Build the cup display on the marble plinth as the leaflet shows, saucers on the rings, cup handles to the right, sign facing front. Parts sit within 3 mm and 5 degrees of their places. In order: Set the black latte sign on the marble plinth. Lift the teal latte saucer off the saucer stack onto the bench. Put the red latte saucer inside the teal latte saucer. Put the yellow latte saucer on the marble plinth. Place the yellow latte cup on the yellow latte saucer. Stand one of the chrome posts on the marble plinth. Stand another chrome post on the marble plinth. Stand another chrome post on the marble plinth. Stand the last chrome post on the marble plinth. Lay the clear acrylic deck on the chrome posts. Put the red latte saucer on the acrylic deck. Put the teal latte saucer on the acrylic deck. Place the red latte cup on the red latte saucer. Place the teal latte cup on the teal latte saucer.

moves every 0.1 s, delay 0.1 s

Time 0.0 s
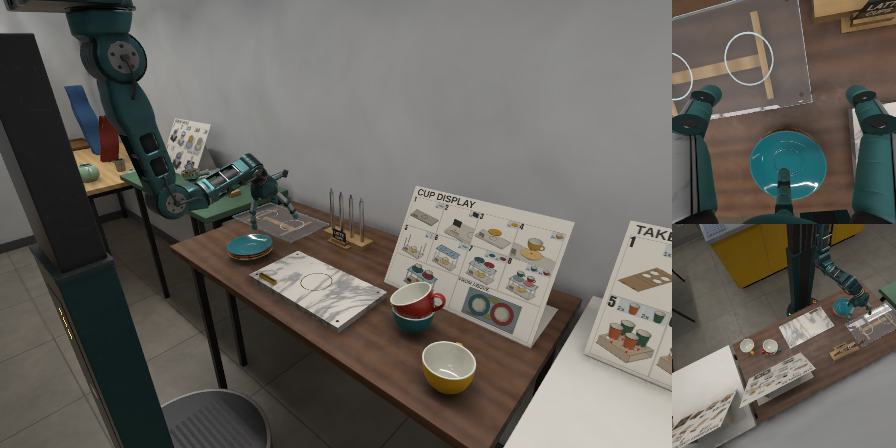C524 R441626565519596522511520403148t500416653i573542653m427542653e388580486

hold
R503500499500501500500t500506500i495497500m505497500
R508501499501504501500t500512500i490494500m510494500
R513502498501507501500t500511500i490494500m510494500
R517503498502509501500t500509500i491495500m509495500
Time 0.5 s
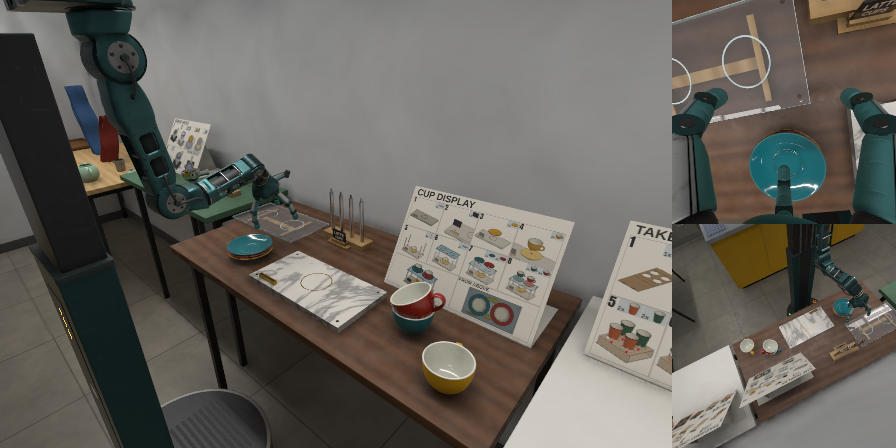C524 R443626564519596522508521403134t500425653i565538653m435538653e388580486

R519503497502510501500t500506500i491495500m509495500
R519503496502510502500t500505500i491495500m509495500
R519503497502510502500t500505500i491495500m509495500
R520503497503510502500t500507500i491495500m509495500
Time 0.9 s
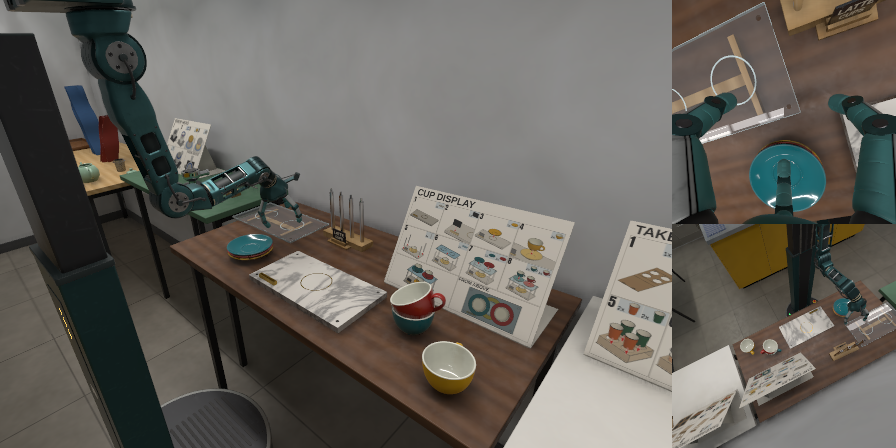C524 R450628563520595522494524403112t500433653i555531653m445531653e390580487

R520503497503510501500t500508500i491495500m509495500
R520503496502511501500t500508500i490494500m510494500
R520503497502511501500t500508500i490494500m510494500
R521503497502510501500t500508500i490494500m510494500
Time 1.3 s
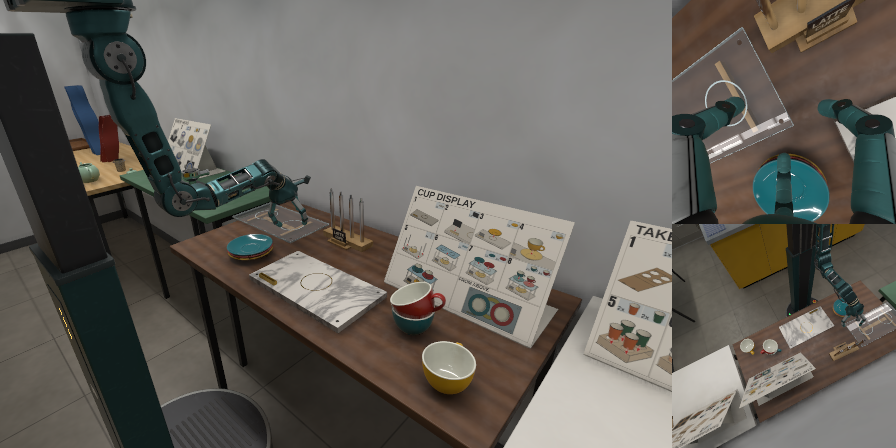C524 R458629561521595523479527406089t500442653i544525653m456525653e392580488

R521503497502510502500t500508500i490494500m510494500
R520503497503510502500t500509500i489494500m511494500
R521503497503510501500t500512500i489494500m511494500
R520504496502510501500t500512500i489493500m511493500
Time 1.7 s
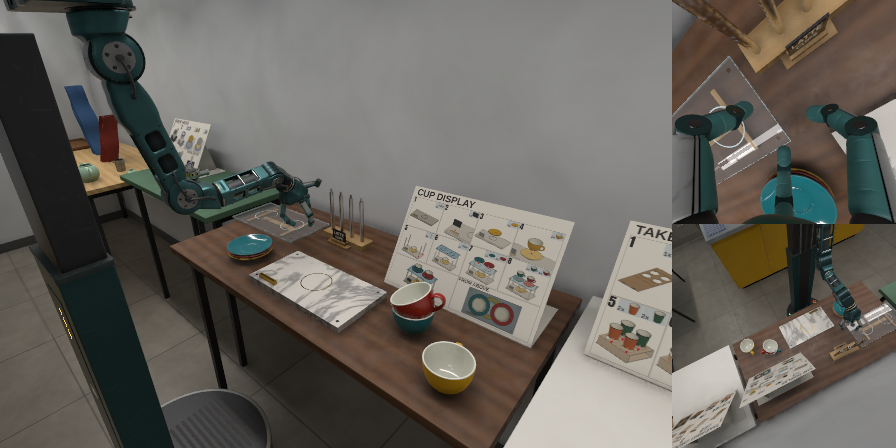C524 R468631559522595523463530412059t500455653i530517653m470517653e397579490

R521503497502510501500t500513500i489493500m511493500
R522503497503510501500t500513499i494497499m506497499
R522503498503511501500t500513499i495497499m505497499
R522503498503511502500t500502499i497498499m503498499
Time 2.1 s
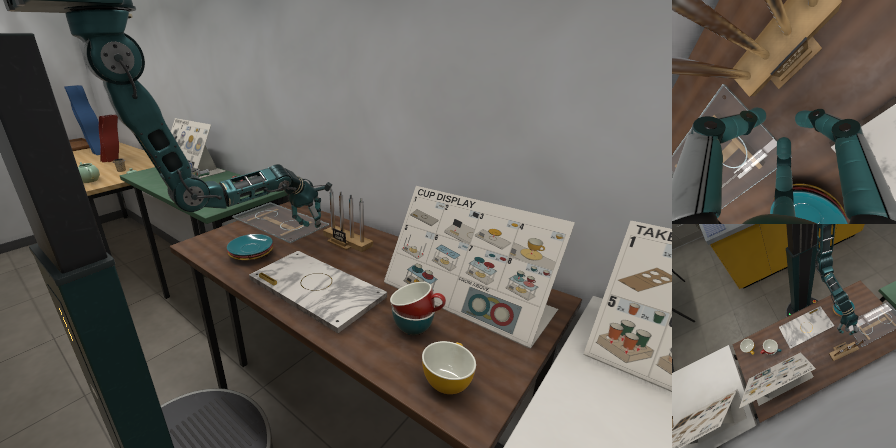C524 R476632558523594524452532418035t500470653i521512653m479512653e400578492

R523504499503510502500t500506497i488493495m512493495
R525504500502510501500t500502500i499500500m501500500
R525504501502510501500
R525503502502509502500t500501502
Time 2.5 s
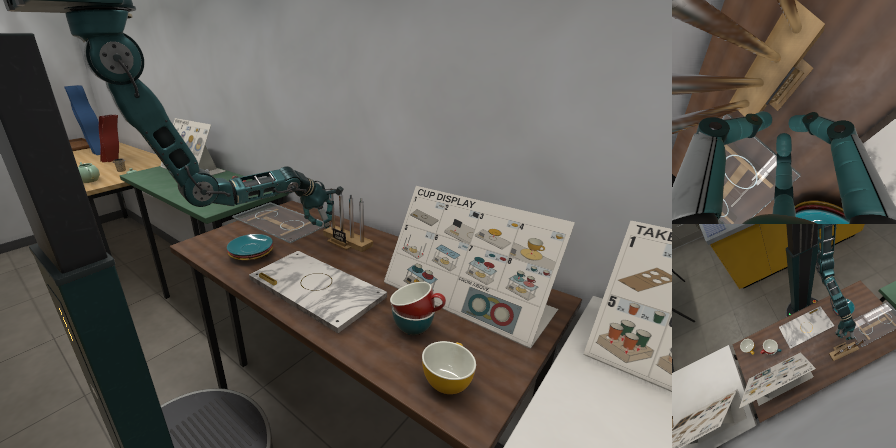C524 R487634557525594524438534429024t500475652i516509651m484509651e407575496

R522503502502508502500t500503501
R516502502501506501500t500506498i492495497m508495497
R509501501t500513494i483490491m517490491
R503500501500501500500t500500501i502501501m498501501
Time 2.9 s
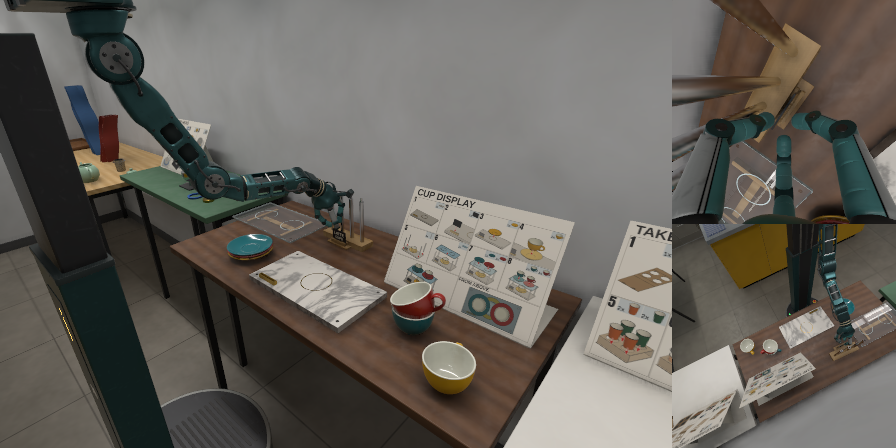C524 R494635558524594523432534435012t500482650i511506649m489506649e413572499

Rt500496502
R500500500
Rt500498501
hold
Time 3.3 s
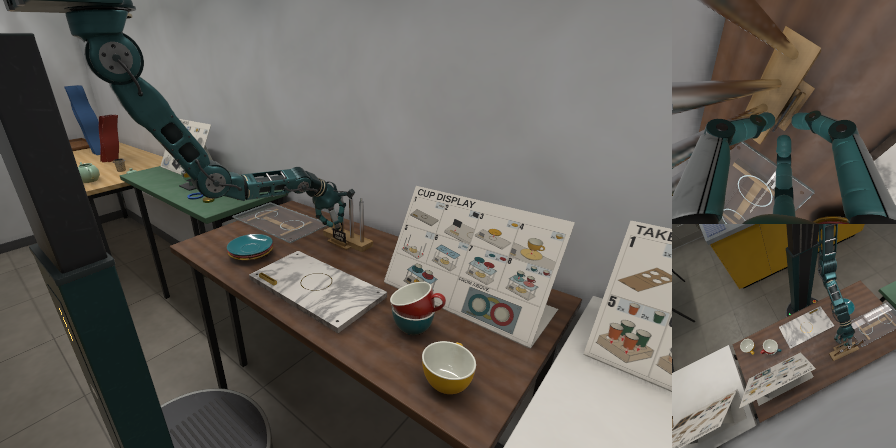C524 R494635558525594523432534435025t500479652i518510652m482510652e414572499

hold
R501504502
R503509504
R504513505
R503513503501501499500
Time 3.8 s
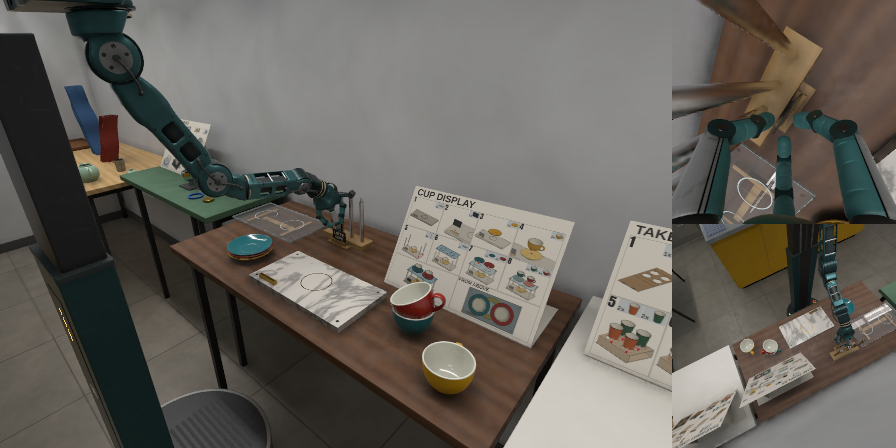C524 R495636559525594523432534435026t500479653i518511653m482511653e415571500

R501513502
R500513500500500500500
R500512500
R500512500
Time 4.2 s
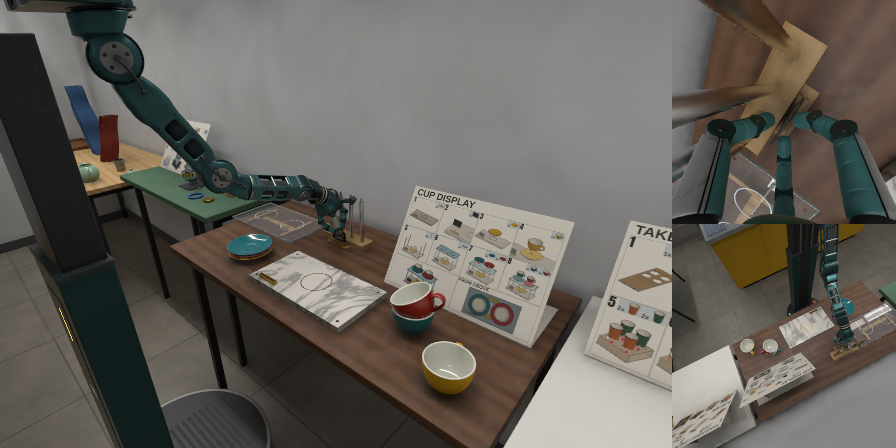C524 R496642560525594523431534436026t500479653i518511653m482511653e418568502

R500509500
hold
hold
hold
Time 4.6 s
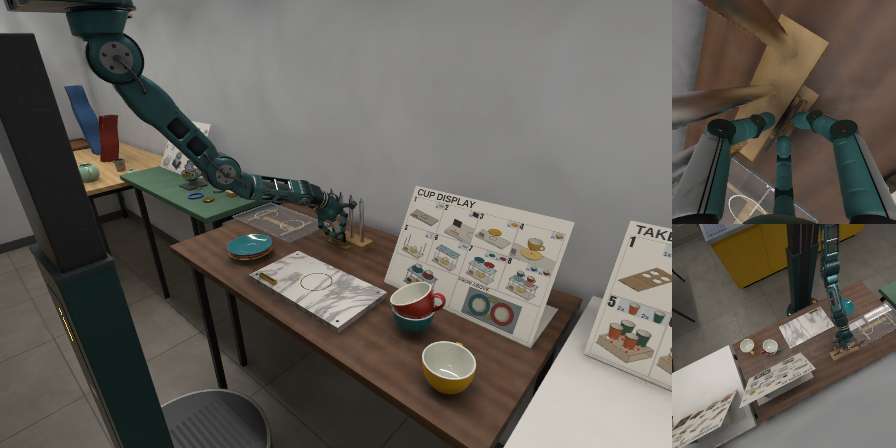C524 R496645560525594523431534436026t500479653i518511653m482511653e420568503

Rt500504500i497498500m503498500
Rt500505500i496497500m504497500
Rt500505500i495497500m505497500
Rt500505500i495497500m505497500
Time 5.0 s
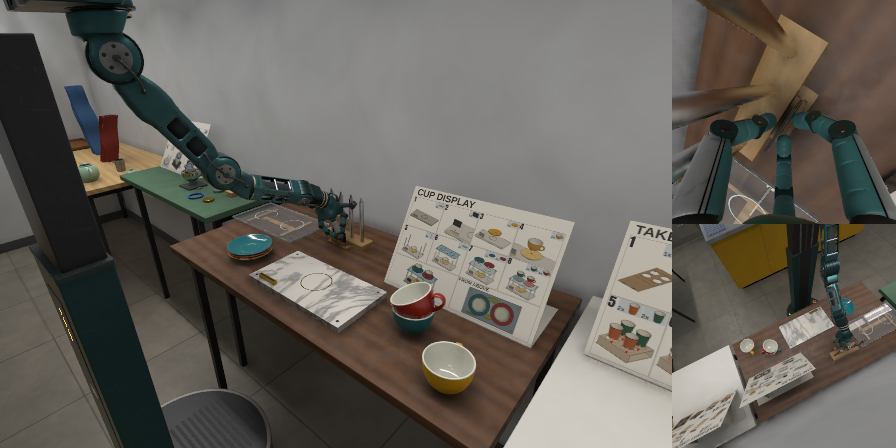C524 R496645560525594523431534436021t500482653i516509653m484509653e420568503

Rt500505500i495497500m505497500
Rt500505500i495497500m505497500
Rt500505500i495497500m505497500
Rt500500499i495497499m506497499
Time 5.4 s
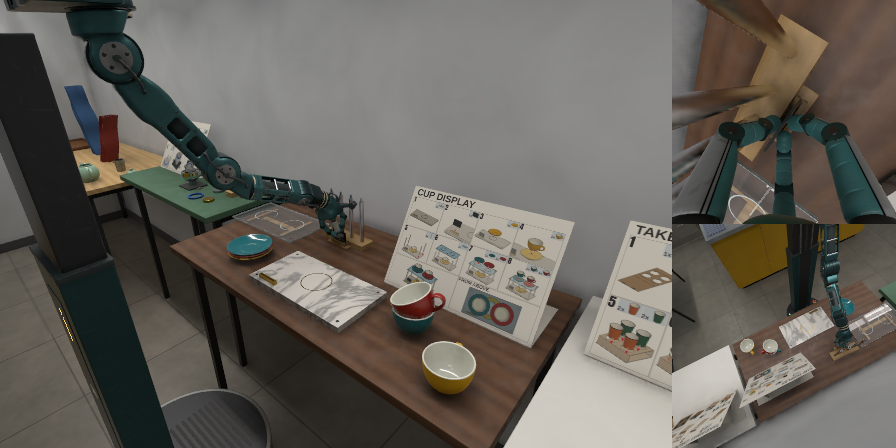C524 R496645560525594523431534436009t500487653i511506653m489506653e419568503

Rt500500499i494496499m506496499
Rt500505498i495497497m505497497
Rt500510497i493496495m507496495
Rt500513495i489494493m511494493
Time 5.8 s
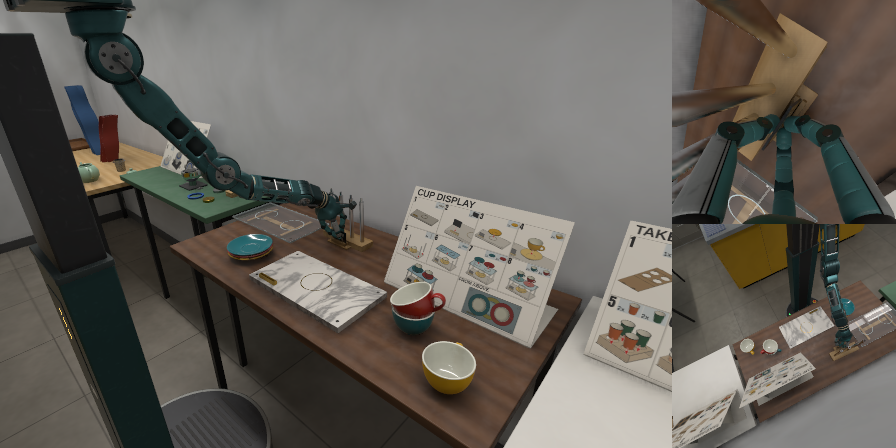C524 R496645559525594523431534436004t500486653i508504653m492505653e419568503

Rt500513494i489494493m511494493
hold
R500498501
R500489501
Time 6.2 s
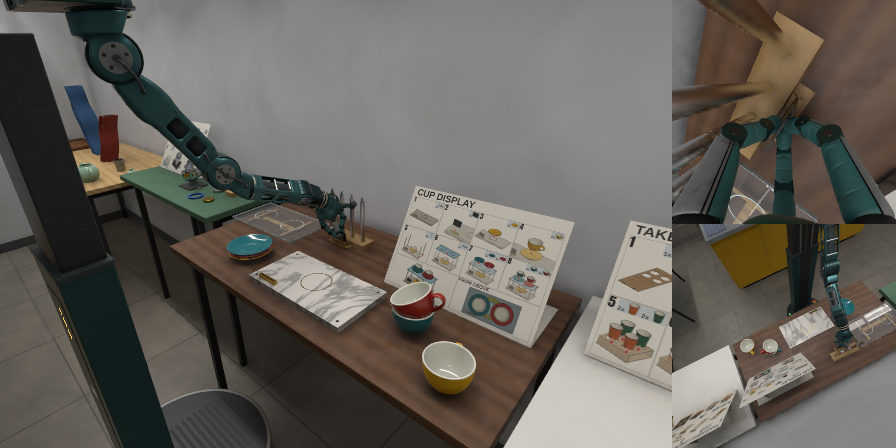C524 R496645559525594523431534436001t500488653i507504652m493504652e420568503

R497480497
R490477487500499501500
R480482473498499502500
R472487463497498503500
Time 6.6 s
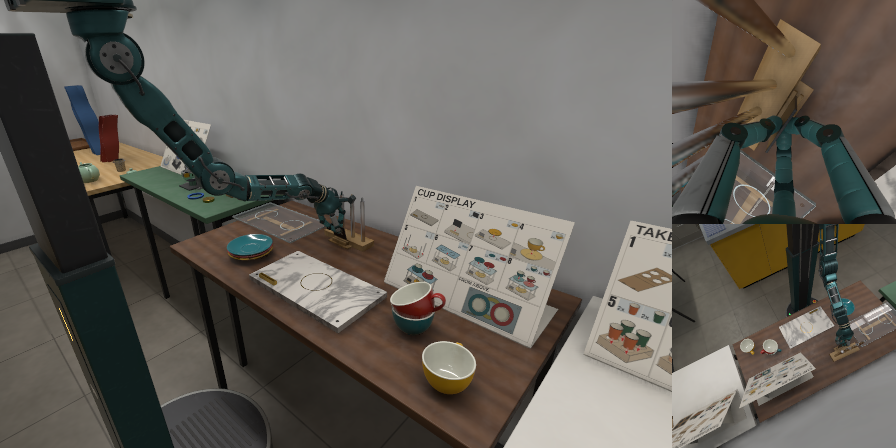C524 R493638556524594523432533435001t500489653i506504652m494504652e411573497

R468491457497498503500
R466494455496498504500
R465497454495498505500
R465499455495499505500
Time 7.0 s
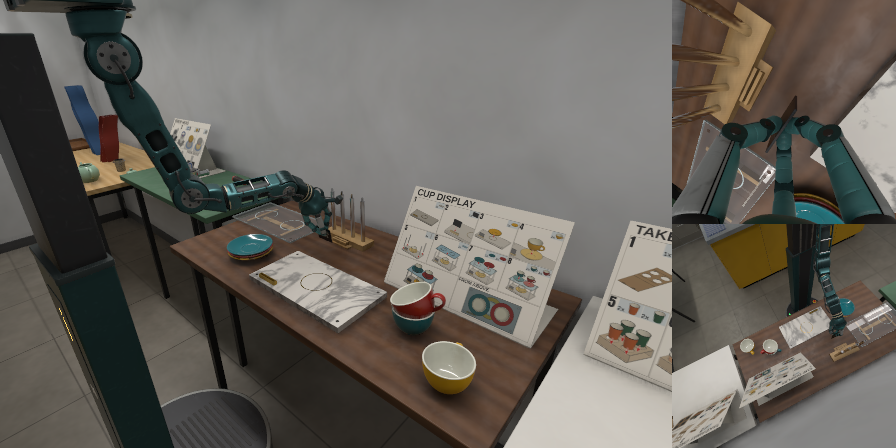C524 R481634542520596520432528432001t500489653i506504652m494504652e399579488

R465500455495499505500
R464500454494499505500
R465500455494499505500
R465501455494500506500
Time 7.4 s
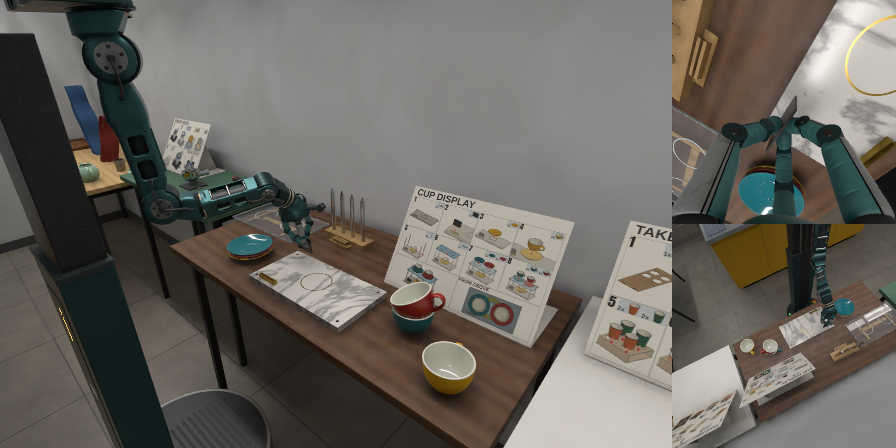C524 R464634521513598513431518430001t500489653i506504652m494504652e380581478

R465502455494500506500
R466502456493500506500
R468502460493500506500
R475502469494500505500
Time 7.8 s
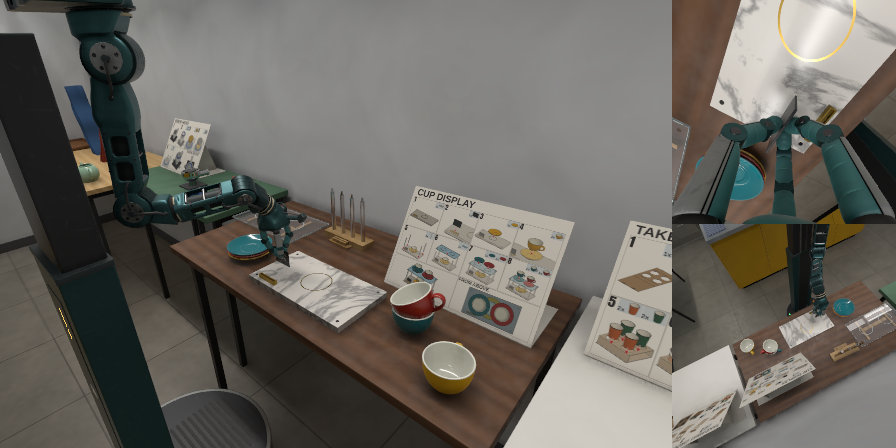C524 R449634503505600505430507429001t500489653i506504652m494504652e367580476

R483502478496500504500
R492501488
R497501495
R499500499
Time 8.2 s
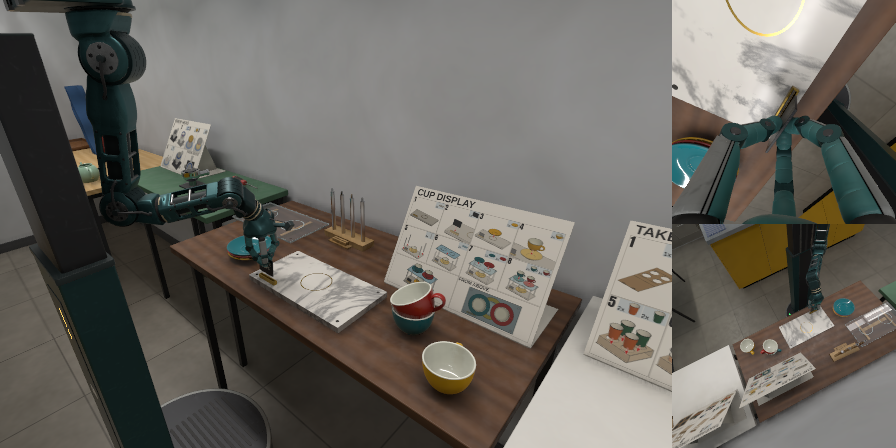C524 R442634495501600501430501429001t500489653i506504652m494504652e364579477

hold
hold
hold
R501503500504500499500
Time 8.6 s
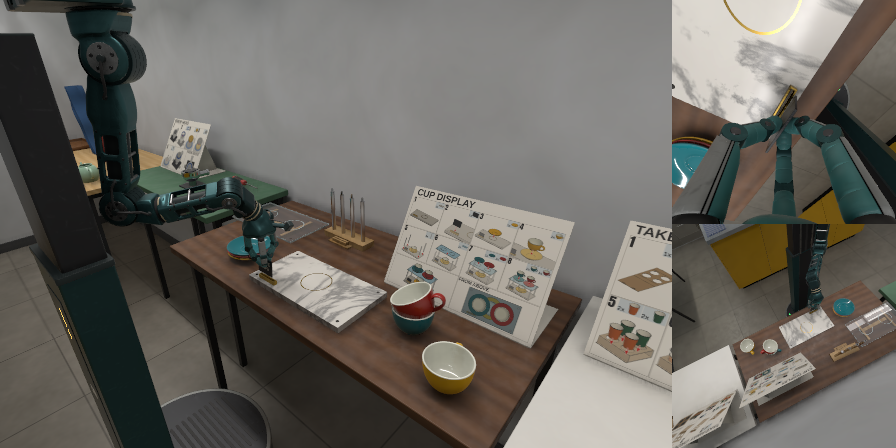C524 R442634495500600500430501429001t500489653i506504652m494504652e364579477

R501506499507500498500
R500507499508500498500
R499506499506500499500
R500505500
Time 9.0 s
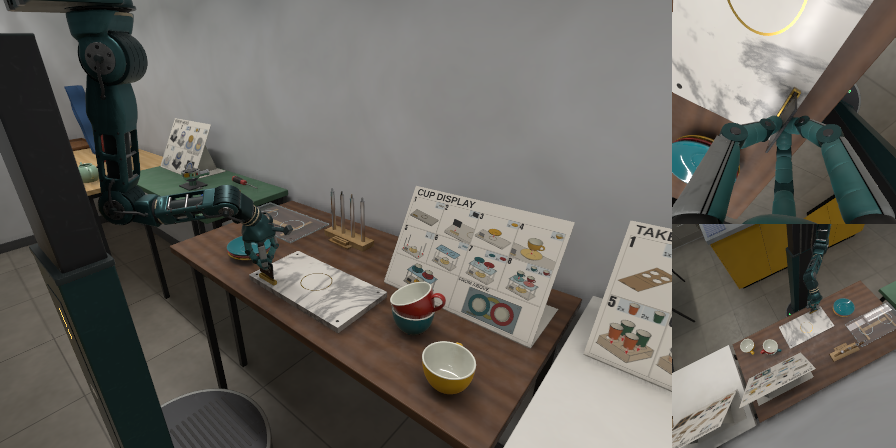C524 R442636495503600509430509429001t500489653i506504652m494504652e362579478

R500505500501500500500
R501504499
R500504499499500499500
R500504500498500497500
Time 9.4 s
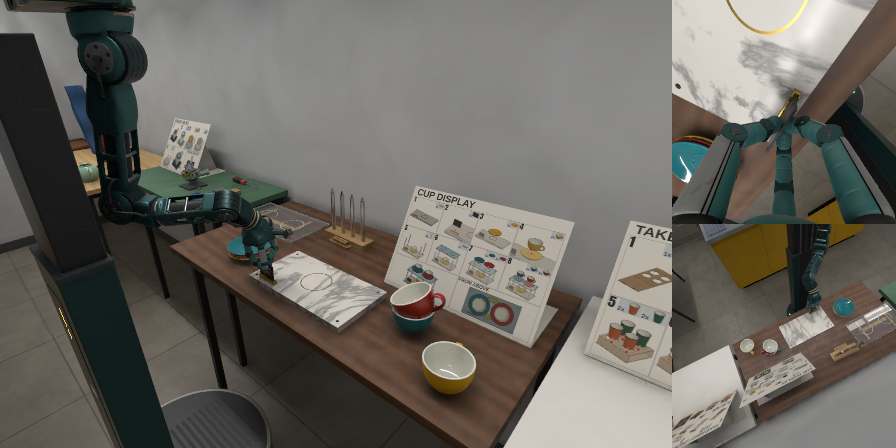C524 R442638495503599511430510429001t500489653i506504652m494504652e362579479

R498505501497500496500
R499506501497500497500
R499507501
hold
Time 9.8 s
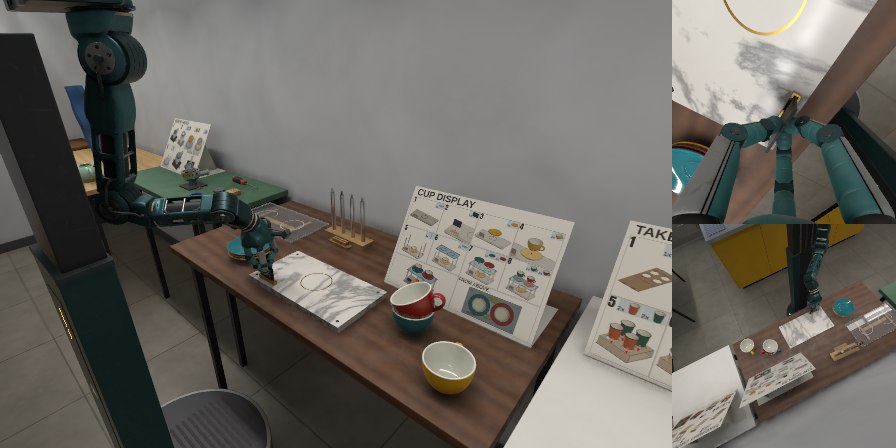C524 R442641495507600507431510429001t500489653i506504652m494504652e360579478

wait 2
Rt500510495
Rt500505496i496497496m505497496
Rt500497498i505503499m495503499
Rt500491500i511506501m489506501
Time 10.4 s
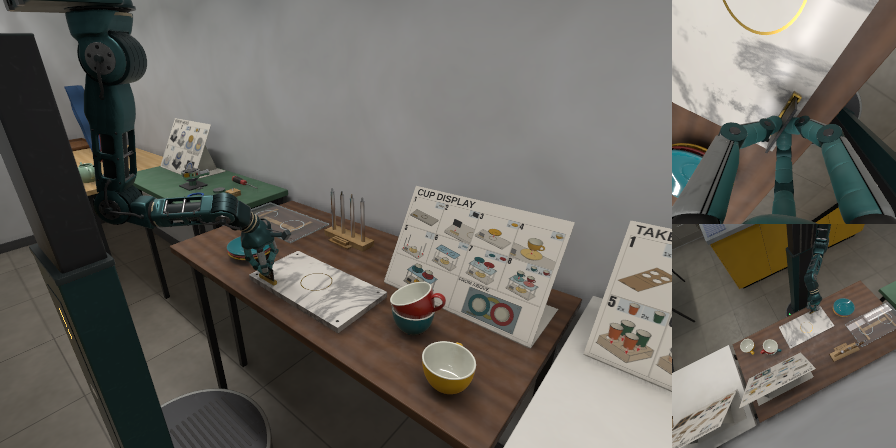C524 R442641495507600507431510429002t500488652i507504651m493504651e360579478

Rt500490501i512507502m488507502
Rt500492501
R500500500t500497500
Ri501501500m499501500
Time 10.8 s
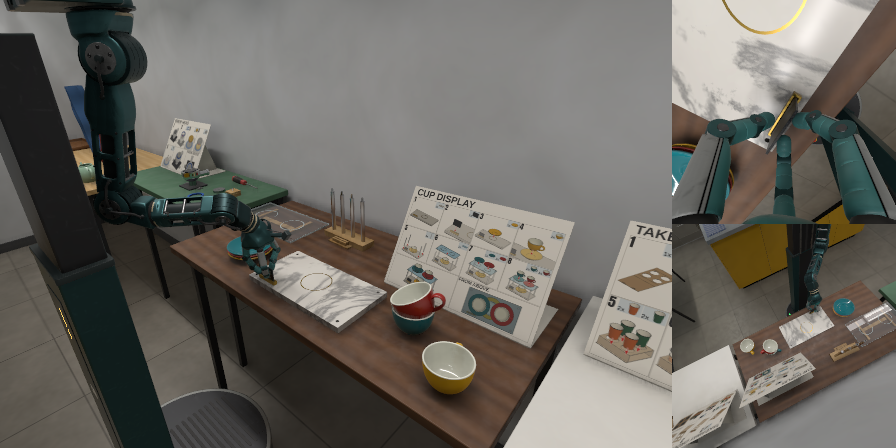C524 R442641495507600507431510429026t500478653i518510653m482510653e360579478

R500499500t500501500
R500490500
R500481500
R501478500
R500482500
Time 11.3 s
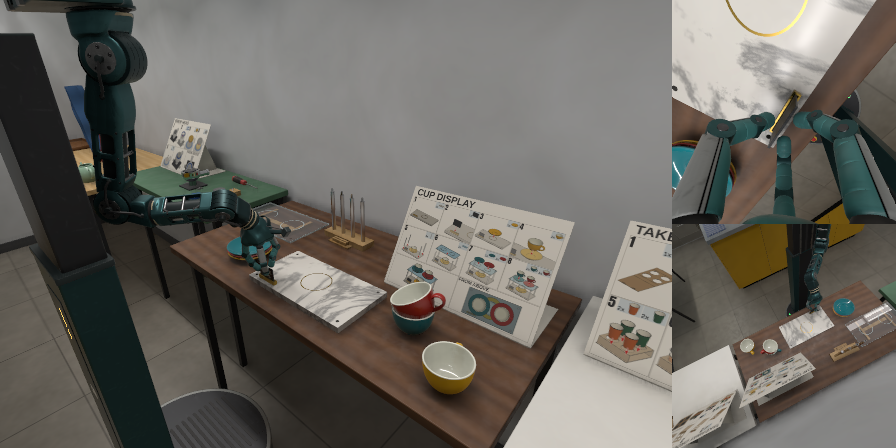C524 R442638495507600507431510429026t500479653i519511652m482511653e360579478

R500489500
R500495500
hold
hold
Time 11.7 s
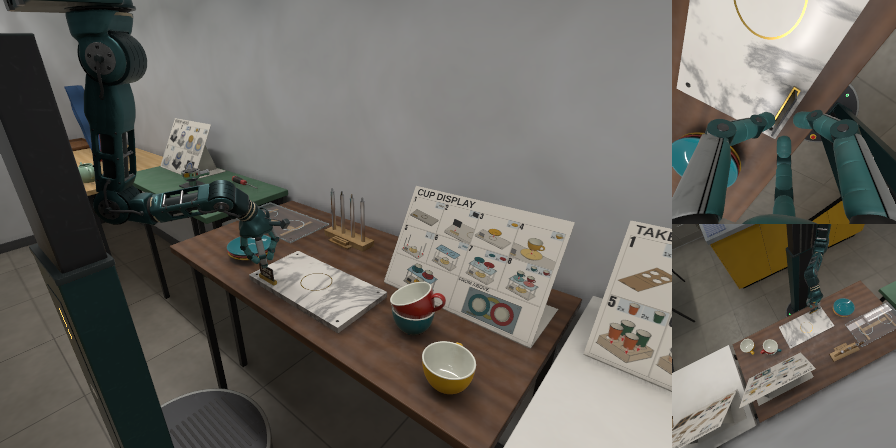C524 R442633495507600507431510429026t500479653i519511652m482511653e360579478

hold
Rt500495501i504502501m496502501
Rt500473505i523513505m477513505
Rt500445501i550529500m449529500
Rt500433489i560534491m440535491
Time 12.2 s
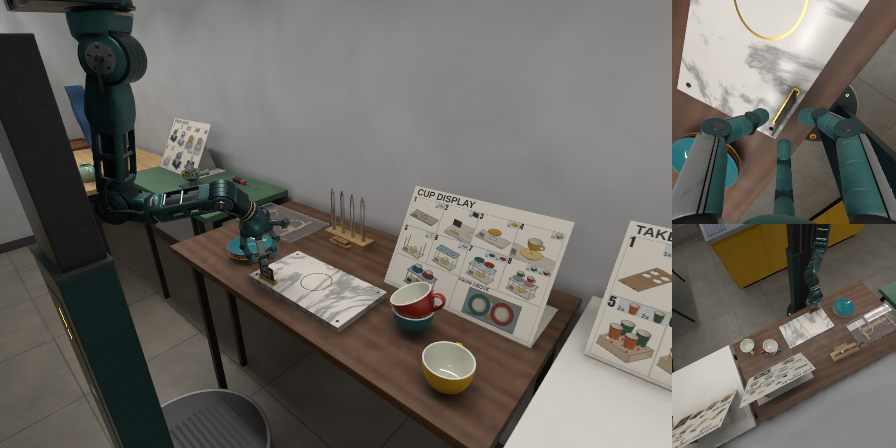C524 R442632495507600507431510429077t500452658i540523657m460523658e360579478

Rt500441479i555532479m445532479
Rt500465482i533519482
hold
Rt500492494
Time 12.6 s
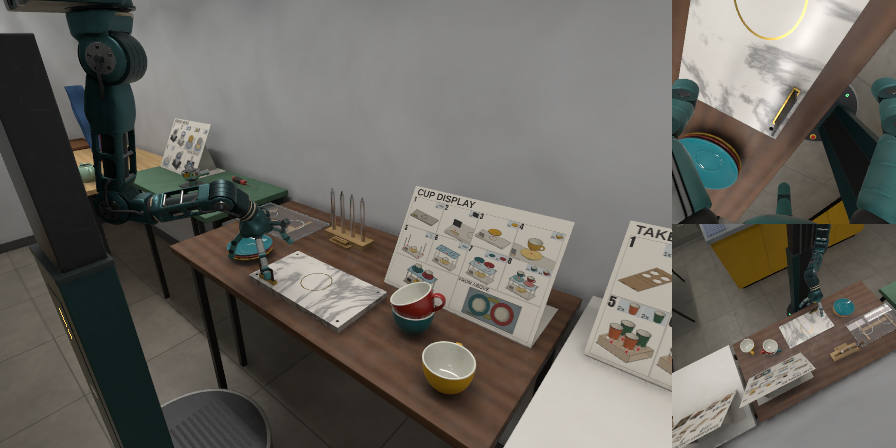C524 R442632495507600507431510429148t500398641i591553640m408553640e360579478

Rt500496495i502501498
Rt500499498
hold
R499499504500498500500t500509507i495497503m506497503
R497498512499493500500t500513510i490494507m511494507
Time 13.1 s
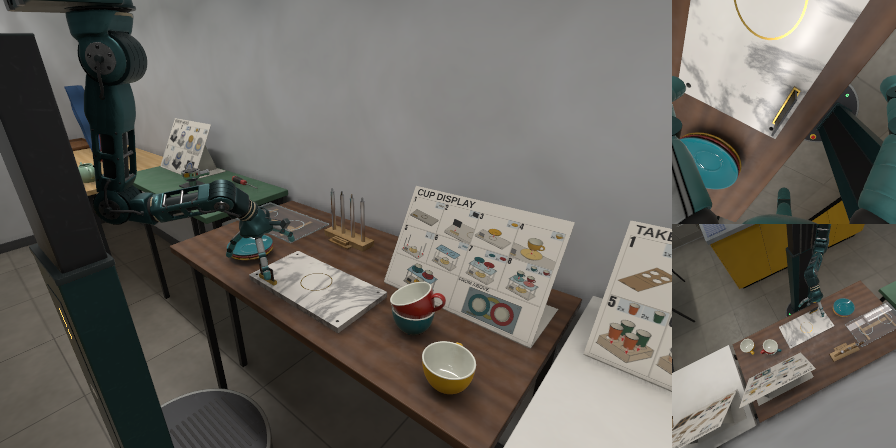C524 R442632495507600507431510429148t500392635i594554638m406554637e360579478

R495496521498489500500t500502501i497498502m502499502
R492495528498485500500t500503501i493496504m506497504
R490495532499483500500t500502502i499499501m504498503
R488497534499482501500t500502502i496498503m502499500
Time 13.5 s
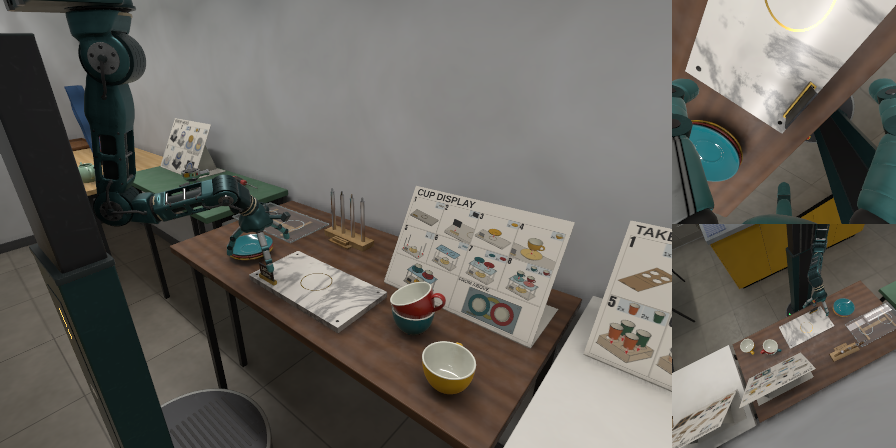C524 R440631503506600505441508419148t500399641i587550642m412551642e361579475

R485500536499482501500t500502502m503499502
R483503537499482501500t500499500i498499501m502499502
R482505537499482501500t500503501i495497502m507496504
R481506538499482501500t500499500i501500500m499500500
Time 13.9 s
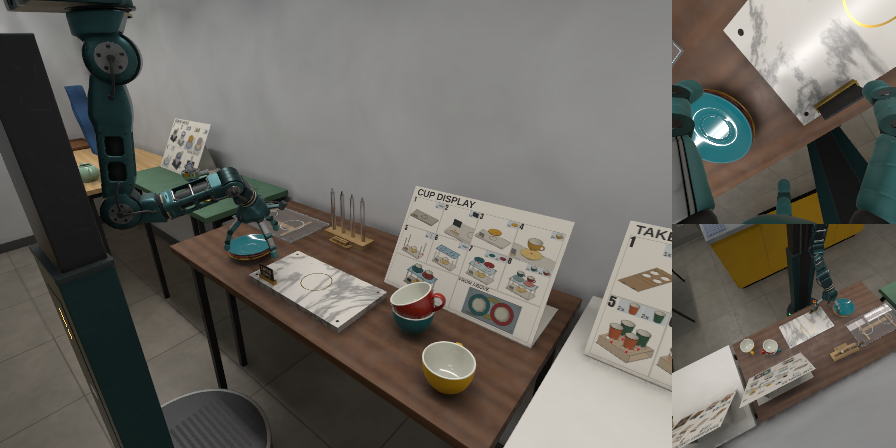C524 R435631517504600504464505407148t500402644i583548645m416548644e366580472

R480508538499482501500t500503502i497498503m503498502
R479508539499482501500t500500501i502501500m498501499
R479508539499482502500t500503501i498499501m503498501
R479508538499483502500t500501500i501501499m498501499
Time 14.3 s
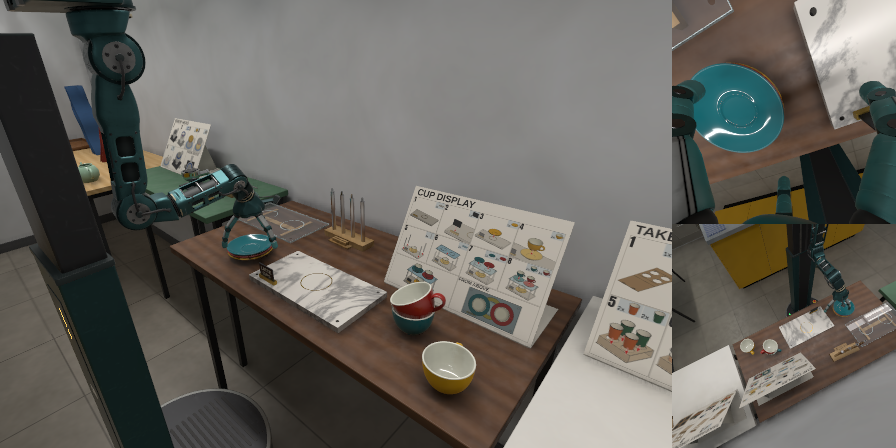C524 R426634535502600502492502400148t500404645i582547646m418547646e376581473

R482507533499485501500
R486506525499489501500
R491504515500494501500
R496501507
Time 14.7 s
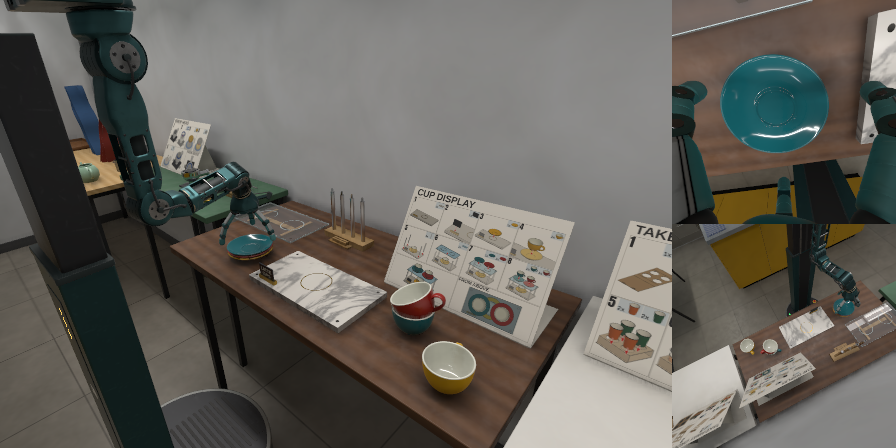C524 R420637548501600500511499401148t500405645i582548646m417548646e381581478

R499500502501499500500
hold
hold
R499509499
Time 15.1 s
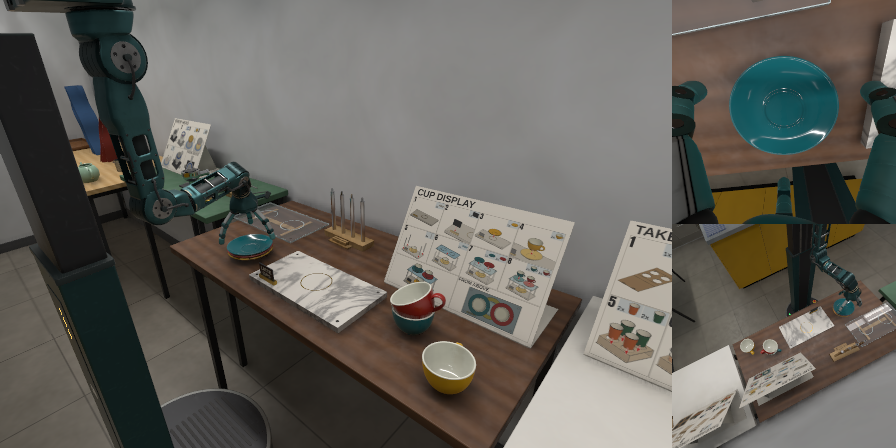C524 R419637549501600500513500401148t500405645i582548646m417548646e381581479

R499518499499500501500
R499522499
R500520500
R500517500
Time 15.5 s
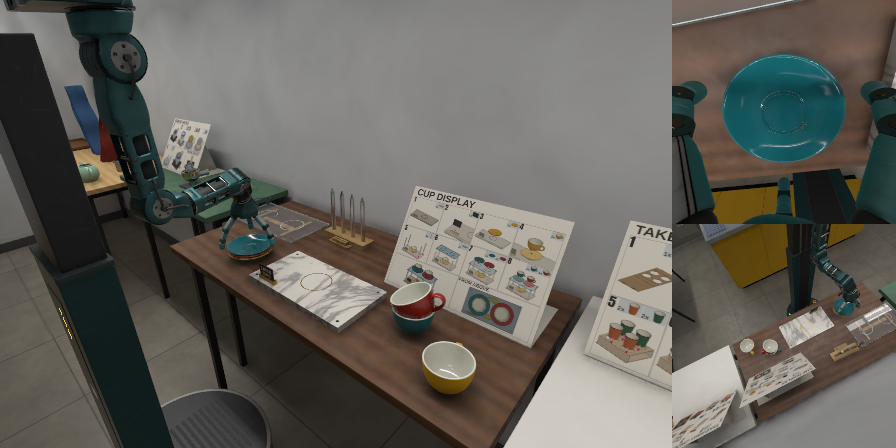C524 R419643548500600499513499401148t500405645i582548646m417548646e381581479

R500513500
R500507500
hold
hold
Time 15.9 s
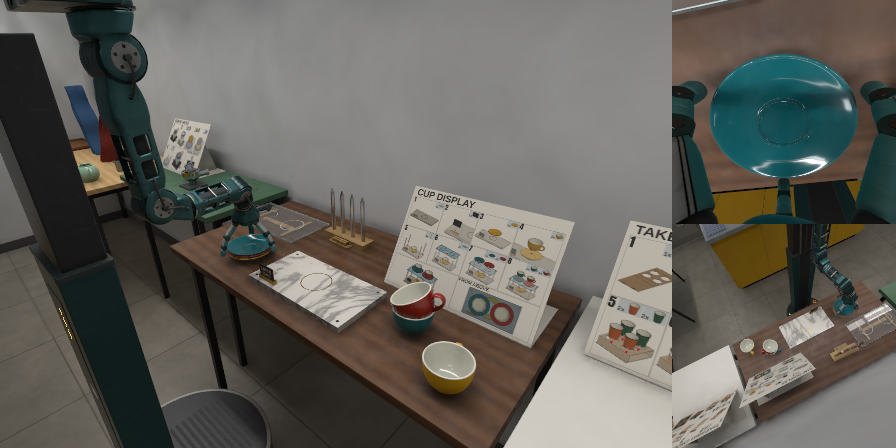C524 R419649548500600499513500401148t500405645i582548646m417548646e382581479

hold
Rt500504504i496497504m505497504
Rt500510507i491495507m510494507
Rt500511506i489494506m511494506
Rt500511504i487493504m511493504
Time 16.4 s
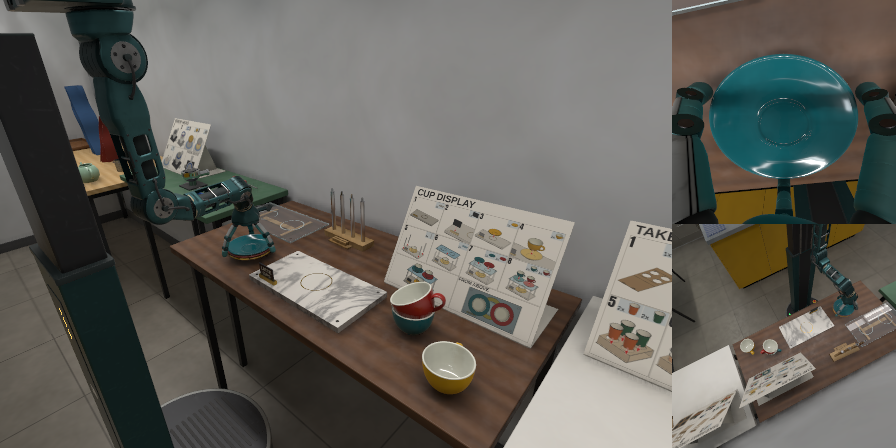C524 R419649548500600500513500401148t500413651i576544651m425543651e382581479

Rt500507501i494497501m508495501
Rt500497499i497498502m502499501
Rt500502501i491495505m507496504
Rt500507502i484491506m513492506
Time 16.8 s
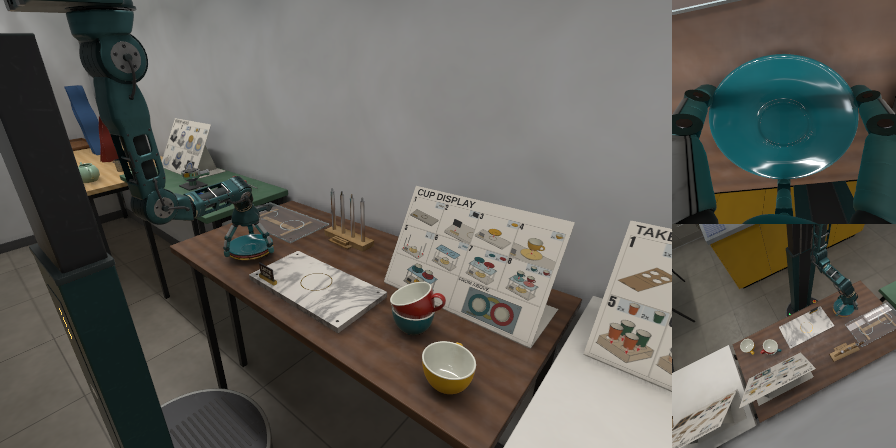C524 R419649548500600500513500401148t500413651i574542651m427542651e382581479

Rt500509503i485491505
Rm513492504
R499496500i487492504
R499488500i487492504
R496480502501499500500t500509502i487492504m512492504
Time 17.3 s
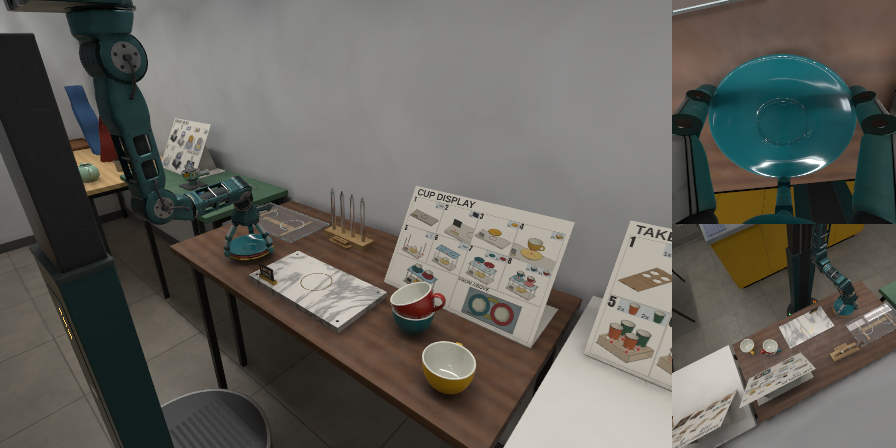C524 R419648548500600499513499401148t500414651i572541653m428541652e381581479

R488476504501496499500
R475479507500492499500i488492504m511492504
R462486510500487499500i488492504m511491504
R454492513500484500500i488491504m511491504
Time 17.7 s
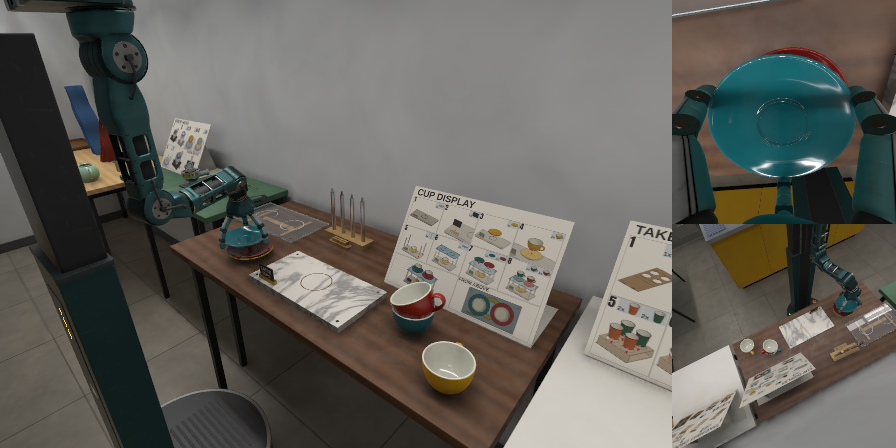C524 R412639551501600500521500402148t500414650i571541653m428542652e380581477

R451497514500484500500t500509503i489491504m511491504
R451500514501484499500i489491504m511491504
R451503513501484499500i489491504m511491504
R454508511500484500500i489491504m511491504
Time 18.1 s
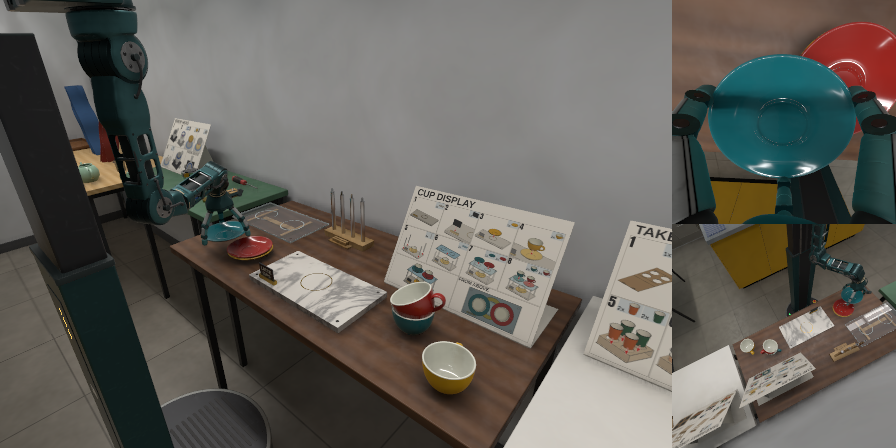C524 R394638556502600500540499408148t500414650i571541653m428542652e380581477

R459515509500486502500i489491504m511490504
R468520505499489503500i489491504m511490504
R479520502499493503500i489491504m510490504
R489514501500496502500i490491504m510490504
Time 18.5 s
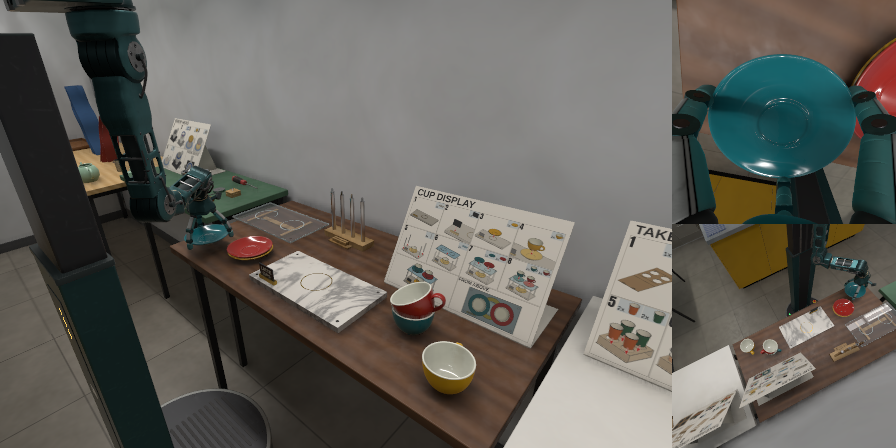C524 R377645560501600499558499419148t500414650i571541653m428542652e381581481

R496506500i490491504m510490504
R499501500i490491504m510490504
Ri490490504m510490504
Rt500510503i490490504m510489504
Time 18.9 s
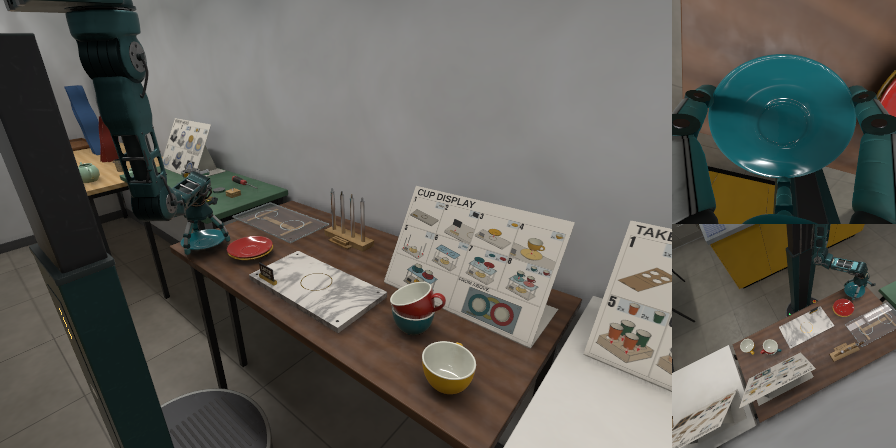C524 R375648561500600500560500420148t500415651i572541653m428542652e381581481

Ri490490504m510489504
Ri490490504m510489504
R500503499i490490504m509489504
R501509498i490490504m509489504
R501512498499500499500i491490504m509489504
R501511500i491490504m509489504
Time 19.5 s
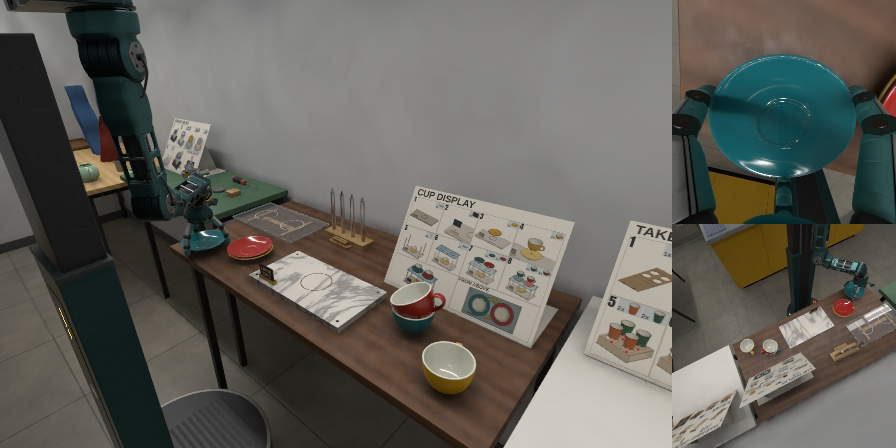C524 R375649560500600500560500420148t500415651i572541653m428542652e381581481

R500507501t500511504i491491504m509489504
Ri491490504m509489504
Ri491490504m509489504
Ri491490504m509489504
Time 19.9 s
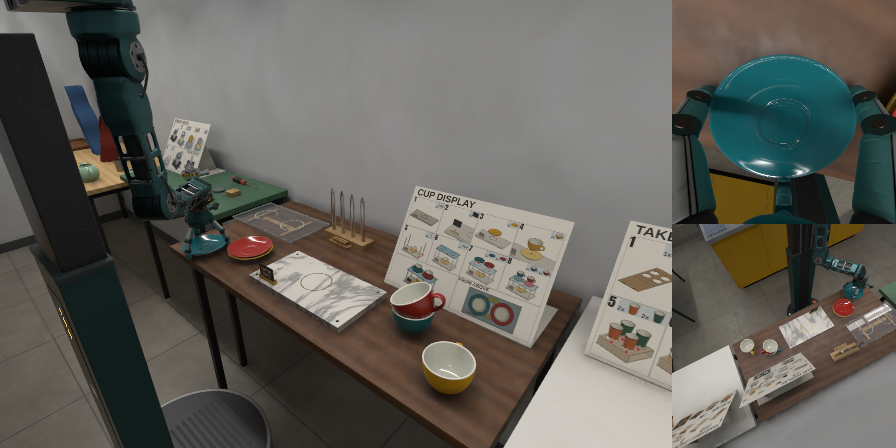C524 R375652560501600499560499420148t500415651i572542653m428542652e381581482

Ri491490503m509489504
R500501499t500505502i495495502m505495502
Rt500500499i500500501m500500501
Rt500499500i501501500m499500500
Rt500499501i501501500m499501500
R500500500t500498500i501501499m499501499
Rt500498499i502501498m498501498
Rt500493495i507504494m493504495
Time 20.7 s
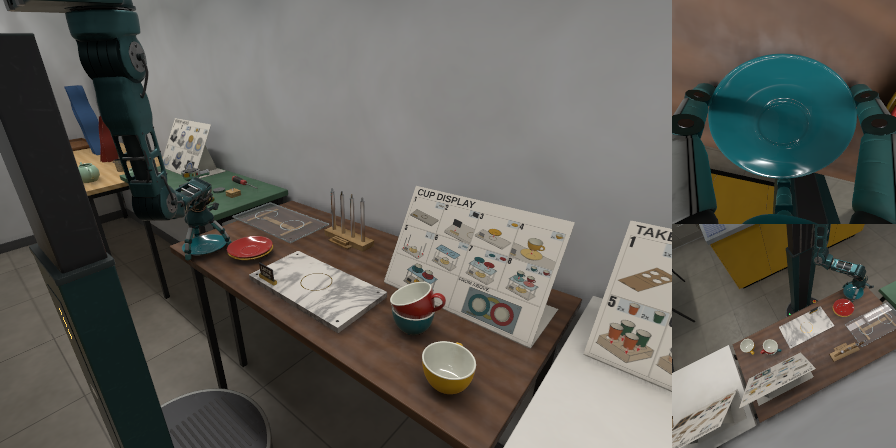C524 R375653560501600499560499420148t500411650i575543651m425543651e381581482

Rt500492494i508505493m492505494
Rt500494496i507504495
Rt500498499
hold
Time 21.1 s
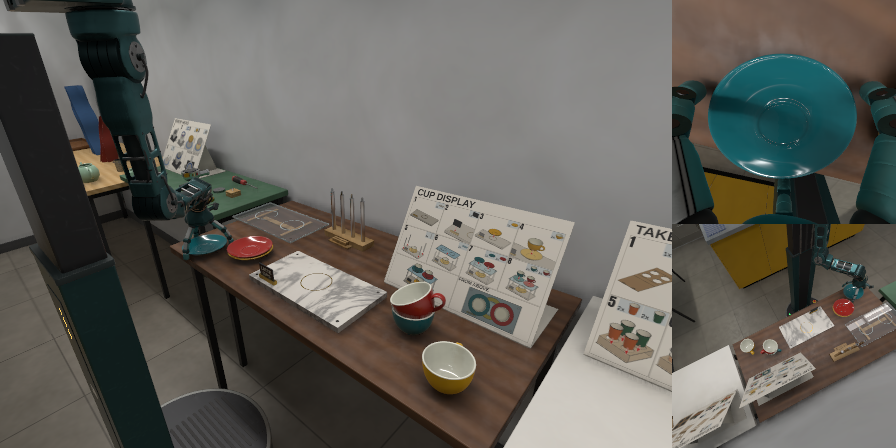C524 R375653560501600499560499420148t500404645i582547646m418547646e381581482

hold
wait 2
R500493500
R500481500
R508473498502499499500
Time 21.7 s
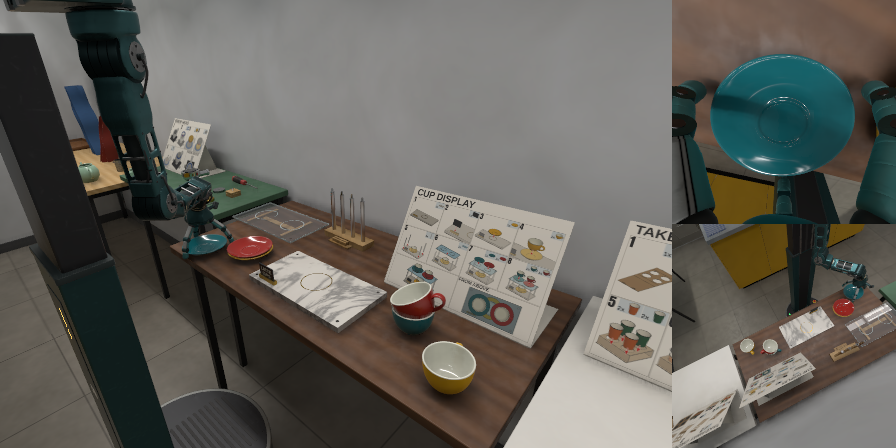C524 R375649560501600499560499420148t500404646i583548645m417548645e381581481

R521473495506499498500
R536479491509500497500
R546487489509500498500
R552493488506500498500
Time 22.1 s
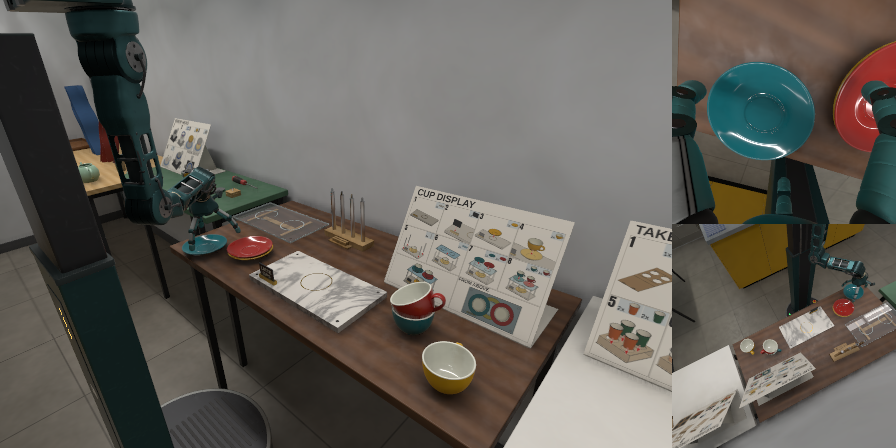C524 R388640557504599510561505421148t500404646i583548645m417548645e379581474

R554497488502500499500
R553499489497500500500
R551500489493500502500
R544500490491500503500
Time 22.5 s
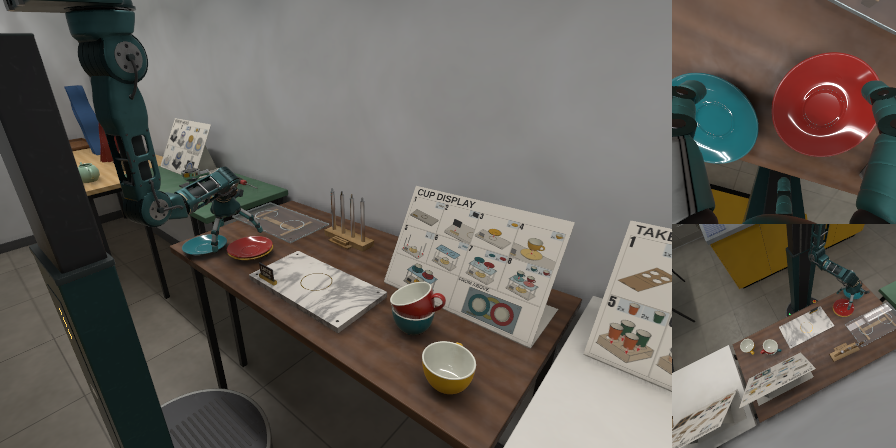C524 R409639551503600509561505421148t500404646i583548645m417548645e381581478

R534500492491500502500
R521500495494500501500
R510499498497500500500
hold
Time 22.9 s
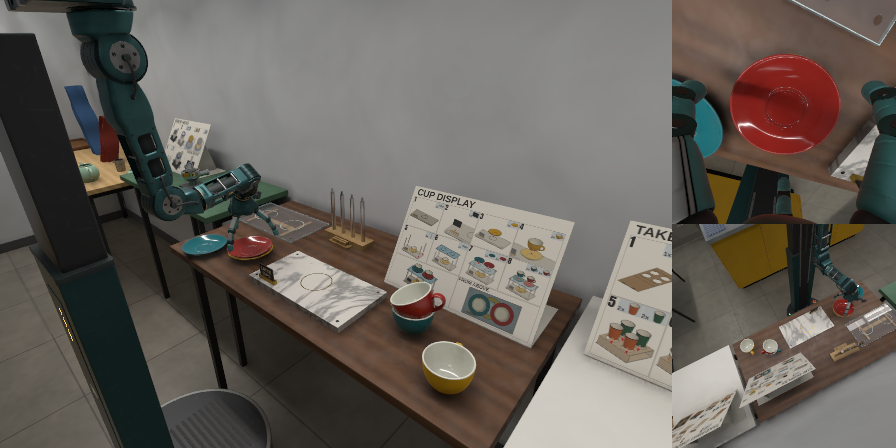C524 R419639548500600501561501421148t500404646i583548645m417548645e386581484

R500500500499500500500
hold
hold
R499509501
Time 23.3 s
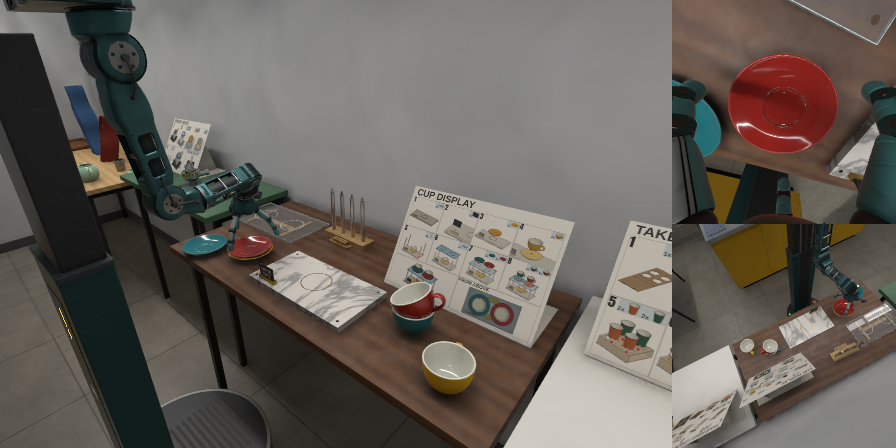C524 R419639548500600500561500421148t500404646i583548645m417548645e386581485

R499518501
R499522501500500499500
R499520501
R500517500
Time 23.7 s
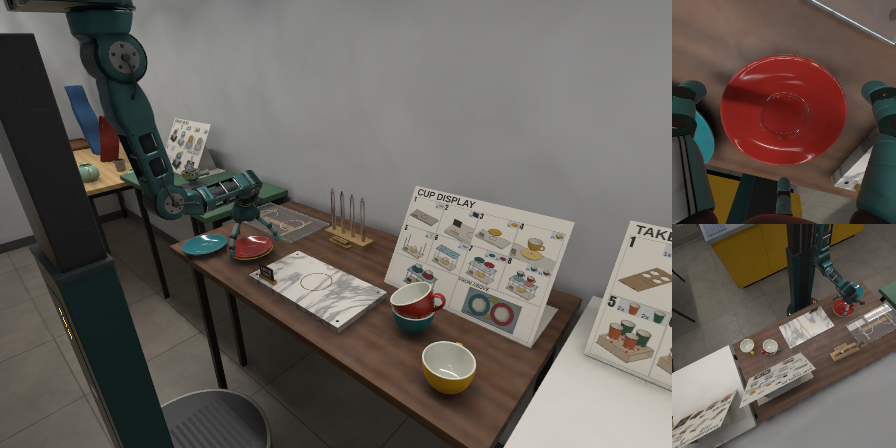C524 R418647549500600500561500421148t500404646i583548645m417548645e387581485

R500513500
R501507500500501500500
R500502500
hold
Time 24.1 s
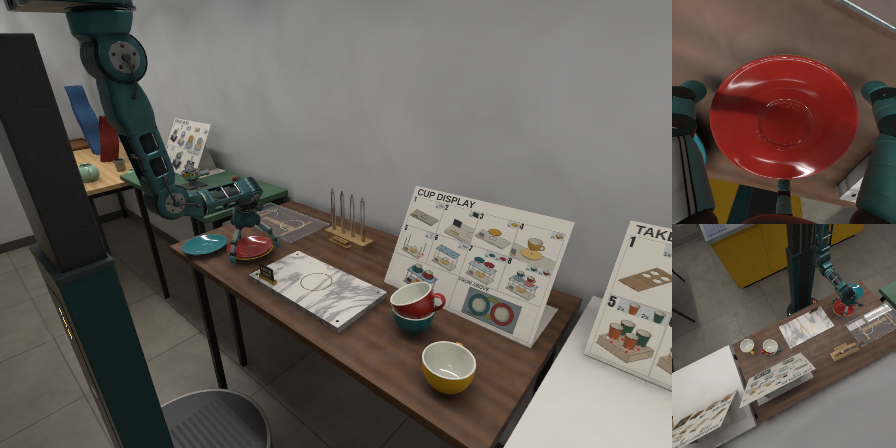C524 R419651549500600500560499420148t500404646i583548645m417548645e387581485

hold
Rt500505503i498499501m502499501
Rt500511506i493496505m507496505
Rt500513506i490494507m509495507
Rt500510504i491495506m509495506
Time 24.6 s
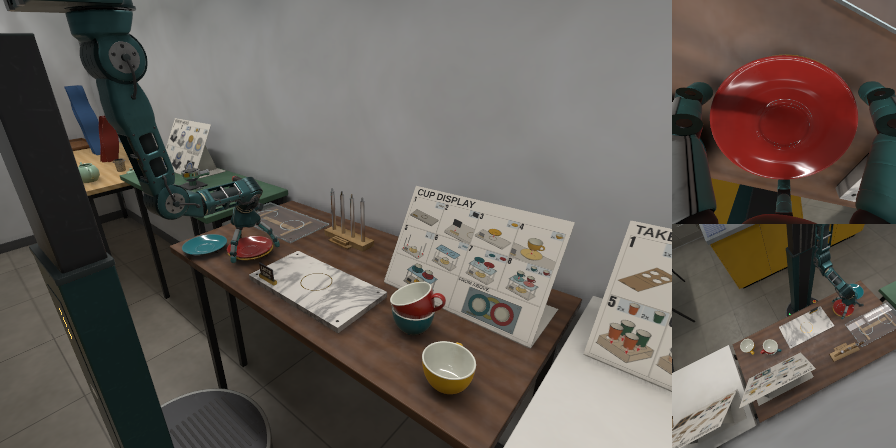C524 R419651549500600500560499420148t500411650i580546648m421546648e387581485

Rt500506502i491495504m510494504
Rt500494497i499499500m502499500
Rt500498499i493496502m506497502
Rt500505501i488493504m511494504
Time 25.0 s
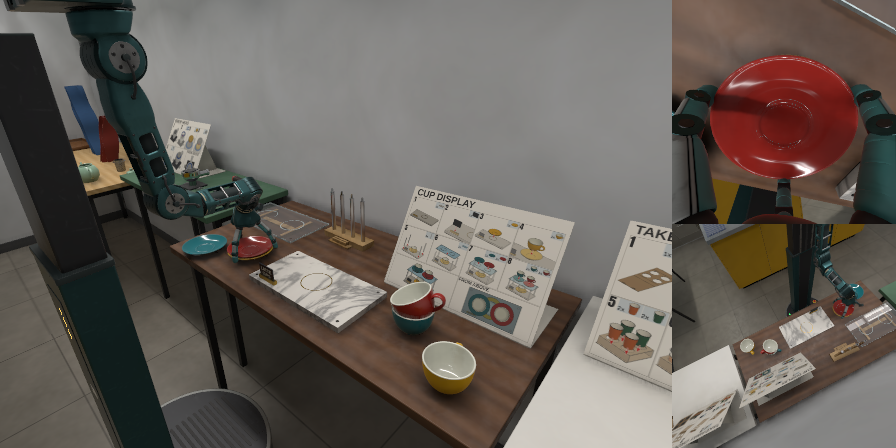C524 R419651549501600500560499420148t500413650i574543651m427542651e387581485

Ri485492505m514492505
Rm514492505
R499498500
R500490500i486492505
R498482501
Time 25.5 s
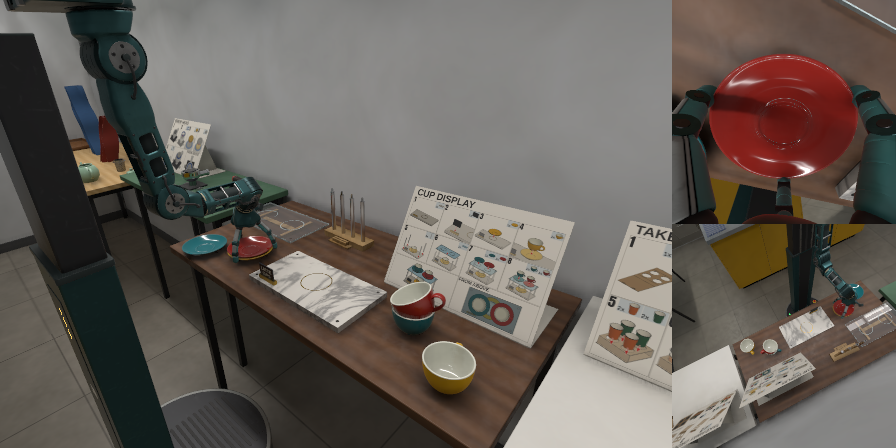C524 R419650549500600500560499420148t500415651i573542651m429541652e387581485

R488476503500498500500t500506502i487493504
R473477506500496500500m511494503
R459483509500495500500i488493504
R450491512500495500500
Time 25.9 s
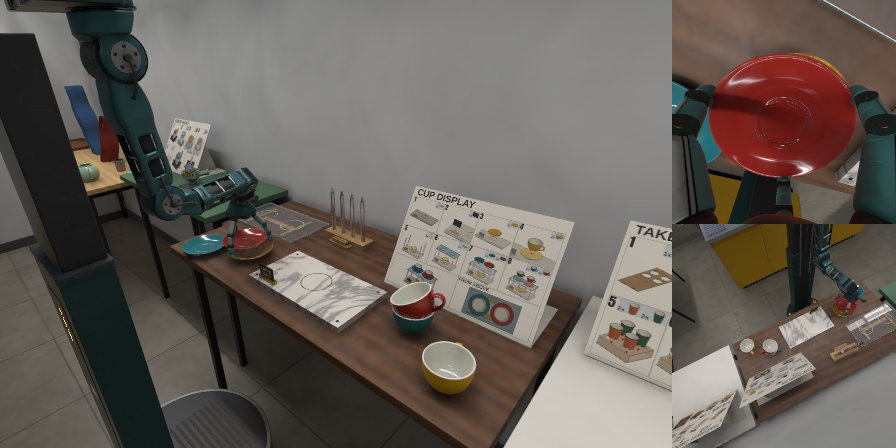C524 R412641551501600500563499422148t500414650i572542652m429541653e384581483

R445498513501494500500
R445502513501494500500
R447507512501494501500
R451510511500494501500
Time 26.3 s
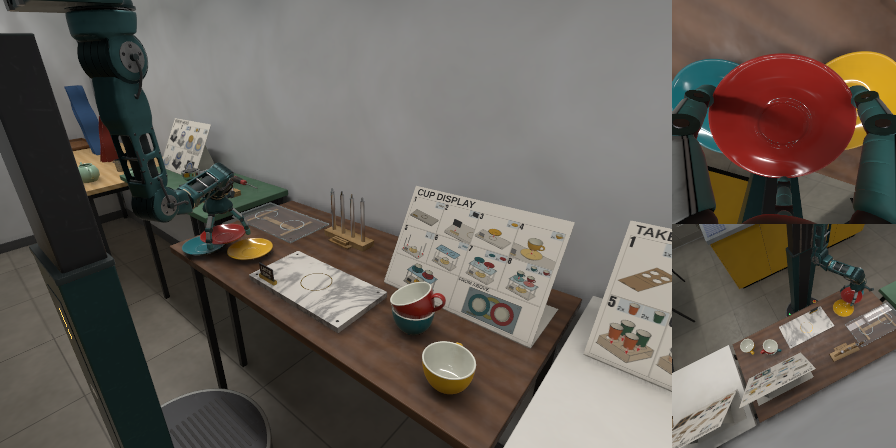C524 R390641557502600500569499428148t500414650i572542652m429541652e381581481

R462511508500495501500
R474509506500497501500
R486506504
R494502502
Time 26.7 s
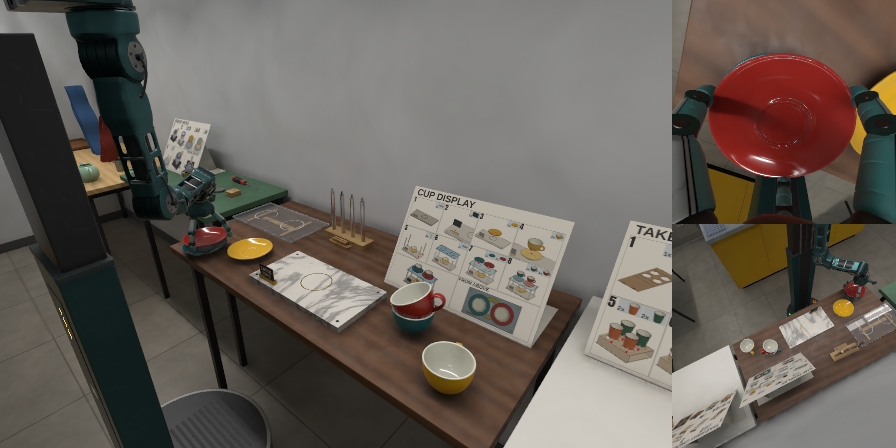C524 R376645560501600499573499432148t500414650i572542652m429541652e381581483

R499500500500500501500
hold
hold
hold
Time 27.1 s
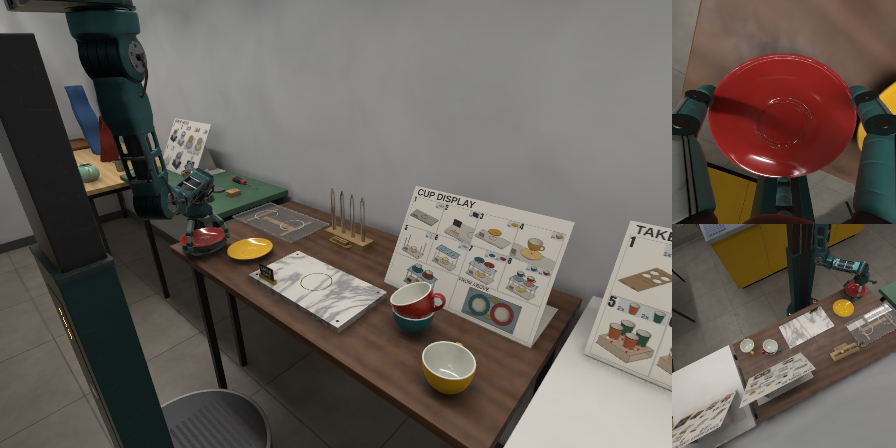C524 R375645560500600500573499432148t500414650i572542652m429541652e381581483

R501506499501500500500
R501511499501500499500t500507503i489492504m511493504
R501513498i489492504m510493504
R500509500i489492504m510493504
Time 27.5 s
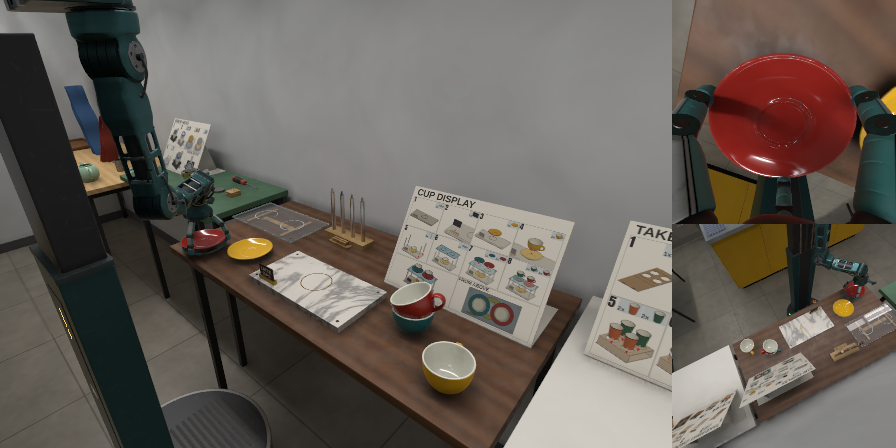C524 R375649560501600500573499432148t500414651i572542652m429541652e381581483

R500505500t500507502i489492504m511492504
Ri489492504m511492504
Ri489492504m511492504
Ri489492504m511492503
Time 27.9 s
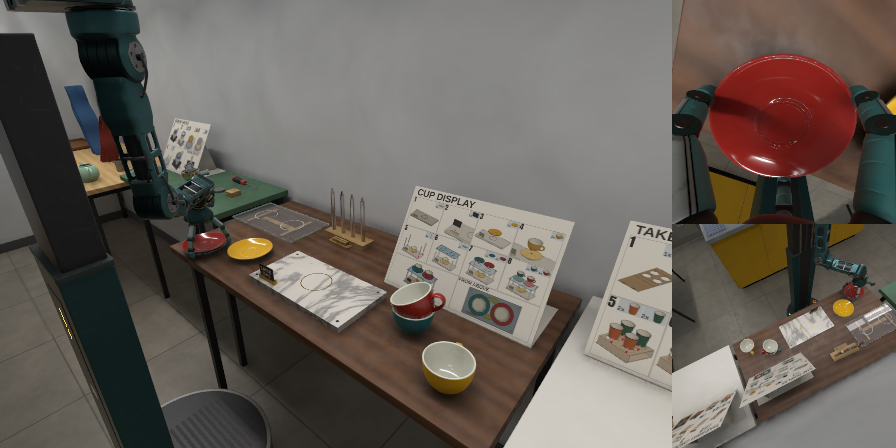C524 R375650560501600500573499432148t500414651i573542652m429541652e381581483

R500501500t500505502i492494503m508494503
Rt500502500i497498501m503498501
Rt500499500i501500500m499500500
Rt500499500m499501500
Rt500498500i501501500m498501500
Rt500498500i501501500m498501500
Rt500495498i504503498m496502498
Rt500492495i508505495m492505494
Ri507504494
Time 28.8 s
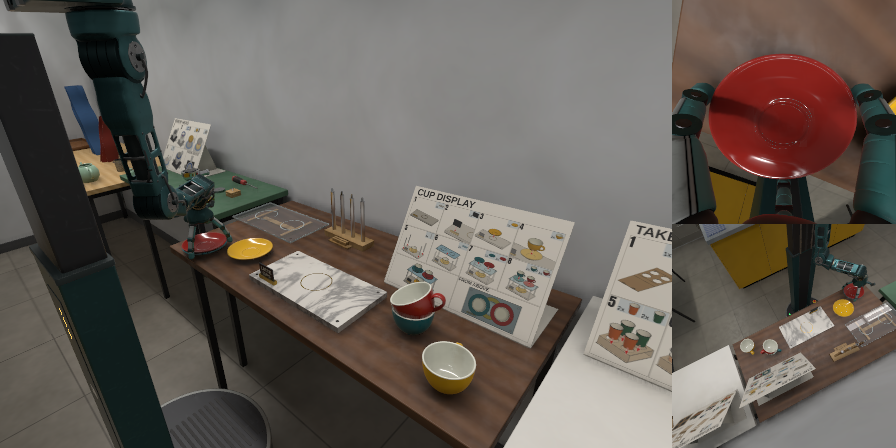C524 R375651560501600500573499432148t500408648i578545649m423545650e381581483

Ri505503496
Rt500499499i502501498
hold
hold
hold
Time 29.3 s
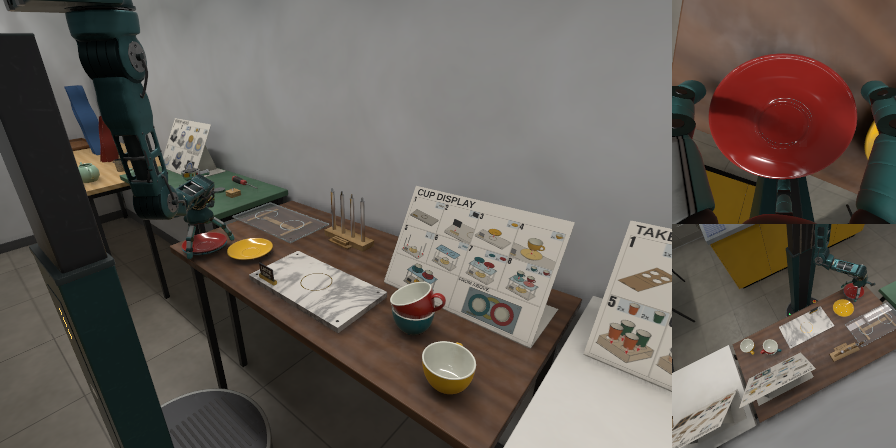C524 R375651560501600500573499432148t500404645i583548645m417548646e381581483

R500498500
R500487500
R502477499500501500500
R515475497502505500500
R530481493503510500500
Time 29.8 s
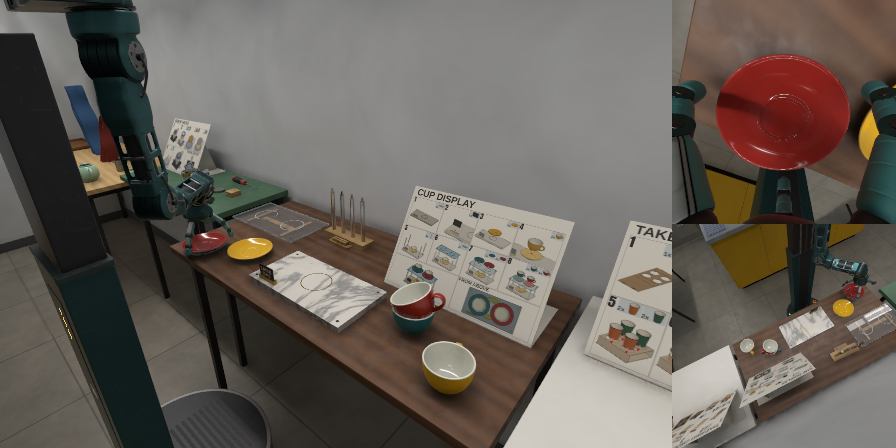C524 R375646560501600501573500432148t500404645i583548645m417548646e381581482

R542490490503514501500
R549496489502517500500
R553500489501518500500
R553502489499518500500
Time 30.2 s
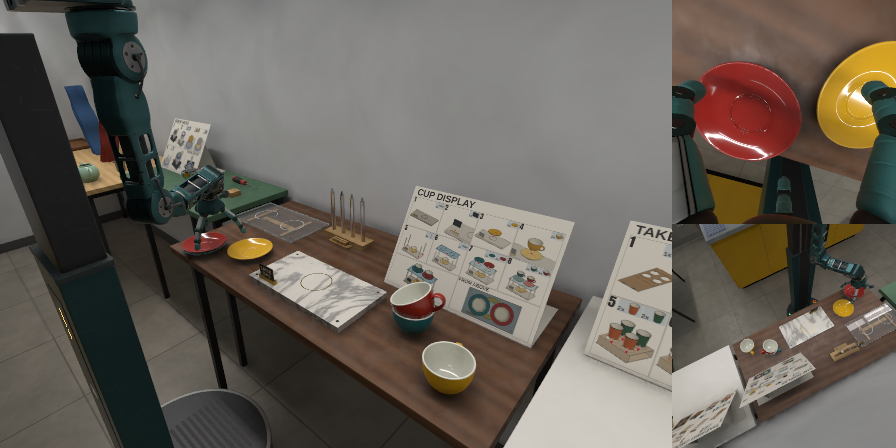C524 R393640555501600505557503418148t500404645i583548645m417548646e380581476

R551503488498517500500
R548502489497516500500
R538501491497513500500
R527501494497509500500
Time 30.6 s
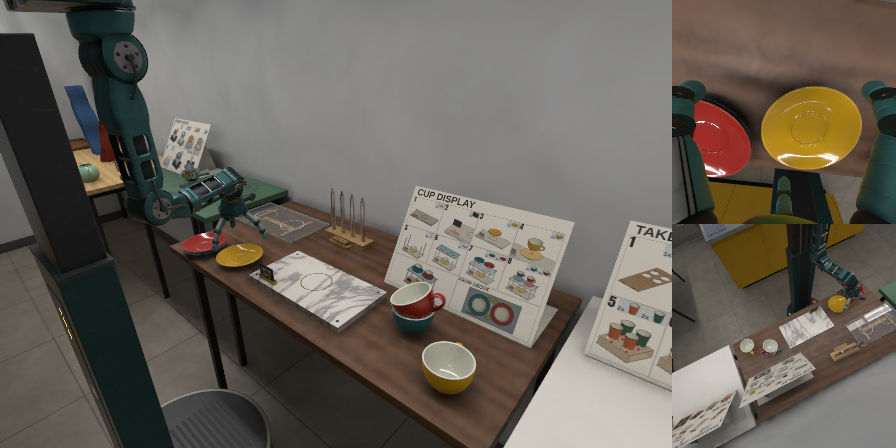C524 R413641550500600502536502407148t500404645i583548645m417548646e381581479

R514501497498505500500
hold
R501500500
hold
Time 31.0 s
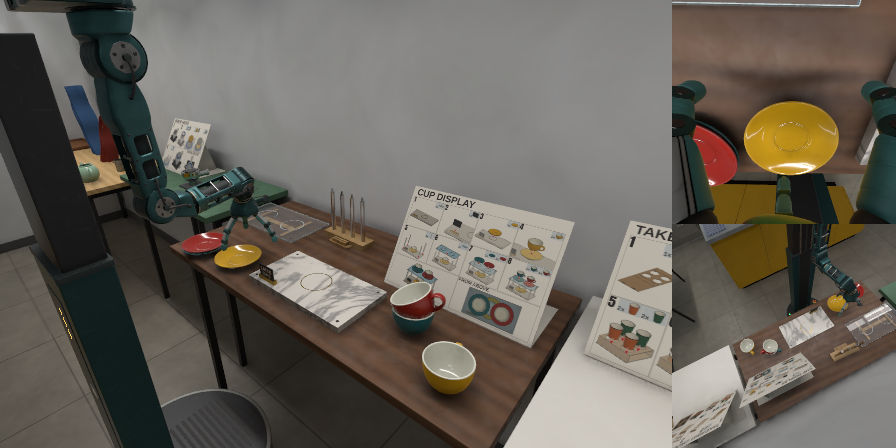C524 R419641549499600500530500404148t500404645i583548645m417548646e382581480

hold
hold
R495500492501500499500
R490500483503500498500
R485500476
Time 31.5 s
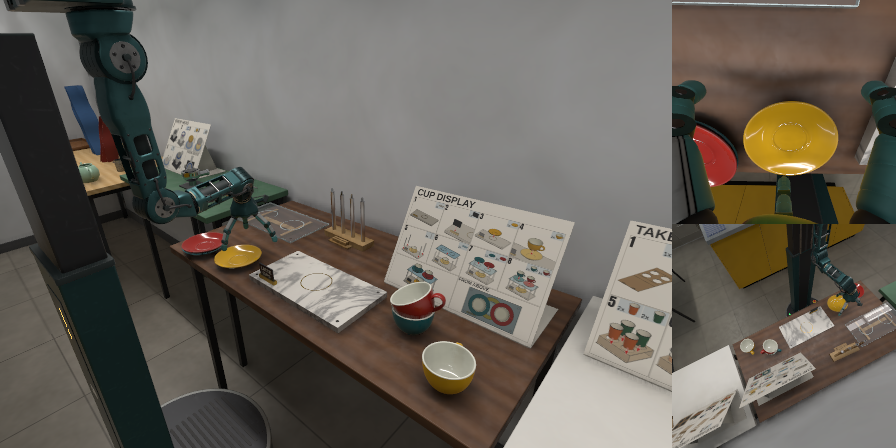C524 R417642547501600501530501405148t500404645i583548645m417548646e379581476

R485499474500500499500
R488500478498500500500
R492500485497500501500
R496501493
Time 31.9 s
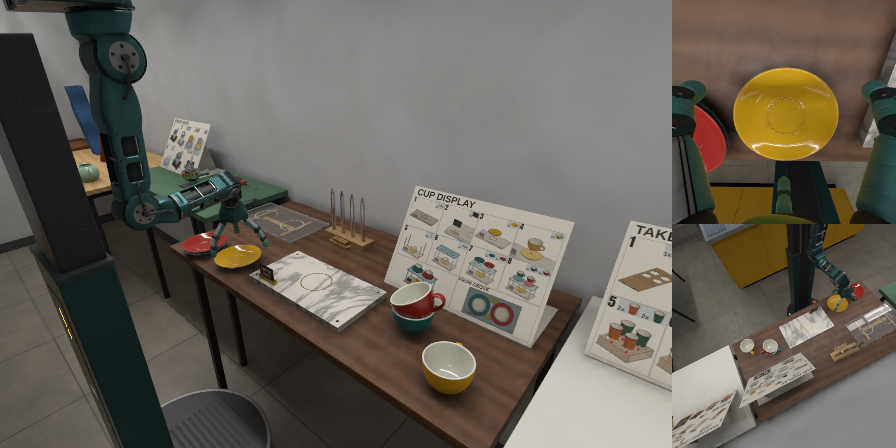C524 R412641537502600501530501405148t500404645i583548645m417548646e373580469

R498500498499500501500
hold
hold
hold
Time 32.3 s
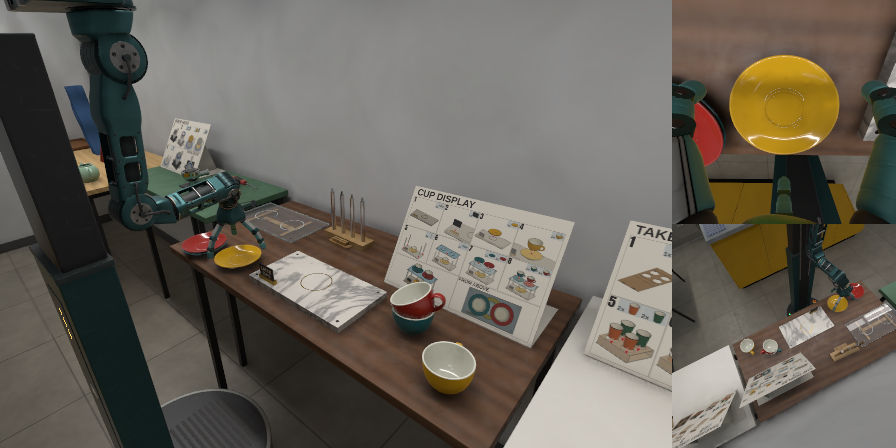C524 R411641536500600500530500405148t500404645i583548645m417548646e373580469

R501509499
R501518499
R500522500
R500520500
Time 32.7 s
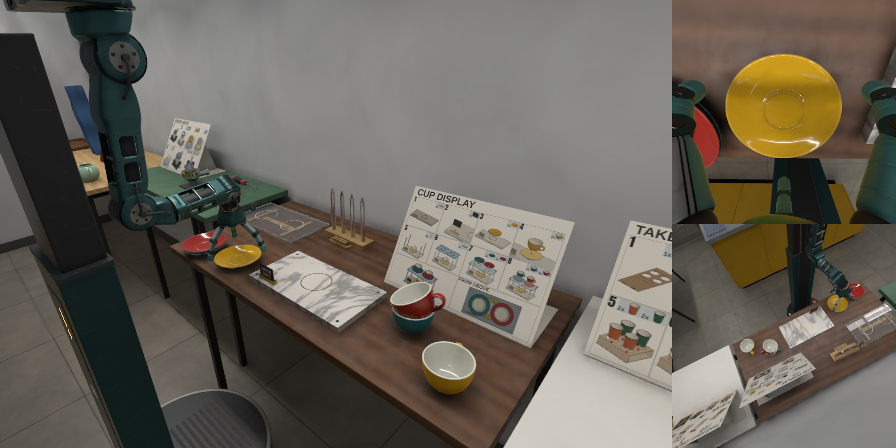C524 R411645536500600500530500405148t500404645i583548645m417548646e373580469

R500517500500500500500
R500513500
R500507500
hold
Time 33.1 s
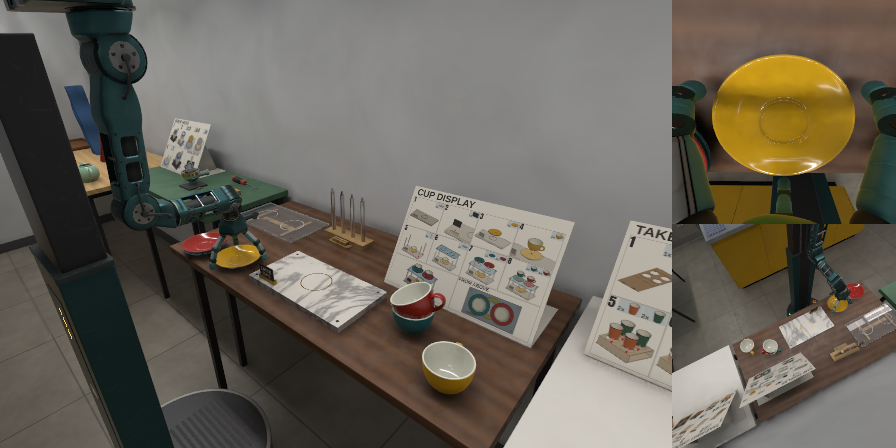C524 R411652536500600500530500404148t500404645i583548645m417548646e374581470

hold
Rt500504503i498499502m503498502
Rt500510506i493496505m508496505
Rt500513507i490494507m511494507
Rt500511505i489494506m510494505
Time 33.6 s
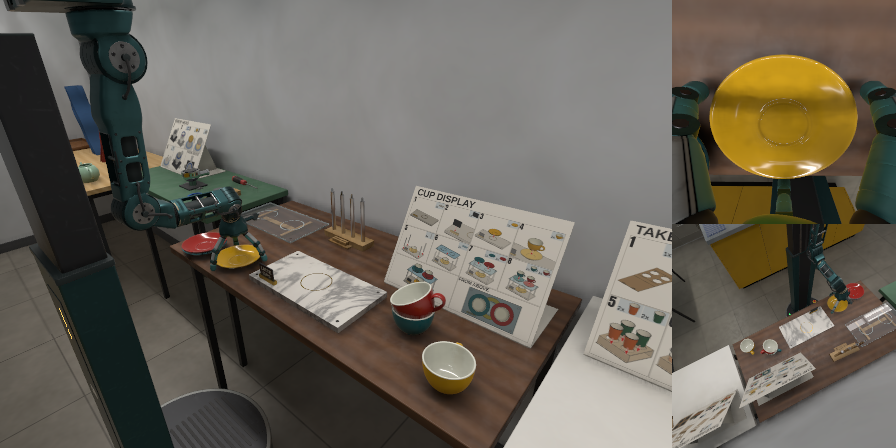C524 R411653536500600500530500404148t500408648i581547647m420546648e374581470

Rt500507502i490494503m509495503
Rt500496498i498499501m501500501
Rt500500499i493496503m506497503
Rt500506502i488493505m512493505
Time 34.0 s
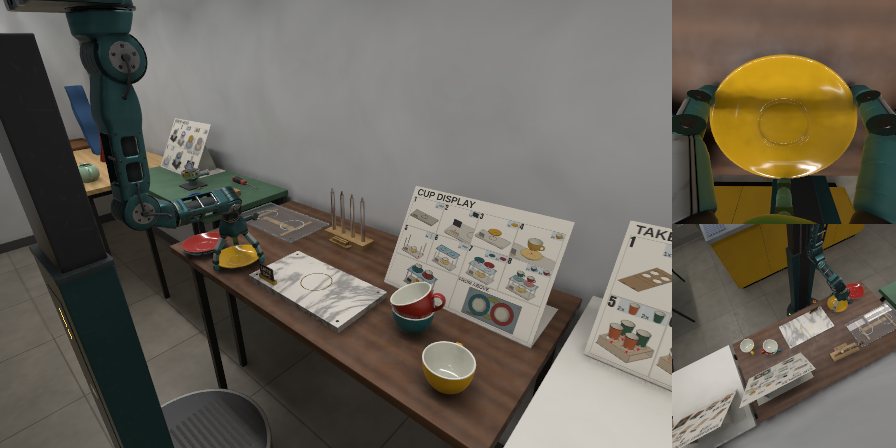C524 R411653536500600500530500404148t500413651i574543651m427542652e374580470

Ri485491505m515492504
Rt500507502
R500499500
R500491500m512493504
R502483500
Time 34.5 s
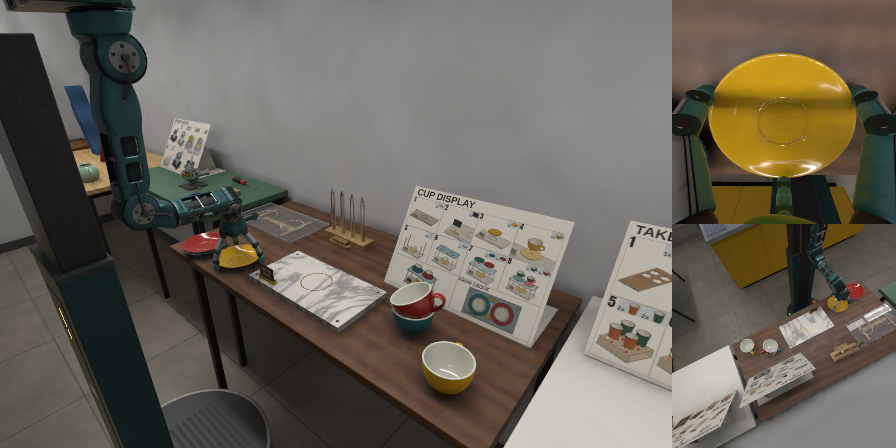C524 R411652536500600500530500405148t500414651i573542652m429541652e374580470

R511477499500501499500m511493504
R523477497500502498500
R538483495500503497500
R548490493500504496500
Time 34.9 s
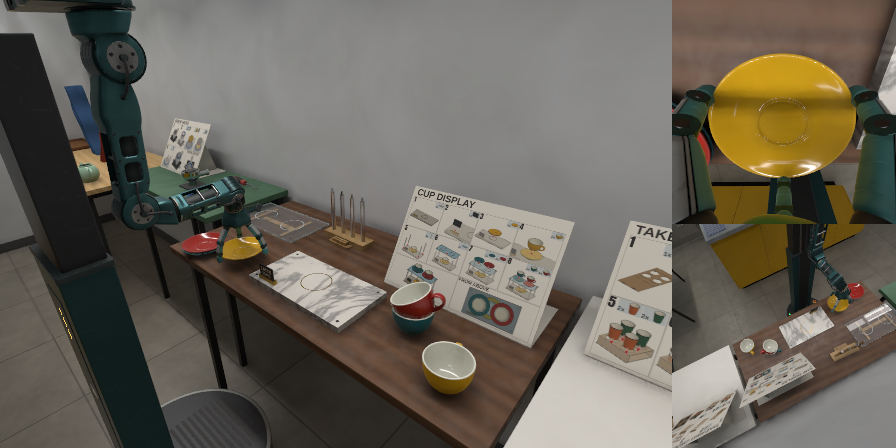C524 R417644535502600500528500404148t500414651i572542652m429541653e374581471

R553493492500504496500
R552494490500503496500
R552495488500503497500
R551495485500503497500
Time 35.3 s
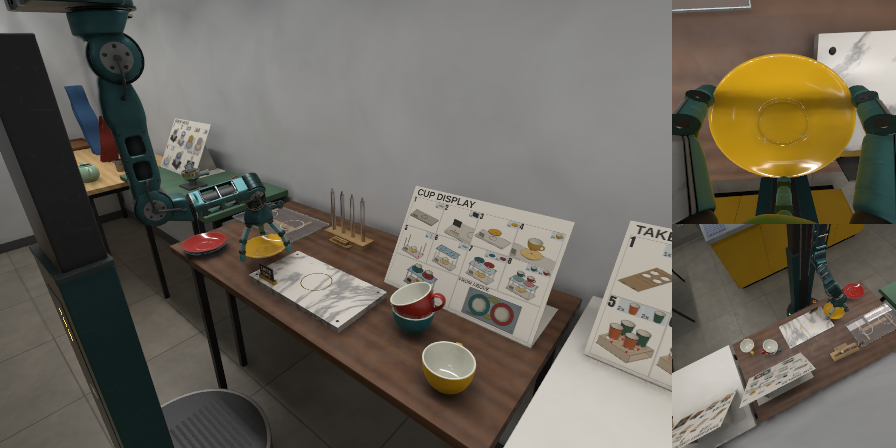C524 R438641530507600500523499403148t500414651i572542652m429541653e380581478

R550495481500503498500
R548496477499503499500
R546498472499503500500i488492505m512492504
R542499468499503500500i488492505m512492504
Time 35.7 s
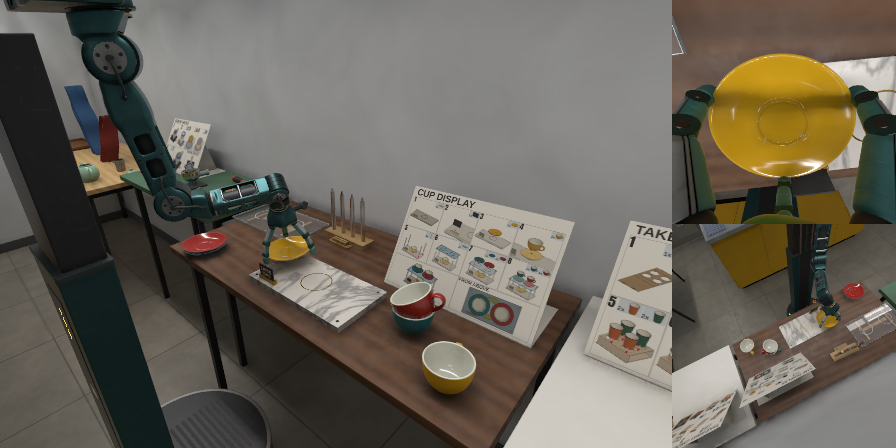C524 R461640520508600500518498402148t500414651i573542652m429541653e396580483

R539500463500503501500i488491505m511492504
R535500460500502503500i487491504m511492504
R530502457500502504500t500508503i488491504m511492504
R524504458499502504500i488491504m511492504
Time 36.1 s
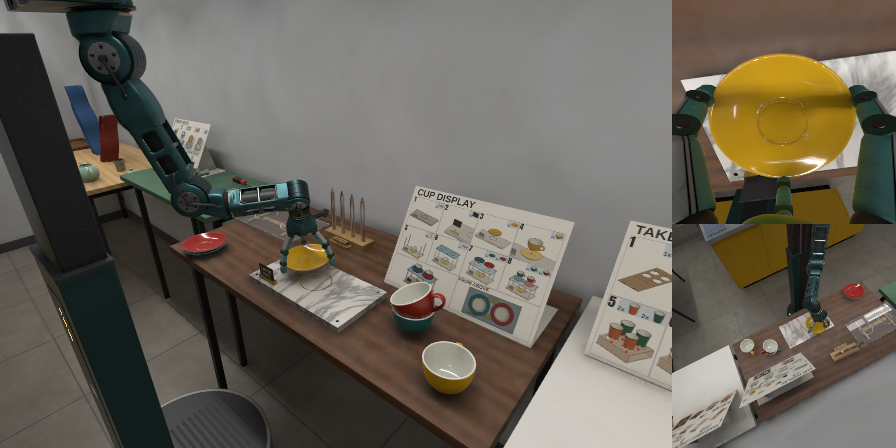C524 R475640503505600500515500401148t500414651i573542652m429541653e409576480

R517505466499502504500i488491504m512492504
R511503476500502503500i488491504m512492504
R505501488i488491504m512492504
R501500495i488491504m512492504
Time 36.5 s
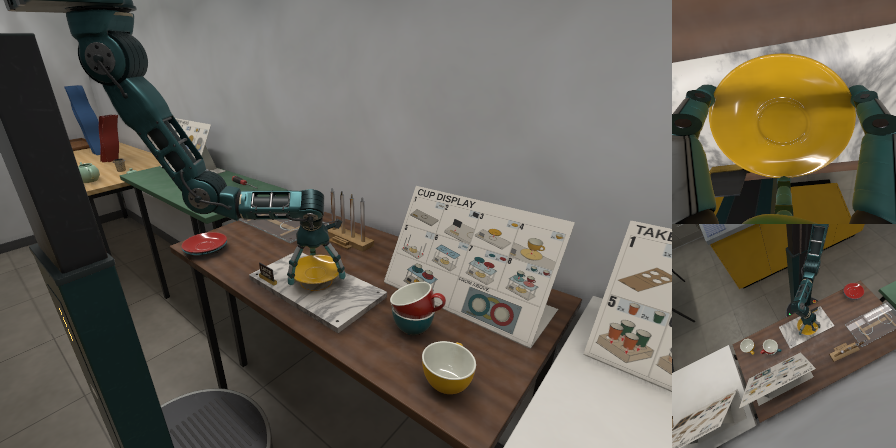C524 R479642492500600501513501401148t500415651i573542652m429541653e416573477

R500500499499500500500i488491504m512492504
Ri489491504m512492504
Ri489491504m512492504
Ri489491504m511492504
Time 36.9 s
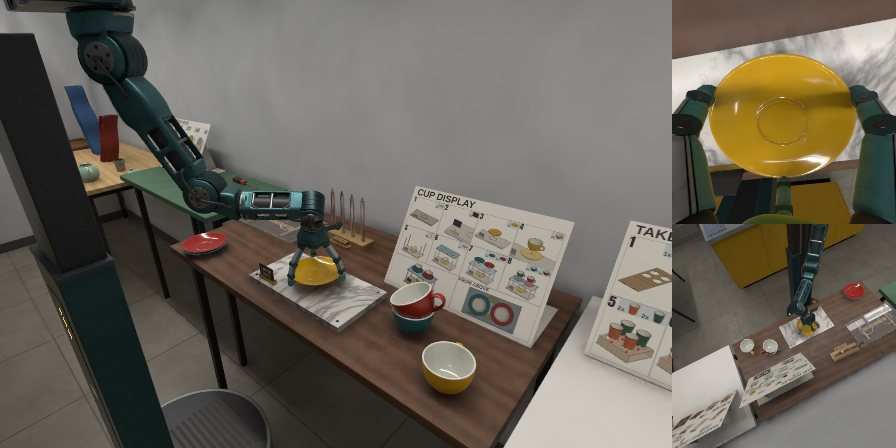C524 R480642492500600500513500401148t500415651i573542652m429541653e417573477

Ri489491504m511492504
R499504500500500499500i489491504m511492504
R499509499501500498500i489491504m511492504
R499511499i489491504m511492504
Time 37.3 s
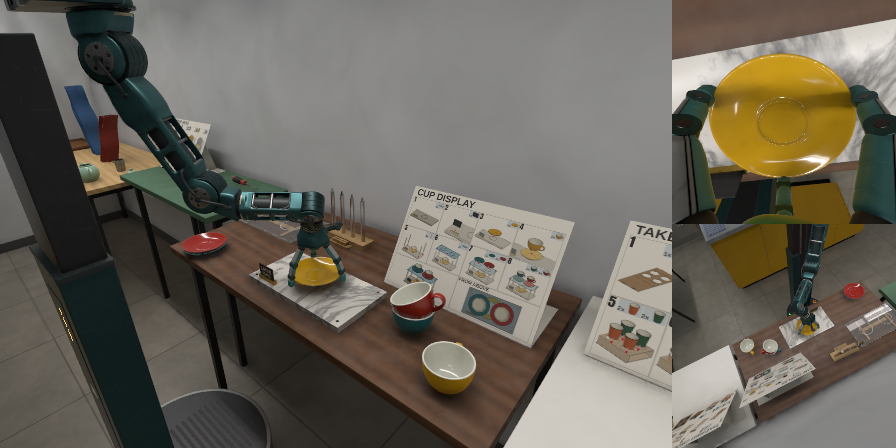C524 R479644492501600500513500401148t500415651i573542652m429541653e416573477

R500509499i489491504m511492504
Ri489491504m511492504
R500501500i489491504m511492504
Ri489491504m511491504
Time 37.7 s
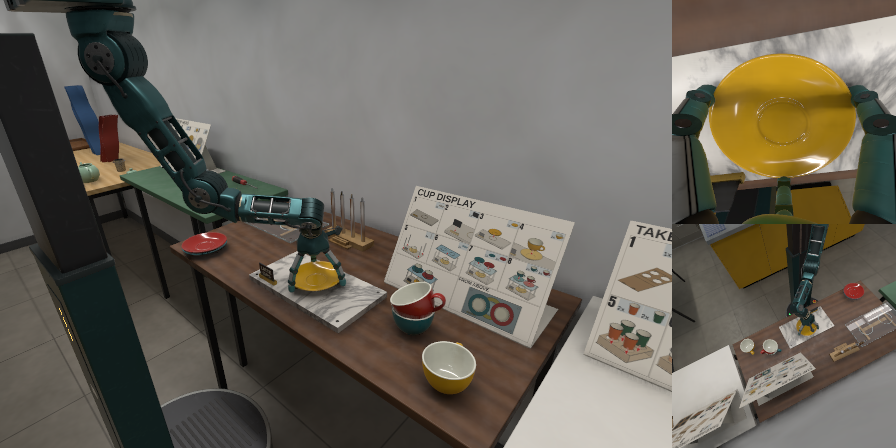C524 R480647491502600501513500401148t500415651i573542652m429541653e417573476

Ri489491504m511491504
R500500500t500506502i492493503m509494503
Rt500502501i497498501m503498501
Rt500499500i501500500m499500500
Rt500499500m499501500
Rt500498500i501501500m499501500
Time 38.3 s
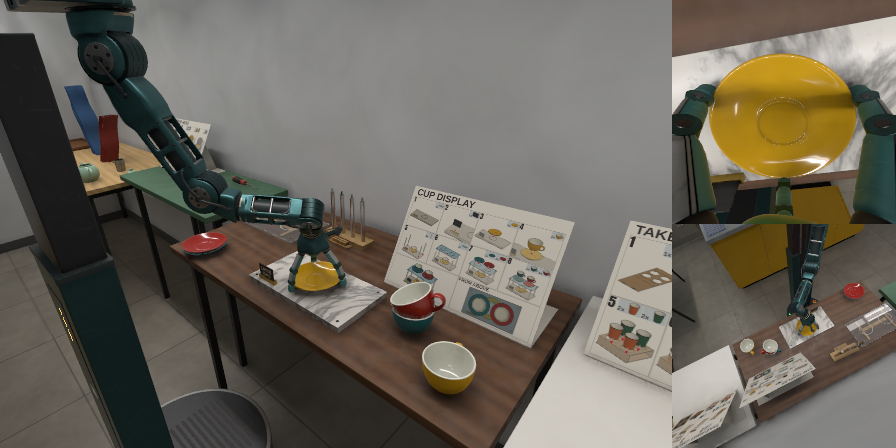C524 R480647491502600501513500401148t500413651i574543651m427542652e417573476

Rt500498499i501501499m498501499
Rt500495497i504502497m496503497
Rt500493495i507504495m492505495
hold
Rt500498498
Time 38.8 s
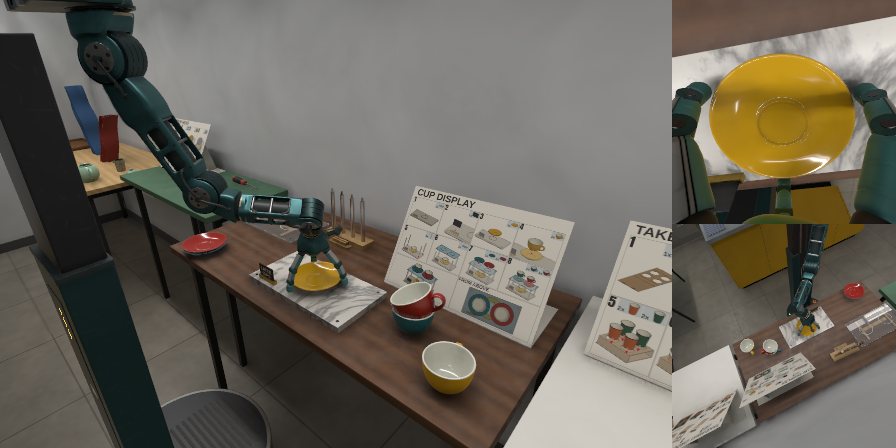C524 R480647491502600501513500401148t500406647i579546648m421546649e417573476

hold
Rt500500501m500500499
Rt500500501
hold
R500498500
R500490500
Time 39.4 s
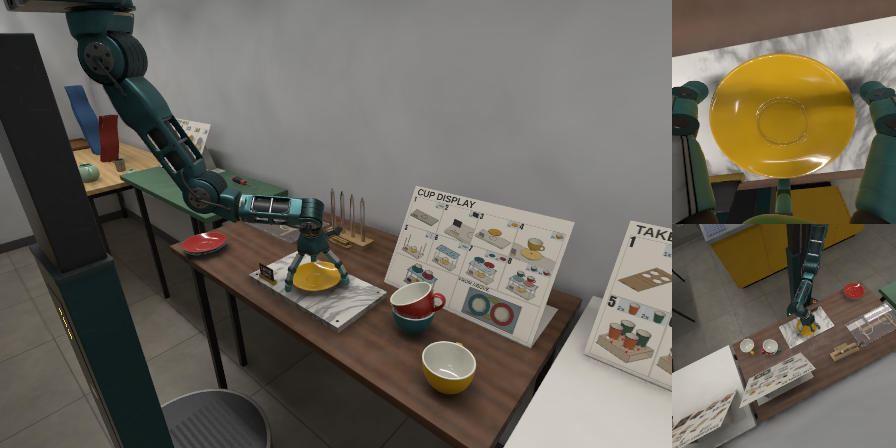C524 R480647491502600501513500401148t500405647i582547646m419547647e417573476

R500481500
R500478500
R499481500
R499489500
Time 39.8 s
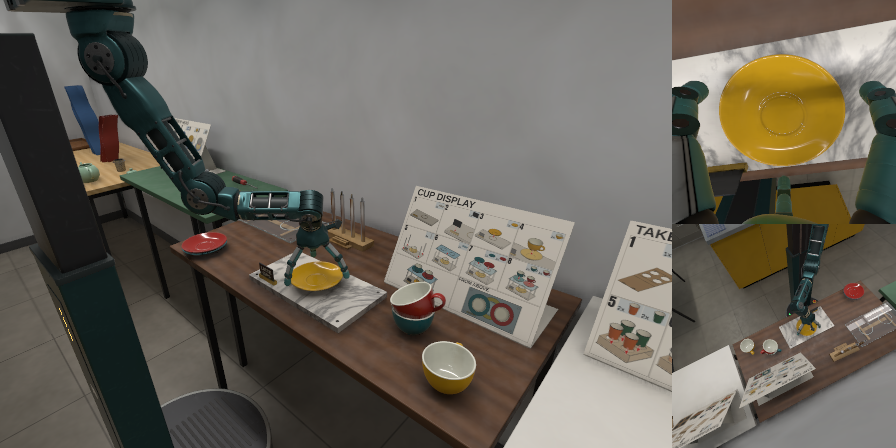C524 R480641491502600501513500401148t500405647i582547646m419547646e415574476

hold
hold
hold
R490493508499495498500t500507504i495497504m504498503
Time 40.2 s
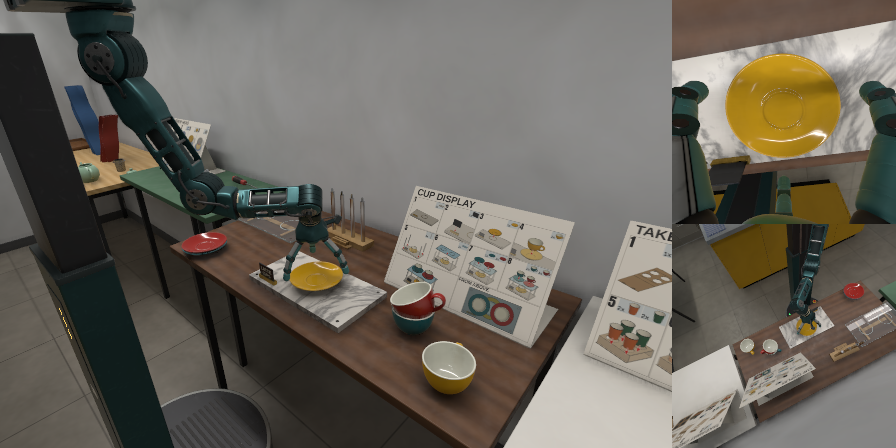C524 R479638491502600501513500401148t500405647i582547646m419547646e415574476

R478486516499490497500t500512506i490494506m509495506
R465481523499486496500t500512505i489494506m509495506
R459480526500483495500t500509502i489494503m510495503
R455481529500482495500i491495501m509495501
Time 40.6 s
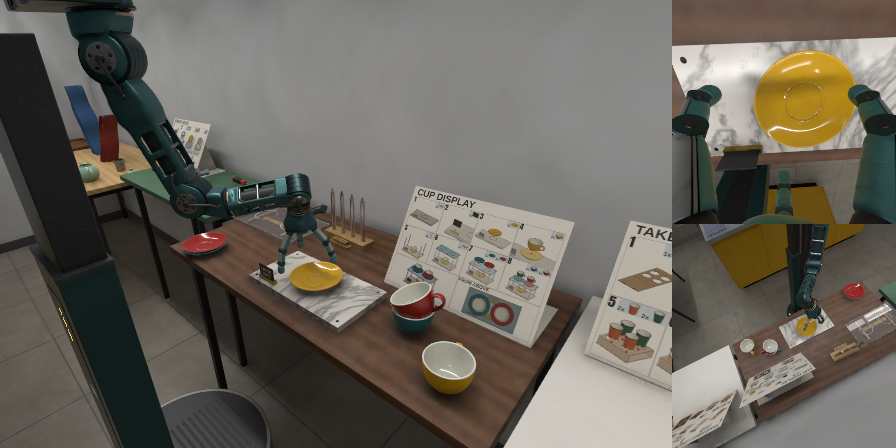C524 R470632498507600500527498404148t500417652i573542652m426543652e407577479

R454484529501482495500t500503500i489494500m510494500
R453487529502482495500t500503500i490494500m511494500
R453490529503482495500t500506500i496498500m505497500
R452491528503482496500t500510500i497498500m504497500
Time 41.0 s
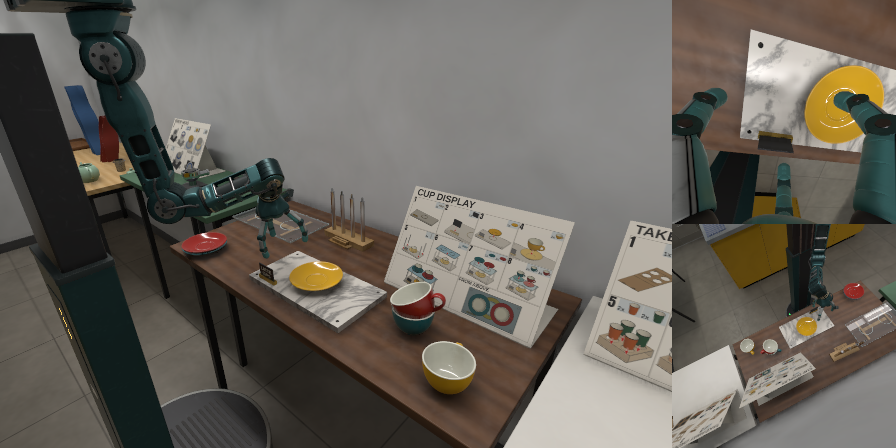C524 R449625513516599505553496416126t500424652i559534653m440535652e387581480

R452491527503481496500t500506500
R453492525503481497500t500501501i492495501m508495501
R454492524504481497500t500498500i499500500m501499500
R456492521504481498500t500502500
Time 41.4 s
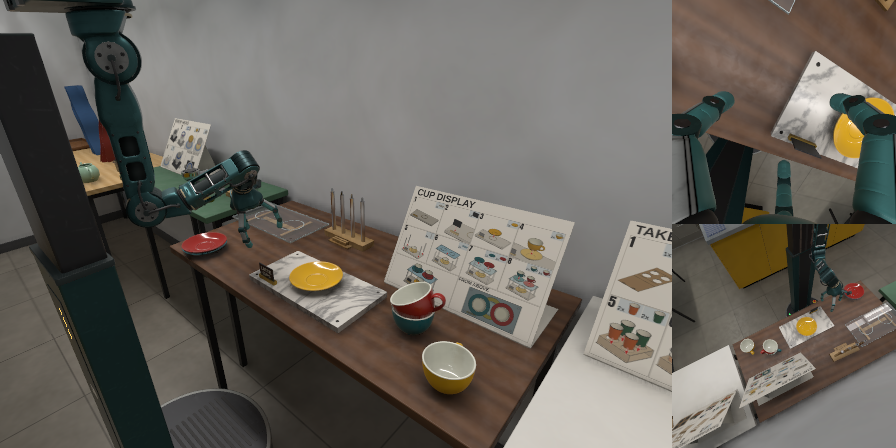C524 R430621524519597513574494433116t500428653i555532653m445532653e376581475

R457492520504481499500t500506500i496498500m504498500
R457493518503481499500t500504500i502501500m498501500
R457492518503481499500
R457492516504481499500
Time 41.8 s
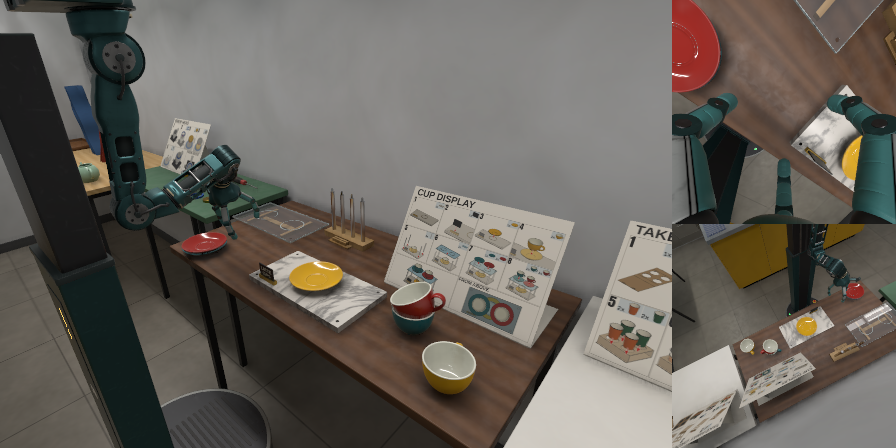C524 R412618533517596522589494455115t500433653i557533653m443533653e371580470

R458492515504481500500
R458493514504480500500
R458493513504481500500
R457493512504481500500
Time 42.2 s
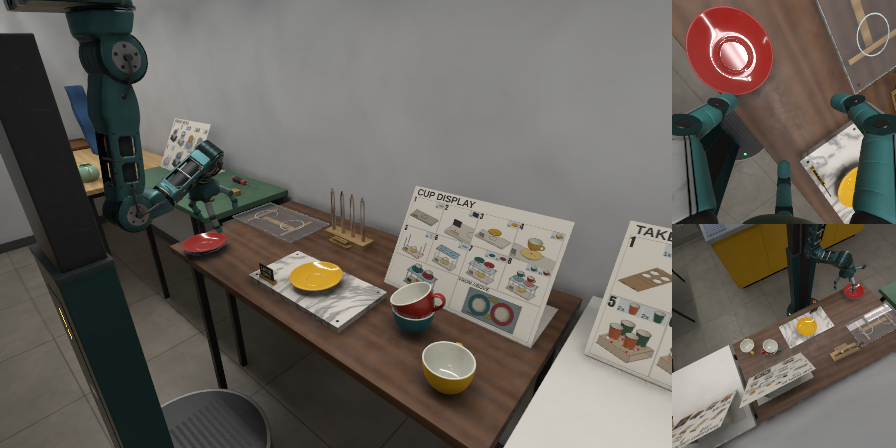C524 R395615539512594531598494480117t500433653i558533653m442533653e372580465

R456493511504481500500
R456494509505481499500
R456494508505481499500
R456495507505481500500
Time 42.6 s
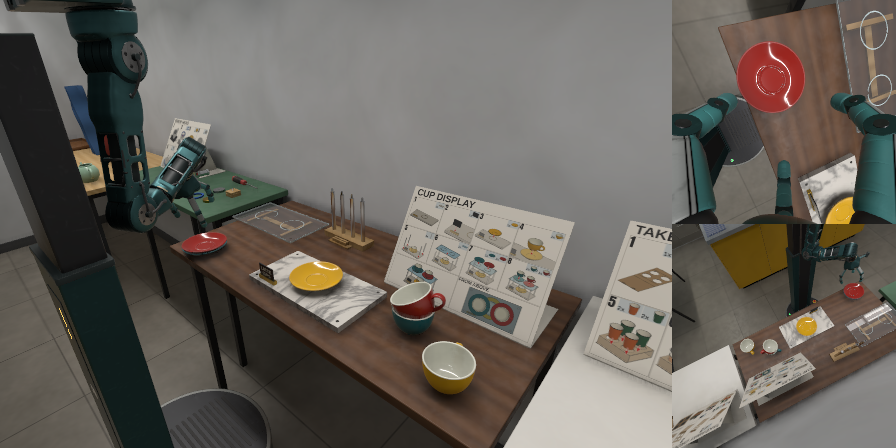C524 R376612544505592538599492507117t500433653i558533653m442533653e377580463

R456495508506481500500
R455495507506481500500
R454495506506481499500
R454495506505481499500
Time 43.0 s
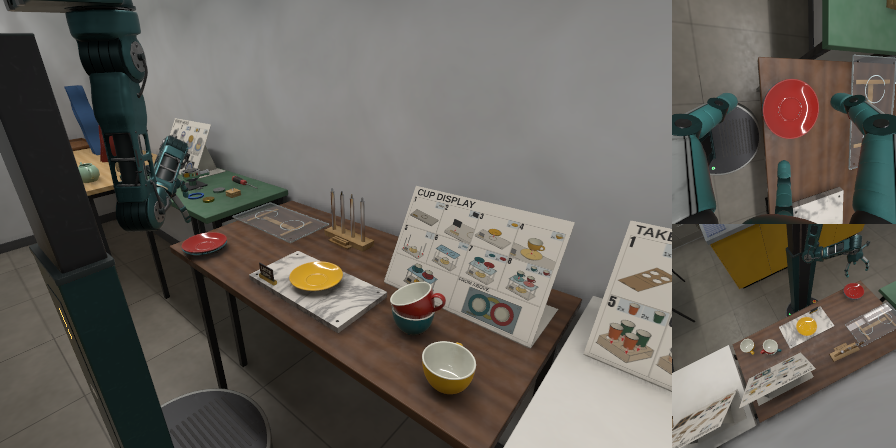C524 R358610547495589546594489532117t500433653i558533653m442533653e381580465

R454495506505481499500
R455495505505482500500
R457496504505483500500
R465497503504486500500
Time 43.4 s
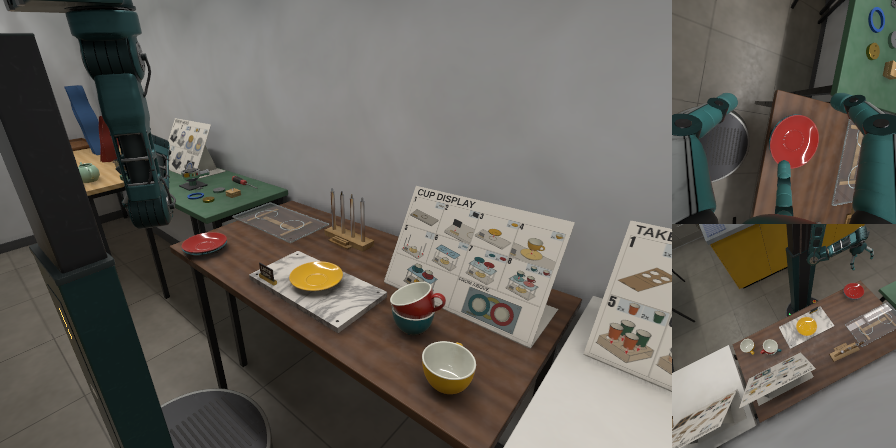C524 R341608550486586549584484552117t500433653i558533653m442533653e382581471

R475497503503490500500
R488498502502495500500
R496499501501498500500
R500500500
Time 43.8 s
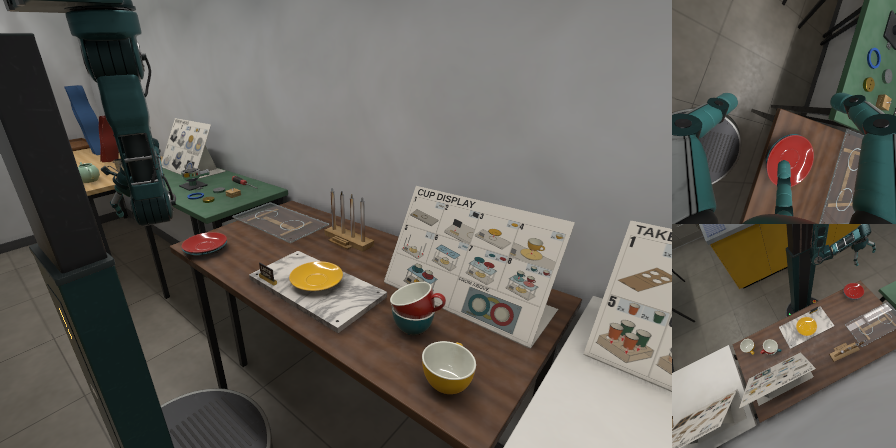C524 R332607551481584550577481561117t500433653i558533653m442533653e381581477

hold
hold
B500500495
B499500487
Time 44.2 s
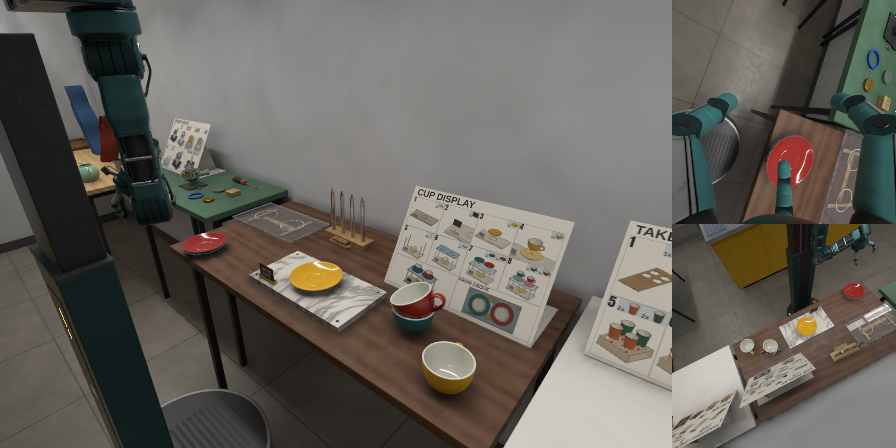C524 R332607551481584550577481561117t500433653i558533653m442533653e381581477

B497500477
B496500468
B495500459
B495500450
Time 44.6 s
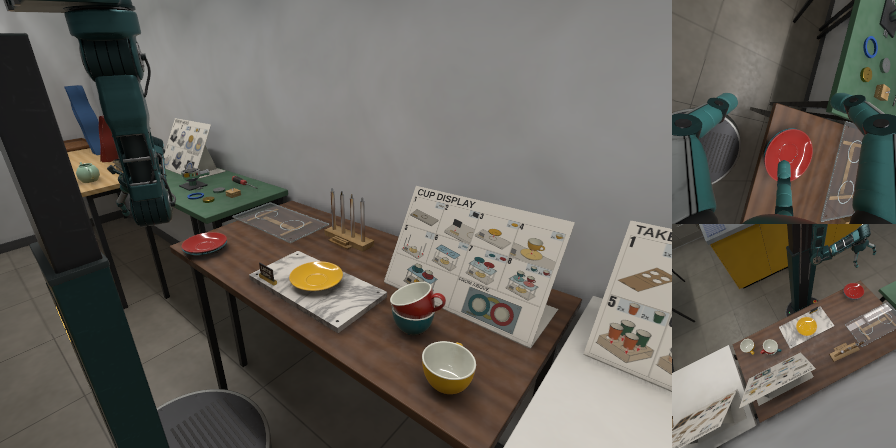C524 R338607552484584552581481555117t500433653i558533653m442533653e381581475

R501500500 B494500443
B493500436
B492501430
B492501424
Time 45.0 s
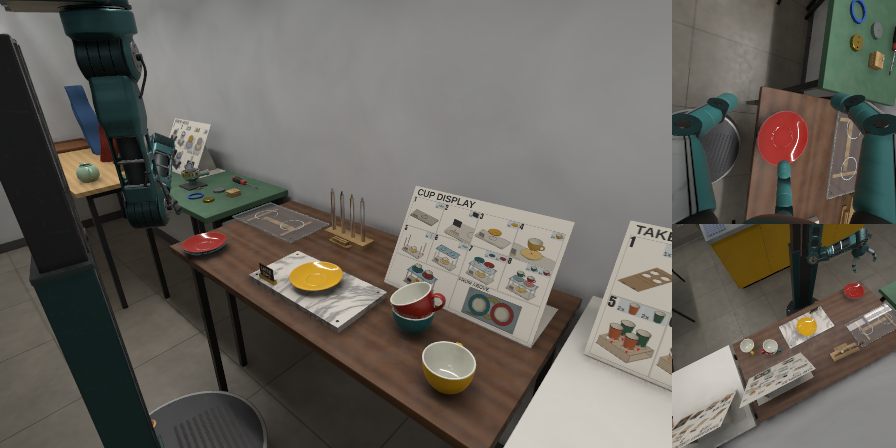C524 R354607554495584554590481538117t500433653i558533653m442533653e381581470

B492501421
B491501418
B490501414
B490501413
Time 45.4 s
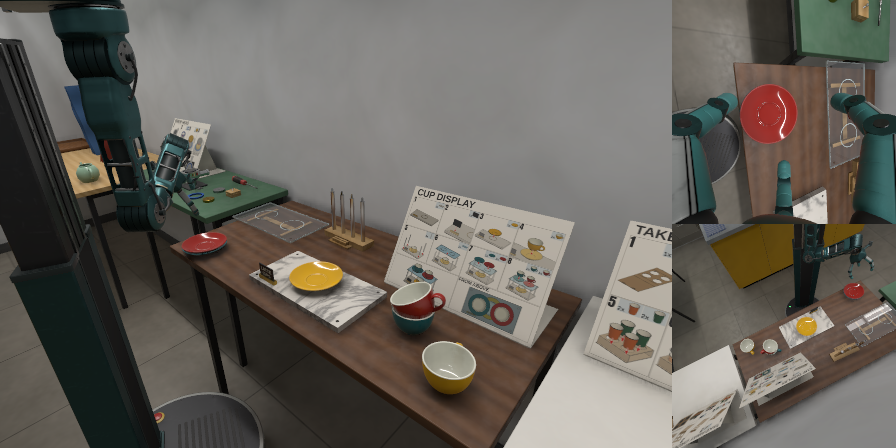C524 R370607553506584554596481519117t500433653i558533653m442533653e380581466

R500500500 B491501414
B491501415
B491501417
B491501419
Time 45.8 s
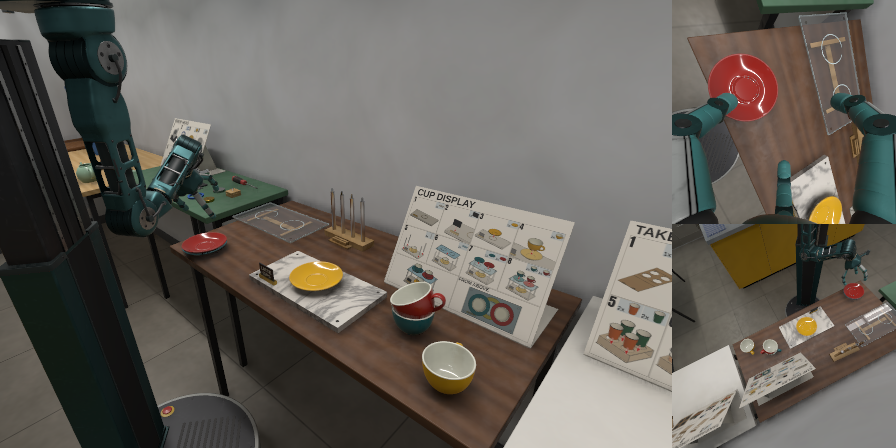C524 R391607546520584550598481492117t500433653i558533653m442533653e376581458

B492501424
B493501429
B493501436
B494501442
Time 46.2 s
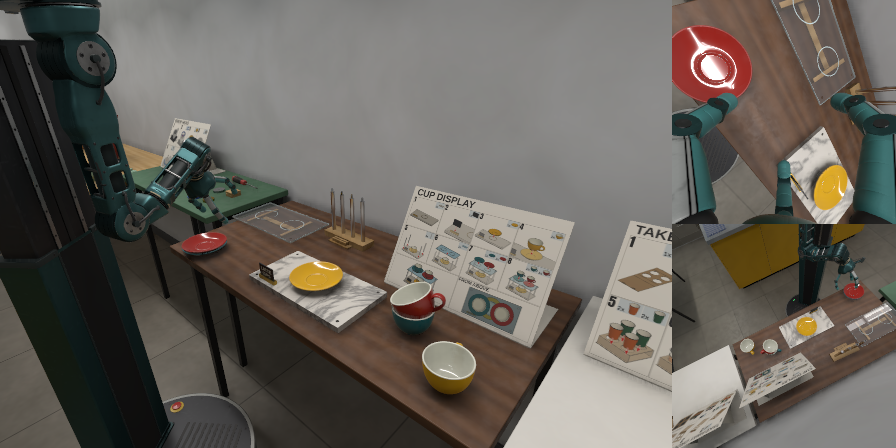C524 R404607538529584546595481474117t500433653i558533653m442533653e373581455

B494501450
B496501458
B496500468
B498500476
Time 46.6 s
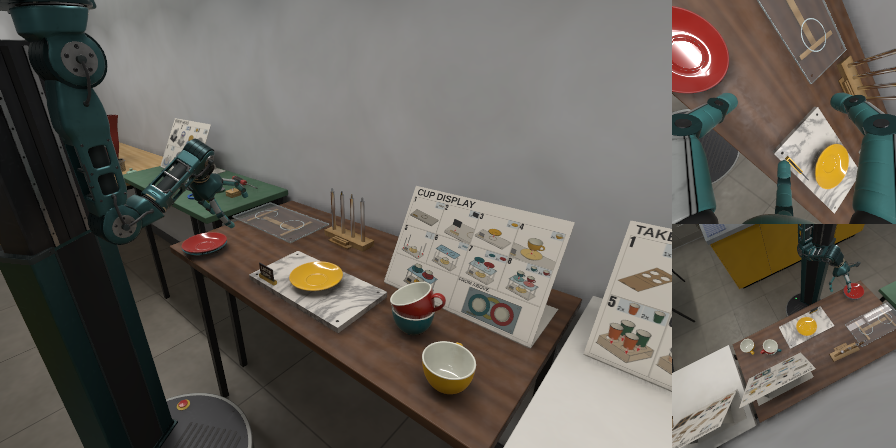C524 R412607531535584541590481461117t500433653i558533653m442533653e370581453

R500500501 B498500485
R499500501 B501500493
B505500496
B512500493
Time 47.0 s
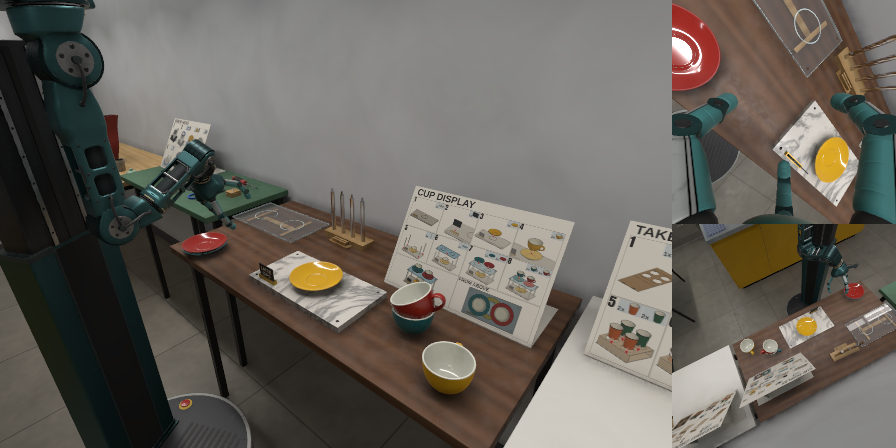C524 R414607529537584540589481458117t500433653i558533653m442533653e369581452

B519500486
B527500479
B534499473
B541499467
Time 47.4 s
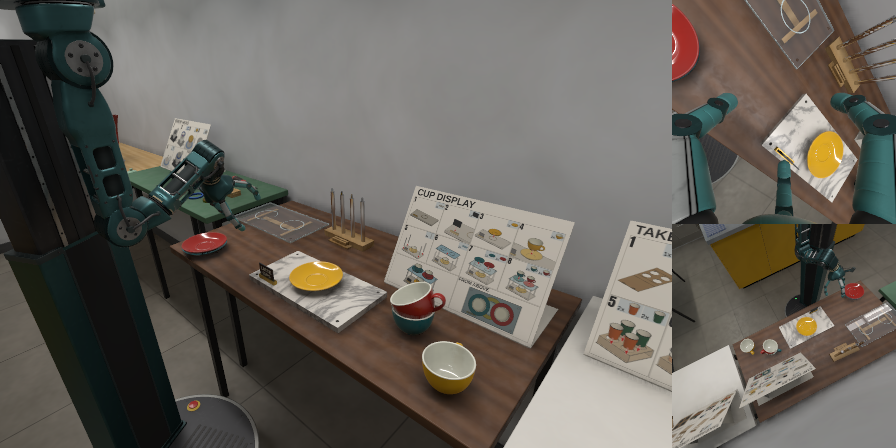C524 R427607523539584538587481454117t500433653i558533653m442533653e379581448

R502500499 B548499464
B554498460
B559498455
B563497453
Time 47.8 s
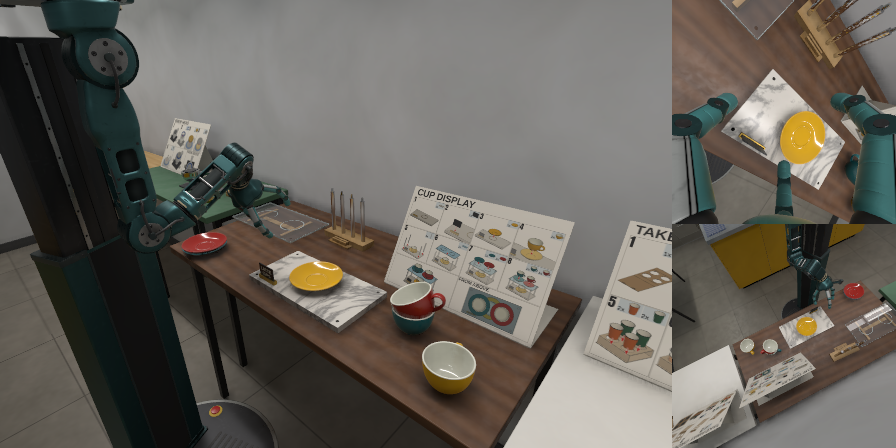C524 R450607509542584534582481446117t500433653i558533653m442533653e393581441

B567497451
B571496447
B574496446
B575496446
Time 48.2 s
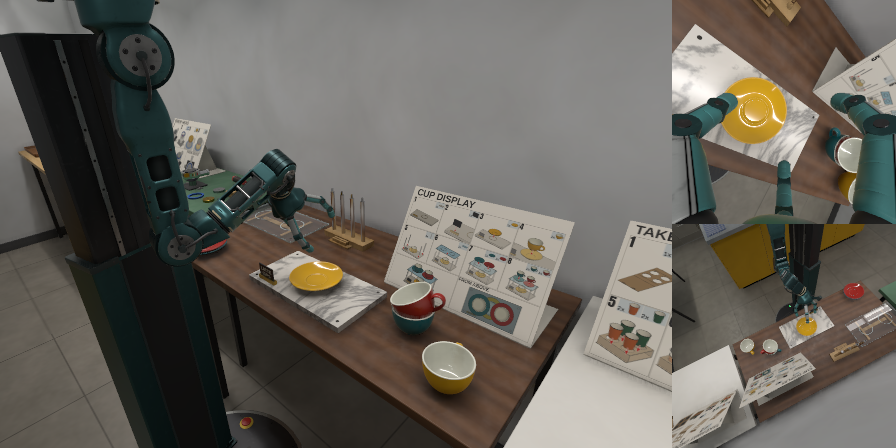C524 R487607481547584527572481433117t500433653i558533653m442533653e422581422

B576496446
B576496446
R499499499 B577496446
B575496447
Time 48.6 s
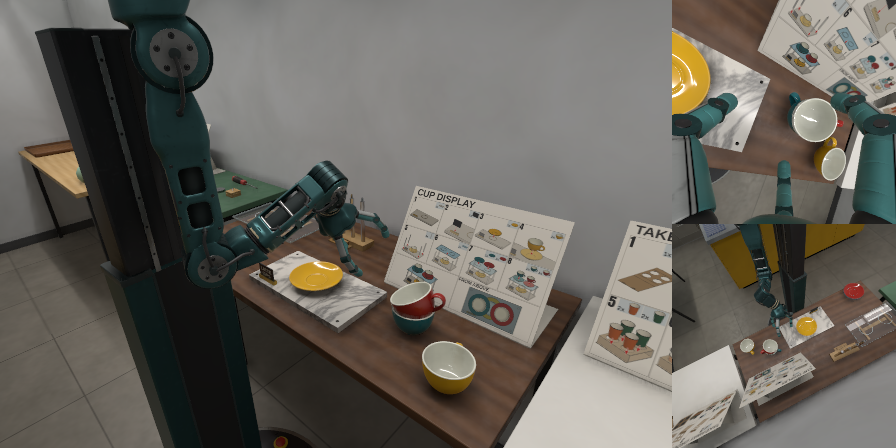C524 R515607453550584520562481424117t500433653i558533653m442533653e439581406

B572496448
B569496451
B566497454
B562497458
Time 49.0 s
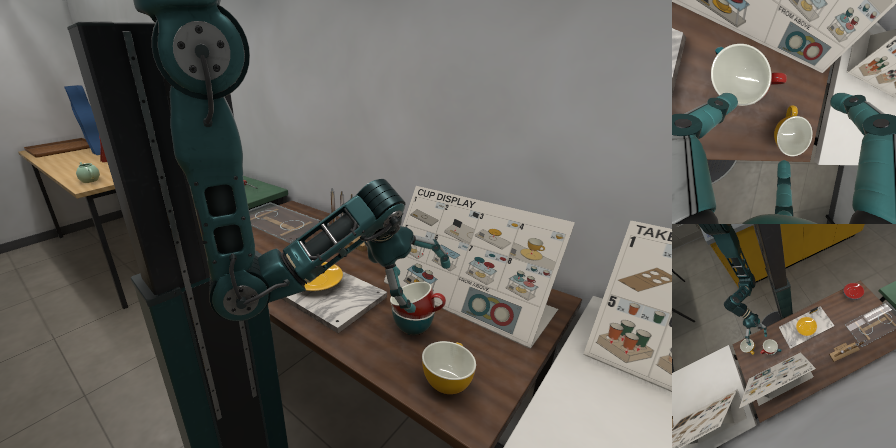C524 R540607418552584513550482415117t500433653i558533653m442533653e458581382

B556497461
R499500501 B550498465
B544498470
B538498474
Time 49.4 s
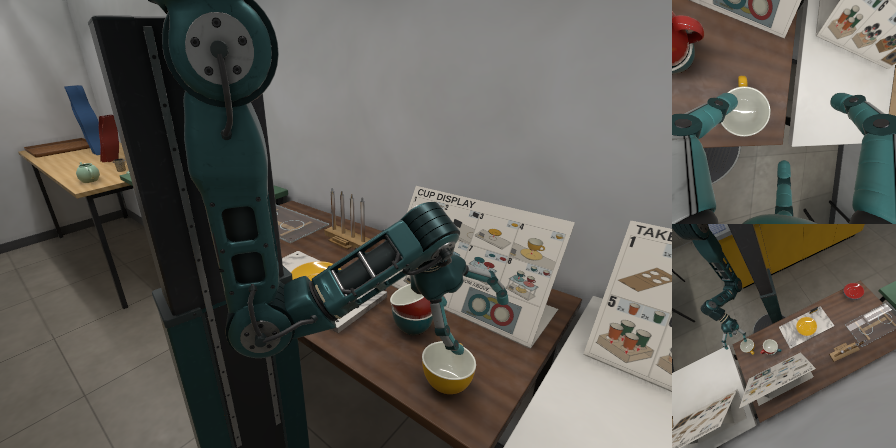C524 R557607386554584506540482410117t500433653i558533653m442533653e473581358

B531499479
B524499486
R499500502 B516499490
B508499493
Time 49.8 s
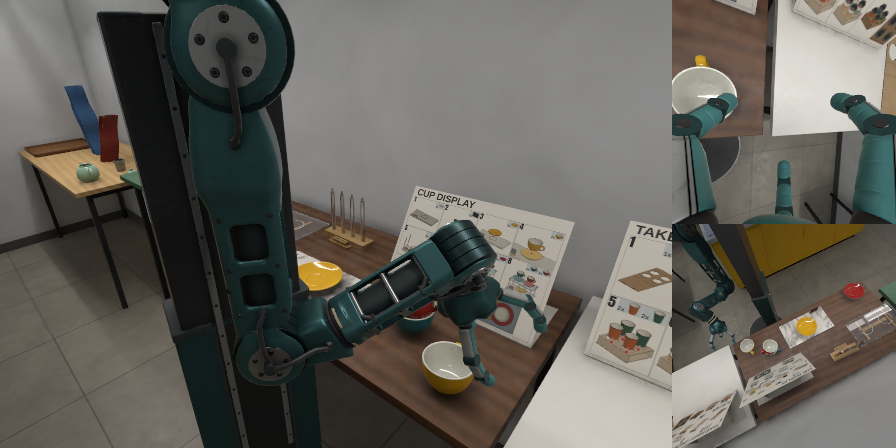C524 R562607373554584504535482408117t500433653i558533653m442533653e476581350

hold
hold
hold
hold
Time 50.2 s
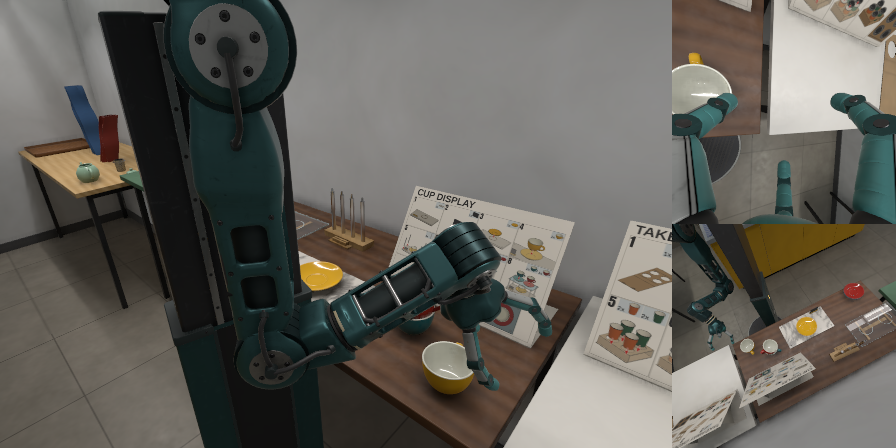C524 R563607373554584503535481408117t500433653i558533653m442533653e477581348

hold
hold
hold
hold
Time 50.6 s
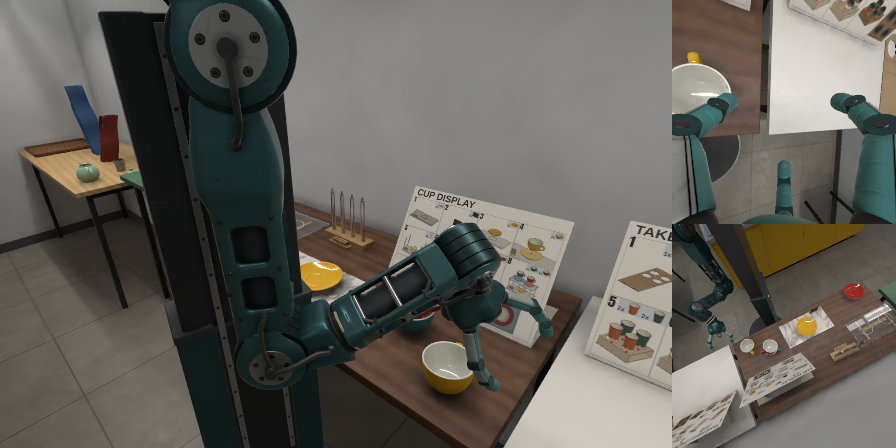C524 R563607372554584503534481408117t500433653i558533653m442533653e477581348

R495507508499497502500 B500500500
R491514516498493503500
R487521524497490505500
R485525529497488507500
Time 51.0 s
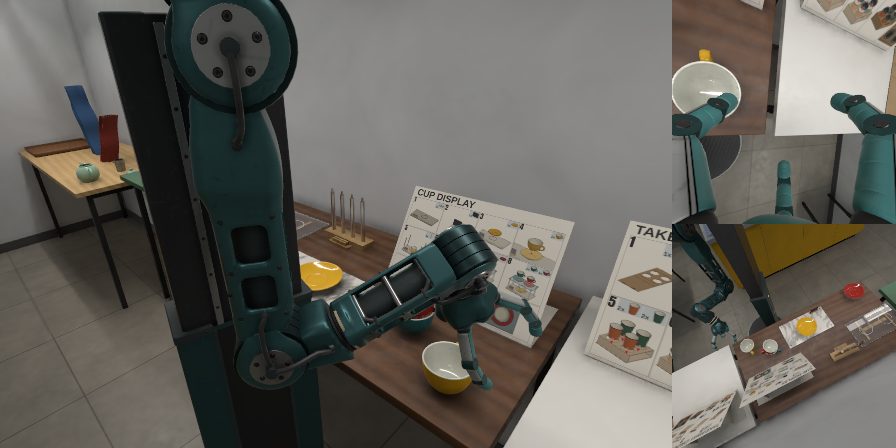C524 R560611377551586505541481411117t500433653i558534653m442533653e477581348

R483527533497488508500
R482528533496487508500
R483526530496488509500
R485523527496489509500
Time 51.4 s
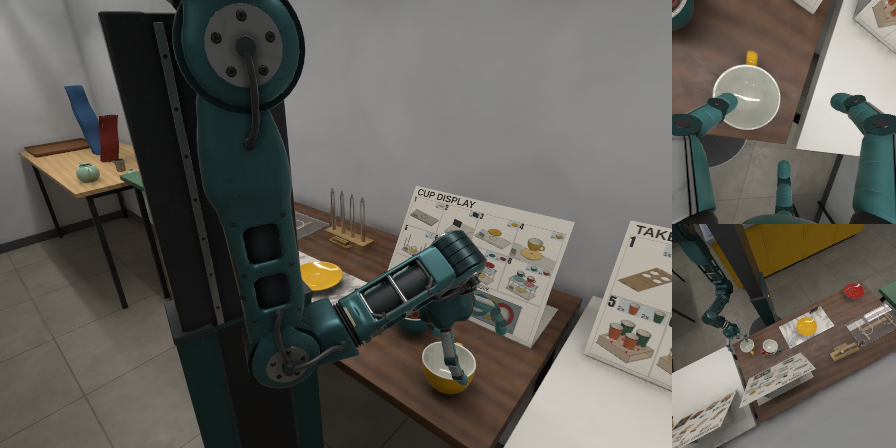C524 R553624392538592508559482422117t500433653i558534653m442533653e481581349

R489517521497492507500
R492512514498495505500
R496506507499497503500
R498502503
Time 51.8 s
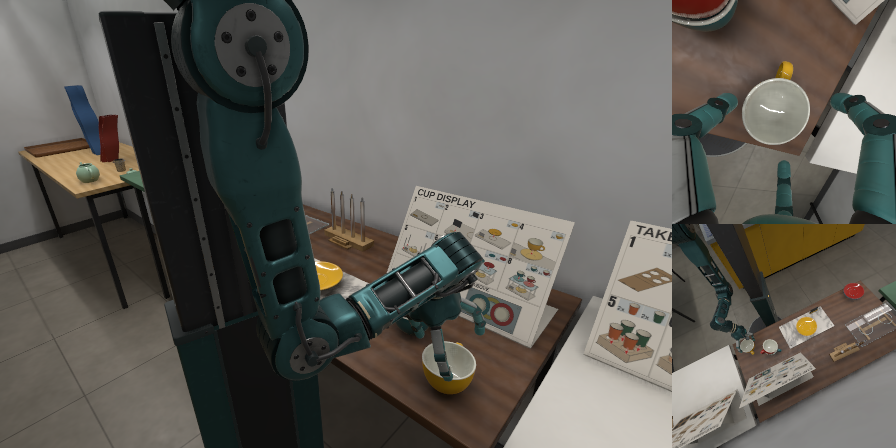C524 R549629398531595507567484427117t500433653i558534653m442533653e485581351

hold
hold
hold
R503511500
R505523500
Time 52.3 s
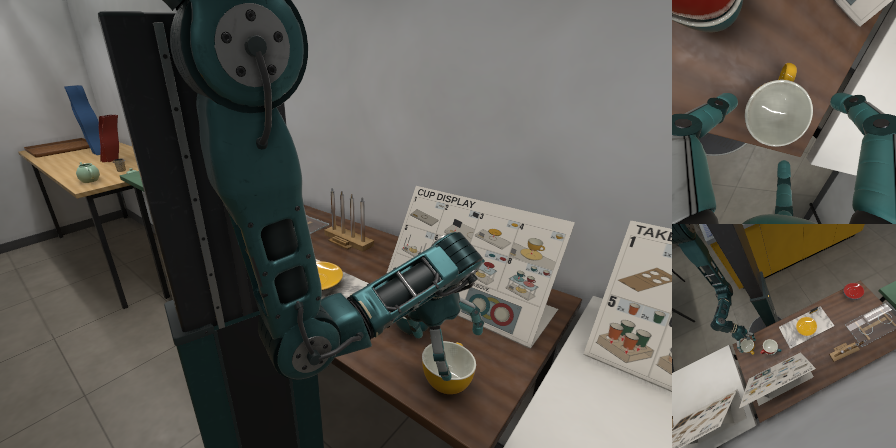C524 R549630399530595508568484428117t500433653i558534653m442533653e485581352

R506530500
R505529501
R504524501
R502517500
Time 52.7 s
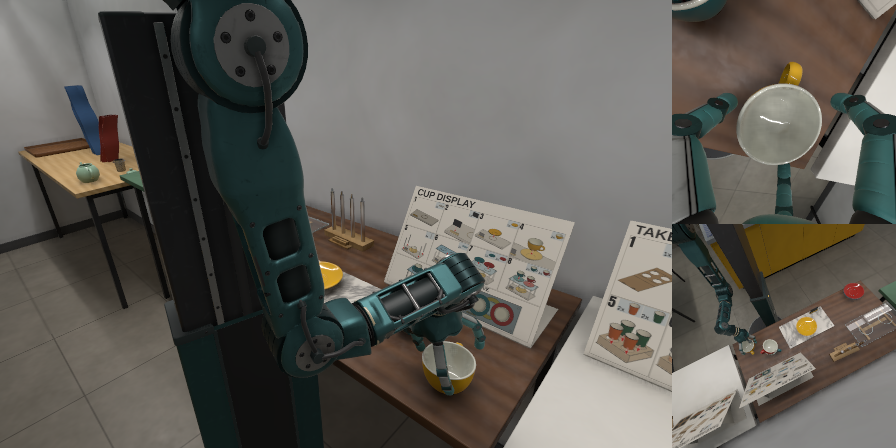C524 R551642399530595507567484428117t500433653i558534653m442533653e487581353

R501509500
hold
hold
hold
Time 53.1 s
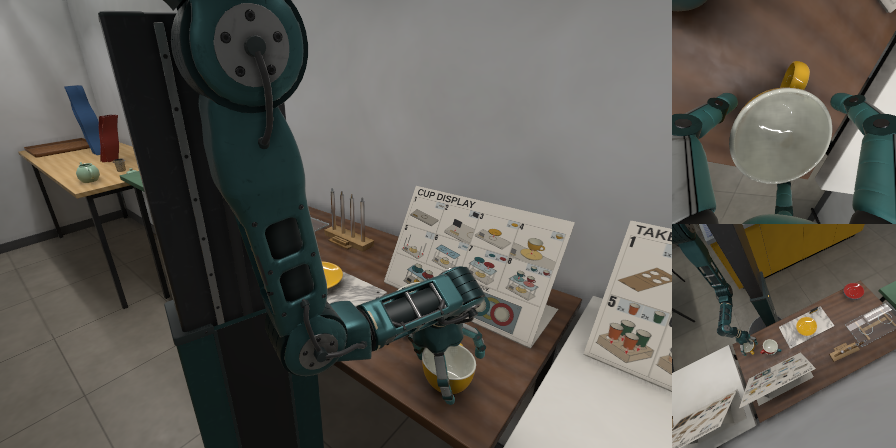C524 R552645399530595508567484428117t500433653i558534653m442533653e487581353

Rt500505500i496498500m504497500
Rt500511500i491495500m509495500
Rt500511500i491495500m510494500
Rt500508500i491495500m510494500
Ri491495500m504498500
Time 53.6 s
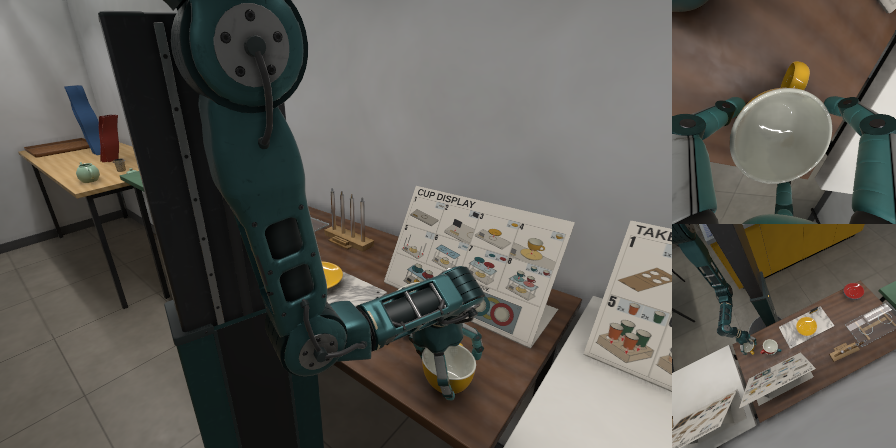C524 R552645399530595508568484428098t500443653i550529653m450529653e487581353

Rt500492500i496498500m499500500
Rt500499500i494497500m507496500
Rt500507499i486492498m516491498
Rt500516499i479488496m523487496
Rm521488497
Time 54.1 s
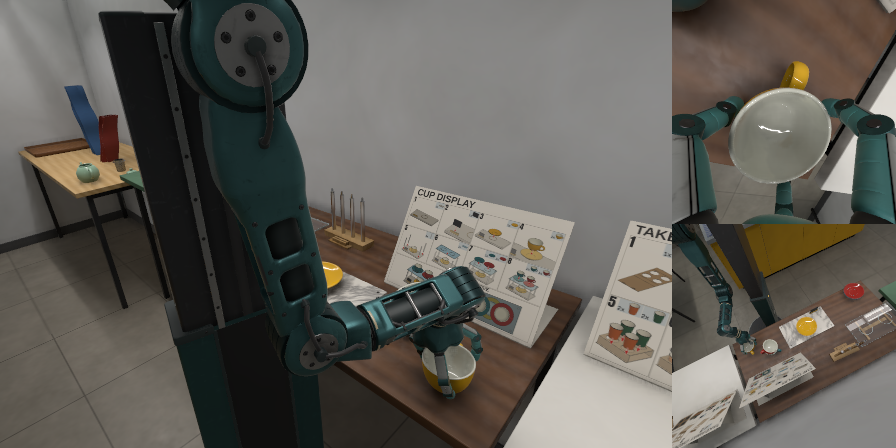C524 R552645399530595508568484428093t500442653i546526653m453527652e487581353

hold
hold
R500495500i482490497
R500486500
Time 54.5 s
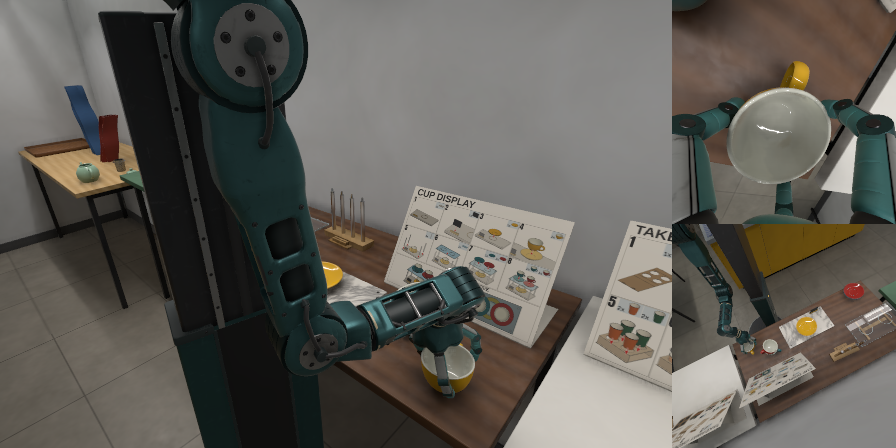C524 R552644399530595507568484428092t500443653i545526652m453527652e487581353

R500480496500504500500
R498481488500510500500
R497486480500515501500
R497489476500518501500
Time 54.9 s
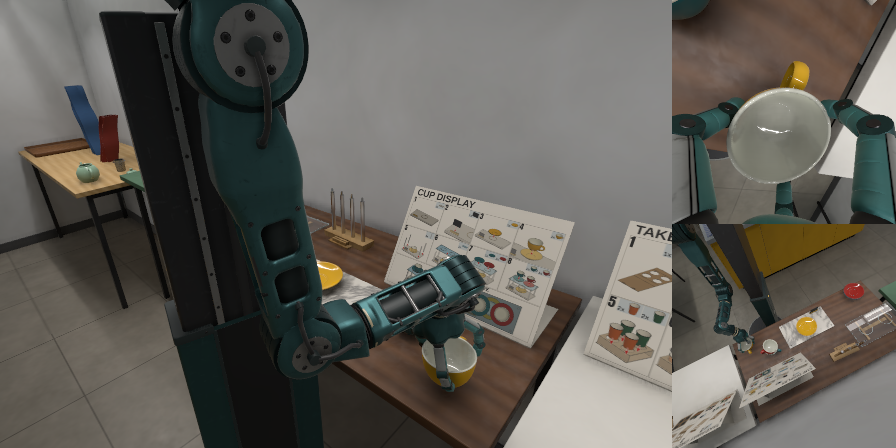C524 R551638394530595504559485420092t500443653i545526652m453527652e484581351

R498491475500519500500
R498492476499519500500
R498493476499519500500
R498493475499519500500
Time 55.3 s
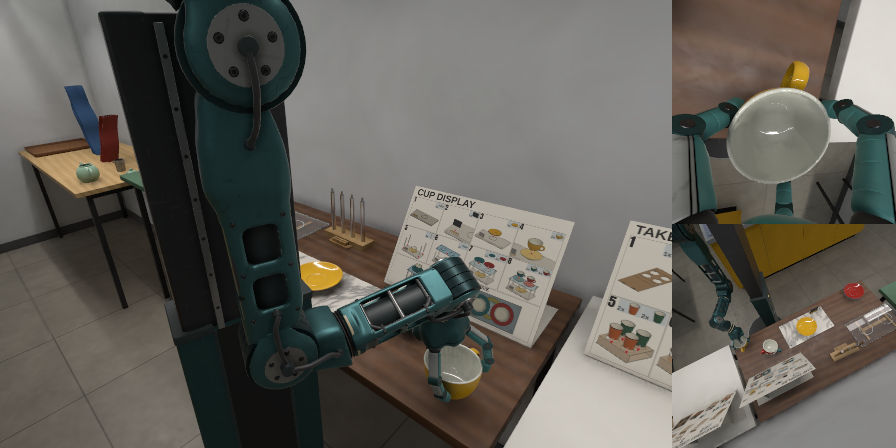C524 R550635385530595496538485409092t500443653i545526652m453527652e479581348

R497493475499519500500
R497492475499519500500
R497492475500519500500
R498492475500519500500
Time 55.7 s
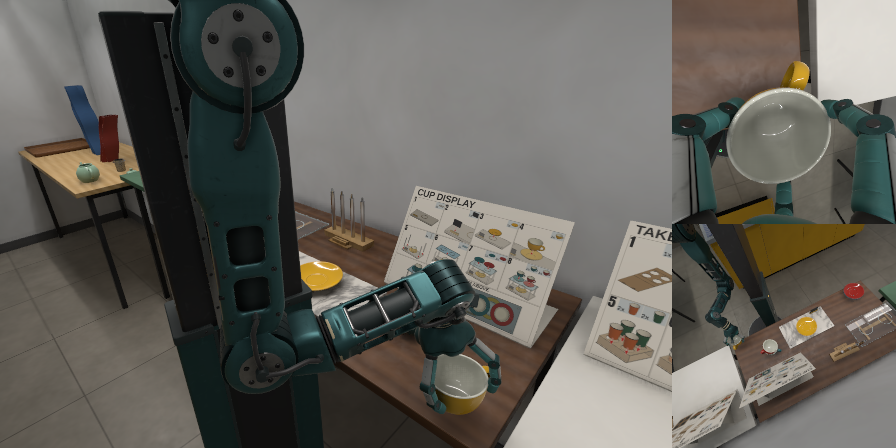C524 R548631373527596487509484402092t500443653i545526652m453527652e471581346

R498493475499519500500
R499493475499519500500
R499494475499518500500
R498494475499518500500
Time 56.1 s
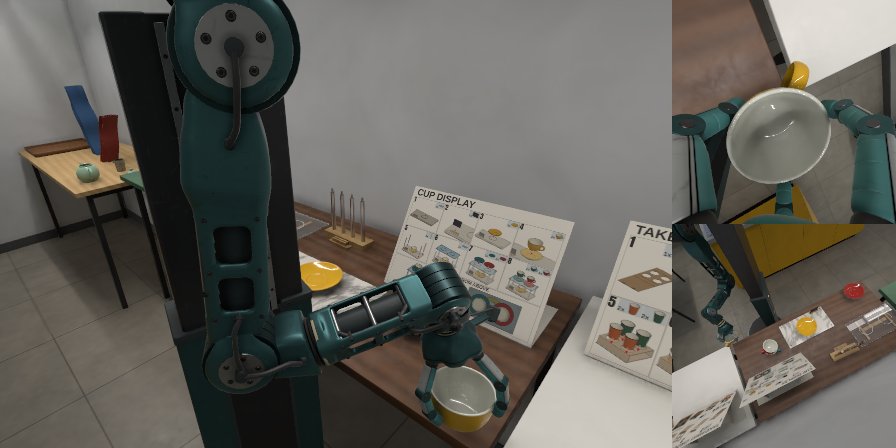C524 R547629364522596481485484402092t500443653i545526652m453527652e468580346

R499494476499519500500
R499494475499519500500
R500494475499519500500
R500495475499519500500
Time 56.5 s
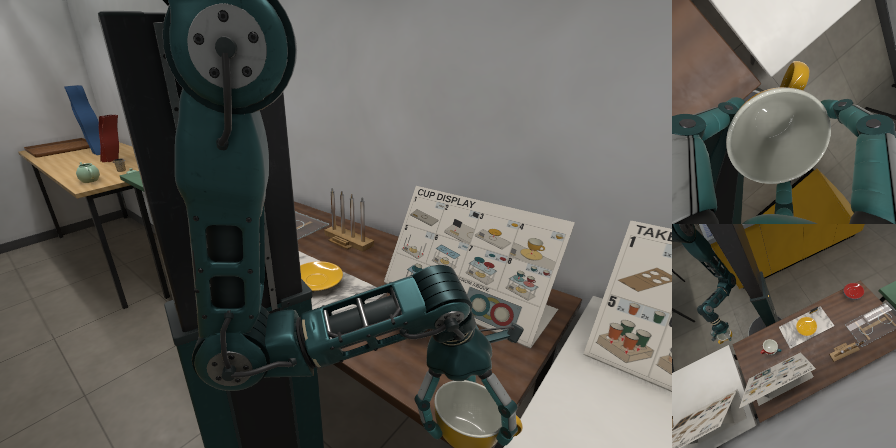C524 R546627354516595475460483410092t500443653i545526652m453527652e465580347

R501495475499519499500
R501495475499519499500
R500495475499519500500
R501496475500519500500
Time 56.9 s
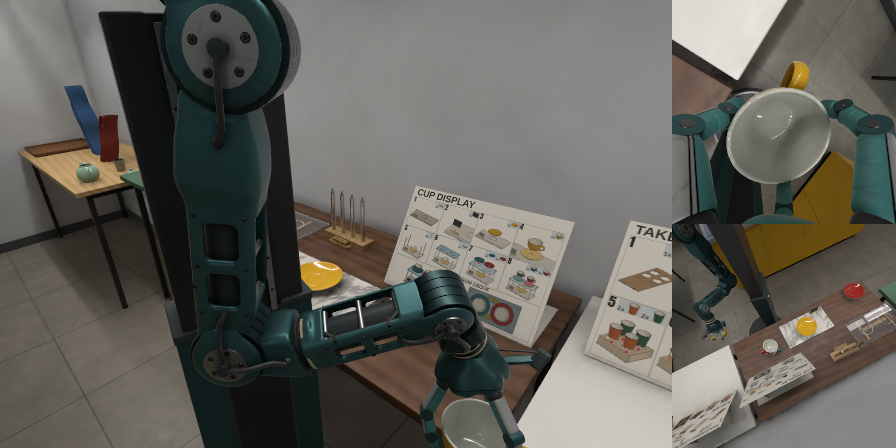C524 R546625343509595471437483424092t500443653i545526652m453527652e465580349

R501496475500519499500
R501496474499519499500
R501496475499518500500
R502496474499518500500
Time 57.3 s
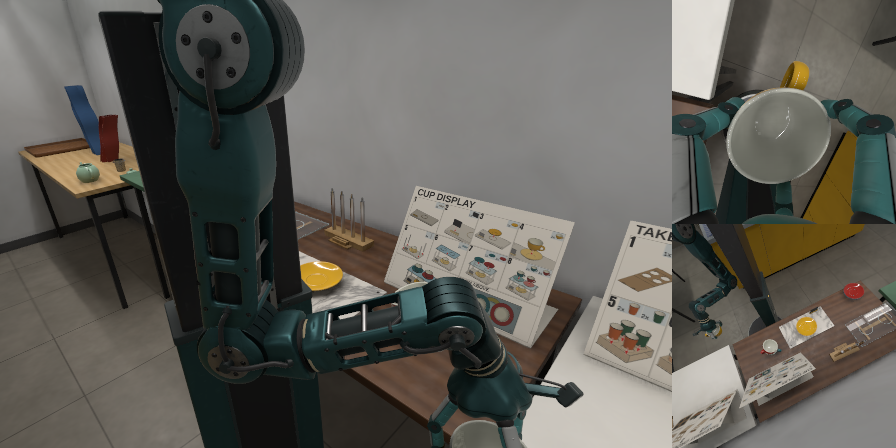C524 R546624332501595469419483444092t500443653i545526652m453527652e467580350

R502496474499519499500
R502496474499519499500
R501496475499519499500
R501496475499519500500
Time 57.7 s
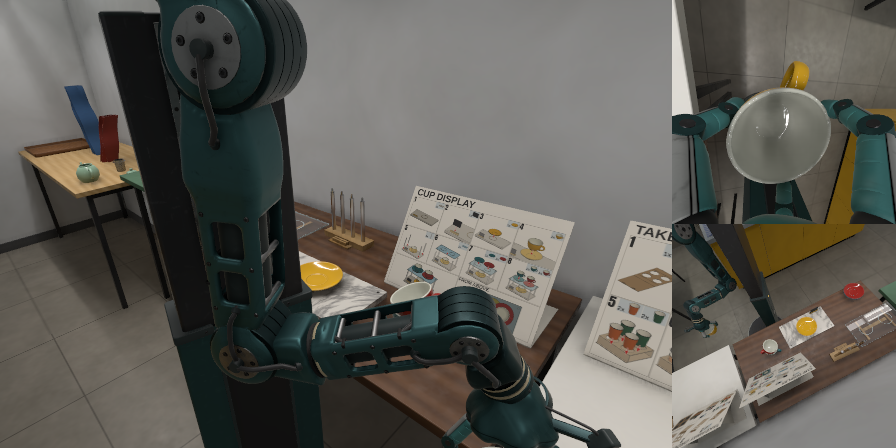C524 R546623320493595470406484471092t500443653i545526652m453527652e472581350

R501497474500519500500
R502497474500518499500
R502497475499518499500
R501496476499518499500
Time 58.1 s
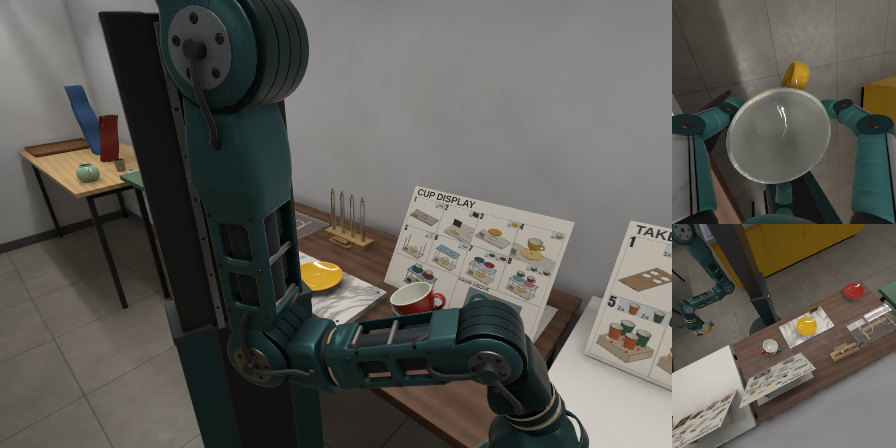C524 R546622310485595473401484498092t500443653i545526652m453527652e478581349

R501496479499515500500
R501498485500511500500
R501498491499507500500
hold
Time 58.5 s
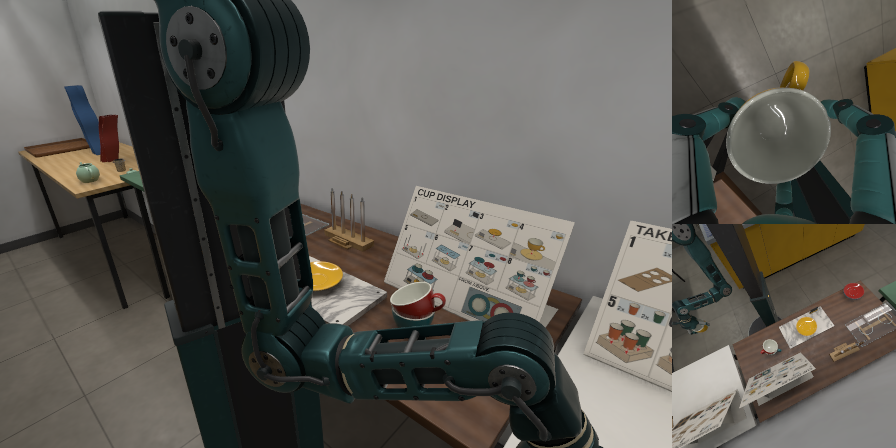C524 R546621303481595476402484514092t500443653i545526652m453527652e482581347

hold
hold
hold
hold
B496500501
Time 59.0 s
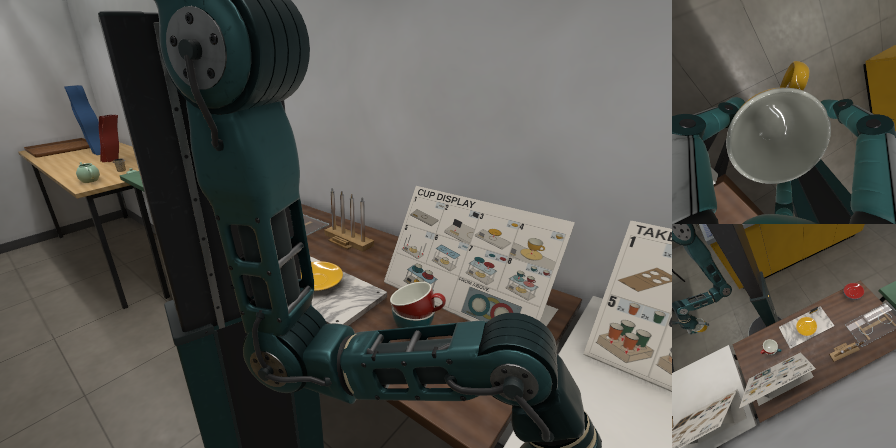C524 R546621303481595475402484515092t500443653i545526652m453527652e482581347

B489500503
R499499501 B481500506
B474500508
R498498503500500499500 B466500510
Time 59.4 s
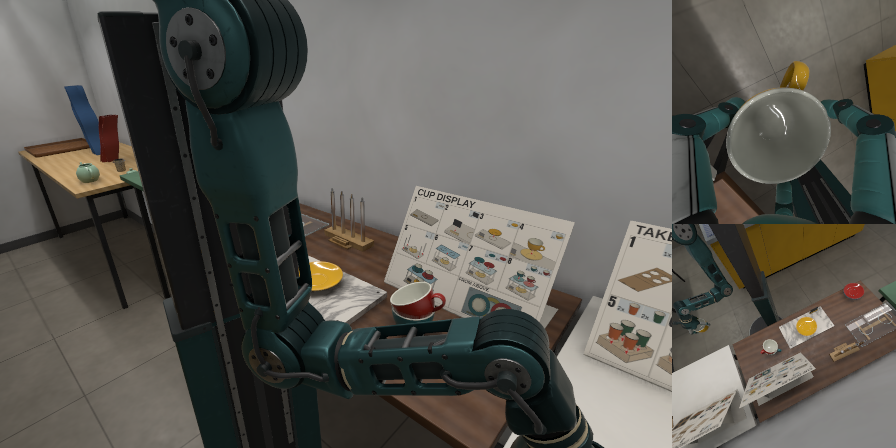C524 R545621306481595475402484514092t500443653i545526652m453527652e480581350

B458500512
B452499514
B446499516
B441499517
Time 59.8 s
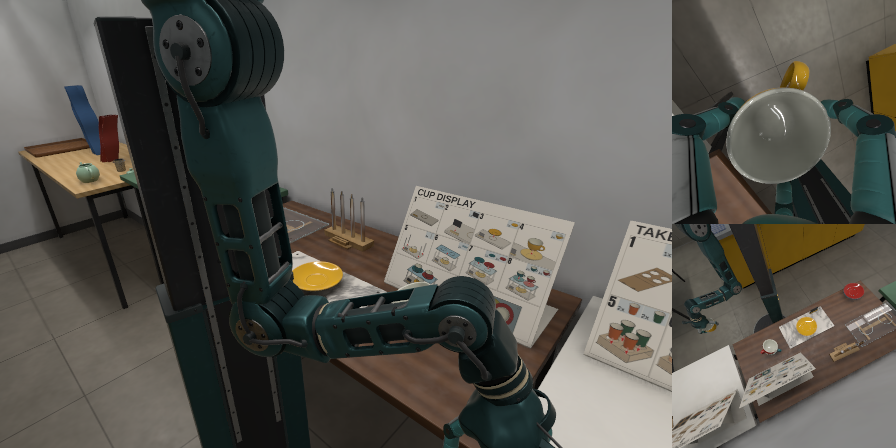C524 R538621326483595475402485510092t500443653i545526652m453527652e470581370

B436499518
Ri482490498m520487497 B432499520
Rm520487497 B429499521
Rm520487497 B427499522
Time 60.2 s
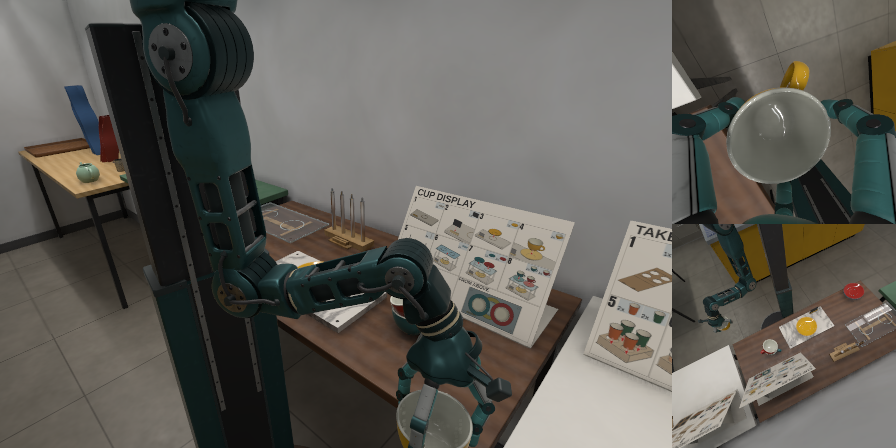C524 R528621349484595474401485506092t500443653i545526652m453527652e459581387

Rm520487496 B424498524
Rm520487496 B424498524
Rm520487496 B424498522
Rm519487497 B426499521
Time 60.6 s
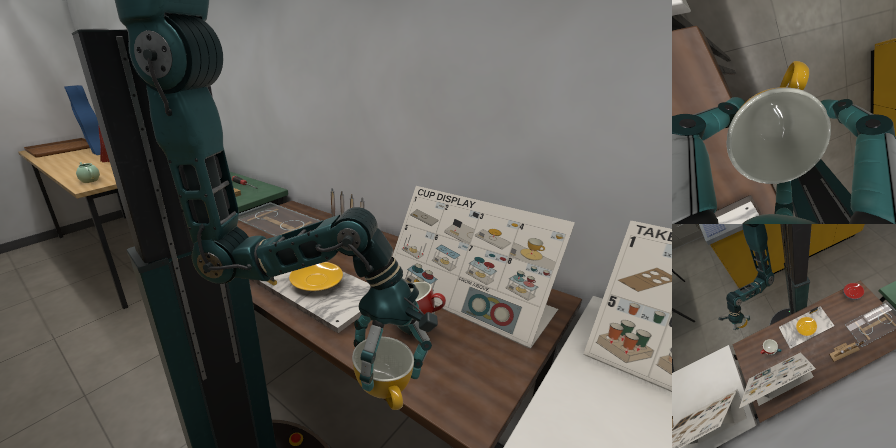C524 R513621380486595473401485499092t500443653i545526652m454527652e442581413

Rm519487497 B428499521
Rm519487497 B430498521
Rm519487497 B434499520
Rm519487497 B439499518
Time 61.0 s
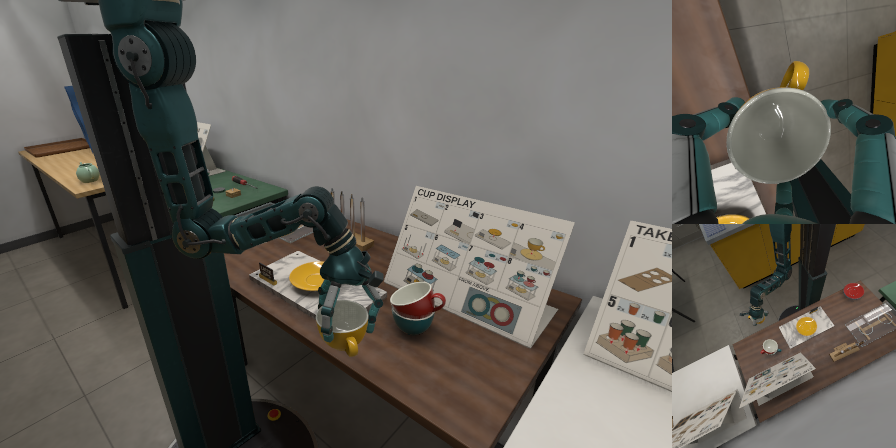C524 R496621408488595472401485493092t500443653i545526653m454527652e423581437

Rm519487497 B444499516
Rm519487497 B449499516
Rm519487497 B456499512
Rm519487497 B463499511
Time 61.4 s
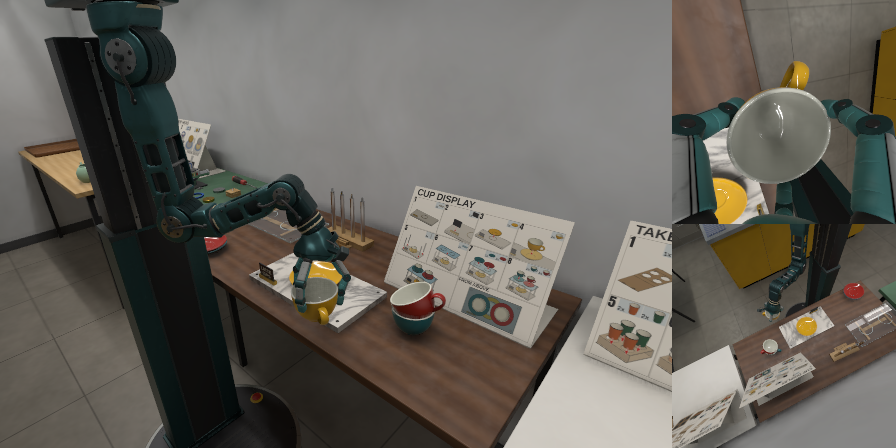C524 R480621432489595471402485488092t500443653i545526653m454527652e405581458

Rm519487497 B470499508
Rm519487497 B478500505
Rm519487497 B486500503
Rm519487497 B493500503
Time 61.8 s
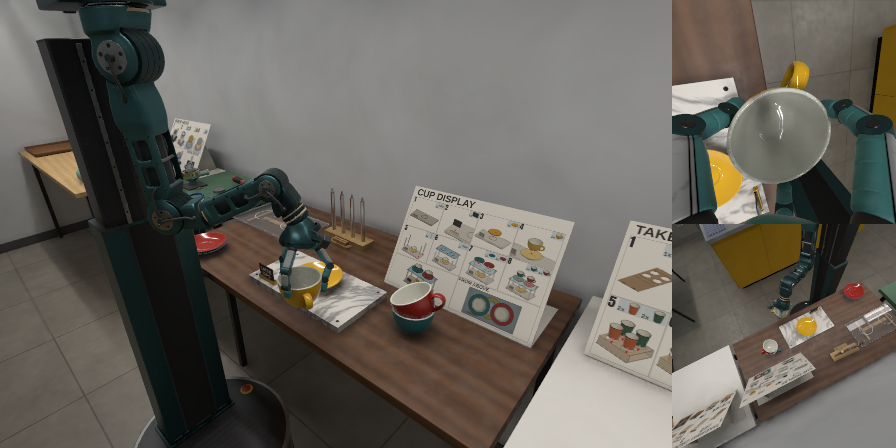C524 R473621442490595471402485486092t500443653i545526653m454527652e399581464

Rm519487497 B498500507
Rm519487497 B501500516
Rm519487497 B501500529
Rm519487497 B500500542
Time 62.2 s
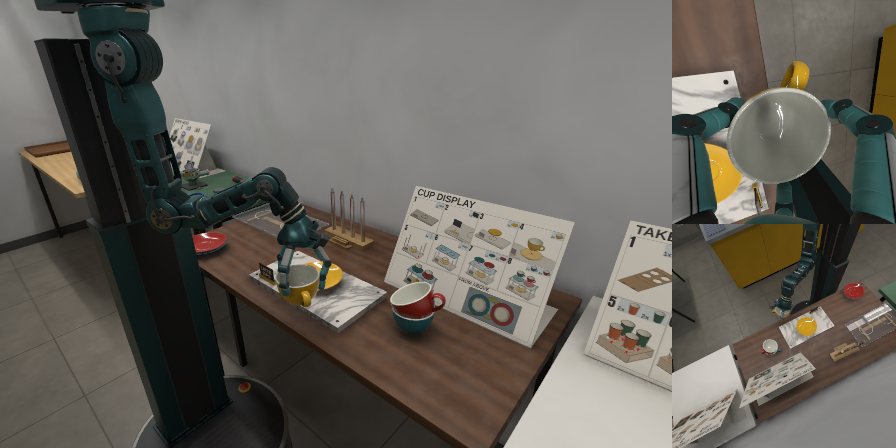C524 R473621445491595471403485483092t500443653i545526653m454527652e398581466

Rm519487497 B500500552
Rm519487497 B500500561
R500499501m519487497 B500500568
Rm519487497 B500500575
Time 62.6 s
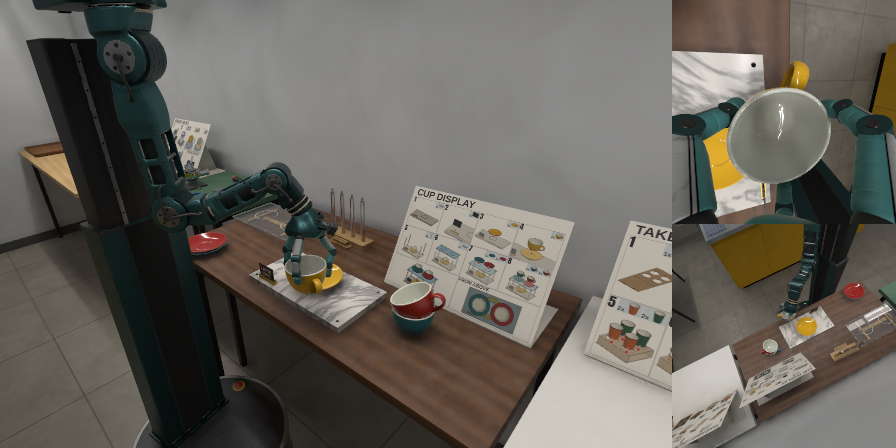C524 R477621460495595470406485468092t500443653i545526653m454527652e400581470

R500499501500499500500m519487497 B500500579
R500499501m519487497 B500500582
Rm519487497 B500500582
Rm519487497 B500500581
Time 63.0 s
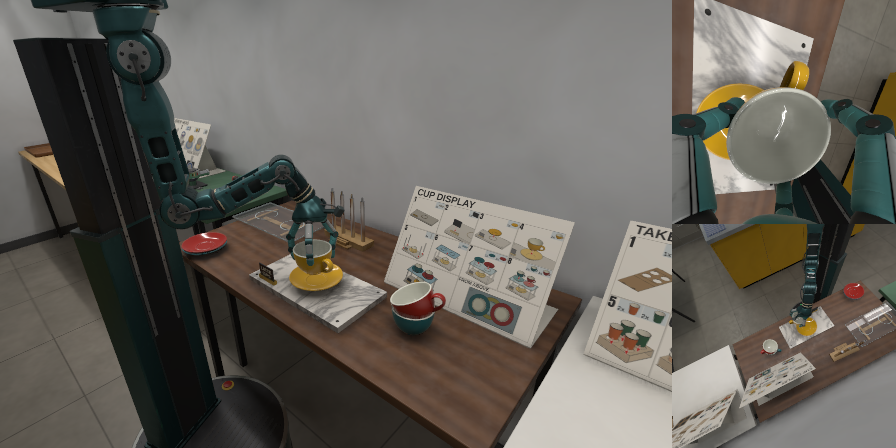C524 R479621483502595469416485447092t500443653i545526653m454527652e402581475

Rm519487497 B500500577
Rm519487497 B500500572
Rm519487497 B500500566
Rm519487497 B500500557
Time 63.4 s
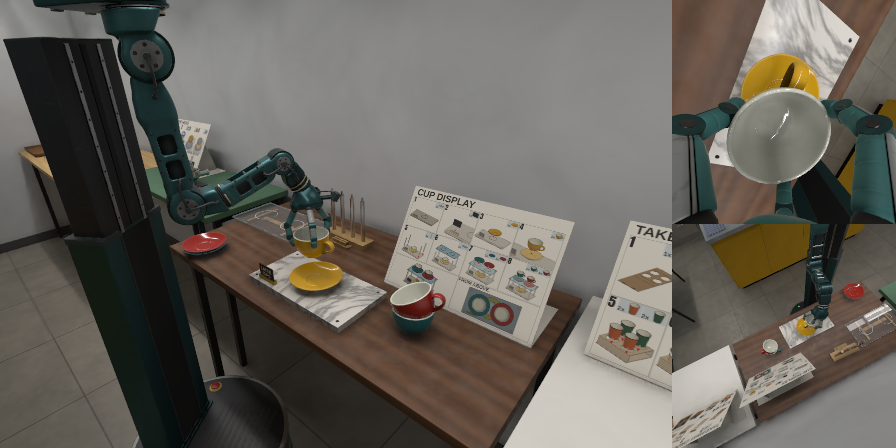C524 R477621502508595470428485432092t500443653i545526653m454527652e402581478

Rm519487497 B500500547
R500499499m519487497 B500500536
Rm519487497 B500500524
R500499499500501500500m519487497 B501500511
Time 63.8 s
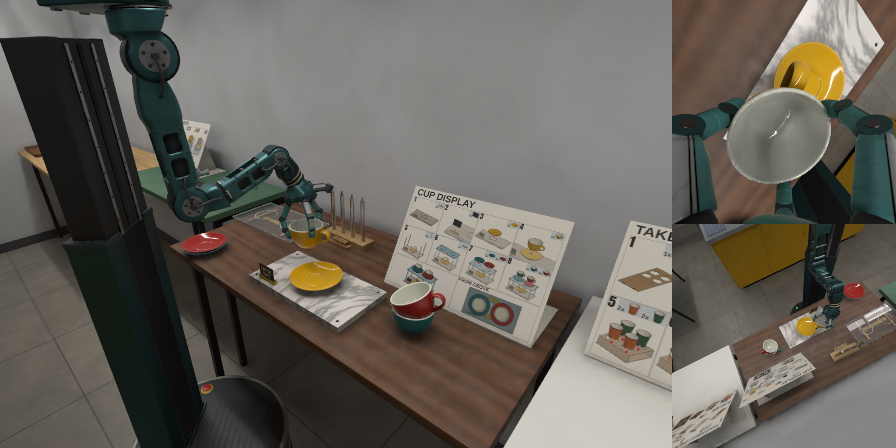C524 R473621516512595472439485423092t500443653i545526653m454527652e402581482

R500499499m519487497
Rm519487497
Rm519487497
Rm519487497
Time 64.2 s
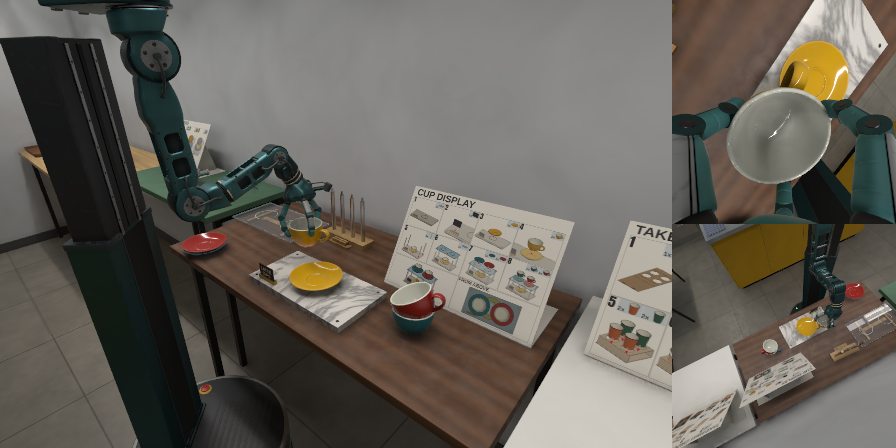C524 R472621517513595472440485422092t500443653i545526653m454527652e403581482

Rm519487497
Rm519487497
Rm519487497
Rm519486497
Rm519486497
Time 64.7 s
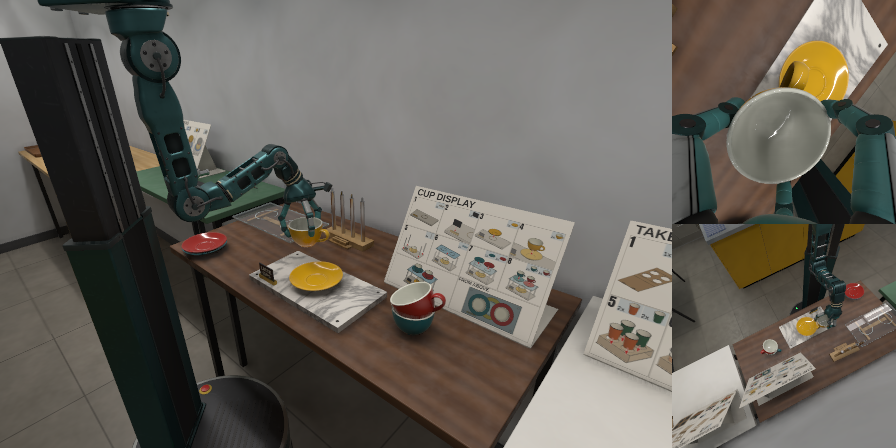C524 R472621517513595472439485422092t500443653i545526653m454527652e403581482

Rm519486497
R501500496500501500500m519486497
R504504487500505500500m519486497
R508509475500509500500m519486497
R511513465500513500500m519486497
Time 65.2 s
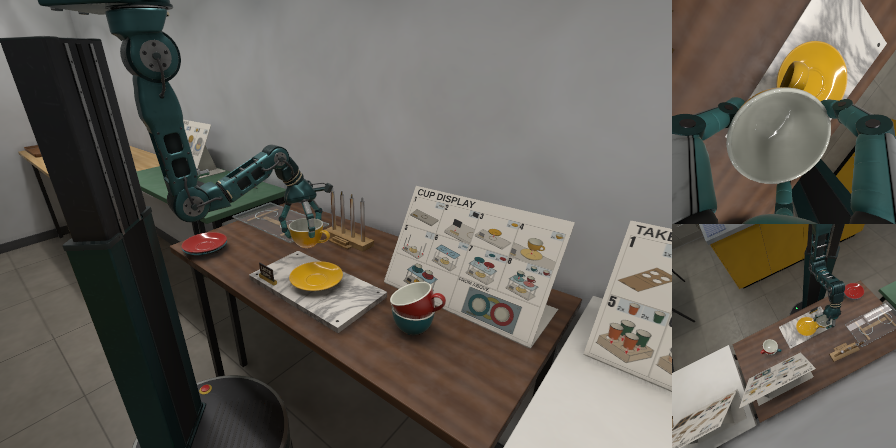C524 R473622515512595471437485424092t500443653i545526653m454527652e402581482

R513514460500515500500m519486497
R513514460500515500500m519486497
R511513465499513500500m519486497
R509510473499510499500m519486497
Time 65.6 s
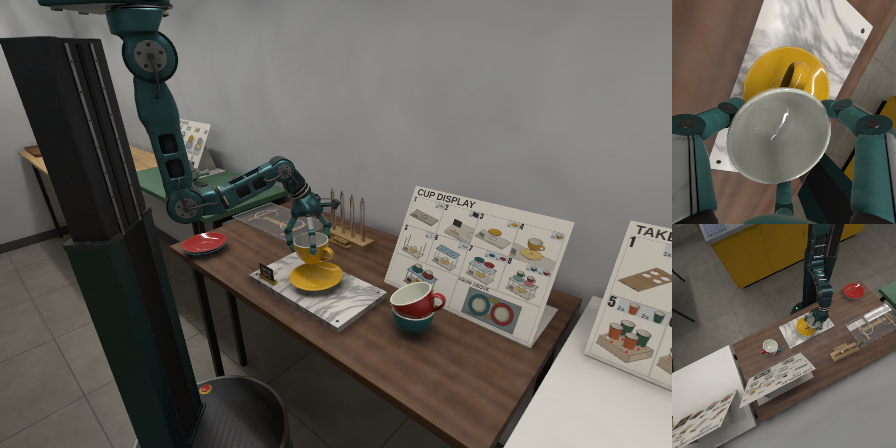C524 R477628499505595470424485437092t500443653i545526653m454527652e400581480

R506505483500507499500m519486497
R502502492m519486497
R501500497m519486497
R500499500499500500500m519486497
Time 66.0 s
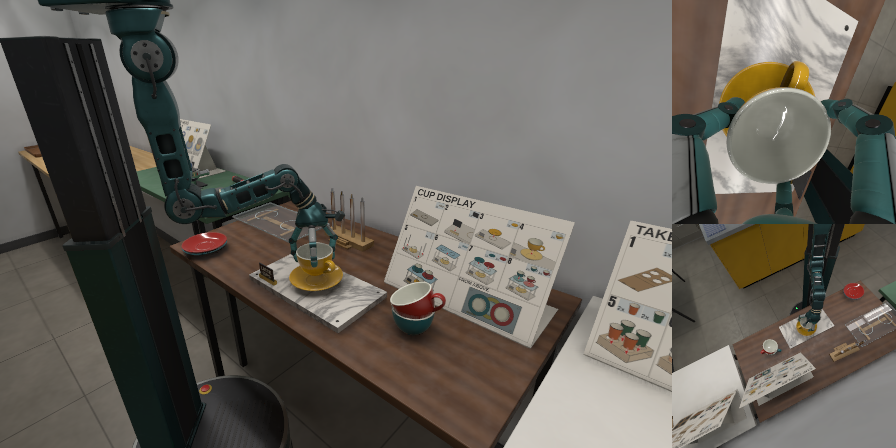C524 R479631491502595470417485446092t500443653i545526653m454527652e401581480

R500499500m519486497
Rm519486497
Rm519486497
R500501500m519486497
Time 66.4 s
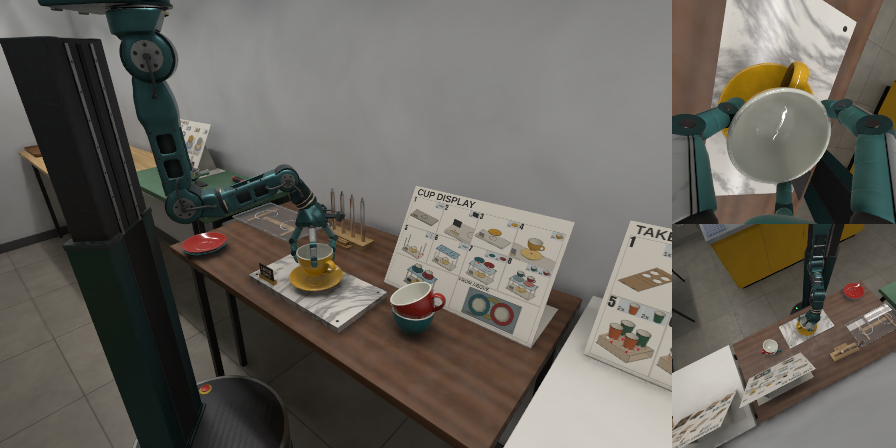C524 R479631491502595469417484446092t500443653i545526653m454527652e401581480

R499508500501500499500m519486497
R499512499m519486497
R498512499m519486497
R499509500m519486497
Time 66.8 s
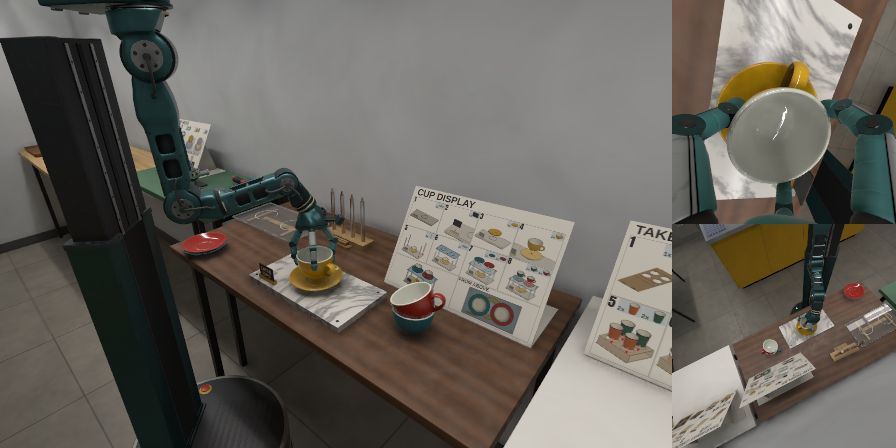C524 R479635491503595470417485446092t500443653i545526653m454527652e400581480

R500507500m519486497
R500505500m519486497
Rm519486497
R500500500m519486497
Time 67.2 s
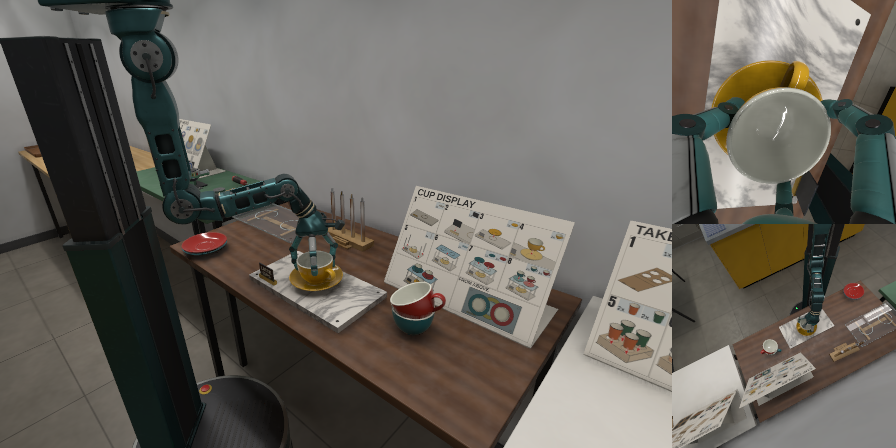C524 R479638491503595470417485446092t500443653i545526653m454527652e400581480

Ri481490497m519486497
Ri481490497m519486497
R500501500t500507500i489494499m511491499
Rt500501500i498499500m502499500
Rt500499500i501500500m499500500
Rt500498500i501501500m499501500
Rt500498500i501501500m499501500
Rt500498500i502501500m498501500
Rt500493500i508505500m493504500
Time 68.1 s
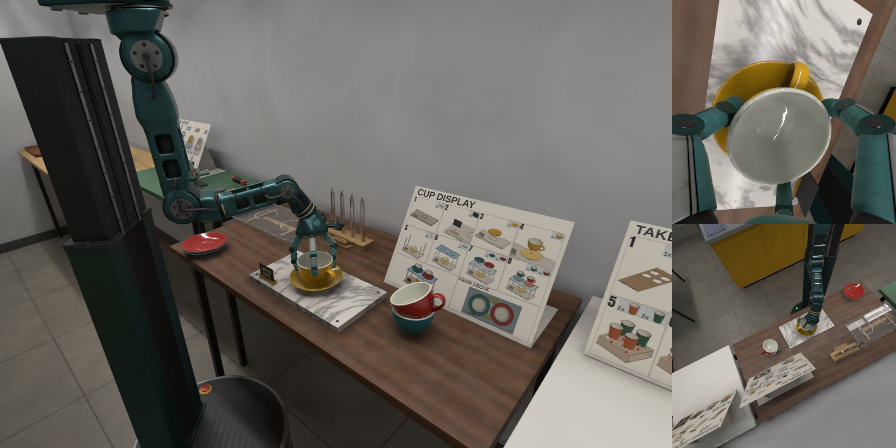C524 R479638491503595470417485446097t500440653i547527653m451528652e400581480

Rt500492500i510506500m491505500
Rt500495500
hold
hold
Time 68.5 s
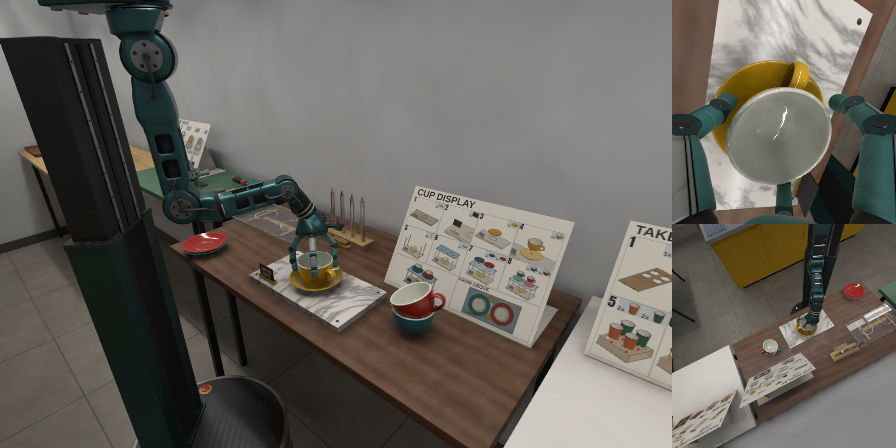C524 R479638491503595470417485446116t500433653i557533653m443533652e400581480

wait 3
R500496501
R500486502
R500477504
R500472505
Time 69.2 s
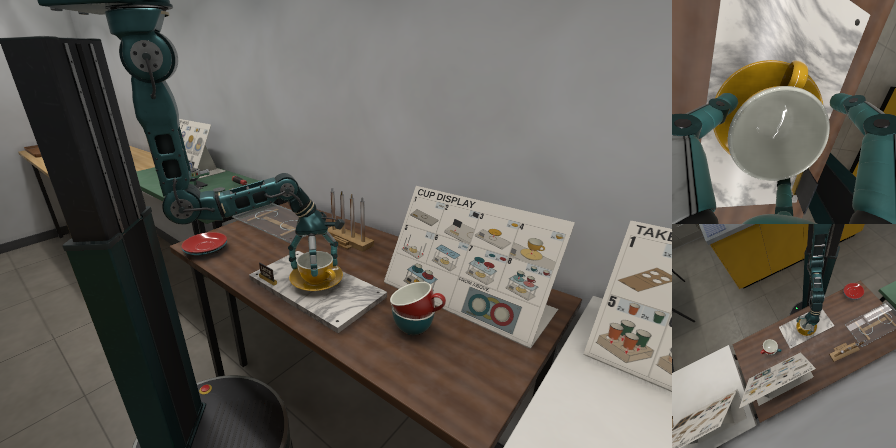C524 R479634491503595470417485446116t500433653i557533653m443533652e400581480

R499472504
R499476503
R500483503
R500492502
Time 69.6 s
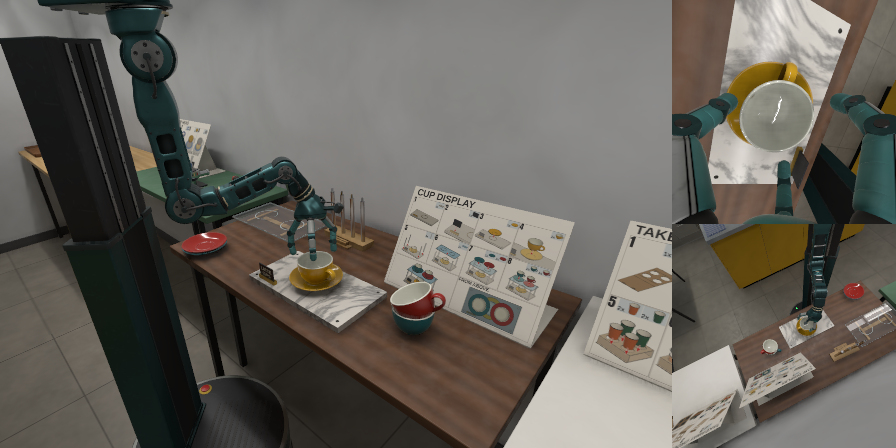C524 R479624493503595470417486446116t500433653i557533653m443533652e401581481

hold
hold
R508494509502498498500t500504500i499499500m502499500
R517487519504496496500t500510500i494497500m507496500
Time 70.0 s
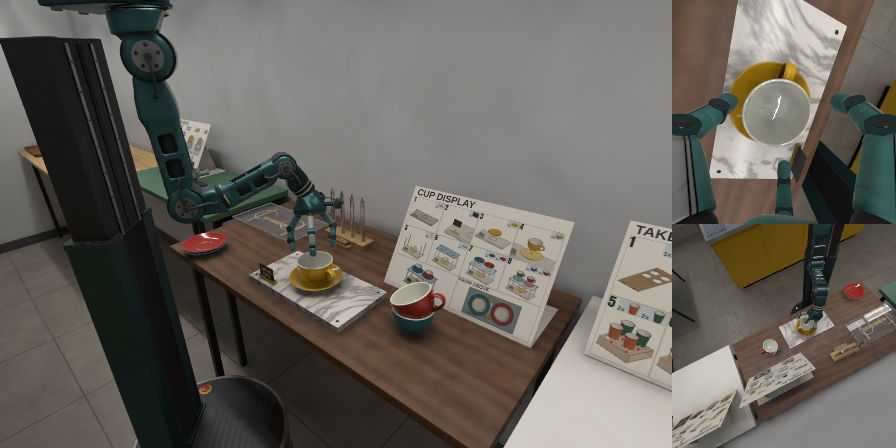C524 R479623493503595470417486446116t500433653i557533653m443533652e402581481

R525481529506493494500t500513500i490494500m511494500
R528479534507492493500i490494500m511494500
R530477538508491493500i490494500m511494500
R531477539507492494500t500502500i490494500m511494500
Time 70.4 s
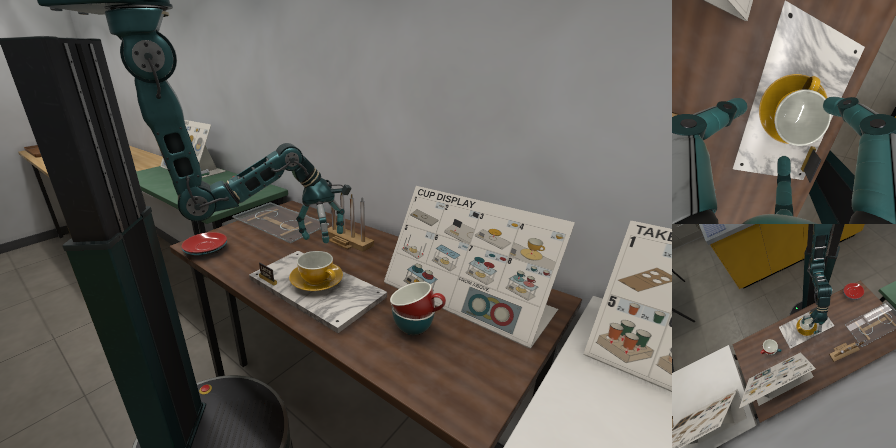C524 R488616504513597477421496439094t500446653i549528653m452528652e409581483

R530479540507492496500t500503500i490494500m510494500
R530481542507491497500t500506500i490494500m510494500
R529483543507491499500t500510500i490494500m510494500
R528484544506491501500t500512500i489494500m510494500
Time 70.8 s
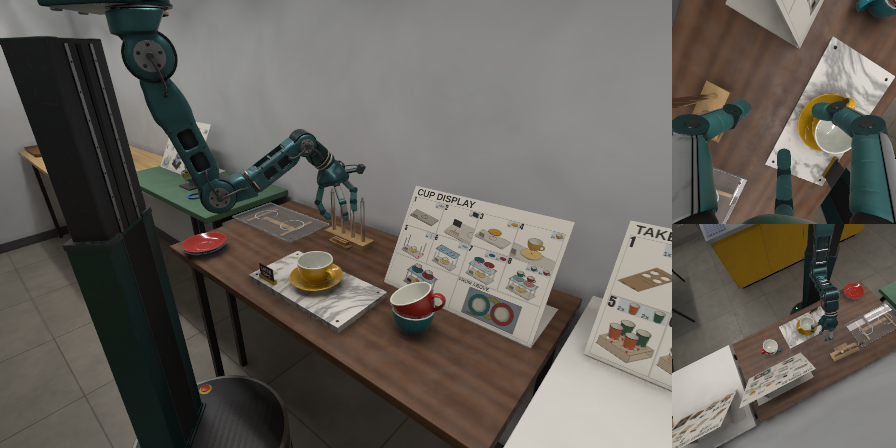C524 R503606522522597490431508429070t500451653i536521653m465520652e425576491

R527487545506491504500t500512500i489494500m510494500
R524491547505491507500t500513500i491495500m505497500
R519498546503491510500t500513500i495497500m504498500
R513505542501492513500t500502499i497498499m503498499
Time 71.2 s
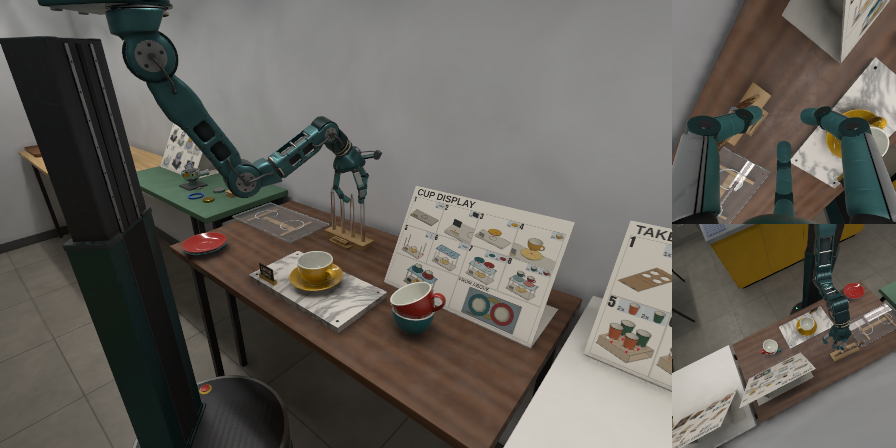C524 R513602539517599499438509422046t500465653i525515653m475515652e437570498

R507509532500494511500t500506498i490494497m511494497
R502508521500496508500t500502500i499500500m501500500
R500506509500498504500t500508498i494496497m505497498
R500502503t500500501i504502502m497502502
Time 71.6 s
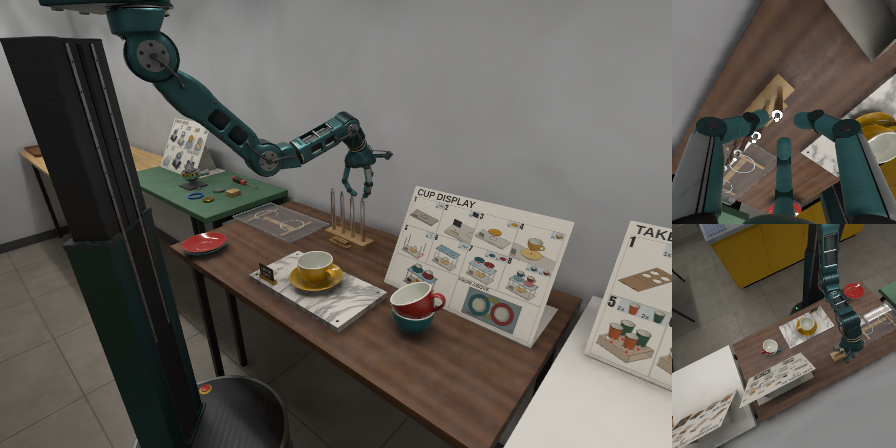C524 R517605553501600500445501417030t500473652i518511651m481511651e449560507

Rt500501500i500500501m500500501
Rt500504499i495497498m506497498
Rt500500501i502501500m498501500
Rt500499501m497502501
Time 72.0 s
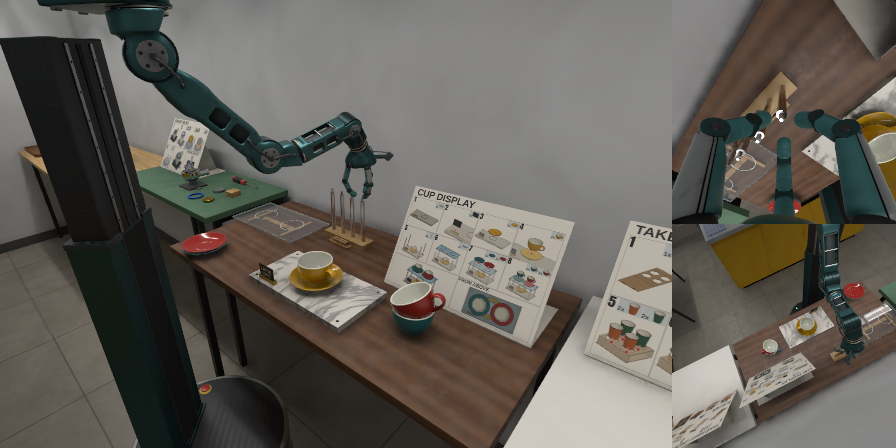C524 R517605553500600500445500416025t500477651i517510651m483510651e450559507

R500502500500499501500
R501512501
R502523503
R502532503
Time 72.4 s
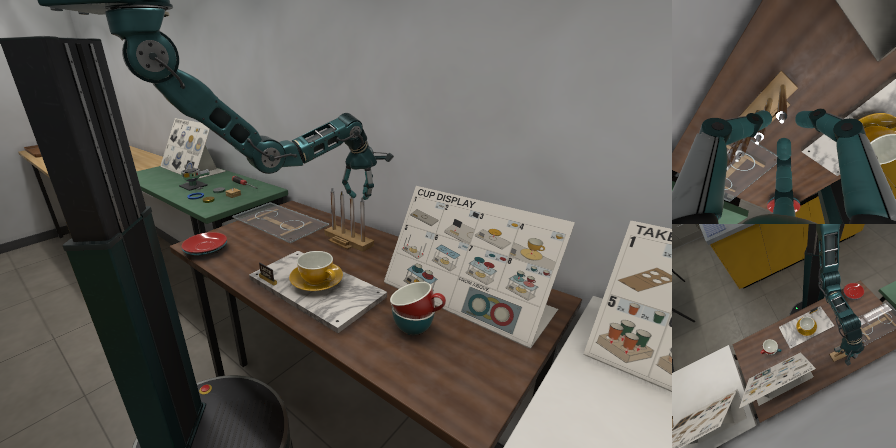C524 R517607554500600500446500416033t500475653i521512652m478512652e450559507

R501533502
R500528500
R500520499
R500510499
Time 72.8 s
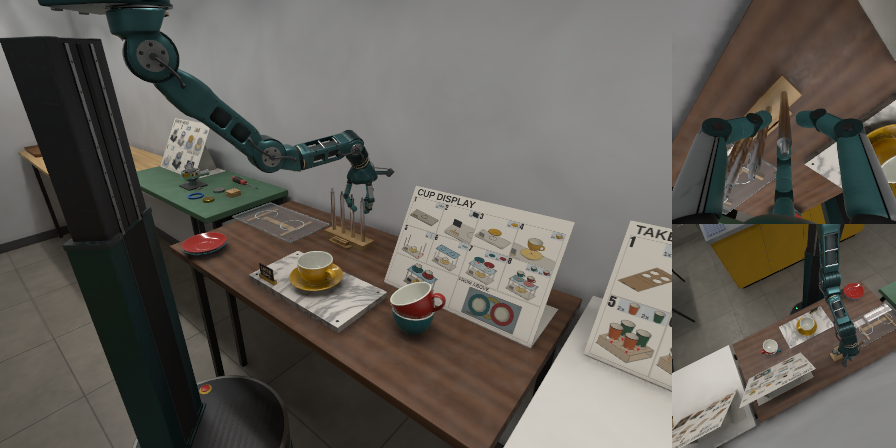C524 R518621554499600500446499416034t500475653i521512652m478513653e451558508

hold
hold
Rt500503500i499499501m502499500
Rt500505500i497498501m504497500
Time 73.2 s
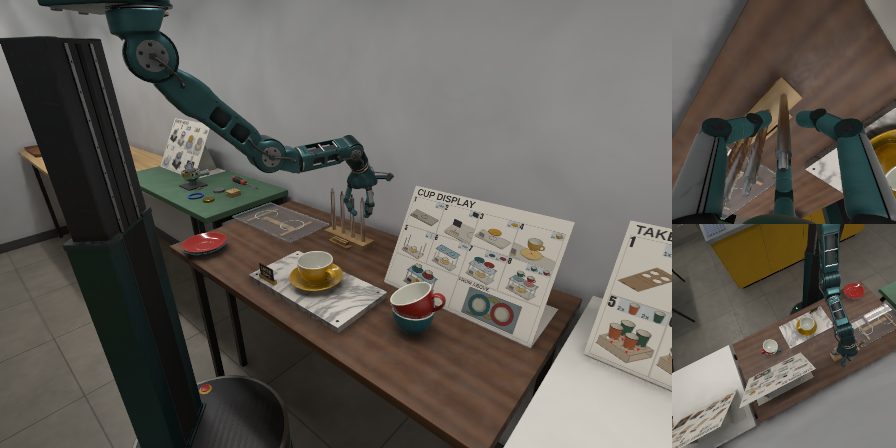C524 R518623554500600500446500416033t500475653i522512652m478512653e451558508

Rt500505500i496498500
R500500500t500505500i495497500m505497500
Rt500505500i495497500m505497500
Rt500505500i495497500m505497500
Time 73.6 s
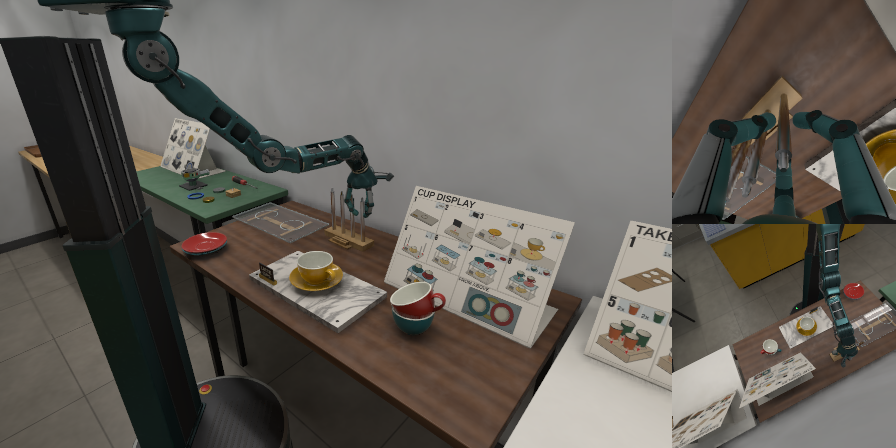C524 R518623554499600500446500416022t500481653i517510653m483510653e451558508

Rt500505500i495497500m505497500
Rt500505500i495497500m505497500
Rt500505500i495497500m505497500
Rt500504498i494496497m506497497
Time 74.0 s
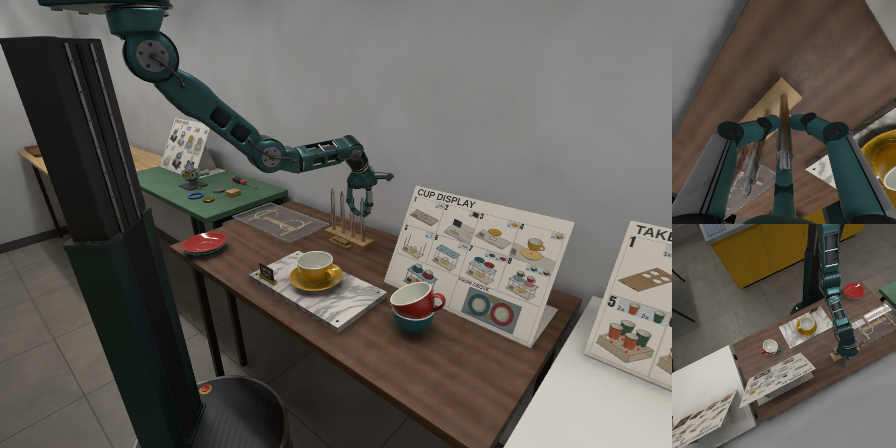C524 R518623554500600500446500416012t500486653i513507654m488507654e451558508

Rt500512493i484491489m516491489
Rt500519488i475486481m524486481
Rt500521487i474485480m526485480
Rt500520488
R500498500
R500490500
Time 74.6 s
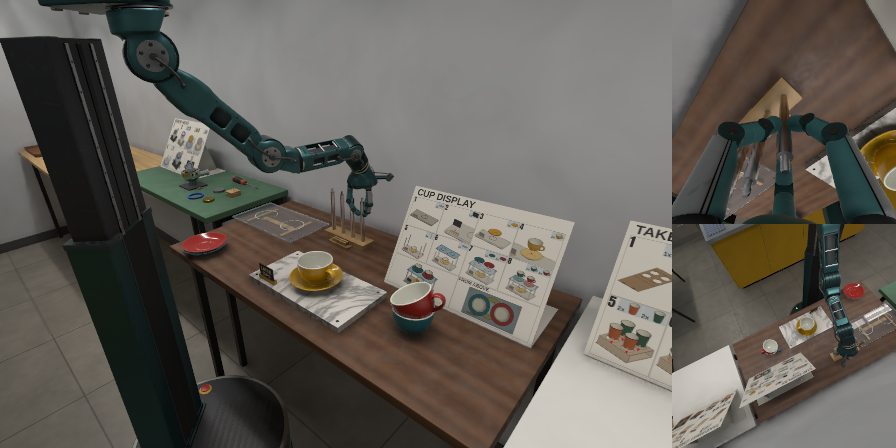C524 R518623554499600500446500416008t500488652i511506652m489506652e451558508

R500482498
R502478486
R504480472
R506486457499500499500
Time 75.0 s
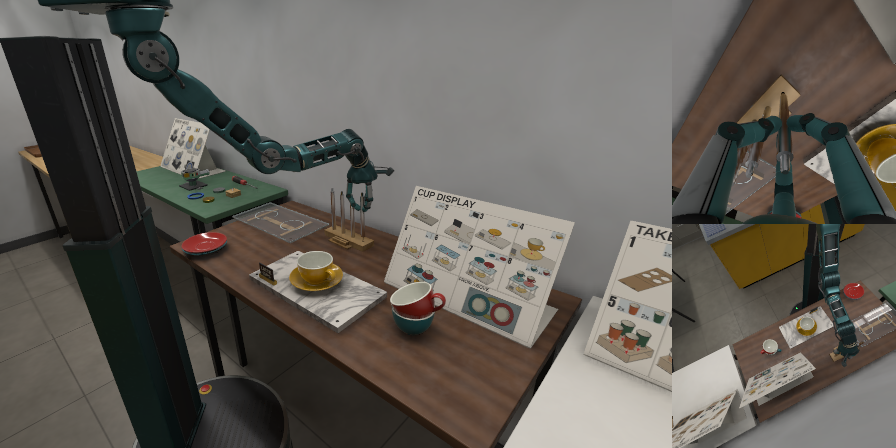C524 R518617552500600500446500416008t500488652i511506652m489506652e450559506

R507493450499499499500
R507498445
R508499445500500500500
R508499446500500499500
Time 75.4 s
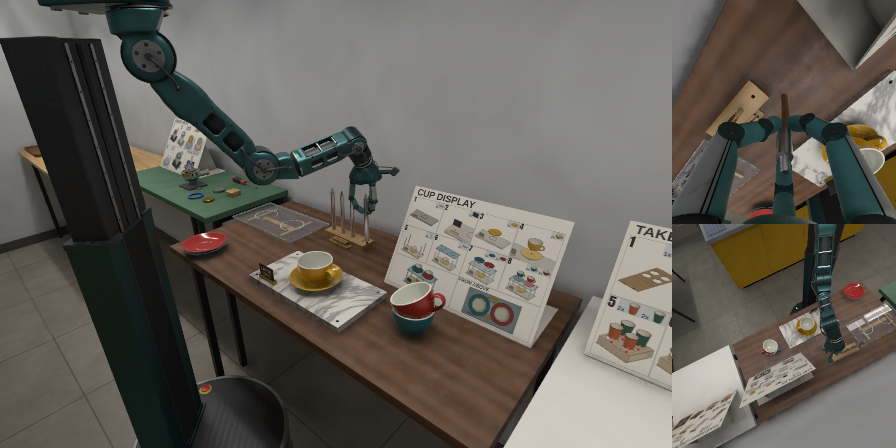C524 R520613530501600500447500415008t500488652i511506652m489506652e448565494

R507500446
R506500446
R505500445
R505499445499500501500
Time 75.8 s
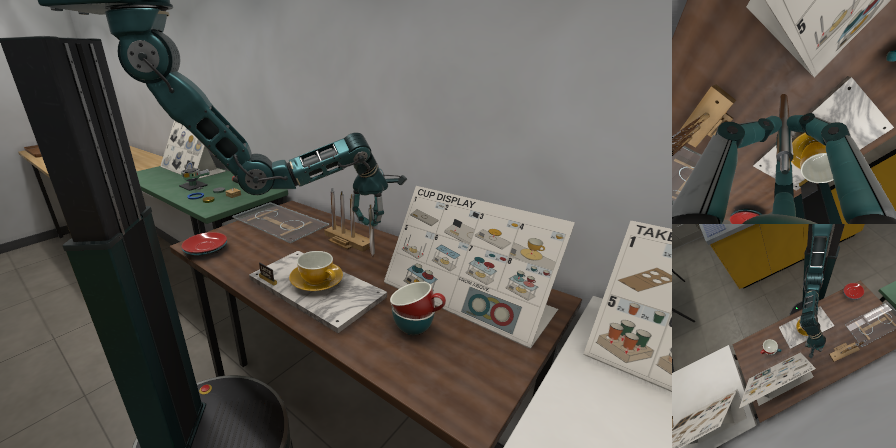C524 R522613510502600500447501415008t500488652i511506652m489506652e447567486

R504499446
R504499448500500502500
R503500451
R502501461500501501500
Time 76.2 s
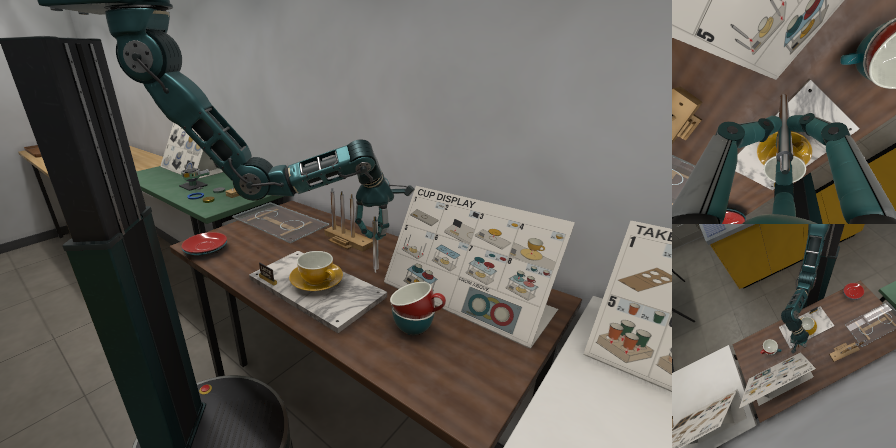C524 R523613488501600500447500415008t500488652i511506652m489506652e448566477

R501501473
R501500485
R500500494
hold
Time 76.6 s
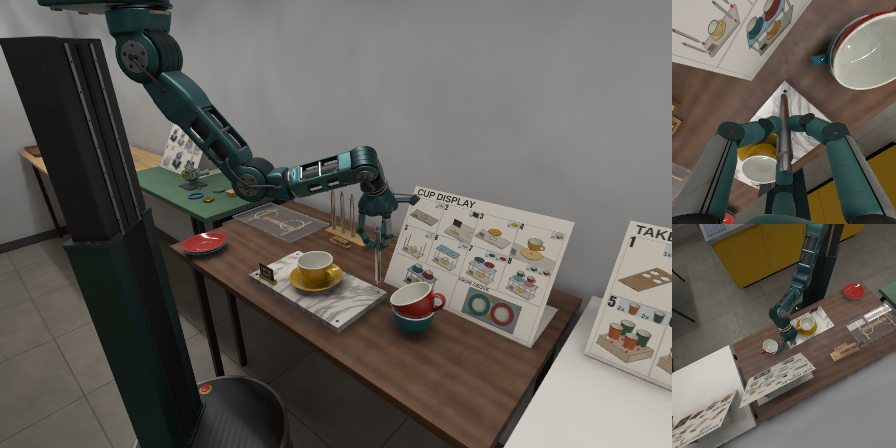C524 R523613475500600500446500416008t500488652i511506652m489506652e449565471

hold
hold
R501507501499500501500
R501514502
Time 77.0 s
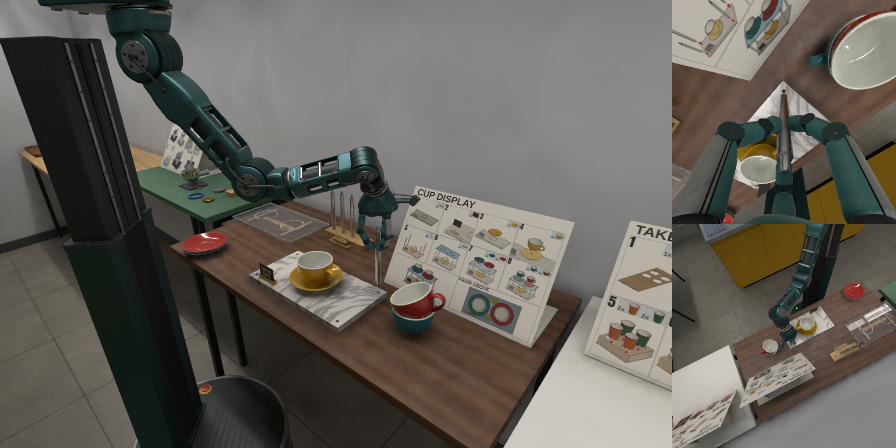C524 R523613475500600500446500416008t500488652i511506652m489506652e449565471

R500515502
R500512501
R500509500
R500508500
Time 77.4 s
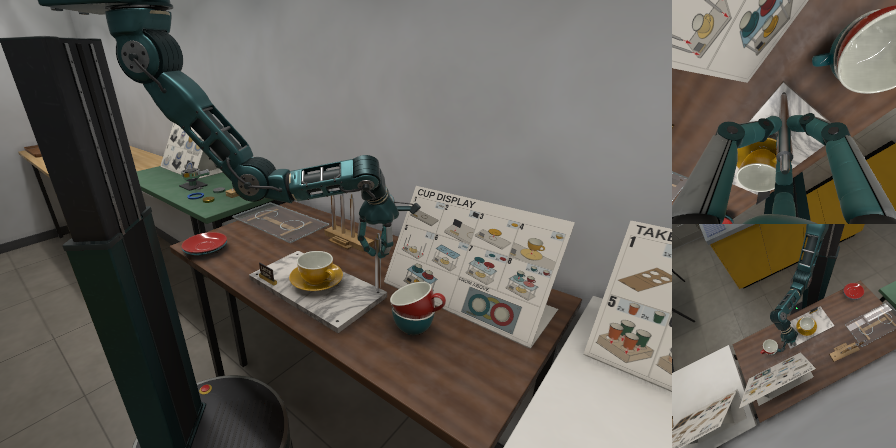C524 R523620476499600499446499416008t500488652i511506652m489506652e449565472

R500508500
R500510500
R500506500
hold
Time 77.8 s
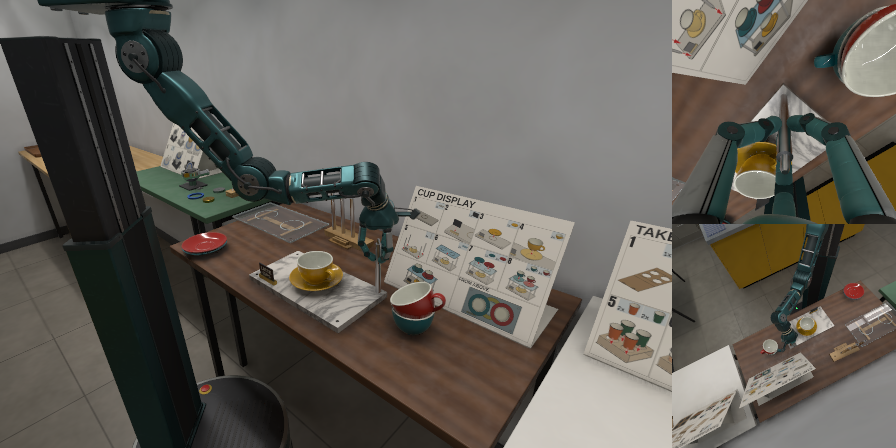C524 R523623476499600499446499416008t500488652i511506652m489506652e449565472

hold
R500500500t500515492i480489487m520489487
Rt500505497i493496496m507496496
Rt500499500i501500500m499500500
Rt500499500
Rt500499500i501501500m499501500
Rt500498500i501501500m499501500
Rt500494500i505503500m495503500
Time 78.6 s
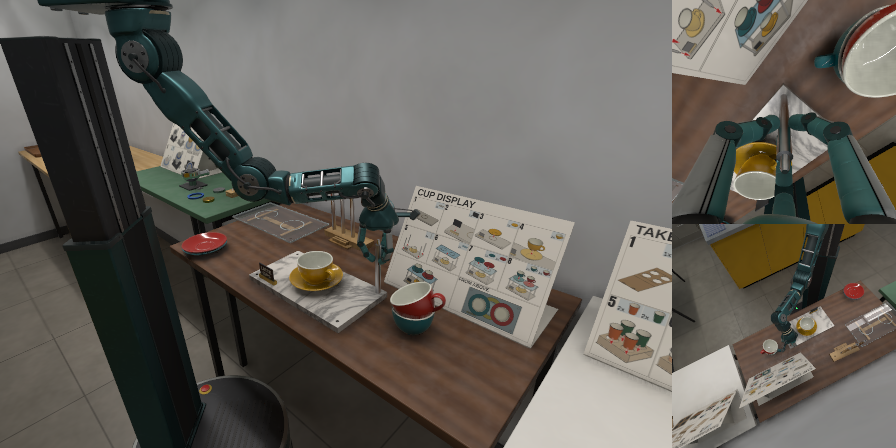C524 R523623476499600499446499416013t500485652i513508653m487508653e449565472

Rt500489500i509505500m490506500
Rt500491500m492505500
Rt500495500i505503500m495503500
hold
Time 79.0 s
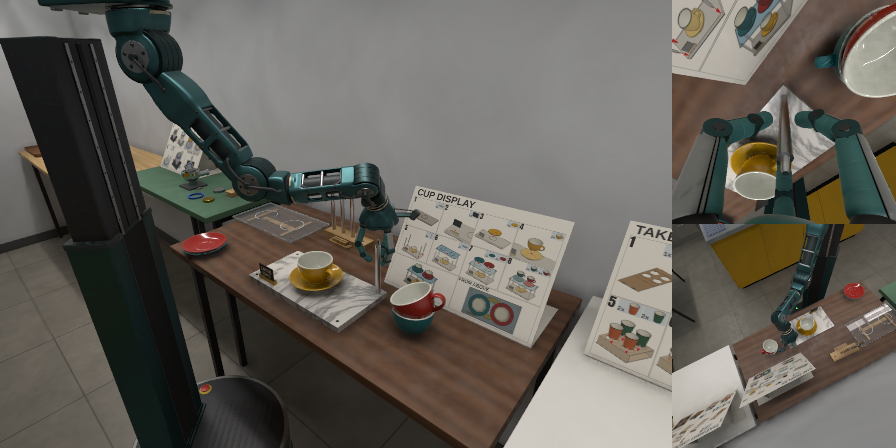C524 R523623476499600499446499416033t500475652i521512653m478513653e449565472

hold
R500498500
R500487500
R500474500
R500463501
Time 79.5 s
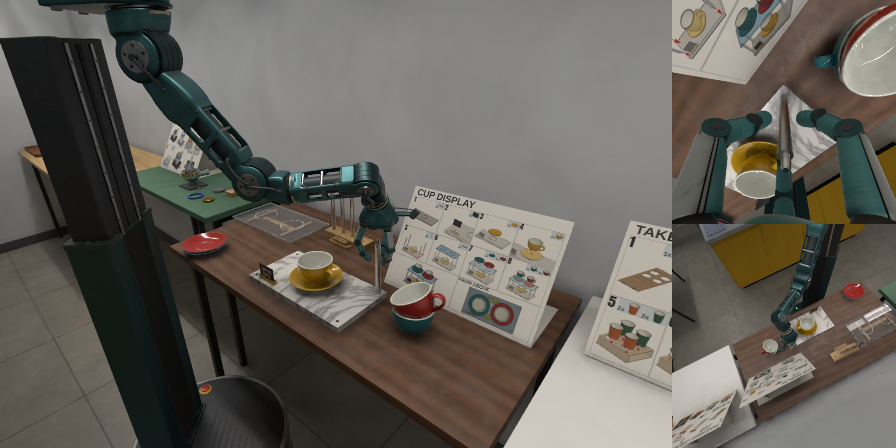C524 R523621476499600499446499416034t500475652i522513653m478513653e449565472

R500460504500500498500
R499465519501499493500
R498474536503497488500
R496483548504497485500
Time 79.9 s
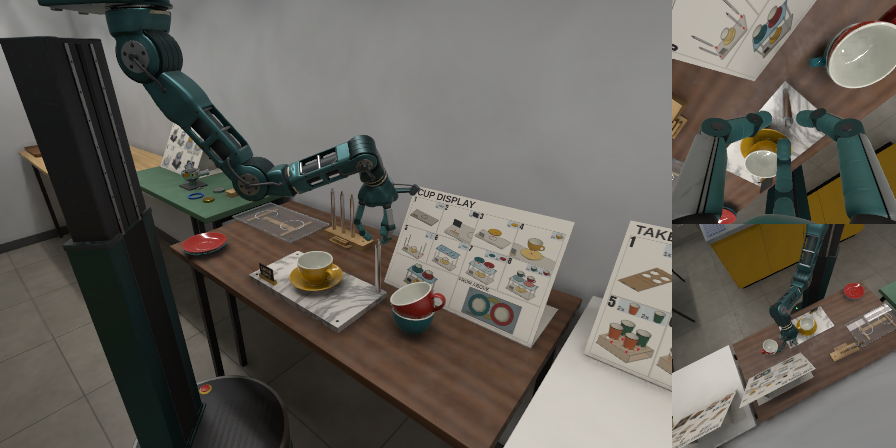C524 R524605480506600500447503415034t500475652i522513653m478513653e447567475

R494488552505497484500
R492493552505497486500
R491495551504497488500
R491497551504497491500
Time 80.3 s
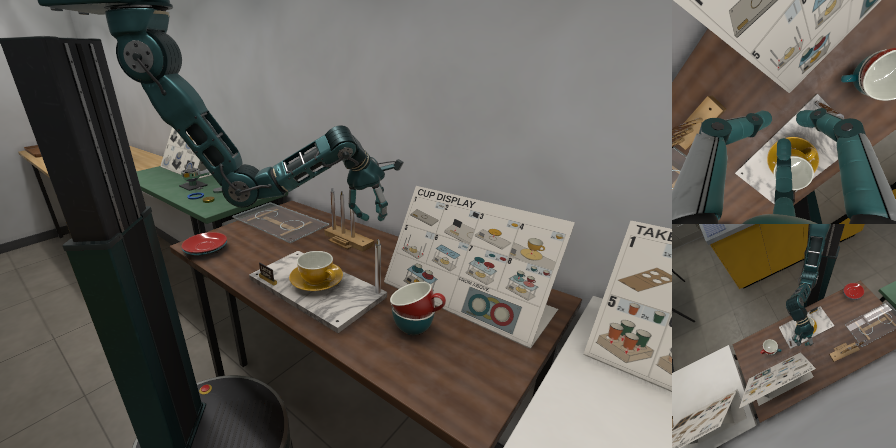C524 R522600502527596506453519414034t500475652i522513653m478513653e436573482

R491499552503496493500
R491500552502496497500
R489502553501497501500
R489502552499497505500
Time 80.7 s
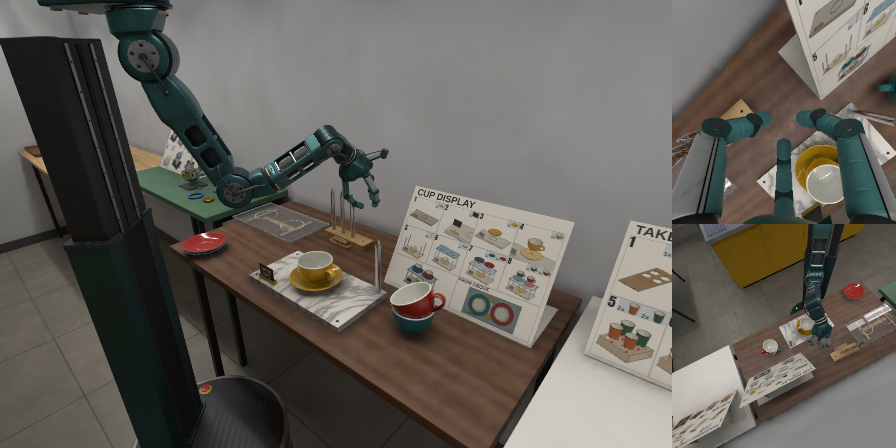C524 R520599521534594510459524412034t500475652i522513653m478513653e433574487

R489503552498497508500
R489504551497497511500
R488506551495497513500
R487508549494497514500
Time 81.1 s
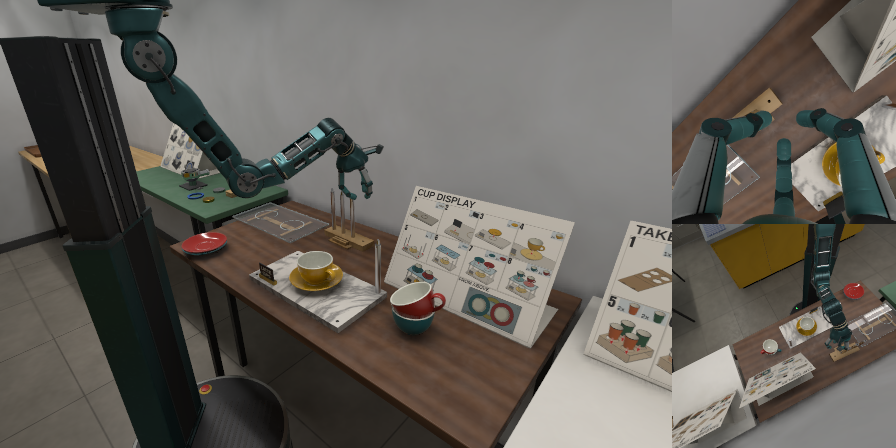C524 R516601542523597509460518410034t500475652i522513653m478513653e438570497

R486509545494497514500
R488508534495498512500
R491506523496499508500
R495503511
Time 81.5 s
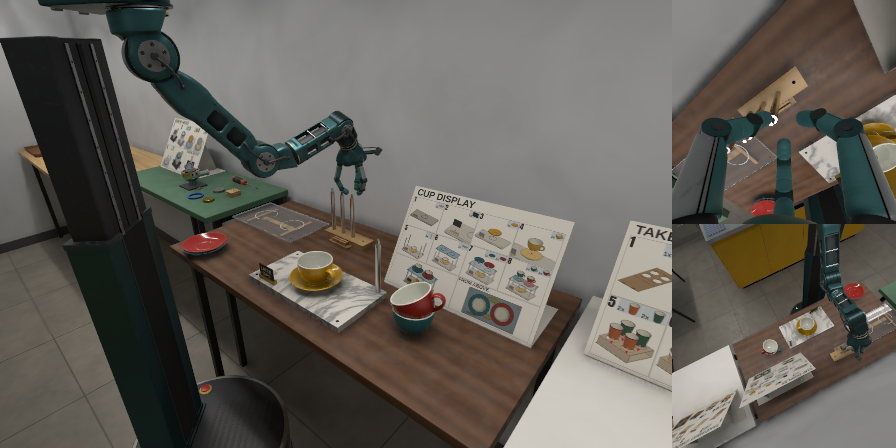C524 R510605562502600500461501408034t500475652i522513653m478513653e448559511

R498501504500500501500
hold
hold
hold
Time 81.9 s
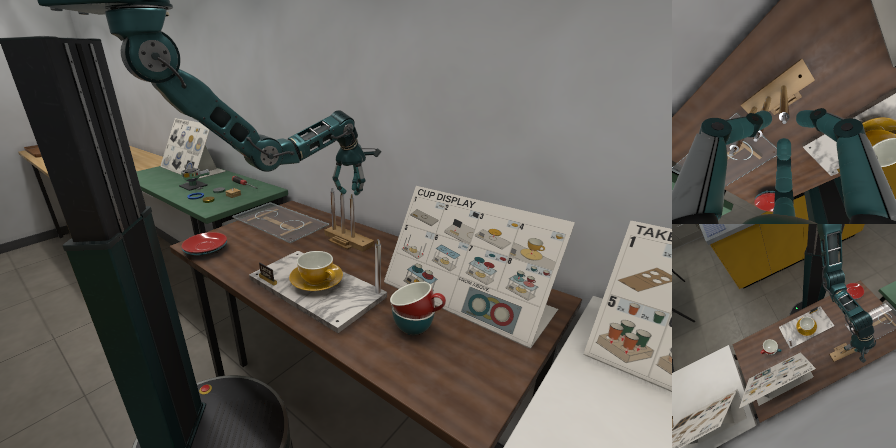C524 R509606563500600499461499408034t500475652i522513653m478513653e448559512

hold
R500513500
R500525500
R499533499
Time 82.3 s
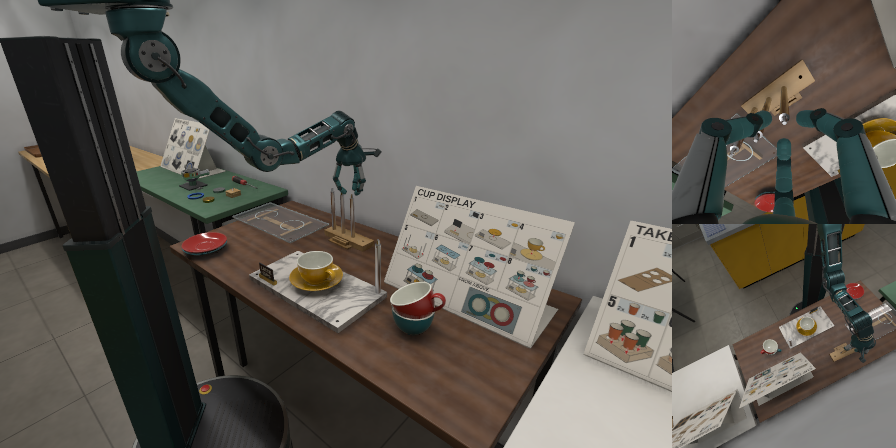C524 R509609563500600500461500408034t500475652i522513653m478513653e448559511

R500532500501500500500
R500528500
R500520500
R500510500
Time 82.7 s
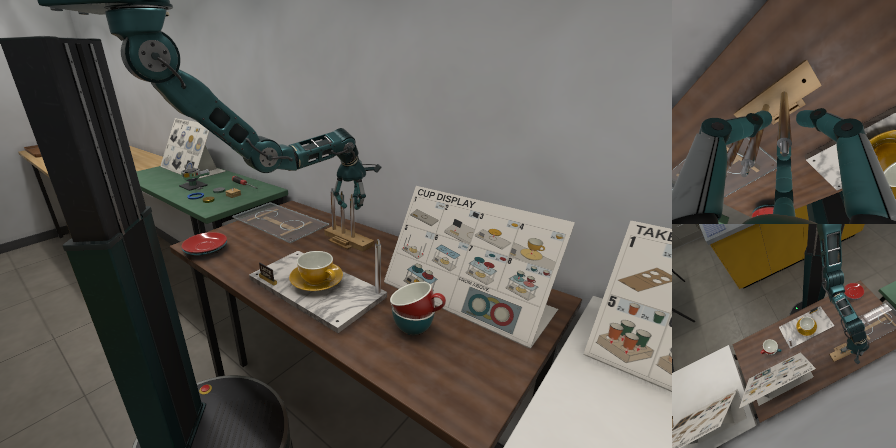C524 R509620563500600500461500408034t500475652i522513653m478513653e447559511

hold
hold
hold
Rt500505500i495497500m504497500
hold
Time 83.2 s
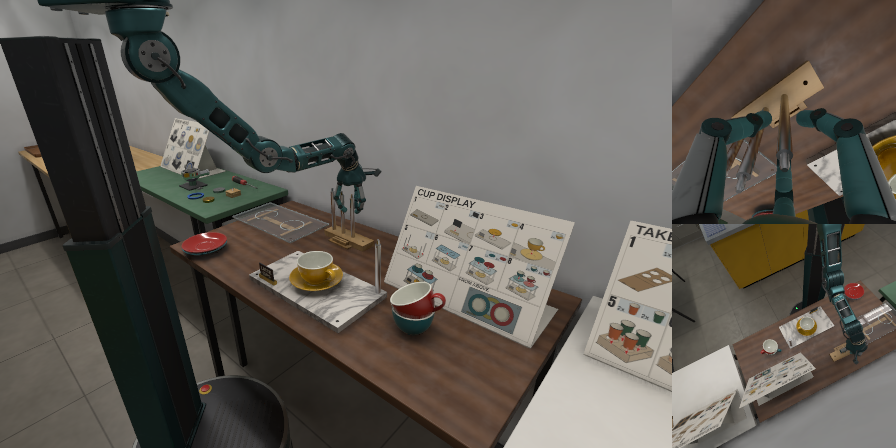C524 R509623564500600500461500408034t500475652i522513653m478513653e447559511

Rm504497500
Rt500505500i495497500m505497500
Ri495497500m505497500
Rt500504500i495497500m505497500
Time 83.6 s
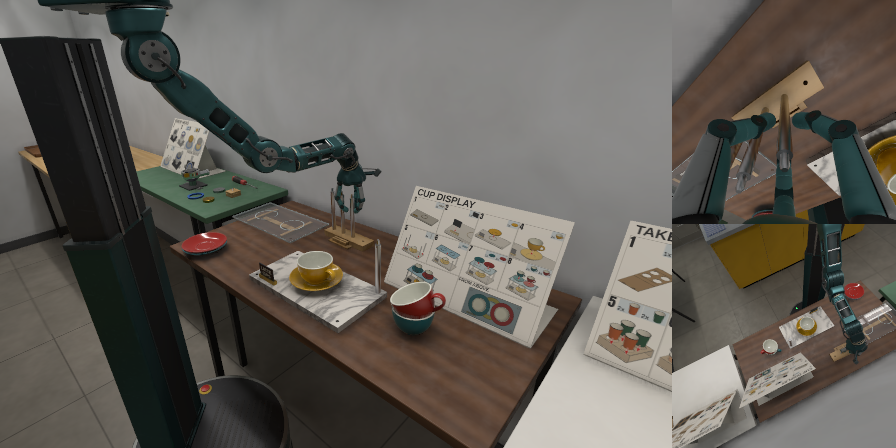C524 R509623564500600500461500408021t500482652i516509653m483510653e447559511

Rt500505500i495497500m505497500
Ri495497500m505497500
Rt500502500i499499499m503498499
Rt500507496i489494493m511494493
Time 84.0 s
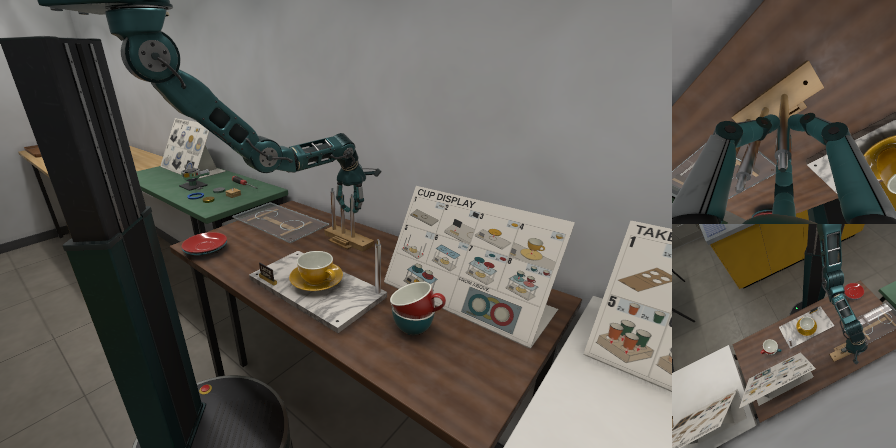C524 R509623564500600500461500408012t500485653i512507654m488507654e447559511

Rt500515491i480488486m520489486
Rt500521487i473485480m526485480
Rt500520488m525486481
Rt500519489m525486482
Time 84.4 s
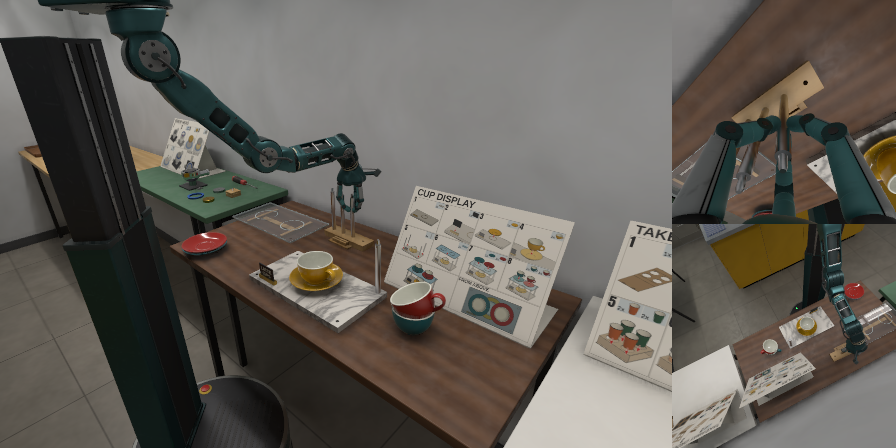C524 R509623564500600500461500408009t500487651i511506652m489506652e447559511

R500494500i475485482
R500485500
R500478491500501500500
R501478475500503500500
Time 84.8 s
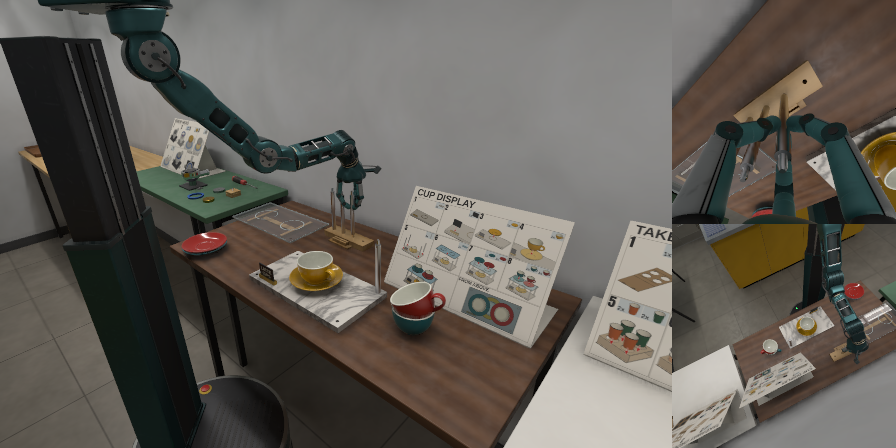C524 R509618563500600500461500408008t500487651i511506652m489506652e447560510

R502483459500505500500
R503489449500506501500
R504494444499506501500
R504497443499507501500
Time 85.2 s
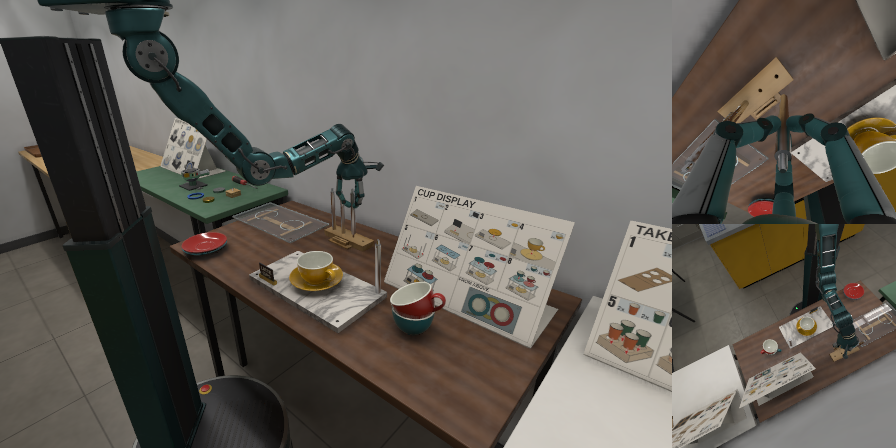C524 R509613546500600501455501411008t500487651i511506652m489506652e444565503

R503499443499507501500
R502500443499507501500
R501501442498507501500
R500501442498507501500
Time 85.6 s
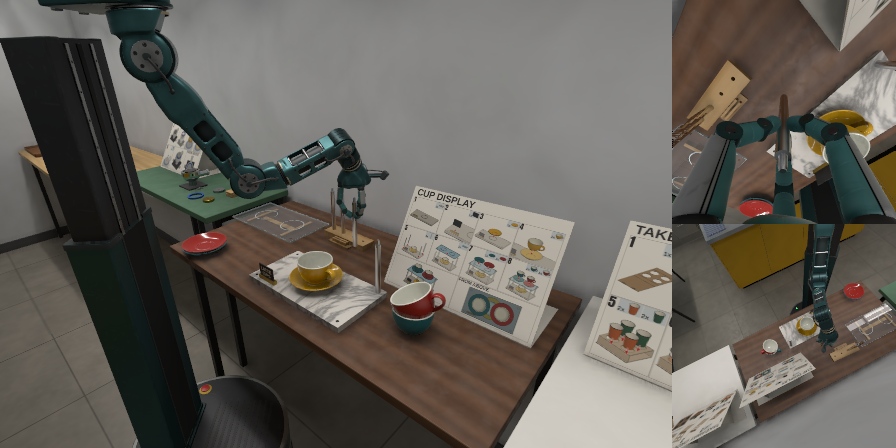C524 R510612520499600500445499416008t500487651i510506652m489506652e439571490

R499500443499507500500
R497500444499507500500
R495500443499508500500
R493499443499508500500
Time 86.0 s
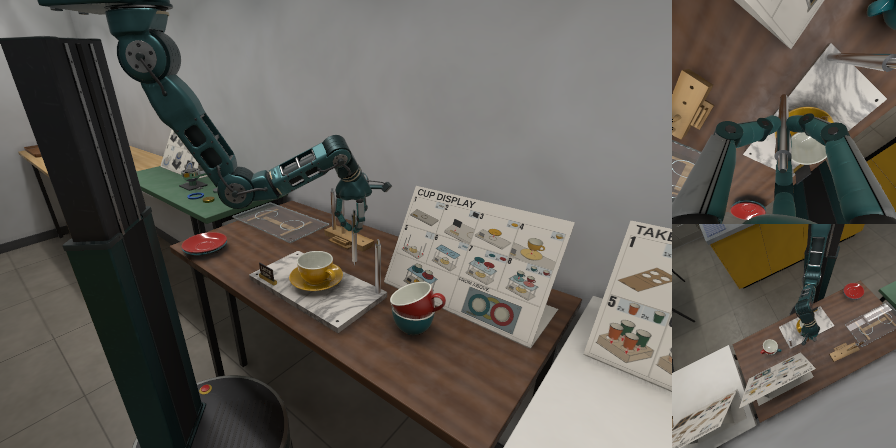C524 R508612496499600499437499423008t500487651i510506652m489506652e434574481

R491499444499507500500
R490500444499507500500
R488500444500507500500
R487500444500508500500
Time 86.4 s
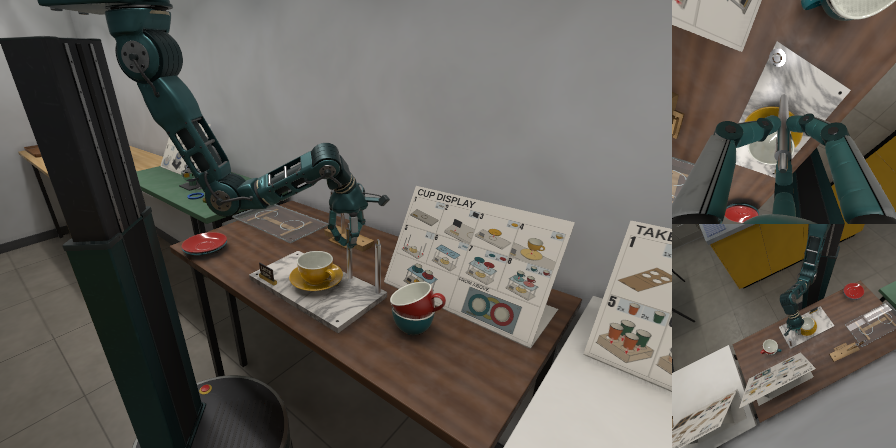C524 R504612476499600499430499429008t500487651i510506652m489506652e431575475

R486500445500508500500
R486502447500507500500
R487502454500506500500
R490502466500504500500
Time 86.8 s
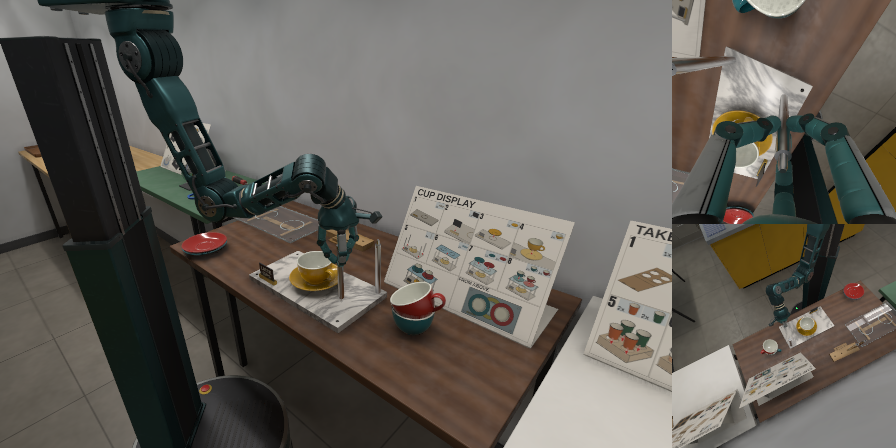C524 R497613452500600500422500437008t500487651i510506652m489506652e426576467

R494501479500503500500
R498501490
R500500497
hold
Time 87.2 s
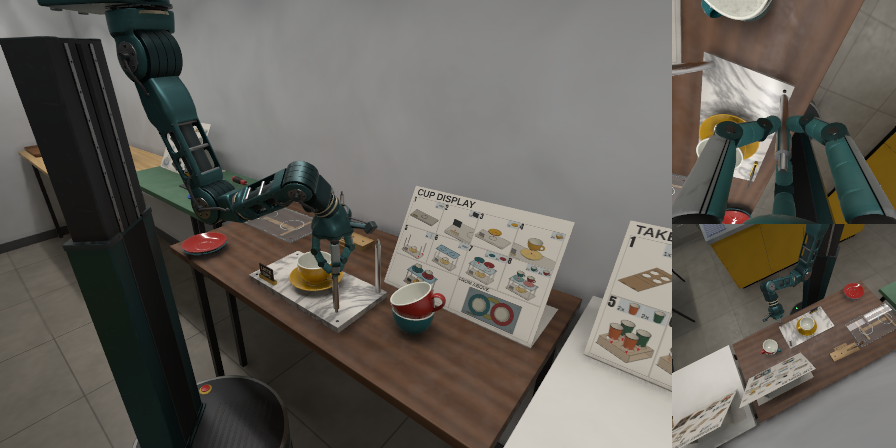C524 R495613446500600501420501439008t500487651i510506652m489506652e426576465

hold
R500507500
R500514500
R499516500
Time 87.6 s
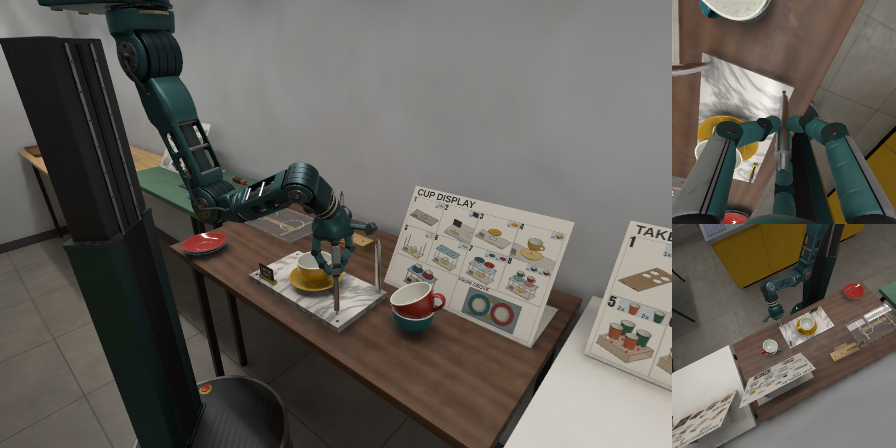C524 R495616446500600500420500440008t500487651i510506652m489506652e425576466

R500512500499500499500
R500509500
R500507500
R500508500
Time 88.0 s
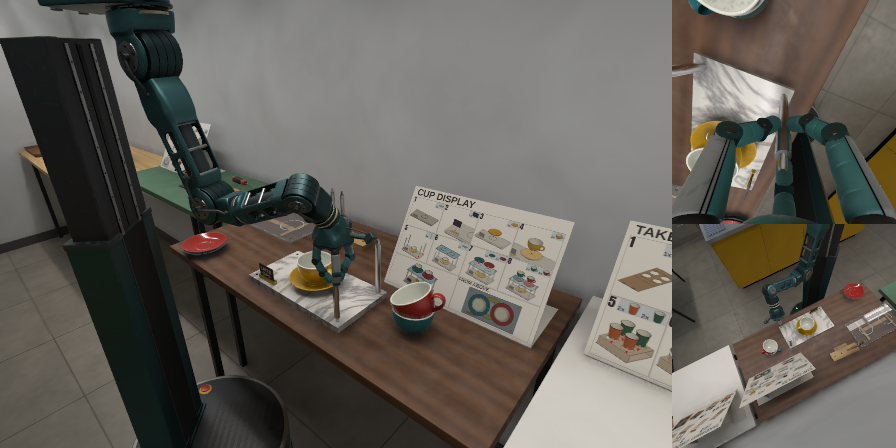C524 R495620446501600500420500440008t500487651i510506652m489506652e424576466

R500509500
R500507500
hold
hold
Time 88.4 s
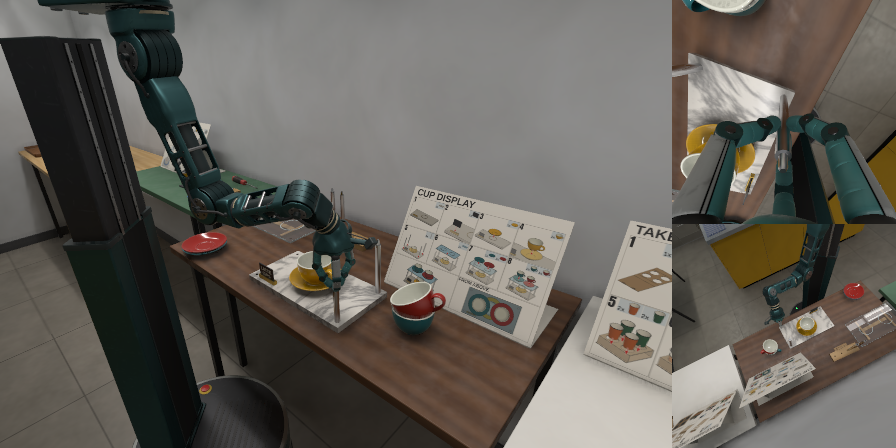C524 R495623446501600500420500440008t500487651i510506652m489506652e424577467

hold
Rt500510495i487492492m513492493
Rt500499500i499500500m501500500
Ri501500500m499500500
Rt500499500i501501500m499501500
Rt500499499i501501499m499501499
Rt500498499i502501499m498501499
Rt500490500i509505500m491505500
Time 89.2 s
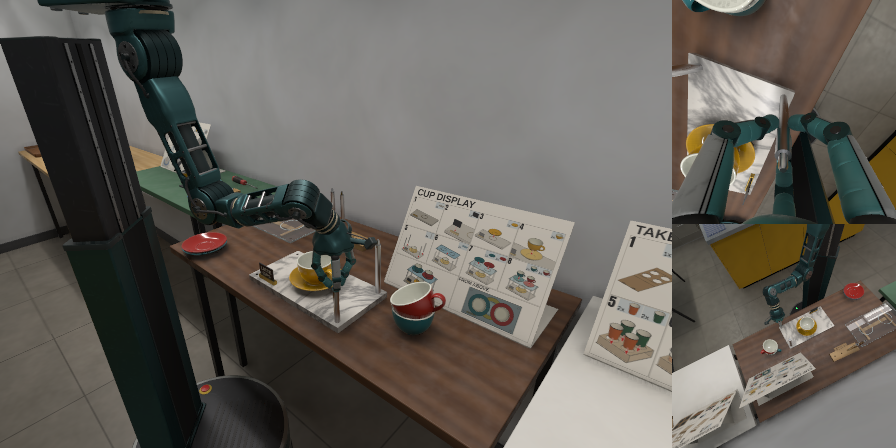C524 R495623446501600500420500440014t500484651i513508652m487508652e423577467

Rt500490501
Rt500494501
hold
R500492500
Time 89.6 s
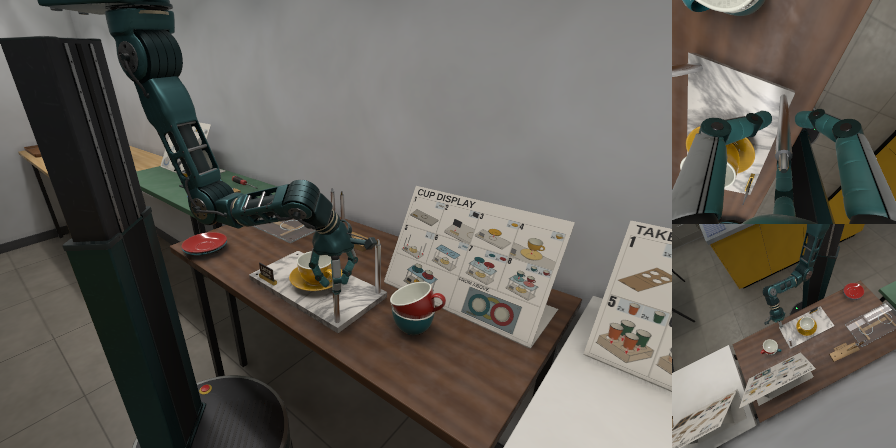C524 R495623446501600500420500440033t500475652i521512652m479512652e423577467

R500479500
R500466501
R500459502500499499500
R501460513501498496500
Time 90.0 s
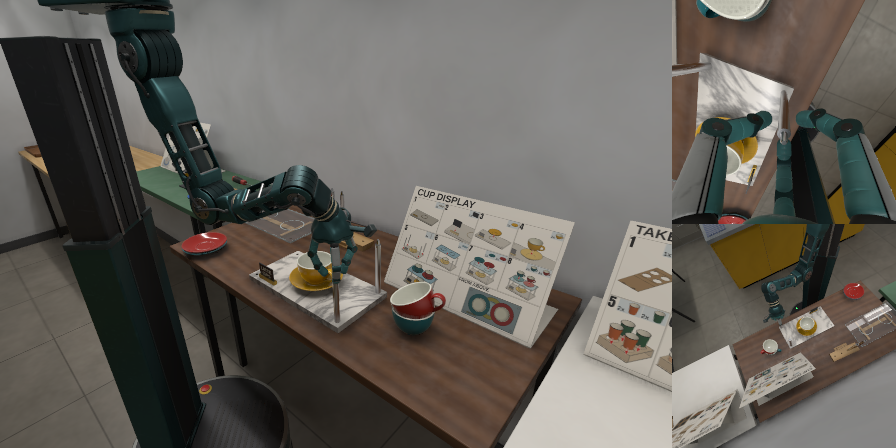C524 R495611446502600499421501439033t500475652i522512652m478513652e425576466

R503468530501495490500t500499500
R504478545500493485500
R504484552500492483500
R503487554501492484500
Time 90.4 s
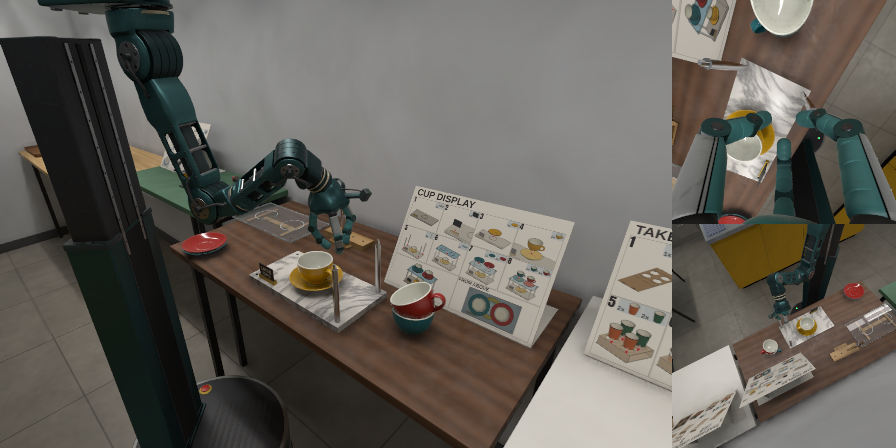C524 R497600462520598500428515433034t500474652i522512652m478513652e420578472

R503490554502491485500
R503493554502491486500
R503495554502491488500
R502497555502491490500
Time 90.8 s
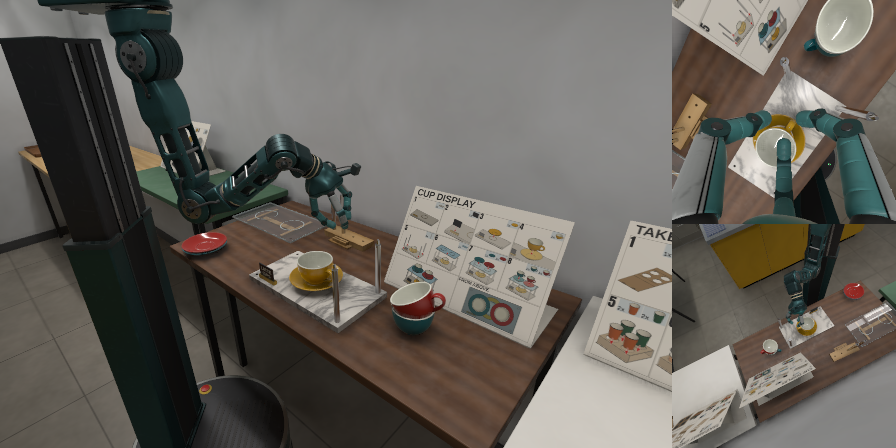C524 R500597484538592504441528425034t500474652i522512652m478513652e410580478

R502498555502490493500
R502499555502490495500
R502500555501490497500
R501501555500490500500
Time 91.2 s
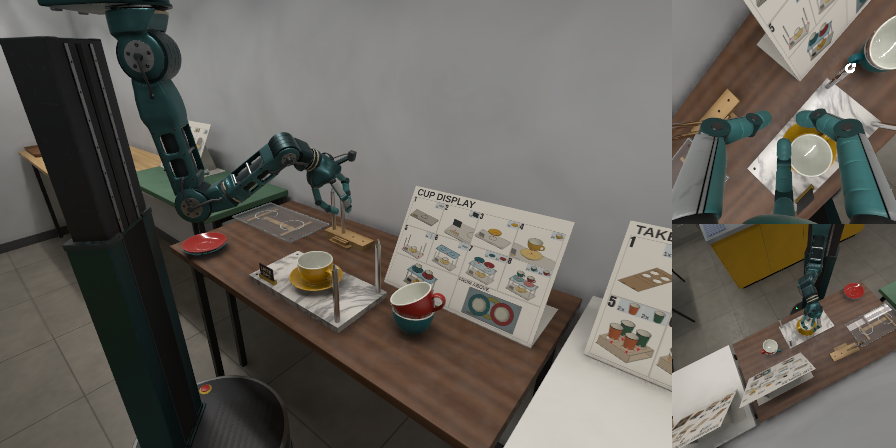C524 R501596504544589511453533419034t500474652i522512652m478513652e409581480

R501501556500490502500
R501501556499490504500
R501502556498491505500
R500503555497491508500
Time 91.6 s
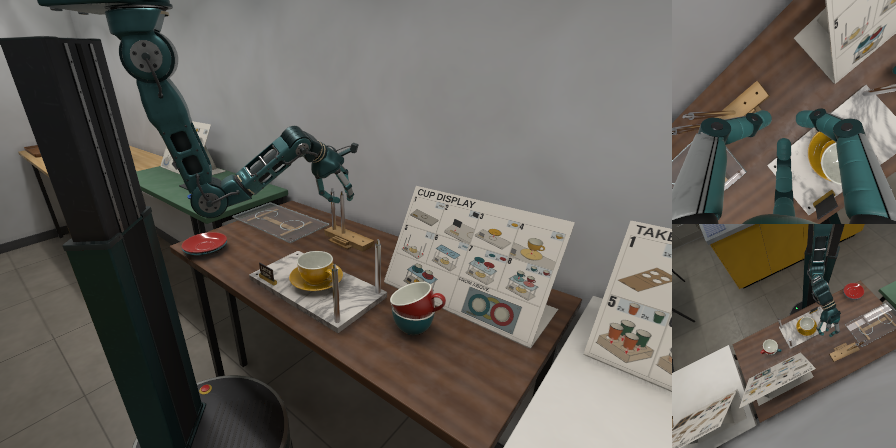C524 R503597530538591515464529411034t500474652i522512652m478513652e419579487

R499505555496491510500
R499506555494492512500
R498508555493492513500
R497510554492492514500
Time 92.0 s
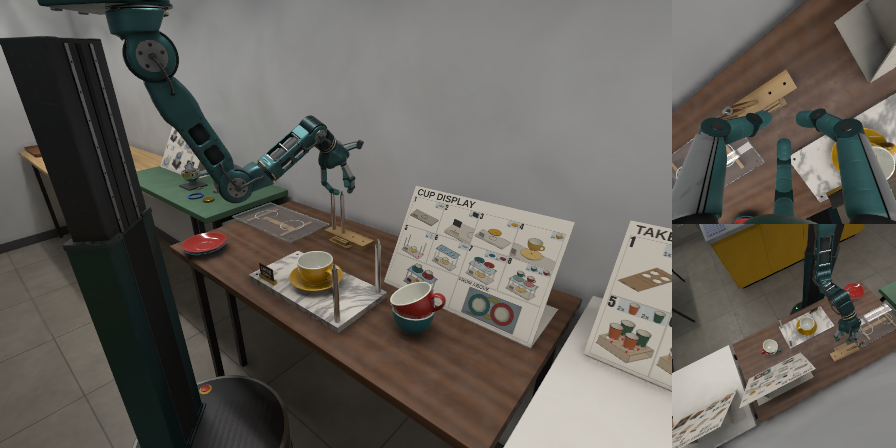C524 R502600553521597511471517406034t500474652i522512652m478513652e433572499

R496512550491493514500
R495512542492495512500
R496510530494496509500
R497507517497498506500
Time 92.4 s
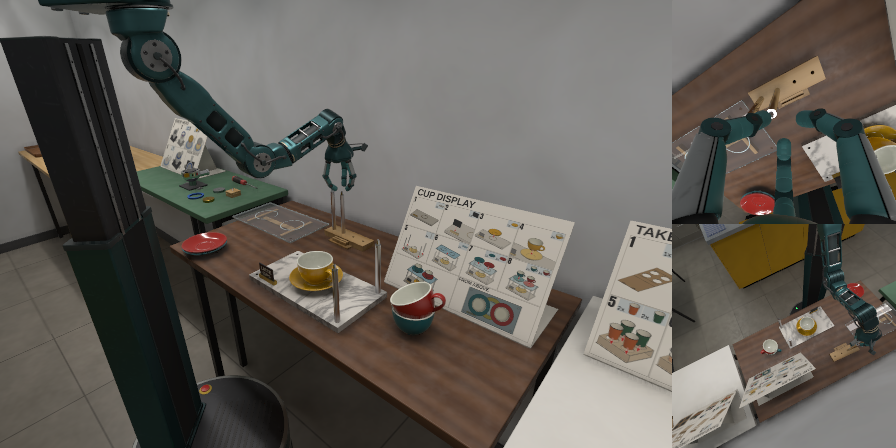C524 R501605571503600500477501403034t500474652i522512652m478513652e444561514

R499503507
R500501502
R500500500
R500500500
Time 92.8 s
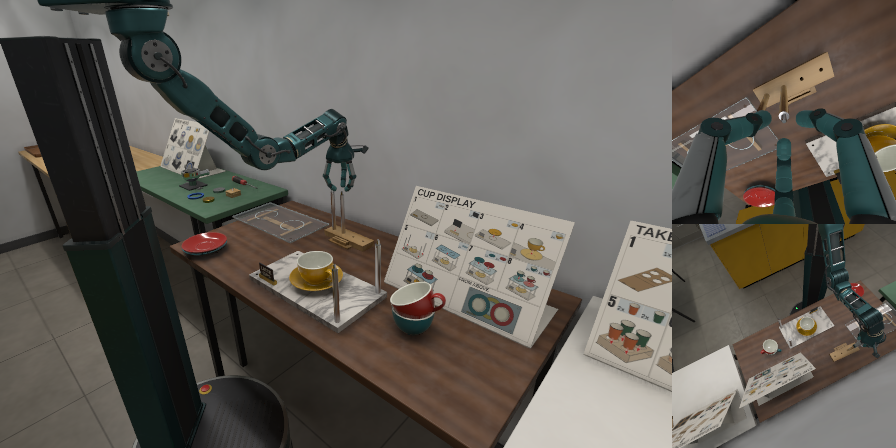C524 R500605572500600500478500403034t500474652i522512652m478513652e445559515

R500501500500499500500
hold
R500500500500500500500
R500506500
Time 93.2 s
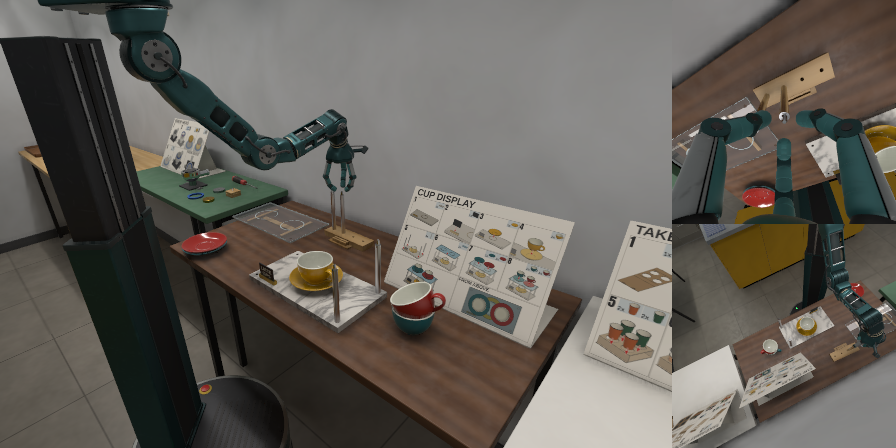C524 R500606573500600500478500402034t500474652i522512652m478513652e445559515

R501518500
R500529499
R500533499
R500530500
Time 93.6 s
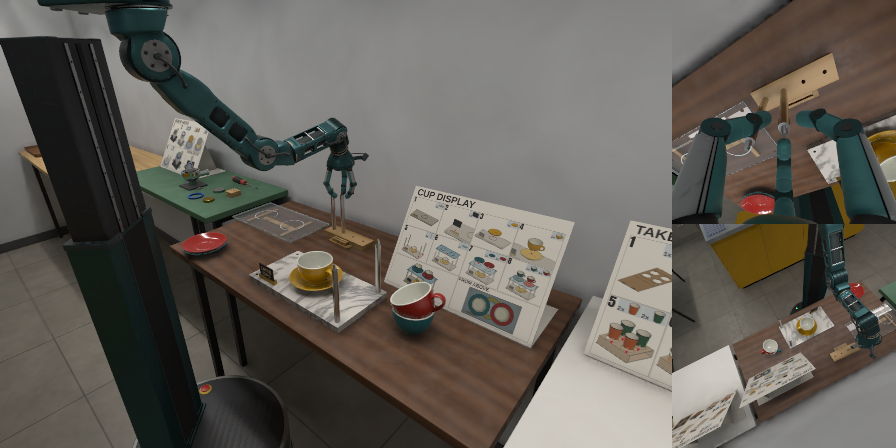C524 R501614572500600500478500402034t500474652i522512652m478513652e445559515

R500524500
R500515500
hold
hold
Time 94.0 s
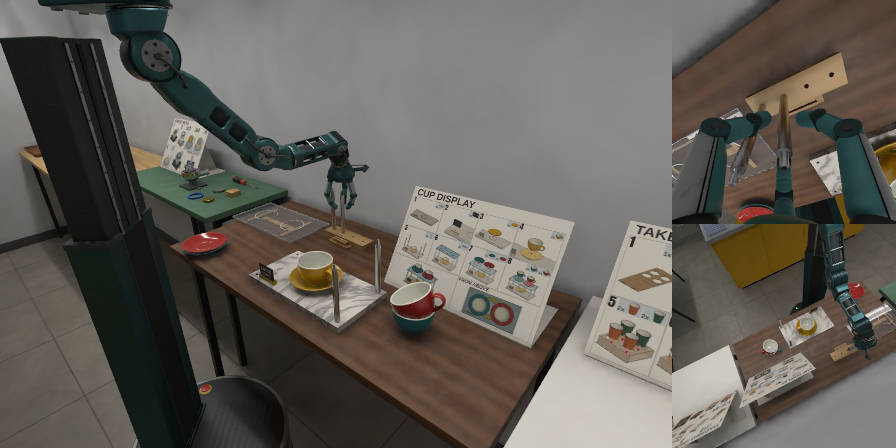C524 R501623572500600500478500402034t500474652i522512652m478513652e445559515

hold
Rt500505500i496498500m504498500
hold
Rt500505500i496498500m504498500
Rt500505500i496497500m504498500
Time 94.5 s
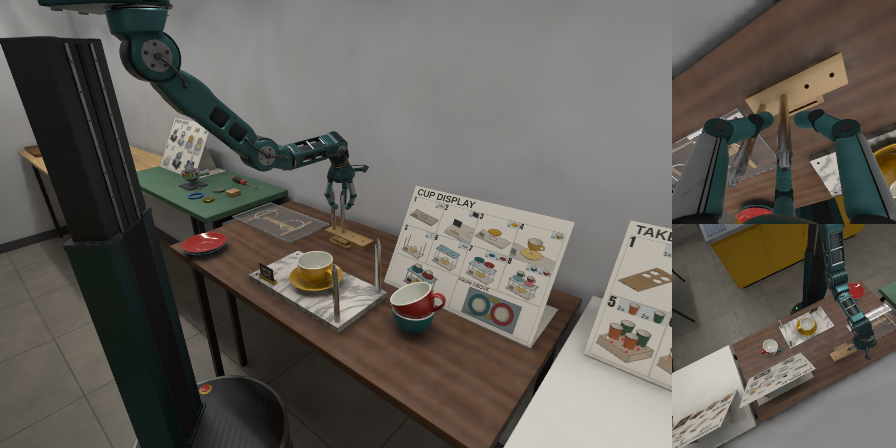C524 R501623572500600500478500402028t500478652i519511652m481511652e445559515

Rt500505500i496498500m504498500
Rt500505500i496497500m504498500
Rt500505500i495497500m504497500
Rt500505500m504497500
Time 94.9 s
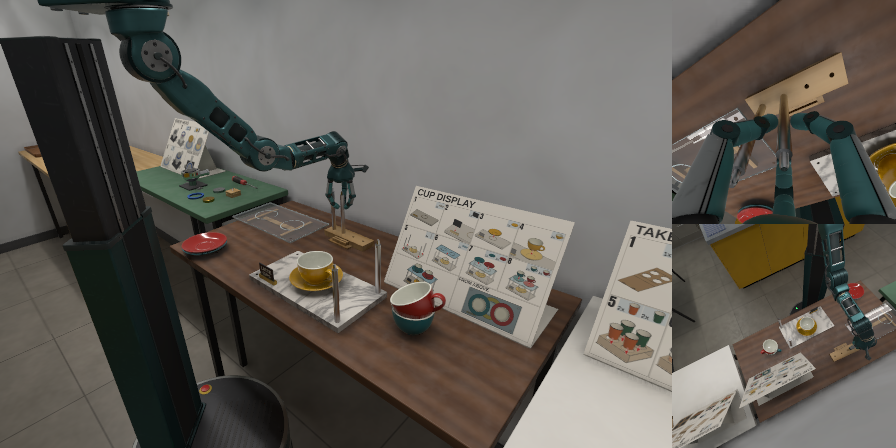C524 R501623572500600500478500402017t500484652i515509653m485509652e445559515

Rt500505500i495497500m504497500
Rt500503498i495497497m505497497
Rt500511493i485491490m515491490
Rt500518489i476486483m524486483
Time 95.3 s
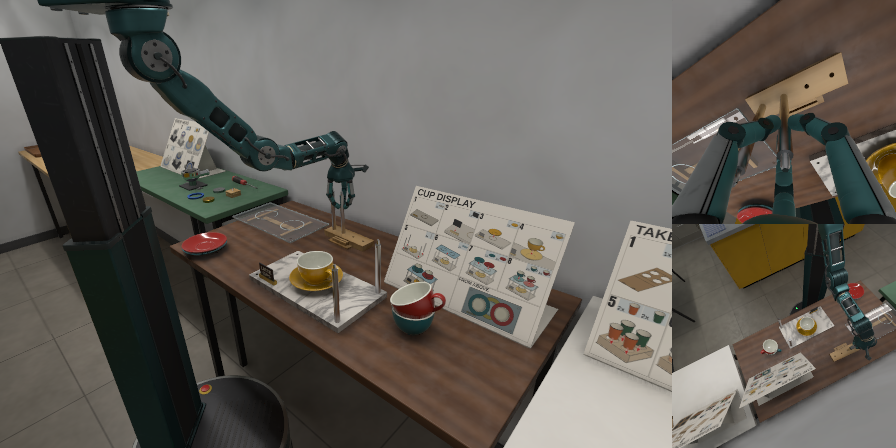C524 R501623572500600500478500402010t500487652i512507652m488507652e445559515

Rt500520488i474485481m525485481
Rm525486482
R500495500i475486482
R500486500
R497479494
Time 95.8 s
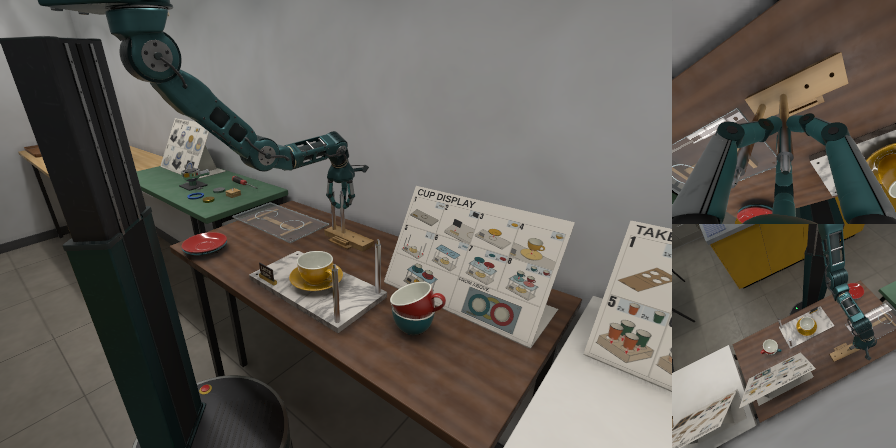C524 R501621572500600500478500402008t500488651i511506652m488507652e445560515

R491478483501501500500
R482482471
R472489463500501500500
R465495461
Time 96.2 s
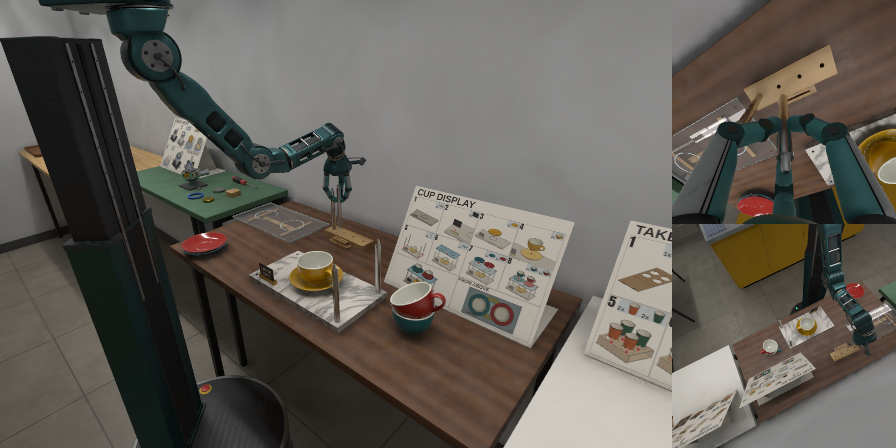C524 R497614567501600501477501403008t500488651i511506652m488507652e440565510

R461499461500500500500
R461500463
R460501464
R461501465
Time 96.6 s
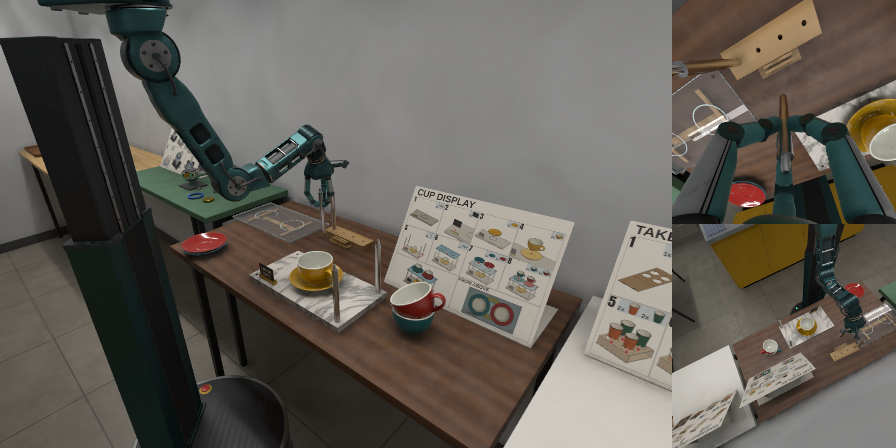C524 R481613551502600502477502403008t500488651i511506652m488507652e425575497

R461501465499499501500
R467501470498499501500
R476501479
R486501488
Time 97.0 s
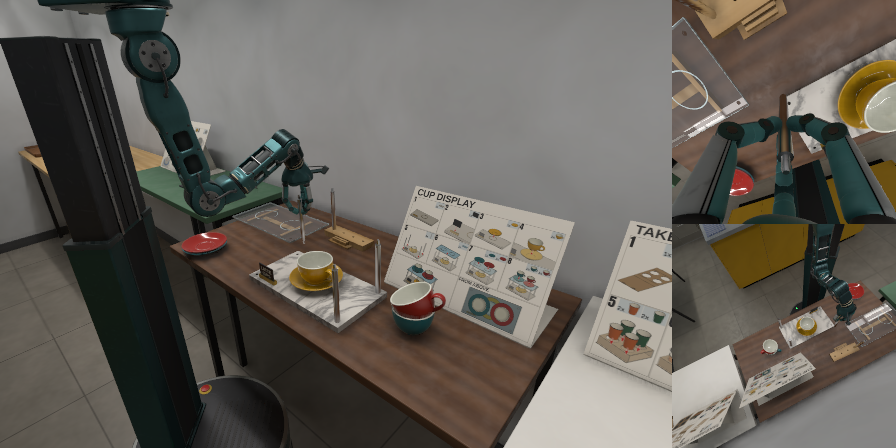C524 R464613537501600501478501403008t500488651i511506652m488507652e408581485

R494501494499500501500
R498501498
hold
hold
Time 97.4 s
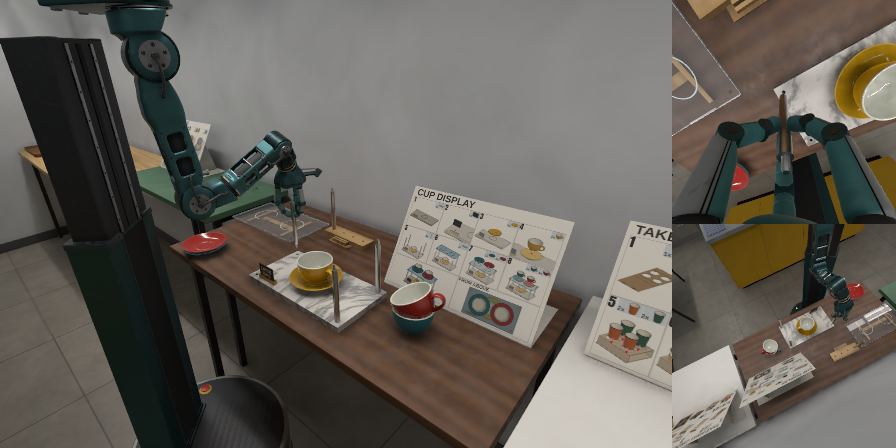C524 R461613535500600500478500403008t500488651i511506652m488507652e406581484

hold
R500507500499500501500
R500515500
R500516500
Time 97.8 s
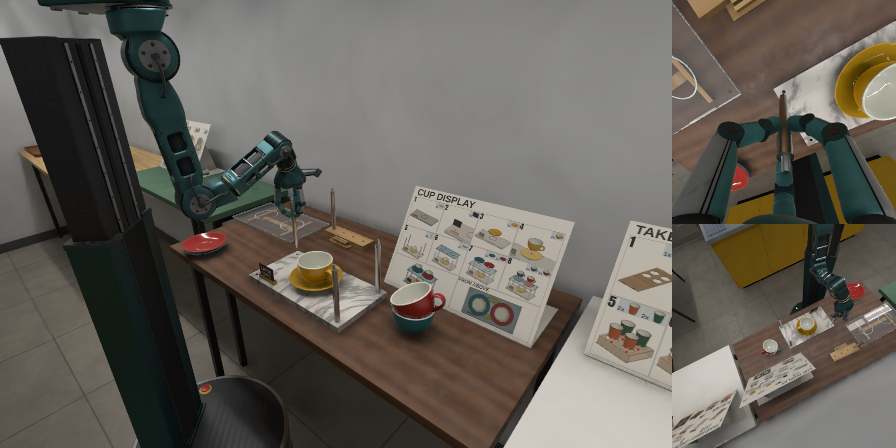C524 R461615535499600499478499403008t500488651i511506652m488507652e406581484

R500512500
R500508500500500500500
R499507500
R500509500
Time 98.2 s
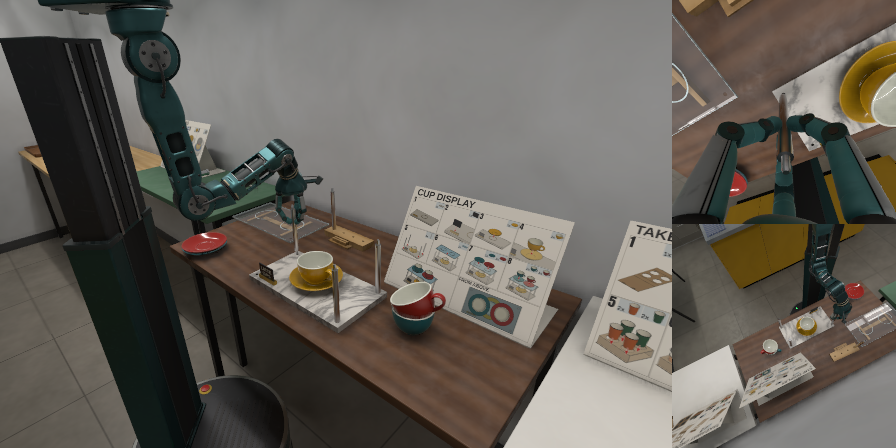C524 R461620535499600499478498403008t500488651i511506652m488507652e405581484

R500510500
R500507500
hold
hold
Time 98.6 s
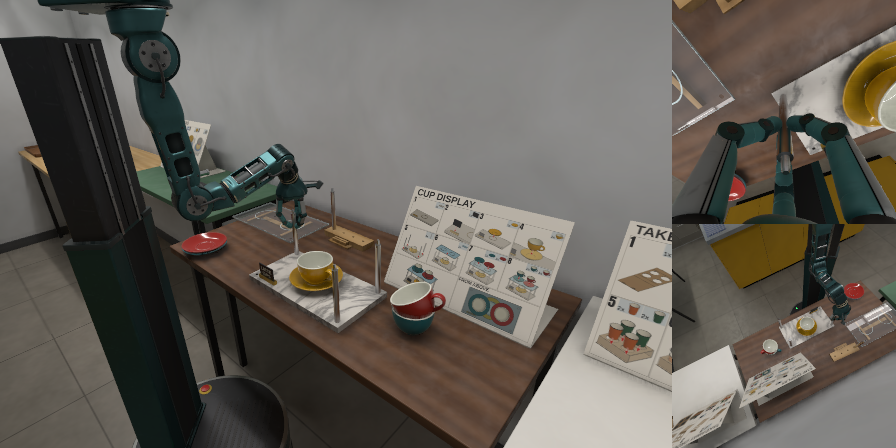C524 R461623535499600499478498402008t500488651i511506652m488507652e405581483

Rt500514492i481489487m519489487
Rt500505498i493496497m507496497
Rt500499500i501500500m499500500
Rt500499500
Rt500498500i501501500m499501500
Rt500498499i502501499m498501499
Rt500494500i505503500m495503500
Rt500490500i509505500m492505500
hold
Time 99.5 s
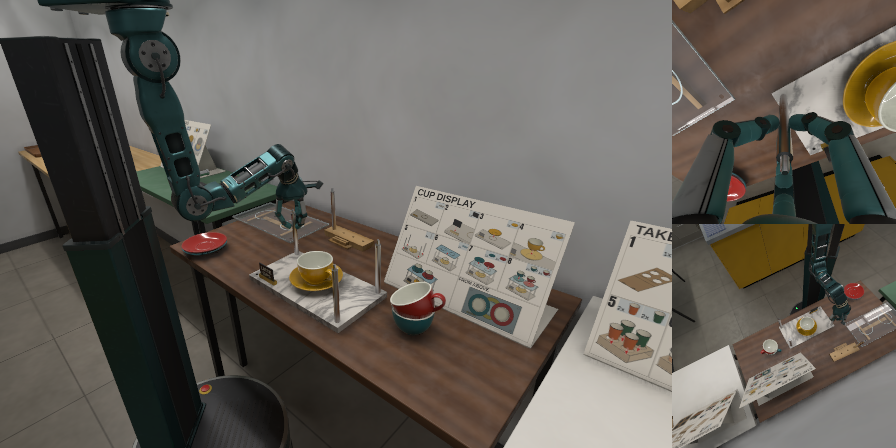C524 R461623535499600499478498402017t500484651i514508652m485509652e404581483

hold
hold
Rt500499501
R500498500
R500487500
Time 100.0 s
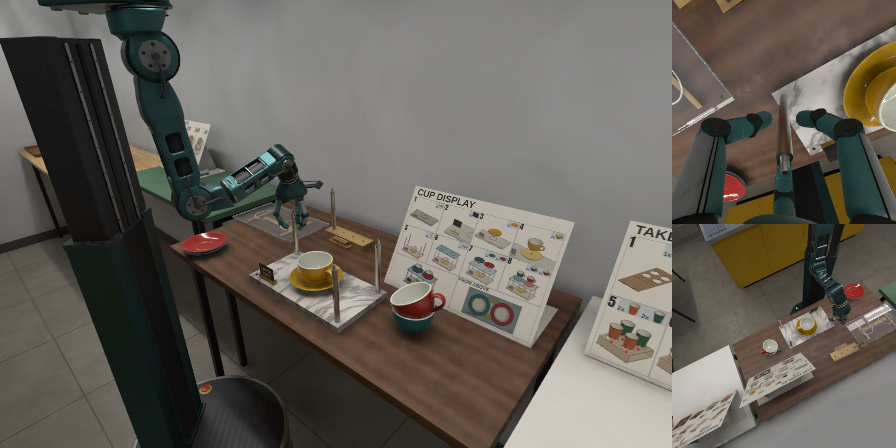C524 R461623535499600499478498402034t500475652i522513652m478513652e404581483

R500474500
R501464501
R502461504501500499500
R507466518504500497500
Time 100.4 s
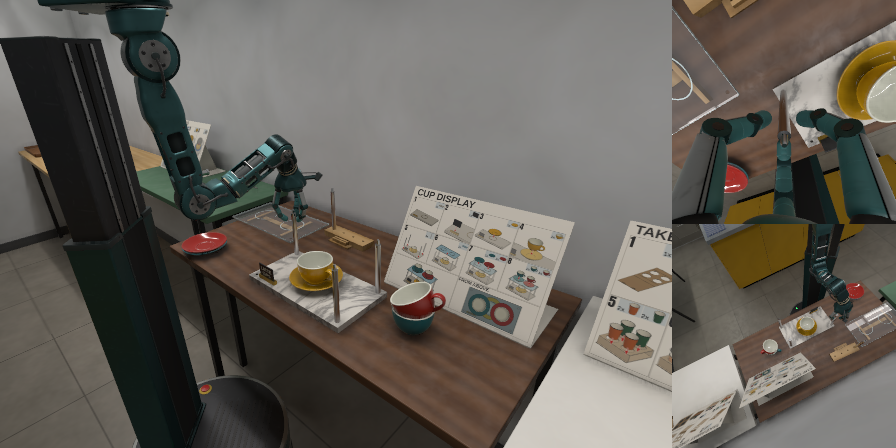C524 R461614535499600499478499402034t500475653i522513652m478513652e407581485

R513475532508500494500
R519484541509500493500
R523490544509500493500
R526494545506499495500
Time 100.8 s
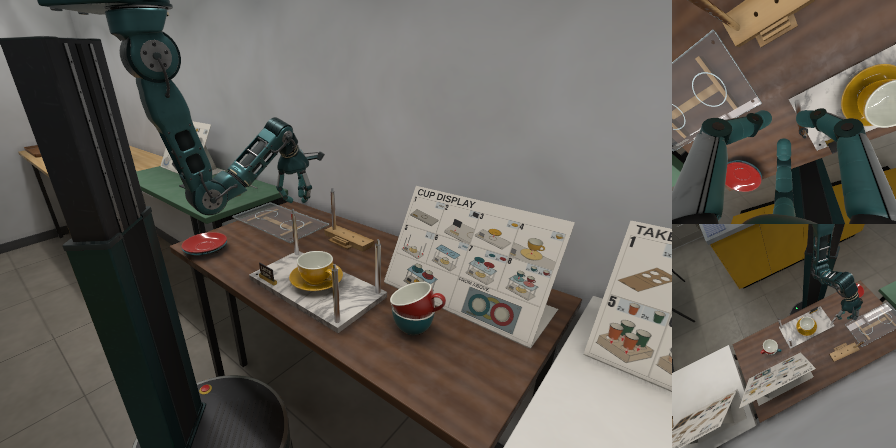C524 R468602548508599509478510403034t500475653i522513652m478513652e415579492

R528496544
R529499544500500501500
R529503544497500504500
R530506542494500505500
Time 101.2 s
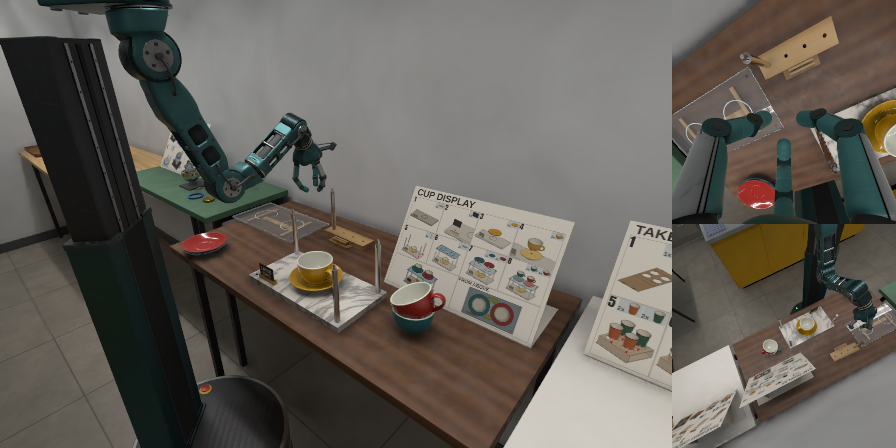C524 R478601564510599512479514403034t500475653i522513652m478513652e424575501

R528509538493500506500
R522509529494500505500
R515507519495500504500
R508504510
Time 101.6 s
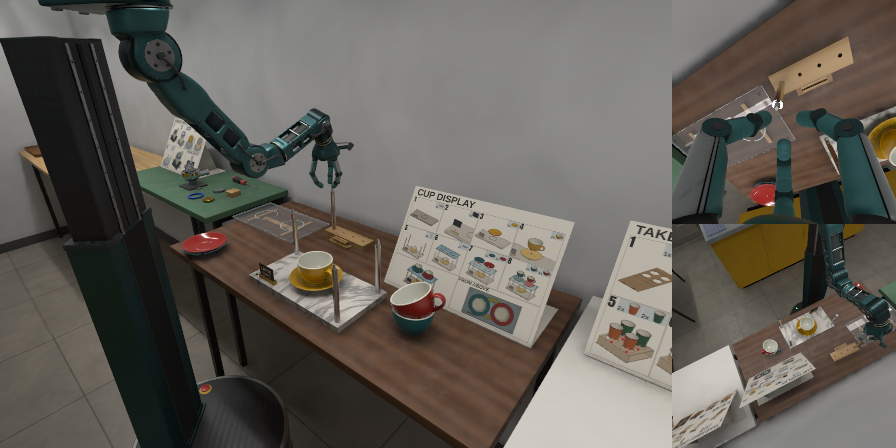C524 R491605580501600502478502402034t500475653i522513652m478513652e440560518

hold
R500501500
hold
hold
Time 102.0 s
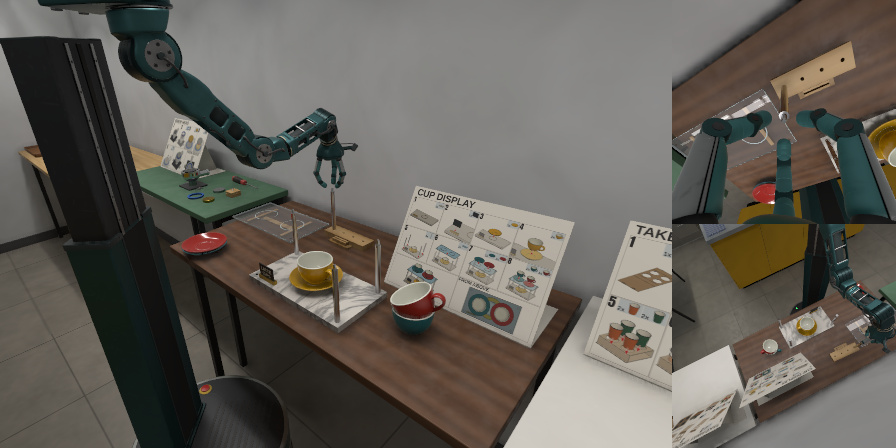C524 R492605582500600500478500402034t500475653i522513652m478513652e441559519

hold
R501513500499501500500
R501526500
R500534500
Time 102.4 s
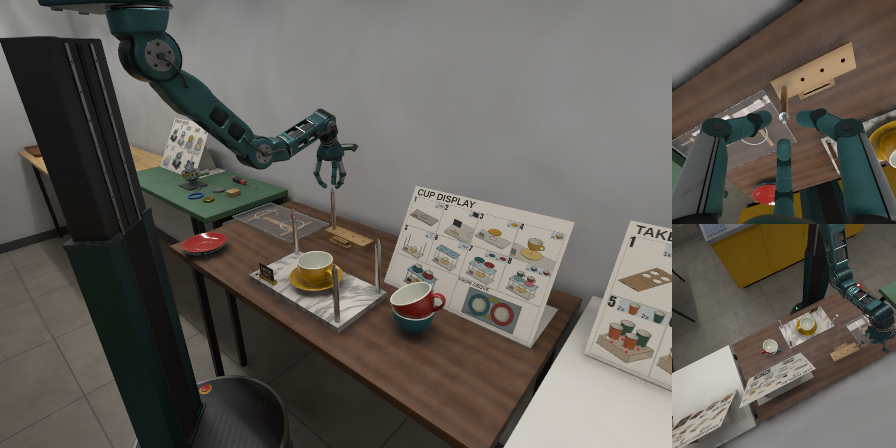C524 R492609582500600499478499403034t500475653i522513652m478513652e441559519

R500532500
R500527500
R500520500
R500510500
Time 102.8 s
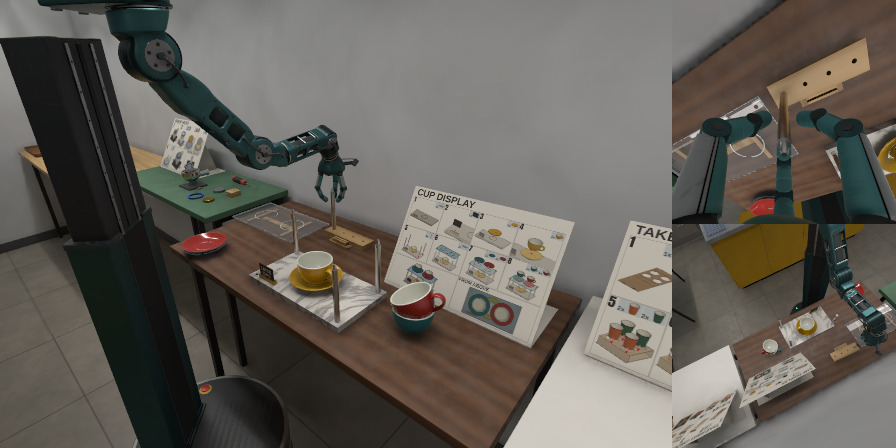C524 R492620582500600499478499403034t500475653i522513652m478513652e441560519

R500503500
hold
hold
Rt500506500i496498500m504498500
hold
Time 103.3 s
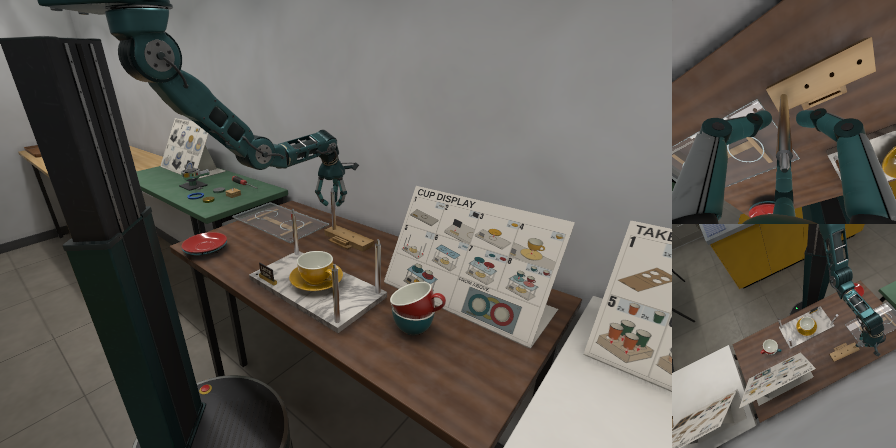C524 R492623582500600500477500403033t500476653i521512652m478512652e441559519

Rt500506500i496498500m504498500
Rt500506500i496498500m504498500
Rt500505500i496498500m504498500
Rt500506500i496498500m504498500
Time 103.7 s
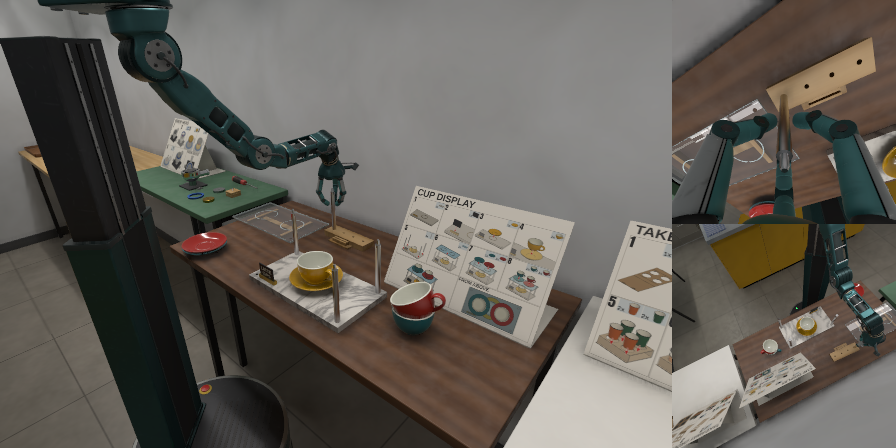C524 R492623582500600500478500403020t500484653i517510652m483510652e441560519

Rt500506500i496497500m504498500
Rt500506500i496497500m504498500
Rt500506500i496497500m504498500
Rt500505497i495497497m505497497
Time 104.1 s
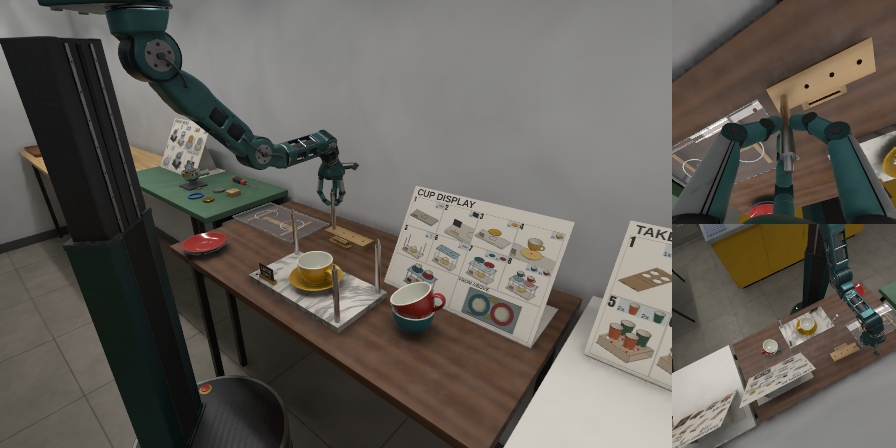C524 R492623582500600500478500403012t500489654i514508653m486508653e441559519

Rt500512492i485491490m515491490
Rt500519487i476486482m524486482
Rt500520487i474485481m526485481
Rt500519489
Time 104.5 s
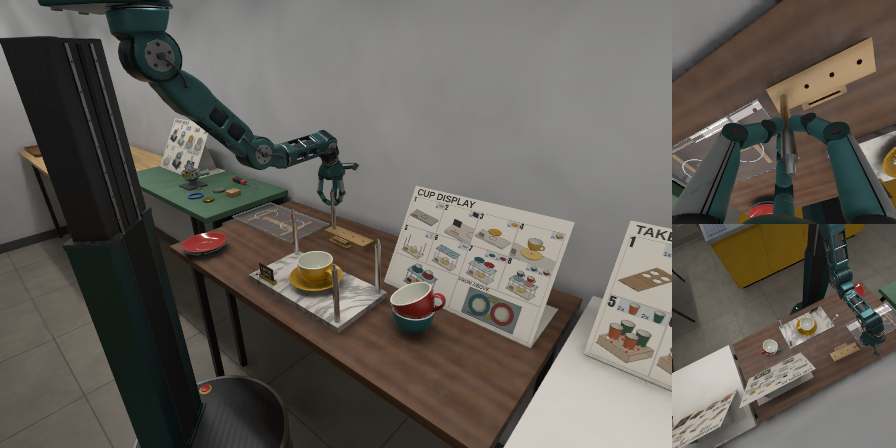C524 R492623582500600499478499403008t500492651i512507652m487507651e441560519

R500495500t500518489i475486482m525486482
R500486500
R500475500i475486482
R500466500
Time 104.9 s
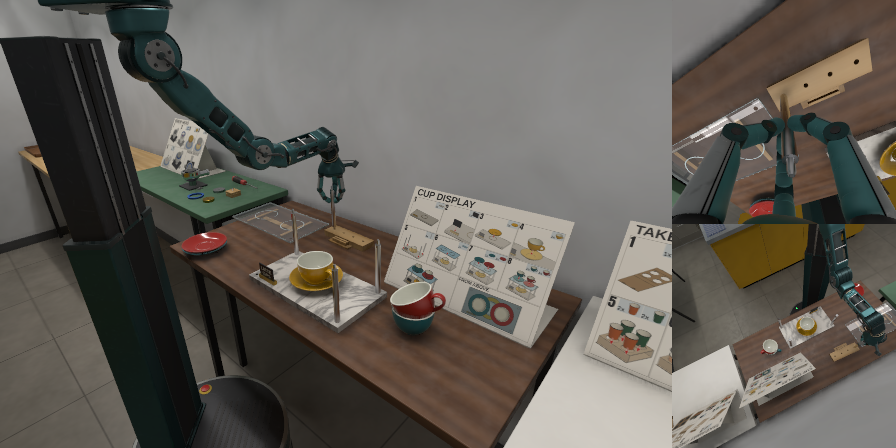C524 R492619582500600500478500403008t500492651i512507652m487507651e441560519

R500465500
R500470500
R500481499
R500491500
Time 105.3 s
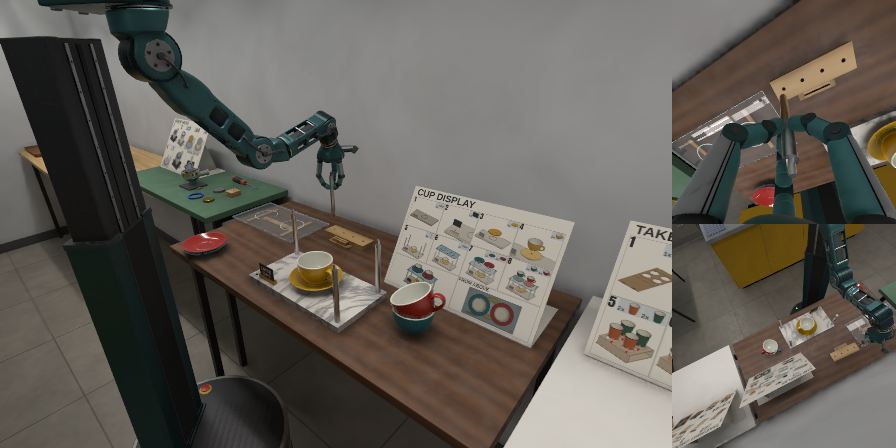C524 R492606582500600500477500403008t500492651i512507652m487507651e441559519

hold
hold
Ri474487482m526486482
Ri474487482m526486482 B496500497
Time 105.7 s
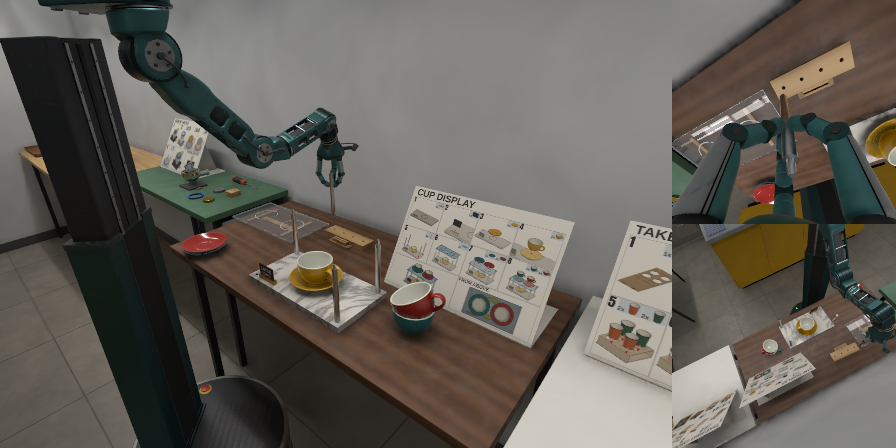C524 R492605582500600499478499403008t500492651i512507652m487507651e441559520

Ri474487482m526487482 B485500489
Ri474487482m526487482 B468501478
R497498498t500517490i474487482m526487482 B454501467
Ri474487482m526487482 B445502461
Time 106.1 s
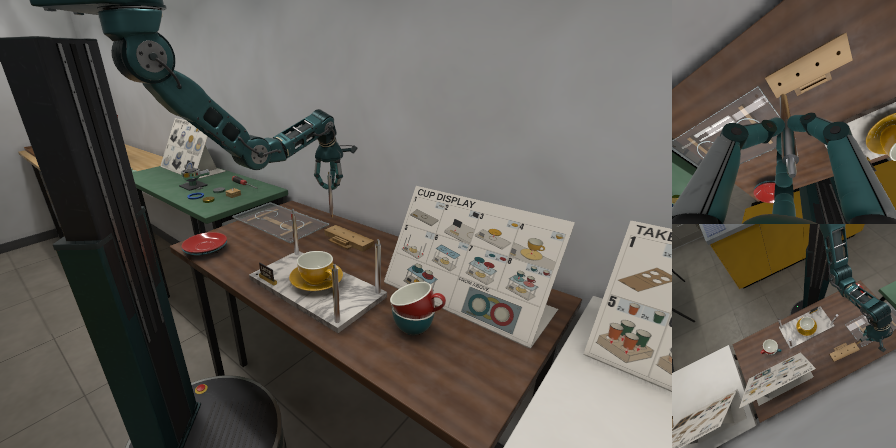C524 R490606577499600499473499404008t500492651i512507652m487507651e436559518

Ri474487482m526487482 B443502460
Ri474487482m526487482 B447502463
Ri474487482m526487482 B458501471
Ri474487482m526487482 B473501481
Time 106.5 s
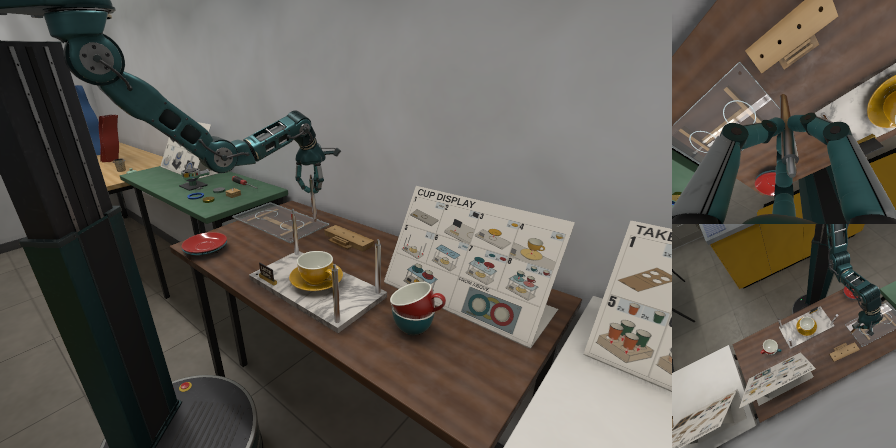C524 R473605564500600500462500407008t500492651i512507652m487507651e414559512

R505502501i474487482m526487482 B491500491
R504502501i474487482m526487482 B511500489
Ri474487482m526487482 B527500479
R505502498i473487482m526487482 B534499470
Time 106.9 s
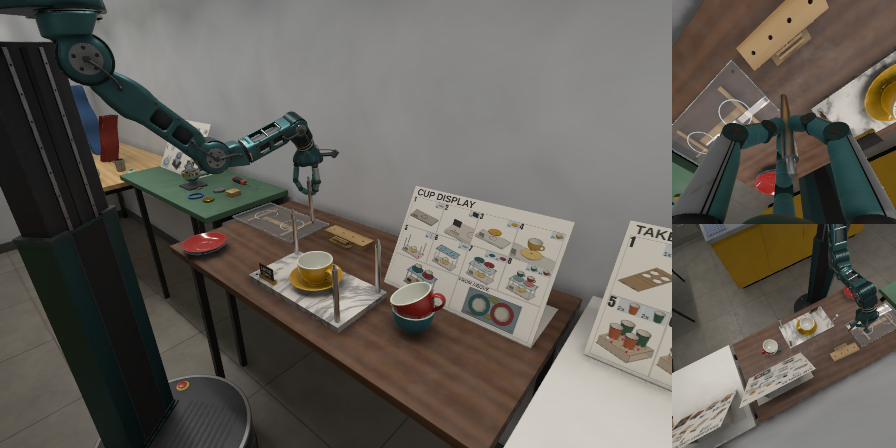C524 R479605560500600499459500409008t500492651i512507652m487507651e417559509

Ri473488482m526487482 B529500472
Ri473488482m526487482 B516500485
Ri473488482m527487482
R491495503i473488482m527487482
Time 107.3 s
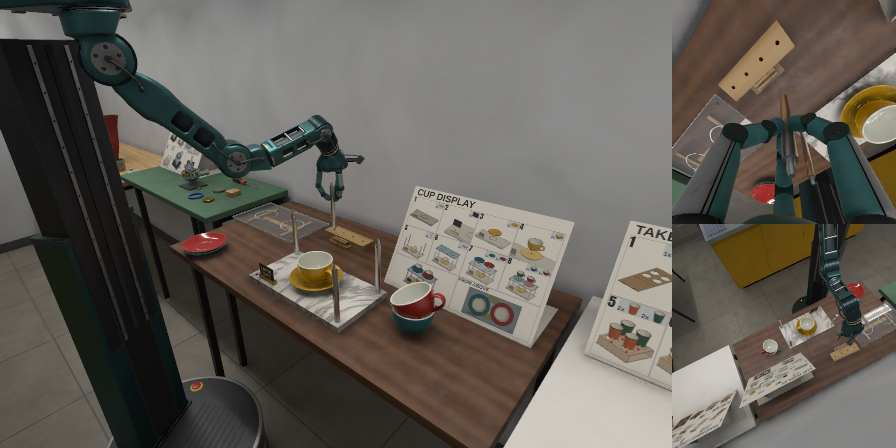C524 R494606549499600500454499411008t500492651i512507652m487507651e427559503

Ri473488481m527487482
Ri473488481m527488482
Ri473488481m527488481
Ri473488481m527488481
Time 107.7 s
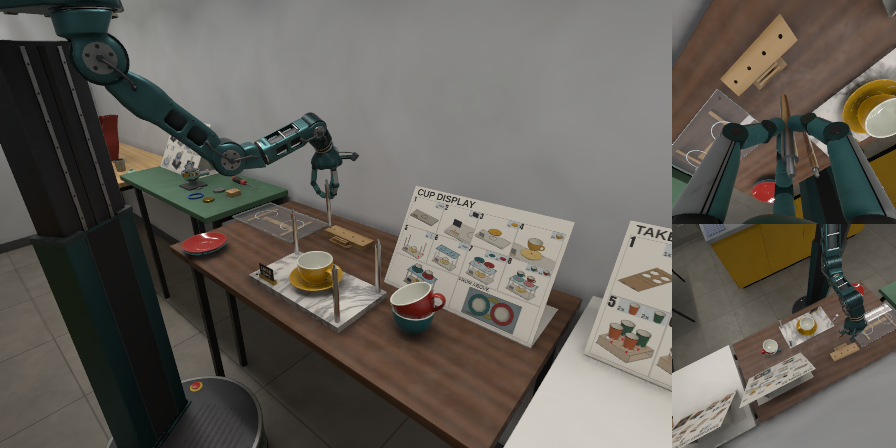C524 R491605551500600499454500411008t500492651i512507652m487507651e426559503

Ri473488481m527488481
Ri473488481m527488481
Ri473488481m527488481
Ri473488481m527488481
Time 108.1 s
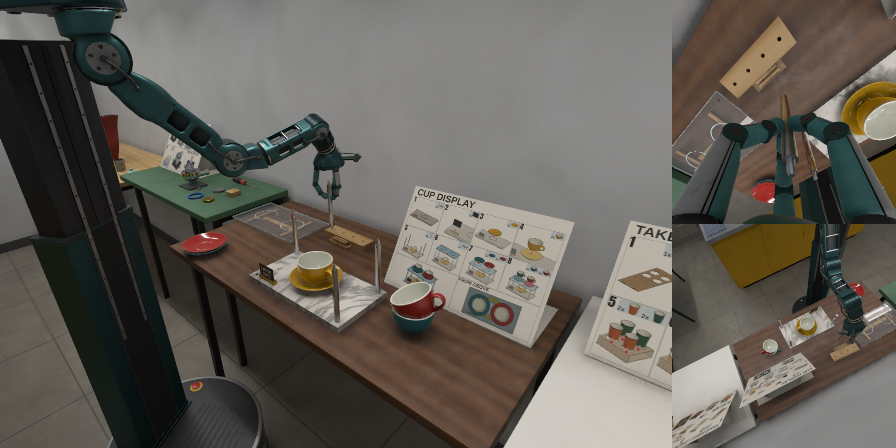C524 R491605551500600500454500411008t500492651i512507652m487507651e426559503

R496500493501500499500i473488481m527488481
R488499483502499498500i473488481m527488481
R476498472502498496500i473489481m527488481
R466496464503497494500i473489481m527488481
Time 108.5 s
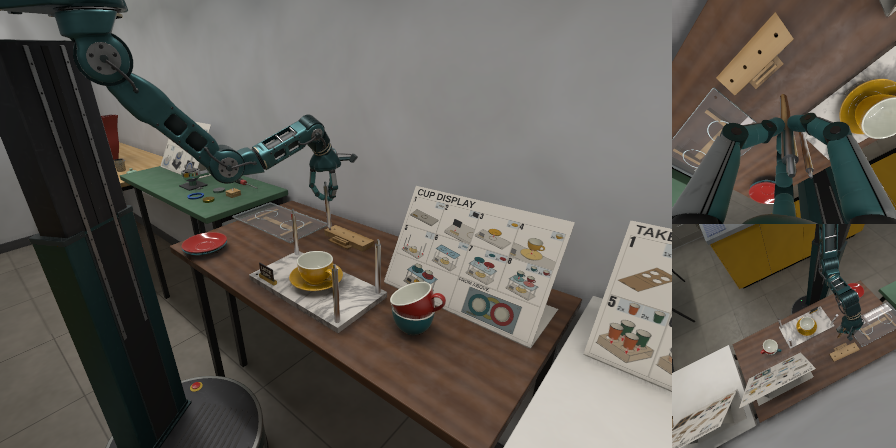C524 R488605547502600501455502411008t500492651i512507652m487507651e423562501

R460496459504497493500t500516490i473489481m527488481
R459498458504497493500i473489481m527488481
R459501460503497494500i473489481m527488481
R457504462502496495500i473489481m527488481
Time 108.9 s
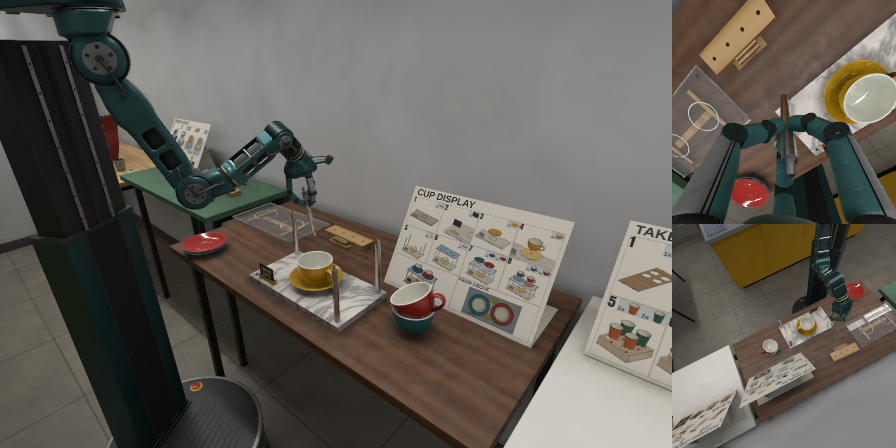C524 R469604529514599508460512409008t500492651i512507651m487507651e400577485

R456507465502496496500i473489481m527488481
R454509467501496497500i472489481m527488481
R454512469500495500500i472489481m528488481
R453514471498493503500t500516491i472489481m528488481
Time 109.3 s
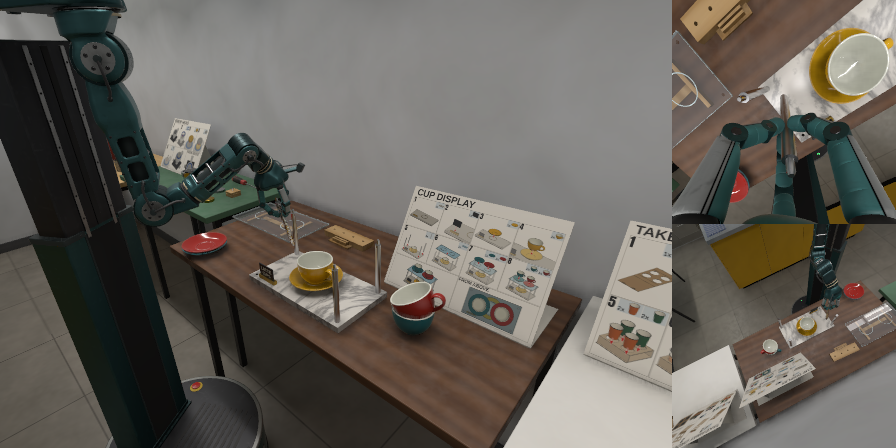C524 R453606518518598510466516408008t500492651i512507651m487507651e382581477

R458514474495492506500i472489481m528488481
R466513478492492510500i472489481m527488481
R477510483492494511500i472489481m528488481
R486506489493495509500i472489481m528488481
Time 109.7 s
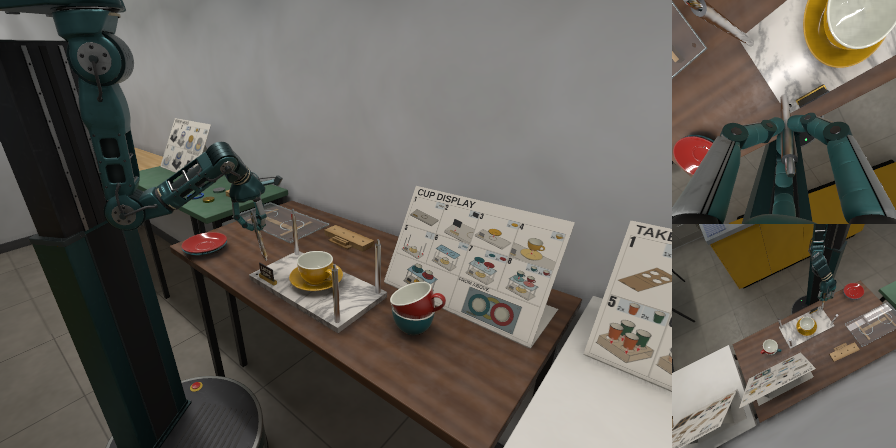C524 R435612507506600504475505403008t500492651i512507651m487507651e368581473

R493503494495497506500i472489481m528488481
R497501497i472489481m528488481
Ri472489481m528488481
Ri472489481m528488481
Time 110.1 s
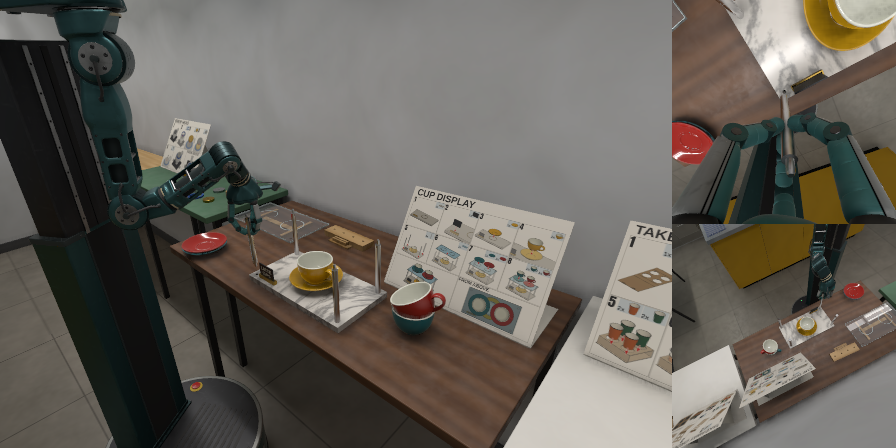C524 R433613505500600500478500403008t500492651i512507651m487507651e369581474

Ri472489481m528488481
R500500500i472489481m528488481
Ri472489481m528488481
R500504501499500501500i472489481m528488481
R501511503497500501500i472489481m528488481
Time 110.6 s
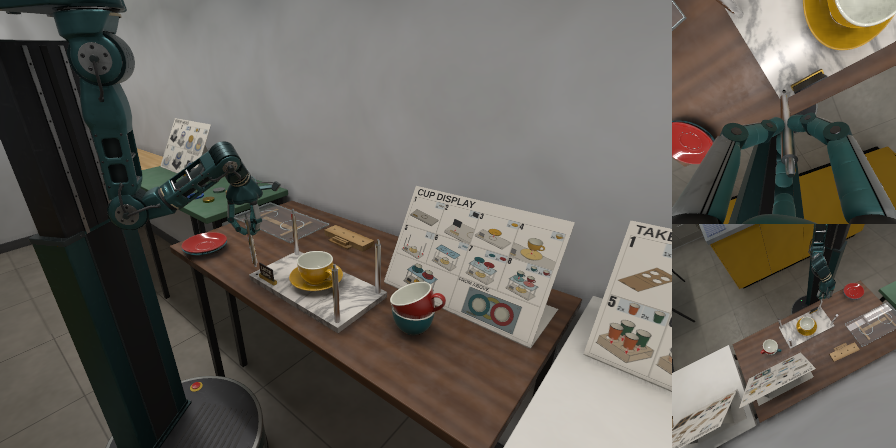C524 R432614506500600500478499403008t500492651i512507651m487507651e369581473

R502515503497500501500i472489481m528488481
R502514503498500500500i472489481m528488481
R501510501499500500500t500515491i472489481m528488481
R500508500i472489481m528488481
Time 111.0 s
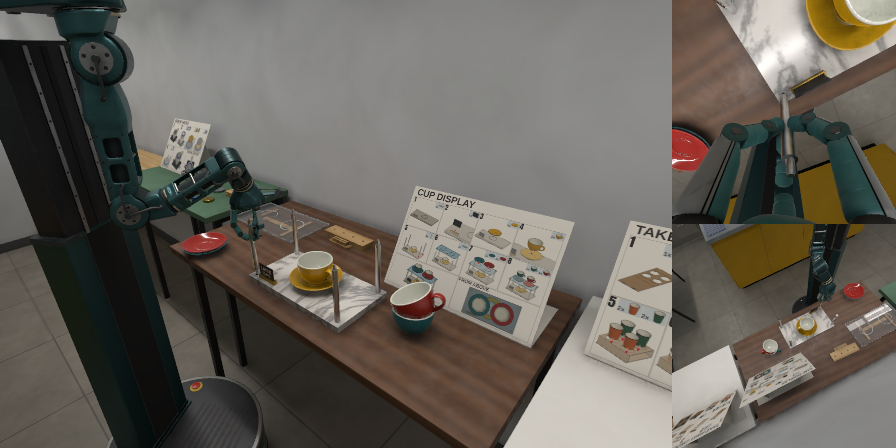C524 R433619506499600496478496403008t500492651i512507651m487507651e370581473

R500508500i472489481m528488481
R500510500i472489481m528488481
R499509500i472489481m528488481
Ri472489481m528488481
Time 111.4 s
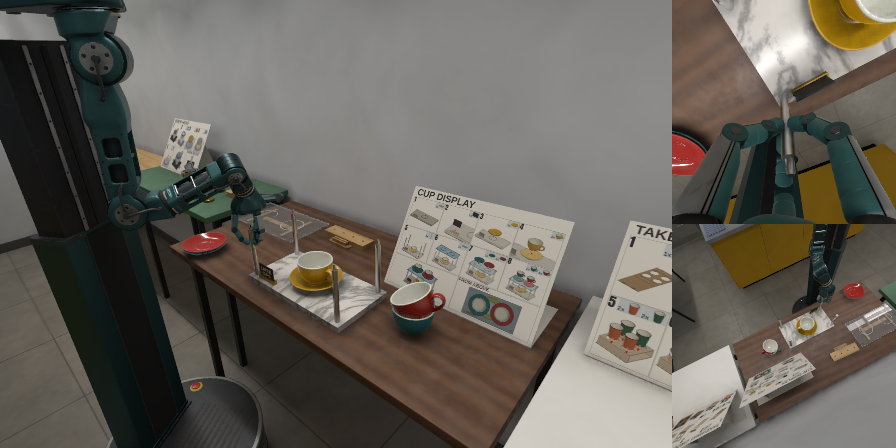C524 R433623506499600496478496403008t500492651i512507651m487507651e369581473

Ri472489481m528488481
Ri472489481m528489481
Ri471490481m528489481
Rt500508496i484494492m515494492
Rt500499500i499500500m501500500
Ri501500500m499500500
Rt500499500i501501500m499501500
Rt500498499i501501499m499501499
Rt500497499i502501499m498501499
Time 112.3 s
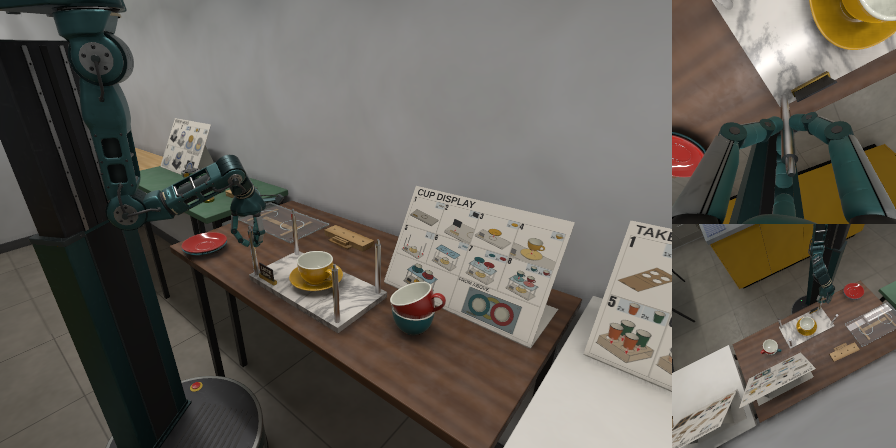C524 R433623506499600496478496403012t500490652i514508652m485508652e369581473

Rt500488500i508504500m492504500
Rt500484501i512507500m488507501
Ri509505501m491505501
Ri504502501m496502501
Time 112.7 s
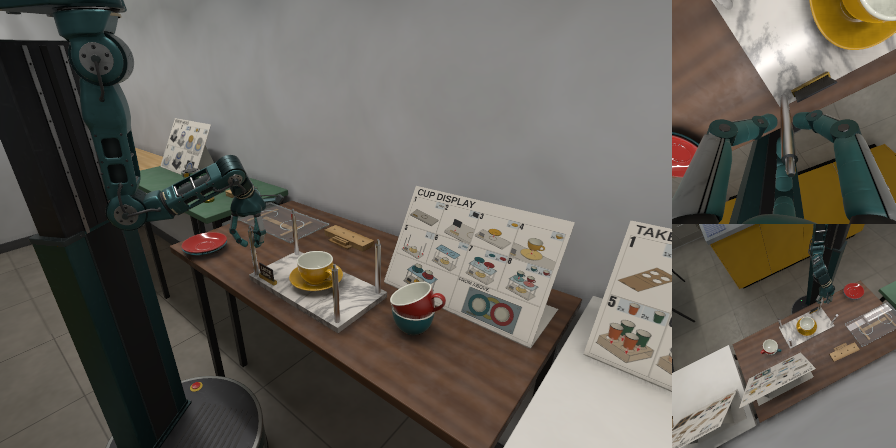C524 R433623506499600496478496403029t500479652i520512652m479512652e369581473

hold
hold
R501493500
R501479501
R500467502
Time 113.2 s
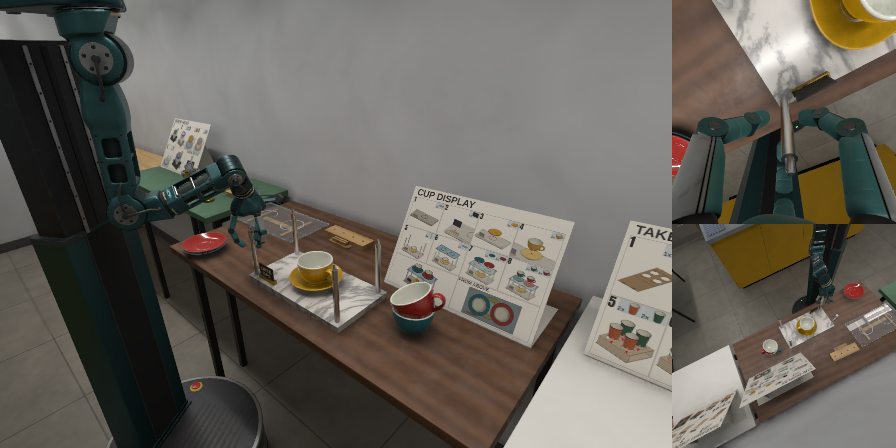C524 R433621506499600496478496403040t500472652i524514653m475514653e370581473

R500460504499498499500
R500468509499494497500
R499484516498489495500
R498499520497485494500
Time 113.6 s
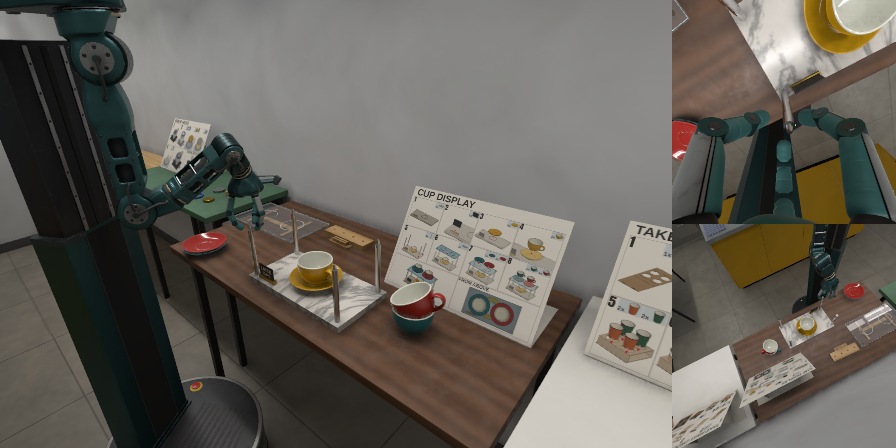C524 R433608508502600495481496402040t500472652i524514653m475514653e374581475

R498504521497483493500
R497505521497483492500
R496505521497483492500
R496506521497483492500
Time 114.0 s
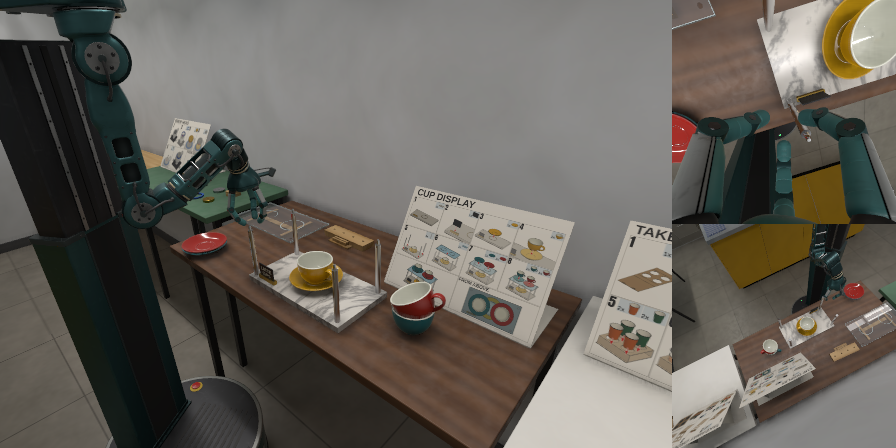C524 R433609517513599492503491400040t500472652i524514653m475514653e376581475

R496506521498483492500
R496506520498483492500
R495506520497483492500
R495506520497483492500
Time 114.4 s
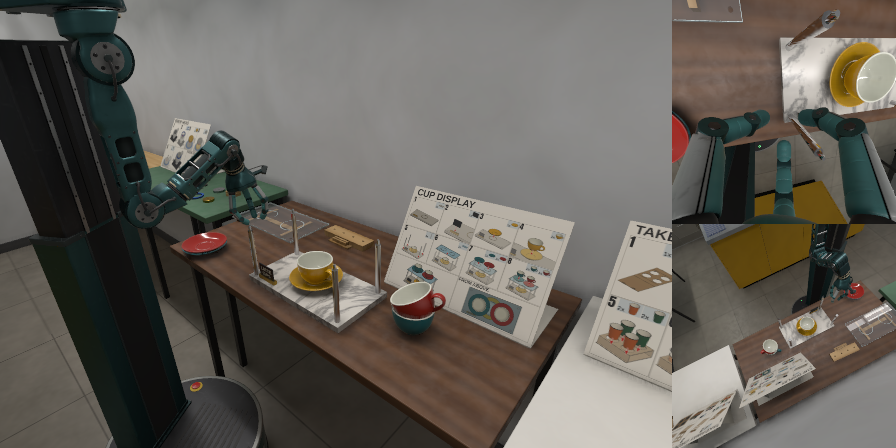C524 R432611526528596492528484405040t500472652i524514653m475514653e376581475

R495507520497483492500
R495507520497483492500
R495507520497483492500
R494507519497483492500
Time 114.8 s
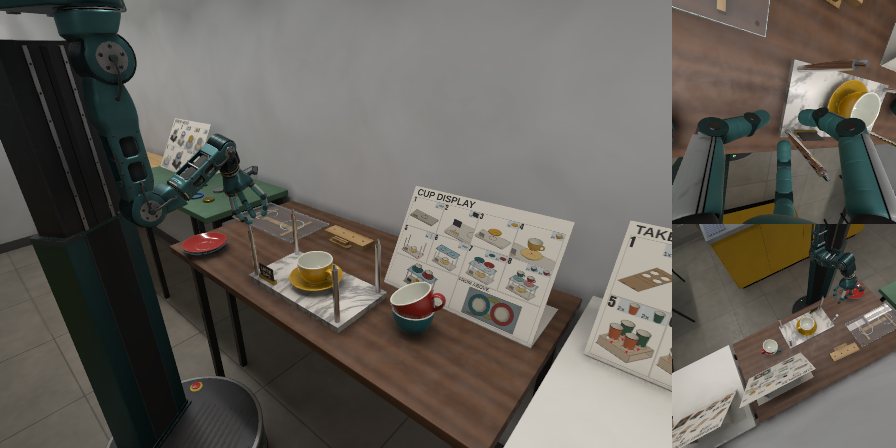C524 R431614534539592495546476414040t500472652i524514653m475514653e376581475

R494508519497483492500
R494508520497483492500
R494508520497483492500
R494508519497484492500
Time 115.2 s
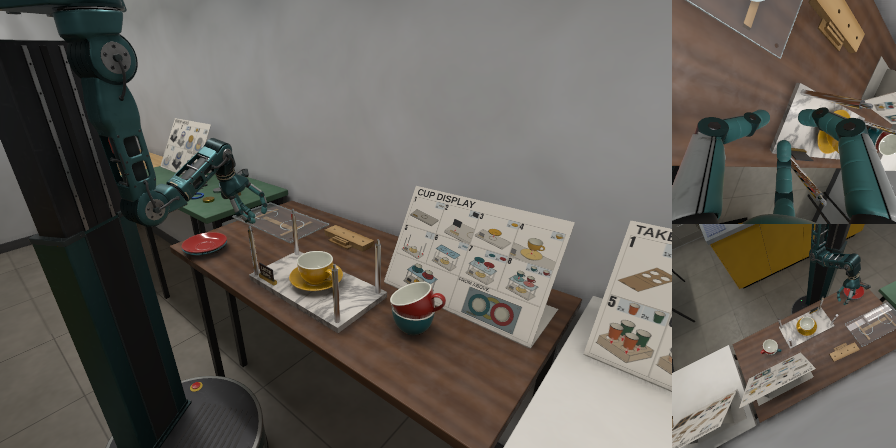C524 R429617542550587501561465429040t500472652i524514653m475514653e377581476

R494509520497484492500
R494509520496483492500
R494509520496483492500
R494509519496483493500
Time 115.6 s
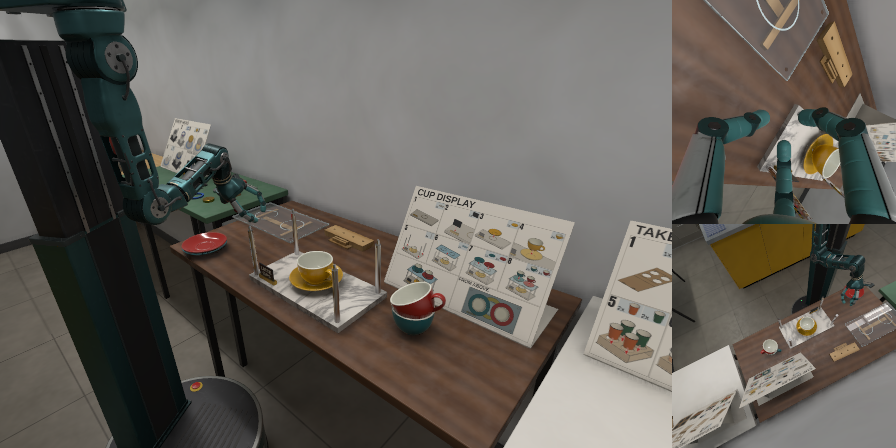C524 R427621552559580510572452450040t500472652i524514653m475514653e378581479

R494508519496483492500
R494508520497483492500
R494509520496483492500
R494510520496483492500
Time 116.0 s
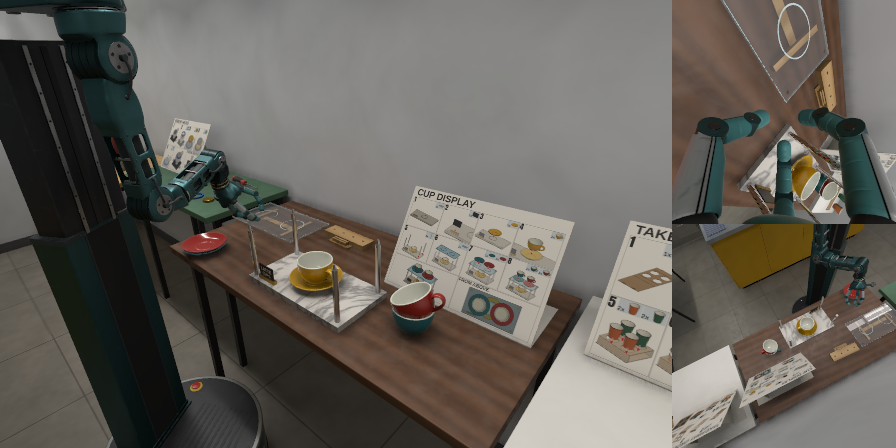C524 R425624560564574521576442471040t500472652i524514653m475514653e379581483

R494509520496484492500
R494510519496484492500
R493509519496483492500
R494509519496483492500
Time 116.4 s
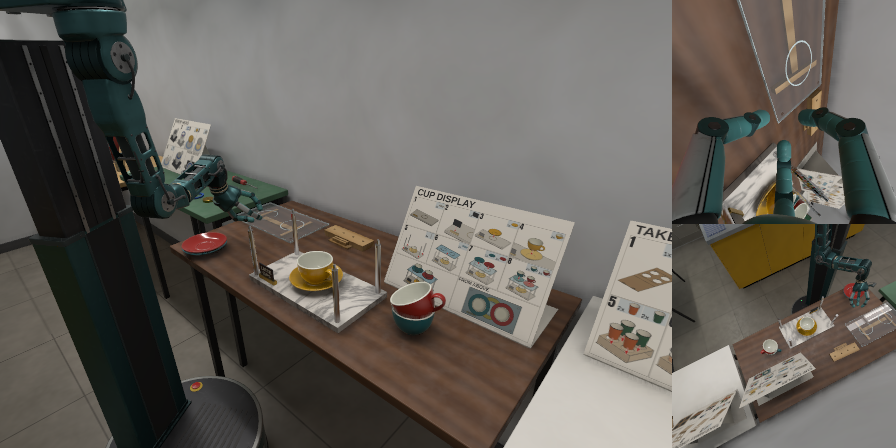C524 R423628569567568531573432493040t500472652i524514653m475514653e379580487

R494510519496483492500
R494510520496484492500
R493510519496484492500
R494509519496484492500
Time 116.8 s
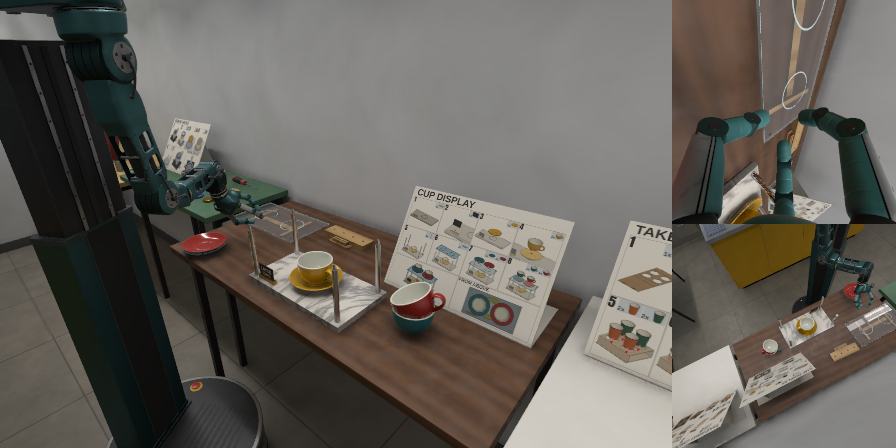C524 R421632576566563542565425511040t500472652i524514653m475514653e379580490

R494509519496483491500
R494509519496483492500
R494508518496484492500
R496507515496487493500
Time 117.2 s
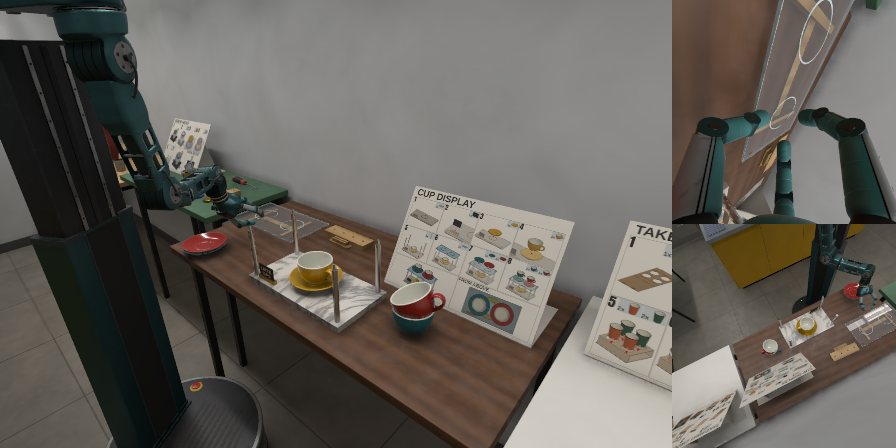C524 R418636586561558554548419532040t500472652i524514653m475514653e380578496

R497505511497491495500
R498503506498495498500
R499501503500497499500
hold
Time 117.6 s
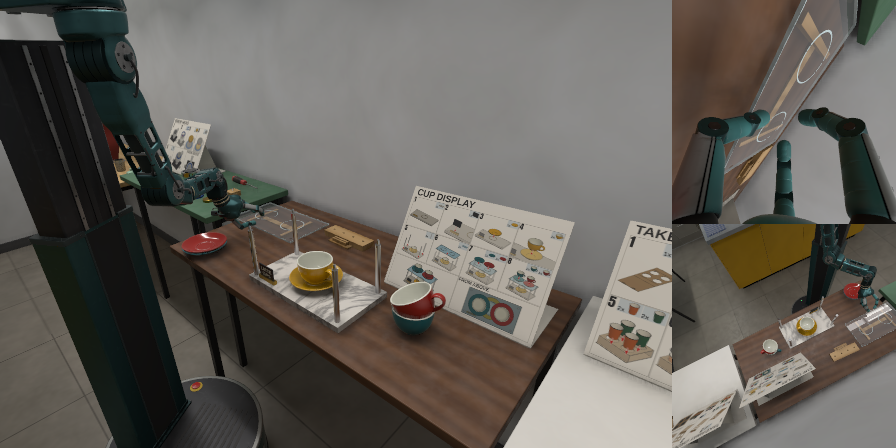C524 R417638590558556559539417540040t500472652i524514653m475514653e380578499

R500500499500500500500
hold
hold
hold
R501509501
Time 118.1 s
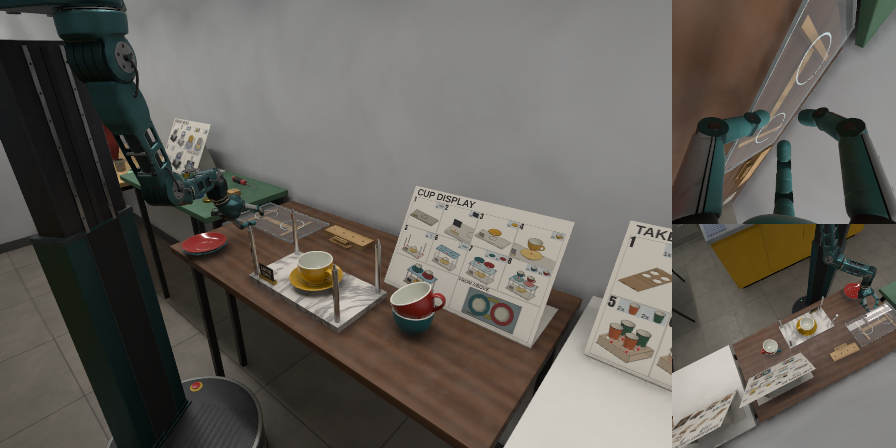C524 R417638590558556560539417540040t500472652i524514653m475514653e380578499

R502518501
R502521501
R502518502
R503513503
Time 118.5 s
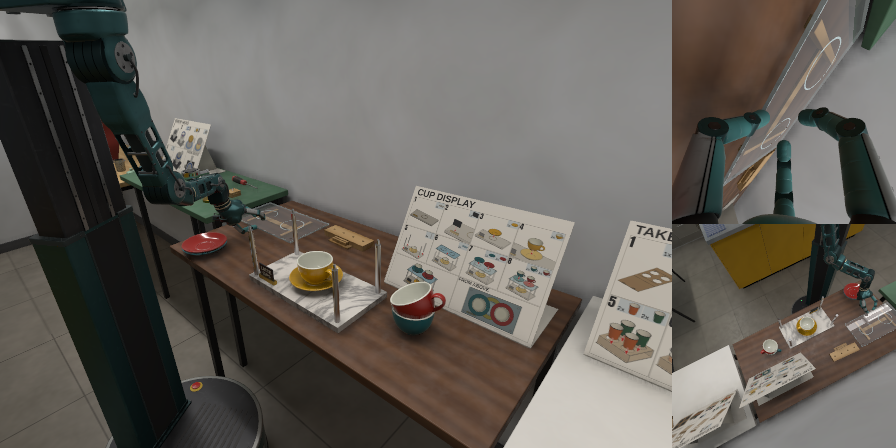C524 R417644591558556560538417540040t500472652i524514653m475514653e381577502

R503510503
R504507504
R504505504
R504503505
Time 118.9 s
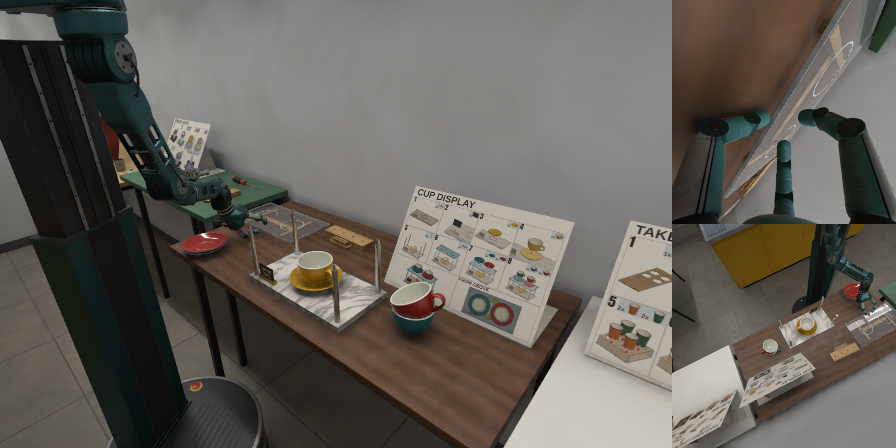C524 R419648592558556560538417540040t500472652i524514653m475514653e382575505

R504501505
R505501505t500499501
R505501504
R503501503t500498501
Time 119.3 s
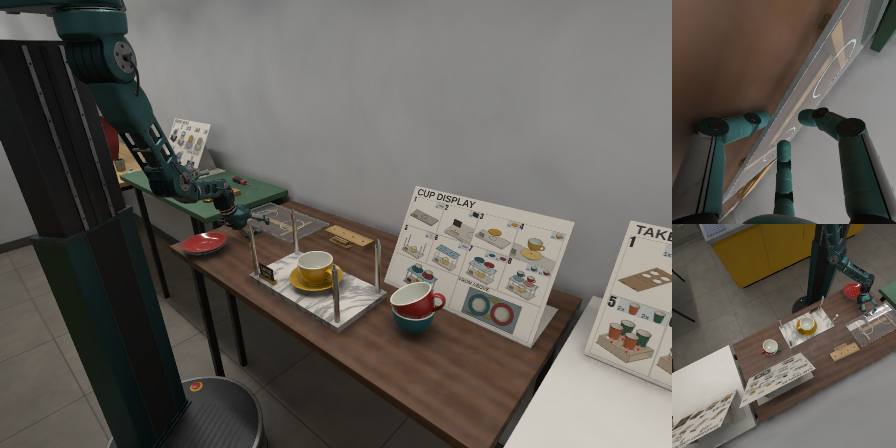C524 R421649594558556560539417540039t500473652i524514653m475514653e383574508

hold
Rt500497501
hold
Rt500498501i497498500m503498500
Rt500499501i495497500m505497500
hold
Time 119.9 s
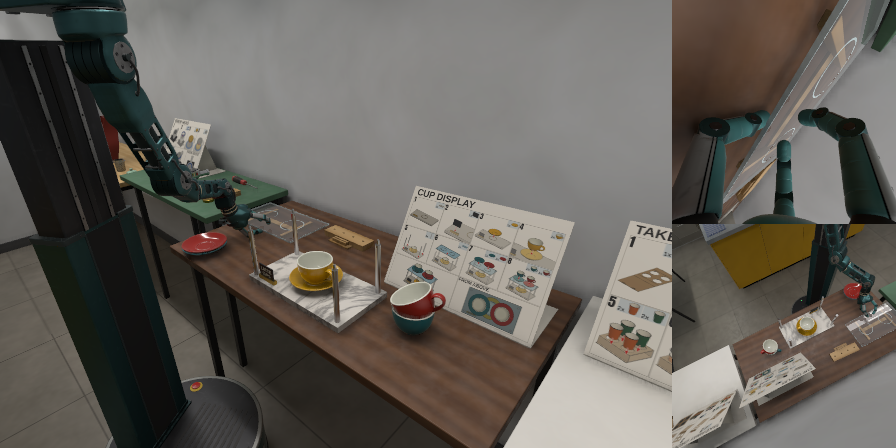C524 R421649594558556559539417541037t500473652i523513653m476514653e383574508

Rt500499500i495497499m505497499
Ri495497500m505497500
Ri495497500m505497500
Ri496498500m504498500
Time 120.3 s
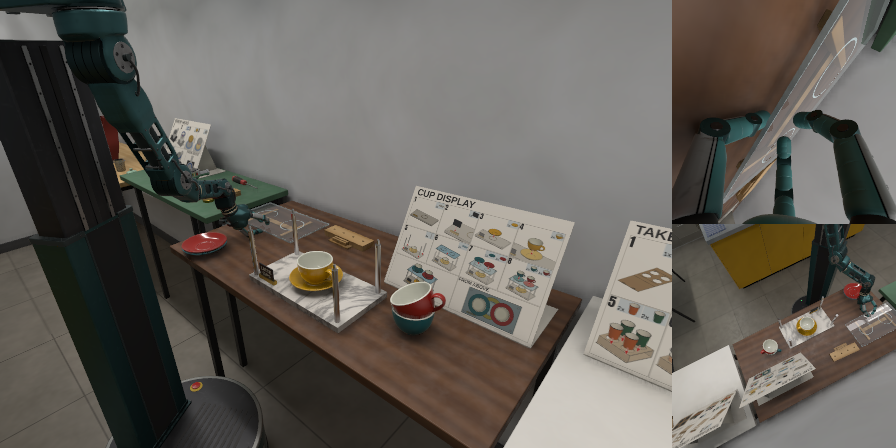C524 R421649594558556560539417540029t500474652i518510652m482511652e383574508

Ri495497500m505497500
Ri495497500m505497500
Ri495497500m505497500
Ri495497500m505497500
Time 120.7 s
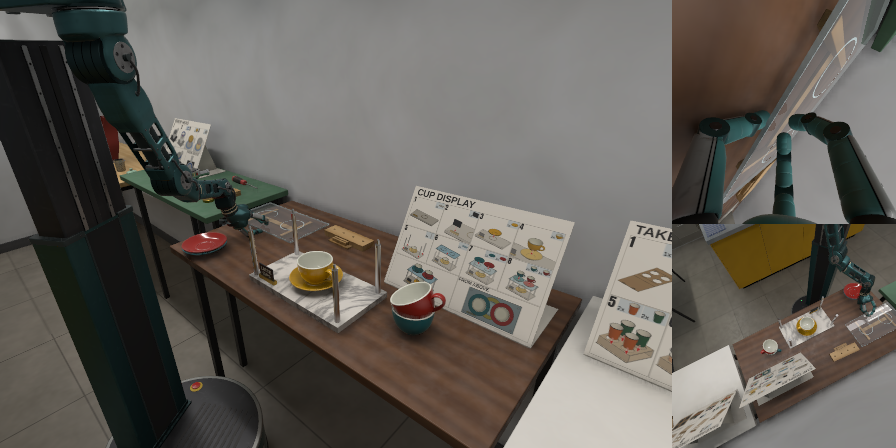C524 R421649594558556559539417541021t500474652i512507653m487508653e383574508

Ri495497500m505497500
Ri495497500m505497500
Ri497498499
Rt500504499i494497496m506497496
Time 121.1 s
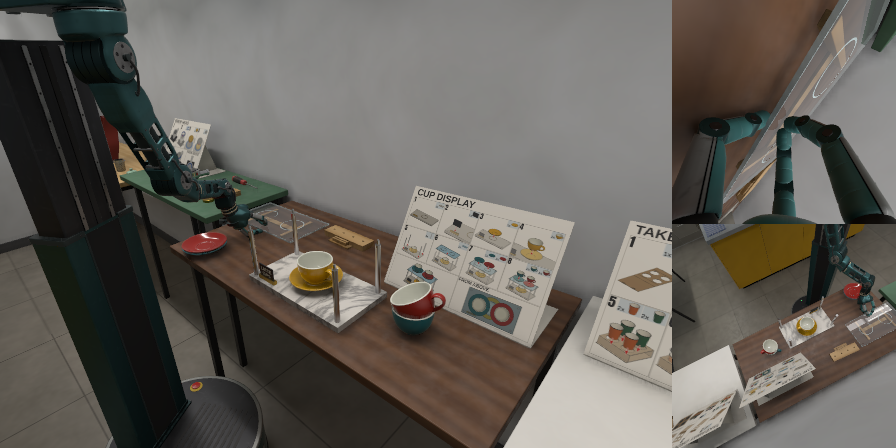C524 R421649594558556559539417541012t500474652i507504653m493504654e383574509

Rt500510496i487493490m513493490
Rt500516494i480489485m519489485
Rt500515493i480489485m520489485
Rt500515494i480488485
R499495499
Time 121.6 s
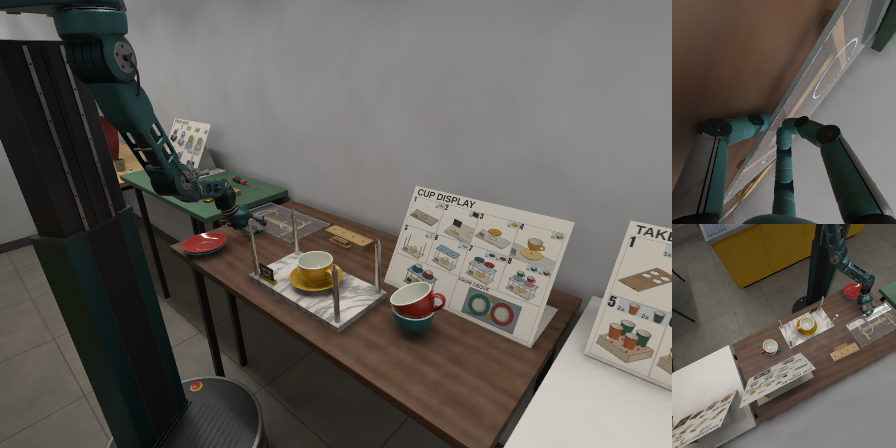C524 R421649594558556560539417540007t500477651i506503651m495503651e383574508

R498490497499500501500
R495486494497500503500
R492484491495500505500i479488485m520489486
R490483488494500506500
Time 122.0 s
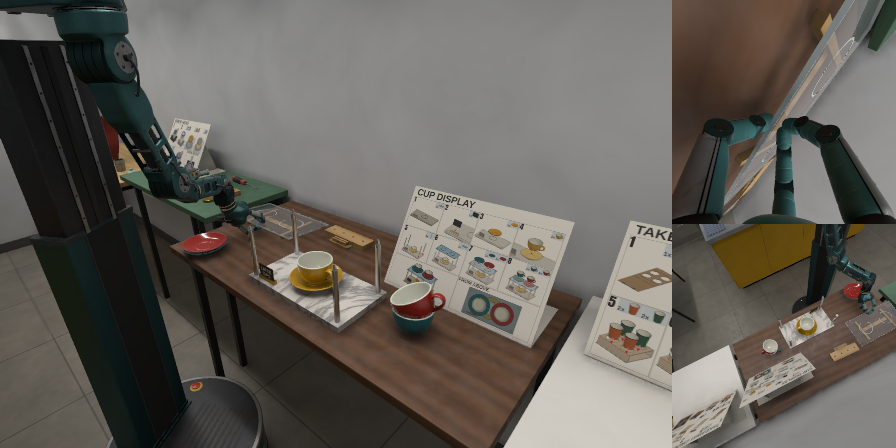C524 R420645593556558558541419542006t500479651i505503651m495503651e382575506

R489482487493499506500
R489482487492500507500t500513494
R491480491492500507500
R498477498493500506500
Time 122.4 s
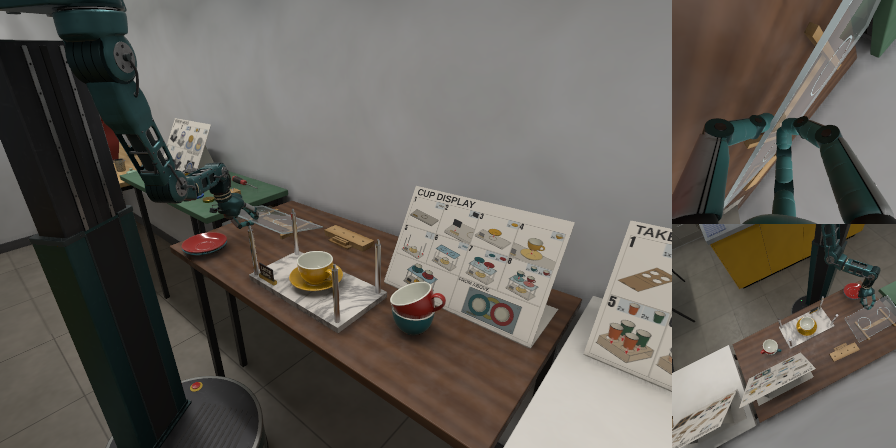C524 R414637587549570552548429551005t500479651i505503652m495503651e382577502

R505473505495500504500t500513494
R509471511497501503500
R511472513497501503500i479488485m521488485
R513474514497500503500
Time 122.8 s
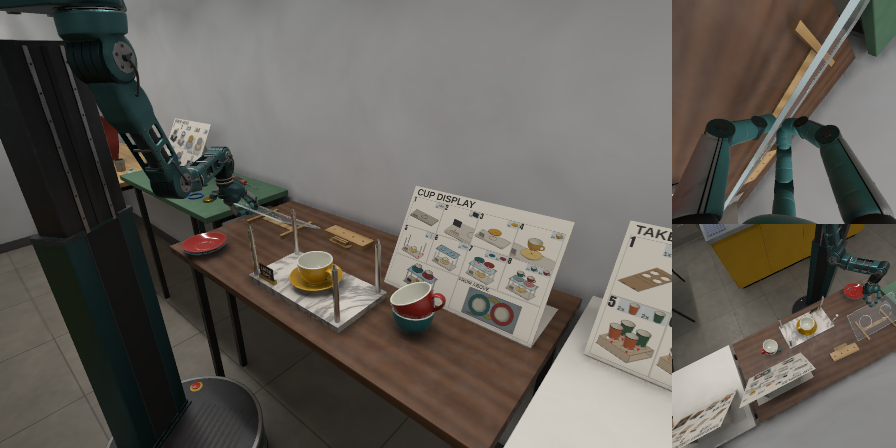C524 R417627590546575548552434554004t500482650i505503652m495503651e383575506

R513475515497500502500
R514477516497500502500t500510495
R515478517
R517479518499500501500i478488485
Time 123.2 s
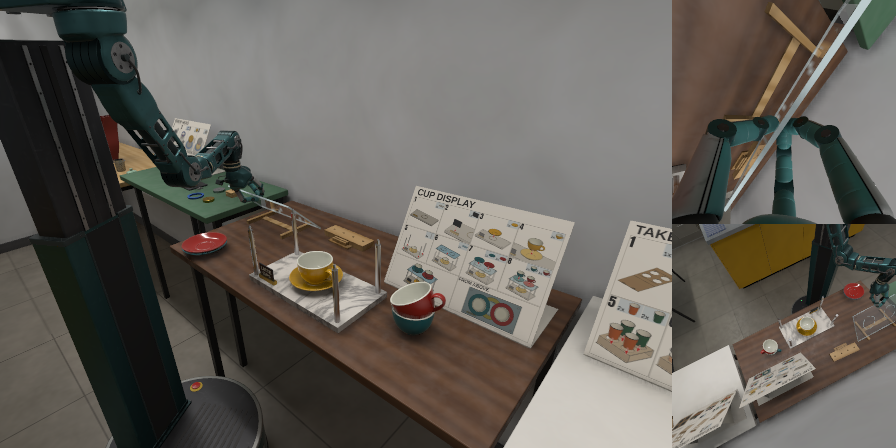C524 R422618596543578545554438557002t500484649i505503652m495503652e388570515

R517481518499500501500
R518483519
R518485520499500501500m522487484
R516487518i478487483
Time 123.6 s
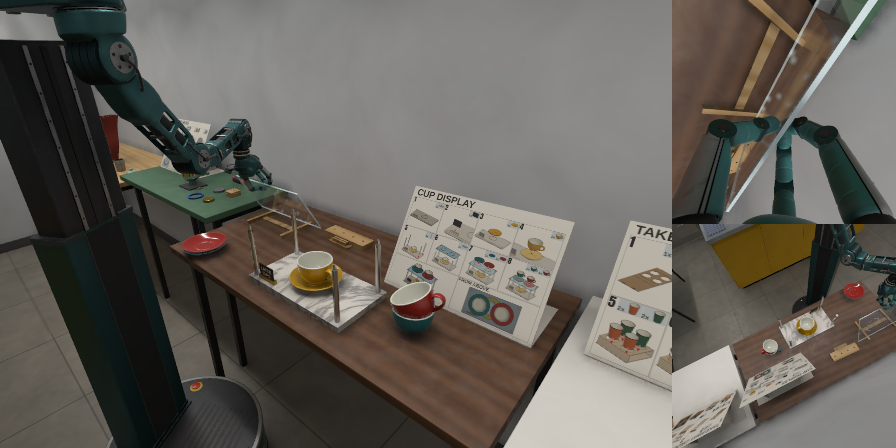C524 R431610604542579544555439557001t500485648i505503652m494503652e394561527

R513489514
R508493508
R504496504
Rt500508497
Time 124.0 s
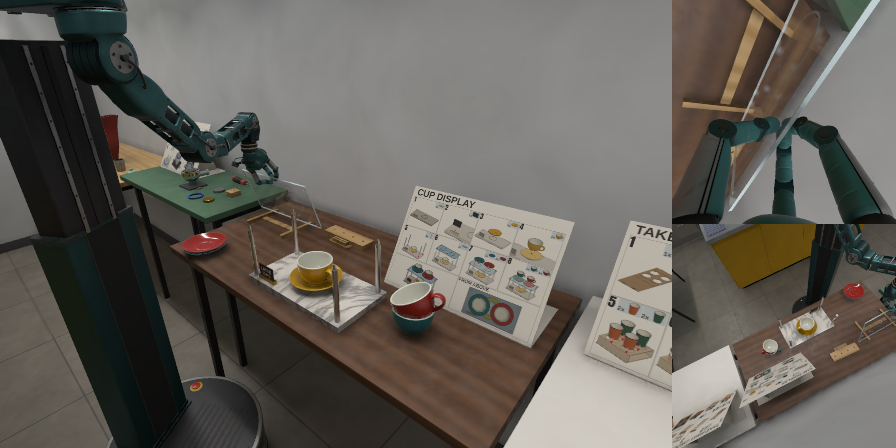C524 R435607608541580544555440558001t500485648i505503652m494503652e397557531

hold
hold
hold
R503496503t500506497i481489486m519489486
R506494507t500498500i496498494m504497494
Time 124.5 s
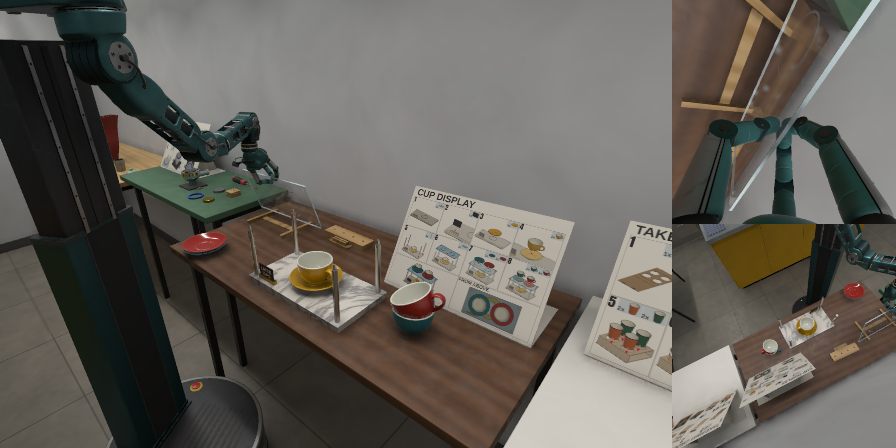C524 R435607609541580544555440558001t500485649i505503652m494503652e398556532

R509492510500499500500t500490503i513508499m487507499
R508492509t500487503i519511500m481511500
R508494509500499499500t500488503m483510502
R508497509500499499500t500492502
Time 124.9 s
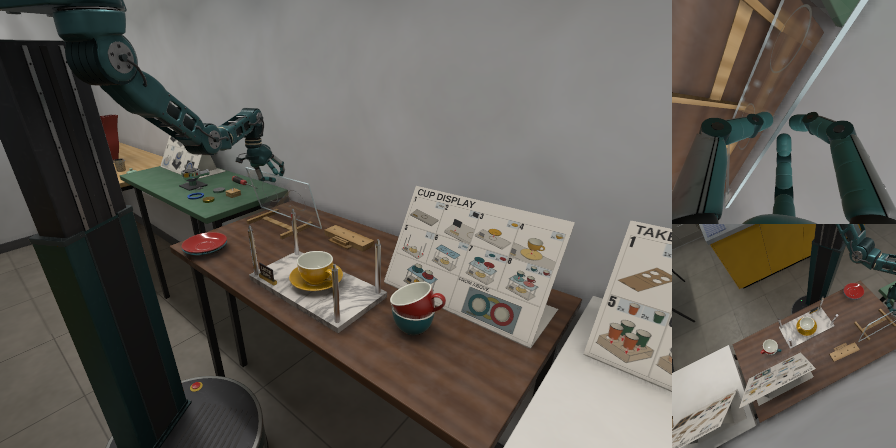C524 R439603612541580544554439558033t500472652i520512652m479512652e400551536

R506506507t500495502
R504514504t500498501
R500519499501500500500t500501500
R498516497502500499500t500503499
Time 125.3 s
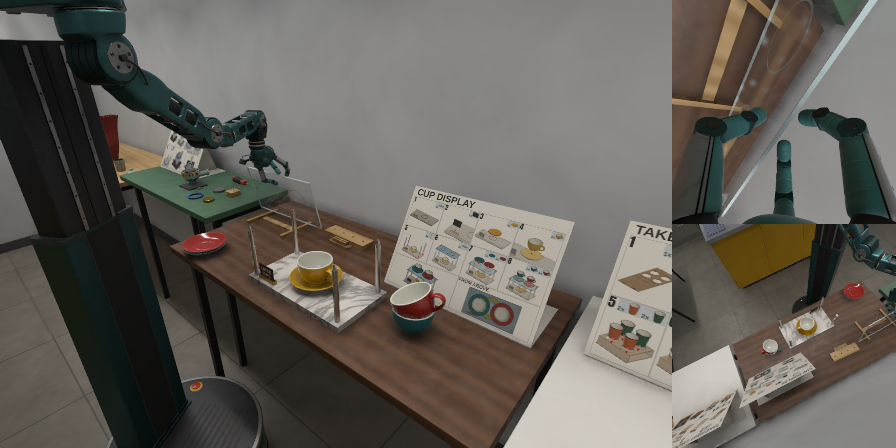C524 R440608614541579545554439558042t500468654i524514652m476514652e401549538

R497510496t500503499
R498504498t500503499
Rt500503499
hold
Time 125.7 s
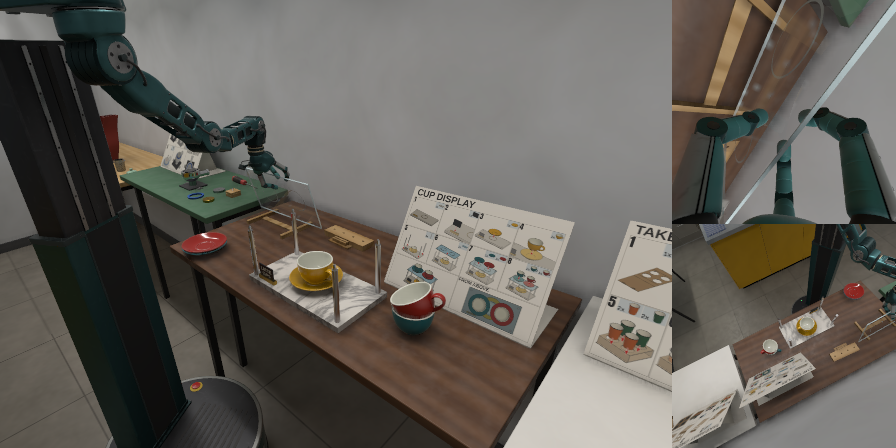C524 R439611613542578546553438558040t500471653i524514652m476514652e400551536

hold
Rt500502500
Rt500499500i496498500m504498500
Rt500499500
Ri496498500m504498500
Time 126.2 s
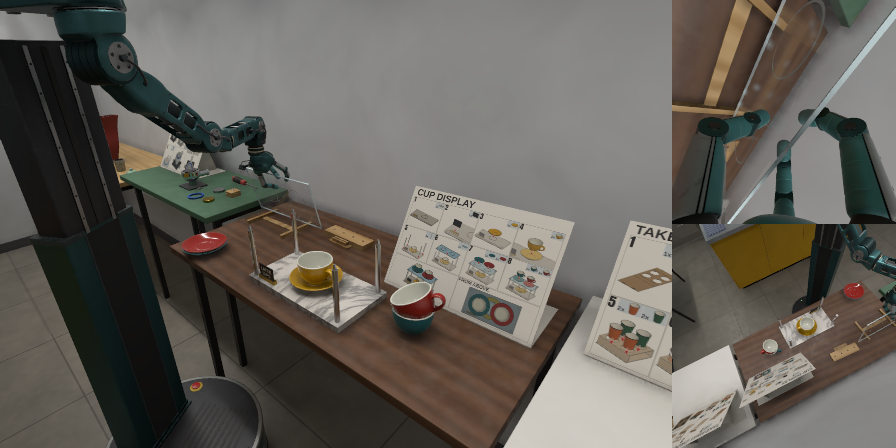C524 R440611613542578546553438558038t500471652i523513652m477513652e400551536

Ri496498500m504497500
Ri496498500m504498500
Ri496498500m504497500
Ri496498500m504497500
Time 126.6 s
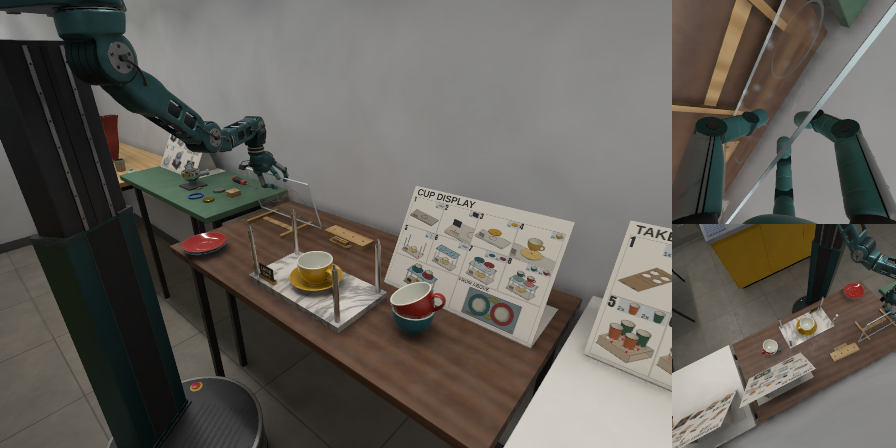C524 R440611613542578546553438558031t500470652i518511652m482510653e400551536

Ri496498500m504497500
Ri496498500m505497500
Ri496498500m505497500
Ri496498500m505497500
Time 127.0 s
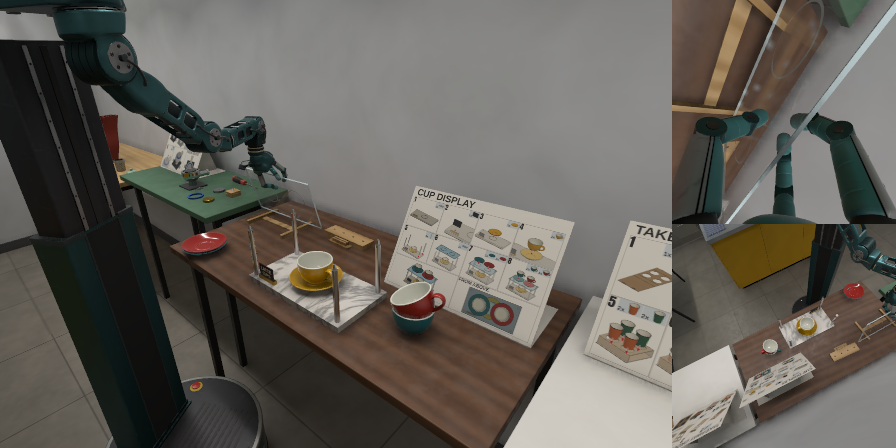C524 R440611613542578546553438558025t500470652i515508652m486508653e400551536

Ri496498500m505497500
Ri496497500m505497500
Ri496497500m505497500
Ri495497500m504497500
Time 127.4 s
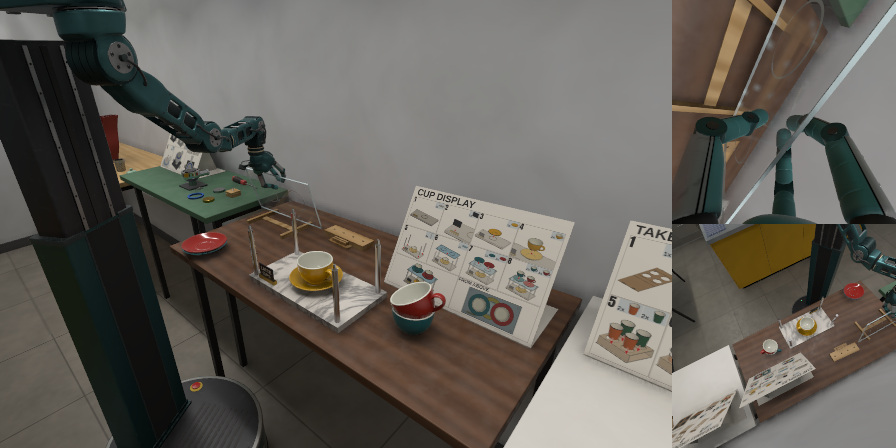C524 R440611613542578546553438558016t500470652i510506653m493504653e400551536

Ri495497500
Rt500503499i496498497m505497497
Rt500512496i486492490m515491489
Rt500521491i476486480m525485479
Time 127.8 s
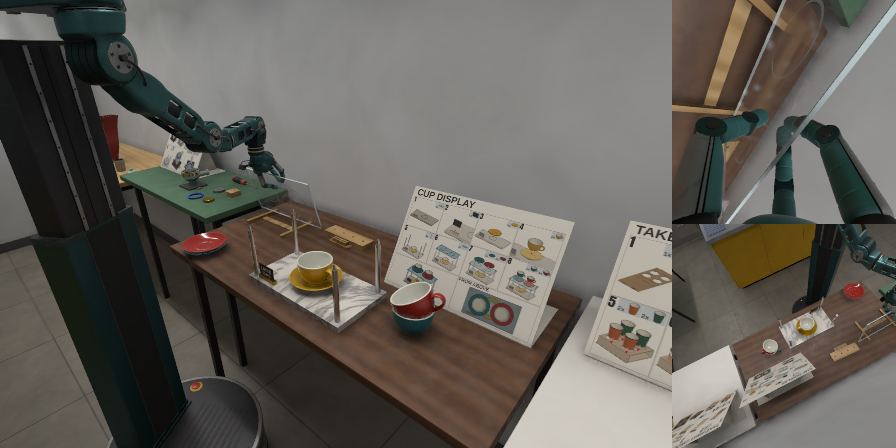C524 R440611613542578546553438558012t500471652i507504653m495503653e400551536

Rt500525488i470483473m531482471
Rt500517491
Rt500514493i469482473m531482472
hold
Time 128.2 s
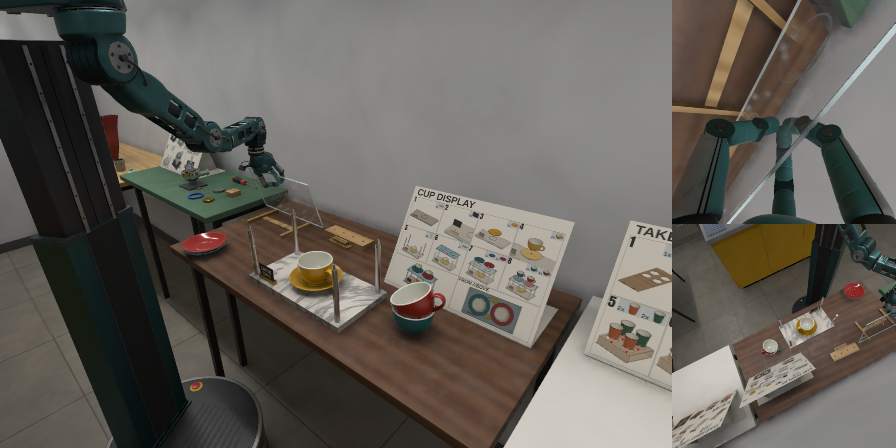C524 R440611614542579545553438558001t500485647i506504651m496502652e400551536

hold
Rt500513493
hold
R499496499
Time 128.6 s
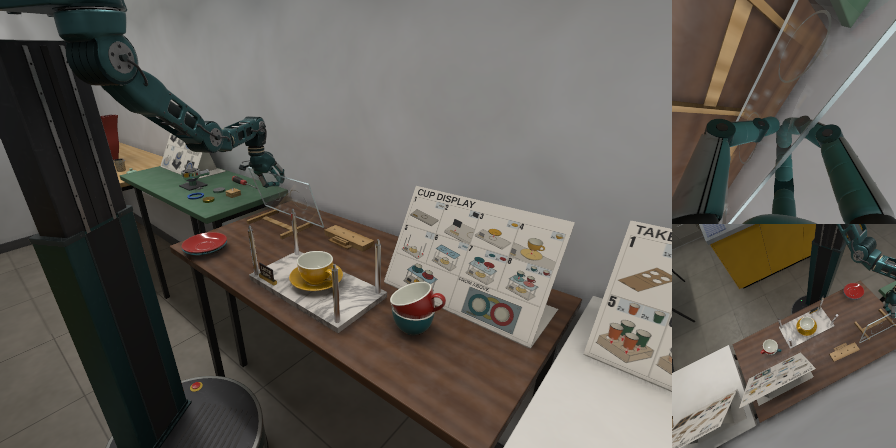C524 R440611613542579545553438558001t500485647i506504651m496502652e400551536

hold
hold
hold
R500490499501500499500
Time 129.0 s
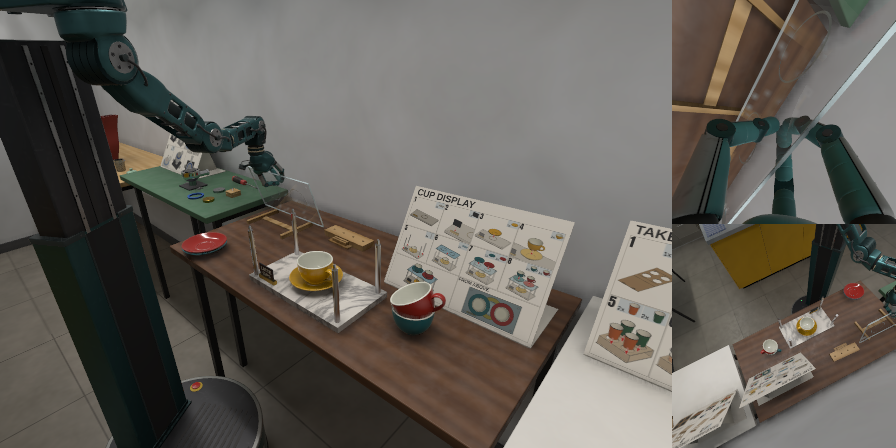C524 R440611613542579545553438558001t500485647i506504651m496502652e400551536

R500483499503499498500
R504480496507498496500
R509482488510497494500
R523487476513493496500
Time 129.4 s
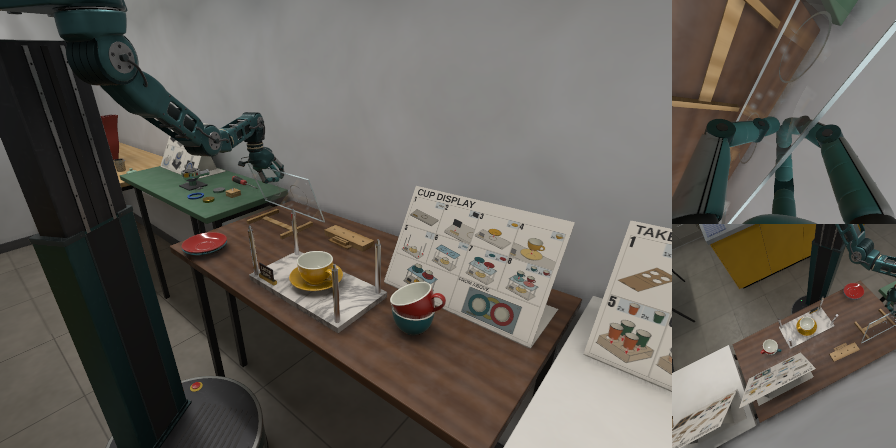C524 R440606613543576549551435556001t500485647i506504651m496502652e399554533

R536492464515489499500
R542495457515488500500
R541495456515489499500
R537494455515490498500
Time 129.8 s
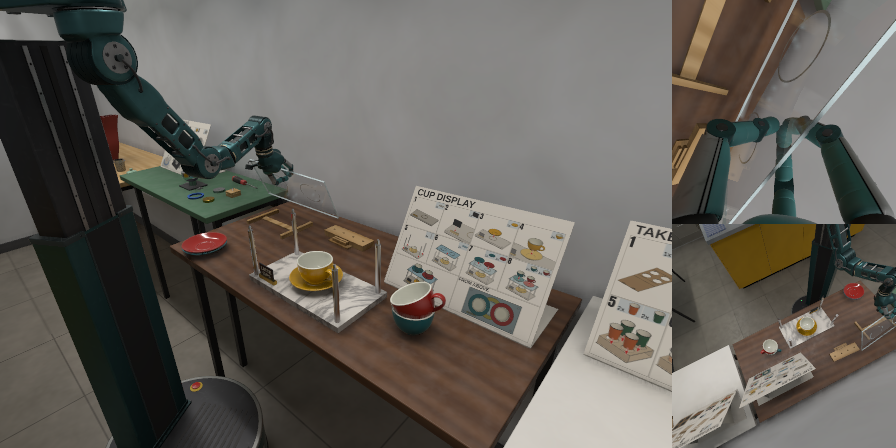C524 R454602598536562570541422547001t500485647i506504651m496502652e404568511

R533493453515491497500m532482472
R530492451514492496500
R527492449514494496500
R524491448514496495500t500514493m532482471
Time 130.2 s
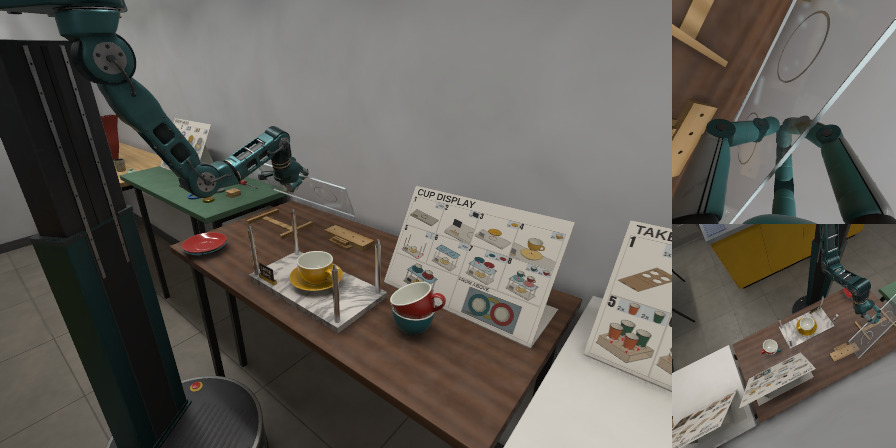C524 R467599579529545584532412536001t500485647i506504652m497502652e405574496

R521492446514497494500
R518492446513499493500
R514494445513501493500i468482473
R509495444513502492500
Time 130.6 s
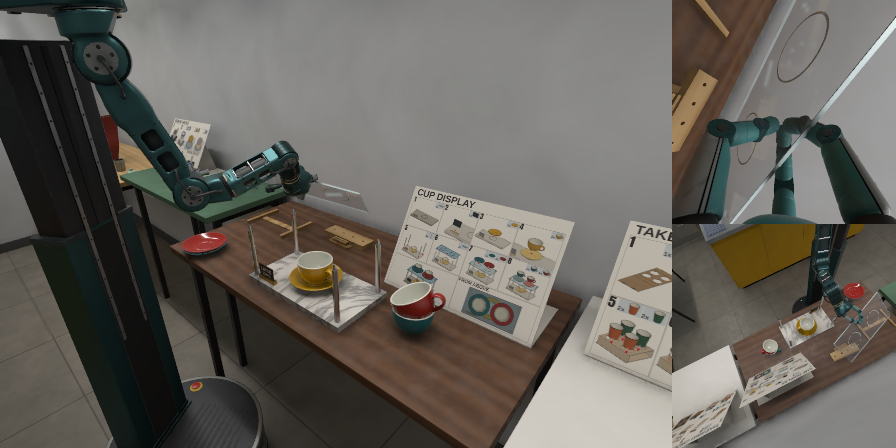C524 R474596560528529591524406522001t500485648i506504652m497502652e402576486

R505497443513503491500
R502498443513505491500t500515492
R499500443513507491500
R496501444512508491500
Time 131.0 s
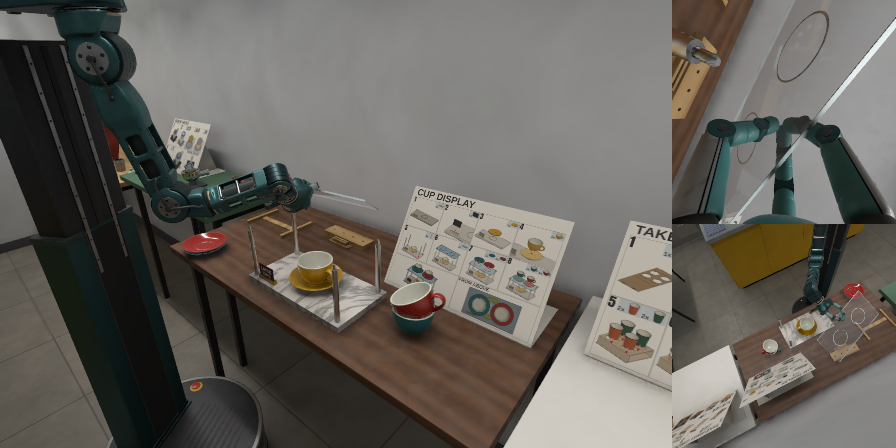C524 R476594536535510593513401505001t500485648i506504652m497502652e393579477

R494502444511509490500
R492504444511510490500
R490507445512511490500i468481472
R489509446512512491500
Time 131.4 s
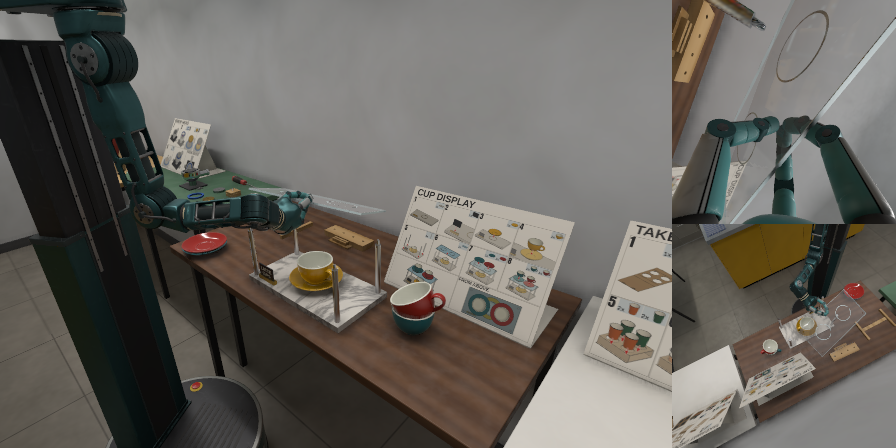C524 R474595513546491588499400491001t500485648i506504652m497502652e383581474

R489510446511513491500
R488512448511513491500
R488513452510512492500
R491512463508510494500
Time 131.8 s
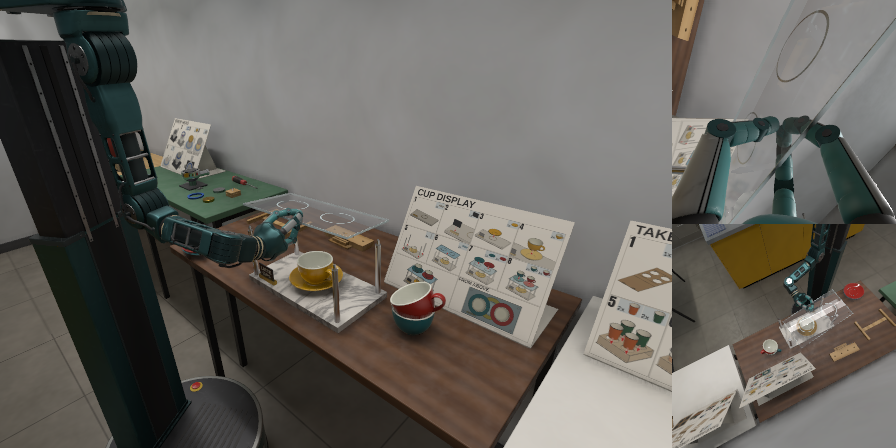C524 R469599490558473577483404479001t500485648i506504652m497502652e377581474

R494508475506507496500
R497504487504504497500
R498501495
hold
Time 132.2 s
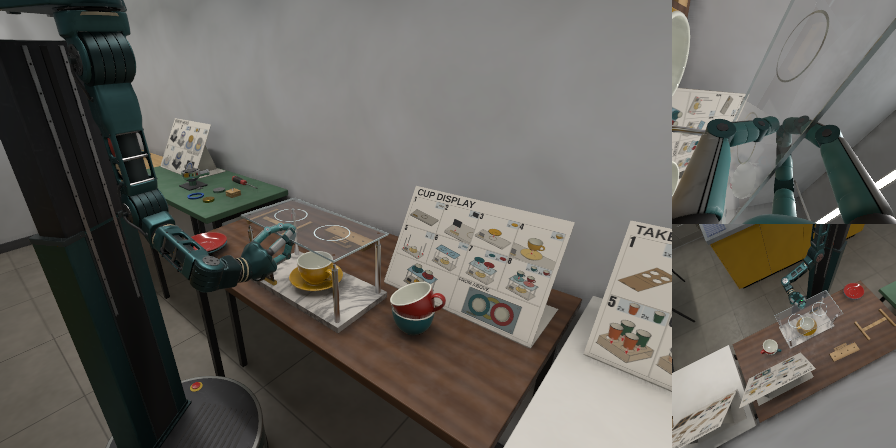C524 R466603477564463567474407474001t500485648i506504652m497502652e378581473

hold
R500499501502500499500
hold
hold
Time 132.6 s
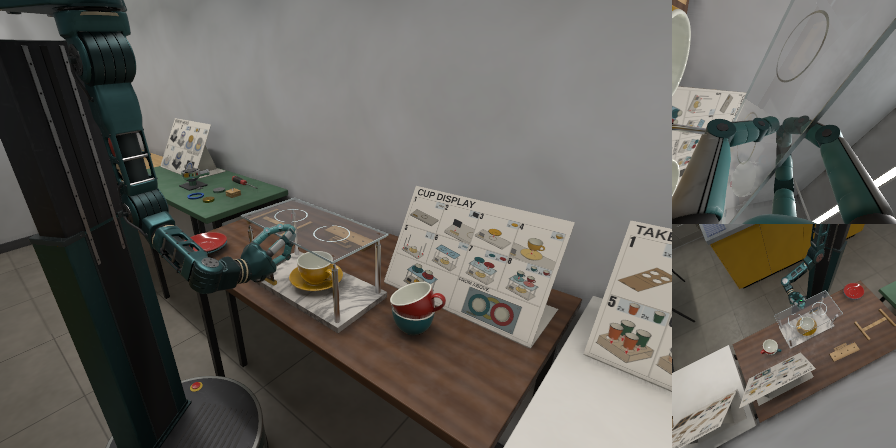C524 R466603478564463567474407474001t500485648i506504652m497502652e378581473

Ri468481472
Ri468481472
R499499500i468481472
R499500500i468481472
Ri468481472
Ri468481472
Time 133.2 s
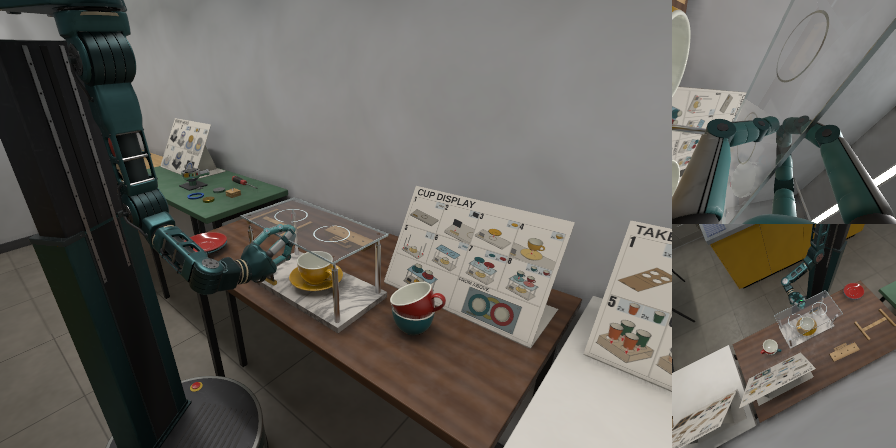C524 R466603478564463567474407473001t500485648i506504652m497502652e378581473

Ri468481472
Ri468481472
R500501500501499498500i468481472
R500505500i468481472
R500508500501498497500i468481472
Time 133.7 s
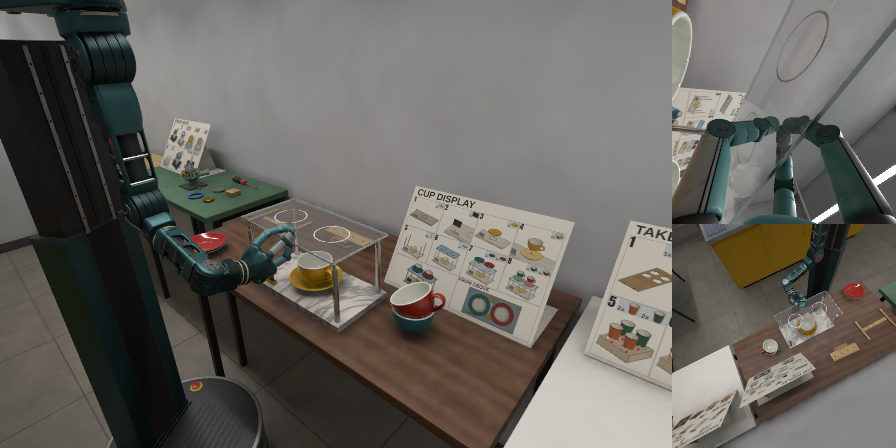C524 R466604478564462567473407473001t500485648i506504652m497502652e379581473

R500508500500498497500i468481472m532481471
R500505500i468481472
R499503501i468481472
R499500500501500499500i468481472
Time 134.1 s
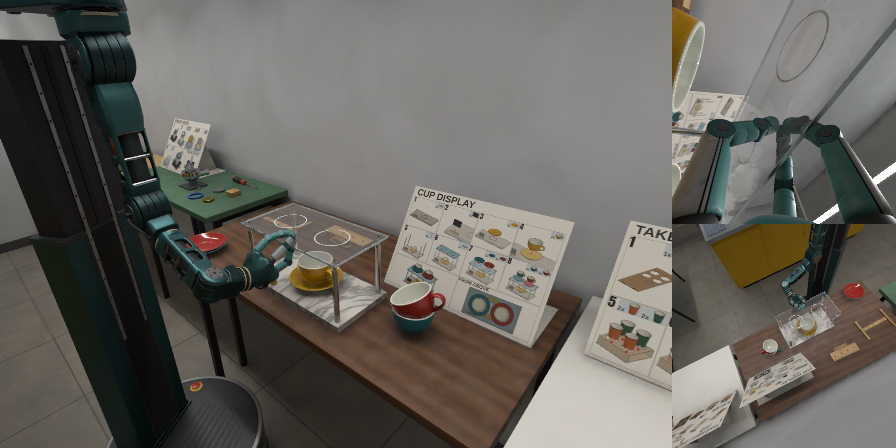C524 R466607478561461569472408473001t500485648i506504652m497502652e381581471

Ri468481472
R500498500i468481472
Ri468481472
Ri468481472
R500500500i468481472
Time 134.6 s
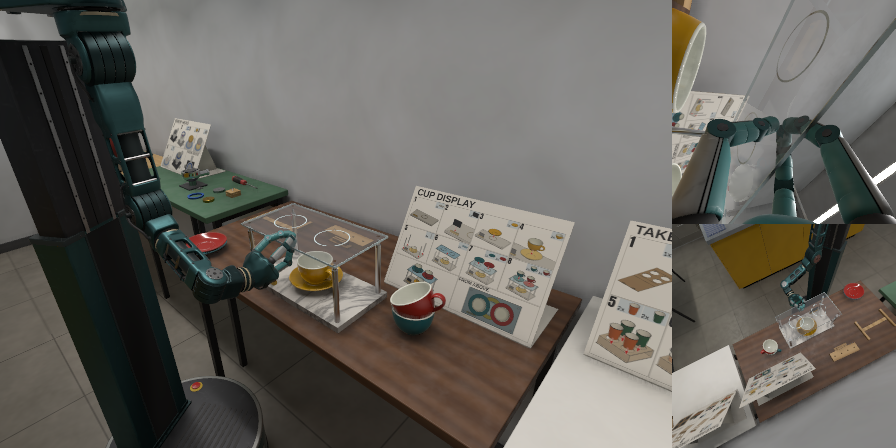C524 R466607478561461569472408473001t500485648i506504652m497502652e382581470

R499502500i468481472
R499504500500500498500i468481472
R499504500i468481472
R500505500i468481472
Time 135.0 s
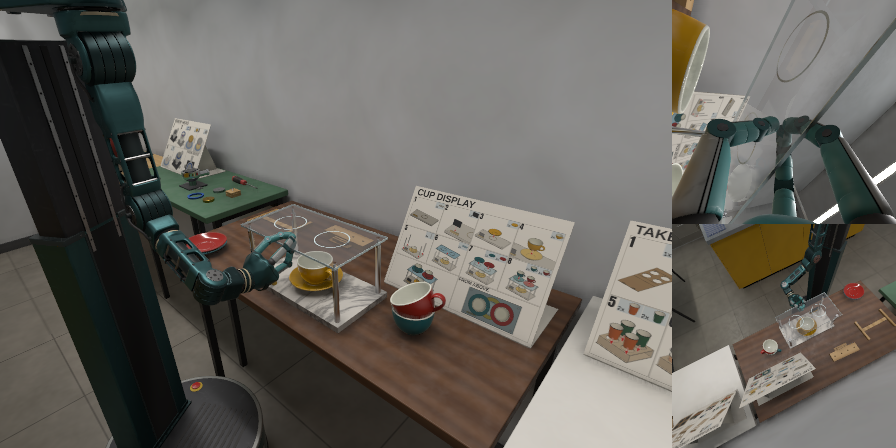C524 R466609478561461569471408474001t500485648i506504652m497502652e382581470

R500506500i468481472
R500505500i468480472
Ri468480472
Ri468480472
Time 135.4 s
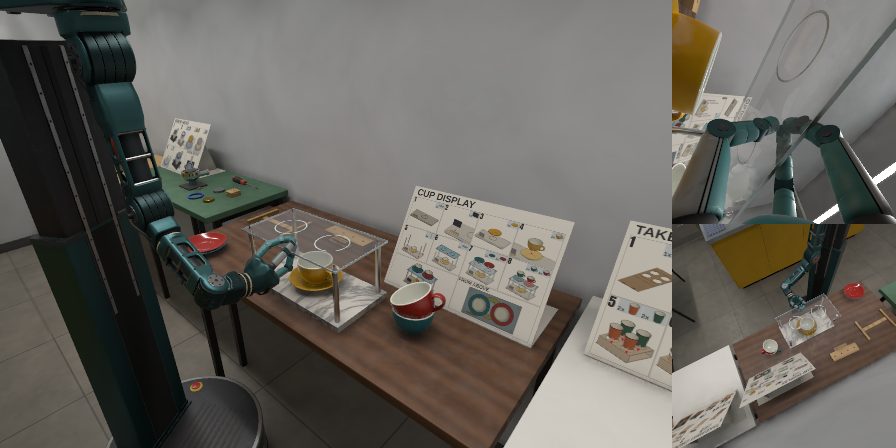C524 R466611477561461569471408474001t500485648i506504652m497502652e384581469

R499499501i468480472
R499499501i468480472
Ri468480472
Ri468480471
R500499500500500500500t500508497i482489488m518489488
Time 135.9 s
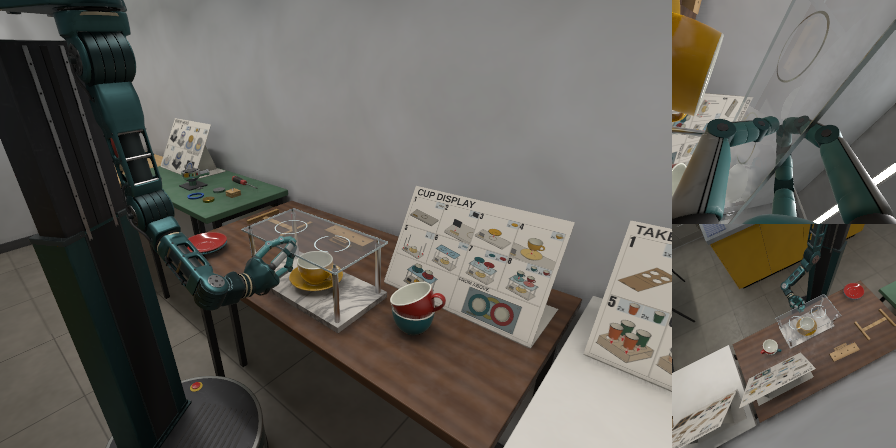C524 R466612478561461569471408474001t500485648i506504652m497502652e384581469

Rt500499500i499500500m501500500
Ri501500500m499500500
Rt500499499i501501499m499500499
Rt500499500i501500499m499501499
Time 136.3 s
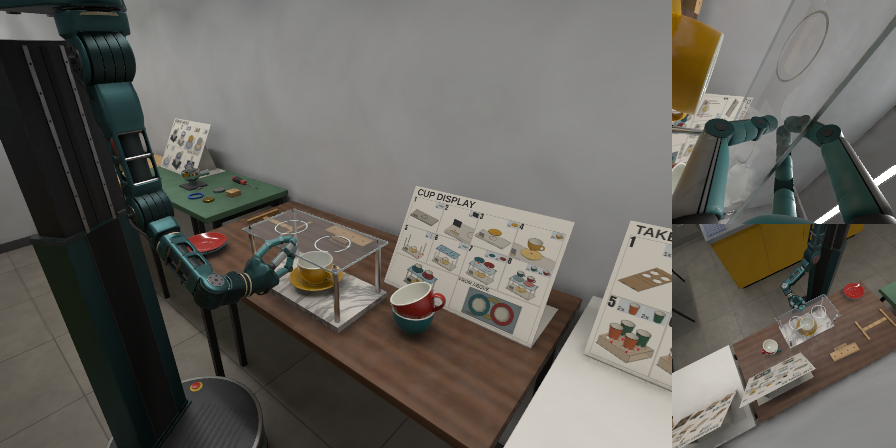C524 R466612477561462569472408474006t500482648i508505653m494503654e384581469

R500500500t500498500i501501499m499501499
Rt500488502i510506499m490506499
Rt500482504i514508500m485509500
Rt500486503m485509500
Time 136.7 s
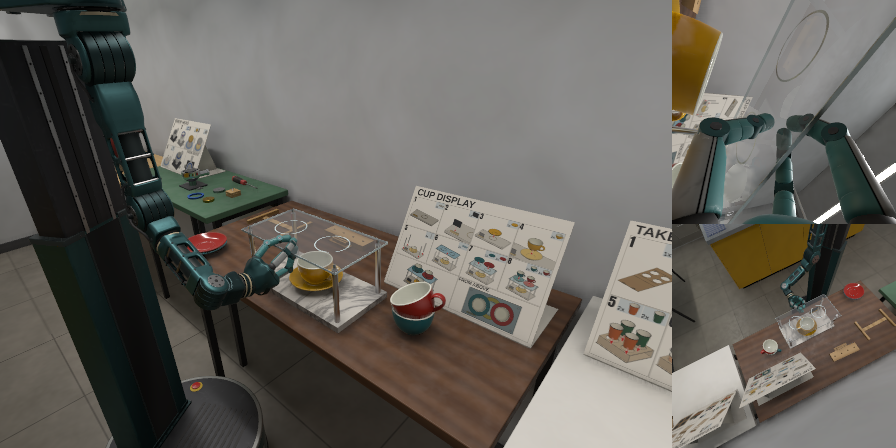C524 R466611477561461569471408474025t500471650i516509652m487508652e384580469

Rt500495502
R496500496t500502501
R488500487t500504500
R481500480t500504500
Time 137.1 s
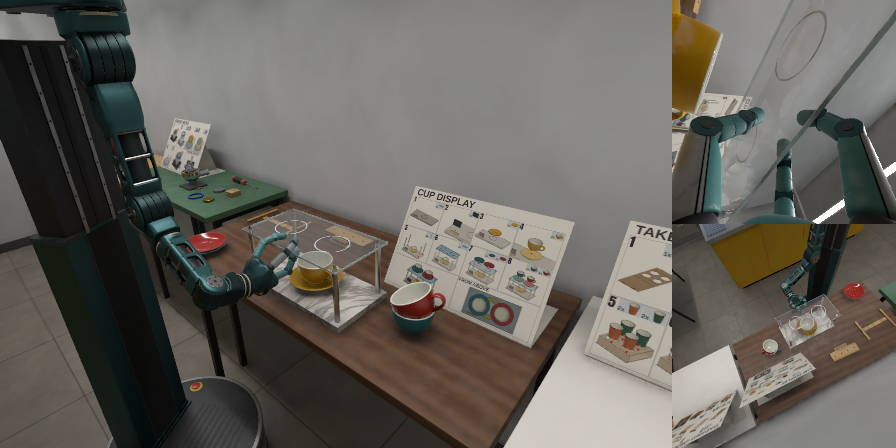C524 R465611476561461569471408474040t500467652i523513653m477513652e384581468

R478500476t500504500
R480500477t500504500
R483500480t500504500
R488500487
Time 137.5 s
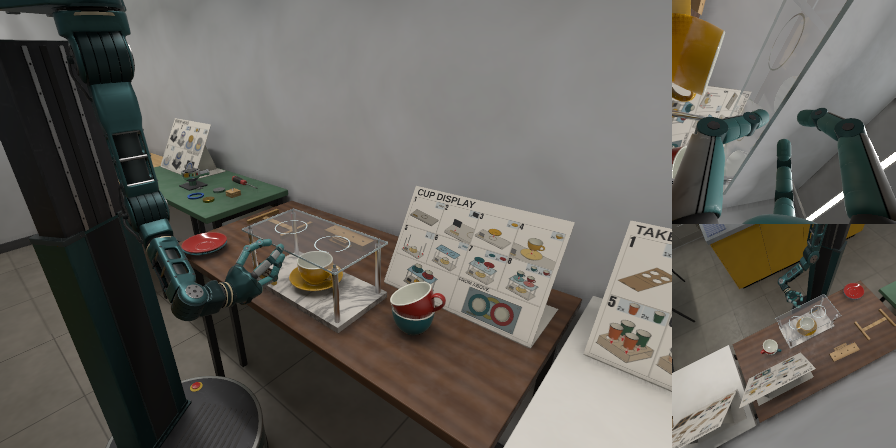C524 R456612467561462569471408474037t500472652i523513653m477513652e382580467

R494500494
hold
hold
hold
hold
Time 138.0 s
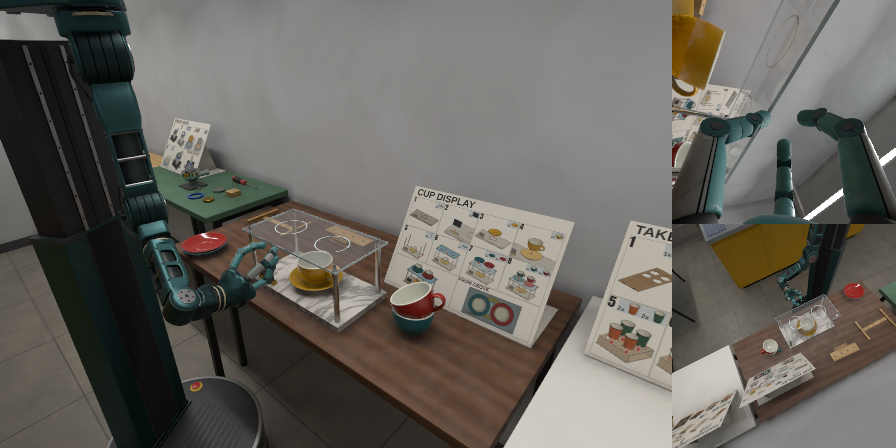C524 R453612465561461569471408474036t500474652i523513653m477513652e383580466

hold
R501500500
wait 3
R495486500500500503500t500494500i505503500m495503500
R489471501499500506500t500488500i510506500m490506500
R486458505498500508500t500484500i514508500m486508500
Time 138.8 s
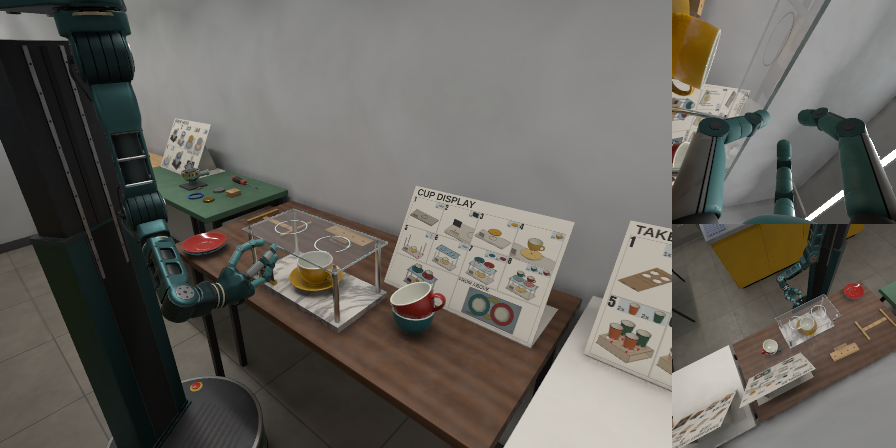C524 R453608465562463569474407474041t500471652i525515653m475514652e382581467

R486452510498500510500t500483500i515509500m485509500
R489449518498499512500t500483500i516509500m484509500
R493451526498499514500t500482500i516509500m484509500
R499459537497498515500t500482500i516509500m484509500
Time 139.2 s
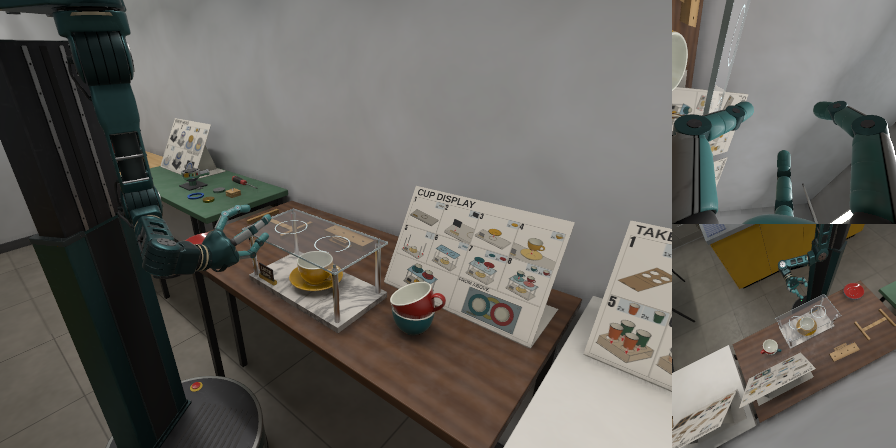C524 R448587472567478571492403478089t500446653i546526653m455526653e371581482

R502468545497497517500t500482500i516509500m484509500
R503480550497496518500t500484500i516509499m484509499
R502490550497496518500t500485500i516509499m484509499
R501499549497496518500t500484498i516509497m484509497
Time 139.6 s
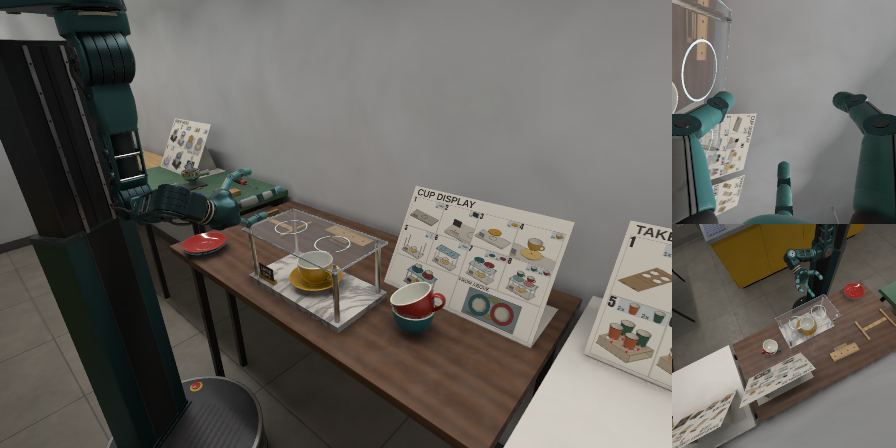C524 R449579489568496574514403482128t500427653i563536653m438536653e365580485

R498504548496496518500t500483495i516509494m484509494
R494509547495496519500t500485493i513507493m487507493
R489512546495496519500m492505495
R484515545494497519500
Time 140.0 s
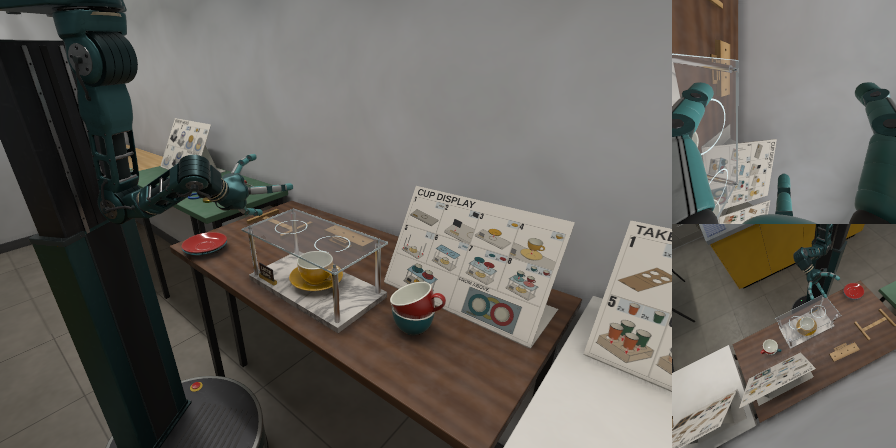C524 R448581508562518576540409488148t500407647i580546647m420546647e361580481

R479518543493498518500t500498499
R474520541492499518500
R471522538491500518500
R468523536491501518500
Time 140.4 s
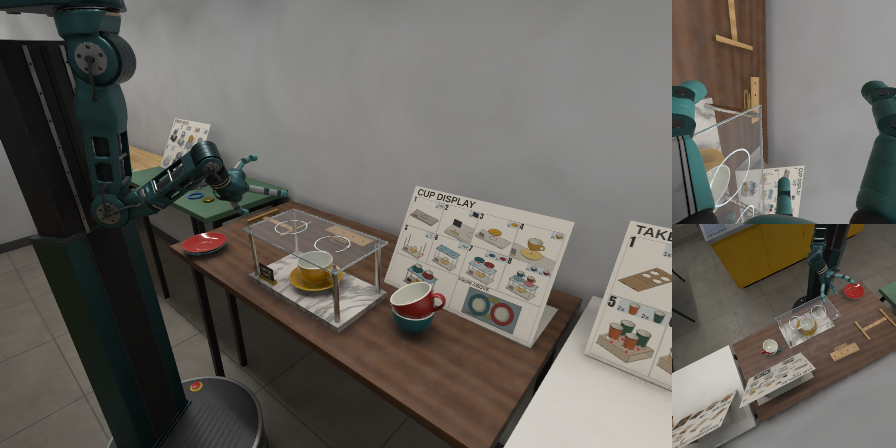C524 R439589526554540575563422496148t500404645i583548645m418548645e360580474

R467524533490501517500
R465526531489502516500
R464527528488502516500
R464527525488503516500
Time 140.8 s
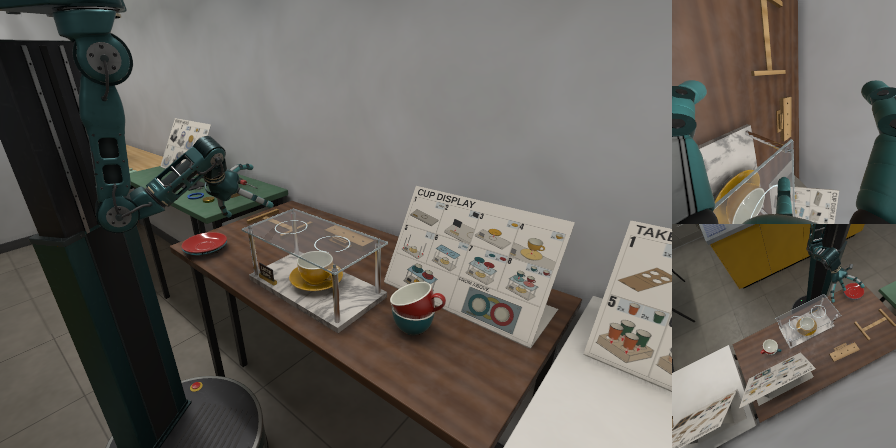C524 R426600539544561566579439504148t500404645i583548645m417548645e364580468

R465527522487503515500
R465528520487504515500
R465528519487504514500
R466528517486505513500
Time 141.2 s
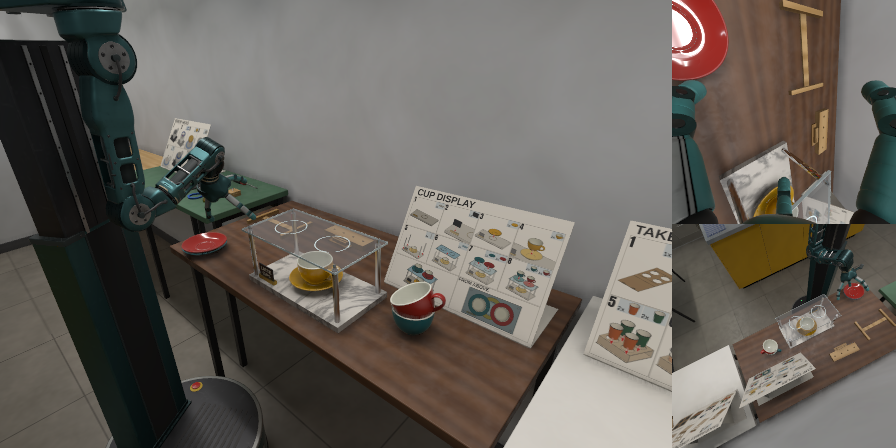C524 R411612548533580551591458507148t500404645i583548645m417548645e371581469

R466527515486505513500
R465527514486505513500
R464526513486506512500
R464526512485506511500
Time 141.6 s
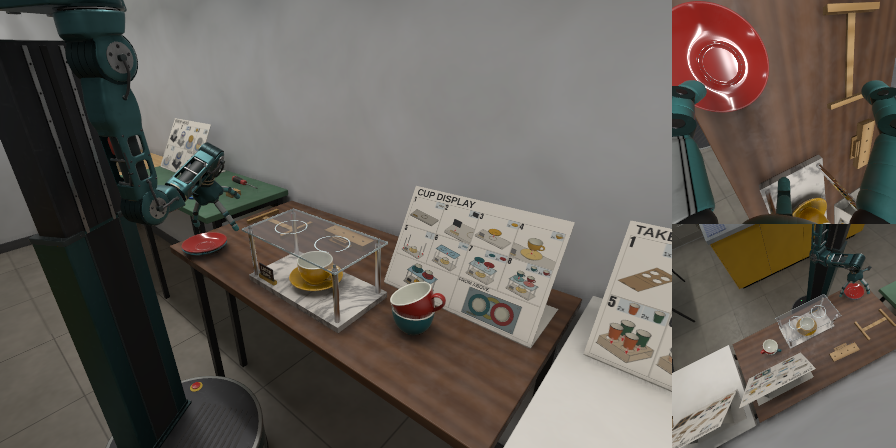C524 R397624554520593532597477506148t500404645i583548645m417548645e377581477

R464526510485507511500
R465525510485507511500
R466523509486507510500
R473518507489505508500
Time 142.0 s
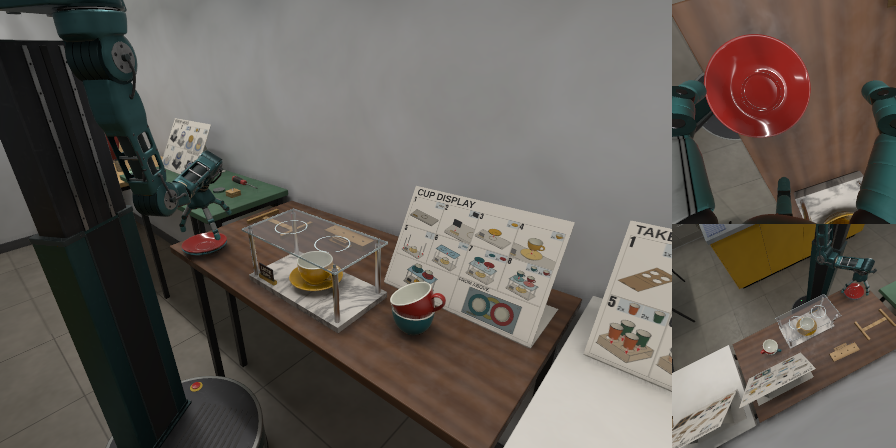C524 R380636559506600507600494498148t500404645i583548645m417548645e380580491

R481513505493503506500
R490507503497502504500
R496503501499501502500
hold
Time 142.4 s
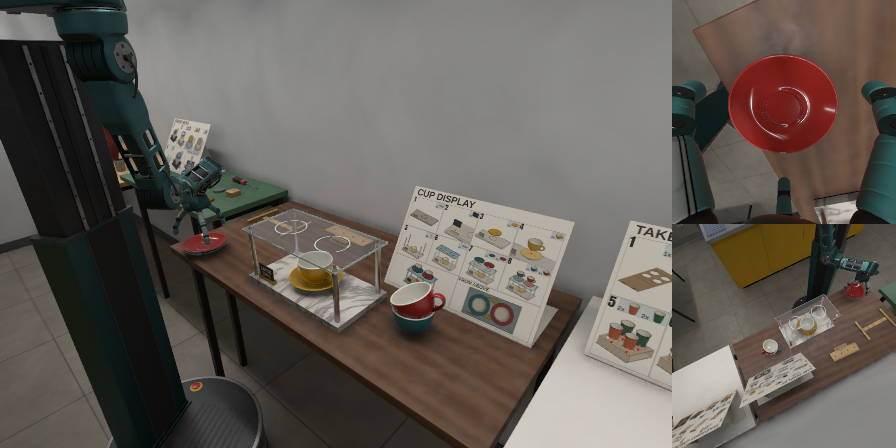C524 R375639560501600500600499495148t500404645i583548645m417548645e380579495

hold
hold
R500508500
R500517500
R501521499
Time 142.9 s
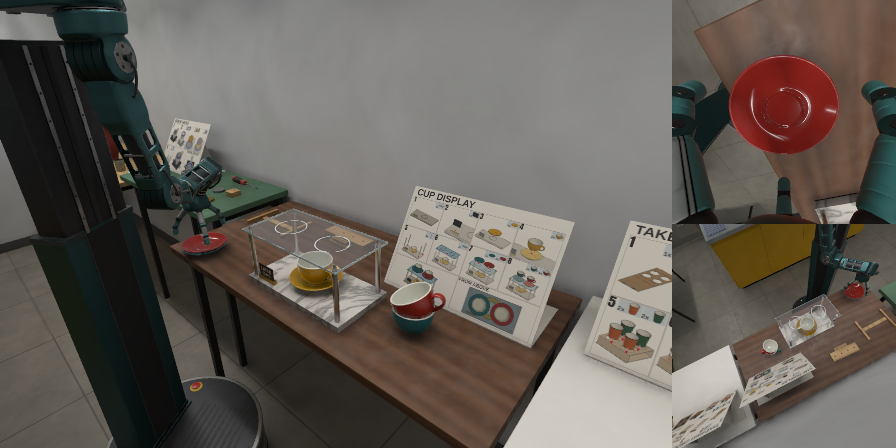C524 R375642560500600500600500495148t500404645i583548645m417548645e380579495

R501520500
R500517500
R500513500
R500507500
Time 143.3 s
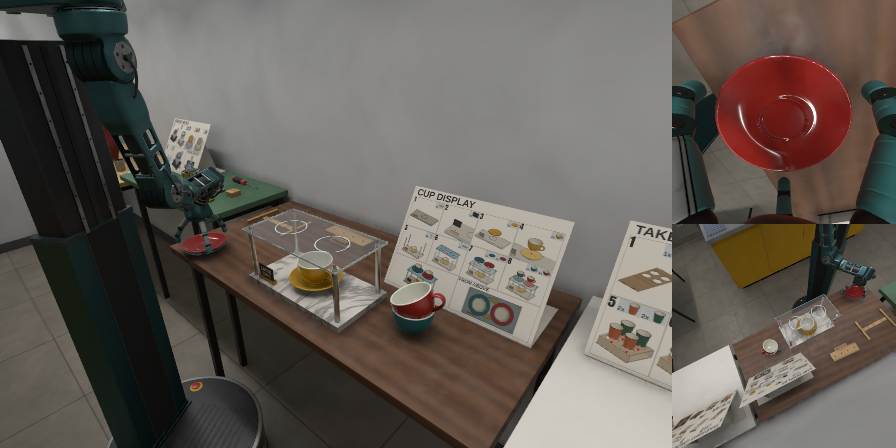C524 R375649560500600500600500495148t500404645i583548645m417548645e380578496

hold
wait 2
Rt500507504i495497503m504498503
Rt500512507i491495507m508495506
Rt500512507i490494507m509495507
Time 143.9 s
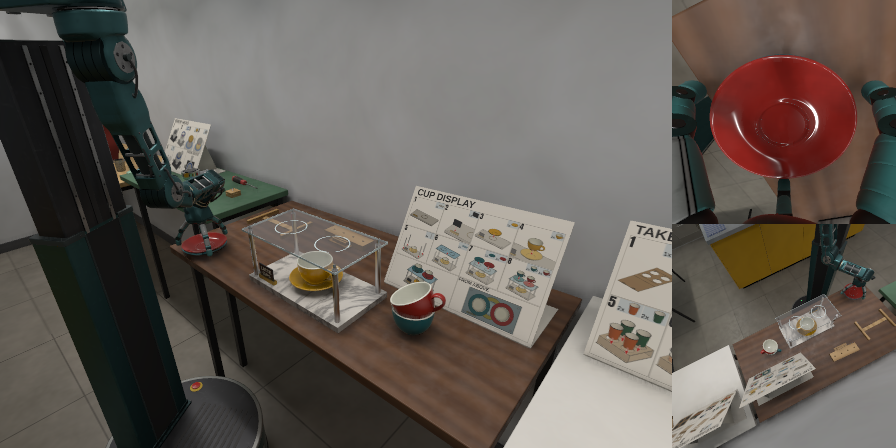C524 R375650560500600500600500495148t500405646i582548646m418547646e380578496

Rt500509504i491495505m509495505
Rt500496498i493496502m506496502
Rt500498498m503498501
Rt500504501i491495504m508495503
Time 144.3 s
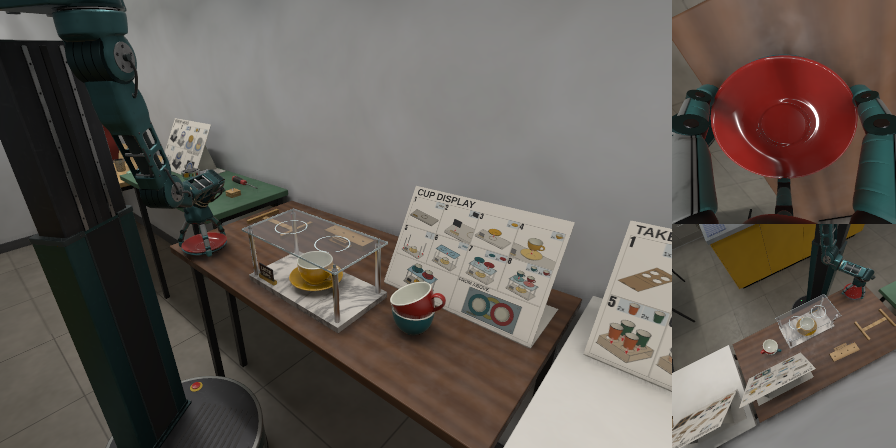C524 R375650560500600500600500495148t500413651i573542652m427542652e380578496

Rt500509503i485492505m514492505
hold
hold
R499495499
R499486499
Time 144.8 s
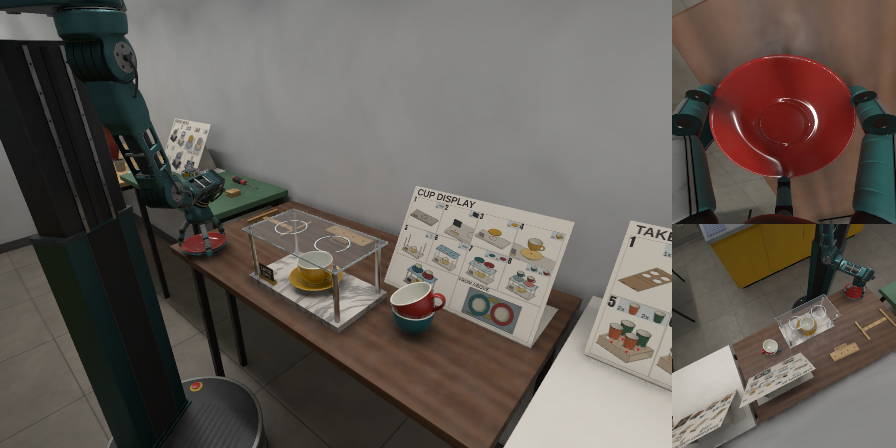C524 R375650561500600500600500495148t500414651i572541652m428542652e380578496

R505476499501502500500
R515469497501507500500
R526467494501512499500
R535469491500516498500
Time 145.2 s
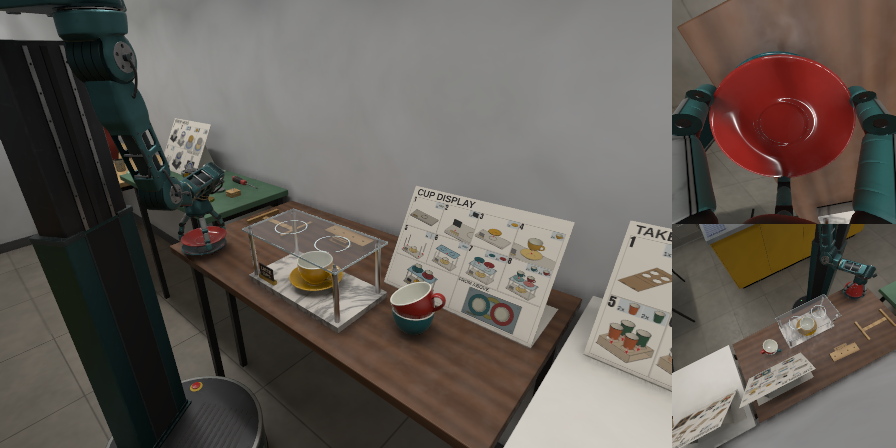C524 R379640559500600501599500489148t500414651i571541652m428542652e381579492

R540471490500518497500
R541472489501519497500
R541472489501520497500
R541472488501520497500
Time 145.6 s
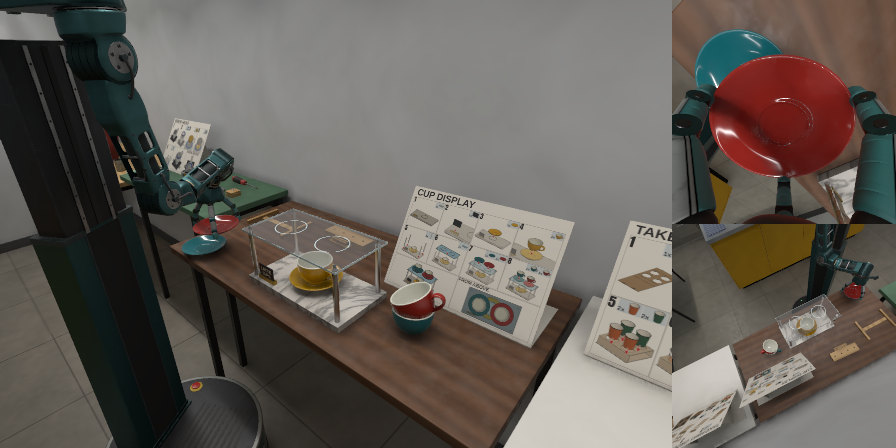C524 R393630555503600502594497467148t500414651i571541652m428542652e382580488

R540473488501519497500
R539474488501519497500
R539474487501519497500
R539474486501520497500
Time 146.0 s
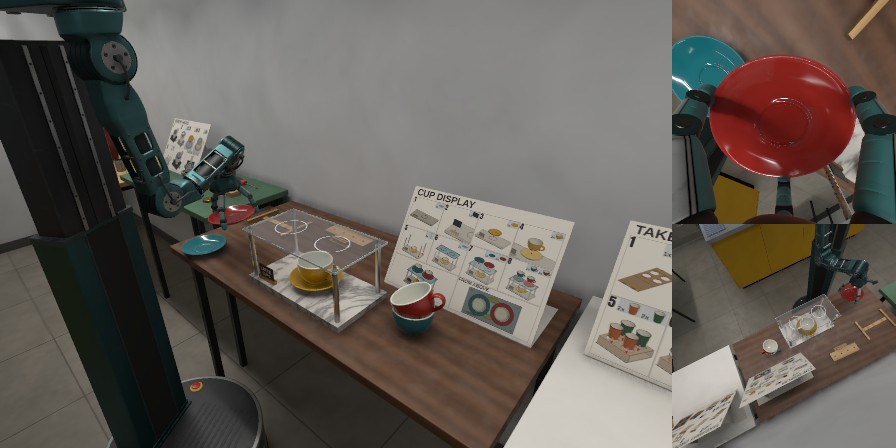C524 R411617549508600502579495439148t500414651i571541652m428542652e385580487

R538476484501520498500
R538477484501519498500
R538479482501519498500
R538482480501519498500
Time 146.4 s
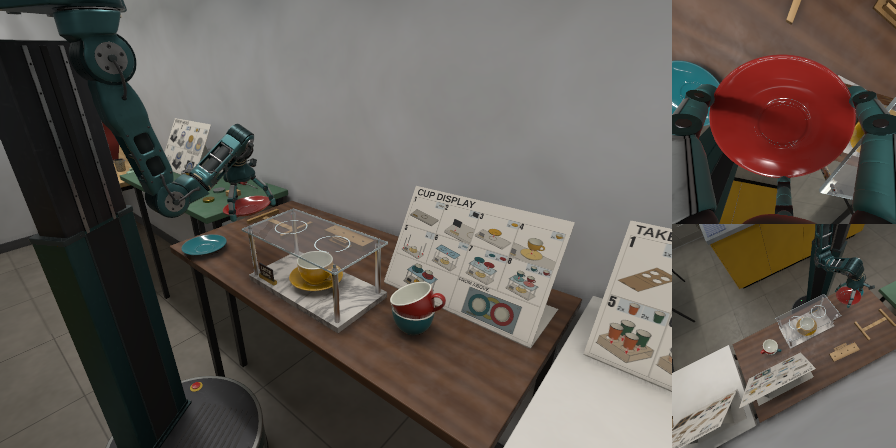C524 R425609543510599501562495422148t500414651i571541652m428542652e388579487

R538485478501519499500
R539487476501520499500
R540490472501520500500
R541492469501519501500
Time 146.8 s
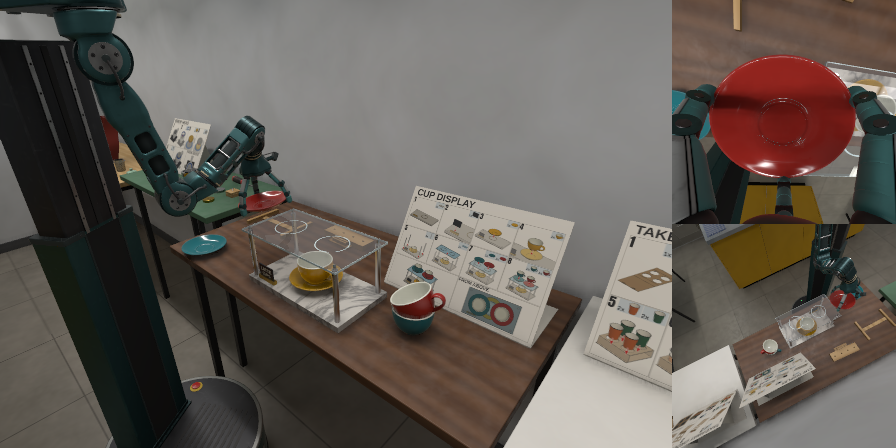C524 R443602532511599500534496406148t500414651i571541652m428542652e395578486

R542494466501519502500
R541496464500519502500
R541497462500519502500
R540498461500519502500
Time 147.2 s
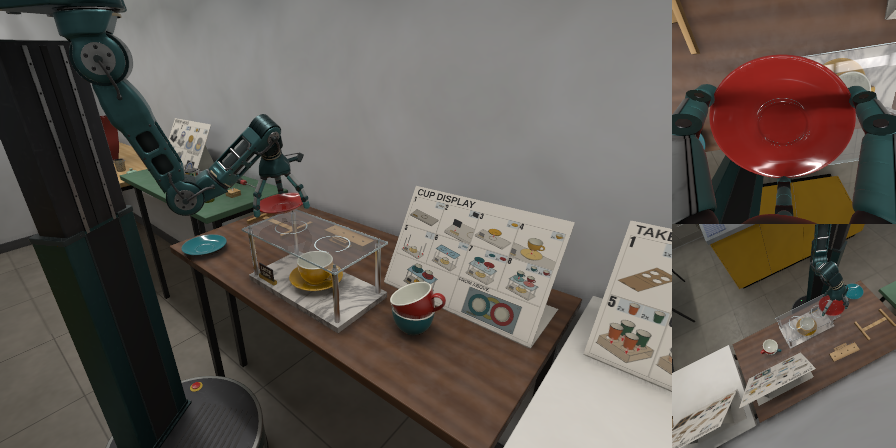C524 R457600519508600499511498401148t500414651i571541652m428542652e401577484

R539499460501520502500t500508502i488493504m512492504
R538500459501520502500
R538501458501519502500
R537502457500519502500
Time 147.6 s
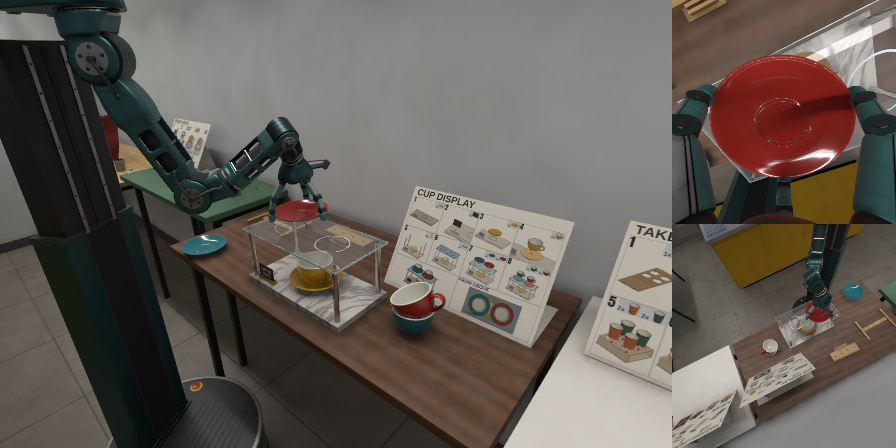C524 R475600500503600499479500402148t500414651i571541652m428542652e412573477

R535503458500519501500
R534504459500519501500
R528505465501516501500
R521504473500512500500
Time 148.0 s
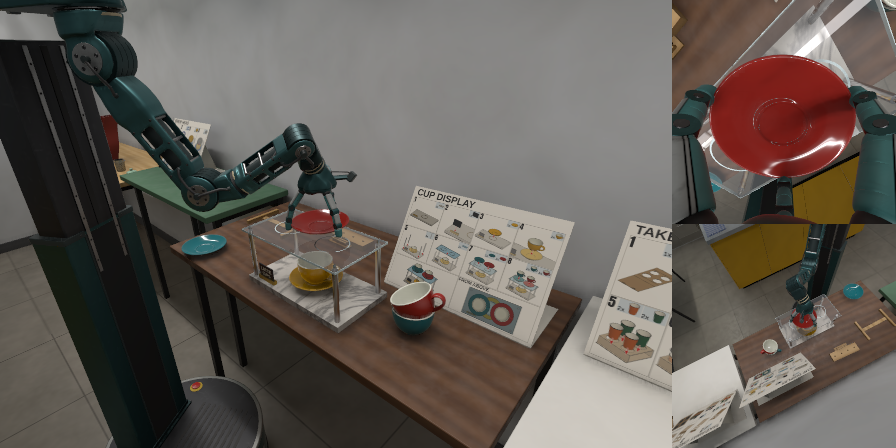C524 R487601484500600499457500410148t500414651i571541652m428542652e419570472

R513503484500507499500
R506501493500504499500
R501500498
hold
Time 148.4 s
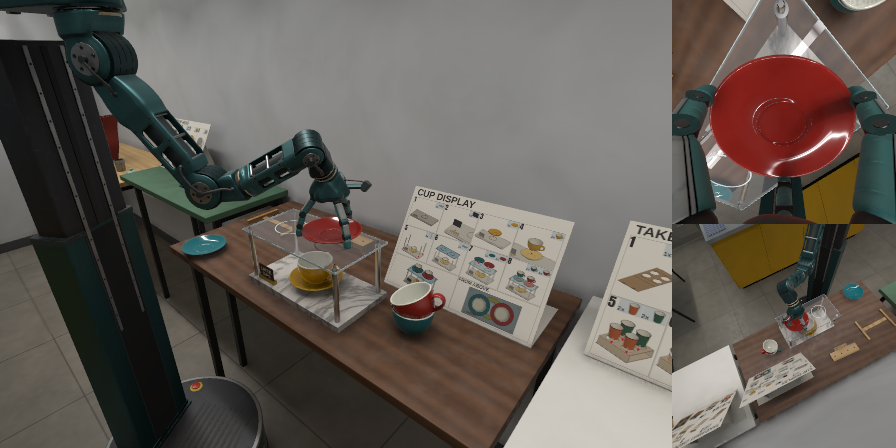C524 R493603476500600500446500416148t500414651i571541652m428542652e422568469

hold
R500505500
R500510499499500500500
R499511499
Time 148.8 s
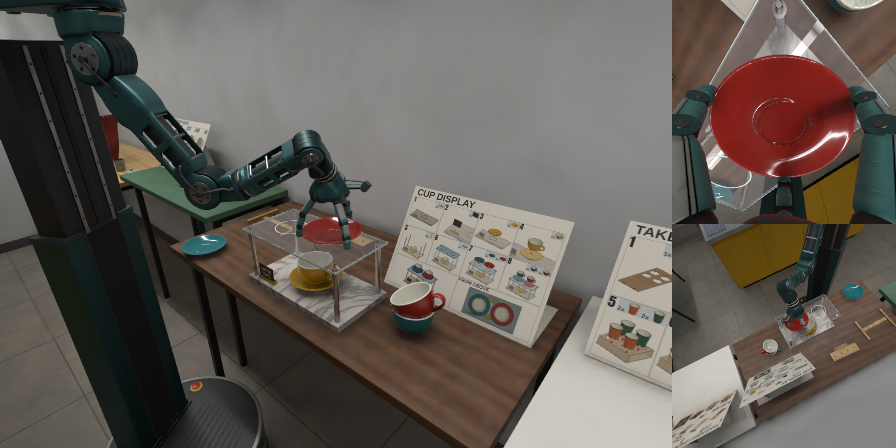C524 R493604476500600500446500416148t500414651i571541652m428542652e422568469

R499509500
R500505500
hold
hold
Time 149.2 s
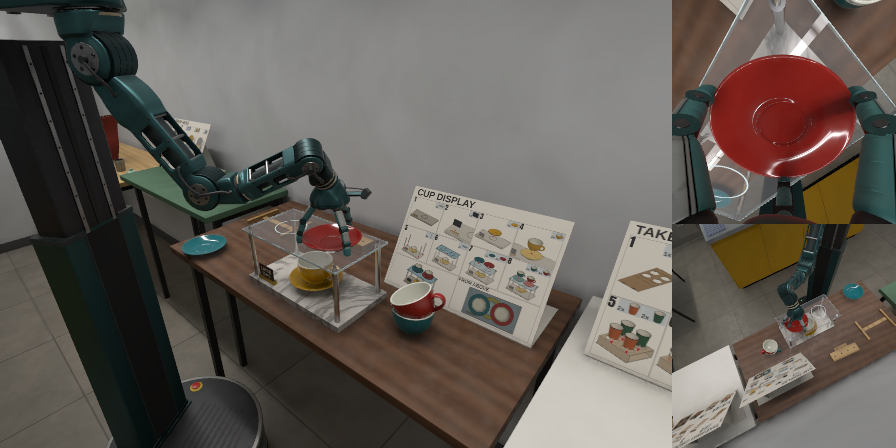C524 R493608476500600499446499416148t500414651i571541652m428542652e421568469

hold
R500500500t500504501i494497502m506496502
Rt500501500i500500501m500500501
Rt500499500i501500500m499500500
Rt500498500i501501500m499500500
Rt500498500i501501500m499500500
Rt500497499i502501499m498501499
Rt500494496i506504495m493504495
Rt500492495i509505494m492505494
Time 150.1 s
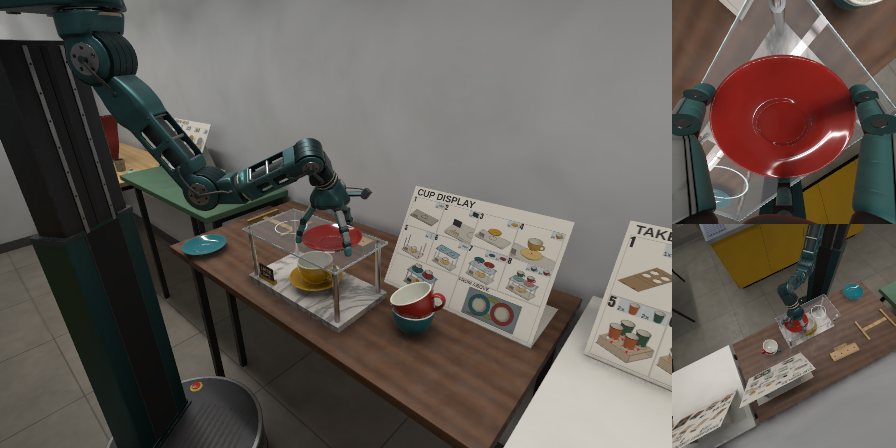C524 R493608475500600499446500416148t500411650i574543652m425543652e421568469

hold
Rt500498499
hold
hold
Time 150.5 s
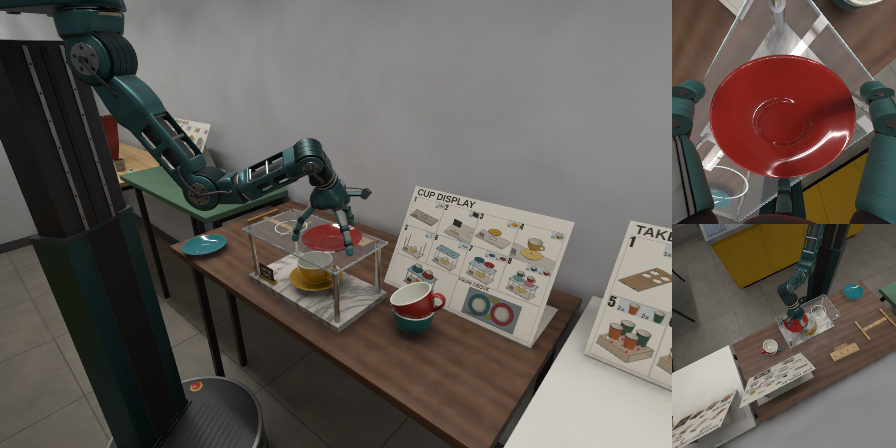C524 R493608475500600499446500416148t500404646i583548646m417548646e421568469

Ri500500499
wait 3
R500493500
R500480500
R494473506501498497500
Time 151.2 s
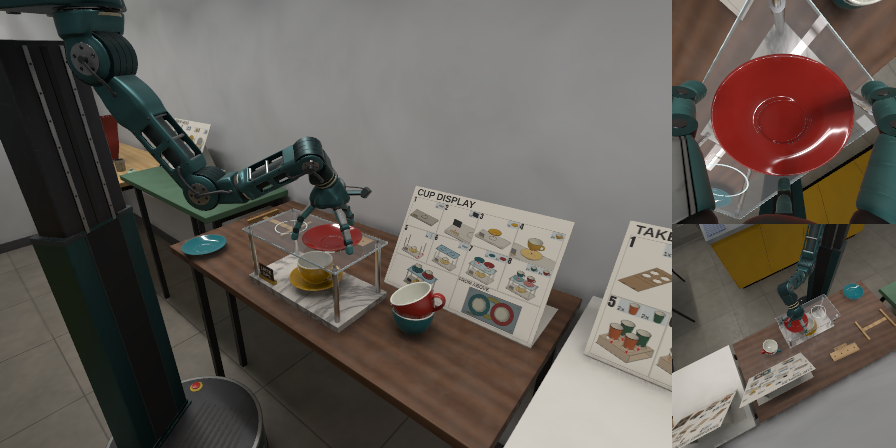C524 R493606475500600499446500416148t500404646i583548645m417548646e421568469

R483476518503496493500
R471483529504494489500
R465488536504493486500
R462491539504492485500
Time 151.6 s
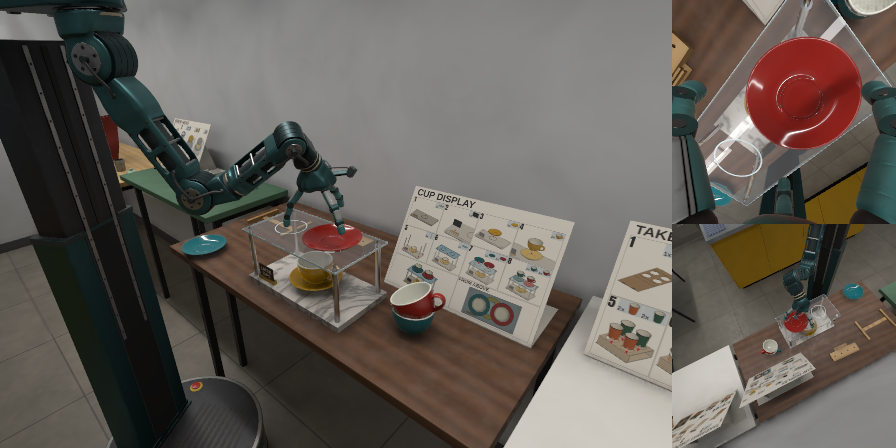C524 R486597484512599503451509413148t500404646i583548645m417548646e415572471

R461492541505491486500
R460493540505491487500
R461495538505491489500
R460497537504491491500
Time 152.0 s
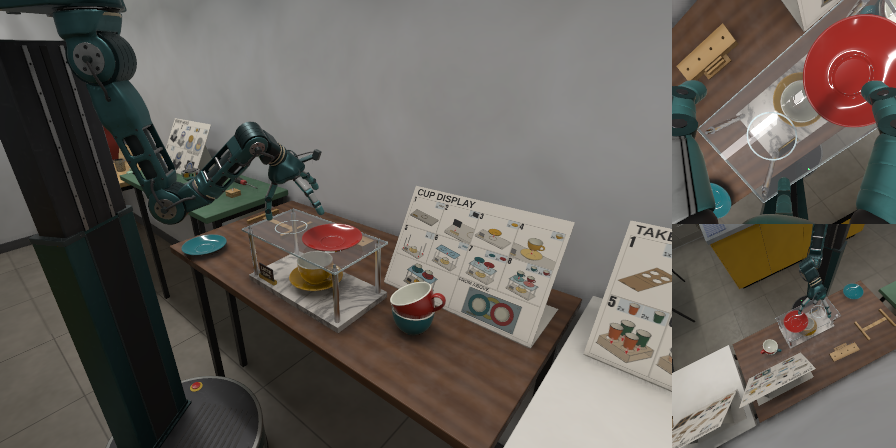C524 R471593501532594511465522409148t500404646i583548645m417548646e395579476

R459499537504490493500
R458502535503490494500
R457506534502489495500
R457511532502489497500
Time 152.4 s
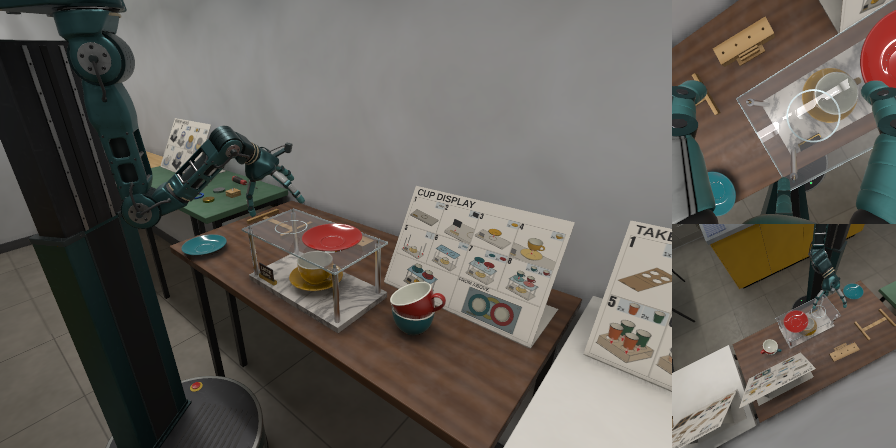C524 R455593517539590519481529406148t500404646i583548645m417548646e377581475

R457515530501488498500
R457518528501488499500
R457521526501488500500
R457523525500487501500
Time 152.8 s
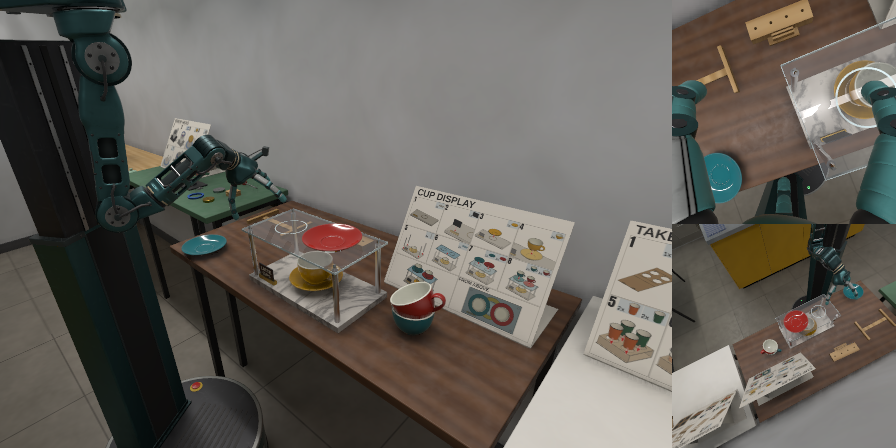C524 R437599530538589526497530404148t500404646i583548645m417548646e364580468

R457525524499487501500
R457527523498487502500
R458528521497488504500
R458528521496488505500
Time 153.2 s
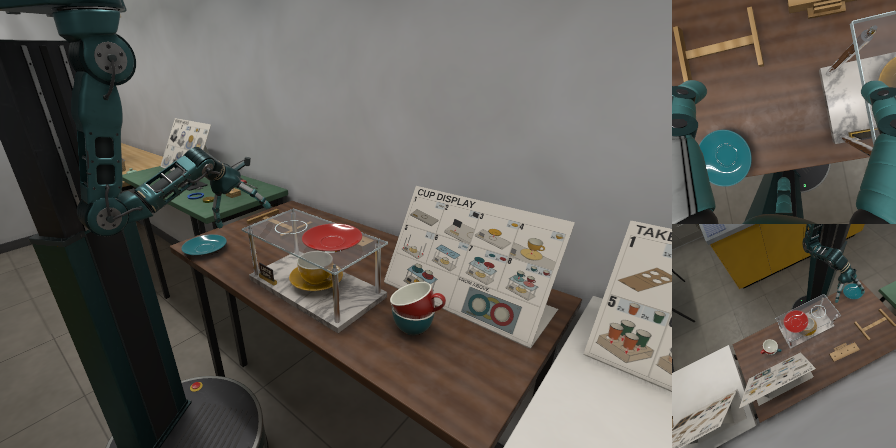C524 R418611541530590530516526405148t500404646i583548645m417548646e361578458

R458529520495488505500
R458529520493488506500
R458529519491489507500
R458529519489489508500
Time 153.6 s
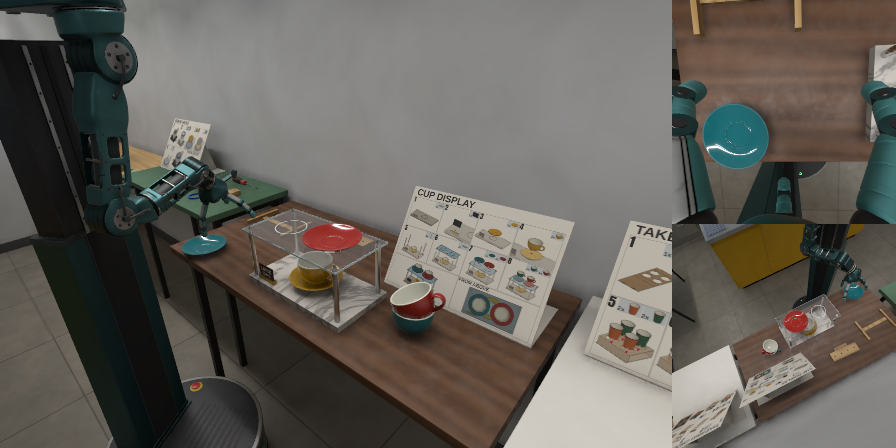C524 R400624550518595525529519406148t500404646i583548645m417548646e369579459

R458530518488490508500
R458529518488490507500
R459528517487491507500
R465524514488492507500
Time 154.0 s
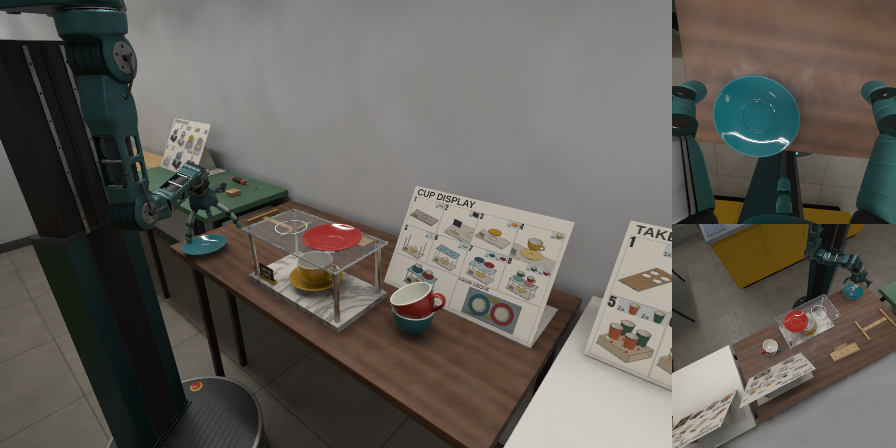C524 R383636557506599509541506409148t500404646i583548645m417548646e375581471

R473518510491494505500
R483511506494497503500
R492504503497499502500
R498501501
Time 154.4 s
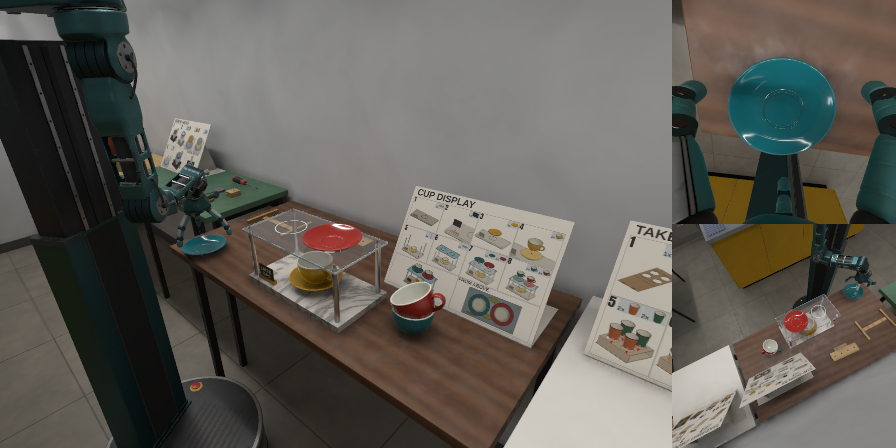C524 R375641561501600499546499411148t500404646i583548645m417548646e376581479

hold
hold
hold
R500509499
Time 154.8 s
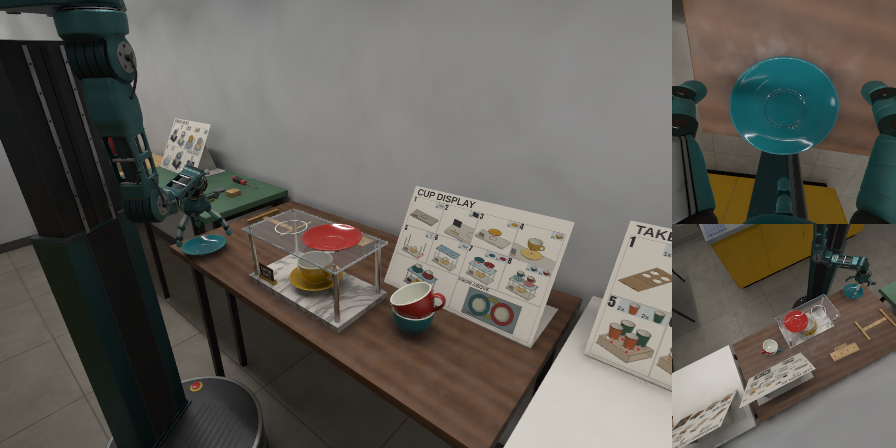C524 R375641561500600500546500411148t500404646i583548645m417548646e376581479

R500518498
R500522498
R500519499
R500516500501500500500
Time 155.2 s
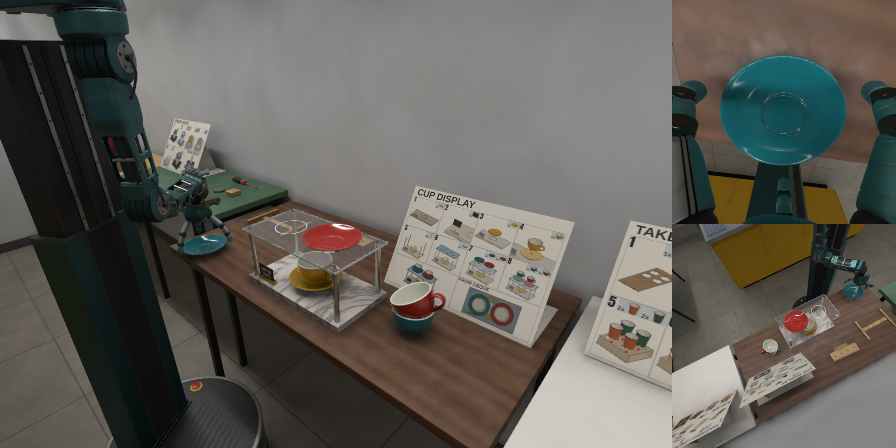C524 R375649560500600499546499411148t500404646i583548645m417548646e376581480

R500513500
R500508500
hold
hold
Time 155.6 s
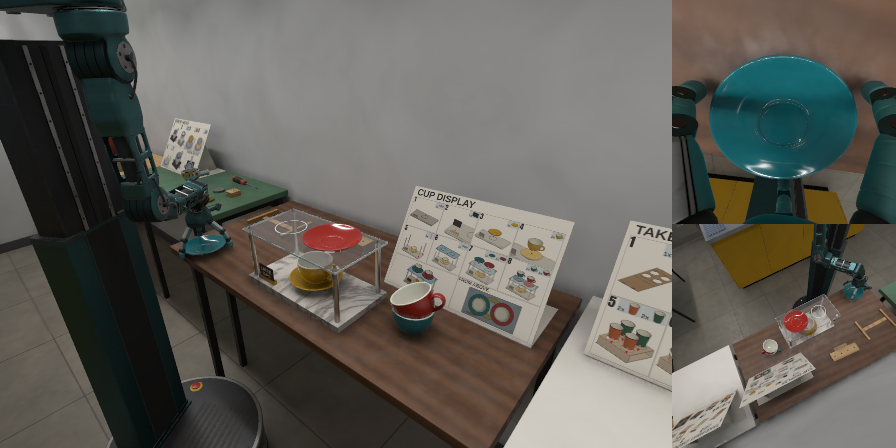C524 R375653560500600500546500411148t500404646i583548645m417548646e376581480

hold
Rt500506504i496498503m506497504
Rt500512507i491495507m510494507
Rt500512506i491495507m511494506
Rt500510503i490494505m511494504
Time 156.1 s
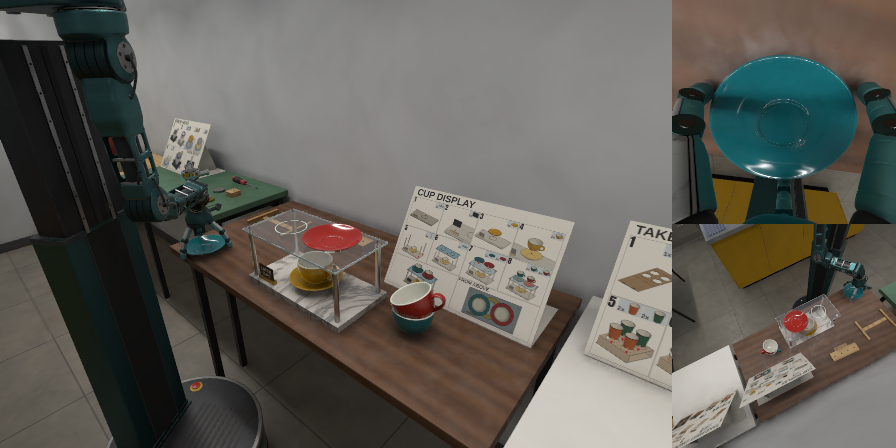C524 R375653560500600500546500411148t500414652i577544651m425543651e376581480

Rt500504500m508495501
Rt500498499i495497502m504498502
Rt500502501i489494504m509495504
Rt500508503i485491506m514492506
Ri486492505
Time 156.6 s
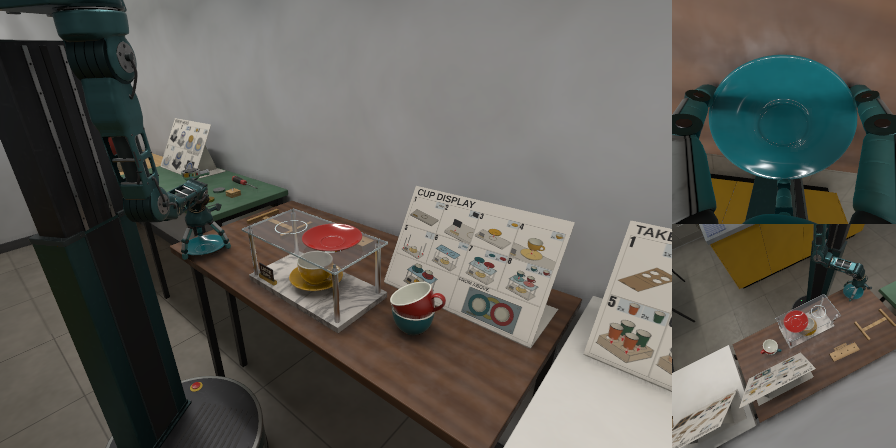C524 R375653560500600500546500411148t500415651i573542652m428542652e376581480

hold
R500495500i487492504
R500485500i487492504m513491504
R504475498500502500500i487492504m513491504
R513466494500505500500i488492504m513491504
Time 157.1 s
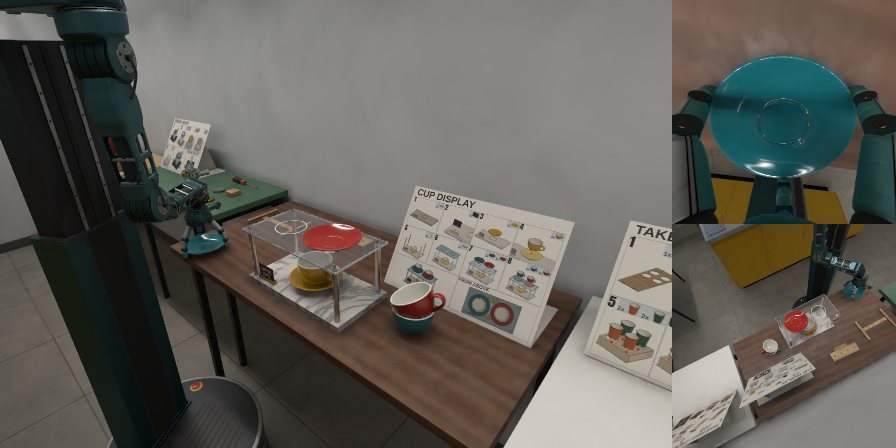C524 R375649560500600500546500411148t500415651i573542652m428542652e376581479

R523463488500508499500i488492504m512491504
R532462483499512499500i488491504m512491504
R537463480499514498500i488491504m512491504
R539462480499515498500i488491504m512490504
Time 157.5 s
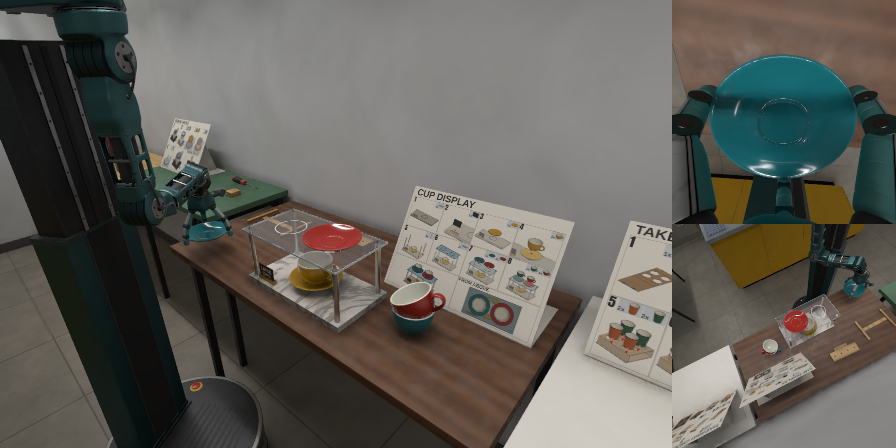C524 R383636555501600500536500407148t500415651i573542652m428542652e376581474

R539463479499515498500i488491504m512490504
R540464479499516498500i488491504m512490504
R540465478498516497500i488491504m511490504
R541466478498517497500t500508502i488491504m511490504
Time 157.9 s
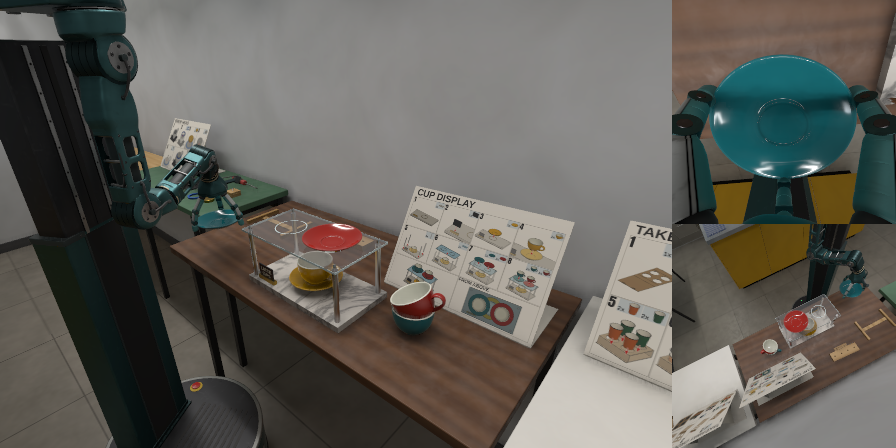C524 R401619545503600499512499401148t500415651i573542652m428542652e374581471

R542468477499517498500i489491504m511490504
R544471476500518499500i489491504m511489504
R546475475500518499500i489491504m511489504
R547481473499518499500i489490504m511489504
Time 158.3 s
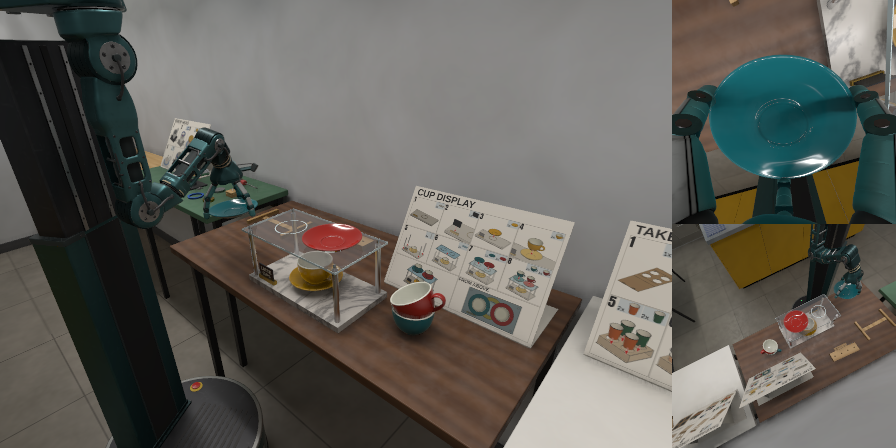C524 R415608536504600498491498400148t500416651i573542652m428542652e375581474

R549486472500519500500i489490504m511489504
R550490471500519501500i489490504m511489504
R551494471501519501500i489490504m511489504
R550497470501519500500i489490504m511489504
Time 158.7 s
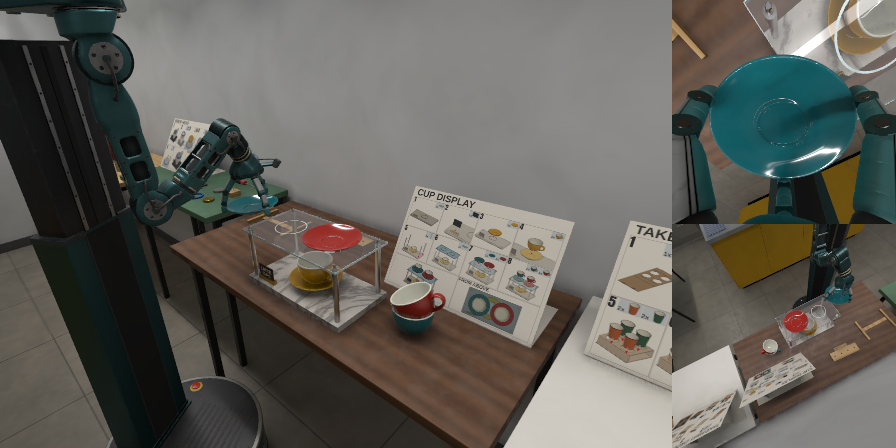C524 R437601522502600498462499408148t500416651i573542652m428542652e383581479

R550500470501519500500t499509502i489490504m510489504
R548503470501518501500i489490504m510489504
R541504474501515501500t499509503i490490504m510489504
R531504481501511500500i490490504m510488504
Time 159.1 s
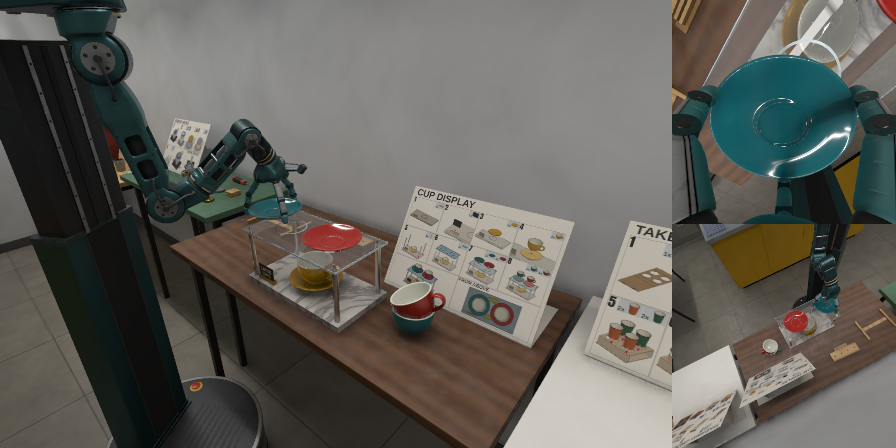C524 R456602509500600500439500421148t500416651i573542652m428542652e393579480

R520503489500507499500i490490504m510488504
R510502494i490490504m510488504
R503500498500501500500i490490504m510488504
R500499500500501500500i490490504m510488504
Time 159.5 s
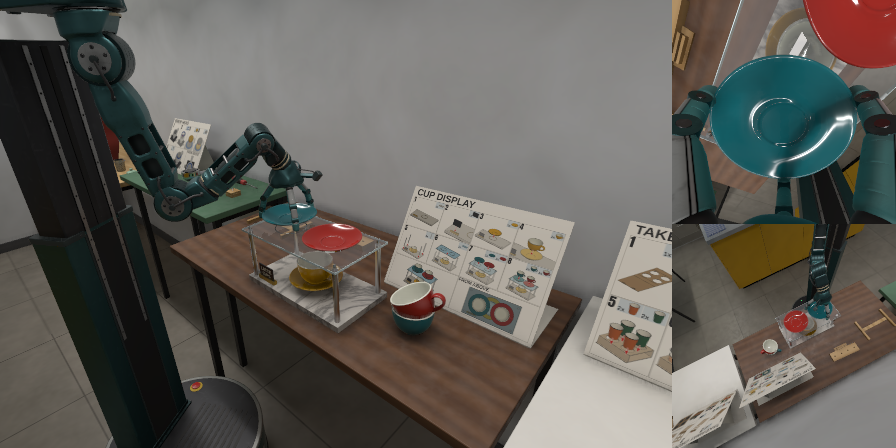C524 R463603505500600500433500426148t500416651i573542652m428542652e395579479

Ri490490504m510488504
Ri490490504m510488504
Rt499510503i490491504m510488504
R500503500t499510503i491491504m510488504
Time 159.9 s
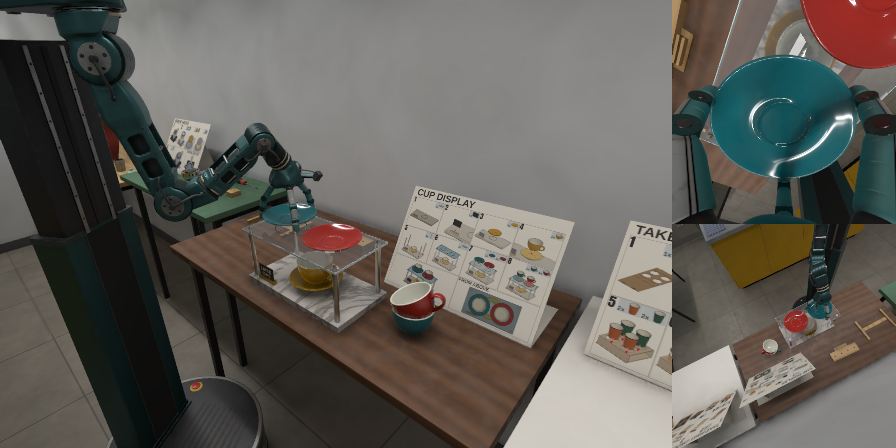C524 R463603505500600500432500427148t500416651i573542652m428542652e395579479

R500509499500500499500t499510503i491491504m510488504
R500513499t499510503i490490504m509488504
R500512499t499510503i490490504m509488504
R500507500t499510503i490490504m509488504
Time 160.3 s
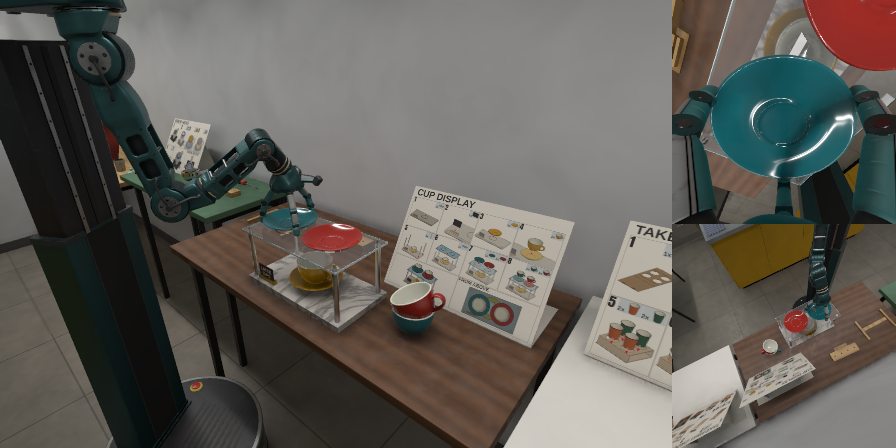C524 R463607505501600500432501427148t500416652i573542652m428542652e393579479

Rt499510503i490490504m509488504
R500500500t499510503i490490504m509488504
Rt499510503i491490504m509488504
Rt499510503i491490504m509488504
R500501500t500505501i495495502m505494502
Rt500499500i500500501m500500501
Ri501500500m499500500
Rt500498500i501501500m499501500
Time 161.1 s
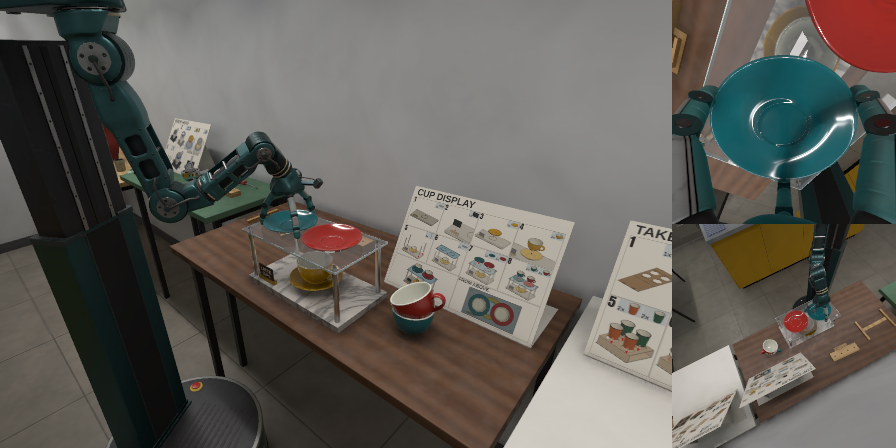C524 R463608505501600500432501427148t500415651i575543651m426543651e393579479

Rt500499500i501501499m499500500
Rt500498499i502501499m498501499
Rt500493496i506504495m494503496
Rt500492495m493504495
Rm495503496
hold
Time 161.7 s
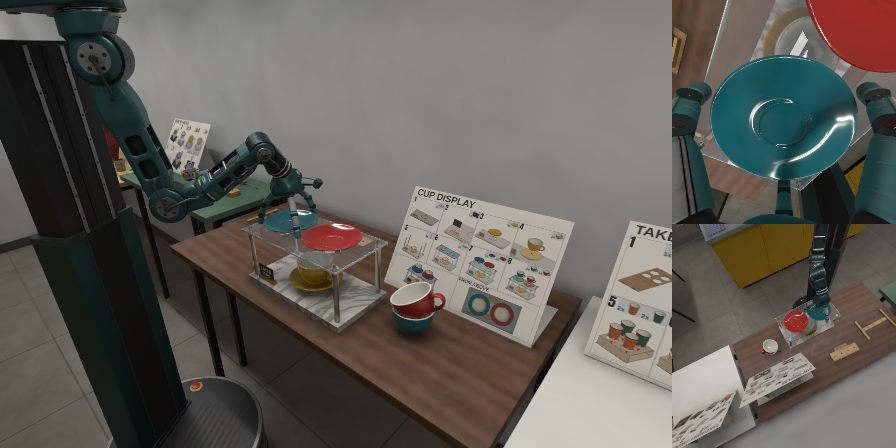C524 R463608505501600500432501427148t500406647i581547647m419547647e392579479

hold
hold
R500494500
R500484500
R500478500
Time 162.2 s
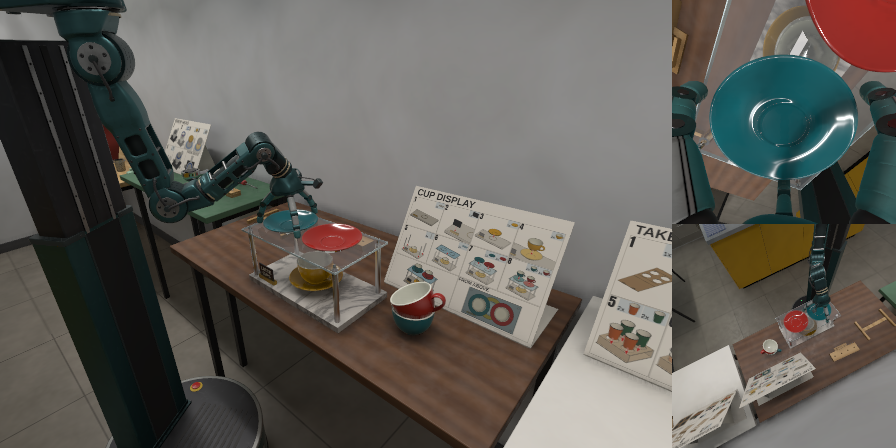C524 R463608505501600500432501427148t500405646i582547646m418547646e393579479

R500479500
R500485500
hold
R500498500
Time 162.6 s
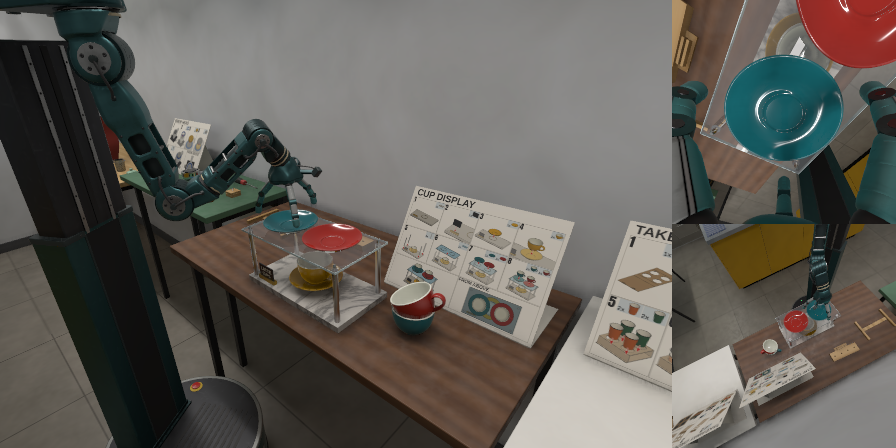C524 R463600505501600500432501427148t500405646i582547646m418547646e396579480

hold
hold
R495496508501497498500t500507504i496498503m504498503
R490492517502493496500t500512506i491495506m509495506
R484489526503490494500t500512506i490494506m510494506
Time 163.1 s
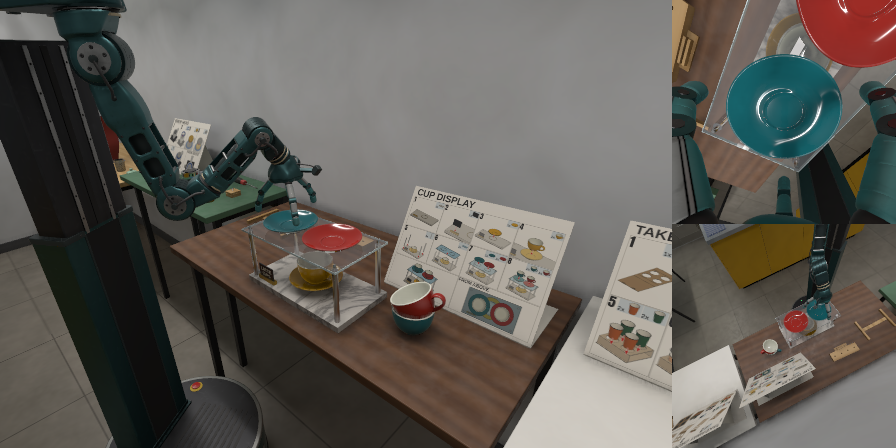C524 R463599506502600501433502426148t500407647i581547647m419547647e396579480

R481488531504489492500t500508503i490494504m510494504
R478488533505488492500t500504501i491495501m509495501
R478488533505487492500t500503500i490494500m510494500
R480489532505488493500t500504500i490494500m510494500
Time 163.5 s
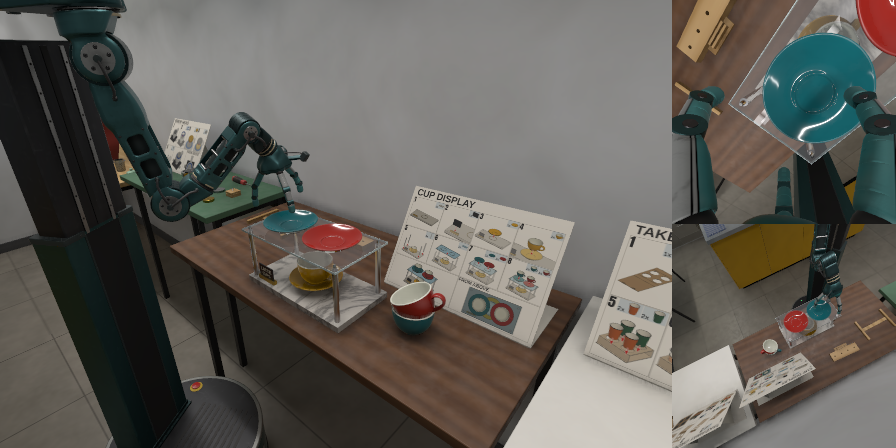C524 R455593520513599507448513416141t500420652i567539652m433539652e389580481

R482491529505489494500t500506500i495497500m504497500
R486493523504491495500t500510500i496498500m503498500
R490495516503494496500t500503501i497498501m503498501
R495497508502497498500t500502501i491495501m509495501
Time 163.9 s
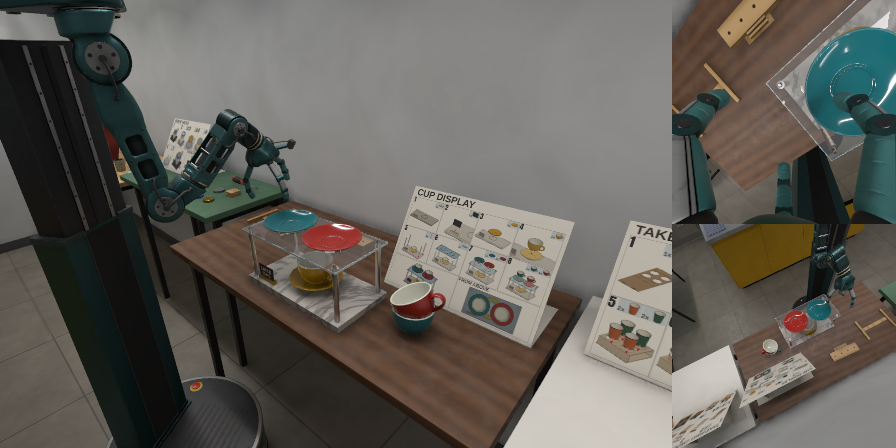C524 R449590531520597515462522410123t500428653i560535652m440535652e386580481

Rt500501500i499500500m501500500
R500500500t500504499
hold
B500500499
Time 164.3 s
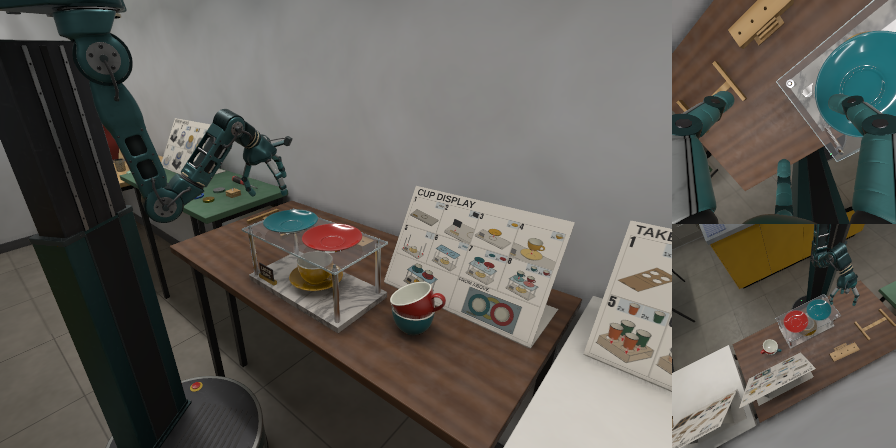C524 R448589533521596516464523410118t500431653i557533653m442533653e386580481

B500500492
B500500479
B500500464
R501500499 B500500450
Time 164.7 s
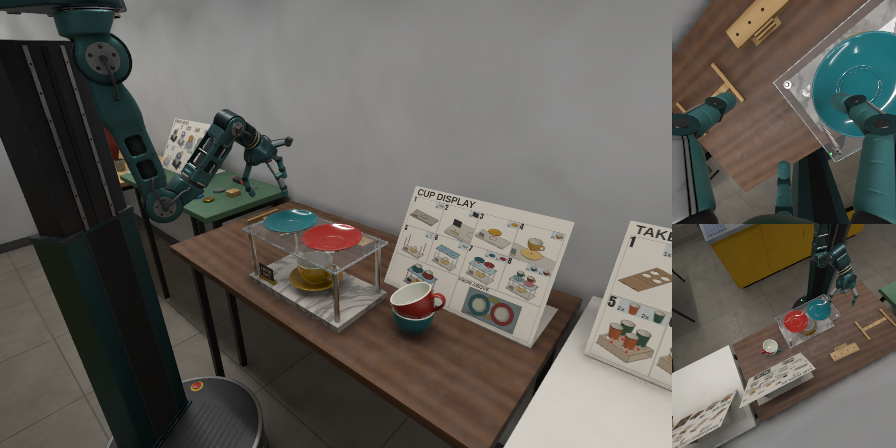C524 R450589529522596516461523411119t500432652i558534652m441534653e386580480

B500500438
B500500429
R500500499 B500500424
B501500423
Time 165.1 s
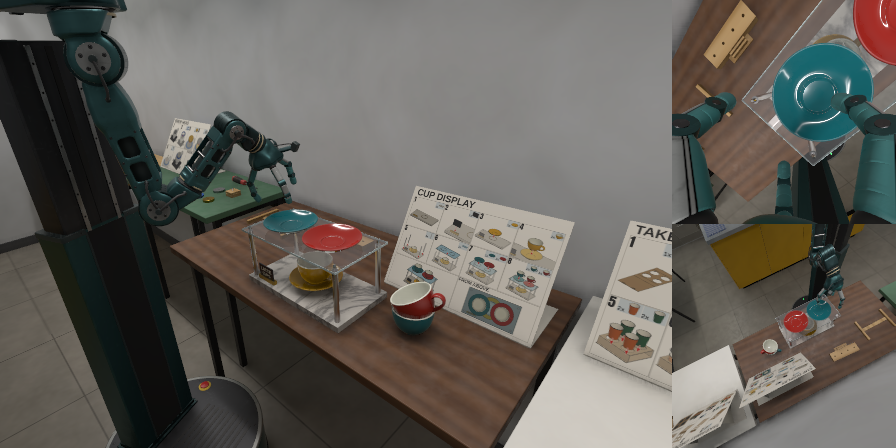C524 R457589512524596511445523420119t500432652i558534652m441534653e385580474

B501500424
B500500428
B500500436
B500500447
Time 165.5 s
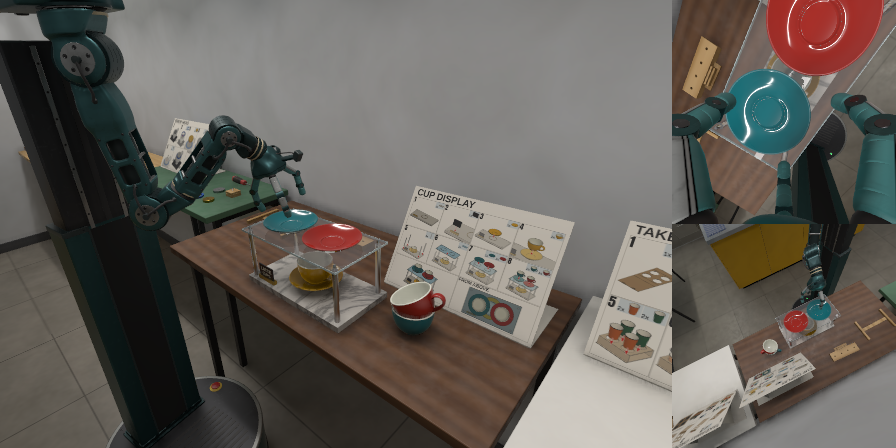C524 R461589492526596507431523431119t500432652i558534652m441534653e384580469

B501500460
R500500501 B500500475
B501500490
R500500502 B506500498
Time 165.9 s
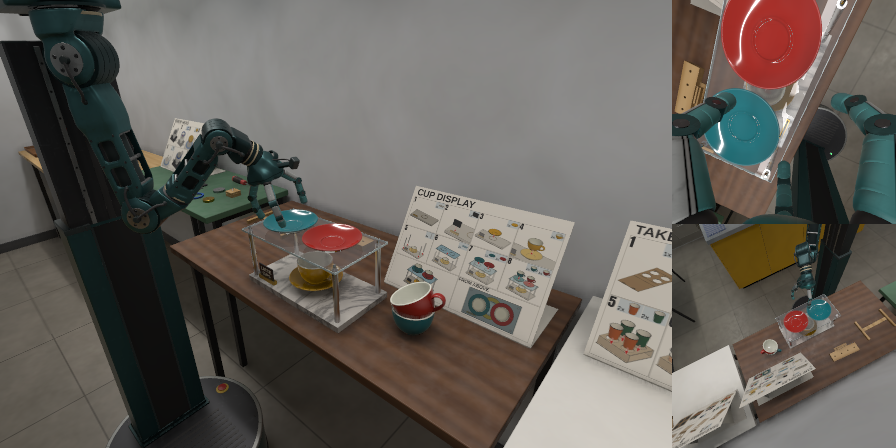C524 R462589479527596504423523440119t500432652i558534652m441534653e382580466

B514500498
B524500493
B533500489
R503501496 B543500486
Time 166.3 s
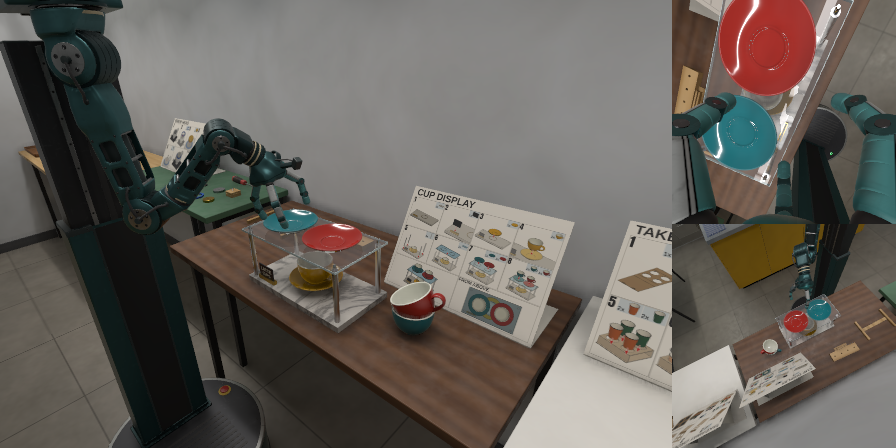C524 R466589474527596503423523441119t500432652i558534652m441534653e388580460

B550499484
B557499483
B563499483
B567499483
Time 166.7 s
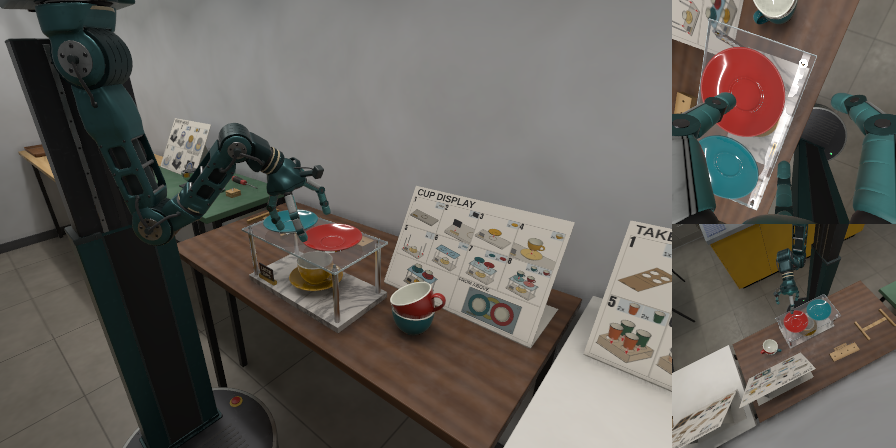C524 R481589454527596502420523444119t500432652i558534652m441534653e404580442

B571498481
B573498480
B574498481
B572498482
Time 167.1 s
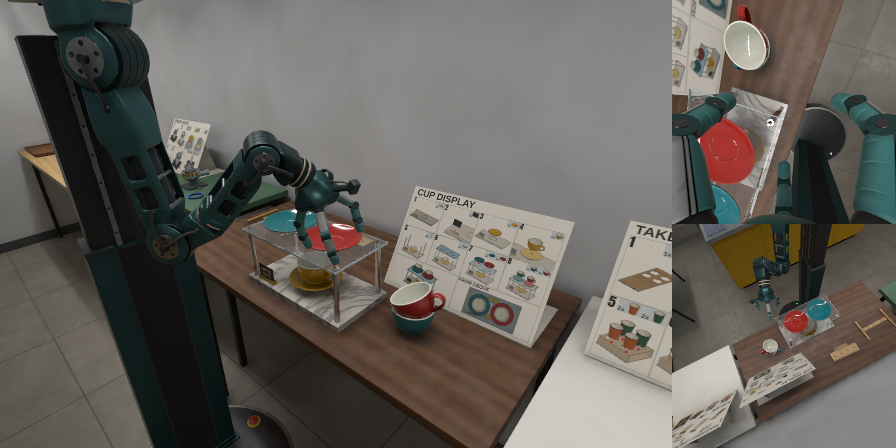C524 R498589430527596501418523448119t500432652i558534652m441534653e418580424

B570498483
B567499485
B562499486
B556499486
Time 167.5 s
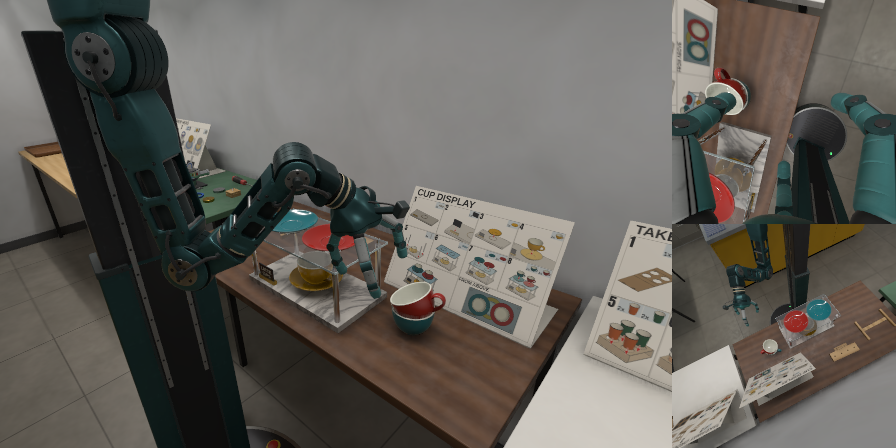C524 R518589399527596500415523453119t500432652i558534652m441534653e439580395

B548499487
B540499491
B532499493
B523500496
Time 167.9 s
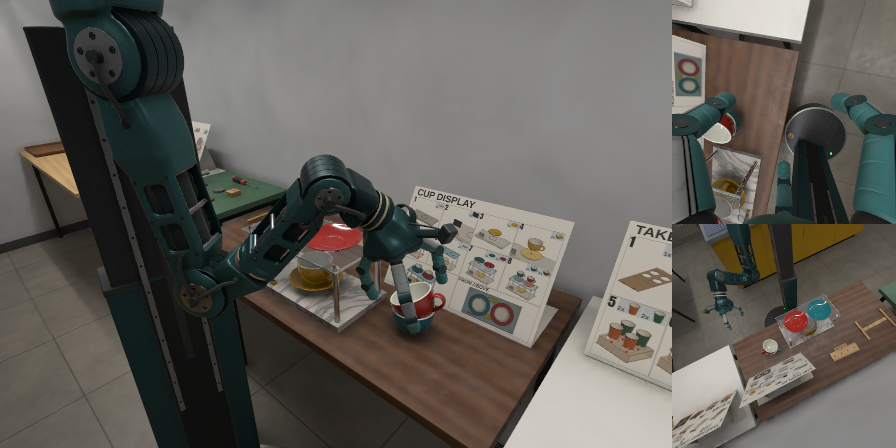C524 R527590380527596499413523456119t500432652i558534652m441534653e447580383

B513500499
hold
hold
hold
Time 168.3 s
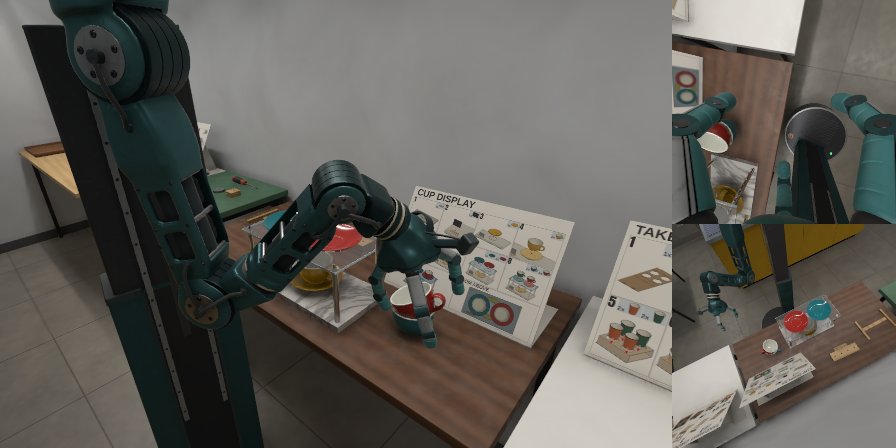C524 R531589375527596499413523456119t500432652i558534652m441534653e450580378

hold
hold
hold
R501503506499495501500
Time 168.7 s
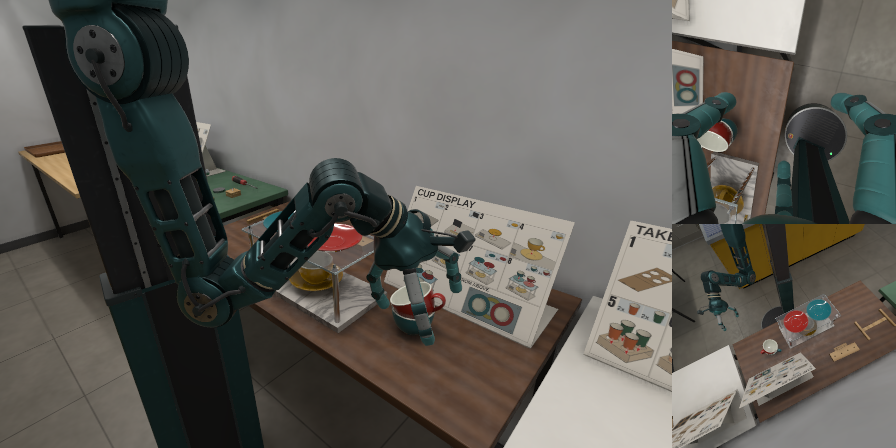C524 R530589375527596498413523456119t500432652i558534652m441534653e450580378

R501506515498490501500
R501509523497486502500
R502511527496484502500
R503512528496482502500
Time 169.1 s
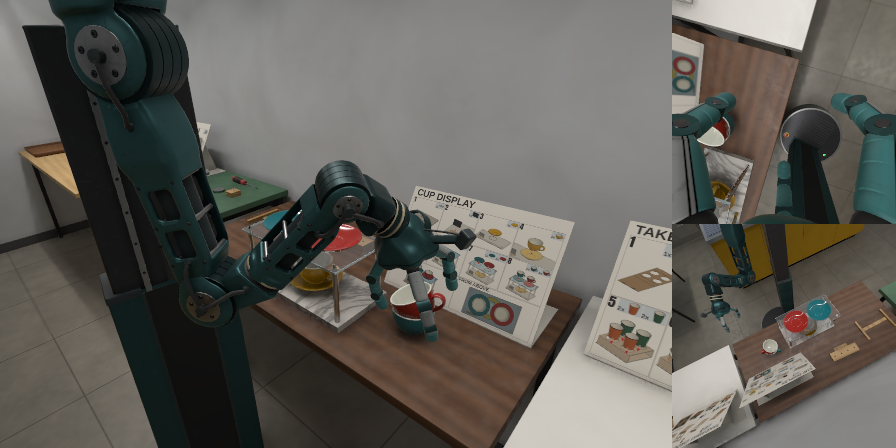C524 R531592382525597499420520443119t500432652i558534652m441534653e451580379

R503512528496481502500
R502512528496481503500
R502512528496481503500
R502512529497482502500
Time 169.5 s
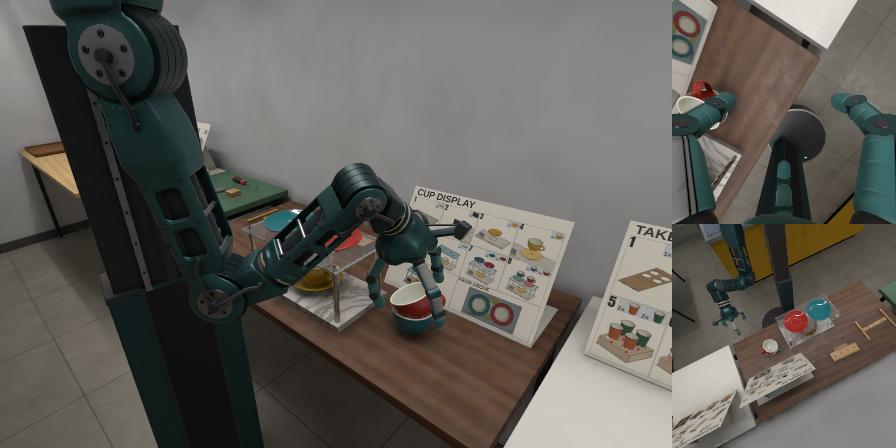C524 R532597393521598499437512423119t500432652i558534652m441534653e455580380

R502512529497482502500
R502512528497481502500
R503512528497481502500
R502512529497481502500
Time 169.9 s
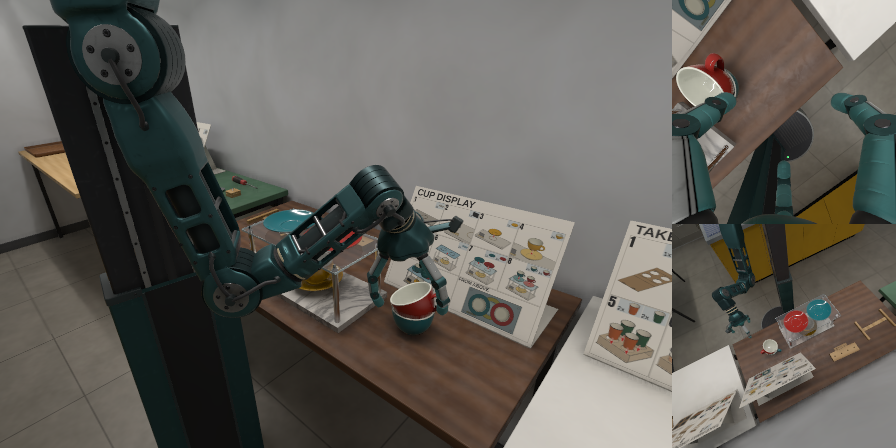C524 R533602404519598499457507410119t500432652i558534652m441534653e458579382

R502512529496482502500
R502512529496482502500
R502512529497481502500
R501512528497481503500
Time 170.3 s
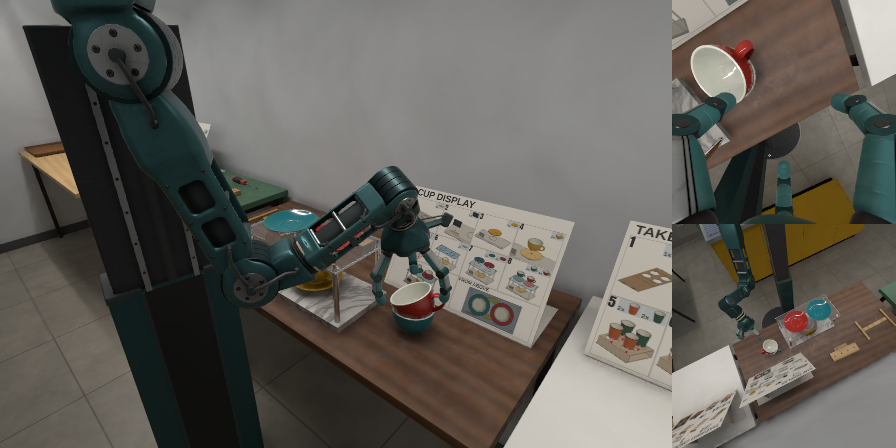C524 R535608417516599498485500401119t500432652i558534652m441534653e465577387

R501512528497481503500
R502512528497482502500
R502512528497482502500
R501512528497481502500
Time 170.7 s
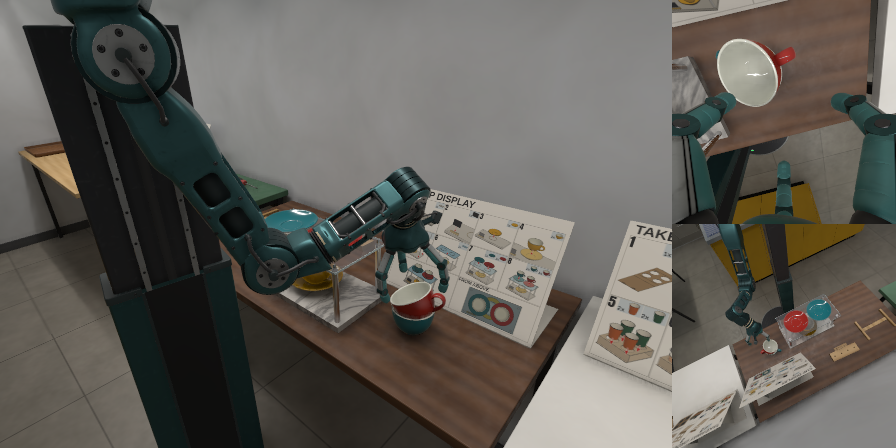C524 R536613429513599497512495401119t500432652i558534652m441534653e472573392

R501511529497481502500
R501511528497482502500
R501510525497484502500
R501508519498487501500
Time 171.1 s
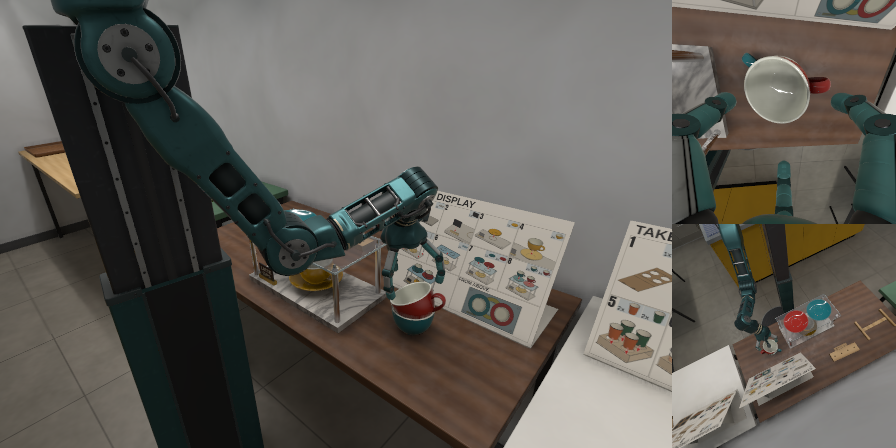C524 R537618440510599495538491408119t500432652i558534652m441534653e479568400

R500505512499491501500
R500502506
R500500503500498500500
hold
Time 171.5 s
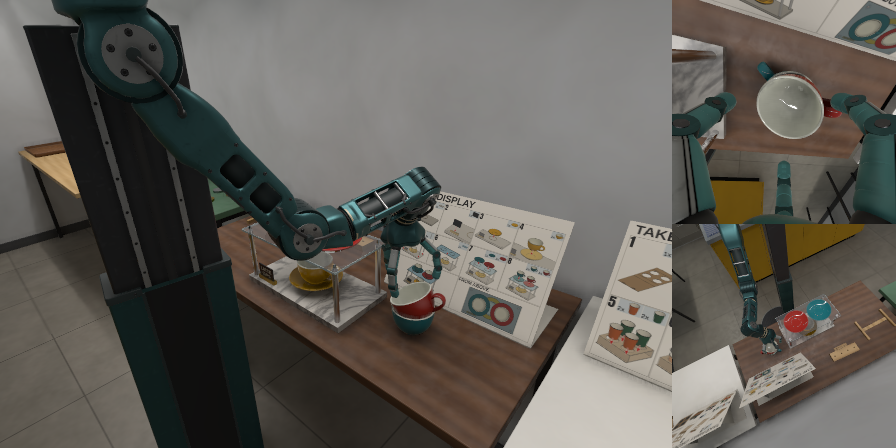C524 R537620445510599494548490413119t500432652i558534652m441534653e482566402

hold
hold
R503512498501500500500
R505523497
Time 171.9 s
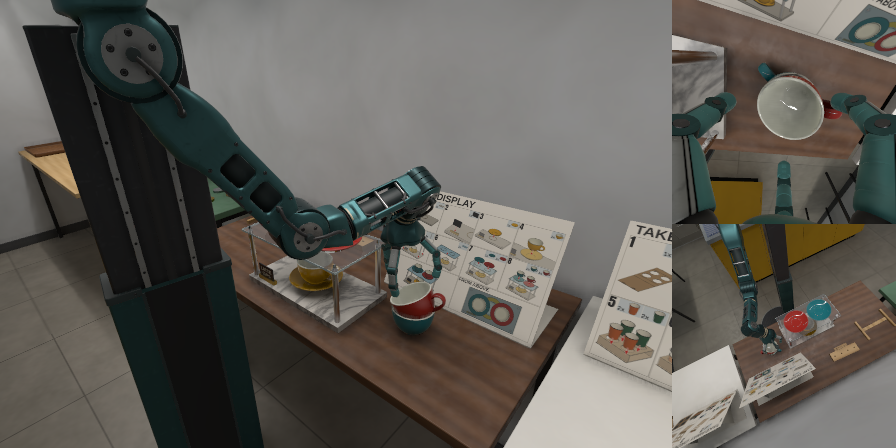C524 R537621445510599495548490413119t500432652i558534652m441534653e482566402

R506529496501499500500
R507527497501499499500
R506523497
R505516498
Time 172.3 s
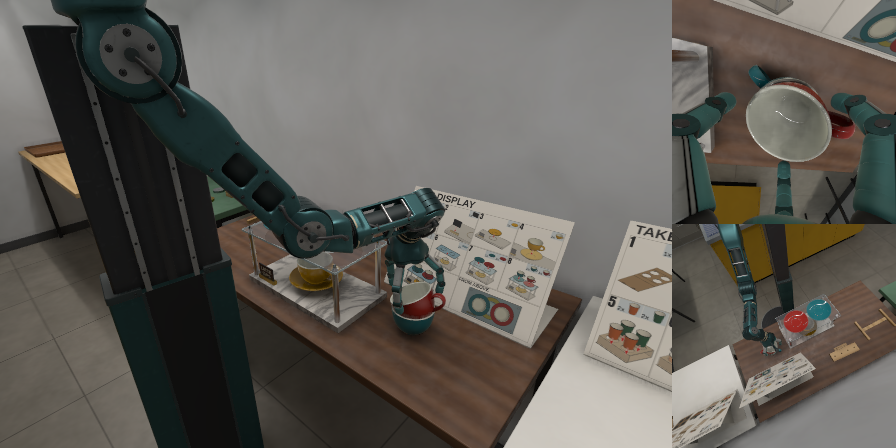C524 R540631444510599496549491413119t500432652i558534652m441534653e483565402

R503509499
hold
hold
hold
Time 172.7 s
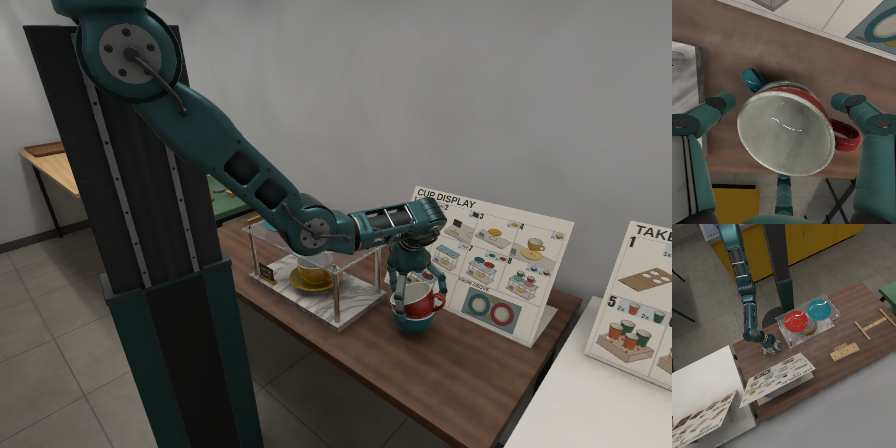C524 R541635443511599496549491413119t500432652i558534652m441534653e485564402

hold
hold
R499500501
hold
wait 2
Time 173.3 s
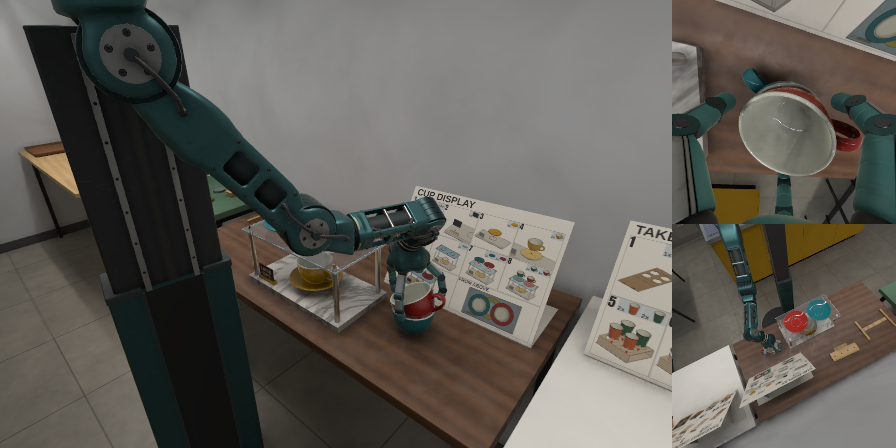C524 R541635444511599496549491413119t500432652i558534652m441534653e484564402

Rt500506500i495497500m505497500
Rt500511500i490494500m509495500
Rt500511500i489494500m510494500
Rt500508500i489494500m510494500
Rt500505500i500500501m504498500
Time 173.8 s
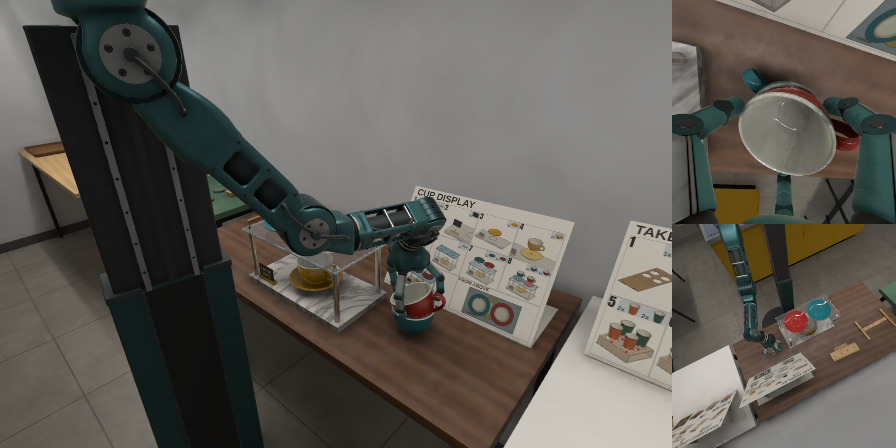C524 R541635443511599496549491413097t500443652i549529652m450529652e484564402

Rt500501500i501501500m499500500
Rt500498501i491495500m508495500
Rt500505501i482490498m516491499
Rt500512500i476486497m523487497
Ri478487497m521488497
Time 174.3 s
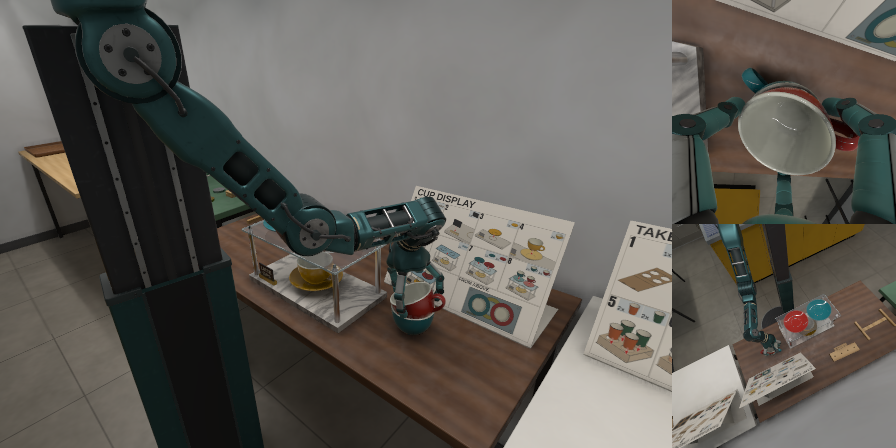C524 R541635443511599496549491413095t500443653i548528653m452528653e484564402

Rt500511499
hold
R499494500
R499485500
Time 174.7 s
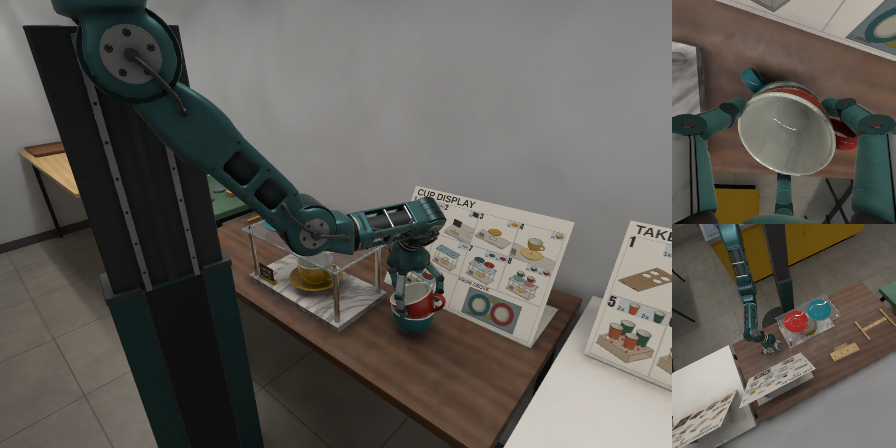C524 R540634443511599496549491413094t500444653i548528653m452528653e484565402

R500474501
R499465501500501500500
R493459505501502501500
R484456511502504503500
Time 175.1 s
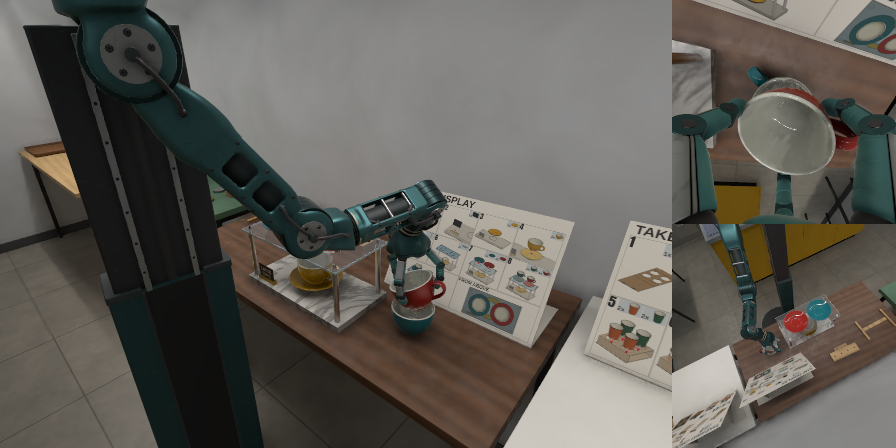C524 R539621444510599496548492413094t500444653i548528653m452528653e483566402

R477455516503505505500
R474454517504506506500
R472455518505506506500
R470457519506505506500
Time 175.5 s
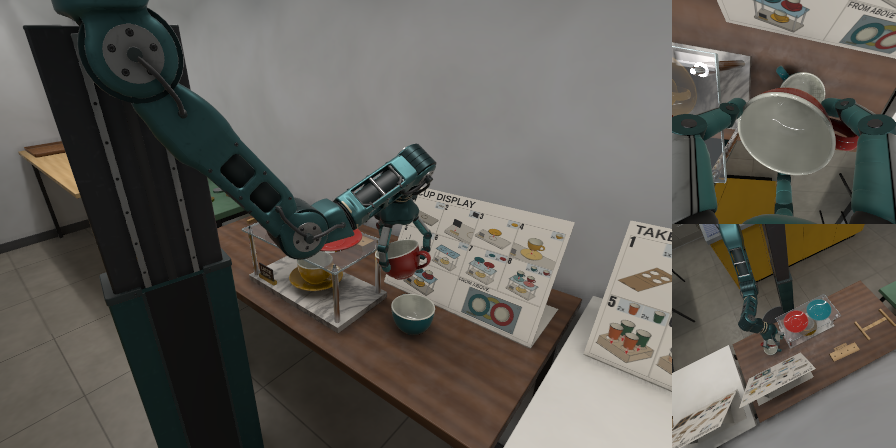C524 R531605451504600501542499409094t500444653i548528653m452528653e481566403

R468460521506505508500
R465465522506505509500
R461473525506505509500
R457485527506504510500
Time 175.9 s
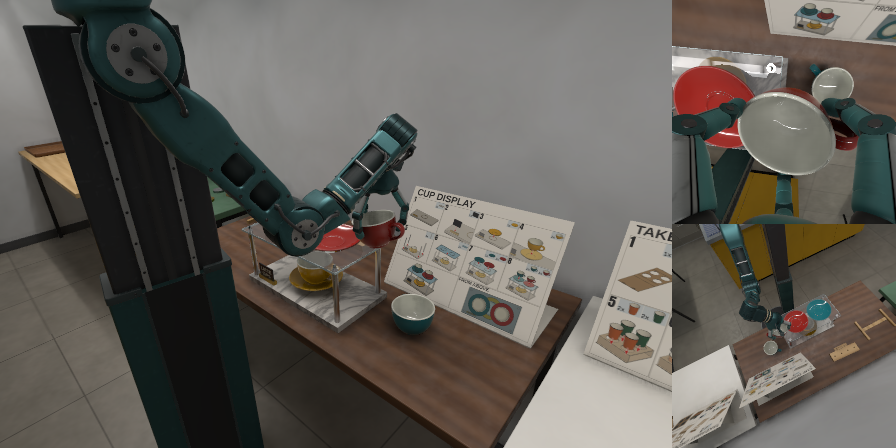C524 R517590460494599510535511407094t500444653i548528653m452528653e479566406

R455496528506504510500
R456505526505504510500
R462508522504503508500
R473507516504502506500
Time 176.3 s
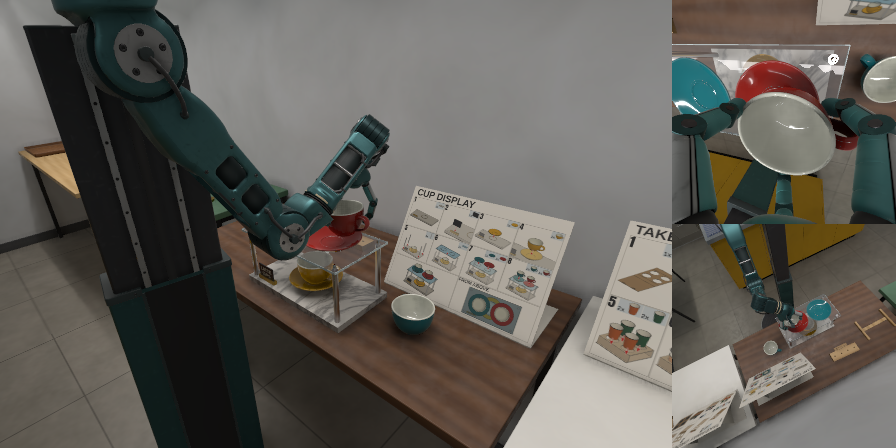C524 R499589472482597518527523406094t500444653i548528653m452528653e472569408

R483505510503501504500
R492503504
Ri479486497m521487497
R500499500i479486497m521487497
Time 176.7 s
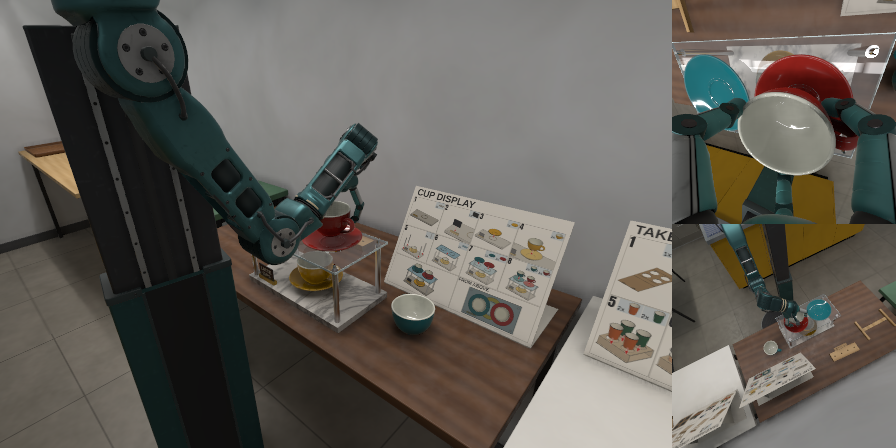C524 R493591476478595521525527407094t500444653i548528653m452528653e468571407

Ri479486497m521487497
Ri479486497m521487497
Ri479486497m521487497
R500504500499500499500i479486497m521487497
R501512500498500498500i479486497m521487497
R500516499498499498500i479486497m521487497
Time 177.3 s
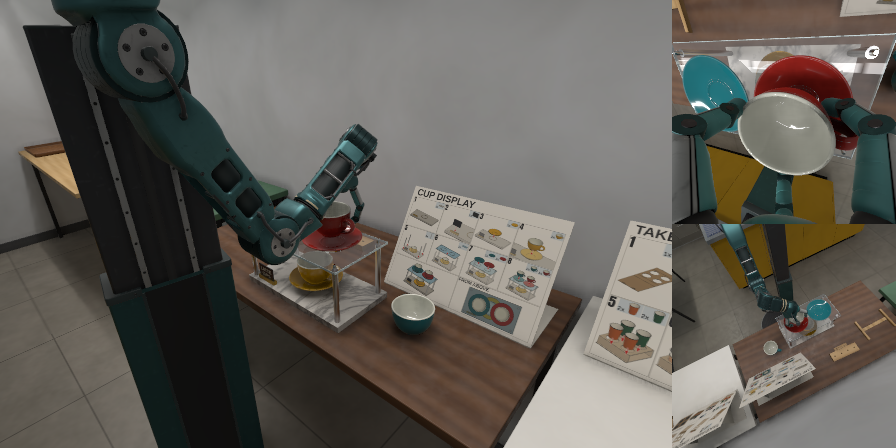C524 R493592476478595521525526407094t500444653i548528653m452528653e468571407

R500514499i479486497m521487497
R500509500i479486497m521487497
Ri479486497m520487497
Ri479486497m520487497
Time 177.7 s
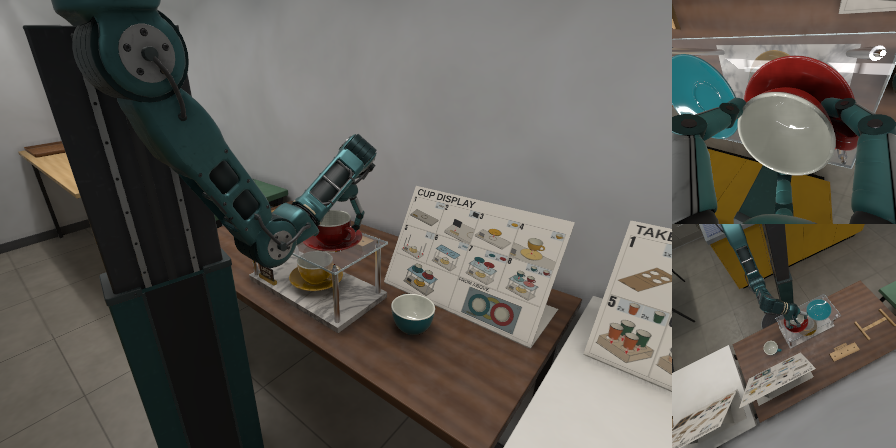C524 R493597476479596519526524407094t500444653i548528653m452528653e466572406

Ri479486496m520487497
Ri479486496m520487497
R500501499t500505500i489493499m510493499
Rt500499500i500500501m500500501
Ri501501500m499500500
R500500500t500499500i501501500m499501500
Rt500498500i501501500m499501500
Rt500498500i502501500m498501500
Rt500492500i507504500m492504500
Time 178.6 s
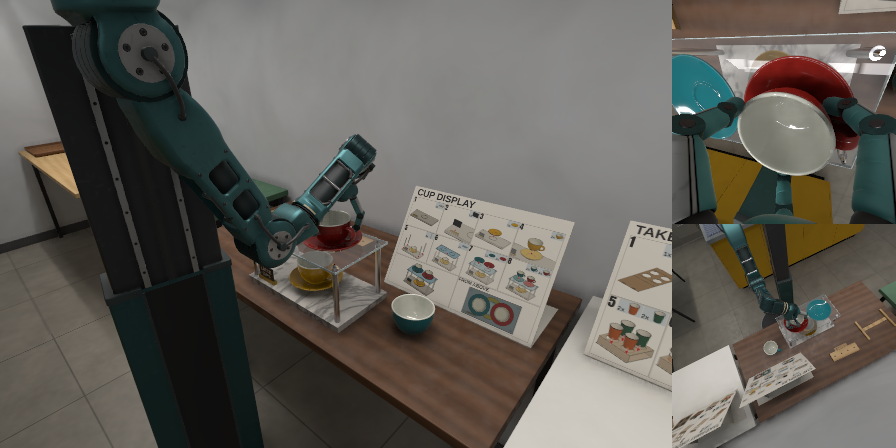C524 R493598476479596519526524407100t500441653i551529653m450529653e466572406

Rt500492500i507504500
hold
hold
hold
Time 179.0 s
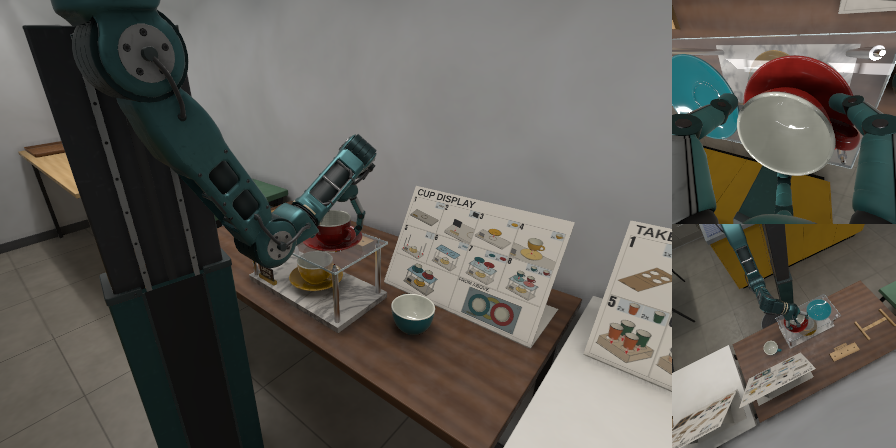C524 R493598476479596519526524407116t500433653i557533653m443533653e466572406

hold
R501493499
R502480498
R504469497
R506464496500500499500
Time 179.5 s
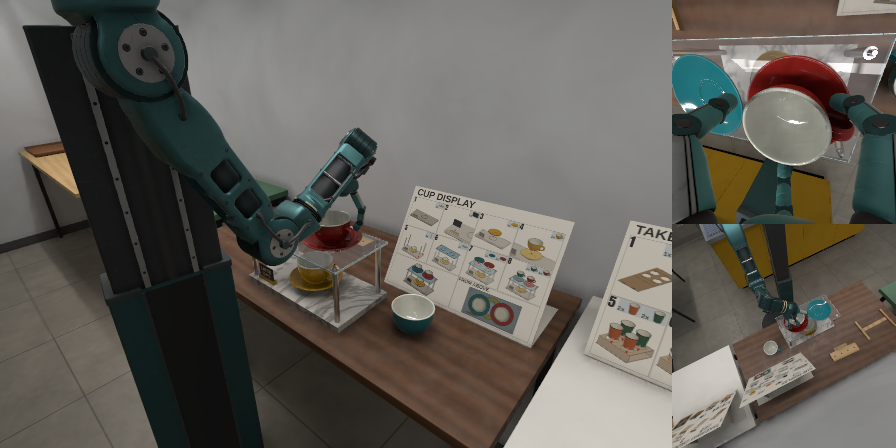C524 R494591475480596519526524407116t500433653i557533653m443533653e468571408

R511470495500497495500
R518482494500493490500
R523494494500491486500
R524499494500490485500
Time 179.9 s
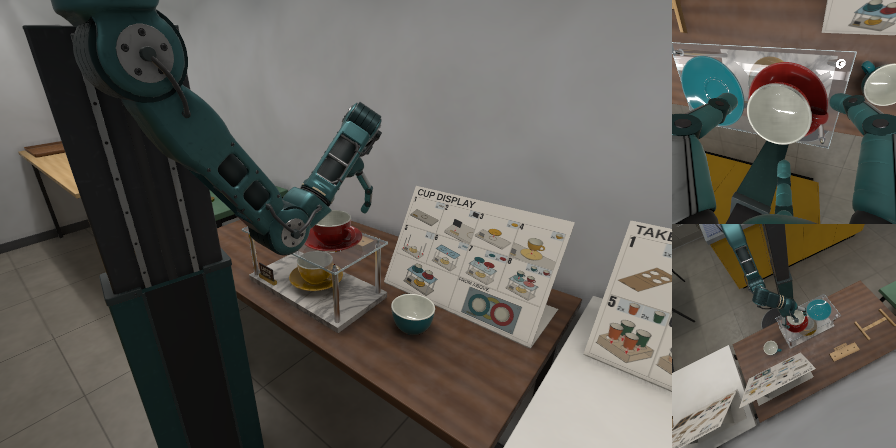C524 R501582473490598518536520409116t500433653i557533653m443533653e473568410

R524501494500489484500
R525502494500489484500
R525503494500489484500
R524503494500489484500
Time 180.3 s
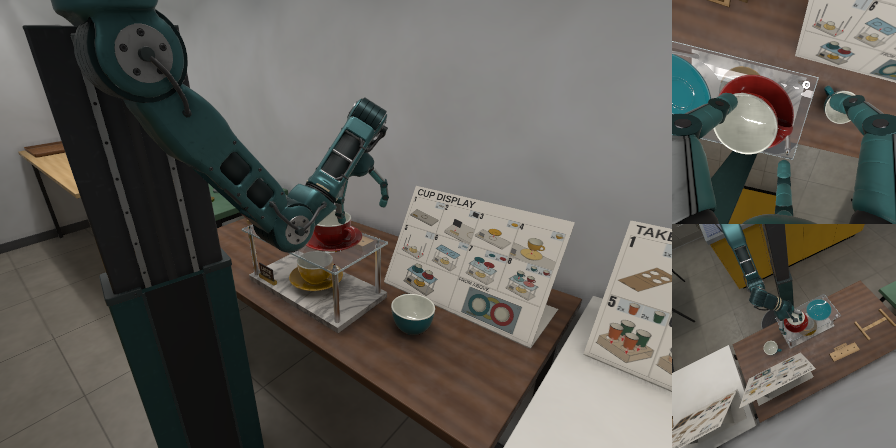C524 R510583471507598517551511415116t500433653i557533653m443533653e474567411

R523504494499489484500
R523506494499488485500
R522507494499488485500
R522508494499488485500
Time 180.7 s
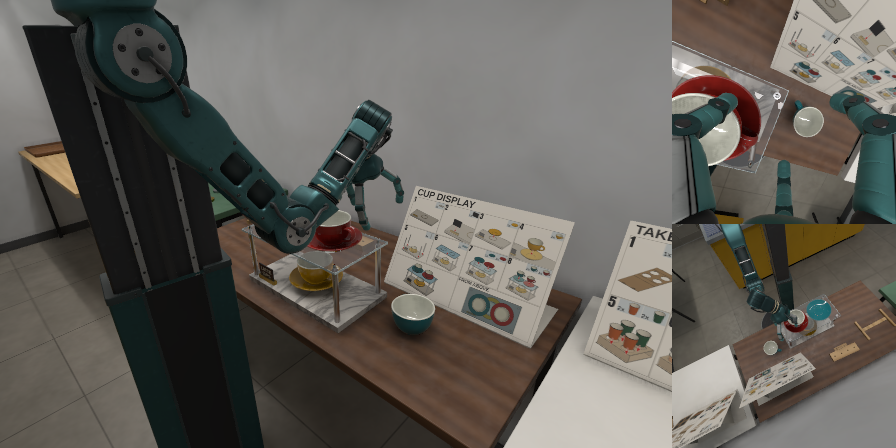C524 R520585468526595519566497425116t500433653i557533653m443533653e475567410

R521509494499487485500
R519510493498487486500
R518510493498486487500
R517511494498486487500
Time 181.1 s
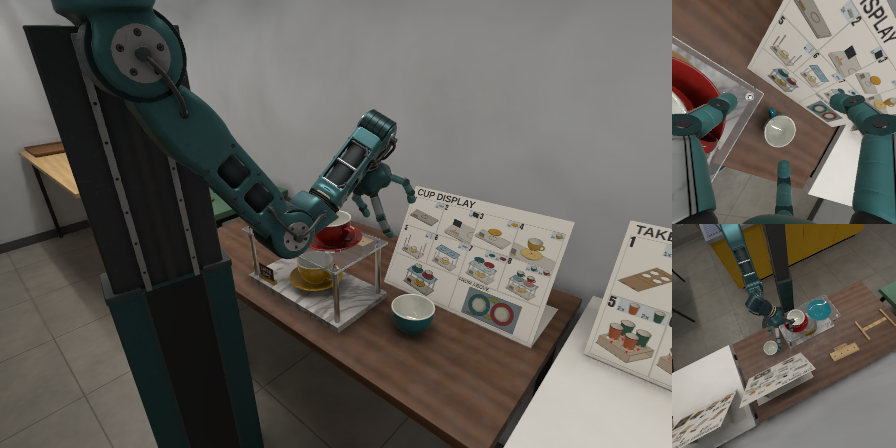C524 R530589465542588523577479440116t500433653i557533653m443533653e474569407

R517512493497486487500
R515512493496486487500
R514512493496485488500
R513512493496485489500
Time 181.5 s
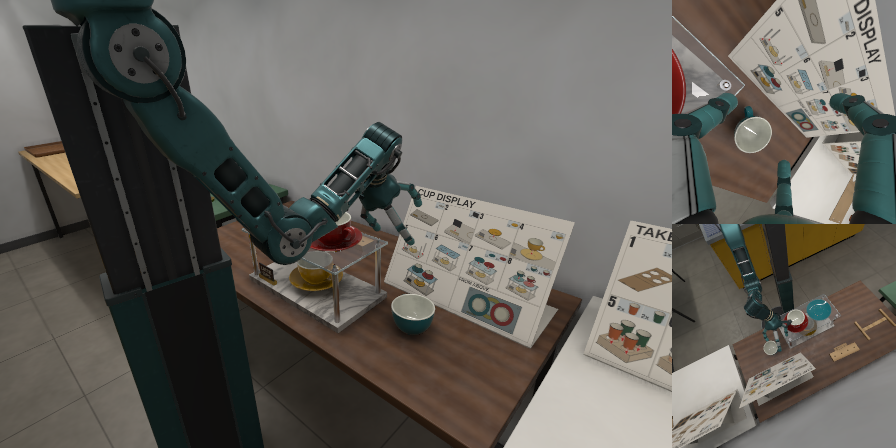C524 R536593462551582528582464456116t500433653i557533653m443533653e474570405

R513513492496485490500
R511513492495484490500
R510512492495484490500
R509512492494484491500
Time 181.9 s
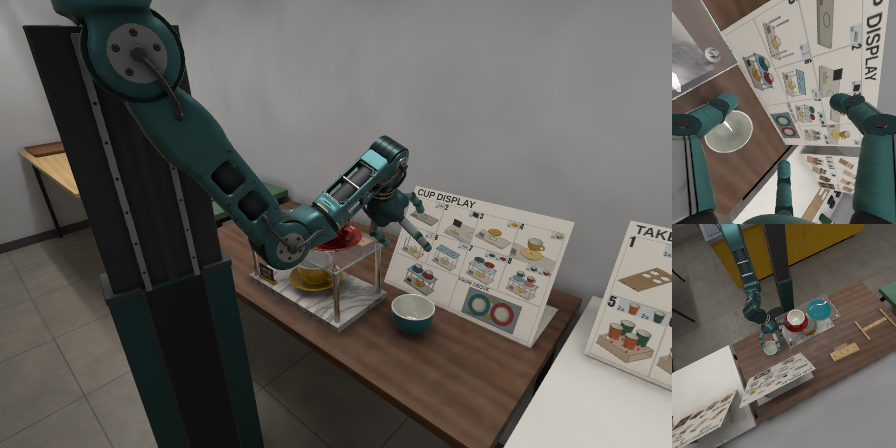C524 R541599459555576535584449478116t500433653i557533653m443533653e473571402

R508512493494484492500
R506512493493484492500
R505512492493484492500
R505512492492484493500
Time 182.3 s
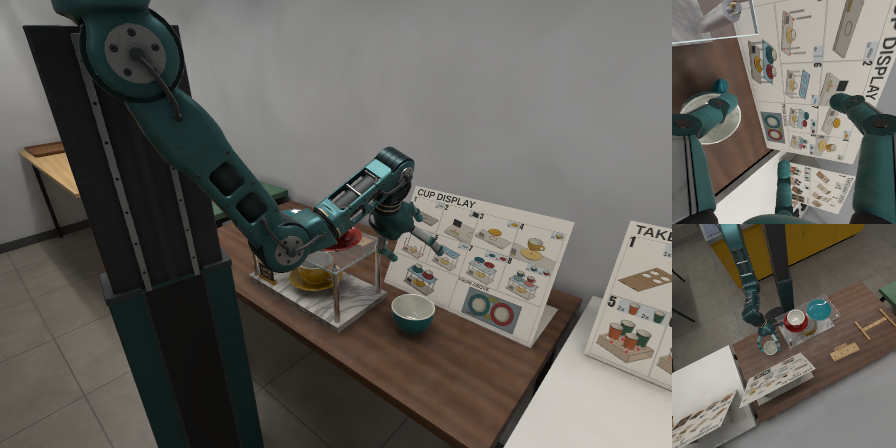C524 R544604456555573541578438506116t500433653i557533653m443533653e473571400

R504511492492484494500
R502511492492484494500
R501511493491484494500
R501511493491484495500
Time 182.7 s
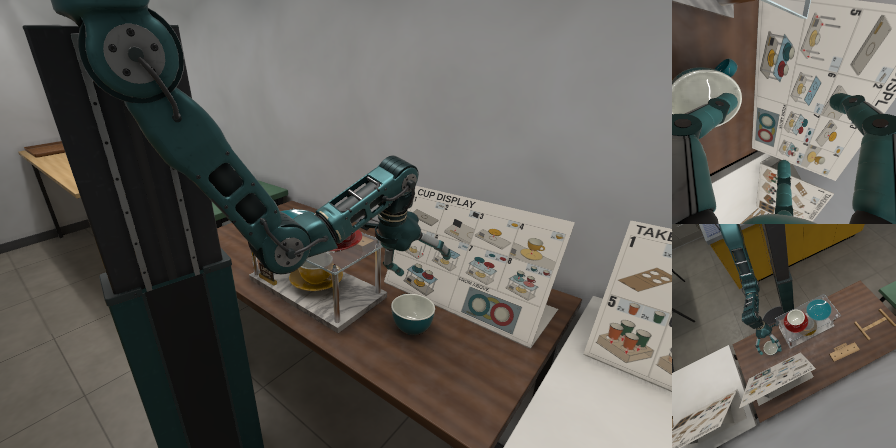C524 R545608453551573545570434527116t500433653i557533653m443533653e473571400

R500510494490484495500
R499510493490484496500
R499510494490484496500
R499510494489485497500
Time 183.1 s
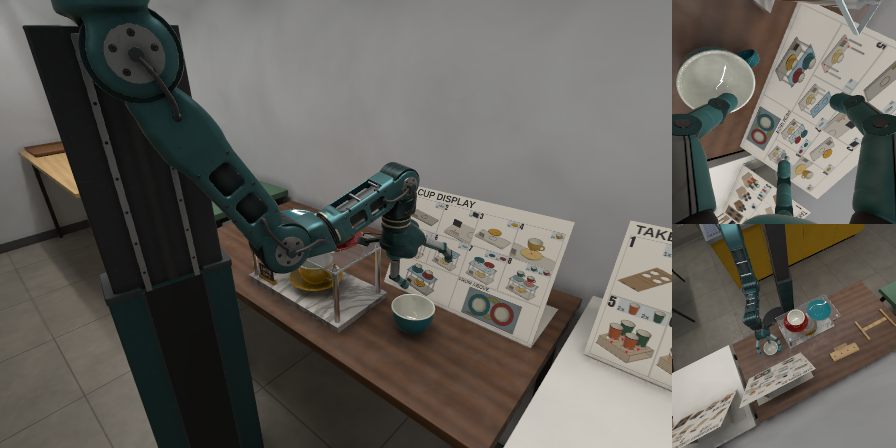C524 R545613450544577546555436554116t500433653i557533653m443533653e473571400

R498510494489485497500
R497509494489485497500
R497509494489485497500
R497509495488485497500
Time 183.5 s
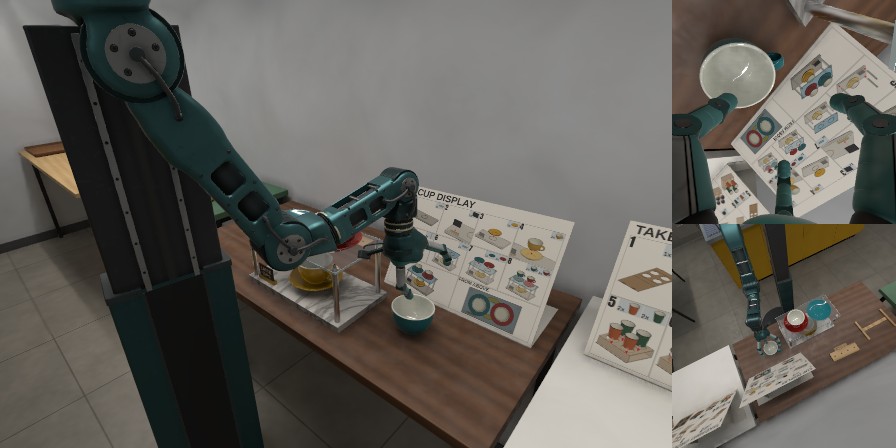C524 R544617447538582543541444572116t500433653i557533653m443533653e474571401

R497509495488485497500
R497510495488485498500
R497510495488485498500
R497510495488485498500
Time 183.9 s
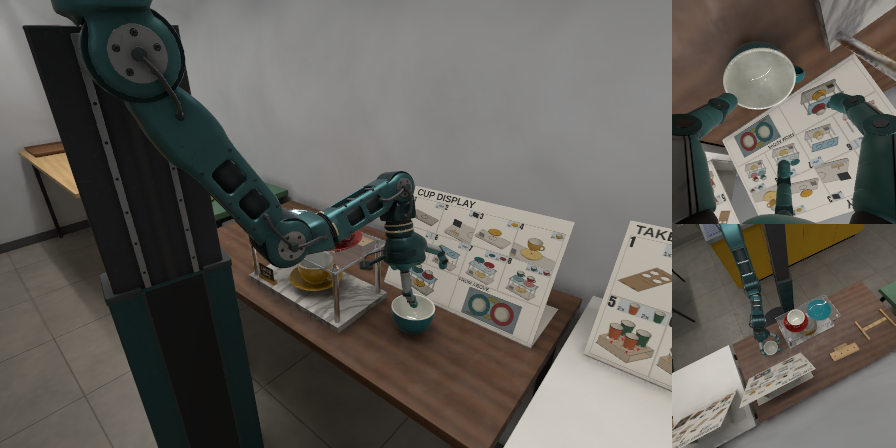C524 R543621445532588536522456587116t500433653i557533653m443533653e473570403

R496511496489485498500
R496511496489485498500
R496511496488485498500
R497510497488486499500
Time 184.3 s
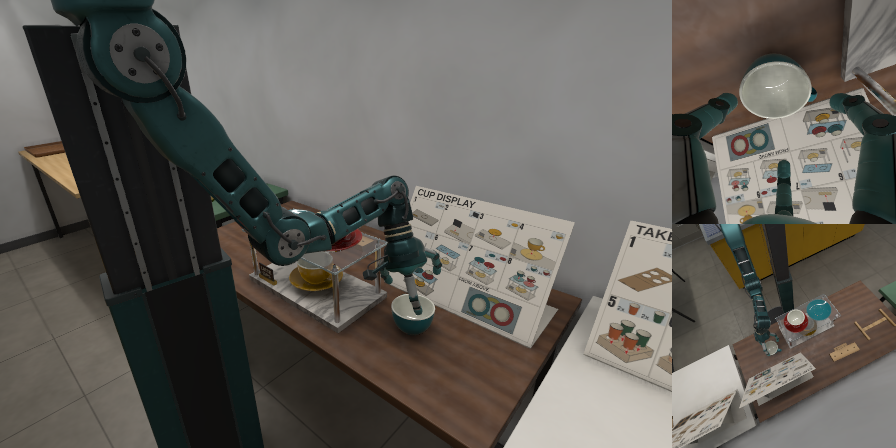C524 R541626443527593526498473596116t500433653i557533653m443533653e472570405

R498509498491488499500
R499507498494492499500
R499504498496495499500
R499501499
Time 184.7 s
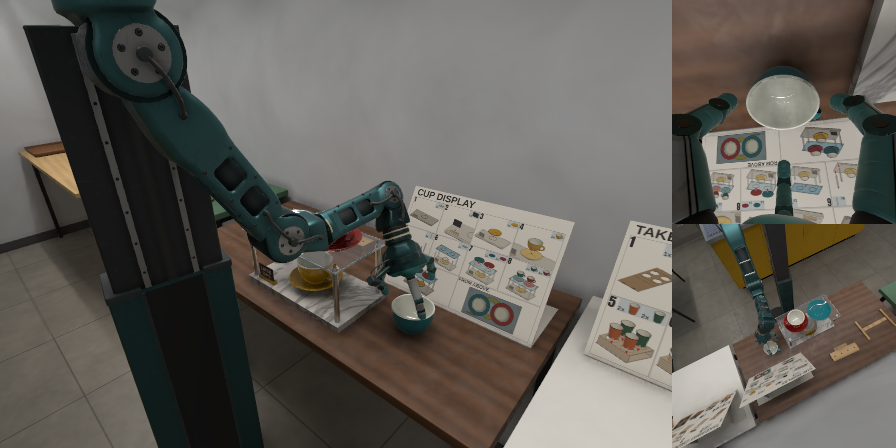C524 R540629442524595520485484597116t500433653i557533653m443533653e472570406

R500500500499499500500
hold
hold
hold
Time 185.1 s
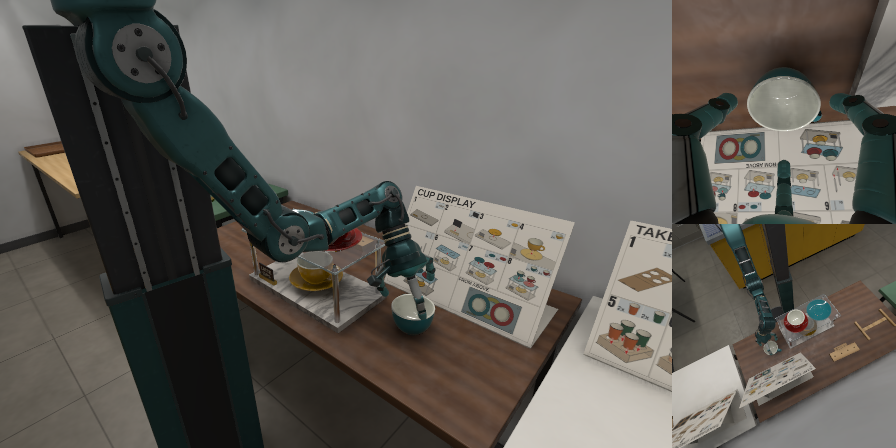C524 R540629442524595519484485597116t500433653i557533653m443533653e472570407

R500509501500503500500
R501518501500506499500
R502527502500505500500
R503531503
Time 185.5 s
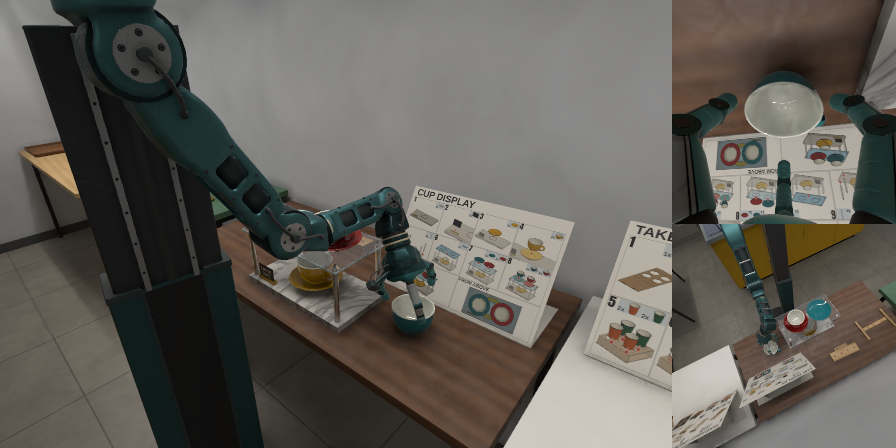C524 R540634442525595518489485598116t500433653i557533653m443533653e473569408

R504528503
R503520502
R501510501
hold
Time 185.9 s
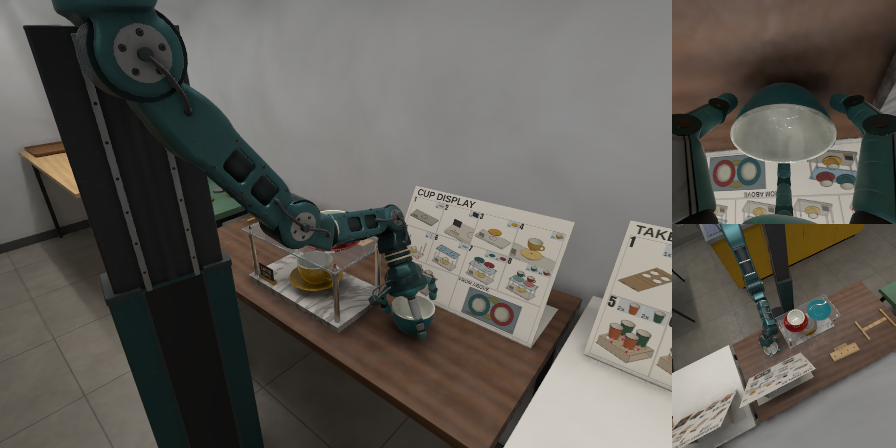C524 R542645443525595518489485598116t500433653i557533653m443533653e477565411

hold
hold
Rt500505500i499499500m502499500
Rt500510500i494497500m506496500
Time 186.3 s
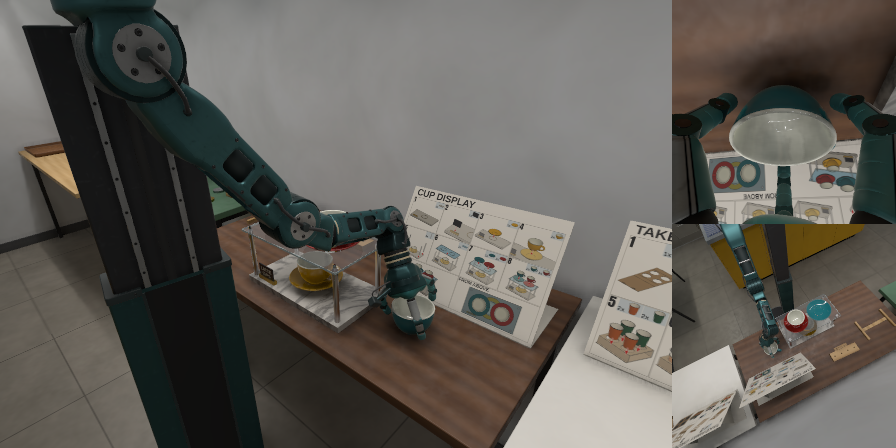C524 R542645443525595518489485598115t500434653i557533653m443533653e477565411

Rt500513500i491495500m510494500
Ri491495500m510494500
Rt500501500i491495500m510494500
Rt500495500i498499500m502499500
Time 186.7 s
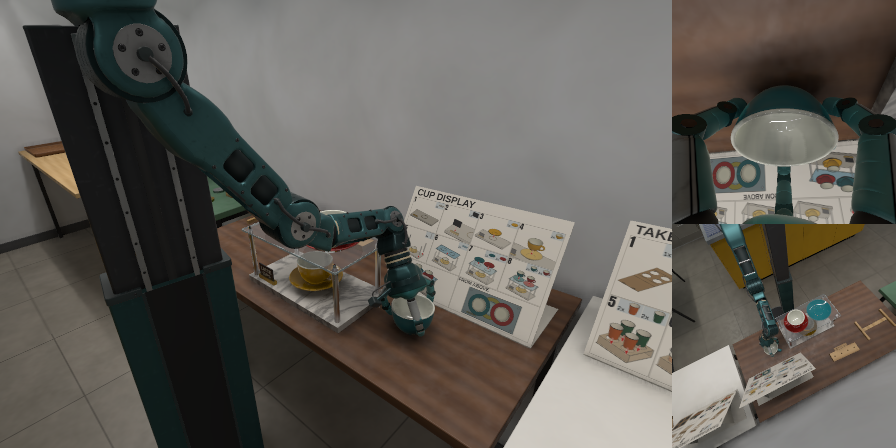C524 R542645443525595518489485598095t500443653i548528653m452528653e477565411

Rt500502500i491495499m510494499
Rt500510500i483490498m518490498
Rt500513499i481489497m519489497
hold
hold
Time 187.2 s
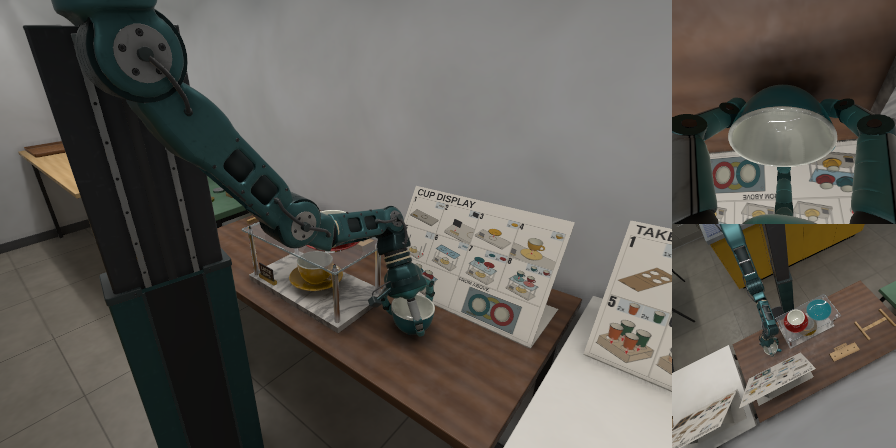C524 R542645443525595518489485598091t500444653i547527653m455526652e477565411

hold
R500498499
R500490499
R501480501501501499500
R503474505504505499500
R505472508507510500500
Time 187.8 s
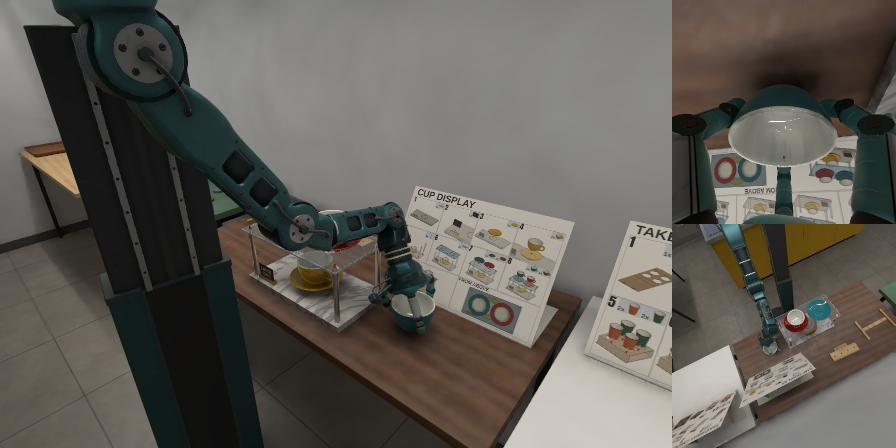C524 R542641443525595518490484598091t500444653i547527653m455526652e476566410

R508472511510513500500
R509474513511515500500
R509475514512515500500
R508475514512515500500
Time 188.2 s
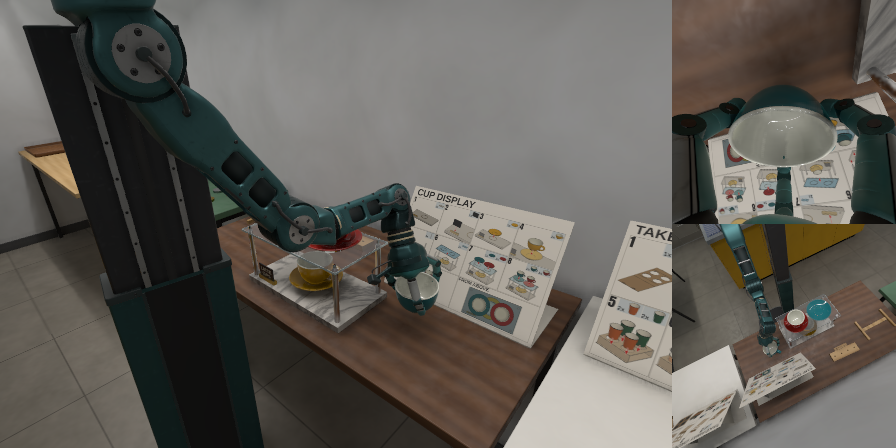C524 R545630448530592525506472596091t500444653i547527653m455526652e477566410

R507475514512515500500
R507475514512515500500
R507475515511515500500
R506475515511515500500
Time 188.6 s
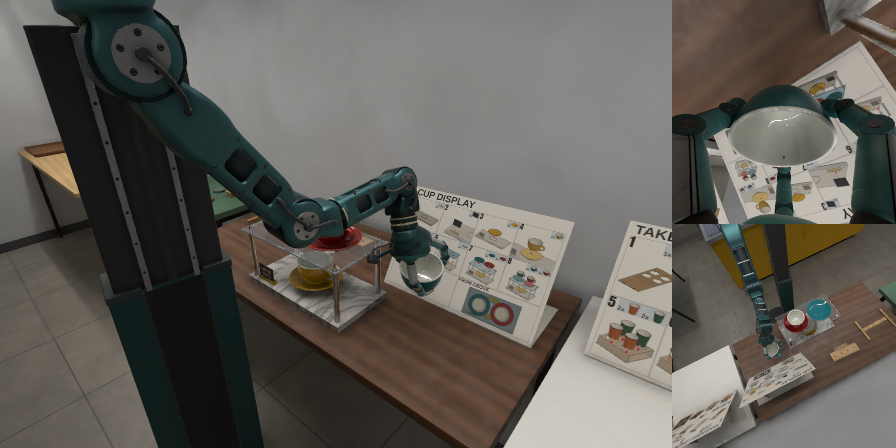C524 R548620454537587533526457586091t500444653i547527653m455526652e479565410

R504476516511515500500
R503477517511516500500
R501478519510516501500
R499479521510516501500
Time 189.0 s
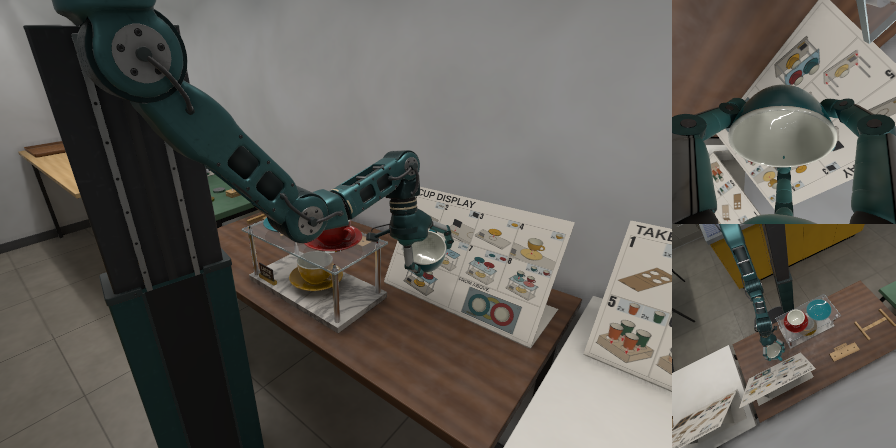C524 R551609461546581536546443568091t500444653i547527653m455526652e481562413

R495481523510516502500
R492482525509517502500
R489484527508517502500
R486485528507517503500
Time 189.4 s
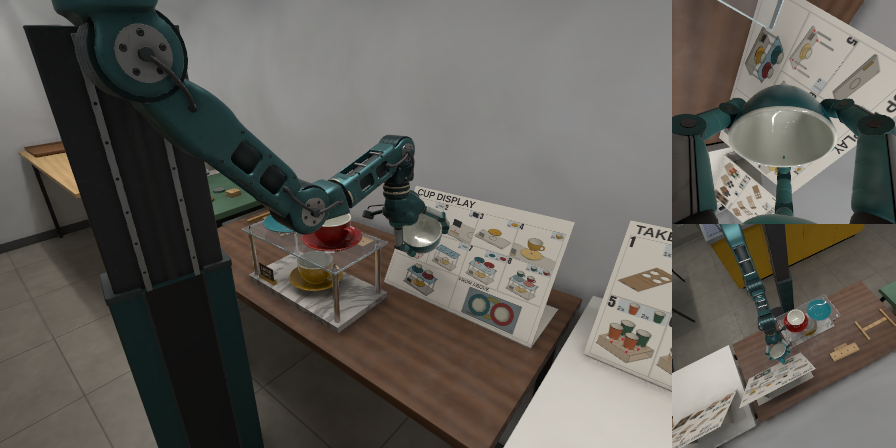C524 R550603470553577535559437550091t500444653i546527653m455526652e481560416

R482487528506517504500
R479487528506518505500
R476488527505517505500
R472488526505517506500
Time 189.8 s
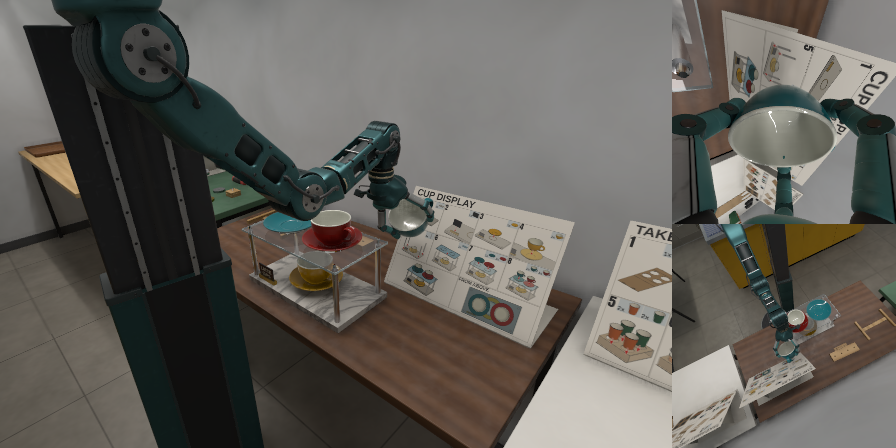C524 R543597483557578527574437525091t500444653i546527652m455526652e479556425

R468488525505517507500
R466488524504517508500i483489498
R463487522504517508500i483489498
R460487521503517508500i484489498
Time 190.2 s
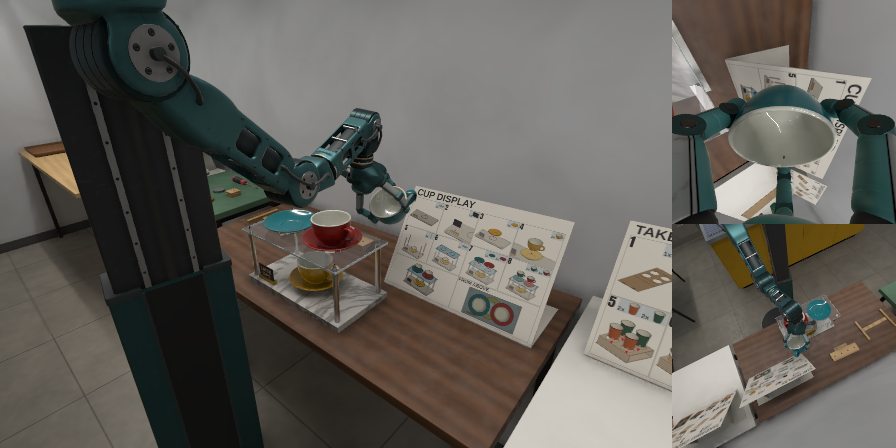C524 R530592494555582518583444502091t500444653i546527653m455526652e475552432

R456487519503517508500i484489498
R454487517502516509500i484489498
R453489514501516510500i484489498
R454490512500516510500i484489498
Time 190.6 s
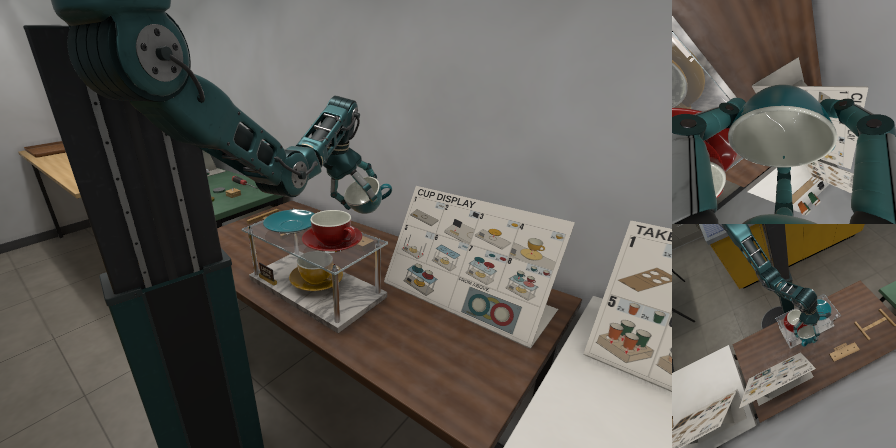C524 R512588502548587509587454479091t500444653i546527653m455526652e469550439

R454493509499516510500i484489498
R455495506498516510500i484489498
R458499503496515511500i484489498
R461501502495514512500i484489498
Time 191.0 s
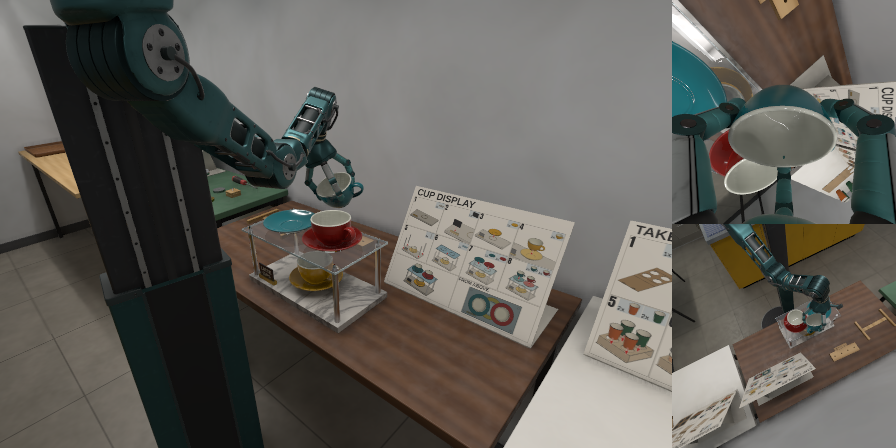C524 R493586506536593497585466460091t500444653i546527653m455526652e464548443

R464504500494513512500i484489498
R465505499493513512500i484489498
R467507498492513512500i484488498
R469507498492513512500i484488498
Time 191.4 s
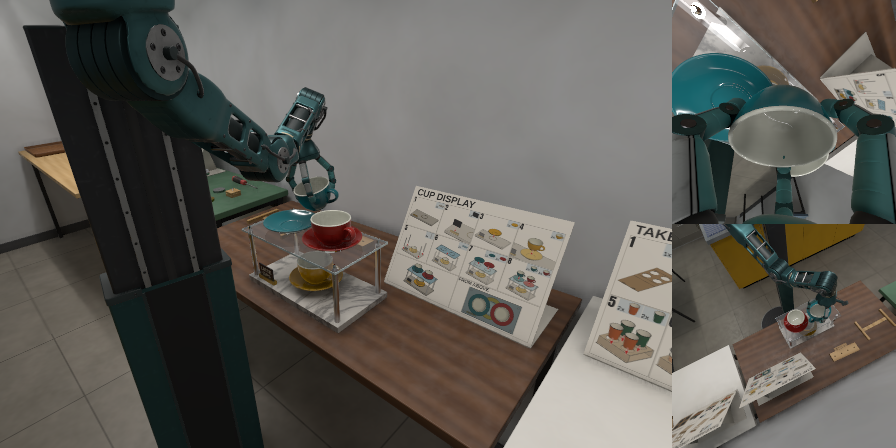C524 R477588506517597483581476446091t500444653i547527653m455526652e461545446

R471508497492512512500i484488498
R474507497493511511500i484488498
R480506496495508508500i484488498
R487504497497505506500i484488498
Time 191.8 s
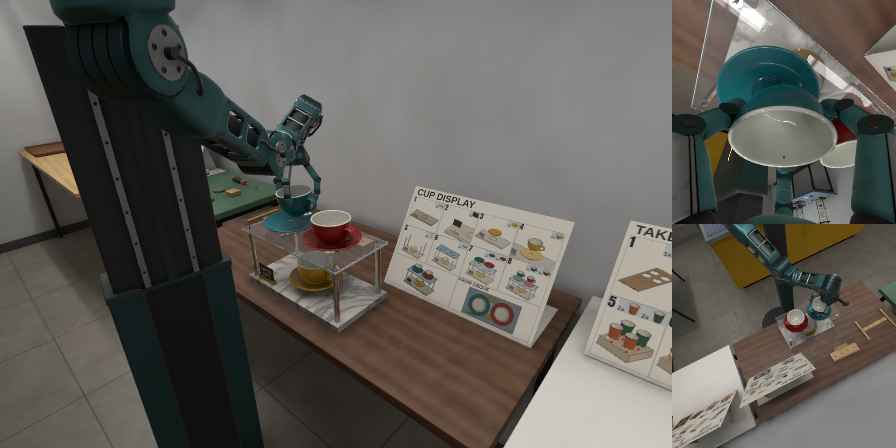C524 R465591505497596472574483435091t500444653i547527653m455526652e460543448

R493502498498503503500i484488498
Ri484488498
Ri484488498
Ri484488498
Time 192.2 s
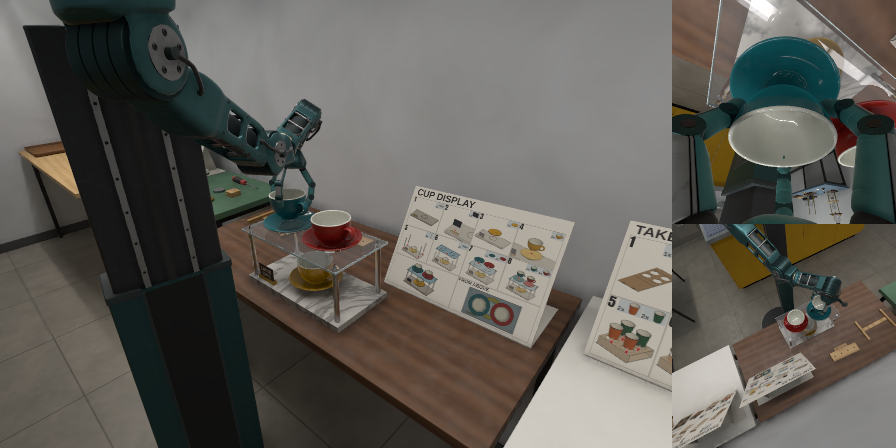C524 R463592504493595470573484433091t500444653i547527653m455526652e460543448

Ri484488498
Ri484488498
R500500499i484488498
R501505499501500500500i484488498
R501511498503500500500i484488498
R501512498i484488498
R500510499i484488498
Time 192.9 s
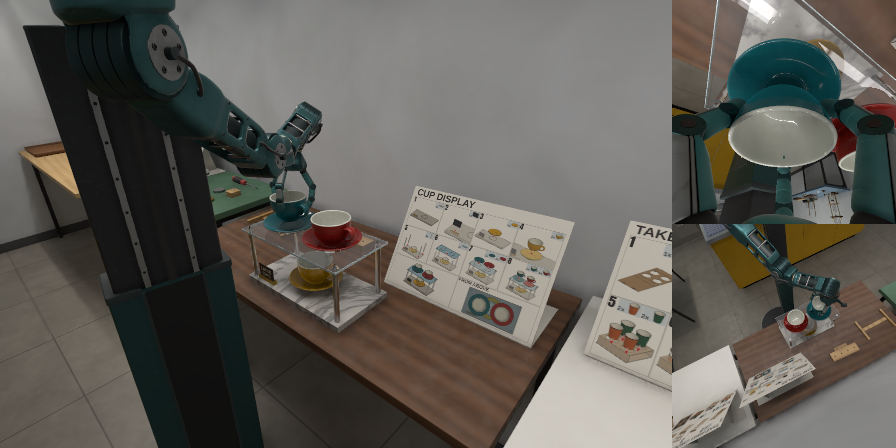C524 R463595504493596472573486433091t500444653i547527653m455526652e460546445

R500508500i484488498
R500508500i484488498
Ri484488498
R500501500i484488498
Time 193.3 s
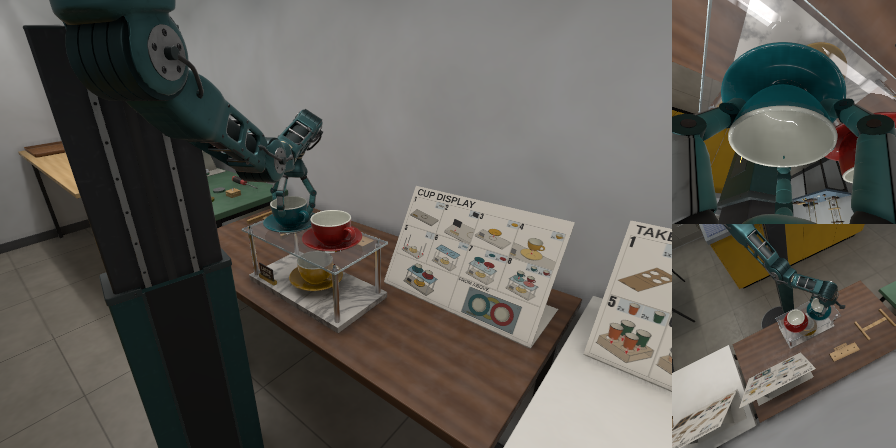C524 R463599504493596472573486433091t500444653i547527653m455526652e460546445

Ri484488498
Ri484488498
R500501500t500508500i488491499m512493499
Rt500503500i496497500m504498500
Rt500499500i501500500m499500500
Rt500499500i501501500
Rt500498500i502501500m499501500
Rt500498500i502501500m498501500
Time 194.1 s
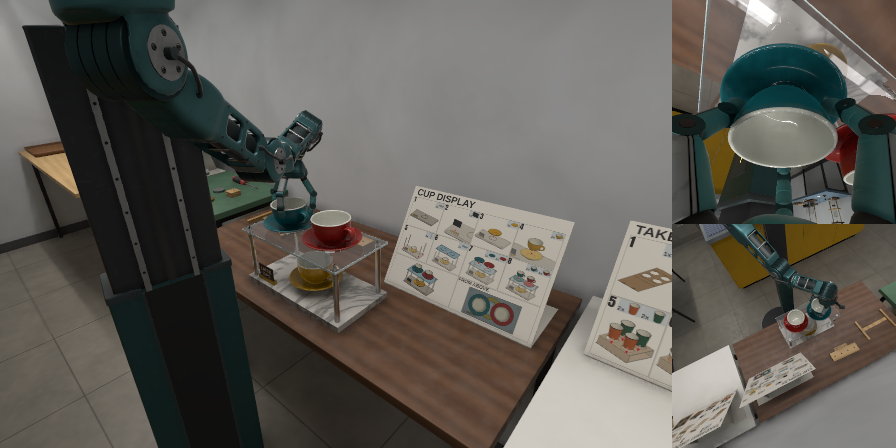C524 R463599504493596472573486433095t500442653i548528653m453527652e460546445

Rt500494500i505503500m494504500
Rt500491500i509505500m490506500
Rt500494500
hold
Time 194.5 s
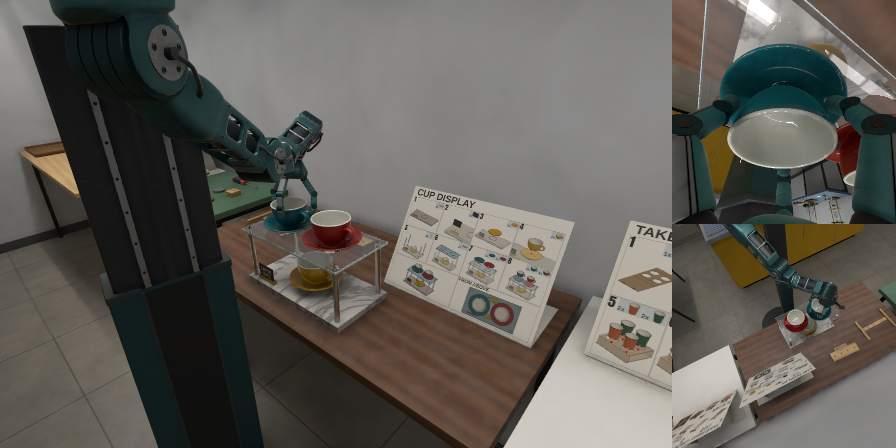C524 R463599504493596472573486433111t500435653i555532653m446531653e460546445

hold
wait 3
R500498500
R500486502
R501473504
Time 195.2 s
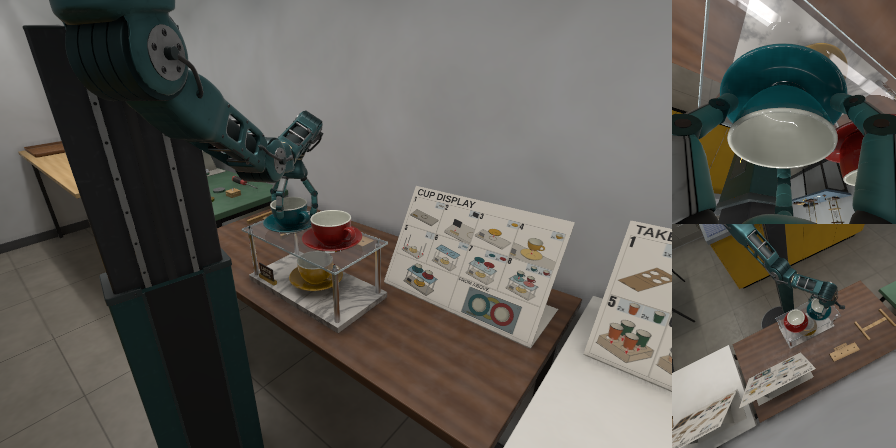C524 R463599504493596472573486433116t500434653i557533653m443533653e460546446

R501464505
R501461504
R501457504
R500456502
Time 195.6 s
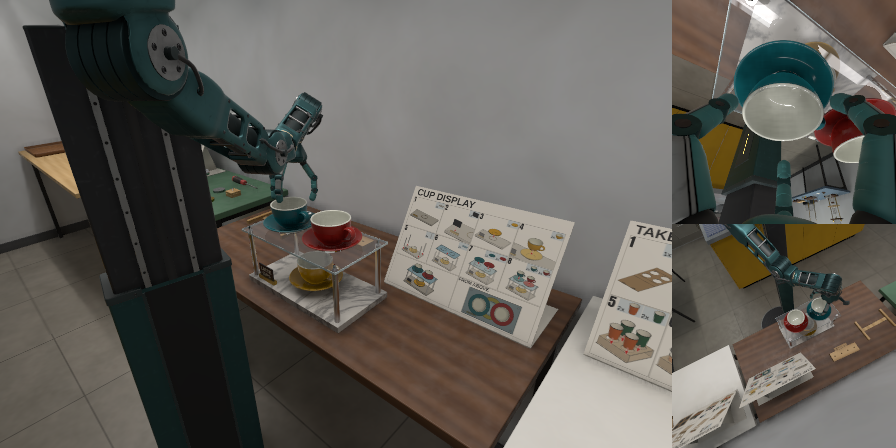C524 R464586506493596472573486433116t500434653i557533653m443533653e461542448

R500463500
R500472500
R500484500
R500493500
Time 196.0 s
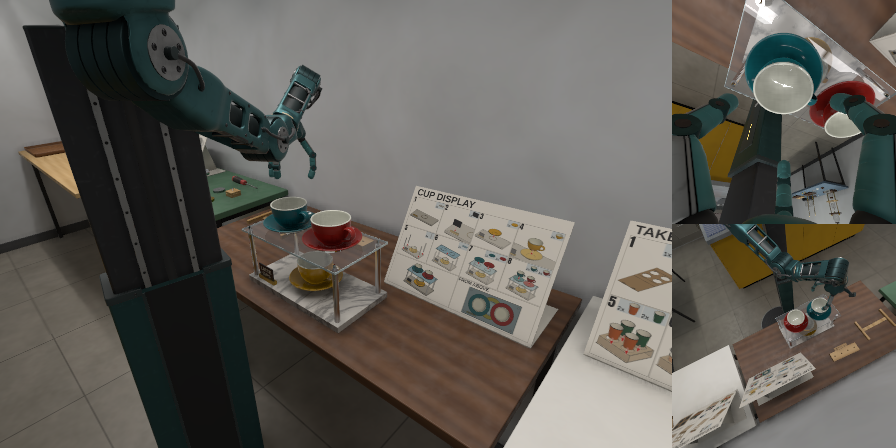C524 R464571506493596472573486433116t500434653i557533653m443533653e462537451

hold
hold
hold
hold
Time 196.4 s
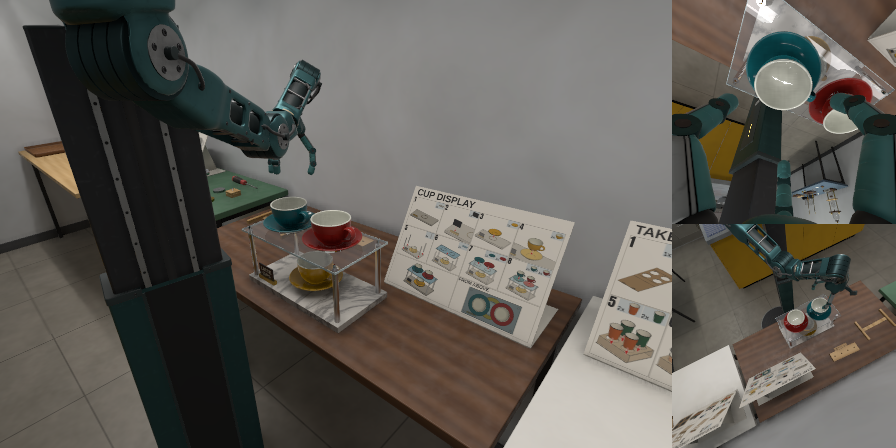C524 R464569506493596472573486433116t500434653i557533653m443533653e462536452

hold
hold
hold
hold
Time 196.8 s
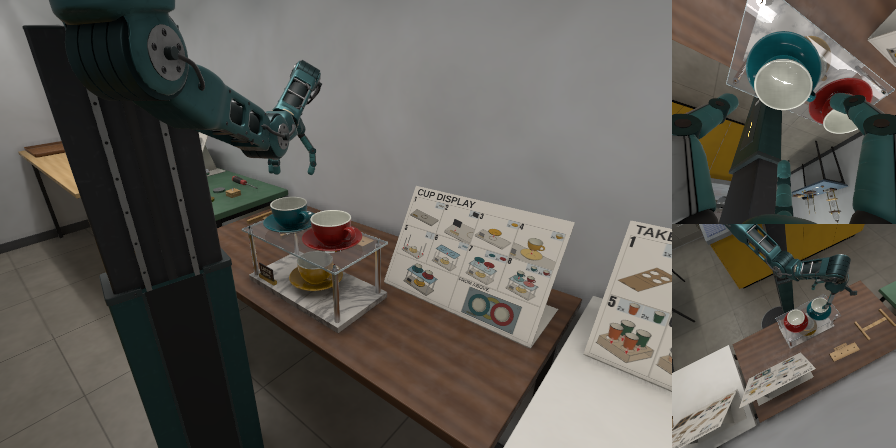C524 R464569506493596472573486433116t500434653i557533653m443533653e462536452

done
